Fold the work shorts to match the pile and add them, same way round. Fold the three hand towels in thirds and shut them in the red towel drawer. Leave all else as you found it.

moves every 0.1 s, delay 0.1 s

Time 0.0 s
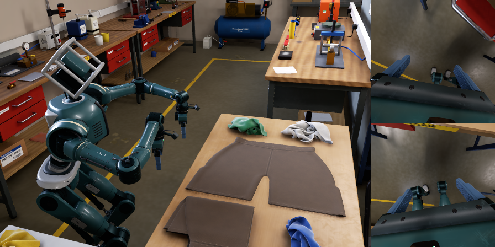C527 R459725593500600500500500400110e437687524 L487741688500600500501500400110e425682731

hold
R499492496500500499500e499489496 L495490499500500499500
R498479491500500498500e496476488 L488475497500500498500
R496470486500500497500e493465484 L483463496500500497500
R496468485500500496500e491470485 L482461495500500496500e494490506
R496468485500500496500e490474486 L482461494500500496500e490488509
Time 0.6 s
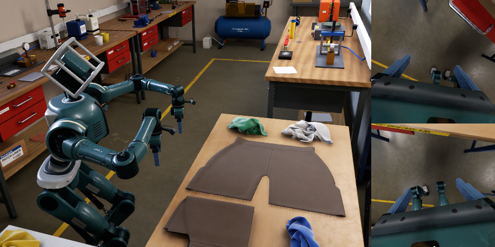C527 R458718590503600500500500400110e435678520 L482732687503600500501500400110e423678734

R496468486500500497500e489474487 L482461495500500497500e491485508
R496467486500500497500e489474489 L482460495500500497500
R496469485500500497500e487475489 L482463495500500497500
R496469485500500497500e485475488 L482462495500500497500
R496469485500500497500 L482461495500500497500
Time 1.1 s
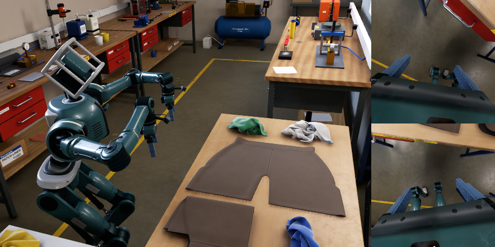C527 R455699581510599500500500400110e429665513 L472709684510599500501500400110e418671738

R496468486500500496500e487482492 L482461495500501497500
R497468486500500496500e485481491 L482461495500501497500
R496468486500500497500e483477492 L482461495500500497500e495481500
R496469485500500497500e482478492 L482462495500500497500e491475500
R496468485500500497500e484482493 L482462495500500497500e490471498
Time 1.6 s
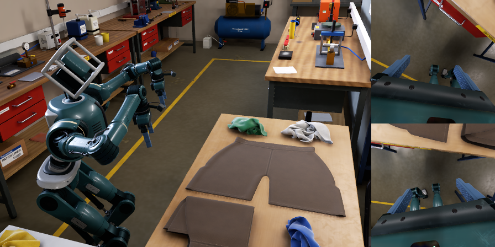C527 R453682574517599500500500400110e421654508 L463688681517599500500500400110e415663739

R496468485499500497500e483483494 L482461495500500497500e490473498
R497468486500500496500e483482495 L483461495500500496500e489472497
R496469486500500496500e481482495 L483461495500500496500e487471497
R496468486500500496500e479481496 L482461494500500497500e486469495
R496468486500500497500e480482497 L482462494500500497500e484470494
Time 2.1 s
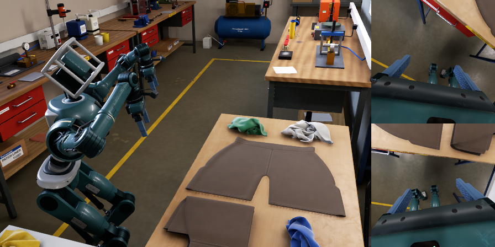C527 R451667567522597500500500400110e411644505 L455670679523597500500500400110e409648739

R497476489500500498500e487489498 L487471497e486478496
L494486499500500499500
R501499499
L501501500
hold
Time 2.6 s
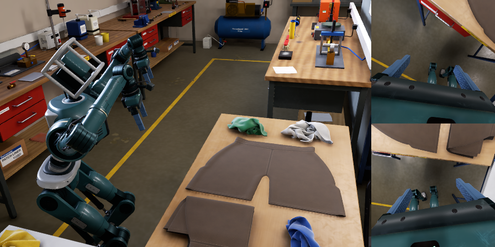C527 R450658563525597500500500400110e406640504 L449658678526597500501500400110e404639737

R500498500 L500499500
R500494500e500494500 L500494500e500494500
R500488500e499487500 L500488500e500488500
R500482500e499481500 L500482500e500482500
R500478500e500479501 L500478500e500479500
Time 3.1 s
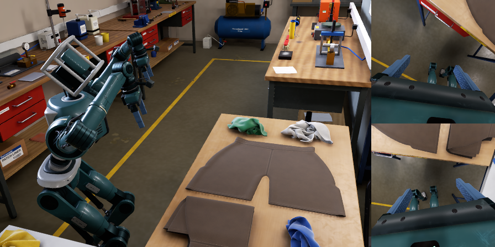C527 R450654563526597500500500400110e406637504 L449654678526597500501500400110e404637737

R500473500e501477502 L500473500e501476498
R500475500e501478501 L500475500e501477499
R500478500e500478500 L500478500e500478500
R500480500e500479500 L500480500e500479501
R500479500e500479500 L500479500e500479500
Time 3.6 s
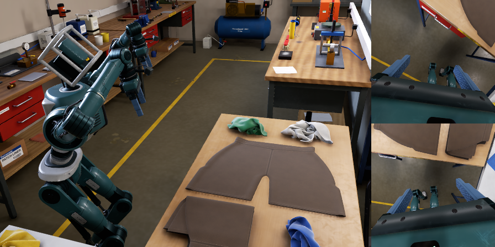C527 R450642563526597500500500400110e406625504 L449642678526597500501500400110e404625736

R500479500e500479500 L500479500e500479500
R500478500e500478500 L500478500e500479500
R500478500e500478500 L500478500e500478500
R500478500e500478500 L500479500e500478500
R500479500e500479500 L500479500e500479500
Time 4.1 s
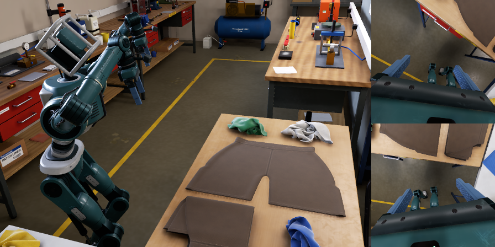C527 R450630563526597500500500400110e406614504 L449630678526597500501500400110e404614736

R500480500e500480500 L500480500e500480500
R500481500e500480500 L500481500e500480500
R500480500e500479500 L500480500e500479500
R500480500e500479500 L500479500e500479501
R500480500e500479499 L500480500e500479501
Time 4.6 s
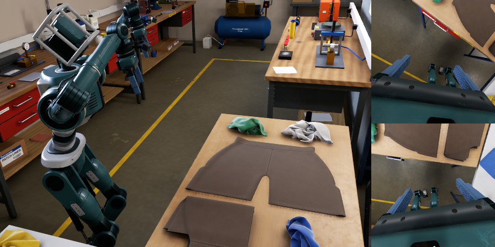C527 R450619563526597500500500400110e406603504 L449619678526597500501500400110e404603736

R500482500e500480498 L500483500e499480502
R500487500e499484498 L500488500e499484502
R500494500 L500494500
hold
hold
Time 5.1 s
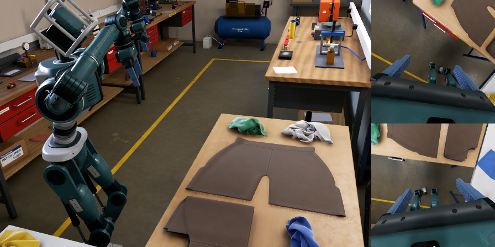C527 R450613563526597500500500400110e406594504 L449613678526597500501500400110e404594737

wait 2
L500499500
R500501500 L500501500
R500506500e500506500 L500506500e500506500
R500512500e500513500 L500512500e500512500
R500518500e500518500 L500518500e500518500
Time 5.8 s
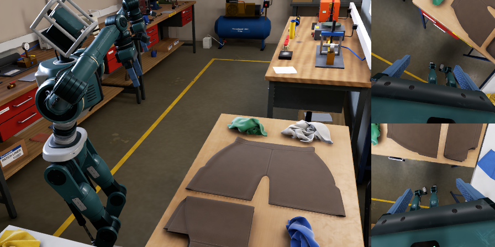C527 R450613563526597500500500400110e406595504 L449613678526597500500500400110e404595737

R500522500e500521499 L501522500e500521501
R500526500e500523499 L500525500e500523501
R500525500e500523499 L500524500e500523501
R500522500e500522500 L500522500e500522500
R500522500e500522500 L500522500e500522500
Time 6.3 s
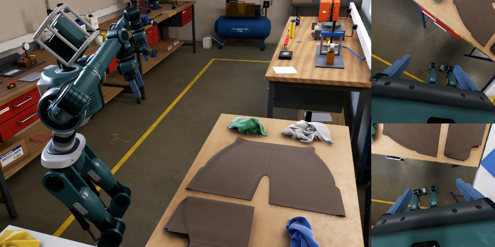C527 R450626563526597500500500400110e406606503 L449626678526597500501500400110e404606737

R500521500e500521500 L500521500e500522500
R500521500e500521500 L500521500e500521500
R500521500e500521500 L500521500e500521500
R500520500e500521500 L500520500e500521500
R500520500e500521500 L500520500e500521500
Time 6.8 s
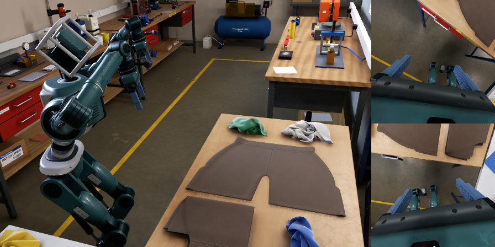C527 R450637563526597500500500400110e406618503 L449637678526597500501500400110e404618737

R500520500e500521500 L500521500e500521500
R500521500e500521500 L500521500e500521500
R500522500e500521500 L500521500e500521500
R500521500e500521500 L500520500e500521500
R500520500e500521500 L500521500e500521500
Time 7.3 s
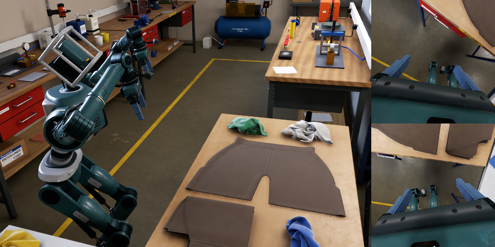C527 R450648563526597500500500400110e406629503 L449648678526597500501500400110e404629737

R500520500e500521500 L500521500e500521500
R500520500e500521500 L500520500e500521500
R500517500e500519501 L500517500e500519499
R500511500e500515502 L500511500e500515498
R500505500 L500505500
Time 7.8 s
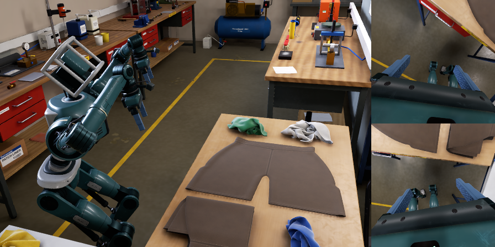C527 R450659563526597500500500400110e406640503 L449659678526597500501500400110e404640737

hold
hold
hold
L500501500
hold
B504500499
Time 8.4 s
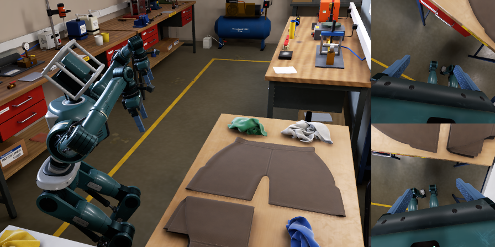C527 R450660563526597500500500400110e406641504 L449660678526597500501500400110e404642737

B514501497
B526501495
B538502493
B548502491
B556503489
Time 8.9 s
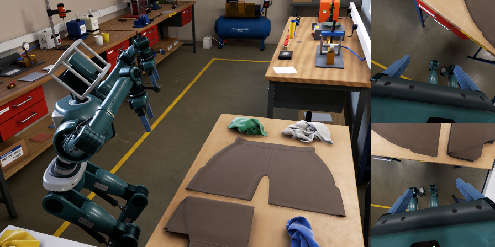C527 R456660562526597500499500400110e414641504 L457660677526597500500500400110e415642737

B562503488
B566503488
B568503488
B567503487
B564503487
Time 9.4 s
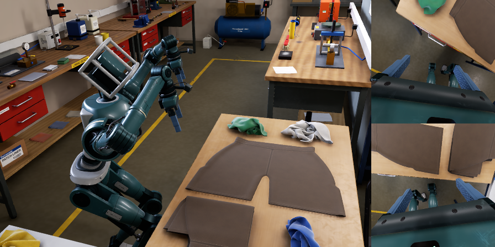C527 R489660559526597499495500400110e441641503 L495660674526597499495500400110e452642735

B558502488
B551502490
R499500500 B543502492
B533502494
B521501496
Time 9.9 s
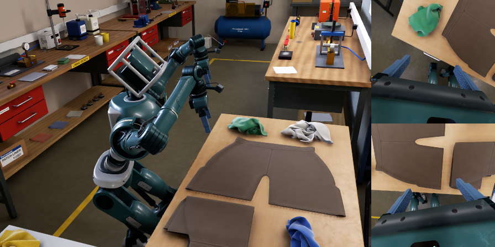C527 R516660555525597498491500400110e466641501 L526660669526597498491500400110e487642733

B509500498
hold
B500500500
B502501500
B504501499
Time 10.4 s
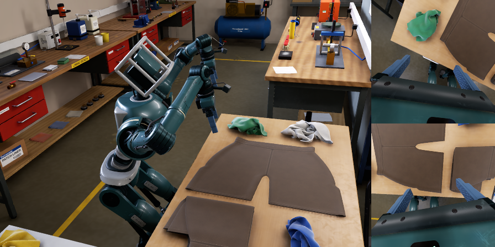C527 R521660554525597498490500401110e471641500 L532660668526597498490500400110e493642732

B506500499
B506500499
B507500499
B508501499
B509501499
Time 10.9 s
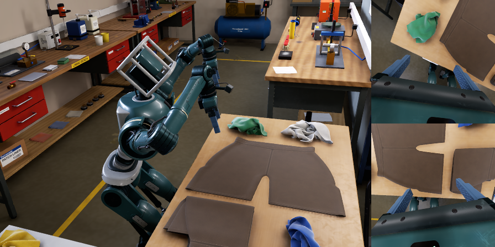C527 R523660554525597498490500401110e473641500 L535660668526597498490500401110e496642732

B509500498
B509500498
B509500498
B510501498
B511501498
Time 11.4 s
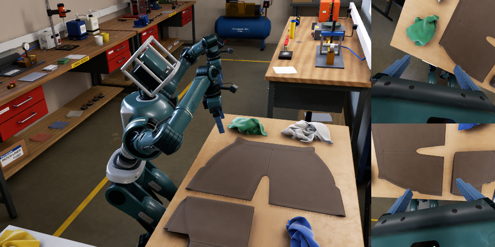C527 R528660553525597497489500401110e477641499 L540660667526597497489500401110e501642731

B511501498
B511500498
B511500498
B511501498
B511501498
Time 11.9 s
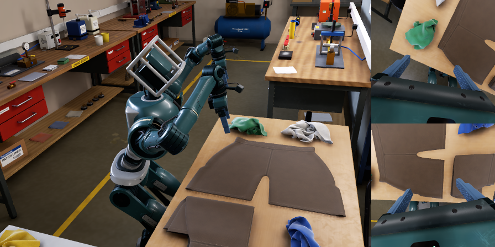C527 R533660552525597497488500401110e482641499 L546660666526597497489500401110e508642730

B511501498
B510500498
B509500498
B509500498
B508501498
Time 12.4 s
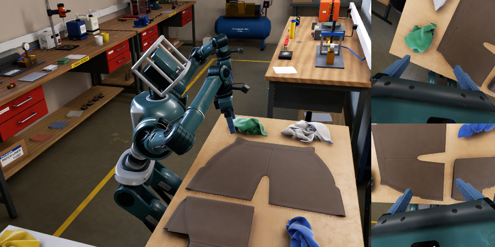C527 R538660551525597497488500401110e486641498 L551660665526597497488500401110e514642729

B507501498
B507501499
B506500499
B505500499
B504500499
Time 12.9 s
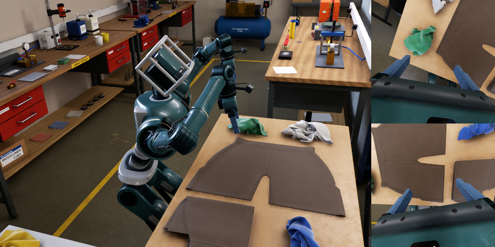C527 R541660550525597497487500401110e490641498 L556660664526597497487500401110e519642729

hold
B501500500
hold
hold
B501500500
B502500500
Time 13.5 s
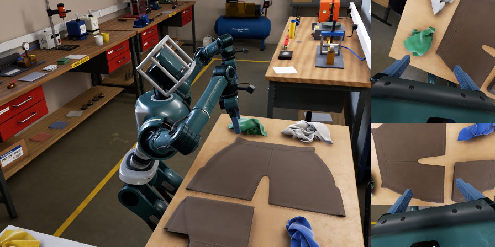C527 R542660550525597497487500401110e491641498 L557660664526597497487500401110e520642729

B502500500
B503500499
B503500499
B503500499
B504500500
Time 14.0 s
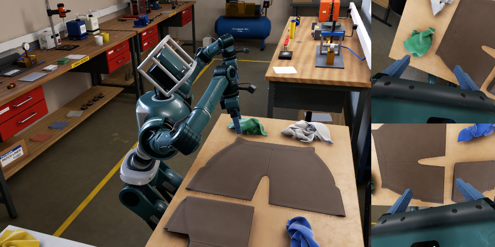C527 R543660550525597497487500401110e492641497 L558660664526597497487500401110e521642728

B504501499
B504501499
B505500499
B505500499
B505500499
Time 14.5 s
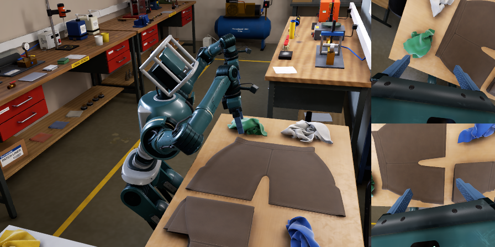C527 R545660550525597497486500401110e493641497 L561660663526597497487500401110e524642728

B505500499
B506500499
hold
B494499501
B488498502
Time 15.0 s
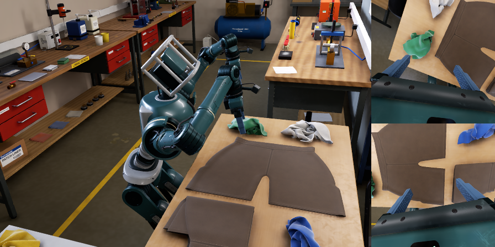C527 R547660549525597497486500401110e495641497 L562660663526597497486500401110e526642728

hold
hold
hold
hold
hold
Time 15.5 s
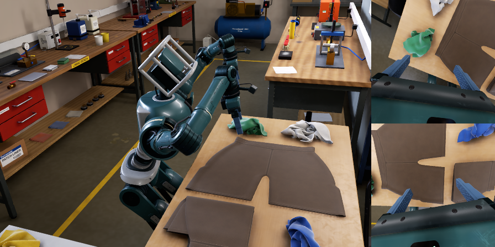C527 R544660549525597497486500401110e492642497 L559660663526597497487500401110e522642728

hold
hold
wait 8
B499500500
B497500501
B495500501
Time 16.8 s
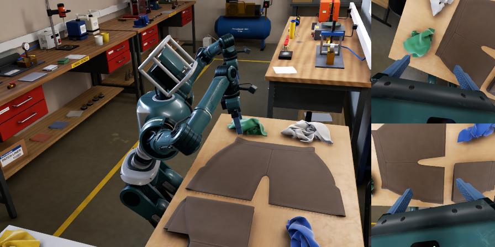C527 R544660549525597497486500401110e492641497 L559660663526597497487500401110e522642728

B495500501
R500500500500500500460 L500500500500500500460 B500500500
R509507496500501499460 L509507495500501499460
R524517491499501498460 L522517488499501498460
R533524487499502497460 L529524483499502497460
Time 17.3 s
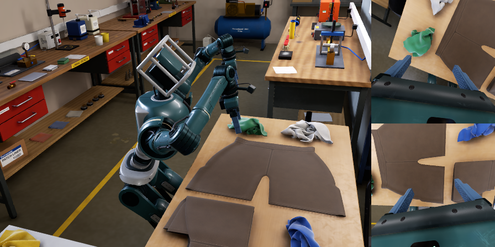C527 R544661549526596497486500401099e491642497 L559661663526596496487500401100e521642728

R534525486499502496461 L531524483499502496460
R534525486499502496500 L532524482499502496468
R535525486499502496500e506510499 L532525482499502496500e515505490
R535525487500502496500e507508499 L531525482499503496500e513505489
R534525487499503496500 L531524483499503496500
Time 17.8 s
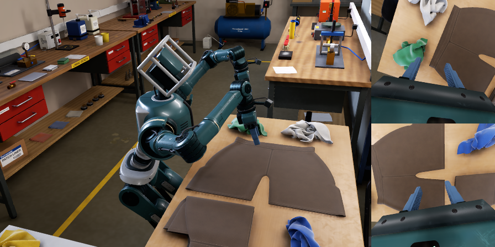C527 R562674542531595494483499402054e495648496 L575674654532595494483499401055e529645723

R535525487499503496500 L532525482499502496500
R535525487499502496500 L532525482499502496500
R534525486499502496500 L532524482499502496500
R534525486499502495500 L531524482499502496500
R535525486499502495500 L531525482499502496500
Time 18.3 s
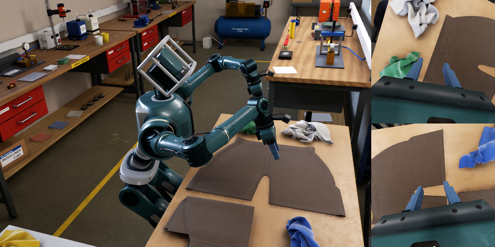C527 R580687534537593491478499402051e501654496 L591687644537592491479499402050e538649716

R535525487499502496500 L532525482499503496500
R535524487500502496500e514507507 L532525482499503496500e514509482
R535524487500502496500 L532524482499502496500e513509482
R534524486499503496500 L532523482499502496500e513511481
R534525487499503496500 L532525483499502496500e513513480
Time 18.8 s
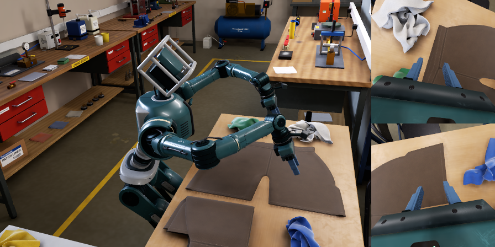C527 R598700527543590488475499403051e508659499 L608700634543590488474499403050e546655706

R535525487499502495500 L532525483498502496500
R535524487499502495500 L531524482498502496500
R535524487499502496500 L531524482499502496500
R535524487499502496500 L532524482499502496500
R535524487499503496500 L532524482499503495500
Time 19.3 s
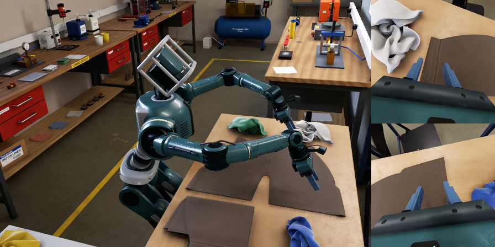C527 R616713519548586484470499404051e518665506 L624714625548587485471499404050e553663694

R534524487500503495500 L532524482499503495500
R535524487500502495500 L532524482499502496500
R536524487499502496500 L532523481499502496500
R527518491499502497500 L524517486
L512508494499501498500
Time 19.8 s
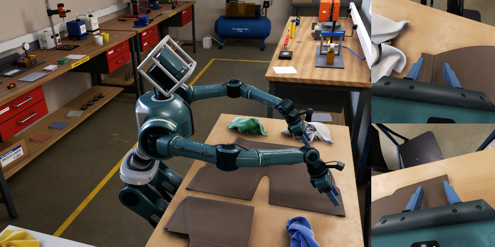C527 R634727511553583481466500406051e530675519 L640727615553583481466500406050e557673677

R502500499
hold
R501500500
R501504499 L500504500
R502511498 L500511500500499500500
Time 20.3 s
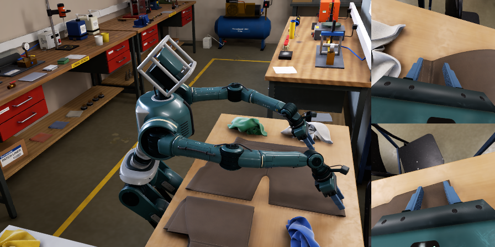C527 R637729510554582480466500406051e532678523 L643729613554582480465500406050e557676674

R502512497500500499500 L501513500
R501507499 L501507500
hold
hold
hold
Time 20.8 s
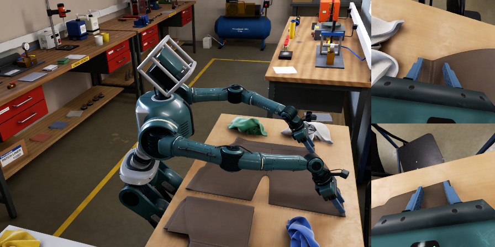C527 R637732510554582480466500406051e533680524 L643733613554582480466500406050e557677673

L500501500
R500501500 L500502500
R500502500 L500503500
R500503500 L500504500
R500502500 L500504500
R500502500 L500504500
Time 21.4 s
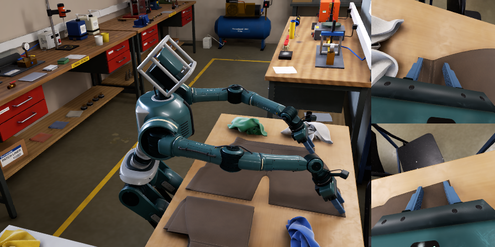C527 R637733510554582480465500406051e533680524 L643734613554582480466500406050e557678673

R500502500 L500503500
R500502500 L500503500
R500502500 L500504500
R500502500 L500504500
R500503500 L500505500
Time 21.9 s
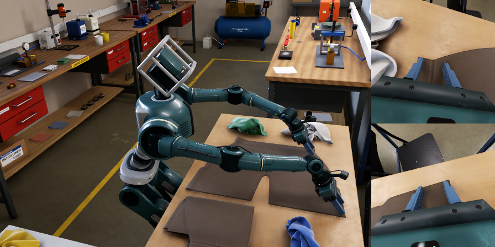C527 R637734510554581480466500406051e533681524 L643735613554582480466500406050e557679673

hold
R500503500
R500504500
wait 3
R500504500501500501496 L500505500500500501496
R500505501 L499505499
R501505502500500501492 L499505498500500501496
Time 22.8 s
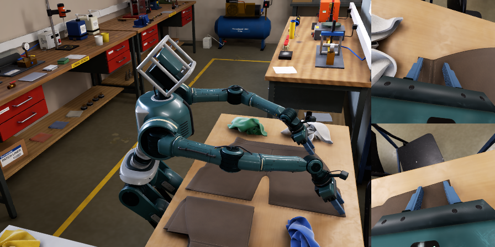C527 R637734510555581480466500406050e533681524 L643735614555582481466500406046e557679673

L499505498
R501504502501500501497 L499505498500500501496
R501504502 L499505497
R501505503500500500496 L499505497500500501496
L499505497
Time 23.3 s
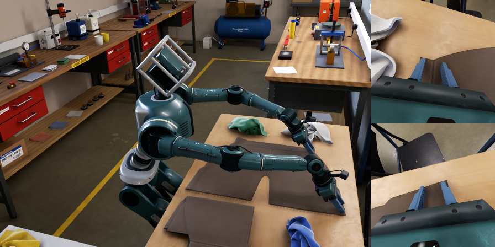C527 R637734510554582480465500406039e533681525 L643735613555581481466501406039e557679672

R500504502501500501496 L499505497499500501497
R501504503501499501500 L499505497
R501505503500499501497 L498505497500500501495
L498505496
R501504502501500501496 L499505496500501501497
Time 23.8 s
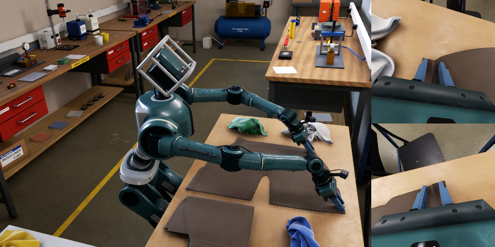C527 R638734511555581480466500406029e534681526 L643735612555581481466501406028e557679672

R501504503 L499505497
R501505503500500500496 L499505497499500501496
R501505503500500500500 L499505497
R501504502501500501496 L499505497500500501496
R501504503501500501500 L499505496
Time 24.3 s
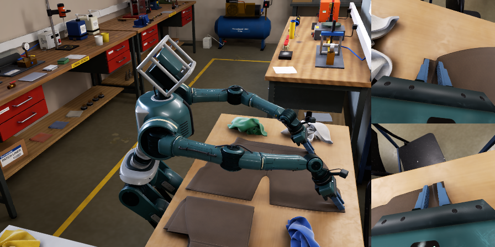C527 R638734512555581480466500406021e534681526 L642735611555581481466500406021e557679671

R501505503500500500496 L499505497500500501496
L499505497
R501504503500500501493 L499505497500500501493
R501504504501500501493 L498506495500500501493
R501504505 L498505496
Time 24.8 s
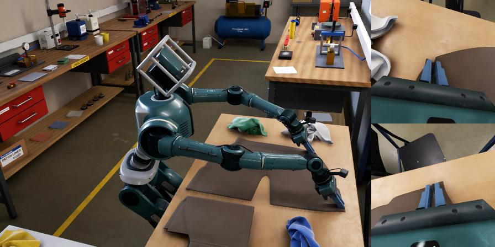C527 R638734513555581480465500406006e534681527 L642735610555581481466501406006e557679671

R501505504 L498505496
hold
hold
R500504501
L500506499
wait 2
R500500501500499501500 L499502499
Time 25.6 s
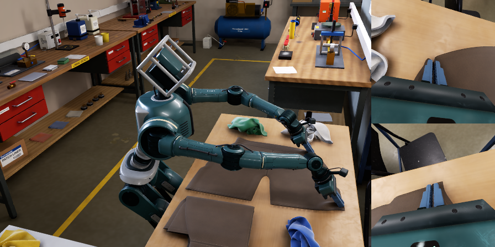C527 R639734514555581480465501406006e534681527 L641735609555581481466501406006e557679670

R499496501 L498499499499501502500
R498492501 L498496500
R498489501 L498493500
R498488501500500501500 L498492500
R498489500 L499492500
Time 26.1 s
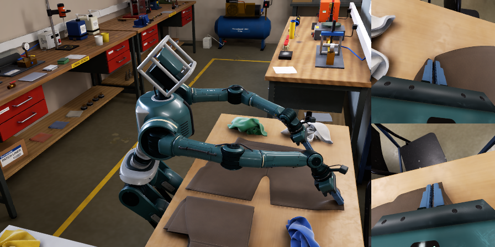C527 R638731515554582481466500406006e534679526 L641733609554582480466499406006e557678671

R498490501 L499492500
R497488501 L498492500500501501500
R494482502 L497491501
R490476503 L496488502500500500500
R487472503 L495487502
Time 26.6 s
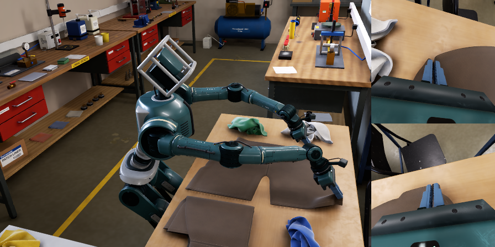C527 R636724515554582481466500406006e532675523 L640729609553583479465499406006e557675672

R486471504 L495487502
R486472504 L495488502
R486472504 L496487502
R487472504 L496486502
R487471504 L495487502
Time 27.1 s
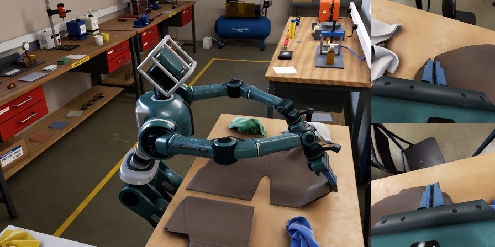C527 R629708518554582481466500406006e526666515 L637722610553582480465499406006e556671676

R487472505 L495487502
R486472504 L495487502
R483474505 L495488502
R480476506 L494489502
R479478507499500501500 L493489502
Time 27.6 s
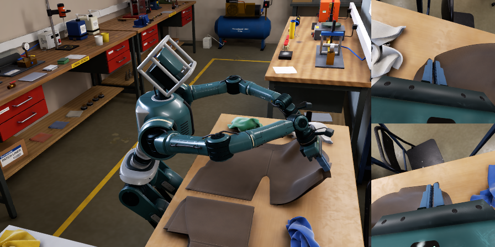C527 R621693520554582481466500406006e521659511 L635715611553582480465499406006e556667679

R479478507 L493489503
R480478507 L493489503
R479478506 L493489502
R479478507 L493490503
R479478507 L493490503
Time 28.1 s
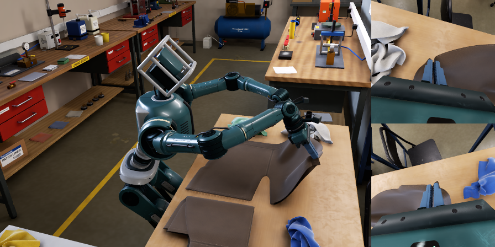C527 R611683524553582480466499406006e514653506 L631710612553582480465499406006e555664683

R479478507 L493489502
R479478506 L493489502
R479478507 L493490503
R481479507 L494490503
R487487504 L496493501
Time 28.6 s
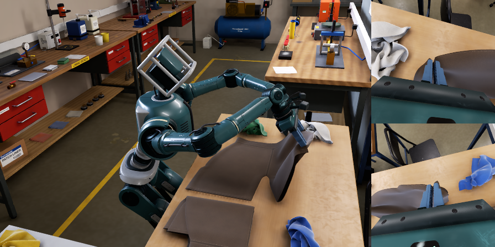C527 R600671528553582480466499406006e508649504 L628704614553582480465499406006e554660686

hold
R500500500
hold
hold
hold
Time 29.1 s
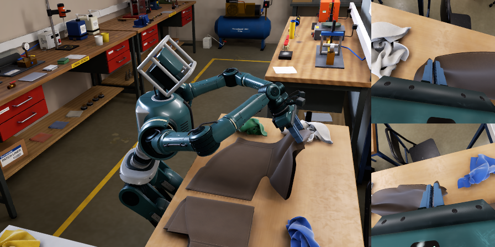C527 R597668529553582480466499406006e507647503 L627702614553582480465499406006e553659687

hold
hold
hold
B495501500
B484504500
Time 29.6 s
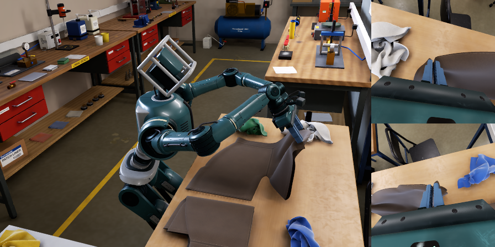C527 R597668529553582480466499406006e507647503 L627703614553582480465499406006e553660687

B470507500
B457509500
B447511500
B441513500
B438514500
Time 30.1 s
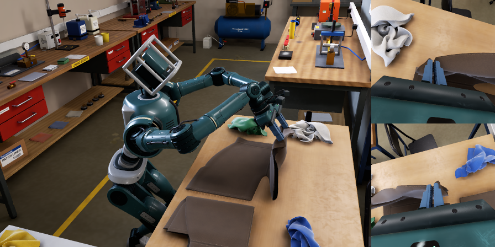C527 R578668536553582480466499406006e491647509 L608703621553582480465499406006e537660692

B439514500
B443513500
B450511500
B460508500
B473506500
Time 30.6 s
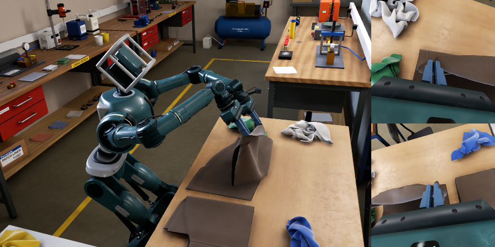C527 R551668546553582480466499406006e461647520 L581702631553582480465499406006e508660703

B487503500
hold
hold
hold
hold
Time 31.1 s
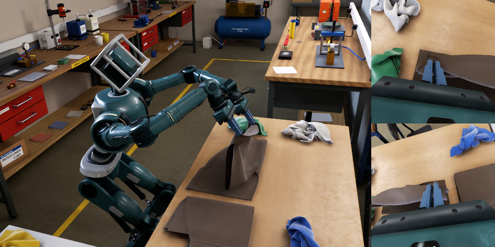C527 R544668548553582480466499406006e454648522 L574703633553582480465499406006e501660706

hold
hold
hold
hold
hold
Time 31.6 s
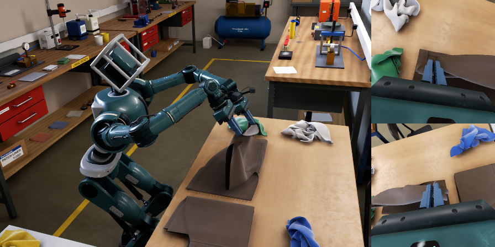C527 R544668548553582480466499406006e454647522 L574703633553582480465499406006e501660706

hold
hold
hold
hold
hold
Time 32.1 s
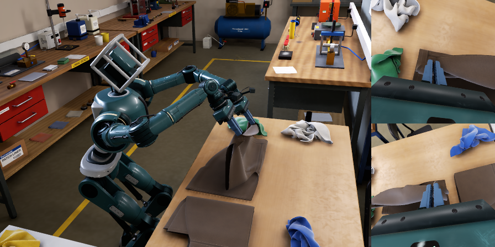C527 R544668548553582480466499406006e454647523 L574703633553582480465499406006e501660706

hold
hold
hold
hold
hold
hold
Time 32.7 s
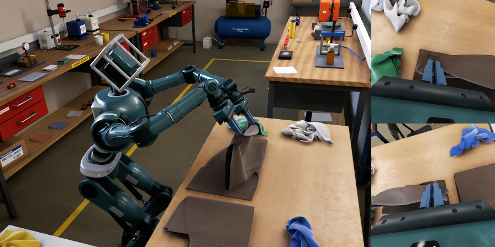C527 R544668548553582480466499406006e454647522 L574703633553582480465499406006e501660706

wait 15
R507500497
R515500495 L501499500
R519500494
R519500493 L501498500
R518500493500500499500 L501498499
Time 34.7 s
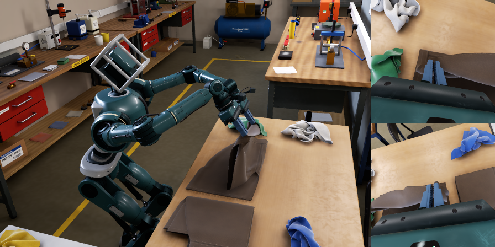C527 R550668546553583480466499406006e457648525 L574702633553582480465499406006e501659706

R518500494 L501498499
R518500494 L501499500501500499500
R518500494 L501499500
R518499493500501499500 L501499499
R517500494
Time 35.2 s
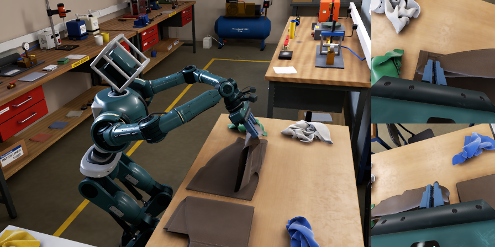C527 R558668543553582480466500406006e463648530 L575702633554582480465500406006e501659705

R508505497 L500500500
R500510500 L499502501
R495512501 L498504501
R494513501 L498505501
R494513502 L498504501
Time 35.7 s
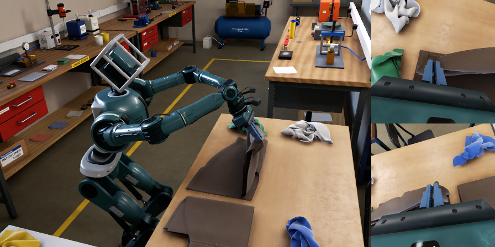C527 R562672541554582480465500406006e465650530 L575702633554582480465500406006e501659705

R494513502 L497504501
R489514504 L496505502
R483516506 L495507502
R480517507 L495508502
R480517506 L495508502
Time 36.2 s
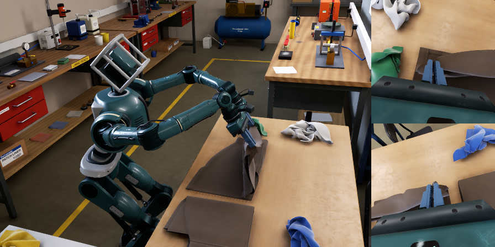C527 R555680544554582480465500406006e461653525 L573705634554582480465500406006e501660707

R480518506 L495508502
R480517507 L494507502
R480517507 L494507503
R480517507 L495507503
R480518506 L495508502
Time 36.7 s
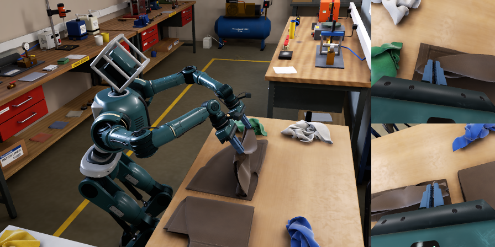C527 R545689547554582480465500406006e454656519 L570710635554582480465500406006e500662710

R480518507e489503492 L494508502
R480517507 L494508502
R480516507 L494508502
R480517506 L495508502
R480518507 L495508502
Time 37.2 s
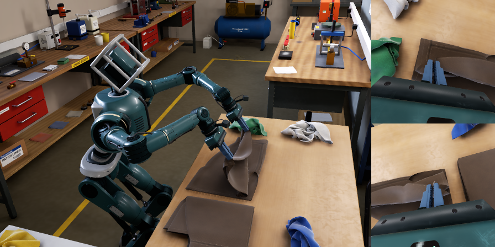C527 R535698551554581480465500406006e449659514 L567714636554582480465500406006e500663712

R480518507 L495507503
R480517507 L494507502
R481517506 L494508502
R481517507 L494508502
R480517507 L495508502
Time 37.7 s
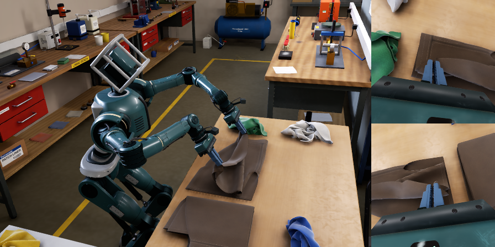C527 R524707555554582480465500406006e444663511 L564718637554582480465500406006e500664715

R480517507 L495507502
R482515506500500501500 L495507502
R484513505 L496507502
R484512505 L496506502
R484512505 L496506502
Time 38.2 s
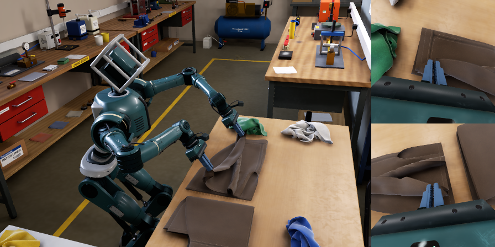C527 R516714558554582480465500406006e442666509 L562721638554582480465500406006e499666717

R484512505 L496506502
R484512505 L497506502
R484512505e496502497 L497505502
R484512505e497501498 L496505502
R485512505 L496506502
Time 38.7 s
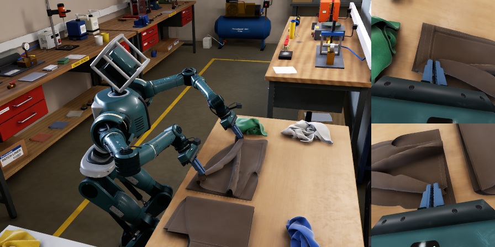C527 R506721561554582480465500406005e440668508 L560724639554582480465500406006e499667718

R486511504 L497506502
R491507503 L498504501
hold
R499501500
hold
hold
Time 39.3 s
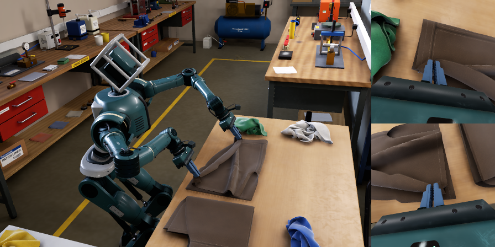C527 R501725563554582480465500406005e439669507 L558726640554582480465500406006e499668719

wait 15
L502500500
L504500499 B497501500
L507500497 B493502500
L509500496 B489502500
L512499496 B487502500
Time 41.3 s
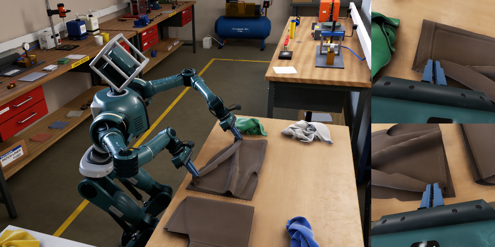C527 R500725564554582480465500406005e438670508 L559726640554582480465500406006e498668718

L513499495 B487503500
L513499496 B487503500
L511500497 B488503500
L509500497 B490502500
L506499498 B494502500
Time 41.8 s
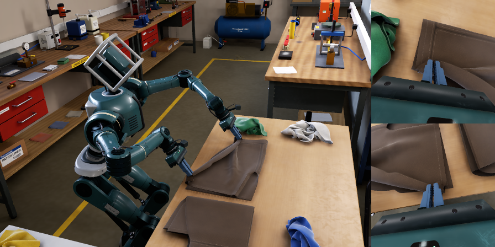C527 R493725566554582480465500406005e431670510 L558726640554582480465500406006e493669716

hold
L501500500
hold
hold
hold
R508493497499500498500 L504497499499500498500
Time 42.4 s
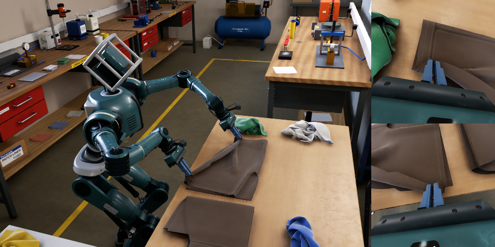C527 R492725566554582480465500406005e430670511 L559726640554582480465500406006e492669716

R517486494499500496500 L508495497499500496500
R521483493498500495500 L510494497499500495500
R520483493498500495500 L510494496498500495500
R520483493498500495500 L510494497498500495500
R521483493499500495500 L509493497498500495500
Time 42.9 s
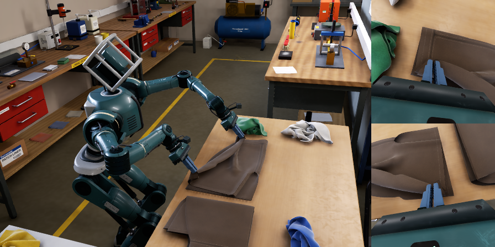C527 R500719563559578478465500406005e430668511 L562724639559578478465500406006e492669715

R521483494499500495500 L509494496498499495500
R520483494498500495500 L510494496498499495500
R520483493498500495500 L510494496499500495500
R520483493498500495500 L509493497499500495500
R520483493498500495500 L509493497498500495500
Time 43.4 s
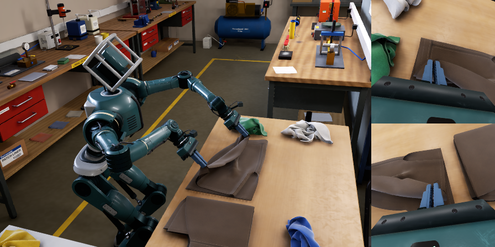C527 R510711560564573476465500406005e432666512 L567721637565572476466500406006e493669714

R520483493498500495500 L509493497498500495500
R520483493498500495500e503494502 L510494497498500495500
R520483493498500495500e503494502 L510493496498500495500
R521482493499500495500e504494503 L511492496499500495500
R521481493499500495500 L512491496499500495500
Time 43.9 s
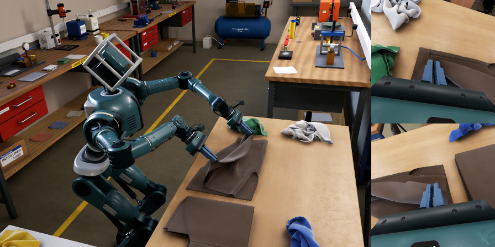C527 R521701556571565473465499406005e434664513 L572717635571565474465500406006e493670712

R520480494499500496500 L512490496498500496500
R520480494499500496500 L512491496498500496500
R520480493498500496500 L513490496499500496500
R521481493498500496500 L513490495499500496500
R521480493499500496500 L512490496499500496500
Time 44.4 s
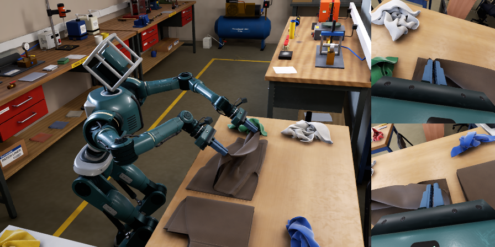C527 R532691552576559472465500406005e437661516 L579713632576559472465500406006e493670709

R520480493499500496500 L512490496498500496500
R520480493499500496500 L513490496498499496500
R520480493498500496500 L513490495499499496500
R520480493498500495500 L512490495499500496500
R520480493499500495500 L512490496499500496500
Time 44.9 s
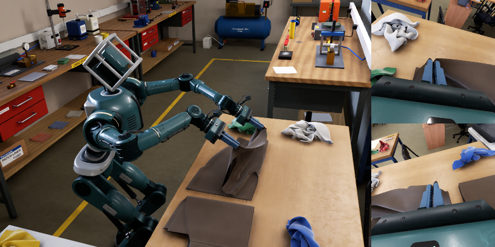C527 R543681548579553471465500406005e441659518 L585708630580553471466500406006e494670704

R520480494499500496500 L512490496498500496500
R521481493498500496500 L512491495498500496500
R522485493 L513493496
R523490492 L514495495
R523493492e511495511 L514497495
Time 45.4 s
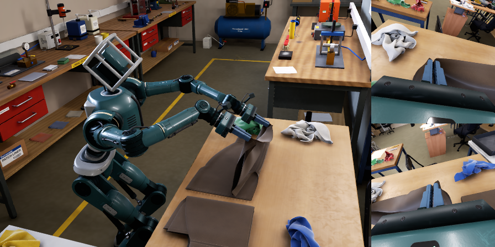C527 R554671544583547469465500406005e446657522 L592703627583547470466500406006e495671699

R523494492 L514497495
R523493493 L513496495
R524493493 L514496494500500499500
R524493493 L514497494
R522494493 L513496495
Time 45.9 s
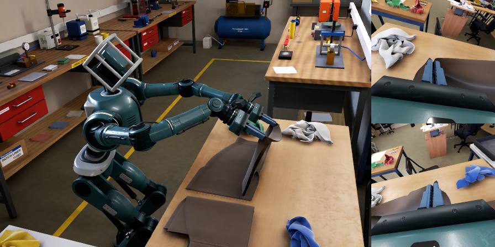C527 R566668540583547469465500406005e453655529 L599701625583547470466500406006e494672688

R513496496 L508497497
R504498498
hold
hold
R500500500
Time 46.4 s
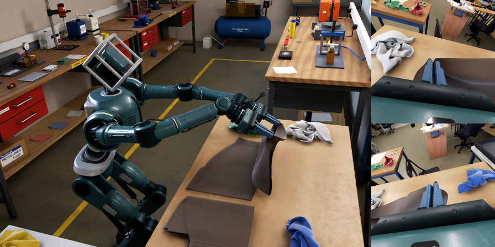C527 R572666538583547469465500406005e457655533 L602701623583547470466500406006e493674680

hold
hold
hold
hold
hold
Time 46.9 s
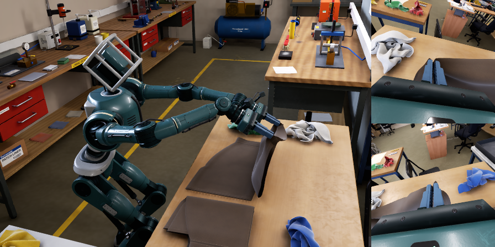C527 R572666538583547469465500406005e457655533 L603700623583547470466500406006e493674680

hold
hold
hold
hold
hold
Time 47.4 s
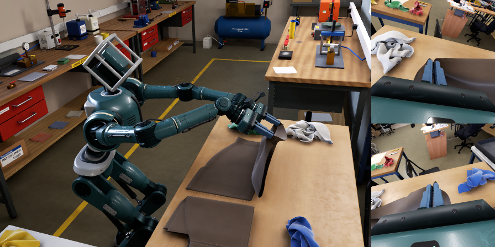C527 R572666538583547469465500406005e457655533 L603700623583547470466500406006e493674680

hold
hold
hold
hold
hold
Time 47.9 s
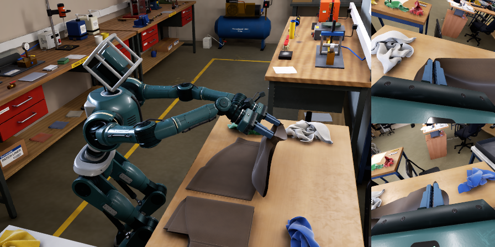C527 R572666538583547469465500406005e457655533 L603700623583547470466500406006e493674680

hold
hold
hold
hold
hold
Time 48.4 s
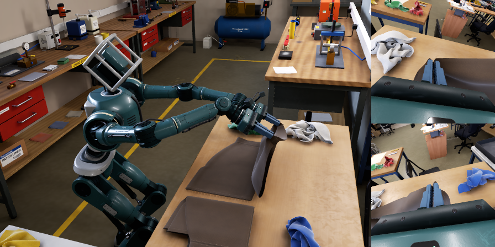C527 R572666538583547469465500406005e457655533 L603700623583547470466500406006e493674680

hold
hold
hold
hold
hold
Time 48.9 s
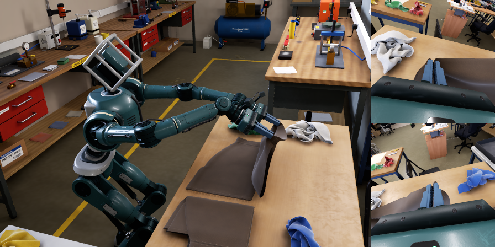C527 R572666538583547469465500406005e457655533 L603700623583547470466500406006e493674680

R497503501 L499501501
R493506502 L497503501
R492507502 L496503502
R492507503 L495503502
R492507503501500500500 L495503502
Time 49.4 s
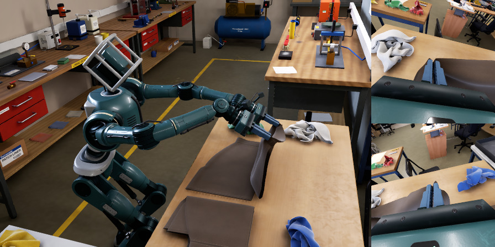C527 R570668539583547469465500406005e455656531 L601701624583547470466500406006e493674682

R491507502 L496503502
R491507502 L496503501
R491508503 L495503502
R490510504 L493504502
R487513504 L492505504
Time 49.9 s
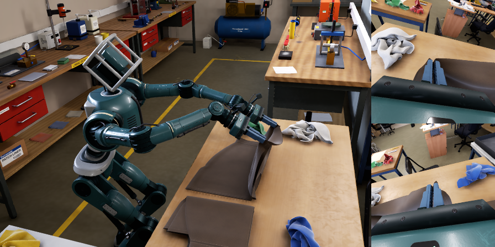C527 R565673540583547470465500406005e452657528 L599703624583547470466500406006e494673688

R485515504 L491506504
R485515505 L491506504
R485515505 L491506503
R485515505 L491506504
R485515505 L491506503
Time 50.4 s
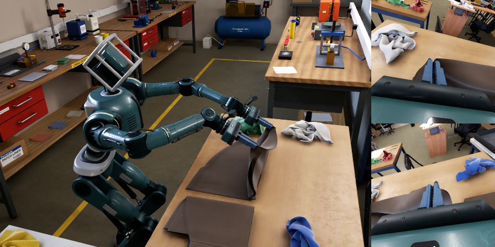C527 R558680543583547470465500406005e448660523 L594706626583547470466500406006e495673695

R485515504 L491506504
R485515505 L490506503
R485515505 L491506504
R485515505 L491506503
R486515504 L491507503500500501500
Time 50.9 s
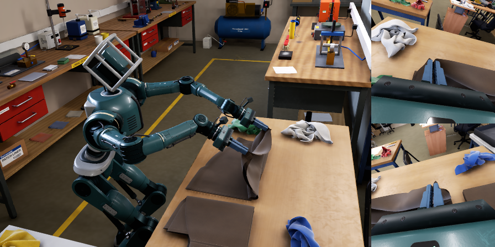C527 R550687545583547470465500406005e444663519 L590709628583546470466500406006e495673701

R486514505 L490506503
R485515505 L491506504
R485515505 L491506504
R485515504 L491506504
R485515504e494503496 L491506503
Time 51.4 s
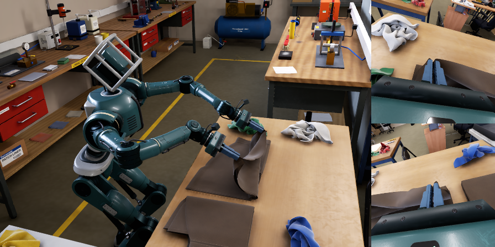C527 R542696548583547470465501406005e440666516 L584712630583547470466500406006e494674706

R485515505e494502496 L491506503
R485514505 L491506504
R484514505 L491506504
R484514505 L491505504
R484513505 L491505503
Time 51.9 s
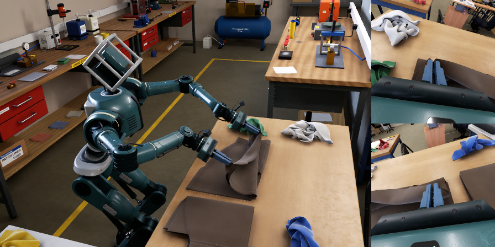C527 R534703551583547470465501406005e437668514 L580715632583547470466500406006e493675711

R484513505 L491505503
R484514506 L491506503
R484514506 L491506503
R484513505 L491505503
R484513505 L492505504
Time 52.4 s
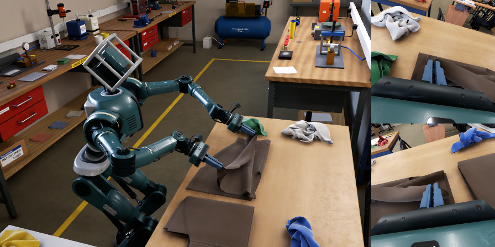C527 R525710554583547470465501406005e435672513 L575718634583547470466500406006e493677715

R484513505 L492505503
R484514505 L491506503
R484514505 L491505503
R484514505 L491505503
R485513506e500498499 L491505503
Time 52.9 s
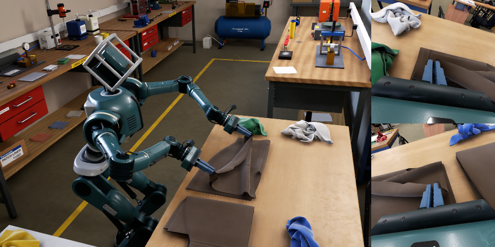C527 R517717557583547470465501406005e433675512 L570721636583547469466500406006e492678718

R487511507500499500500e508480506 L493505503
R490509507e515459512 L494504503
R491508503e520445521 L495503502
R492505498499501500500e516452521 L496502501
R495502496e507475511 L498501501
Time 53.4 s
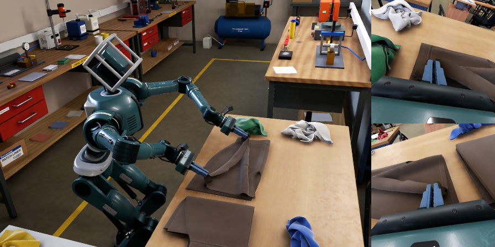C527 R511723560584546471467501406005e438661516 L567723637583547469466500406006e491680721

Re502493503
hold
hold
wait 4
L501500500
L504500499 B497500500
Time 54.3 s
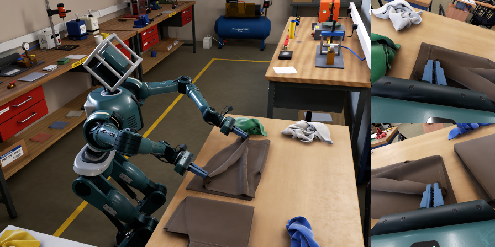C527 R510723559583547470466500406005e440655519 L566723637583547469466500406006e491680721

L507500498 B493501500
L509499497 B490501500
L511499497 B488501500
L513500497 B487501500
L512500498 B487502500
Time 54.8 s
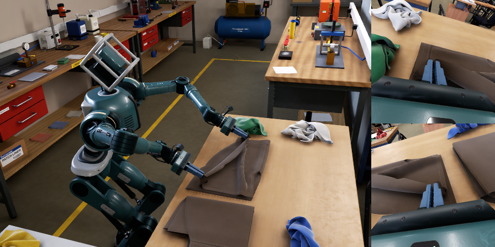C527 R506723560583547470466500406005e437655520 L567723637583547470466500406006e488680719

L510499498 B489502500
L508500499 B492501500
L505500499 B495500500
hold
hold
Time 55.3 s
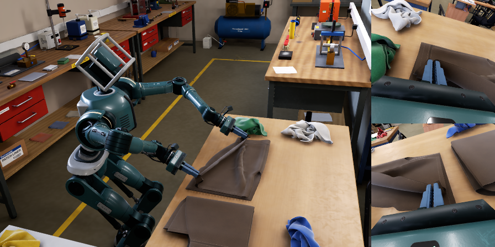C527 R501723562583547470466500406005e432655521 L566723637583547469465500406006e484680718

hold
R500500500 L500500500
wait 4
R500500500500500500539 L500500500500500500538
R499500500e501496502
Re502493504 L499500501
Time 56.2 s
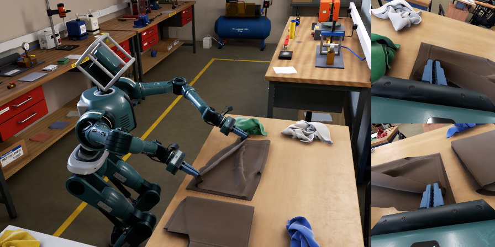C527 R502723562583547470466500406008e432655521 L566723637583547469466500406011e484680717

R499499501 L498500501
L498500501
R499500500 L498500500
R499500501500500500522 L497500500500500500522
R497499501500500502500 L496498501
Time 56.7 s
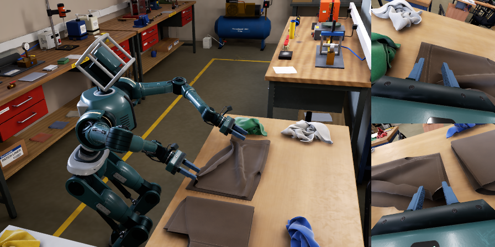C527 R501723562583547470466500406044e432653522 L565723637583547469466500406044e484680718

R496497501501500503500e493501495 L494496502
R496496501501500504500e491504493 L492495503
R496497501501500504500e492504494 L492495503
R496496502501500504500e493502495 L493495503
R496494501502500504540e491501495 L493494503500500501540
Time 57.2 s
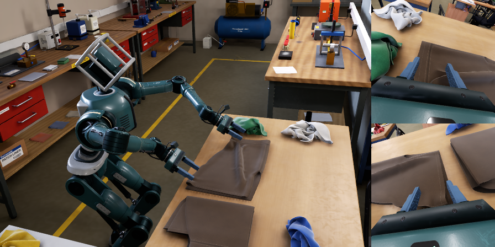C527 R499722562581551471466500406066e429654520 L562721638583547469466500406066e483679721

R496488501503501507540e487499493 L490489504501500504540
R496480501503501510540e483498492 L487483504503500507540
R496476502504500511500e482496493 L486479504503500508533
R495475502504500511500e484492496 L485480505503500509500
R495475502504500511500 L485480505504500509500
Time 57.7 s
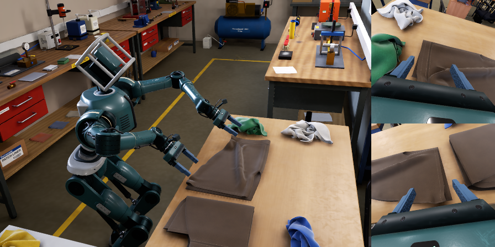C527 R497714563573563473465500406097e422653517 L557714640579554471466500406095e482671724

R495475502504500512500 L485478505504500510500
R495475502504500513500 L484476504504500512500
R495474502505500513500 L482474503505500515500
R495473502505500513500 L481472502506500516500
R495473502505500514500 L480471502506500516500
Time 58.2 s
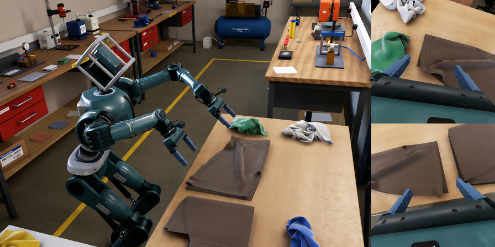C527 R495702564559578478466500406110e417647518 L549704643568569475466500406110e480660725

R495472503504500514500 L480472503506500516500
R495472503505500514500e503484510 L480472503505500517500
R495472502505500514500 L480471502505500517500
R495472502505500513500 L480471502506500516500
R495472503504500513500 L480471503506500516500
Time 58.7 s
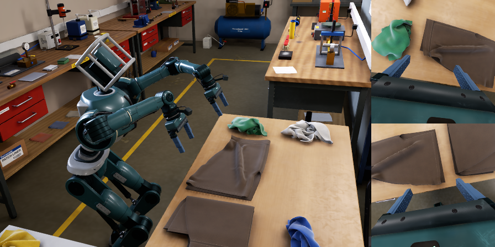C527 R492686565536593487466500406110e418640522 L538687645542589484466500406110e478650718

R494472502504501514500 L480470503506500516500
R494472502505501514500 L480469503505500516500
R495472502505500513500 L480470503505500516500
R495471503504500513500e511486516 L480470503506500516500
R495473503504500513500e511486517 L482472503506500515500
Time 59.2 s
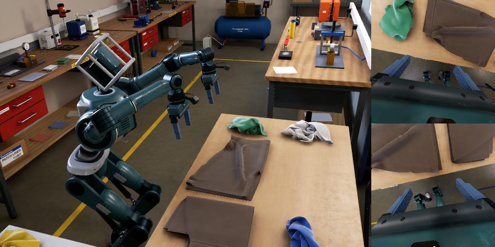C527 R489671566512599496466500406110e423634528 L527671646514599494466499406110e477642707

R497483501503500508500 L488482502504500510500
R499494500
hold
hold
hold
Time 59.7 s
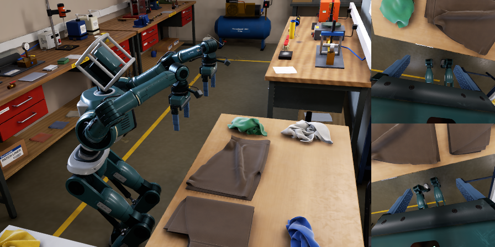C527 R488663567500600500466500406110e425631532 L522663647500600500466500406110e475638698

hold
L500500500 B502497498
B507492496
B513487492
B518482489
B523476486
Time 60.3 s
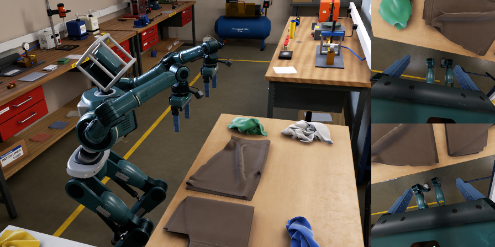C527 R489663563500600500465500406110e426631528 L524663643500600500465500406110e478638694

B527472484
B531468482
B533465480
B535463479
B536462478
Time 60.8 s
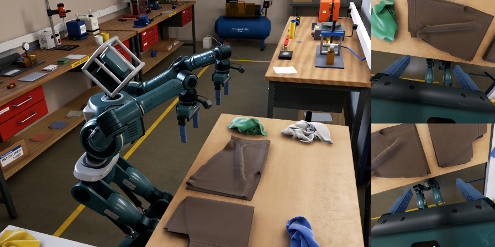C527 R495663543500600500460500408110e431631509 L535663621500600500460500408110e493638671

B537462477
B536462478
B535463479
R500500500 B533465480
B530468481
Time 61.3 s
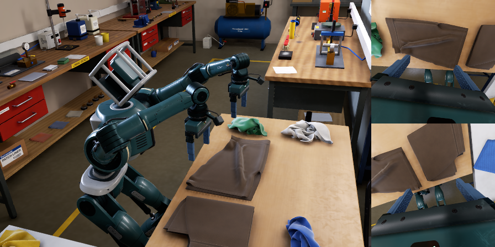C527 R503663509500600500452500412110e436631484 L550663583500600500452500412110e511638640

B527472483
B523477486
B518482489
B513486492
B508492495
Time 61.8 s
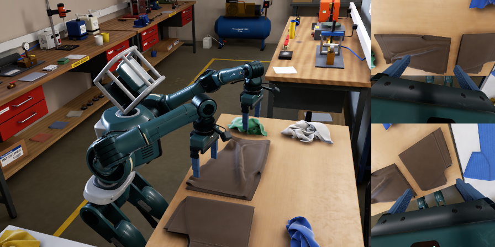C527 R507663486500600500447500415110e438631465 L557663558500600500447500415110e522638617

hold
hold
hold
hold
hold
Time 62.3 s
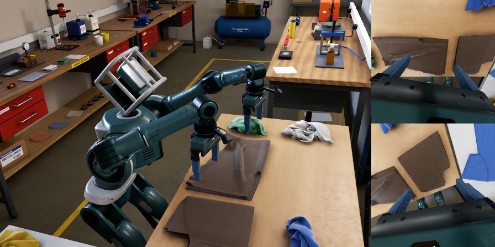C527 R507663484500600500446500416110e439631463 L558663555500600500446500416110e523638614

hold
R495501503500498500500 L502509517500498500460e503498523
R491501506500497500500 L504519533500497500460e507502543
R489501509500497500500 L504523543500496500460e508508551
R489501509500496500500 L504523542500496501460e506511547
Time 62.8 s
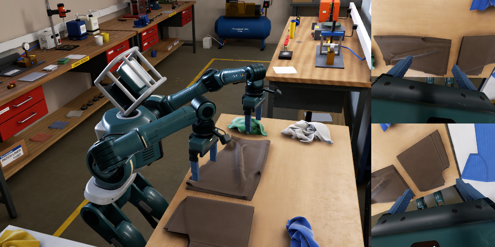C527 R505664484500600500448500415110e437631462 L559667561500600500448500415095e525638623

R489502508500496500500 L504523540500496501460
R489502508500496500500 L504523540500497500468
R489502508500497500500 L505523541500497500500
R489501508500497501500 L505522541500496500500
R489501508500496501500 L504523541500496501500
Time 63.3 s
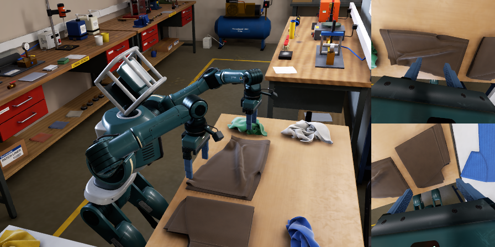C527 R499664489501600500454500411110e434632461 L562679582500600500453500412050e527645646

R489501508500496500500 L504523541500496500500
R489501508500496500500 L504522540500496500500
R489502508500496500500 L505522540500496500500e488513532
R489502508500496500500 L505523540500496501500
R489502508500497500500 L505522541500496500500
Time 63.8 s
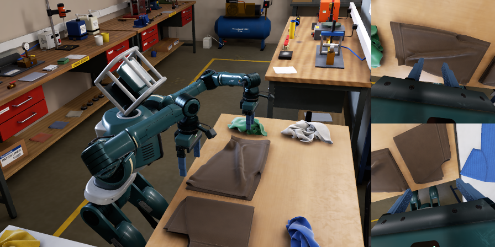C527 R494665493500600500460500408110e431632460 L564691604500600500460500408045e523653665

R489501508500497500500e494498500 L504522541500497500500
R489502509500496501500e494498500 L505524539500497500500
R489502512e495498501 L506529533
R489503514 L507534527
R489504516500500500500 L508537523
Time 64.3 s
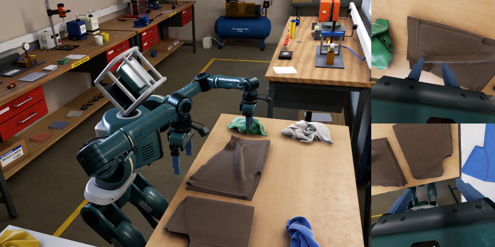C527 R488666498500600500466500406110e428632459 L567704624500600500465500406045e516662679

R489504516 L509537522
R489504516 L509537523
R490504515 L508535522
R493502510 L505522514
L502508505
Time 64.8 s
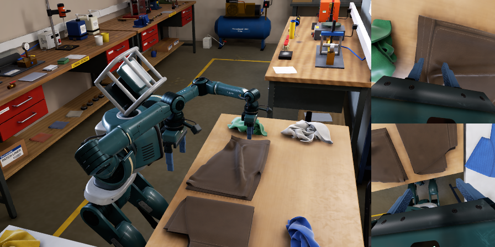C527 R482668507500600500466500406110e427631460 L572723636500600500465500406045e513670684

hold
hold
L501515501500499500500
L503529502
L502524502
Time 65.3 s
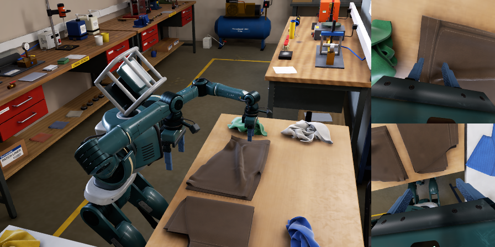C527 R482668508500600500466500406110e427631460 L572727638500600500466500406045e513671684

L501508501
L500500500
hold
hold
L500501500
L500503500
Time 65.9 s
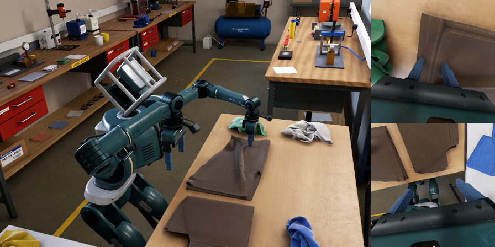C527 R482668508500600500466500406110e427631460 L573733638500600500466500406045e513672684

L500504500
L500504500
L500504500
L500505500
L500505500
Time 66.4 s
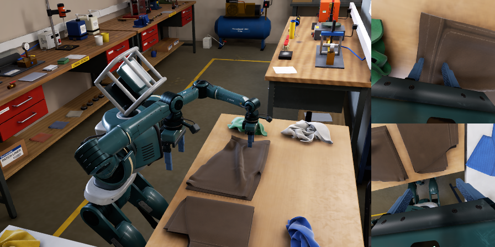C527 R482668508500600500466500406110e427631460 L573735638500600500466500406045e513673684

hold
L500504500500500500500
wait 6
L500503500
hold
hold
L500504500500500500495
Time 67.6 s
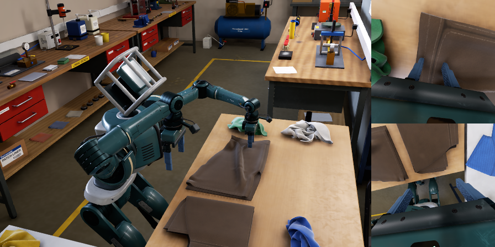C527 R482668508500600500466500406110e427631460 L573735638501600500466501406045e513673684

L500504499
L499504498499500501496
L499504498499500501500
L499504498500500501495
L498504497
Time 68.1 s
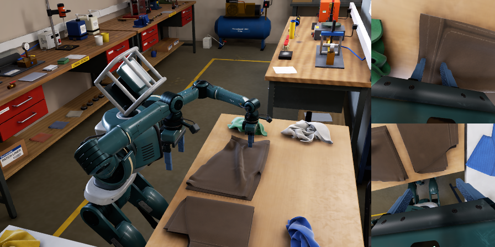C527 R482668508500600500466500406110e427631460 L573735638501600500466501406034e513673684

L498504497499500500496
hold
L499504498499500501495
L498504497
L498504497500500501496
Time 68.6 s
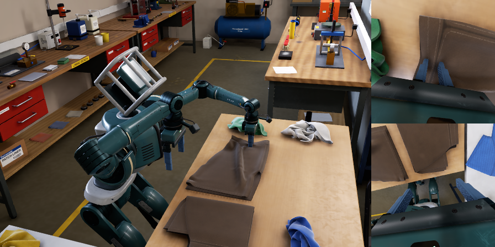C527 R482668508500600500466500406110e427631460 L573735637501600500466501406025e513673684

L498504497
L499504497500500501495
hold
L499504498499500501496
L498504498
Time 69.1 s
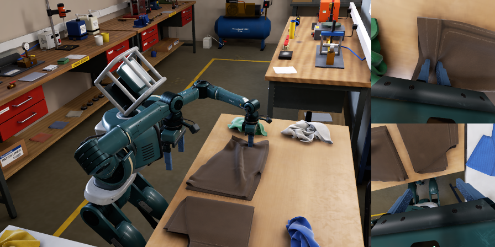C527 R482668508500600500466500406110e427631460 L572735636500600501466501406015e514673683

L498504497499500500493
L498504496500500500493
L498505497500500501495
L498504498500500501495
hold
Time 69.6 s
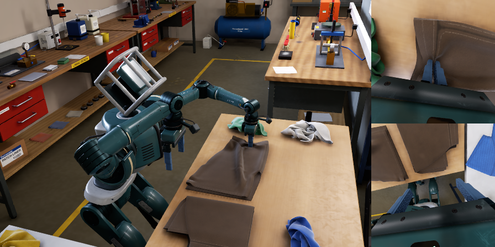C527 R482668508500600500466500406110e427631460 L572735634501600500466501406006e514673683

hold
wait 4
L499500500
L498500499499501501500
L497499498
L497496498500501501500
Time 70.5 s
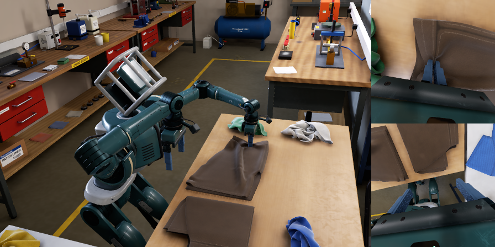C527 R482668508500600500466500406110e427631460 L571735634500600500466500406006e514673683

L497493495
L497491493
L497489492
L497489492
L498489491
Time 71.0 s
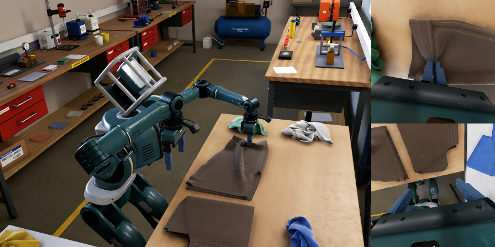C527 R482668508500600500466500406110e427631460 L570731632500600500465500406006e514672683

L497490491
L497490491
L497490492
hold
hold
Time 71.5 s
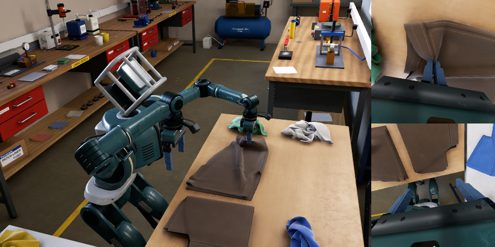C527 R482668508500600500466500406110e427631460 L568726627500600500465500406006e515670681

L500500500
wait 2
L501503502
L503507506
L504510509
L504511510
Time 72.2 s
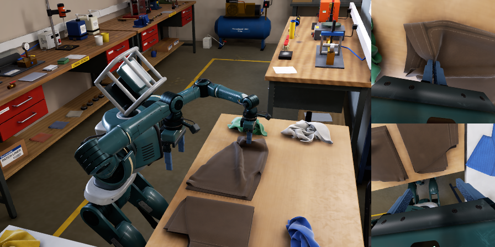C527 R482668508500600500466500406110e427631460 L569726628500600500465500406006e515670681

L503511509
L503511509
L504511509
L504511509500500500510
L503508508500500500508
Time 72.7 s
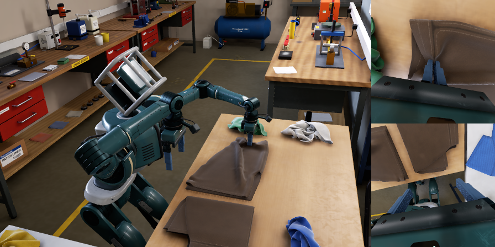C527 R482668508500600500466500406110e427631460 L571732633500600500465500406006e514672683

L502504506500500500509
L502501505
L502500505500500500517
L502500505
L502500504500500500509
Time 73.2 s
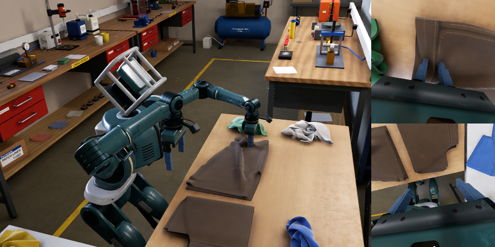C527 R482668508500600500466500406110e427631460 L572734636500600500465500406031e514673683

L501500504
L501500505500500500509
L502500505
L502501505500500500509
L502501504
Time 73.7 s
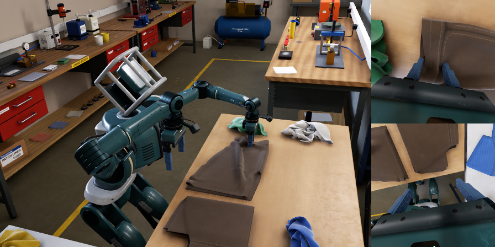C527 R482668508500600500466500406110e427631460 L573734639499600500465500406049e513673684

L502500505500500500508
L502500505
L501500505500500500509
L501500505
L502500505500500500488
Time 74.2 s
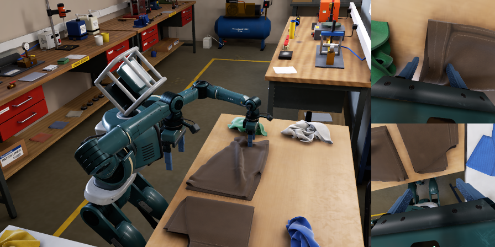C527 R482668508500600500466500406110e427631460 L574734641499600500465500406074e513674684

L502498504499500500500
L501496503498500500500
L501494503497500501500
L501494503497500501500
L501494502497500501500
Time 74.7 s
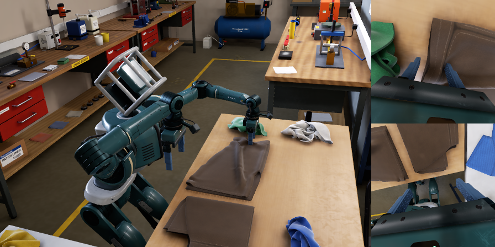C527 R482668508500600500466500406110e427631460 L575733643499600497465497406062e512674685

L501495502497500501500
L501495502497500501500
L501495502497500501500
L501496502
L500498501
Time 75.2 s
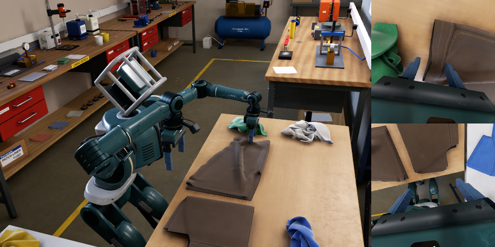C527 R482668508500600500466500406110e427631460 L575730644497600492465491407062e511674686

hold
hold
L503507496499500500496
L505514493
L504512494
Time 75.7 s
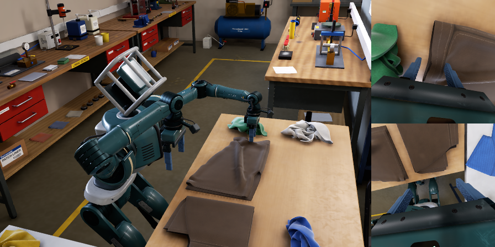C527 R482668508500600500466500406110e427631460 L576731643497599491465490407058e511674686

hold
L500500500500499500500
hold
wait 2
L500501500
L500503500
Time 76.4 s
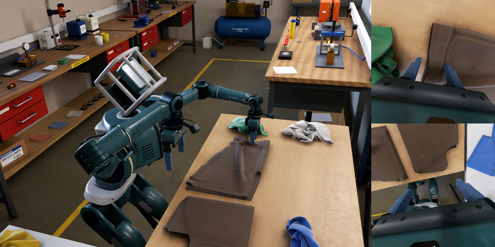C527 R482668508500600500466500406110e427631460 L576733642496599491466490406058e513674685

L500504500
L500504500
L500504500
L500504500
L500504500
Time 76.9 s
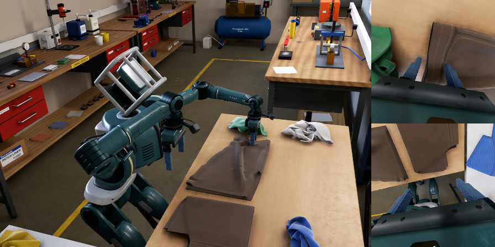C527 R482668508500600500466500406110e427631460 L576735642496599490466490406058e513675684

L500504500
L500504500
L500505500
hold
L500504500
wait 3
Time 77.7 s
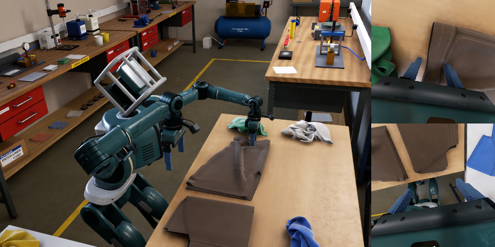C527 R482668508500600500466500406110e427631460 L576736642497600491466490406058e513675684

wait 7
L500504499499500500496
hold
L499504498499501500492
L499504497
L499504496499500501488
L498504495
L498504496499500501494
L498504496
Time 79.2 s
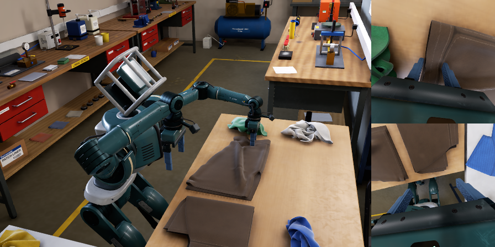C527 R482668508500600500466500406110e427631460 L576736641497600491466490406042e513675684

L499504497499500500496
L499504496
L499504497498500501496
L498504496
L499504497498501501496
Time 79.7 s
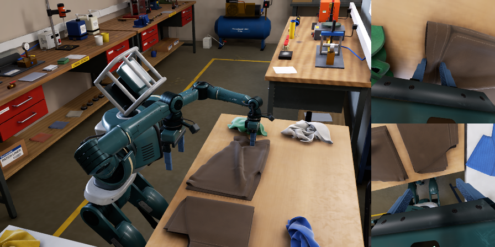C527 R482668508500600500466500406110e427631460 L576736640496599489466488407034e513675684

L498504496498501501500
L499504497497500501495
L498504496497500501500
L499504497498500501496
L498504496498500501500
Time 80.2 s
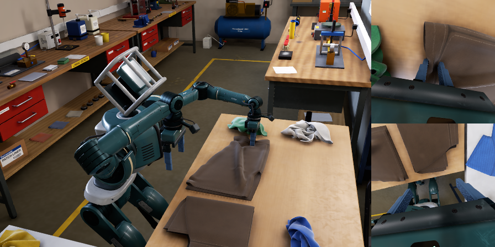C527 R482668508500600500466500406110e427631460 L575736639495599485466484407022e513676685

L499504497498500501495
L499504497
L499505497500500501495
L498505497
L498504497500500500493
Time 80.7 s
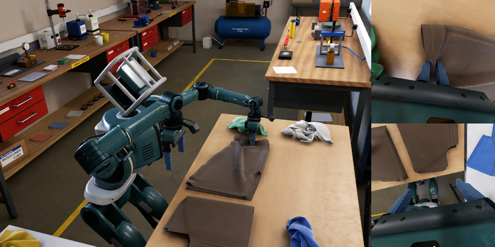C527 R482668508500600500466500406110e427631460 L575736638494598483466482408015e513676684

L498505497500500500493
L498505497501500501495
L499504498501500501495
hold
hold
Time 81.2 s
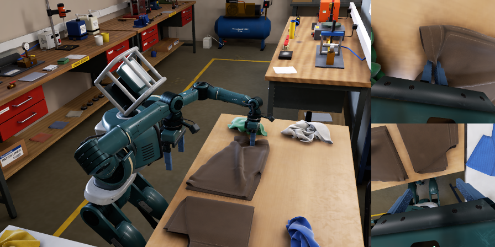C527 R482668508500600500466500406110e427631460 L574735637494598483467482407009e513676684

hold
L499504499
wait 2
L499499498
L498497497500501500500
L497496495
L497494495501501500500
L497490492
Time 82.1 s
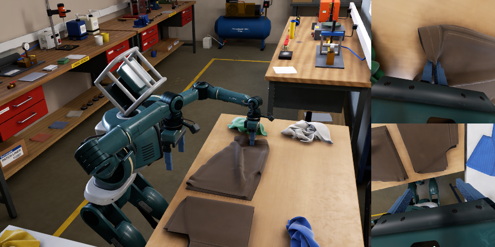C527 R482668508500600500466500406110e427631460 L574734635494598483466482408008e513675684

L496487488502500500500
L495486486502500499500
R500501500 L495486486503500499500
L495487487
L495486486502500500500
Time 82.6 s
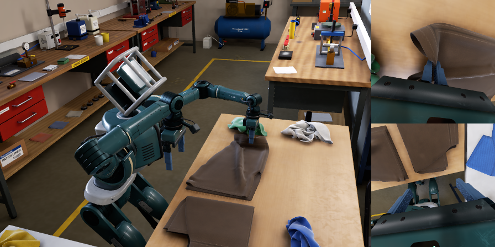C527 R482668508500600500466500406110e427631460 L571727629495599487466486407008e514673683

R500500500 L495486486502500499500
L495486486502500499500
L495486487502500499500
L495486487502500500500
L495486487503500500500
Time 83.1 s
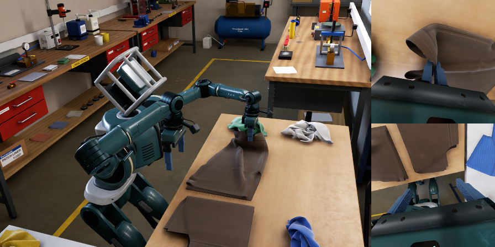C527 R482668508500600500466500406110e427631460 L569720622497600491466490407008e516671680

L495486487503500499500
L495486486502501499500
L496488487502500499500
L498492492501500500500
hold
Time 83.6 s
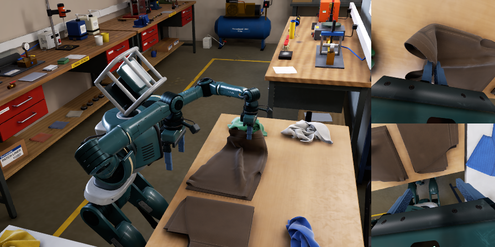C527 R482668508500600500466500406110e427631460 L566713615498600495465495406008e519668676

hold
L500500500
hold
hold
hold
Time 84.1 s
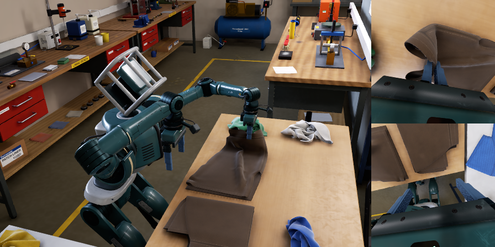C527 R482668508500600500466500406110e427631460 L566712615497600495465494406008e520667676

hold
hold
hold
hold
hold
hold
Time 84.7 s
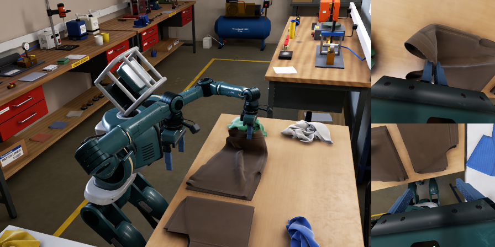C527 R482668508500600500466500406110e427631460 L566712615497600495465494406008e520667676

hold
L497494494501500499500
L495488488502500499500
L494484485502500499500e505488490
L495484485
L495484485502500499500
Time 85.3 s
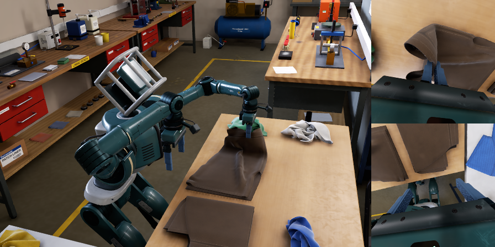C527 R482668508500600500466500406110e427631460 L564708611499600497465497406008e521665673

L494485486
L494485485502500500500
L495485486502500500500
L495485485502500499500
L494485486
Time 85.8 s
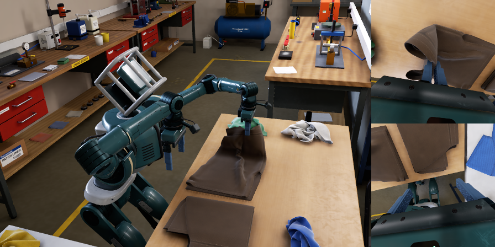C527 R482668508500600500466500406110e427631460 L561700603500600500465500406008e524660667

L494484486501500499500
L495484485502500499500
L495485485
L495485485502500499500
L494485486
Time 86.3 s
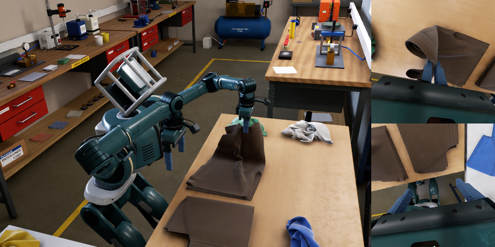C527 R482668508500600500466500406110e427631460 L559693596501600503465503406008e526656660

L494486485502500499500e500483486
L495492486503499499500e499481485
L495498485505500499500e500485483
L495502485505500499500
L495502485505500498500e501489482
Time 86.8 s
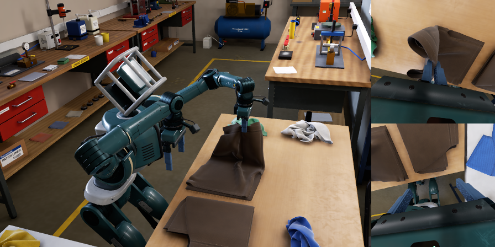C527 R482668508500600500466500406110e427631460 L555688587503600509465510407008e526648652

L495502486505500498500e499486482
L495502485505500498500e499488481
R498499498 L495506485506500498500
R496498496 L495511485506500497500
R494498495 L495513485506500497500
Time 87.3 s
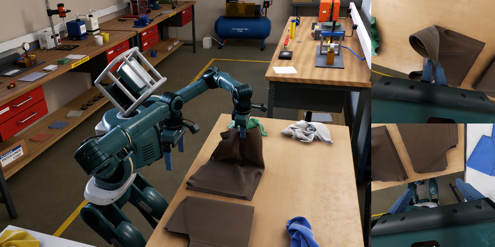C527 R481668507500600500466500406110e427631460 L553690580507598519466520408008e526643642

R494499494 L495513485506500498500
R494498494 L495513485507500498500e500495475
R495498495 L494513485507500498500e497490474
R494498495 L494512485506500498500e497493474
R494499495 L495513485506500498500
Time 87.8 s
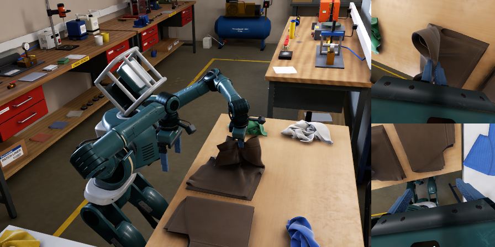C527 R478667504500600500466500406110e424633458 L550697572511595530467532411008e527641630

R495499495 L495513484506500498500
R495498495 L495513485506500497500
R494498494 L495512485506500497500
R494498494 L495512485507500497500
R495498495 L495512484507500498500
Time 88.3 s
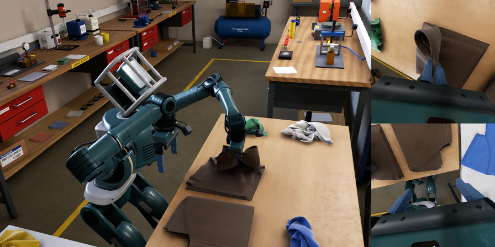C527 R475666502500600500466500406110e421635457 L547704564515590541469543415008e526642617

R495498495 L495513484506500498500e493501471
R495498495 L495513485506500498500e490499470
R495498495 L495513485506500498500e491502471
R495498495 L494513484505500498500
R495498496 L495513484505500498500
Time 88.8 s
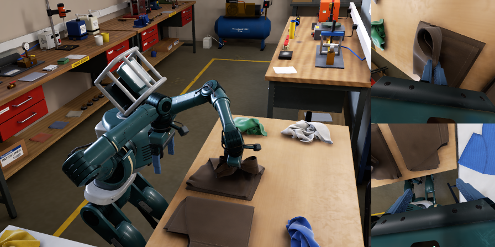C527 R473665499500600500466500406110e418637456 L544711556519584551471554421008e523644601

R495498496 L495513484505500498500
R495498495 L495513484506500498500
R495498495 L495513484506500497500
R496498495 L494513484506500498500
R496498496 L494513484505500498500
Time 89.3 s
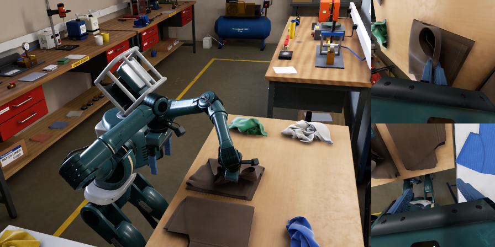C527 R470664497500600500466500406110e416639454 L541718547522578559474563427008e519651587

R495498495 L495513484505500498500
R495498495 L495513484506501498500
R495498496 L495512485505501498500
L497508491503500498500
R499499499
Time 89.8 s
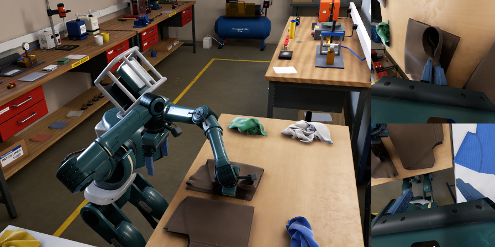C527 R468663495500600500466500406110e414640453 L538724540524571566475570433008e512662575

hold
hold
hold
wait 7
B500498500
B500491500
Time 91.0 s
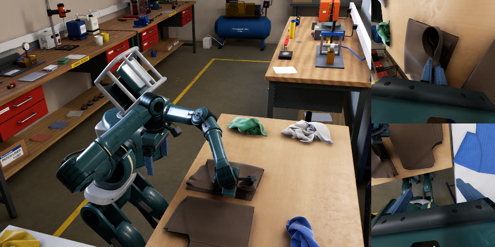C527 R467663494500600500466500406110e414640453 L538725539525571566476571433008e511663574

B500483500
B500479501
B500482501
B500490500
hold
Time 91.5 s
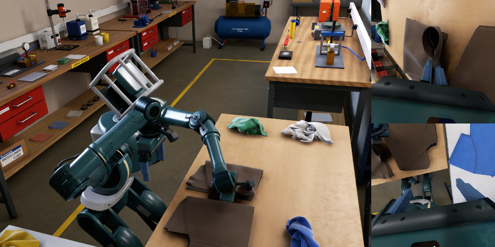C527 R465663487500600500466500406110e412640446 L535725532525571566476571434008e508663567

L500500500
hold
hold
hold
L500500500500500500525
hold
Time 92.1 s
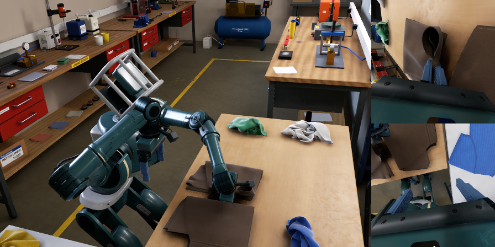C527 R465663487500600500466500406110e411640446 L535725531525571566476571433008e508663566

hold
hold
L500500500500500500511
L499497498498500501500
L498492496494500502500
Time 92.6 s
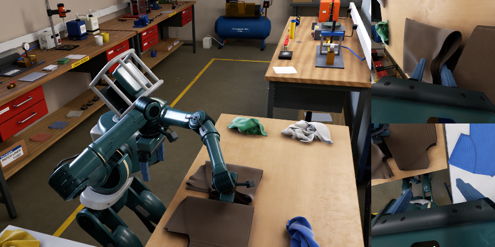C527 R465663487500600500466500406110e411640446 L535725531525571566476571433042e508663566

L498489494491500503500
L498488493490500504500
L497488493490500504500
L497488493491500503500
L498488493491500503500
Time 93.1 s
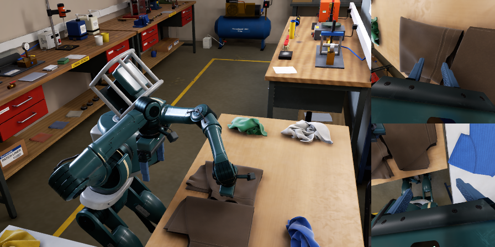C527 R465663487500600500466500406110e411640446 L534719528520581555472559424044e510657570

L497488493490500504511
L496483497489500504500
L493477503488500505500
L492473508487500505500
L491472509487500505500
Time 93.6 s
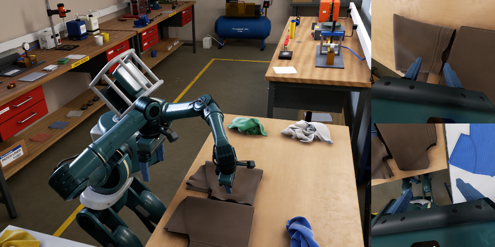C527 R465663487500600500466500406110e411641446 L532711526514591539469541415055e514650579

L491472509487500505500
L491471508487500505540
L490473518489500504540
L488477533493500503540e505483548
L487480545496500502540e503484553
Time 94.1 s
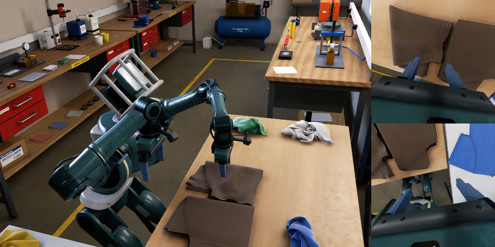C527 R465663487500600500466500406110e411641446 L527696532506598517466518408068e520640599

L486480547496500502533e500488554
L486480547497500502500e498492553
L487480547497500502500e495495552
L487480547497500502500e492497551
L487481547497500502500
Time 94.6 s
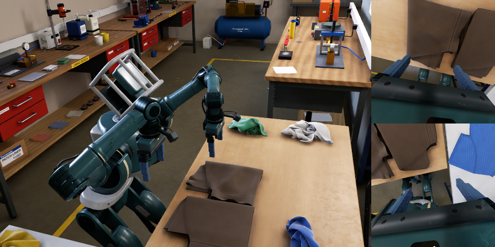C527 R465663487500600500466500406110e411640446 L521685556504600509465509407110e520634627

L487480547497500501500
L487480547497500502500
L487480547497500502500
L487480546498500502500e481509544
L490485535499500501500e484506531
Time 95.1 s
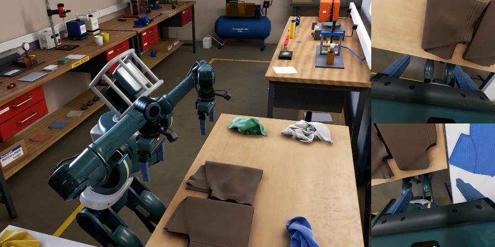C527 R465663487500600500466500406110e411641446 L514675581501600501465502406110e513637653

L496493517
hold
hold
hold
L500500500 B500502500
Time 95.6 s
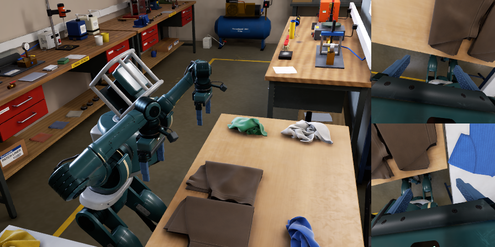C527 R465663487500600500466500406110e411640446 L512671590500600500465500406110e509639662

B500508500
B500516500
B500523500
B500529499
B500532499
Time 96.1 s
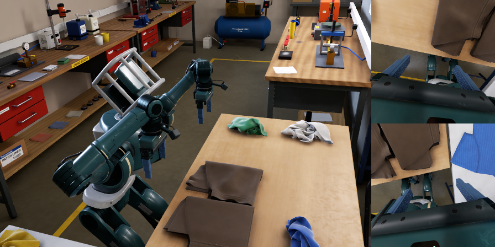C527 R467663492500600500466500406110e413641451 L514671595500600501465501406110e512639667

B500533500
B499532500
B499529500
B500524499
B500517500
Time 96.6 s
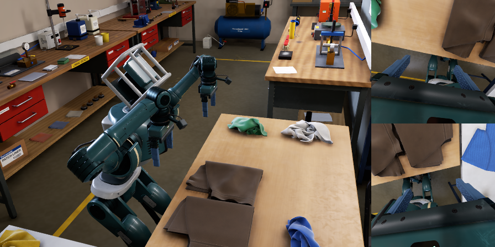C527 R472663508500600500466500406110e419640467 L520671611500600500465500406110e517639682

B500509500
hold
hold
hold
hold
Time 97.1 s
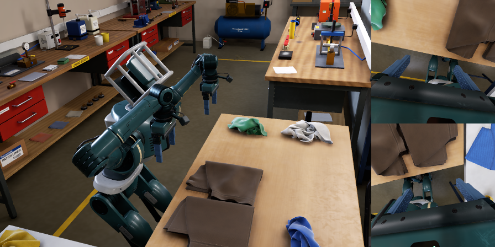C527 R474663512500600500466500406110e420640471 L521671615500600500465500406110e519639687

hold
R512507511500500500460 L501501505500503500500
R523514523499500500460 L502502511500505500500
R529517530498500501460 L503503514500506500500
R529516530499500501468e529480515 L502502514500506500500
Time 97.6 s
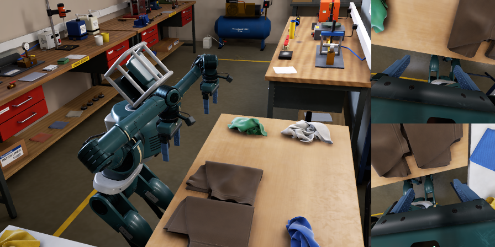C527 R480667518500600499466499406094e425638473 L522671618500600500461501408110e519640688

R528517528499500500500e529481517 L502502513500507500500
R528517528e530484517 L502502513500507500500
R529517529499500500500e533487518 L502502513500506500500
R529517529e534488521 L502502513500506500500
R529517528499500500500 L503503513500507500500
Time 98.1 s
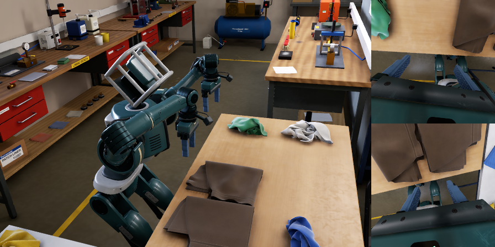C527 R495676533498600496466496406067e442628481 L523672625501600500450500413110e517645694

R529516528 L503502513500507500500
R529516528499500500500 L502502513500506500500
R528516529e533496527 L502502514500506500500
R528517529499500499500e531497528 L502502514500506500500
R528517528499500499500e531501529 L502502513500506500500
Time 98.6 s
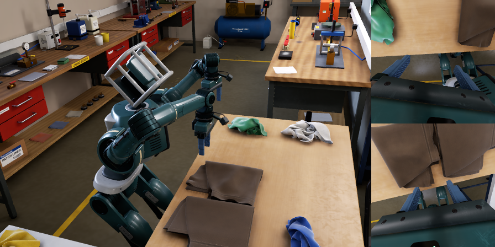C527 R510684548497600494466494406067e460625494 L524673632500600500440500420110e515650699

R528516528499500500500e531504529 L503502512500506500500
R529516528e530506531 L503503513500507500500
R529517529499500500500 L502502513500507500500e492506509
R528517529 L502502513500506501500e490503509
R528516528499500500500 L502502513500506501500e489502509
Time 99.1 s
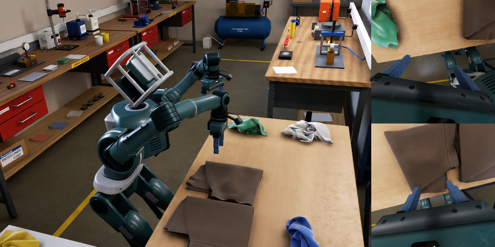C527 R526693562497600492466491406067e477627510 L526675639500600500431500428110e512654704

R528516528499500500500 L502503513500507500500e489503509
R528517528499500500500 L502502513500507499500e488502509
R526518527499500500500 L503502513500506500500e488501508
R518524521498500500500 L503504512500505500500e490503507
R510531515497500500500 L504507511500504500500e492507507
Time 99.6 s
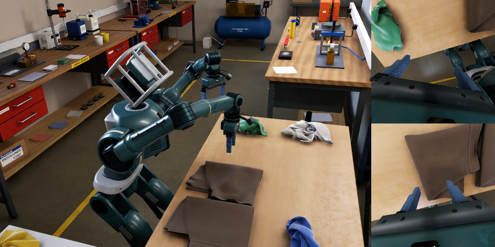C527 R540702577495599490465489407067e489635528 L527676646500600500423499436110e506655709

R505535512497500500500 L504508511500504500500e493508507
R504535512498500500500 L504508511500504500500e493507506
R504535512498500500500 L504508511500504500500e493507506
R504533511497500501500 L503507510501504500500e494506505
R503521507 L502504507e496503503
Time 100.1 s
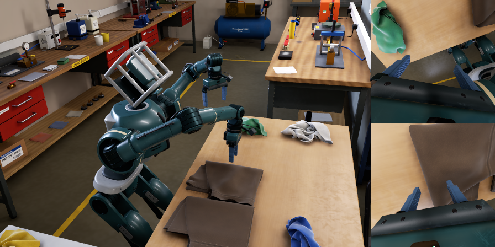C527 R543720583494599485466484408067e496645538 L529680652499600499419499442110e502659713

hold
L500500500
hold
R500500500
hold
R500504499
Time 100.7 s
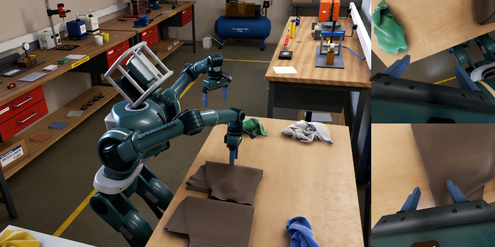C527 R543724584494598483466482408067e497649541 L530681653500600500418500443110e501660713

R499512497
R498518496500499500500e505513491
R498520496e506517490
R499516498
R500508499
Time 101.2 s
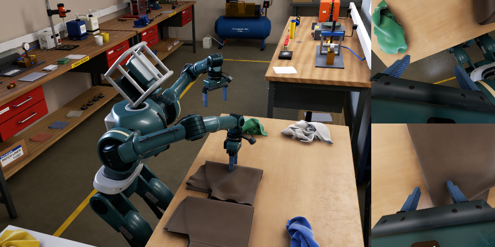C527 R543731583494598483467482407067e499653539 L530681653500600500418500443110e501660713

hold
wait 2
R500501500
R500502500
R500504500
R500504500
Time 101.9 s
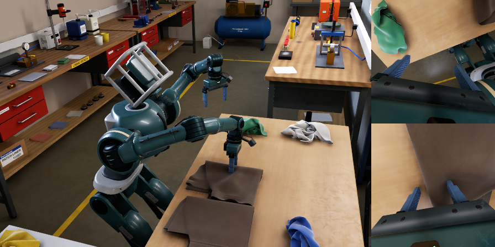C527 R543733583494598483466482407067e499655538 L530681653500600500418500443110e501660713

R500504500
R500503500
R500503500
R500504500
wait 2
R500503500500500500500
hold
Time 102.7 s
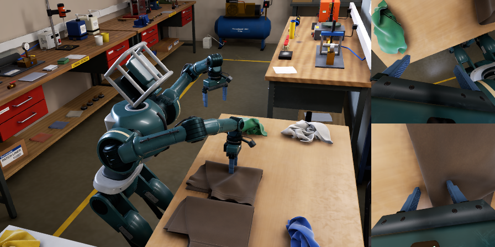C527 R543734583494599484466483407066e500655538 L529681653500600500418500443110e501660713

R500504500
hold
hold
R500503500
hold
R500504500
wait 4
R500503499500500500496
R499504498
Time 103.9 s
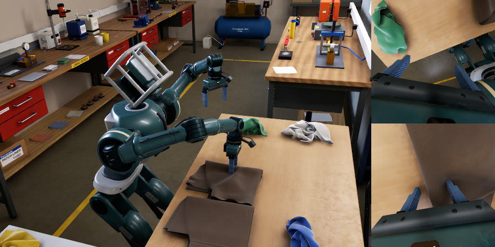C527 R543734583495599484466483407066e500655538 L529681653500600500418500443110e501660713

R499504497499500501496
R499503496498500501500
R499503496497500501495
R499504495497500501500
R499504496497500501495
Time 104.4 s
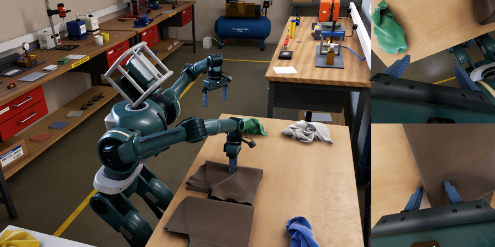C527 R542734582494598483466482408055e500655538 L529681653500600500418500443110e501660713

R498504495497500501500
R498504495497500501496
R498504494496500502500
R498504494496500502495
R498504494495500502500
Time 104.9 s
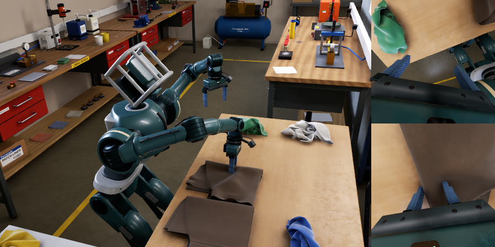C527 R542734581493598480466479408043e500655539 L529681653500600500418500443110e501660713

R498504495495500501494
R498504494495500502500
R498503494495500502496
R498504494494500502500
R499504495495500502495
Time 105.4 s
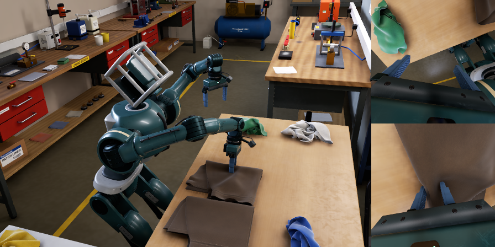C527 R541734580491596474467473410035e500656541 L529681653500600500418500443110e501660713

R499504494
R498504494498500501495
R498504494
R498504495499500500495
hold
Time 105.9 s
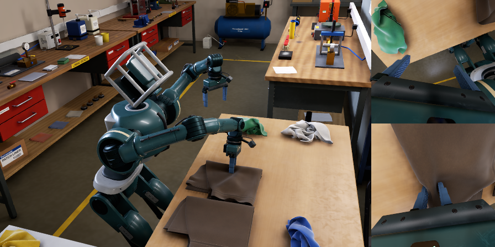C527 R541734579490595471467469411022e500656542 L529681653500600500418500443110e501660713

R499503496499499501495
R499504496
R499504496500500500494
R499504496
R499505496500500500492
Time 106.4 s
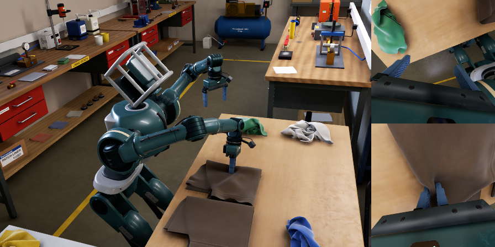C527 R541734577490595471467469411016e500656541 L529681653500600500418500443110e501660713

R499505496499500501492
R498506495500500501494
R498505496500500501494
R499505497500500501495
R499505498500500501495
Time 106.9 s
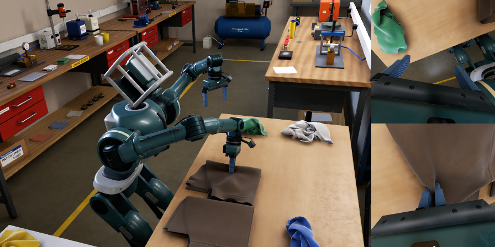C527 R540733577490595471467469411010e499655540 L529681653500600500418500443110e501660713

R499505498500500500495
hold
R500505499
hold
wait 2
R499503498 L500500498498501499500
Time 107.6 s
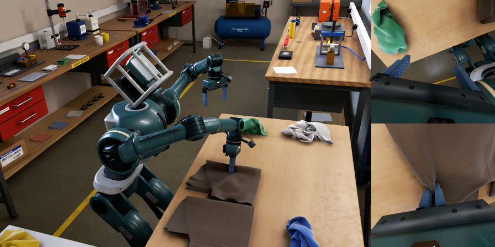C527 R540733577490595470467469411009e499655540 L529681653500600500418500443110e501660713

R498501496e501503492 L499500496497502498500
R498499496501500501500e502505490 L498501495497502498500
R498498496e501504490 L498500495497502498500
R498496496 L497500496497502498500
R498494496500500501500 L497500496497503498500
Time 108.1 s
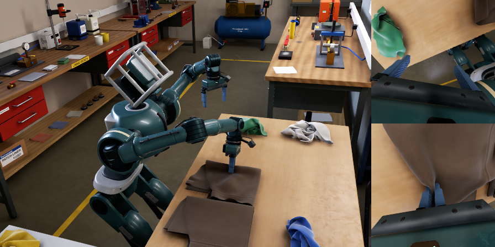C527 R540732575489595471467469411009e500656537 L529681651503600495416500446110e500661714

R498490493 L497501494497503498500
R498487489 L496502492495503498500
R497486488 L495502491495503497500
R496486488 L495501492495503497500
R496485489 L496501491494504497500
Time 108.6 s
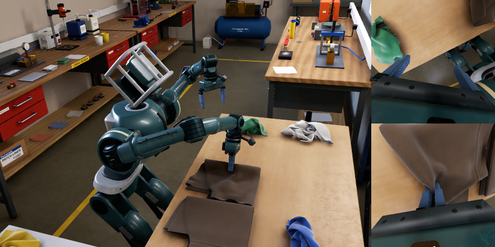C527 R538726571489595471467469411009e498652533 L526681647507599488413500450110e499664715

R497485488 L496502491494504497500
R497486489 L495502492495503497500
R497486488 L495501491495503497500
R496486488 L495501491494503498500
R497485488 L495502491494504498500
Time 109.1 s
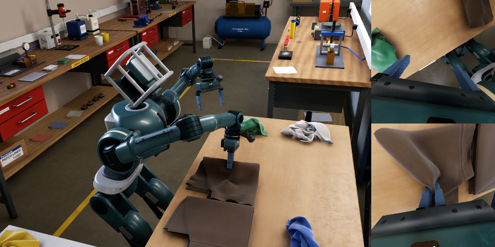C527 R536718565489595471467469411009e495647526 L524682643511597477410500456110e497667716

R497485489 L495502492495504497500
R497485489e492486495 L496501492495503497500
R496485488e491485495 L496501492494503497500
R497486489e492488494 L495501492494503497500
R498492493
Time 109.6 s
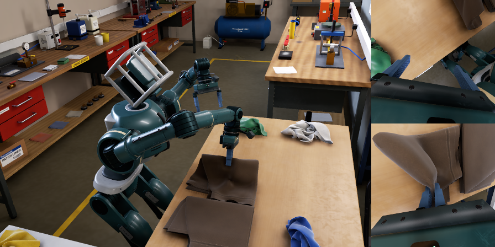C527 R535711559489595471468469411009e491641522 L522682639513594468408500461110e496671718

L499500498
R500500500
hold
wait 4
R498492494 L500500499500501500500
R496484488
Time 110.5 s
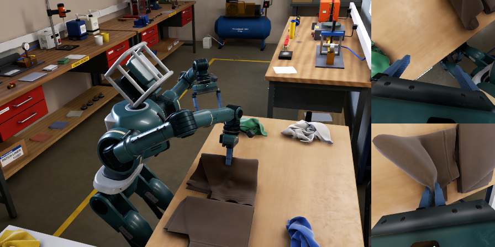C527 R534709557489595471468469411009e490640521 L521683638514593465407500462110e495672718

R496479485 L499500498499501500500
R496479485 L499500498499501500500
R495479485501500500500 L499500498499501500500
R495479485 L499500498
R496479485 L498500498
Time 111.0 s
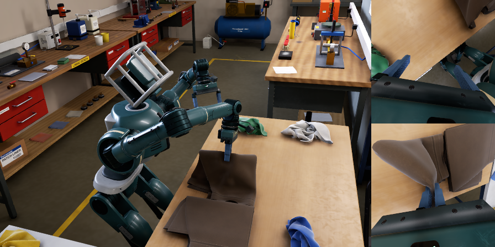C527 R532698550489596473467471410009e485635514 L521683637514592463407500464110e495672718

R496480485500500499500 L499500498499501500500
R496480485 L499500498
R495480485 L499500498499501499500
R496479486501500500500e488491492 L499500498
R496479486e492493496 L500500498500501500500e504502499
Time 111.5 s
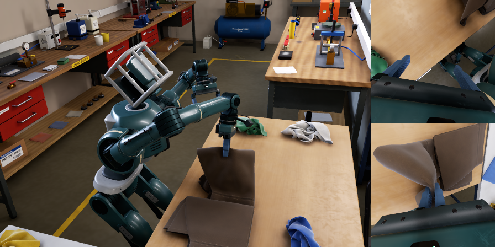C527 R530689543490596473467471410009e479631508 L520683636514592462406500465110e495672718

R497479487e490493493 L499500498500501500500e504502498
R497479490501500500500e491493495 L499500497499501500500e504503498
R498478492 L499499496e504502500
R498479492501500499500 L499500496498502499500e503503500
R499479491 L499500497e503502500
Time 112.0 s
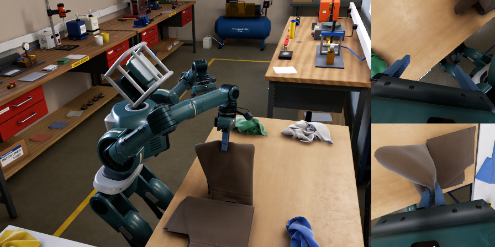C527 R528678536490596475467473409009e474628505 L520683634514591461406500467110e496673717

R498478491e490490500 L498500497499501500500e502503499
R498478492501500500500e489486503 L498500497499501500500e503502499
R498480491e489489501 L499500497499502500500
R496487485e490496494 L499500496499502499500
R494494479500500500500e489500487 L498500494498501499500
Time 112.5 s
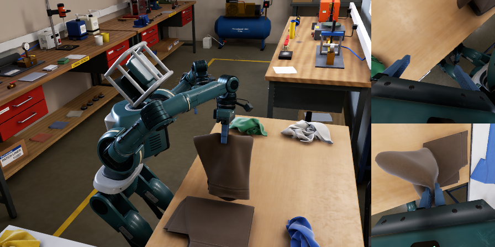C527 R527667531491597477467475409009e469623505 L519682632513590458405500470110e498674717

R493498476e487502484 L497500493498501500500
R493498476e487502484 L497500493499501500500
R493498476e488503485 L498500493499502500500
R493498475e488503485 L498500493
R492499475e487503486 L498500494499501500500
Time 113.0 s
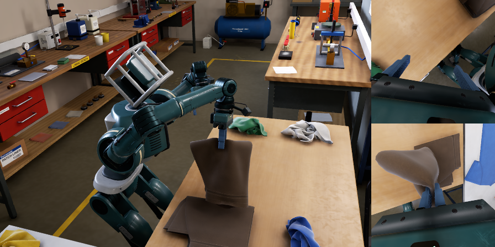C527 R523666519492597477467475409009e463624498 L518683629512589456404499472110e500674716

R493498476 L498499494498501499500
R493498476 L498499494498501499500
R493498476 L497500493499502499500
R492498476 L497500493499502500500
R492498476 L498500493499501500500
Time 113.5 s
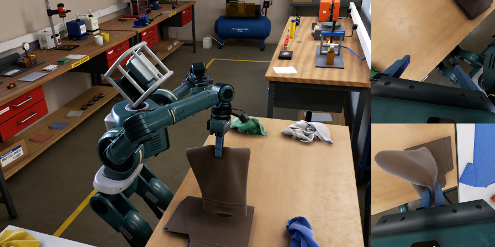C527 R519665506491597477467475409009e457626490 L516682625512588453403500475110e503675714

R493498476 L498500494498501500500
R493499476e488503491 L498500493
R493499477 L497500494499501499500
R493499479 L498500495499502499500
R493499480 L498499495
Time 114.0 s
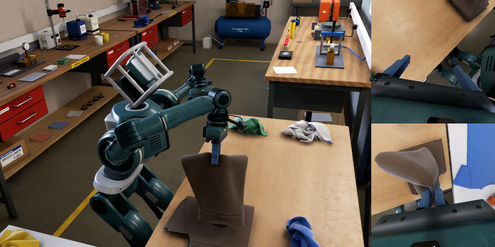C527 R515665494491597477467475409009e450628485 L515682622512587451403500476110e506675712

R494499481 L498499495499501500500
R494500480 L498500495499501500500
R493500480 L498500495499501500500
R493500480 L498500495499501500500
R494499481 L498500495499501500500
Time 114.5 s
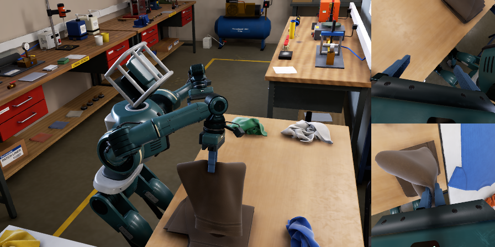C527 R511665483491597477467475409009e446632480 L514682619511586449402500479110e509675711

R494499480e491502495 L498500495499501500500
R494499480e491502496 L498500495499501500500
R493500480e491504495 L498500495499501499500
R493500481e492505495 L498500495499501499500
R493500481 L498499495498501500500
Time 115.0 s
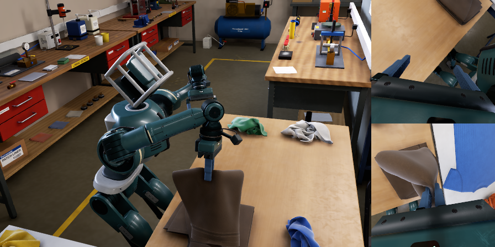C527 R507666472491597477467475409009e441634477 L513682617511585448402500480110e511676709

R494499480 L498500495
R494499480 L498500495499501500500
R494500480 L498500495499502500500
R493500480 L498500495
R493500482 L499500495499501500500
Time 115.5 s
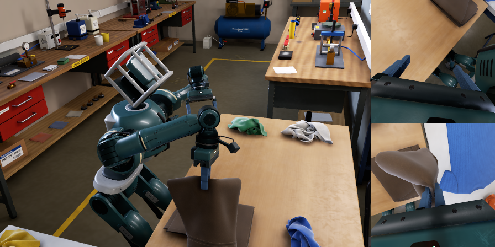C527 R504666462491597477467475409009e438636475 L512682614509583445402499483110e513676708

R496499489
R499499496 L500500499
hold
hold
hold
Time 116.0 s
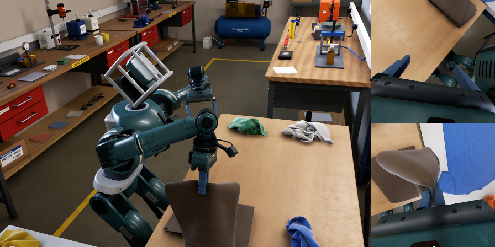C527 R502666458491597477467475409009e437638474 L512682613509583445401499483110e514676707

hold
hold
hold
hold
hold
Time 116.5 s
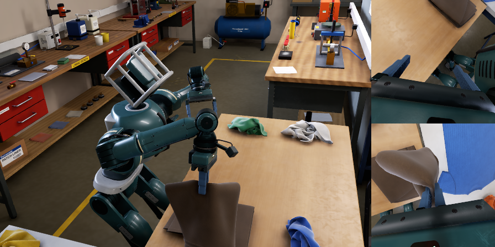C527 R502666458491597477467475409009e437638474 L512682613509583445401499483110e514676707

hold
hold
hold
hold
hold
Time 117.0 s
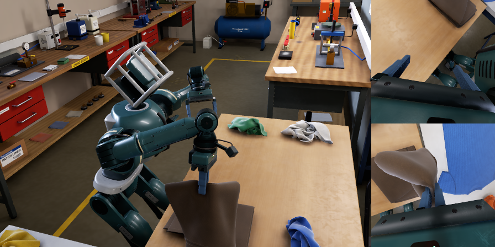C527 R502666458491597477467475409009e437638474 L512682613509583445401499483110e514676707

hold
R501502504499500500500
R502506508498500500500
R503508510498500501500
R503507510498500501500
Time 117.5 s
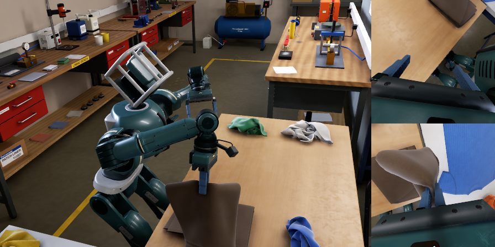C527 R503667459491596475467474409009e437638474 L512682613509583445401499483110e514676707

R503507510497500501500
R502507510497500501500
R503507510497500501500e502497502
R504508510e503496503
R504508511497500501500
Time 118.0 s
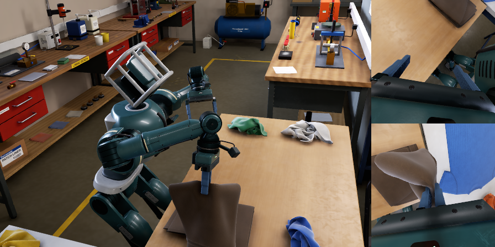C527 R505672465489595470468468411009e438638474 L512682613509583445401499483110e514676707

R504508511497500501500
R504508512497500501500
R504508512497500501500
R504508512497500501500
R504508511497500501500
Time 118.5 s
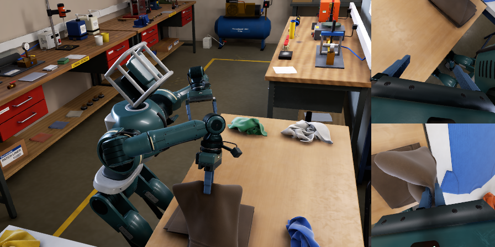C527 R507677471487593465468463413009e441637475 L512682613509583445401499483110e514676707

R504508511
R504508511497500501500
R503508511497500501500
R503509511497500501500
R503510511498500501500
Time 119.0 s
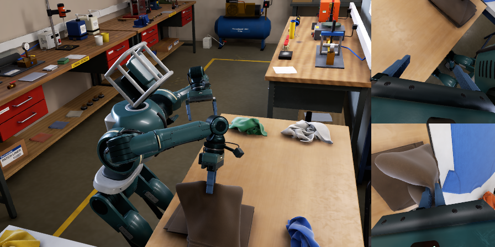C527 R509681477486591461469459415009e445636477 L512682613509583445401499483110e514676707

R504510510497500501500
R504509510497500501500
R504509511497500501500
R503510511498500501500
R503510510497500501500
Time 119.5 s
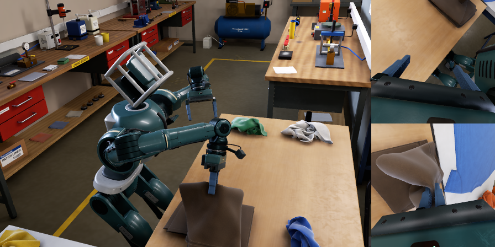C527 R511687482484589457469454417009e450636479 L512682613509583445401499483110e514676707

R504510510497500501500e509496507
R504510511497500501500
R504509511
R503510510497500501500
R503510510497500501500
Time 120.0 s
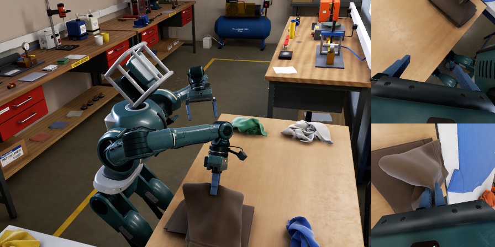C527 R513692488483587453470450419009e455635482 L512682613509583445401499483110e514676707

R503509510497500501500
R502505506
R501502502
hold
hold
R500499500
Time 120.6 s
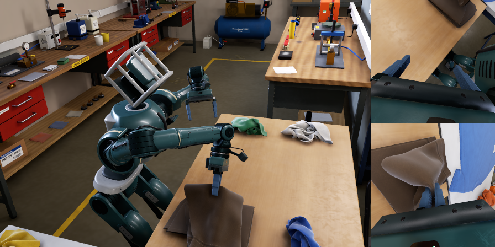C527 R514695491482585451471447420009e459635484 L512682613509583445401499483110e514676707

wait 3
R498494495502500499500
R497488490504500499500
R496485487505500498500
R496486488504500498500
R495486488504500499500
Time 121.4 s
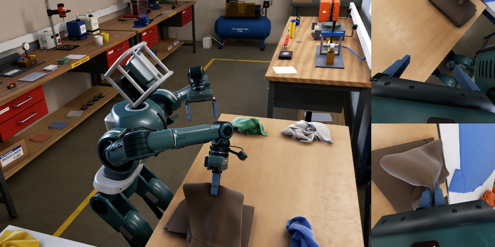C527 R513691487484588455470452418009e455635481 L512682613509583445401499483110e514676707

R495485488505500499500
R496485488505500498500
R496486488505500498500
R496485488505500498500
R495485488505500498500
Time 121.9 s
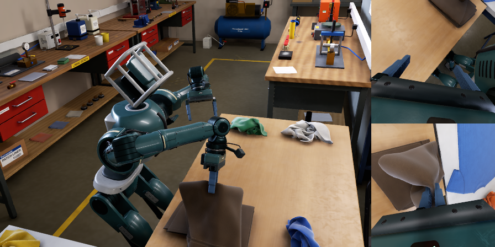C527 R511684481487592463468461414009e447636477 L512682613509583445401499483110e514676707

R495485488505500498500
R496485488505500498500
R497485491508500497500e490499498
R498484493511500497500
R498483494513500496500
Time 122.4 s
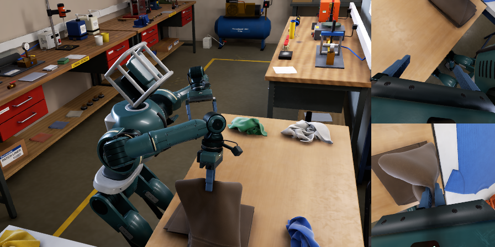C527 R508677475491596474467472410009e442637475 L512682613509583445401499483110e514676707

R498483495513500495500
R498483495513500495500
R498483495513500495500
R498483495513500496500
R498484495513500496500
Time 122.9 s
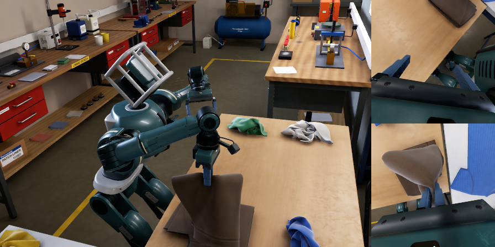C527 R507668472499600497466496406009e438639473 L512682613509583445401499483110e514676707

R499489497514500495500
R500495498514500495500
R500499499515500495500
R500499499515500494500
R499499499515500494500
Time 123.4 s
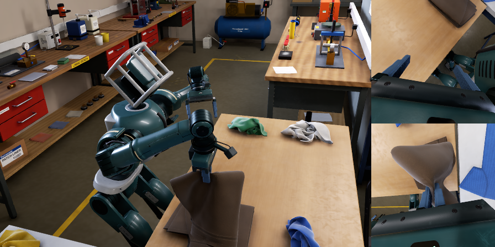C527 R507664470507597521467523408009e437643471 L512682613509583445401499483110e514676707

R499498499515500495500e494507496
R500498499516500495500
R500497499516500494500
R499498499515500494500
R499497499514500495500
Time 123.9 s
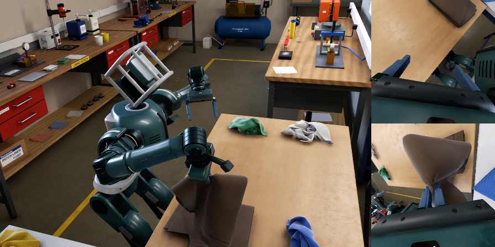C527 R507663470517587547470550418009e434647468 L512682613509583445401499483110e514676707

R500498499510500497500
hold
hold
hold
hold
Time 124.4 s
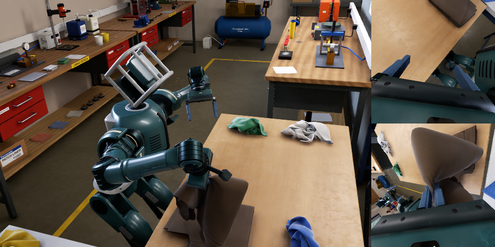C527 R506663469521579558473562426009e434650467 L512682613509583445401499483110e514676707

hold
hold
hold
hold
hold
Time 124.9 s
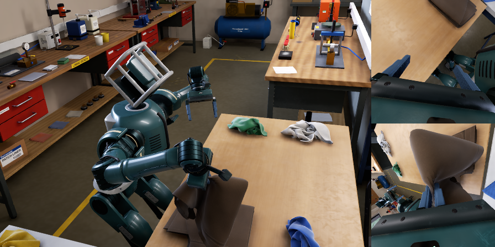C527 R506663469521579558473562426009e433650467 L512682613509583445401499483110e514676707

hold
hold
hold
hold
hold
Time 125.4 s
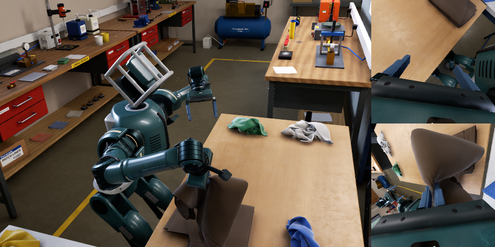C527 R506663469521579558473562426009e433650467 L512682613509583445401499483110e514676707

hold
R499499499495500502500 L499500499499500499500
R498500498490500504500 L499499498498501499500
R498500497487500504500 L499499499497501499500
R499500497487500504500 L499500499497501500500
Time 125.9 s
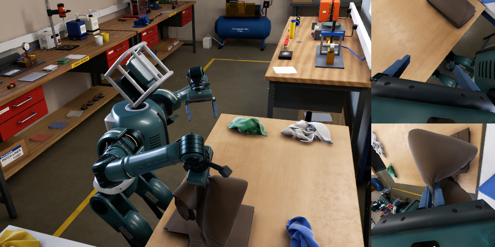C527 R506663469518585550471553421009e434649468 L512682612509582443401500484110e514676707

R499499496487500504500 L499500498497500500500
R499499496487500505500 L500499498497500499500
R498499496487500505500 L500499498497501499500
R498499497487500505500e501489506 L499499498
R498499497487500504500 L499499497498501500500
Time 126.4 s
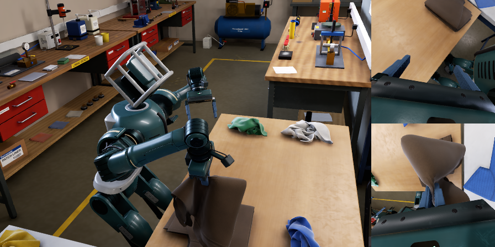C527 R505663467510595529467531411008e436645470 L511682611509579439401500485110e511676709

R499499496487500504500 L500499498497500500500
R498499496487500505500 L501499499498500500500
R498499496486500505500
R499499496486500505500 L500499499499501500500
R498498496488500504500 L500499499498501499500
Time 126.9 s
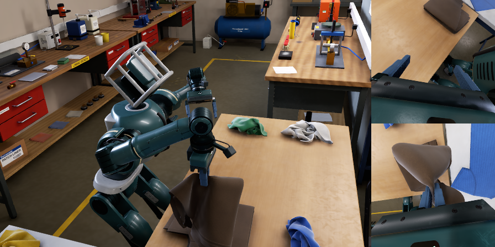C527 R504663465502600506466506406008e437640472 L511681610509577437401500486110e510677710

R499498498492500503500
hold
hold
hold
hold
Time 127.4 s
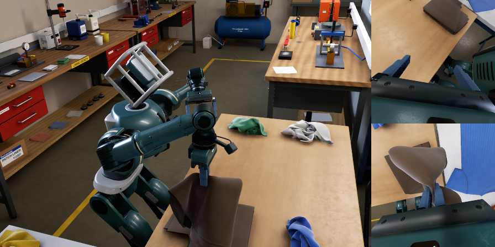C527 R504663464498600496466496406008e438638473 L511681610509576435401500486110e509677711

hold
hold
hold
hold
hold
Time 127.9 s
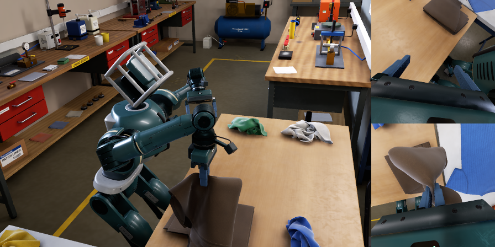C527 R504663464498600497466496406008e437639473 L511681610509576435401500486110e509677711

hold
hold
hold
hold
hold
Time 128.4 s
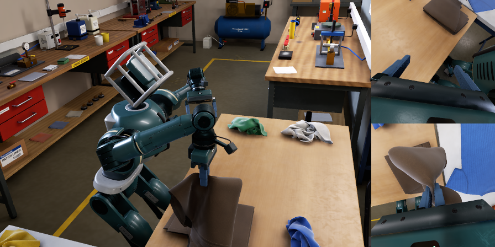C527 R504663464498600497466496406008e437639473 L511681610509576435401500486110e509677711

hold
hold
hold
hold
hold
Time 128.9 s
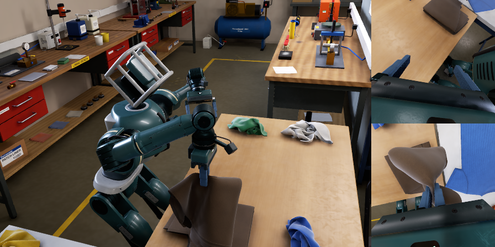C527 R504663464498600497466496406008e437639473 L511681610509576435401500486110e509677711

hold
hold
hold
hold
hold
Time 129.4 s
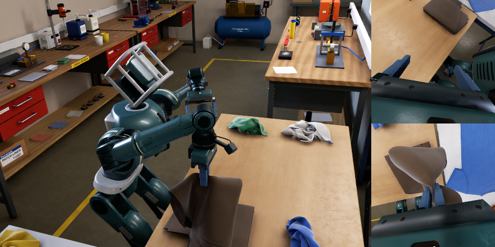C527 R504663464498600497466496406008e437639473 L511681610509576435401500486110e509677711

hold
hold
hold
hold
hold
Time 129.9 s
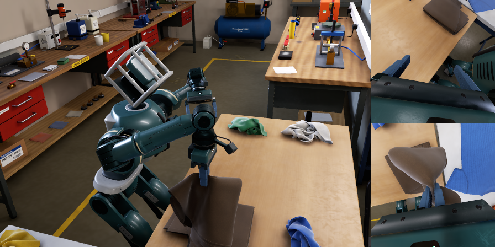C527 R504663464498600497466496406008e437639473 L511681610509576435401500486110e509677711

hold
hold
hold
hold
hold
R503501510498500500500 L501500505501498501500
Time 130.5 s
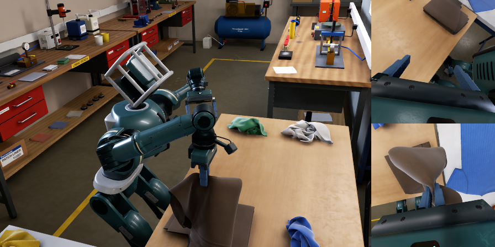C527 R504663464498600497466496406008e437639473 L511681610509576435401500486110e509677711

R506503519497500501500 L502501509503497501500
R507504524496500501500e504493505 L503501512504497501500
R507504524496500501500e505492506 L503500512504497501500
R507504524496500501500e507493506 L503499512504496501500
R508504524497500502500e509494506 L504500512504496501500
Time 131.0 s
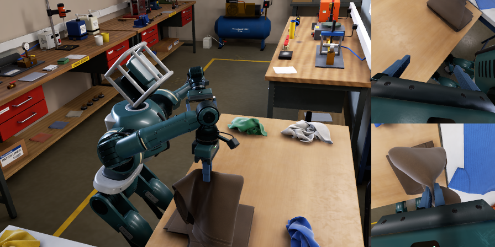C527 R507664471497600492466492406008e439636475 L512681614510579439401499483110e506676712

R508505524497500502500e510494507 L504500512504497501500
R507504524496500501500e509494507 L504500512504497501500
R507504524496500501500e510493508 L504500512504497501500
R507504523497500501500e511493508 L503500512504496501500
R507507520497500501500e510495507 L503500511504497501500
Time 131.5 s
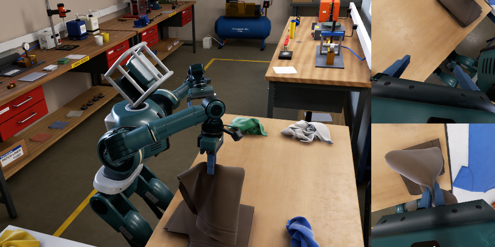C527 R511667485495599485466484407008e444633478 L515681621513583446403499476110e504675714

R506510517497500501500 L503500509503498500500
R505511515497500501500 L503500508502498500500
R504511514497500501500 L503499508502498501500
R504511515496500501500 L502499508502498501500
R505511515496500501500 L502499508503498501500
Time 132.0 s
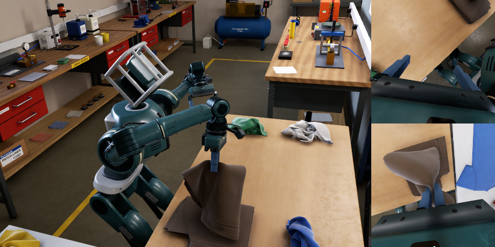C527 R514672494493598480466479408008e449632481 L516681626514586451404499472110e502675715

R505511515497500501500 L503500508503498501500
R505511515497500501500 L503499508502498501500
R505511515497500501500 L503499508502498500500
R505511515497500501500e511496510 L502499508502498500500
R505511515497500502500 L502500508502498501500
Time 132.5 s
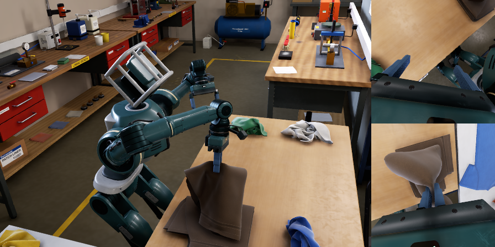C527 R517678502491596475467473410008e455631484 L518680630515588455405499468110e501674715

R505511515497500501500 L502500508502498501500
R504513515497500501500 L502500506502499501500
R504514514497500501500 L502500505502499500500
R505514513497500501500 L502500504
R505514513497500501500 L501500504501499500500
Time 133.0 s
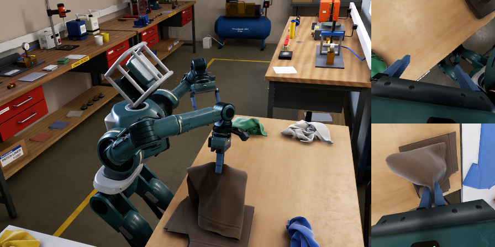C527 R520685510489595470467468411008e461630489 L519680633515590459406500465110e500674716

R505514514497500501500 L501500504
R505514514497500501500 L501500504501500501500
R505514514 L501500504501500501500
R504514513498500501500 L501500504
R504514513497500501500e513500513 L501500504501499500500
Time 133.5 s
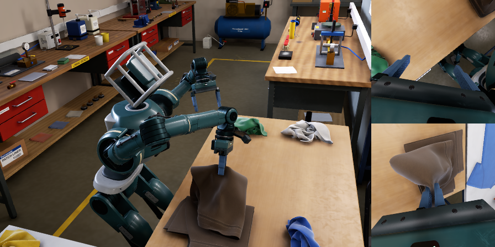C527 R523693517487593466468463413008e468632494 L520680635514591461406499465110e499674716

R505514514497500501500e513500515 L501500504
R505514514497500501500 L502500504501499500500
R505514513 L502500504501500501500
R505514514497500501500 L501500504501500501500
R504514514497500501500 L501501504
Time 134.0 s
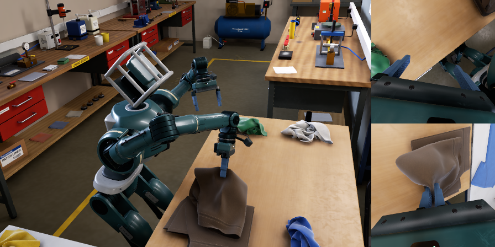C527 R525700524486591461468459414008e476633501 L521680637514592462407500464110e498674717

R504514514497500501500 L501501504501499500500
R505514514498500500500 L501500504501499500500
R505515514498500501500 L501500504501499500500
R505514514497500501500 L501500504501500501500
R504513512 L501500502501500501500
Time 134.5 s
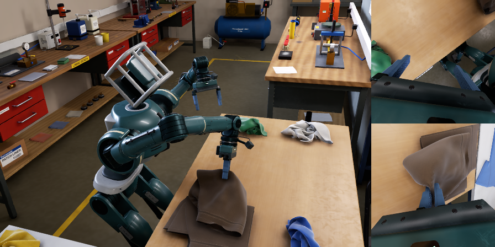C527 R528708531484589458469455416008e483637508 L521680639514592464407500463110e496674718

R504512511498500500500 L500500501501500500500
R504511510
R504511511499500500500 L500500500501500500500
R503511511499500501500
R503512511498500501500 L500500500
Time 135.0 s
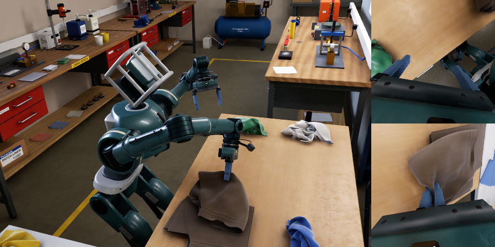C527 R530714537484588455469452418008e488641514 L521680640514593465407500462110e497674717

R503512510
R504512510e507505513 L500500501501500501500
R504511510499500500500
R504511511498499501500
R503512511 L500500500501500500500
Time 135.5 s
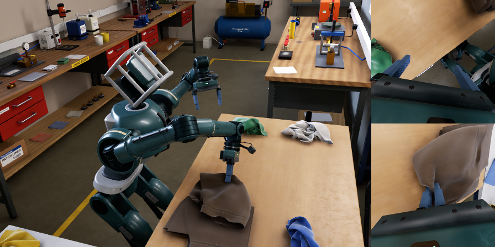C527 R532721542483587453470450419008e493644520 L521680640513593467407499463110e499674717

R503512511499500500500 L500500500
R504512510499500500500 L500500500
R503511510
R502507506499500500500
hold
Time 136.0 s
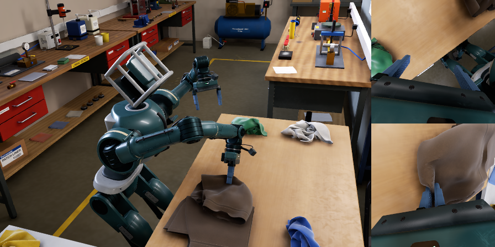C527 R534727548482585451471448420008e496649526 L521680640513594468407500463110e499674716

hold
hold
hold
R501493495505500499500
R502487490510500497500
R502484486513501496500
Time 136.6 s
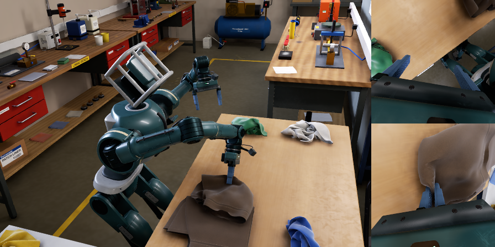C527 R534727548483586452470449419008e496649525 L521681640513594468407500463110e499674716

R501484487513501496500
R501484487512500496500
R502484487512500496500
R505486487512500497500
R507489488512500497500
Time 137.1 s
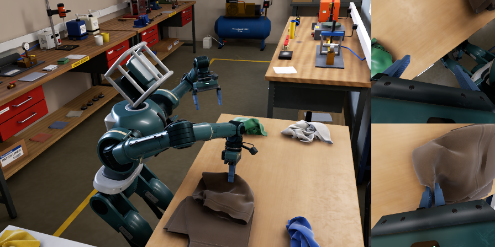C527 R535718541490596473467472410008e487644507 L521680640513594468407500463110e499674716

R509490489511500496500
R509490489511500495500
R509490488511500495500
R508491490511500496500e489503483
R503499497507500498500e494502491
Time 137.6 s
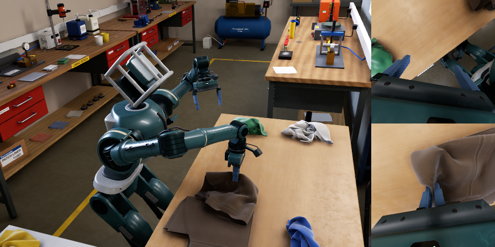C527 R539713535498600494466493406008e481645495 L521680640513594468407500463110e499674716

R498507505
R496512509
R496512510
R495512510
R495511510
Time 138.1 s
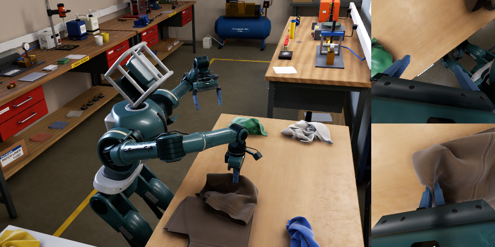C527 R539716537499600499466499406008e480647494 L521680640513594468407500463110e499674716

R495511509
R495512509
R495511509500501500500
R495508509498500501500
R495507508497500501500
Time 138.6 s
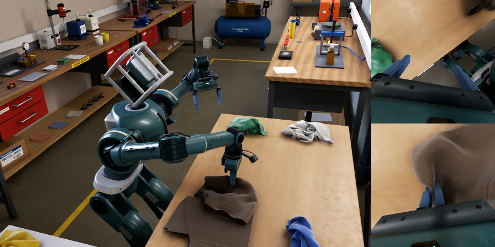C527 R536722541499600499465499406008e482648495 L521680640513594468407500463110e499674716

R495507508497500502500
R495507508497500502500
R495507508497500501500
R495507508496500501500
R495507508496500501500
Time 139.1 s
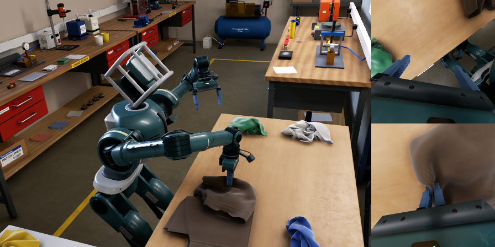C527 R534726546497600493465492406008e485648499 L521681640513594468407500463110e499674716

R495507508496500502500
R495507508497500501500
hold
R499502502
hold
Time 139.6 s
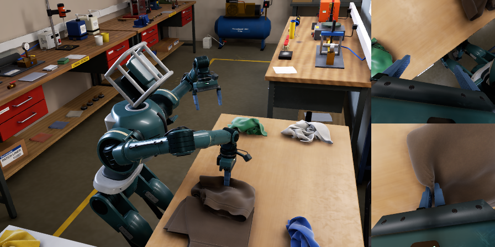C527 R532729549495599486466486407008e488648504 L521681640513594468407500463110e499674716

hold
R497502503497500502500
R494503505493500503500e507496518
R492504507491500504500
R492503507492500503540
R495502505495500502540
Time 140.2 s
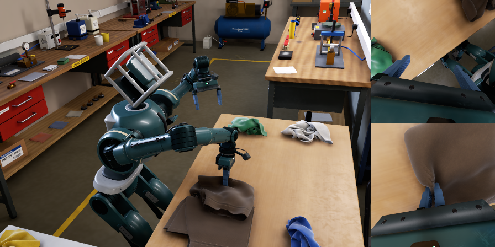C527 R530730551492597479466477409008e490647510 L521681640513594468407500463110e499675716

R499501502498500501540
R501500500500500501535
hold
R500500500500500500500
hold
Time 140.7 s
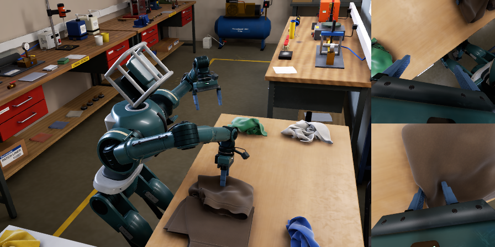C527 R529730553490596474467472410047e492648513 L521680640513594468407500463110e499675716

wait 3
R500499501
hold
hold
R501500501
hold
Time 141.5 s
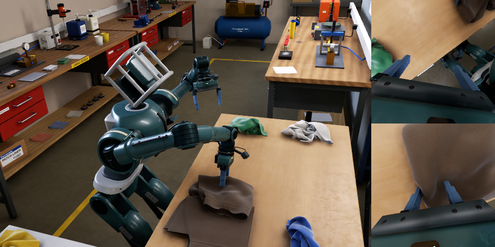C527 R529730553490596474467472410055e492647513 L521680640513594468407500463110e499675716

R500499501
R500497501500500500511
R501489503502500499500
R502481505504500499500
R502476505504500499500
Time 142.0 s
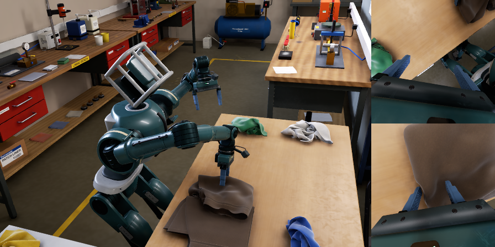C527 R529728554490596475467473409065e492647513 L521681640513594468407500463110e499675716

R502475505504500498500
R502474505505500498500
R500473505505500499500e491488494
R491468501505500499500e485483490
R481462499505500498500
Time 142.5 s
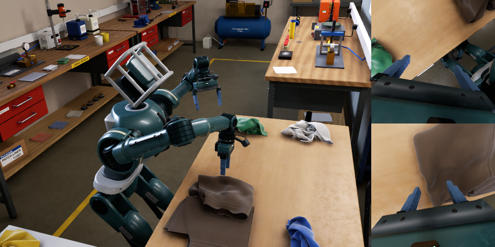C527 R530715556493598483466482408066e487641510 L521680640513594468407500463110e499674716

R476458496506500498500
R475457496506500498500
R475458496505500499500
R475458496505501499500e473484484
R476458496506501499500e472485485
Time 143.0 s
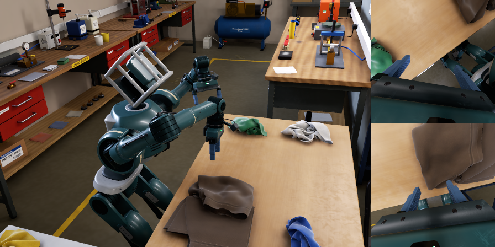C527 R518693555497600493466493406066e474632500 L521680640513594468407500463110e499675716

R477460496505500499500
R485476498503500499500
R495491499501500500500
hold
hold
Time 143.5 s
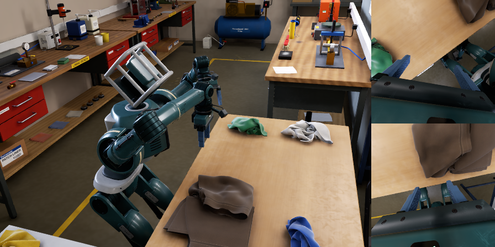C527 R509678554500600500465500406066e464627495 L521680640513594468407500463110e499674716

B500499500
B499496500
B498489500
B497481500
B496474501
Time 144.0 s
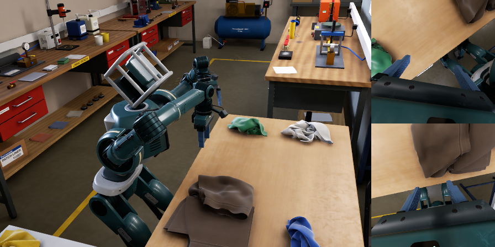C527 R509678552499600500465500406066e463627493 L520681639513594467407499463110e498674715

B496470501
B495467501
B495467500
B495469500
B496473500
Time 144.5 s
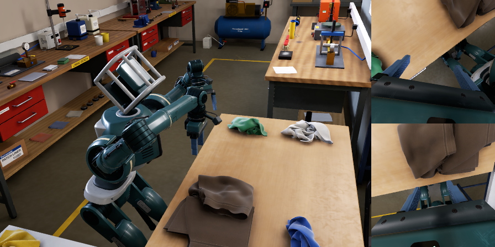C527 R501678538499600500466500406066e456627479 L513680625513594468407500462110e490674701

B497479501
B498486501
hold
hold
hold
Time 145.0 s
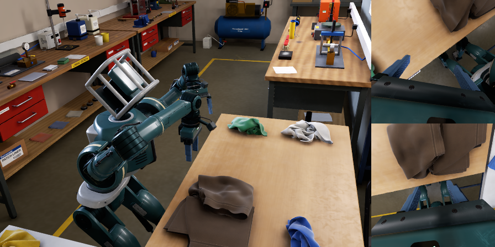C527 R496678529499600500466500406066e451627471 L508680616513594468407500462110e486674692

hold
hold
hold
hold
R514507504499500499500 L501505493500496502460
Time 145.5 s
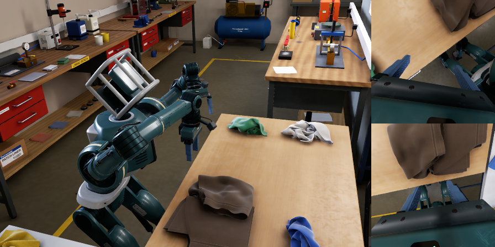C527 R497678530499600500466500406066e452627471 L508680617513594468407500462110e486674693

R528513507497500498500 L502510486501493503460
R535517509496500499500 L503512483501491504460
R535516509497500498500 L503512483500491504467
R534516509497500498500e521505522 L502511483500491505500
R535516509496500498500 L502512483500491505500
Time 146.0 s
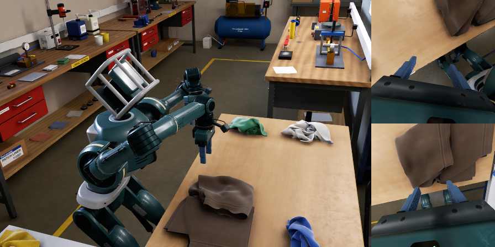C527 R511685534501600495466496406066e461630478 L509686609511595470414495450077e494676688

R535516509496499497500 L502512483501491504500
R534516509497499497500 L502512483501491504500
R534516508497500497500 L502511482500491504500
R535516509497500498500 L503511483500491504500
R535516509497500498500 L502512483500491504500
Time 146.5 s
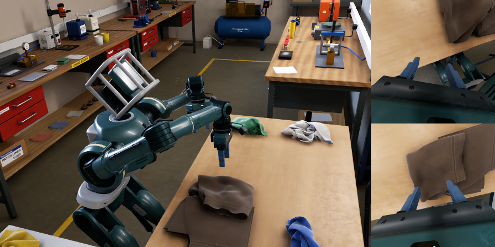C527 R530693538505599489466491406066e472635491 L510692600508596473424488436066e504678680

R534516509496500497500 L502512483500491504500
R534515509496499497500 L502511483500492505500
R532515509497499498500 L502512483501492505500
R523517507498500498500 L501516479501491504500
R512519506499500499500 L500519475502491504500
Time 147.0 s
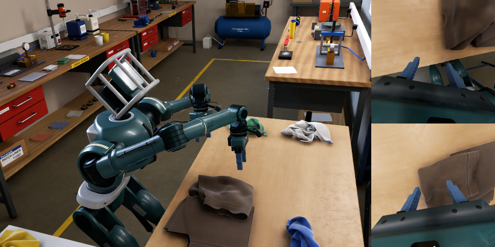C527 R547702542507598482466486407066e482644506 L511699591504597476436484425066e512681671

R505519505499500500500 L499521474502491505500
R505519504499500500500 L499522474502491505500
R505518505 L499522474502491504500e514508474
R505518505499500500500e503508509 L499522473502492504500e514507474
R504519505 L499521473502492505500
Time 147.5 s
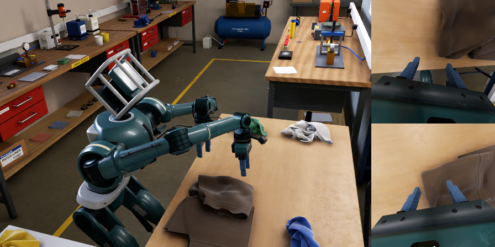C527 R550711545508598481466484407066e485651512 L510710577500598480451483415066e520685658

R504519505499500500500 L499522474502491505500
R505519505 L499522474502491504500
R505517505499500500500 L499520476502492504500
R503511503 L499513484501495503500
hold
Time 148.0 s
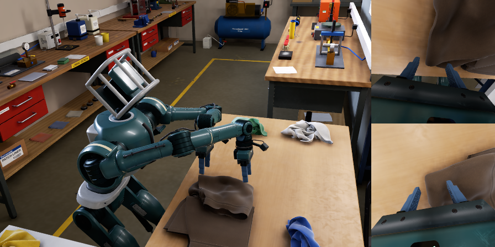C527 R553721547507597479466482408066e487657517 L509721564494599484466483408066e525690644

hold
hold
hold
R499506499 L501506500
R499513499501500501500 L501513500
R499516499501500502500 L502517500
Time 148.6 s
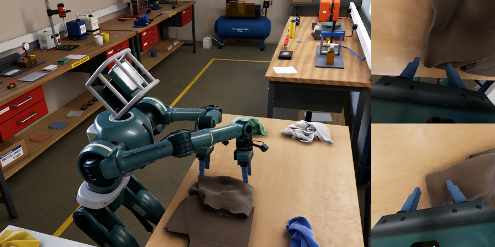C527 R553722547507597479466482408066e487658517 L509722563494598484466483408066e525692643

R499515499 L502517499
R499515499501500501500 L502516499
R499515499501501502500 L502515499
R500510499 L501510500
hold
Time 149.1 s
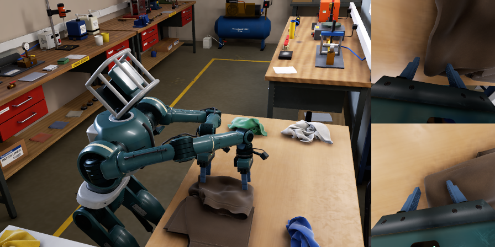C527 R552730546504598481466483408066e488663516 L510731563494598484466483408066e524696644

hold
hold
L501500500
R500501500 L501501500
R500503500 L500503500
R500505500 L500504500
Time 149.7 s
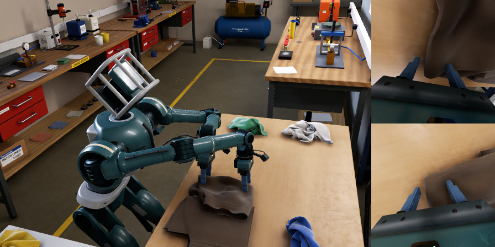C527 R552731546504598481466483408066e489663517 L510732563494598484466483408066e524696644

R500505500 L500504500
R501504500 L500504500
R501504500 L500504500
R500504500 L500504500
R500503500 L500504500
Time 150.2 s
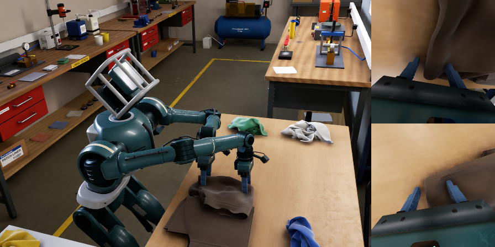C527 R552733546503598480466483408066e489665517 L510734563494598484466483408066e523697644

R500503500 L500505500
R500504500
hold
hold
L500504500
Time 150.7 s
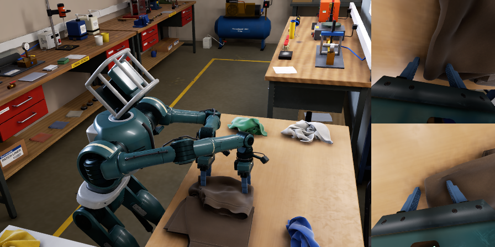C527 R552734546504598481466483408066e489665517 L510735563495599484466483407066e523697644

R500505500
hold
R500504500 L500503500
hold
L500504500
L500504500499500500500
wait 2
R500504499499499500496 L500504500499500501496
R500505499 L500504499
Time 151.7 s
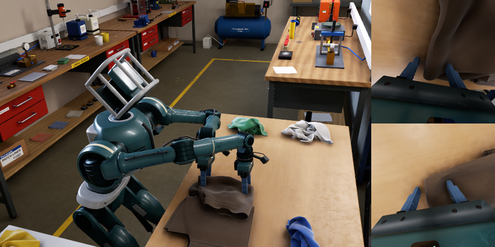C527 R552734546504598481466483408066e489665517 L510735563495599484466483407066e523698644

R499505498499500501492 L499504498499500501492
R499505496498500501500 L499504497
R499504495497500501496 L499504496499500501487
R498504494 L499504495498500501500
R498504494497500502495 L499503495497500501493
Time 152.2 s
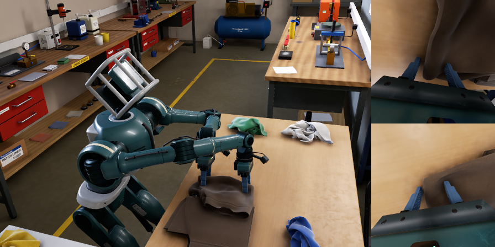C527 R552734547504598480466483407055e489665517 L510735563494599484466483407057e523698644

R498505493496500502500 L498503495496501501500
R499504495496500502495 L498503496496501501495
R499504494496500502500 L498504495496500501500
R499504494496500501495 L499503495497500501495
R499505493496500501500 L498503494496500502500
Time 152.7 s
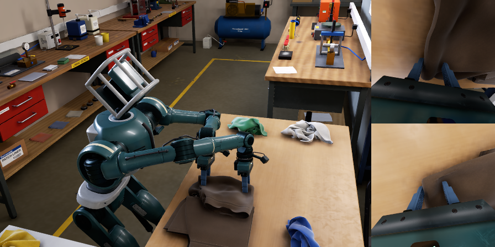C527 R552734545502597477467479408046e489665518 L510735562494598481466480408046e523698645

R498504493495500502495 L499503494496500502496
R498504492495500502500 L499503495495500502500
R499504493495500502496 L499503495495500502495
R499504493494500502500 L498504494495500502500
R499504494494500502495 L498503494495500502495
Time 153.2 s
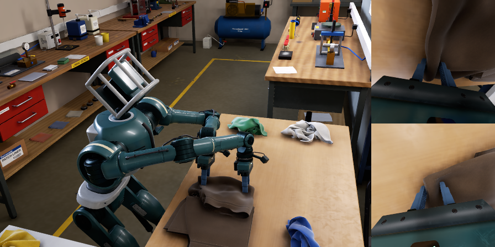C527 R551734544501596472467474409034e489666520 L509735561491597476466474409034e522699646

R498505493 L498503495495500501500
R498505494498500501495 L499503495496500501495
R498505494 L499504494
R499504494499500501495 L499503495499500501495
R499505494 L499503494
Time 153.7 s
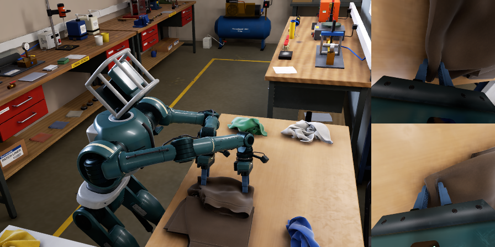C527 R551734543500595468467470411026e489667522 L509735559489595471467469411026e521700648

R499505495499500501495 L499503495499500500496
R499504496
R499505497500500500495 L500503497499500500494
R499505496 L499504496
R499505496500500500492 L499504497500500500492
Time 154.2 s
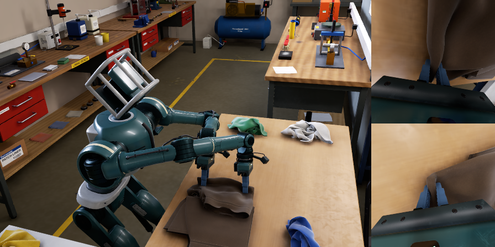C527 R550734541499594467467468411017e489666521 L508735558489595470467468411016e521701647

R499505496500500501492 L499504497501500500493
R498506497501500501494 L500505498501500500495
R499506498501500501494 L500504499501500500495
R500506499501500501494 L500504500501500501495
R500505500500500500494
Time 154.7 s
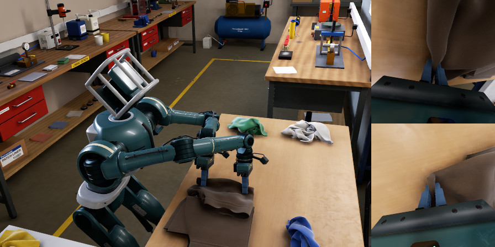C527 R550733540499594467467468411011e489665519 L508734556490594469467467411010e522701646

R500505500500499500495
R500505500501499500500 L501504500
hold
hold
hold
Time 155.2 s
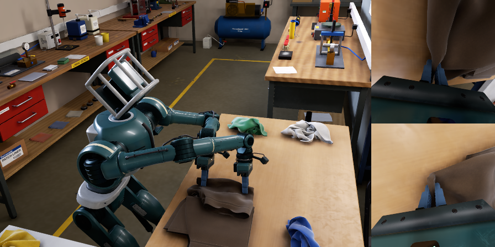C527 R550733540499594466467468411011e489665519 L508734556489594469467467411009e522701646

hold
R500503499 L500501499
R500501498501500501500 L499499498502500499500
R500499497e500503493 L498497497
R500498496e500503491 L498495497
R500497496501500500500 L498494496501501500500
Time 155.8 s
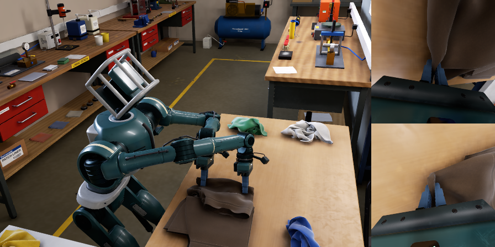C527 R550732539498594467468468411011e489665518 L507733555490595470467469411009e522700644

R499496497501500501500 L498493496
R499496497 L498493496501500500500
R500495496 L498493496
R499491492 L497491493
R498488489 L496489490
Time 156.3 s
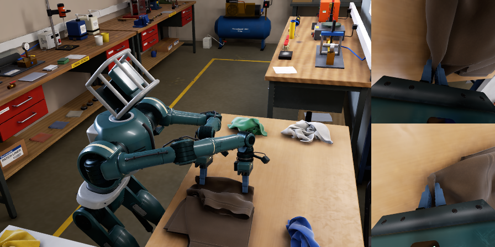C527 R549730537498595468468469411010e489665516 L506730553489595472467470411009e524699640

R498487487500501501500 L495487488499500500500
R498487487 L495487488
R498486487 L496487488499500500500
R497487487 L495487488499500501500
R497487487499500501500 L495487488498500501500
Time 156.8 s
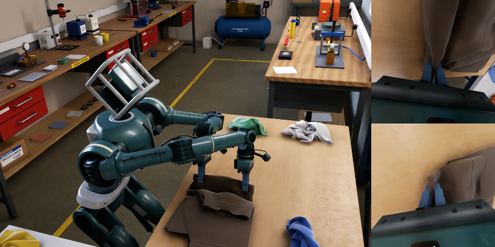C527 R548723531497595468467469411010e488660510 L504723547489595470467468411009e526696633

R498487487 L495487488
R498486487 L495487488499500500500
R498486486499500500500 L495487488499501500500
R498486486 L495487488
R499487487499500501500e495489495 L494487488499500501500
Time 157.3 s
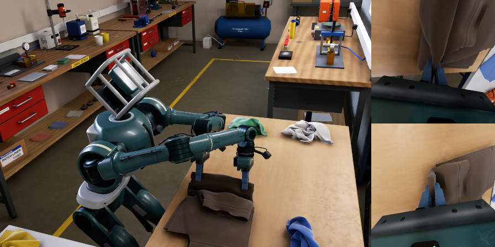C527 R546716524496594467467468411010e486655504 L502716541489594468467466412009e527693626

R499486487 L494487488498500501500
R499487487 L494488490
R500492491 L496492494
R501497496 L497497497
hold
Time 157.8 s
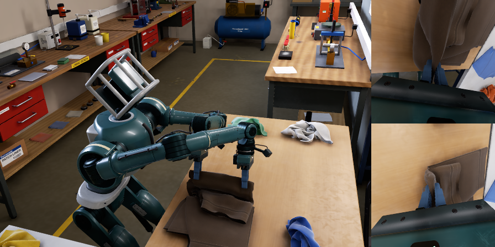C527 R545710519494594467468467411010e484650501 L500710536488593466468464412009e528689620

hold
R500491496499500500500 L498492499
R499483494498500499500 L498484496499501501500
R498478493 L498479495
R498478493 L498480494499500501500
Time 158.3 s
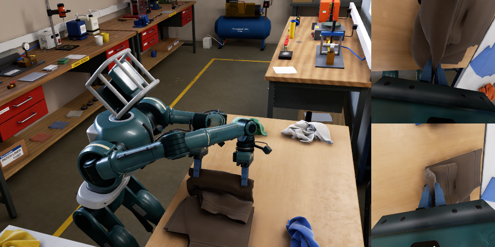C527 R544706518495594466468466412010e483648500 L500706534487593465468463413009e528687618

R498479491 L498480491
R497480488 L497481487499500501500
R496481485499500501500 L496481485
R496481485 L495481485498500500500
R496481485500501501500 L496481486
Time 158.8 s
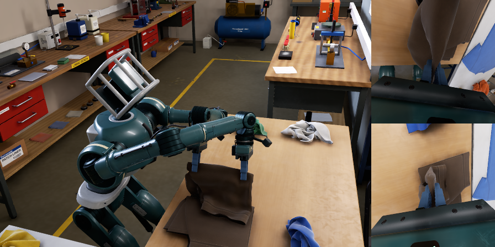C527 R543695512495593465468465412010e480643497 L498695528486592464468461413009e528681611

R496481485 L496481486
R496481485 L495482485499500501500
R496481485500500501500 L495482485498500501500
R496481486 L496481485
R496481486500500501500 L496481486498500500500
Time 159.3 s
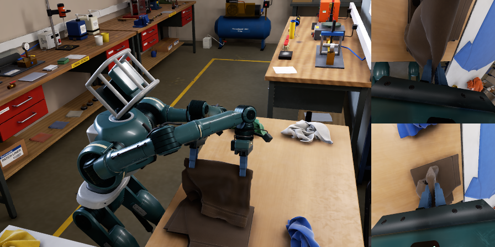C527 R540685504493594466467465412010e476639493 L496686521485591461469459414009e526674603

R496481485 L495481486
R496481485500500501500 L496481486498500500500
R496481485 L495481485
R497481486 L496482485499500501500
R496482487 L496482487498500501500
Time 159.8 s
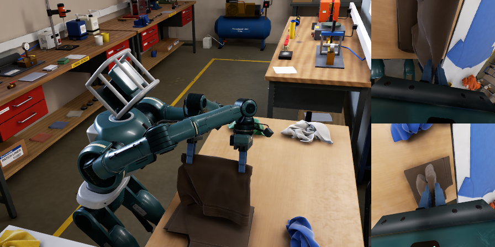C527 R538676497492594466468465412010e473636490 L494676513485590460469457415009e523667596

R496483488 L496483488
R496484489 L495484489498500500500
R496483489 L495484489498500500500
R496483489 L496484489
R496485490 L496485490498501501500
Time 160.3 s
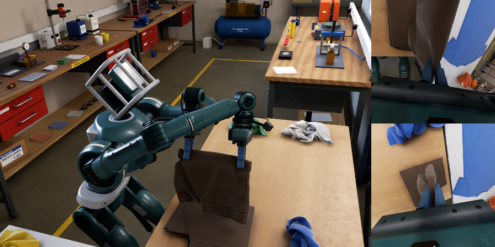C527 R536667490492594466468465412010e470633489 L492667507484589457470454417009e520661590

R498491494 L497490494
R500496498 L499496498
hold
hold
hold
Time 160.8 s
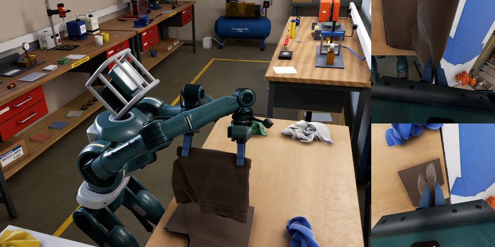C527 R535664488492594466468465412010e470632489 L491664505483588456469453417009e518658588

R500500500
hold
hold
hold
hold
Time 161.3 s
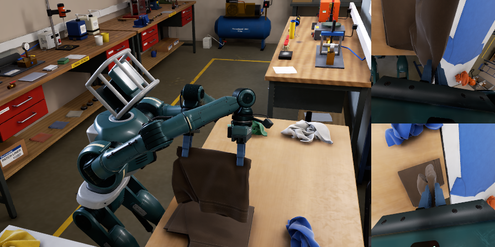C527 R535664488492594466468465412010e469632489 L491664505483588456469453417009e518658588

hold
hold
hold
hold
hold
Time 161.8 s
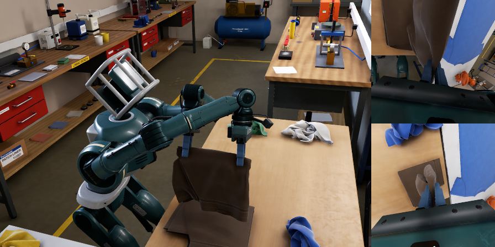C527 R535664488492594466468465412010e469632489 L491664505483588456469453417009e518658588

hold
hold
hold
hold
hold
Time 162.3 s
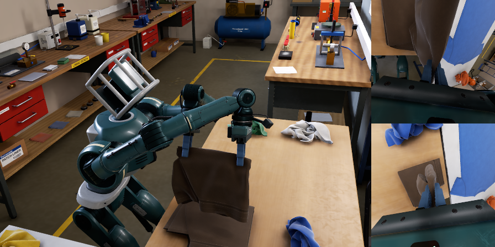C527 R535664488492594466468465412010e469632489 L491664505483588456469453417009e518658588

hold
hold
hold
hold
hold
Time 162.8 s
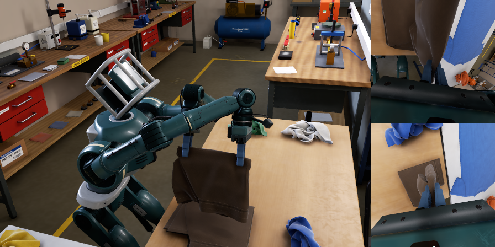C527 R535664488492594466468465412010e469632489 L491664505483588456469453417009e518658588

hold
hold
hold
hold
hold
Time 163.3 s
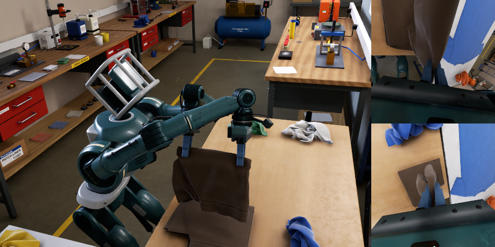C527 R535664488492594466468465412010e469632489 L491664505483588456469453417009e518658588

hold
R496500492501500500500e495497495 L496500492499500500500
R492501484e490496487 L492501484498500501500
R489502479502501500500e489498481 L489502479497500501500
R490502479502501501500e490500482 L490502479497499501500
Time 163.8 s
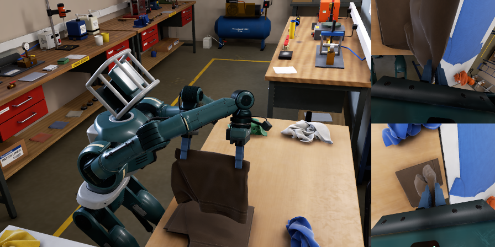C527 R533664484492594467468466412010e467631486 L489664500482587455470451418009e517658586

R490502480502500501500 L491503479497499501500
R490502480502500501500 L491502479497500501500
R490502480 L490502480497500501500
R490501480502500500500 L491502480497500500500
R490501480502500500500 L491502480496500500500
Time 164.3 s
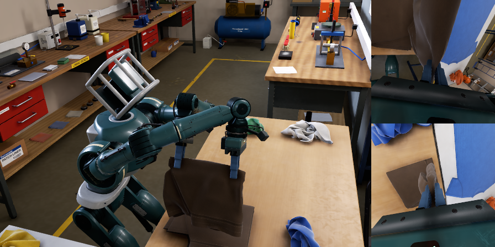C527 R528666474491595470467469411010e462632477 L484666491481585451471447420009e512658579

R490501480 L490502480496500501500
R490502481502501501500 L490502480497500501500
R490502481 L491502480497500501500e491494491
R490502480502500500500 L491501479497500501500e491493494
R490502480502500500500 L491501480496499501500e491493493
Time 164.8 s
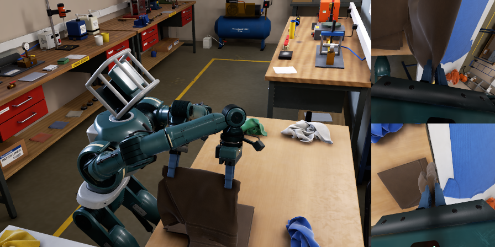C527 R522667463491596473467472410010e456633469 L479667479480582446472443423009e507658573

R489502480 L490502480497500501500e490492494
R490502482501500501500 L492502482497500501500e491491495
R495503491 L496503491e497494499
R500505501499500501500 L501506501500500500500e503497505
R503507507498500501500 L503507507
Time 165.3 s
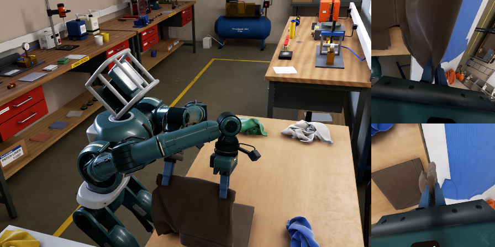C527 R518668455491597476467474409010e451634463 L475669471479579443473439425009e503654570

R503507508498500501500 L503507508501500500500
R503507507 L503507507
R503507507499500501500 L503507507501500500500
R503507507498500501500 L504507507501500499500
R503507508 L503507507
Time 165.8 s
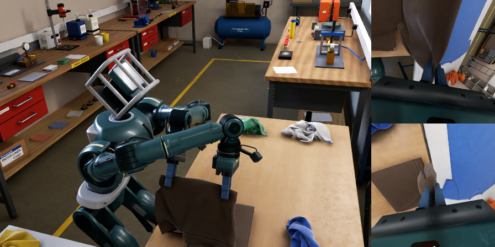C527 R519672459489596472467471410010e452635464 L477672475480580444472441424009e506655573

R504507508498500501500 L504508508501500500500
R505508510498500501500 L504508510
R505508510497500501500 L505508510
R504508510497501501500 L505508510
R505509510498500501500e507499508 L505509510501500500500
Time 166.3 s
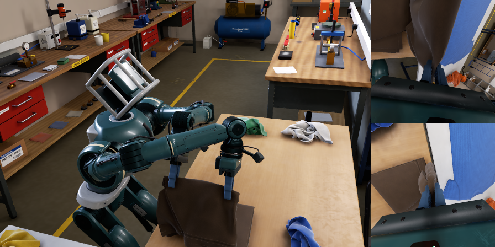C527 R522677463488594468468466412010e455636466 L479677479480581445472442424009e510657577

R505509510498500501500 L505509510
R505508510497500501500 L505509510
R505508510497500501500 L505509510
R505508510497500501500 L505509510
R505508510497500501500 L505508510
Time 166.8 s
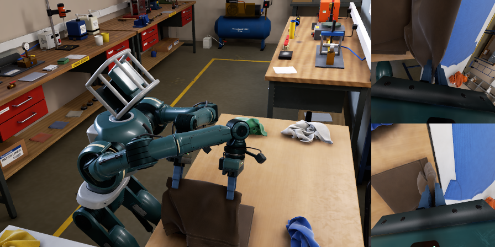C527 R524681468487593464468462413010e459636470 L481681484480582446472442423009e515660582

R505509510497500501500 L505508510501500499500
R505509510498500501500 L505509510
R504508509498500501500 L505509509500500500500
R504508509497500501500 L505509509
R505509510497500501500 L504509509
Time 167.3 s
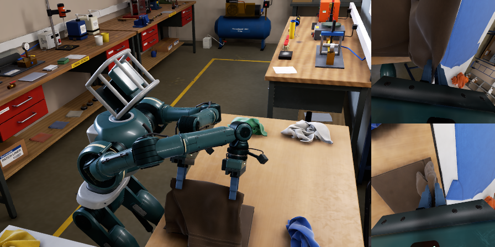C527 R527686473485590460469457415010e464637473 L484686490481582446472443423009e518663587

R505510510498500501500 L505509509
R505509509498500501500 L505509509
R504509508497500501500 L505509509
R504509509497500500500 L504509509
R504509509497500500500 L504509510
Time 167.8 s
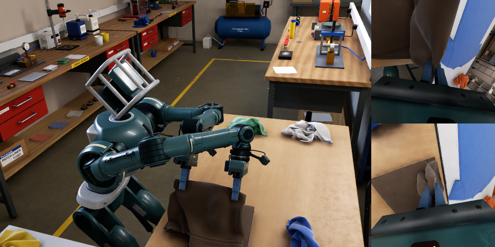C527 R530691478484588456470453417010e468639477 L487691494481582446472443423009e521666592

R505508509 L504509510499500500500
R505509509498500501500 L505509509
R504509509497500501500 L505509509
R504509509497499501500 L505509509
R504509510497499501500 L504509509
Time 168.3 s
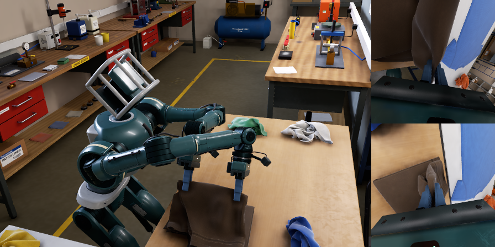C527 R532696483483586452470449419010e472642481 L489696499481581445472442424009e524670597

R504508509 L504508508499500501500
R503505505498500500500 L503505505
L501502502500500500500
R500500500
hold
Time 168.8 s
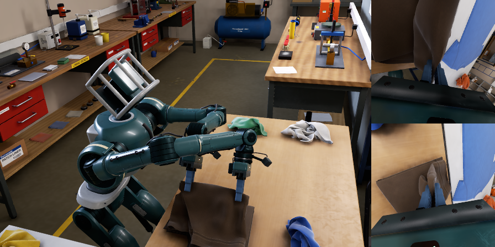C527 R534699486483585450471447420010e475643485 L491699502480581445472442424009e526673601

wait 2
R501503504 L502503504499500500500
R503507508498500501500 L503507508498500501500
R504509511497500501500 L504509511
R504509511497500501500 L504509511498500501500
R503509510497500500500 L504509510
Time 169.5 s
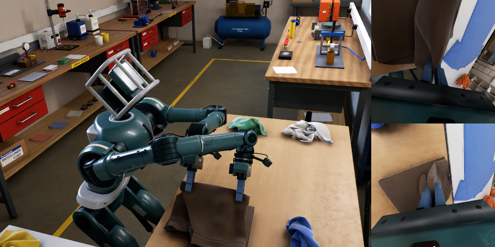C527 R535701489483584448471445421010e477645487 L492701505480580444473440425009e527675605

R503509510 L504509510
R504509511498500500500 L504509510499500501500
R504509511497500501500 L504509510498500501500
R504509511497499501500 L504509510
R503508510497499501500 L504508510498500500500
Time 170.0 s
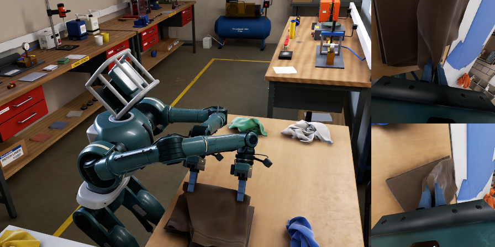C527 R537706494482582445471442423010e480648493 L493706509479579442474438426009e528679612

R503508509 L503508510498501500500
R504509510498500500500 L504509511498500501500
R504509510497500500500 L504509510498500501500
R503510510497500501500 L504510509498500501500
R503510510497500501500 L503510509
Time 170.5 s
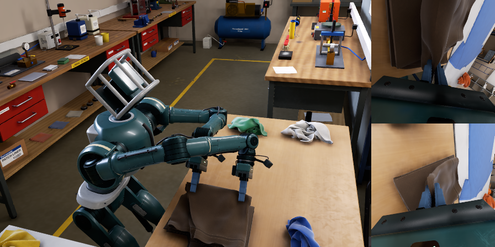C527 R539711499482579441473438426010e484652499 L496711515478576439474435428009e529684620

R503510510497499500500 L503510509498500500500
R503510510497499500500 L503510510498500500500
R504509509497500501500 L503510510498500501500
R504510509497500501500 L504510509498500501500
R503510510497500501500 L504510509498500501500
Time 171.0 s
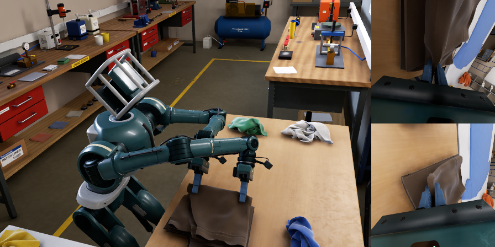C527 R541716504481575437474434429010e486657505 L497716520477574437475433430009e528689627

R503510510497500500500 L503510509498500501500
R503509509497499500500 L503510509
R502506505 L502506506499500500500
R500502502499500500500
hold
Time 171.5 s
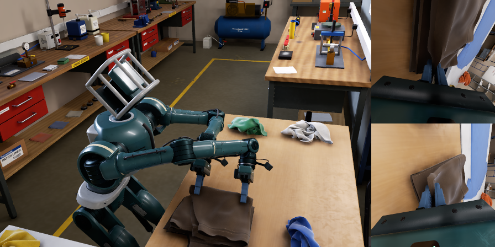C527 R542721509481572433475431432010e488662512 L499721525476572435475431432009e527693633

hold
R498491492502500500500 L497491492501500500500
R495482484503500500500e494480480 L494483484
R493477479505501499500e491474475 L492478479502500499500
R492479480505501500500 L492479480502500499500
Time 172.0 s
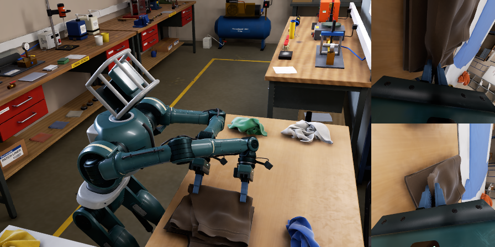C527 R541716505482574436475433430010e487658508 L498716520476573436475432431009e528690629

R493479480504501500500 L492478480502500499500
R493479479504501500500 L493478480502500499500
R493478480504501499500 L493478480502500499500
R493478480504501499500 L492479480501500499500
R493478480504501499500 L492479481501500499500
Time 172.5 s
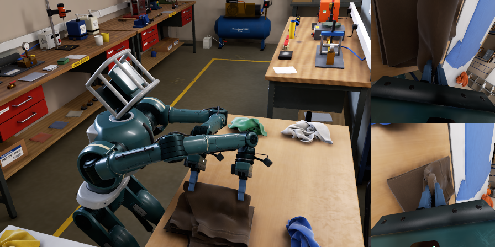C527 R537705494482580443473440425010e481648495 L494705510478576439474435428009e528681614

R494478480505500500500 L492478481502500499500
R494478480505500500500 L492478480502500499500
R493478480504501499500 L492479480502500499500
R493478480504501499500 L492479481
R493479481505500499500 L492479482
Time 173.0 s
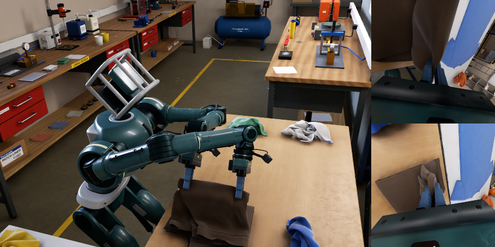C527 R533694484483585450471447420010e474642485 L489694500479579442473438426009e526672601

R492479482505500499500 L492479482
R492479482505500498500 L491479482500500500500
R492479482506500498500 L491479482
R492479482506501499500 L492478482
R492479482505501499500 L492479482500500500500
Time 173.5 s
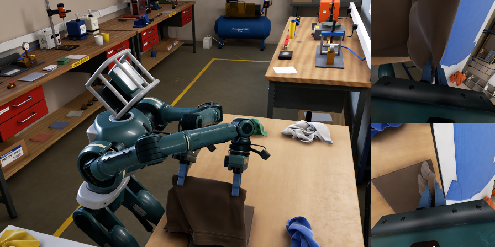C527 R529683474486590458469456415010e466637476 L485683490479579443473439426009e520665590

R493479482505500499500 L492479482
R492478482505500499500 L491479482
R492478482505500499500 L491478482
R492479483505500498500 L491479482
R493480483505500498500e490494495 L492480482
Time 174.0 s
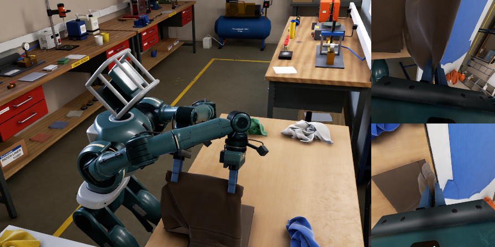C527 R525672465488594467468465412010e460635471 L481672481479580443473439425009e513657580

R493487484504500499500e492496496 L493487484
R494495486503500500500e493499494 L494495487499500500500
R495500488502500500500 L494500488498500500500
R495500488502500499500 L494500488498500500500
R495500488 L494500488498500501500
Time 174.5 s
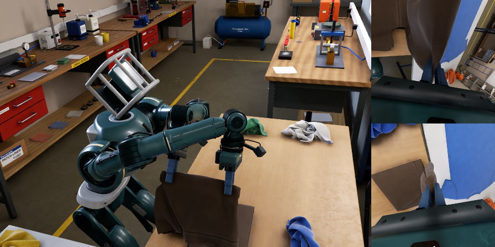C527 R521668457489596473468471410010e455633468 L477668473479579442473438426009e505653573

R495499488502500499500 L494499488498500501500
R495499488 L495500488498500501500
R495499489501500500500 L495500489498500500500
R497500493501500500500 L496500493498500500500
hold
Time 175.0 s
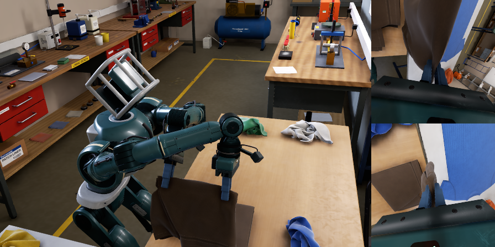C527 R518667451491596475467473409010e452634464 L474668467478577440473436428009e501653568

hold
R500499501
hold
R501502503 L500502503
R502505505499500500500 L501505506501500500500
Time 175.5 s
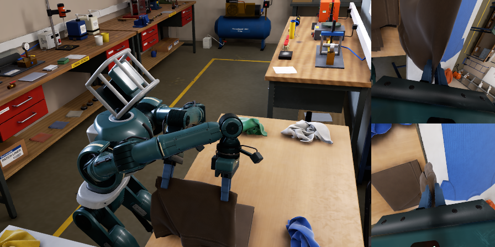C527 R518667451491596475467474409010e451635464 L474668467478576439474436428009e501654568

R502507507498500501500 L503507507
R502508507 L502507507501501500500
R503508507499500501500 L502507507501500500500
R502507507499500500500 L502507508502500500500
R502507507498500500500 L502507508
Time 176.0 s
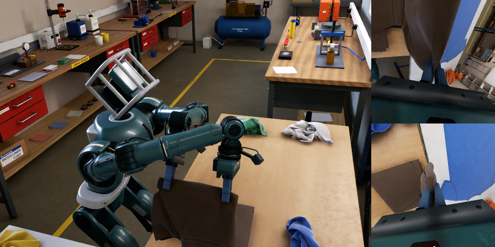C527 R519672454489596473467471410010e452635464 L475672470478578441473437427009e504655571

R502507507 L502507507501500499500
R504508508498500501500 L503508508501500499500
R504508510498500501500 L504509510
R505509510497500501500 L505510511
R505509510497500501500 L505510510501500500500
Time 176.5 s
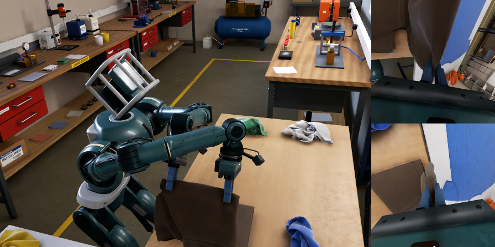C527 R521675458489595470468468411010e454636465 L477675474479579442473439426009e508657574

R505510510498500501500 L504509510
R504510510498500501500 L504509510
R505509510498500501500 L505510510501500500500
R505509510497500501500 L505510510
R505510510497500501500 L504509510501500500500
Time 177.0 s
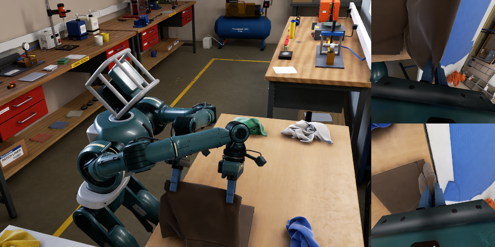C527 R523681463487593465468463413010e458637467 L480681479479580443473440425009e513660579

R504510510497500501500 L504509510
R504509510498500501500 L505510510501500499500
R505509510498500501500e507500509 L505510510
R505510510497500501500 L505510510
R505510510497500501500 L505510510
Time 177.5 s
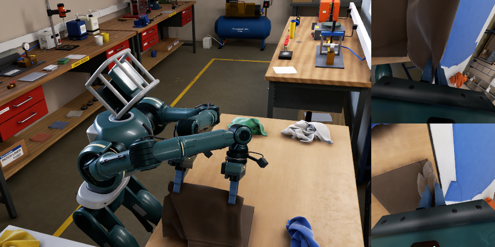C527 R526686469485591461469458415010e462638470 L482686485480581444472441424009e517663583

R505511510497500501500 L504511510500501501500
R505511509497500500500 L505511510
R505510510497499500500 L505511510
R504510510498500501500 L504511510499500500500
R504511510497500501500 L504511510
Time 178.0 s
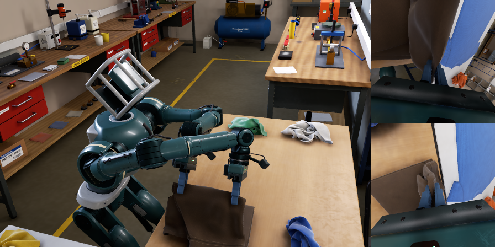C527 R529692474485588456470453417010e466639474 L485692490479580444472440425009e520667589

R505511510497500501500 L505511510
R505510510497499500500 L505510510499500501500
R505510510497500500500 L505510509
R505510510497500501500 L505511509
R505510510497500501500 L504511510
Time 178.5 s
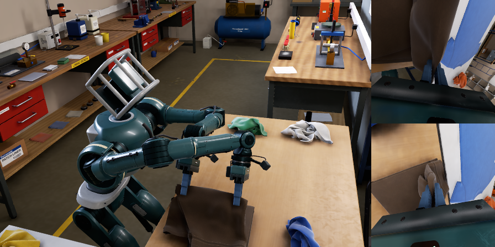C527 R531698479484586452470449419010e471642479 L487698495478579443473439426009e524672595

R503510509497500501500 L504510510499500500500
R503510508497499500500 L503509509
R503509507498499500500 L503509508
R503508508498500501500 L503508507499500500500
R503508508497500501500 L503509508
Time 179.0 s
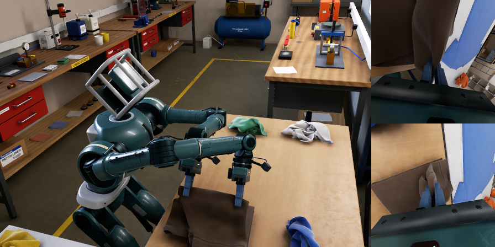C527 R533703484483584448471445421010e474644483 L489703500478579442473438426009e526676601

R503509508497500501500 L503509508
R502509508497500500500 L502509508499500501500
R502509508497500500500 L502509508
R503509508 L503509508
R503508508498499501500 L503508508499500500500
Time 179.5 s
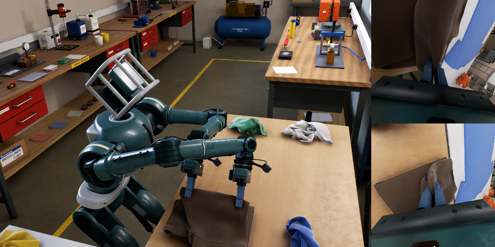C527 R535708488483581444472441424010e478647487 L491708504477577441473437427009e527679606

R503508508497499501500 L503509508
R503509508497500501500 L503509508
R503509508497500501500 L503509508499500500500
R503509508497500500500 L503509508498500501500
R503509509497500500500 L503509509498500501500
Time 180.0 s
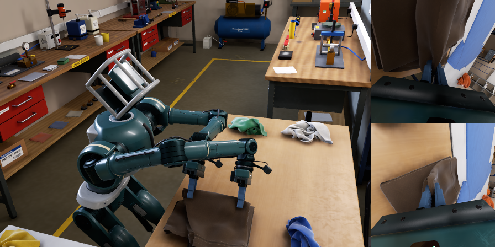C527 R537712492482578440473438427010e481651492 L492712508477576440473435428009e528683611

R503510508497499501500 L503509508498500501500
R502510508497499501500 L503509508
R502509508497500501500 L502510508498500500500
R503509509497500501500 L503510508498500500500
R503509508497500500500 L503510508498500501500
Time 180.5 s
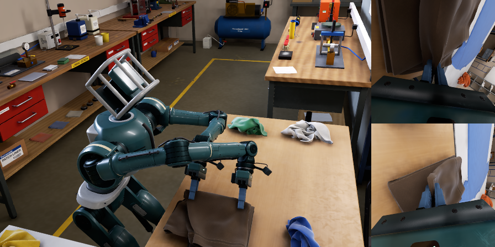C527 R538717497481575436474434430010e484655498 L494717513477574437474433431009e528687618

R503510508497499500500 L503509509498500501500
R503509508497499500500 L503508508498500501500
R502506506 L502506505
hold
hold
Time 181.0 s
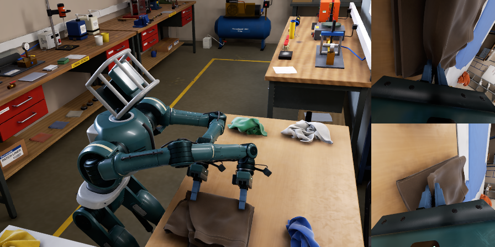C527 R539721500481572433475431432010e487659503 L495721516475572435475431432009e528692624

hold
R500500501500500500524 L500500500500500500524
hold
R500500500
hold
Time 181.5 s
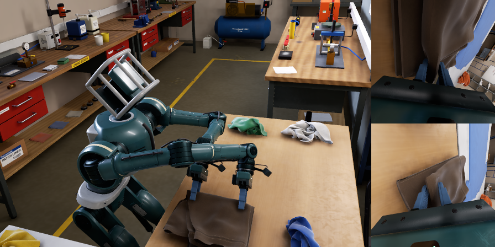C527 R539721500482572433475431432030e487659503 L495721516475572435475431432031e528692624

R500500500500500501505 L500500501500500500506
R501498504 L502498504
R503497509 L503497508
R504496511 L504496511
R504496511 L504496512
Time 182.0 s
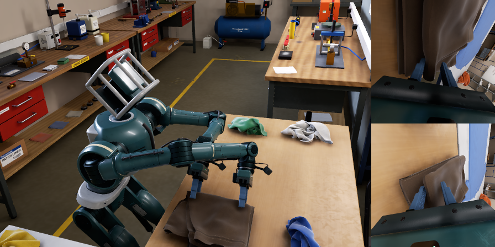C527 R540720503481572433476431432039e487660505 L496721518476572435475431432039e528691626

R504495511 L504495511
R504496511 L503495511e500494513
R504496511 L504496511
R504496511 L504496511
R504496511 L504496511
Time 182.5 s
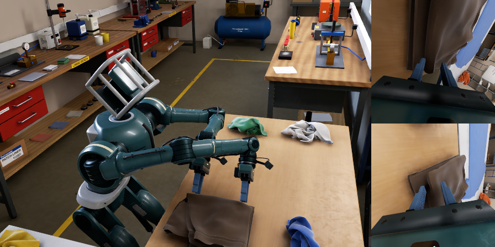C527 R542718508481572433476431432039e488661511 L498718524476572435475431432039e528689632

R503495511500500499528 L503495512500500500527
R502486510505501498500 L504488516505500498500
R500476509511502498500 L503480520510500496500
R498470507515502497500 L503474522514500495500
R498470508515501497500 L504474523515500495500
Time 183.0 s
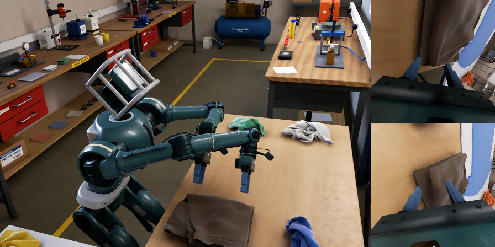C527 R543711514482579441473438426065e488659513 L500712533479579442473438426063e527684637

R498470508515501497500 L504473523514500495500
R497471508515502498540e491479487 L503474523514500495540
R484474502512501498540e485473473 L502477524512502495540
R468477495509500497540 L501480526510504495540
R459479491508500497535 L500482527508505496534
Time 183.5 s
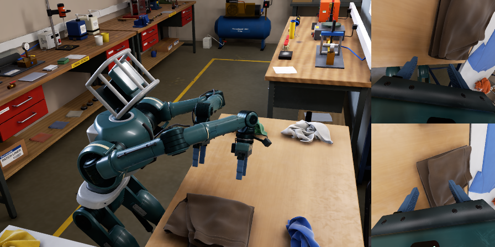C527 R539696517486592462469460414080e482646503 L502698545486592462467460415080e527669636

R458480491509501498500 L500482527508505496500
R458481491508501498500 L501483527508505496500
R458480491508500498500 L501483526508505496500
R458480491508500498500 L500482527508505497500e494485510
R458480491508501498500 L500482527508505497500
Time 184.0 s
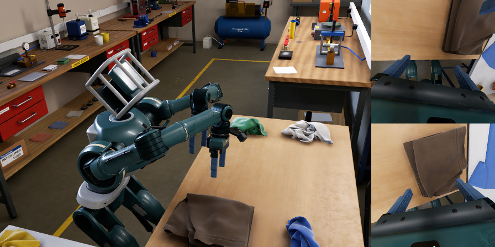C527 R517685512492597477467475409110e466635479 L503689559491597477456475414110e525662641

R458480491508501498500 L501482527508505496500
R458480491508500498500e462495470 L501482527508505496500
R458480491508500498500e461497473 L500482527508505496500e490481512
R458480492508500498500e462500474 L500482527508505496500e485474516
R459479491508500498500e462504476 L500481527508505496500e482472517
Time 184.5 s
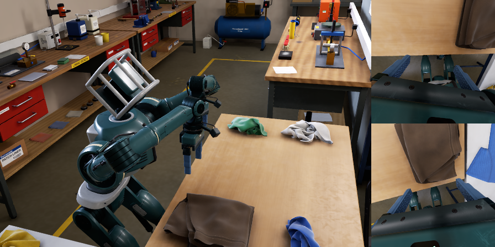C527 R495674508497600491465491407110e446632462 L503679574496600491447490416110e521654646

R461480491508500498500 L501482525507504497500e482475516
R474487494 L500489517505503498500e487484510
R489495498 L500496507
L501500501
hold
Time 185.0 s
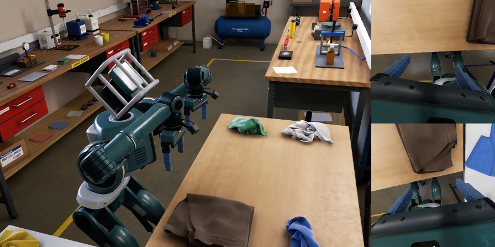C527 R481668506500600500465500406110e432634454 L504673583500600500442500418110e514644653

hold
B500502500
B500504500
B500507500
B500509500
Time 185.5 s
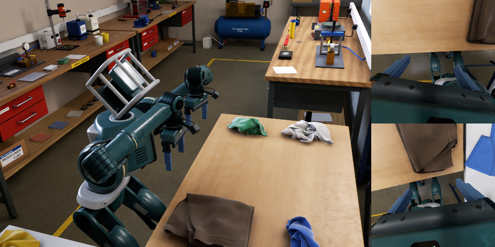C527 R482668507499600500465499406110e432634455 L504673583500600500442500418110e515644654

B500512500
B500515500
B500518500
B500520500
B500522500
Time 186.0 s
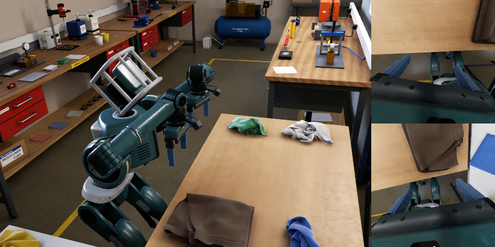C527 R484668514499600500465499406110e435634461 L507673590500600500442500418110e517644660

B500525500
B500527500
B500530500
B500531500
B500533500
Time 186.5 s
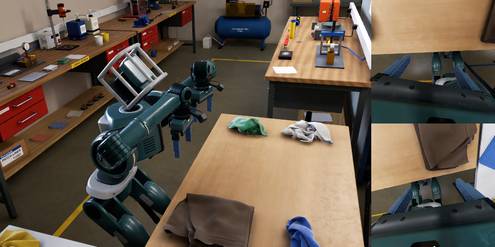C527 R489668527499600500465499406110e439634474 L511673604500600500442500418110e522644672

B500535500
B500536500
B500537500
B500539499
B500540499
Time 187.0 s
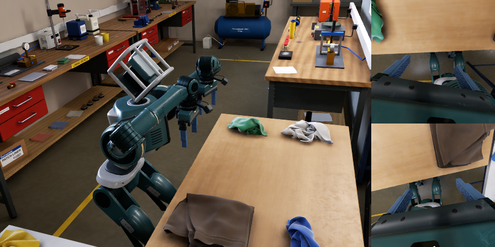C527 R495668545499600500465499406110e446634491 L518673621500600500442500418110e528644690

B500540500
B500541500
B501541500
B501541500
B500541500
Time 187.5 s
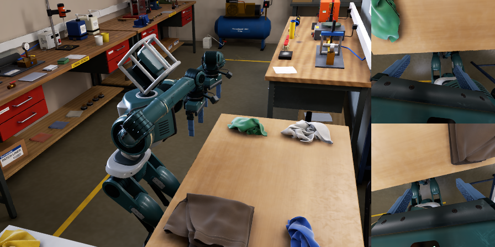C527 R503668565499600499465499406110e453634511 L525673641500600500442500418110e535644710

B500541500
B500541500
B500540500
B500539500
B500538500
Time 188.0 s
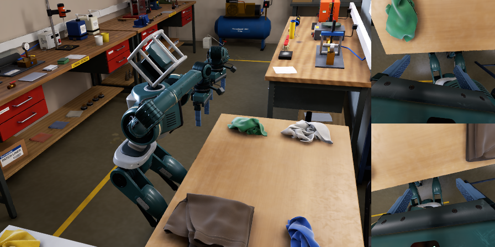C527 R510668585499600499465499406110e460634532 L533673662500600500442500418110e543644730

B500536500
B500535500
B500533500
B500532500
B500530500
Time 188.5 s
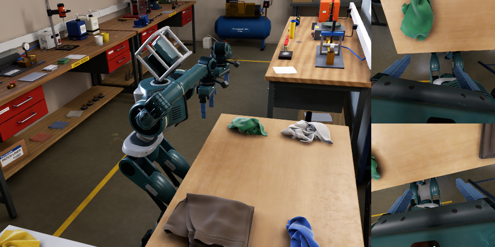C527 R517668602499600499465499406110e467634549 L539673679500600500442500418110e549644748

B500528500
B500526500
B500523500
B500521499
B500518499
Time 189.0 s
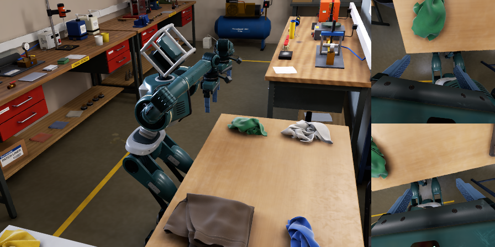C527 R521668615499600499465499406110e472634563 L544673692500600500442500418110e554644761

B500516500
B500513501
B500510500
B500507500
B500504500
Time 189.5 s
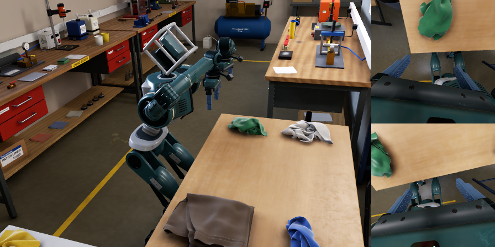C527 R524668622499600499465499406110e474634570 L546673699500600500442500418110e557644769

hold
hold
R500501501500501500460 L501500500500500500460
R503506509500506500460 L505503505498498501460
R506511518500512500460 L510506510495496502460
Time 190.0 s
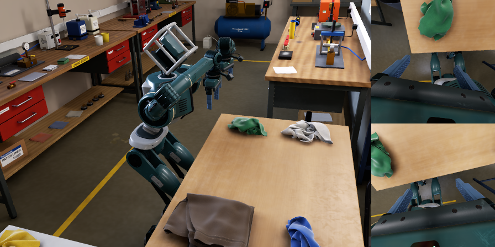C527 R524668623500600500464499407104e475634571 L547673699500600499442500418105e557644770

R508513523500516500460 L513508513494495503460
R508513523500516500465 L512507513494495503463
R508514522500516500500 L512507512494495503500
R508514522500516500500e511490514 L513507512494495503500
R508514523500516499500e510489515 L513507513494495503500
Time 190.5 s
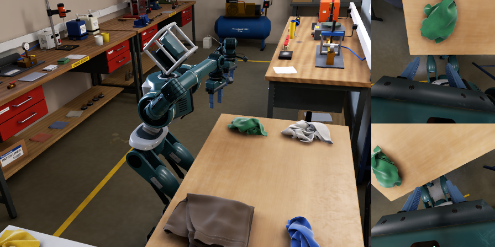C527 R528675634499600499439499421059e481630577 L553677706495599489450488414060e555652780

R507514522500515499500 L512507513494495503500
R507514522500515500500 L512507512494495502500
R508514522501516500500 L513507512494495502500
R508513523501516499500 L513506512494495503500
R508513522500516499500 L513506512494495503500
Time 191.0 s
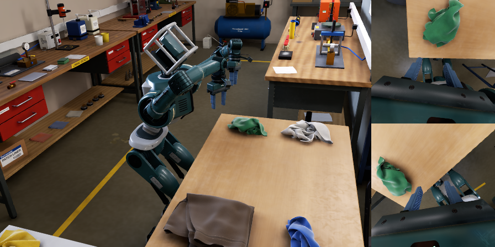C527 R533683646499600500419499441055e488626585 L560681712492597477459476412055e551660790

R508513522500515500500e512492521 L513506512494495503500
R508514522500515500500 L513507513494495503500
R508514522500516499500 L513507513494495503500
R508514522500516499500 L513507512494495502500
R508513522500516500500 L513506512494495502500
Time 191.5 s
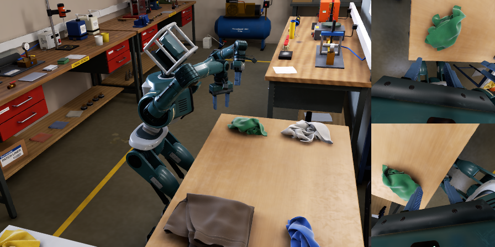C527 R537690658500600500406500467055e495622596 L567684719489593466469464412055e545666798

R508514523501516500491 L512507512494495503478
R508516521501516499500 L510511510492496503500
R508517519500516498500e508495524 L507515507490498503500
R507518519499516498500 L506516506489499502500
R507518519499516498500 L506517507489499502500
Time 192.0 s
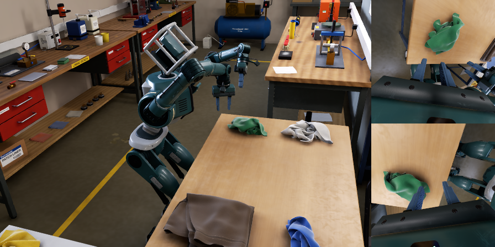C527 R541698669501600499400501496046e502621608 L572690724486587452477450417033e537672804

R508519519500516498500 L506517507489498502500
R509519518500517498500 L506517506489498502500
R508518519500517498500 L506516506489499503500
R508518519500516498500 L507516507490499503500
R508518519500516498500 L507517507490498502500
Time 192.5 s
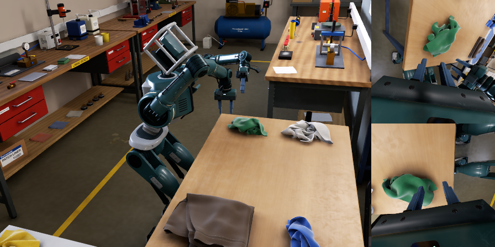C527 R546708679504600498403504526046e507621621 L576699727484575435482433428033e529676809

R508519518500517498500 L506517507489498502500
R508518519499517497500 L506516508489499503500
R508518519499516497500 L507516507489499503500
R508518519500516498500e510513521 L507516507489498502500
R507518517500515498500e513517515 L506515507490498502500
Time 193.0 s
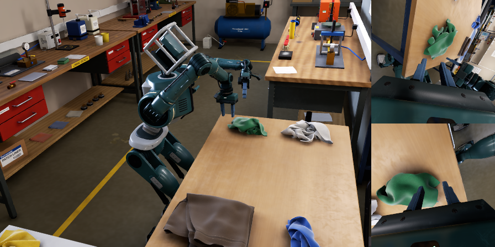C527 R550717689506600495416508553046e511624636 L579708731482560422487420442033e524677812

R505511511500510499500 L504509504494499501500
L501504502
R500500500
hold
R500501500
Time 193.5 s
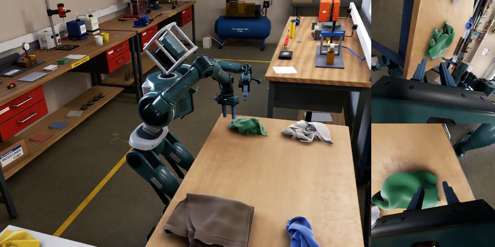C527 R552721693507600494423509563046e515629641 L580711733483553417489415448033e522678812

R499505500
R498511501e506507499
R498514501e508510498
R498515501e508511498
R498515502e507510499
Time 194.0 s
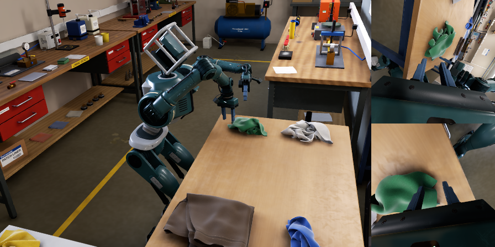C527 R551726693507600494423509563046e517631640 L580712733483554417489416448033e522678812

R498514502e507510500
R498514502e507510499
R498513501e507510499
R499509501500499500500
hold
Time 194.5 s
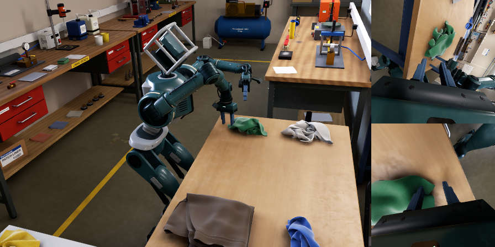C527 R550733694507600494423509563046e521637640 L580711733483554417489416448033e522678812

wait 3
R500501500
R500502500
hold
hold
R500502500
hold
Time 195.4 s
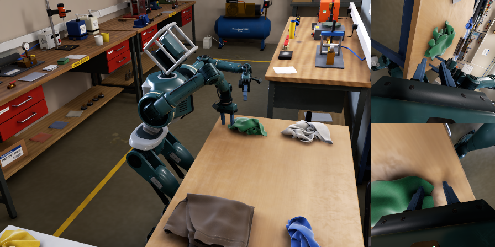C527 R550734694507600494422509562046e521637640 L580711733483554417489416448033e522678812

hold
R500501500
R500502500
hold
hold
R500502500
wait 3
R500502500501500500496
R501502499
R502502499500500500493
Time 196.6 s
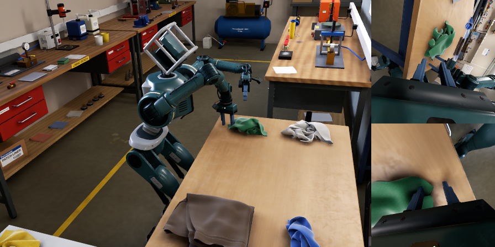C527 R550734694507600495422509563047e521638640 L580711733483554417489416448033e522678812

R502503498
R502502498
R501502499500500501496
R501503498500500500493
R501503499
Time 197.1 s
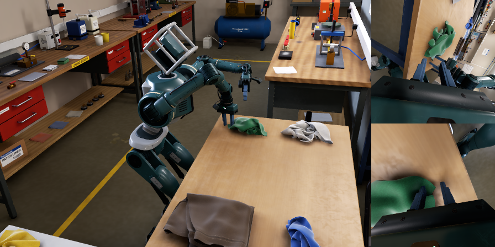C527 R551734693508600494423510563036e521638640 L580711733483554417489416448033e522678812

R501502499499500499496
R501502498
R501502498499500499496
R502502498499500499500
R501503499498500498496e501502502
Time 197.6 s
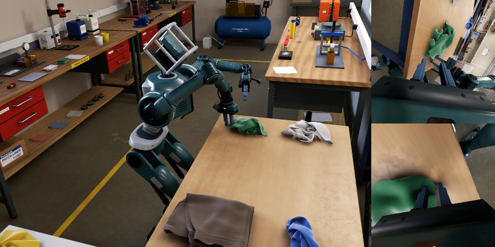C527 R552734692510599493423512563025e521637641 L580711733483554417489416448033e522678812

R502502498498500498500
R501502498498500498497e501503500
R502502498497500497500e502503500
R501502498498500497496
R501502498499500498500e502503499
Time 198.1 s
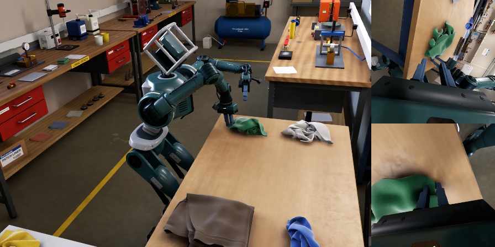C527 R553734692514598489424518562018e521638642 L580711733483554417489416448033e522678812

R502502498499500499493
R503502498499500500493
R502503499
R501503499
R501502499
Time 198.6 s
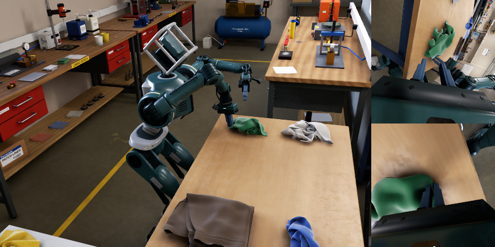C527 R554734691516598487424521561007e521638641 L580711733483554417489416448033e522678812

hold
hold
R501502499
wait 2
R498497499501500501500
R496494498501500502500e502501488
R495492497502500502500e503503484
R495492495502500502500e502501483
R493491491503496500500e498495479
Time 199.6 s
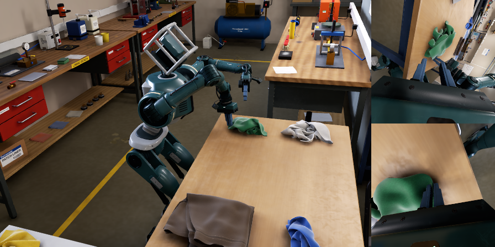C527 R553732690515598489424518562005e522639637 L580712733483554417489416448033e522678812

R492492486505492498500
R491492483506490497500
R490492483506490497500
R490491484506490497500
R490491484506490497500
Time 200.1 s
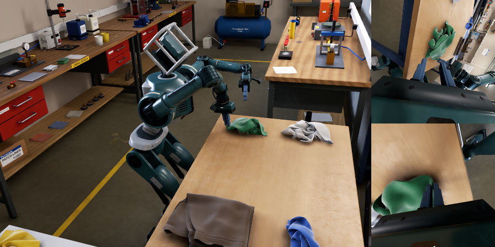C527 R548728683519598499417516553005e519634623 L580711733483554417489416448033e522678812

R490492483506490497500
R490492483506490497500
R490492483506490497500
R491492485506490497500
R494496490504494498500
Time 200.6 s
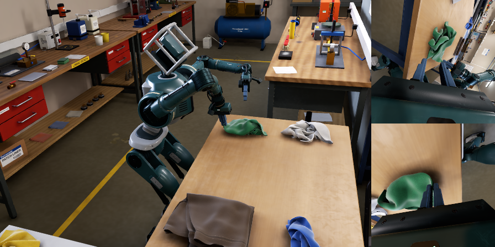C527 R543723675524596514409517538005e512632605 L580711733483554417489416448033e522678812

R497499496501498499495
hold
R500500501
hold
hold
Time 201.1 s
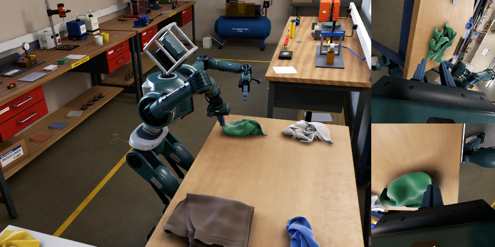C527 R541722672525595519408518534003e509632600 L580711733483554417489416448033e522678812

L491503499502495500500
L483506498504489500500
L479508498504487500500
L479508498504487500500
L479508498505487501500
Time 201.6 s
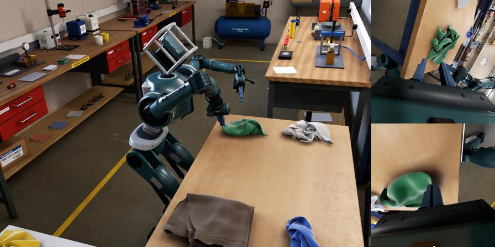C527 R541722673525595519408517534003e509632600 L573714732495558419497418442033e513677815

L479507498505487501500
L479507498504487500500
L480507498504488500500
L487504499503493500500
hold
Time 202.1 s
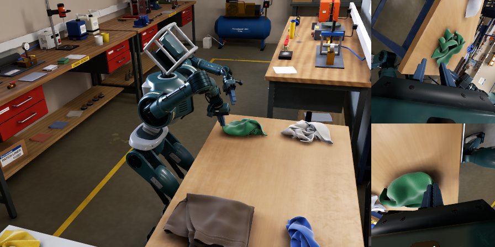C527 R541722673525595519408517534003e509632600 L563718731513564424511423437033e496674817

hold
hold
R499500497504499499500e495500491 L497501487507500502513
R499501493507498498500 L494502475514501503500
R498501491509498497500 L492502468517501503500
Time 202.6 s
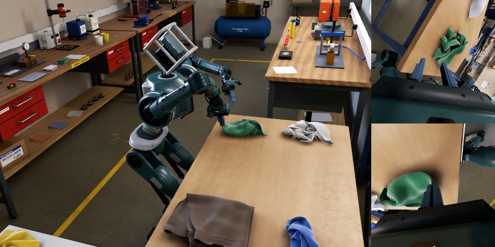C527 R541722672526594522408517534003e508632599 L562718728512569429512428432043e497673817

R497501492509498497500 L493501470517501503500
R497501493508498497500 L493501471517501503500
R498501493508498497500 L493501471518500503500
R498501492508498497500 L493500470518500503500
R497501492508498498500 L494500470517500503500e571508457
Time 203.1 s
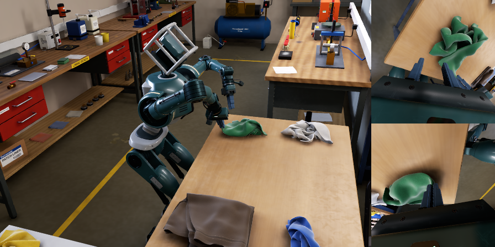C527 R539722668530588537407517534003e503636587 L557718712507589454513454412046e527677810

R497500492509498498500 L494499471517500503500e565500450
R497500493509498497500 L493499471517501502500
R497500493509498497500 L492499471517501503500
R497500493508499497500 L493499473516501503500
R498500495505499498500 L496499482511501502500
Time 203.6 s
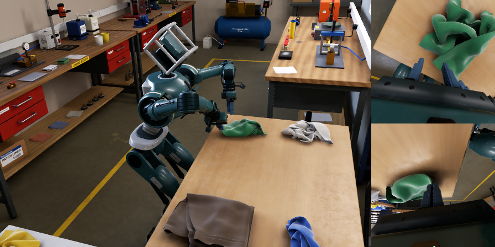C527 R538722664533579551407517534003e495644575 L554718696502599483514483402046e559678782

L498500493
L499500500500500500500
L500500501
hold
hold
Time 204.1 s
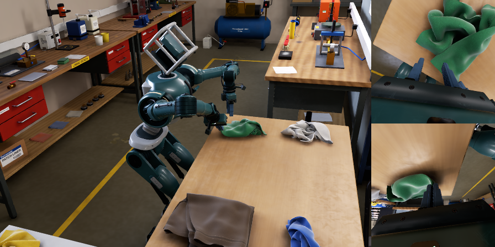C527 R537723663534577554407517533003e493646572 L553718693501599490513490401046e565677772

L498506498500495500500
L495512495500490500500
L494514494501488500500
L494513494501488500500
L494514494500488500500
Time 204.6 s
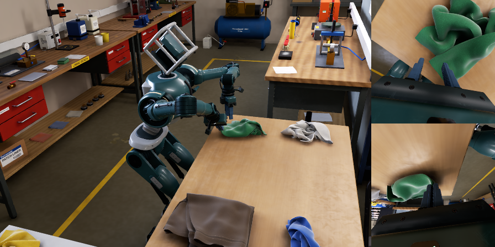C527 R537723663534577554407517533003e493646572 L551722691503600491527490404046e566679770

L495514495500489500500
L497515497500493500500
L499517499
L500518500
L500516500
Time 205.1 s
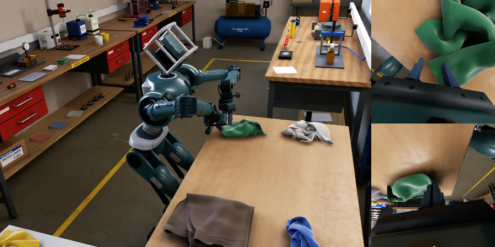C527 R537723663534577554407517533003e493646572 L549730690504600491539491408046e567682767

L500510500
hold
hold
L500500500
hold
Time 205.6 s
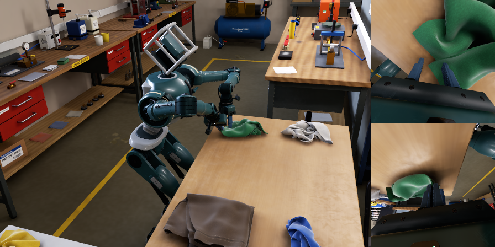C527 R538723663534577554407517533003e493646572 L549734690504600491539490408046e567685767

R500500500 L500501500
L500502500
hold
hold
L500502500
hold
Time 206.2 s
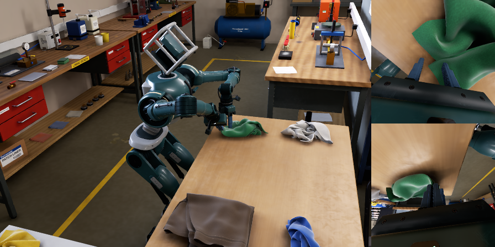C527 R538723663534577554407517533003e493646572 L549734690504600491539490408046e567685767

hold
L500501500
L500502500
hold
L500502500
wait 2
L500502501
hold
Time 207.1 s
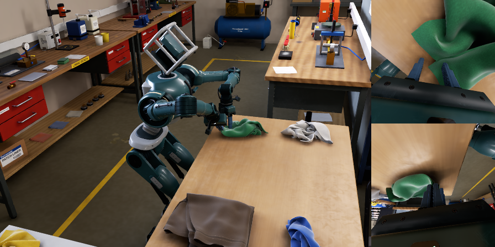C527 R538723663534577554407517533003e493646572 L549735690504599491539490408046e566685767

L500502500
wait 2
L500502500501500501496
hold
L501503499501500500496
hold
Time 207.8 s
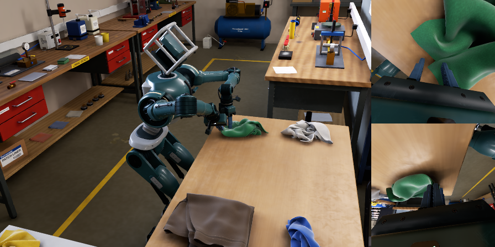C527 R538723663534577554407517533003e493646572 L549735689504600491539490408038e567685767

L501502499500500500496
L501502498
L501503498500499501495
L501503498500499500500
L501502498500500500496
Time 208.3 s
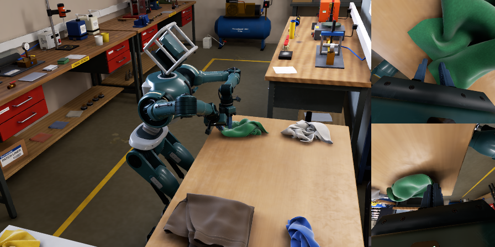C527 R538723663534577554407517533003e493646572 L550735688504599490539490409029e567686766

L501502498499500499500
L501503498498500499496
L501503498498500499500
L501502499498500500496
L502502498497500499500
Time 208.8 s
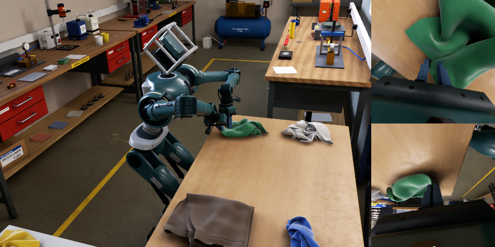C527 R538723663534577554407517533003e493646572 L550735687506599487539486409018e567686767

R500500500 L501502498496500498496
L501502498497500499500
L501503498498500500493
L502503498499500500493
L501503499
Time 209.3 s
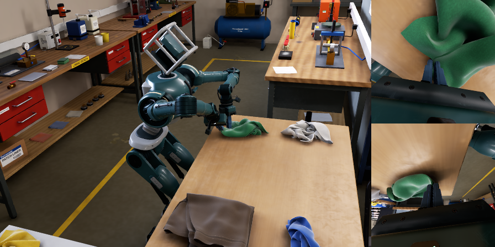C527 R538723663534577554407517533003e493646572 L551735686508598481538480410006e566687769

L501503499
L501502499
hold
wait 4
R500499500 L501498501500498502500
R501499500 L501493501499496505500
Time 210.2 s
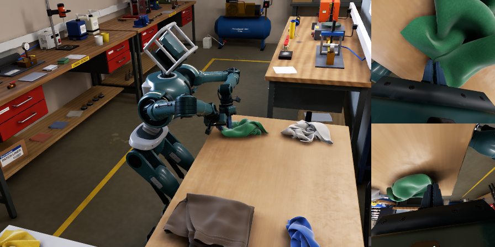C527 R538723663534577554407517533003e493646572 L551735685507598481538480410005e566687768

R501498499 L501490501498496506500
R501498499 L501488501498496506500
R501498500 L501488501498496506500
R502497500500501500500 L501488501498495506500
R504492499e496491503 L502485501496492507500
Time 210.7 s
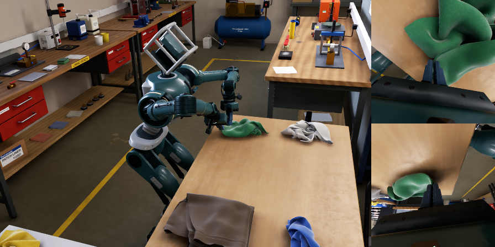C527 R538722663534577554407517534003e492645572 L551729686498598479547482414005e565685771

R506487498 L504481501493488507500
R507485498 L505480501492486507500
R507484497500499501500 L505480501492486507500
R508484497 L505480501492486508500
R508485497500500501500 L505480501492486508500
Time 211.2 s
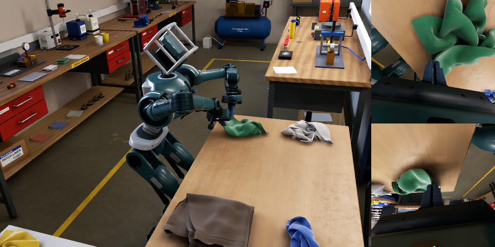C527 R541714661533578553407516534003e490642572 L554719687492594466567480429005e562684778

R508485497 L506480501492486507500
R508484497501500501500 L506479501492486507500
R507484497 L506479501492486507500
R507484497 L506479501492486508500
R508484498 L506480501492487508500
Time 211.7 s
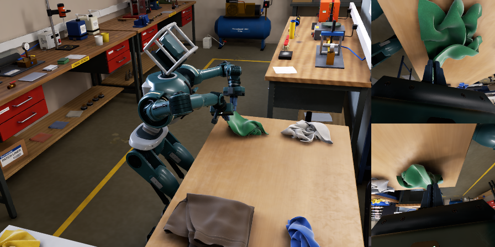C527 R545706660532578554407515534003e487643571 L557708687490586451586482452005e557682786

R508483498500500501500 L506479501493488507500
R506478498501500500500e496497499 L505474500494492504500
R505471498502499499500e492496498 L504469499495497502500
R504467498503499498500 L504467499496500501500
R505467499503499498500 L504468499496501500500
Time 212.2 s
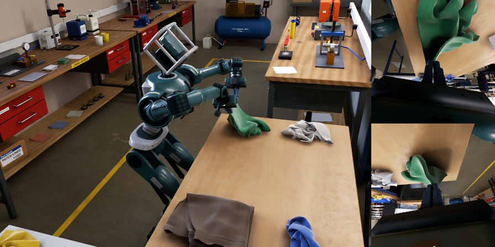C527 R549694659532577556407515534003e485642570 L559695687491579440593486466005e554679790

R505467498503499498500e497500499 L504467498496501500500e503489496
R504467498503499498500e495497499 L504467498496501500500
R504467498503499498500 L505467498496501501500
R505467499503499498500 L504468499496501501500
R505467499503499498500 L504467499496501500500
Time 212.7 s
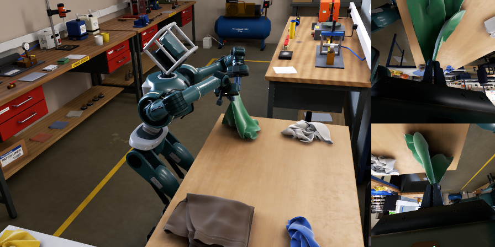C527 R551677657534572560407516534003e482641569 L562677686489575434593484466005e556674787

R504467499503500498500 L504467499496501500500
R504467499503500498500 L504467498496501500500
R504467499503499498500 L505467498496501500500
R505467498503499498500e499493504 L505467499496501500500
R505467498503499498500 L504467499495500501500
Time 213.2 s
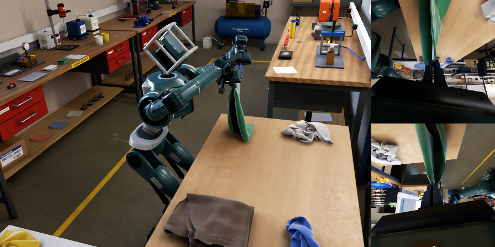C527 R553659657536568564408518534003e482639570 L564660686487570429592482465005e559670782

R504466499503499498500 L504467499495500501500
R504466499503499497500 L504467498496501500500
R505467498503500497500 L504467498496501500500e502484491
R504467498503500498500 L504467499496501500500e502484490
R504467499503499498500 L504467499496500500500
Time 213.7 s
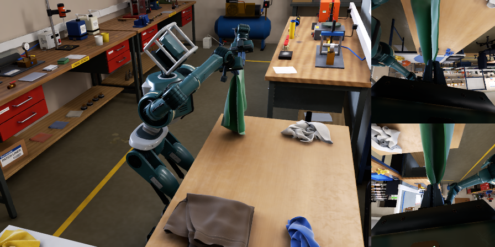C527 R556642656539563568408520534003e483636573 L567642685486564424592480466005e561663776

R504469499502499498500 L504469499496500500500
R503481499 L503480499
R501493500501500499500
hold
R500500499
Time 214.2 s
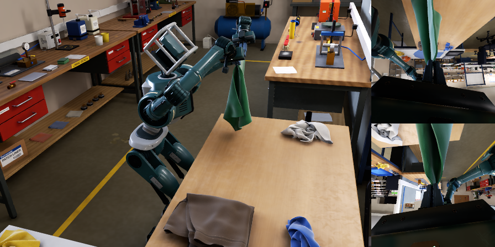C527 R557631655539560569408521534003e484633576 L568632684485561422592479466005e562657772

L500500500
hold
hold
hold
hold
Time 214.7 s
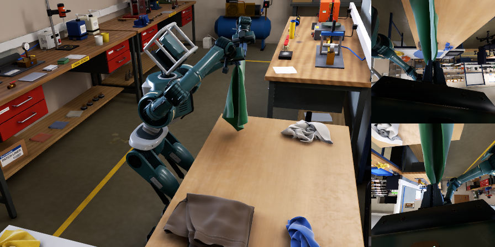C527 R557631655539560570408521534003e484633576 L568632684485561422592479467005e562657772

hold
hold
hold
hold
hold
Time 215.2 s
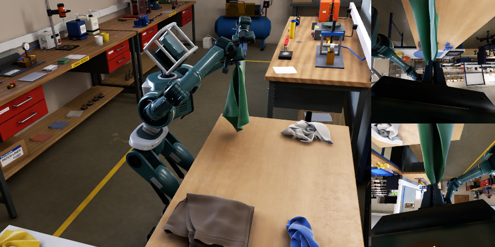C527 R557631655539560570408521534003e484633576 L568632684485561422592479467005e562657772

hold
hold
hold
hold
hold
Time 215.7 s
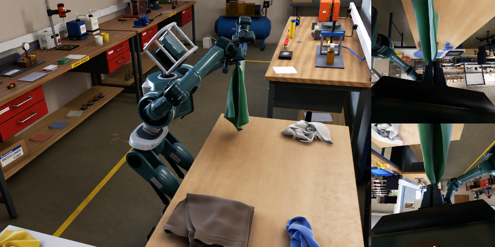C527 R557631655539560570408521534003e484633576 L568632684485561422592479467005e562657772

hold
hold
hold
hold
hold
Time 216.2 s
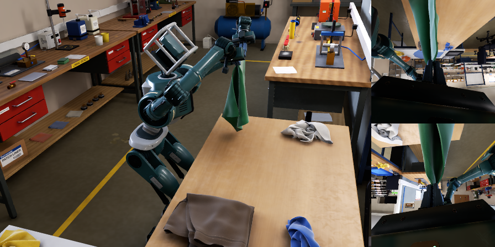C527 R557631655539560570408521534003e484633576 L568632684485561422592479467005e562657772

hold
hold
hold
hold
hold
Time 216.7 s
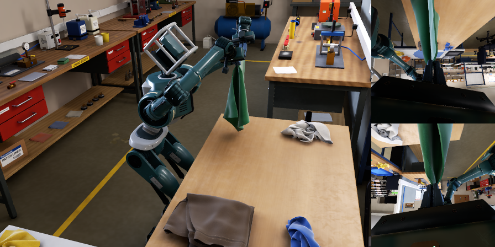C527 R557631655539560570408521534003e484633576 L568632684485561422592479467005e562657772

hold
hold
R500500500500500500530
hold
hold
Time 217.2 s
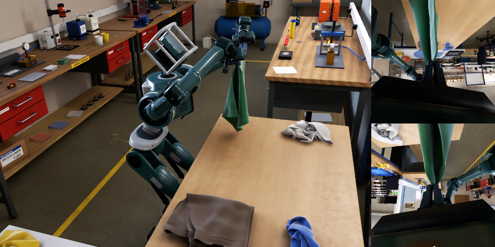C527 R557631655539560570408521534010e484633576 L568632684485561422592479467005e562657772

hold
hold
L500500500500500501495
R500500499500500500522 L500498500499500500500
R496500488 L503488503498500497500
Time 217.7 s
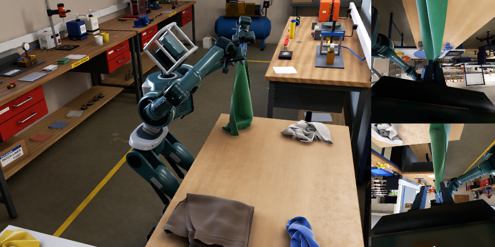C527 R557631655539560570408521534033e484633576 L568632684485561422592479467003e562657772

R491500474e485506488 L506476507497501493500
R488499466 L508469508497501492500
R488500467500500500512 L508470507497500492500
R492503478501499500500 L506479505498496500500
R496505489502499500500 L503489502500492508500
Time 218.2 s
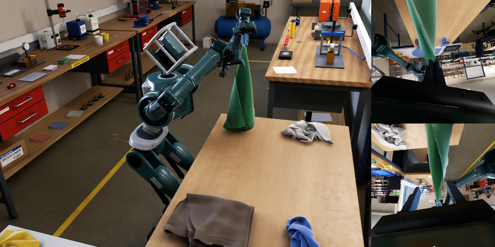C527 R552631642540560570408521534066e477637570 L572620688491558419589468467003e561652769

R497507496503499499500 L502495500501490513500
R497507497504499499500 L501496500501489514500
R498507496504499499500 L500496499501489515500
R498506496504499499500 L501496500501489515500
R498506496504500499500 L501496500501489515500
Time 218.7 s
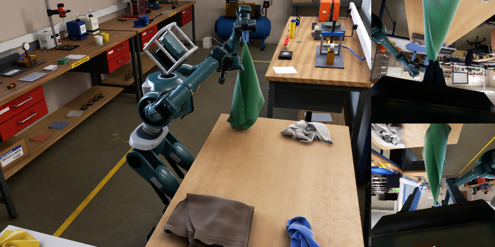C527 R551635639539555574408520534066e474643566 L572617688492558419598492484003e560649769

R498507496504500500500 L501496500501490515500
R497507496504499499500 L501496500501490515500
R497507496504499499500 L501496499501490515500
R497507495503499499500 L501495499501489514500
R498507496503499499500 L501496500501489514500
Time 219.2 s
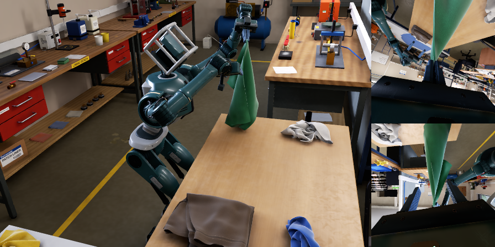C527 R549639637539548578408519534066e471648562 L573615687492558419598518503003e559646769

R498507496504499499500 L501496500501490515500
R497507496504499500500 L501496500501490515500
R497506495504499499500 L500496500501490515500
R498506496504499499500 L501496500501490514500
R498507496504499499500 L502496500501490514500
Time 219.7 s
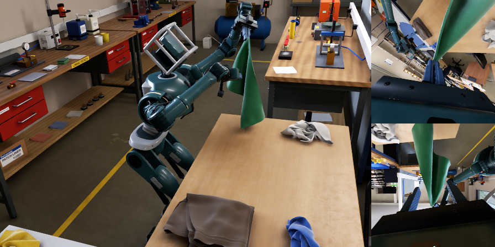C527 R548642635539542582408519534066e468653560 L573613688492557419588543522003e558644768

R498507496504499499500 L501496499501489515500
R497507496504499499500 L500496499501489515500
R497507496503499499500 L500496500501490515500
R498507495503500499500 L501495500501490515500
R498506495504500500500 L501495500501490515500
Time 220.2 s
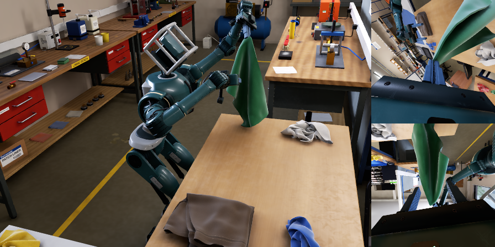C527 R547646633538536585408518534066e465658558 L574611687492557418568563538003e557642768

R497507496504499500500 L501496499501490514500
R497507496504499499500 L501497500502490514500e495493501
R498507497503499499500 L501497500502489515500
R499507497503499499500 L500498500501489516500
R500507498503499499500 L500500500501489516500
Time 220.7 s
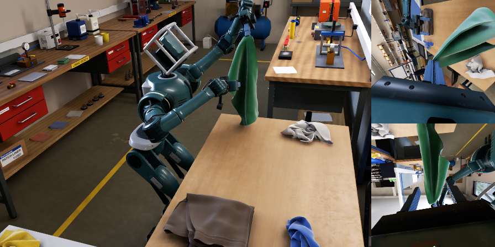C527 R545649631538530588408517534066e462663556 L574609687492558419540576550003e555639768

R500508498503500499500 L500500501501489515500
R499508498502500499500 L499500500501489515500
R499507498502499499500 L500500500501489516500
R499507498503499499500 L501500500502489516500
R499508498503500499500 L501500500502489516500
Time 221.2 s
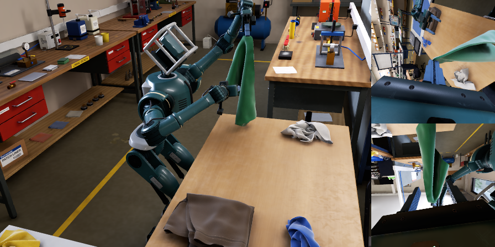C527 R545653630537526589408518534066e460666556 L574609687492557418510582557002e554638769

R499508498503500499500 L499500500501489515500
R499507498e496501500 L499500500501489515500
R500507498502499499500 L500500500501489516500
R499507498503499499500 L500499500501489516500
R500508497503500499500 L500499500501489516500
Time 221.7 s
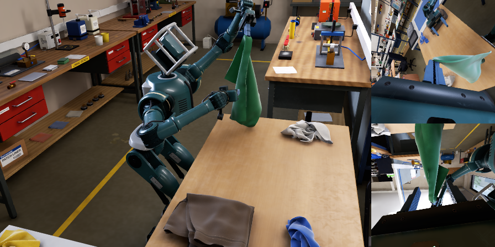C527 R545657629537520591408518534066e457669555 L574609687492558419472577557002e553637770

R499508498503500499500 L500500500501489516500
R499508498 L500500500501489515500
R499508498502499500500 L500500500501489515500
R499507498503499499500 L500500500501489516500
R500507498503499499500 L500500500501489516500
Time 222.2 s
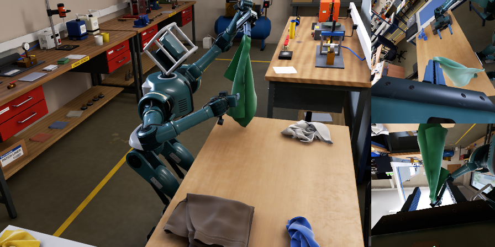C527 R544661628537516592408517534066e456671555 L574609687493557418444565551002e552636771

R500507498503500499500 L500500500502490516500
R499508497502500499500 L500499501502490516500
R499508497502499499500 L500499500501489516500
R499507498503499499500 L500500500501489515500
R500505499 L500501500501493510500
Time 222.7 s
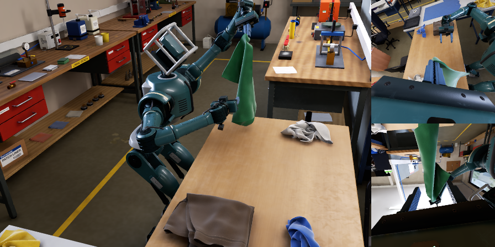C527 R544665626536510593408518534066e454674555 L574609687492557419417541538002e551635771

L500500500
R500500500
hold
hold
hold
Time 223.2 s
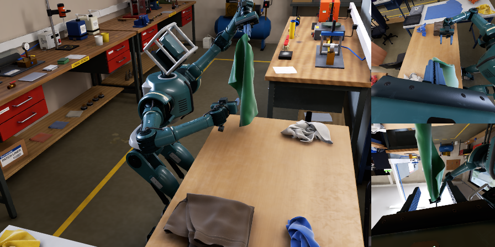C527 R544666626536509593408517534066e454675555 L574609687492558419413536535002e551635771

hold
hold
hold
hold
hold
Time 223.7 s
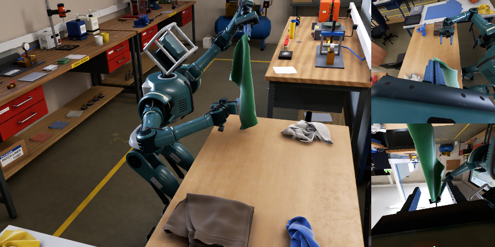C527 R544666626536509593408517534066e454675555 L574609687492558419414536535002e551635771

hold
hold
hold
hold
hold
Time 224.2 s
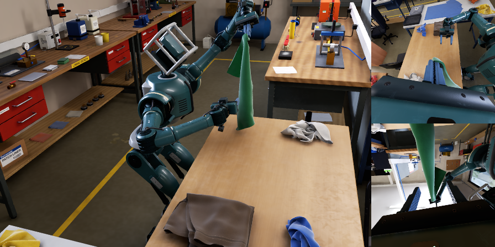C527 R544666626536509593408517534066e454675555 L574609687492558419414536535002e551635771

hold
hold
hold
hold
hold
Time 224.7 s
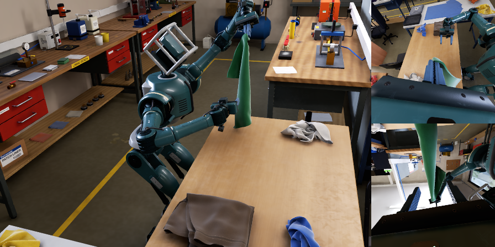C527 R544666626536509593408517534066e454675555 L574609687492558419414536535002e551635771

hold
hold
hold
hold
hold
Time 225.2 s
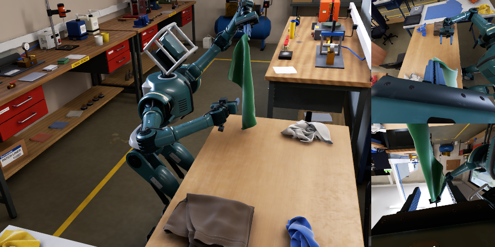C527 R544666626536509593408517534066e454675555 L574609687492558419414536535002e551635771

hold
hold
hold
hold
hold
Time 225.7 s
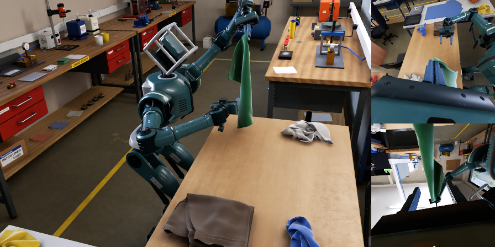C527 R544666626536509593408517534066e454675555 L574609687492558419414536535002e551635771

hold
hold
hold
hold
hold
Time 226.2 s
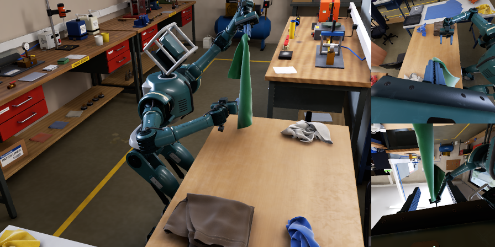C527 R544666626536509593408517534066e454675555 L574609687492558419414536535002e551635771

hold
hold
hold
hold
hold
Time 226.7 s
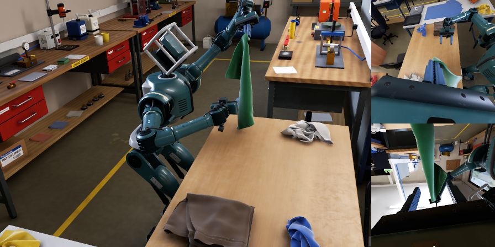C527 R544666626536509593408517534066e454675555 L574609687492558419414536535002e551635771

hold
hold
hold
hold
hold
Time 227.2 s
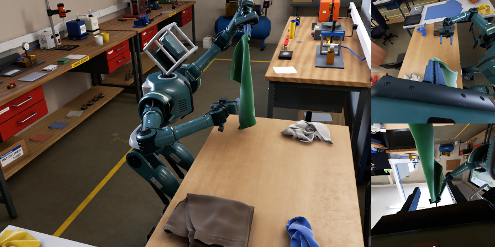C527 R544666626536509593408517534066e454675555 L574609687492558419414536535002e551635771

hold
hold
hold
hold
hold
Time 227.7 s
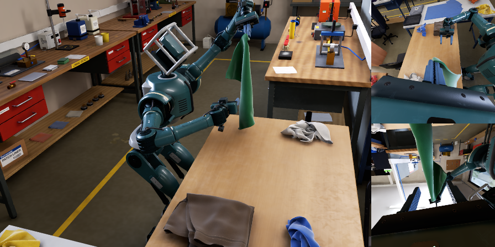C527 R544666626536509593408517534066e454675555 L574609687492558419414536535002e551635771

hold
hold
hold
hold
hold
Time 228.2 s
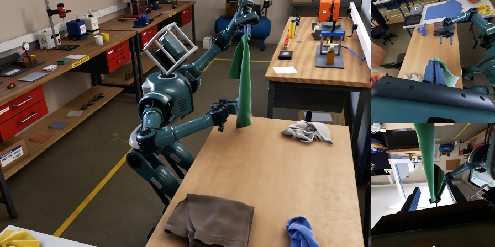C527 R544666626536509593408517534066e454675555 L574609687492558419414536535002e551635771

hold
hold
hold
hold
hold
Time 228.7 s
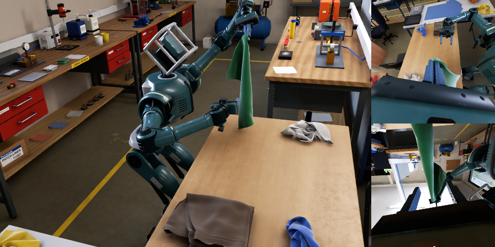C527 R544666626536509593408517534066e454675555 L574609687492558419414536535002e551635771

hold
hold
hold
hold
hold
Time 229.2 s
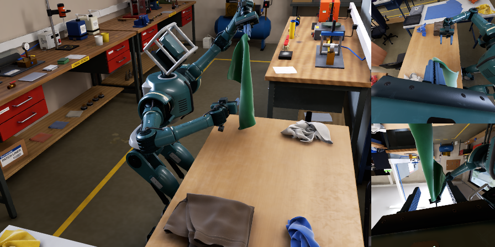C527 R544666626536509593408517534066e454675555 L574609687492558419414536535002e551635771

hold
hold
hold
hold
hold
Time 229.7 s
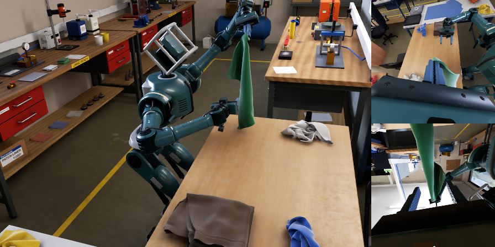C527 R544666626536509593408517534066e454675555 L574609687492558419414536535002e551635771

hold
hold
hold
hold
hold
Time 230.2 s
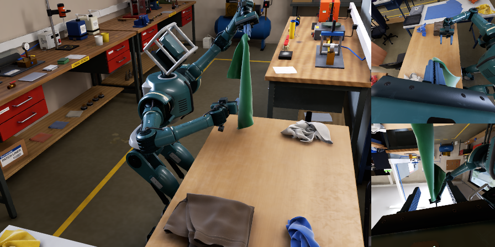C527 R544666626536509593408517534066e454675555 L574609687492558419414536535002e551635771

hold
hold
hold
hold
hold
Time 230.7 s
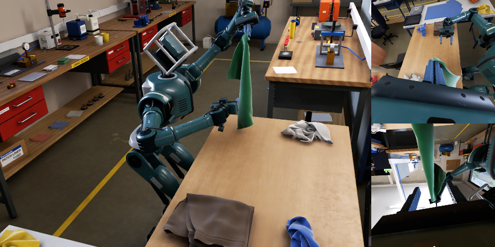C527 R544666626536509593408517534066e454675555 L574609687492558419414536535002e551635771

hold
hold
hold
hold
hold
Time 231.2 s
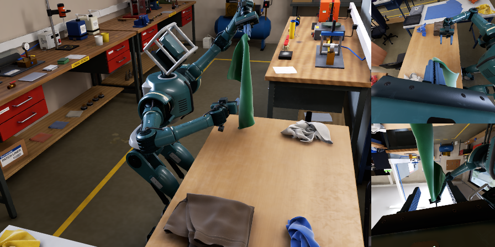C527 R544666626536509593408517534066e454675555 L574609687492558419414536535002e551635771

hold
hold
hold
hold
hold
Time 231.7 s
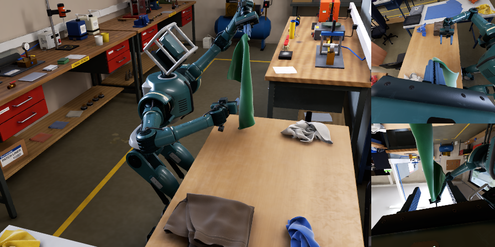C527 R544666626536509593408517534066e454675555 L574609687492558419414536535002e551635771

hold
hold
hold
hold
hold
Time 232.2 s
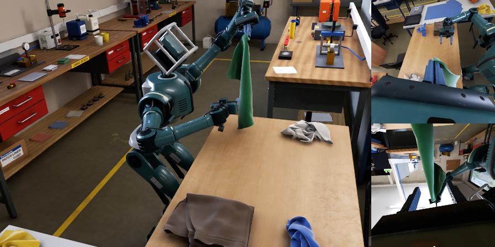C527 R544666626536509593408517534066e454675555 L574609687492558419414536535002e551635771

hold
hold
hold
R500500500500500500511
R500500501500501500500 L500500500500499500500
R500500502 L501500500500498500500
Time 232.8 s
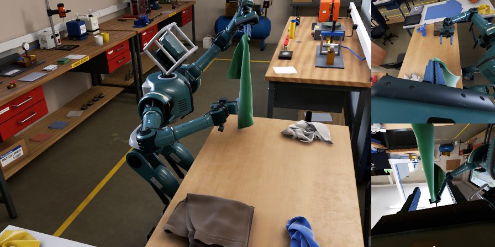C527 R544666626536509593408517534066e454675555 L574609687492558419413536535002e551635771

R500499502500502501500 L502499500500497500500
R500499503500502501500 L502499500500496500500
R499499503501502501500 L502500499500496500500
R499498504501503501500 L503500499499495501500
R499498504501503501500 L504499499499495501500
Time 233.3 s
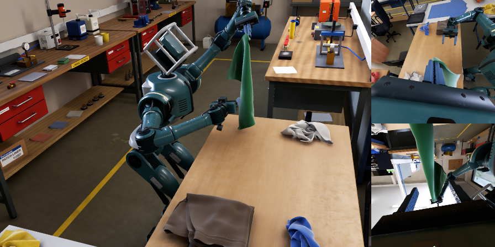C527 R544666628539508592409516537077e453675555 L575609687497558419412537529002e550635772

R500498505500504501500 L503499500500494500500
R499499506501504501500 L503499499500494500500
R499499506501504501500 L504499499500493500500
R499499506501504501500 L505499500500493500500
R499498506501505501500 L505499500500492500500
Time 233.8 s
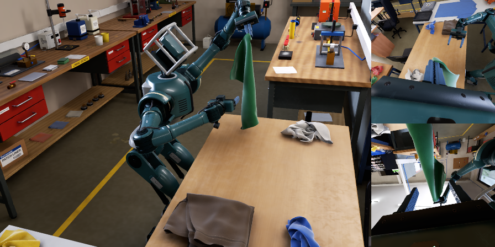C527 R544665630545508589411514544077e451674555 L577608686506558419409536520002e549634773

R499498507501505501500 L505499499499492500500
R499498507501505501500 L505499499499492500500
R500498507501505502500 L506499499500492500500
R500498507500506502500 L505499499500491500500
R499498508500506502500 L505499499500491500500e494494503
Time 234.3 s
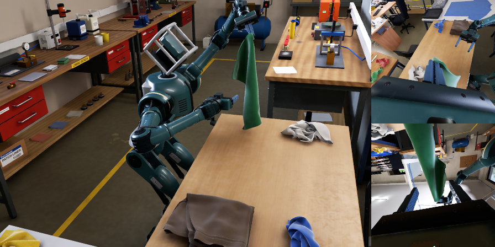C527 R543664634552508585415511551077e449674555 L580608686516557420407537508002e547633774

R499498508501506502500 L506498500500491500500e494494502
R499498507501505502500 L506498499500491500500e495495501
R499498507501505501500 L506500498500491500500e496496500
R499498508501506501500 L505499499499491500500e496496500
R499498508501506502500 L505499500499491500500e496496500
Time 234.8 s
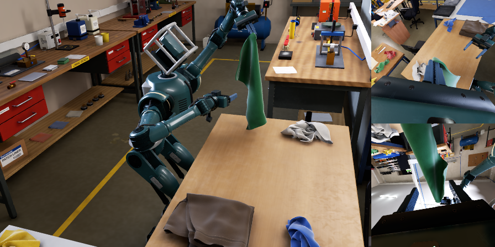C527 R543663638561508579421508561077e447672555 L583607685530558424407537491002e545630775

R500498507501505502500 L505499499500492500500e496495499
R499498507501505501500 L505499498500492500500
R499498507501505501500 L505499499500492500500
R499498507501505501500 L505499500500492500500
R500498506501505502500 L505499500500493500500
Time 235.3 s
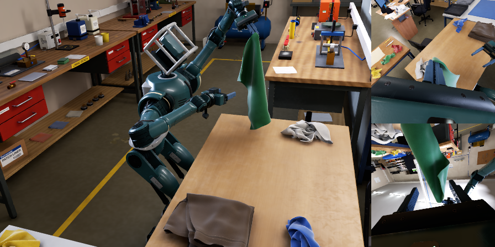C527 R543662642568508573427504568077e447668556 L585607685541557429410537478002e543628775

R500498505501505502500 L504499499500493500500
R500499504500505501500e496477505 L504499499499494500500
R500499504500504501500e497477506 L503499499499495500500
R499499504e499486504 L503500500500495500500
R500499503501501501500 L503499500500495500500
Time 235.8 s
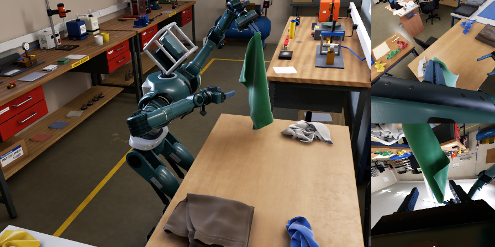C527 R542661645573509567432502573077e446657558 L588607685548557433412536468002e542626774

R501499501 L502499499500495500500
R502499501 L503500499500496500500
R501498501500501500500 L502500500500497500500
R501498501500502501500 L502499500500497500500e495496499
Le495496500
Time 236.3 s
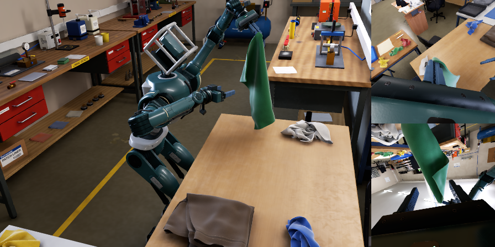C527 R543660646574509566433501574077e447657558 L589607684552558437415536462002e541625773

hold
hold
hold
hold
hold
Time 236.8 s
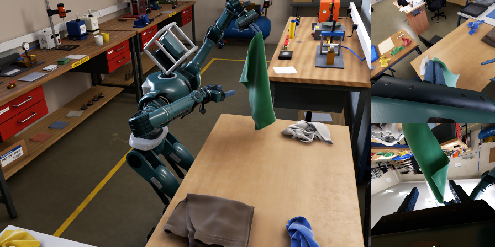C527 R543660646575509566434501575077e448657558 L589606684553558438415536462002e540624772

hold
hold
hold
hold
hold
hold
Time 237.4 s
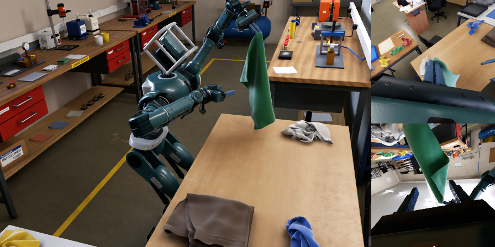C527 R543660646575509566434501575077e448657558 L589606684553558438415536462002e540624772

hold
hold
hold
hold
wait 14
R502501502500498500484
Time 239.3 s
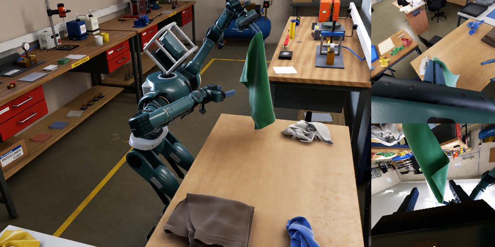C527 R543660646575509566434501575077e448657558 L589606684553558438415536462002e540624772

R504500503501496499500
R508498504502494499500e504471510
R509499502502492499500
R510499501501491499500
R512500501501489500500e515472514
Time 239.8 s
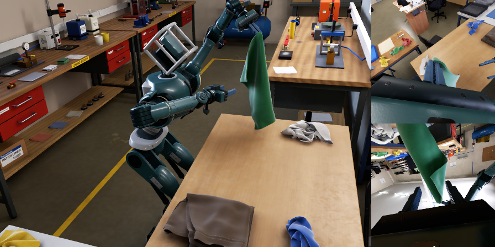C527 R546660647569507572428500569061e449646561 L589606684553558438415536462002e540624772

R514500503502487500500e524483509
R515500504502486500500e529490506
R516499505502485499500e533495505
R517499505502485499500e536500505
R518499505503484499500e538503506
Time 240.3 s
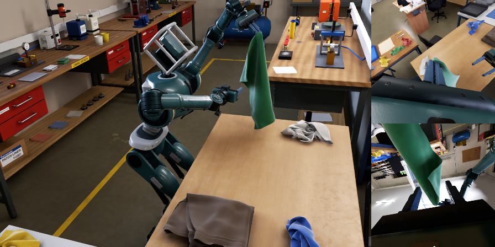C527 R553659648550504586413499550061e462637566 L589606684553558438415537462002e540624772

R518499505503484499500e540506507
R518499505503484499500e540509507
R517499505503484499500e539508510
R516499505503485499500
R516499505502486499500
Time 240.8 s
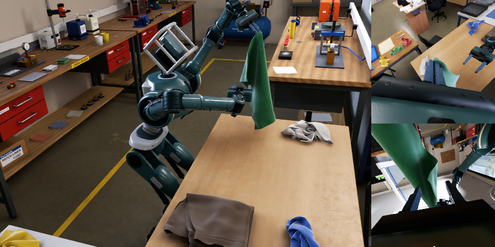C527 R562659651523500597403499523061e483640570 L589606684553558438415537462002e540623772

R514499504502487499500
R513499504502488499500
R511499503502490500500
R510499503502491500500
R508499502502493499500
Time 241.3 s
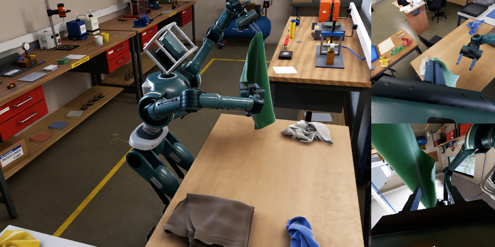C527 R570659653500496600400500499061e500643579 L589606684553558438415536462002e540624772

R506500502501495499500
hold
R500500501500499500500
hold
R500500500
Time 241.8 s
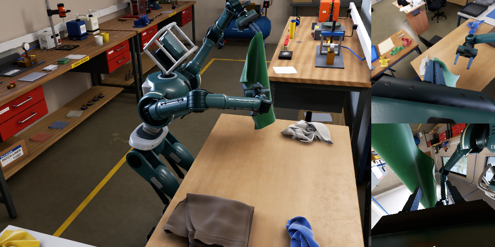C527 R572659653491495599400501491061e505646582 L589606684553558438415536462002e540624772

hold
R500499502500500500494
R499499507
R498498514
R496497519500499500500
R495496522
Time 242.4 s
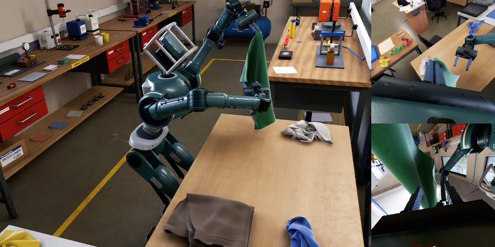C527 R572658657491495599400501491055e506645583 L589606684553558438415536462002e540624772

R495497524500499501500
R495497525
R495496524500499500500
R496496520
R497498516500499500500
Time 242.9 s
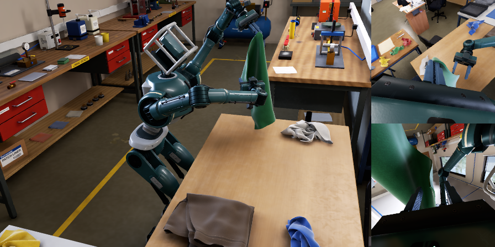C527 R569656669489495599401500489055e508643587 L589606684553558438415536462002e540624772

R498499510
hold
hold
R500500500500500500460
R500500500500500500460
R500500500500500500460
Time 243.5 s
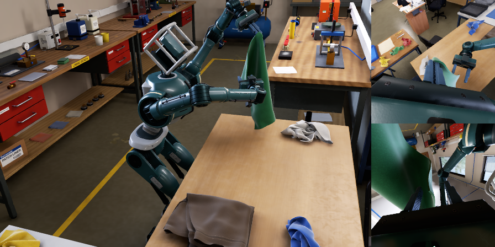C527 R569656673488495599401500488055e509642589 L589606684553558438415536462002e540624772

R500500500500500500460
R500500500500500500464
hold
hold
hold
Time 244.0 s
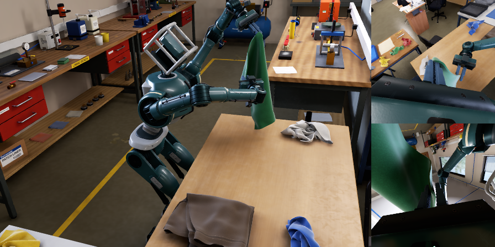C527 R569656673488495599401500488009e509642589 L589606684553558438415536462002e540624772

hold
hold
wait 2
R501498499499501500500 L500500501
R502497498 L501501501500501500500
R502495497498502500500 L501501502500502501500
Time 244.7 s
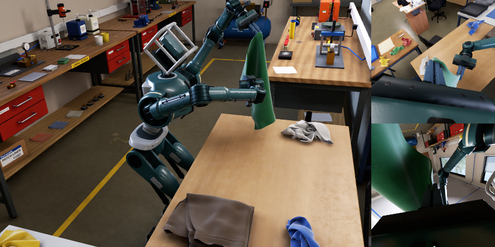C527 R569655673489495599401500489003e508642589 L589606684553558438415536462002e540624773

R502495497497502500500 L502501502500503501500
R502493496496503499500 L502501503500504501500
R503492496496503499500 L502502504500504501500
R503492495496503499500 L502502504501504501500
R503491495496504499500 L502502504501505501500
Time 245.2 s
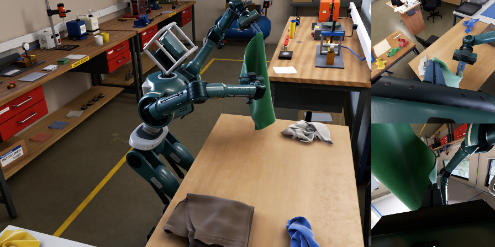C527 R570652671493501600400500493003e506638589 L590607686548559435412535468002e541625773

R504489494495504499500 L503502503501506502500
R504488494495505499500 L503503504500506502500
R504489493494505499500 L503503505501506502500
R504489493494505500500 L503503506501507502500
R505487493494505499500 L503503505501507502500
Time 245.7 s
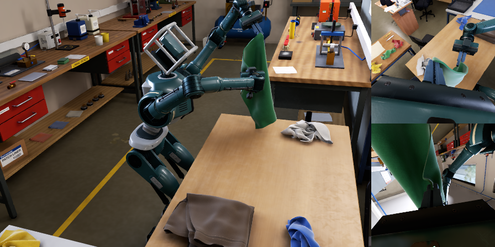C527 R572646668501511599400501501003e501633589 L592609688539561431408533478002e543627773

R505486493493505499500 L504503505501507502500
R505486492493506499500 L504503505501508502500
R505486492493506499500 L504503506501509502500
R506485492493506499500 L504504506501508502500
R506485492493505499500 L504504506501508502500
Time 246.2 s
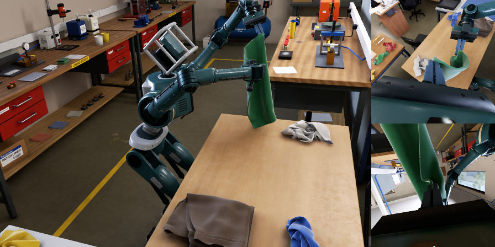C527 R574639664510523597401503510003e497626592 L594611691526564428405530492002e546630772

R505485492493505498500 L503503505501508502500
R505486492493506498500 L504503505501508502500
R505485492493506499500 L504504506502508502500
R505486492493506499500 L504504506502508503500
R505487492493506499500 L504504506501508503500
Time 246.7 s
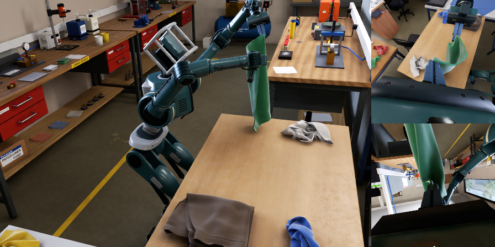C527 R577631659520535592402507519003e493620597 L596613694513566426404526506002e549631769

R505486492493505499500 L503503505501508502500
R505486493493505499500 L503503505501508502500
R505487494494505499500 L503503505501507502500
R505488493495505498500 L503503505501506502500
R504489493495504498500 L503503505501506501500
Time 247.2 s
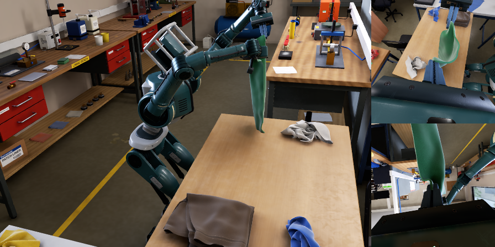C527 R579625656528544585404511526003e491616602 L598614697502568426404522518002e552631764

R503490494495504499500 L503503504501506501500
R503490495495504499500 L503503504501506501500
R503490496495504499500 L503502503501505502500
R503491496496504499500 L502502503501504502500
R503493496497503500500 L502502503501504501500
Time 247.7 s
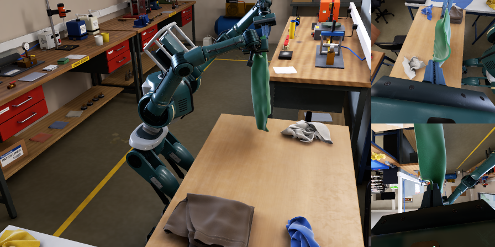C527 R581619652535552578406515531003e491614607 L599616699492569428406519529002e553631758

R503495496497502500500 L501501503501504500500
R503496497498502499500 L501501502
R501496498498502499500 L501501501500502501500
R500497499
hold
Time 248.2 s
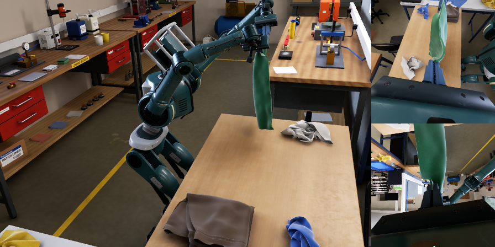C527 R582616651538555574408517534003e491613609 L600616700487569429407517533002e554630754

hold
hold
hold
hold
hold
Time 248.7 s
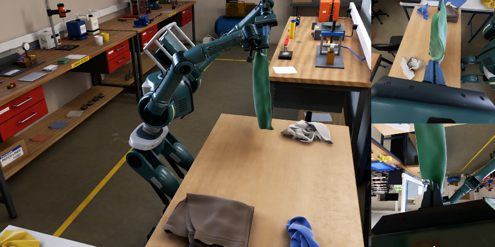C527 R582616651538555574408517534003e491613610 L600616700487569429407517534002e554630753

hold
hold
hold
hold
hold
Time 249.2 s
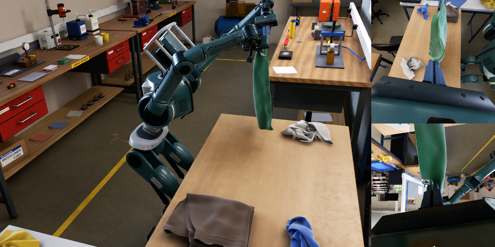C527 R582616651538555574408517534003e492613610 L600616700487569429407517534002e554630753

hold
hold
hold
hold
hold
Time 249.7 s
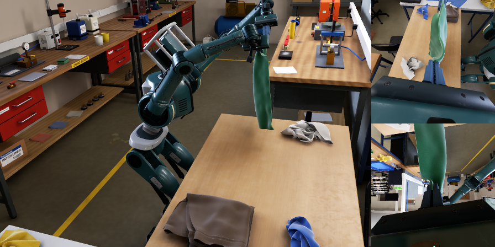C527 R582616651538555574408517534003e491613610 L600616700487569429407517533002e554630753

hold
hold
hold
hold
hold
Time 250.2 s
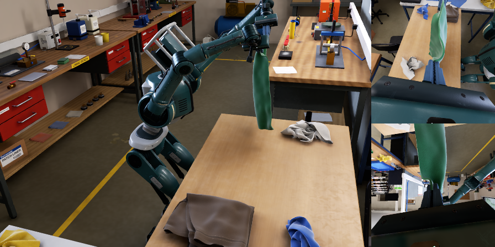C527 R582616651538555574408517534003e491613610 L600616700487569429407517534002e554630753

hold
hold
hold
hold
hold
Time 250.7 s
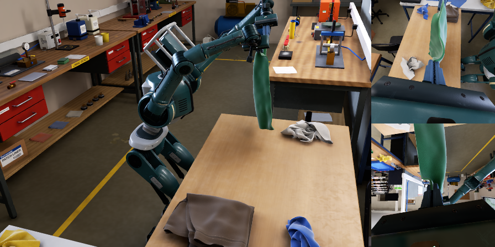C527 R582616651538555574408517534003e491613610 L600616700487569429407517534002e554630753

hold
hold
hold
hold
R502501499 L501501500501500499500
R503501499500500499500 L503501500
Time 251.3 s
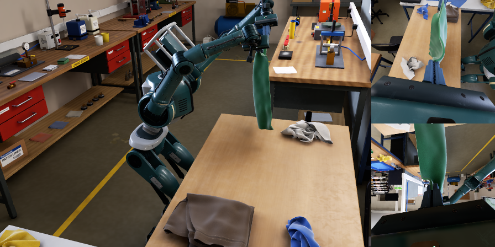C527 R582616651538555574408517534003e491613610 L600616700487569429407517534002e554630753

R505502498499500498500 L505502499501500498500
R506502498 L506503498501500497500
R508503497499501497500 L508503498501500496500
R509504497498501496500 L509503498502499496500
R509504496498500496500 L510504498502499496500
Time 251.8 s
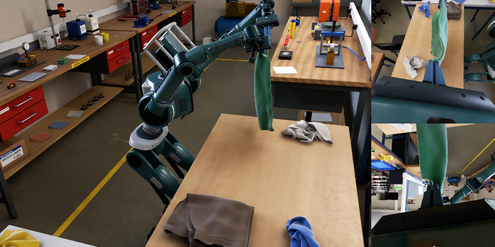C527 R585618650539555574408520534003e493614610 L603618699491571430408521534002e554629751

R510504496498500497500 L510504498502499495500
R511504496498501496500 L512505498502499495500
R512505496498501496500 L512505497502499494500
R512505496498500495500 L513505497502499494500
R512506496498500496500 L513505498502499494500
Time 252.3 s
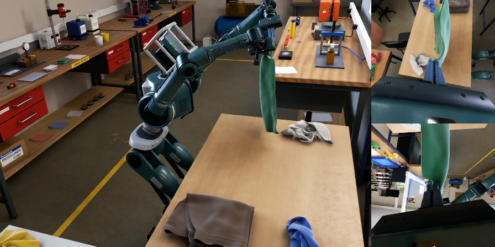C527 R590620648543555571410527533003e496616610 L608620698498574433410528533002e554629748

R512505496497500496500 L513505497502499494500
R512504496497501495500 L512505497502499494500
R512504496498501495500 L513505497502499494500
R510505496498500496500 L512504497502499495500
R510504496498500496500 L510503497502499495500
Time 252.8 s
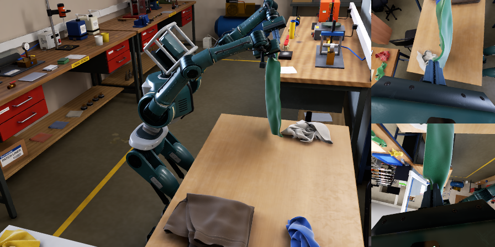C527 R597623645548555568412536532003e500618611 L615623697507576436412536532002e555629745

R509503497 L509503498501499495500
R508503498499500497500 L508503499501499496500
R507503498498500497500 L508503499501499497500
R505502498 L506502499501499497500
R503502498 L504502499
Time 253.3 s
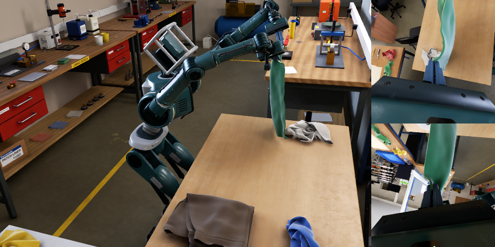C527 R601625644550555567414541531003e503620611 L620625696514577438414541532002e555629743

R500503500 L501503501
R497505501 L497505501501500501500
R494507502500500501500 L494508503
R492510502 L492510503501500501500
R491512503501500502500 L491513504501500502500
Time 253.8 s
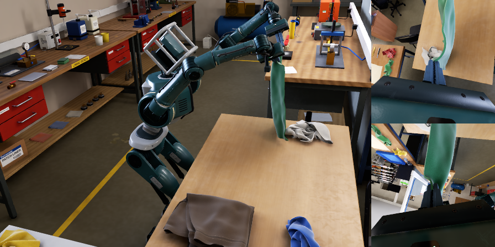C527 R601627644551555567414541531003e501619610 L620627696515578439415541532002e556631749

R489514503501500503500 L489514504502500503500
R487516504501500503500 L487516504503500503500
R486518504500501503500 L486518506503500503500
R484519505500500504500 L484520506502499503500
R483520505501500504500 L484521507502499503500e495507525
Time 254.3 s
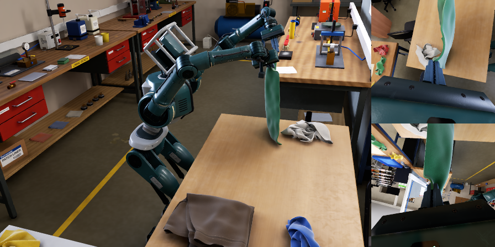C527 R595635646548556567412536532003e494616606 L614635698512581442413536533002e556636762

R482522505501500504500 L483522507503500504500
R481523505501500505500 L481522506503500504500
R481523506501500505500 L480523507504500504500
R480523507501501505500 L480524508504500504500
R479524507501500505500 L479524508503500505500
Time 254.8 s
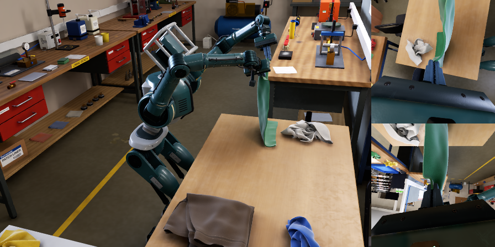C527 R585647649543559568410529533003e487613603 L604646702508584447410529533002e553641774

R479524507502500505500 L479524508503500505500
R479524507502500505500 L479524507503500505500
R479523507502500505500 L479523507503500504500
R479522507501500505500 L479522507503500504500
R480521506501500505500 L480521507503500504500
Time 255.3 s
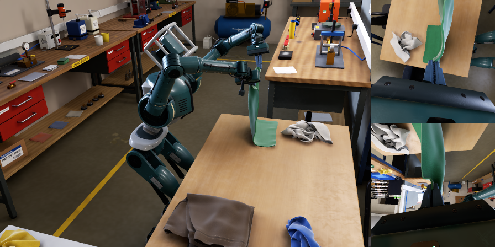C527 R574659653539560570408520534003e481612599 L593659706502587451408521534002e550647784

R481520506501500504500 L481520507503500504500
R482519506501500504500 L482519507503500504500
R483517506501500504500 L484517506502500504500
R485515505501500503500 L486515505502500504500
R487513504501500503500 L487513505502500503500
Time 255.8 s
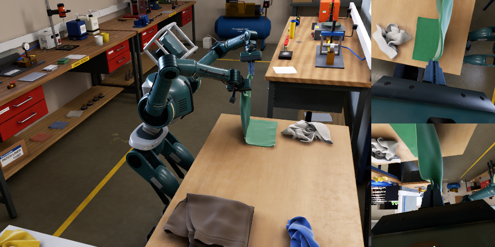C527 R564669657535561571407513534003e477612597 L584669710497589455407514534002e547652791

R489511503501499503500 L489512504502500502500
R491509503501500503500 L491509503501500502500
R493507502501500502500 L493507503501500502500
R496504502
hold
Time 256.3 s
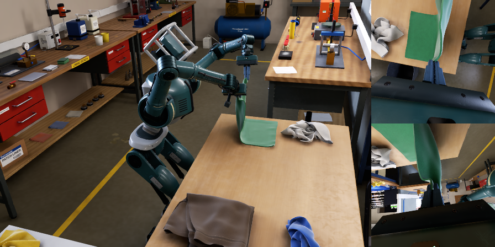C527 R559675659532561572406509534003e476613595 L578675712494590458407509534002e545655794

L500500500
R500500500
hold
hold
hold
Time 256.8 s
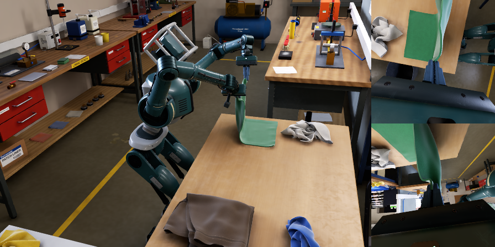C527 R559675659532561572406509534003e476613595 L578675712493590458407509534002e545655794

hold
hold
hold
hold
hold
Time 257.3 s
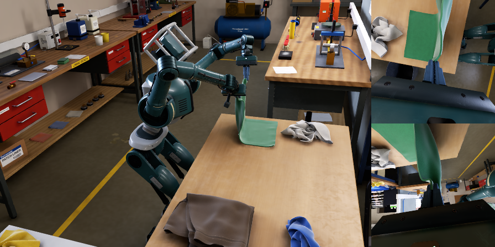C527 R559675659532561572406509534003e476613595 L578675712493590458407509534002e545655794

hold
hold
hold
R499501500504500498500 L499501499
R499501499509499495500 L498501499499500499500
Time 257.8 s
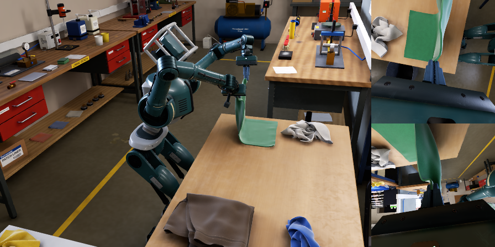C527 R559675659532561572406509534003e476613595 L578675712493590458407509534002e545655794

R498501499511499493500 L498501499499500498500
R499501500510499493500 L498501500499500497500
R498501501505499492500e500520477 L499502500499500497500
R499502500500499491500 L499502500499500497500
R499501500496500489500 L498501500500500498500
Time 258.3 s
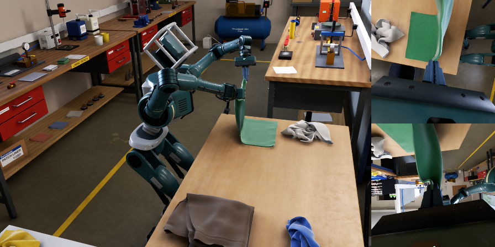C527 R558676659537546580407515534003e476623582 L577676712497590456407514534002e544656796

R498501501495500489500 L498500501500500498500
R498500500494501489500 L499501501499500497500
R499501500494501489500e494497500 L499502500499500497500
R499501500493501488500 L498502501500500498500
R499502500493501489500e494496502 L498501500500500498500
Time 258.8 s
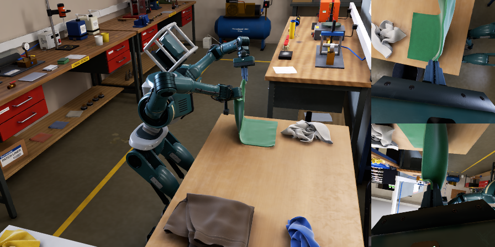C527 R557676659547545576413536532003e473624579 L576676712502589455408519534002e542658797

R498501500493501489500 L498501500
R498502500493502490500e494496503 L498501501499500498500
R499501500492503490500 L499502501
R499502501492503491500 L498502501500500498500
R498502501492503491500 L498502500
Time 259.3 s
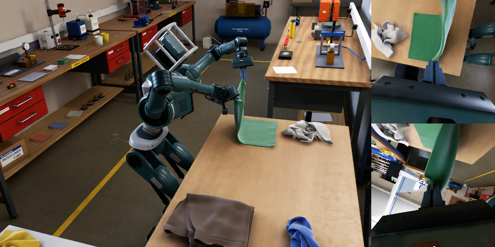C527 R556677659558545568422556529003e470622580 L575677712505589454408522534002e541659799

R497503500492504491500 L497502500500500499500
R497502500491505492500e498499500 L497503501500500499500
R497503501491506493500 L496503502
R496504501491506495500 L496503501
R496504500491507496500e502496505 L496504501
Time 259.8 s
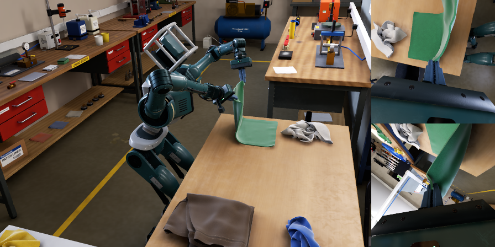C527 R555678660569546556433570525003e469622580 L574679713506589455409524534002e540660800

R496504500491508497500e504495507 L496504501
R495505500492508499500e504494509 L496505501501500500500
R494505500494508503500e501490512 L495505502
R493506499497507508500e496487515 L494506502
R493507499498506511500e494486516 L494506503500500501500
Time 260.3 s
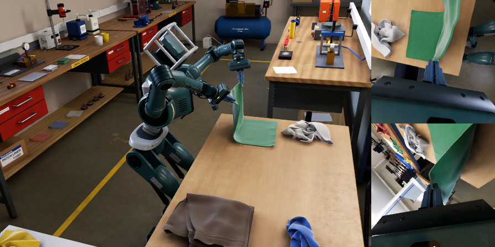C527 R553681659576551539438575523003e471618585 L572681713506589456409523534002e539661801

R493506499499505511500e495489514 L494507502501500502500
R493506499499504511500e498494508 L493507502
R492508499499504512500e503500502 L493508502501500502500
R492509500499504513500e509505497 L493509502501500502500
R492510501499504513500e514508493 L493509502501500502500
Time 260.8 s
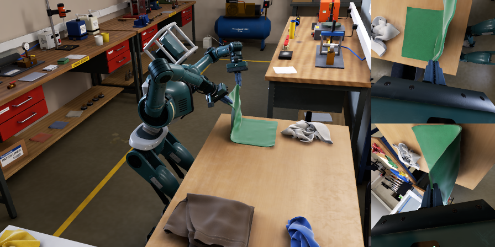C527 R549684659568567531426562527003e469614590 L568685714504590457408521534002e538663803

R492509502499503512500e517511492 L493508503501500502500
R492509502499503512500e518512492 L493508503501500503500
R493508502499502513500 L493508502502500503500
R493508502500502513500 L493509502502500503500
R493509503500502513500 L493509502502500503500
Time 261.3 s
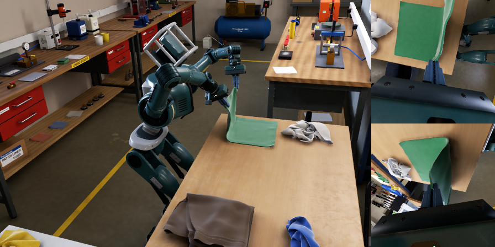C527 R545689660553581526416545531003e477619587 L564689716501591459407516534002e536665804

R492510503500501513500 L492509503501500503500
R491511502501501513500 L491510503501500503500
R489512501501501513500 L490512503501500503500
R488513502501501513500 L489513504502500504500
R488514502501500512500 L488514504502500504500
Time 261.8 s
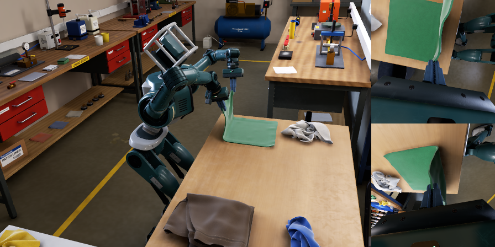C527 R540694661533591526409524533003e484622586 L560694717496592461407511534002e535667805

R488513502501501512500 L488514504502500504500
R488512502501501512500 L489512504501500503500
R493508502501500508500 L494507503501500502500
L498503501
R500500499
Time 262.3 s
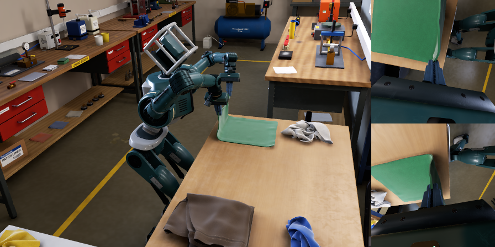C527 R535701662515595528406505534003e490626586 L555701719492593463406505534002e532670807

hold
hold
hold
hold
hold
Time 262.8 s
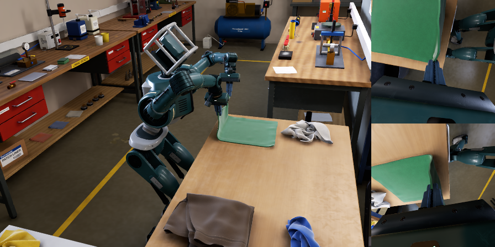C527 R535701662515595528406505534003e490626585 L555701719491593463406505535002e533670807

hold
hold
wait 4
R501502500500500502500 L501501499500500502500
R503504499501500504500 L504503499501500503500
R505505497502500505500 L506505498502500505500
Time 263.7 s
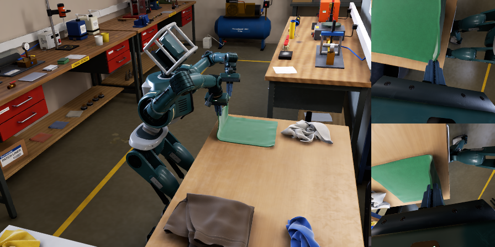C527 R535701662514595528406504534003e490627585 L555701719490593463406504535002e533670807

R506506496502500506500 L507506498502500506500
R508507496502500507500 L509507497502500507500
R509509496503500508500e511511498 L511509497503500508500e512491491
R510511495503501509500 L512510497503500509500
R511512494503501510500 L512510496504500509500
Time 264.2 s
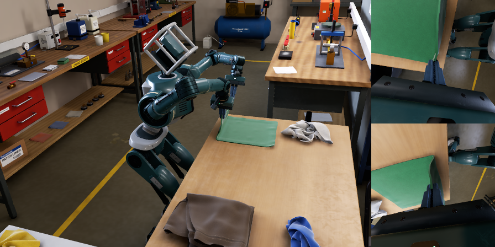C527 R539705659502595532406491534003e495632584 L560705718479592468407491535002e538667803

R513513494504500511500 L513513496504500511500
R513513494504500511500 L515513495504500511500
R513514494504500512500 L515514495504500512500
R514514494504500512500 L515515495504500512500
R515515493504500512500 L515516495504500512500
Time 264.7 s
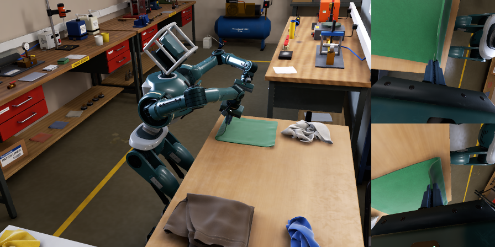C527 R546712656484591539411470533003e503642583 L567712715461588475411470533002e548664794

R514516494504500511500 L515515495504500511500
R513516494504500511500 L515515495504499511500
R513515494504500511500 L514515495504500511500
R513514494504500511500 L514516495504500510500
R512514495504500510500 L513515496504500510500
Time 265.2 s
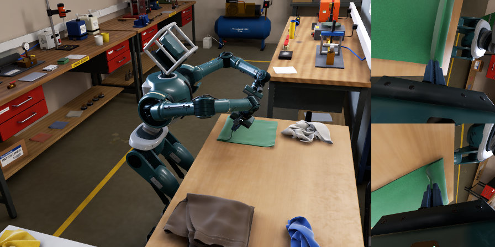C527 R553720653466582545419450530003e512655585 L574720712443580481419450530002e558665783

R511513495503500509500 L511513497503500509500
R510512496502500508500 L510512497503500508500
R509511496502500507500 L509511497503500507500
R508509497502500506500 L508510497502500506500
R506507497502500505500 L506508498502500505500
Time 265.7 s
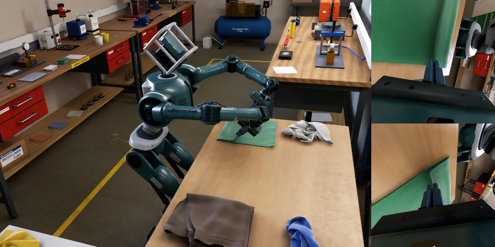C527 R558726650454574550427437527003e519665590 L580727710432572485428436527002e565669771

R504505498501500504500 L505505499
R502503499 L503503499501500502500
hold
hold
hold
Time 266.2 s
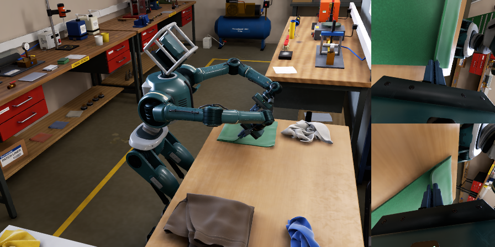C527 R560728650451571551430433526003e521669593 L581729710429569486430433526002e567671767

R500500500501500500521 L500500501500500500522
hold
L500500500
hold
R500500500
hold
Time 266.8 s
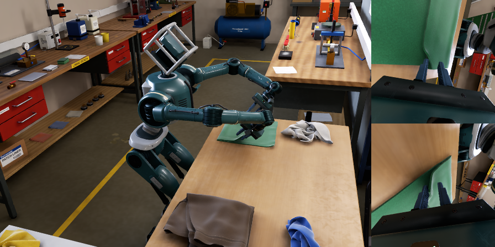C527 R560728650451571551430433526024e521669592 L581729710429569486430433526024e567671767

R502498498 L502498501
R505493495 L507493502
R508488492 L511489502
R509487491 L513487502
R509487491 L513487502
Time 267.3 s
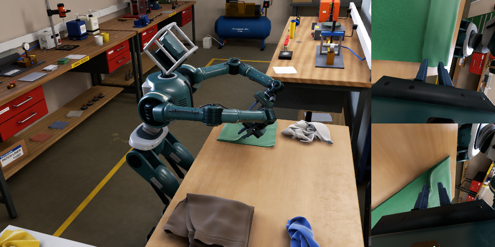C527 R562725647451571551430433526024e521668593 L585726710429569486430433526024e567671766

R509488491e502493506 L512487503
R508490493499500499522e502494505 L511490501500500499522
R507494496497499498500e502494506 L509494499500501496500
R509497498496499496500 L508497496501502494500
R511498498494498494500 L510498494502502491500
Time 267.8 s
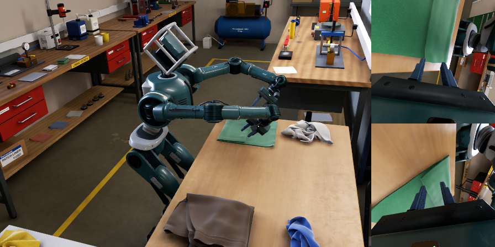C527 R566720644452573549429435527040e522666595 L590721711431571487428435526043e568669762

R514498496492498492500 L513497492502502489500
R516497496491498490500 L514496491503503486500e500485492
R518496496490498489500 L516496490503503485500
R520496495489497489500 L518495488503503484500
R521496495488497488500 L519495488503503483500
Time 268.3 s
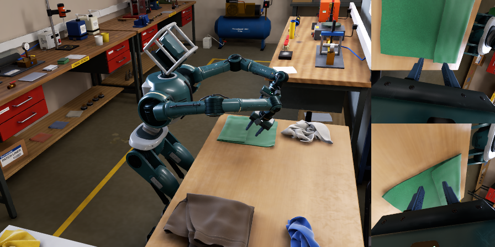C527 R575718642464586535418452533046e524661600 L598719706448585493417452528046e568663758

R521496496488497488500 L519495488503504482500
R520495495489497488500 L518495489503504483500
R520496496489497489500 L517495489503503484500
R518497496490497489500 L516496490502503485500
R515497497491497491500 L514496491502502487500
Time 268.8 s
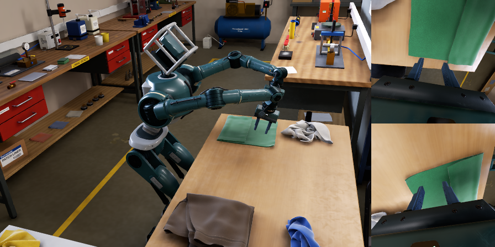C527 R585716639481597514409477535046e525655607 L607716700476597500408477532046e568657754

R513497497493498492500 L512498493502502489500
R510498498495499494500 L509498494501502492500
R507499498497499496500 L506498497501501495500
hold
L501500499500500499500
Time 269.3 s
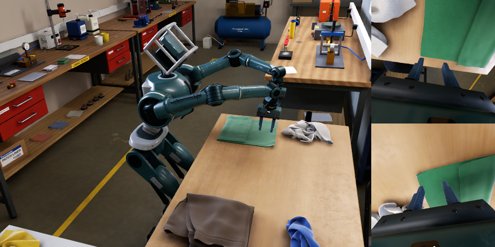C527 R591715638491600504406491534046e525652611 L612715697491600503407491534046e567654752

L500501500
hold
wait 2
R499500499 L499500499 B500501500
R499500498 L499500498 B500502500
R499500497 L498500497 B501503500
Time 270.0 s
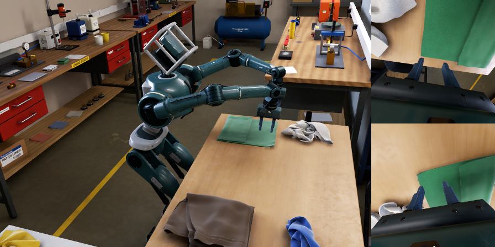C527 R591715638492600504406491534046e525652611 L612715697492600503406491534046e567654752

R498500496 L498500496 B501504500
R498500495 L498500495 B501505500
R497500495 L497500495 B501506500
R497500494 L497500494 B501507500
R496500493 L497500493 B501508500
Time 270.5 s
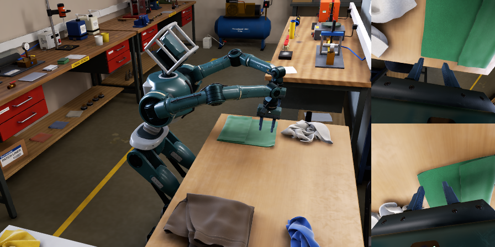C527 R591715638492600504406491534046e525651611 L612715696492600503406491534046e568654753

R496500492 L496500493 B501508500
R496500492 L495500493 B501509500
R496500492e496494495 L495500492 B501509500
R495500491e495494494 L496500491 B502510500
R495500491 L495500490 B502510500
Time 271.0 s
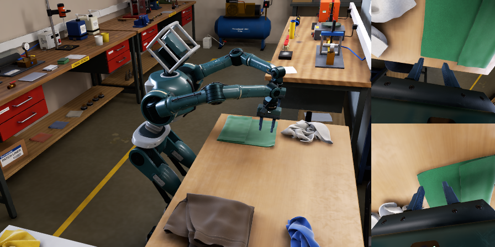C527 R591715638492600504406491534046e525650611 L612715697492600503406491534046e571653755

R495500490 L495500490 B502511500
R495499490 L495500491 B501511500
R495500490 L495500491 B501511500
R495500491 L495500490 B502511500
R495500490 L495500490 B502511500
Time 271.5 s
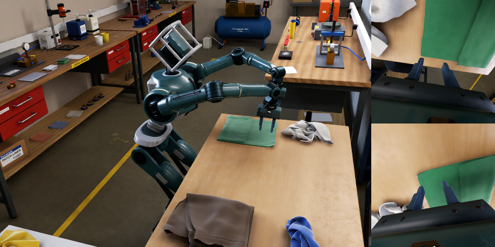C527 R591715638492600504406491534046e525648612 L612715697492600503406491534046e574653757

R495500491 L495500491 B502510499
R495500491 L495500491 B501510499
R496500491 L495500491 B501510500
R496500492 L496500492 B501509500
R496500493 L496500493 B502509500
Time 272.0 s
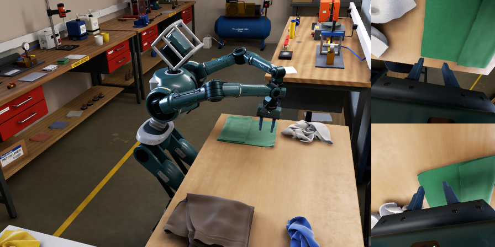C527 R590715637492600504406491534046e525647612 L612715696492600503407491535046e576653759

R496500493 L496500493 B502508500
R497500494 L497500494 B501507500
R497500495 L497500495 B501506500
R497500495 L497500495 B501505500
R498500496 L498500496 B501504500
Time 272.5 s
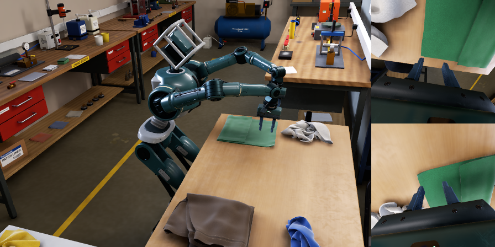C527 R591715638492600504406491534046e525647613 L612715697492600503407491534046e578652760

R499500497 L499500497 B500503500
R499500498 L499500498 B500503500
R499500499
L500500500
hold
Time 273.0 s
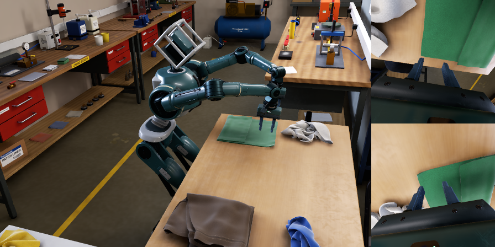C527 R591715638492600504406491534046e525647613 L612715697492600503407491535046e579652761

hold
hold
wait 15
R504503498 L503504499
R509507496 L507508497
R514512495 L511513495
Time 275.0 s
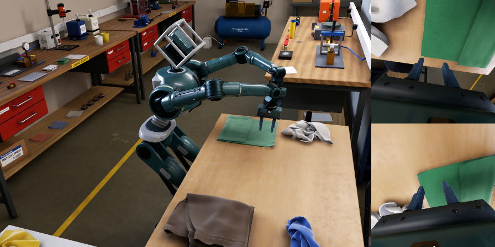C527 R591716637492600504406491534046e526647613 L613715697492600503407492534046e579653760

R517515494 L513516494
R516517494 L512519495
R513519495499500499500 L510520496
R508519497 L506520498
R504518498 L503519499
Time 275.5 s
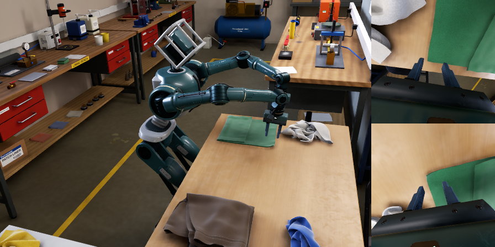C527 R599723634492600503406491534046e531655617 L618724694491600503407491534046e581659755

R501516499 L502516499
R500514500 L501514499
R500510500 L500511500
R500507500 L500508500
R500504500
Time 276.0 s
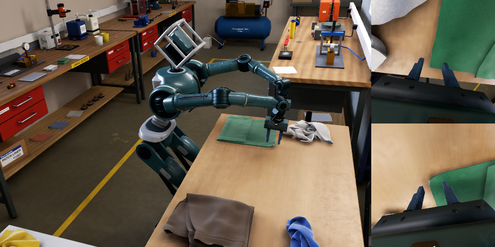C527 R600731634492600503406492534046e533659617 L619732694492600503407491535046e582663754

hold
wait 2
R500501500 L500501500
R500502500 L500502500
R500503500 L500503500
R500503500 L500503500
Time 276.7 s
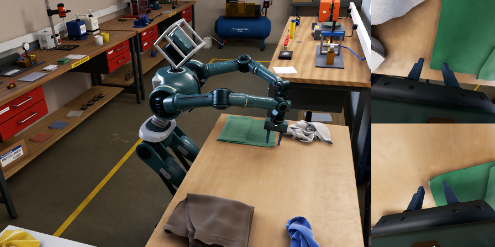C527 R600733634492600503406492534046e533660617 L619734694492600503407491535046e582664753

R500503500 L500503500
R500503500 L500503500
R500503500 L500503500
R500503500 L500503500
R500503500 L500503500
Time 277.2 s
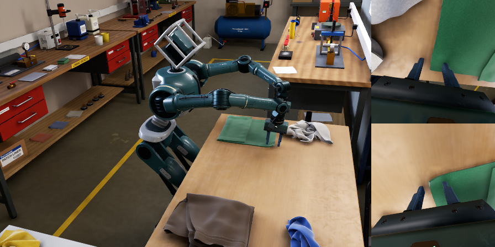C527 R600734634492600503406492534046e533661617 L619735694492600503407491535046e582664753

R500503500 L500503500
R500503500 L500503500
R500503500 L500503500
L500504500
R500503500
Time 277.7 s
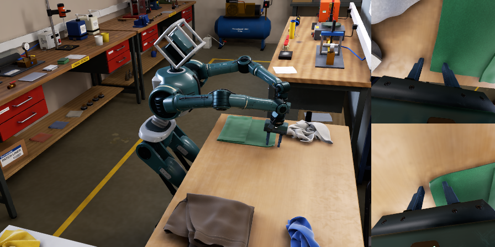C527 R600735634492600503406492534046e533661617 L619736694492600503407492535046e582665753

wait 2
R500504500500500501496 L500504500501500501496
R499504501 L499504501
R497503501500500502496 L497504501500500501496
R496503501501500502500
R496504501501500502495 L496503501501500502496
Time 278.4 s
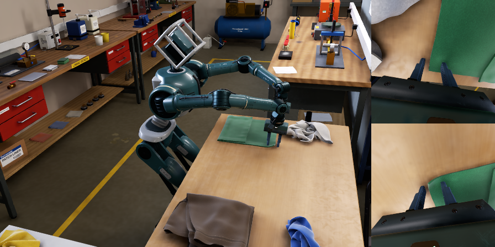C527 R600735634492600503406492534039e533661617 L619736694493600503406492534039e582665753

R496504502501500502500 L495504502
R496503502501500503496 L496504501501500502497
R495504502 L496503502501500503500
R496504502501500503495 L496503501501500503495
R495503502501500504500 L496504501501500503500
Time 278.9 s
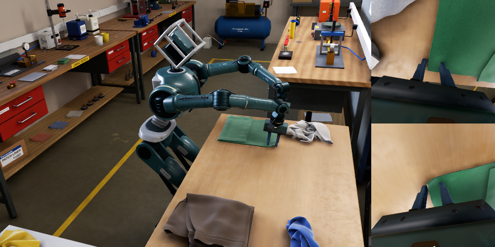C527 R599735634490599504407490534030e533661617 L618736694491600504407490534033e582665753

R496503502501500504496 L496504501501500503496
R496504502502500504500 L495504502501500504500
R496504502502500504495 L495504502501500504496
R495504502502500505500 L495504502501500504500
R495503502502500506496 L496503501502500505496
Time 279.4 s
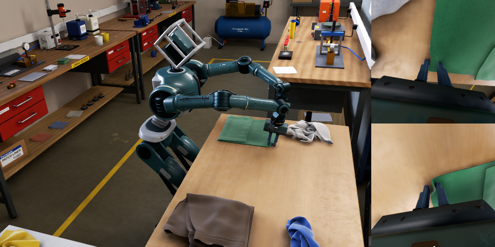C527 R598735635486599506407485534018e534663618 L617736694487599505407486534021e582665752

R494503502 L495503501502500506500
R495504502501500503493 L495504501502500505495
R494504502500500502493 L495504502501500504500
R496503502 L495504502501500503493
L494504502501500502493
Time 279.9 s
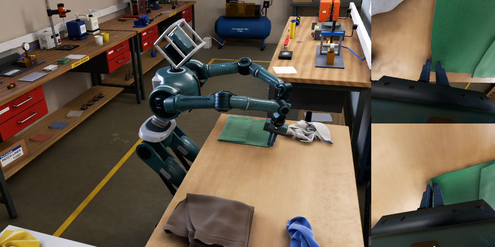C527 R596735635481598507408480534006e535664619 L616736695482598507408480534014e582667750

hold
L498503501
hold
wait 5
R499501500 L500502500500500500500
R499500500 L500500500
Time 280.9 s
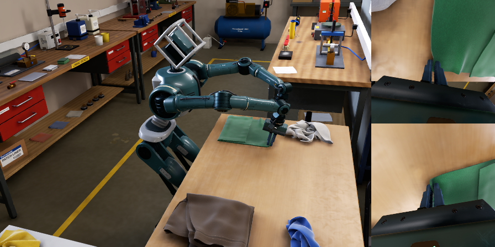C527 R596735636480598507408479534006e535664619 L615736695480598507408479534007e582667751

R499497500 L500497500
R498494500500499499495 L501495500500500499500
R498492500500499498500 L502493500499500498500
R498491500 L502492499
R499492500500500499500 L502492499499500499495
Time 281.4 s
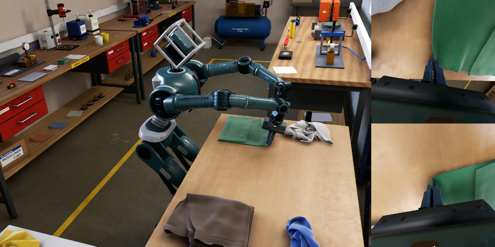C527 R595733636482598507408480533003e534662618 L615733695482598507408481534004e582665751

R499493501500500499500 L502493499500500499500
R499494500 L501494500500500499500
R499495500 L501495500
hold
hold
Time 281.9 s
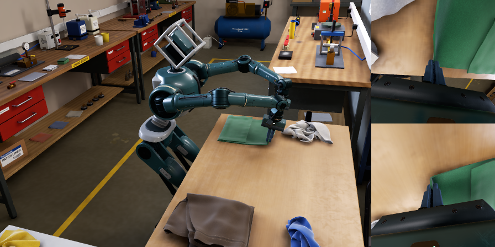C527 R594729636483598507408482533003e532659617 L616730695483598506408482534002e582663752

hold
R498498501499500499500 L498498500499500499500
R496495501499500497500 L495494501499500498500
R494492502498500496500 L493490503499500496500
R493491502498500496500 L491488503499500495500
R491490503498500495500 L488486504498500495500
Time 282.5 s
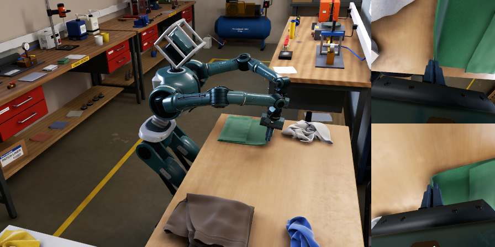C527 R593727636486599505407485533003e530656614 L615728695486599505407485534002e581661755

R489488504498501494500 L486485505498500495500
R487488505498501492500 L485485506497500493500
R487489505497500492500 L484486506497500492500
R487489504497500491500 L484488506497500492500
R487490504497500491500 L485489505497500492500
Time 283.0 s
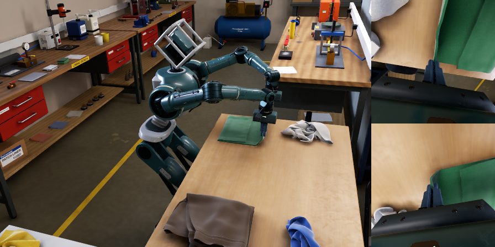C527 R587722639498600501406498535003e522647609 L607720698498600500406498535002e579653766

R488492503497500492500 L486491505497500492500
R490494503497500493500e487485498 L487492504498500492500
R492496503498500495500 L490495504498500494500
R494497503499500496500 L493496503499500496500
R496499501499500498500
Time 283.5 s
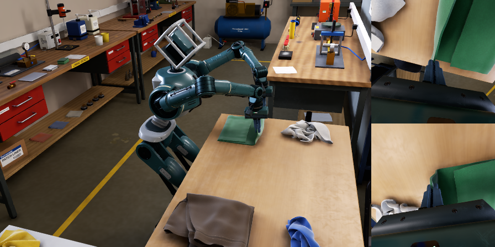C527 R581718641511599496407512534003e514639606 L600716700512599496407512534002e576647775

L499500500
hold
hold
B499500500
L500500500499500499500 B491500500
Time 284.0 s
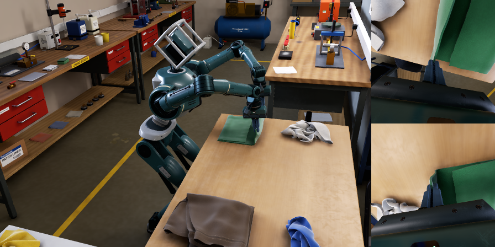C527 R580717641513599495407514534003e513638606 L600715701513599495407514534002e575647776

B476500500
B460500500
B450500500
B448500500
B454500500
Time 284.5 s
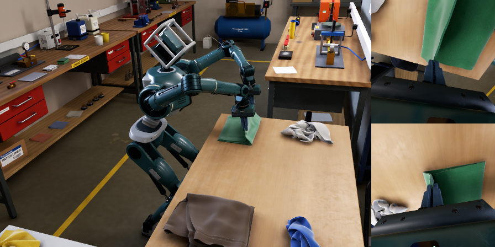C527 R564717647513599495407514534003e500638611 L583715707513599494407515534002e562647781

R501500500 B468500500
B485500500
hold
hold
hold
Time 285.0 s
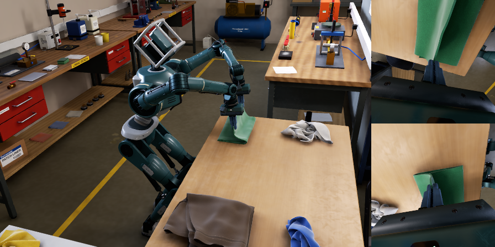C527 R553717651513599495407514534003e486638616 L573715711513599494407515534002e548647786

hold
hold
R498501501500500499500 L498502501499500498500
R496503501499500497500 L496503502499500497500
R494504501498500495500 L493505503499500495500
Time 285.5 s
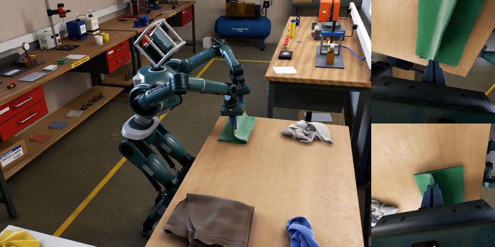C527 R553718651514599495407515534003e487638616 L572716711515599494407516534002e549647787

R494505502497500493500e494499494 L492507503498500493500
R492506503497500492500e493503491 L490509503497500492500
R490507503497500491500e492501492 L489509504497500491500
R489508503497500490500e493501493 L487511505497500491500e498503509
R490508503497500490500e495504493 L486511504497501491500e508532514
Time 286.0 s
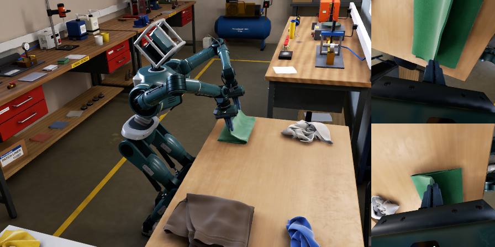C527 R549721653527596490410529533003e483638613 L567720713528595490410530533002e547646791

R492507503497500492500e497504495 L486510499498502492500e517564514
R495505502498500494500 L492507500498501494500e515579510
R496504501498500496500 L498504505498499495500e507572508
R495503501498500496500e500502498 L499504507499498495500e501547506
R495503502498500496500e500505496 L496505504499499495500e499527502
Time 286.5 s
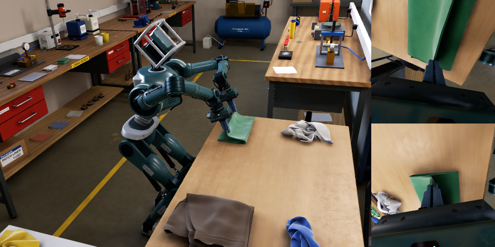C527 R545724654538591486414541531003e482639611 L562723714538591485415541532002e552675797

R493505502498500494500e500509494 L493507502498500494500e497532500
R492507502497500492500e501508495 L490509504498500492500e495543500
R491507503497500491500 L489510505498500491500e493542500
R492506502497500492500 L490508503498500492500e493534500
R494505502498500494500 L493506502498500494500e494523501
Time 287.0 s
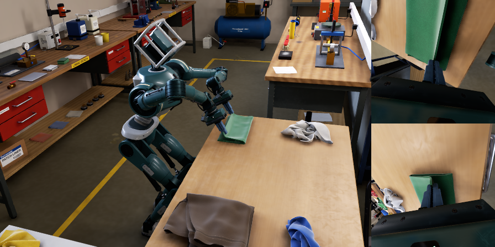C527 R541727655549585482420553529003e482642609 L558727716549585482420553530002e550693798

R496504502499500496500 L495504502498500495500e495515502
R497502501 L497502502e497507502
R498501501500500499500 Le498504499
R500500500
hold
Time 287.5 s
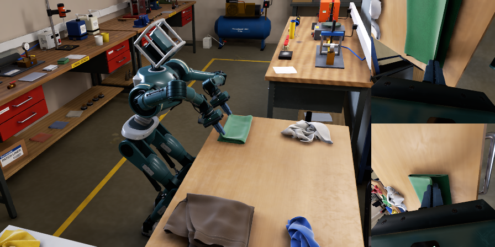C527 R540728656554582481423557529003e483643609 L556729717554582480423557528002e548701798

hold
hold
L500501500
hold
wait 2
R500500500499500500522 L500500500500500500520
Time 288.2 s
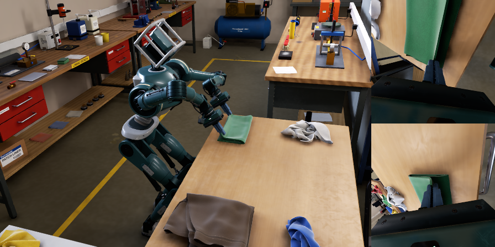C527 R540728656554582481423557529003e483643609 L556729717554582480423557528002e548701798

hold
hold
hold
R497497501 L499498500
R493490502 L495493502
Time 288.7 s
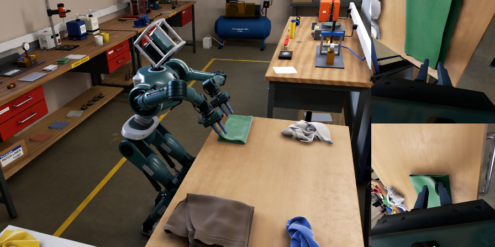C527 R540728656554582480423557528025e484643609 L556729717554582480423557528022e548701798

R489483503 L491487503e501502495
R487480504 L490485503e501505493
R489483504500500500536 L492487503500500500524e501503493
R495489502501500501500 L496490502501500501500e502500494
R500494500502500502500 L499491501501500502500e502497494
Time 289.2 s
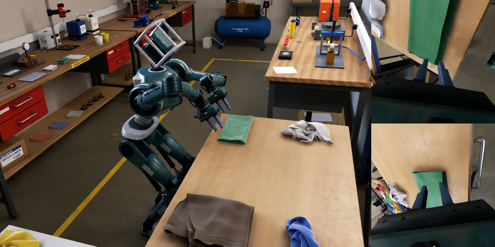C527 R534719658554582481423557528035e479638609 L552723718554582480423557528030e548702796

R502495499502500504500 L502491500501499504500e503494495
R502493498503499504500 L502489500502499505500
R502490497503499505500 L503485500502500505500
R501487496504499505500 L504483499502500506500e506482496
R501485497505499506500 L506482499502500507500e506474497
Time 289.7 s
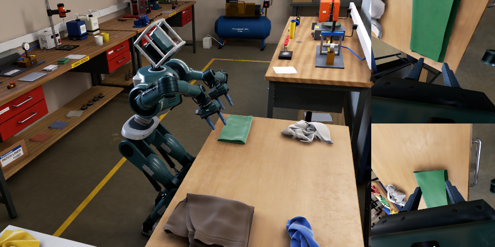C527 R535716657549586484419551530061e475637607 L553717718548586483419551529046e550699793

R501482495505499507500 L507480498503500508500e507471498
R501480494505499507500 L509479497503500508500e506471497
R499479493506498507500 L510477496503500508500e505469497
R498476492509497505500 L513476495502500506500e503466496
R497475491512497504500 L517476492501500505500
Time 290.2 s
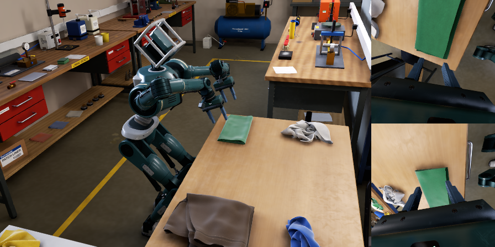C527 R535705654538593496413537532061e467637603 L558706717534593488413537532046e554684792

R496473488515496502500 L524476486501500503500
R495472486517496501500 L531477481e500458490
R494471483517496500500 L537477476500500500500e500459486
R494471482516496499500 L541476475499499500500e501474477
R495472482515496500500e476514490 L542481473500500501500
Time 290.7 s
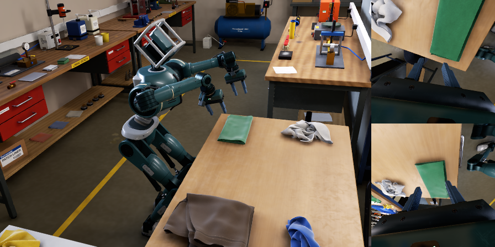C527 R532690647535590524410526535061e452646593 L573693707530595489411532532046e554667786

R494475483513496500500 L541482474
R494477485511497500500 L536484476500500500500
R496480487510498500500 L531488480
R497484490508498500500 L526491483
R497489493505498500500 L519493488
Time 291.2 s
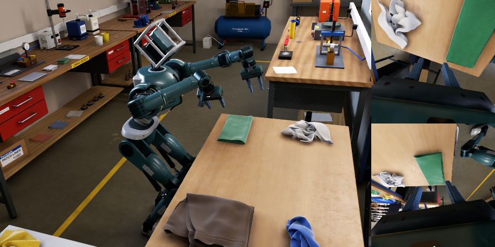C527 R530678639534582545408519534061e443653590 L591685695529595490410530532046e555661769

hold
R500499499
L500500500
hold
hold
hold
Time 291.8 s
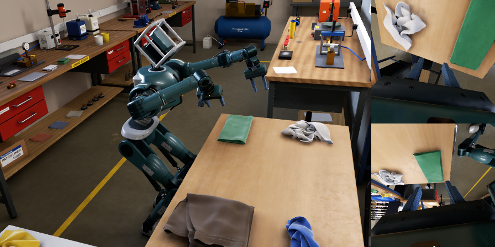C527 R529676637533581548408518534061e443654589 L595684693529595490411531532046e554659764

B501500500
B507498500
B520493500
B535488500
B546485500
B549484500
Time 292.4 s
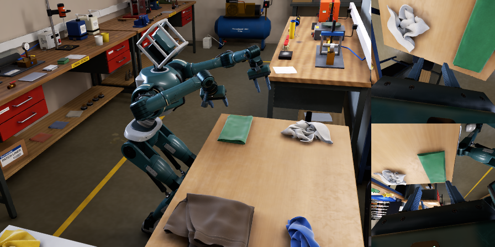C527 R535676633534581548408518534061e449654584 L601683688530595490411532532046e560659759

B544485500
B532489500
B516495500
hold
hold
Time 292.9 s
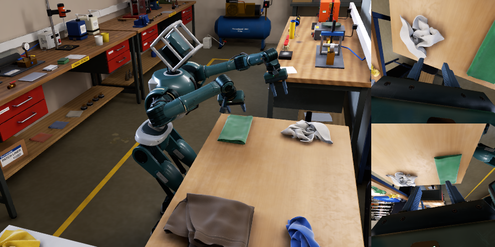C527 R552677619533581548408518534061e465654571 L617684675529595490411531532046e576659746

hold
hold
hold
hold
L500506498500500501500
L501512496501500502500
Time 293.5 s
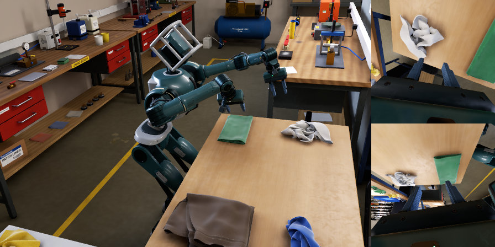C527 R551676620533581548408518534061e464654572 L617684675530595490411531532046e576659747

L502519494501500503500
L502524492501500504500
L503530490502500505500
L503534489502500506500
L503536488502500507500
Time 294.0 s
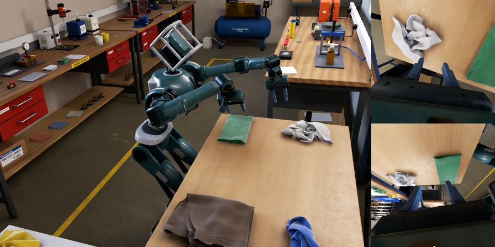C527 R551676620533581548408518534061e465654572 L617694672524597492409525533046e577664743

L503537488502500507500
L503537488502500506500
L503535489502500505500
L503532490502500505500
L503527491501501505500
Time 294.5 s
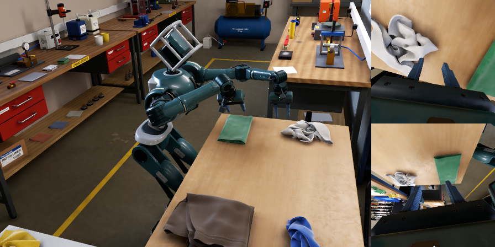C527 R551676620533581548408518534061e465654572 L619714666512599496407513534046e576672733

L502521493501501504500
L501515495501500502500
L501508497
hold
hold
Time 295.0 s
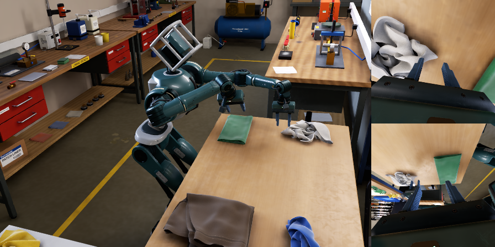C527 R551676620533581548408518534061e465654572 L619724663506600498406506535046e573676725

hold
hold
hold
L500499500
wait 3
L500496503499499499500
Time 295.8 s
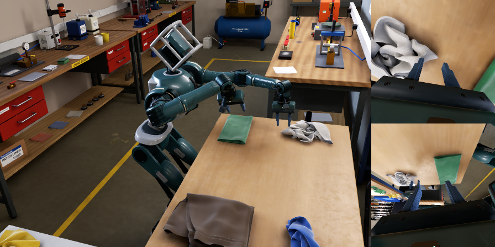C527 R551676620533581548408518534061e465654572 L620724663506600498406506534046e574676725

L502492506499499498500
L505488510499498497500
L507486512498498496500
L509485515498497494500
L512487519498496493500
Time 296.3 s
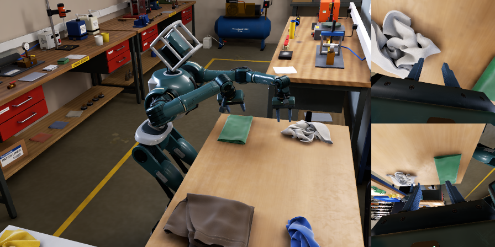C527 R551676620533581548408518534061e465654572 L622718667512599496406512532046e575674731

L514492521498496493500
L516497522497496492500
L518500522498497492500
L520502522498497492500
L520504520498497492500
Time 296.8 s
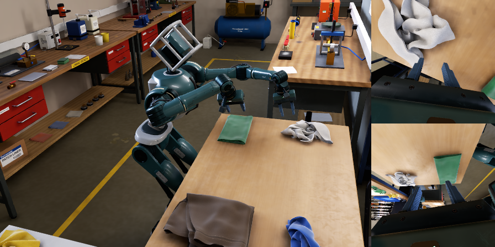C527 R551676620533581548408518534061e465654572 L630715678526596493407527524046e578674745

L519505518498497493500
L515505514499497495500
L512504511500498496500
L506503506
L502501502
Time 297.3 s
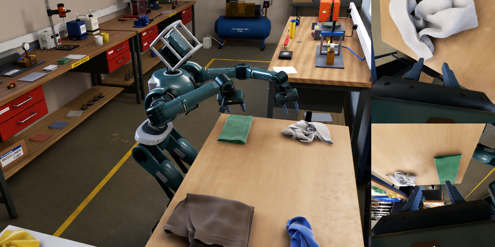C527 R551676620533581548408518534061e465654572 L639718686536593492409537520046e579676753

hold
hold
L500501500499500498490
L499503501498500495500
L499506502498500491500
L499507502498500489500
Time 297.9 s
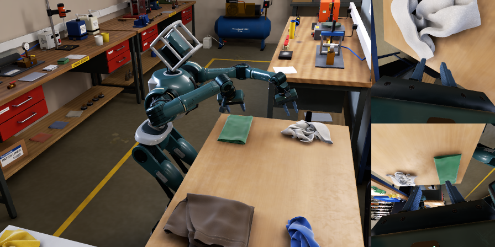C527 R551676620533581548408518534061e465654572 L639719686541591491411542519036e579677755

L498509503498499487500
L498509503497499486500
L498510503497500485500
L498510502497500485500
L498509502497500486500
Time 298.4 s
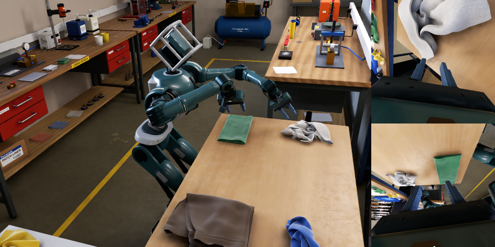C527 R551676620533581548408518534061e465654572 L638723687562577487425564516036e578681765

L498508502498500488500
L498506502498500491500
L499504501499500494500
L500502501499500496500
hold
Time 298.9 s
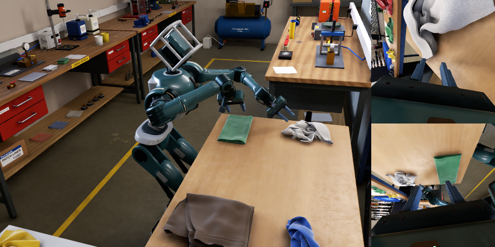C527 R551676620533581548408518534061e465654572 L637726688575565484437576513036e576686770

hold
hold
L501501499
L503502499
L505504498
L506505498
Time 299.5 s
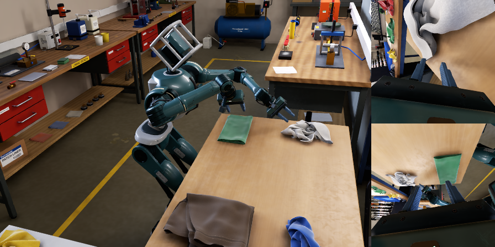C527 R551676620533581548408518534061e465654572 L637727688575564484437577513036e576686770

L507505497
L509505497501500500500
L510505497
L511504497
L511502497e502497492
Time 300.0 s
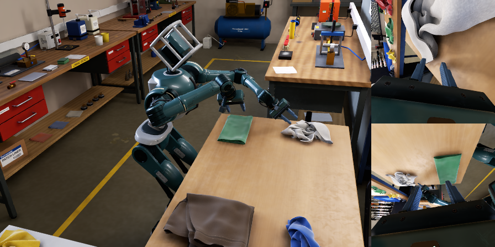C527 R551676620533581548408518534061e465654572 L641729686575564484437577514036e577688767

L512500497
L512500497
L511500497
L510500498
L509500498
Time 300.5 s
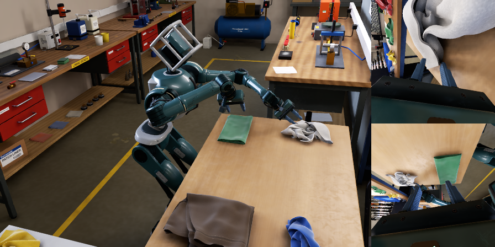C527 R551676620533581548408518534061e465654572 L647730685575564484437577514036e578687763

L507500499
L505500499
L503499500
hold
hold
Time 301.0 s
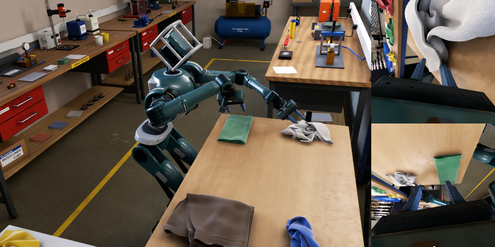C527 R551676620533581548408518534061e465654572 L651730684575564484437577514036e578687761

L500501500500500501494
L499501501500500501488
L498502500
L498503501499500500492
L498503500
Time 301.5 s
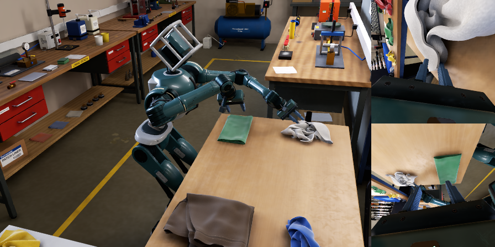C527 R551676620533581548408518534061e464654572 L650730684574565484437576514024e578687761

L498503501500500500494
L498503501
L498503501500500500488
L497503500
L497503500
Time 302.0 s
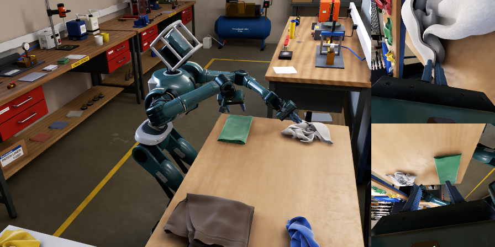C527 R551676620533581548408518534061e464654572 L649732685574565484437576513004e577688762

hold
hold
L500501500
hold
hold
hold
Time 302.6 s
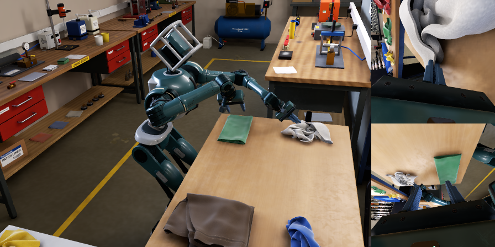C527 R551676620533581548408518534061e465654572 L649733685574565484437576513003e577689762

L499499500
L499498500500501500500
L500497499500501501500
L500496499500501501500
L499494499500501501500
L498493499499502501500
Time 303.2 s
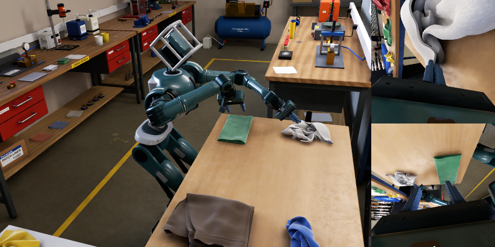C527 R551676620533581548408518534061e465654572 L648732685574565483436576514003e577688763

L498492499499502502500
L498490499
L498487499500502502500
L497485499499502502500
L496483499499502502500e501489502
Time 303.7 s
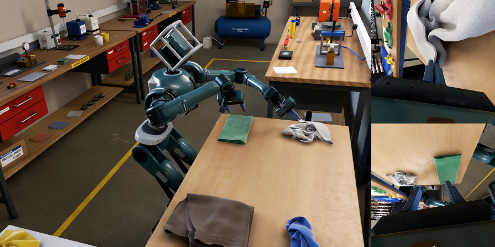C527 R551676620533581548408518534061e465654572 L647726684571567479434574516003e578686764

L496480498499502502500e501488501
L495477497499503502500e501487501
L495476497499503503500
L495474497499503503500
L494471497499503503500
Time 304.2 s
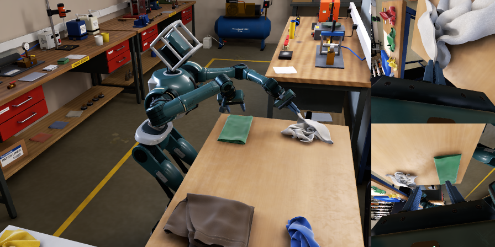C527 R551676620533581548408518534061e464654572 L645715683567570475432571517003e578680765

L493466496498504503500
L493460495497505503500
L492455495497505504500
L491450495497505504500
L489446494497505504500
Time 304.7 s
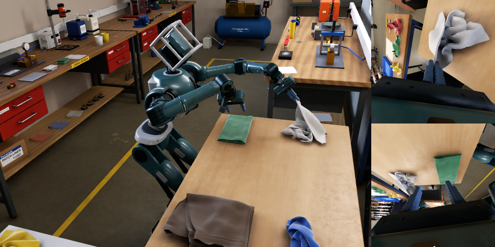C527 R551676620533581548408518534061e464654572 L641694681561572467429568519003e577672766

L489444494497505503500e497473493
L488444495497505503500
L488445496497505503500
L487447497497505504500
L487448499497505504500
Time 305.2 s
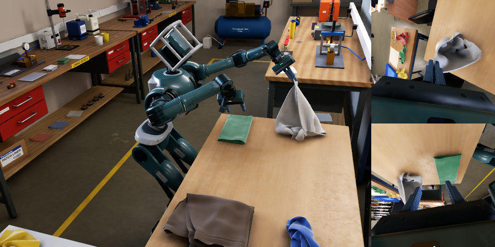C527 R551676620533581548408518534061e465654572 L635665678553574458427565522003e576659762

L485449500497505503500
L483451501496505503500
L481453502496505503500
L481455503497505503500
L481457504497504503500
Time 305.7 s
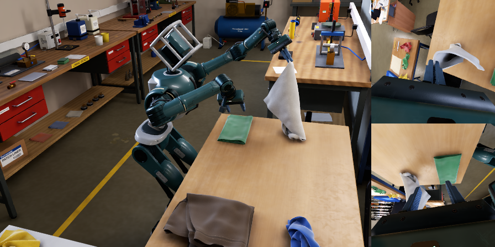C527 R551676620533581548408518534061e465654572 L627639679544574449425562525003e572647757

L480459504497504503500
L480461504497504503500
L481464504497504503500
L483467504498503503500
L484470504498503502500
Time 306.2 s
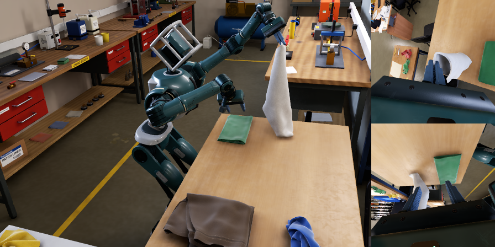C527 R551676620533581548408518534061e465654572 L617619681536573442424559527003e566635752

L486474504498502501500
L488477504498502501500
L490481503499502502500
L491485502
L495492501
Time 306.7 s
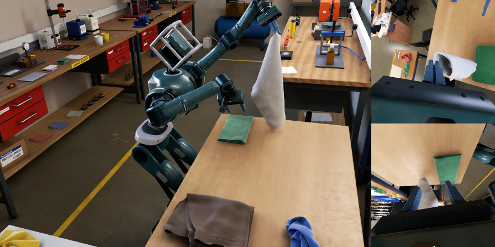C527 R551676620533581548408518534061e465654572 L611607683532573439423557529003e559626747

L499497501499500500500
hold
hold
hold
hold
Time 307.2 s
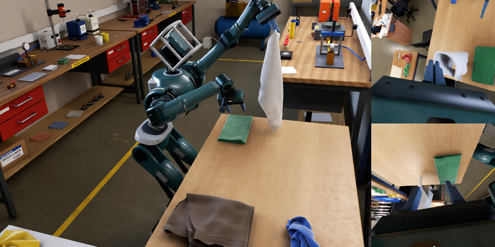C527 R551676620533581548408518534061e465654572 L610605683532572438423558528003e557625746

hold
hold
hold
hold
hold
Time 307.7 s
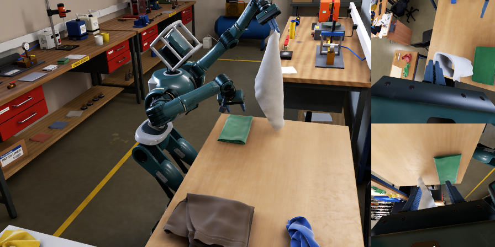C527 R551676620533581548408518534061e465654572 L610605683532572438423558528003e557625746

hold
hold
hold
hold
hold
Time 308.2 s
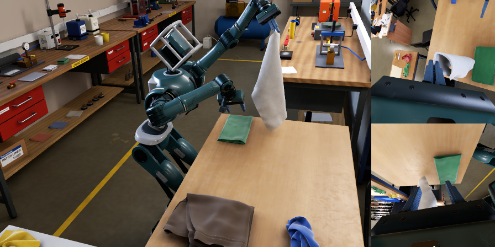C527 R551676620533581548408518534061e465654572 L610605683532572438423558528003e557625746

hold
hold
hold
hold
hold
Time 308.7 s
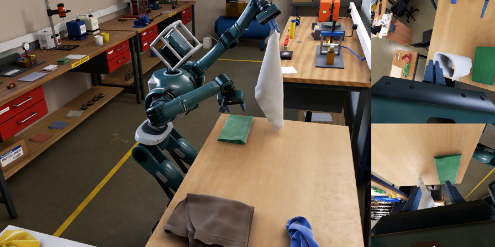C527 R551676620533581548408518534061e465654572 L610605683532572438423558528003e557625746

hold
hold
hold
hold
hold
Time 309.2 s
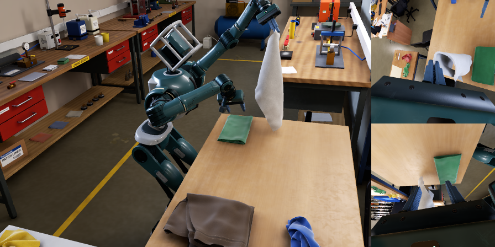C527 R551676620533581548408518534061e465654572 L610605683532572438423558528003e557625746

hold
hold
hold
hold
hold
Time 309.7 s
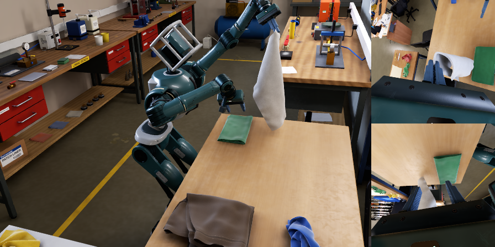C527 R551676620533581548408518534061e465654572 L610605683532572438423558528003e557625746

hold
hold
hold
hold
hold
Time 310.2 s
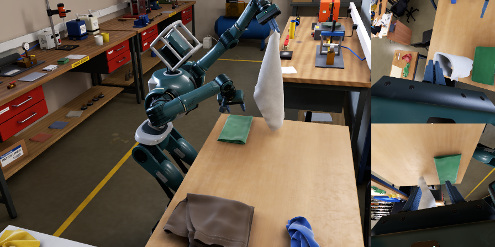C527 R551676620533581548408518534061e465654572 L610605683532572438423558528003e557625746

hold
hold
hold
B499499500
B499497500
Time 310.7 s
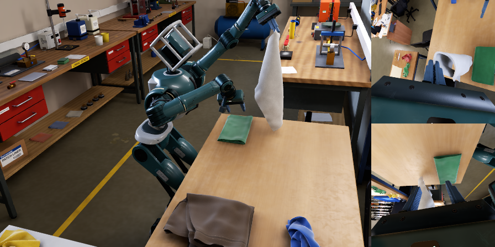C527 R551676620533581548408518534061e465654572 L610605683532572438423558528003e557625746

B500493500
L499500499 B500489500
B500484500
B500481500
B500478500
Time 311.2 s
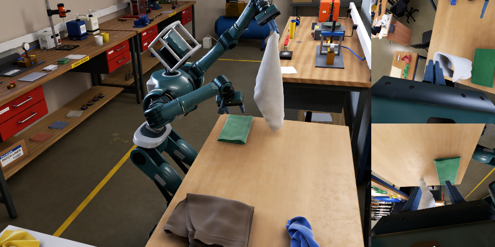C527 R549676615533581548408518534061e463654568 L608605678532572438423558528003e556625742

B499475500
B499472500
B499470500
B500467500
B500465500
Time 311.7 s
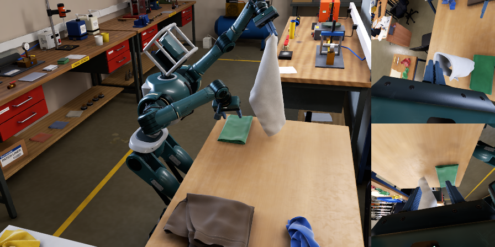C527 R544676602533581548408518534061e458654555 L602605665532572438423558528003e551625730

B499463500
B499462500
B499461500
B499461500
B499460500
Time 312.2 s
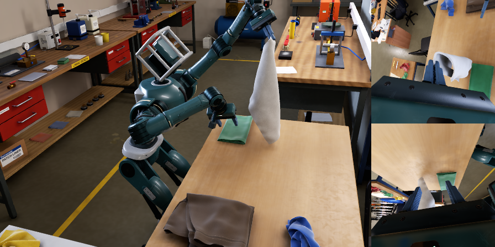C527 R536676583533581548408518534061e451654537 L595605646532572438423558528003e544625712

B499460500
B500460500
B500461500
B499462500
B499464500
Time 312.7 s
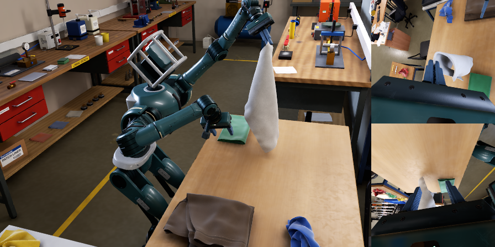C527 R529676563533581548408518534061e443654517 L588605626532572438423558528003e536625692

B499466500
B500468501
B500470501
B499473500
B499476499
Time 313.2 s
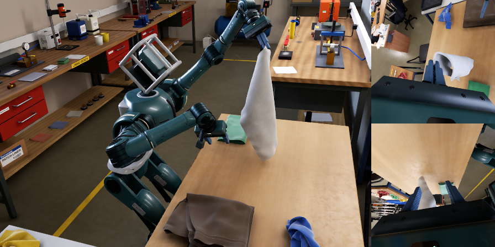C527 R523676548533581548408518534061e437654501 L582605611532572438423558528003e530625676

B499479500
B500482500
B500486500
B500489500
B500493500
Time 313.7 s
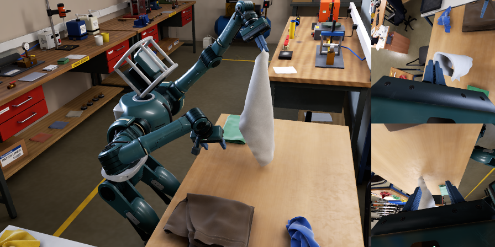C527 R519676538533581548408518534061e433654491 L578605601532572438423558528003e526625666

hold
hold
hold
hold
hold
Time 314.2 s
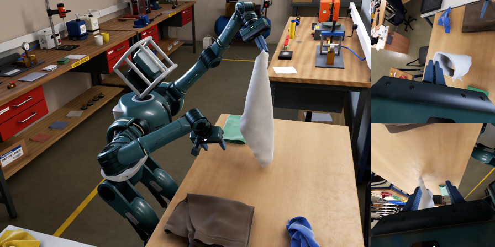C527 R519676538533581548408518534061e432654489 L578605601532572438423558528003e525625664

R501500501501500500494 L500500501501499500500
R503499503 L500500502502498499500
R504498504502501499500 L499500501502497498500
R505498504503501499500 L499500502503497498500
R505498505503501499500 L499500503504496498500
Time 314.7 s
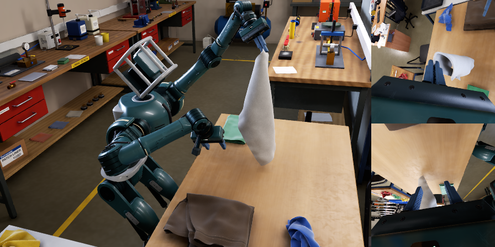C527 R520676539534580550408518535055e433654490 L578605601535573441424559527003e525625665

R506498506503501499500 L499499503504495498500
R507498507504502499500 L499499503504494497500
R508498507505502499500 L499500504505494496500
R508498508505502498500 L499500504506494496500
R509497509505502498500 L499500505506493497500
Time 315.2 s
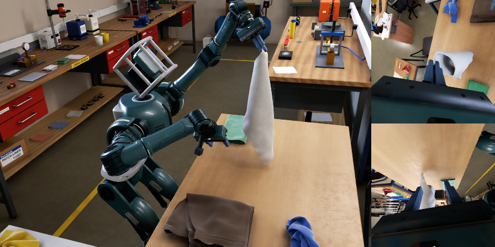C527 R524675542537575554409517538055e435654490 L577605603545575451425561525003e524624665

R509497509505502498500 L498500505506493496500
R510497510506502498500 L498500505507492495500
R511496511506502498500 L499499505507492495500
R512496511506502498500 L499499505507491495500
R512496511507502498500 L499500506507491495500
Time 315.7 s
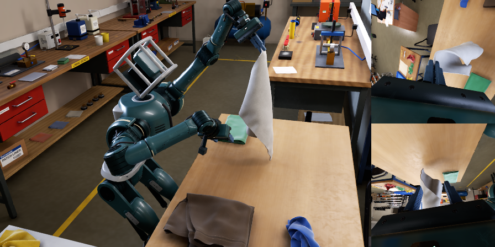C527 R529673547542568560411516543055e438654490 L577605605557576467427564522003e522622665

R512497512507502498500 L498500506508491495500
R512496512507503498500 L498499505508490495500
R512496512507503498500e506498502 L498499506508490494500
R512496512507503498500e506498502 L499500507508490494500
R513496513507502498500e508500501 L498500507509490494500
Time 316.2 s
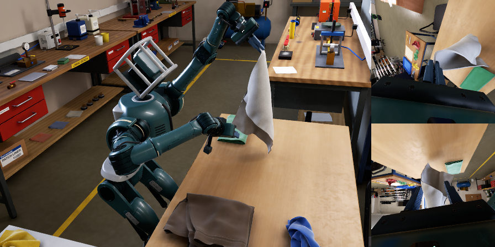C527 R536671553547559566414514549055e441654490 L576605609568572488430569519003e519620663

R513496513508502498500e508501501 L498500506509490494500e491492497
R513496512508503497500 L498499505508490494500e488491497
R513496512507503497500 L499499506508490494500e488492496
R513495512507503498500 L499499506508490494500e491494495
R513496512507503498500 L499500506508490494500e491494495
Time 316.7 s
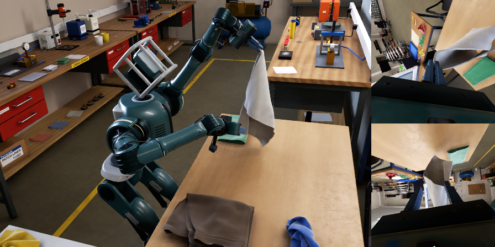C527 R543669560552548571417511555055e446654491 L575604612576564512435574518003e515616661

R512496512507502498500 L498500506508490495500e490494494
R511496512507502498500 L498500506507491495500e492496493
R511496511507502498500 L499499505507491495500e494499493
R511497511506502498500 L499499506507492495500e494497493
R511497510506502498500 L499499505507492495500e492496494
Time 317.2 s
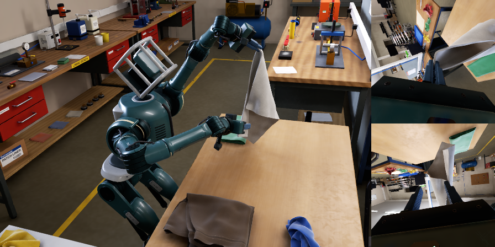C527 R549667566557537574419506559055e451655492 L574604615577554533439577517003e511614658

R510497509506503498500 L498500505507492495500e493497494
R509497509505502498500 L499500504506493495500
R508497508505502498500 L499500504505493496500
R508497508505502499500 L499499504505493496500e495499493
R507498507504501499500 L499499503505494497500e494498494
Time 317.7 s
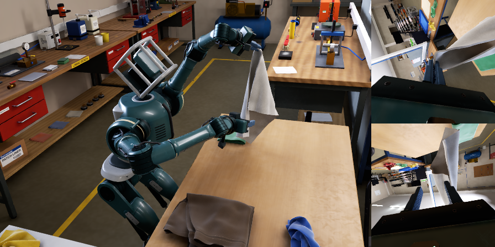C527 R554665570561527574422503563055e455657493 L574604617576543549443580518003e508613655

R507497506503501499500 L499499503505495497500
R506498505503501499500 L499500504504496497500
R505498505503501499500 L499500503503497497500
R504499504503501499500 L500499502502497498500
R503499503502501499500 L500500501502497499500
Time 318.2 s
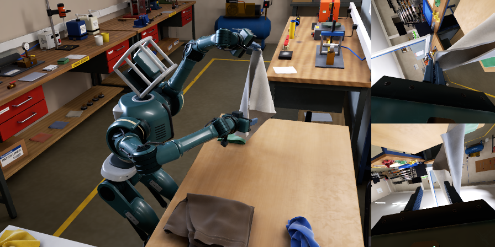C527 R557664573563522575423501564055e459658494 L573604619574535557446582520003e507612653

R502500502
hold
L499499500500500499500
hold
hold
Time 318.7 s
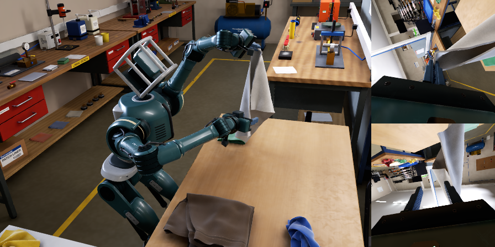C527 R558664574563521575424500564055e460658494 L573604619573534560446582520003e507613652

hold
hold
hold
hold
hold
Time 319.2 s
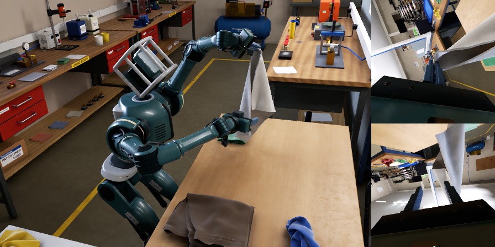C527 R558664574563521575424500565055e460658494 L573604619573534559446582520003e506612652

hold
hold
hold
hold
hold
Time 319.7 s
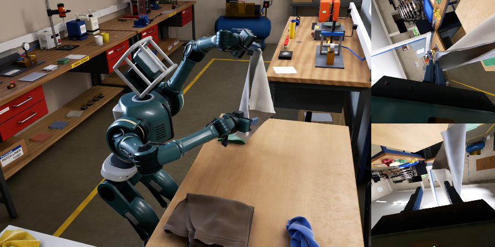C527 R558664574563521575424500565055e460658494 L573604619573534559446582520003e506612652

hold
hold
hold
hold
hold
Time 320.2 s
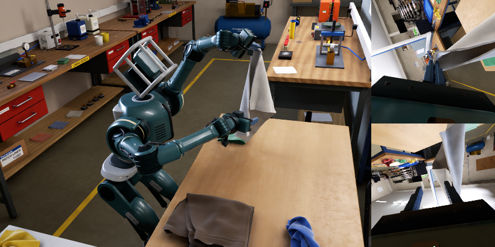C527 R558664574563521575424500565055e460658494 L573604619573534559446582520003e506612652

hold
hold
hold
hold
hold
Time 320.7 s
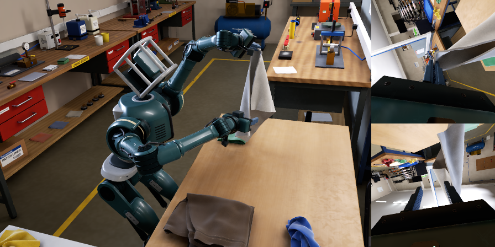C527 R558664574563521575424500565055e460658494 L573604619573534559446582520003e506612652

hold
hold
hold
hold
hold
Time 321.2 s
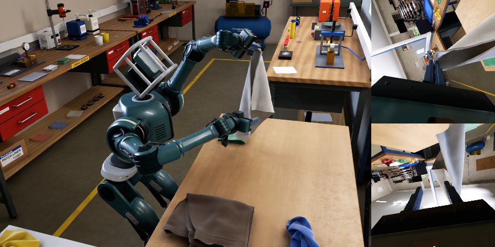C527 R558664574563521575424500565055e460658494 L573604619573534559446582520003e506612652

hold
hold
hold
hold
hold
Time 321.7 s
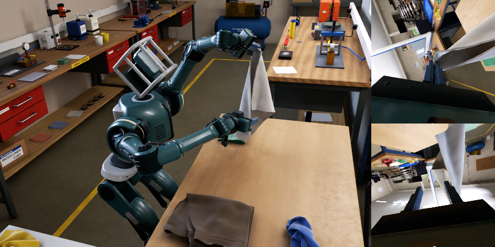C527 R558664574563521575424500565055e460658494 L573604619573534559446582520003e506612652

hold
hold
hold
hold
hold
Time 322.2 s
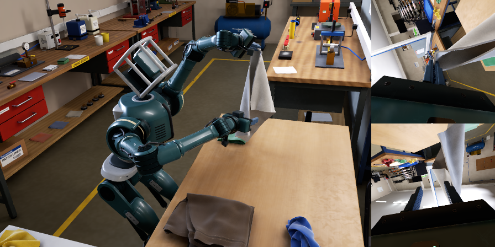C527 R558664574563521575424500565055e460658494 L573604619573534559446582520003e506612652

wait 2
R500500500500500500485
R502503504
R505508509500499500500
R508512513501498500500
R509514516
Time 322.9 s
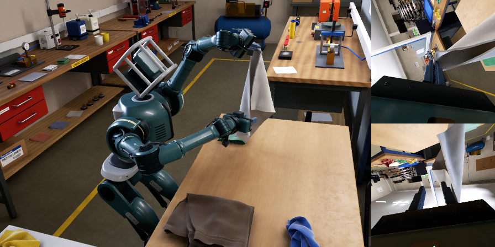C527 R559665576563521575423500564040e461659495 L573604619573534559446582520003e506612652

R510517519501498499500
R512518521
R513518522501497500500
R513518524501497500500
R513515524501497499500
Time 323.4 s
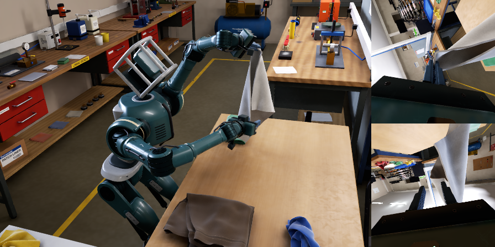C527 R565674586560519578421500561040e472664499 L573604619573534559446582520003e506612652

R513511523501497499500
R513506523
R513504523
R512503522
R511502520
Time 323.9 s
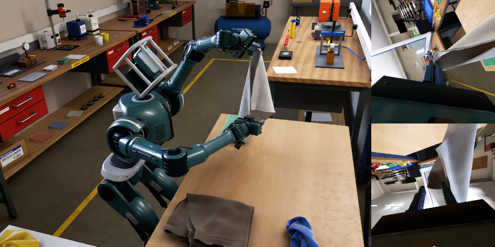C527 R572679598557518581418500558040e483669507 L573604619573534559446582520003e506612652

R509502516
R506501512
R502500508
R499499506
R496500505
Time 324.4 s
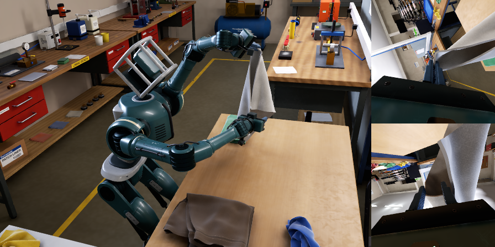C527 R576680606557518580418500558040e488669513 L573604619573534559446582520003e506612652

R495500505
R493500505
R492499504
R492499503
R493499503
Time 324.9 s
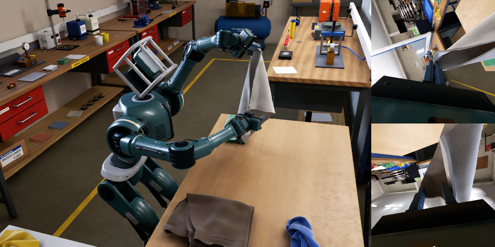C527 R573680608557518580418500558040e488666513 L573604619573534559446582520003e506612652

R494499503
R496499502
hold
R499500500
hold
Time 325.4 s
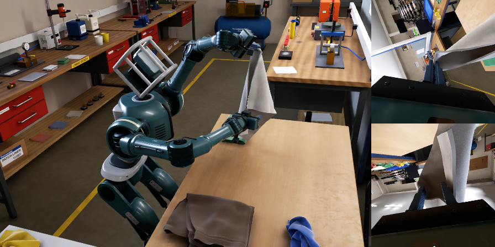C527 R571680610557518580418500558040e487664513 L573604619573534559446582520003e506612652

hold
hold
hold
hold
hold
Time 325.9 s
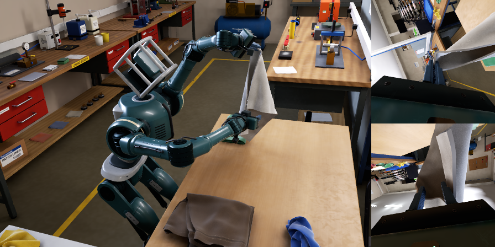C527 R571680610557518580418500558040e487664513 L573604619573534559446582520003e506612652

hold
hold
hold
hold
hold
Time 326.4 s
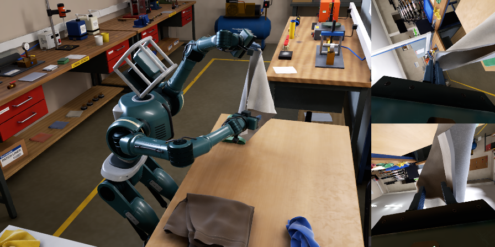C527 R571680610557518580418500558040e487664513 L573604619573534559446582520003e506612652

hold
hold
hold
hold
hold
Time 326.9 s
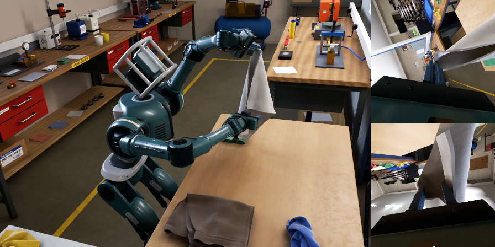C527 R571680610557518580418500558040e487664513 L573604619573534559446582520003e506612652

hold
hold
hold
hold
hold
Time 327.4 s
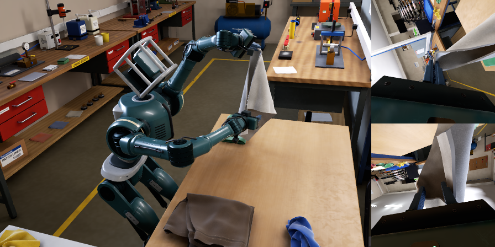C527 R571680610557518580418500558040e487664513 L573604619573534559446582520003e506612652

hold
hold
hold
hold
hold
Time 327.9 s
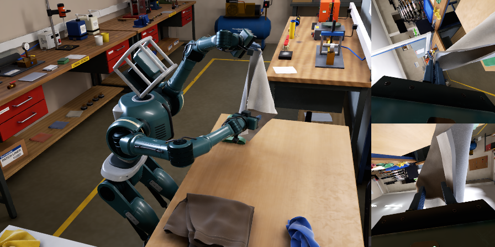C527 R571680610557518580418500558040e487664513 L573604619573534559446582520003e506612652

hold
hold
hold
hold
hold
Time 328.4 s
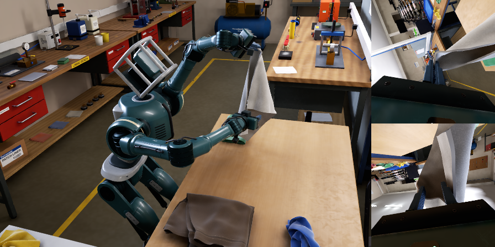C527 R571680610557518580418500558040e487664513 L573604619573534559446582520003e506612652

hold
hold
R499500497500500500510 L501500500
R498500493 L501500500499499498500
R496500490500501500500 L501500499498499497500
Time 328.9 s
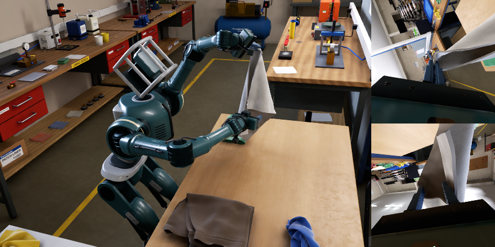C527 R570680609557518580418500558049e487664512 L573604619573534559446582519003e506612652

R495500488 L501500498497499497500
R494499485500502500500 L502499498497499497500
R493499483500502500500 L503499498497498496500
R491499483500502499500 L503500498496498495500
R490499482500502500500 L503500498495498495500
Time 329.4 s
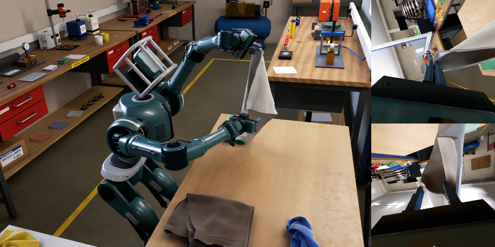C527 R567679601559517579420500560050e482664507 L574604618573532560451586513003e507613651

R490498482500502500500 L503500498495497495500
R489497482500502500500 L503500498495497494500
R489497483500503500500 L503500497495497494500
R489496484500503500500 L503500498495498494500
R488495486500505500500 L504500498495498494500
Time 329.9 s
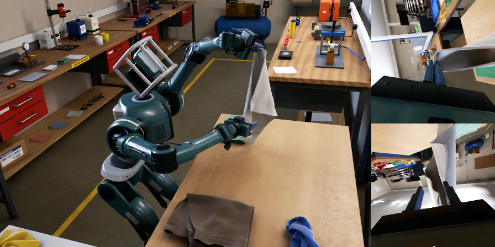C527 R561678592563517576423500564050e473662501 L576604617574531560459591503003e508614649

R488494487499508500500 L504500498495497494500
R487491489499510500500 L503499497495497494500
R486490490500510500500 L503499497495497494500
R486488492500509500500 L503500498495498494500
R486487493500509500500 L503500498495498495500
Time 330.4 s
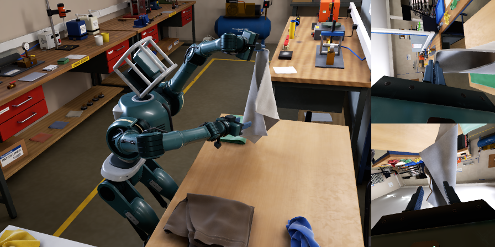C527 R554674586573517566433500575050e463647500 L578604616574529561469595493003e508615647

R487487495500508500500 L503500498495498496500
R488488496500507500500 L502500498496498496500
R490489497499506500500 L502500498497498496500
R491490499499506500500e486481510 L502500499497498496500
R492492499500505500500e489486508 L502500499498499497500
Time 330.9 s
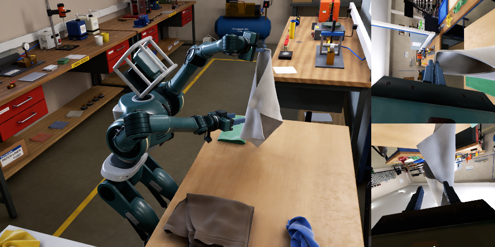C527 R548667584581517555444500583050e453631506 L579604615574528561476596485003e509616645

R494495499500503501500 L501500499498499498500
R497497500
hold
hold
hold
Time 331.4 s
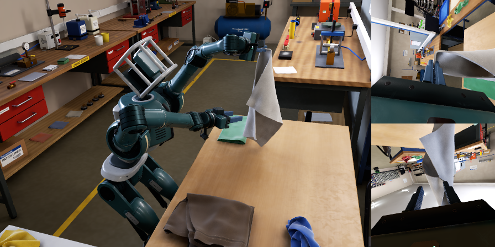C527 R546665584583518552447500585050e449627508 L579604614574528562479596482003e509617644

L500499500
hold
hold
hold
hold
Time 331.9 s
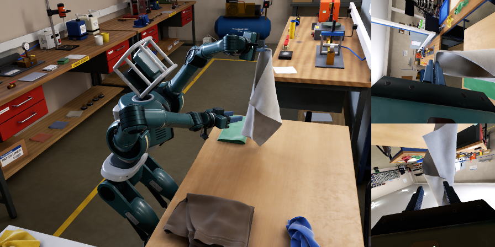C527 R546665584583518552447500585050e449627508 L580604614574528562479596482003e509617644

L500500500
hold
hold
hold
hold
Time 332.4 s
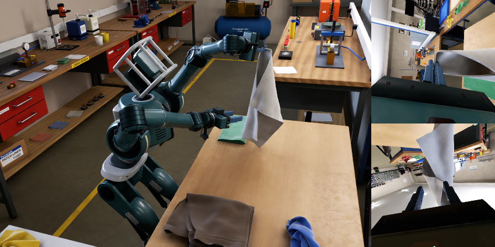C527 R546665584583518552447500585050e449627508 L580604614574528562479596482003e509617644

hold
hold
hold
hold
hold
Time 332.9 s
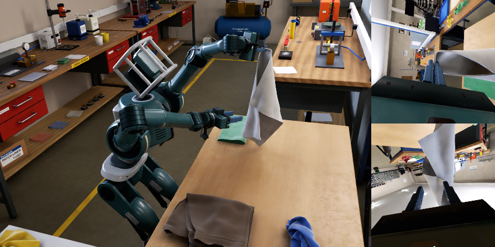C527 R546665584583518552447500585050e449627508 L580604614574528562479596482003e509617644

hold
hold
hold
hold
hold
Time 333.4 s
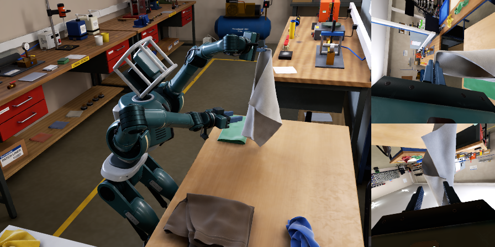C527 R546665584583518552447500585050e449627508 L580604615574528562479596482003e509617644

hold
hold
hold
hold
hold
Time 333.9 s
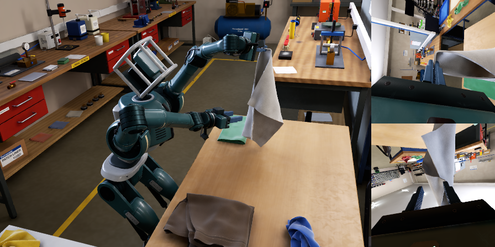C527 R546665584583518552447500585050e449627508 L580604615574528562479596482003e509617644

hold
hold
hold
hold
hold
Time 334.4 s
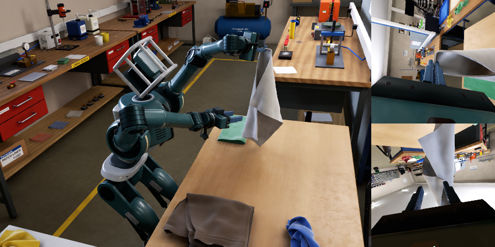C527 R546665584583518552447500585050e449627508 L580604614574528562479596482003e509617644

hold
hold
hold
hold
hold
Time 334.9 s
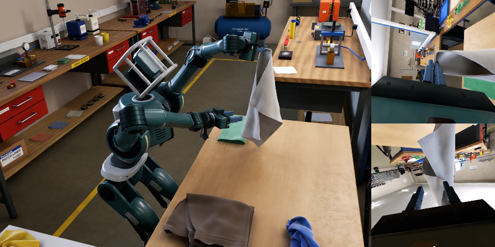C527 R546665584583518552447500585050e449627508 L580604614574528562479596482003e509617644

hold
hold
hold
hold
hold
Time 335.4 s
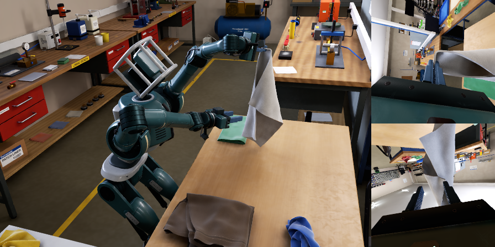C527 R546665584583518552447500585050e449627508 L580604614574528562479596482003e509617644

hold
hold
hold
hold
hold
hold
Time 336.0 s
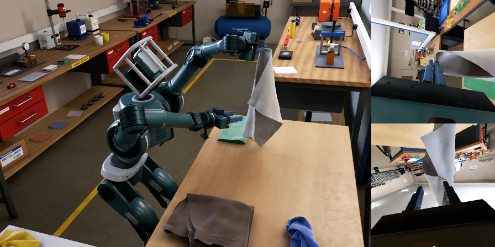C527 R546665584583518552447500585050e449627508 L580604614574528562479596482003e509617644

hold
hold
hold
hold
hold
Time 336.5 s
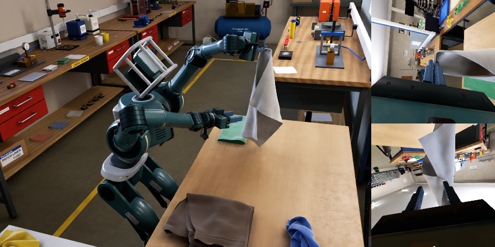C527 R546665584583518552447500585050e449627508 L580604614574528562479596482003e509617644

hold
hold
R500500500500501499486
R499499503500503499500
R498498506501504499500e502491510
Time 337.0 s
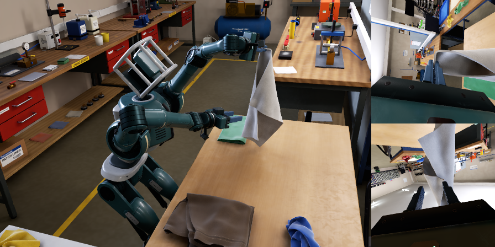C527 R546665584584517551448500585042e449626509 L580604614574528562479596482003e509617644

R497497509501507499500e504489514
R497497511501509499500e506486518
R497497513500511498500e509483524
R497496515501513497500e513483528
R498496516501515497500e517485533
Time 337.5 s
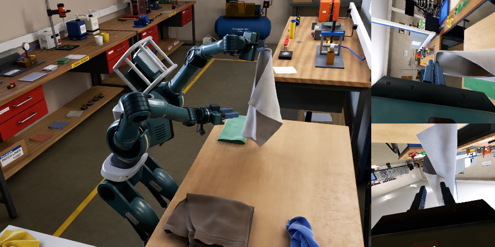C527 R545664590591514538461500592036e452620517 L579604614574528562479596482003e509617644

R500496517501516497500e520487536
R503497517501516498500e522490538
R505497516501516498500e520490542
R506497516500515498500
R507497516500514497500
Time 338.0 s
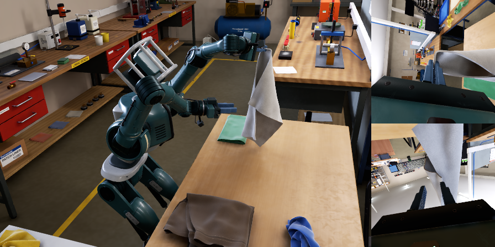C527 R546662598599510511489500599036e462613536 L580604614574528562479596482003e509617644

R508497514500513497500
R508498512500512498500
R508498510500511498500
R508498509500510499500
R507499507500507499500
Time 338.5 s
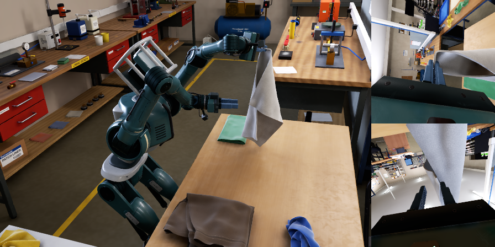C527 R550661605599506488512500599036e469612557 L580604615574528562479596482003e509617644

R505500505500505499500
R502500502
hold
hold
hold
hold
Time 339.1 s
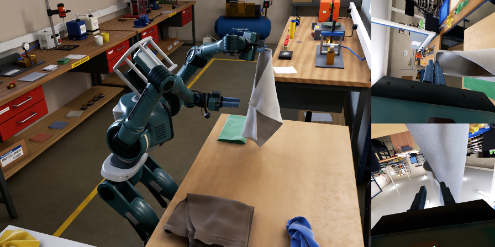C527 R552660606598505482518500598036e471613563 L580604614574528562479596482003e509617644

hold
hold
hold
R503500500
R506499500500501500500
R510500499
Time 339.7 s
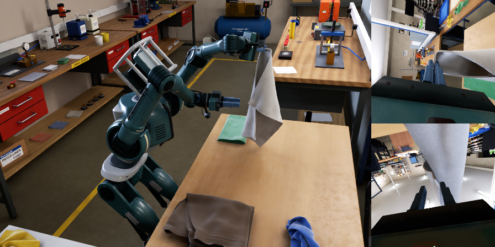C527 R553660606598505482518500598036e471613563 L579604614574528562479596482003e509617644

R512500499
R514500499500501500500
R516499499
R517499499
R516499499500501500500
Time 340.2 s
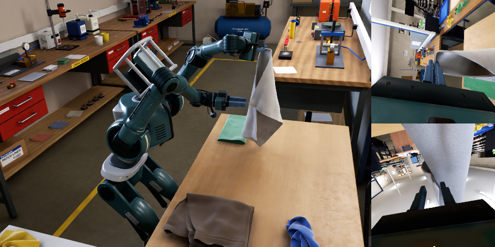C527 R560660606598505480520500598036e474615563 L580604615574528562479596482003e509617644

R514499499
R513499499e503502504
R510500499
R507500499500501500500
R504500499
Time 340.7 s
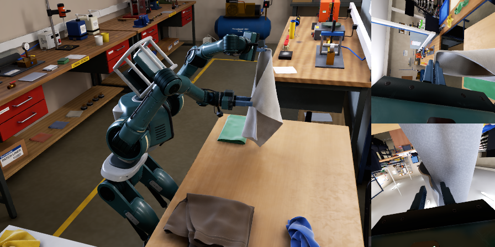C527 R567660605598505479521500598036e477616565 L580604614574528562479596482003e509617644

hold
hold
hold
hold
hold
R498500501500500500486
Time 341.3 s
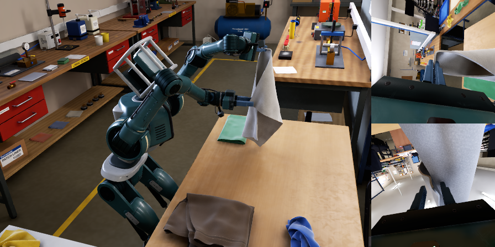C527 R567660605598505479521500598036e477617565 L580604615574528562479596482003e509617644

R497500501500500500464
hold
hold
hold
hold
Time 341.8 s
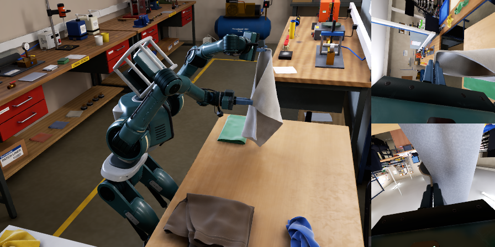C527 R567660605598505479521500598005e477617565 L580604615574528562479596482003e509617644

hold
hold
hold
hold
R499500499500498500500 L500500500500501500500
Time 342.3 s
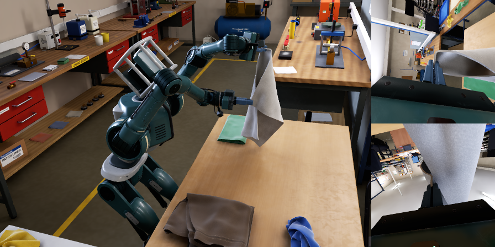C527 R567660605598505479521500598003e477617565 L580604614574528562479596482003e509617644

R499500499500497500500 L500500500500502500500
R499500498500496501500 L499500500500502500500
R499500497500495501500 L499500500499502500500
R498499496500493501500 L499500501499503500500
R498499496500492501500 L499499500500504500500
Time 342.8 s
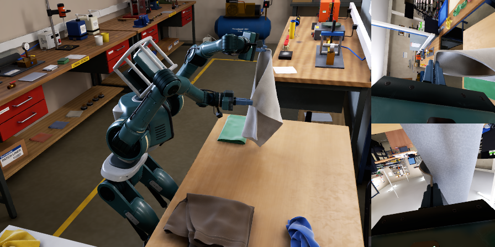C527 R566660604599506486515500599003e476616561 L579604615576528559478596483003e509616646

R498499497500492501500 L499499500500504500500
R498500497500491501500 L499500500499504501500e497495508
R498500496500490501500 L500501500499505501500
R497500495500490501500 L499500501499505501500
R497500495500489501500 L499500501499505501500
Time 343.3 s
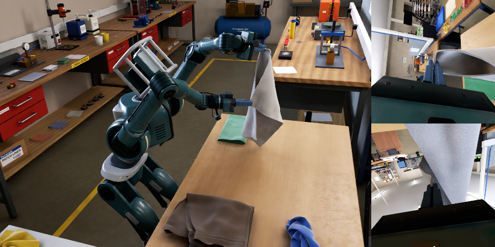C527 R565659602600508501499500600003e474615551 L579604615580530552475596484003e508614651

R497499495500488501500 L499499500500506501500
R498498494500487502500 L499500500500506501500
R498498494499486502500 L499500500499506501500
R498498493499486502500 L500500501499507501500
R497499493500486502500 L500500500499507501500
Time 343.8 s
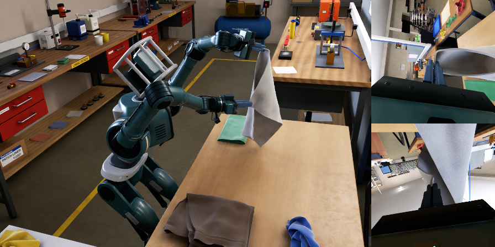C527 R563659599597510523476501597003e470618536 L579604615584532543472595486003e508612658

R497498493500485502500 L499500500499507501500
R497498493500484501500 L499500500499507501500
R497497492500484501500 L500500500499508501500
R497498492500484502500 L500500500499509502500
R497497492499486502500 L499500500499510503500
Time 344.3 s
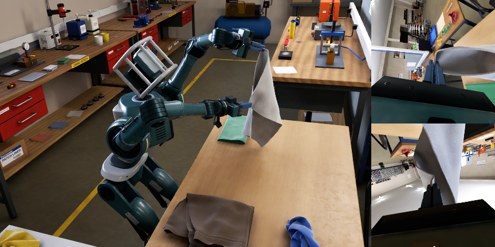C527 R562658595587513548451500587003e466626518 L578604615589534531468594489003e509612665

R497497492499487502500 L499500500498512504500
R498496492499488501500 L500501500498513504500
R498496492498488501500 L500501500498513504500
R498496492498488502500 L500501499498513505500
R497495492498488502500 L500502499498513505500
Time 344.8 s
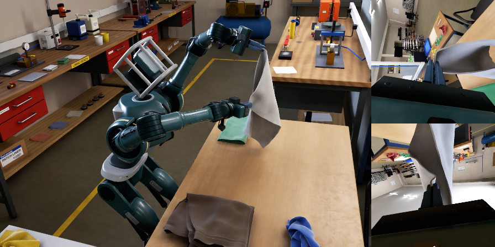C527 R560656591573517566433501574003e463635508 L578604615591540510460591494003e511613675

R498494491499488501500 L500502500498513505500
R498493491499488501500 L500503500498513505500
R498493490498488502500 L500503500498513505500
R498493491498488502500 L500503500498513505500
R498492490499488501500 L499502499497513505500
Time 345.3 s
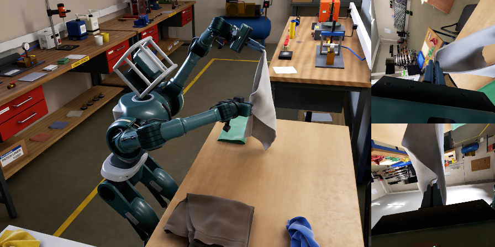C527 R559653586557522579419500558003e463641504 L578606615587548487451587501003e514616684

R497492489498489501500 L499503499497512505500
R497490488493493500500 L500504499498512507500
R498489489487497498500 L500503500498511509500
R499487488484500497500 L500503500497510510500
R499485486483501496500 L500505500497510510500
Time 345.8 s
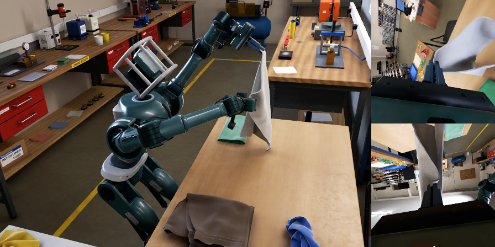C527 R558648580547532582412507547003e464640505 L578607614575558467442581508003e518621689

R499484485483501496500 L500506500497510510500
R500482485484501496500 L501506500497509510500
R500481484485501497500 L501506499498508510500
R501481484485501497500 L501507499498508510500
R501481485486501496500 L500507499498508509500
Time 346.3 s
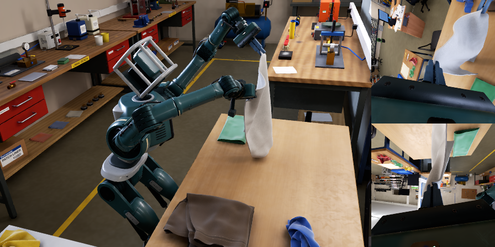C527 R558639571551552569414525544003e460629512 L578610614557568454430570515003e522624689

R501481486487501496500 L501507500498508508500
R501482486487501497500 L501506500498507508500
R501482486488501497500 L501507500498506508500
R501483487489501498500e499488515 L500506499498506507500
R500483488490501498500 L500506499498506506500
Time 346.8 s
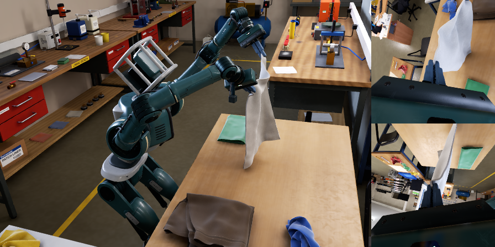C527 R558629564555563555416539538003e460622519 L579614614540573445423559522003e525627688

R500484489491500498500 L500505500499506506500
R501486490492500497500 L501505500499505505500
R501488491493500497500 L501504499499504505500
R501489492493501498500 L500504500499503504500
R500490493494501499500 L500503500499503504500
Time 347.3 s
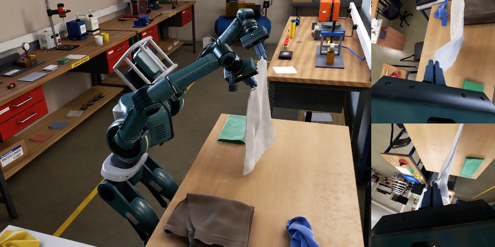C527 R558622558557569544418547532003e460618524 L579617614528575440420552528003e527629686

R500492494495500499500 L501503501499503503500
R501495496 L500502500
hold
hold
hold
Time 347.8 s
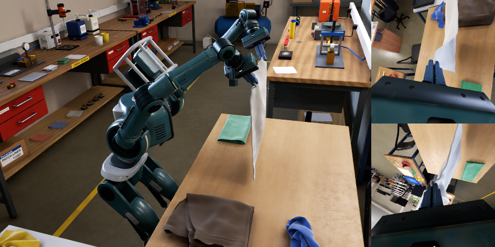C527 R558619556558571540418549530003e462617527 L579618614523575438419550530003e528630685

hold
hold
hold
hold
hold
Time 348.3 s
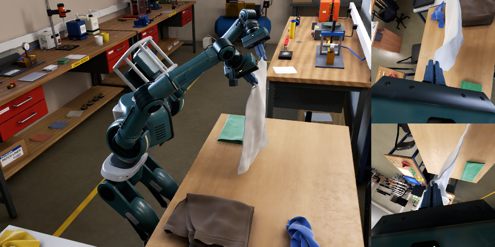C527 R558619556558571540418549530003e462617527 L579618614524575438419550530003e528630685

hold
hold
hold
hold
hold
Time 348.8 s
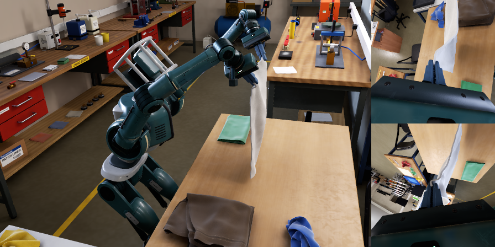C527 R558619556558571540418549530003e462617527 L579618614524575438419550530003e528630685

hold
hold
hold
hold
hold
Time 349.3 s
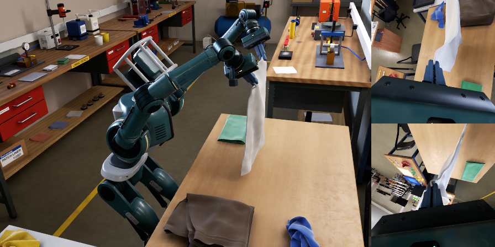C527 R558619556558571540418549530003e462617527 L579618614524575438419550530003e528630685

hold
hold
hold
hold
hold
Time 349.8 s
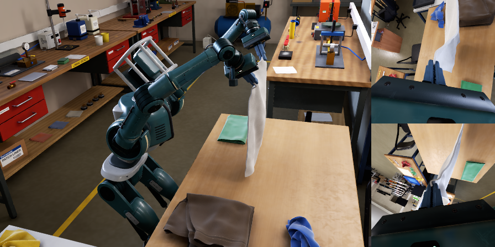C527 R558619556558571540418549530003e462617527 L579618614524575438419550530003e528630685

hold
hold
hold
hold
hold
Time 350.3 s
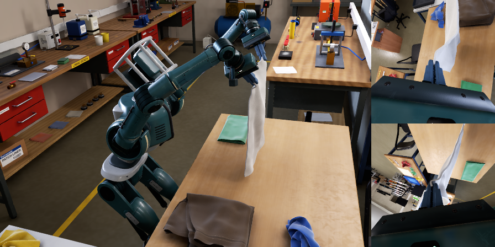C527 R558619556558571540418549530003e462617527 L579618614524575438419550530003e528630685

hold
R501501500 L501501500
R502502499499501499500 L503502500
R504504498498501499500 L505504499
R505504497 L506505499499501500500
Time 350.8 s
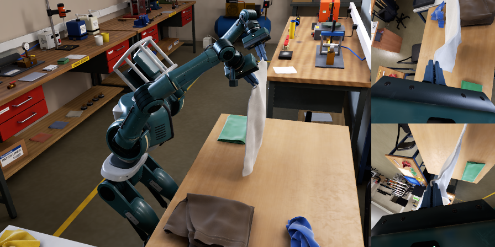C527 R559620556558571539419550530003e462617527 L580618614524575438419550530003e528630685

R507506496498501500500 L508506499498501500500
R508506496498501499500 L509507499498501500500
R509507496497501499500 L509507499498501500500
R508507495497501499500 L509506499
R508507495498502500500 L510507499499501500500
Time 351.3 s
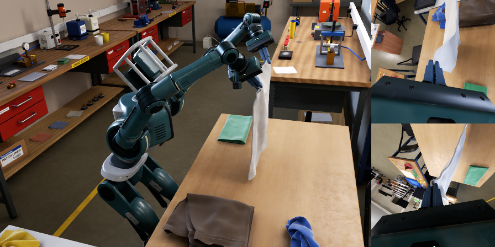C527 R563623554559572536420552529003e464618528 L584621613523573435419551529003e530633685

R508506496498502500500 L509507498499501499500
R507505497498501499500 L507506498498501499500
R506504497498501499500 L506505499
R504504497 L505504500499501500500
R503503498 L504503499
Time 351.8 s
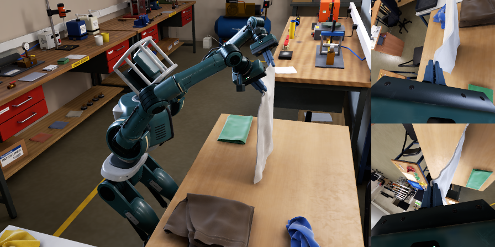C527 R566626552561573532421553530003e466619529 L588625612523571433420553529003e532635685

R500504499499500500500 L500504500500500501500
R497505501499500501500 L496506501
R494507502 L494508503501500502500
R492509503500501502500 L493510504502500502500
R491512502500501503500 L491512503503500503500e497502511
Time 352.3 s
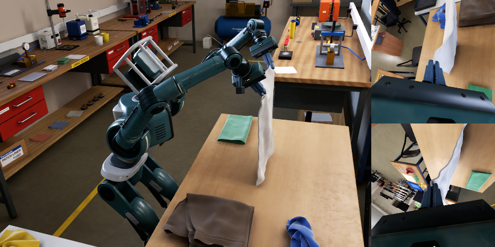C527 R565629552560574531420552529003e465619528 L587628613521572433419551529003e533637687

R490513503500500504500 L490513504503499503500
R488514504500500504500e494502492 L488514505502499504500
R487515504500500504500 L487516505503500504500
R486517505500501505500 L486518505503500504500
R484519505500501505500 L485518506504499504500
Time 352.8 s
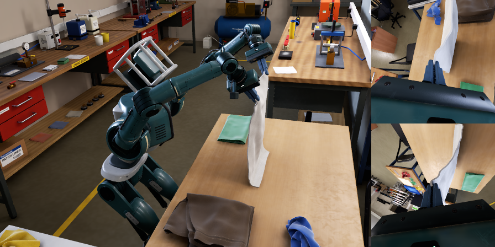C527 R559636554555578530417546531003e461619524 L582635615518576437417546531003e532639694

R483521506499501505500 L483520507504499504500
R482521505499501506500e493504489 L482521506504500505500
R481522506500501507500 L481523506504500505500
R481523506500501506500 L481524507504499506500
R479524507500500506500 L479524508504499505500
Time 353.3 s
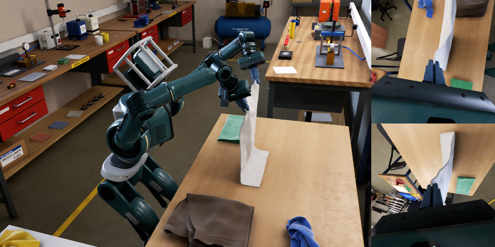C527 R550647557547583529413538532003e456620519 L572646618514581443413537532003e531643702

R478525508500500506500e494508487 L478525508504500505500
R477526508501500506500 L478526508504500505500
R477526508501500506500 L477526508503500505500
R476526508500500506500 L476526508503499505500
R476526508500501507500 L476526509504499505500
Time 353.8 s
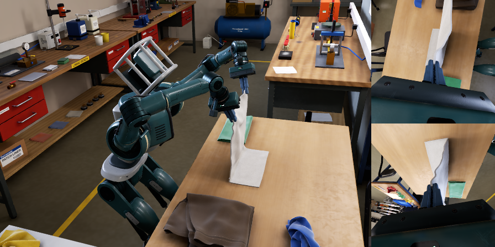C527 R538661562539587529410529533003e451623513 L561660623507585448410528533003e529649711

R476527508500501507500e496508490 L476526509504500506500
R476526508501500506500e497510489 L476526509504500506500
R476526508501500506500e496508491 L477526508503500505500
R477525508501500506500 L477526508503500504500
R478525508500500505500 L478525508503500504500
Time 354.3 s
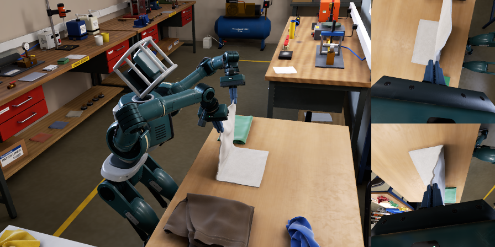C527 R526675566530591529408519534003e448626509 L548673628501588453408519534003e526654718

R479524507500500504500 L479524507503500504500
R480523507500500504500 L480523507502500504500
R480522507501500505500 L480522507502500504500
R481521506501500505500 L482521507502500504500
R483520506501500504500 L483520506502500503500
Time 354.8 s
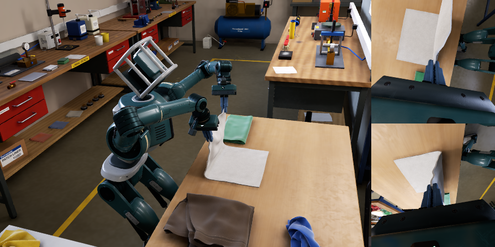C527 R515687571523593530407512534003e446628506 L537686632495590457407511534003e522660724

R484519506500500503500 L484519506502500503500
R485517505500500503500e502507495 L485517506502500503500
R487515504500500503500e503507494 L486515505502500503500
R488514504 L488514504
R489512504500500502500 L490512504501500502500
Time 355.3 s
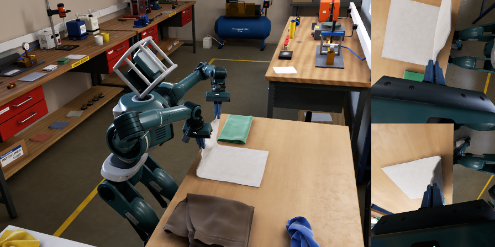C527 R507696573518593530406507534003e446631504 L529695634491591460406506534003e519663728

R490510503501500503500 L491510503501500502500
R493508502 L492508502501500502500
R494507502500500502500 L494507502
L497504502
R499502501
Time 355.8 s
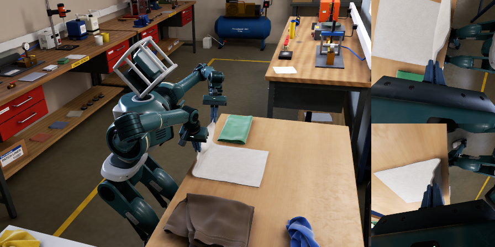C527 R503701575515594531406504534003e447631503 L525699636489591461406504534003e518666730

hold
hold
hold
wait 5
R501501499501500502500 L501502500501500502500
R503503499501500503500 L503504500502500503500
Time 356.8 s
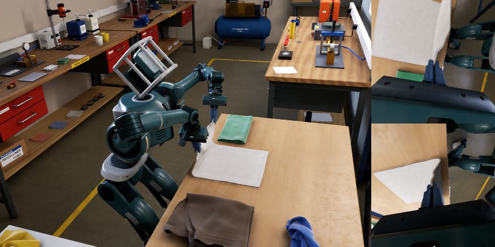C527 R503701575515594531406504534003e447631504 L525699636489591461406504534003e517666730

R505505499502500505500 L505505499502500505500
R506506499502500506500 L506506499502500506500e505496495
R507507499502500507500 L508508499503500506500
R508508498502500508500 L509509499504500507500
R509510498502500509500 L510511499504500509500
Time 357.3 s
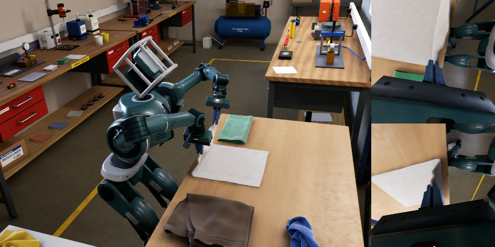C527 R506704574507594534406495534003e452634503 L528702636482592464406495534003e520665728

R510512498502500510500 L511512499504500509500
R511512498503500511500 L512513499504500510500
R512513497503500511500 L513514498505500511500
R512514497503500511500 L514515498505500511500
R513515497503500512500e523512507 L514515497505500511500
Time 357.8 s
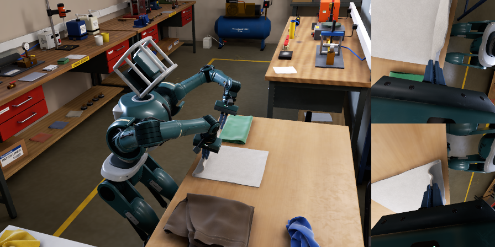C527 R511710573490592538409476534003e463639504 L534709635466590472409476533003e526665721

R513515497504500512500 L514516497505500511500
R513516497504500512500 L515516497504500511500
R513516496504500511500 L514517497504500511500
R513515497504500511500 L514517497504500511500
R512515497504500510500 L513516497504500511500
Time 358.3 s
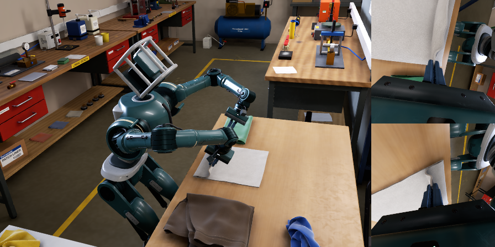C527 R518718571471585544416455531003e475648508 L541718633448583479416455531003e534668712

R512515497503500510500 L513515497504500510500
R511513497503500509500 L512515497503500509500
R510512497503500508500 L511514497503500508500
R508511498502500507500 L509512498502500507500
R507509498502500506500 L507509498502500506500
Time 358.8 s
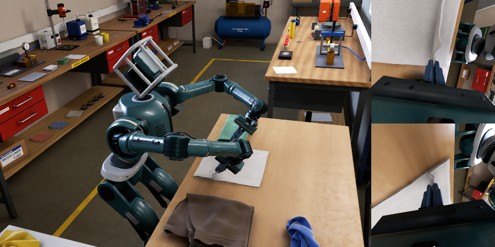C527 R524725569457576549425440528003e484658512 L548726632434574484425439527003e540673701

R505507499502500505500 L506508498502499505500
R504506499501500504500 L505506498502500503500
L503503499501500502500
R501501499 L501501500
hold
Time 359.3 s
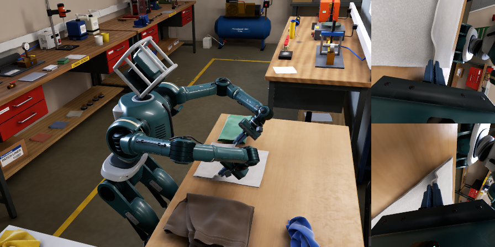C527 R527729569451571551430433526003e488663515 L551729631429569486430433525003e542676695

hold
R500500500501500500522 L500500500500500500522
hold
hold
hold
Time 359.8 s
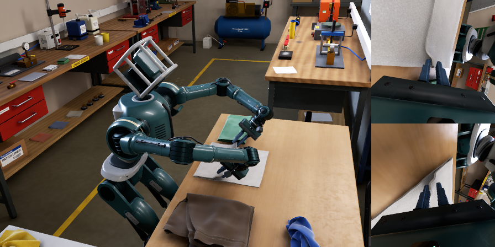C527 R527729568451571552430433525023e488663515 L550730631429569486430433525020e542676695

hold
R503496497 L504496501
R507491494 L509491502
R509487492 L512488503
R508487491e502494504 L512487503
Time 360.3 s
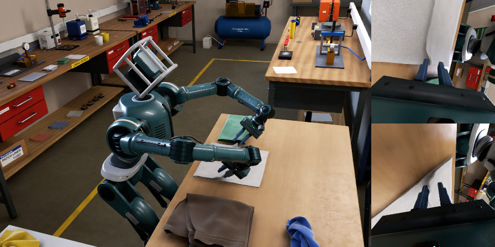C527 R528726567451570552430433526025e488663515 L553727631429569486430433525025e543675695

R509487491 L512488502
R509488491499500500522 L513488502500500500522
R508492494498499499500 L511492500500501498500
R508496497497499497500 L509496497501501495500
R511499498495499495500 L509498495501502492500
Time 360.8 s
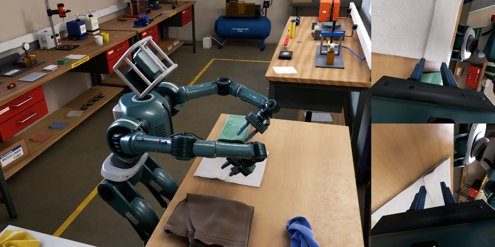C527 R533721563452572550429434526042e489661517 L559722632430570487429434525044e544673691

R514499498493498493500 L511498493501502490500
R517499498492498491500 L514498491502503487500
R520499497491497490500 L516498490503503485500
R522499496489497488500 L518498489503503484500
R524499496488497488500 L520498488503503483500
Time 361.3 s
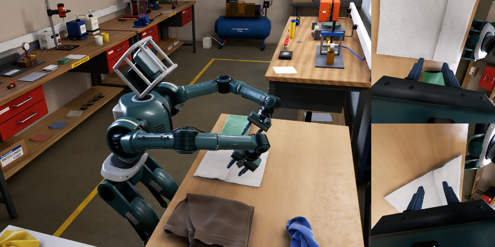C527 R540720561460583539421447531047e492657522 L565721628444582492419448527047e544669687

R524499496488497488500 L520498487503503482500
R524499496488497487500e504487516 L520498487503504482500
R523499497489497487500e503487515 L520498488503504483500e499486489
R522498497490497488500 L519498489502503484500
R520499497491498490500 L516498490502503486500
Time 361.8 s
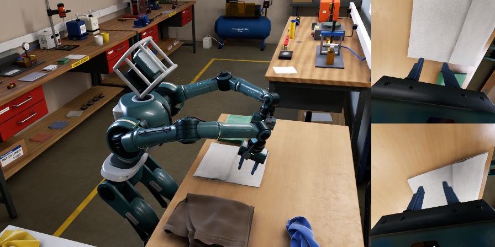C527 R554720559480597516409476535047e494651529 L577720621475597499408476531047e544662681

R517499497491498491500 L514499491502503488500
R513500498493499493500e502500504 L511498493502502490500
R510499499495499495500e501503501 L508499495501501492500
R506500499497499497500 L505499497
hold
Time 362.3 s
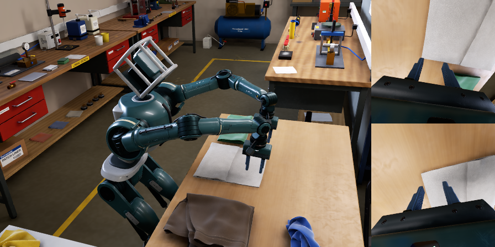C527 R561719558493600503406492534047e495650533 L583719617493600502406493535047e544659678

hold
hold
R501505499 L502506500500500499500
R503510498 L504512499
R506516497 L506518498
R507519496500500499500 L508521497
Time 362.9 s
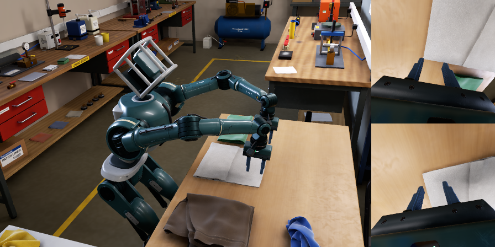C527 R562721557493600503406493534047e496651533 L584721617494600502406494535047e544660677

R507522496 L509523497
R507521496500501499500 L509523497
R506518497 L508519497500500499500
R504513497 L505514498
R502506499 L502507499
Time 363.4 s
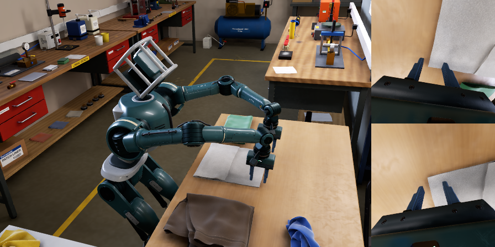C527 R565731555494600503406493535047e499658534 L588732615494600502406494535047e545666673

R501502500 L501503500
hold
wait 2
R500501500 L500501500
R500502500 L500502500
R500503500 L500503500
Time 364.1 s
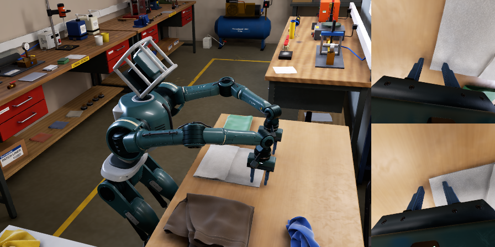C527 R566733555494600503406494535047e499660534 L589734615495600502406494535047e546667673

R500503500 L500503500
R500503500 L500503500
R500503500 L500503500
R500502500 L500503500
R500502500 L500503500
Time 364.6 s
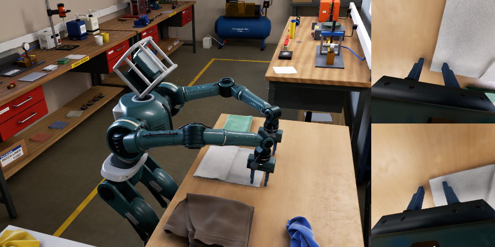C527 R566735555494600503406494535047e499660534 L589736615495600502406494535047e546668672

R500503500 L500503500
R500504500 L500504500
R500504500
hold
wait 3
R500503500500500500496 L500503500500500500496
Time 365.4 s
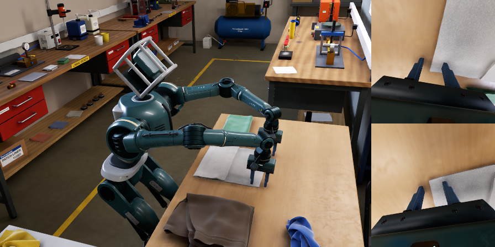C527 R566735555494600503406494535047e500661535 L589736615495600502406494535046e546668672

R499503501 L499503500
R498503501500500501496 L498504501500500501496
R498504501
R498504501500500501497 L498503501500500501497
R497503501
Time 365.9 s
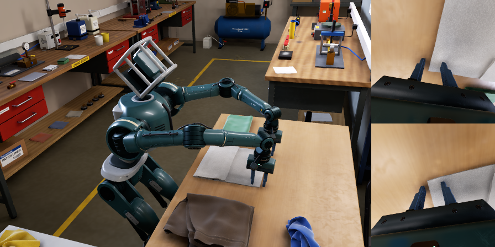C527 R565735555494600503407493535036e500661535 L588736615493600502406493535036e546668672

R498503501501500501496 L498504501500500501496
R497503501 L497504501501500501500
R498504500501500501496 L498503501501500501497
R497503501500500502500 L497503501501500502500
R498503501500500502497 L498504501500500502495
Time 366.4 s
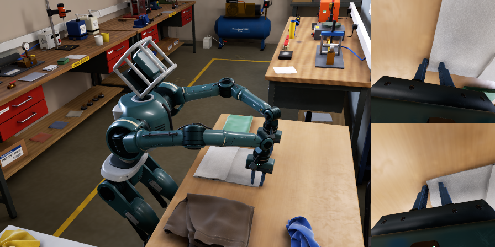C527 R564735556492600504407491535028e499661534 L587736615492600503407491534029e546668672

R497504501501500502500 L497504501500500502500
R498504501501500502495 L497503501501500502497
R497503501501500503500 L497503501501500503500
R497503501501500504496 L497504501501500503495
R497504501501500504500 L497504501501500504500
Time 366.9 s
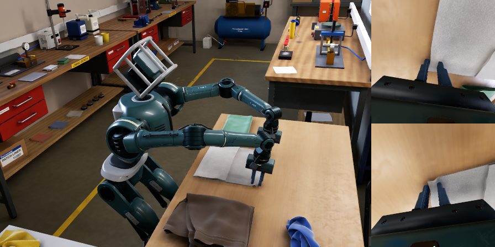C527 R563735556489599505407488535019e500662534 L586736616489599504407488534018e546668672

R496504501501499504495 L496504501502500504496
L496504502
R496504501501500503493 L496504502501500503492
R495504502501500502493 L495504502501500502493
R496504500 L496504501
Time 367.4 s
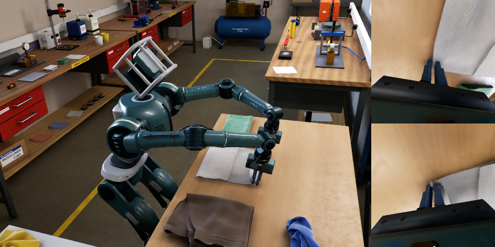C527 R562735557484599506408483534006e501663536 L585736616485599506407484534008e546669670

R498503500500500501495 L498504501
L499504501500500501500
R500504499 L499504501
L499503501
hold
hold
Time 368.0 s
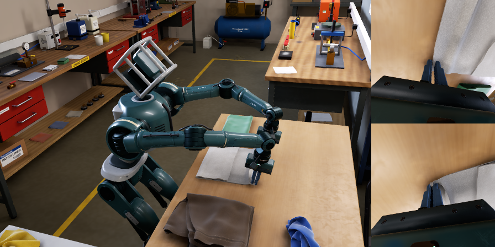C527 R562735557484598507408482534003e500663535 L584736616484599505407483534008e546669671

hold
R500502499 L500502501
R501500499 L501500501
R501498498 L501498500
R502495498 L501495500
R502492498 L502493500
R502491499 L503491499501500500495
R502492499499499499500 L503492499
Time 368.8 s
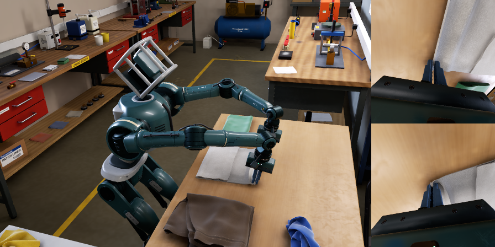C527 R562733556483598507408482534003e500662536 L585734616484598506408483534006e546668671

R502493499 L502492499
R501494499 L501494500
R501496500 L501496500
R501498500 L501498500
hold
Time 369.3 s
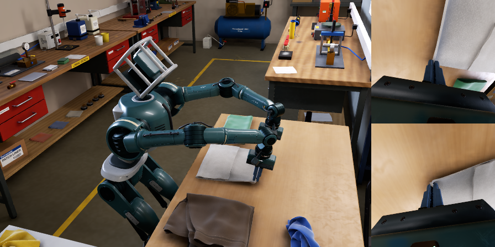C527 R563730556484599506407483534003e500661536 L586731616484598507408482534002e546667669

hold
hold
R498498501 L498497501500501499500
R496495501499500499500 L495494501499501498500
R494490502499500497500 L493490502498500497500
R492488502499500496500 L491488503498500496500
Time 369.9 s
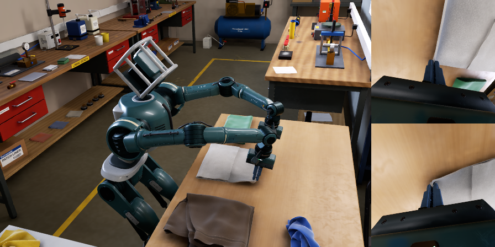C527 R563729556485599505407484534003e500660536 L585729616485599506408484535002e546665671

R489487504499500495500 L488486504498500495500
R487486504498500495500 L486485505498500495500
R486486505497500494500 L485485505497500494500
R486487505497500492500 L485486506497500492500
R485489505497500491500 L484488506497500491500
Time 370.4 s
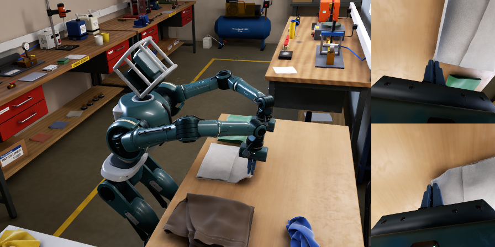C527 R557722559494600502406494534003e493649529 L579722618494600502406494535002e543660682

R484490505497500491500 L484490506497500492500
R486492504497500492500e484479495 L486492505497500493500
R488493504498500493500 L488493504498500493500
R490495503498500495500 L490495504498500494500
R492497502499500496500 L492497503498500496500
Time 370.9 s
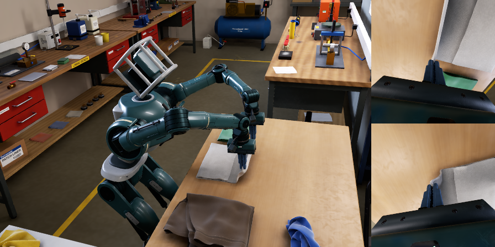C527 R549717561509600497407510534003e484638525 L571716621509600496407510535002e540655694

R496499501499500498500 L496499502499500498500
hold
hold
hold
hold
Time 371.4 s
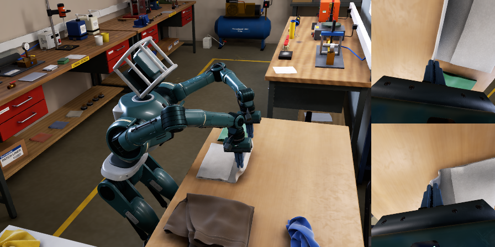C527 R547716562512599495407513534003e482636525 L569715622513599495407514535002e538655696

L500500500500500499500 B497500500
B485500500
B469500500
B455500500
B449500500
B451500500
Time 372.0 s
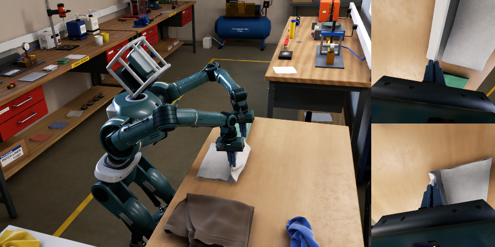C527 R537716566512599496407513534003e472636529 L559716626513599495407514535002e528655700

B460500500
B476500500
hold
hold
hold
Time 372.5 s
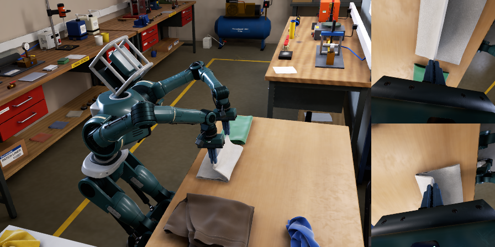C527 R520716572513599495407514534003e456636535 L542715632514599495407515535002e512655706

hold
hold
hold
R498502501499500498500 L498502501499500498500
R496503501499500497500 L496503501499500497500
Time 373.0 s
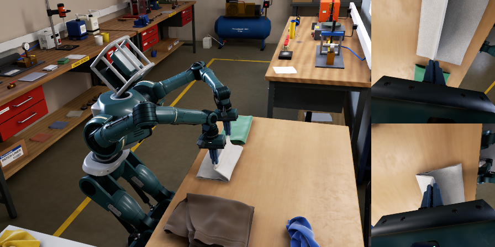C527 R521716572512599495407513534003e456636534 L543715631513599495407514535002e512655706

R494504502498500495500 L494505503499500495500
R493506502498500493500 L492507503498500493500
R490508503497500492500e493495497 L490509504497500492500
R488509503497500491500e495499494 L489510504497500491500
R488510504496500490500e496501493 L488511505497499490500
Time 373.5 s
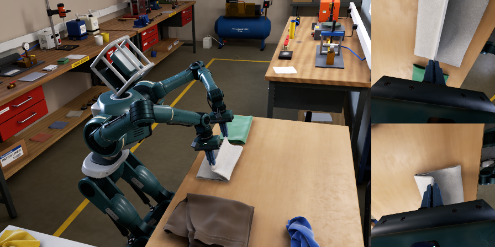C527 R518719573522597492409523533003e454634534 L540718633523597491409524534002e511656711

R488510504496500489500e497501495 L487511505497499490500
R487510504496500489500e498499500 L487512505496500490500
R487510504496501489500e500500500 L487512505496500490500
R488509504497500491500e503505498 L487511504497500490500e499519511
R490508503497500492500e504505499 L488510503498500491500e502540511
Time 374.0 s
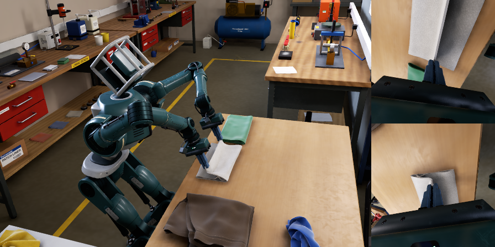C527 R511724575540591485415542531003e452634532 L533724635540591485415542531002e508659718

R491508502497501492500 L490509503498500492500e502554510
R491507503497501492500e505500504 L492508504498500493500e498552510
R493505502497500494500e505501506 L494506504498500494500e496539507
R494505502498500495500e504501505 L495505503498500495500e496526505
Re503500504 L497503502499500496500e497514502
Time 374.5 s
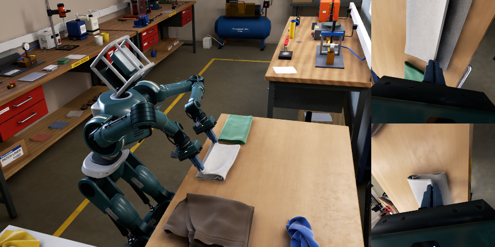C527 R506728577552584481422555529003e455635533 L528729637551584481421555529002e508681722

hold
R500500500
hold
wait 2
R501500499 L501500500
R503501498499500499500 L502501500
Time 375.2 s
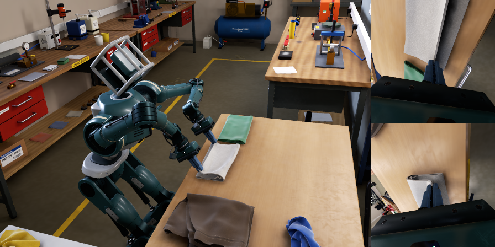C527 R506728578553582480423557529003e456636534 L527729637554582480423557529002e507684723

R504502497 L503502499500499500500
R505502497 L503502499
R505502498 L503502499
R505502498 L503502499
R505502498 L503502499
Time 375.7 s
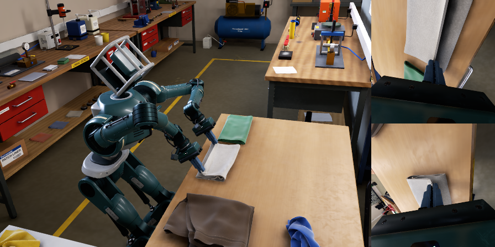C527 R508729577554582480423557528003e456637534 L528730637554582481423557528002e508685723

R504501498
L501501500
hold
R500500499 L501500500
hold
R500500499500500500519 L501500500500500500520
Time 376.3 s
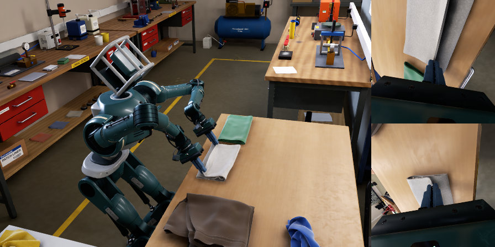C527 R509730576554582480423558528003e457637534 L529731637554582480423557528002e508685722

L500500501
hold
hold
R499499501 L500499500
R495493502 L496494501
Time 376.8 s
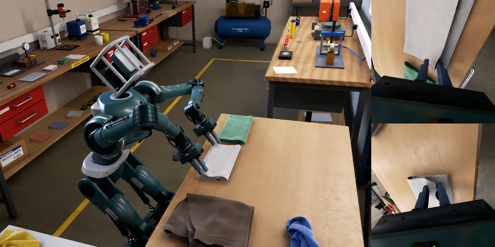C527 R509730576554582480423557528022e457637534 L529731637554582480423557528022e508685722

R491487503 L492488502
R489483504 L490486503
R490484504500500500540 L491486504500500500522
R494487502499499501540 L494487502501502499500
R497491501499497502540 L497488501503505499500
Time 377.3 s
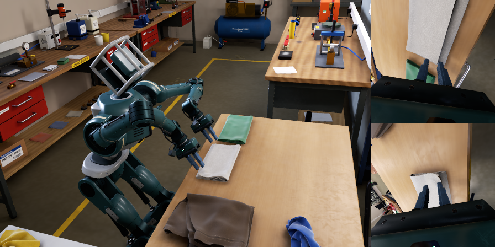C527 R505723577554582480423558528022e453633533 L525725638554582480423557528024e507683723

R499491499498495504535e491492500 L499485500505508499500
R500489498497494505500e489490499 L500481501507510498500
R500485497497492506500e486491495 L500478502509512497500
R499483495497491506500e485492492 L500476503510515496500
R498483493497490507500 L500478503510516496500
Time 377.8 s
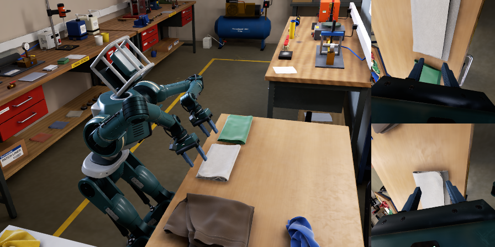C527 R504717577550585482417553518066e447629532 L525716639554582481430556545044e507678723

R498485493496490507500 L501482503510516496500
R500489494496490506500 L502488503511515496500
R501493495497490505500 L502493502511515495500
R501495495497490505500 L503496502511515495500
R502496495497491505500 L504497501511515495500
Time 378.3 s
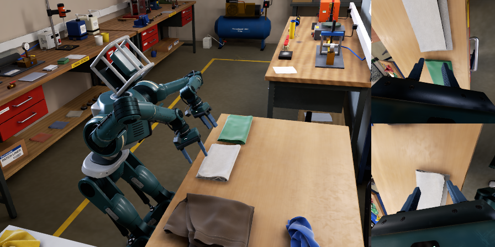C527 R504711574544589484410545501066e441627528 L525708640554582481449550570044e506673725

R503496494498491505500 L505497502511515494500
R504495493498490504500 L505496501511515494500
R504495493497490504500 L506496501511515495500
R504495493497491504500 L507497501511515495500
R505496492498491504500 L507497502511516494500
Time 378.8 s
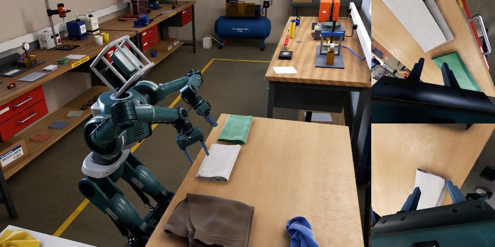C527 R505708570538592488408536481066e439629524 L528706641558580481479536591044e506672725

R506496491498490505500 L507497502511516494500
R506496491497490505500 L508497502510515495500
R506496492497490504500e500502499 L508498502510515495500e496495504
R506496492497491504500 L508498501511515494500
R506496492498491504500 L507497501511515494500
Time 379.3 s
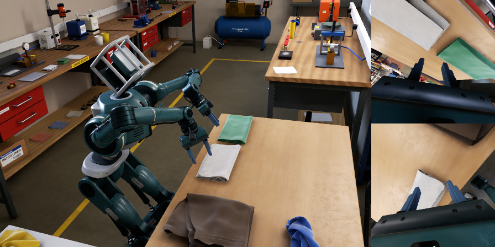C527 R508706566532594490411527464066e439632521 L532705642560577480509518598044e504671728

R506497492498490504500 L507498501511515495500
R506497492497490504500 L507499501511515495500
R506497493497490504500 L507499501511515494500
R505497494497491504500 L506499501511515494500
R504498495498491504500 L505500501511515494500
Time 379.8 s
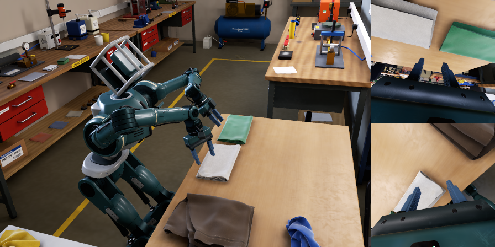C527 R511704562527596491417518447066e440634520 L536704642562575478537496593044e503671729

R504499495498491503500 L504500501512514494500
R504499495499492502500 L504501501512513493500
R504498495499492502500 L504501500513513493500
R504498496499492502500 L504501501513513493500
R504498496498492501500 L504501501513513493500
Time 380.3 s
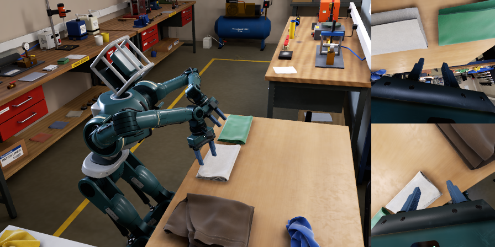C527 R513703559523597492426512434066e441636520 L538704643566572478557472577044e502671730

R504498495498492501500 L504502501512512492500
R504498495499492502500 L504503500512512492500e499497501
R504499496499492502500 L503503500513513493500
R504499496499492502500 L503503501513513493500
R504498496498492502500e502499502 L503504501513513493500
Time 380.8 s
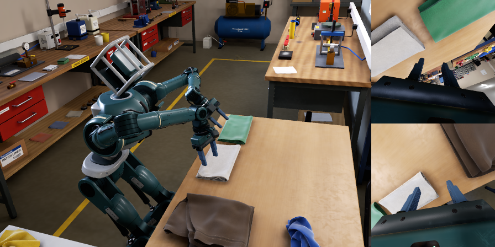C527 R515702556521597493436508424066e442638519 L540705643570568479567447553044e502670730

R504498496498492502500 L504504501513513493500
R503499497499491501500 L504504501512513493500
R503499497499492501500 L503505500512512493500
R504499496498492502500 L503505500513512493500
R504499497498492502500 L503505500513513493500
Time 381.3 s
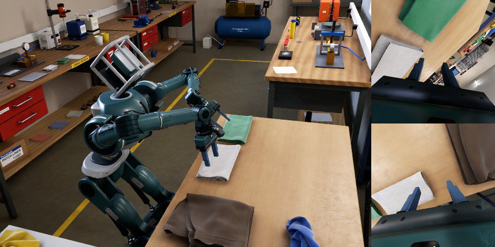C527 R517702554519598494448505415066e443639519 L542707643574563477567430523044e501671732

R504500497499492502500 L503506501513513493500
R503500497499492501500 L502506500512513493500
R503500497499493501500 L502505500511511494500
R503499498499494501500 L502504501509509495500
R502499499499495501500 L501503500507507496500
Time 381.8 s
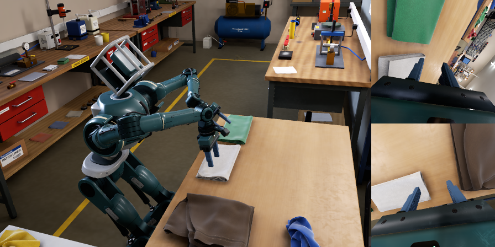C527 R519701553517598494461501408066e445640519 L543710643576559473559420491044e499672733

R502500499499497501500 L501503500505505497500
hold
hold
hold
hold
B494501500
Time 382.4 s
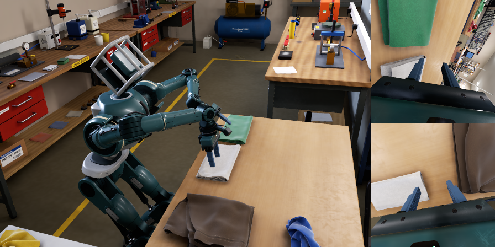C527 R520701552516598493465500406066e446640520 L544711643577558472554418480044e499673734

B482504500
B468507500
B456510500
R499499501 B447511499
B440513499
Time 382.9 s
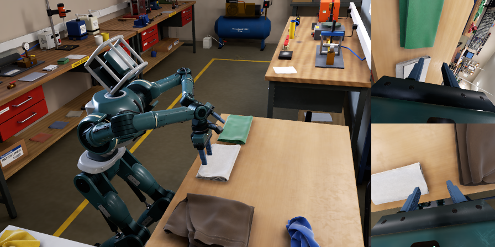C527 R510701559516598494465500406066e436640526 L534711650577558472554418481044e489673740

B437513499
B437513500
B440512500
B446512500
B455510500
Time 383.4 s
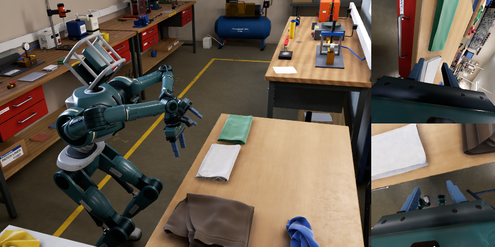C527 R481701576516598493465500406066e407640543 L506711667577558472554418480044e461673757

B467507500
B480504499
B492502499
hold
hold
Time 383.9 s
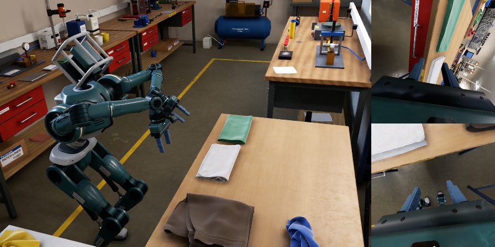C527 R468701584517598493465499406066e394640552 L492711675577557472554418480044e448673766

hold
hold
hold
L502505500499501500489
L504510500498503500500
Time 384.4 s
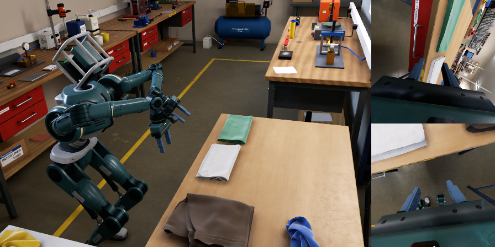C527 R468701584516598493465500406066e394640552 L493711675577558471554418480044e448673766

L507516500498504501500
L509520499497505501500
L512526498495507501500
L513530498494508501500
L514532498494508502500
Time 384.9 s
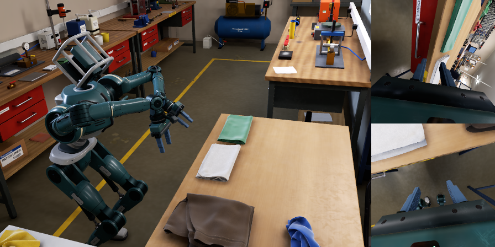C527 R468701584516598493465500406066e394640552 L496720675573557463554418480033e445677769

L514532498494508502500
L515532499494509501500
L514532499494509501500
L514532498495509501500e500518498
L513531498495508501500e499523498
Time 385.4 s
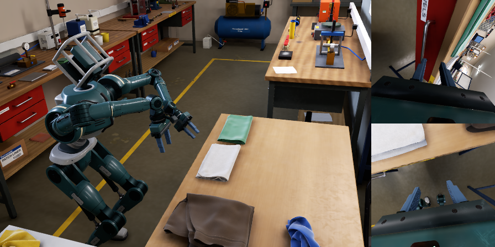C527 R468701584516598493465500406066e394640552 L504739673563554445553417481033e444683770

L512527499495507501500e499522497
L510522499496506501500e501515496
L507517499497505501500e502512495
L505512499498503501500
L503506500
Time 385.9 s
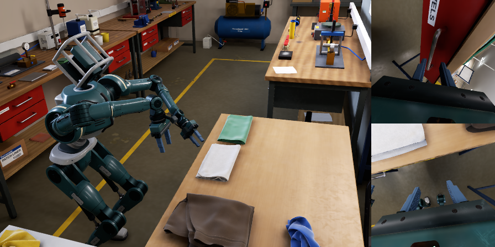C527 R468701584516598493465500406066e394640552 L510752673555551434553417480033e444692768

hold
L500500500
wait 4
L501500499
hold
hold
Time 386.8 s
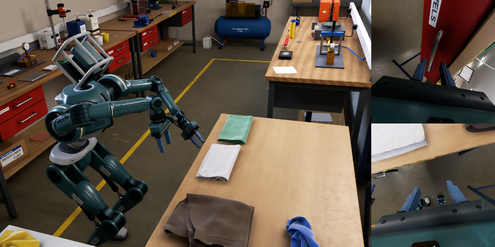C527 R468701584516598493465500406066e394640552 L510753672555551434553417480033e444693768

hold
L501501500
L502502498
L503504497
L503504496499500500500
L503504496
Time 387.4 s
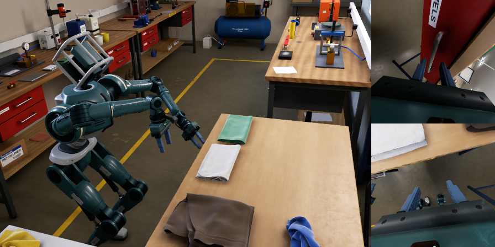C527 R468701584516598493465500406066e394640552 L511754672555551434553417481033e445694767

L503503497
L504503497e501506497
L504503497e501506497
L503504497e501506497
L503503497e501505497
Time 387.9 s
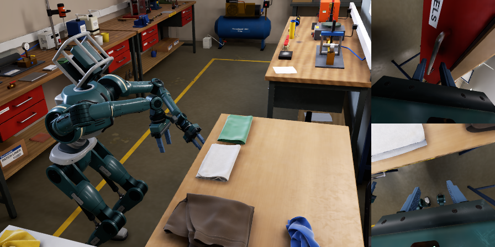C527 R468701584516598493465499406066e394640552 L513755670555550433553417481033e446697765

L503504497e502505496
L504503496e502505496
L503504496e502505496
L503503497e502505496
L504503497e502504496
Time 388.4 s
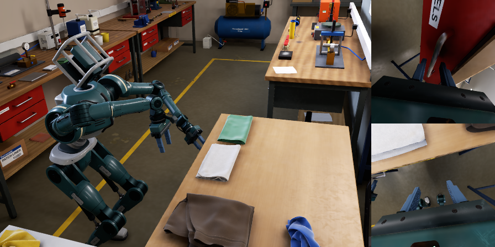C527 R468701584516598493465500406066e394640552 L515758668555550433553417481033e447699763

L504503497e501506496
L504503496e501505496
L503504497500501500500
L503503497
L503503497
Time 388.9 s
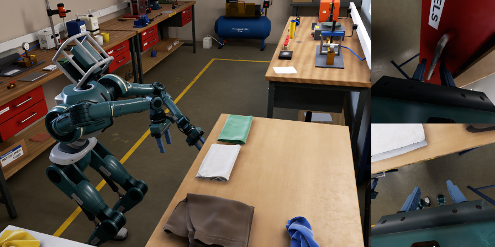C527 R468701584516598493465500406066e394640552 L517759666555550433553417481033e448701761

L503503496
L504504496
L504504497e500508496
L503504497e499509497
L504504496e501507495
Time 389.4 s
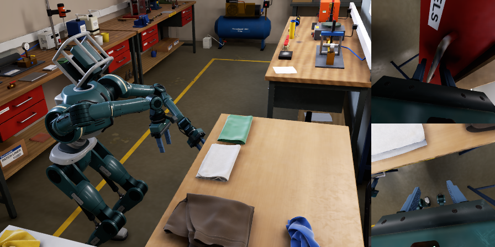C527 R468701584516598493465499406066e394640552 L518761665555550433552417481033e449703759

L501501500500500500500
L500501500
hold
hold
hold
hold
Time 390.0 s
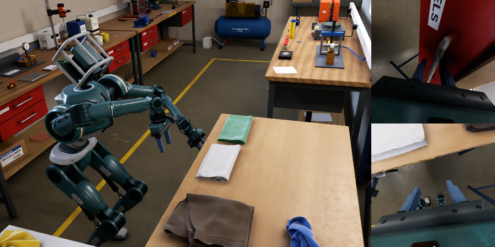C527 R468701584516598493465500406066e394640552 L518761665555549433552417481033e448705759

L501500499500500500467
hold
hold
hold
hold
hold
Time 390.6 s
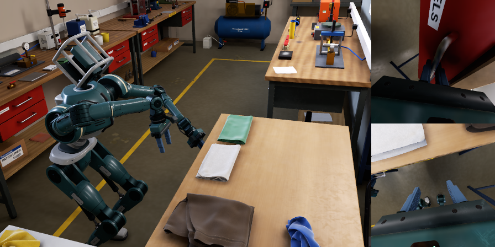C527 R468701584516598493465500406066e394640552 L518761664555549433552417481012e448705759

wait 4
L499499500
L499499501
hold
hold
L498499501
L496499502
L493499502
L491499503
L489499504
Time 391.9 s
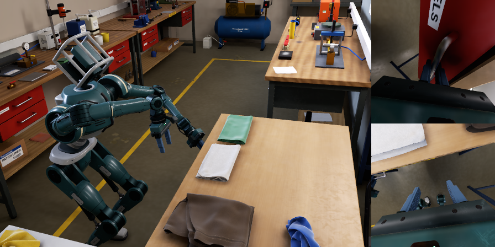C527 R468701584516598493465499406066e394640552 L517761665555549433552417481012e447706759

L488499504
L488499504
L488499504
L487499504
L486499505
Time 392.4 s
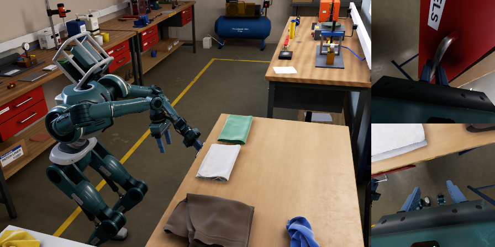C527 R468701584516598493465500406066e394640552 L511761667555549433552417482012e443707763

L486499505
L485499505
L484499505
L483499506
L483499506
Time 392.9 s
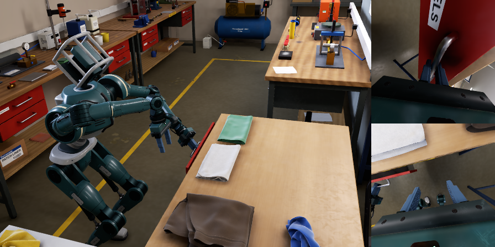C527 R468701584516598493465500406066e394640552 L504761670555549433552417482012e438708767

L482499506
L482499506
L482499506
L482499506
L481499506
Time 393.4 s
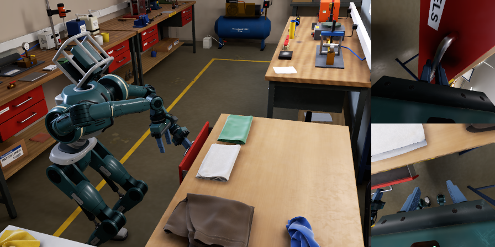C527 R468701584516598493465500406066e394640552 L495761673556549433552417482012e431709772

L481499506
L481499506
L481499506
L481500505
L481500505
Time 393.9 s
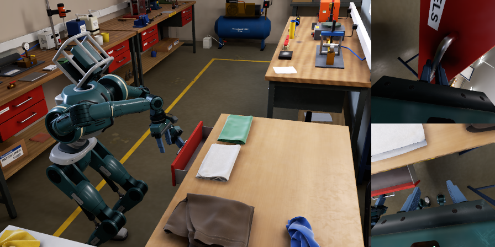C527 R468701584516598493465500406066e394640552 L486761677556549433552417482012e421712776

L481500505
L481500505
L482500505500501501500
L483500504
L483500504
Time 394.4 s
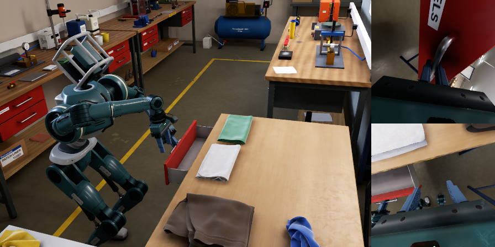C527 R468701584516598493465500406066e394640552 L477760680556549433552417482012e411713779

L483500504
L484500504
L485500503
L486500503
L486500503
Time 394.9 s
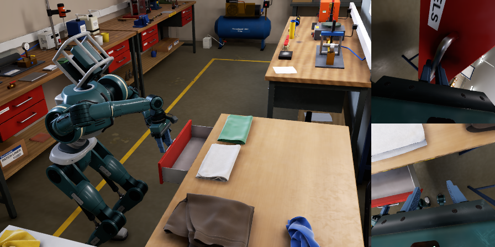C527 R468701584516598493465500406066e394640552 L470760683555549433552417482012e402713781

L487500502
L488500502
L489500502
L490499501
L491499501
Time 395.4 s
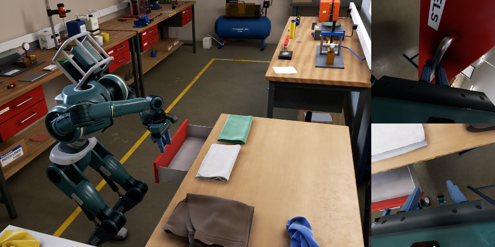C527 R468701584516598493465500406066e394640552 L464760685555550433552417482012e395713782

L492499501
hold
hold
hold
L499499498500501500519
hold
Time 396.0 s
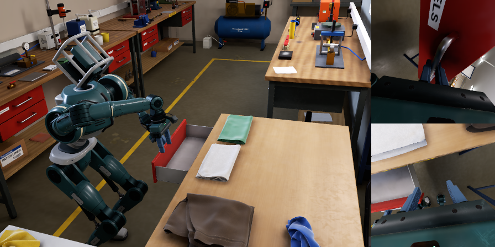C527 R468701584516598493465499406066e394640552 L462760686555550433552417482012e392712782

hold
L499502500
hold
hold
L499500501
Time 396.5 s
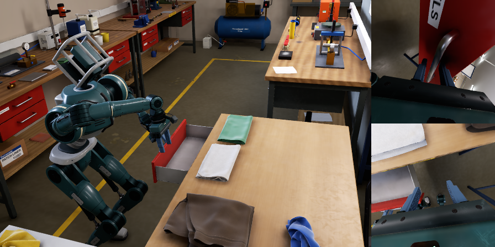C527 R468701584516598493465499406066e394640552 L461760685555550433552417481031e392712782

L495498504e490499500
L491495507e483495502
L490490512500500501500e484486506
L493485514501500503500e493476510
R500500499 L497484514503500509500e510467513
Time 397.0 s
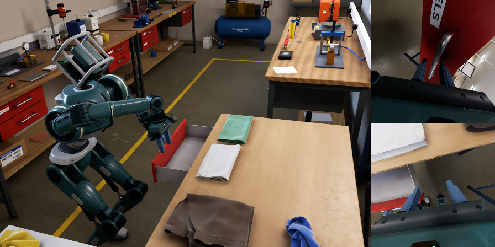C527 R468701584516598493465500406066e394640552 L459758688555550433553417481031e387709784

R500500498 L501484512505501515500e524463513
R499501496501500501500 L503482511506501517500e525467509
R499500495 L503479511506501517500e514482504
R498500493 L502478511505501517500e508493501
R498500494500499500500 L502479510504501516500e507500500
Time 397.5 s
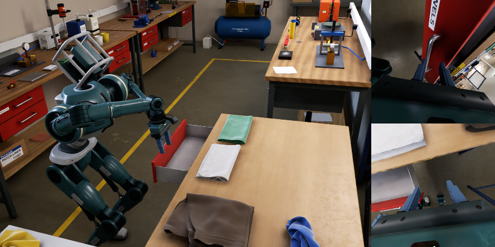C527 R468702583515599494465500406066e393641551 L459749695540567438570434474031e395693789

R499500496 L501486506503501510500e503511497
Le496521495
Le491527493
Le490529491
Le491530489
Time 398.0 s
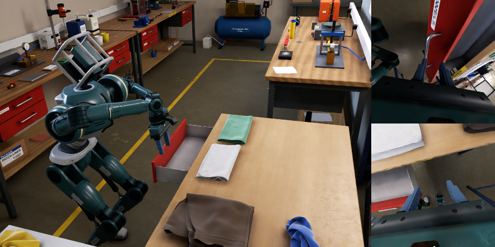C527 R467702581515599494466500406066e392641550 L459743698528575440579447470031e394700787

L501500500e490532488
Le491533485
Le491534482
Le492534480
Le493534478
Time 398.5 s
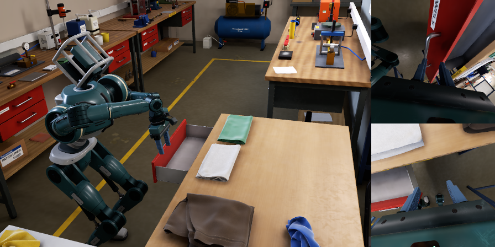C527 R467701581516599494466500406066e393641550 L460743698528575440579447471031e390717780

Le494533475
L500498500500500501535e501527477
R499500497 L501491502502501507500e521509493
R499500493500500501500 L504483503505501513500e544489509
R498500486 L513476499508500515500
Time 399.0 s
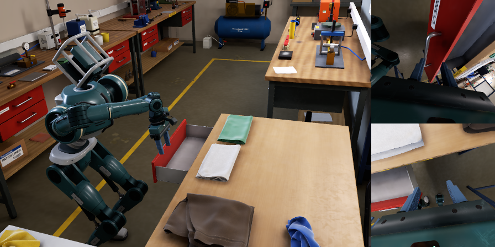C527 R467702581516599494466500406066e392641550 L460741698525576441581450470044e390731770

R497500483501500502500 L522474494508499513500
R497500483 L526475492507499510500
R498500486 L526479491506499507500e552462503
R498500489 L524482491505502503500e543471495
R499500491500500501500 L521483490506509499500
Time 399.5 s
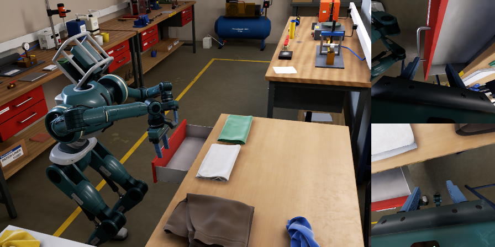C527 R466701573513599495466500406066e390643547 L470729695508587452590473465066e423713774

R500500492 L518483486507514496500
R500500492 L517482481508515495500
R499500492501500501500 L517481477508515495500e541491468
R499500492 L518480474508516495500e539482470
R500500493500500501500 L517480472508516495500e536477470
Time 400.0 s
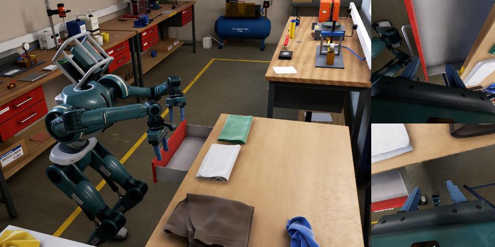C527 R465701569512599496466500406066e388644546 L480720686503593463578475443066e444707762

R500500493500500501500 L515480470508515495500e533475468
R500500493 L514481470508515495500e529473468
R500500493 L513484470508515495500e525471469
R501500494500500501500 L511487472507516495500e520472471
R501500495 L509489475506516495500e515475475
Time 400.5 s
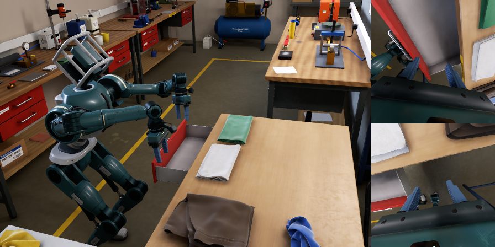C527 R465701565511599496466500406066e388645545 L488711671502597476556479420066e461694744

R501500496 L507491477505517496500e511477479
R500500497 L506492478504517497500e509481479
R500500497 L505493478504517497500e508481478
R501500496500500501500 L505493477504517497500e507479478
R501500496e503501501 L504493476504517497500e505478478
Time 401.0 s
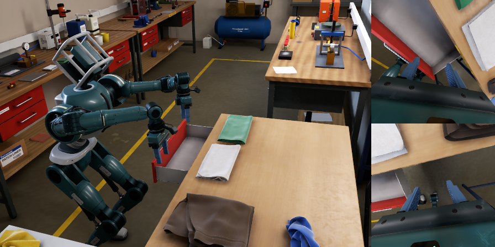C527 R465701563510599496466500406066e388645545 L491706658503599485528485405066e467682732

R501500497 L503493476504517497500e504479477
R501500497 L502495476504517497500e503480476
R501500497 L502495475504517497500e501480477
R501500497 L502495475504517497500e501483473
R501500497501500501500 L501496475504517497500e500488472
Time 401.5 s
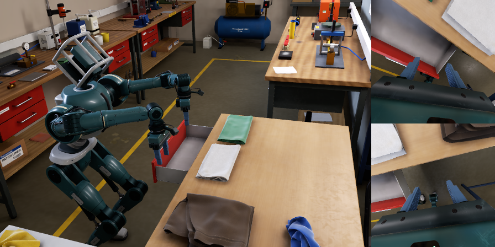C527 R466701561509600496466500406066e389646545 L493703646504600492496492400066e469670719

L500497476504516497500
R501500499 L500497479503514497500
L499498484502511498500
R500500499 L499499488502508498500
L500500492501505499500
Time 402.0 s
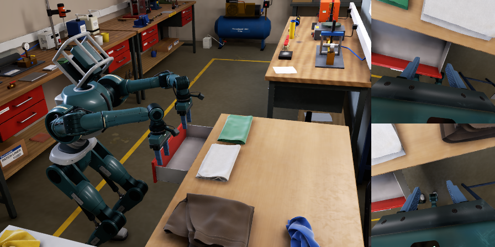C527 R466701560508600497466500406066e389646545 L492701634507600496469499405066e468666706

R500500499
hold
hold
hold
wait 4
B502502500
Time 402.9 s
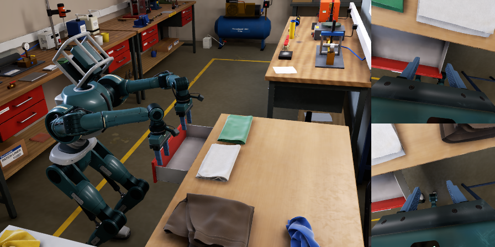C527 R466701560508600497466500406066e389646545 L492701632508600497465500406066e468666704

B509508500
B519516501
B528523501
B534529501
B538532500
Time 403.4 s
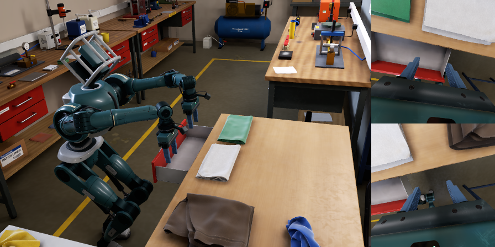C527 R477701564508600497466500406066e397646548 L503701636508600497465500406066e476666707

B538532500
B534529500
B528523501
B520516501
B510508500
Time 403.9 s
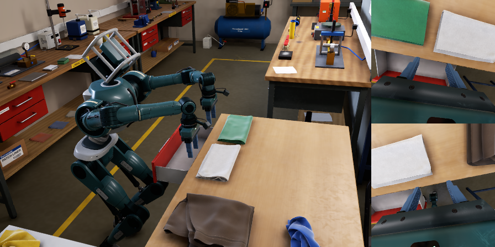C527 R499701572508600497466500406066e420646556 L525702644508600497465500406066e499666715

hold
hold
hold
L501501500
hold
R500500500
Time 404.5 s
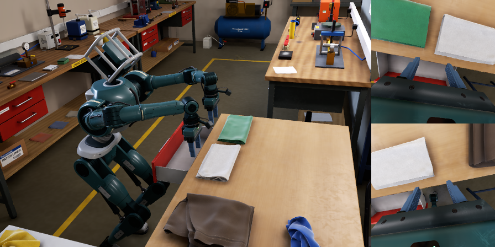C527 R500701572508600497466500406066e423646557 L526702645508600497465500406066e502666716

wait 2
R503503500501500500494 L502503498500500500494
R506507499 L505507496499500501500
R510511498502500501500 L509512493499500502500
R513515497503500501500 L512515490498500502500
R517519497504500501500 L515520487497500503500
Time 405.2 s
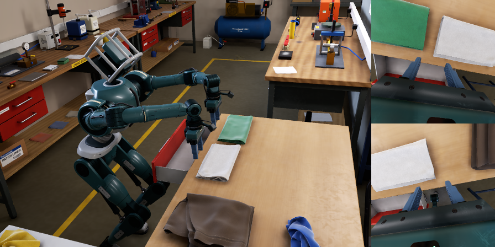C527 R504705572507600499466502406060e426648558 L529705643506600496465498406060e502667715

R520523497505500501500 L517523486497500504500
R521524497505500501500 L517525486497500504500
R519526496505500501500 L517526486496500504500
R515527497505500501500 L514528490496500504500
R512529497505500501500 L511530493496500504500
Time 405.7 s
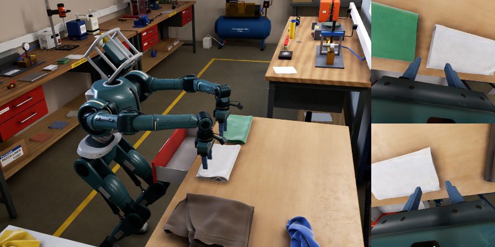C527 R513717570505600508466510407060e435657561 L537718636498600490466490407060e501673706

R508527498503500500500 L507528496
R504524499 L505523498
R502518499 L502517499
R501512499 L501512499
R500507500 L501507500
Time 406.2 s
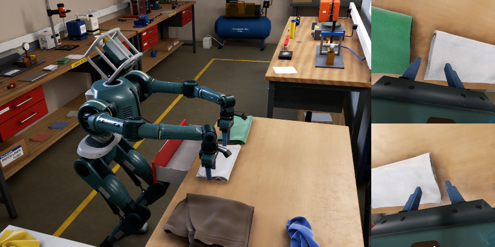C527 R516729569505599512466513407060e440665563 L540730634495599488466487407060e500680703

R500502500
L500500500
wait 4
L500499499
hold
hold
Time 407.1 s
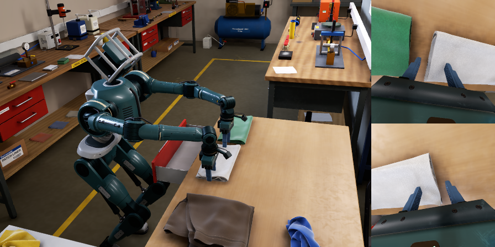C527 R516730569505599512466513407060e440666563 L540731634496599488466487407060e500681702

hold
R500501500 L500501500
R500502500 L500502500
R500503500 L500504500
R500503500 L500504500
R500504501 L500504500
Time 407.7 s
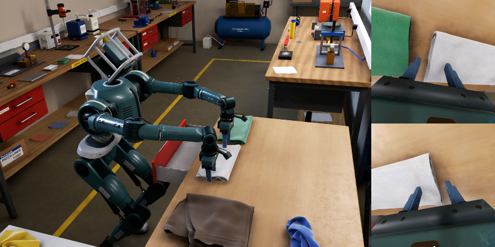C527 R516731569505599512466513407060e440666563 L540732634496599488466487407060e500681702

R500504501 L500503499
R500503501 L500503499
R500503500 L499504499
R500503500 L499504500
R500504500 L500504500
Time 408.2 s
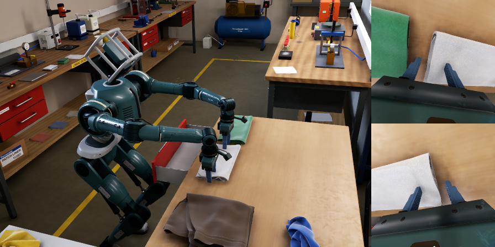C527 R517732569505599512466513407060e440667563 L540733633496599488466487407060e500682702

R500503501 L500503500
R500503501 L500503500
R500503500 L500503500
R500503500 L500504500
hold
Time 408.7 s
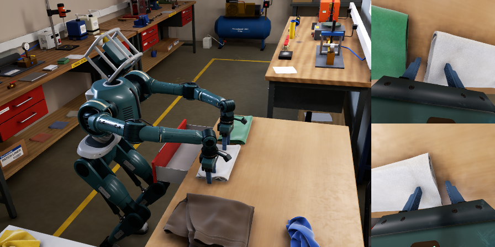C527 R516734569505599512466513407060e440668563 L540735633496599488466487407060e500683702

R500502500 L500503499
R500503500
hold
hold
hold
R501503501500500500496 L500503499500500500496
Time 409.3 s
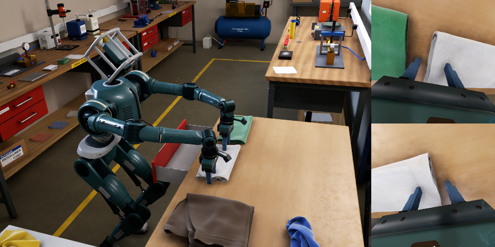C527 R516734569505599512466513407060e440668563 L540736633496599488466487407060e500683702

R501503502 L500503498
R501503502500500501496 L500504498500500500496
R501503502501500501500
R501504502501500500496 L500503498500500501496
R501504502 L499504497499500501500
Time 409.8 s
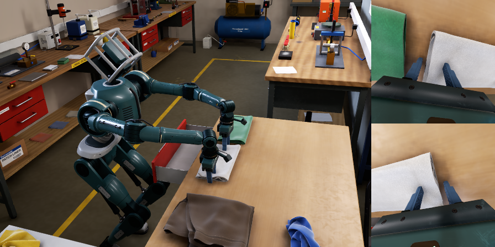C527 R517734571505599514466515407049e441668563 L540736632495599487466486407048e499683702

R501503501501500500496 L499504498499500501496
R501503502502500500500 L499503498499500501500
R501504501502500500497 L500504498499500501496
R501504502 L499504497498500500500
R501504502501500499495 L499504498498500500496
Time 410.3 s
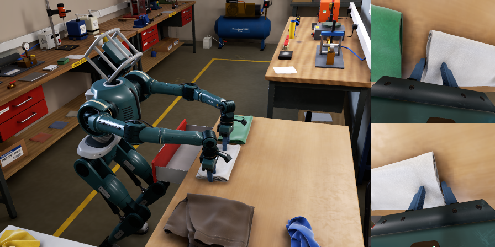C527 R517735571506598517466518408041e440669563 L539736631494599484466483407040e499683701

R501503502502500499500 L499504497498500501500
R500504501503500500496 L500504498498500502496
R501504502503500500500 L499504497498500502500
R501504502503500499496 L500504498497500501496
R501504503503500499500 L499504497497500501500
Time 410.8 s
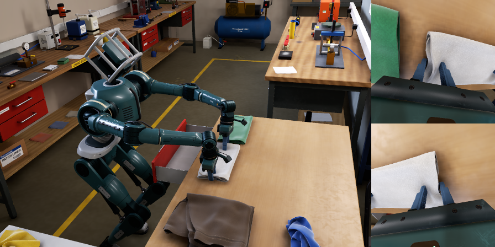C527 R518734573508597521466523409030e440670562 L539736630492598479467478408030e500684703

R500504502504500499496 L500504498496500501496
R501504503505500499500 L499504497496500502500
R500503502505500499495 L500504498495500502495
R501504503506499499500 L499504497494500503500
R501504502506500498496 L500504498494500502496
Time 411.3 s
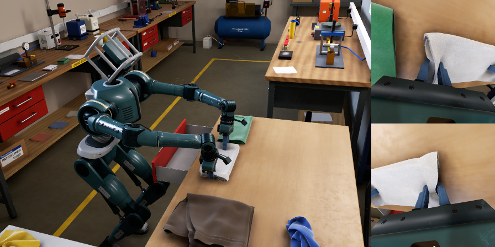C527 R518734574511595529467530411022e439671561 L538736629490595471467470411021e500686705

R501504502506500498500 L499504497494500502500
R501504502504500499495 L499504497496500501495
R501505503 L499505496
R501505503500500500493 L499505496500500501492
R501504503500499500493 L499505496500500501492
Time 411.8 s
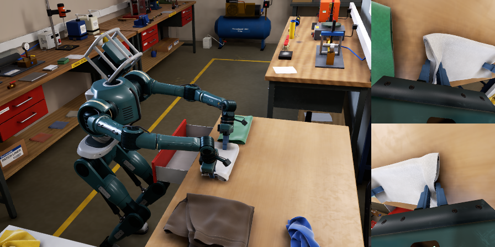C527 R518734575513593535468538413012e437673559 L538736628488593465468463413014e501688708

R501505501500499500495 L499504497500500500493
R501505501500500501495 L499504498500500500493
R500505500 L500504499501500500494
L500504499501500500494
R500504499 L500504499501500500494
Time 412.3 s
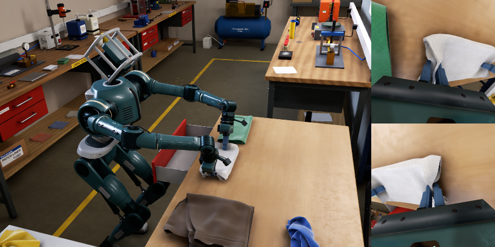C527 R519734575513593535468538413007e438673560 L538735627487593464468462413012e501688708

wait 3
R500503499 L500502500
R500500499 L500500500
R500496499 L500496500
R499493499 L500492500
R499489499 L500488501
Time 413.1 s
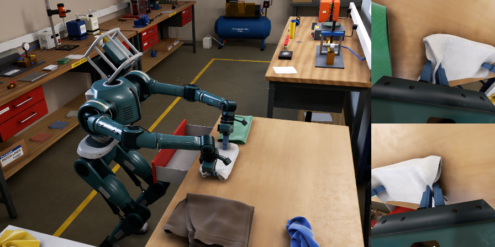C527 R519733575513593535468538413007e438673560 L538735627487593465468462413012e501687708

R499485499 L500485501
R500483499500499499500 L500483502
R499484499 L499483502
R499487499 L500485501
R499488499 L500488501
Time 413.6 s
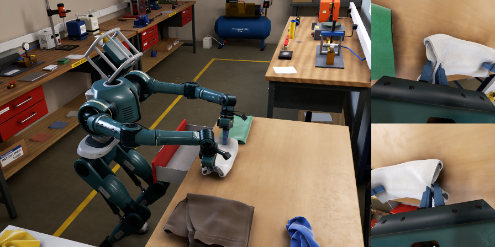C527 R518726575513593535468538413007e437670559 L538727628487593465468463413011e501684708

R500491499 L500491501
R500494499 L500493502501501500500
hold
hold
hold
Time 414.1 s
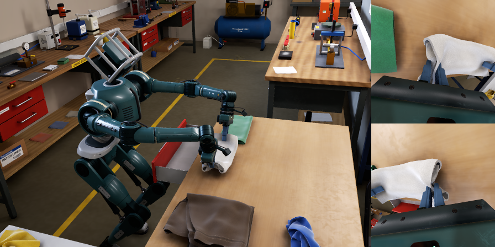C527 R518722575513593535468538413007e436668559 L538722628487593465468463413011e501681708

hold
R497498501 L498498502
R494495502 L496495504
R491491505499500500500 L493492507
R490489507 L491491510
R487488511 L488489514
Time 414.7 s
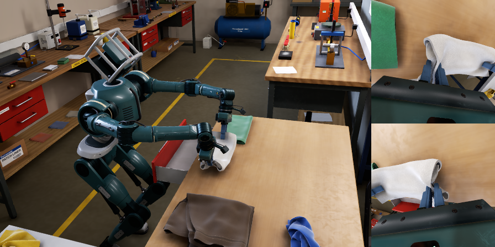C527 R516719577513593535468537413007e434666558 L535720630487593465468463413011e502681710

R484488515 L486488518
R482488521500499501500 L483488523500499500500
R481488525e488487495 L481489527
R480491528 L481492530
R479494529 L481495531
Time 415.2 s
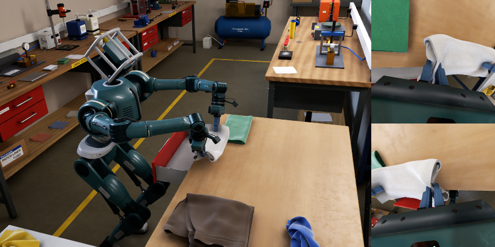C527 R508713587513593535469537413007e428662554 L527714640488593464468462413011e503681724

R480498530499500501500 L482498532
R482500530 L483500533
R483502531 L484502534502500500500
R484503532 L485503534
R486503533499500501500 L486504535
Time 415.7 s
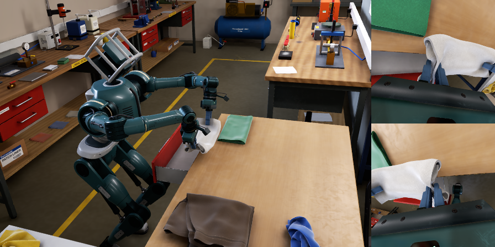C527 R499712604513593534468536412007e424658553 L519713657488593465468463413011e501682742

R487503533 L487504535
R487504533e507491508 L488504535
R487505533 L488505535502500500500
R487505533499500500500 L489505535
R488506534 L489506535
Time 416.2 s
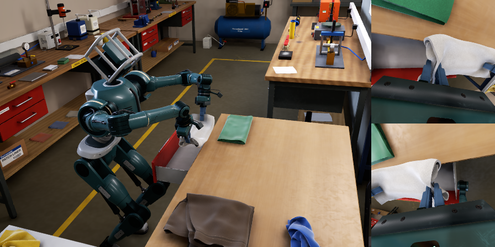C527 R493714621512593533468536412007e427655556 L512715674489593466468464412011e495684760

R488507533499499501500 L489507535
R489509533499499501500 L490509535502500500500
R490514530498500501500 L492514532
R492521526 L493520528503500500500
R494528521498499501500e517502515 L495527522
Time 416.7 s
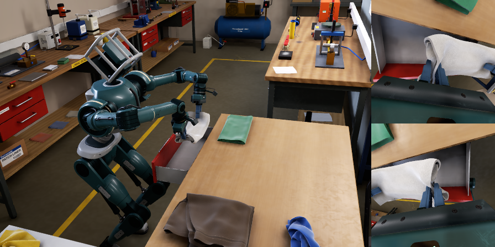C527 R488718636512594532467534412007e435653563 L508719690489594467468465412011e484685775

R495532516e516505514 L497531517502500499500
R496534512498500501500 L498534514502500499500
R497535508 L499535511
R498536505 L500536507502500500500
R498537502499499500500 L500536504
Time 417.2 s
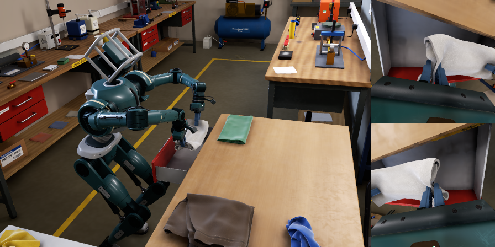C527 R487736645511595529467531411007e443656569 L506737698489595470468468411011e478687782

R498537500 L500537503
R498537499 L501536502501500499500
R499533499e508514507 L501533501
R499529499 L501529501e501505498
R499524499 L501524502
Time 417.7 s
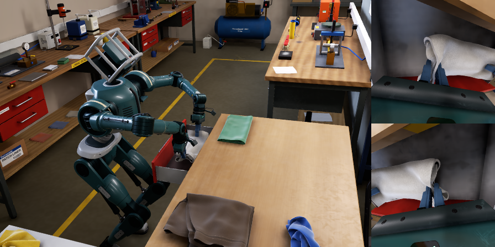C527 R486754646511595529468531411007e448666572 L506755699489595470468468411011e477692781

R498521498 L501519502
R498516498 L500515501
R499511499 L501511501
R499506499 L501506502
L501503502
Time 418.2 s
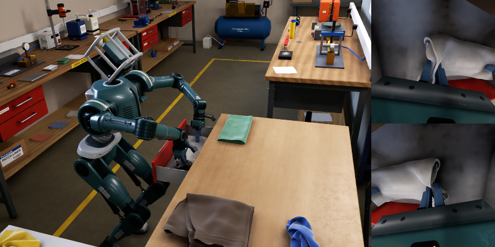C527 R486762646511595529468531411007e450671574 L506763699489595470467468411011e477694780

hold
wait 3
R499503499499500501500 L500502502
R498505499 L500504502
R498507499498500501500 L499506502
R498506499 L499507502502500499500
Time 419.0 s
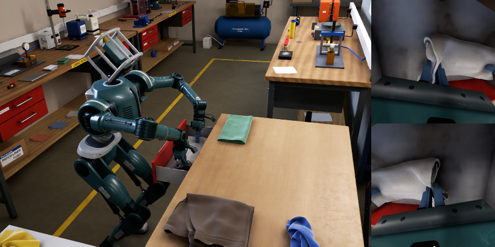C527 R486763646510595529467531411007e450671574 L506764699489595470467468411011e477695780

R498506500 L499507502
R497506500 L500506502
R497507500 L500506502
R498507500 L499506502502500500500
R498507499498499501500 L499506502
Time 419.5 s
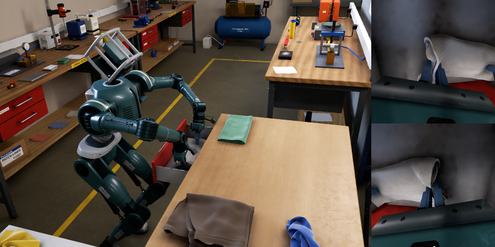C527 R485766646510595528467530411007e451673575 L505767699490595471467470411011e477696780

R498506499 L500506502
R498506500 L500507502
R498507500 L499507502502500499500
R497507499 L499507502
R497507499498500500500 L498507502
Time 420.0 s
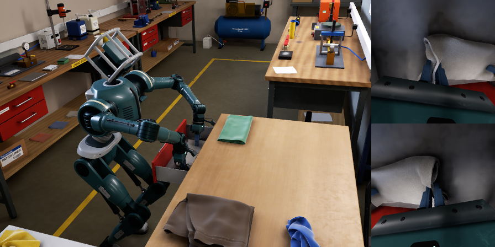C527 R485769646510596527467529410007e452675576 L505770700490596473467471410011e477697779

R497508500498500501500 L498508502
R497508500 L498509502502500500500
R500499499500500500500 L501499500501500500500
hold
R499500499499500501500
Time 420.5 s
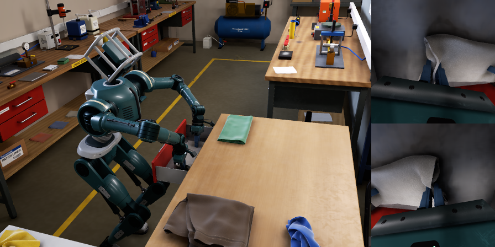C527 R485770646510596527467529410007e452675577 L505771700491596473467471410012e477697779

hold
hold
hold
R498501496496499502510 L500501503504500499510
R497501494494499502520 L501500505506500499518
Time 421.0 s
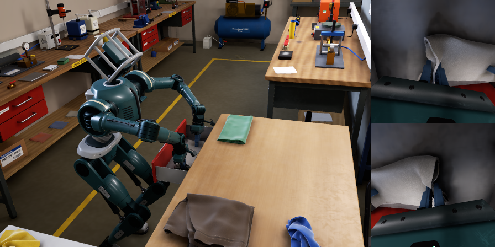C527 R485770646510596526467528410007e452675577 L505771700491596474467472410011e477697779

R497500494494499502500 L502499507507500498500
R497499495494500502516 L502499505506500498513
R498499495494500502500 L501499504506500498500
R498499495494500502510 L502499505506500498509
R498499495494500502500 L502499505505500498500
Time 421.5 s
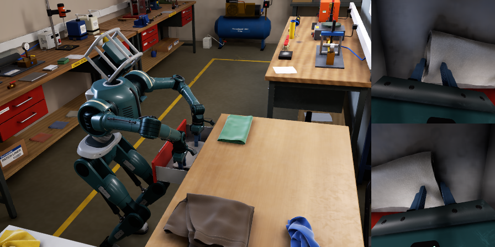C527 R484770643506599515467516407041e454673579 L506770703494599485466484407043e479697778

R498500494495500502511 L501499505505500498509
R498500494495500502500 L501499505506500498500
R498499494494500502500 L502499504506500498500
R499496496495500502500 L502496503505500499500
R500492497496500502500 L502492503504500499500
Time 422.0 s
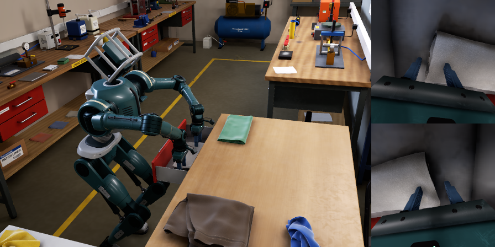C527 R482769640502600505466506406056e455671582 L507770705498600495466494406056e480697776

R501486498497500501500 L501486502504500499500
R501480499497500501504 L501480501503500499505
R501474499497500501500 L502474500502500499500
R502470499497500500500 L502470500502500498500
R501468499498500499500e494477499 L502468500
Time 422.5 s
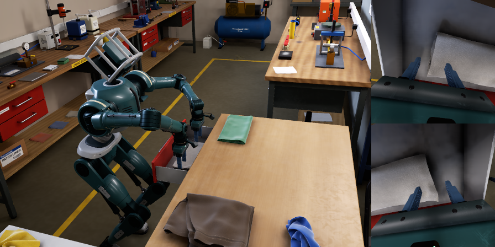C527 R483759639500600500466500406060e455665583 L508760706500600500466500406061e482695776

R501468499499500499500e493477498 L501468500500500498500
R502469499499500498500 L501468500
R501469500 L501468499500500499500
R501469499 L501468499500500499500
R502469500500500499500 L501469499
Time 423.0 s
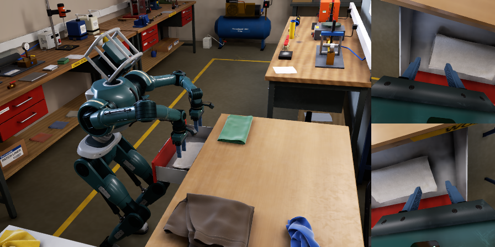C527 R484742639503600498466499406060e451654582 L508743706503600500466501406061e482689777

R501473500 L501472499500501499500
R501478500499500499500 L501477499
R501483500 L500483500499500499500
R501488500 L500488500
R500494500 L500494500
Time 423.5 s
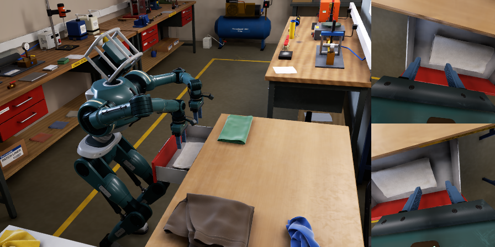C527 R484730639504600497466498406060e447647581 L509730705505600499466501406061e483686777

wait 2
L500500500
hold
B500504500
B500510500
B501517500
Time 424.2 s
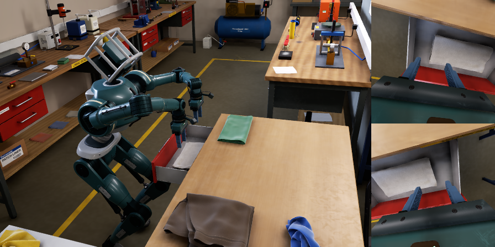C527 R485729639504600497466499406060e447647581 L509729706505600499466501406061e483685777

B501523500
B501528499
B501532499
B501534500
B501535500
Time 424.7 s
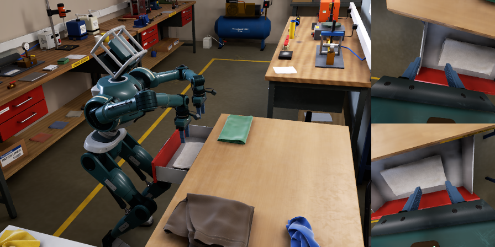C527 R490729652504600497466499406060e452647592 L514729719505600499466501406061e488685788

B501535500
B501532499
B501528499
B501523500
B500517500
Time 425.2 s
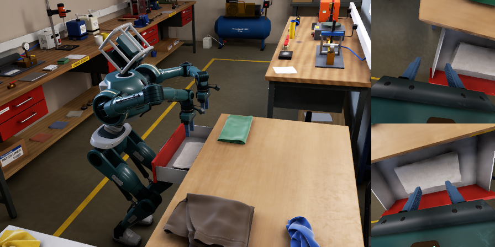C527 R496729668504600497466498406060e458647608 L521729734505600499465501406061e495685804

B500510500
hold
hold
hold
hold
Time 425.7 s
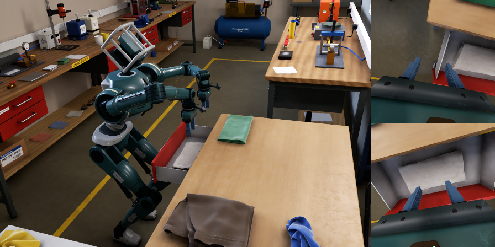C527 R497729671504600497466498406060e460647613 L522729737505600499466501406061e496685809

hold
R503495499 L502495498
R506489497501500500500 L505489496499500501500
R511482495502500501500 L510484493499500502500
R516478494503500501500 L515480491499500502500
R523475491503500501500 L522477488498500502500
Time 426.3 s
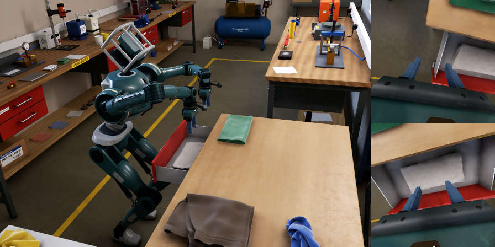C527 R500725670504600498466500406060e459646612 L524725736504600498466500406061e498684807

R529475488504500501500 L528476485498500503500
R536481486504500501500 L534482483498500503500
R539489485504500500500 L538489482498500503500
R541496485504500500500e510510508 L540496483497500502500
R542500484504500499500 L542500483496500501500
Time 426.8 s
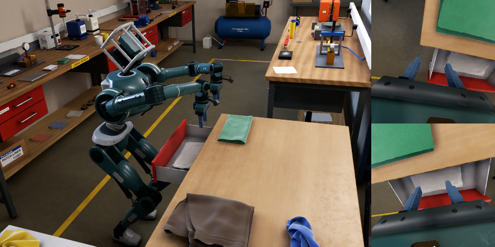C527 R516714663502600505466505406060e460649611 L539715728498600495466495406061e507682794

R543502484503500498500 L542502483496500500500
R541503484502500498500 L542503483497500500500
R536504486502500499500 L537504486498500500500
R530505489502500499500 L531505489498500500500
R523504492 L523504492
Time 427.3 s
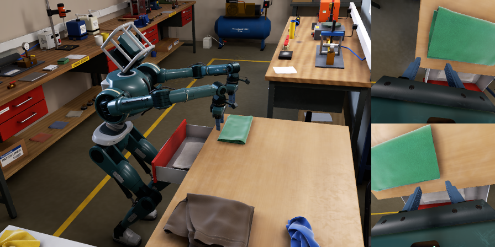C527 R537715654503599511466511407060e467657618 L560716719495599489466488407061e513681778

R516503495501500498500 L517503494499500499500
R508501497 L509501497
hold
hold
R500500500
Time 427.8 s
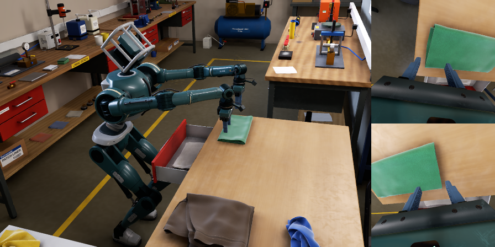C527 R544717652505599513466513407060e470661623 L567718716495599488466487407061e515680771

R501501499 L501501500
R502503499 L501504499
R503507499 L502507499
R504511498 L504511499
R506514497 L506513499
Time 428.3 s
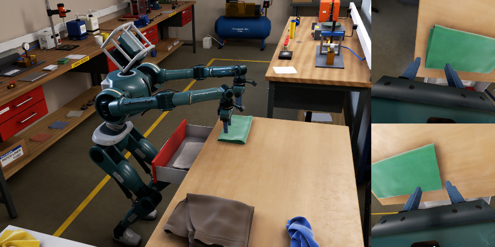C527 R544718651505599512466513407060e470662623 L568719716496599488466487407061e515681771

R508518497 L507517499
R509520496 L507520499
R509519496 L507520499
R508516497 L506516498
R505512498499500500500 L504512499
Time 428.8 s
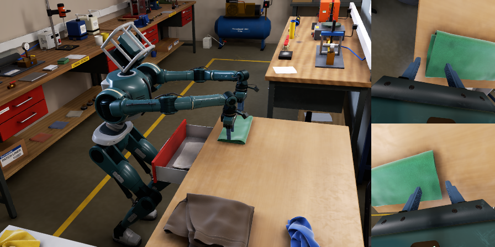C527 R548727649505599512466513407060e473668627 L571728715495599488466487407061e515684769

R503509499 L503508499
R502504499 L502504499
hold
hold
hold
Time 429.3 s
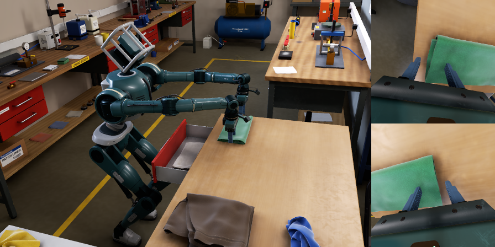C527 R550731649504599512466512407060e474671630 L573732715495599488466487407061e515685767

L500501500
R500502500 L500502500
R500503500 L500503500
R500504500 L500503500
R500503500 L500503500
R500503501 L500503500
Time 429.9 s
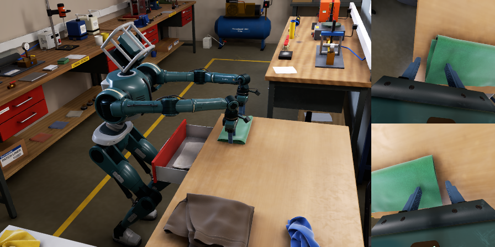C527 R550732649505599512466512407060e474672630 L573733715495599488466487407061e515685767

R500503501 L500504499
R501503501 L500504499
R501503500 L500504499
R500503500 L500503500
R500503500 L500503500
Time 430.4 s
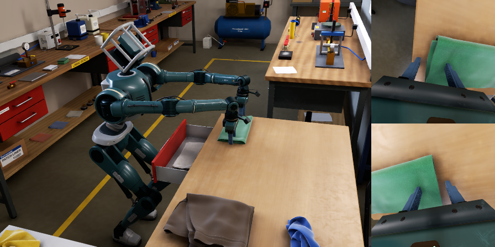C527 R550733649504599512466512407060e474673631 L573735715496599488466487407061e515686767

R500503500 L500504500
L500504499
R500502500 L500503499
hold
R500503501 L500503500
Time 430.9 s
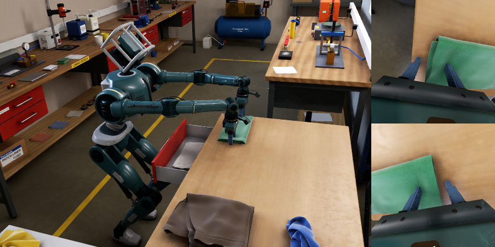C527 R550734649505599512466513407060e474673630 L572736714496599488466487407061e515687767

hold
L500503500500500500500
hold
R500503500500500501500
hold
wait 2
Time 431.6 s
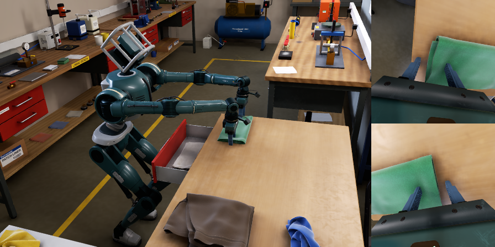C527 R550734649504599512466513407060e474673631 L572736714496599487466487407061e515687767

R500503501500500500496 L499504499500500500496
R501503502 L499504498
R501503502500500500495 L499504497500500500493
R501503502 L499504497500500501500
R501503502501500500496 L499504498500500501496
R501504502 L499504497499500501500
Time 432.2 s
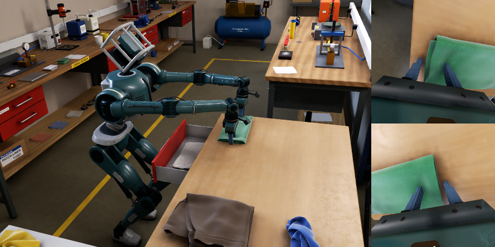C527 R550735650505599513466514407053e474674631 L572736714496599487466486407053e515687767

R500504501501500500496 L500503498499500501497
R501503502501500500500 L499504498499500501500
R501504502501500500496 L499504498499500500495
R501504503501500500500 L499504497499500501500
R500503502502500500496 L500503498499500501496
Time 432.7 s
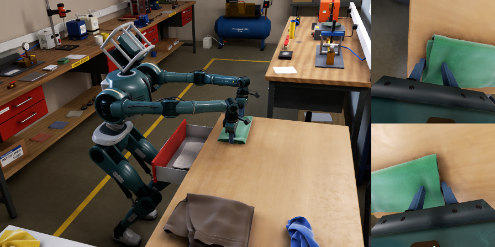C527 R551735651506599516466517407041e474674631 L572736712495599484466483408041e515688767

R501504502502500500500 L499504497498500501500
R501504502502500500495 L499504498498500501496
R501504503502500499500 L499504498498500501500
R500504502503500499496 L500504498497500501496
R501503503504500499500 L499504497496500502500
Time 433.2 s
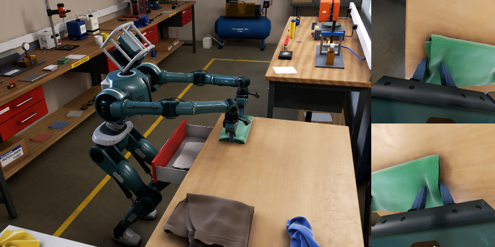C527 R551735652508598520466521408033e474674629 L571736711493598480466479408033e515688767

R501504502504500500495 L499504498496500502495
R501504503504500499500 L499504497496500502500
R500503502505500499496 L499504497495500502495
R501504503507500498500 L499504496494500503500
R501504503507500498495 L500504497494500503495
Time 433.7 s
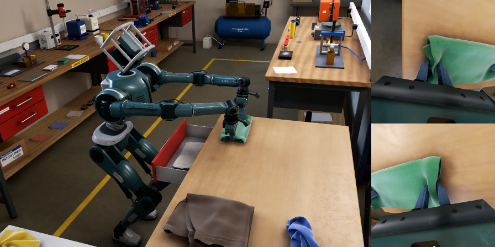C527 R552734653510596527467529410022e473675626 L571736710491596473467471410023e515689768

R501504503506499498500 L499504496494500502500
R501504503503499499495 L500504498496500501495
L499505497
R501504504501500500492 L500505498500500501493
R501504504501500501492 L499505497500500501493
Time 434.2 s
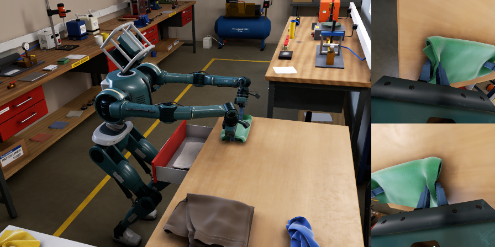C527 R552734654513593534468537413016e472676622 L570736709488593465468463413014e514691769

R501504503500500501493 L500505499
R501504503500500500493
R500504502500500500494 L500504500
R500504501500500501494
R500504501500500501494
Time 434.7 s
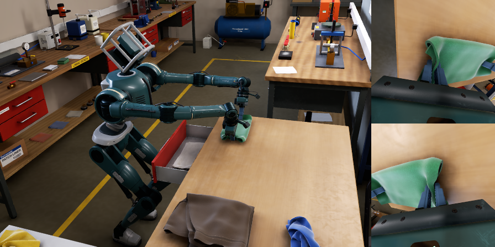C527 R552734655513593535468538413012e472677623 L570736708487593465469462413009e514691769

R500503501
hold
hold
hold
R500500501 L500501500
R500496501 L500497500
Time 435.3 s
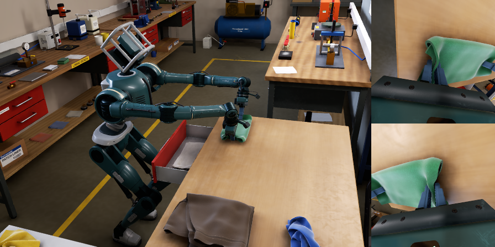C527 R552734655513593535468538413012e472677623 L570736708487593465469462413009e514691769

R500491501 L500491501
R499486501 L500485501
R497481501500499500500 L500480501
R496476500 L499476501500501500500
R491474500 L495473501
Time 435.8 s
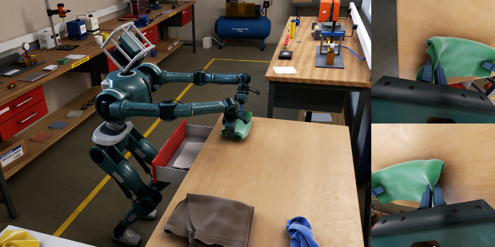C527 R552727655512593535468537413008e471674622 L570729709487593465468463413008e515688769

R485474500 L490473500
R477479499 L481478499
R472484498 L473485499
R469489497 L468490498
R469491497 L467493498
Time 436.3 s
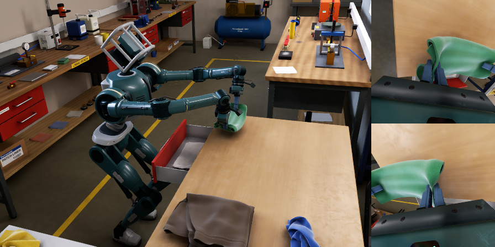C527 R541716655513593535468537413008e465665611 L561717709487593465468463413008e514685775

R468494496 L466495498
R467497496 L466497497
R467499495499500501500e479491479 L466499496
R467501494e479491481 L467501495501500500500
R467501494 L467503495
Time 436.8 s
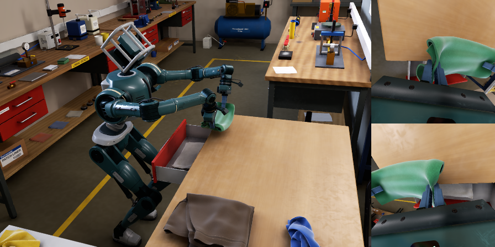C527 R524714653513593534468537413008e454661598 L544715707488593465468463413008e511687785

R467502493499499501500 L467504494501501500500
R467503493 L467504494501501501500
R468504493 L467505493501500501500
R468505492 L467506493501500500500
R468506491499500501500 L468507493
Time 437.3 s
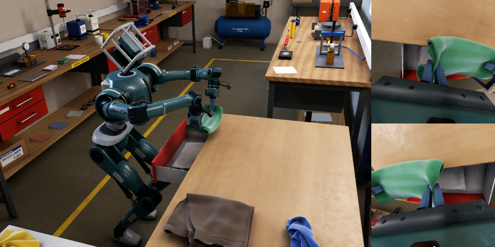C527 R507715650512593534468536412008e442659588 L526717704488593467468464412008e509689789

R468509491498500501500 L469509493502500500500
R471512492 L471512493502500500500
R477519493499500501500e484503491 L477519493
R483527494498500501500 L484527494501500500500
R488531495 L489532496502500500500
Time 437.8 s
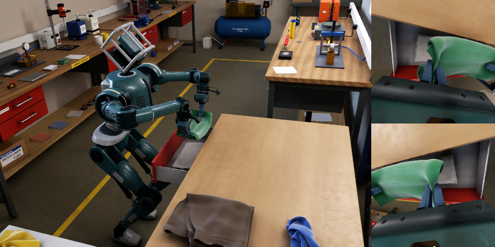C527 R493721647512594532468534412008e430661581 L513722701489594468468466412008e508692789

R491533495 L491533497
R493533496499500501500 L493533498502501499500
R495533498498500501500 L496533499
R497533499 L499533499
R499533499 L500533500
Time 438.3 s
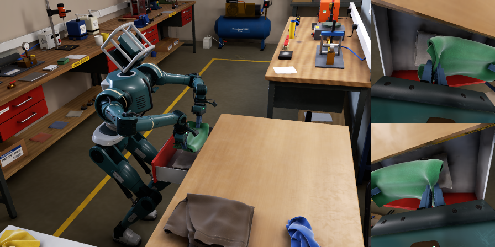C527 R488740645510595529467531411008e430668579 L508741699489595471467469411008e506699789

R500530499e507509502 L500530501
R500526499 L500526501
R500522500 L501521501
R500519499 L501518500
R500513499 L501514500
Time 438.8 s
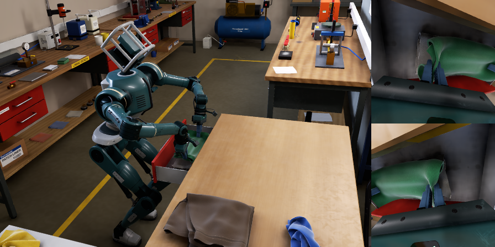C527 R488754645510595529467531411008e433674580 L508755699489595471467469411008e504705790

R500509500 L500509500
R500505500 L500505501
hold
hold
hold
R499501500499500500500 L500502501501499500500
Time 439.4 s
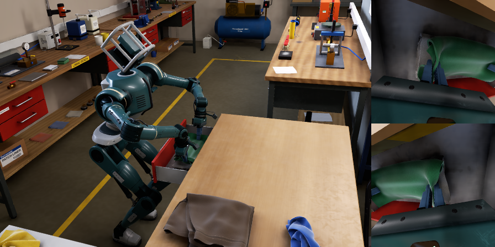C527 R488758645510595529467531411008e434676580 L508759699489595471467469411008e503706790

R499504500 L500504501
R498507500 L499507501501500500500
R498509500498500501500 L498508501502500499500
R498510500 L498509501
R498510500 L498509501
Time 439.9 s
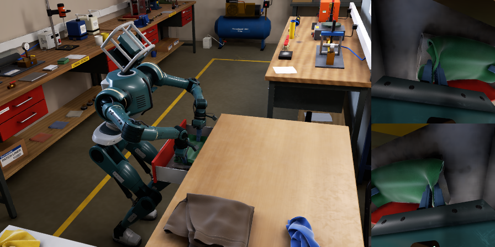C527 R487761645510596528467529410008e434677581 L507762699490596473467471410008e503707789

R497510500499500500500 L498510501502500500500
R497510500498500500500 L498510501
R498508500 L499508501
R499506500 L499505501501500499500
R499504500499500501500 L499503500
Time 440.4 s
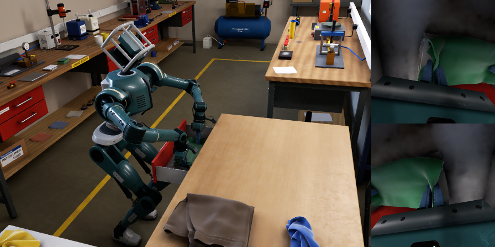C527 R487765645510596526467528410008e436679582 L506767700490596474467472410008e502709788

hold
hold
hold
R498502497497500502510 L501500503503500500510
R497501495495500503519 L502499505505500499519
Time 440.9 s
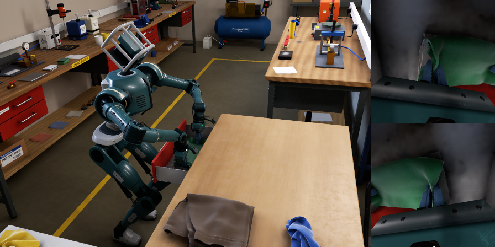C527 R487765645510596526467527410009e436679582 L506767700491596475467473410008e502709788

R497500494494500502500 L502498505506500498500
R498498495495500502513 L502498505505500498516
R498498495495500502500 L502499505505500498500
R499499495494500502511 L502499505506500498510
R498500494494500502500 L502499505506500498500
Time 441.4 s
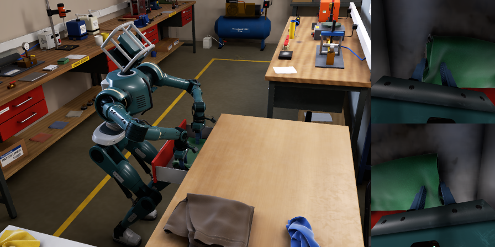C527 R485765642506599516466517407041e438677583 L507766702494599484466483407041e504708786

R498500494495500502511 L502499506505500498511
R498499495495500502500e506492504 L502499506505500498500
R499498495494500502500e507493505 L502499505505500498500
R499495496495500502500e505493504 L502496504505500499500e505496495
R500490497496500501500 L502491503504500499500
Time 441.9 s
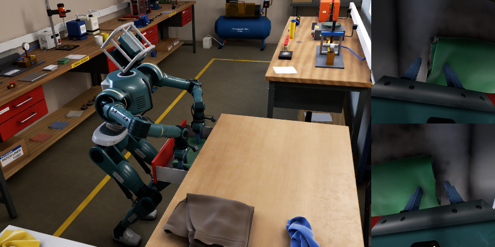C527 R484765640502600506466506406056e441675585 L508766705498600494466493406056e505708784

R501483497496500501500 L503483501504500499500
R501479498496500501500 L501479501504500499500
R501473499 L501472500503500498500
R500469499498500500500 L500468501
R500467499498500499500 L500465500500500498500
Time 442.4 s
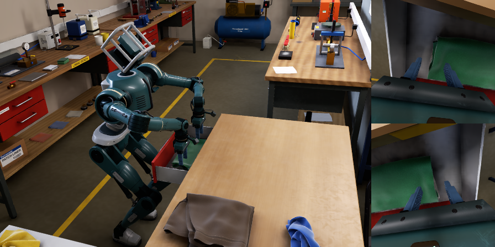C527 R484754638500600500466501406056e442669586 L509755706500600500466500406056e508703781

R500467500 L500464500500500498500
R500467501499500498500 L500465500500500498500
R500468501e492483499 L500466499
R499471501500500499500e492485499 L499470499500500499500
R499476500500500499500e493487500 L499475499500500499500e504483498
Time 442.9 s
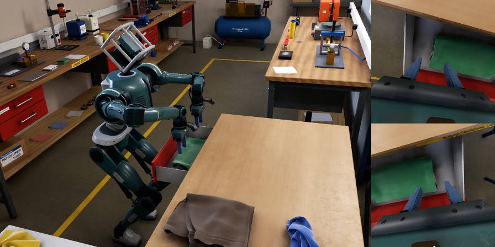C527 R484736639503600498466500406056e437660585 L509736706503600499466500406056e511695780

R500483500 L500481500500500499500e503484500
R500488500 L500487500e502486501
R500494500 L500494500e501492501
L500498500
hold
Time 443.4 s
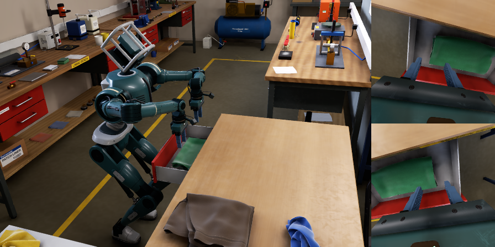C527 R484729639504600498466500406056e435656585 L509729705504600499466501406056e512688780

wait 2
B498497500
B495492500
B492486500
B488481500
B485476500
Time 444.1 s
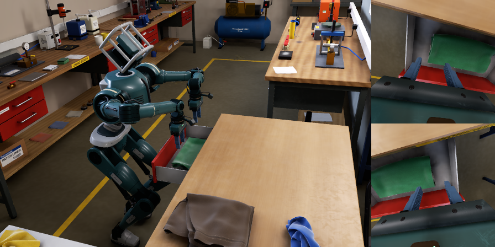C527 R482730637504600498466500406056e432656582 L507729703504600499466501406056e510688778

B482471500
B480468500
B479466500
L500500500 B478464500
B477462500
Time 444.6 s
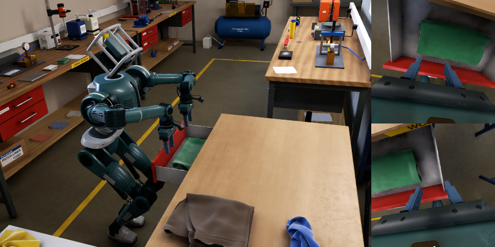C527 R467730626504600498466500406056e418656572 L492729692504600499466501406056e496688767

B477462500
B477464500
B479466500
B480468501
B482471501
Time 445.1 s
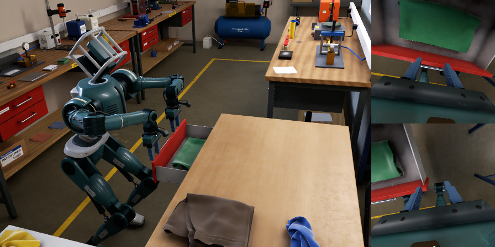C527 R450730612504600498466500406056e400656558 L474729678504600499466501406056e478688753

B485475500
B488480500
B491486500
R500500500499500500500 B494491500
hold
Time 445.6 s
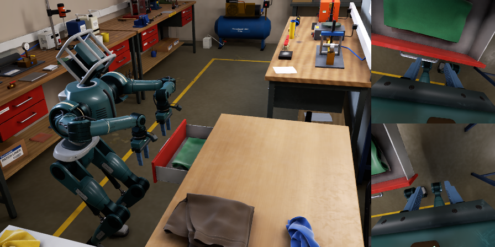C527 R438730603504600498466500406056e389656549 L463729670504600499466501406056e466688744

hold
hold
hold
hold
R503497496500500499490 L497500503500500500460
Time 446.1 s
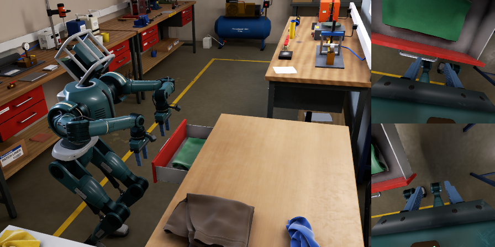C527 R438730602504600497466499406056e389655548 L462729669504600499466501406056e465688743

R506493491 L494501507500500500460
R510489485499500497500 L490501511500500500460
R514486481499500496500 L487503515500500499460
R518482475499500496500 L484506518500500499466
R521479472498500495500 L483508520
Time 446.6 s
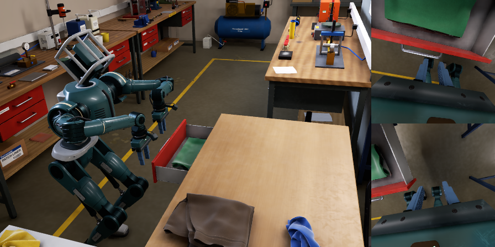C527 R442725595509600497466500406046e385655547 L458730674505600499466501406021e464688748

R523476471498500494500 L484511520499500500500
R523476471498500494500 L487513518499500499500
R524475471498500494500e493493499 L491515515
R524474472498500493500 L495517512
R524474473497500493500 L498524510
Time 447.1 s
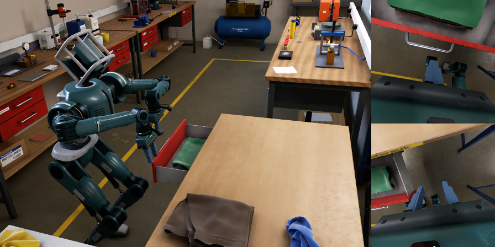C527 R454712579519598493466500406046e380653545 L451736684507600498466500406000e459690758

R524474474497500493500 L500531508500500499500
R524474476497500493500 L501536506
R522475477497500493500 L500539506
R519479482498500494500 L500536504
R515484487498500495500 L500531502499500499500
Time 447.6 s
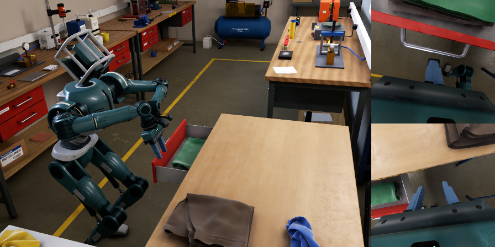C527 R466698566531594489466500406046e379651545 L451754688507600498466501406000e454696764

R510489491499500496500 L500523501
R507492494499500497500 L500516501
R503495496 L501508500
R501498499 L500503500
R500500500
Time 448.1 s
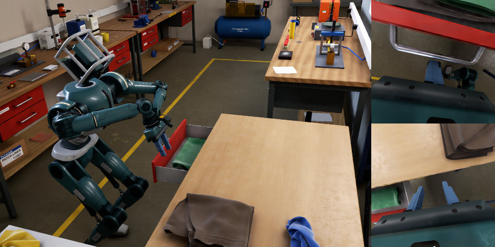C527 R470694563535593487466500406046e380650546 L451763688508600497466500406000e452701764

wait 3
L501500500
R500501501
L501500500
hold
hold
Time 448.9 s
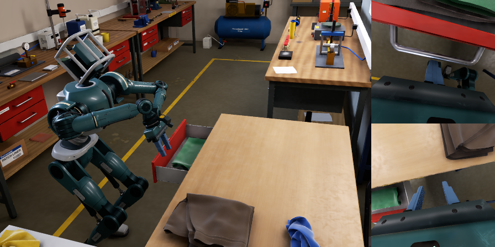C527 R470694563535593487466500406046e380650546 L451763688508600497466500406000e451701765

L502500499
L505500498500500499500
L507499497
L509499497499500498500
L512500496499501498500
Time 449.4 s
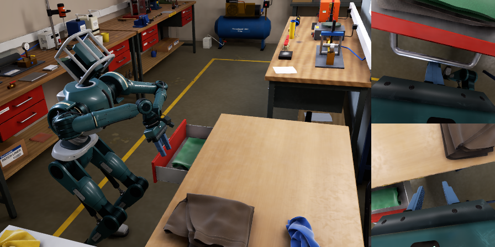C527 R470694563535593487466500406046e380650546 L454763687509600497466500406000e452701764

L514501495499501497500
R501500500 L518500494499500497500
L520500493499500497500
L522500493499500496500
R500500500 L521500493498500496500
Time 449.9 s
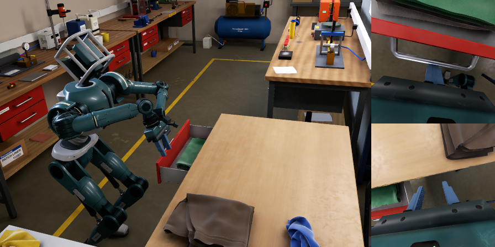C527 R470694563535593487466500406046e380650546 L462763684514599495465500406000e453700762

L521500493498500496500
L521500493499500496500
L521500492499500496500
L521500492498500495500
L521500492498500495500
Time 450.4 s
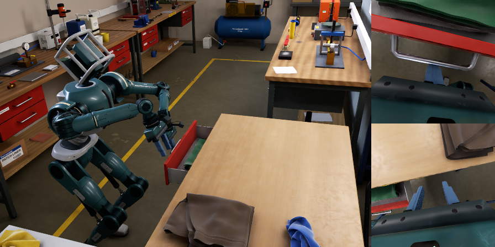C527 R470694563535593487466500406046e380650546 L472763680521597493465500406000e455701759

L521500493498500495500
L521500493498500495500
L520500493498500494500
L520500493498500494500
L520500493498500495500
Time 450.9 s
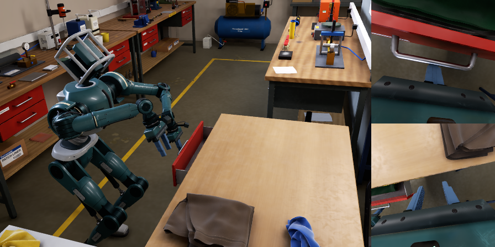C527 R470694563535593487466500406046e380650546 L483764677530595489465500406000e456701757

L521500492498500495500
L521500492498500495500
L520500493498500495500
L520500493498500496500
L520500493499500496500
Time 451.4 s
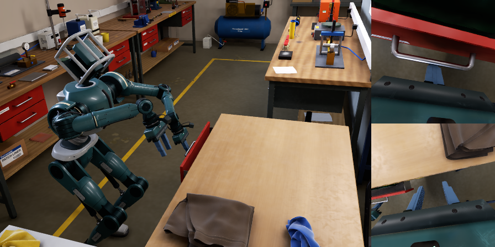C527 R470694563535593487466500406046e380650546 L493764673538591486465500406000e457702754

L521500493499500496500
L520500493499500496500
L520500493499500496500
L518500493499500496500
L516499494498500497500
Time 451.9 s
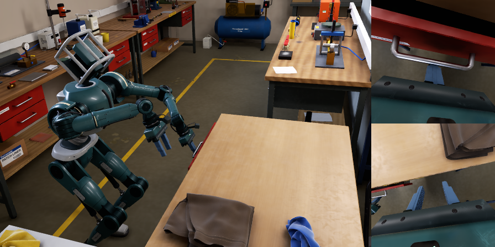C527 R470694563535593487466500406046e380650546 L504764669544588484465501406000e459703750

L513499495499500498500
L511499496499500498500
L508499497499500498500
L506499498499500498500
hold
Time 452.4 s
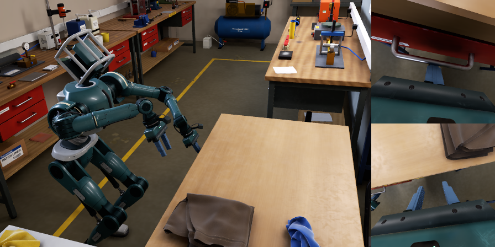C527 R470694563535593487466500406046e380650546 L509764667548586482465500406000e460703747

hold
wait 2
L502499499
L504499499
L505499498
L505499498500500499500
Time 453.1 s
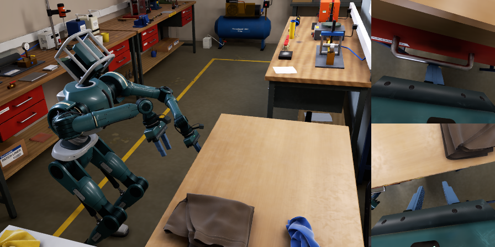C527 R470694563535593487466500406046e380650546 L510764666548586482465500406000e460704746

L505499498
L505499498
L505499499
L505499499
L504500499
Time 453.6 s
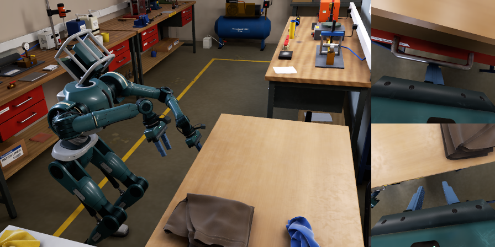C527 R470694563535593487466500406046e380650546 L513764665549585482465500406000e461704745

L505500499500499499500
L500500500500500500500
hold
L500500500500500500500
hold
hold
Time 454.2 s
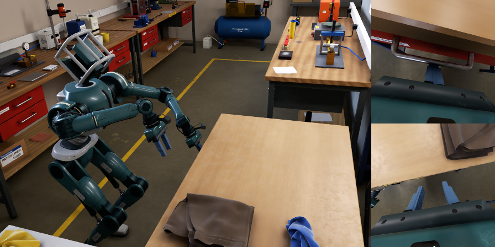C527 R470694563535593487466500406046e380650546 L513764665549586482465500406000e461704745

hold
L494499503
L487499505
L478498509501500502500
L471495510501499503540
L468485511500498505540
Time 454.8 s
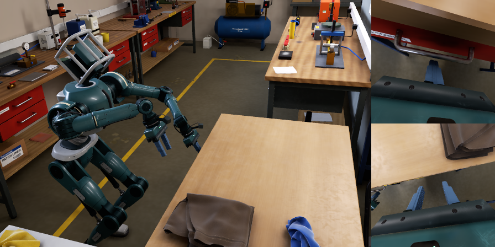C527 R470694563535593487466500406046e380650546 L508763667548586482465500406000e460703748

L468475509500496506540
L475464506500495506536
L482457503499494505500
L487454500499495505500
L489453499499495505500
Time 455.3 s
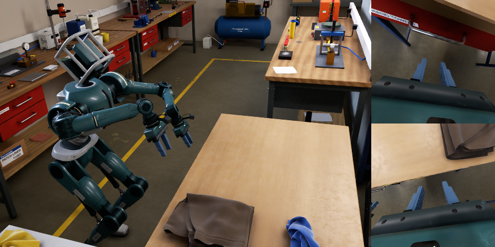C527 R470694563535593487466500406046e380650546 L495749671542590485472497404037e459697754

L491452497499495504500
L493452496499495504500
L495452493498495505500
L496452491496495505500
L497453487495495504500
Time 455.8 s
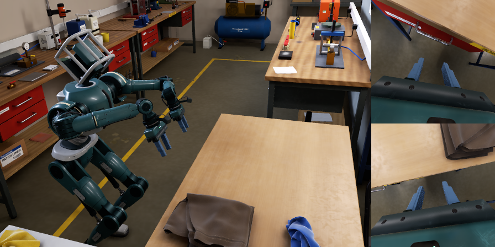C527 R470694563535593487466500406046e380650546 L490724670536592486482492402046e463688751

L498455484495495504500
L498456480495495505500
L499457479495495505500
L500463480495496504500e505475480
L501470482496497503500e503475485
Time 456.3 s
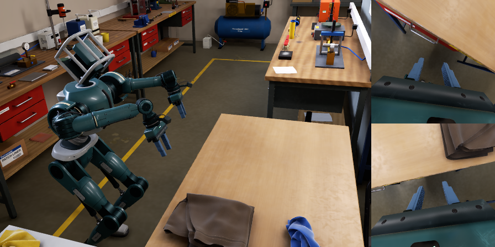C527 R470694563535593487466500406046e380650546 L489700661529594481492483402046e467678740

L501478486497497502500
L501485490498498501500
L501492495
L501497498
hold
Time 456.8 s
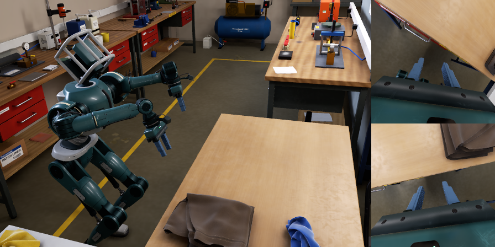C527 R470694563535593487466500406046e380650546 L490689654527594478497478403046e468670734

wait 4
L499501500
hold
hold
hold
B502499500
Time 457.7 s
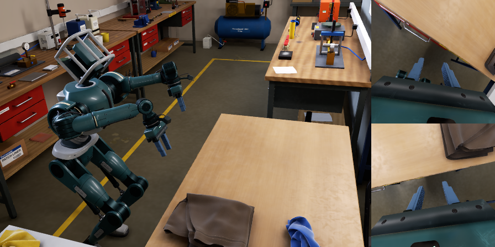C527 R470694563535593487466500406046e380650546 L489689654527594478497478403046e468670734

B508497500
B518493500
B528489500
B537485500
B544482500
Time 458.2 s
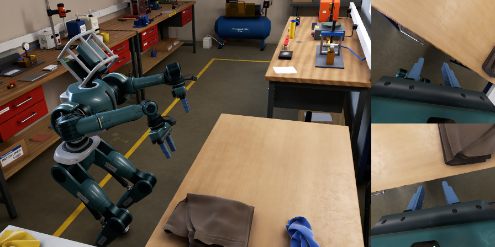C527 R475694558535593487466500406046e386650541 L495689650527594478497478403046e473670729

B551479500
B557477500
B561476499
B564475499
B565474500
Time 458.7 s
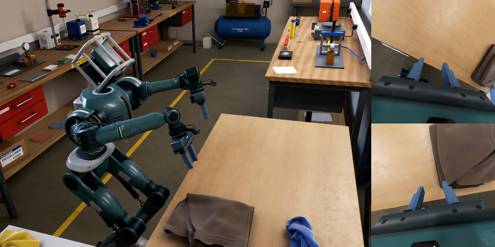C527 R500694536535593487466500406046e407650521 L519689627527594478497478403046e495670709

B565474500
B564474500
B561476500
B557477500
B551480499
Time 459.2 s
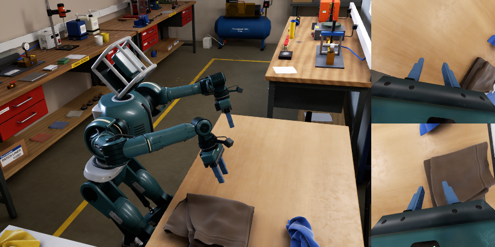C527 R527694511535593487466500406046e434650497 L546689603527594478497478403046e522670685

B544482499
B536485500
B528489500
B519493500
B509496500
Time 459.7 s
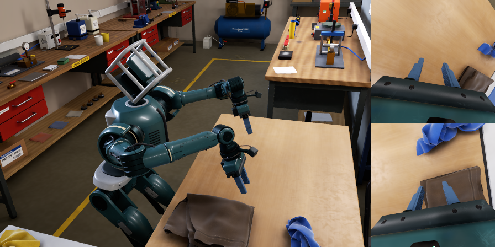C527 R542694497535593487466500406046e452650481 L562689588527594478496478403046e540670669

hold
L499499501
hold
hold
hold
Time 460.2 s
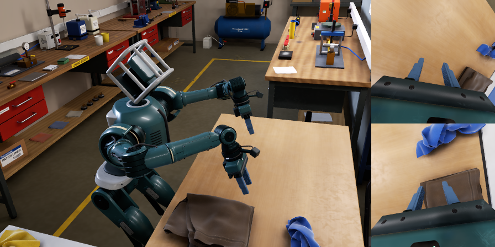C527 R543694496535593487466500406046e453650479 L563689587527594478496478403046e542670667

hold
B501500507
B502500522
B504501538
B505501545
B504501538
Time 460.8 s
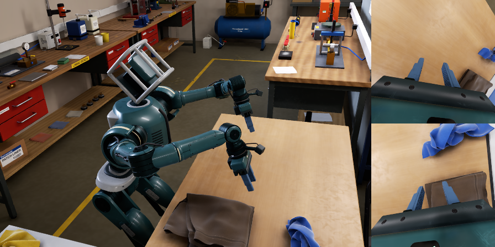C527 R550694502536593489471500404046e461650480 L564689594528594479502478403046e539670673

B502500521
hold
hold
hold
hold
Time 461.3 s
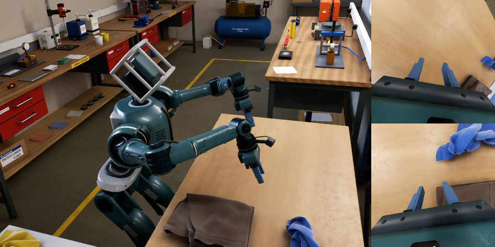C527 R558694510537593492478500402046e471650483 L566689604530594481509478403046e535670680

R501500500501502500497
R501501499502505500497
R502501499503509501500
R503502499504511501500
R504502499505514501500
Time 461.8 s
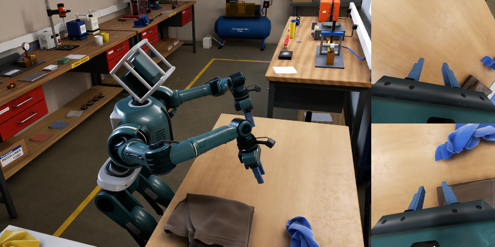C527 R558694510536593491471502404043e472650483 L566689604530594481509478403046e535670680

R504503499505517502500
R505503499506518502500
R505504499506518501500
R505504498506518501500
R505504498506518501500
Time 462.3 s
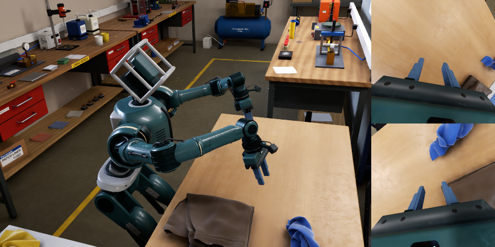C527 R561696510531595491444510418043e476650485 L566689604530594481509478403046e535670680

R505505498506517501500
R505505498506517501500
R505505498506518502500
R506505498506518502500e507499506
R506505498506518501500e506499505
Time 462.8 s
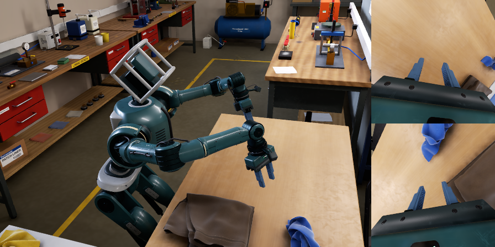C527 R563698508526596493421517441043e479651488 L566689604530594481509478403046e535670680

R506505498506518501500e505502504
R505506498507518501500e506503504
R506506498506517501500
R506506498506517501500
R506506498506518502500
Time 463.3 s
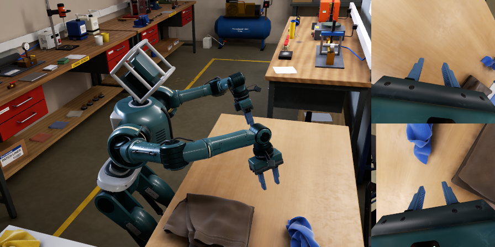C527 R566701507522597496407520469043e483652490 L566689604530594481509478403046e535670680

R506506498506518501500
R506507498505518501500
R507508498504518501500
R507508497503518501500
R507509496502519501500
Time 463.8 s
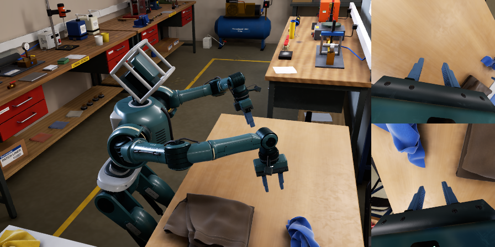C527 R569704506519598499402519503043e486654493 L566689604530594481509478403046e535670680

R508510496501519501500
R508510496501519501500
R508511496502518501500
R508512495502518501500
R508512494502519501500
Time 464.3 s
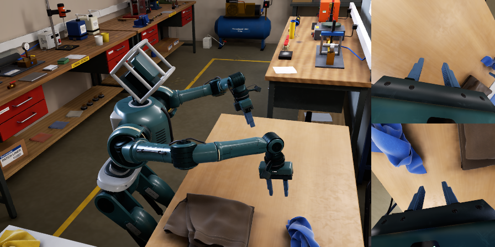C527 R574710504516599497410516540043e491656496 L566689604530594481509478403046e535670680

R508512494501519501500
R508513494501519501500
R508513494501518501500
R508514494502518500500
R509514494502519500500
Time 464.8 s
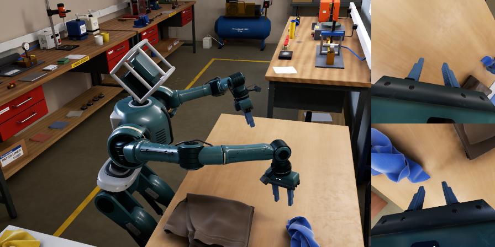C527 R578717501512599495428512568043e497661502 L566689604530594481509478403046e535670680

R509514494502519501500
R507513495501516501500
R506511495501513500500
R505508496501510500500
R504506498500507500500
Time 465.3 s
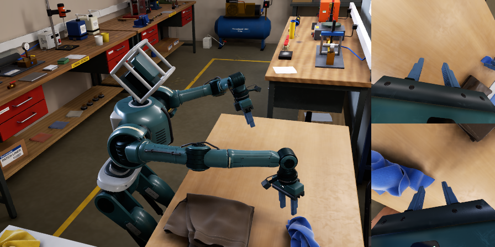C527 R582724498509599494452509587043e502667508 L566689604530594481509478403046e535670680

hold
R501501499500501500500
hold
R500500500
hold
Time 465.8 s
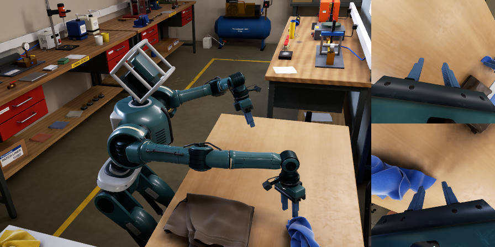C527 R583725497509599494458509590043e504669512 L566689604530594481509478403046e535670680

R500502500
R500505499
R500509499
R499511499501500500500
R499512499
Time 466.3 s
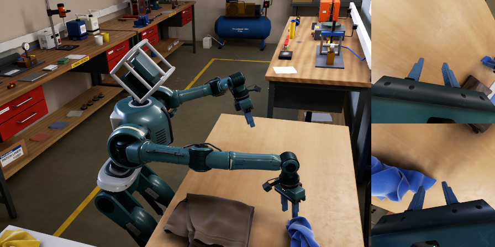C527 R583727497509599494458509590043e504670511 L566689604530594481509478403046e535670680

R500512499501500500500
R500510499
R500507500
R500503500
R500501500
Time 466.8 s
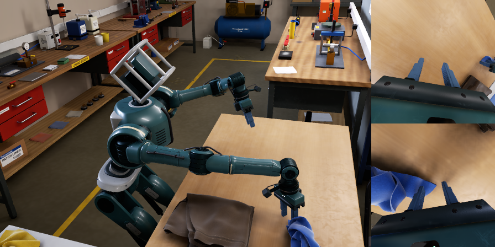C527 R583733497508600496458507590043e504673511 L566689604530594481509478403046e535670680

hold
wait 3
R500499499
hold
hold
hold
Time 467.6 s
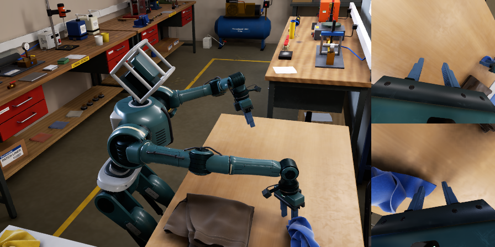C527 R582733496508600496458507590043e504673511 L566689604530594481509478403046e535670680

R500501500
R500502500
R500503500
R500503500
R500503500
R499503500
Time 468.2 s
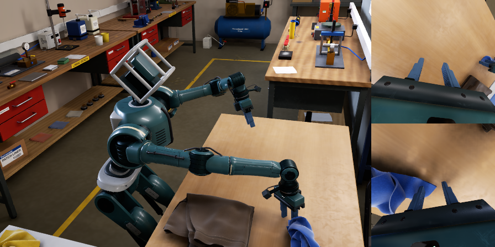C527 R583734496509600496458507590043e504673511 L566689604530594481509478403046e535670680

R499503500
R500502500
R500503500
R500503500
R500503500
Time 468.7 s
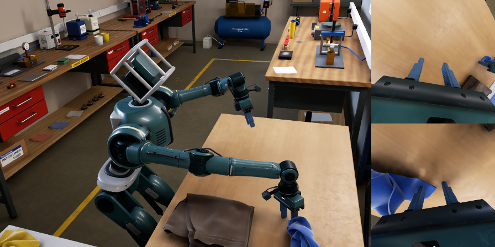C527 R582735496509600496458508590043e504674511 L566689604530594481509478403046e535670680

hold
R500502500
R500502500501500501500
R500503500
hold
hold
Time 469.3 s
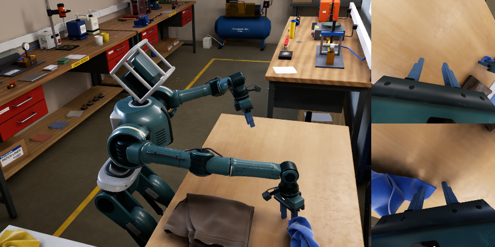C527 R582735496508600496458507590043e505675512 L566689604530594481509478403046e535670680

R500502500499500500497
R501503499
R501503498499500499496
R501503497
R501503497499500499496
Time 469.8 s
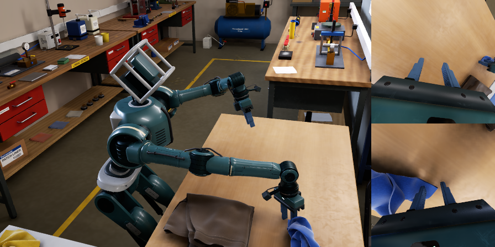C527 R583735496509600495458508590037e504674511 L566689604530594481509478403046e535670680

R502503497
R502503496498500499495
R502503496
R501503496498500499496
R501503496498500499500
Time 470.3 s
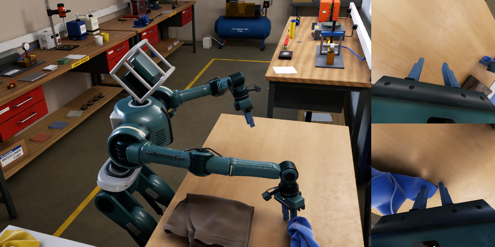C527 R583735495510599493458510590026e504674511 L566689604530594481509478403046e535670680

R502503496498500499495
R502503495497501499500
R501503496497501499497
R502503495496500498500
R502503496496500498495
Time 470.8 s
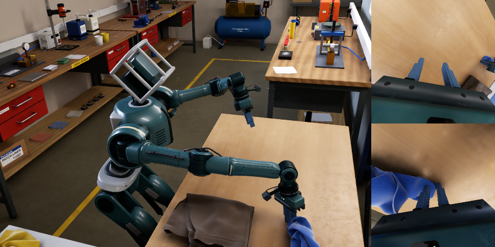C527 R583735494511599489458514590018e504673510 L566689604530594481509478403046e535670680

R502503495496500498500
R502503495497500498493
R502503494498500499493
hold
R501502498500500500495
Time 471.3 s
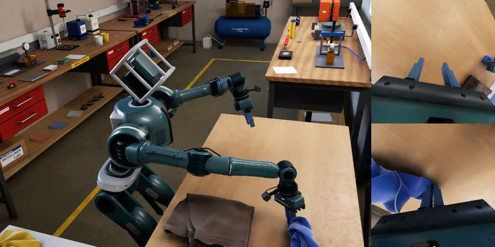C527 R584735493513598485459519589005e503672508 L566689604530594481509478403046e535670680

hold
hold
R500503500
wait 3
R500500500498500500500
R500499500496500499500
R500494500494501499500
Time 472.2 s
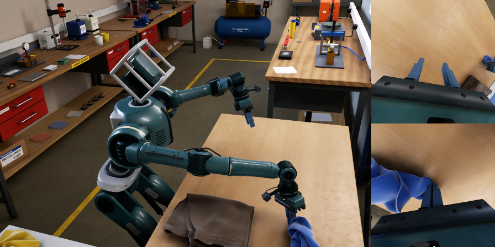C527 R584735492514598484459520589003e503672509 L566689604530594481509478403046e535670680

R501486501493501498500
R501478502492501498500
R500474502491501498500
R501468503490501498500
R501465504489500498500
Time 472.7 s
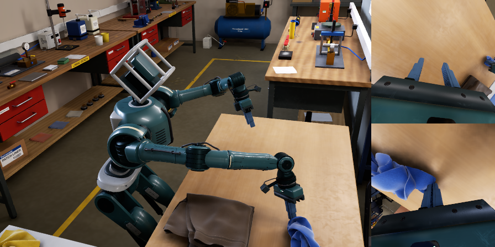C527 R584727493516594471461533586003e501665507 L566689604530594481509478403046e535670680

R501463505488499496500
R500463504488498494500
R500463504488497493500
R501463505489497494500
R501463506489497495500
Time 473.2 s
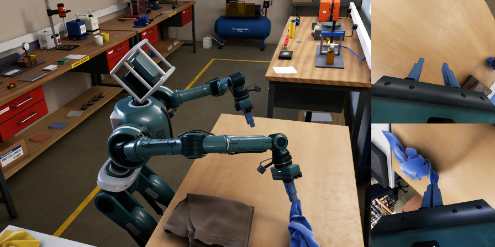C527 R585708495524585453463553576002e498653508 L566689604530594481509478403046e535670680

R501462507490498495500
R500463507491498495500
R500463506491498495500
R500463505491498495500e494487502
R500462506491498495500
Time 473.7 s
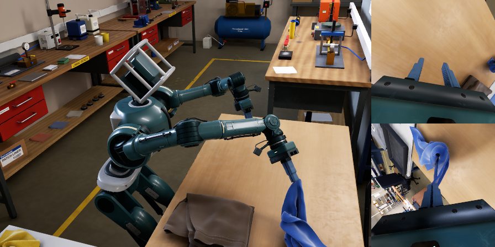C527 R585688498534572440465569563002e495643511 L566689604530594481509478403046e535670680

R500462506491497495500
R500462507491497495500
R500462506491498495500
R499462506492498495500
R499463505493498495500
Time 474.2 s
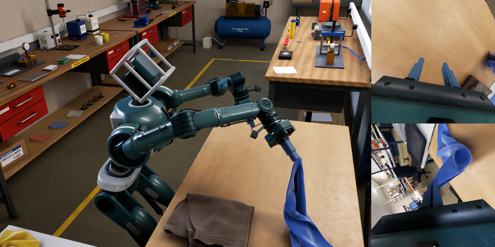C527 R585668502543559431469581550002e492635513 L566689604530594481509478403046e535670680

R499463505493498496500
R498462506494498496500
R498462506494498495500
R498462506494498495500
R498463505494498496500
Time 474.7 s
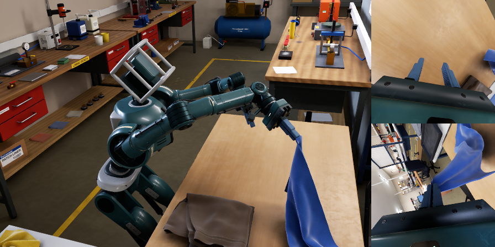C527 R584649505549547427474588539002e488629517 L566689604530594481509478403046e535670680

R497462506494499496500
R497462506494499496500
R497462506494498496500
R497463505494498496500
R497462506494498496500
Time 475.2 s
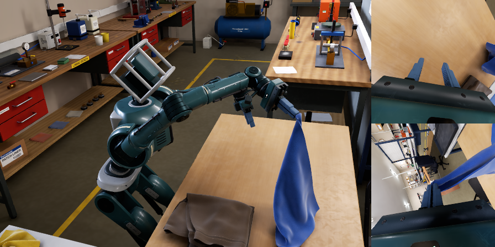C527 R583629508554536424479593529002e485623521 L566689604530594481509478403046e535670680

R497463506494498496500
R497466505495498496500
R497471504496499496500
R498475504496499497500
R498479503497499498500
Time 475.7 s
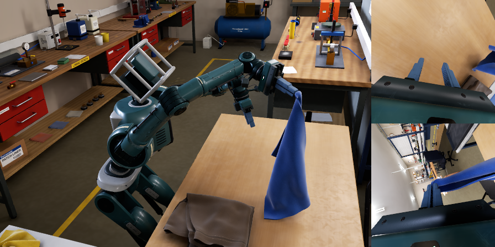C527 R581611510559525423485597520002e483619526 L566689604530594481509478403046e535670680

R499485502498499498500
R499490501498500499500
R500495501
hold
R500499500
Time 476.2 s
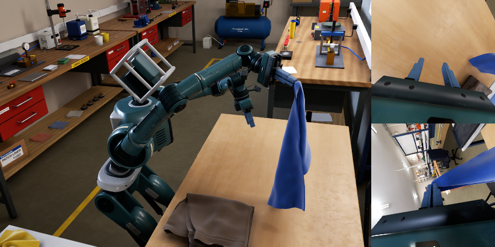C527 R581603511560521423487598516002e483618528 L566689604530594481509478403046e535670680

R500500500
hold
hold
hold
hold
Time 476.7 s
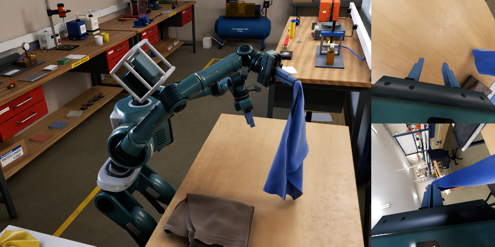C527 R581603511560521423487598516002e483618528 L566689604530594481509478403046e535670680

hold
hold
B500503499
B500509496
B500515494
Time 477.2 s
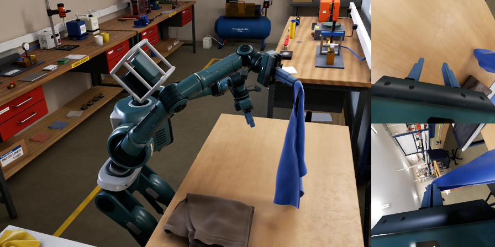C527 R581604511560521423487598517002e483618529 L566689604530594481509478403046e535670680

B500521492
B500526490
B500530487
B500533486
B500535485
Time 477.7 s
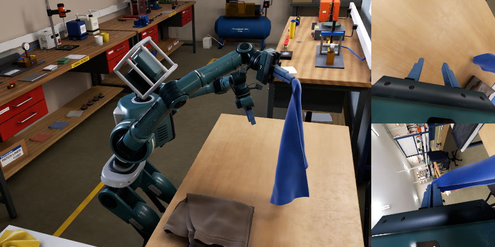C527 R580603518557521421487598517002e483618538 L568689611529594480506478403046e540670688

B500537485
B500537485
B500535486
B500532487
B500529488
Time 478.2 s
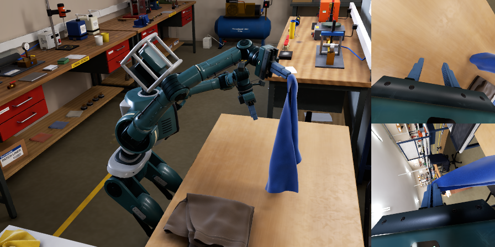C527 R580603529553521418488598517002e484618554 L573689622528594479500478403046e549670701

B500525489
B500520491
B500514494
B500508497
hold
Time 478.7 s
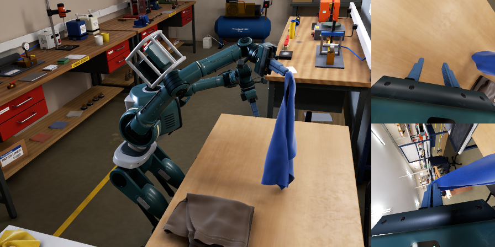C527 R580603536550521416489598518002e485618564 L577689629527594478497478403046e555670709

hold
hold
hold
hold
L500500500499500501509
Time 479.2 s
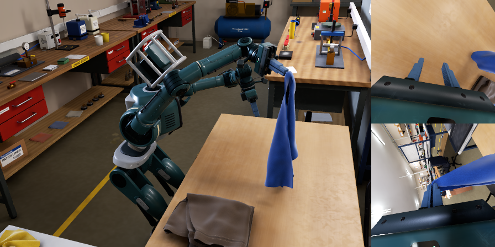C527 R580603536549521416489598518002e485618565 L577689629527594478497478403046e555670709

R499500501500499500500 L500499500499499501500
R499500502500498500500 L500498500498498502500
R499499503500498500500 L499498500498498503500
R499499503500498500500 L499498500497497504500
R499499504500497501500 L500497500496496505500
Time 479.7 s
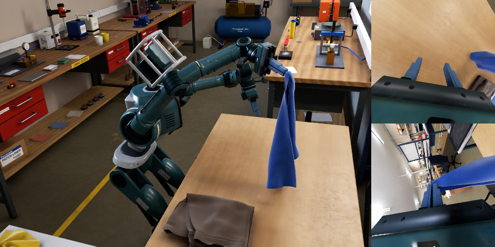C527 R580604536551522417488598518002e484618564 L577689629525594476499475403055e555670709

R498499504500496501500 L500496500495496505500
R498500505500496501500 L500496500495495506500
R498500506501496501500 L499495500494494507500
R498500506501495501500 L499495500494494508500
R497499507501494500500 L500495501493494508500
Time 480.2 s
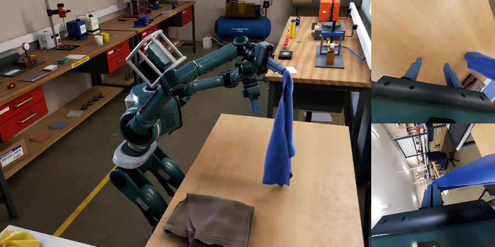C527 R579603539555523420486597518002e481617562 L577687629518594471509469405055e555671711

R497499507500494500500 L500495500493494508500
R497500506500495501500 L499494500493494508500
R498500506500495502500 L499495500494494508500
R498500506501495501500 L499495500494494508500
R498499507501495501500 L500495500493494508500
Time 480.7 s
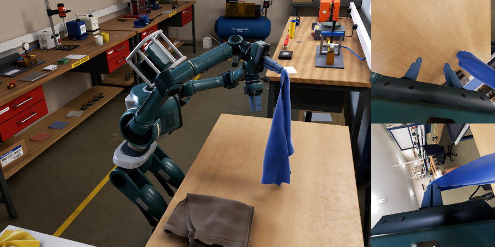C527 R578603542563525427482597517002e477616559 L576684629507591460526460412055e555673713

R498500507501494501500 L500495500493494508500
R498499507500494501500 L500495501493494508500
R497500506500495501500 L499494500493494508500
R497500507500495501500 L499494500493494508500
R498500507501495501500 L499495500494494508500
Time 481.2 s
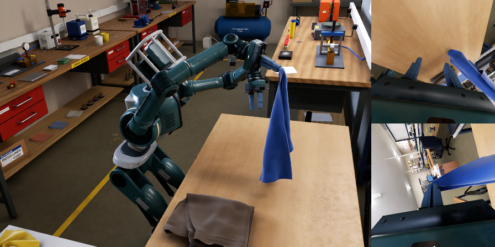C527 R577603546569527433479596517002e474615556 L576681629500587451541455421055e554676715

R498500506501494501500 L499495500494494508500
R498499506500494501500 L500495500493494508500
R497499506500495501500 L500495500493494508500
R498500507501495502500 L500495500493494508500
R498500507501495502500 L499495500494494508500
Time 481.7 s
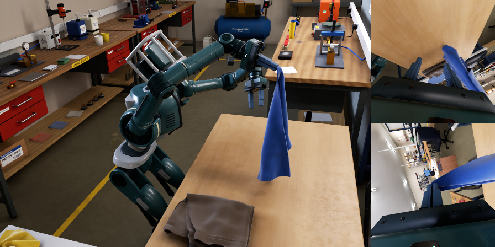C527 R575603549575529441476596516002e471615553 L576678629493579439557453433055e553678718

R497500507501494501500 L499495500494494508500
R497500507500494501500 L499494500493494508500
R497499506500495501500 L499494500493493508500
R498499507501495501500 L499495500493494508500
R498500507501495501500 L500495501493494508500
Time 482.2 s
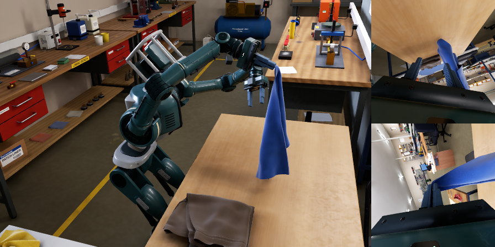C527 R574603553580532449472595515002e469616550 L575676629490570429571456446055e552681722

R498500506500494501500 L500495500493494508500
R498500506500494501500 L499495500494494508500
R497500506501495502500 L499495500494494508500
R498500507501495502500 L499495500493494508500
R498500507500495501500 L500495500493494508500
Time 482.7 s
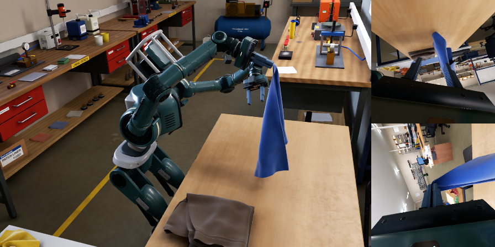C527 R573603556584534457469594513002e468617548 L575673630489560421583462459055e551685725

R498500507501494501500 L500495500493494508500
R497500507501494501500 L499495500493494508500
R498500506501495501500 L499495500493494508500
R498500506500495501500 L499495500494494508500
R498499507500494501500 L499495500494494508500
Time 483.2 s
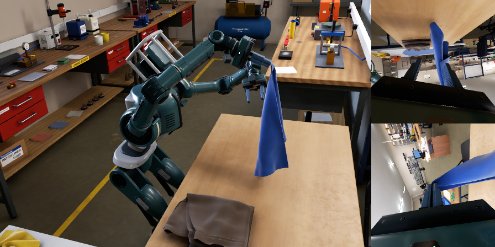C527 R572603560587536466466593512002e466618546 L575670630490547413592470474055e548688729

R497499507501494501500 L499494500493494508500
R497500507501495502500 L500495500493494508500
R498500506500495501500 L500495500493494508500
R498500506500495501500 L500495500494494508500
R497500506501495501500 L499495500494494507500
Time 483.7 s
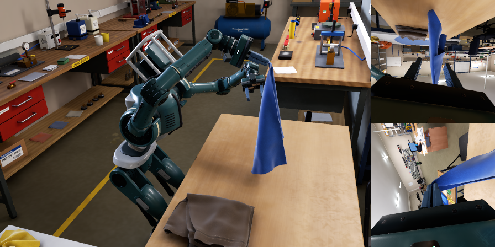C527 R571603564589538475463593509002e466618544 L575668630494536407598482487055e546691733

R497500506501495501500 L499495500494494507500
R498500506501495501500 L499496500494495507500
R499500505500496501500 L500496500495496506500
R499500504500497501500 L500497501496496505500
R499500503500497501500 L500497501497496504500
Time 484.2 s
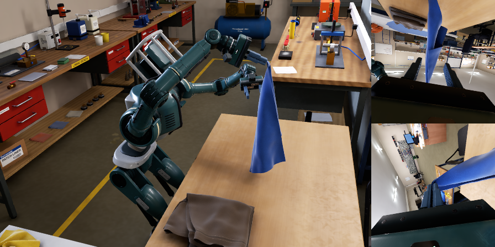C527 R570603566590540483461592507002e465620543 L574665630500526403600494498055e543693737

R499499503500497501500 L499498500497497503500
R499499502 L500499499497498502500
R499500502500499500500 L500499500498499502500
hold
hold
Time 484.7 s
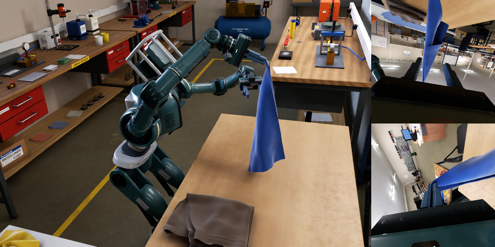C527 R569603568590541487460591506002e465620542 L574664630503521402600500503055e542693738

hold
hold
hold
hold
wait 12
L498501496500498500479
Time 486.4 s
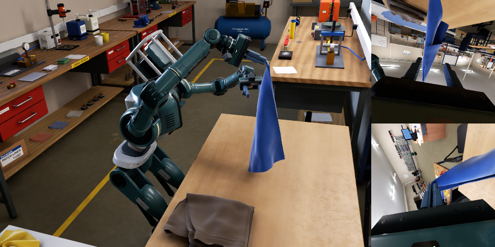C527 R569603568591540487460592506002e465620542 L574664630503521402600500503055e542693738

L495501492501495500500
L492502488501493500500
L490503485501490500500
L488504480501487501500
L486504476501485501500
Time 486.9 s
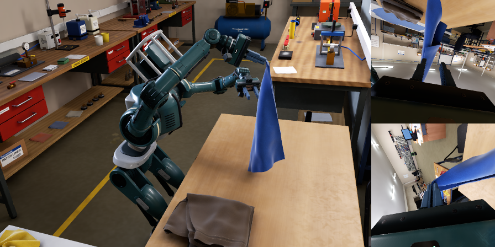C527 R569603568591540487460592506002e465620542 L571665625513522403599500513034e542691739

L485504473501485500500
L487503473501484500500
L489503473501482500500
L491502474500482500500
L493502473499483499500
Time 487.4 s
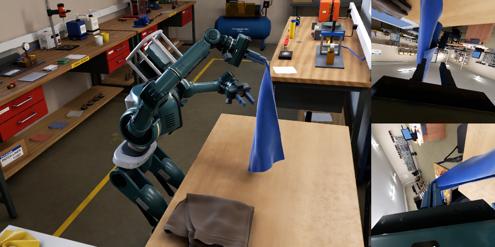C527 R569603568591540487460591506002e465620542 L564667611539524411592500540034e549688727

L494502472497483498500
L496502471496483497500
L498501472496483497500
L500501475497485497500e503493452
L500501479498488497500e504467472
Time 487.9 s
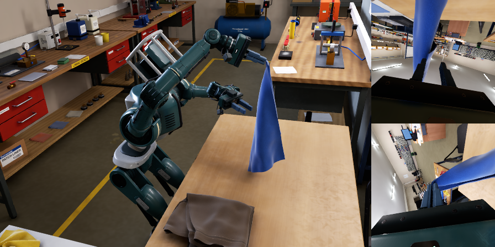C527 R569603568591540487460591506002e465620542 L561668597565518426575500566034e556689698

L501501486498491498500e503455485
L503500491498493499500e501462492
Le499482494
L501500499500499500500
hold
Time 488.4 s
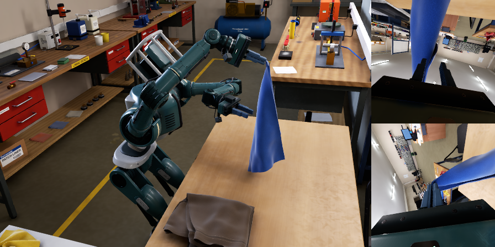C527 R569603568591540487460591506002e465620542 L561668589576514436564500577034e556674689

hold
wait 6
L503499499500499500500
L506499499500498500500
L509499498500497500500
L512500497500497500500
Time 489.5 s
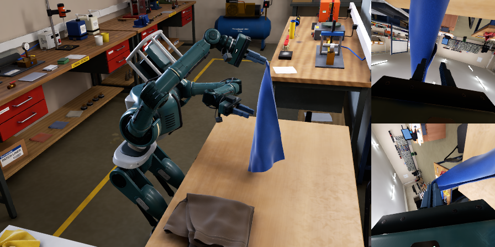C527 R569603568591540487460592506002e465620542 L562668589577514437563500577034e556674688

L513500496e499495498
L512501495500499500500e500494501
L512500495500499500500e500496500
L511501493e499497496
Re498498501 L510502492e499496497
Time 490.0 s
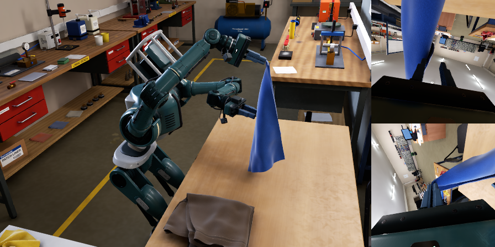C527 R569603568591540487460592506002e465620542 L569668587579514440560500580034e556672688

L510502492e499496496
L508501493e500498498
L505502495e500499499
L503502497
L501500499
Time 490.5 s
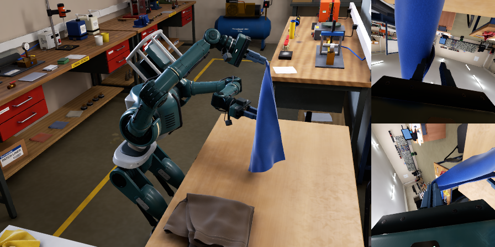C527 R569603568591540487460592506002e465619542 L573669583579514440560500580034e556671686

hold
hold
hold
hold
hold
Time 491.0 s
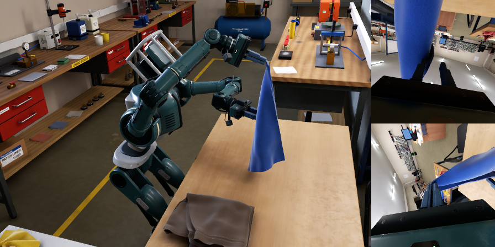C527 R569603568591540487460591506002e465620542 L573669583579514440560500580034e556671686

hold
hold
hold
hold
hold
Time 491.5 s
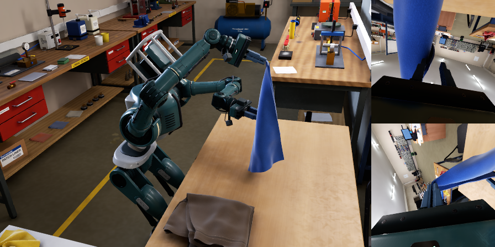C527 R569603568591540487460591506002e465620542 L573669583579514440560500580034e556671686

hold
hold
hold
hold
hold
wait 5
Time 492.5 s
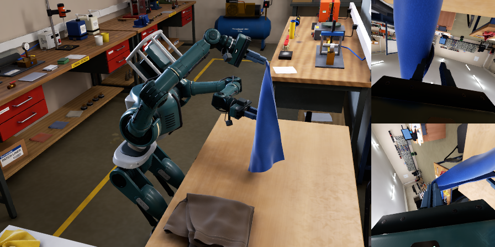C527 R569603568591540487460592506002e465620542 L573669583579514440560500580034e556671686

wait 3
L499500499500500500490
L498500497500500500479
L497500496
L497500496500500500477
L498500497
L498500497
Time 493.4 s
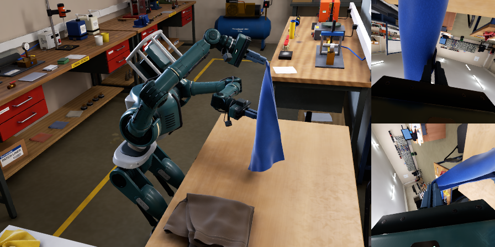C527 R569603568591540487460591506002e465620542 L572669582579514440561500580009e556671684

hold
hold
hold
R500500500500499501500 L500500501500501500500
R500500500501499501500 L501499503501502500500
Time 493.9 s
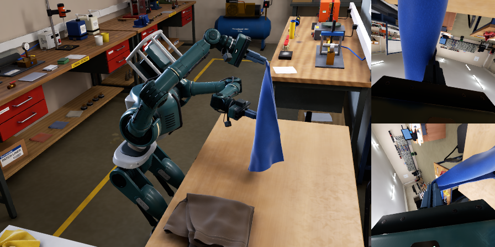C527 R569603568591540487460592506002e465620542 L572669581579514440560500580003e556671683

R500501500501499501500 L502499505501503501500
R499501500501499502500 L502498506501504501500
R499501500502499503500 L502497507502505501500e501495516
R499502500502498503500 L502496509503507502500e501494521
R499502500502498503500 L503495511503508502500e500494523
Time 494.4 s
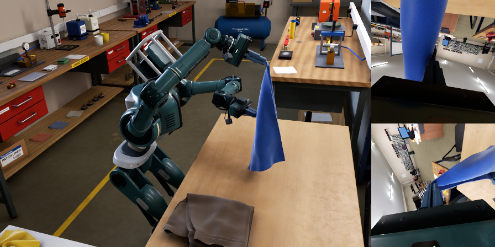C527 R569603568590543489457590507002e465620542 L573668583575516436565499576003e556670689

R499502500503498503500 L504494512502509502500
R499503500504497504500 L504493513503510502500
R499503500504497505500 L505492515504511503500
R499503500504497505500 L505490515504512503500
R499503500504497505500 L505489516503512503500
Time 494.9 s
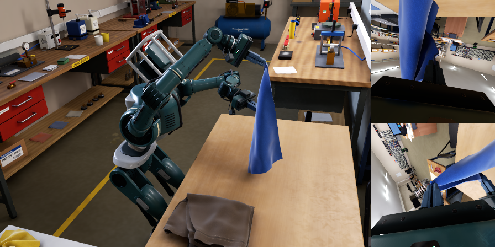C527 R568604568587549496451587510002e467621542 L575665590563523426576498564003e556667703

R498503500504497505500 L505489516504511503500
R498503500504497505500 L504488515504511503500
R499503500504497504500 L504487515503512503500e492488522
R499504500504497504500 L505487515503512503500
R499504500504497505500 L505487515504511502500
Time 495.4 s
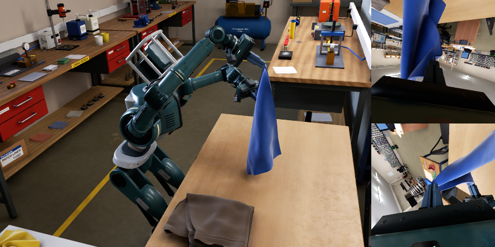C527 R568606568583556505444582514002e469622542 L578659598545531417588498547003e553663716

R498503499504497505500 L504487515504511502500
R499503500504497505500 L503486514504511501500
R499503500504498504500 L503487513505510499500
R499503500504498504500 L503488512507508496500
R498502500505498503500 L502489511508507494500
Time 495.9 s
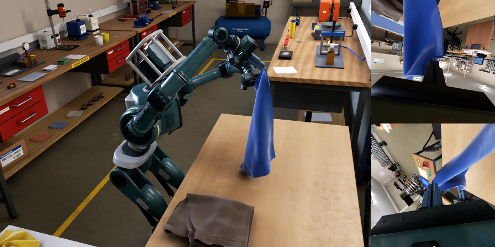C527 R567608568578561513437576516002e471623542 L580653605530538412595498531003e551661722

R499503500505498503500 L502488510508507493500
R499503499505499504500 L503488511508506493500
R499503499504499504500 L503487511508506493500
R499502500504499504500 L503486511509506493500
R499502500505498503500 L503486510509506493500
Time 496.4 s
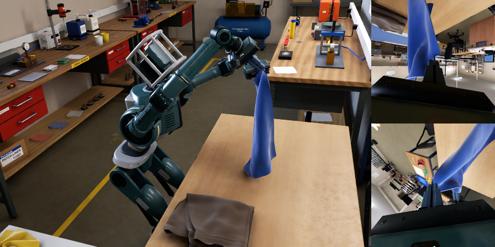C527 R567609567573565521432570521002e473624542 L582646611524547415597483517003e550657721

R499503500505498503500 L503485510508506493500
R499503500505498504500 L503485511508506493500
R499503500505499504500 L503484511508506493500
R499503500505499503500 L503484511508506493500
R499503500504499503500 L503483511508506493500
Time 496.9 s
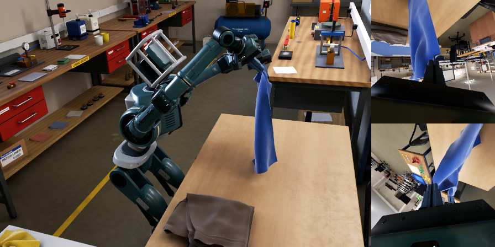C527 R566611568568567529427564524002e475625542 L584638617521557421595469503003e549651717

R499503499504498504500 L502482510508506493500
R499503500505498504500 L503482511508506493500
R499503500505498504500 L503482510508506493500
R499503500505499503500 L503482510508506493500
R499502500504499503500 L503483510507505494500
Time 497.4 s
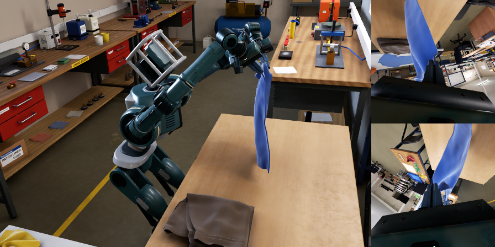C527 R566612567563568536423557527002e477626542 L586629623520565427590458488003e547643712

R498502500504499503500 L503484509507505494500
R499502501503499503500 L502486508506504495500
R499502500503499502500 L502488506505504495500
R499502500503499502500 L502490505504503496500
L501492505503503497500
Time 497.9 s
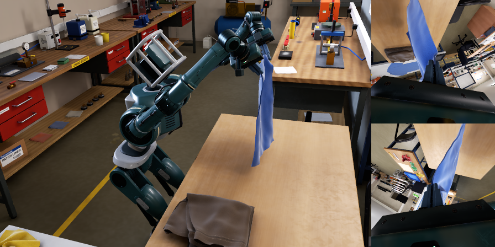C527 R565613568560568542420552529002e478627542 L587621627521572433584452475003e544636706

R500501499501499501500 L500494504503502498500
R500500500501499501500 L501495503502501498500
hold
hold
hold
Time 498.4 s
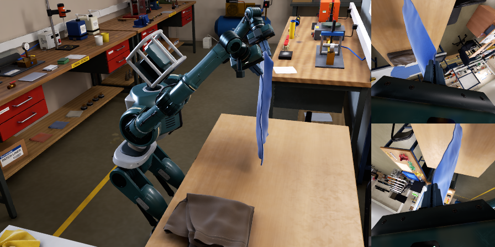C527 R565614567558568545418550530002e479628542 L587618629522573436581450470003e543633703

hold
hold
L500499499
hold
hold
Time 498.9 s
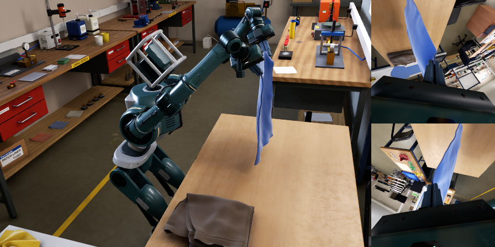C527 R565614567558568544419550530002e479628542 L587618629522573436581450471003e543633703

hold
hold
hold
hold
hold
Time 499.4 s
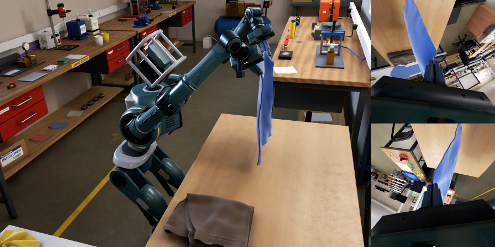C527 R565614567558568544419550530002e479628542 L587618629522573436581450471003e543632703

hold
hold
hold
hold
hold
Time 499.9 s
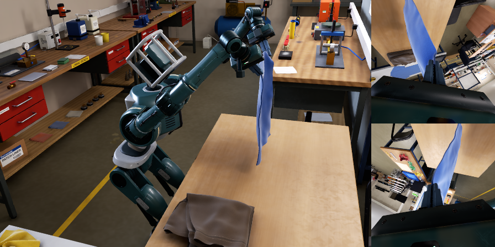C527 R565614567558568544419550530002e479628542 L587618629522573436581450471003e543632703

hold
hold
hold
hold
hold
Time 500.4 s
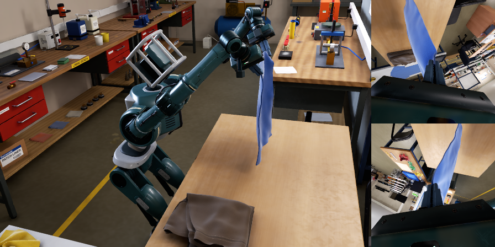C527 R565614567558568544419550530002e479628542 L587618629522573436581450471003e543632703

hold
hold
hold
hold
hold
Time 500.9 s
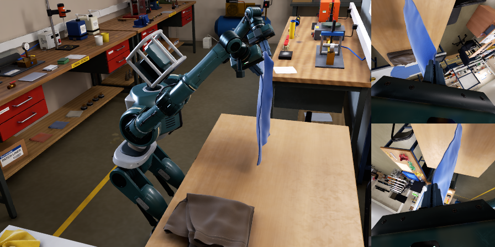C527 R565614567558568544419550530002e479628542 L587618629522573436581450471003e543632703

hold
hold
hold
hold
hold
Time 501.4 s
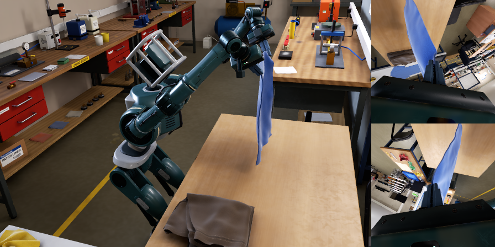C527 R565614567558568544419550530002e479628542 L587618629522573436581450471003e543632703

hold
hold
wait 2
R502501499 L503500499
R506501497 L506501498
R510503496500500500500 L510503497501500499500
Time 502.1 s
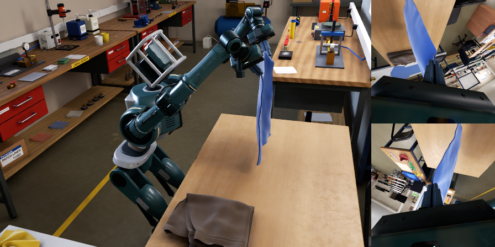C527 R565614567558568544419550530002e479628542 L588617628522573436581450471003e543632702

R511506495500501499500 L512506498501500498500
R510512495500501498500 L511511498501500497500
R507518495 L508517499
R502521497500500500500 L503520500501499500500
R497522500500500502500 L499522502502499502500
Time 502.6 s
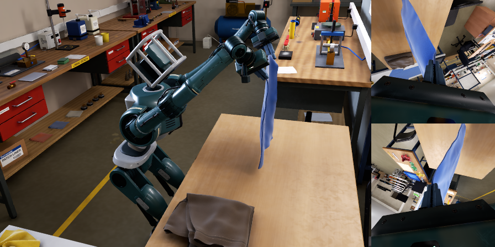C527 R570619565560567544420552530002e481631541 L593622627524574437580448470003e544635702

R492521502501500504500 L493521503503500503500
R489520504501500505500e490506488 L489520504503500504500
R487519504501500505500 L487519505503500504500
R486518505501500505500 L486519505503500504500e500506514
R486518505502500505500 L486518505503500504500
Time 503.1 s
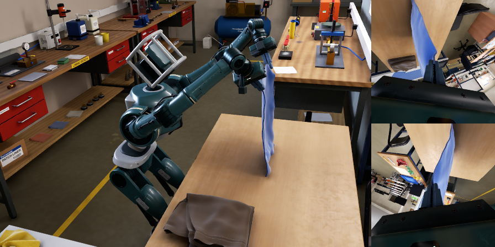C527 R566630566556570544417547531002e476635533 L589633629521577440583453469003e547641708

R486518505501500504500 L486517505502500503500
R485517505501500504500 L485518505502500503500
R485517505501500504500 L485518506502500504500
R485517505501500504500 L485518505502500504500
R485518505501500504500 L485518505502500504500
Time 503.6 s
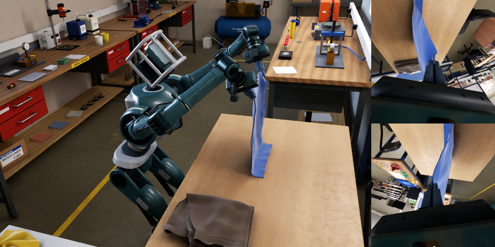C527 R559639569551573546414540532002e470640527 L582642632517581444586459468003e547645716

R485518505501500504500 L485518505503500504500
R485518504501500504500 L486518506503500504500
R486517505501500504500 L486518505503500503500
R485517505501500504500 L486517505502500503500
R485517505501500504500 L485517505502500504500
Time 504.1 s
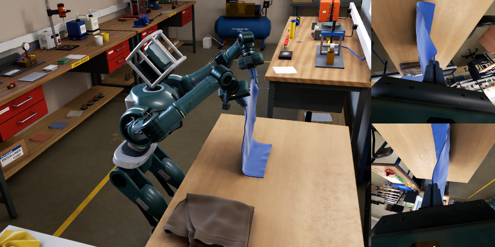C527 R551648572547575547412534533002e465644523 L574652634513584447588466467003e547649722

R485517505501500504500e489505494 L485517506502500504500
R485517505501500504500e489504494 L485517506503500503500
R484516505501500504500e489505494 L485517506503500503500
R484517505501500504500 L484517505502500503500
R485517505501500504500 L485517505502499504500
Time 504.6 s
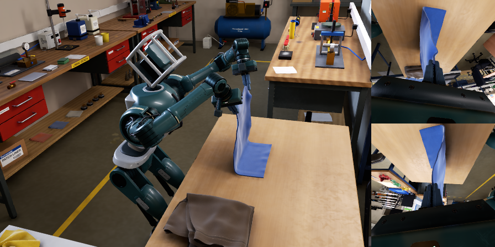C527 R543657574542577548410528534002e459647519 L566661637509587451590472466003e546652727

R485516506501500504500 L485516506502500504500
R484516506501500504500 L484516506503500503500
R484517505501500504500 L484517506502500503500
R484517505501500504500 L485517505502500503500
R485517505501500504500 L485517505502500504500
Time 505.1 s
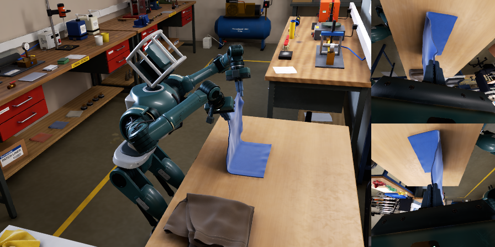C527 R535666578537579549409522534002e454651516 L558670640505589454591477466003e545656732

R485516506501499503500 L485516505503500504500
R485516505501500503500 L485517506
R485517505501500503500 L485517506502500503500
R485517505501500503500 L485517506502500503500
R485517505501500503500 L485517505502500503500e496504508
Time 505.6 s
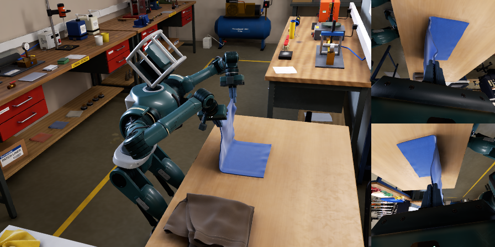C527 R527675581533580551407516534002e450655514 L550678643500590457592483465003e543659736

R485517505500500504500 L485517505502500503500e496504508
R485517505500500504500 L485516505502500503500e496503507
R485517505501500503500 L486517505502500503500
R485517505501500503500 L486517505
R485516505501500503500e490504498 L485517506502500503500
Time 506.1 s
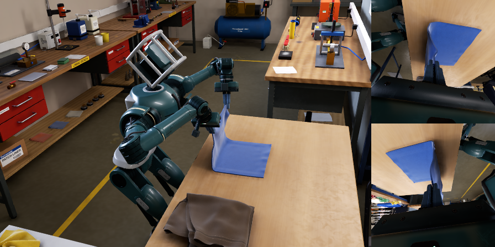C527 R519684583528581551407511535002e445659513 L542687646496592460593489465003e541662739

R485516505500500503500 L485517506502500503500
R485517505501500503500 L485517505502500503500
R485517505501500503500 L486517505501500503500
R487515504501500503500 L487514504501500503500
R489512504 L489512504
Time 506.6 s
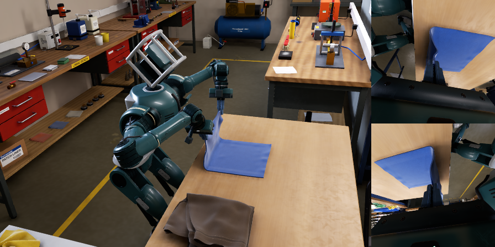C527 R511693586525581553407506535002e440662512 L534696649492592462593494465003e540665743

R492509503500500502500 L492509503502500502500
R494506502 L495507502
L497504501
R499501500
hold
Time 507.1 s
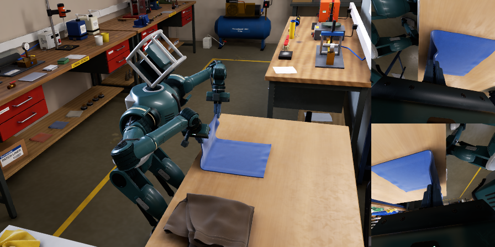C527 R507697588523582553406503535002e438664512 L531701650490593464593497465003e539666744

hold
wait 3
R502502500501500502500 L501501500501499502500
R504505499501500504500 L503504500501499504500
R506507499501499506500 L505507500502500506500
R507509499502499508500 L506508499503500507500
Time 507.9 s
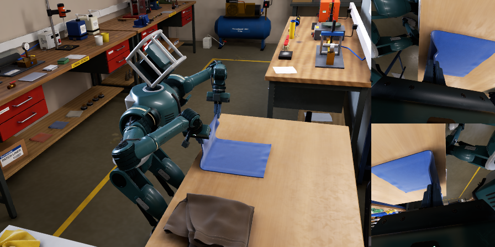C527 R508698588521582554406501535002e439664512 L531701650488593465594499466003e540667743

R510511498502500509500 L508510499504500509500
R512513497503500510500 L510512499505500510500
R512514497503500511500 L511512498505500510500
R512514497503500511500 L510512498504500510500
R512513497502500510500e521499504 L510512498504500510500
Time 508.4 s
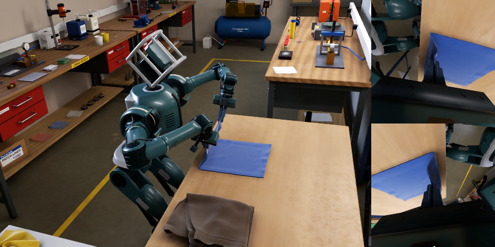C527 R513704586506582557407484534002e449664512 L535707650473592472593516466003e543670739

R513513498502500510500e520498504 L511512498504500510500
R513513497502500510500 L511512498504500509500
R513514497502499510500 L511512498504500509500
R512513498502499509500 L511512498504500509500
R512513497502500509500 L512512498504500508500
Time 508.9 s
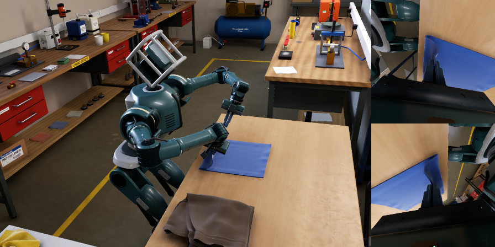C527 R520711585491579561412465532002e460664514 L541713649458588478588534468003e547673734

R512513497502500509500 L512512498504501508500
R513513497502499509500 L512512497504501508500
R513513497502499508500 L512511497504501508500e508504484
R513513497502500508500 L512511497504501508500e508502484
R513513497502500508500 L512511497504500507500e506503485
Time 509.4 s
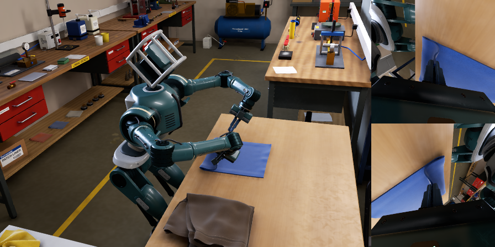C527 R526718583478574564418451529002e471668518 L547720647445582486581550470003e551677726

R514513496502499508500 L513511498504500507500e506506484
R514512497502499508500 L513511498503501507500
R513512497501500508500 L512511497503501507500
R511511497501500507500 L510510497503500506500
R509510498501500505500 L509508498503500505500
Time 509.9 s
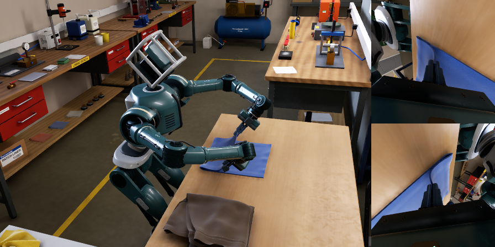C527 R534725581467568566426438527002e482672523 L554726646434575491574562473003e554680717

R507507499501500504500 L507506498502500504500
R505505499 L505504499501500503500
R503502499500500501500 L503502500
hold
R500500500
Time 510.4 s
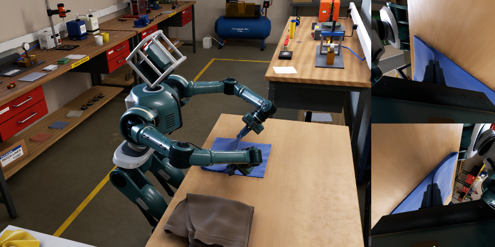C527 R537728580463565567430433526002e486675526 L557729645430571493570567475003e555682712

hold
hold
L500500500
R500500500500500501522 L500500500500500500521
hold
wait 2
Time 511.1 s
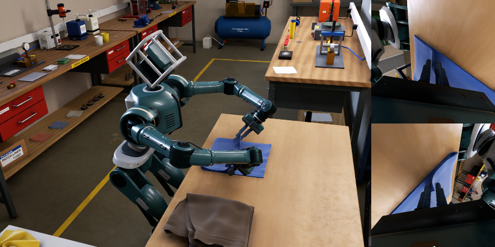C527 R537728580463564567430433526019e487675527 L557729645430571493570567475017e555682712

hold
hold
R501497497 L503497500
R504493493 L507492500
R507489489 L511488501
R507489488 L513488501
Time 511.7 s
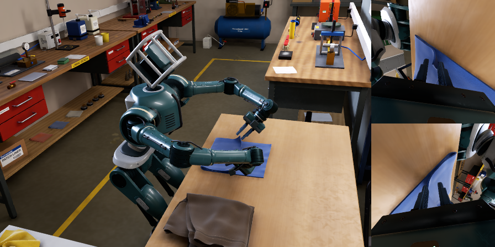C527 R538726578463564567430433526024e487675527 L559727645430571494570567475024e555681711

R507489488 L513488501
R507489489e505493504 L512487501
R505490491 L509489501
hold
hold
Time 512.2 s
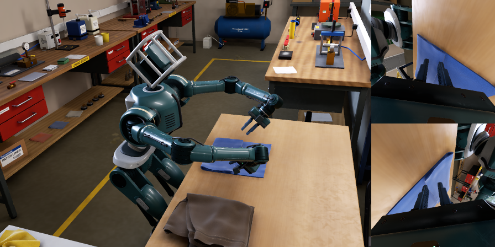C527 R541721573463564567430433526024e488672528 L565721646430571493570567475024e556678708

hold
hold
R503500500499499498522 L503500499501501498522
R506500501496498496500 L506500498501501496500
R509499501494498495500 L508499496500501494500
R511499502492498494500 L510499495500502491500
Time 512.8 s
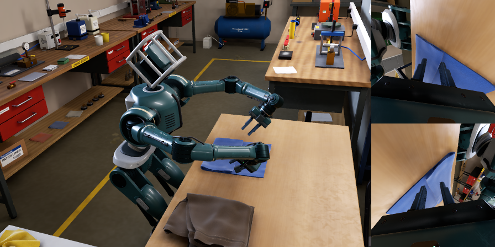C527 R542721573464567565428435526034e489671529 L566721645432573495571565475033e556678707

R515498502489497493500 L513499493501502489500
R517498502487496492500 L515499492501502487500
R518498502487496491500 L516499492501502486500
R517498502487496491500 L516499492501502486500
R517498502487496491500 L517499492501502486500
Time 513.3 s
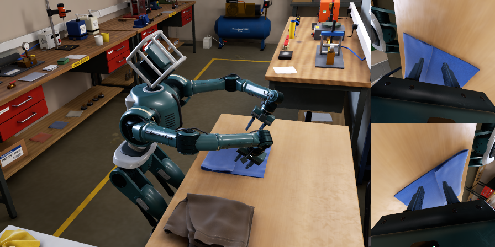C527 R551720574471584546418453534046e494666534 L574720641450586498583548472046e556674704

R518498502487496491500 L517499492501503486500
R518498502487496491500 L516499491501503486500
R518498502487496491500 L516499491501502486500
R518498502487496491500 L516499492501502486500
R518499502487497491500 L516498492501502486500
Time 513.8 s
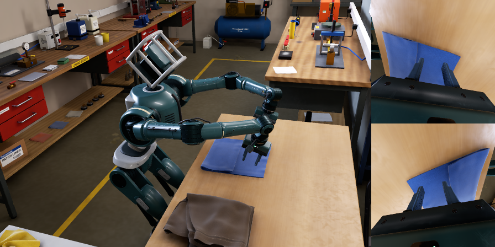C527 R560719574482596522410475536046e498659541 L582720637473596501591526469046e556669700

R515499502488497492500 L514498493501502487500
R512499502490497494500 L512499494501502490500
R510498500493498496500 L509500496500502493500
R507499500495499497500 L506500497500501495500
R504500500 L503500498500500497500
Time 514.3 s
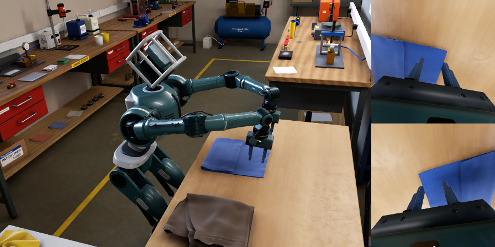C527 R567718575492600504407491534046e501655547 L589719633491600502593509465046e556666698

R501500501
R500500500500500499500
hold
hold
R501503499 L501503500
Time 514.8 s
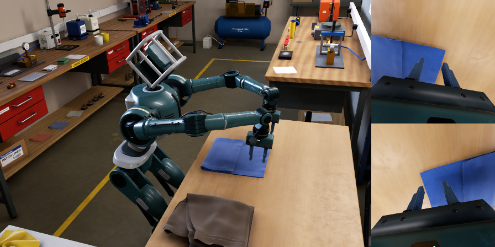C527 R568718575494600503406494534046e502654547 L589719633493600503594507465046e556666698

R503507498 L503507500
R504513497 L505512499500500499500
R505517496 L507516498
R507520495e506509504 L508520498
R508523495 L510523498
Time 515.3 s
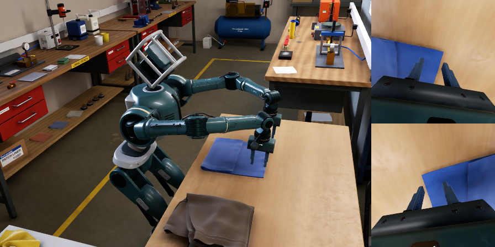C527 R570724574494600503406494534046e503657548 L591725632494600503594507465046e556668697

R508522495 L509521498
R507518496 L508518497500500499500
R505513497 L506513498
R503510498 L504510499
hold
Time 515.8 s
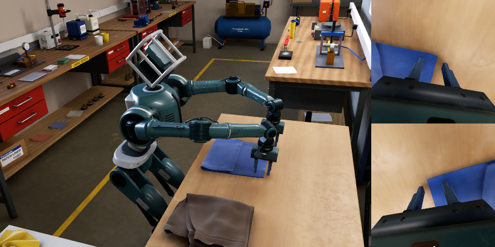C527 R573733571494600503406493534046e506663550 L595734632494600503594506465046e557673693

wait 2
R500500500 L500500500
hold
R500501500 L500501500
R500502500 L500502500
R500503500 L500503500
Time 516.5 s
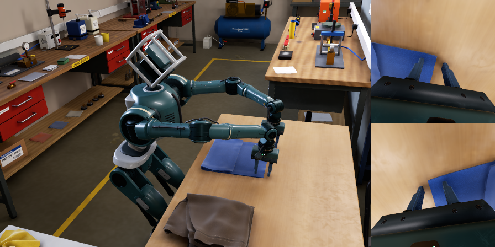C527 R573734571494600503406494534046e506664550 L595735631495600502594506465046e557674693

R499503500 L499503500
R499503500 L499503500
R500503500 L500503501
R500503500 L500503501
R500503500 L500504500
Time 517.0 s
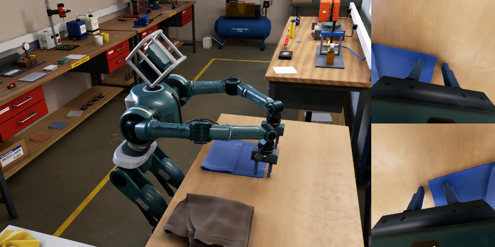C527 R573735571494600503406494534047e506664550 L595736631495600502594506465046e557674693

hold
L500503500
R500504500
hold
R500503500
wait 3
R499503500500500500496 L500504500500500500496
L499504501
R498503500500500501497 L498503501500500501493
R498503500 L498503501
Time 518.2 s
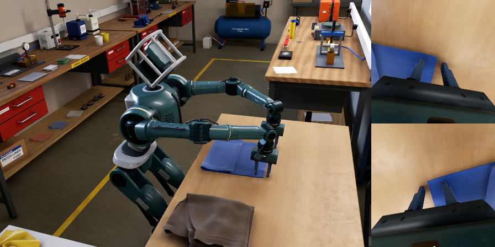C527 R573735571494600503406494534042e506664550 L595736631494600502594506465042e557675693

R498504500500500501496 L498504501500500501496
R497504501 L498503501
R498503501500500501496 L498503501501500501497
R497503501 L497503501
R498503500501500502497 L498503501501500501495
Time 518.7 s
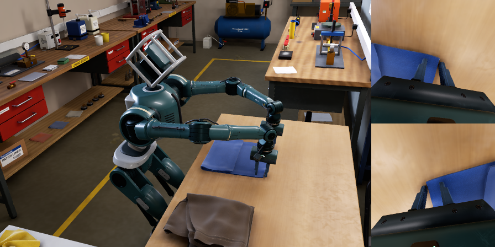C527 R572735572493600503406492534032e506664550 L594736632493600503594508466030e557675693

R497503501 L498503501500500502500
R498504501501500502496 L498504501501500502496
R497503501 L498503501501500503500
R497503501501500503495 L498503501501500503495
L497503501501500503500
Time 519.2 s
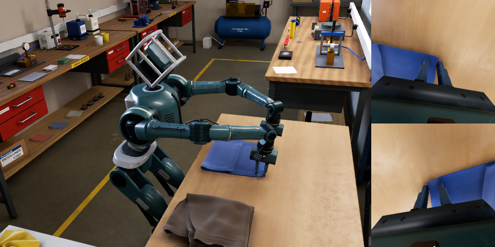C527 R571735572491599504407490534025e506665550 L593736632489599504593511466022e557675692

R497503501501500503496 L496503501501500504495
R496503501501499504500 L496503501501500504500
R497503501501499504496 L497504501501500503493
R496504501501500504500 L496504502501500501493
R496503501501500503493 L497504501501500500495
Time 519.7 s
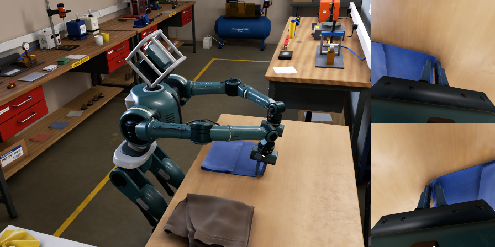C527 R570735572486599505407485533014e507666551 L592736633484599505593517466010e557675691

R495504502501500502493 L498504501501500500495
L499505501
R499503500 L500506500500500501500
L501506500
R500503500500500500490 L501505500
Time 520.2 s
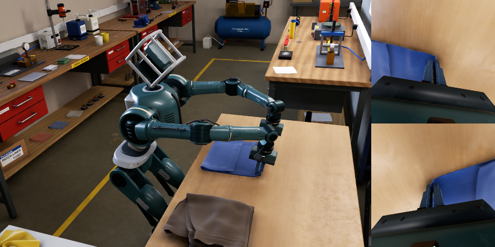C527 R569735573484598506407483534006e507666551 L591735633484599506593517466004e557675691

L501504500500500500490
R500504500
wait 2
R499501500500500501500 L501502500
R499497500 L500499500
R499492501 L499495501
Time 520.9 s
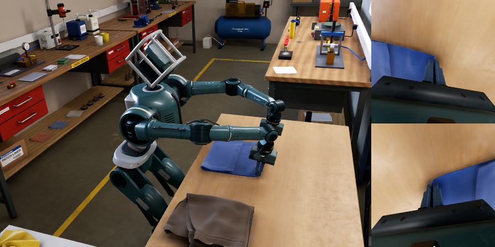C527 R568735573484598506407483534004e507666551 L591734633484598506592517466003e557675691

R498488501 L498492501
R498487501499500500500 L498491501
R499491500 L499493500
R500495500 L500496500
hold
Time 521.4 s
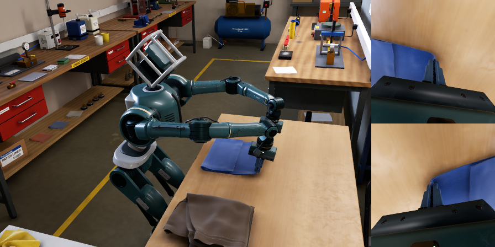C527 R568730573483598506408482534003e506663550 L590731633484599506593517466003e557673692

hold
hold
R499498500 L499498500500500499500
R498496501500500499500 L497495501
R496493501499500498500 L495492502500500498500
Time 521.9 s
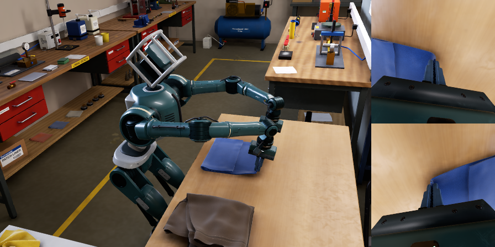C527 R567729573483598506408482534003e506663550 L590730633485599506593516466003e557672693

R494491501499500497500 L494490502499501497500
R493488501499500496500 L492488502499500496500
R491486503499500495500 L490486503499500496500
R490486503499501495500 L489486504499500496500
R489487503498500495500 L488487504498500495500
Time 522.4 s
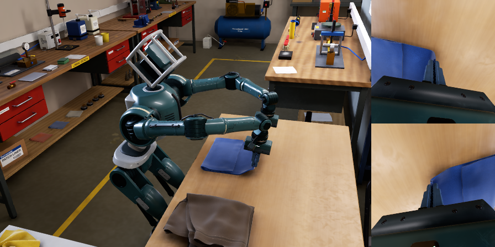C527 R564723575490599504407490534003e501657546 L586724635491599504593510466003e556669699

R488488504498500493500 L487488503497500493500
R487489504497500492500 L487489504497500492500
R487490504497500491500 L486490504497500492500
R487491504497500492500 L486491505497500492500
R488492504497500493500 L488493504498500493500
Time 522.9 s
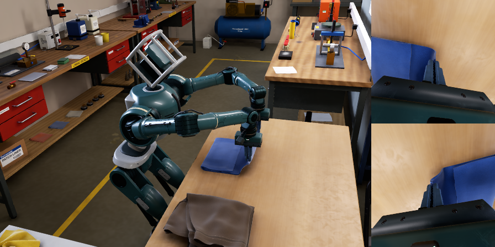C527 R557717577504600499406504534003e494650539 L579718637504600499594496466003e555665708

R489494503498500494500 L490494504498500494500
R492497502499500495500 L492497503499500495500
R494498501499500497500 L494498502499501497500
L498499501499500498500
R499499500
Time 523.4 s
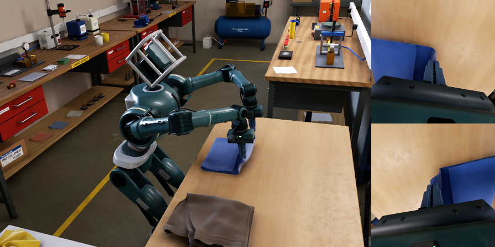C527 R553715578513599496407513534003e488646536 L575715638513599496593487465003e553664714

L500500500500500500500
hold
B499500500
B491499500
B476499501
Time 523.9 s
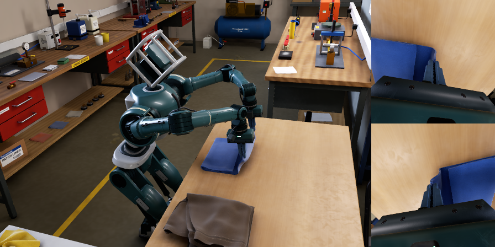C527 R553715578512599496407513534003e488646536 L574716638513599496593487466003e553664715

B460498501
B450498501
R499499500499500499500 B448498501
B455499501
B469499500
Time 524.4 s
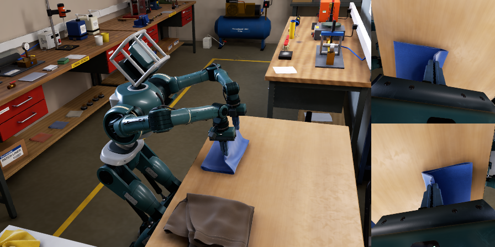C527 R531714585513599495407514534003e469646542 L553715646513599496593486466003e534664721

R502501500 B487499500
hold
hold
hold
hold
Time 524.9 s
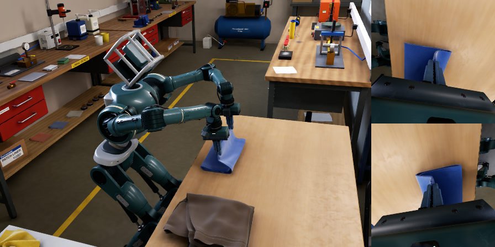C527 R527715587513599495407514534003e462646545 L548716647513599496593487466003e526664724

hold
hold
R498501500499500499500 L498501500500500499500
R497502501499500497500 L497502501499500497500
R496504501499500495500 L495504502498500495500
R494505501498500494500 L494506502498500494500
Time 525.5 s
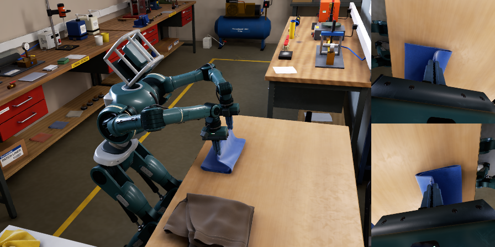C527 R526715587514599494407515533003e461645544 L548716647514599495593485466003e526664724

R492507501497500492500 L492507502497500493500
R491508501497500491500 L490508502497500491500
R490508502497500491500 L490509503496500490500
R491508502496501491500 L490509503497500490500
R491509501496501490500 L491509503497500491500
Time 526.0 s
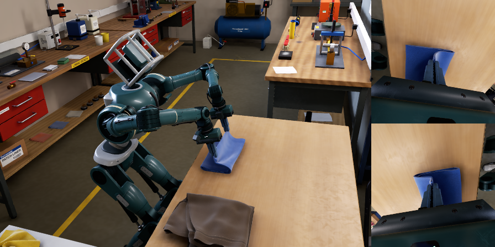C527 R522719588528595490410530532003e458644542 L543719648528595490590470467003e525665730

R491510501497500490500 L491510502497500491500
R491510502497500491500 L491510502497500491500
R491509503497500492500 L491510503497500492500
R492510503497500493500 L491510504497500492500
R492510502497500493500 L492510503497500492500
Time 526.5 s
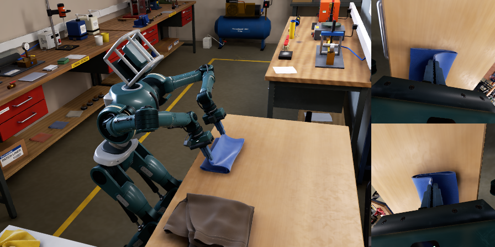C527 R517723590543589484417546531003e456644541 L538724650543589484584454469003e524668733

R493509501497500493500 L493509503498500493500
R494507501498500494500 L494508503499500494500
R496505501499500496500 L496506502499500496500
R497504501499500497500 L497504501499500497500
hold
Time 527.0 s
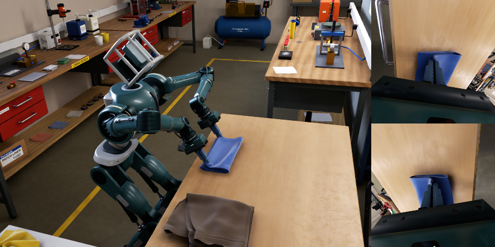C527 R514728591553583481422556529003e458646541 L535729651552583480578444471003e524672734

hold
hold
R500500499500500500519 L500500500500500500519
Re500497502
R500500500
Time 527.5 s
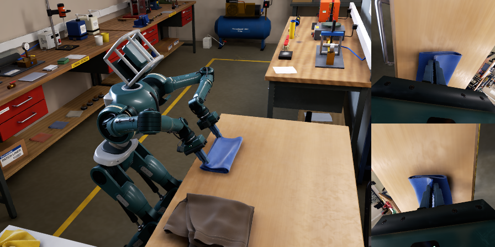C527 R514728591554582481423557528006e458647541 L534729651553582480577443471004e524672734

hold
R498498501 L498498500
R495493502 L495493502
R492487503 L492488503
R490485503 L491485504
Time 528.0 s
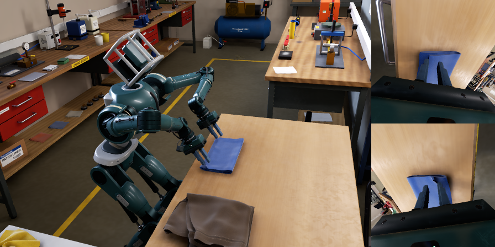C527 R513727591554582481423557528022e458645541 L533728652553582480577443471022e524671735

R491485502500500500506 L491485503500500499506
R494486501500500502500 L492486504498501499500
R496484500501500505500 L492485506497502499500
R496479500503500508500 L491481508496502499500e490490518
R496478499503500508500 L493485505497502499500
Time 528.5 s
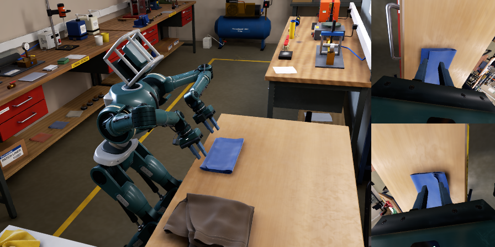C527 R509719592551584481421555528028e453641541 L529720654554581477576442472028e522668738

R497486499502500505500
hold
hold
hold
hold
hold
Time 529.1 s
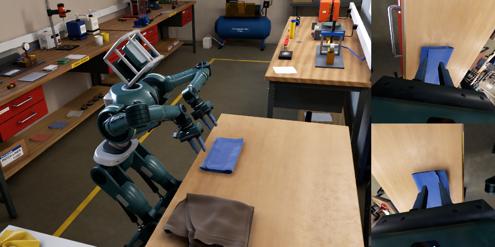C527 R508713592545588484417547530028e449638539 L527716655554580474575440472028e520666741

R501501500
hold
R501501500
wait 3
B496499500
B485496500
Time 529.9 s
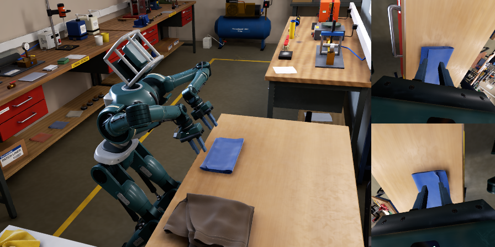C527 R508713592545588484417547530028e449639540 L527717655554580474575440472028e520666741

B472493500
B459489500
B449487500
B442485500
B438485500
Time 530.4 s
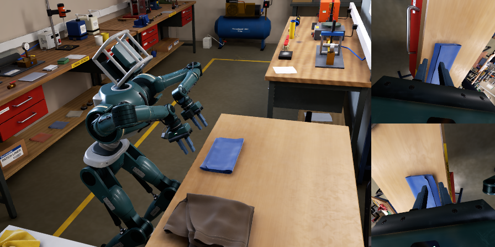C527 R492714593544588484417547530028e433639541 L511717657554580474575440472028e503666743

B438484500
B440484500
B444486500
B451488500
B461490500
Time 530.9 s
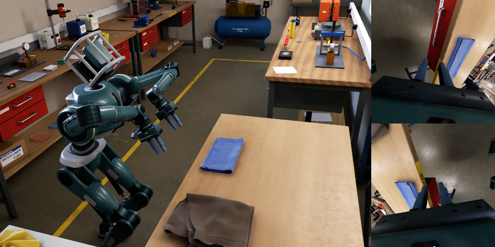C527 R459713596545588484417548530028e400639544 L478716660554580474575440472028e471666746

B474493500
B487497500
hold
hold
hold
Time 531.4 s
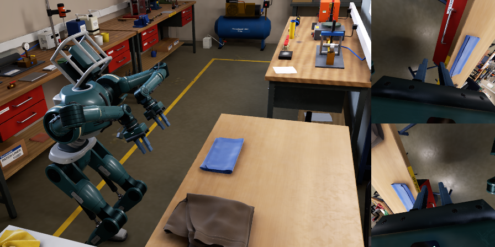C527 R446713598545588484417548530028e387639546 L465716662554580474575440472028e458666748

hold
hold
L504503502499501500505
L508506504498501499500
L512510508497502498500
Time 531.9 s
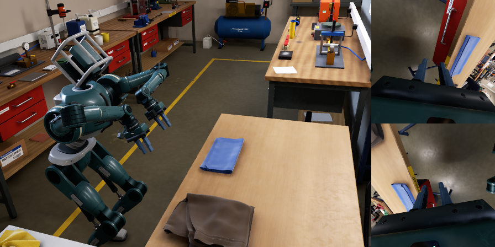C527 R446713598545588484417547530028e388639546 L467717662554580473575440472033e458667748

L514513510495503497500
L518516513494504496500
L522518514493505496500
L525520514492505495500
L525521513491505495500
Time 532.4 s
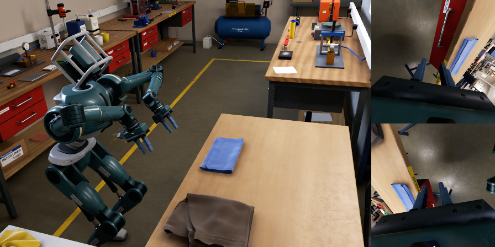C527 R446713598545588484417547530028e388639546 L476725668557573462569433474033e449674762

L525522511491506495500
L526522510492506495500
L526522508492505495500
L527522505493505496500
L527522504494505497500
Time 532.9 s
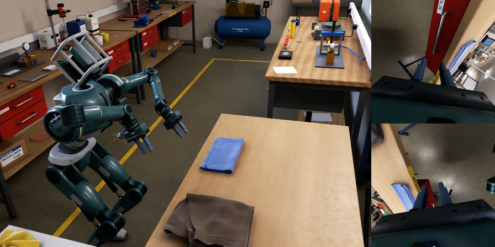C527 R446713598545588484417547530028e388639546 L490737673558561446560423478033e438680772

L527522503495505497500
L527522502496504497500
L527521500496504497500
L525518498496503498500
L520516498497503498500
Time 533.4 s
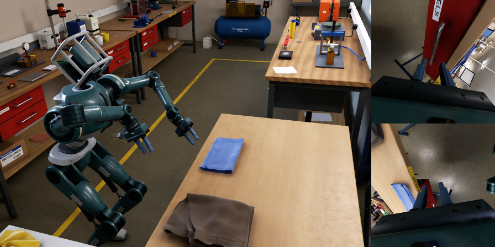C527 R446713598545588484417547530028e388639546 L504749674556554437555419480033e441686769

L515511498498502498500
L511508498498501499500
L506504499
hold
L500500500500500499500
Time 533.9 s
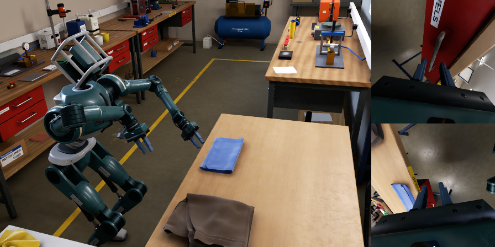C527 R446713598545588484417547530028e388639546 L510754673555550433553417481033e443692766

hold
hold
L503500498
L505503496
L507505493e505507493
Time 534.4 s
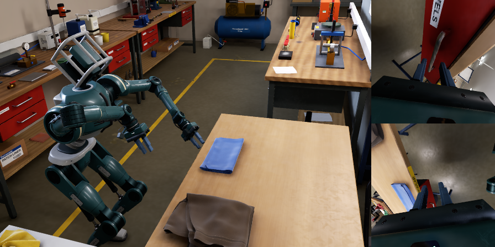C527 R446713598545588484417547530028e388639546 L510754672555550433552417481033e442693766

L508507492e505510492
L509508491e506511490
L509508491e506510490
L510507491e506509490
L509507492e506509490
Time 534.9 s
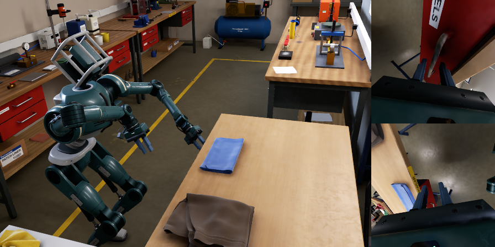C527 R446713598545588484417548530028e388638546 L515758668555550433552417481033e445698761

L508506493e504508492
L505504495e503506494
L503502497e501503497
Le500501499
hold
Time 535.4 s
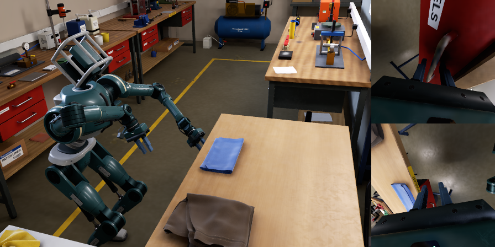C527 R446713598545588484417548530028e388639546 L518760665555550433552417481033e447701757

L500500501501500500467
hold
L500500500
hold
hold
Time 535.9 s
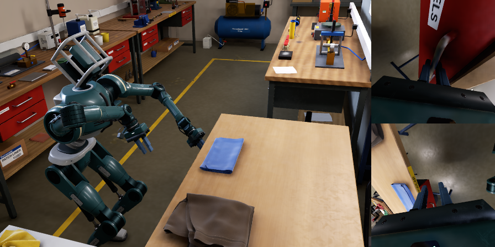C527 R446713598545588484417547530028e388638546 L518760665555551434553417480012e448701757

hold
hold
L500499500500501500500
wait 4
L499499500
L497500501
L495500502
L492500503
L489500503
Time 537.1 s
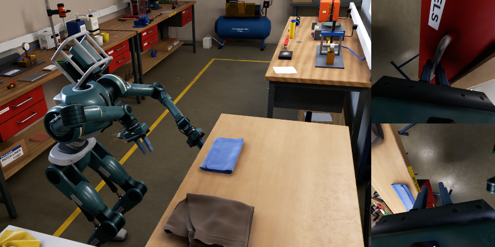C527 R447713598545588484417547530028e388638546 L517760665555551434553417481012e447701758

L487500504
L487500505
L486500505
L485500505
L483500506
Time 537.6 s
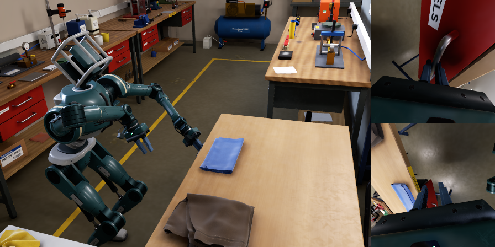C527 R447713598545588484417547530028e388638546 L511760667555550434553417481012e443703761

L482500506
L482500506
L481500507
L480500507
L479500507
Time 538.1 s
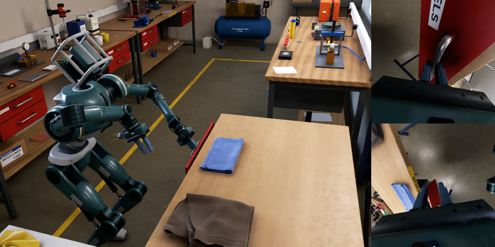C527 R447713598545588484417547530028e388639546 L503760670556550434553417481012e437704766

L479500507
L478500507
L478500507
L477501507
L477501507
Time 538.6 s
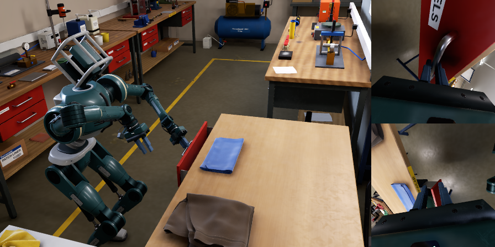C527 R447713598545588484417547530028e388639546 L492760674556550434553417481012e428707772

L478501507
L478501507
L478501506
L479501506
L480501506
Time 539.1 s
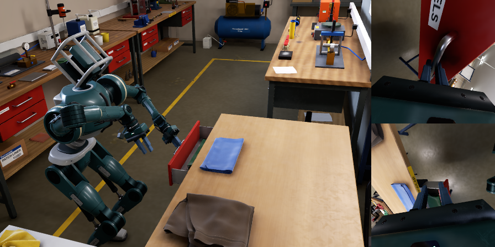C527 R446713598545588484417547530028e388639546 L481760679556550434553417481012e415709776

L480501506
L480501506
L482501505
L483501504
L484501504
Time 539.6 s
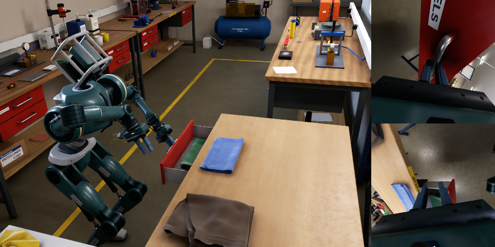C527 R446713598545588484417547530028e388639546 L472760682556550434553417481012e404710779

L485501504
L486501503
L488501503
L489501502
L490501502
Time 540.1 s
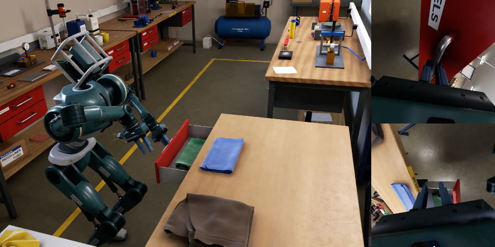C527 R446713598545588484417547530028e388639546 L465760685556550434553417481012e395710781

L491501502
L493501501
L496501500
L497501500
hold
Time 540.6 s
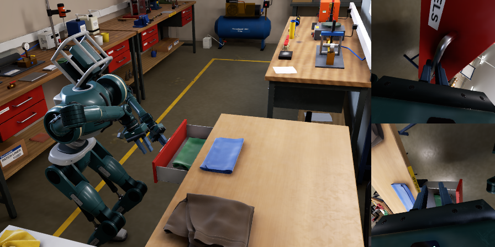C527 R446713598545588484417547530028e388638546 L462760686556550434553417481012e391709781

hold
hold
L500500500500500500500
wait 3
L500500500500500500519
hold
hold
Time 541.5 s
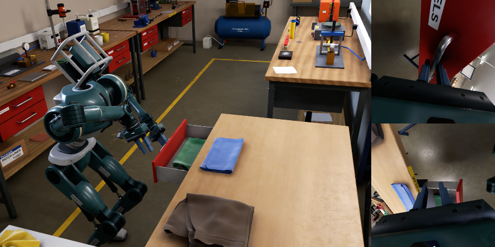C527 R446713598545588484417547530028e388638546 L462760686556550434553417481021e391709781

hold
L498500501500501500500
L493499503
R500500500500500500504 L489496507500501501500e489489504
R500500500500499500500 L491489513e487481507
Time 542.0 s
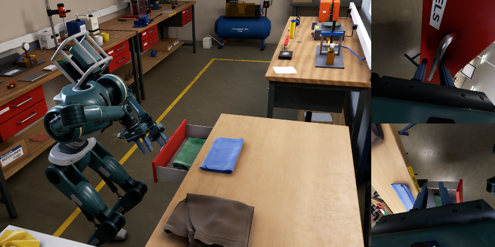C527 R446713598545588484417547530028e388638546 L460760687555550433553417481031e390708782

R501500499499497501500 L496484517e490475509
R502500499499496501500 L501482516e494476508
R503499498499496501500 L505482515501499499500e491483505
R502499498500496501500 L506482514e483494500
R502499498499496501500 L507481516501498499500e473506494
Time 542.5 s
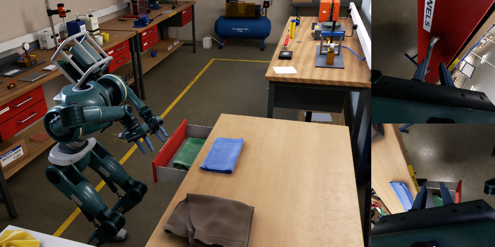C527 R447713597544588485415547525032e387639545 L460751695555551434553417480031e385697785

R504499497499495502500 L509474519e468510492
R506499495499494502507 L510469521501499499504e472510491
R508499493498491503500 L512468518502498499500e481515490
R509498492497489503500 L516472511502497499500e494524490
R509498492497488503500 L526481498502496500500e519537489
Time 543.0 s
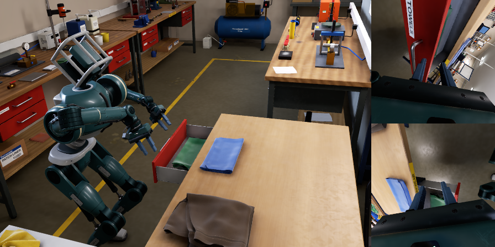C527 R450713595542590488411544513039e386640544 L465737705558552438552417480035e372701782

R508498493498489504500 L536491486503496500500e544537492
R507498494498490503500 L541495479503496499500
R506499495498491502500 L541497478502497499500
R506499495499492502500 L540497478502497500500
R506499495499492503500 L539498478502497500500
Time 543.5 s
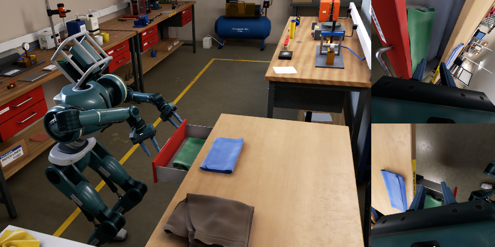C527 R454712591539592492408539494039e384642542 L484732696562554443553418480035e393714778

R507498494498492503500 L539498477502497500500e553506485
R507498493498491502510 L537498476503497500511e548513477
R508498493498490503500 L532496476505499500500e544513473
R508498492498489503500 L524495476508501501500
R508498493497489503500 L516495479512504502500
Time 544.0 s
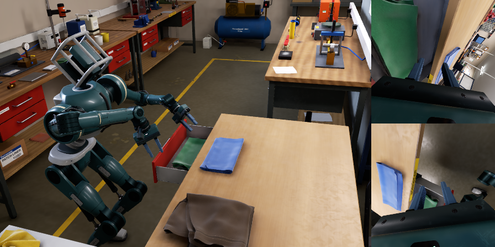C527 R458711588535593496409534477039e384643541 L503731683564558449554419476046e420718769

R508499493497489503500 L511494481515506502500
R508499494498489504500 L508493482516507503500
R508498493498489503500 L506492481517507503500
R508498493498489503500 L505491480517507503500
R508498493498489503500 L504490479516507503500
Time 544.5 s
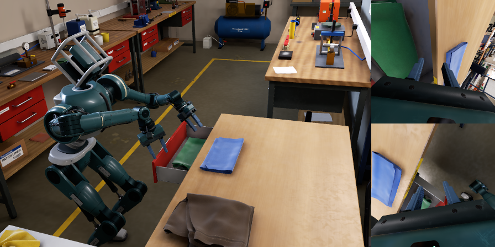C527 R462710584530595498413527458049e386645541 L508727673556573461553432449046e440717755

R508498493498490503500 L502490479516508503500
R508498493497490503500 L501490480516508503500
R508498493497489503500 L500490480516507503500
R508498493498489503511e506499504 L499490481516507503514
R507498493498490503500 L497491482513510503500
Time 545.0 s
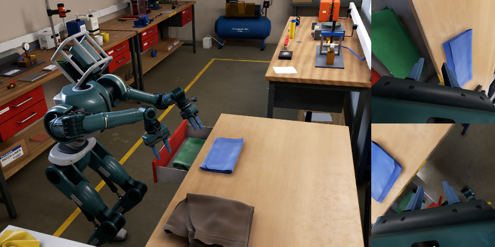C527 R466709580525597499422520440049e389647542 L509722662548585478548454425046e455711737

R507498494498491503500 L497492484510514503500
R507499495498491503500 L497493486508515504500
R507499494498491502500 L497492486507516505500
R506499494498491502500 L497492485506516505500
R506498495498491503500 L497492485506516504500e509481488
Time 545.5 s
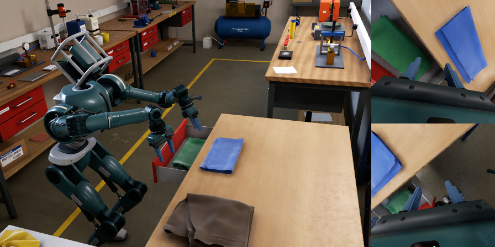C527 R469708577520598500433514427060e392647543 L507718654536591482529471409060e462704726

R507498495498491503500 L497492485507516504500e509479487
R507498494498491503500 L496491485507516505500e509477486
R507499494498491503500 L495491485507516505500e508477485
R507499494498491502500 L496491485507515504500e507475485
R507498494498491502500 L496492484507515504500e506474483
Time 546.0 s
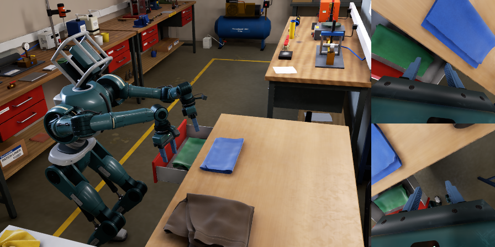C527 R473708574515599500444508418060e396648546 L505714647525596485505483402060e466693718

R507498494498491502500 L496491484507516505500e504475483
R507499494498491503500 L495491484507516505500e503476480
R507499494498491503500 L495491485506515504500e502475482
R505499495498492502500 L495492486506513503500e501478483
R505499496498493501500e502499503 L497493489505511503500e500480485
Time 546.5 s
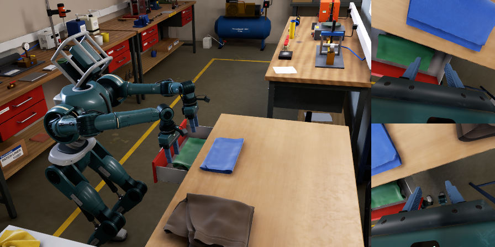C527 R476707571510600498460502409060e400650548 L502709638513599493475496403060e468679709

R504499496499495501500 L497495491504508503500e499483487
R503500497499497501500 L498497494502506502500e499488493
Le500496496
hold
R500499500500500500500 L500500500
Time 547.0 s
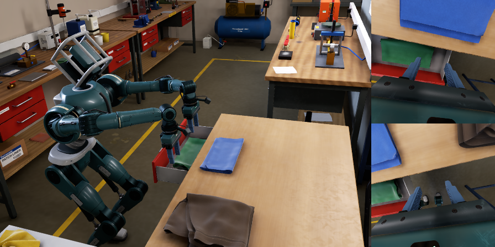C527 R478706569509600497466500406060e401650550 L501707634509600496464500407060e468672703

hold
hold
B504504500
B510511500
B517519500
B522525500
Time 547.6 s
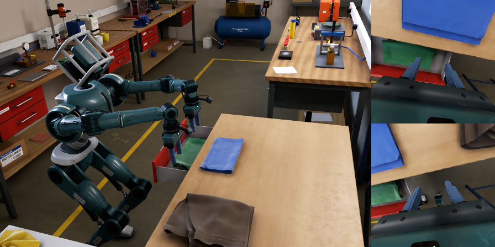C527 R481706571509600497466500406060e404649551 L504707636509599496465500406060e470672704

B526530500
B529533500
B531534499
B530533499
B528531500
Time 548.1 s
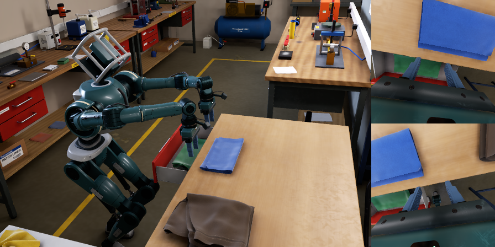C527 R500706581509600497465500406060e422649561 L524707646509599496464500407060e488672714

B524527500
B519522500
B513515500
B506507500
hold
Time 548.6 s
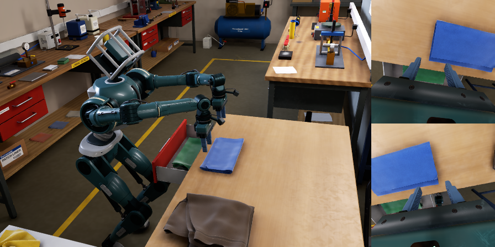C527 R514706589508600497465500406060e437649569 L538707654509600496464499407060e504673723

hold
hold
hold
hold
R502504499501500500500 L502504499
R504509498 L504509499499500501500
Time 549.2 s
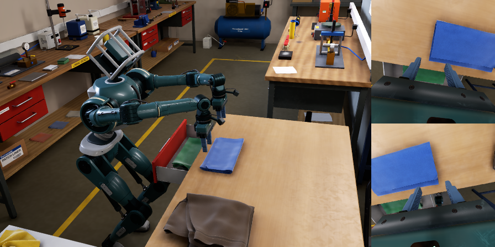C527 R514706589509600497465500406060e438649569 L537707654509599496464500407060e504673723

R506514497502500501500 L506515498499500503500
R508518497503500501500 L507518497498500503500
R510523496505500501500 L509523495497500504500
R512527495505499501500 L511527496497499504500
R513528494505499501500 L512529495497500504500
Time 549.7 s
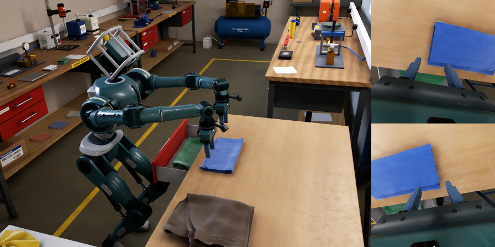C527 R517714587507600502465504406060e441655570 L541715652505600493465495407060e504676721

R513528495505500501500 L512528495497500504500
R511525495504500501500 L511525496497500504500
R509521496504500501500 L509520497498500503500
R507515497 L506515497499500502500
R505511498502500500500 L504511498499500502500
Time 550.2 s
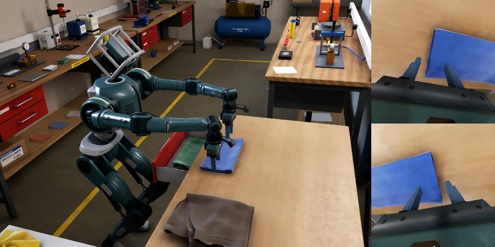C527 R523728584505599511466512407060e447665573 L546729650497599489465488407060e503682717

R503505499 L503506499
hold
hold
hold
hold
hold
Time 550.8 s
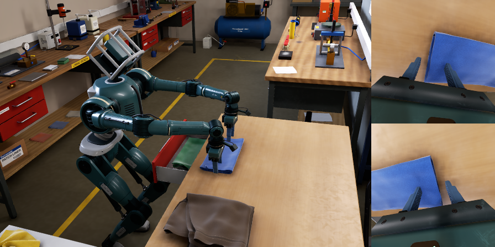C527 R525731584505599512466513407060e448668574 L547732649495599488466487407060e503683715

hold
R499499499
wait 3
R500501501 L500501500
R500502501 L500502500
R500503500 L500503500
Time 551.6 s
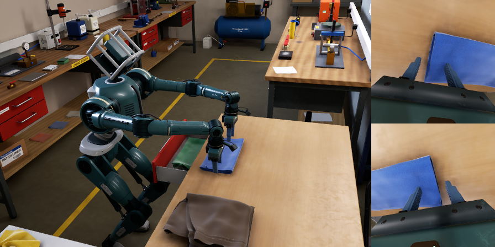C527 R525731584505599512466513407060e448667574 L547732649495599488466487407060e503683715

R500503500 L500504500
R500503500 L499504499
R500504501 L499504499
R500504501 L500503499
R500504501 L500503500
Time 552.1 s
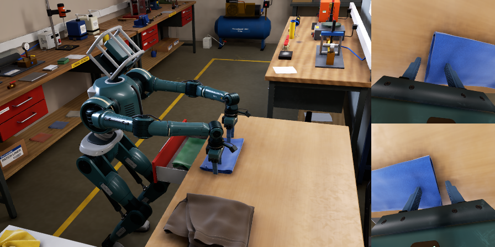C527 R525732584505599512466513407060e448668574 L547734649495599488466487407060e503684715

R500503500 L500503500
R501503500 L500504500
R501503500 L500504499
R500504501 L500504499
R500504500 L500503500
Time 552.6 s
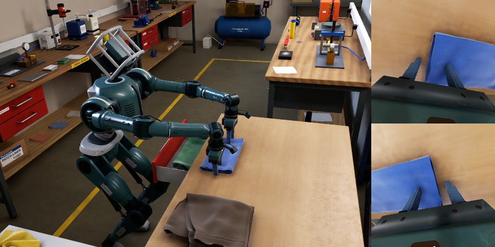C527 R525734584505599512466513407060e448669574 L547735649495599488466487407060e503685714

R500503500 L500503500
hold
R500502500 L500503499
R500503500
hold
R500503500
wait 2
R500503501500500501496 L500503499500499500496
L499504498
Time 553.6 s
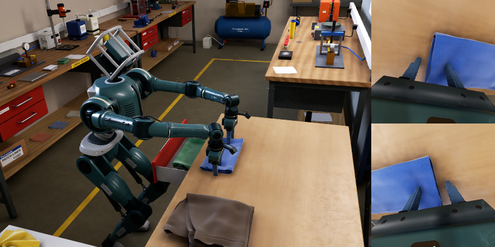C527 R525735584505599513466514407060e448670574 L547736649495599488466487407060e503685714

R501504501499500501496 L499504498500500500495
R501504502500500500500 L499504498
R501504502500500500496 L500504498500500501496
R501504502501500500500 L499504497499500501500
R501504502501500500496 L499503498499500501496
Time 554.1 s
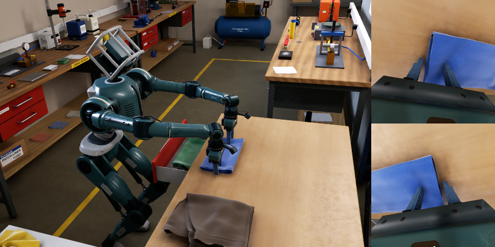C527 R525735585506599513466515407048e448670574 L547736648495599487466486407048e503686714

L499504498499500501500
R500504501501500500496 L500504499499500501496
R501504502502500500500 L499504498
R501504502502500500496 L500504498499500500496
R501504502502500500500 L499504498498500501500
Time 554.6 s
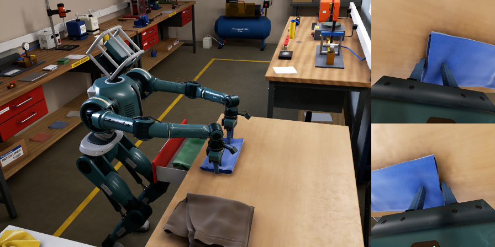C527 R525735586507598516466518408040e448671574 L546736647494598484466483407041e503686714

R500504502502500500496 L500504499498500501496
R501504502502500500500 L499504498497500501500
R500504502503500500495 L499504498497500501495
R500504503503500499500 L499504497497500502500
R500505501504500499496 L500504498497500502496
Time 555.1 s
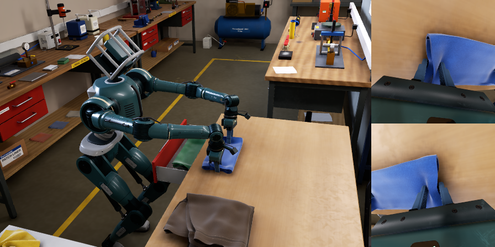C527 R526734587508598520466522408030e448671573 L546736646493597479467478408030e503687716

R500505502504499499500 L499505497496500502500
R500505501505499499495 L500504498495500502496
R500504502506500499500 L499504497494500502500
R499505501506500499495 L499504498494500502495
R500505501505500499500 L499505497495500502500
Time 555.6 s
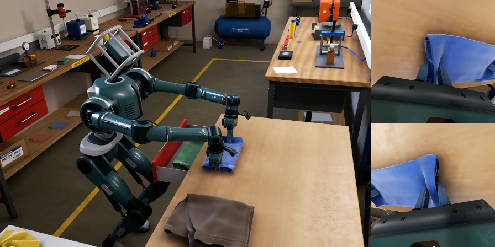C527 R527734589512595530467532411022e446673571 L546736645489595470468469411023e503689718

R500505501503500500494 L499505497496500502494
L499505496
R500506502500499501492 L500504497500500500492
R500506502500499501492 L499505496500500500492
R500505502499500501492 L500504498500500500494
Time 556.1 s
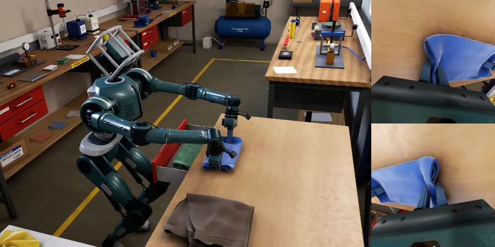C527 R527734589513593535468537413016e446675570 L545736644487593465468463413013e503690719

R500505502499500500492 L500504499500500500494
R500505501499499500493 L500504499501500500494
hold
R499504500
R499504500500500501500
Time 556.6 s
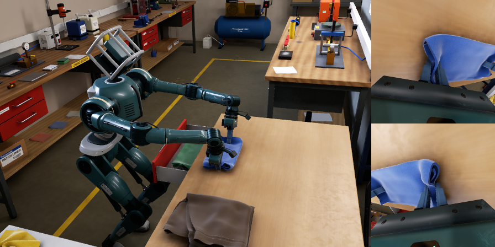C527 R527734590514593535468537413015e445675570 L545736643488593465468463413012e503690719

hold
hold
R499502501 L500502500
R499500501 L500499500
R498495501 L501494501
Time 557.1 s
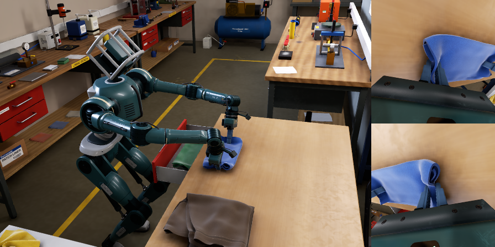C527 R527734590513593535468538413014e445675570 L545735643487593465468463413011e503690719

R498491501 L501490501
R497486501 L501485503
R496483502500499501500 L501482504500500501500
R496482504 L500481507
R497483507 L498483509
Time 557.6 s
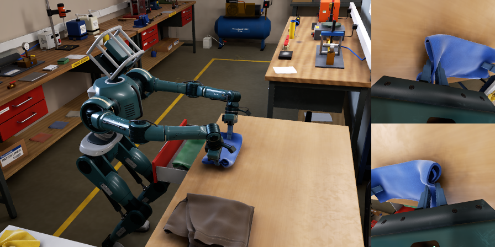C527 R525728591512593535468537413014e444672569 L545729644486593465468462413011e503687719

R497484509 L497484511
R496485510 L496485511
R497487509 L497487510
R498489507 L497489508501500500500
R498492505 L498492506
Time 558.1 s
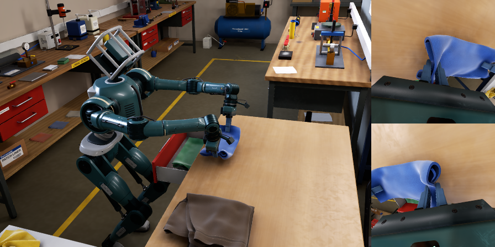C527 R524720596512593535468537413014e443667569 L544721649487593465468462413011e504685725

R499494504 L499494505
R499497502 L500497503
hold
hold
R500500499
R500500500 L500500501
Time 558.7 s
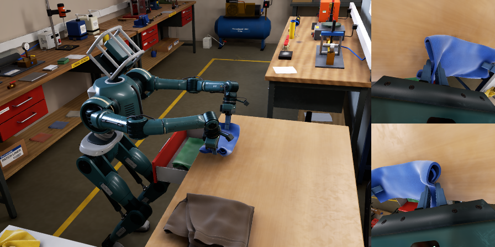C527 R524718597512593535468537413014e443666569 L543719651487593465468463413011e504684727

R498499503 L498499503
R496498506499500500500 L497498507
R494496509 L495497511
R493496512 L492496514
R490496515 L490496517
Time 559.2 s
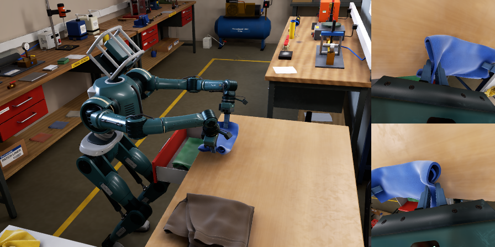C527 R522717600512593535468537413014e442665568 L542718654487593465468463413011e504684730

R488495518 L488496520
R487495520 L487496522
R486496520e493492496 L487497522
R485498520e494491497 L486498522
R485498520 L486498522
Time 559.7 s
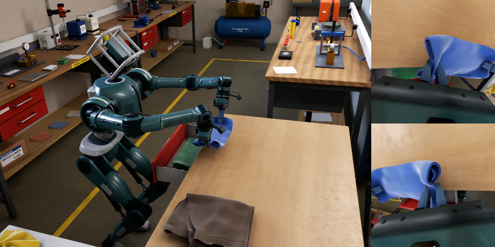C527 R516715610513593535468537413014e439662566 L536716664487593465468463413011e503686742

R486499520500500500500 L486499521
R485499519 L485500521
R485500519 L485500521
R484500519 L485500521
R484501519 L484501521
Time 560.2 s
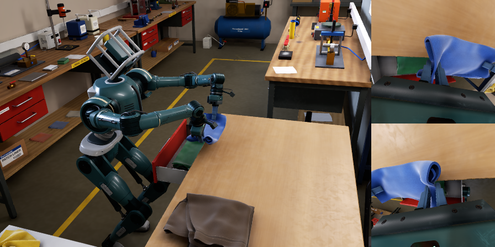C527 R509714621513593535468537413014e437660565 L528715675487593465468462413011e500687755

R484502518 L484502520
R483504518499499500500 L484503520501500500500
R483505518 L484505520
R483506518 L484506519
R483507517499500501500 L484507519
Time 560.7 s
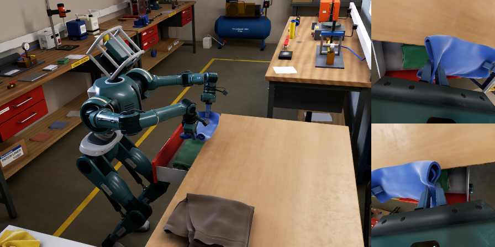C527 R500716631513593535468537413014e436659564 L520717685487593465468463413011e495688767

R483508517e502493504 L484508519501500500500
R483509517e502494504 L484508518
R483510516 L484509517
R484512515 L485512517501500500500
R486515513498500500500 L486515515502500500500
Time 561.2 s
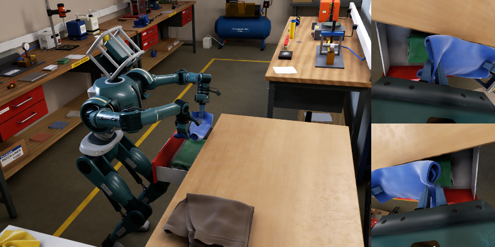C527 R493720640513593534468536413014e437657566 L513721693487593465468463413011e487689778

R487519510498500501500 L488519512
R489522507498500501500 L491521508502500499500
R492524504 L493523506502500499500
R494525503498499501500 L495525505
R495526502498499501500 L497525504502499500500
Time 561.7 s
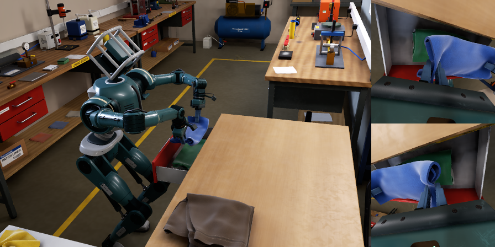C527 R487731645512594532468534412014e440659568 L506731699488594468467465412011e481690784

R497525501498500501500 L499525503502499499500
R498526499498500501500 L500526502502500499500
R500526498e506508504 L500526501502500499500
R499526498498500500500 L501525501
R499522499 L501522501502500500500
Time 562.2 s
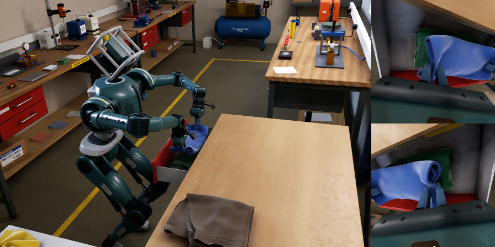C527 R486744646511595530467532411014e443664570 L506745699489595469468467411011e480693785

R499519499 L501519501
R500515498498500501500 L501514501
R500511498 L501510501
hold
R499502499
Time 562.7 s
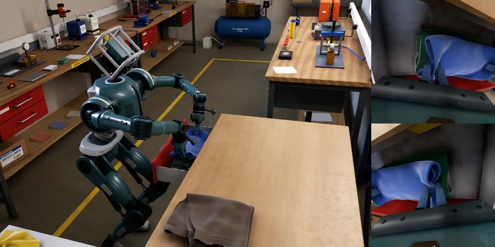C527 R486752646511595529467531411014e446668571 L506752699489595470467468411011e480696784

L501501501501500499500
hold
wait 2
R500502498 L501502501
R500504498 L501504501
R499507499 L501506501
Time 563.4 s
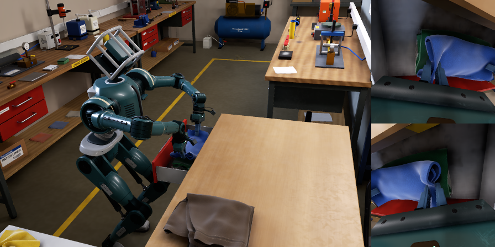C527 R486752646511595529467531411014e446669571 L506753699489595470467468411011e480696784

R499508499 L501508502
R499511499 L501510502
R499512498500499501500 L501512501502499499500
R499513498 L501513501
R500513498 L501513501
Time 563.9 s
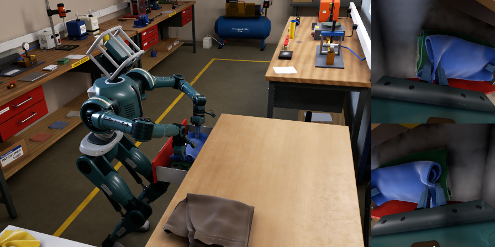C527 R486756646511595529467531411014e446671572 L506757700489595471467469411011e479698784

R499512499 L501512502
R499510499 L501510502
R499508498 L501507501
R500506498 L501505501
hold
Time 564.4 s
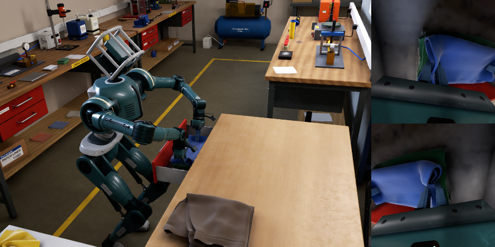C527 R486762646511595530467531411014e447675572 L506763700490595471468469411011e479700783

L501502502
hold
hold
R499501496496499501510 L502500503504500499510
R498500494493499502517 L503499505507500498518
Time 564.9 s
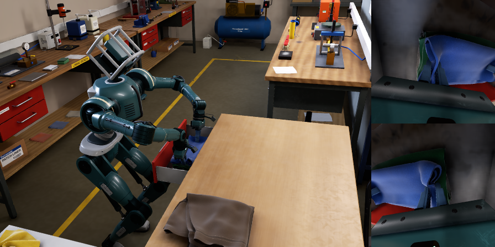C527 R486762646511595530467532411014e447675572 L506763700490595471468469411011e479700783

R498499494492500502500 L502499505507501498500
R498498495493500502510 L501499505507501498509
R498498496493500502500 L502499505507500498500
R498499496493500502509 L502498505506500498509
R498499495493500503500 L502499505506500498500
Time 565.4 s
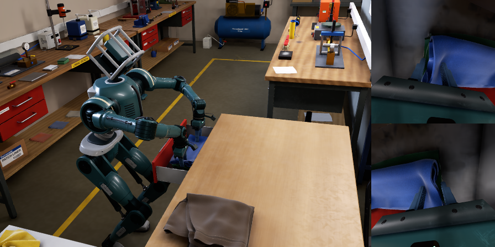C527 R485761643507598517467518407043e450672576 L507763703494598483466482408042e481700781

R498499495494500503508 L502499505506500498509
R499499495494500502500 L502500505507500498500
R499499496494500502500e506491511 L501499505506500498500
R499496497495500502500e504490508 L501496503505500498500
R499493498497500501500e502492505 L501492502
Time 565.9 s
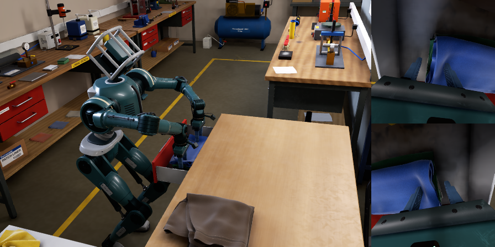C527 R484761641502600506466506406056e452669580 L508762705497600494466494406056e483700779

R499489499497500501500e500494501 L500488501503500499500
R499485499497500501500e500492502 L500484501503500499500
R500480500497500501500e499487502 L500479500503500499500
R501476500497500501500 L500475500503500499500
R500474501 L499474500
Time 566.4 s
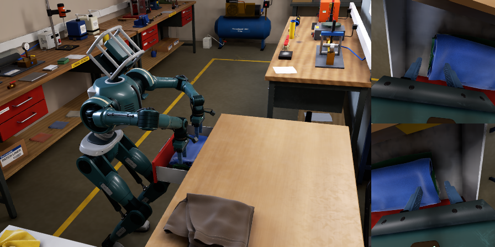C527 R484753640500600501466501406056e453664581 L508754706500600499466499406056e485698778

R500474501499500501500 L499474499501500500500
R500474500 L500474499501500500500
R500475500 L500474499
R500474501 L500474499
R500475501 L499475499
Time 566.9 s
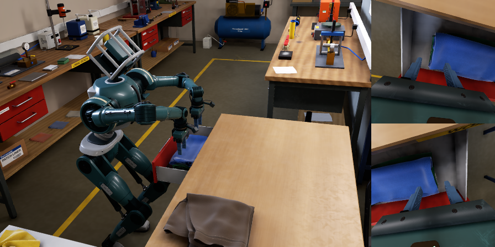C527 R484739640499600499466499406056e450657581 L508740705500600501466501406056e487693777

R501477501 L499478499
R500482501 L500482499
R500486501 L500487500e502493500
R500490500 L500490500e502494499
L500495500e501496500
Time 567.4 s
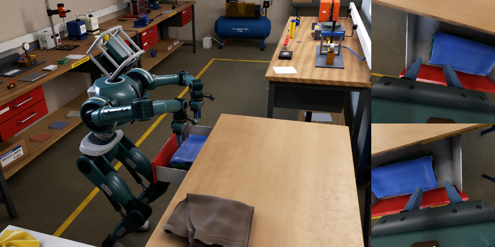C527 R484729641499600499466499406056e448652580 L508730705500600501466501406056e489690776

hold
R500500501
hold
hold
hold
B497498500
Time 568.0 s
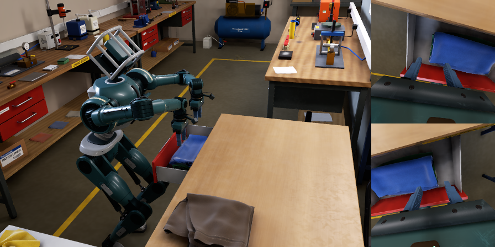C527 R484728641499600499466499406056e448651580 L508729705500600501466501406056e489689776

B488492500
L499499500 B475483500
B463475500
B456471499
B454470499
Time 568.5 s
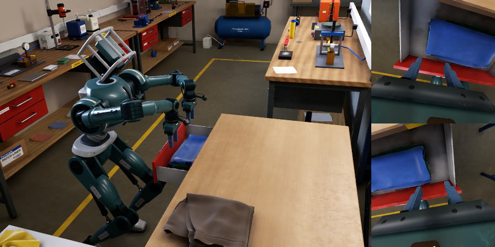C527 R471728638499600499466499406056e437651578 L494729702500600501466501406056e478689773

B457471500
B463475500
B474483500
B487492500
hold
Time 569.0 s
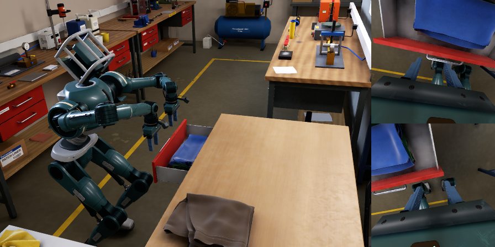C527 R448728632500600499466499406056e413651572 L472729696500600501466501406056e454689767

hold
hold
hold
hold
L496500499500500500460
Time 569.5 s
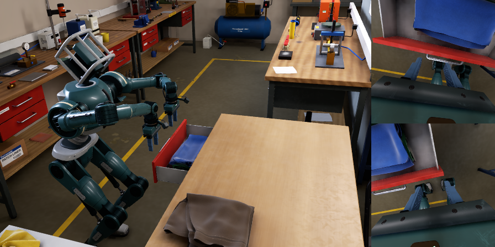C527 R449728632499600499466499406056e412651572 L472729696500600501466501406056e454689767

L491501498500500500460
L485502497500500499460
L480504496499500499460
L475507494
L473510493499500499500
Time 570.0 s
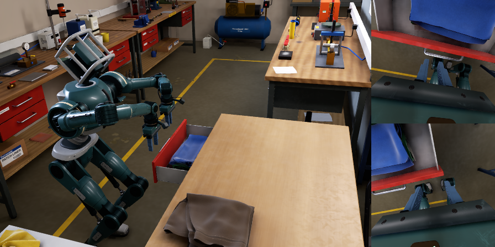C527 R449728632499600499466499406056e412651572 L465730695501600500466501406018e453689767

L473514492
L476518492499500499500
L482524492499500498500
L488528492499500498500
L493530493499500498500
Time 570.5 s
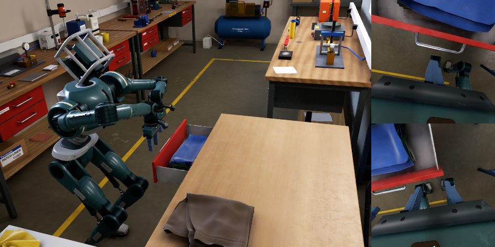C527 R449728632499600499466499406056e412651572 L453740691504600499466500406000e453694766

L496531494499500498500
L498532496499500498500
L498532497
L499528498499500499500
L500523498
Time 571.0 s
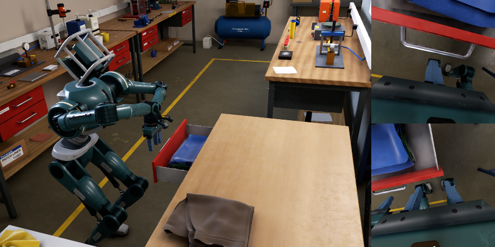C527 R449728632499600499466499406056e412651572 L451756688507600498466500406000e451701765

L500517499500500499500
L500512500500500499500
L500506500
L500502500
L500500500
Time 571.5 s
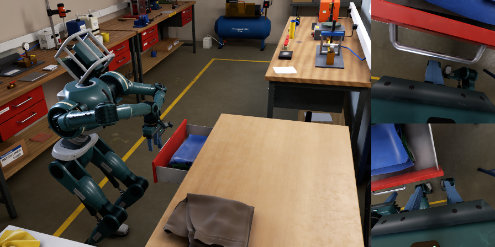C527 R449728632499600499466499406056e412651572 L451763688508600497466500406000e450705765

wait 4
L501499501
hold
hold
hold
L503500498500500499500
L506501497
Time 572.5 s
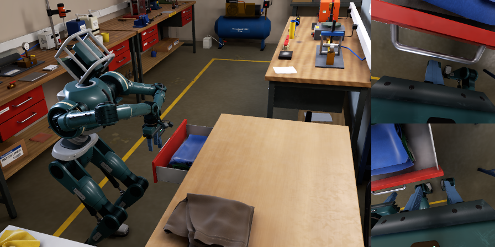C527 R449728632499600499466499406056e412651572 L451763688508600497466500406000e450704765

L509501496499500498500
L512500496
L516500494499500497500
L518500493498500496500
L521500492498500496500
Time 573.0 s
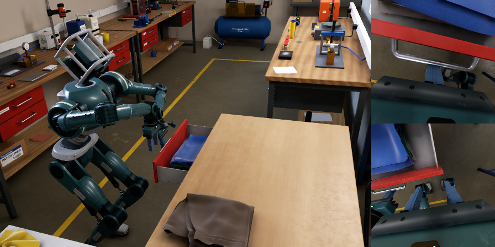C527 R449728632499600499466499406056e412651572 L457763686512599496466500406000e450705764

L521500492499500496500
L521500492499500496500
L520500492498500496500
L521500492498501496500
L521500492498501496500
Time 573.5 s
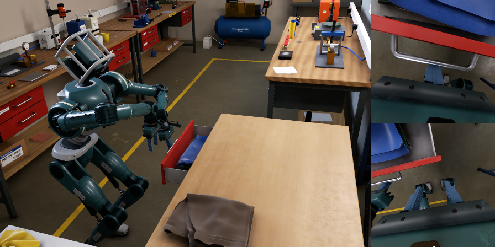C527 R449728632499600499466499406056e412651572 L468763682519598493466500406000e452705761

L521500492498500495500
L520500492498500495500
L520500493498500495500
L521500493498500495500
L521500493499500495500
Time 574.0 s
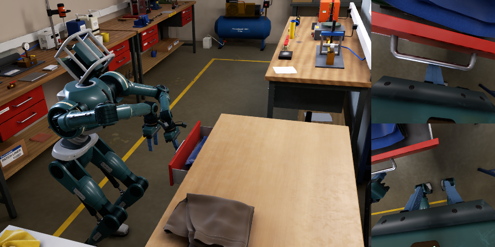C527 R449728632499600499466499406056e412651572 L477764678526596490465499406000e454705758

L521500493499500495500
L521500493498500495500
L521500493498500494500
L520500493498500494500
L520500493498500495500
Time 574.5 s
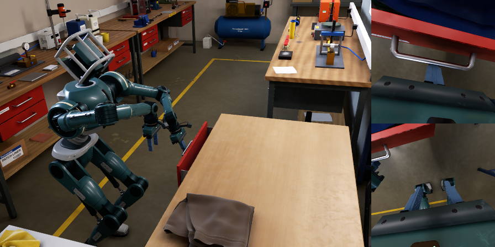C527 R449728632499600499466499406056e412651572 L488764674534593487465500406000e455706755

L520500493498500496500
L521500492499500496500
L520500493499500496500
L520500493498500496500
L520500493498500496500
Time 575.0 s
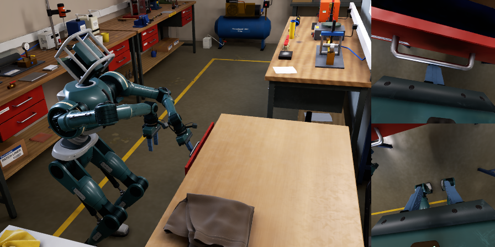C527 R449728632499600499466499406056e412651572 L499764670542589484465500406000e457707752

L520500493499500496500
L517499494499500497500
L514499495499500497500
L511499496
L508499497499500498500
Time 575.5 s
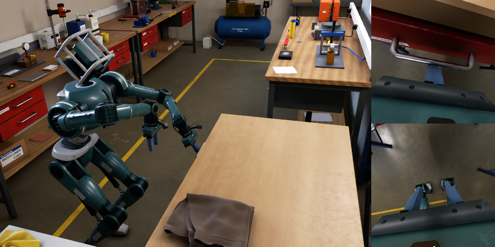C527 R449728632499600499466499406056e412651572 L508764667547586482465500406000e458707748

L505499498
L502499499
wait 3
L501499499
L502499499
L503499499
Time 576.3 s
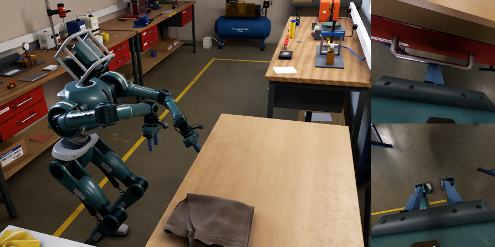C527 R449728632499600499466499406056e412651572 L510764666548586482465500406000e458707747

L504499499
L505499498500500499500
L505499498
L505499498
L505499498
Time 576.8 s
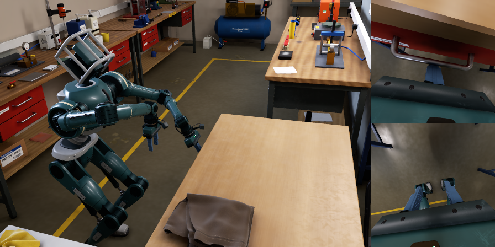C527 R449728632499600499466499406056e412651572 L512764666549585482465500406000e459707746

L504499499
L504499499500499499500
L504500499
L506500499
L500500500500500500500
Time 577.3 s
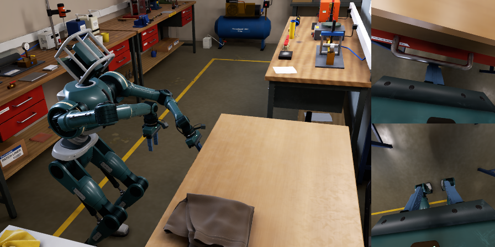C527 R448728632499600499466499406056e412651572 L513764665549585482466500406000e459707745

hold
hold
hold
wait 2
R500500499500500500521 L496499502500500500533
R500499499 L491499504
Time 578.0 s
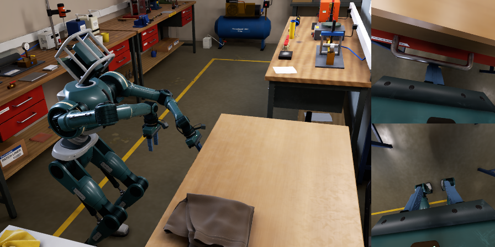C527 R449728632499600499466499406056e412651572 L513764665549585482466500406000e459707745

R499498497 L485499506500500500500
R498497495 L481497507
R497495491 L476494509
R496494489500500500533 L472492510500500500540
R496494488499500497500 L472488511501500502540
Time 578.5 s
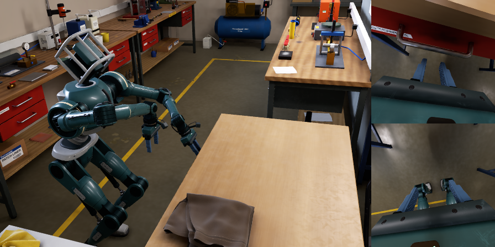C527 R448727630499600499466499406077e411650570 L505762668550585482466500406033e457707750

R496494487498500494500 L474484512502500505540
R497494486498500493500 L478480512502500506540
R498494487498500494500 L481477513502500506540
R498494487498500494500 L484474514502500505540
R498494487498500494500 L485474514502500505532
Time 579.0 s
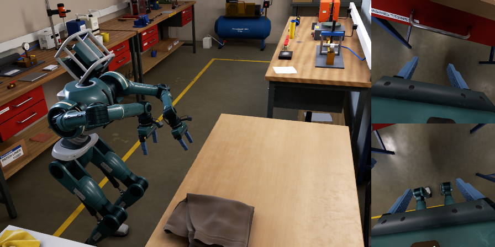C527 R446724623508600496466499406110e404648564 L492753675544589484466500406078e455702758

R498494487498500495500 L486473513502500505500
R498494488498500496500 L487473513502501505500
R498495488499501496500 L487473513501500504500
R498495487499500496500 L487474513501500503500
R499495488499500496500e488495493 L489477511501500503500
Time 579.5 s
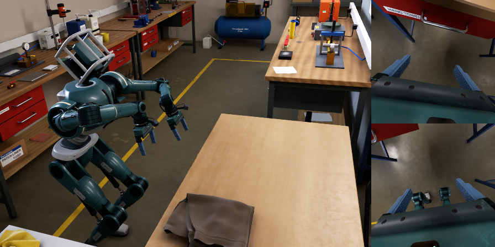C527 R445721617517598493466500406110e398646559 L485739682536592486465500406110e454695764

R499496491499500497500 L491481509501500503500
R499497494499500498500 L493486507501500502500
R499498495 L495490505501500501500
R500499497 L498494503
hold
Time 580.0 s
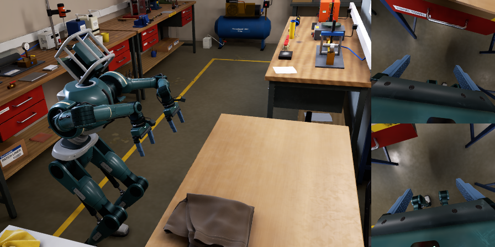C527 R444719612522597492466500406110e393644556 L481729687533594488465500406110e453690767

hold
hold
R500500500500500499500
hold
L499501500
hold
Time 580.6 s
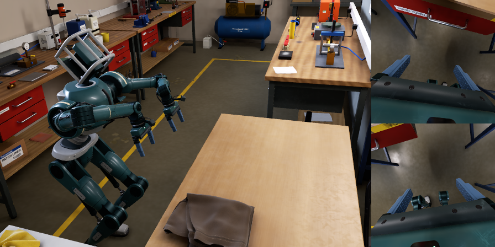C527 R444719612523597492466500406110e393644556 L481729687533594488466500406110e453690767

hold
hold
hold
hold
hold
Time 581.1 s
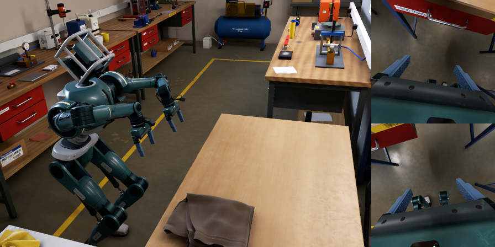C527 R444719612523597492466500406110e393644556 L481729687533594488465500406110e453690767

hold
hold
hold
hold
hold
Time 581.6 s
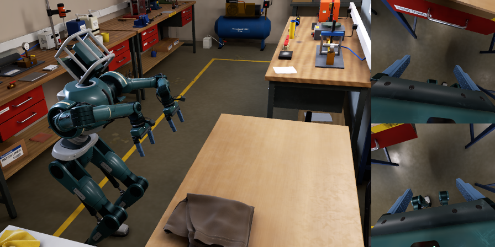C527 R444719612523597492466500406110e393644556 L481729687533594488465500406110e453690767

done
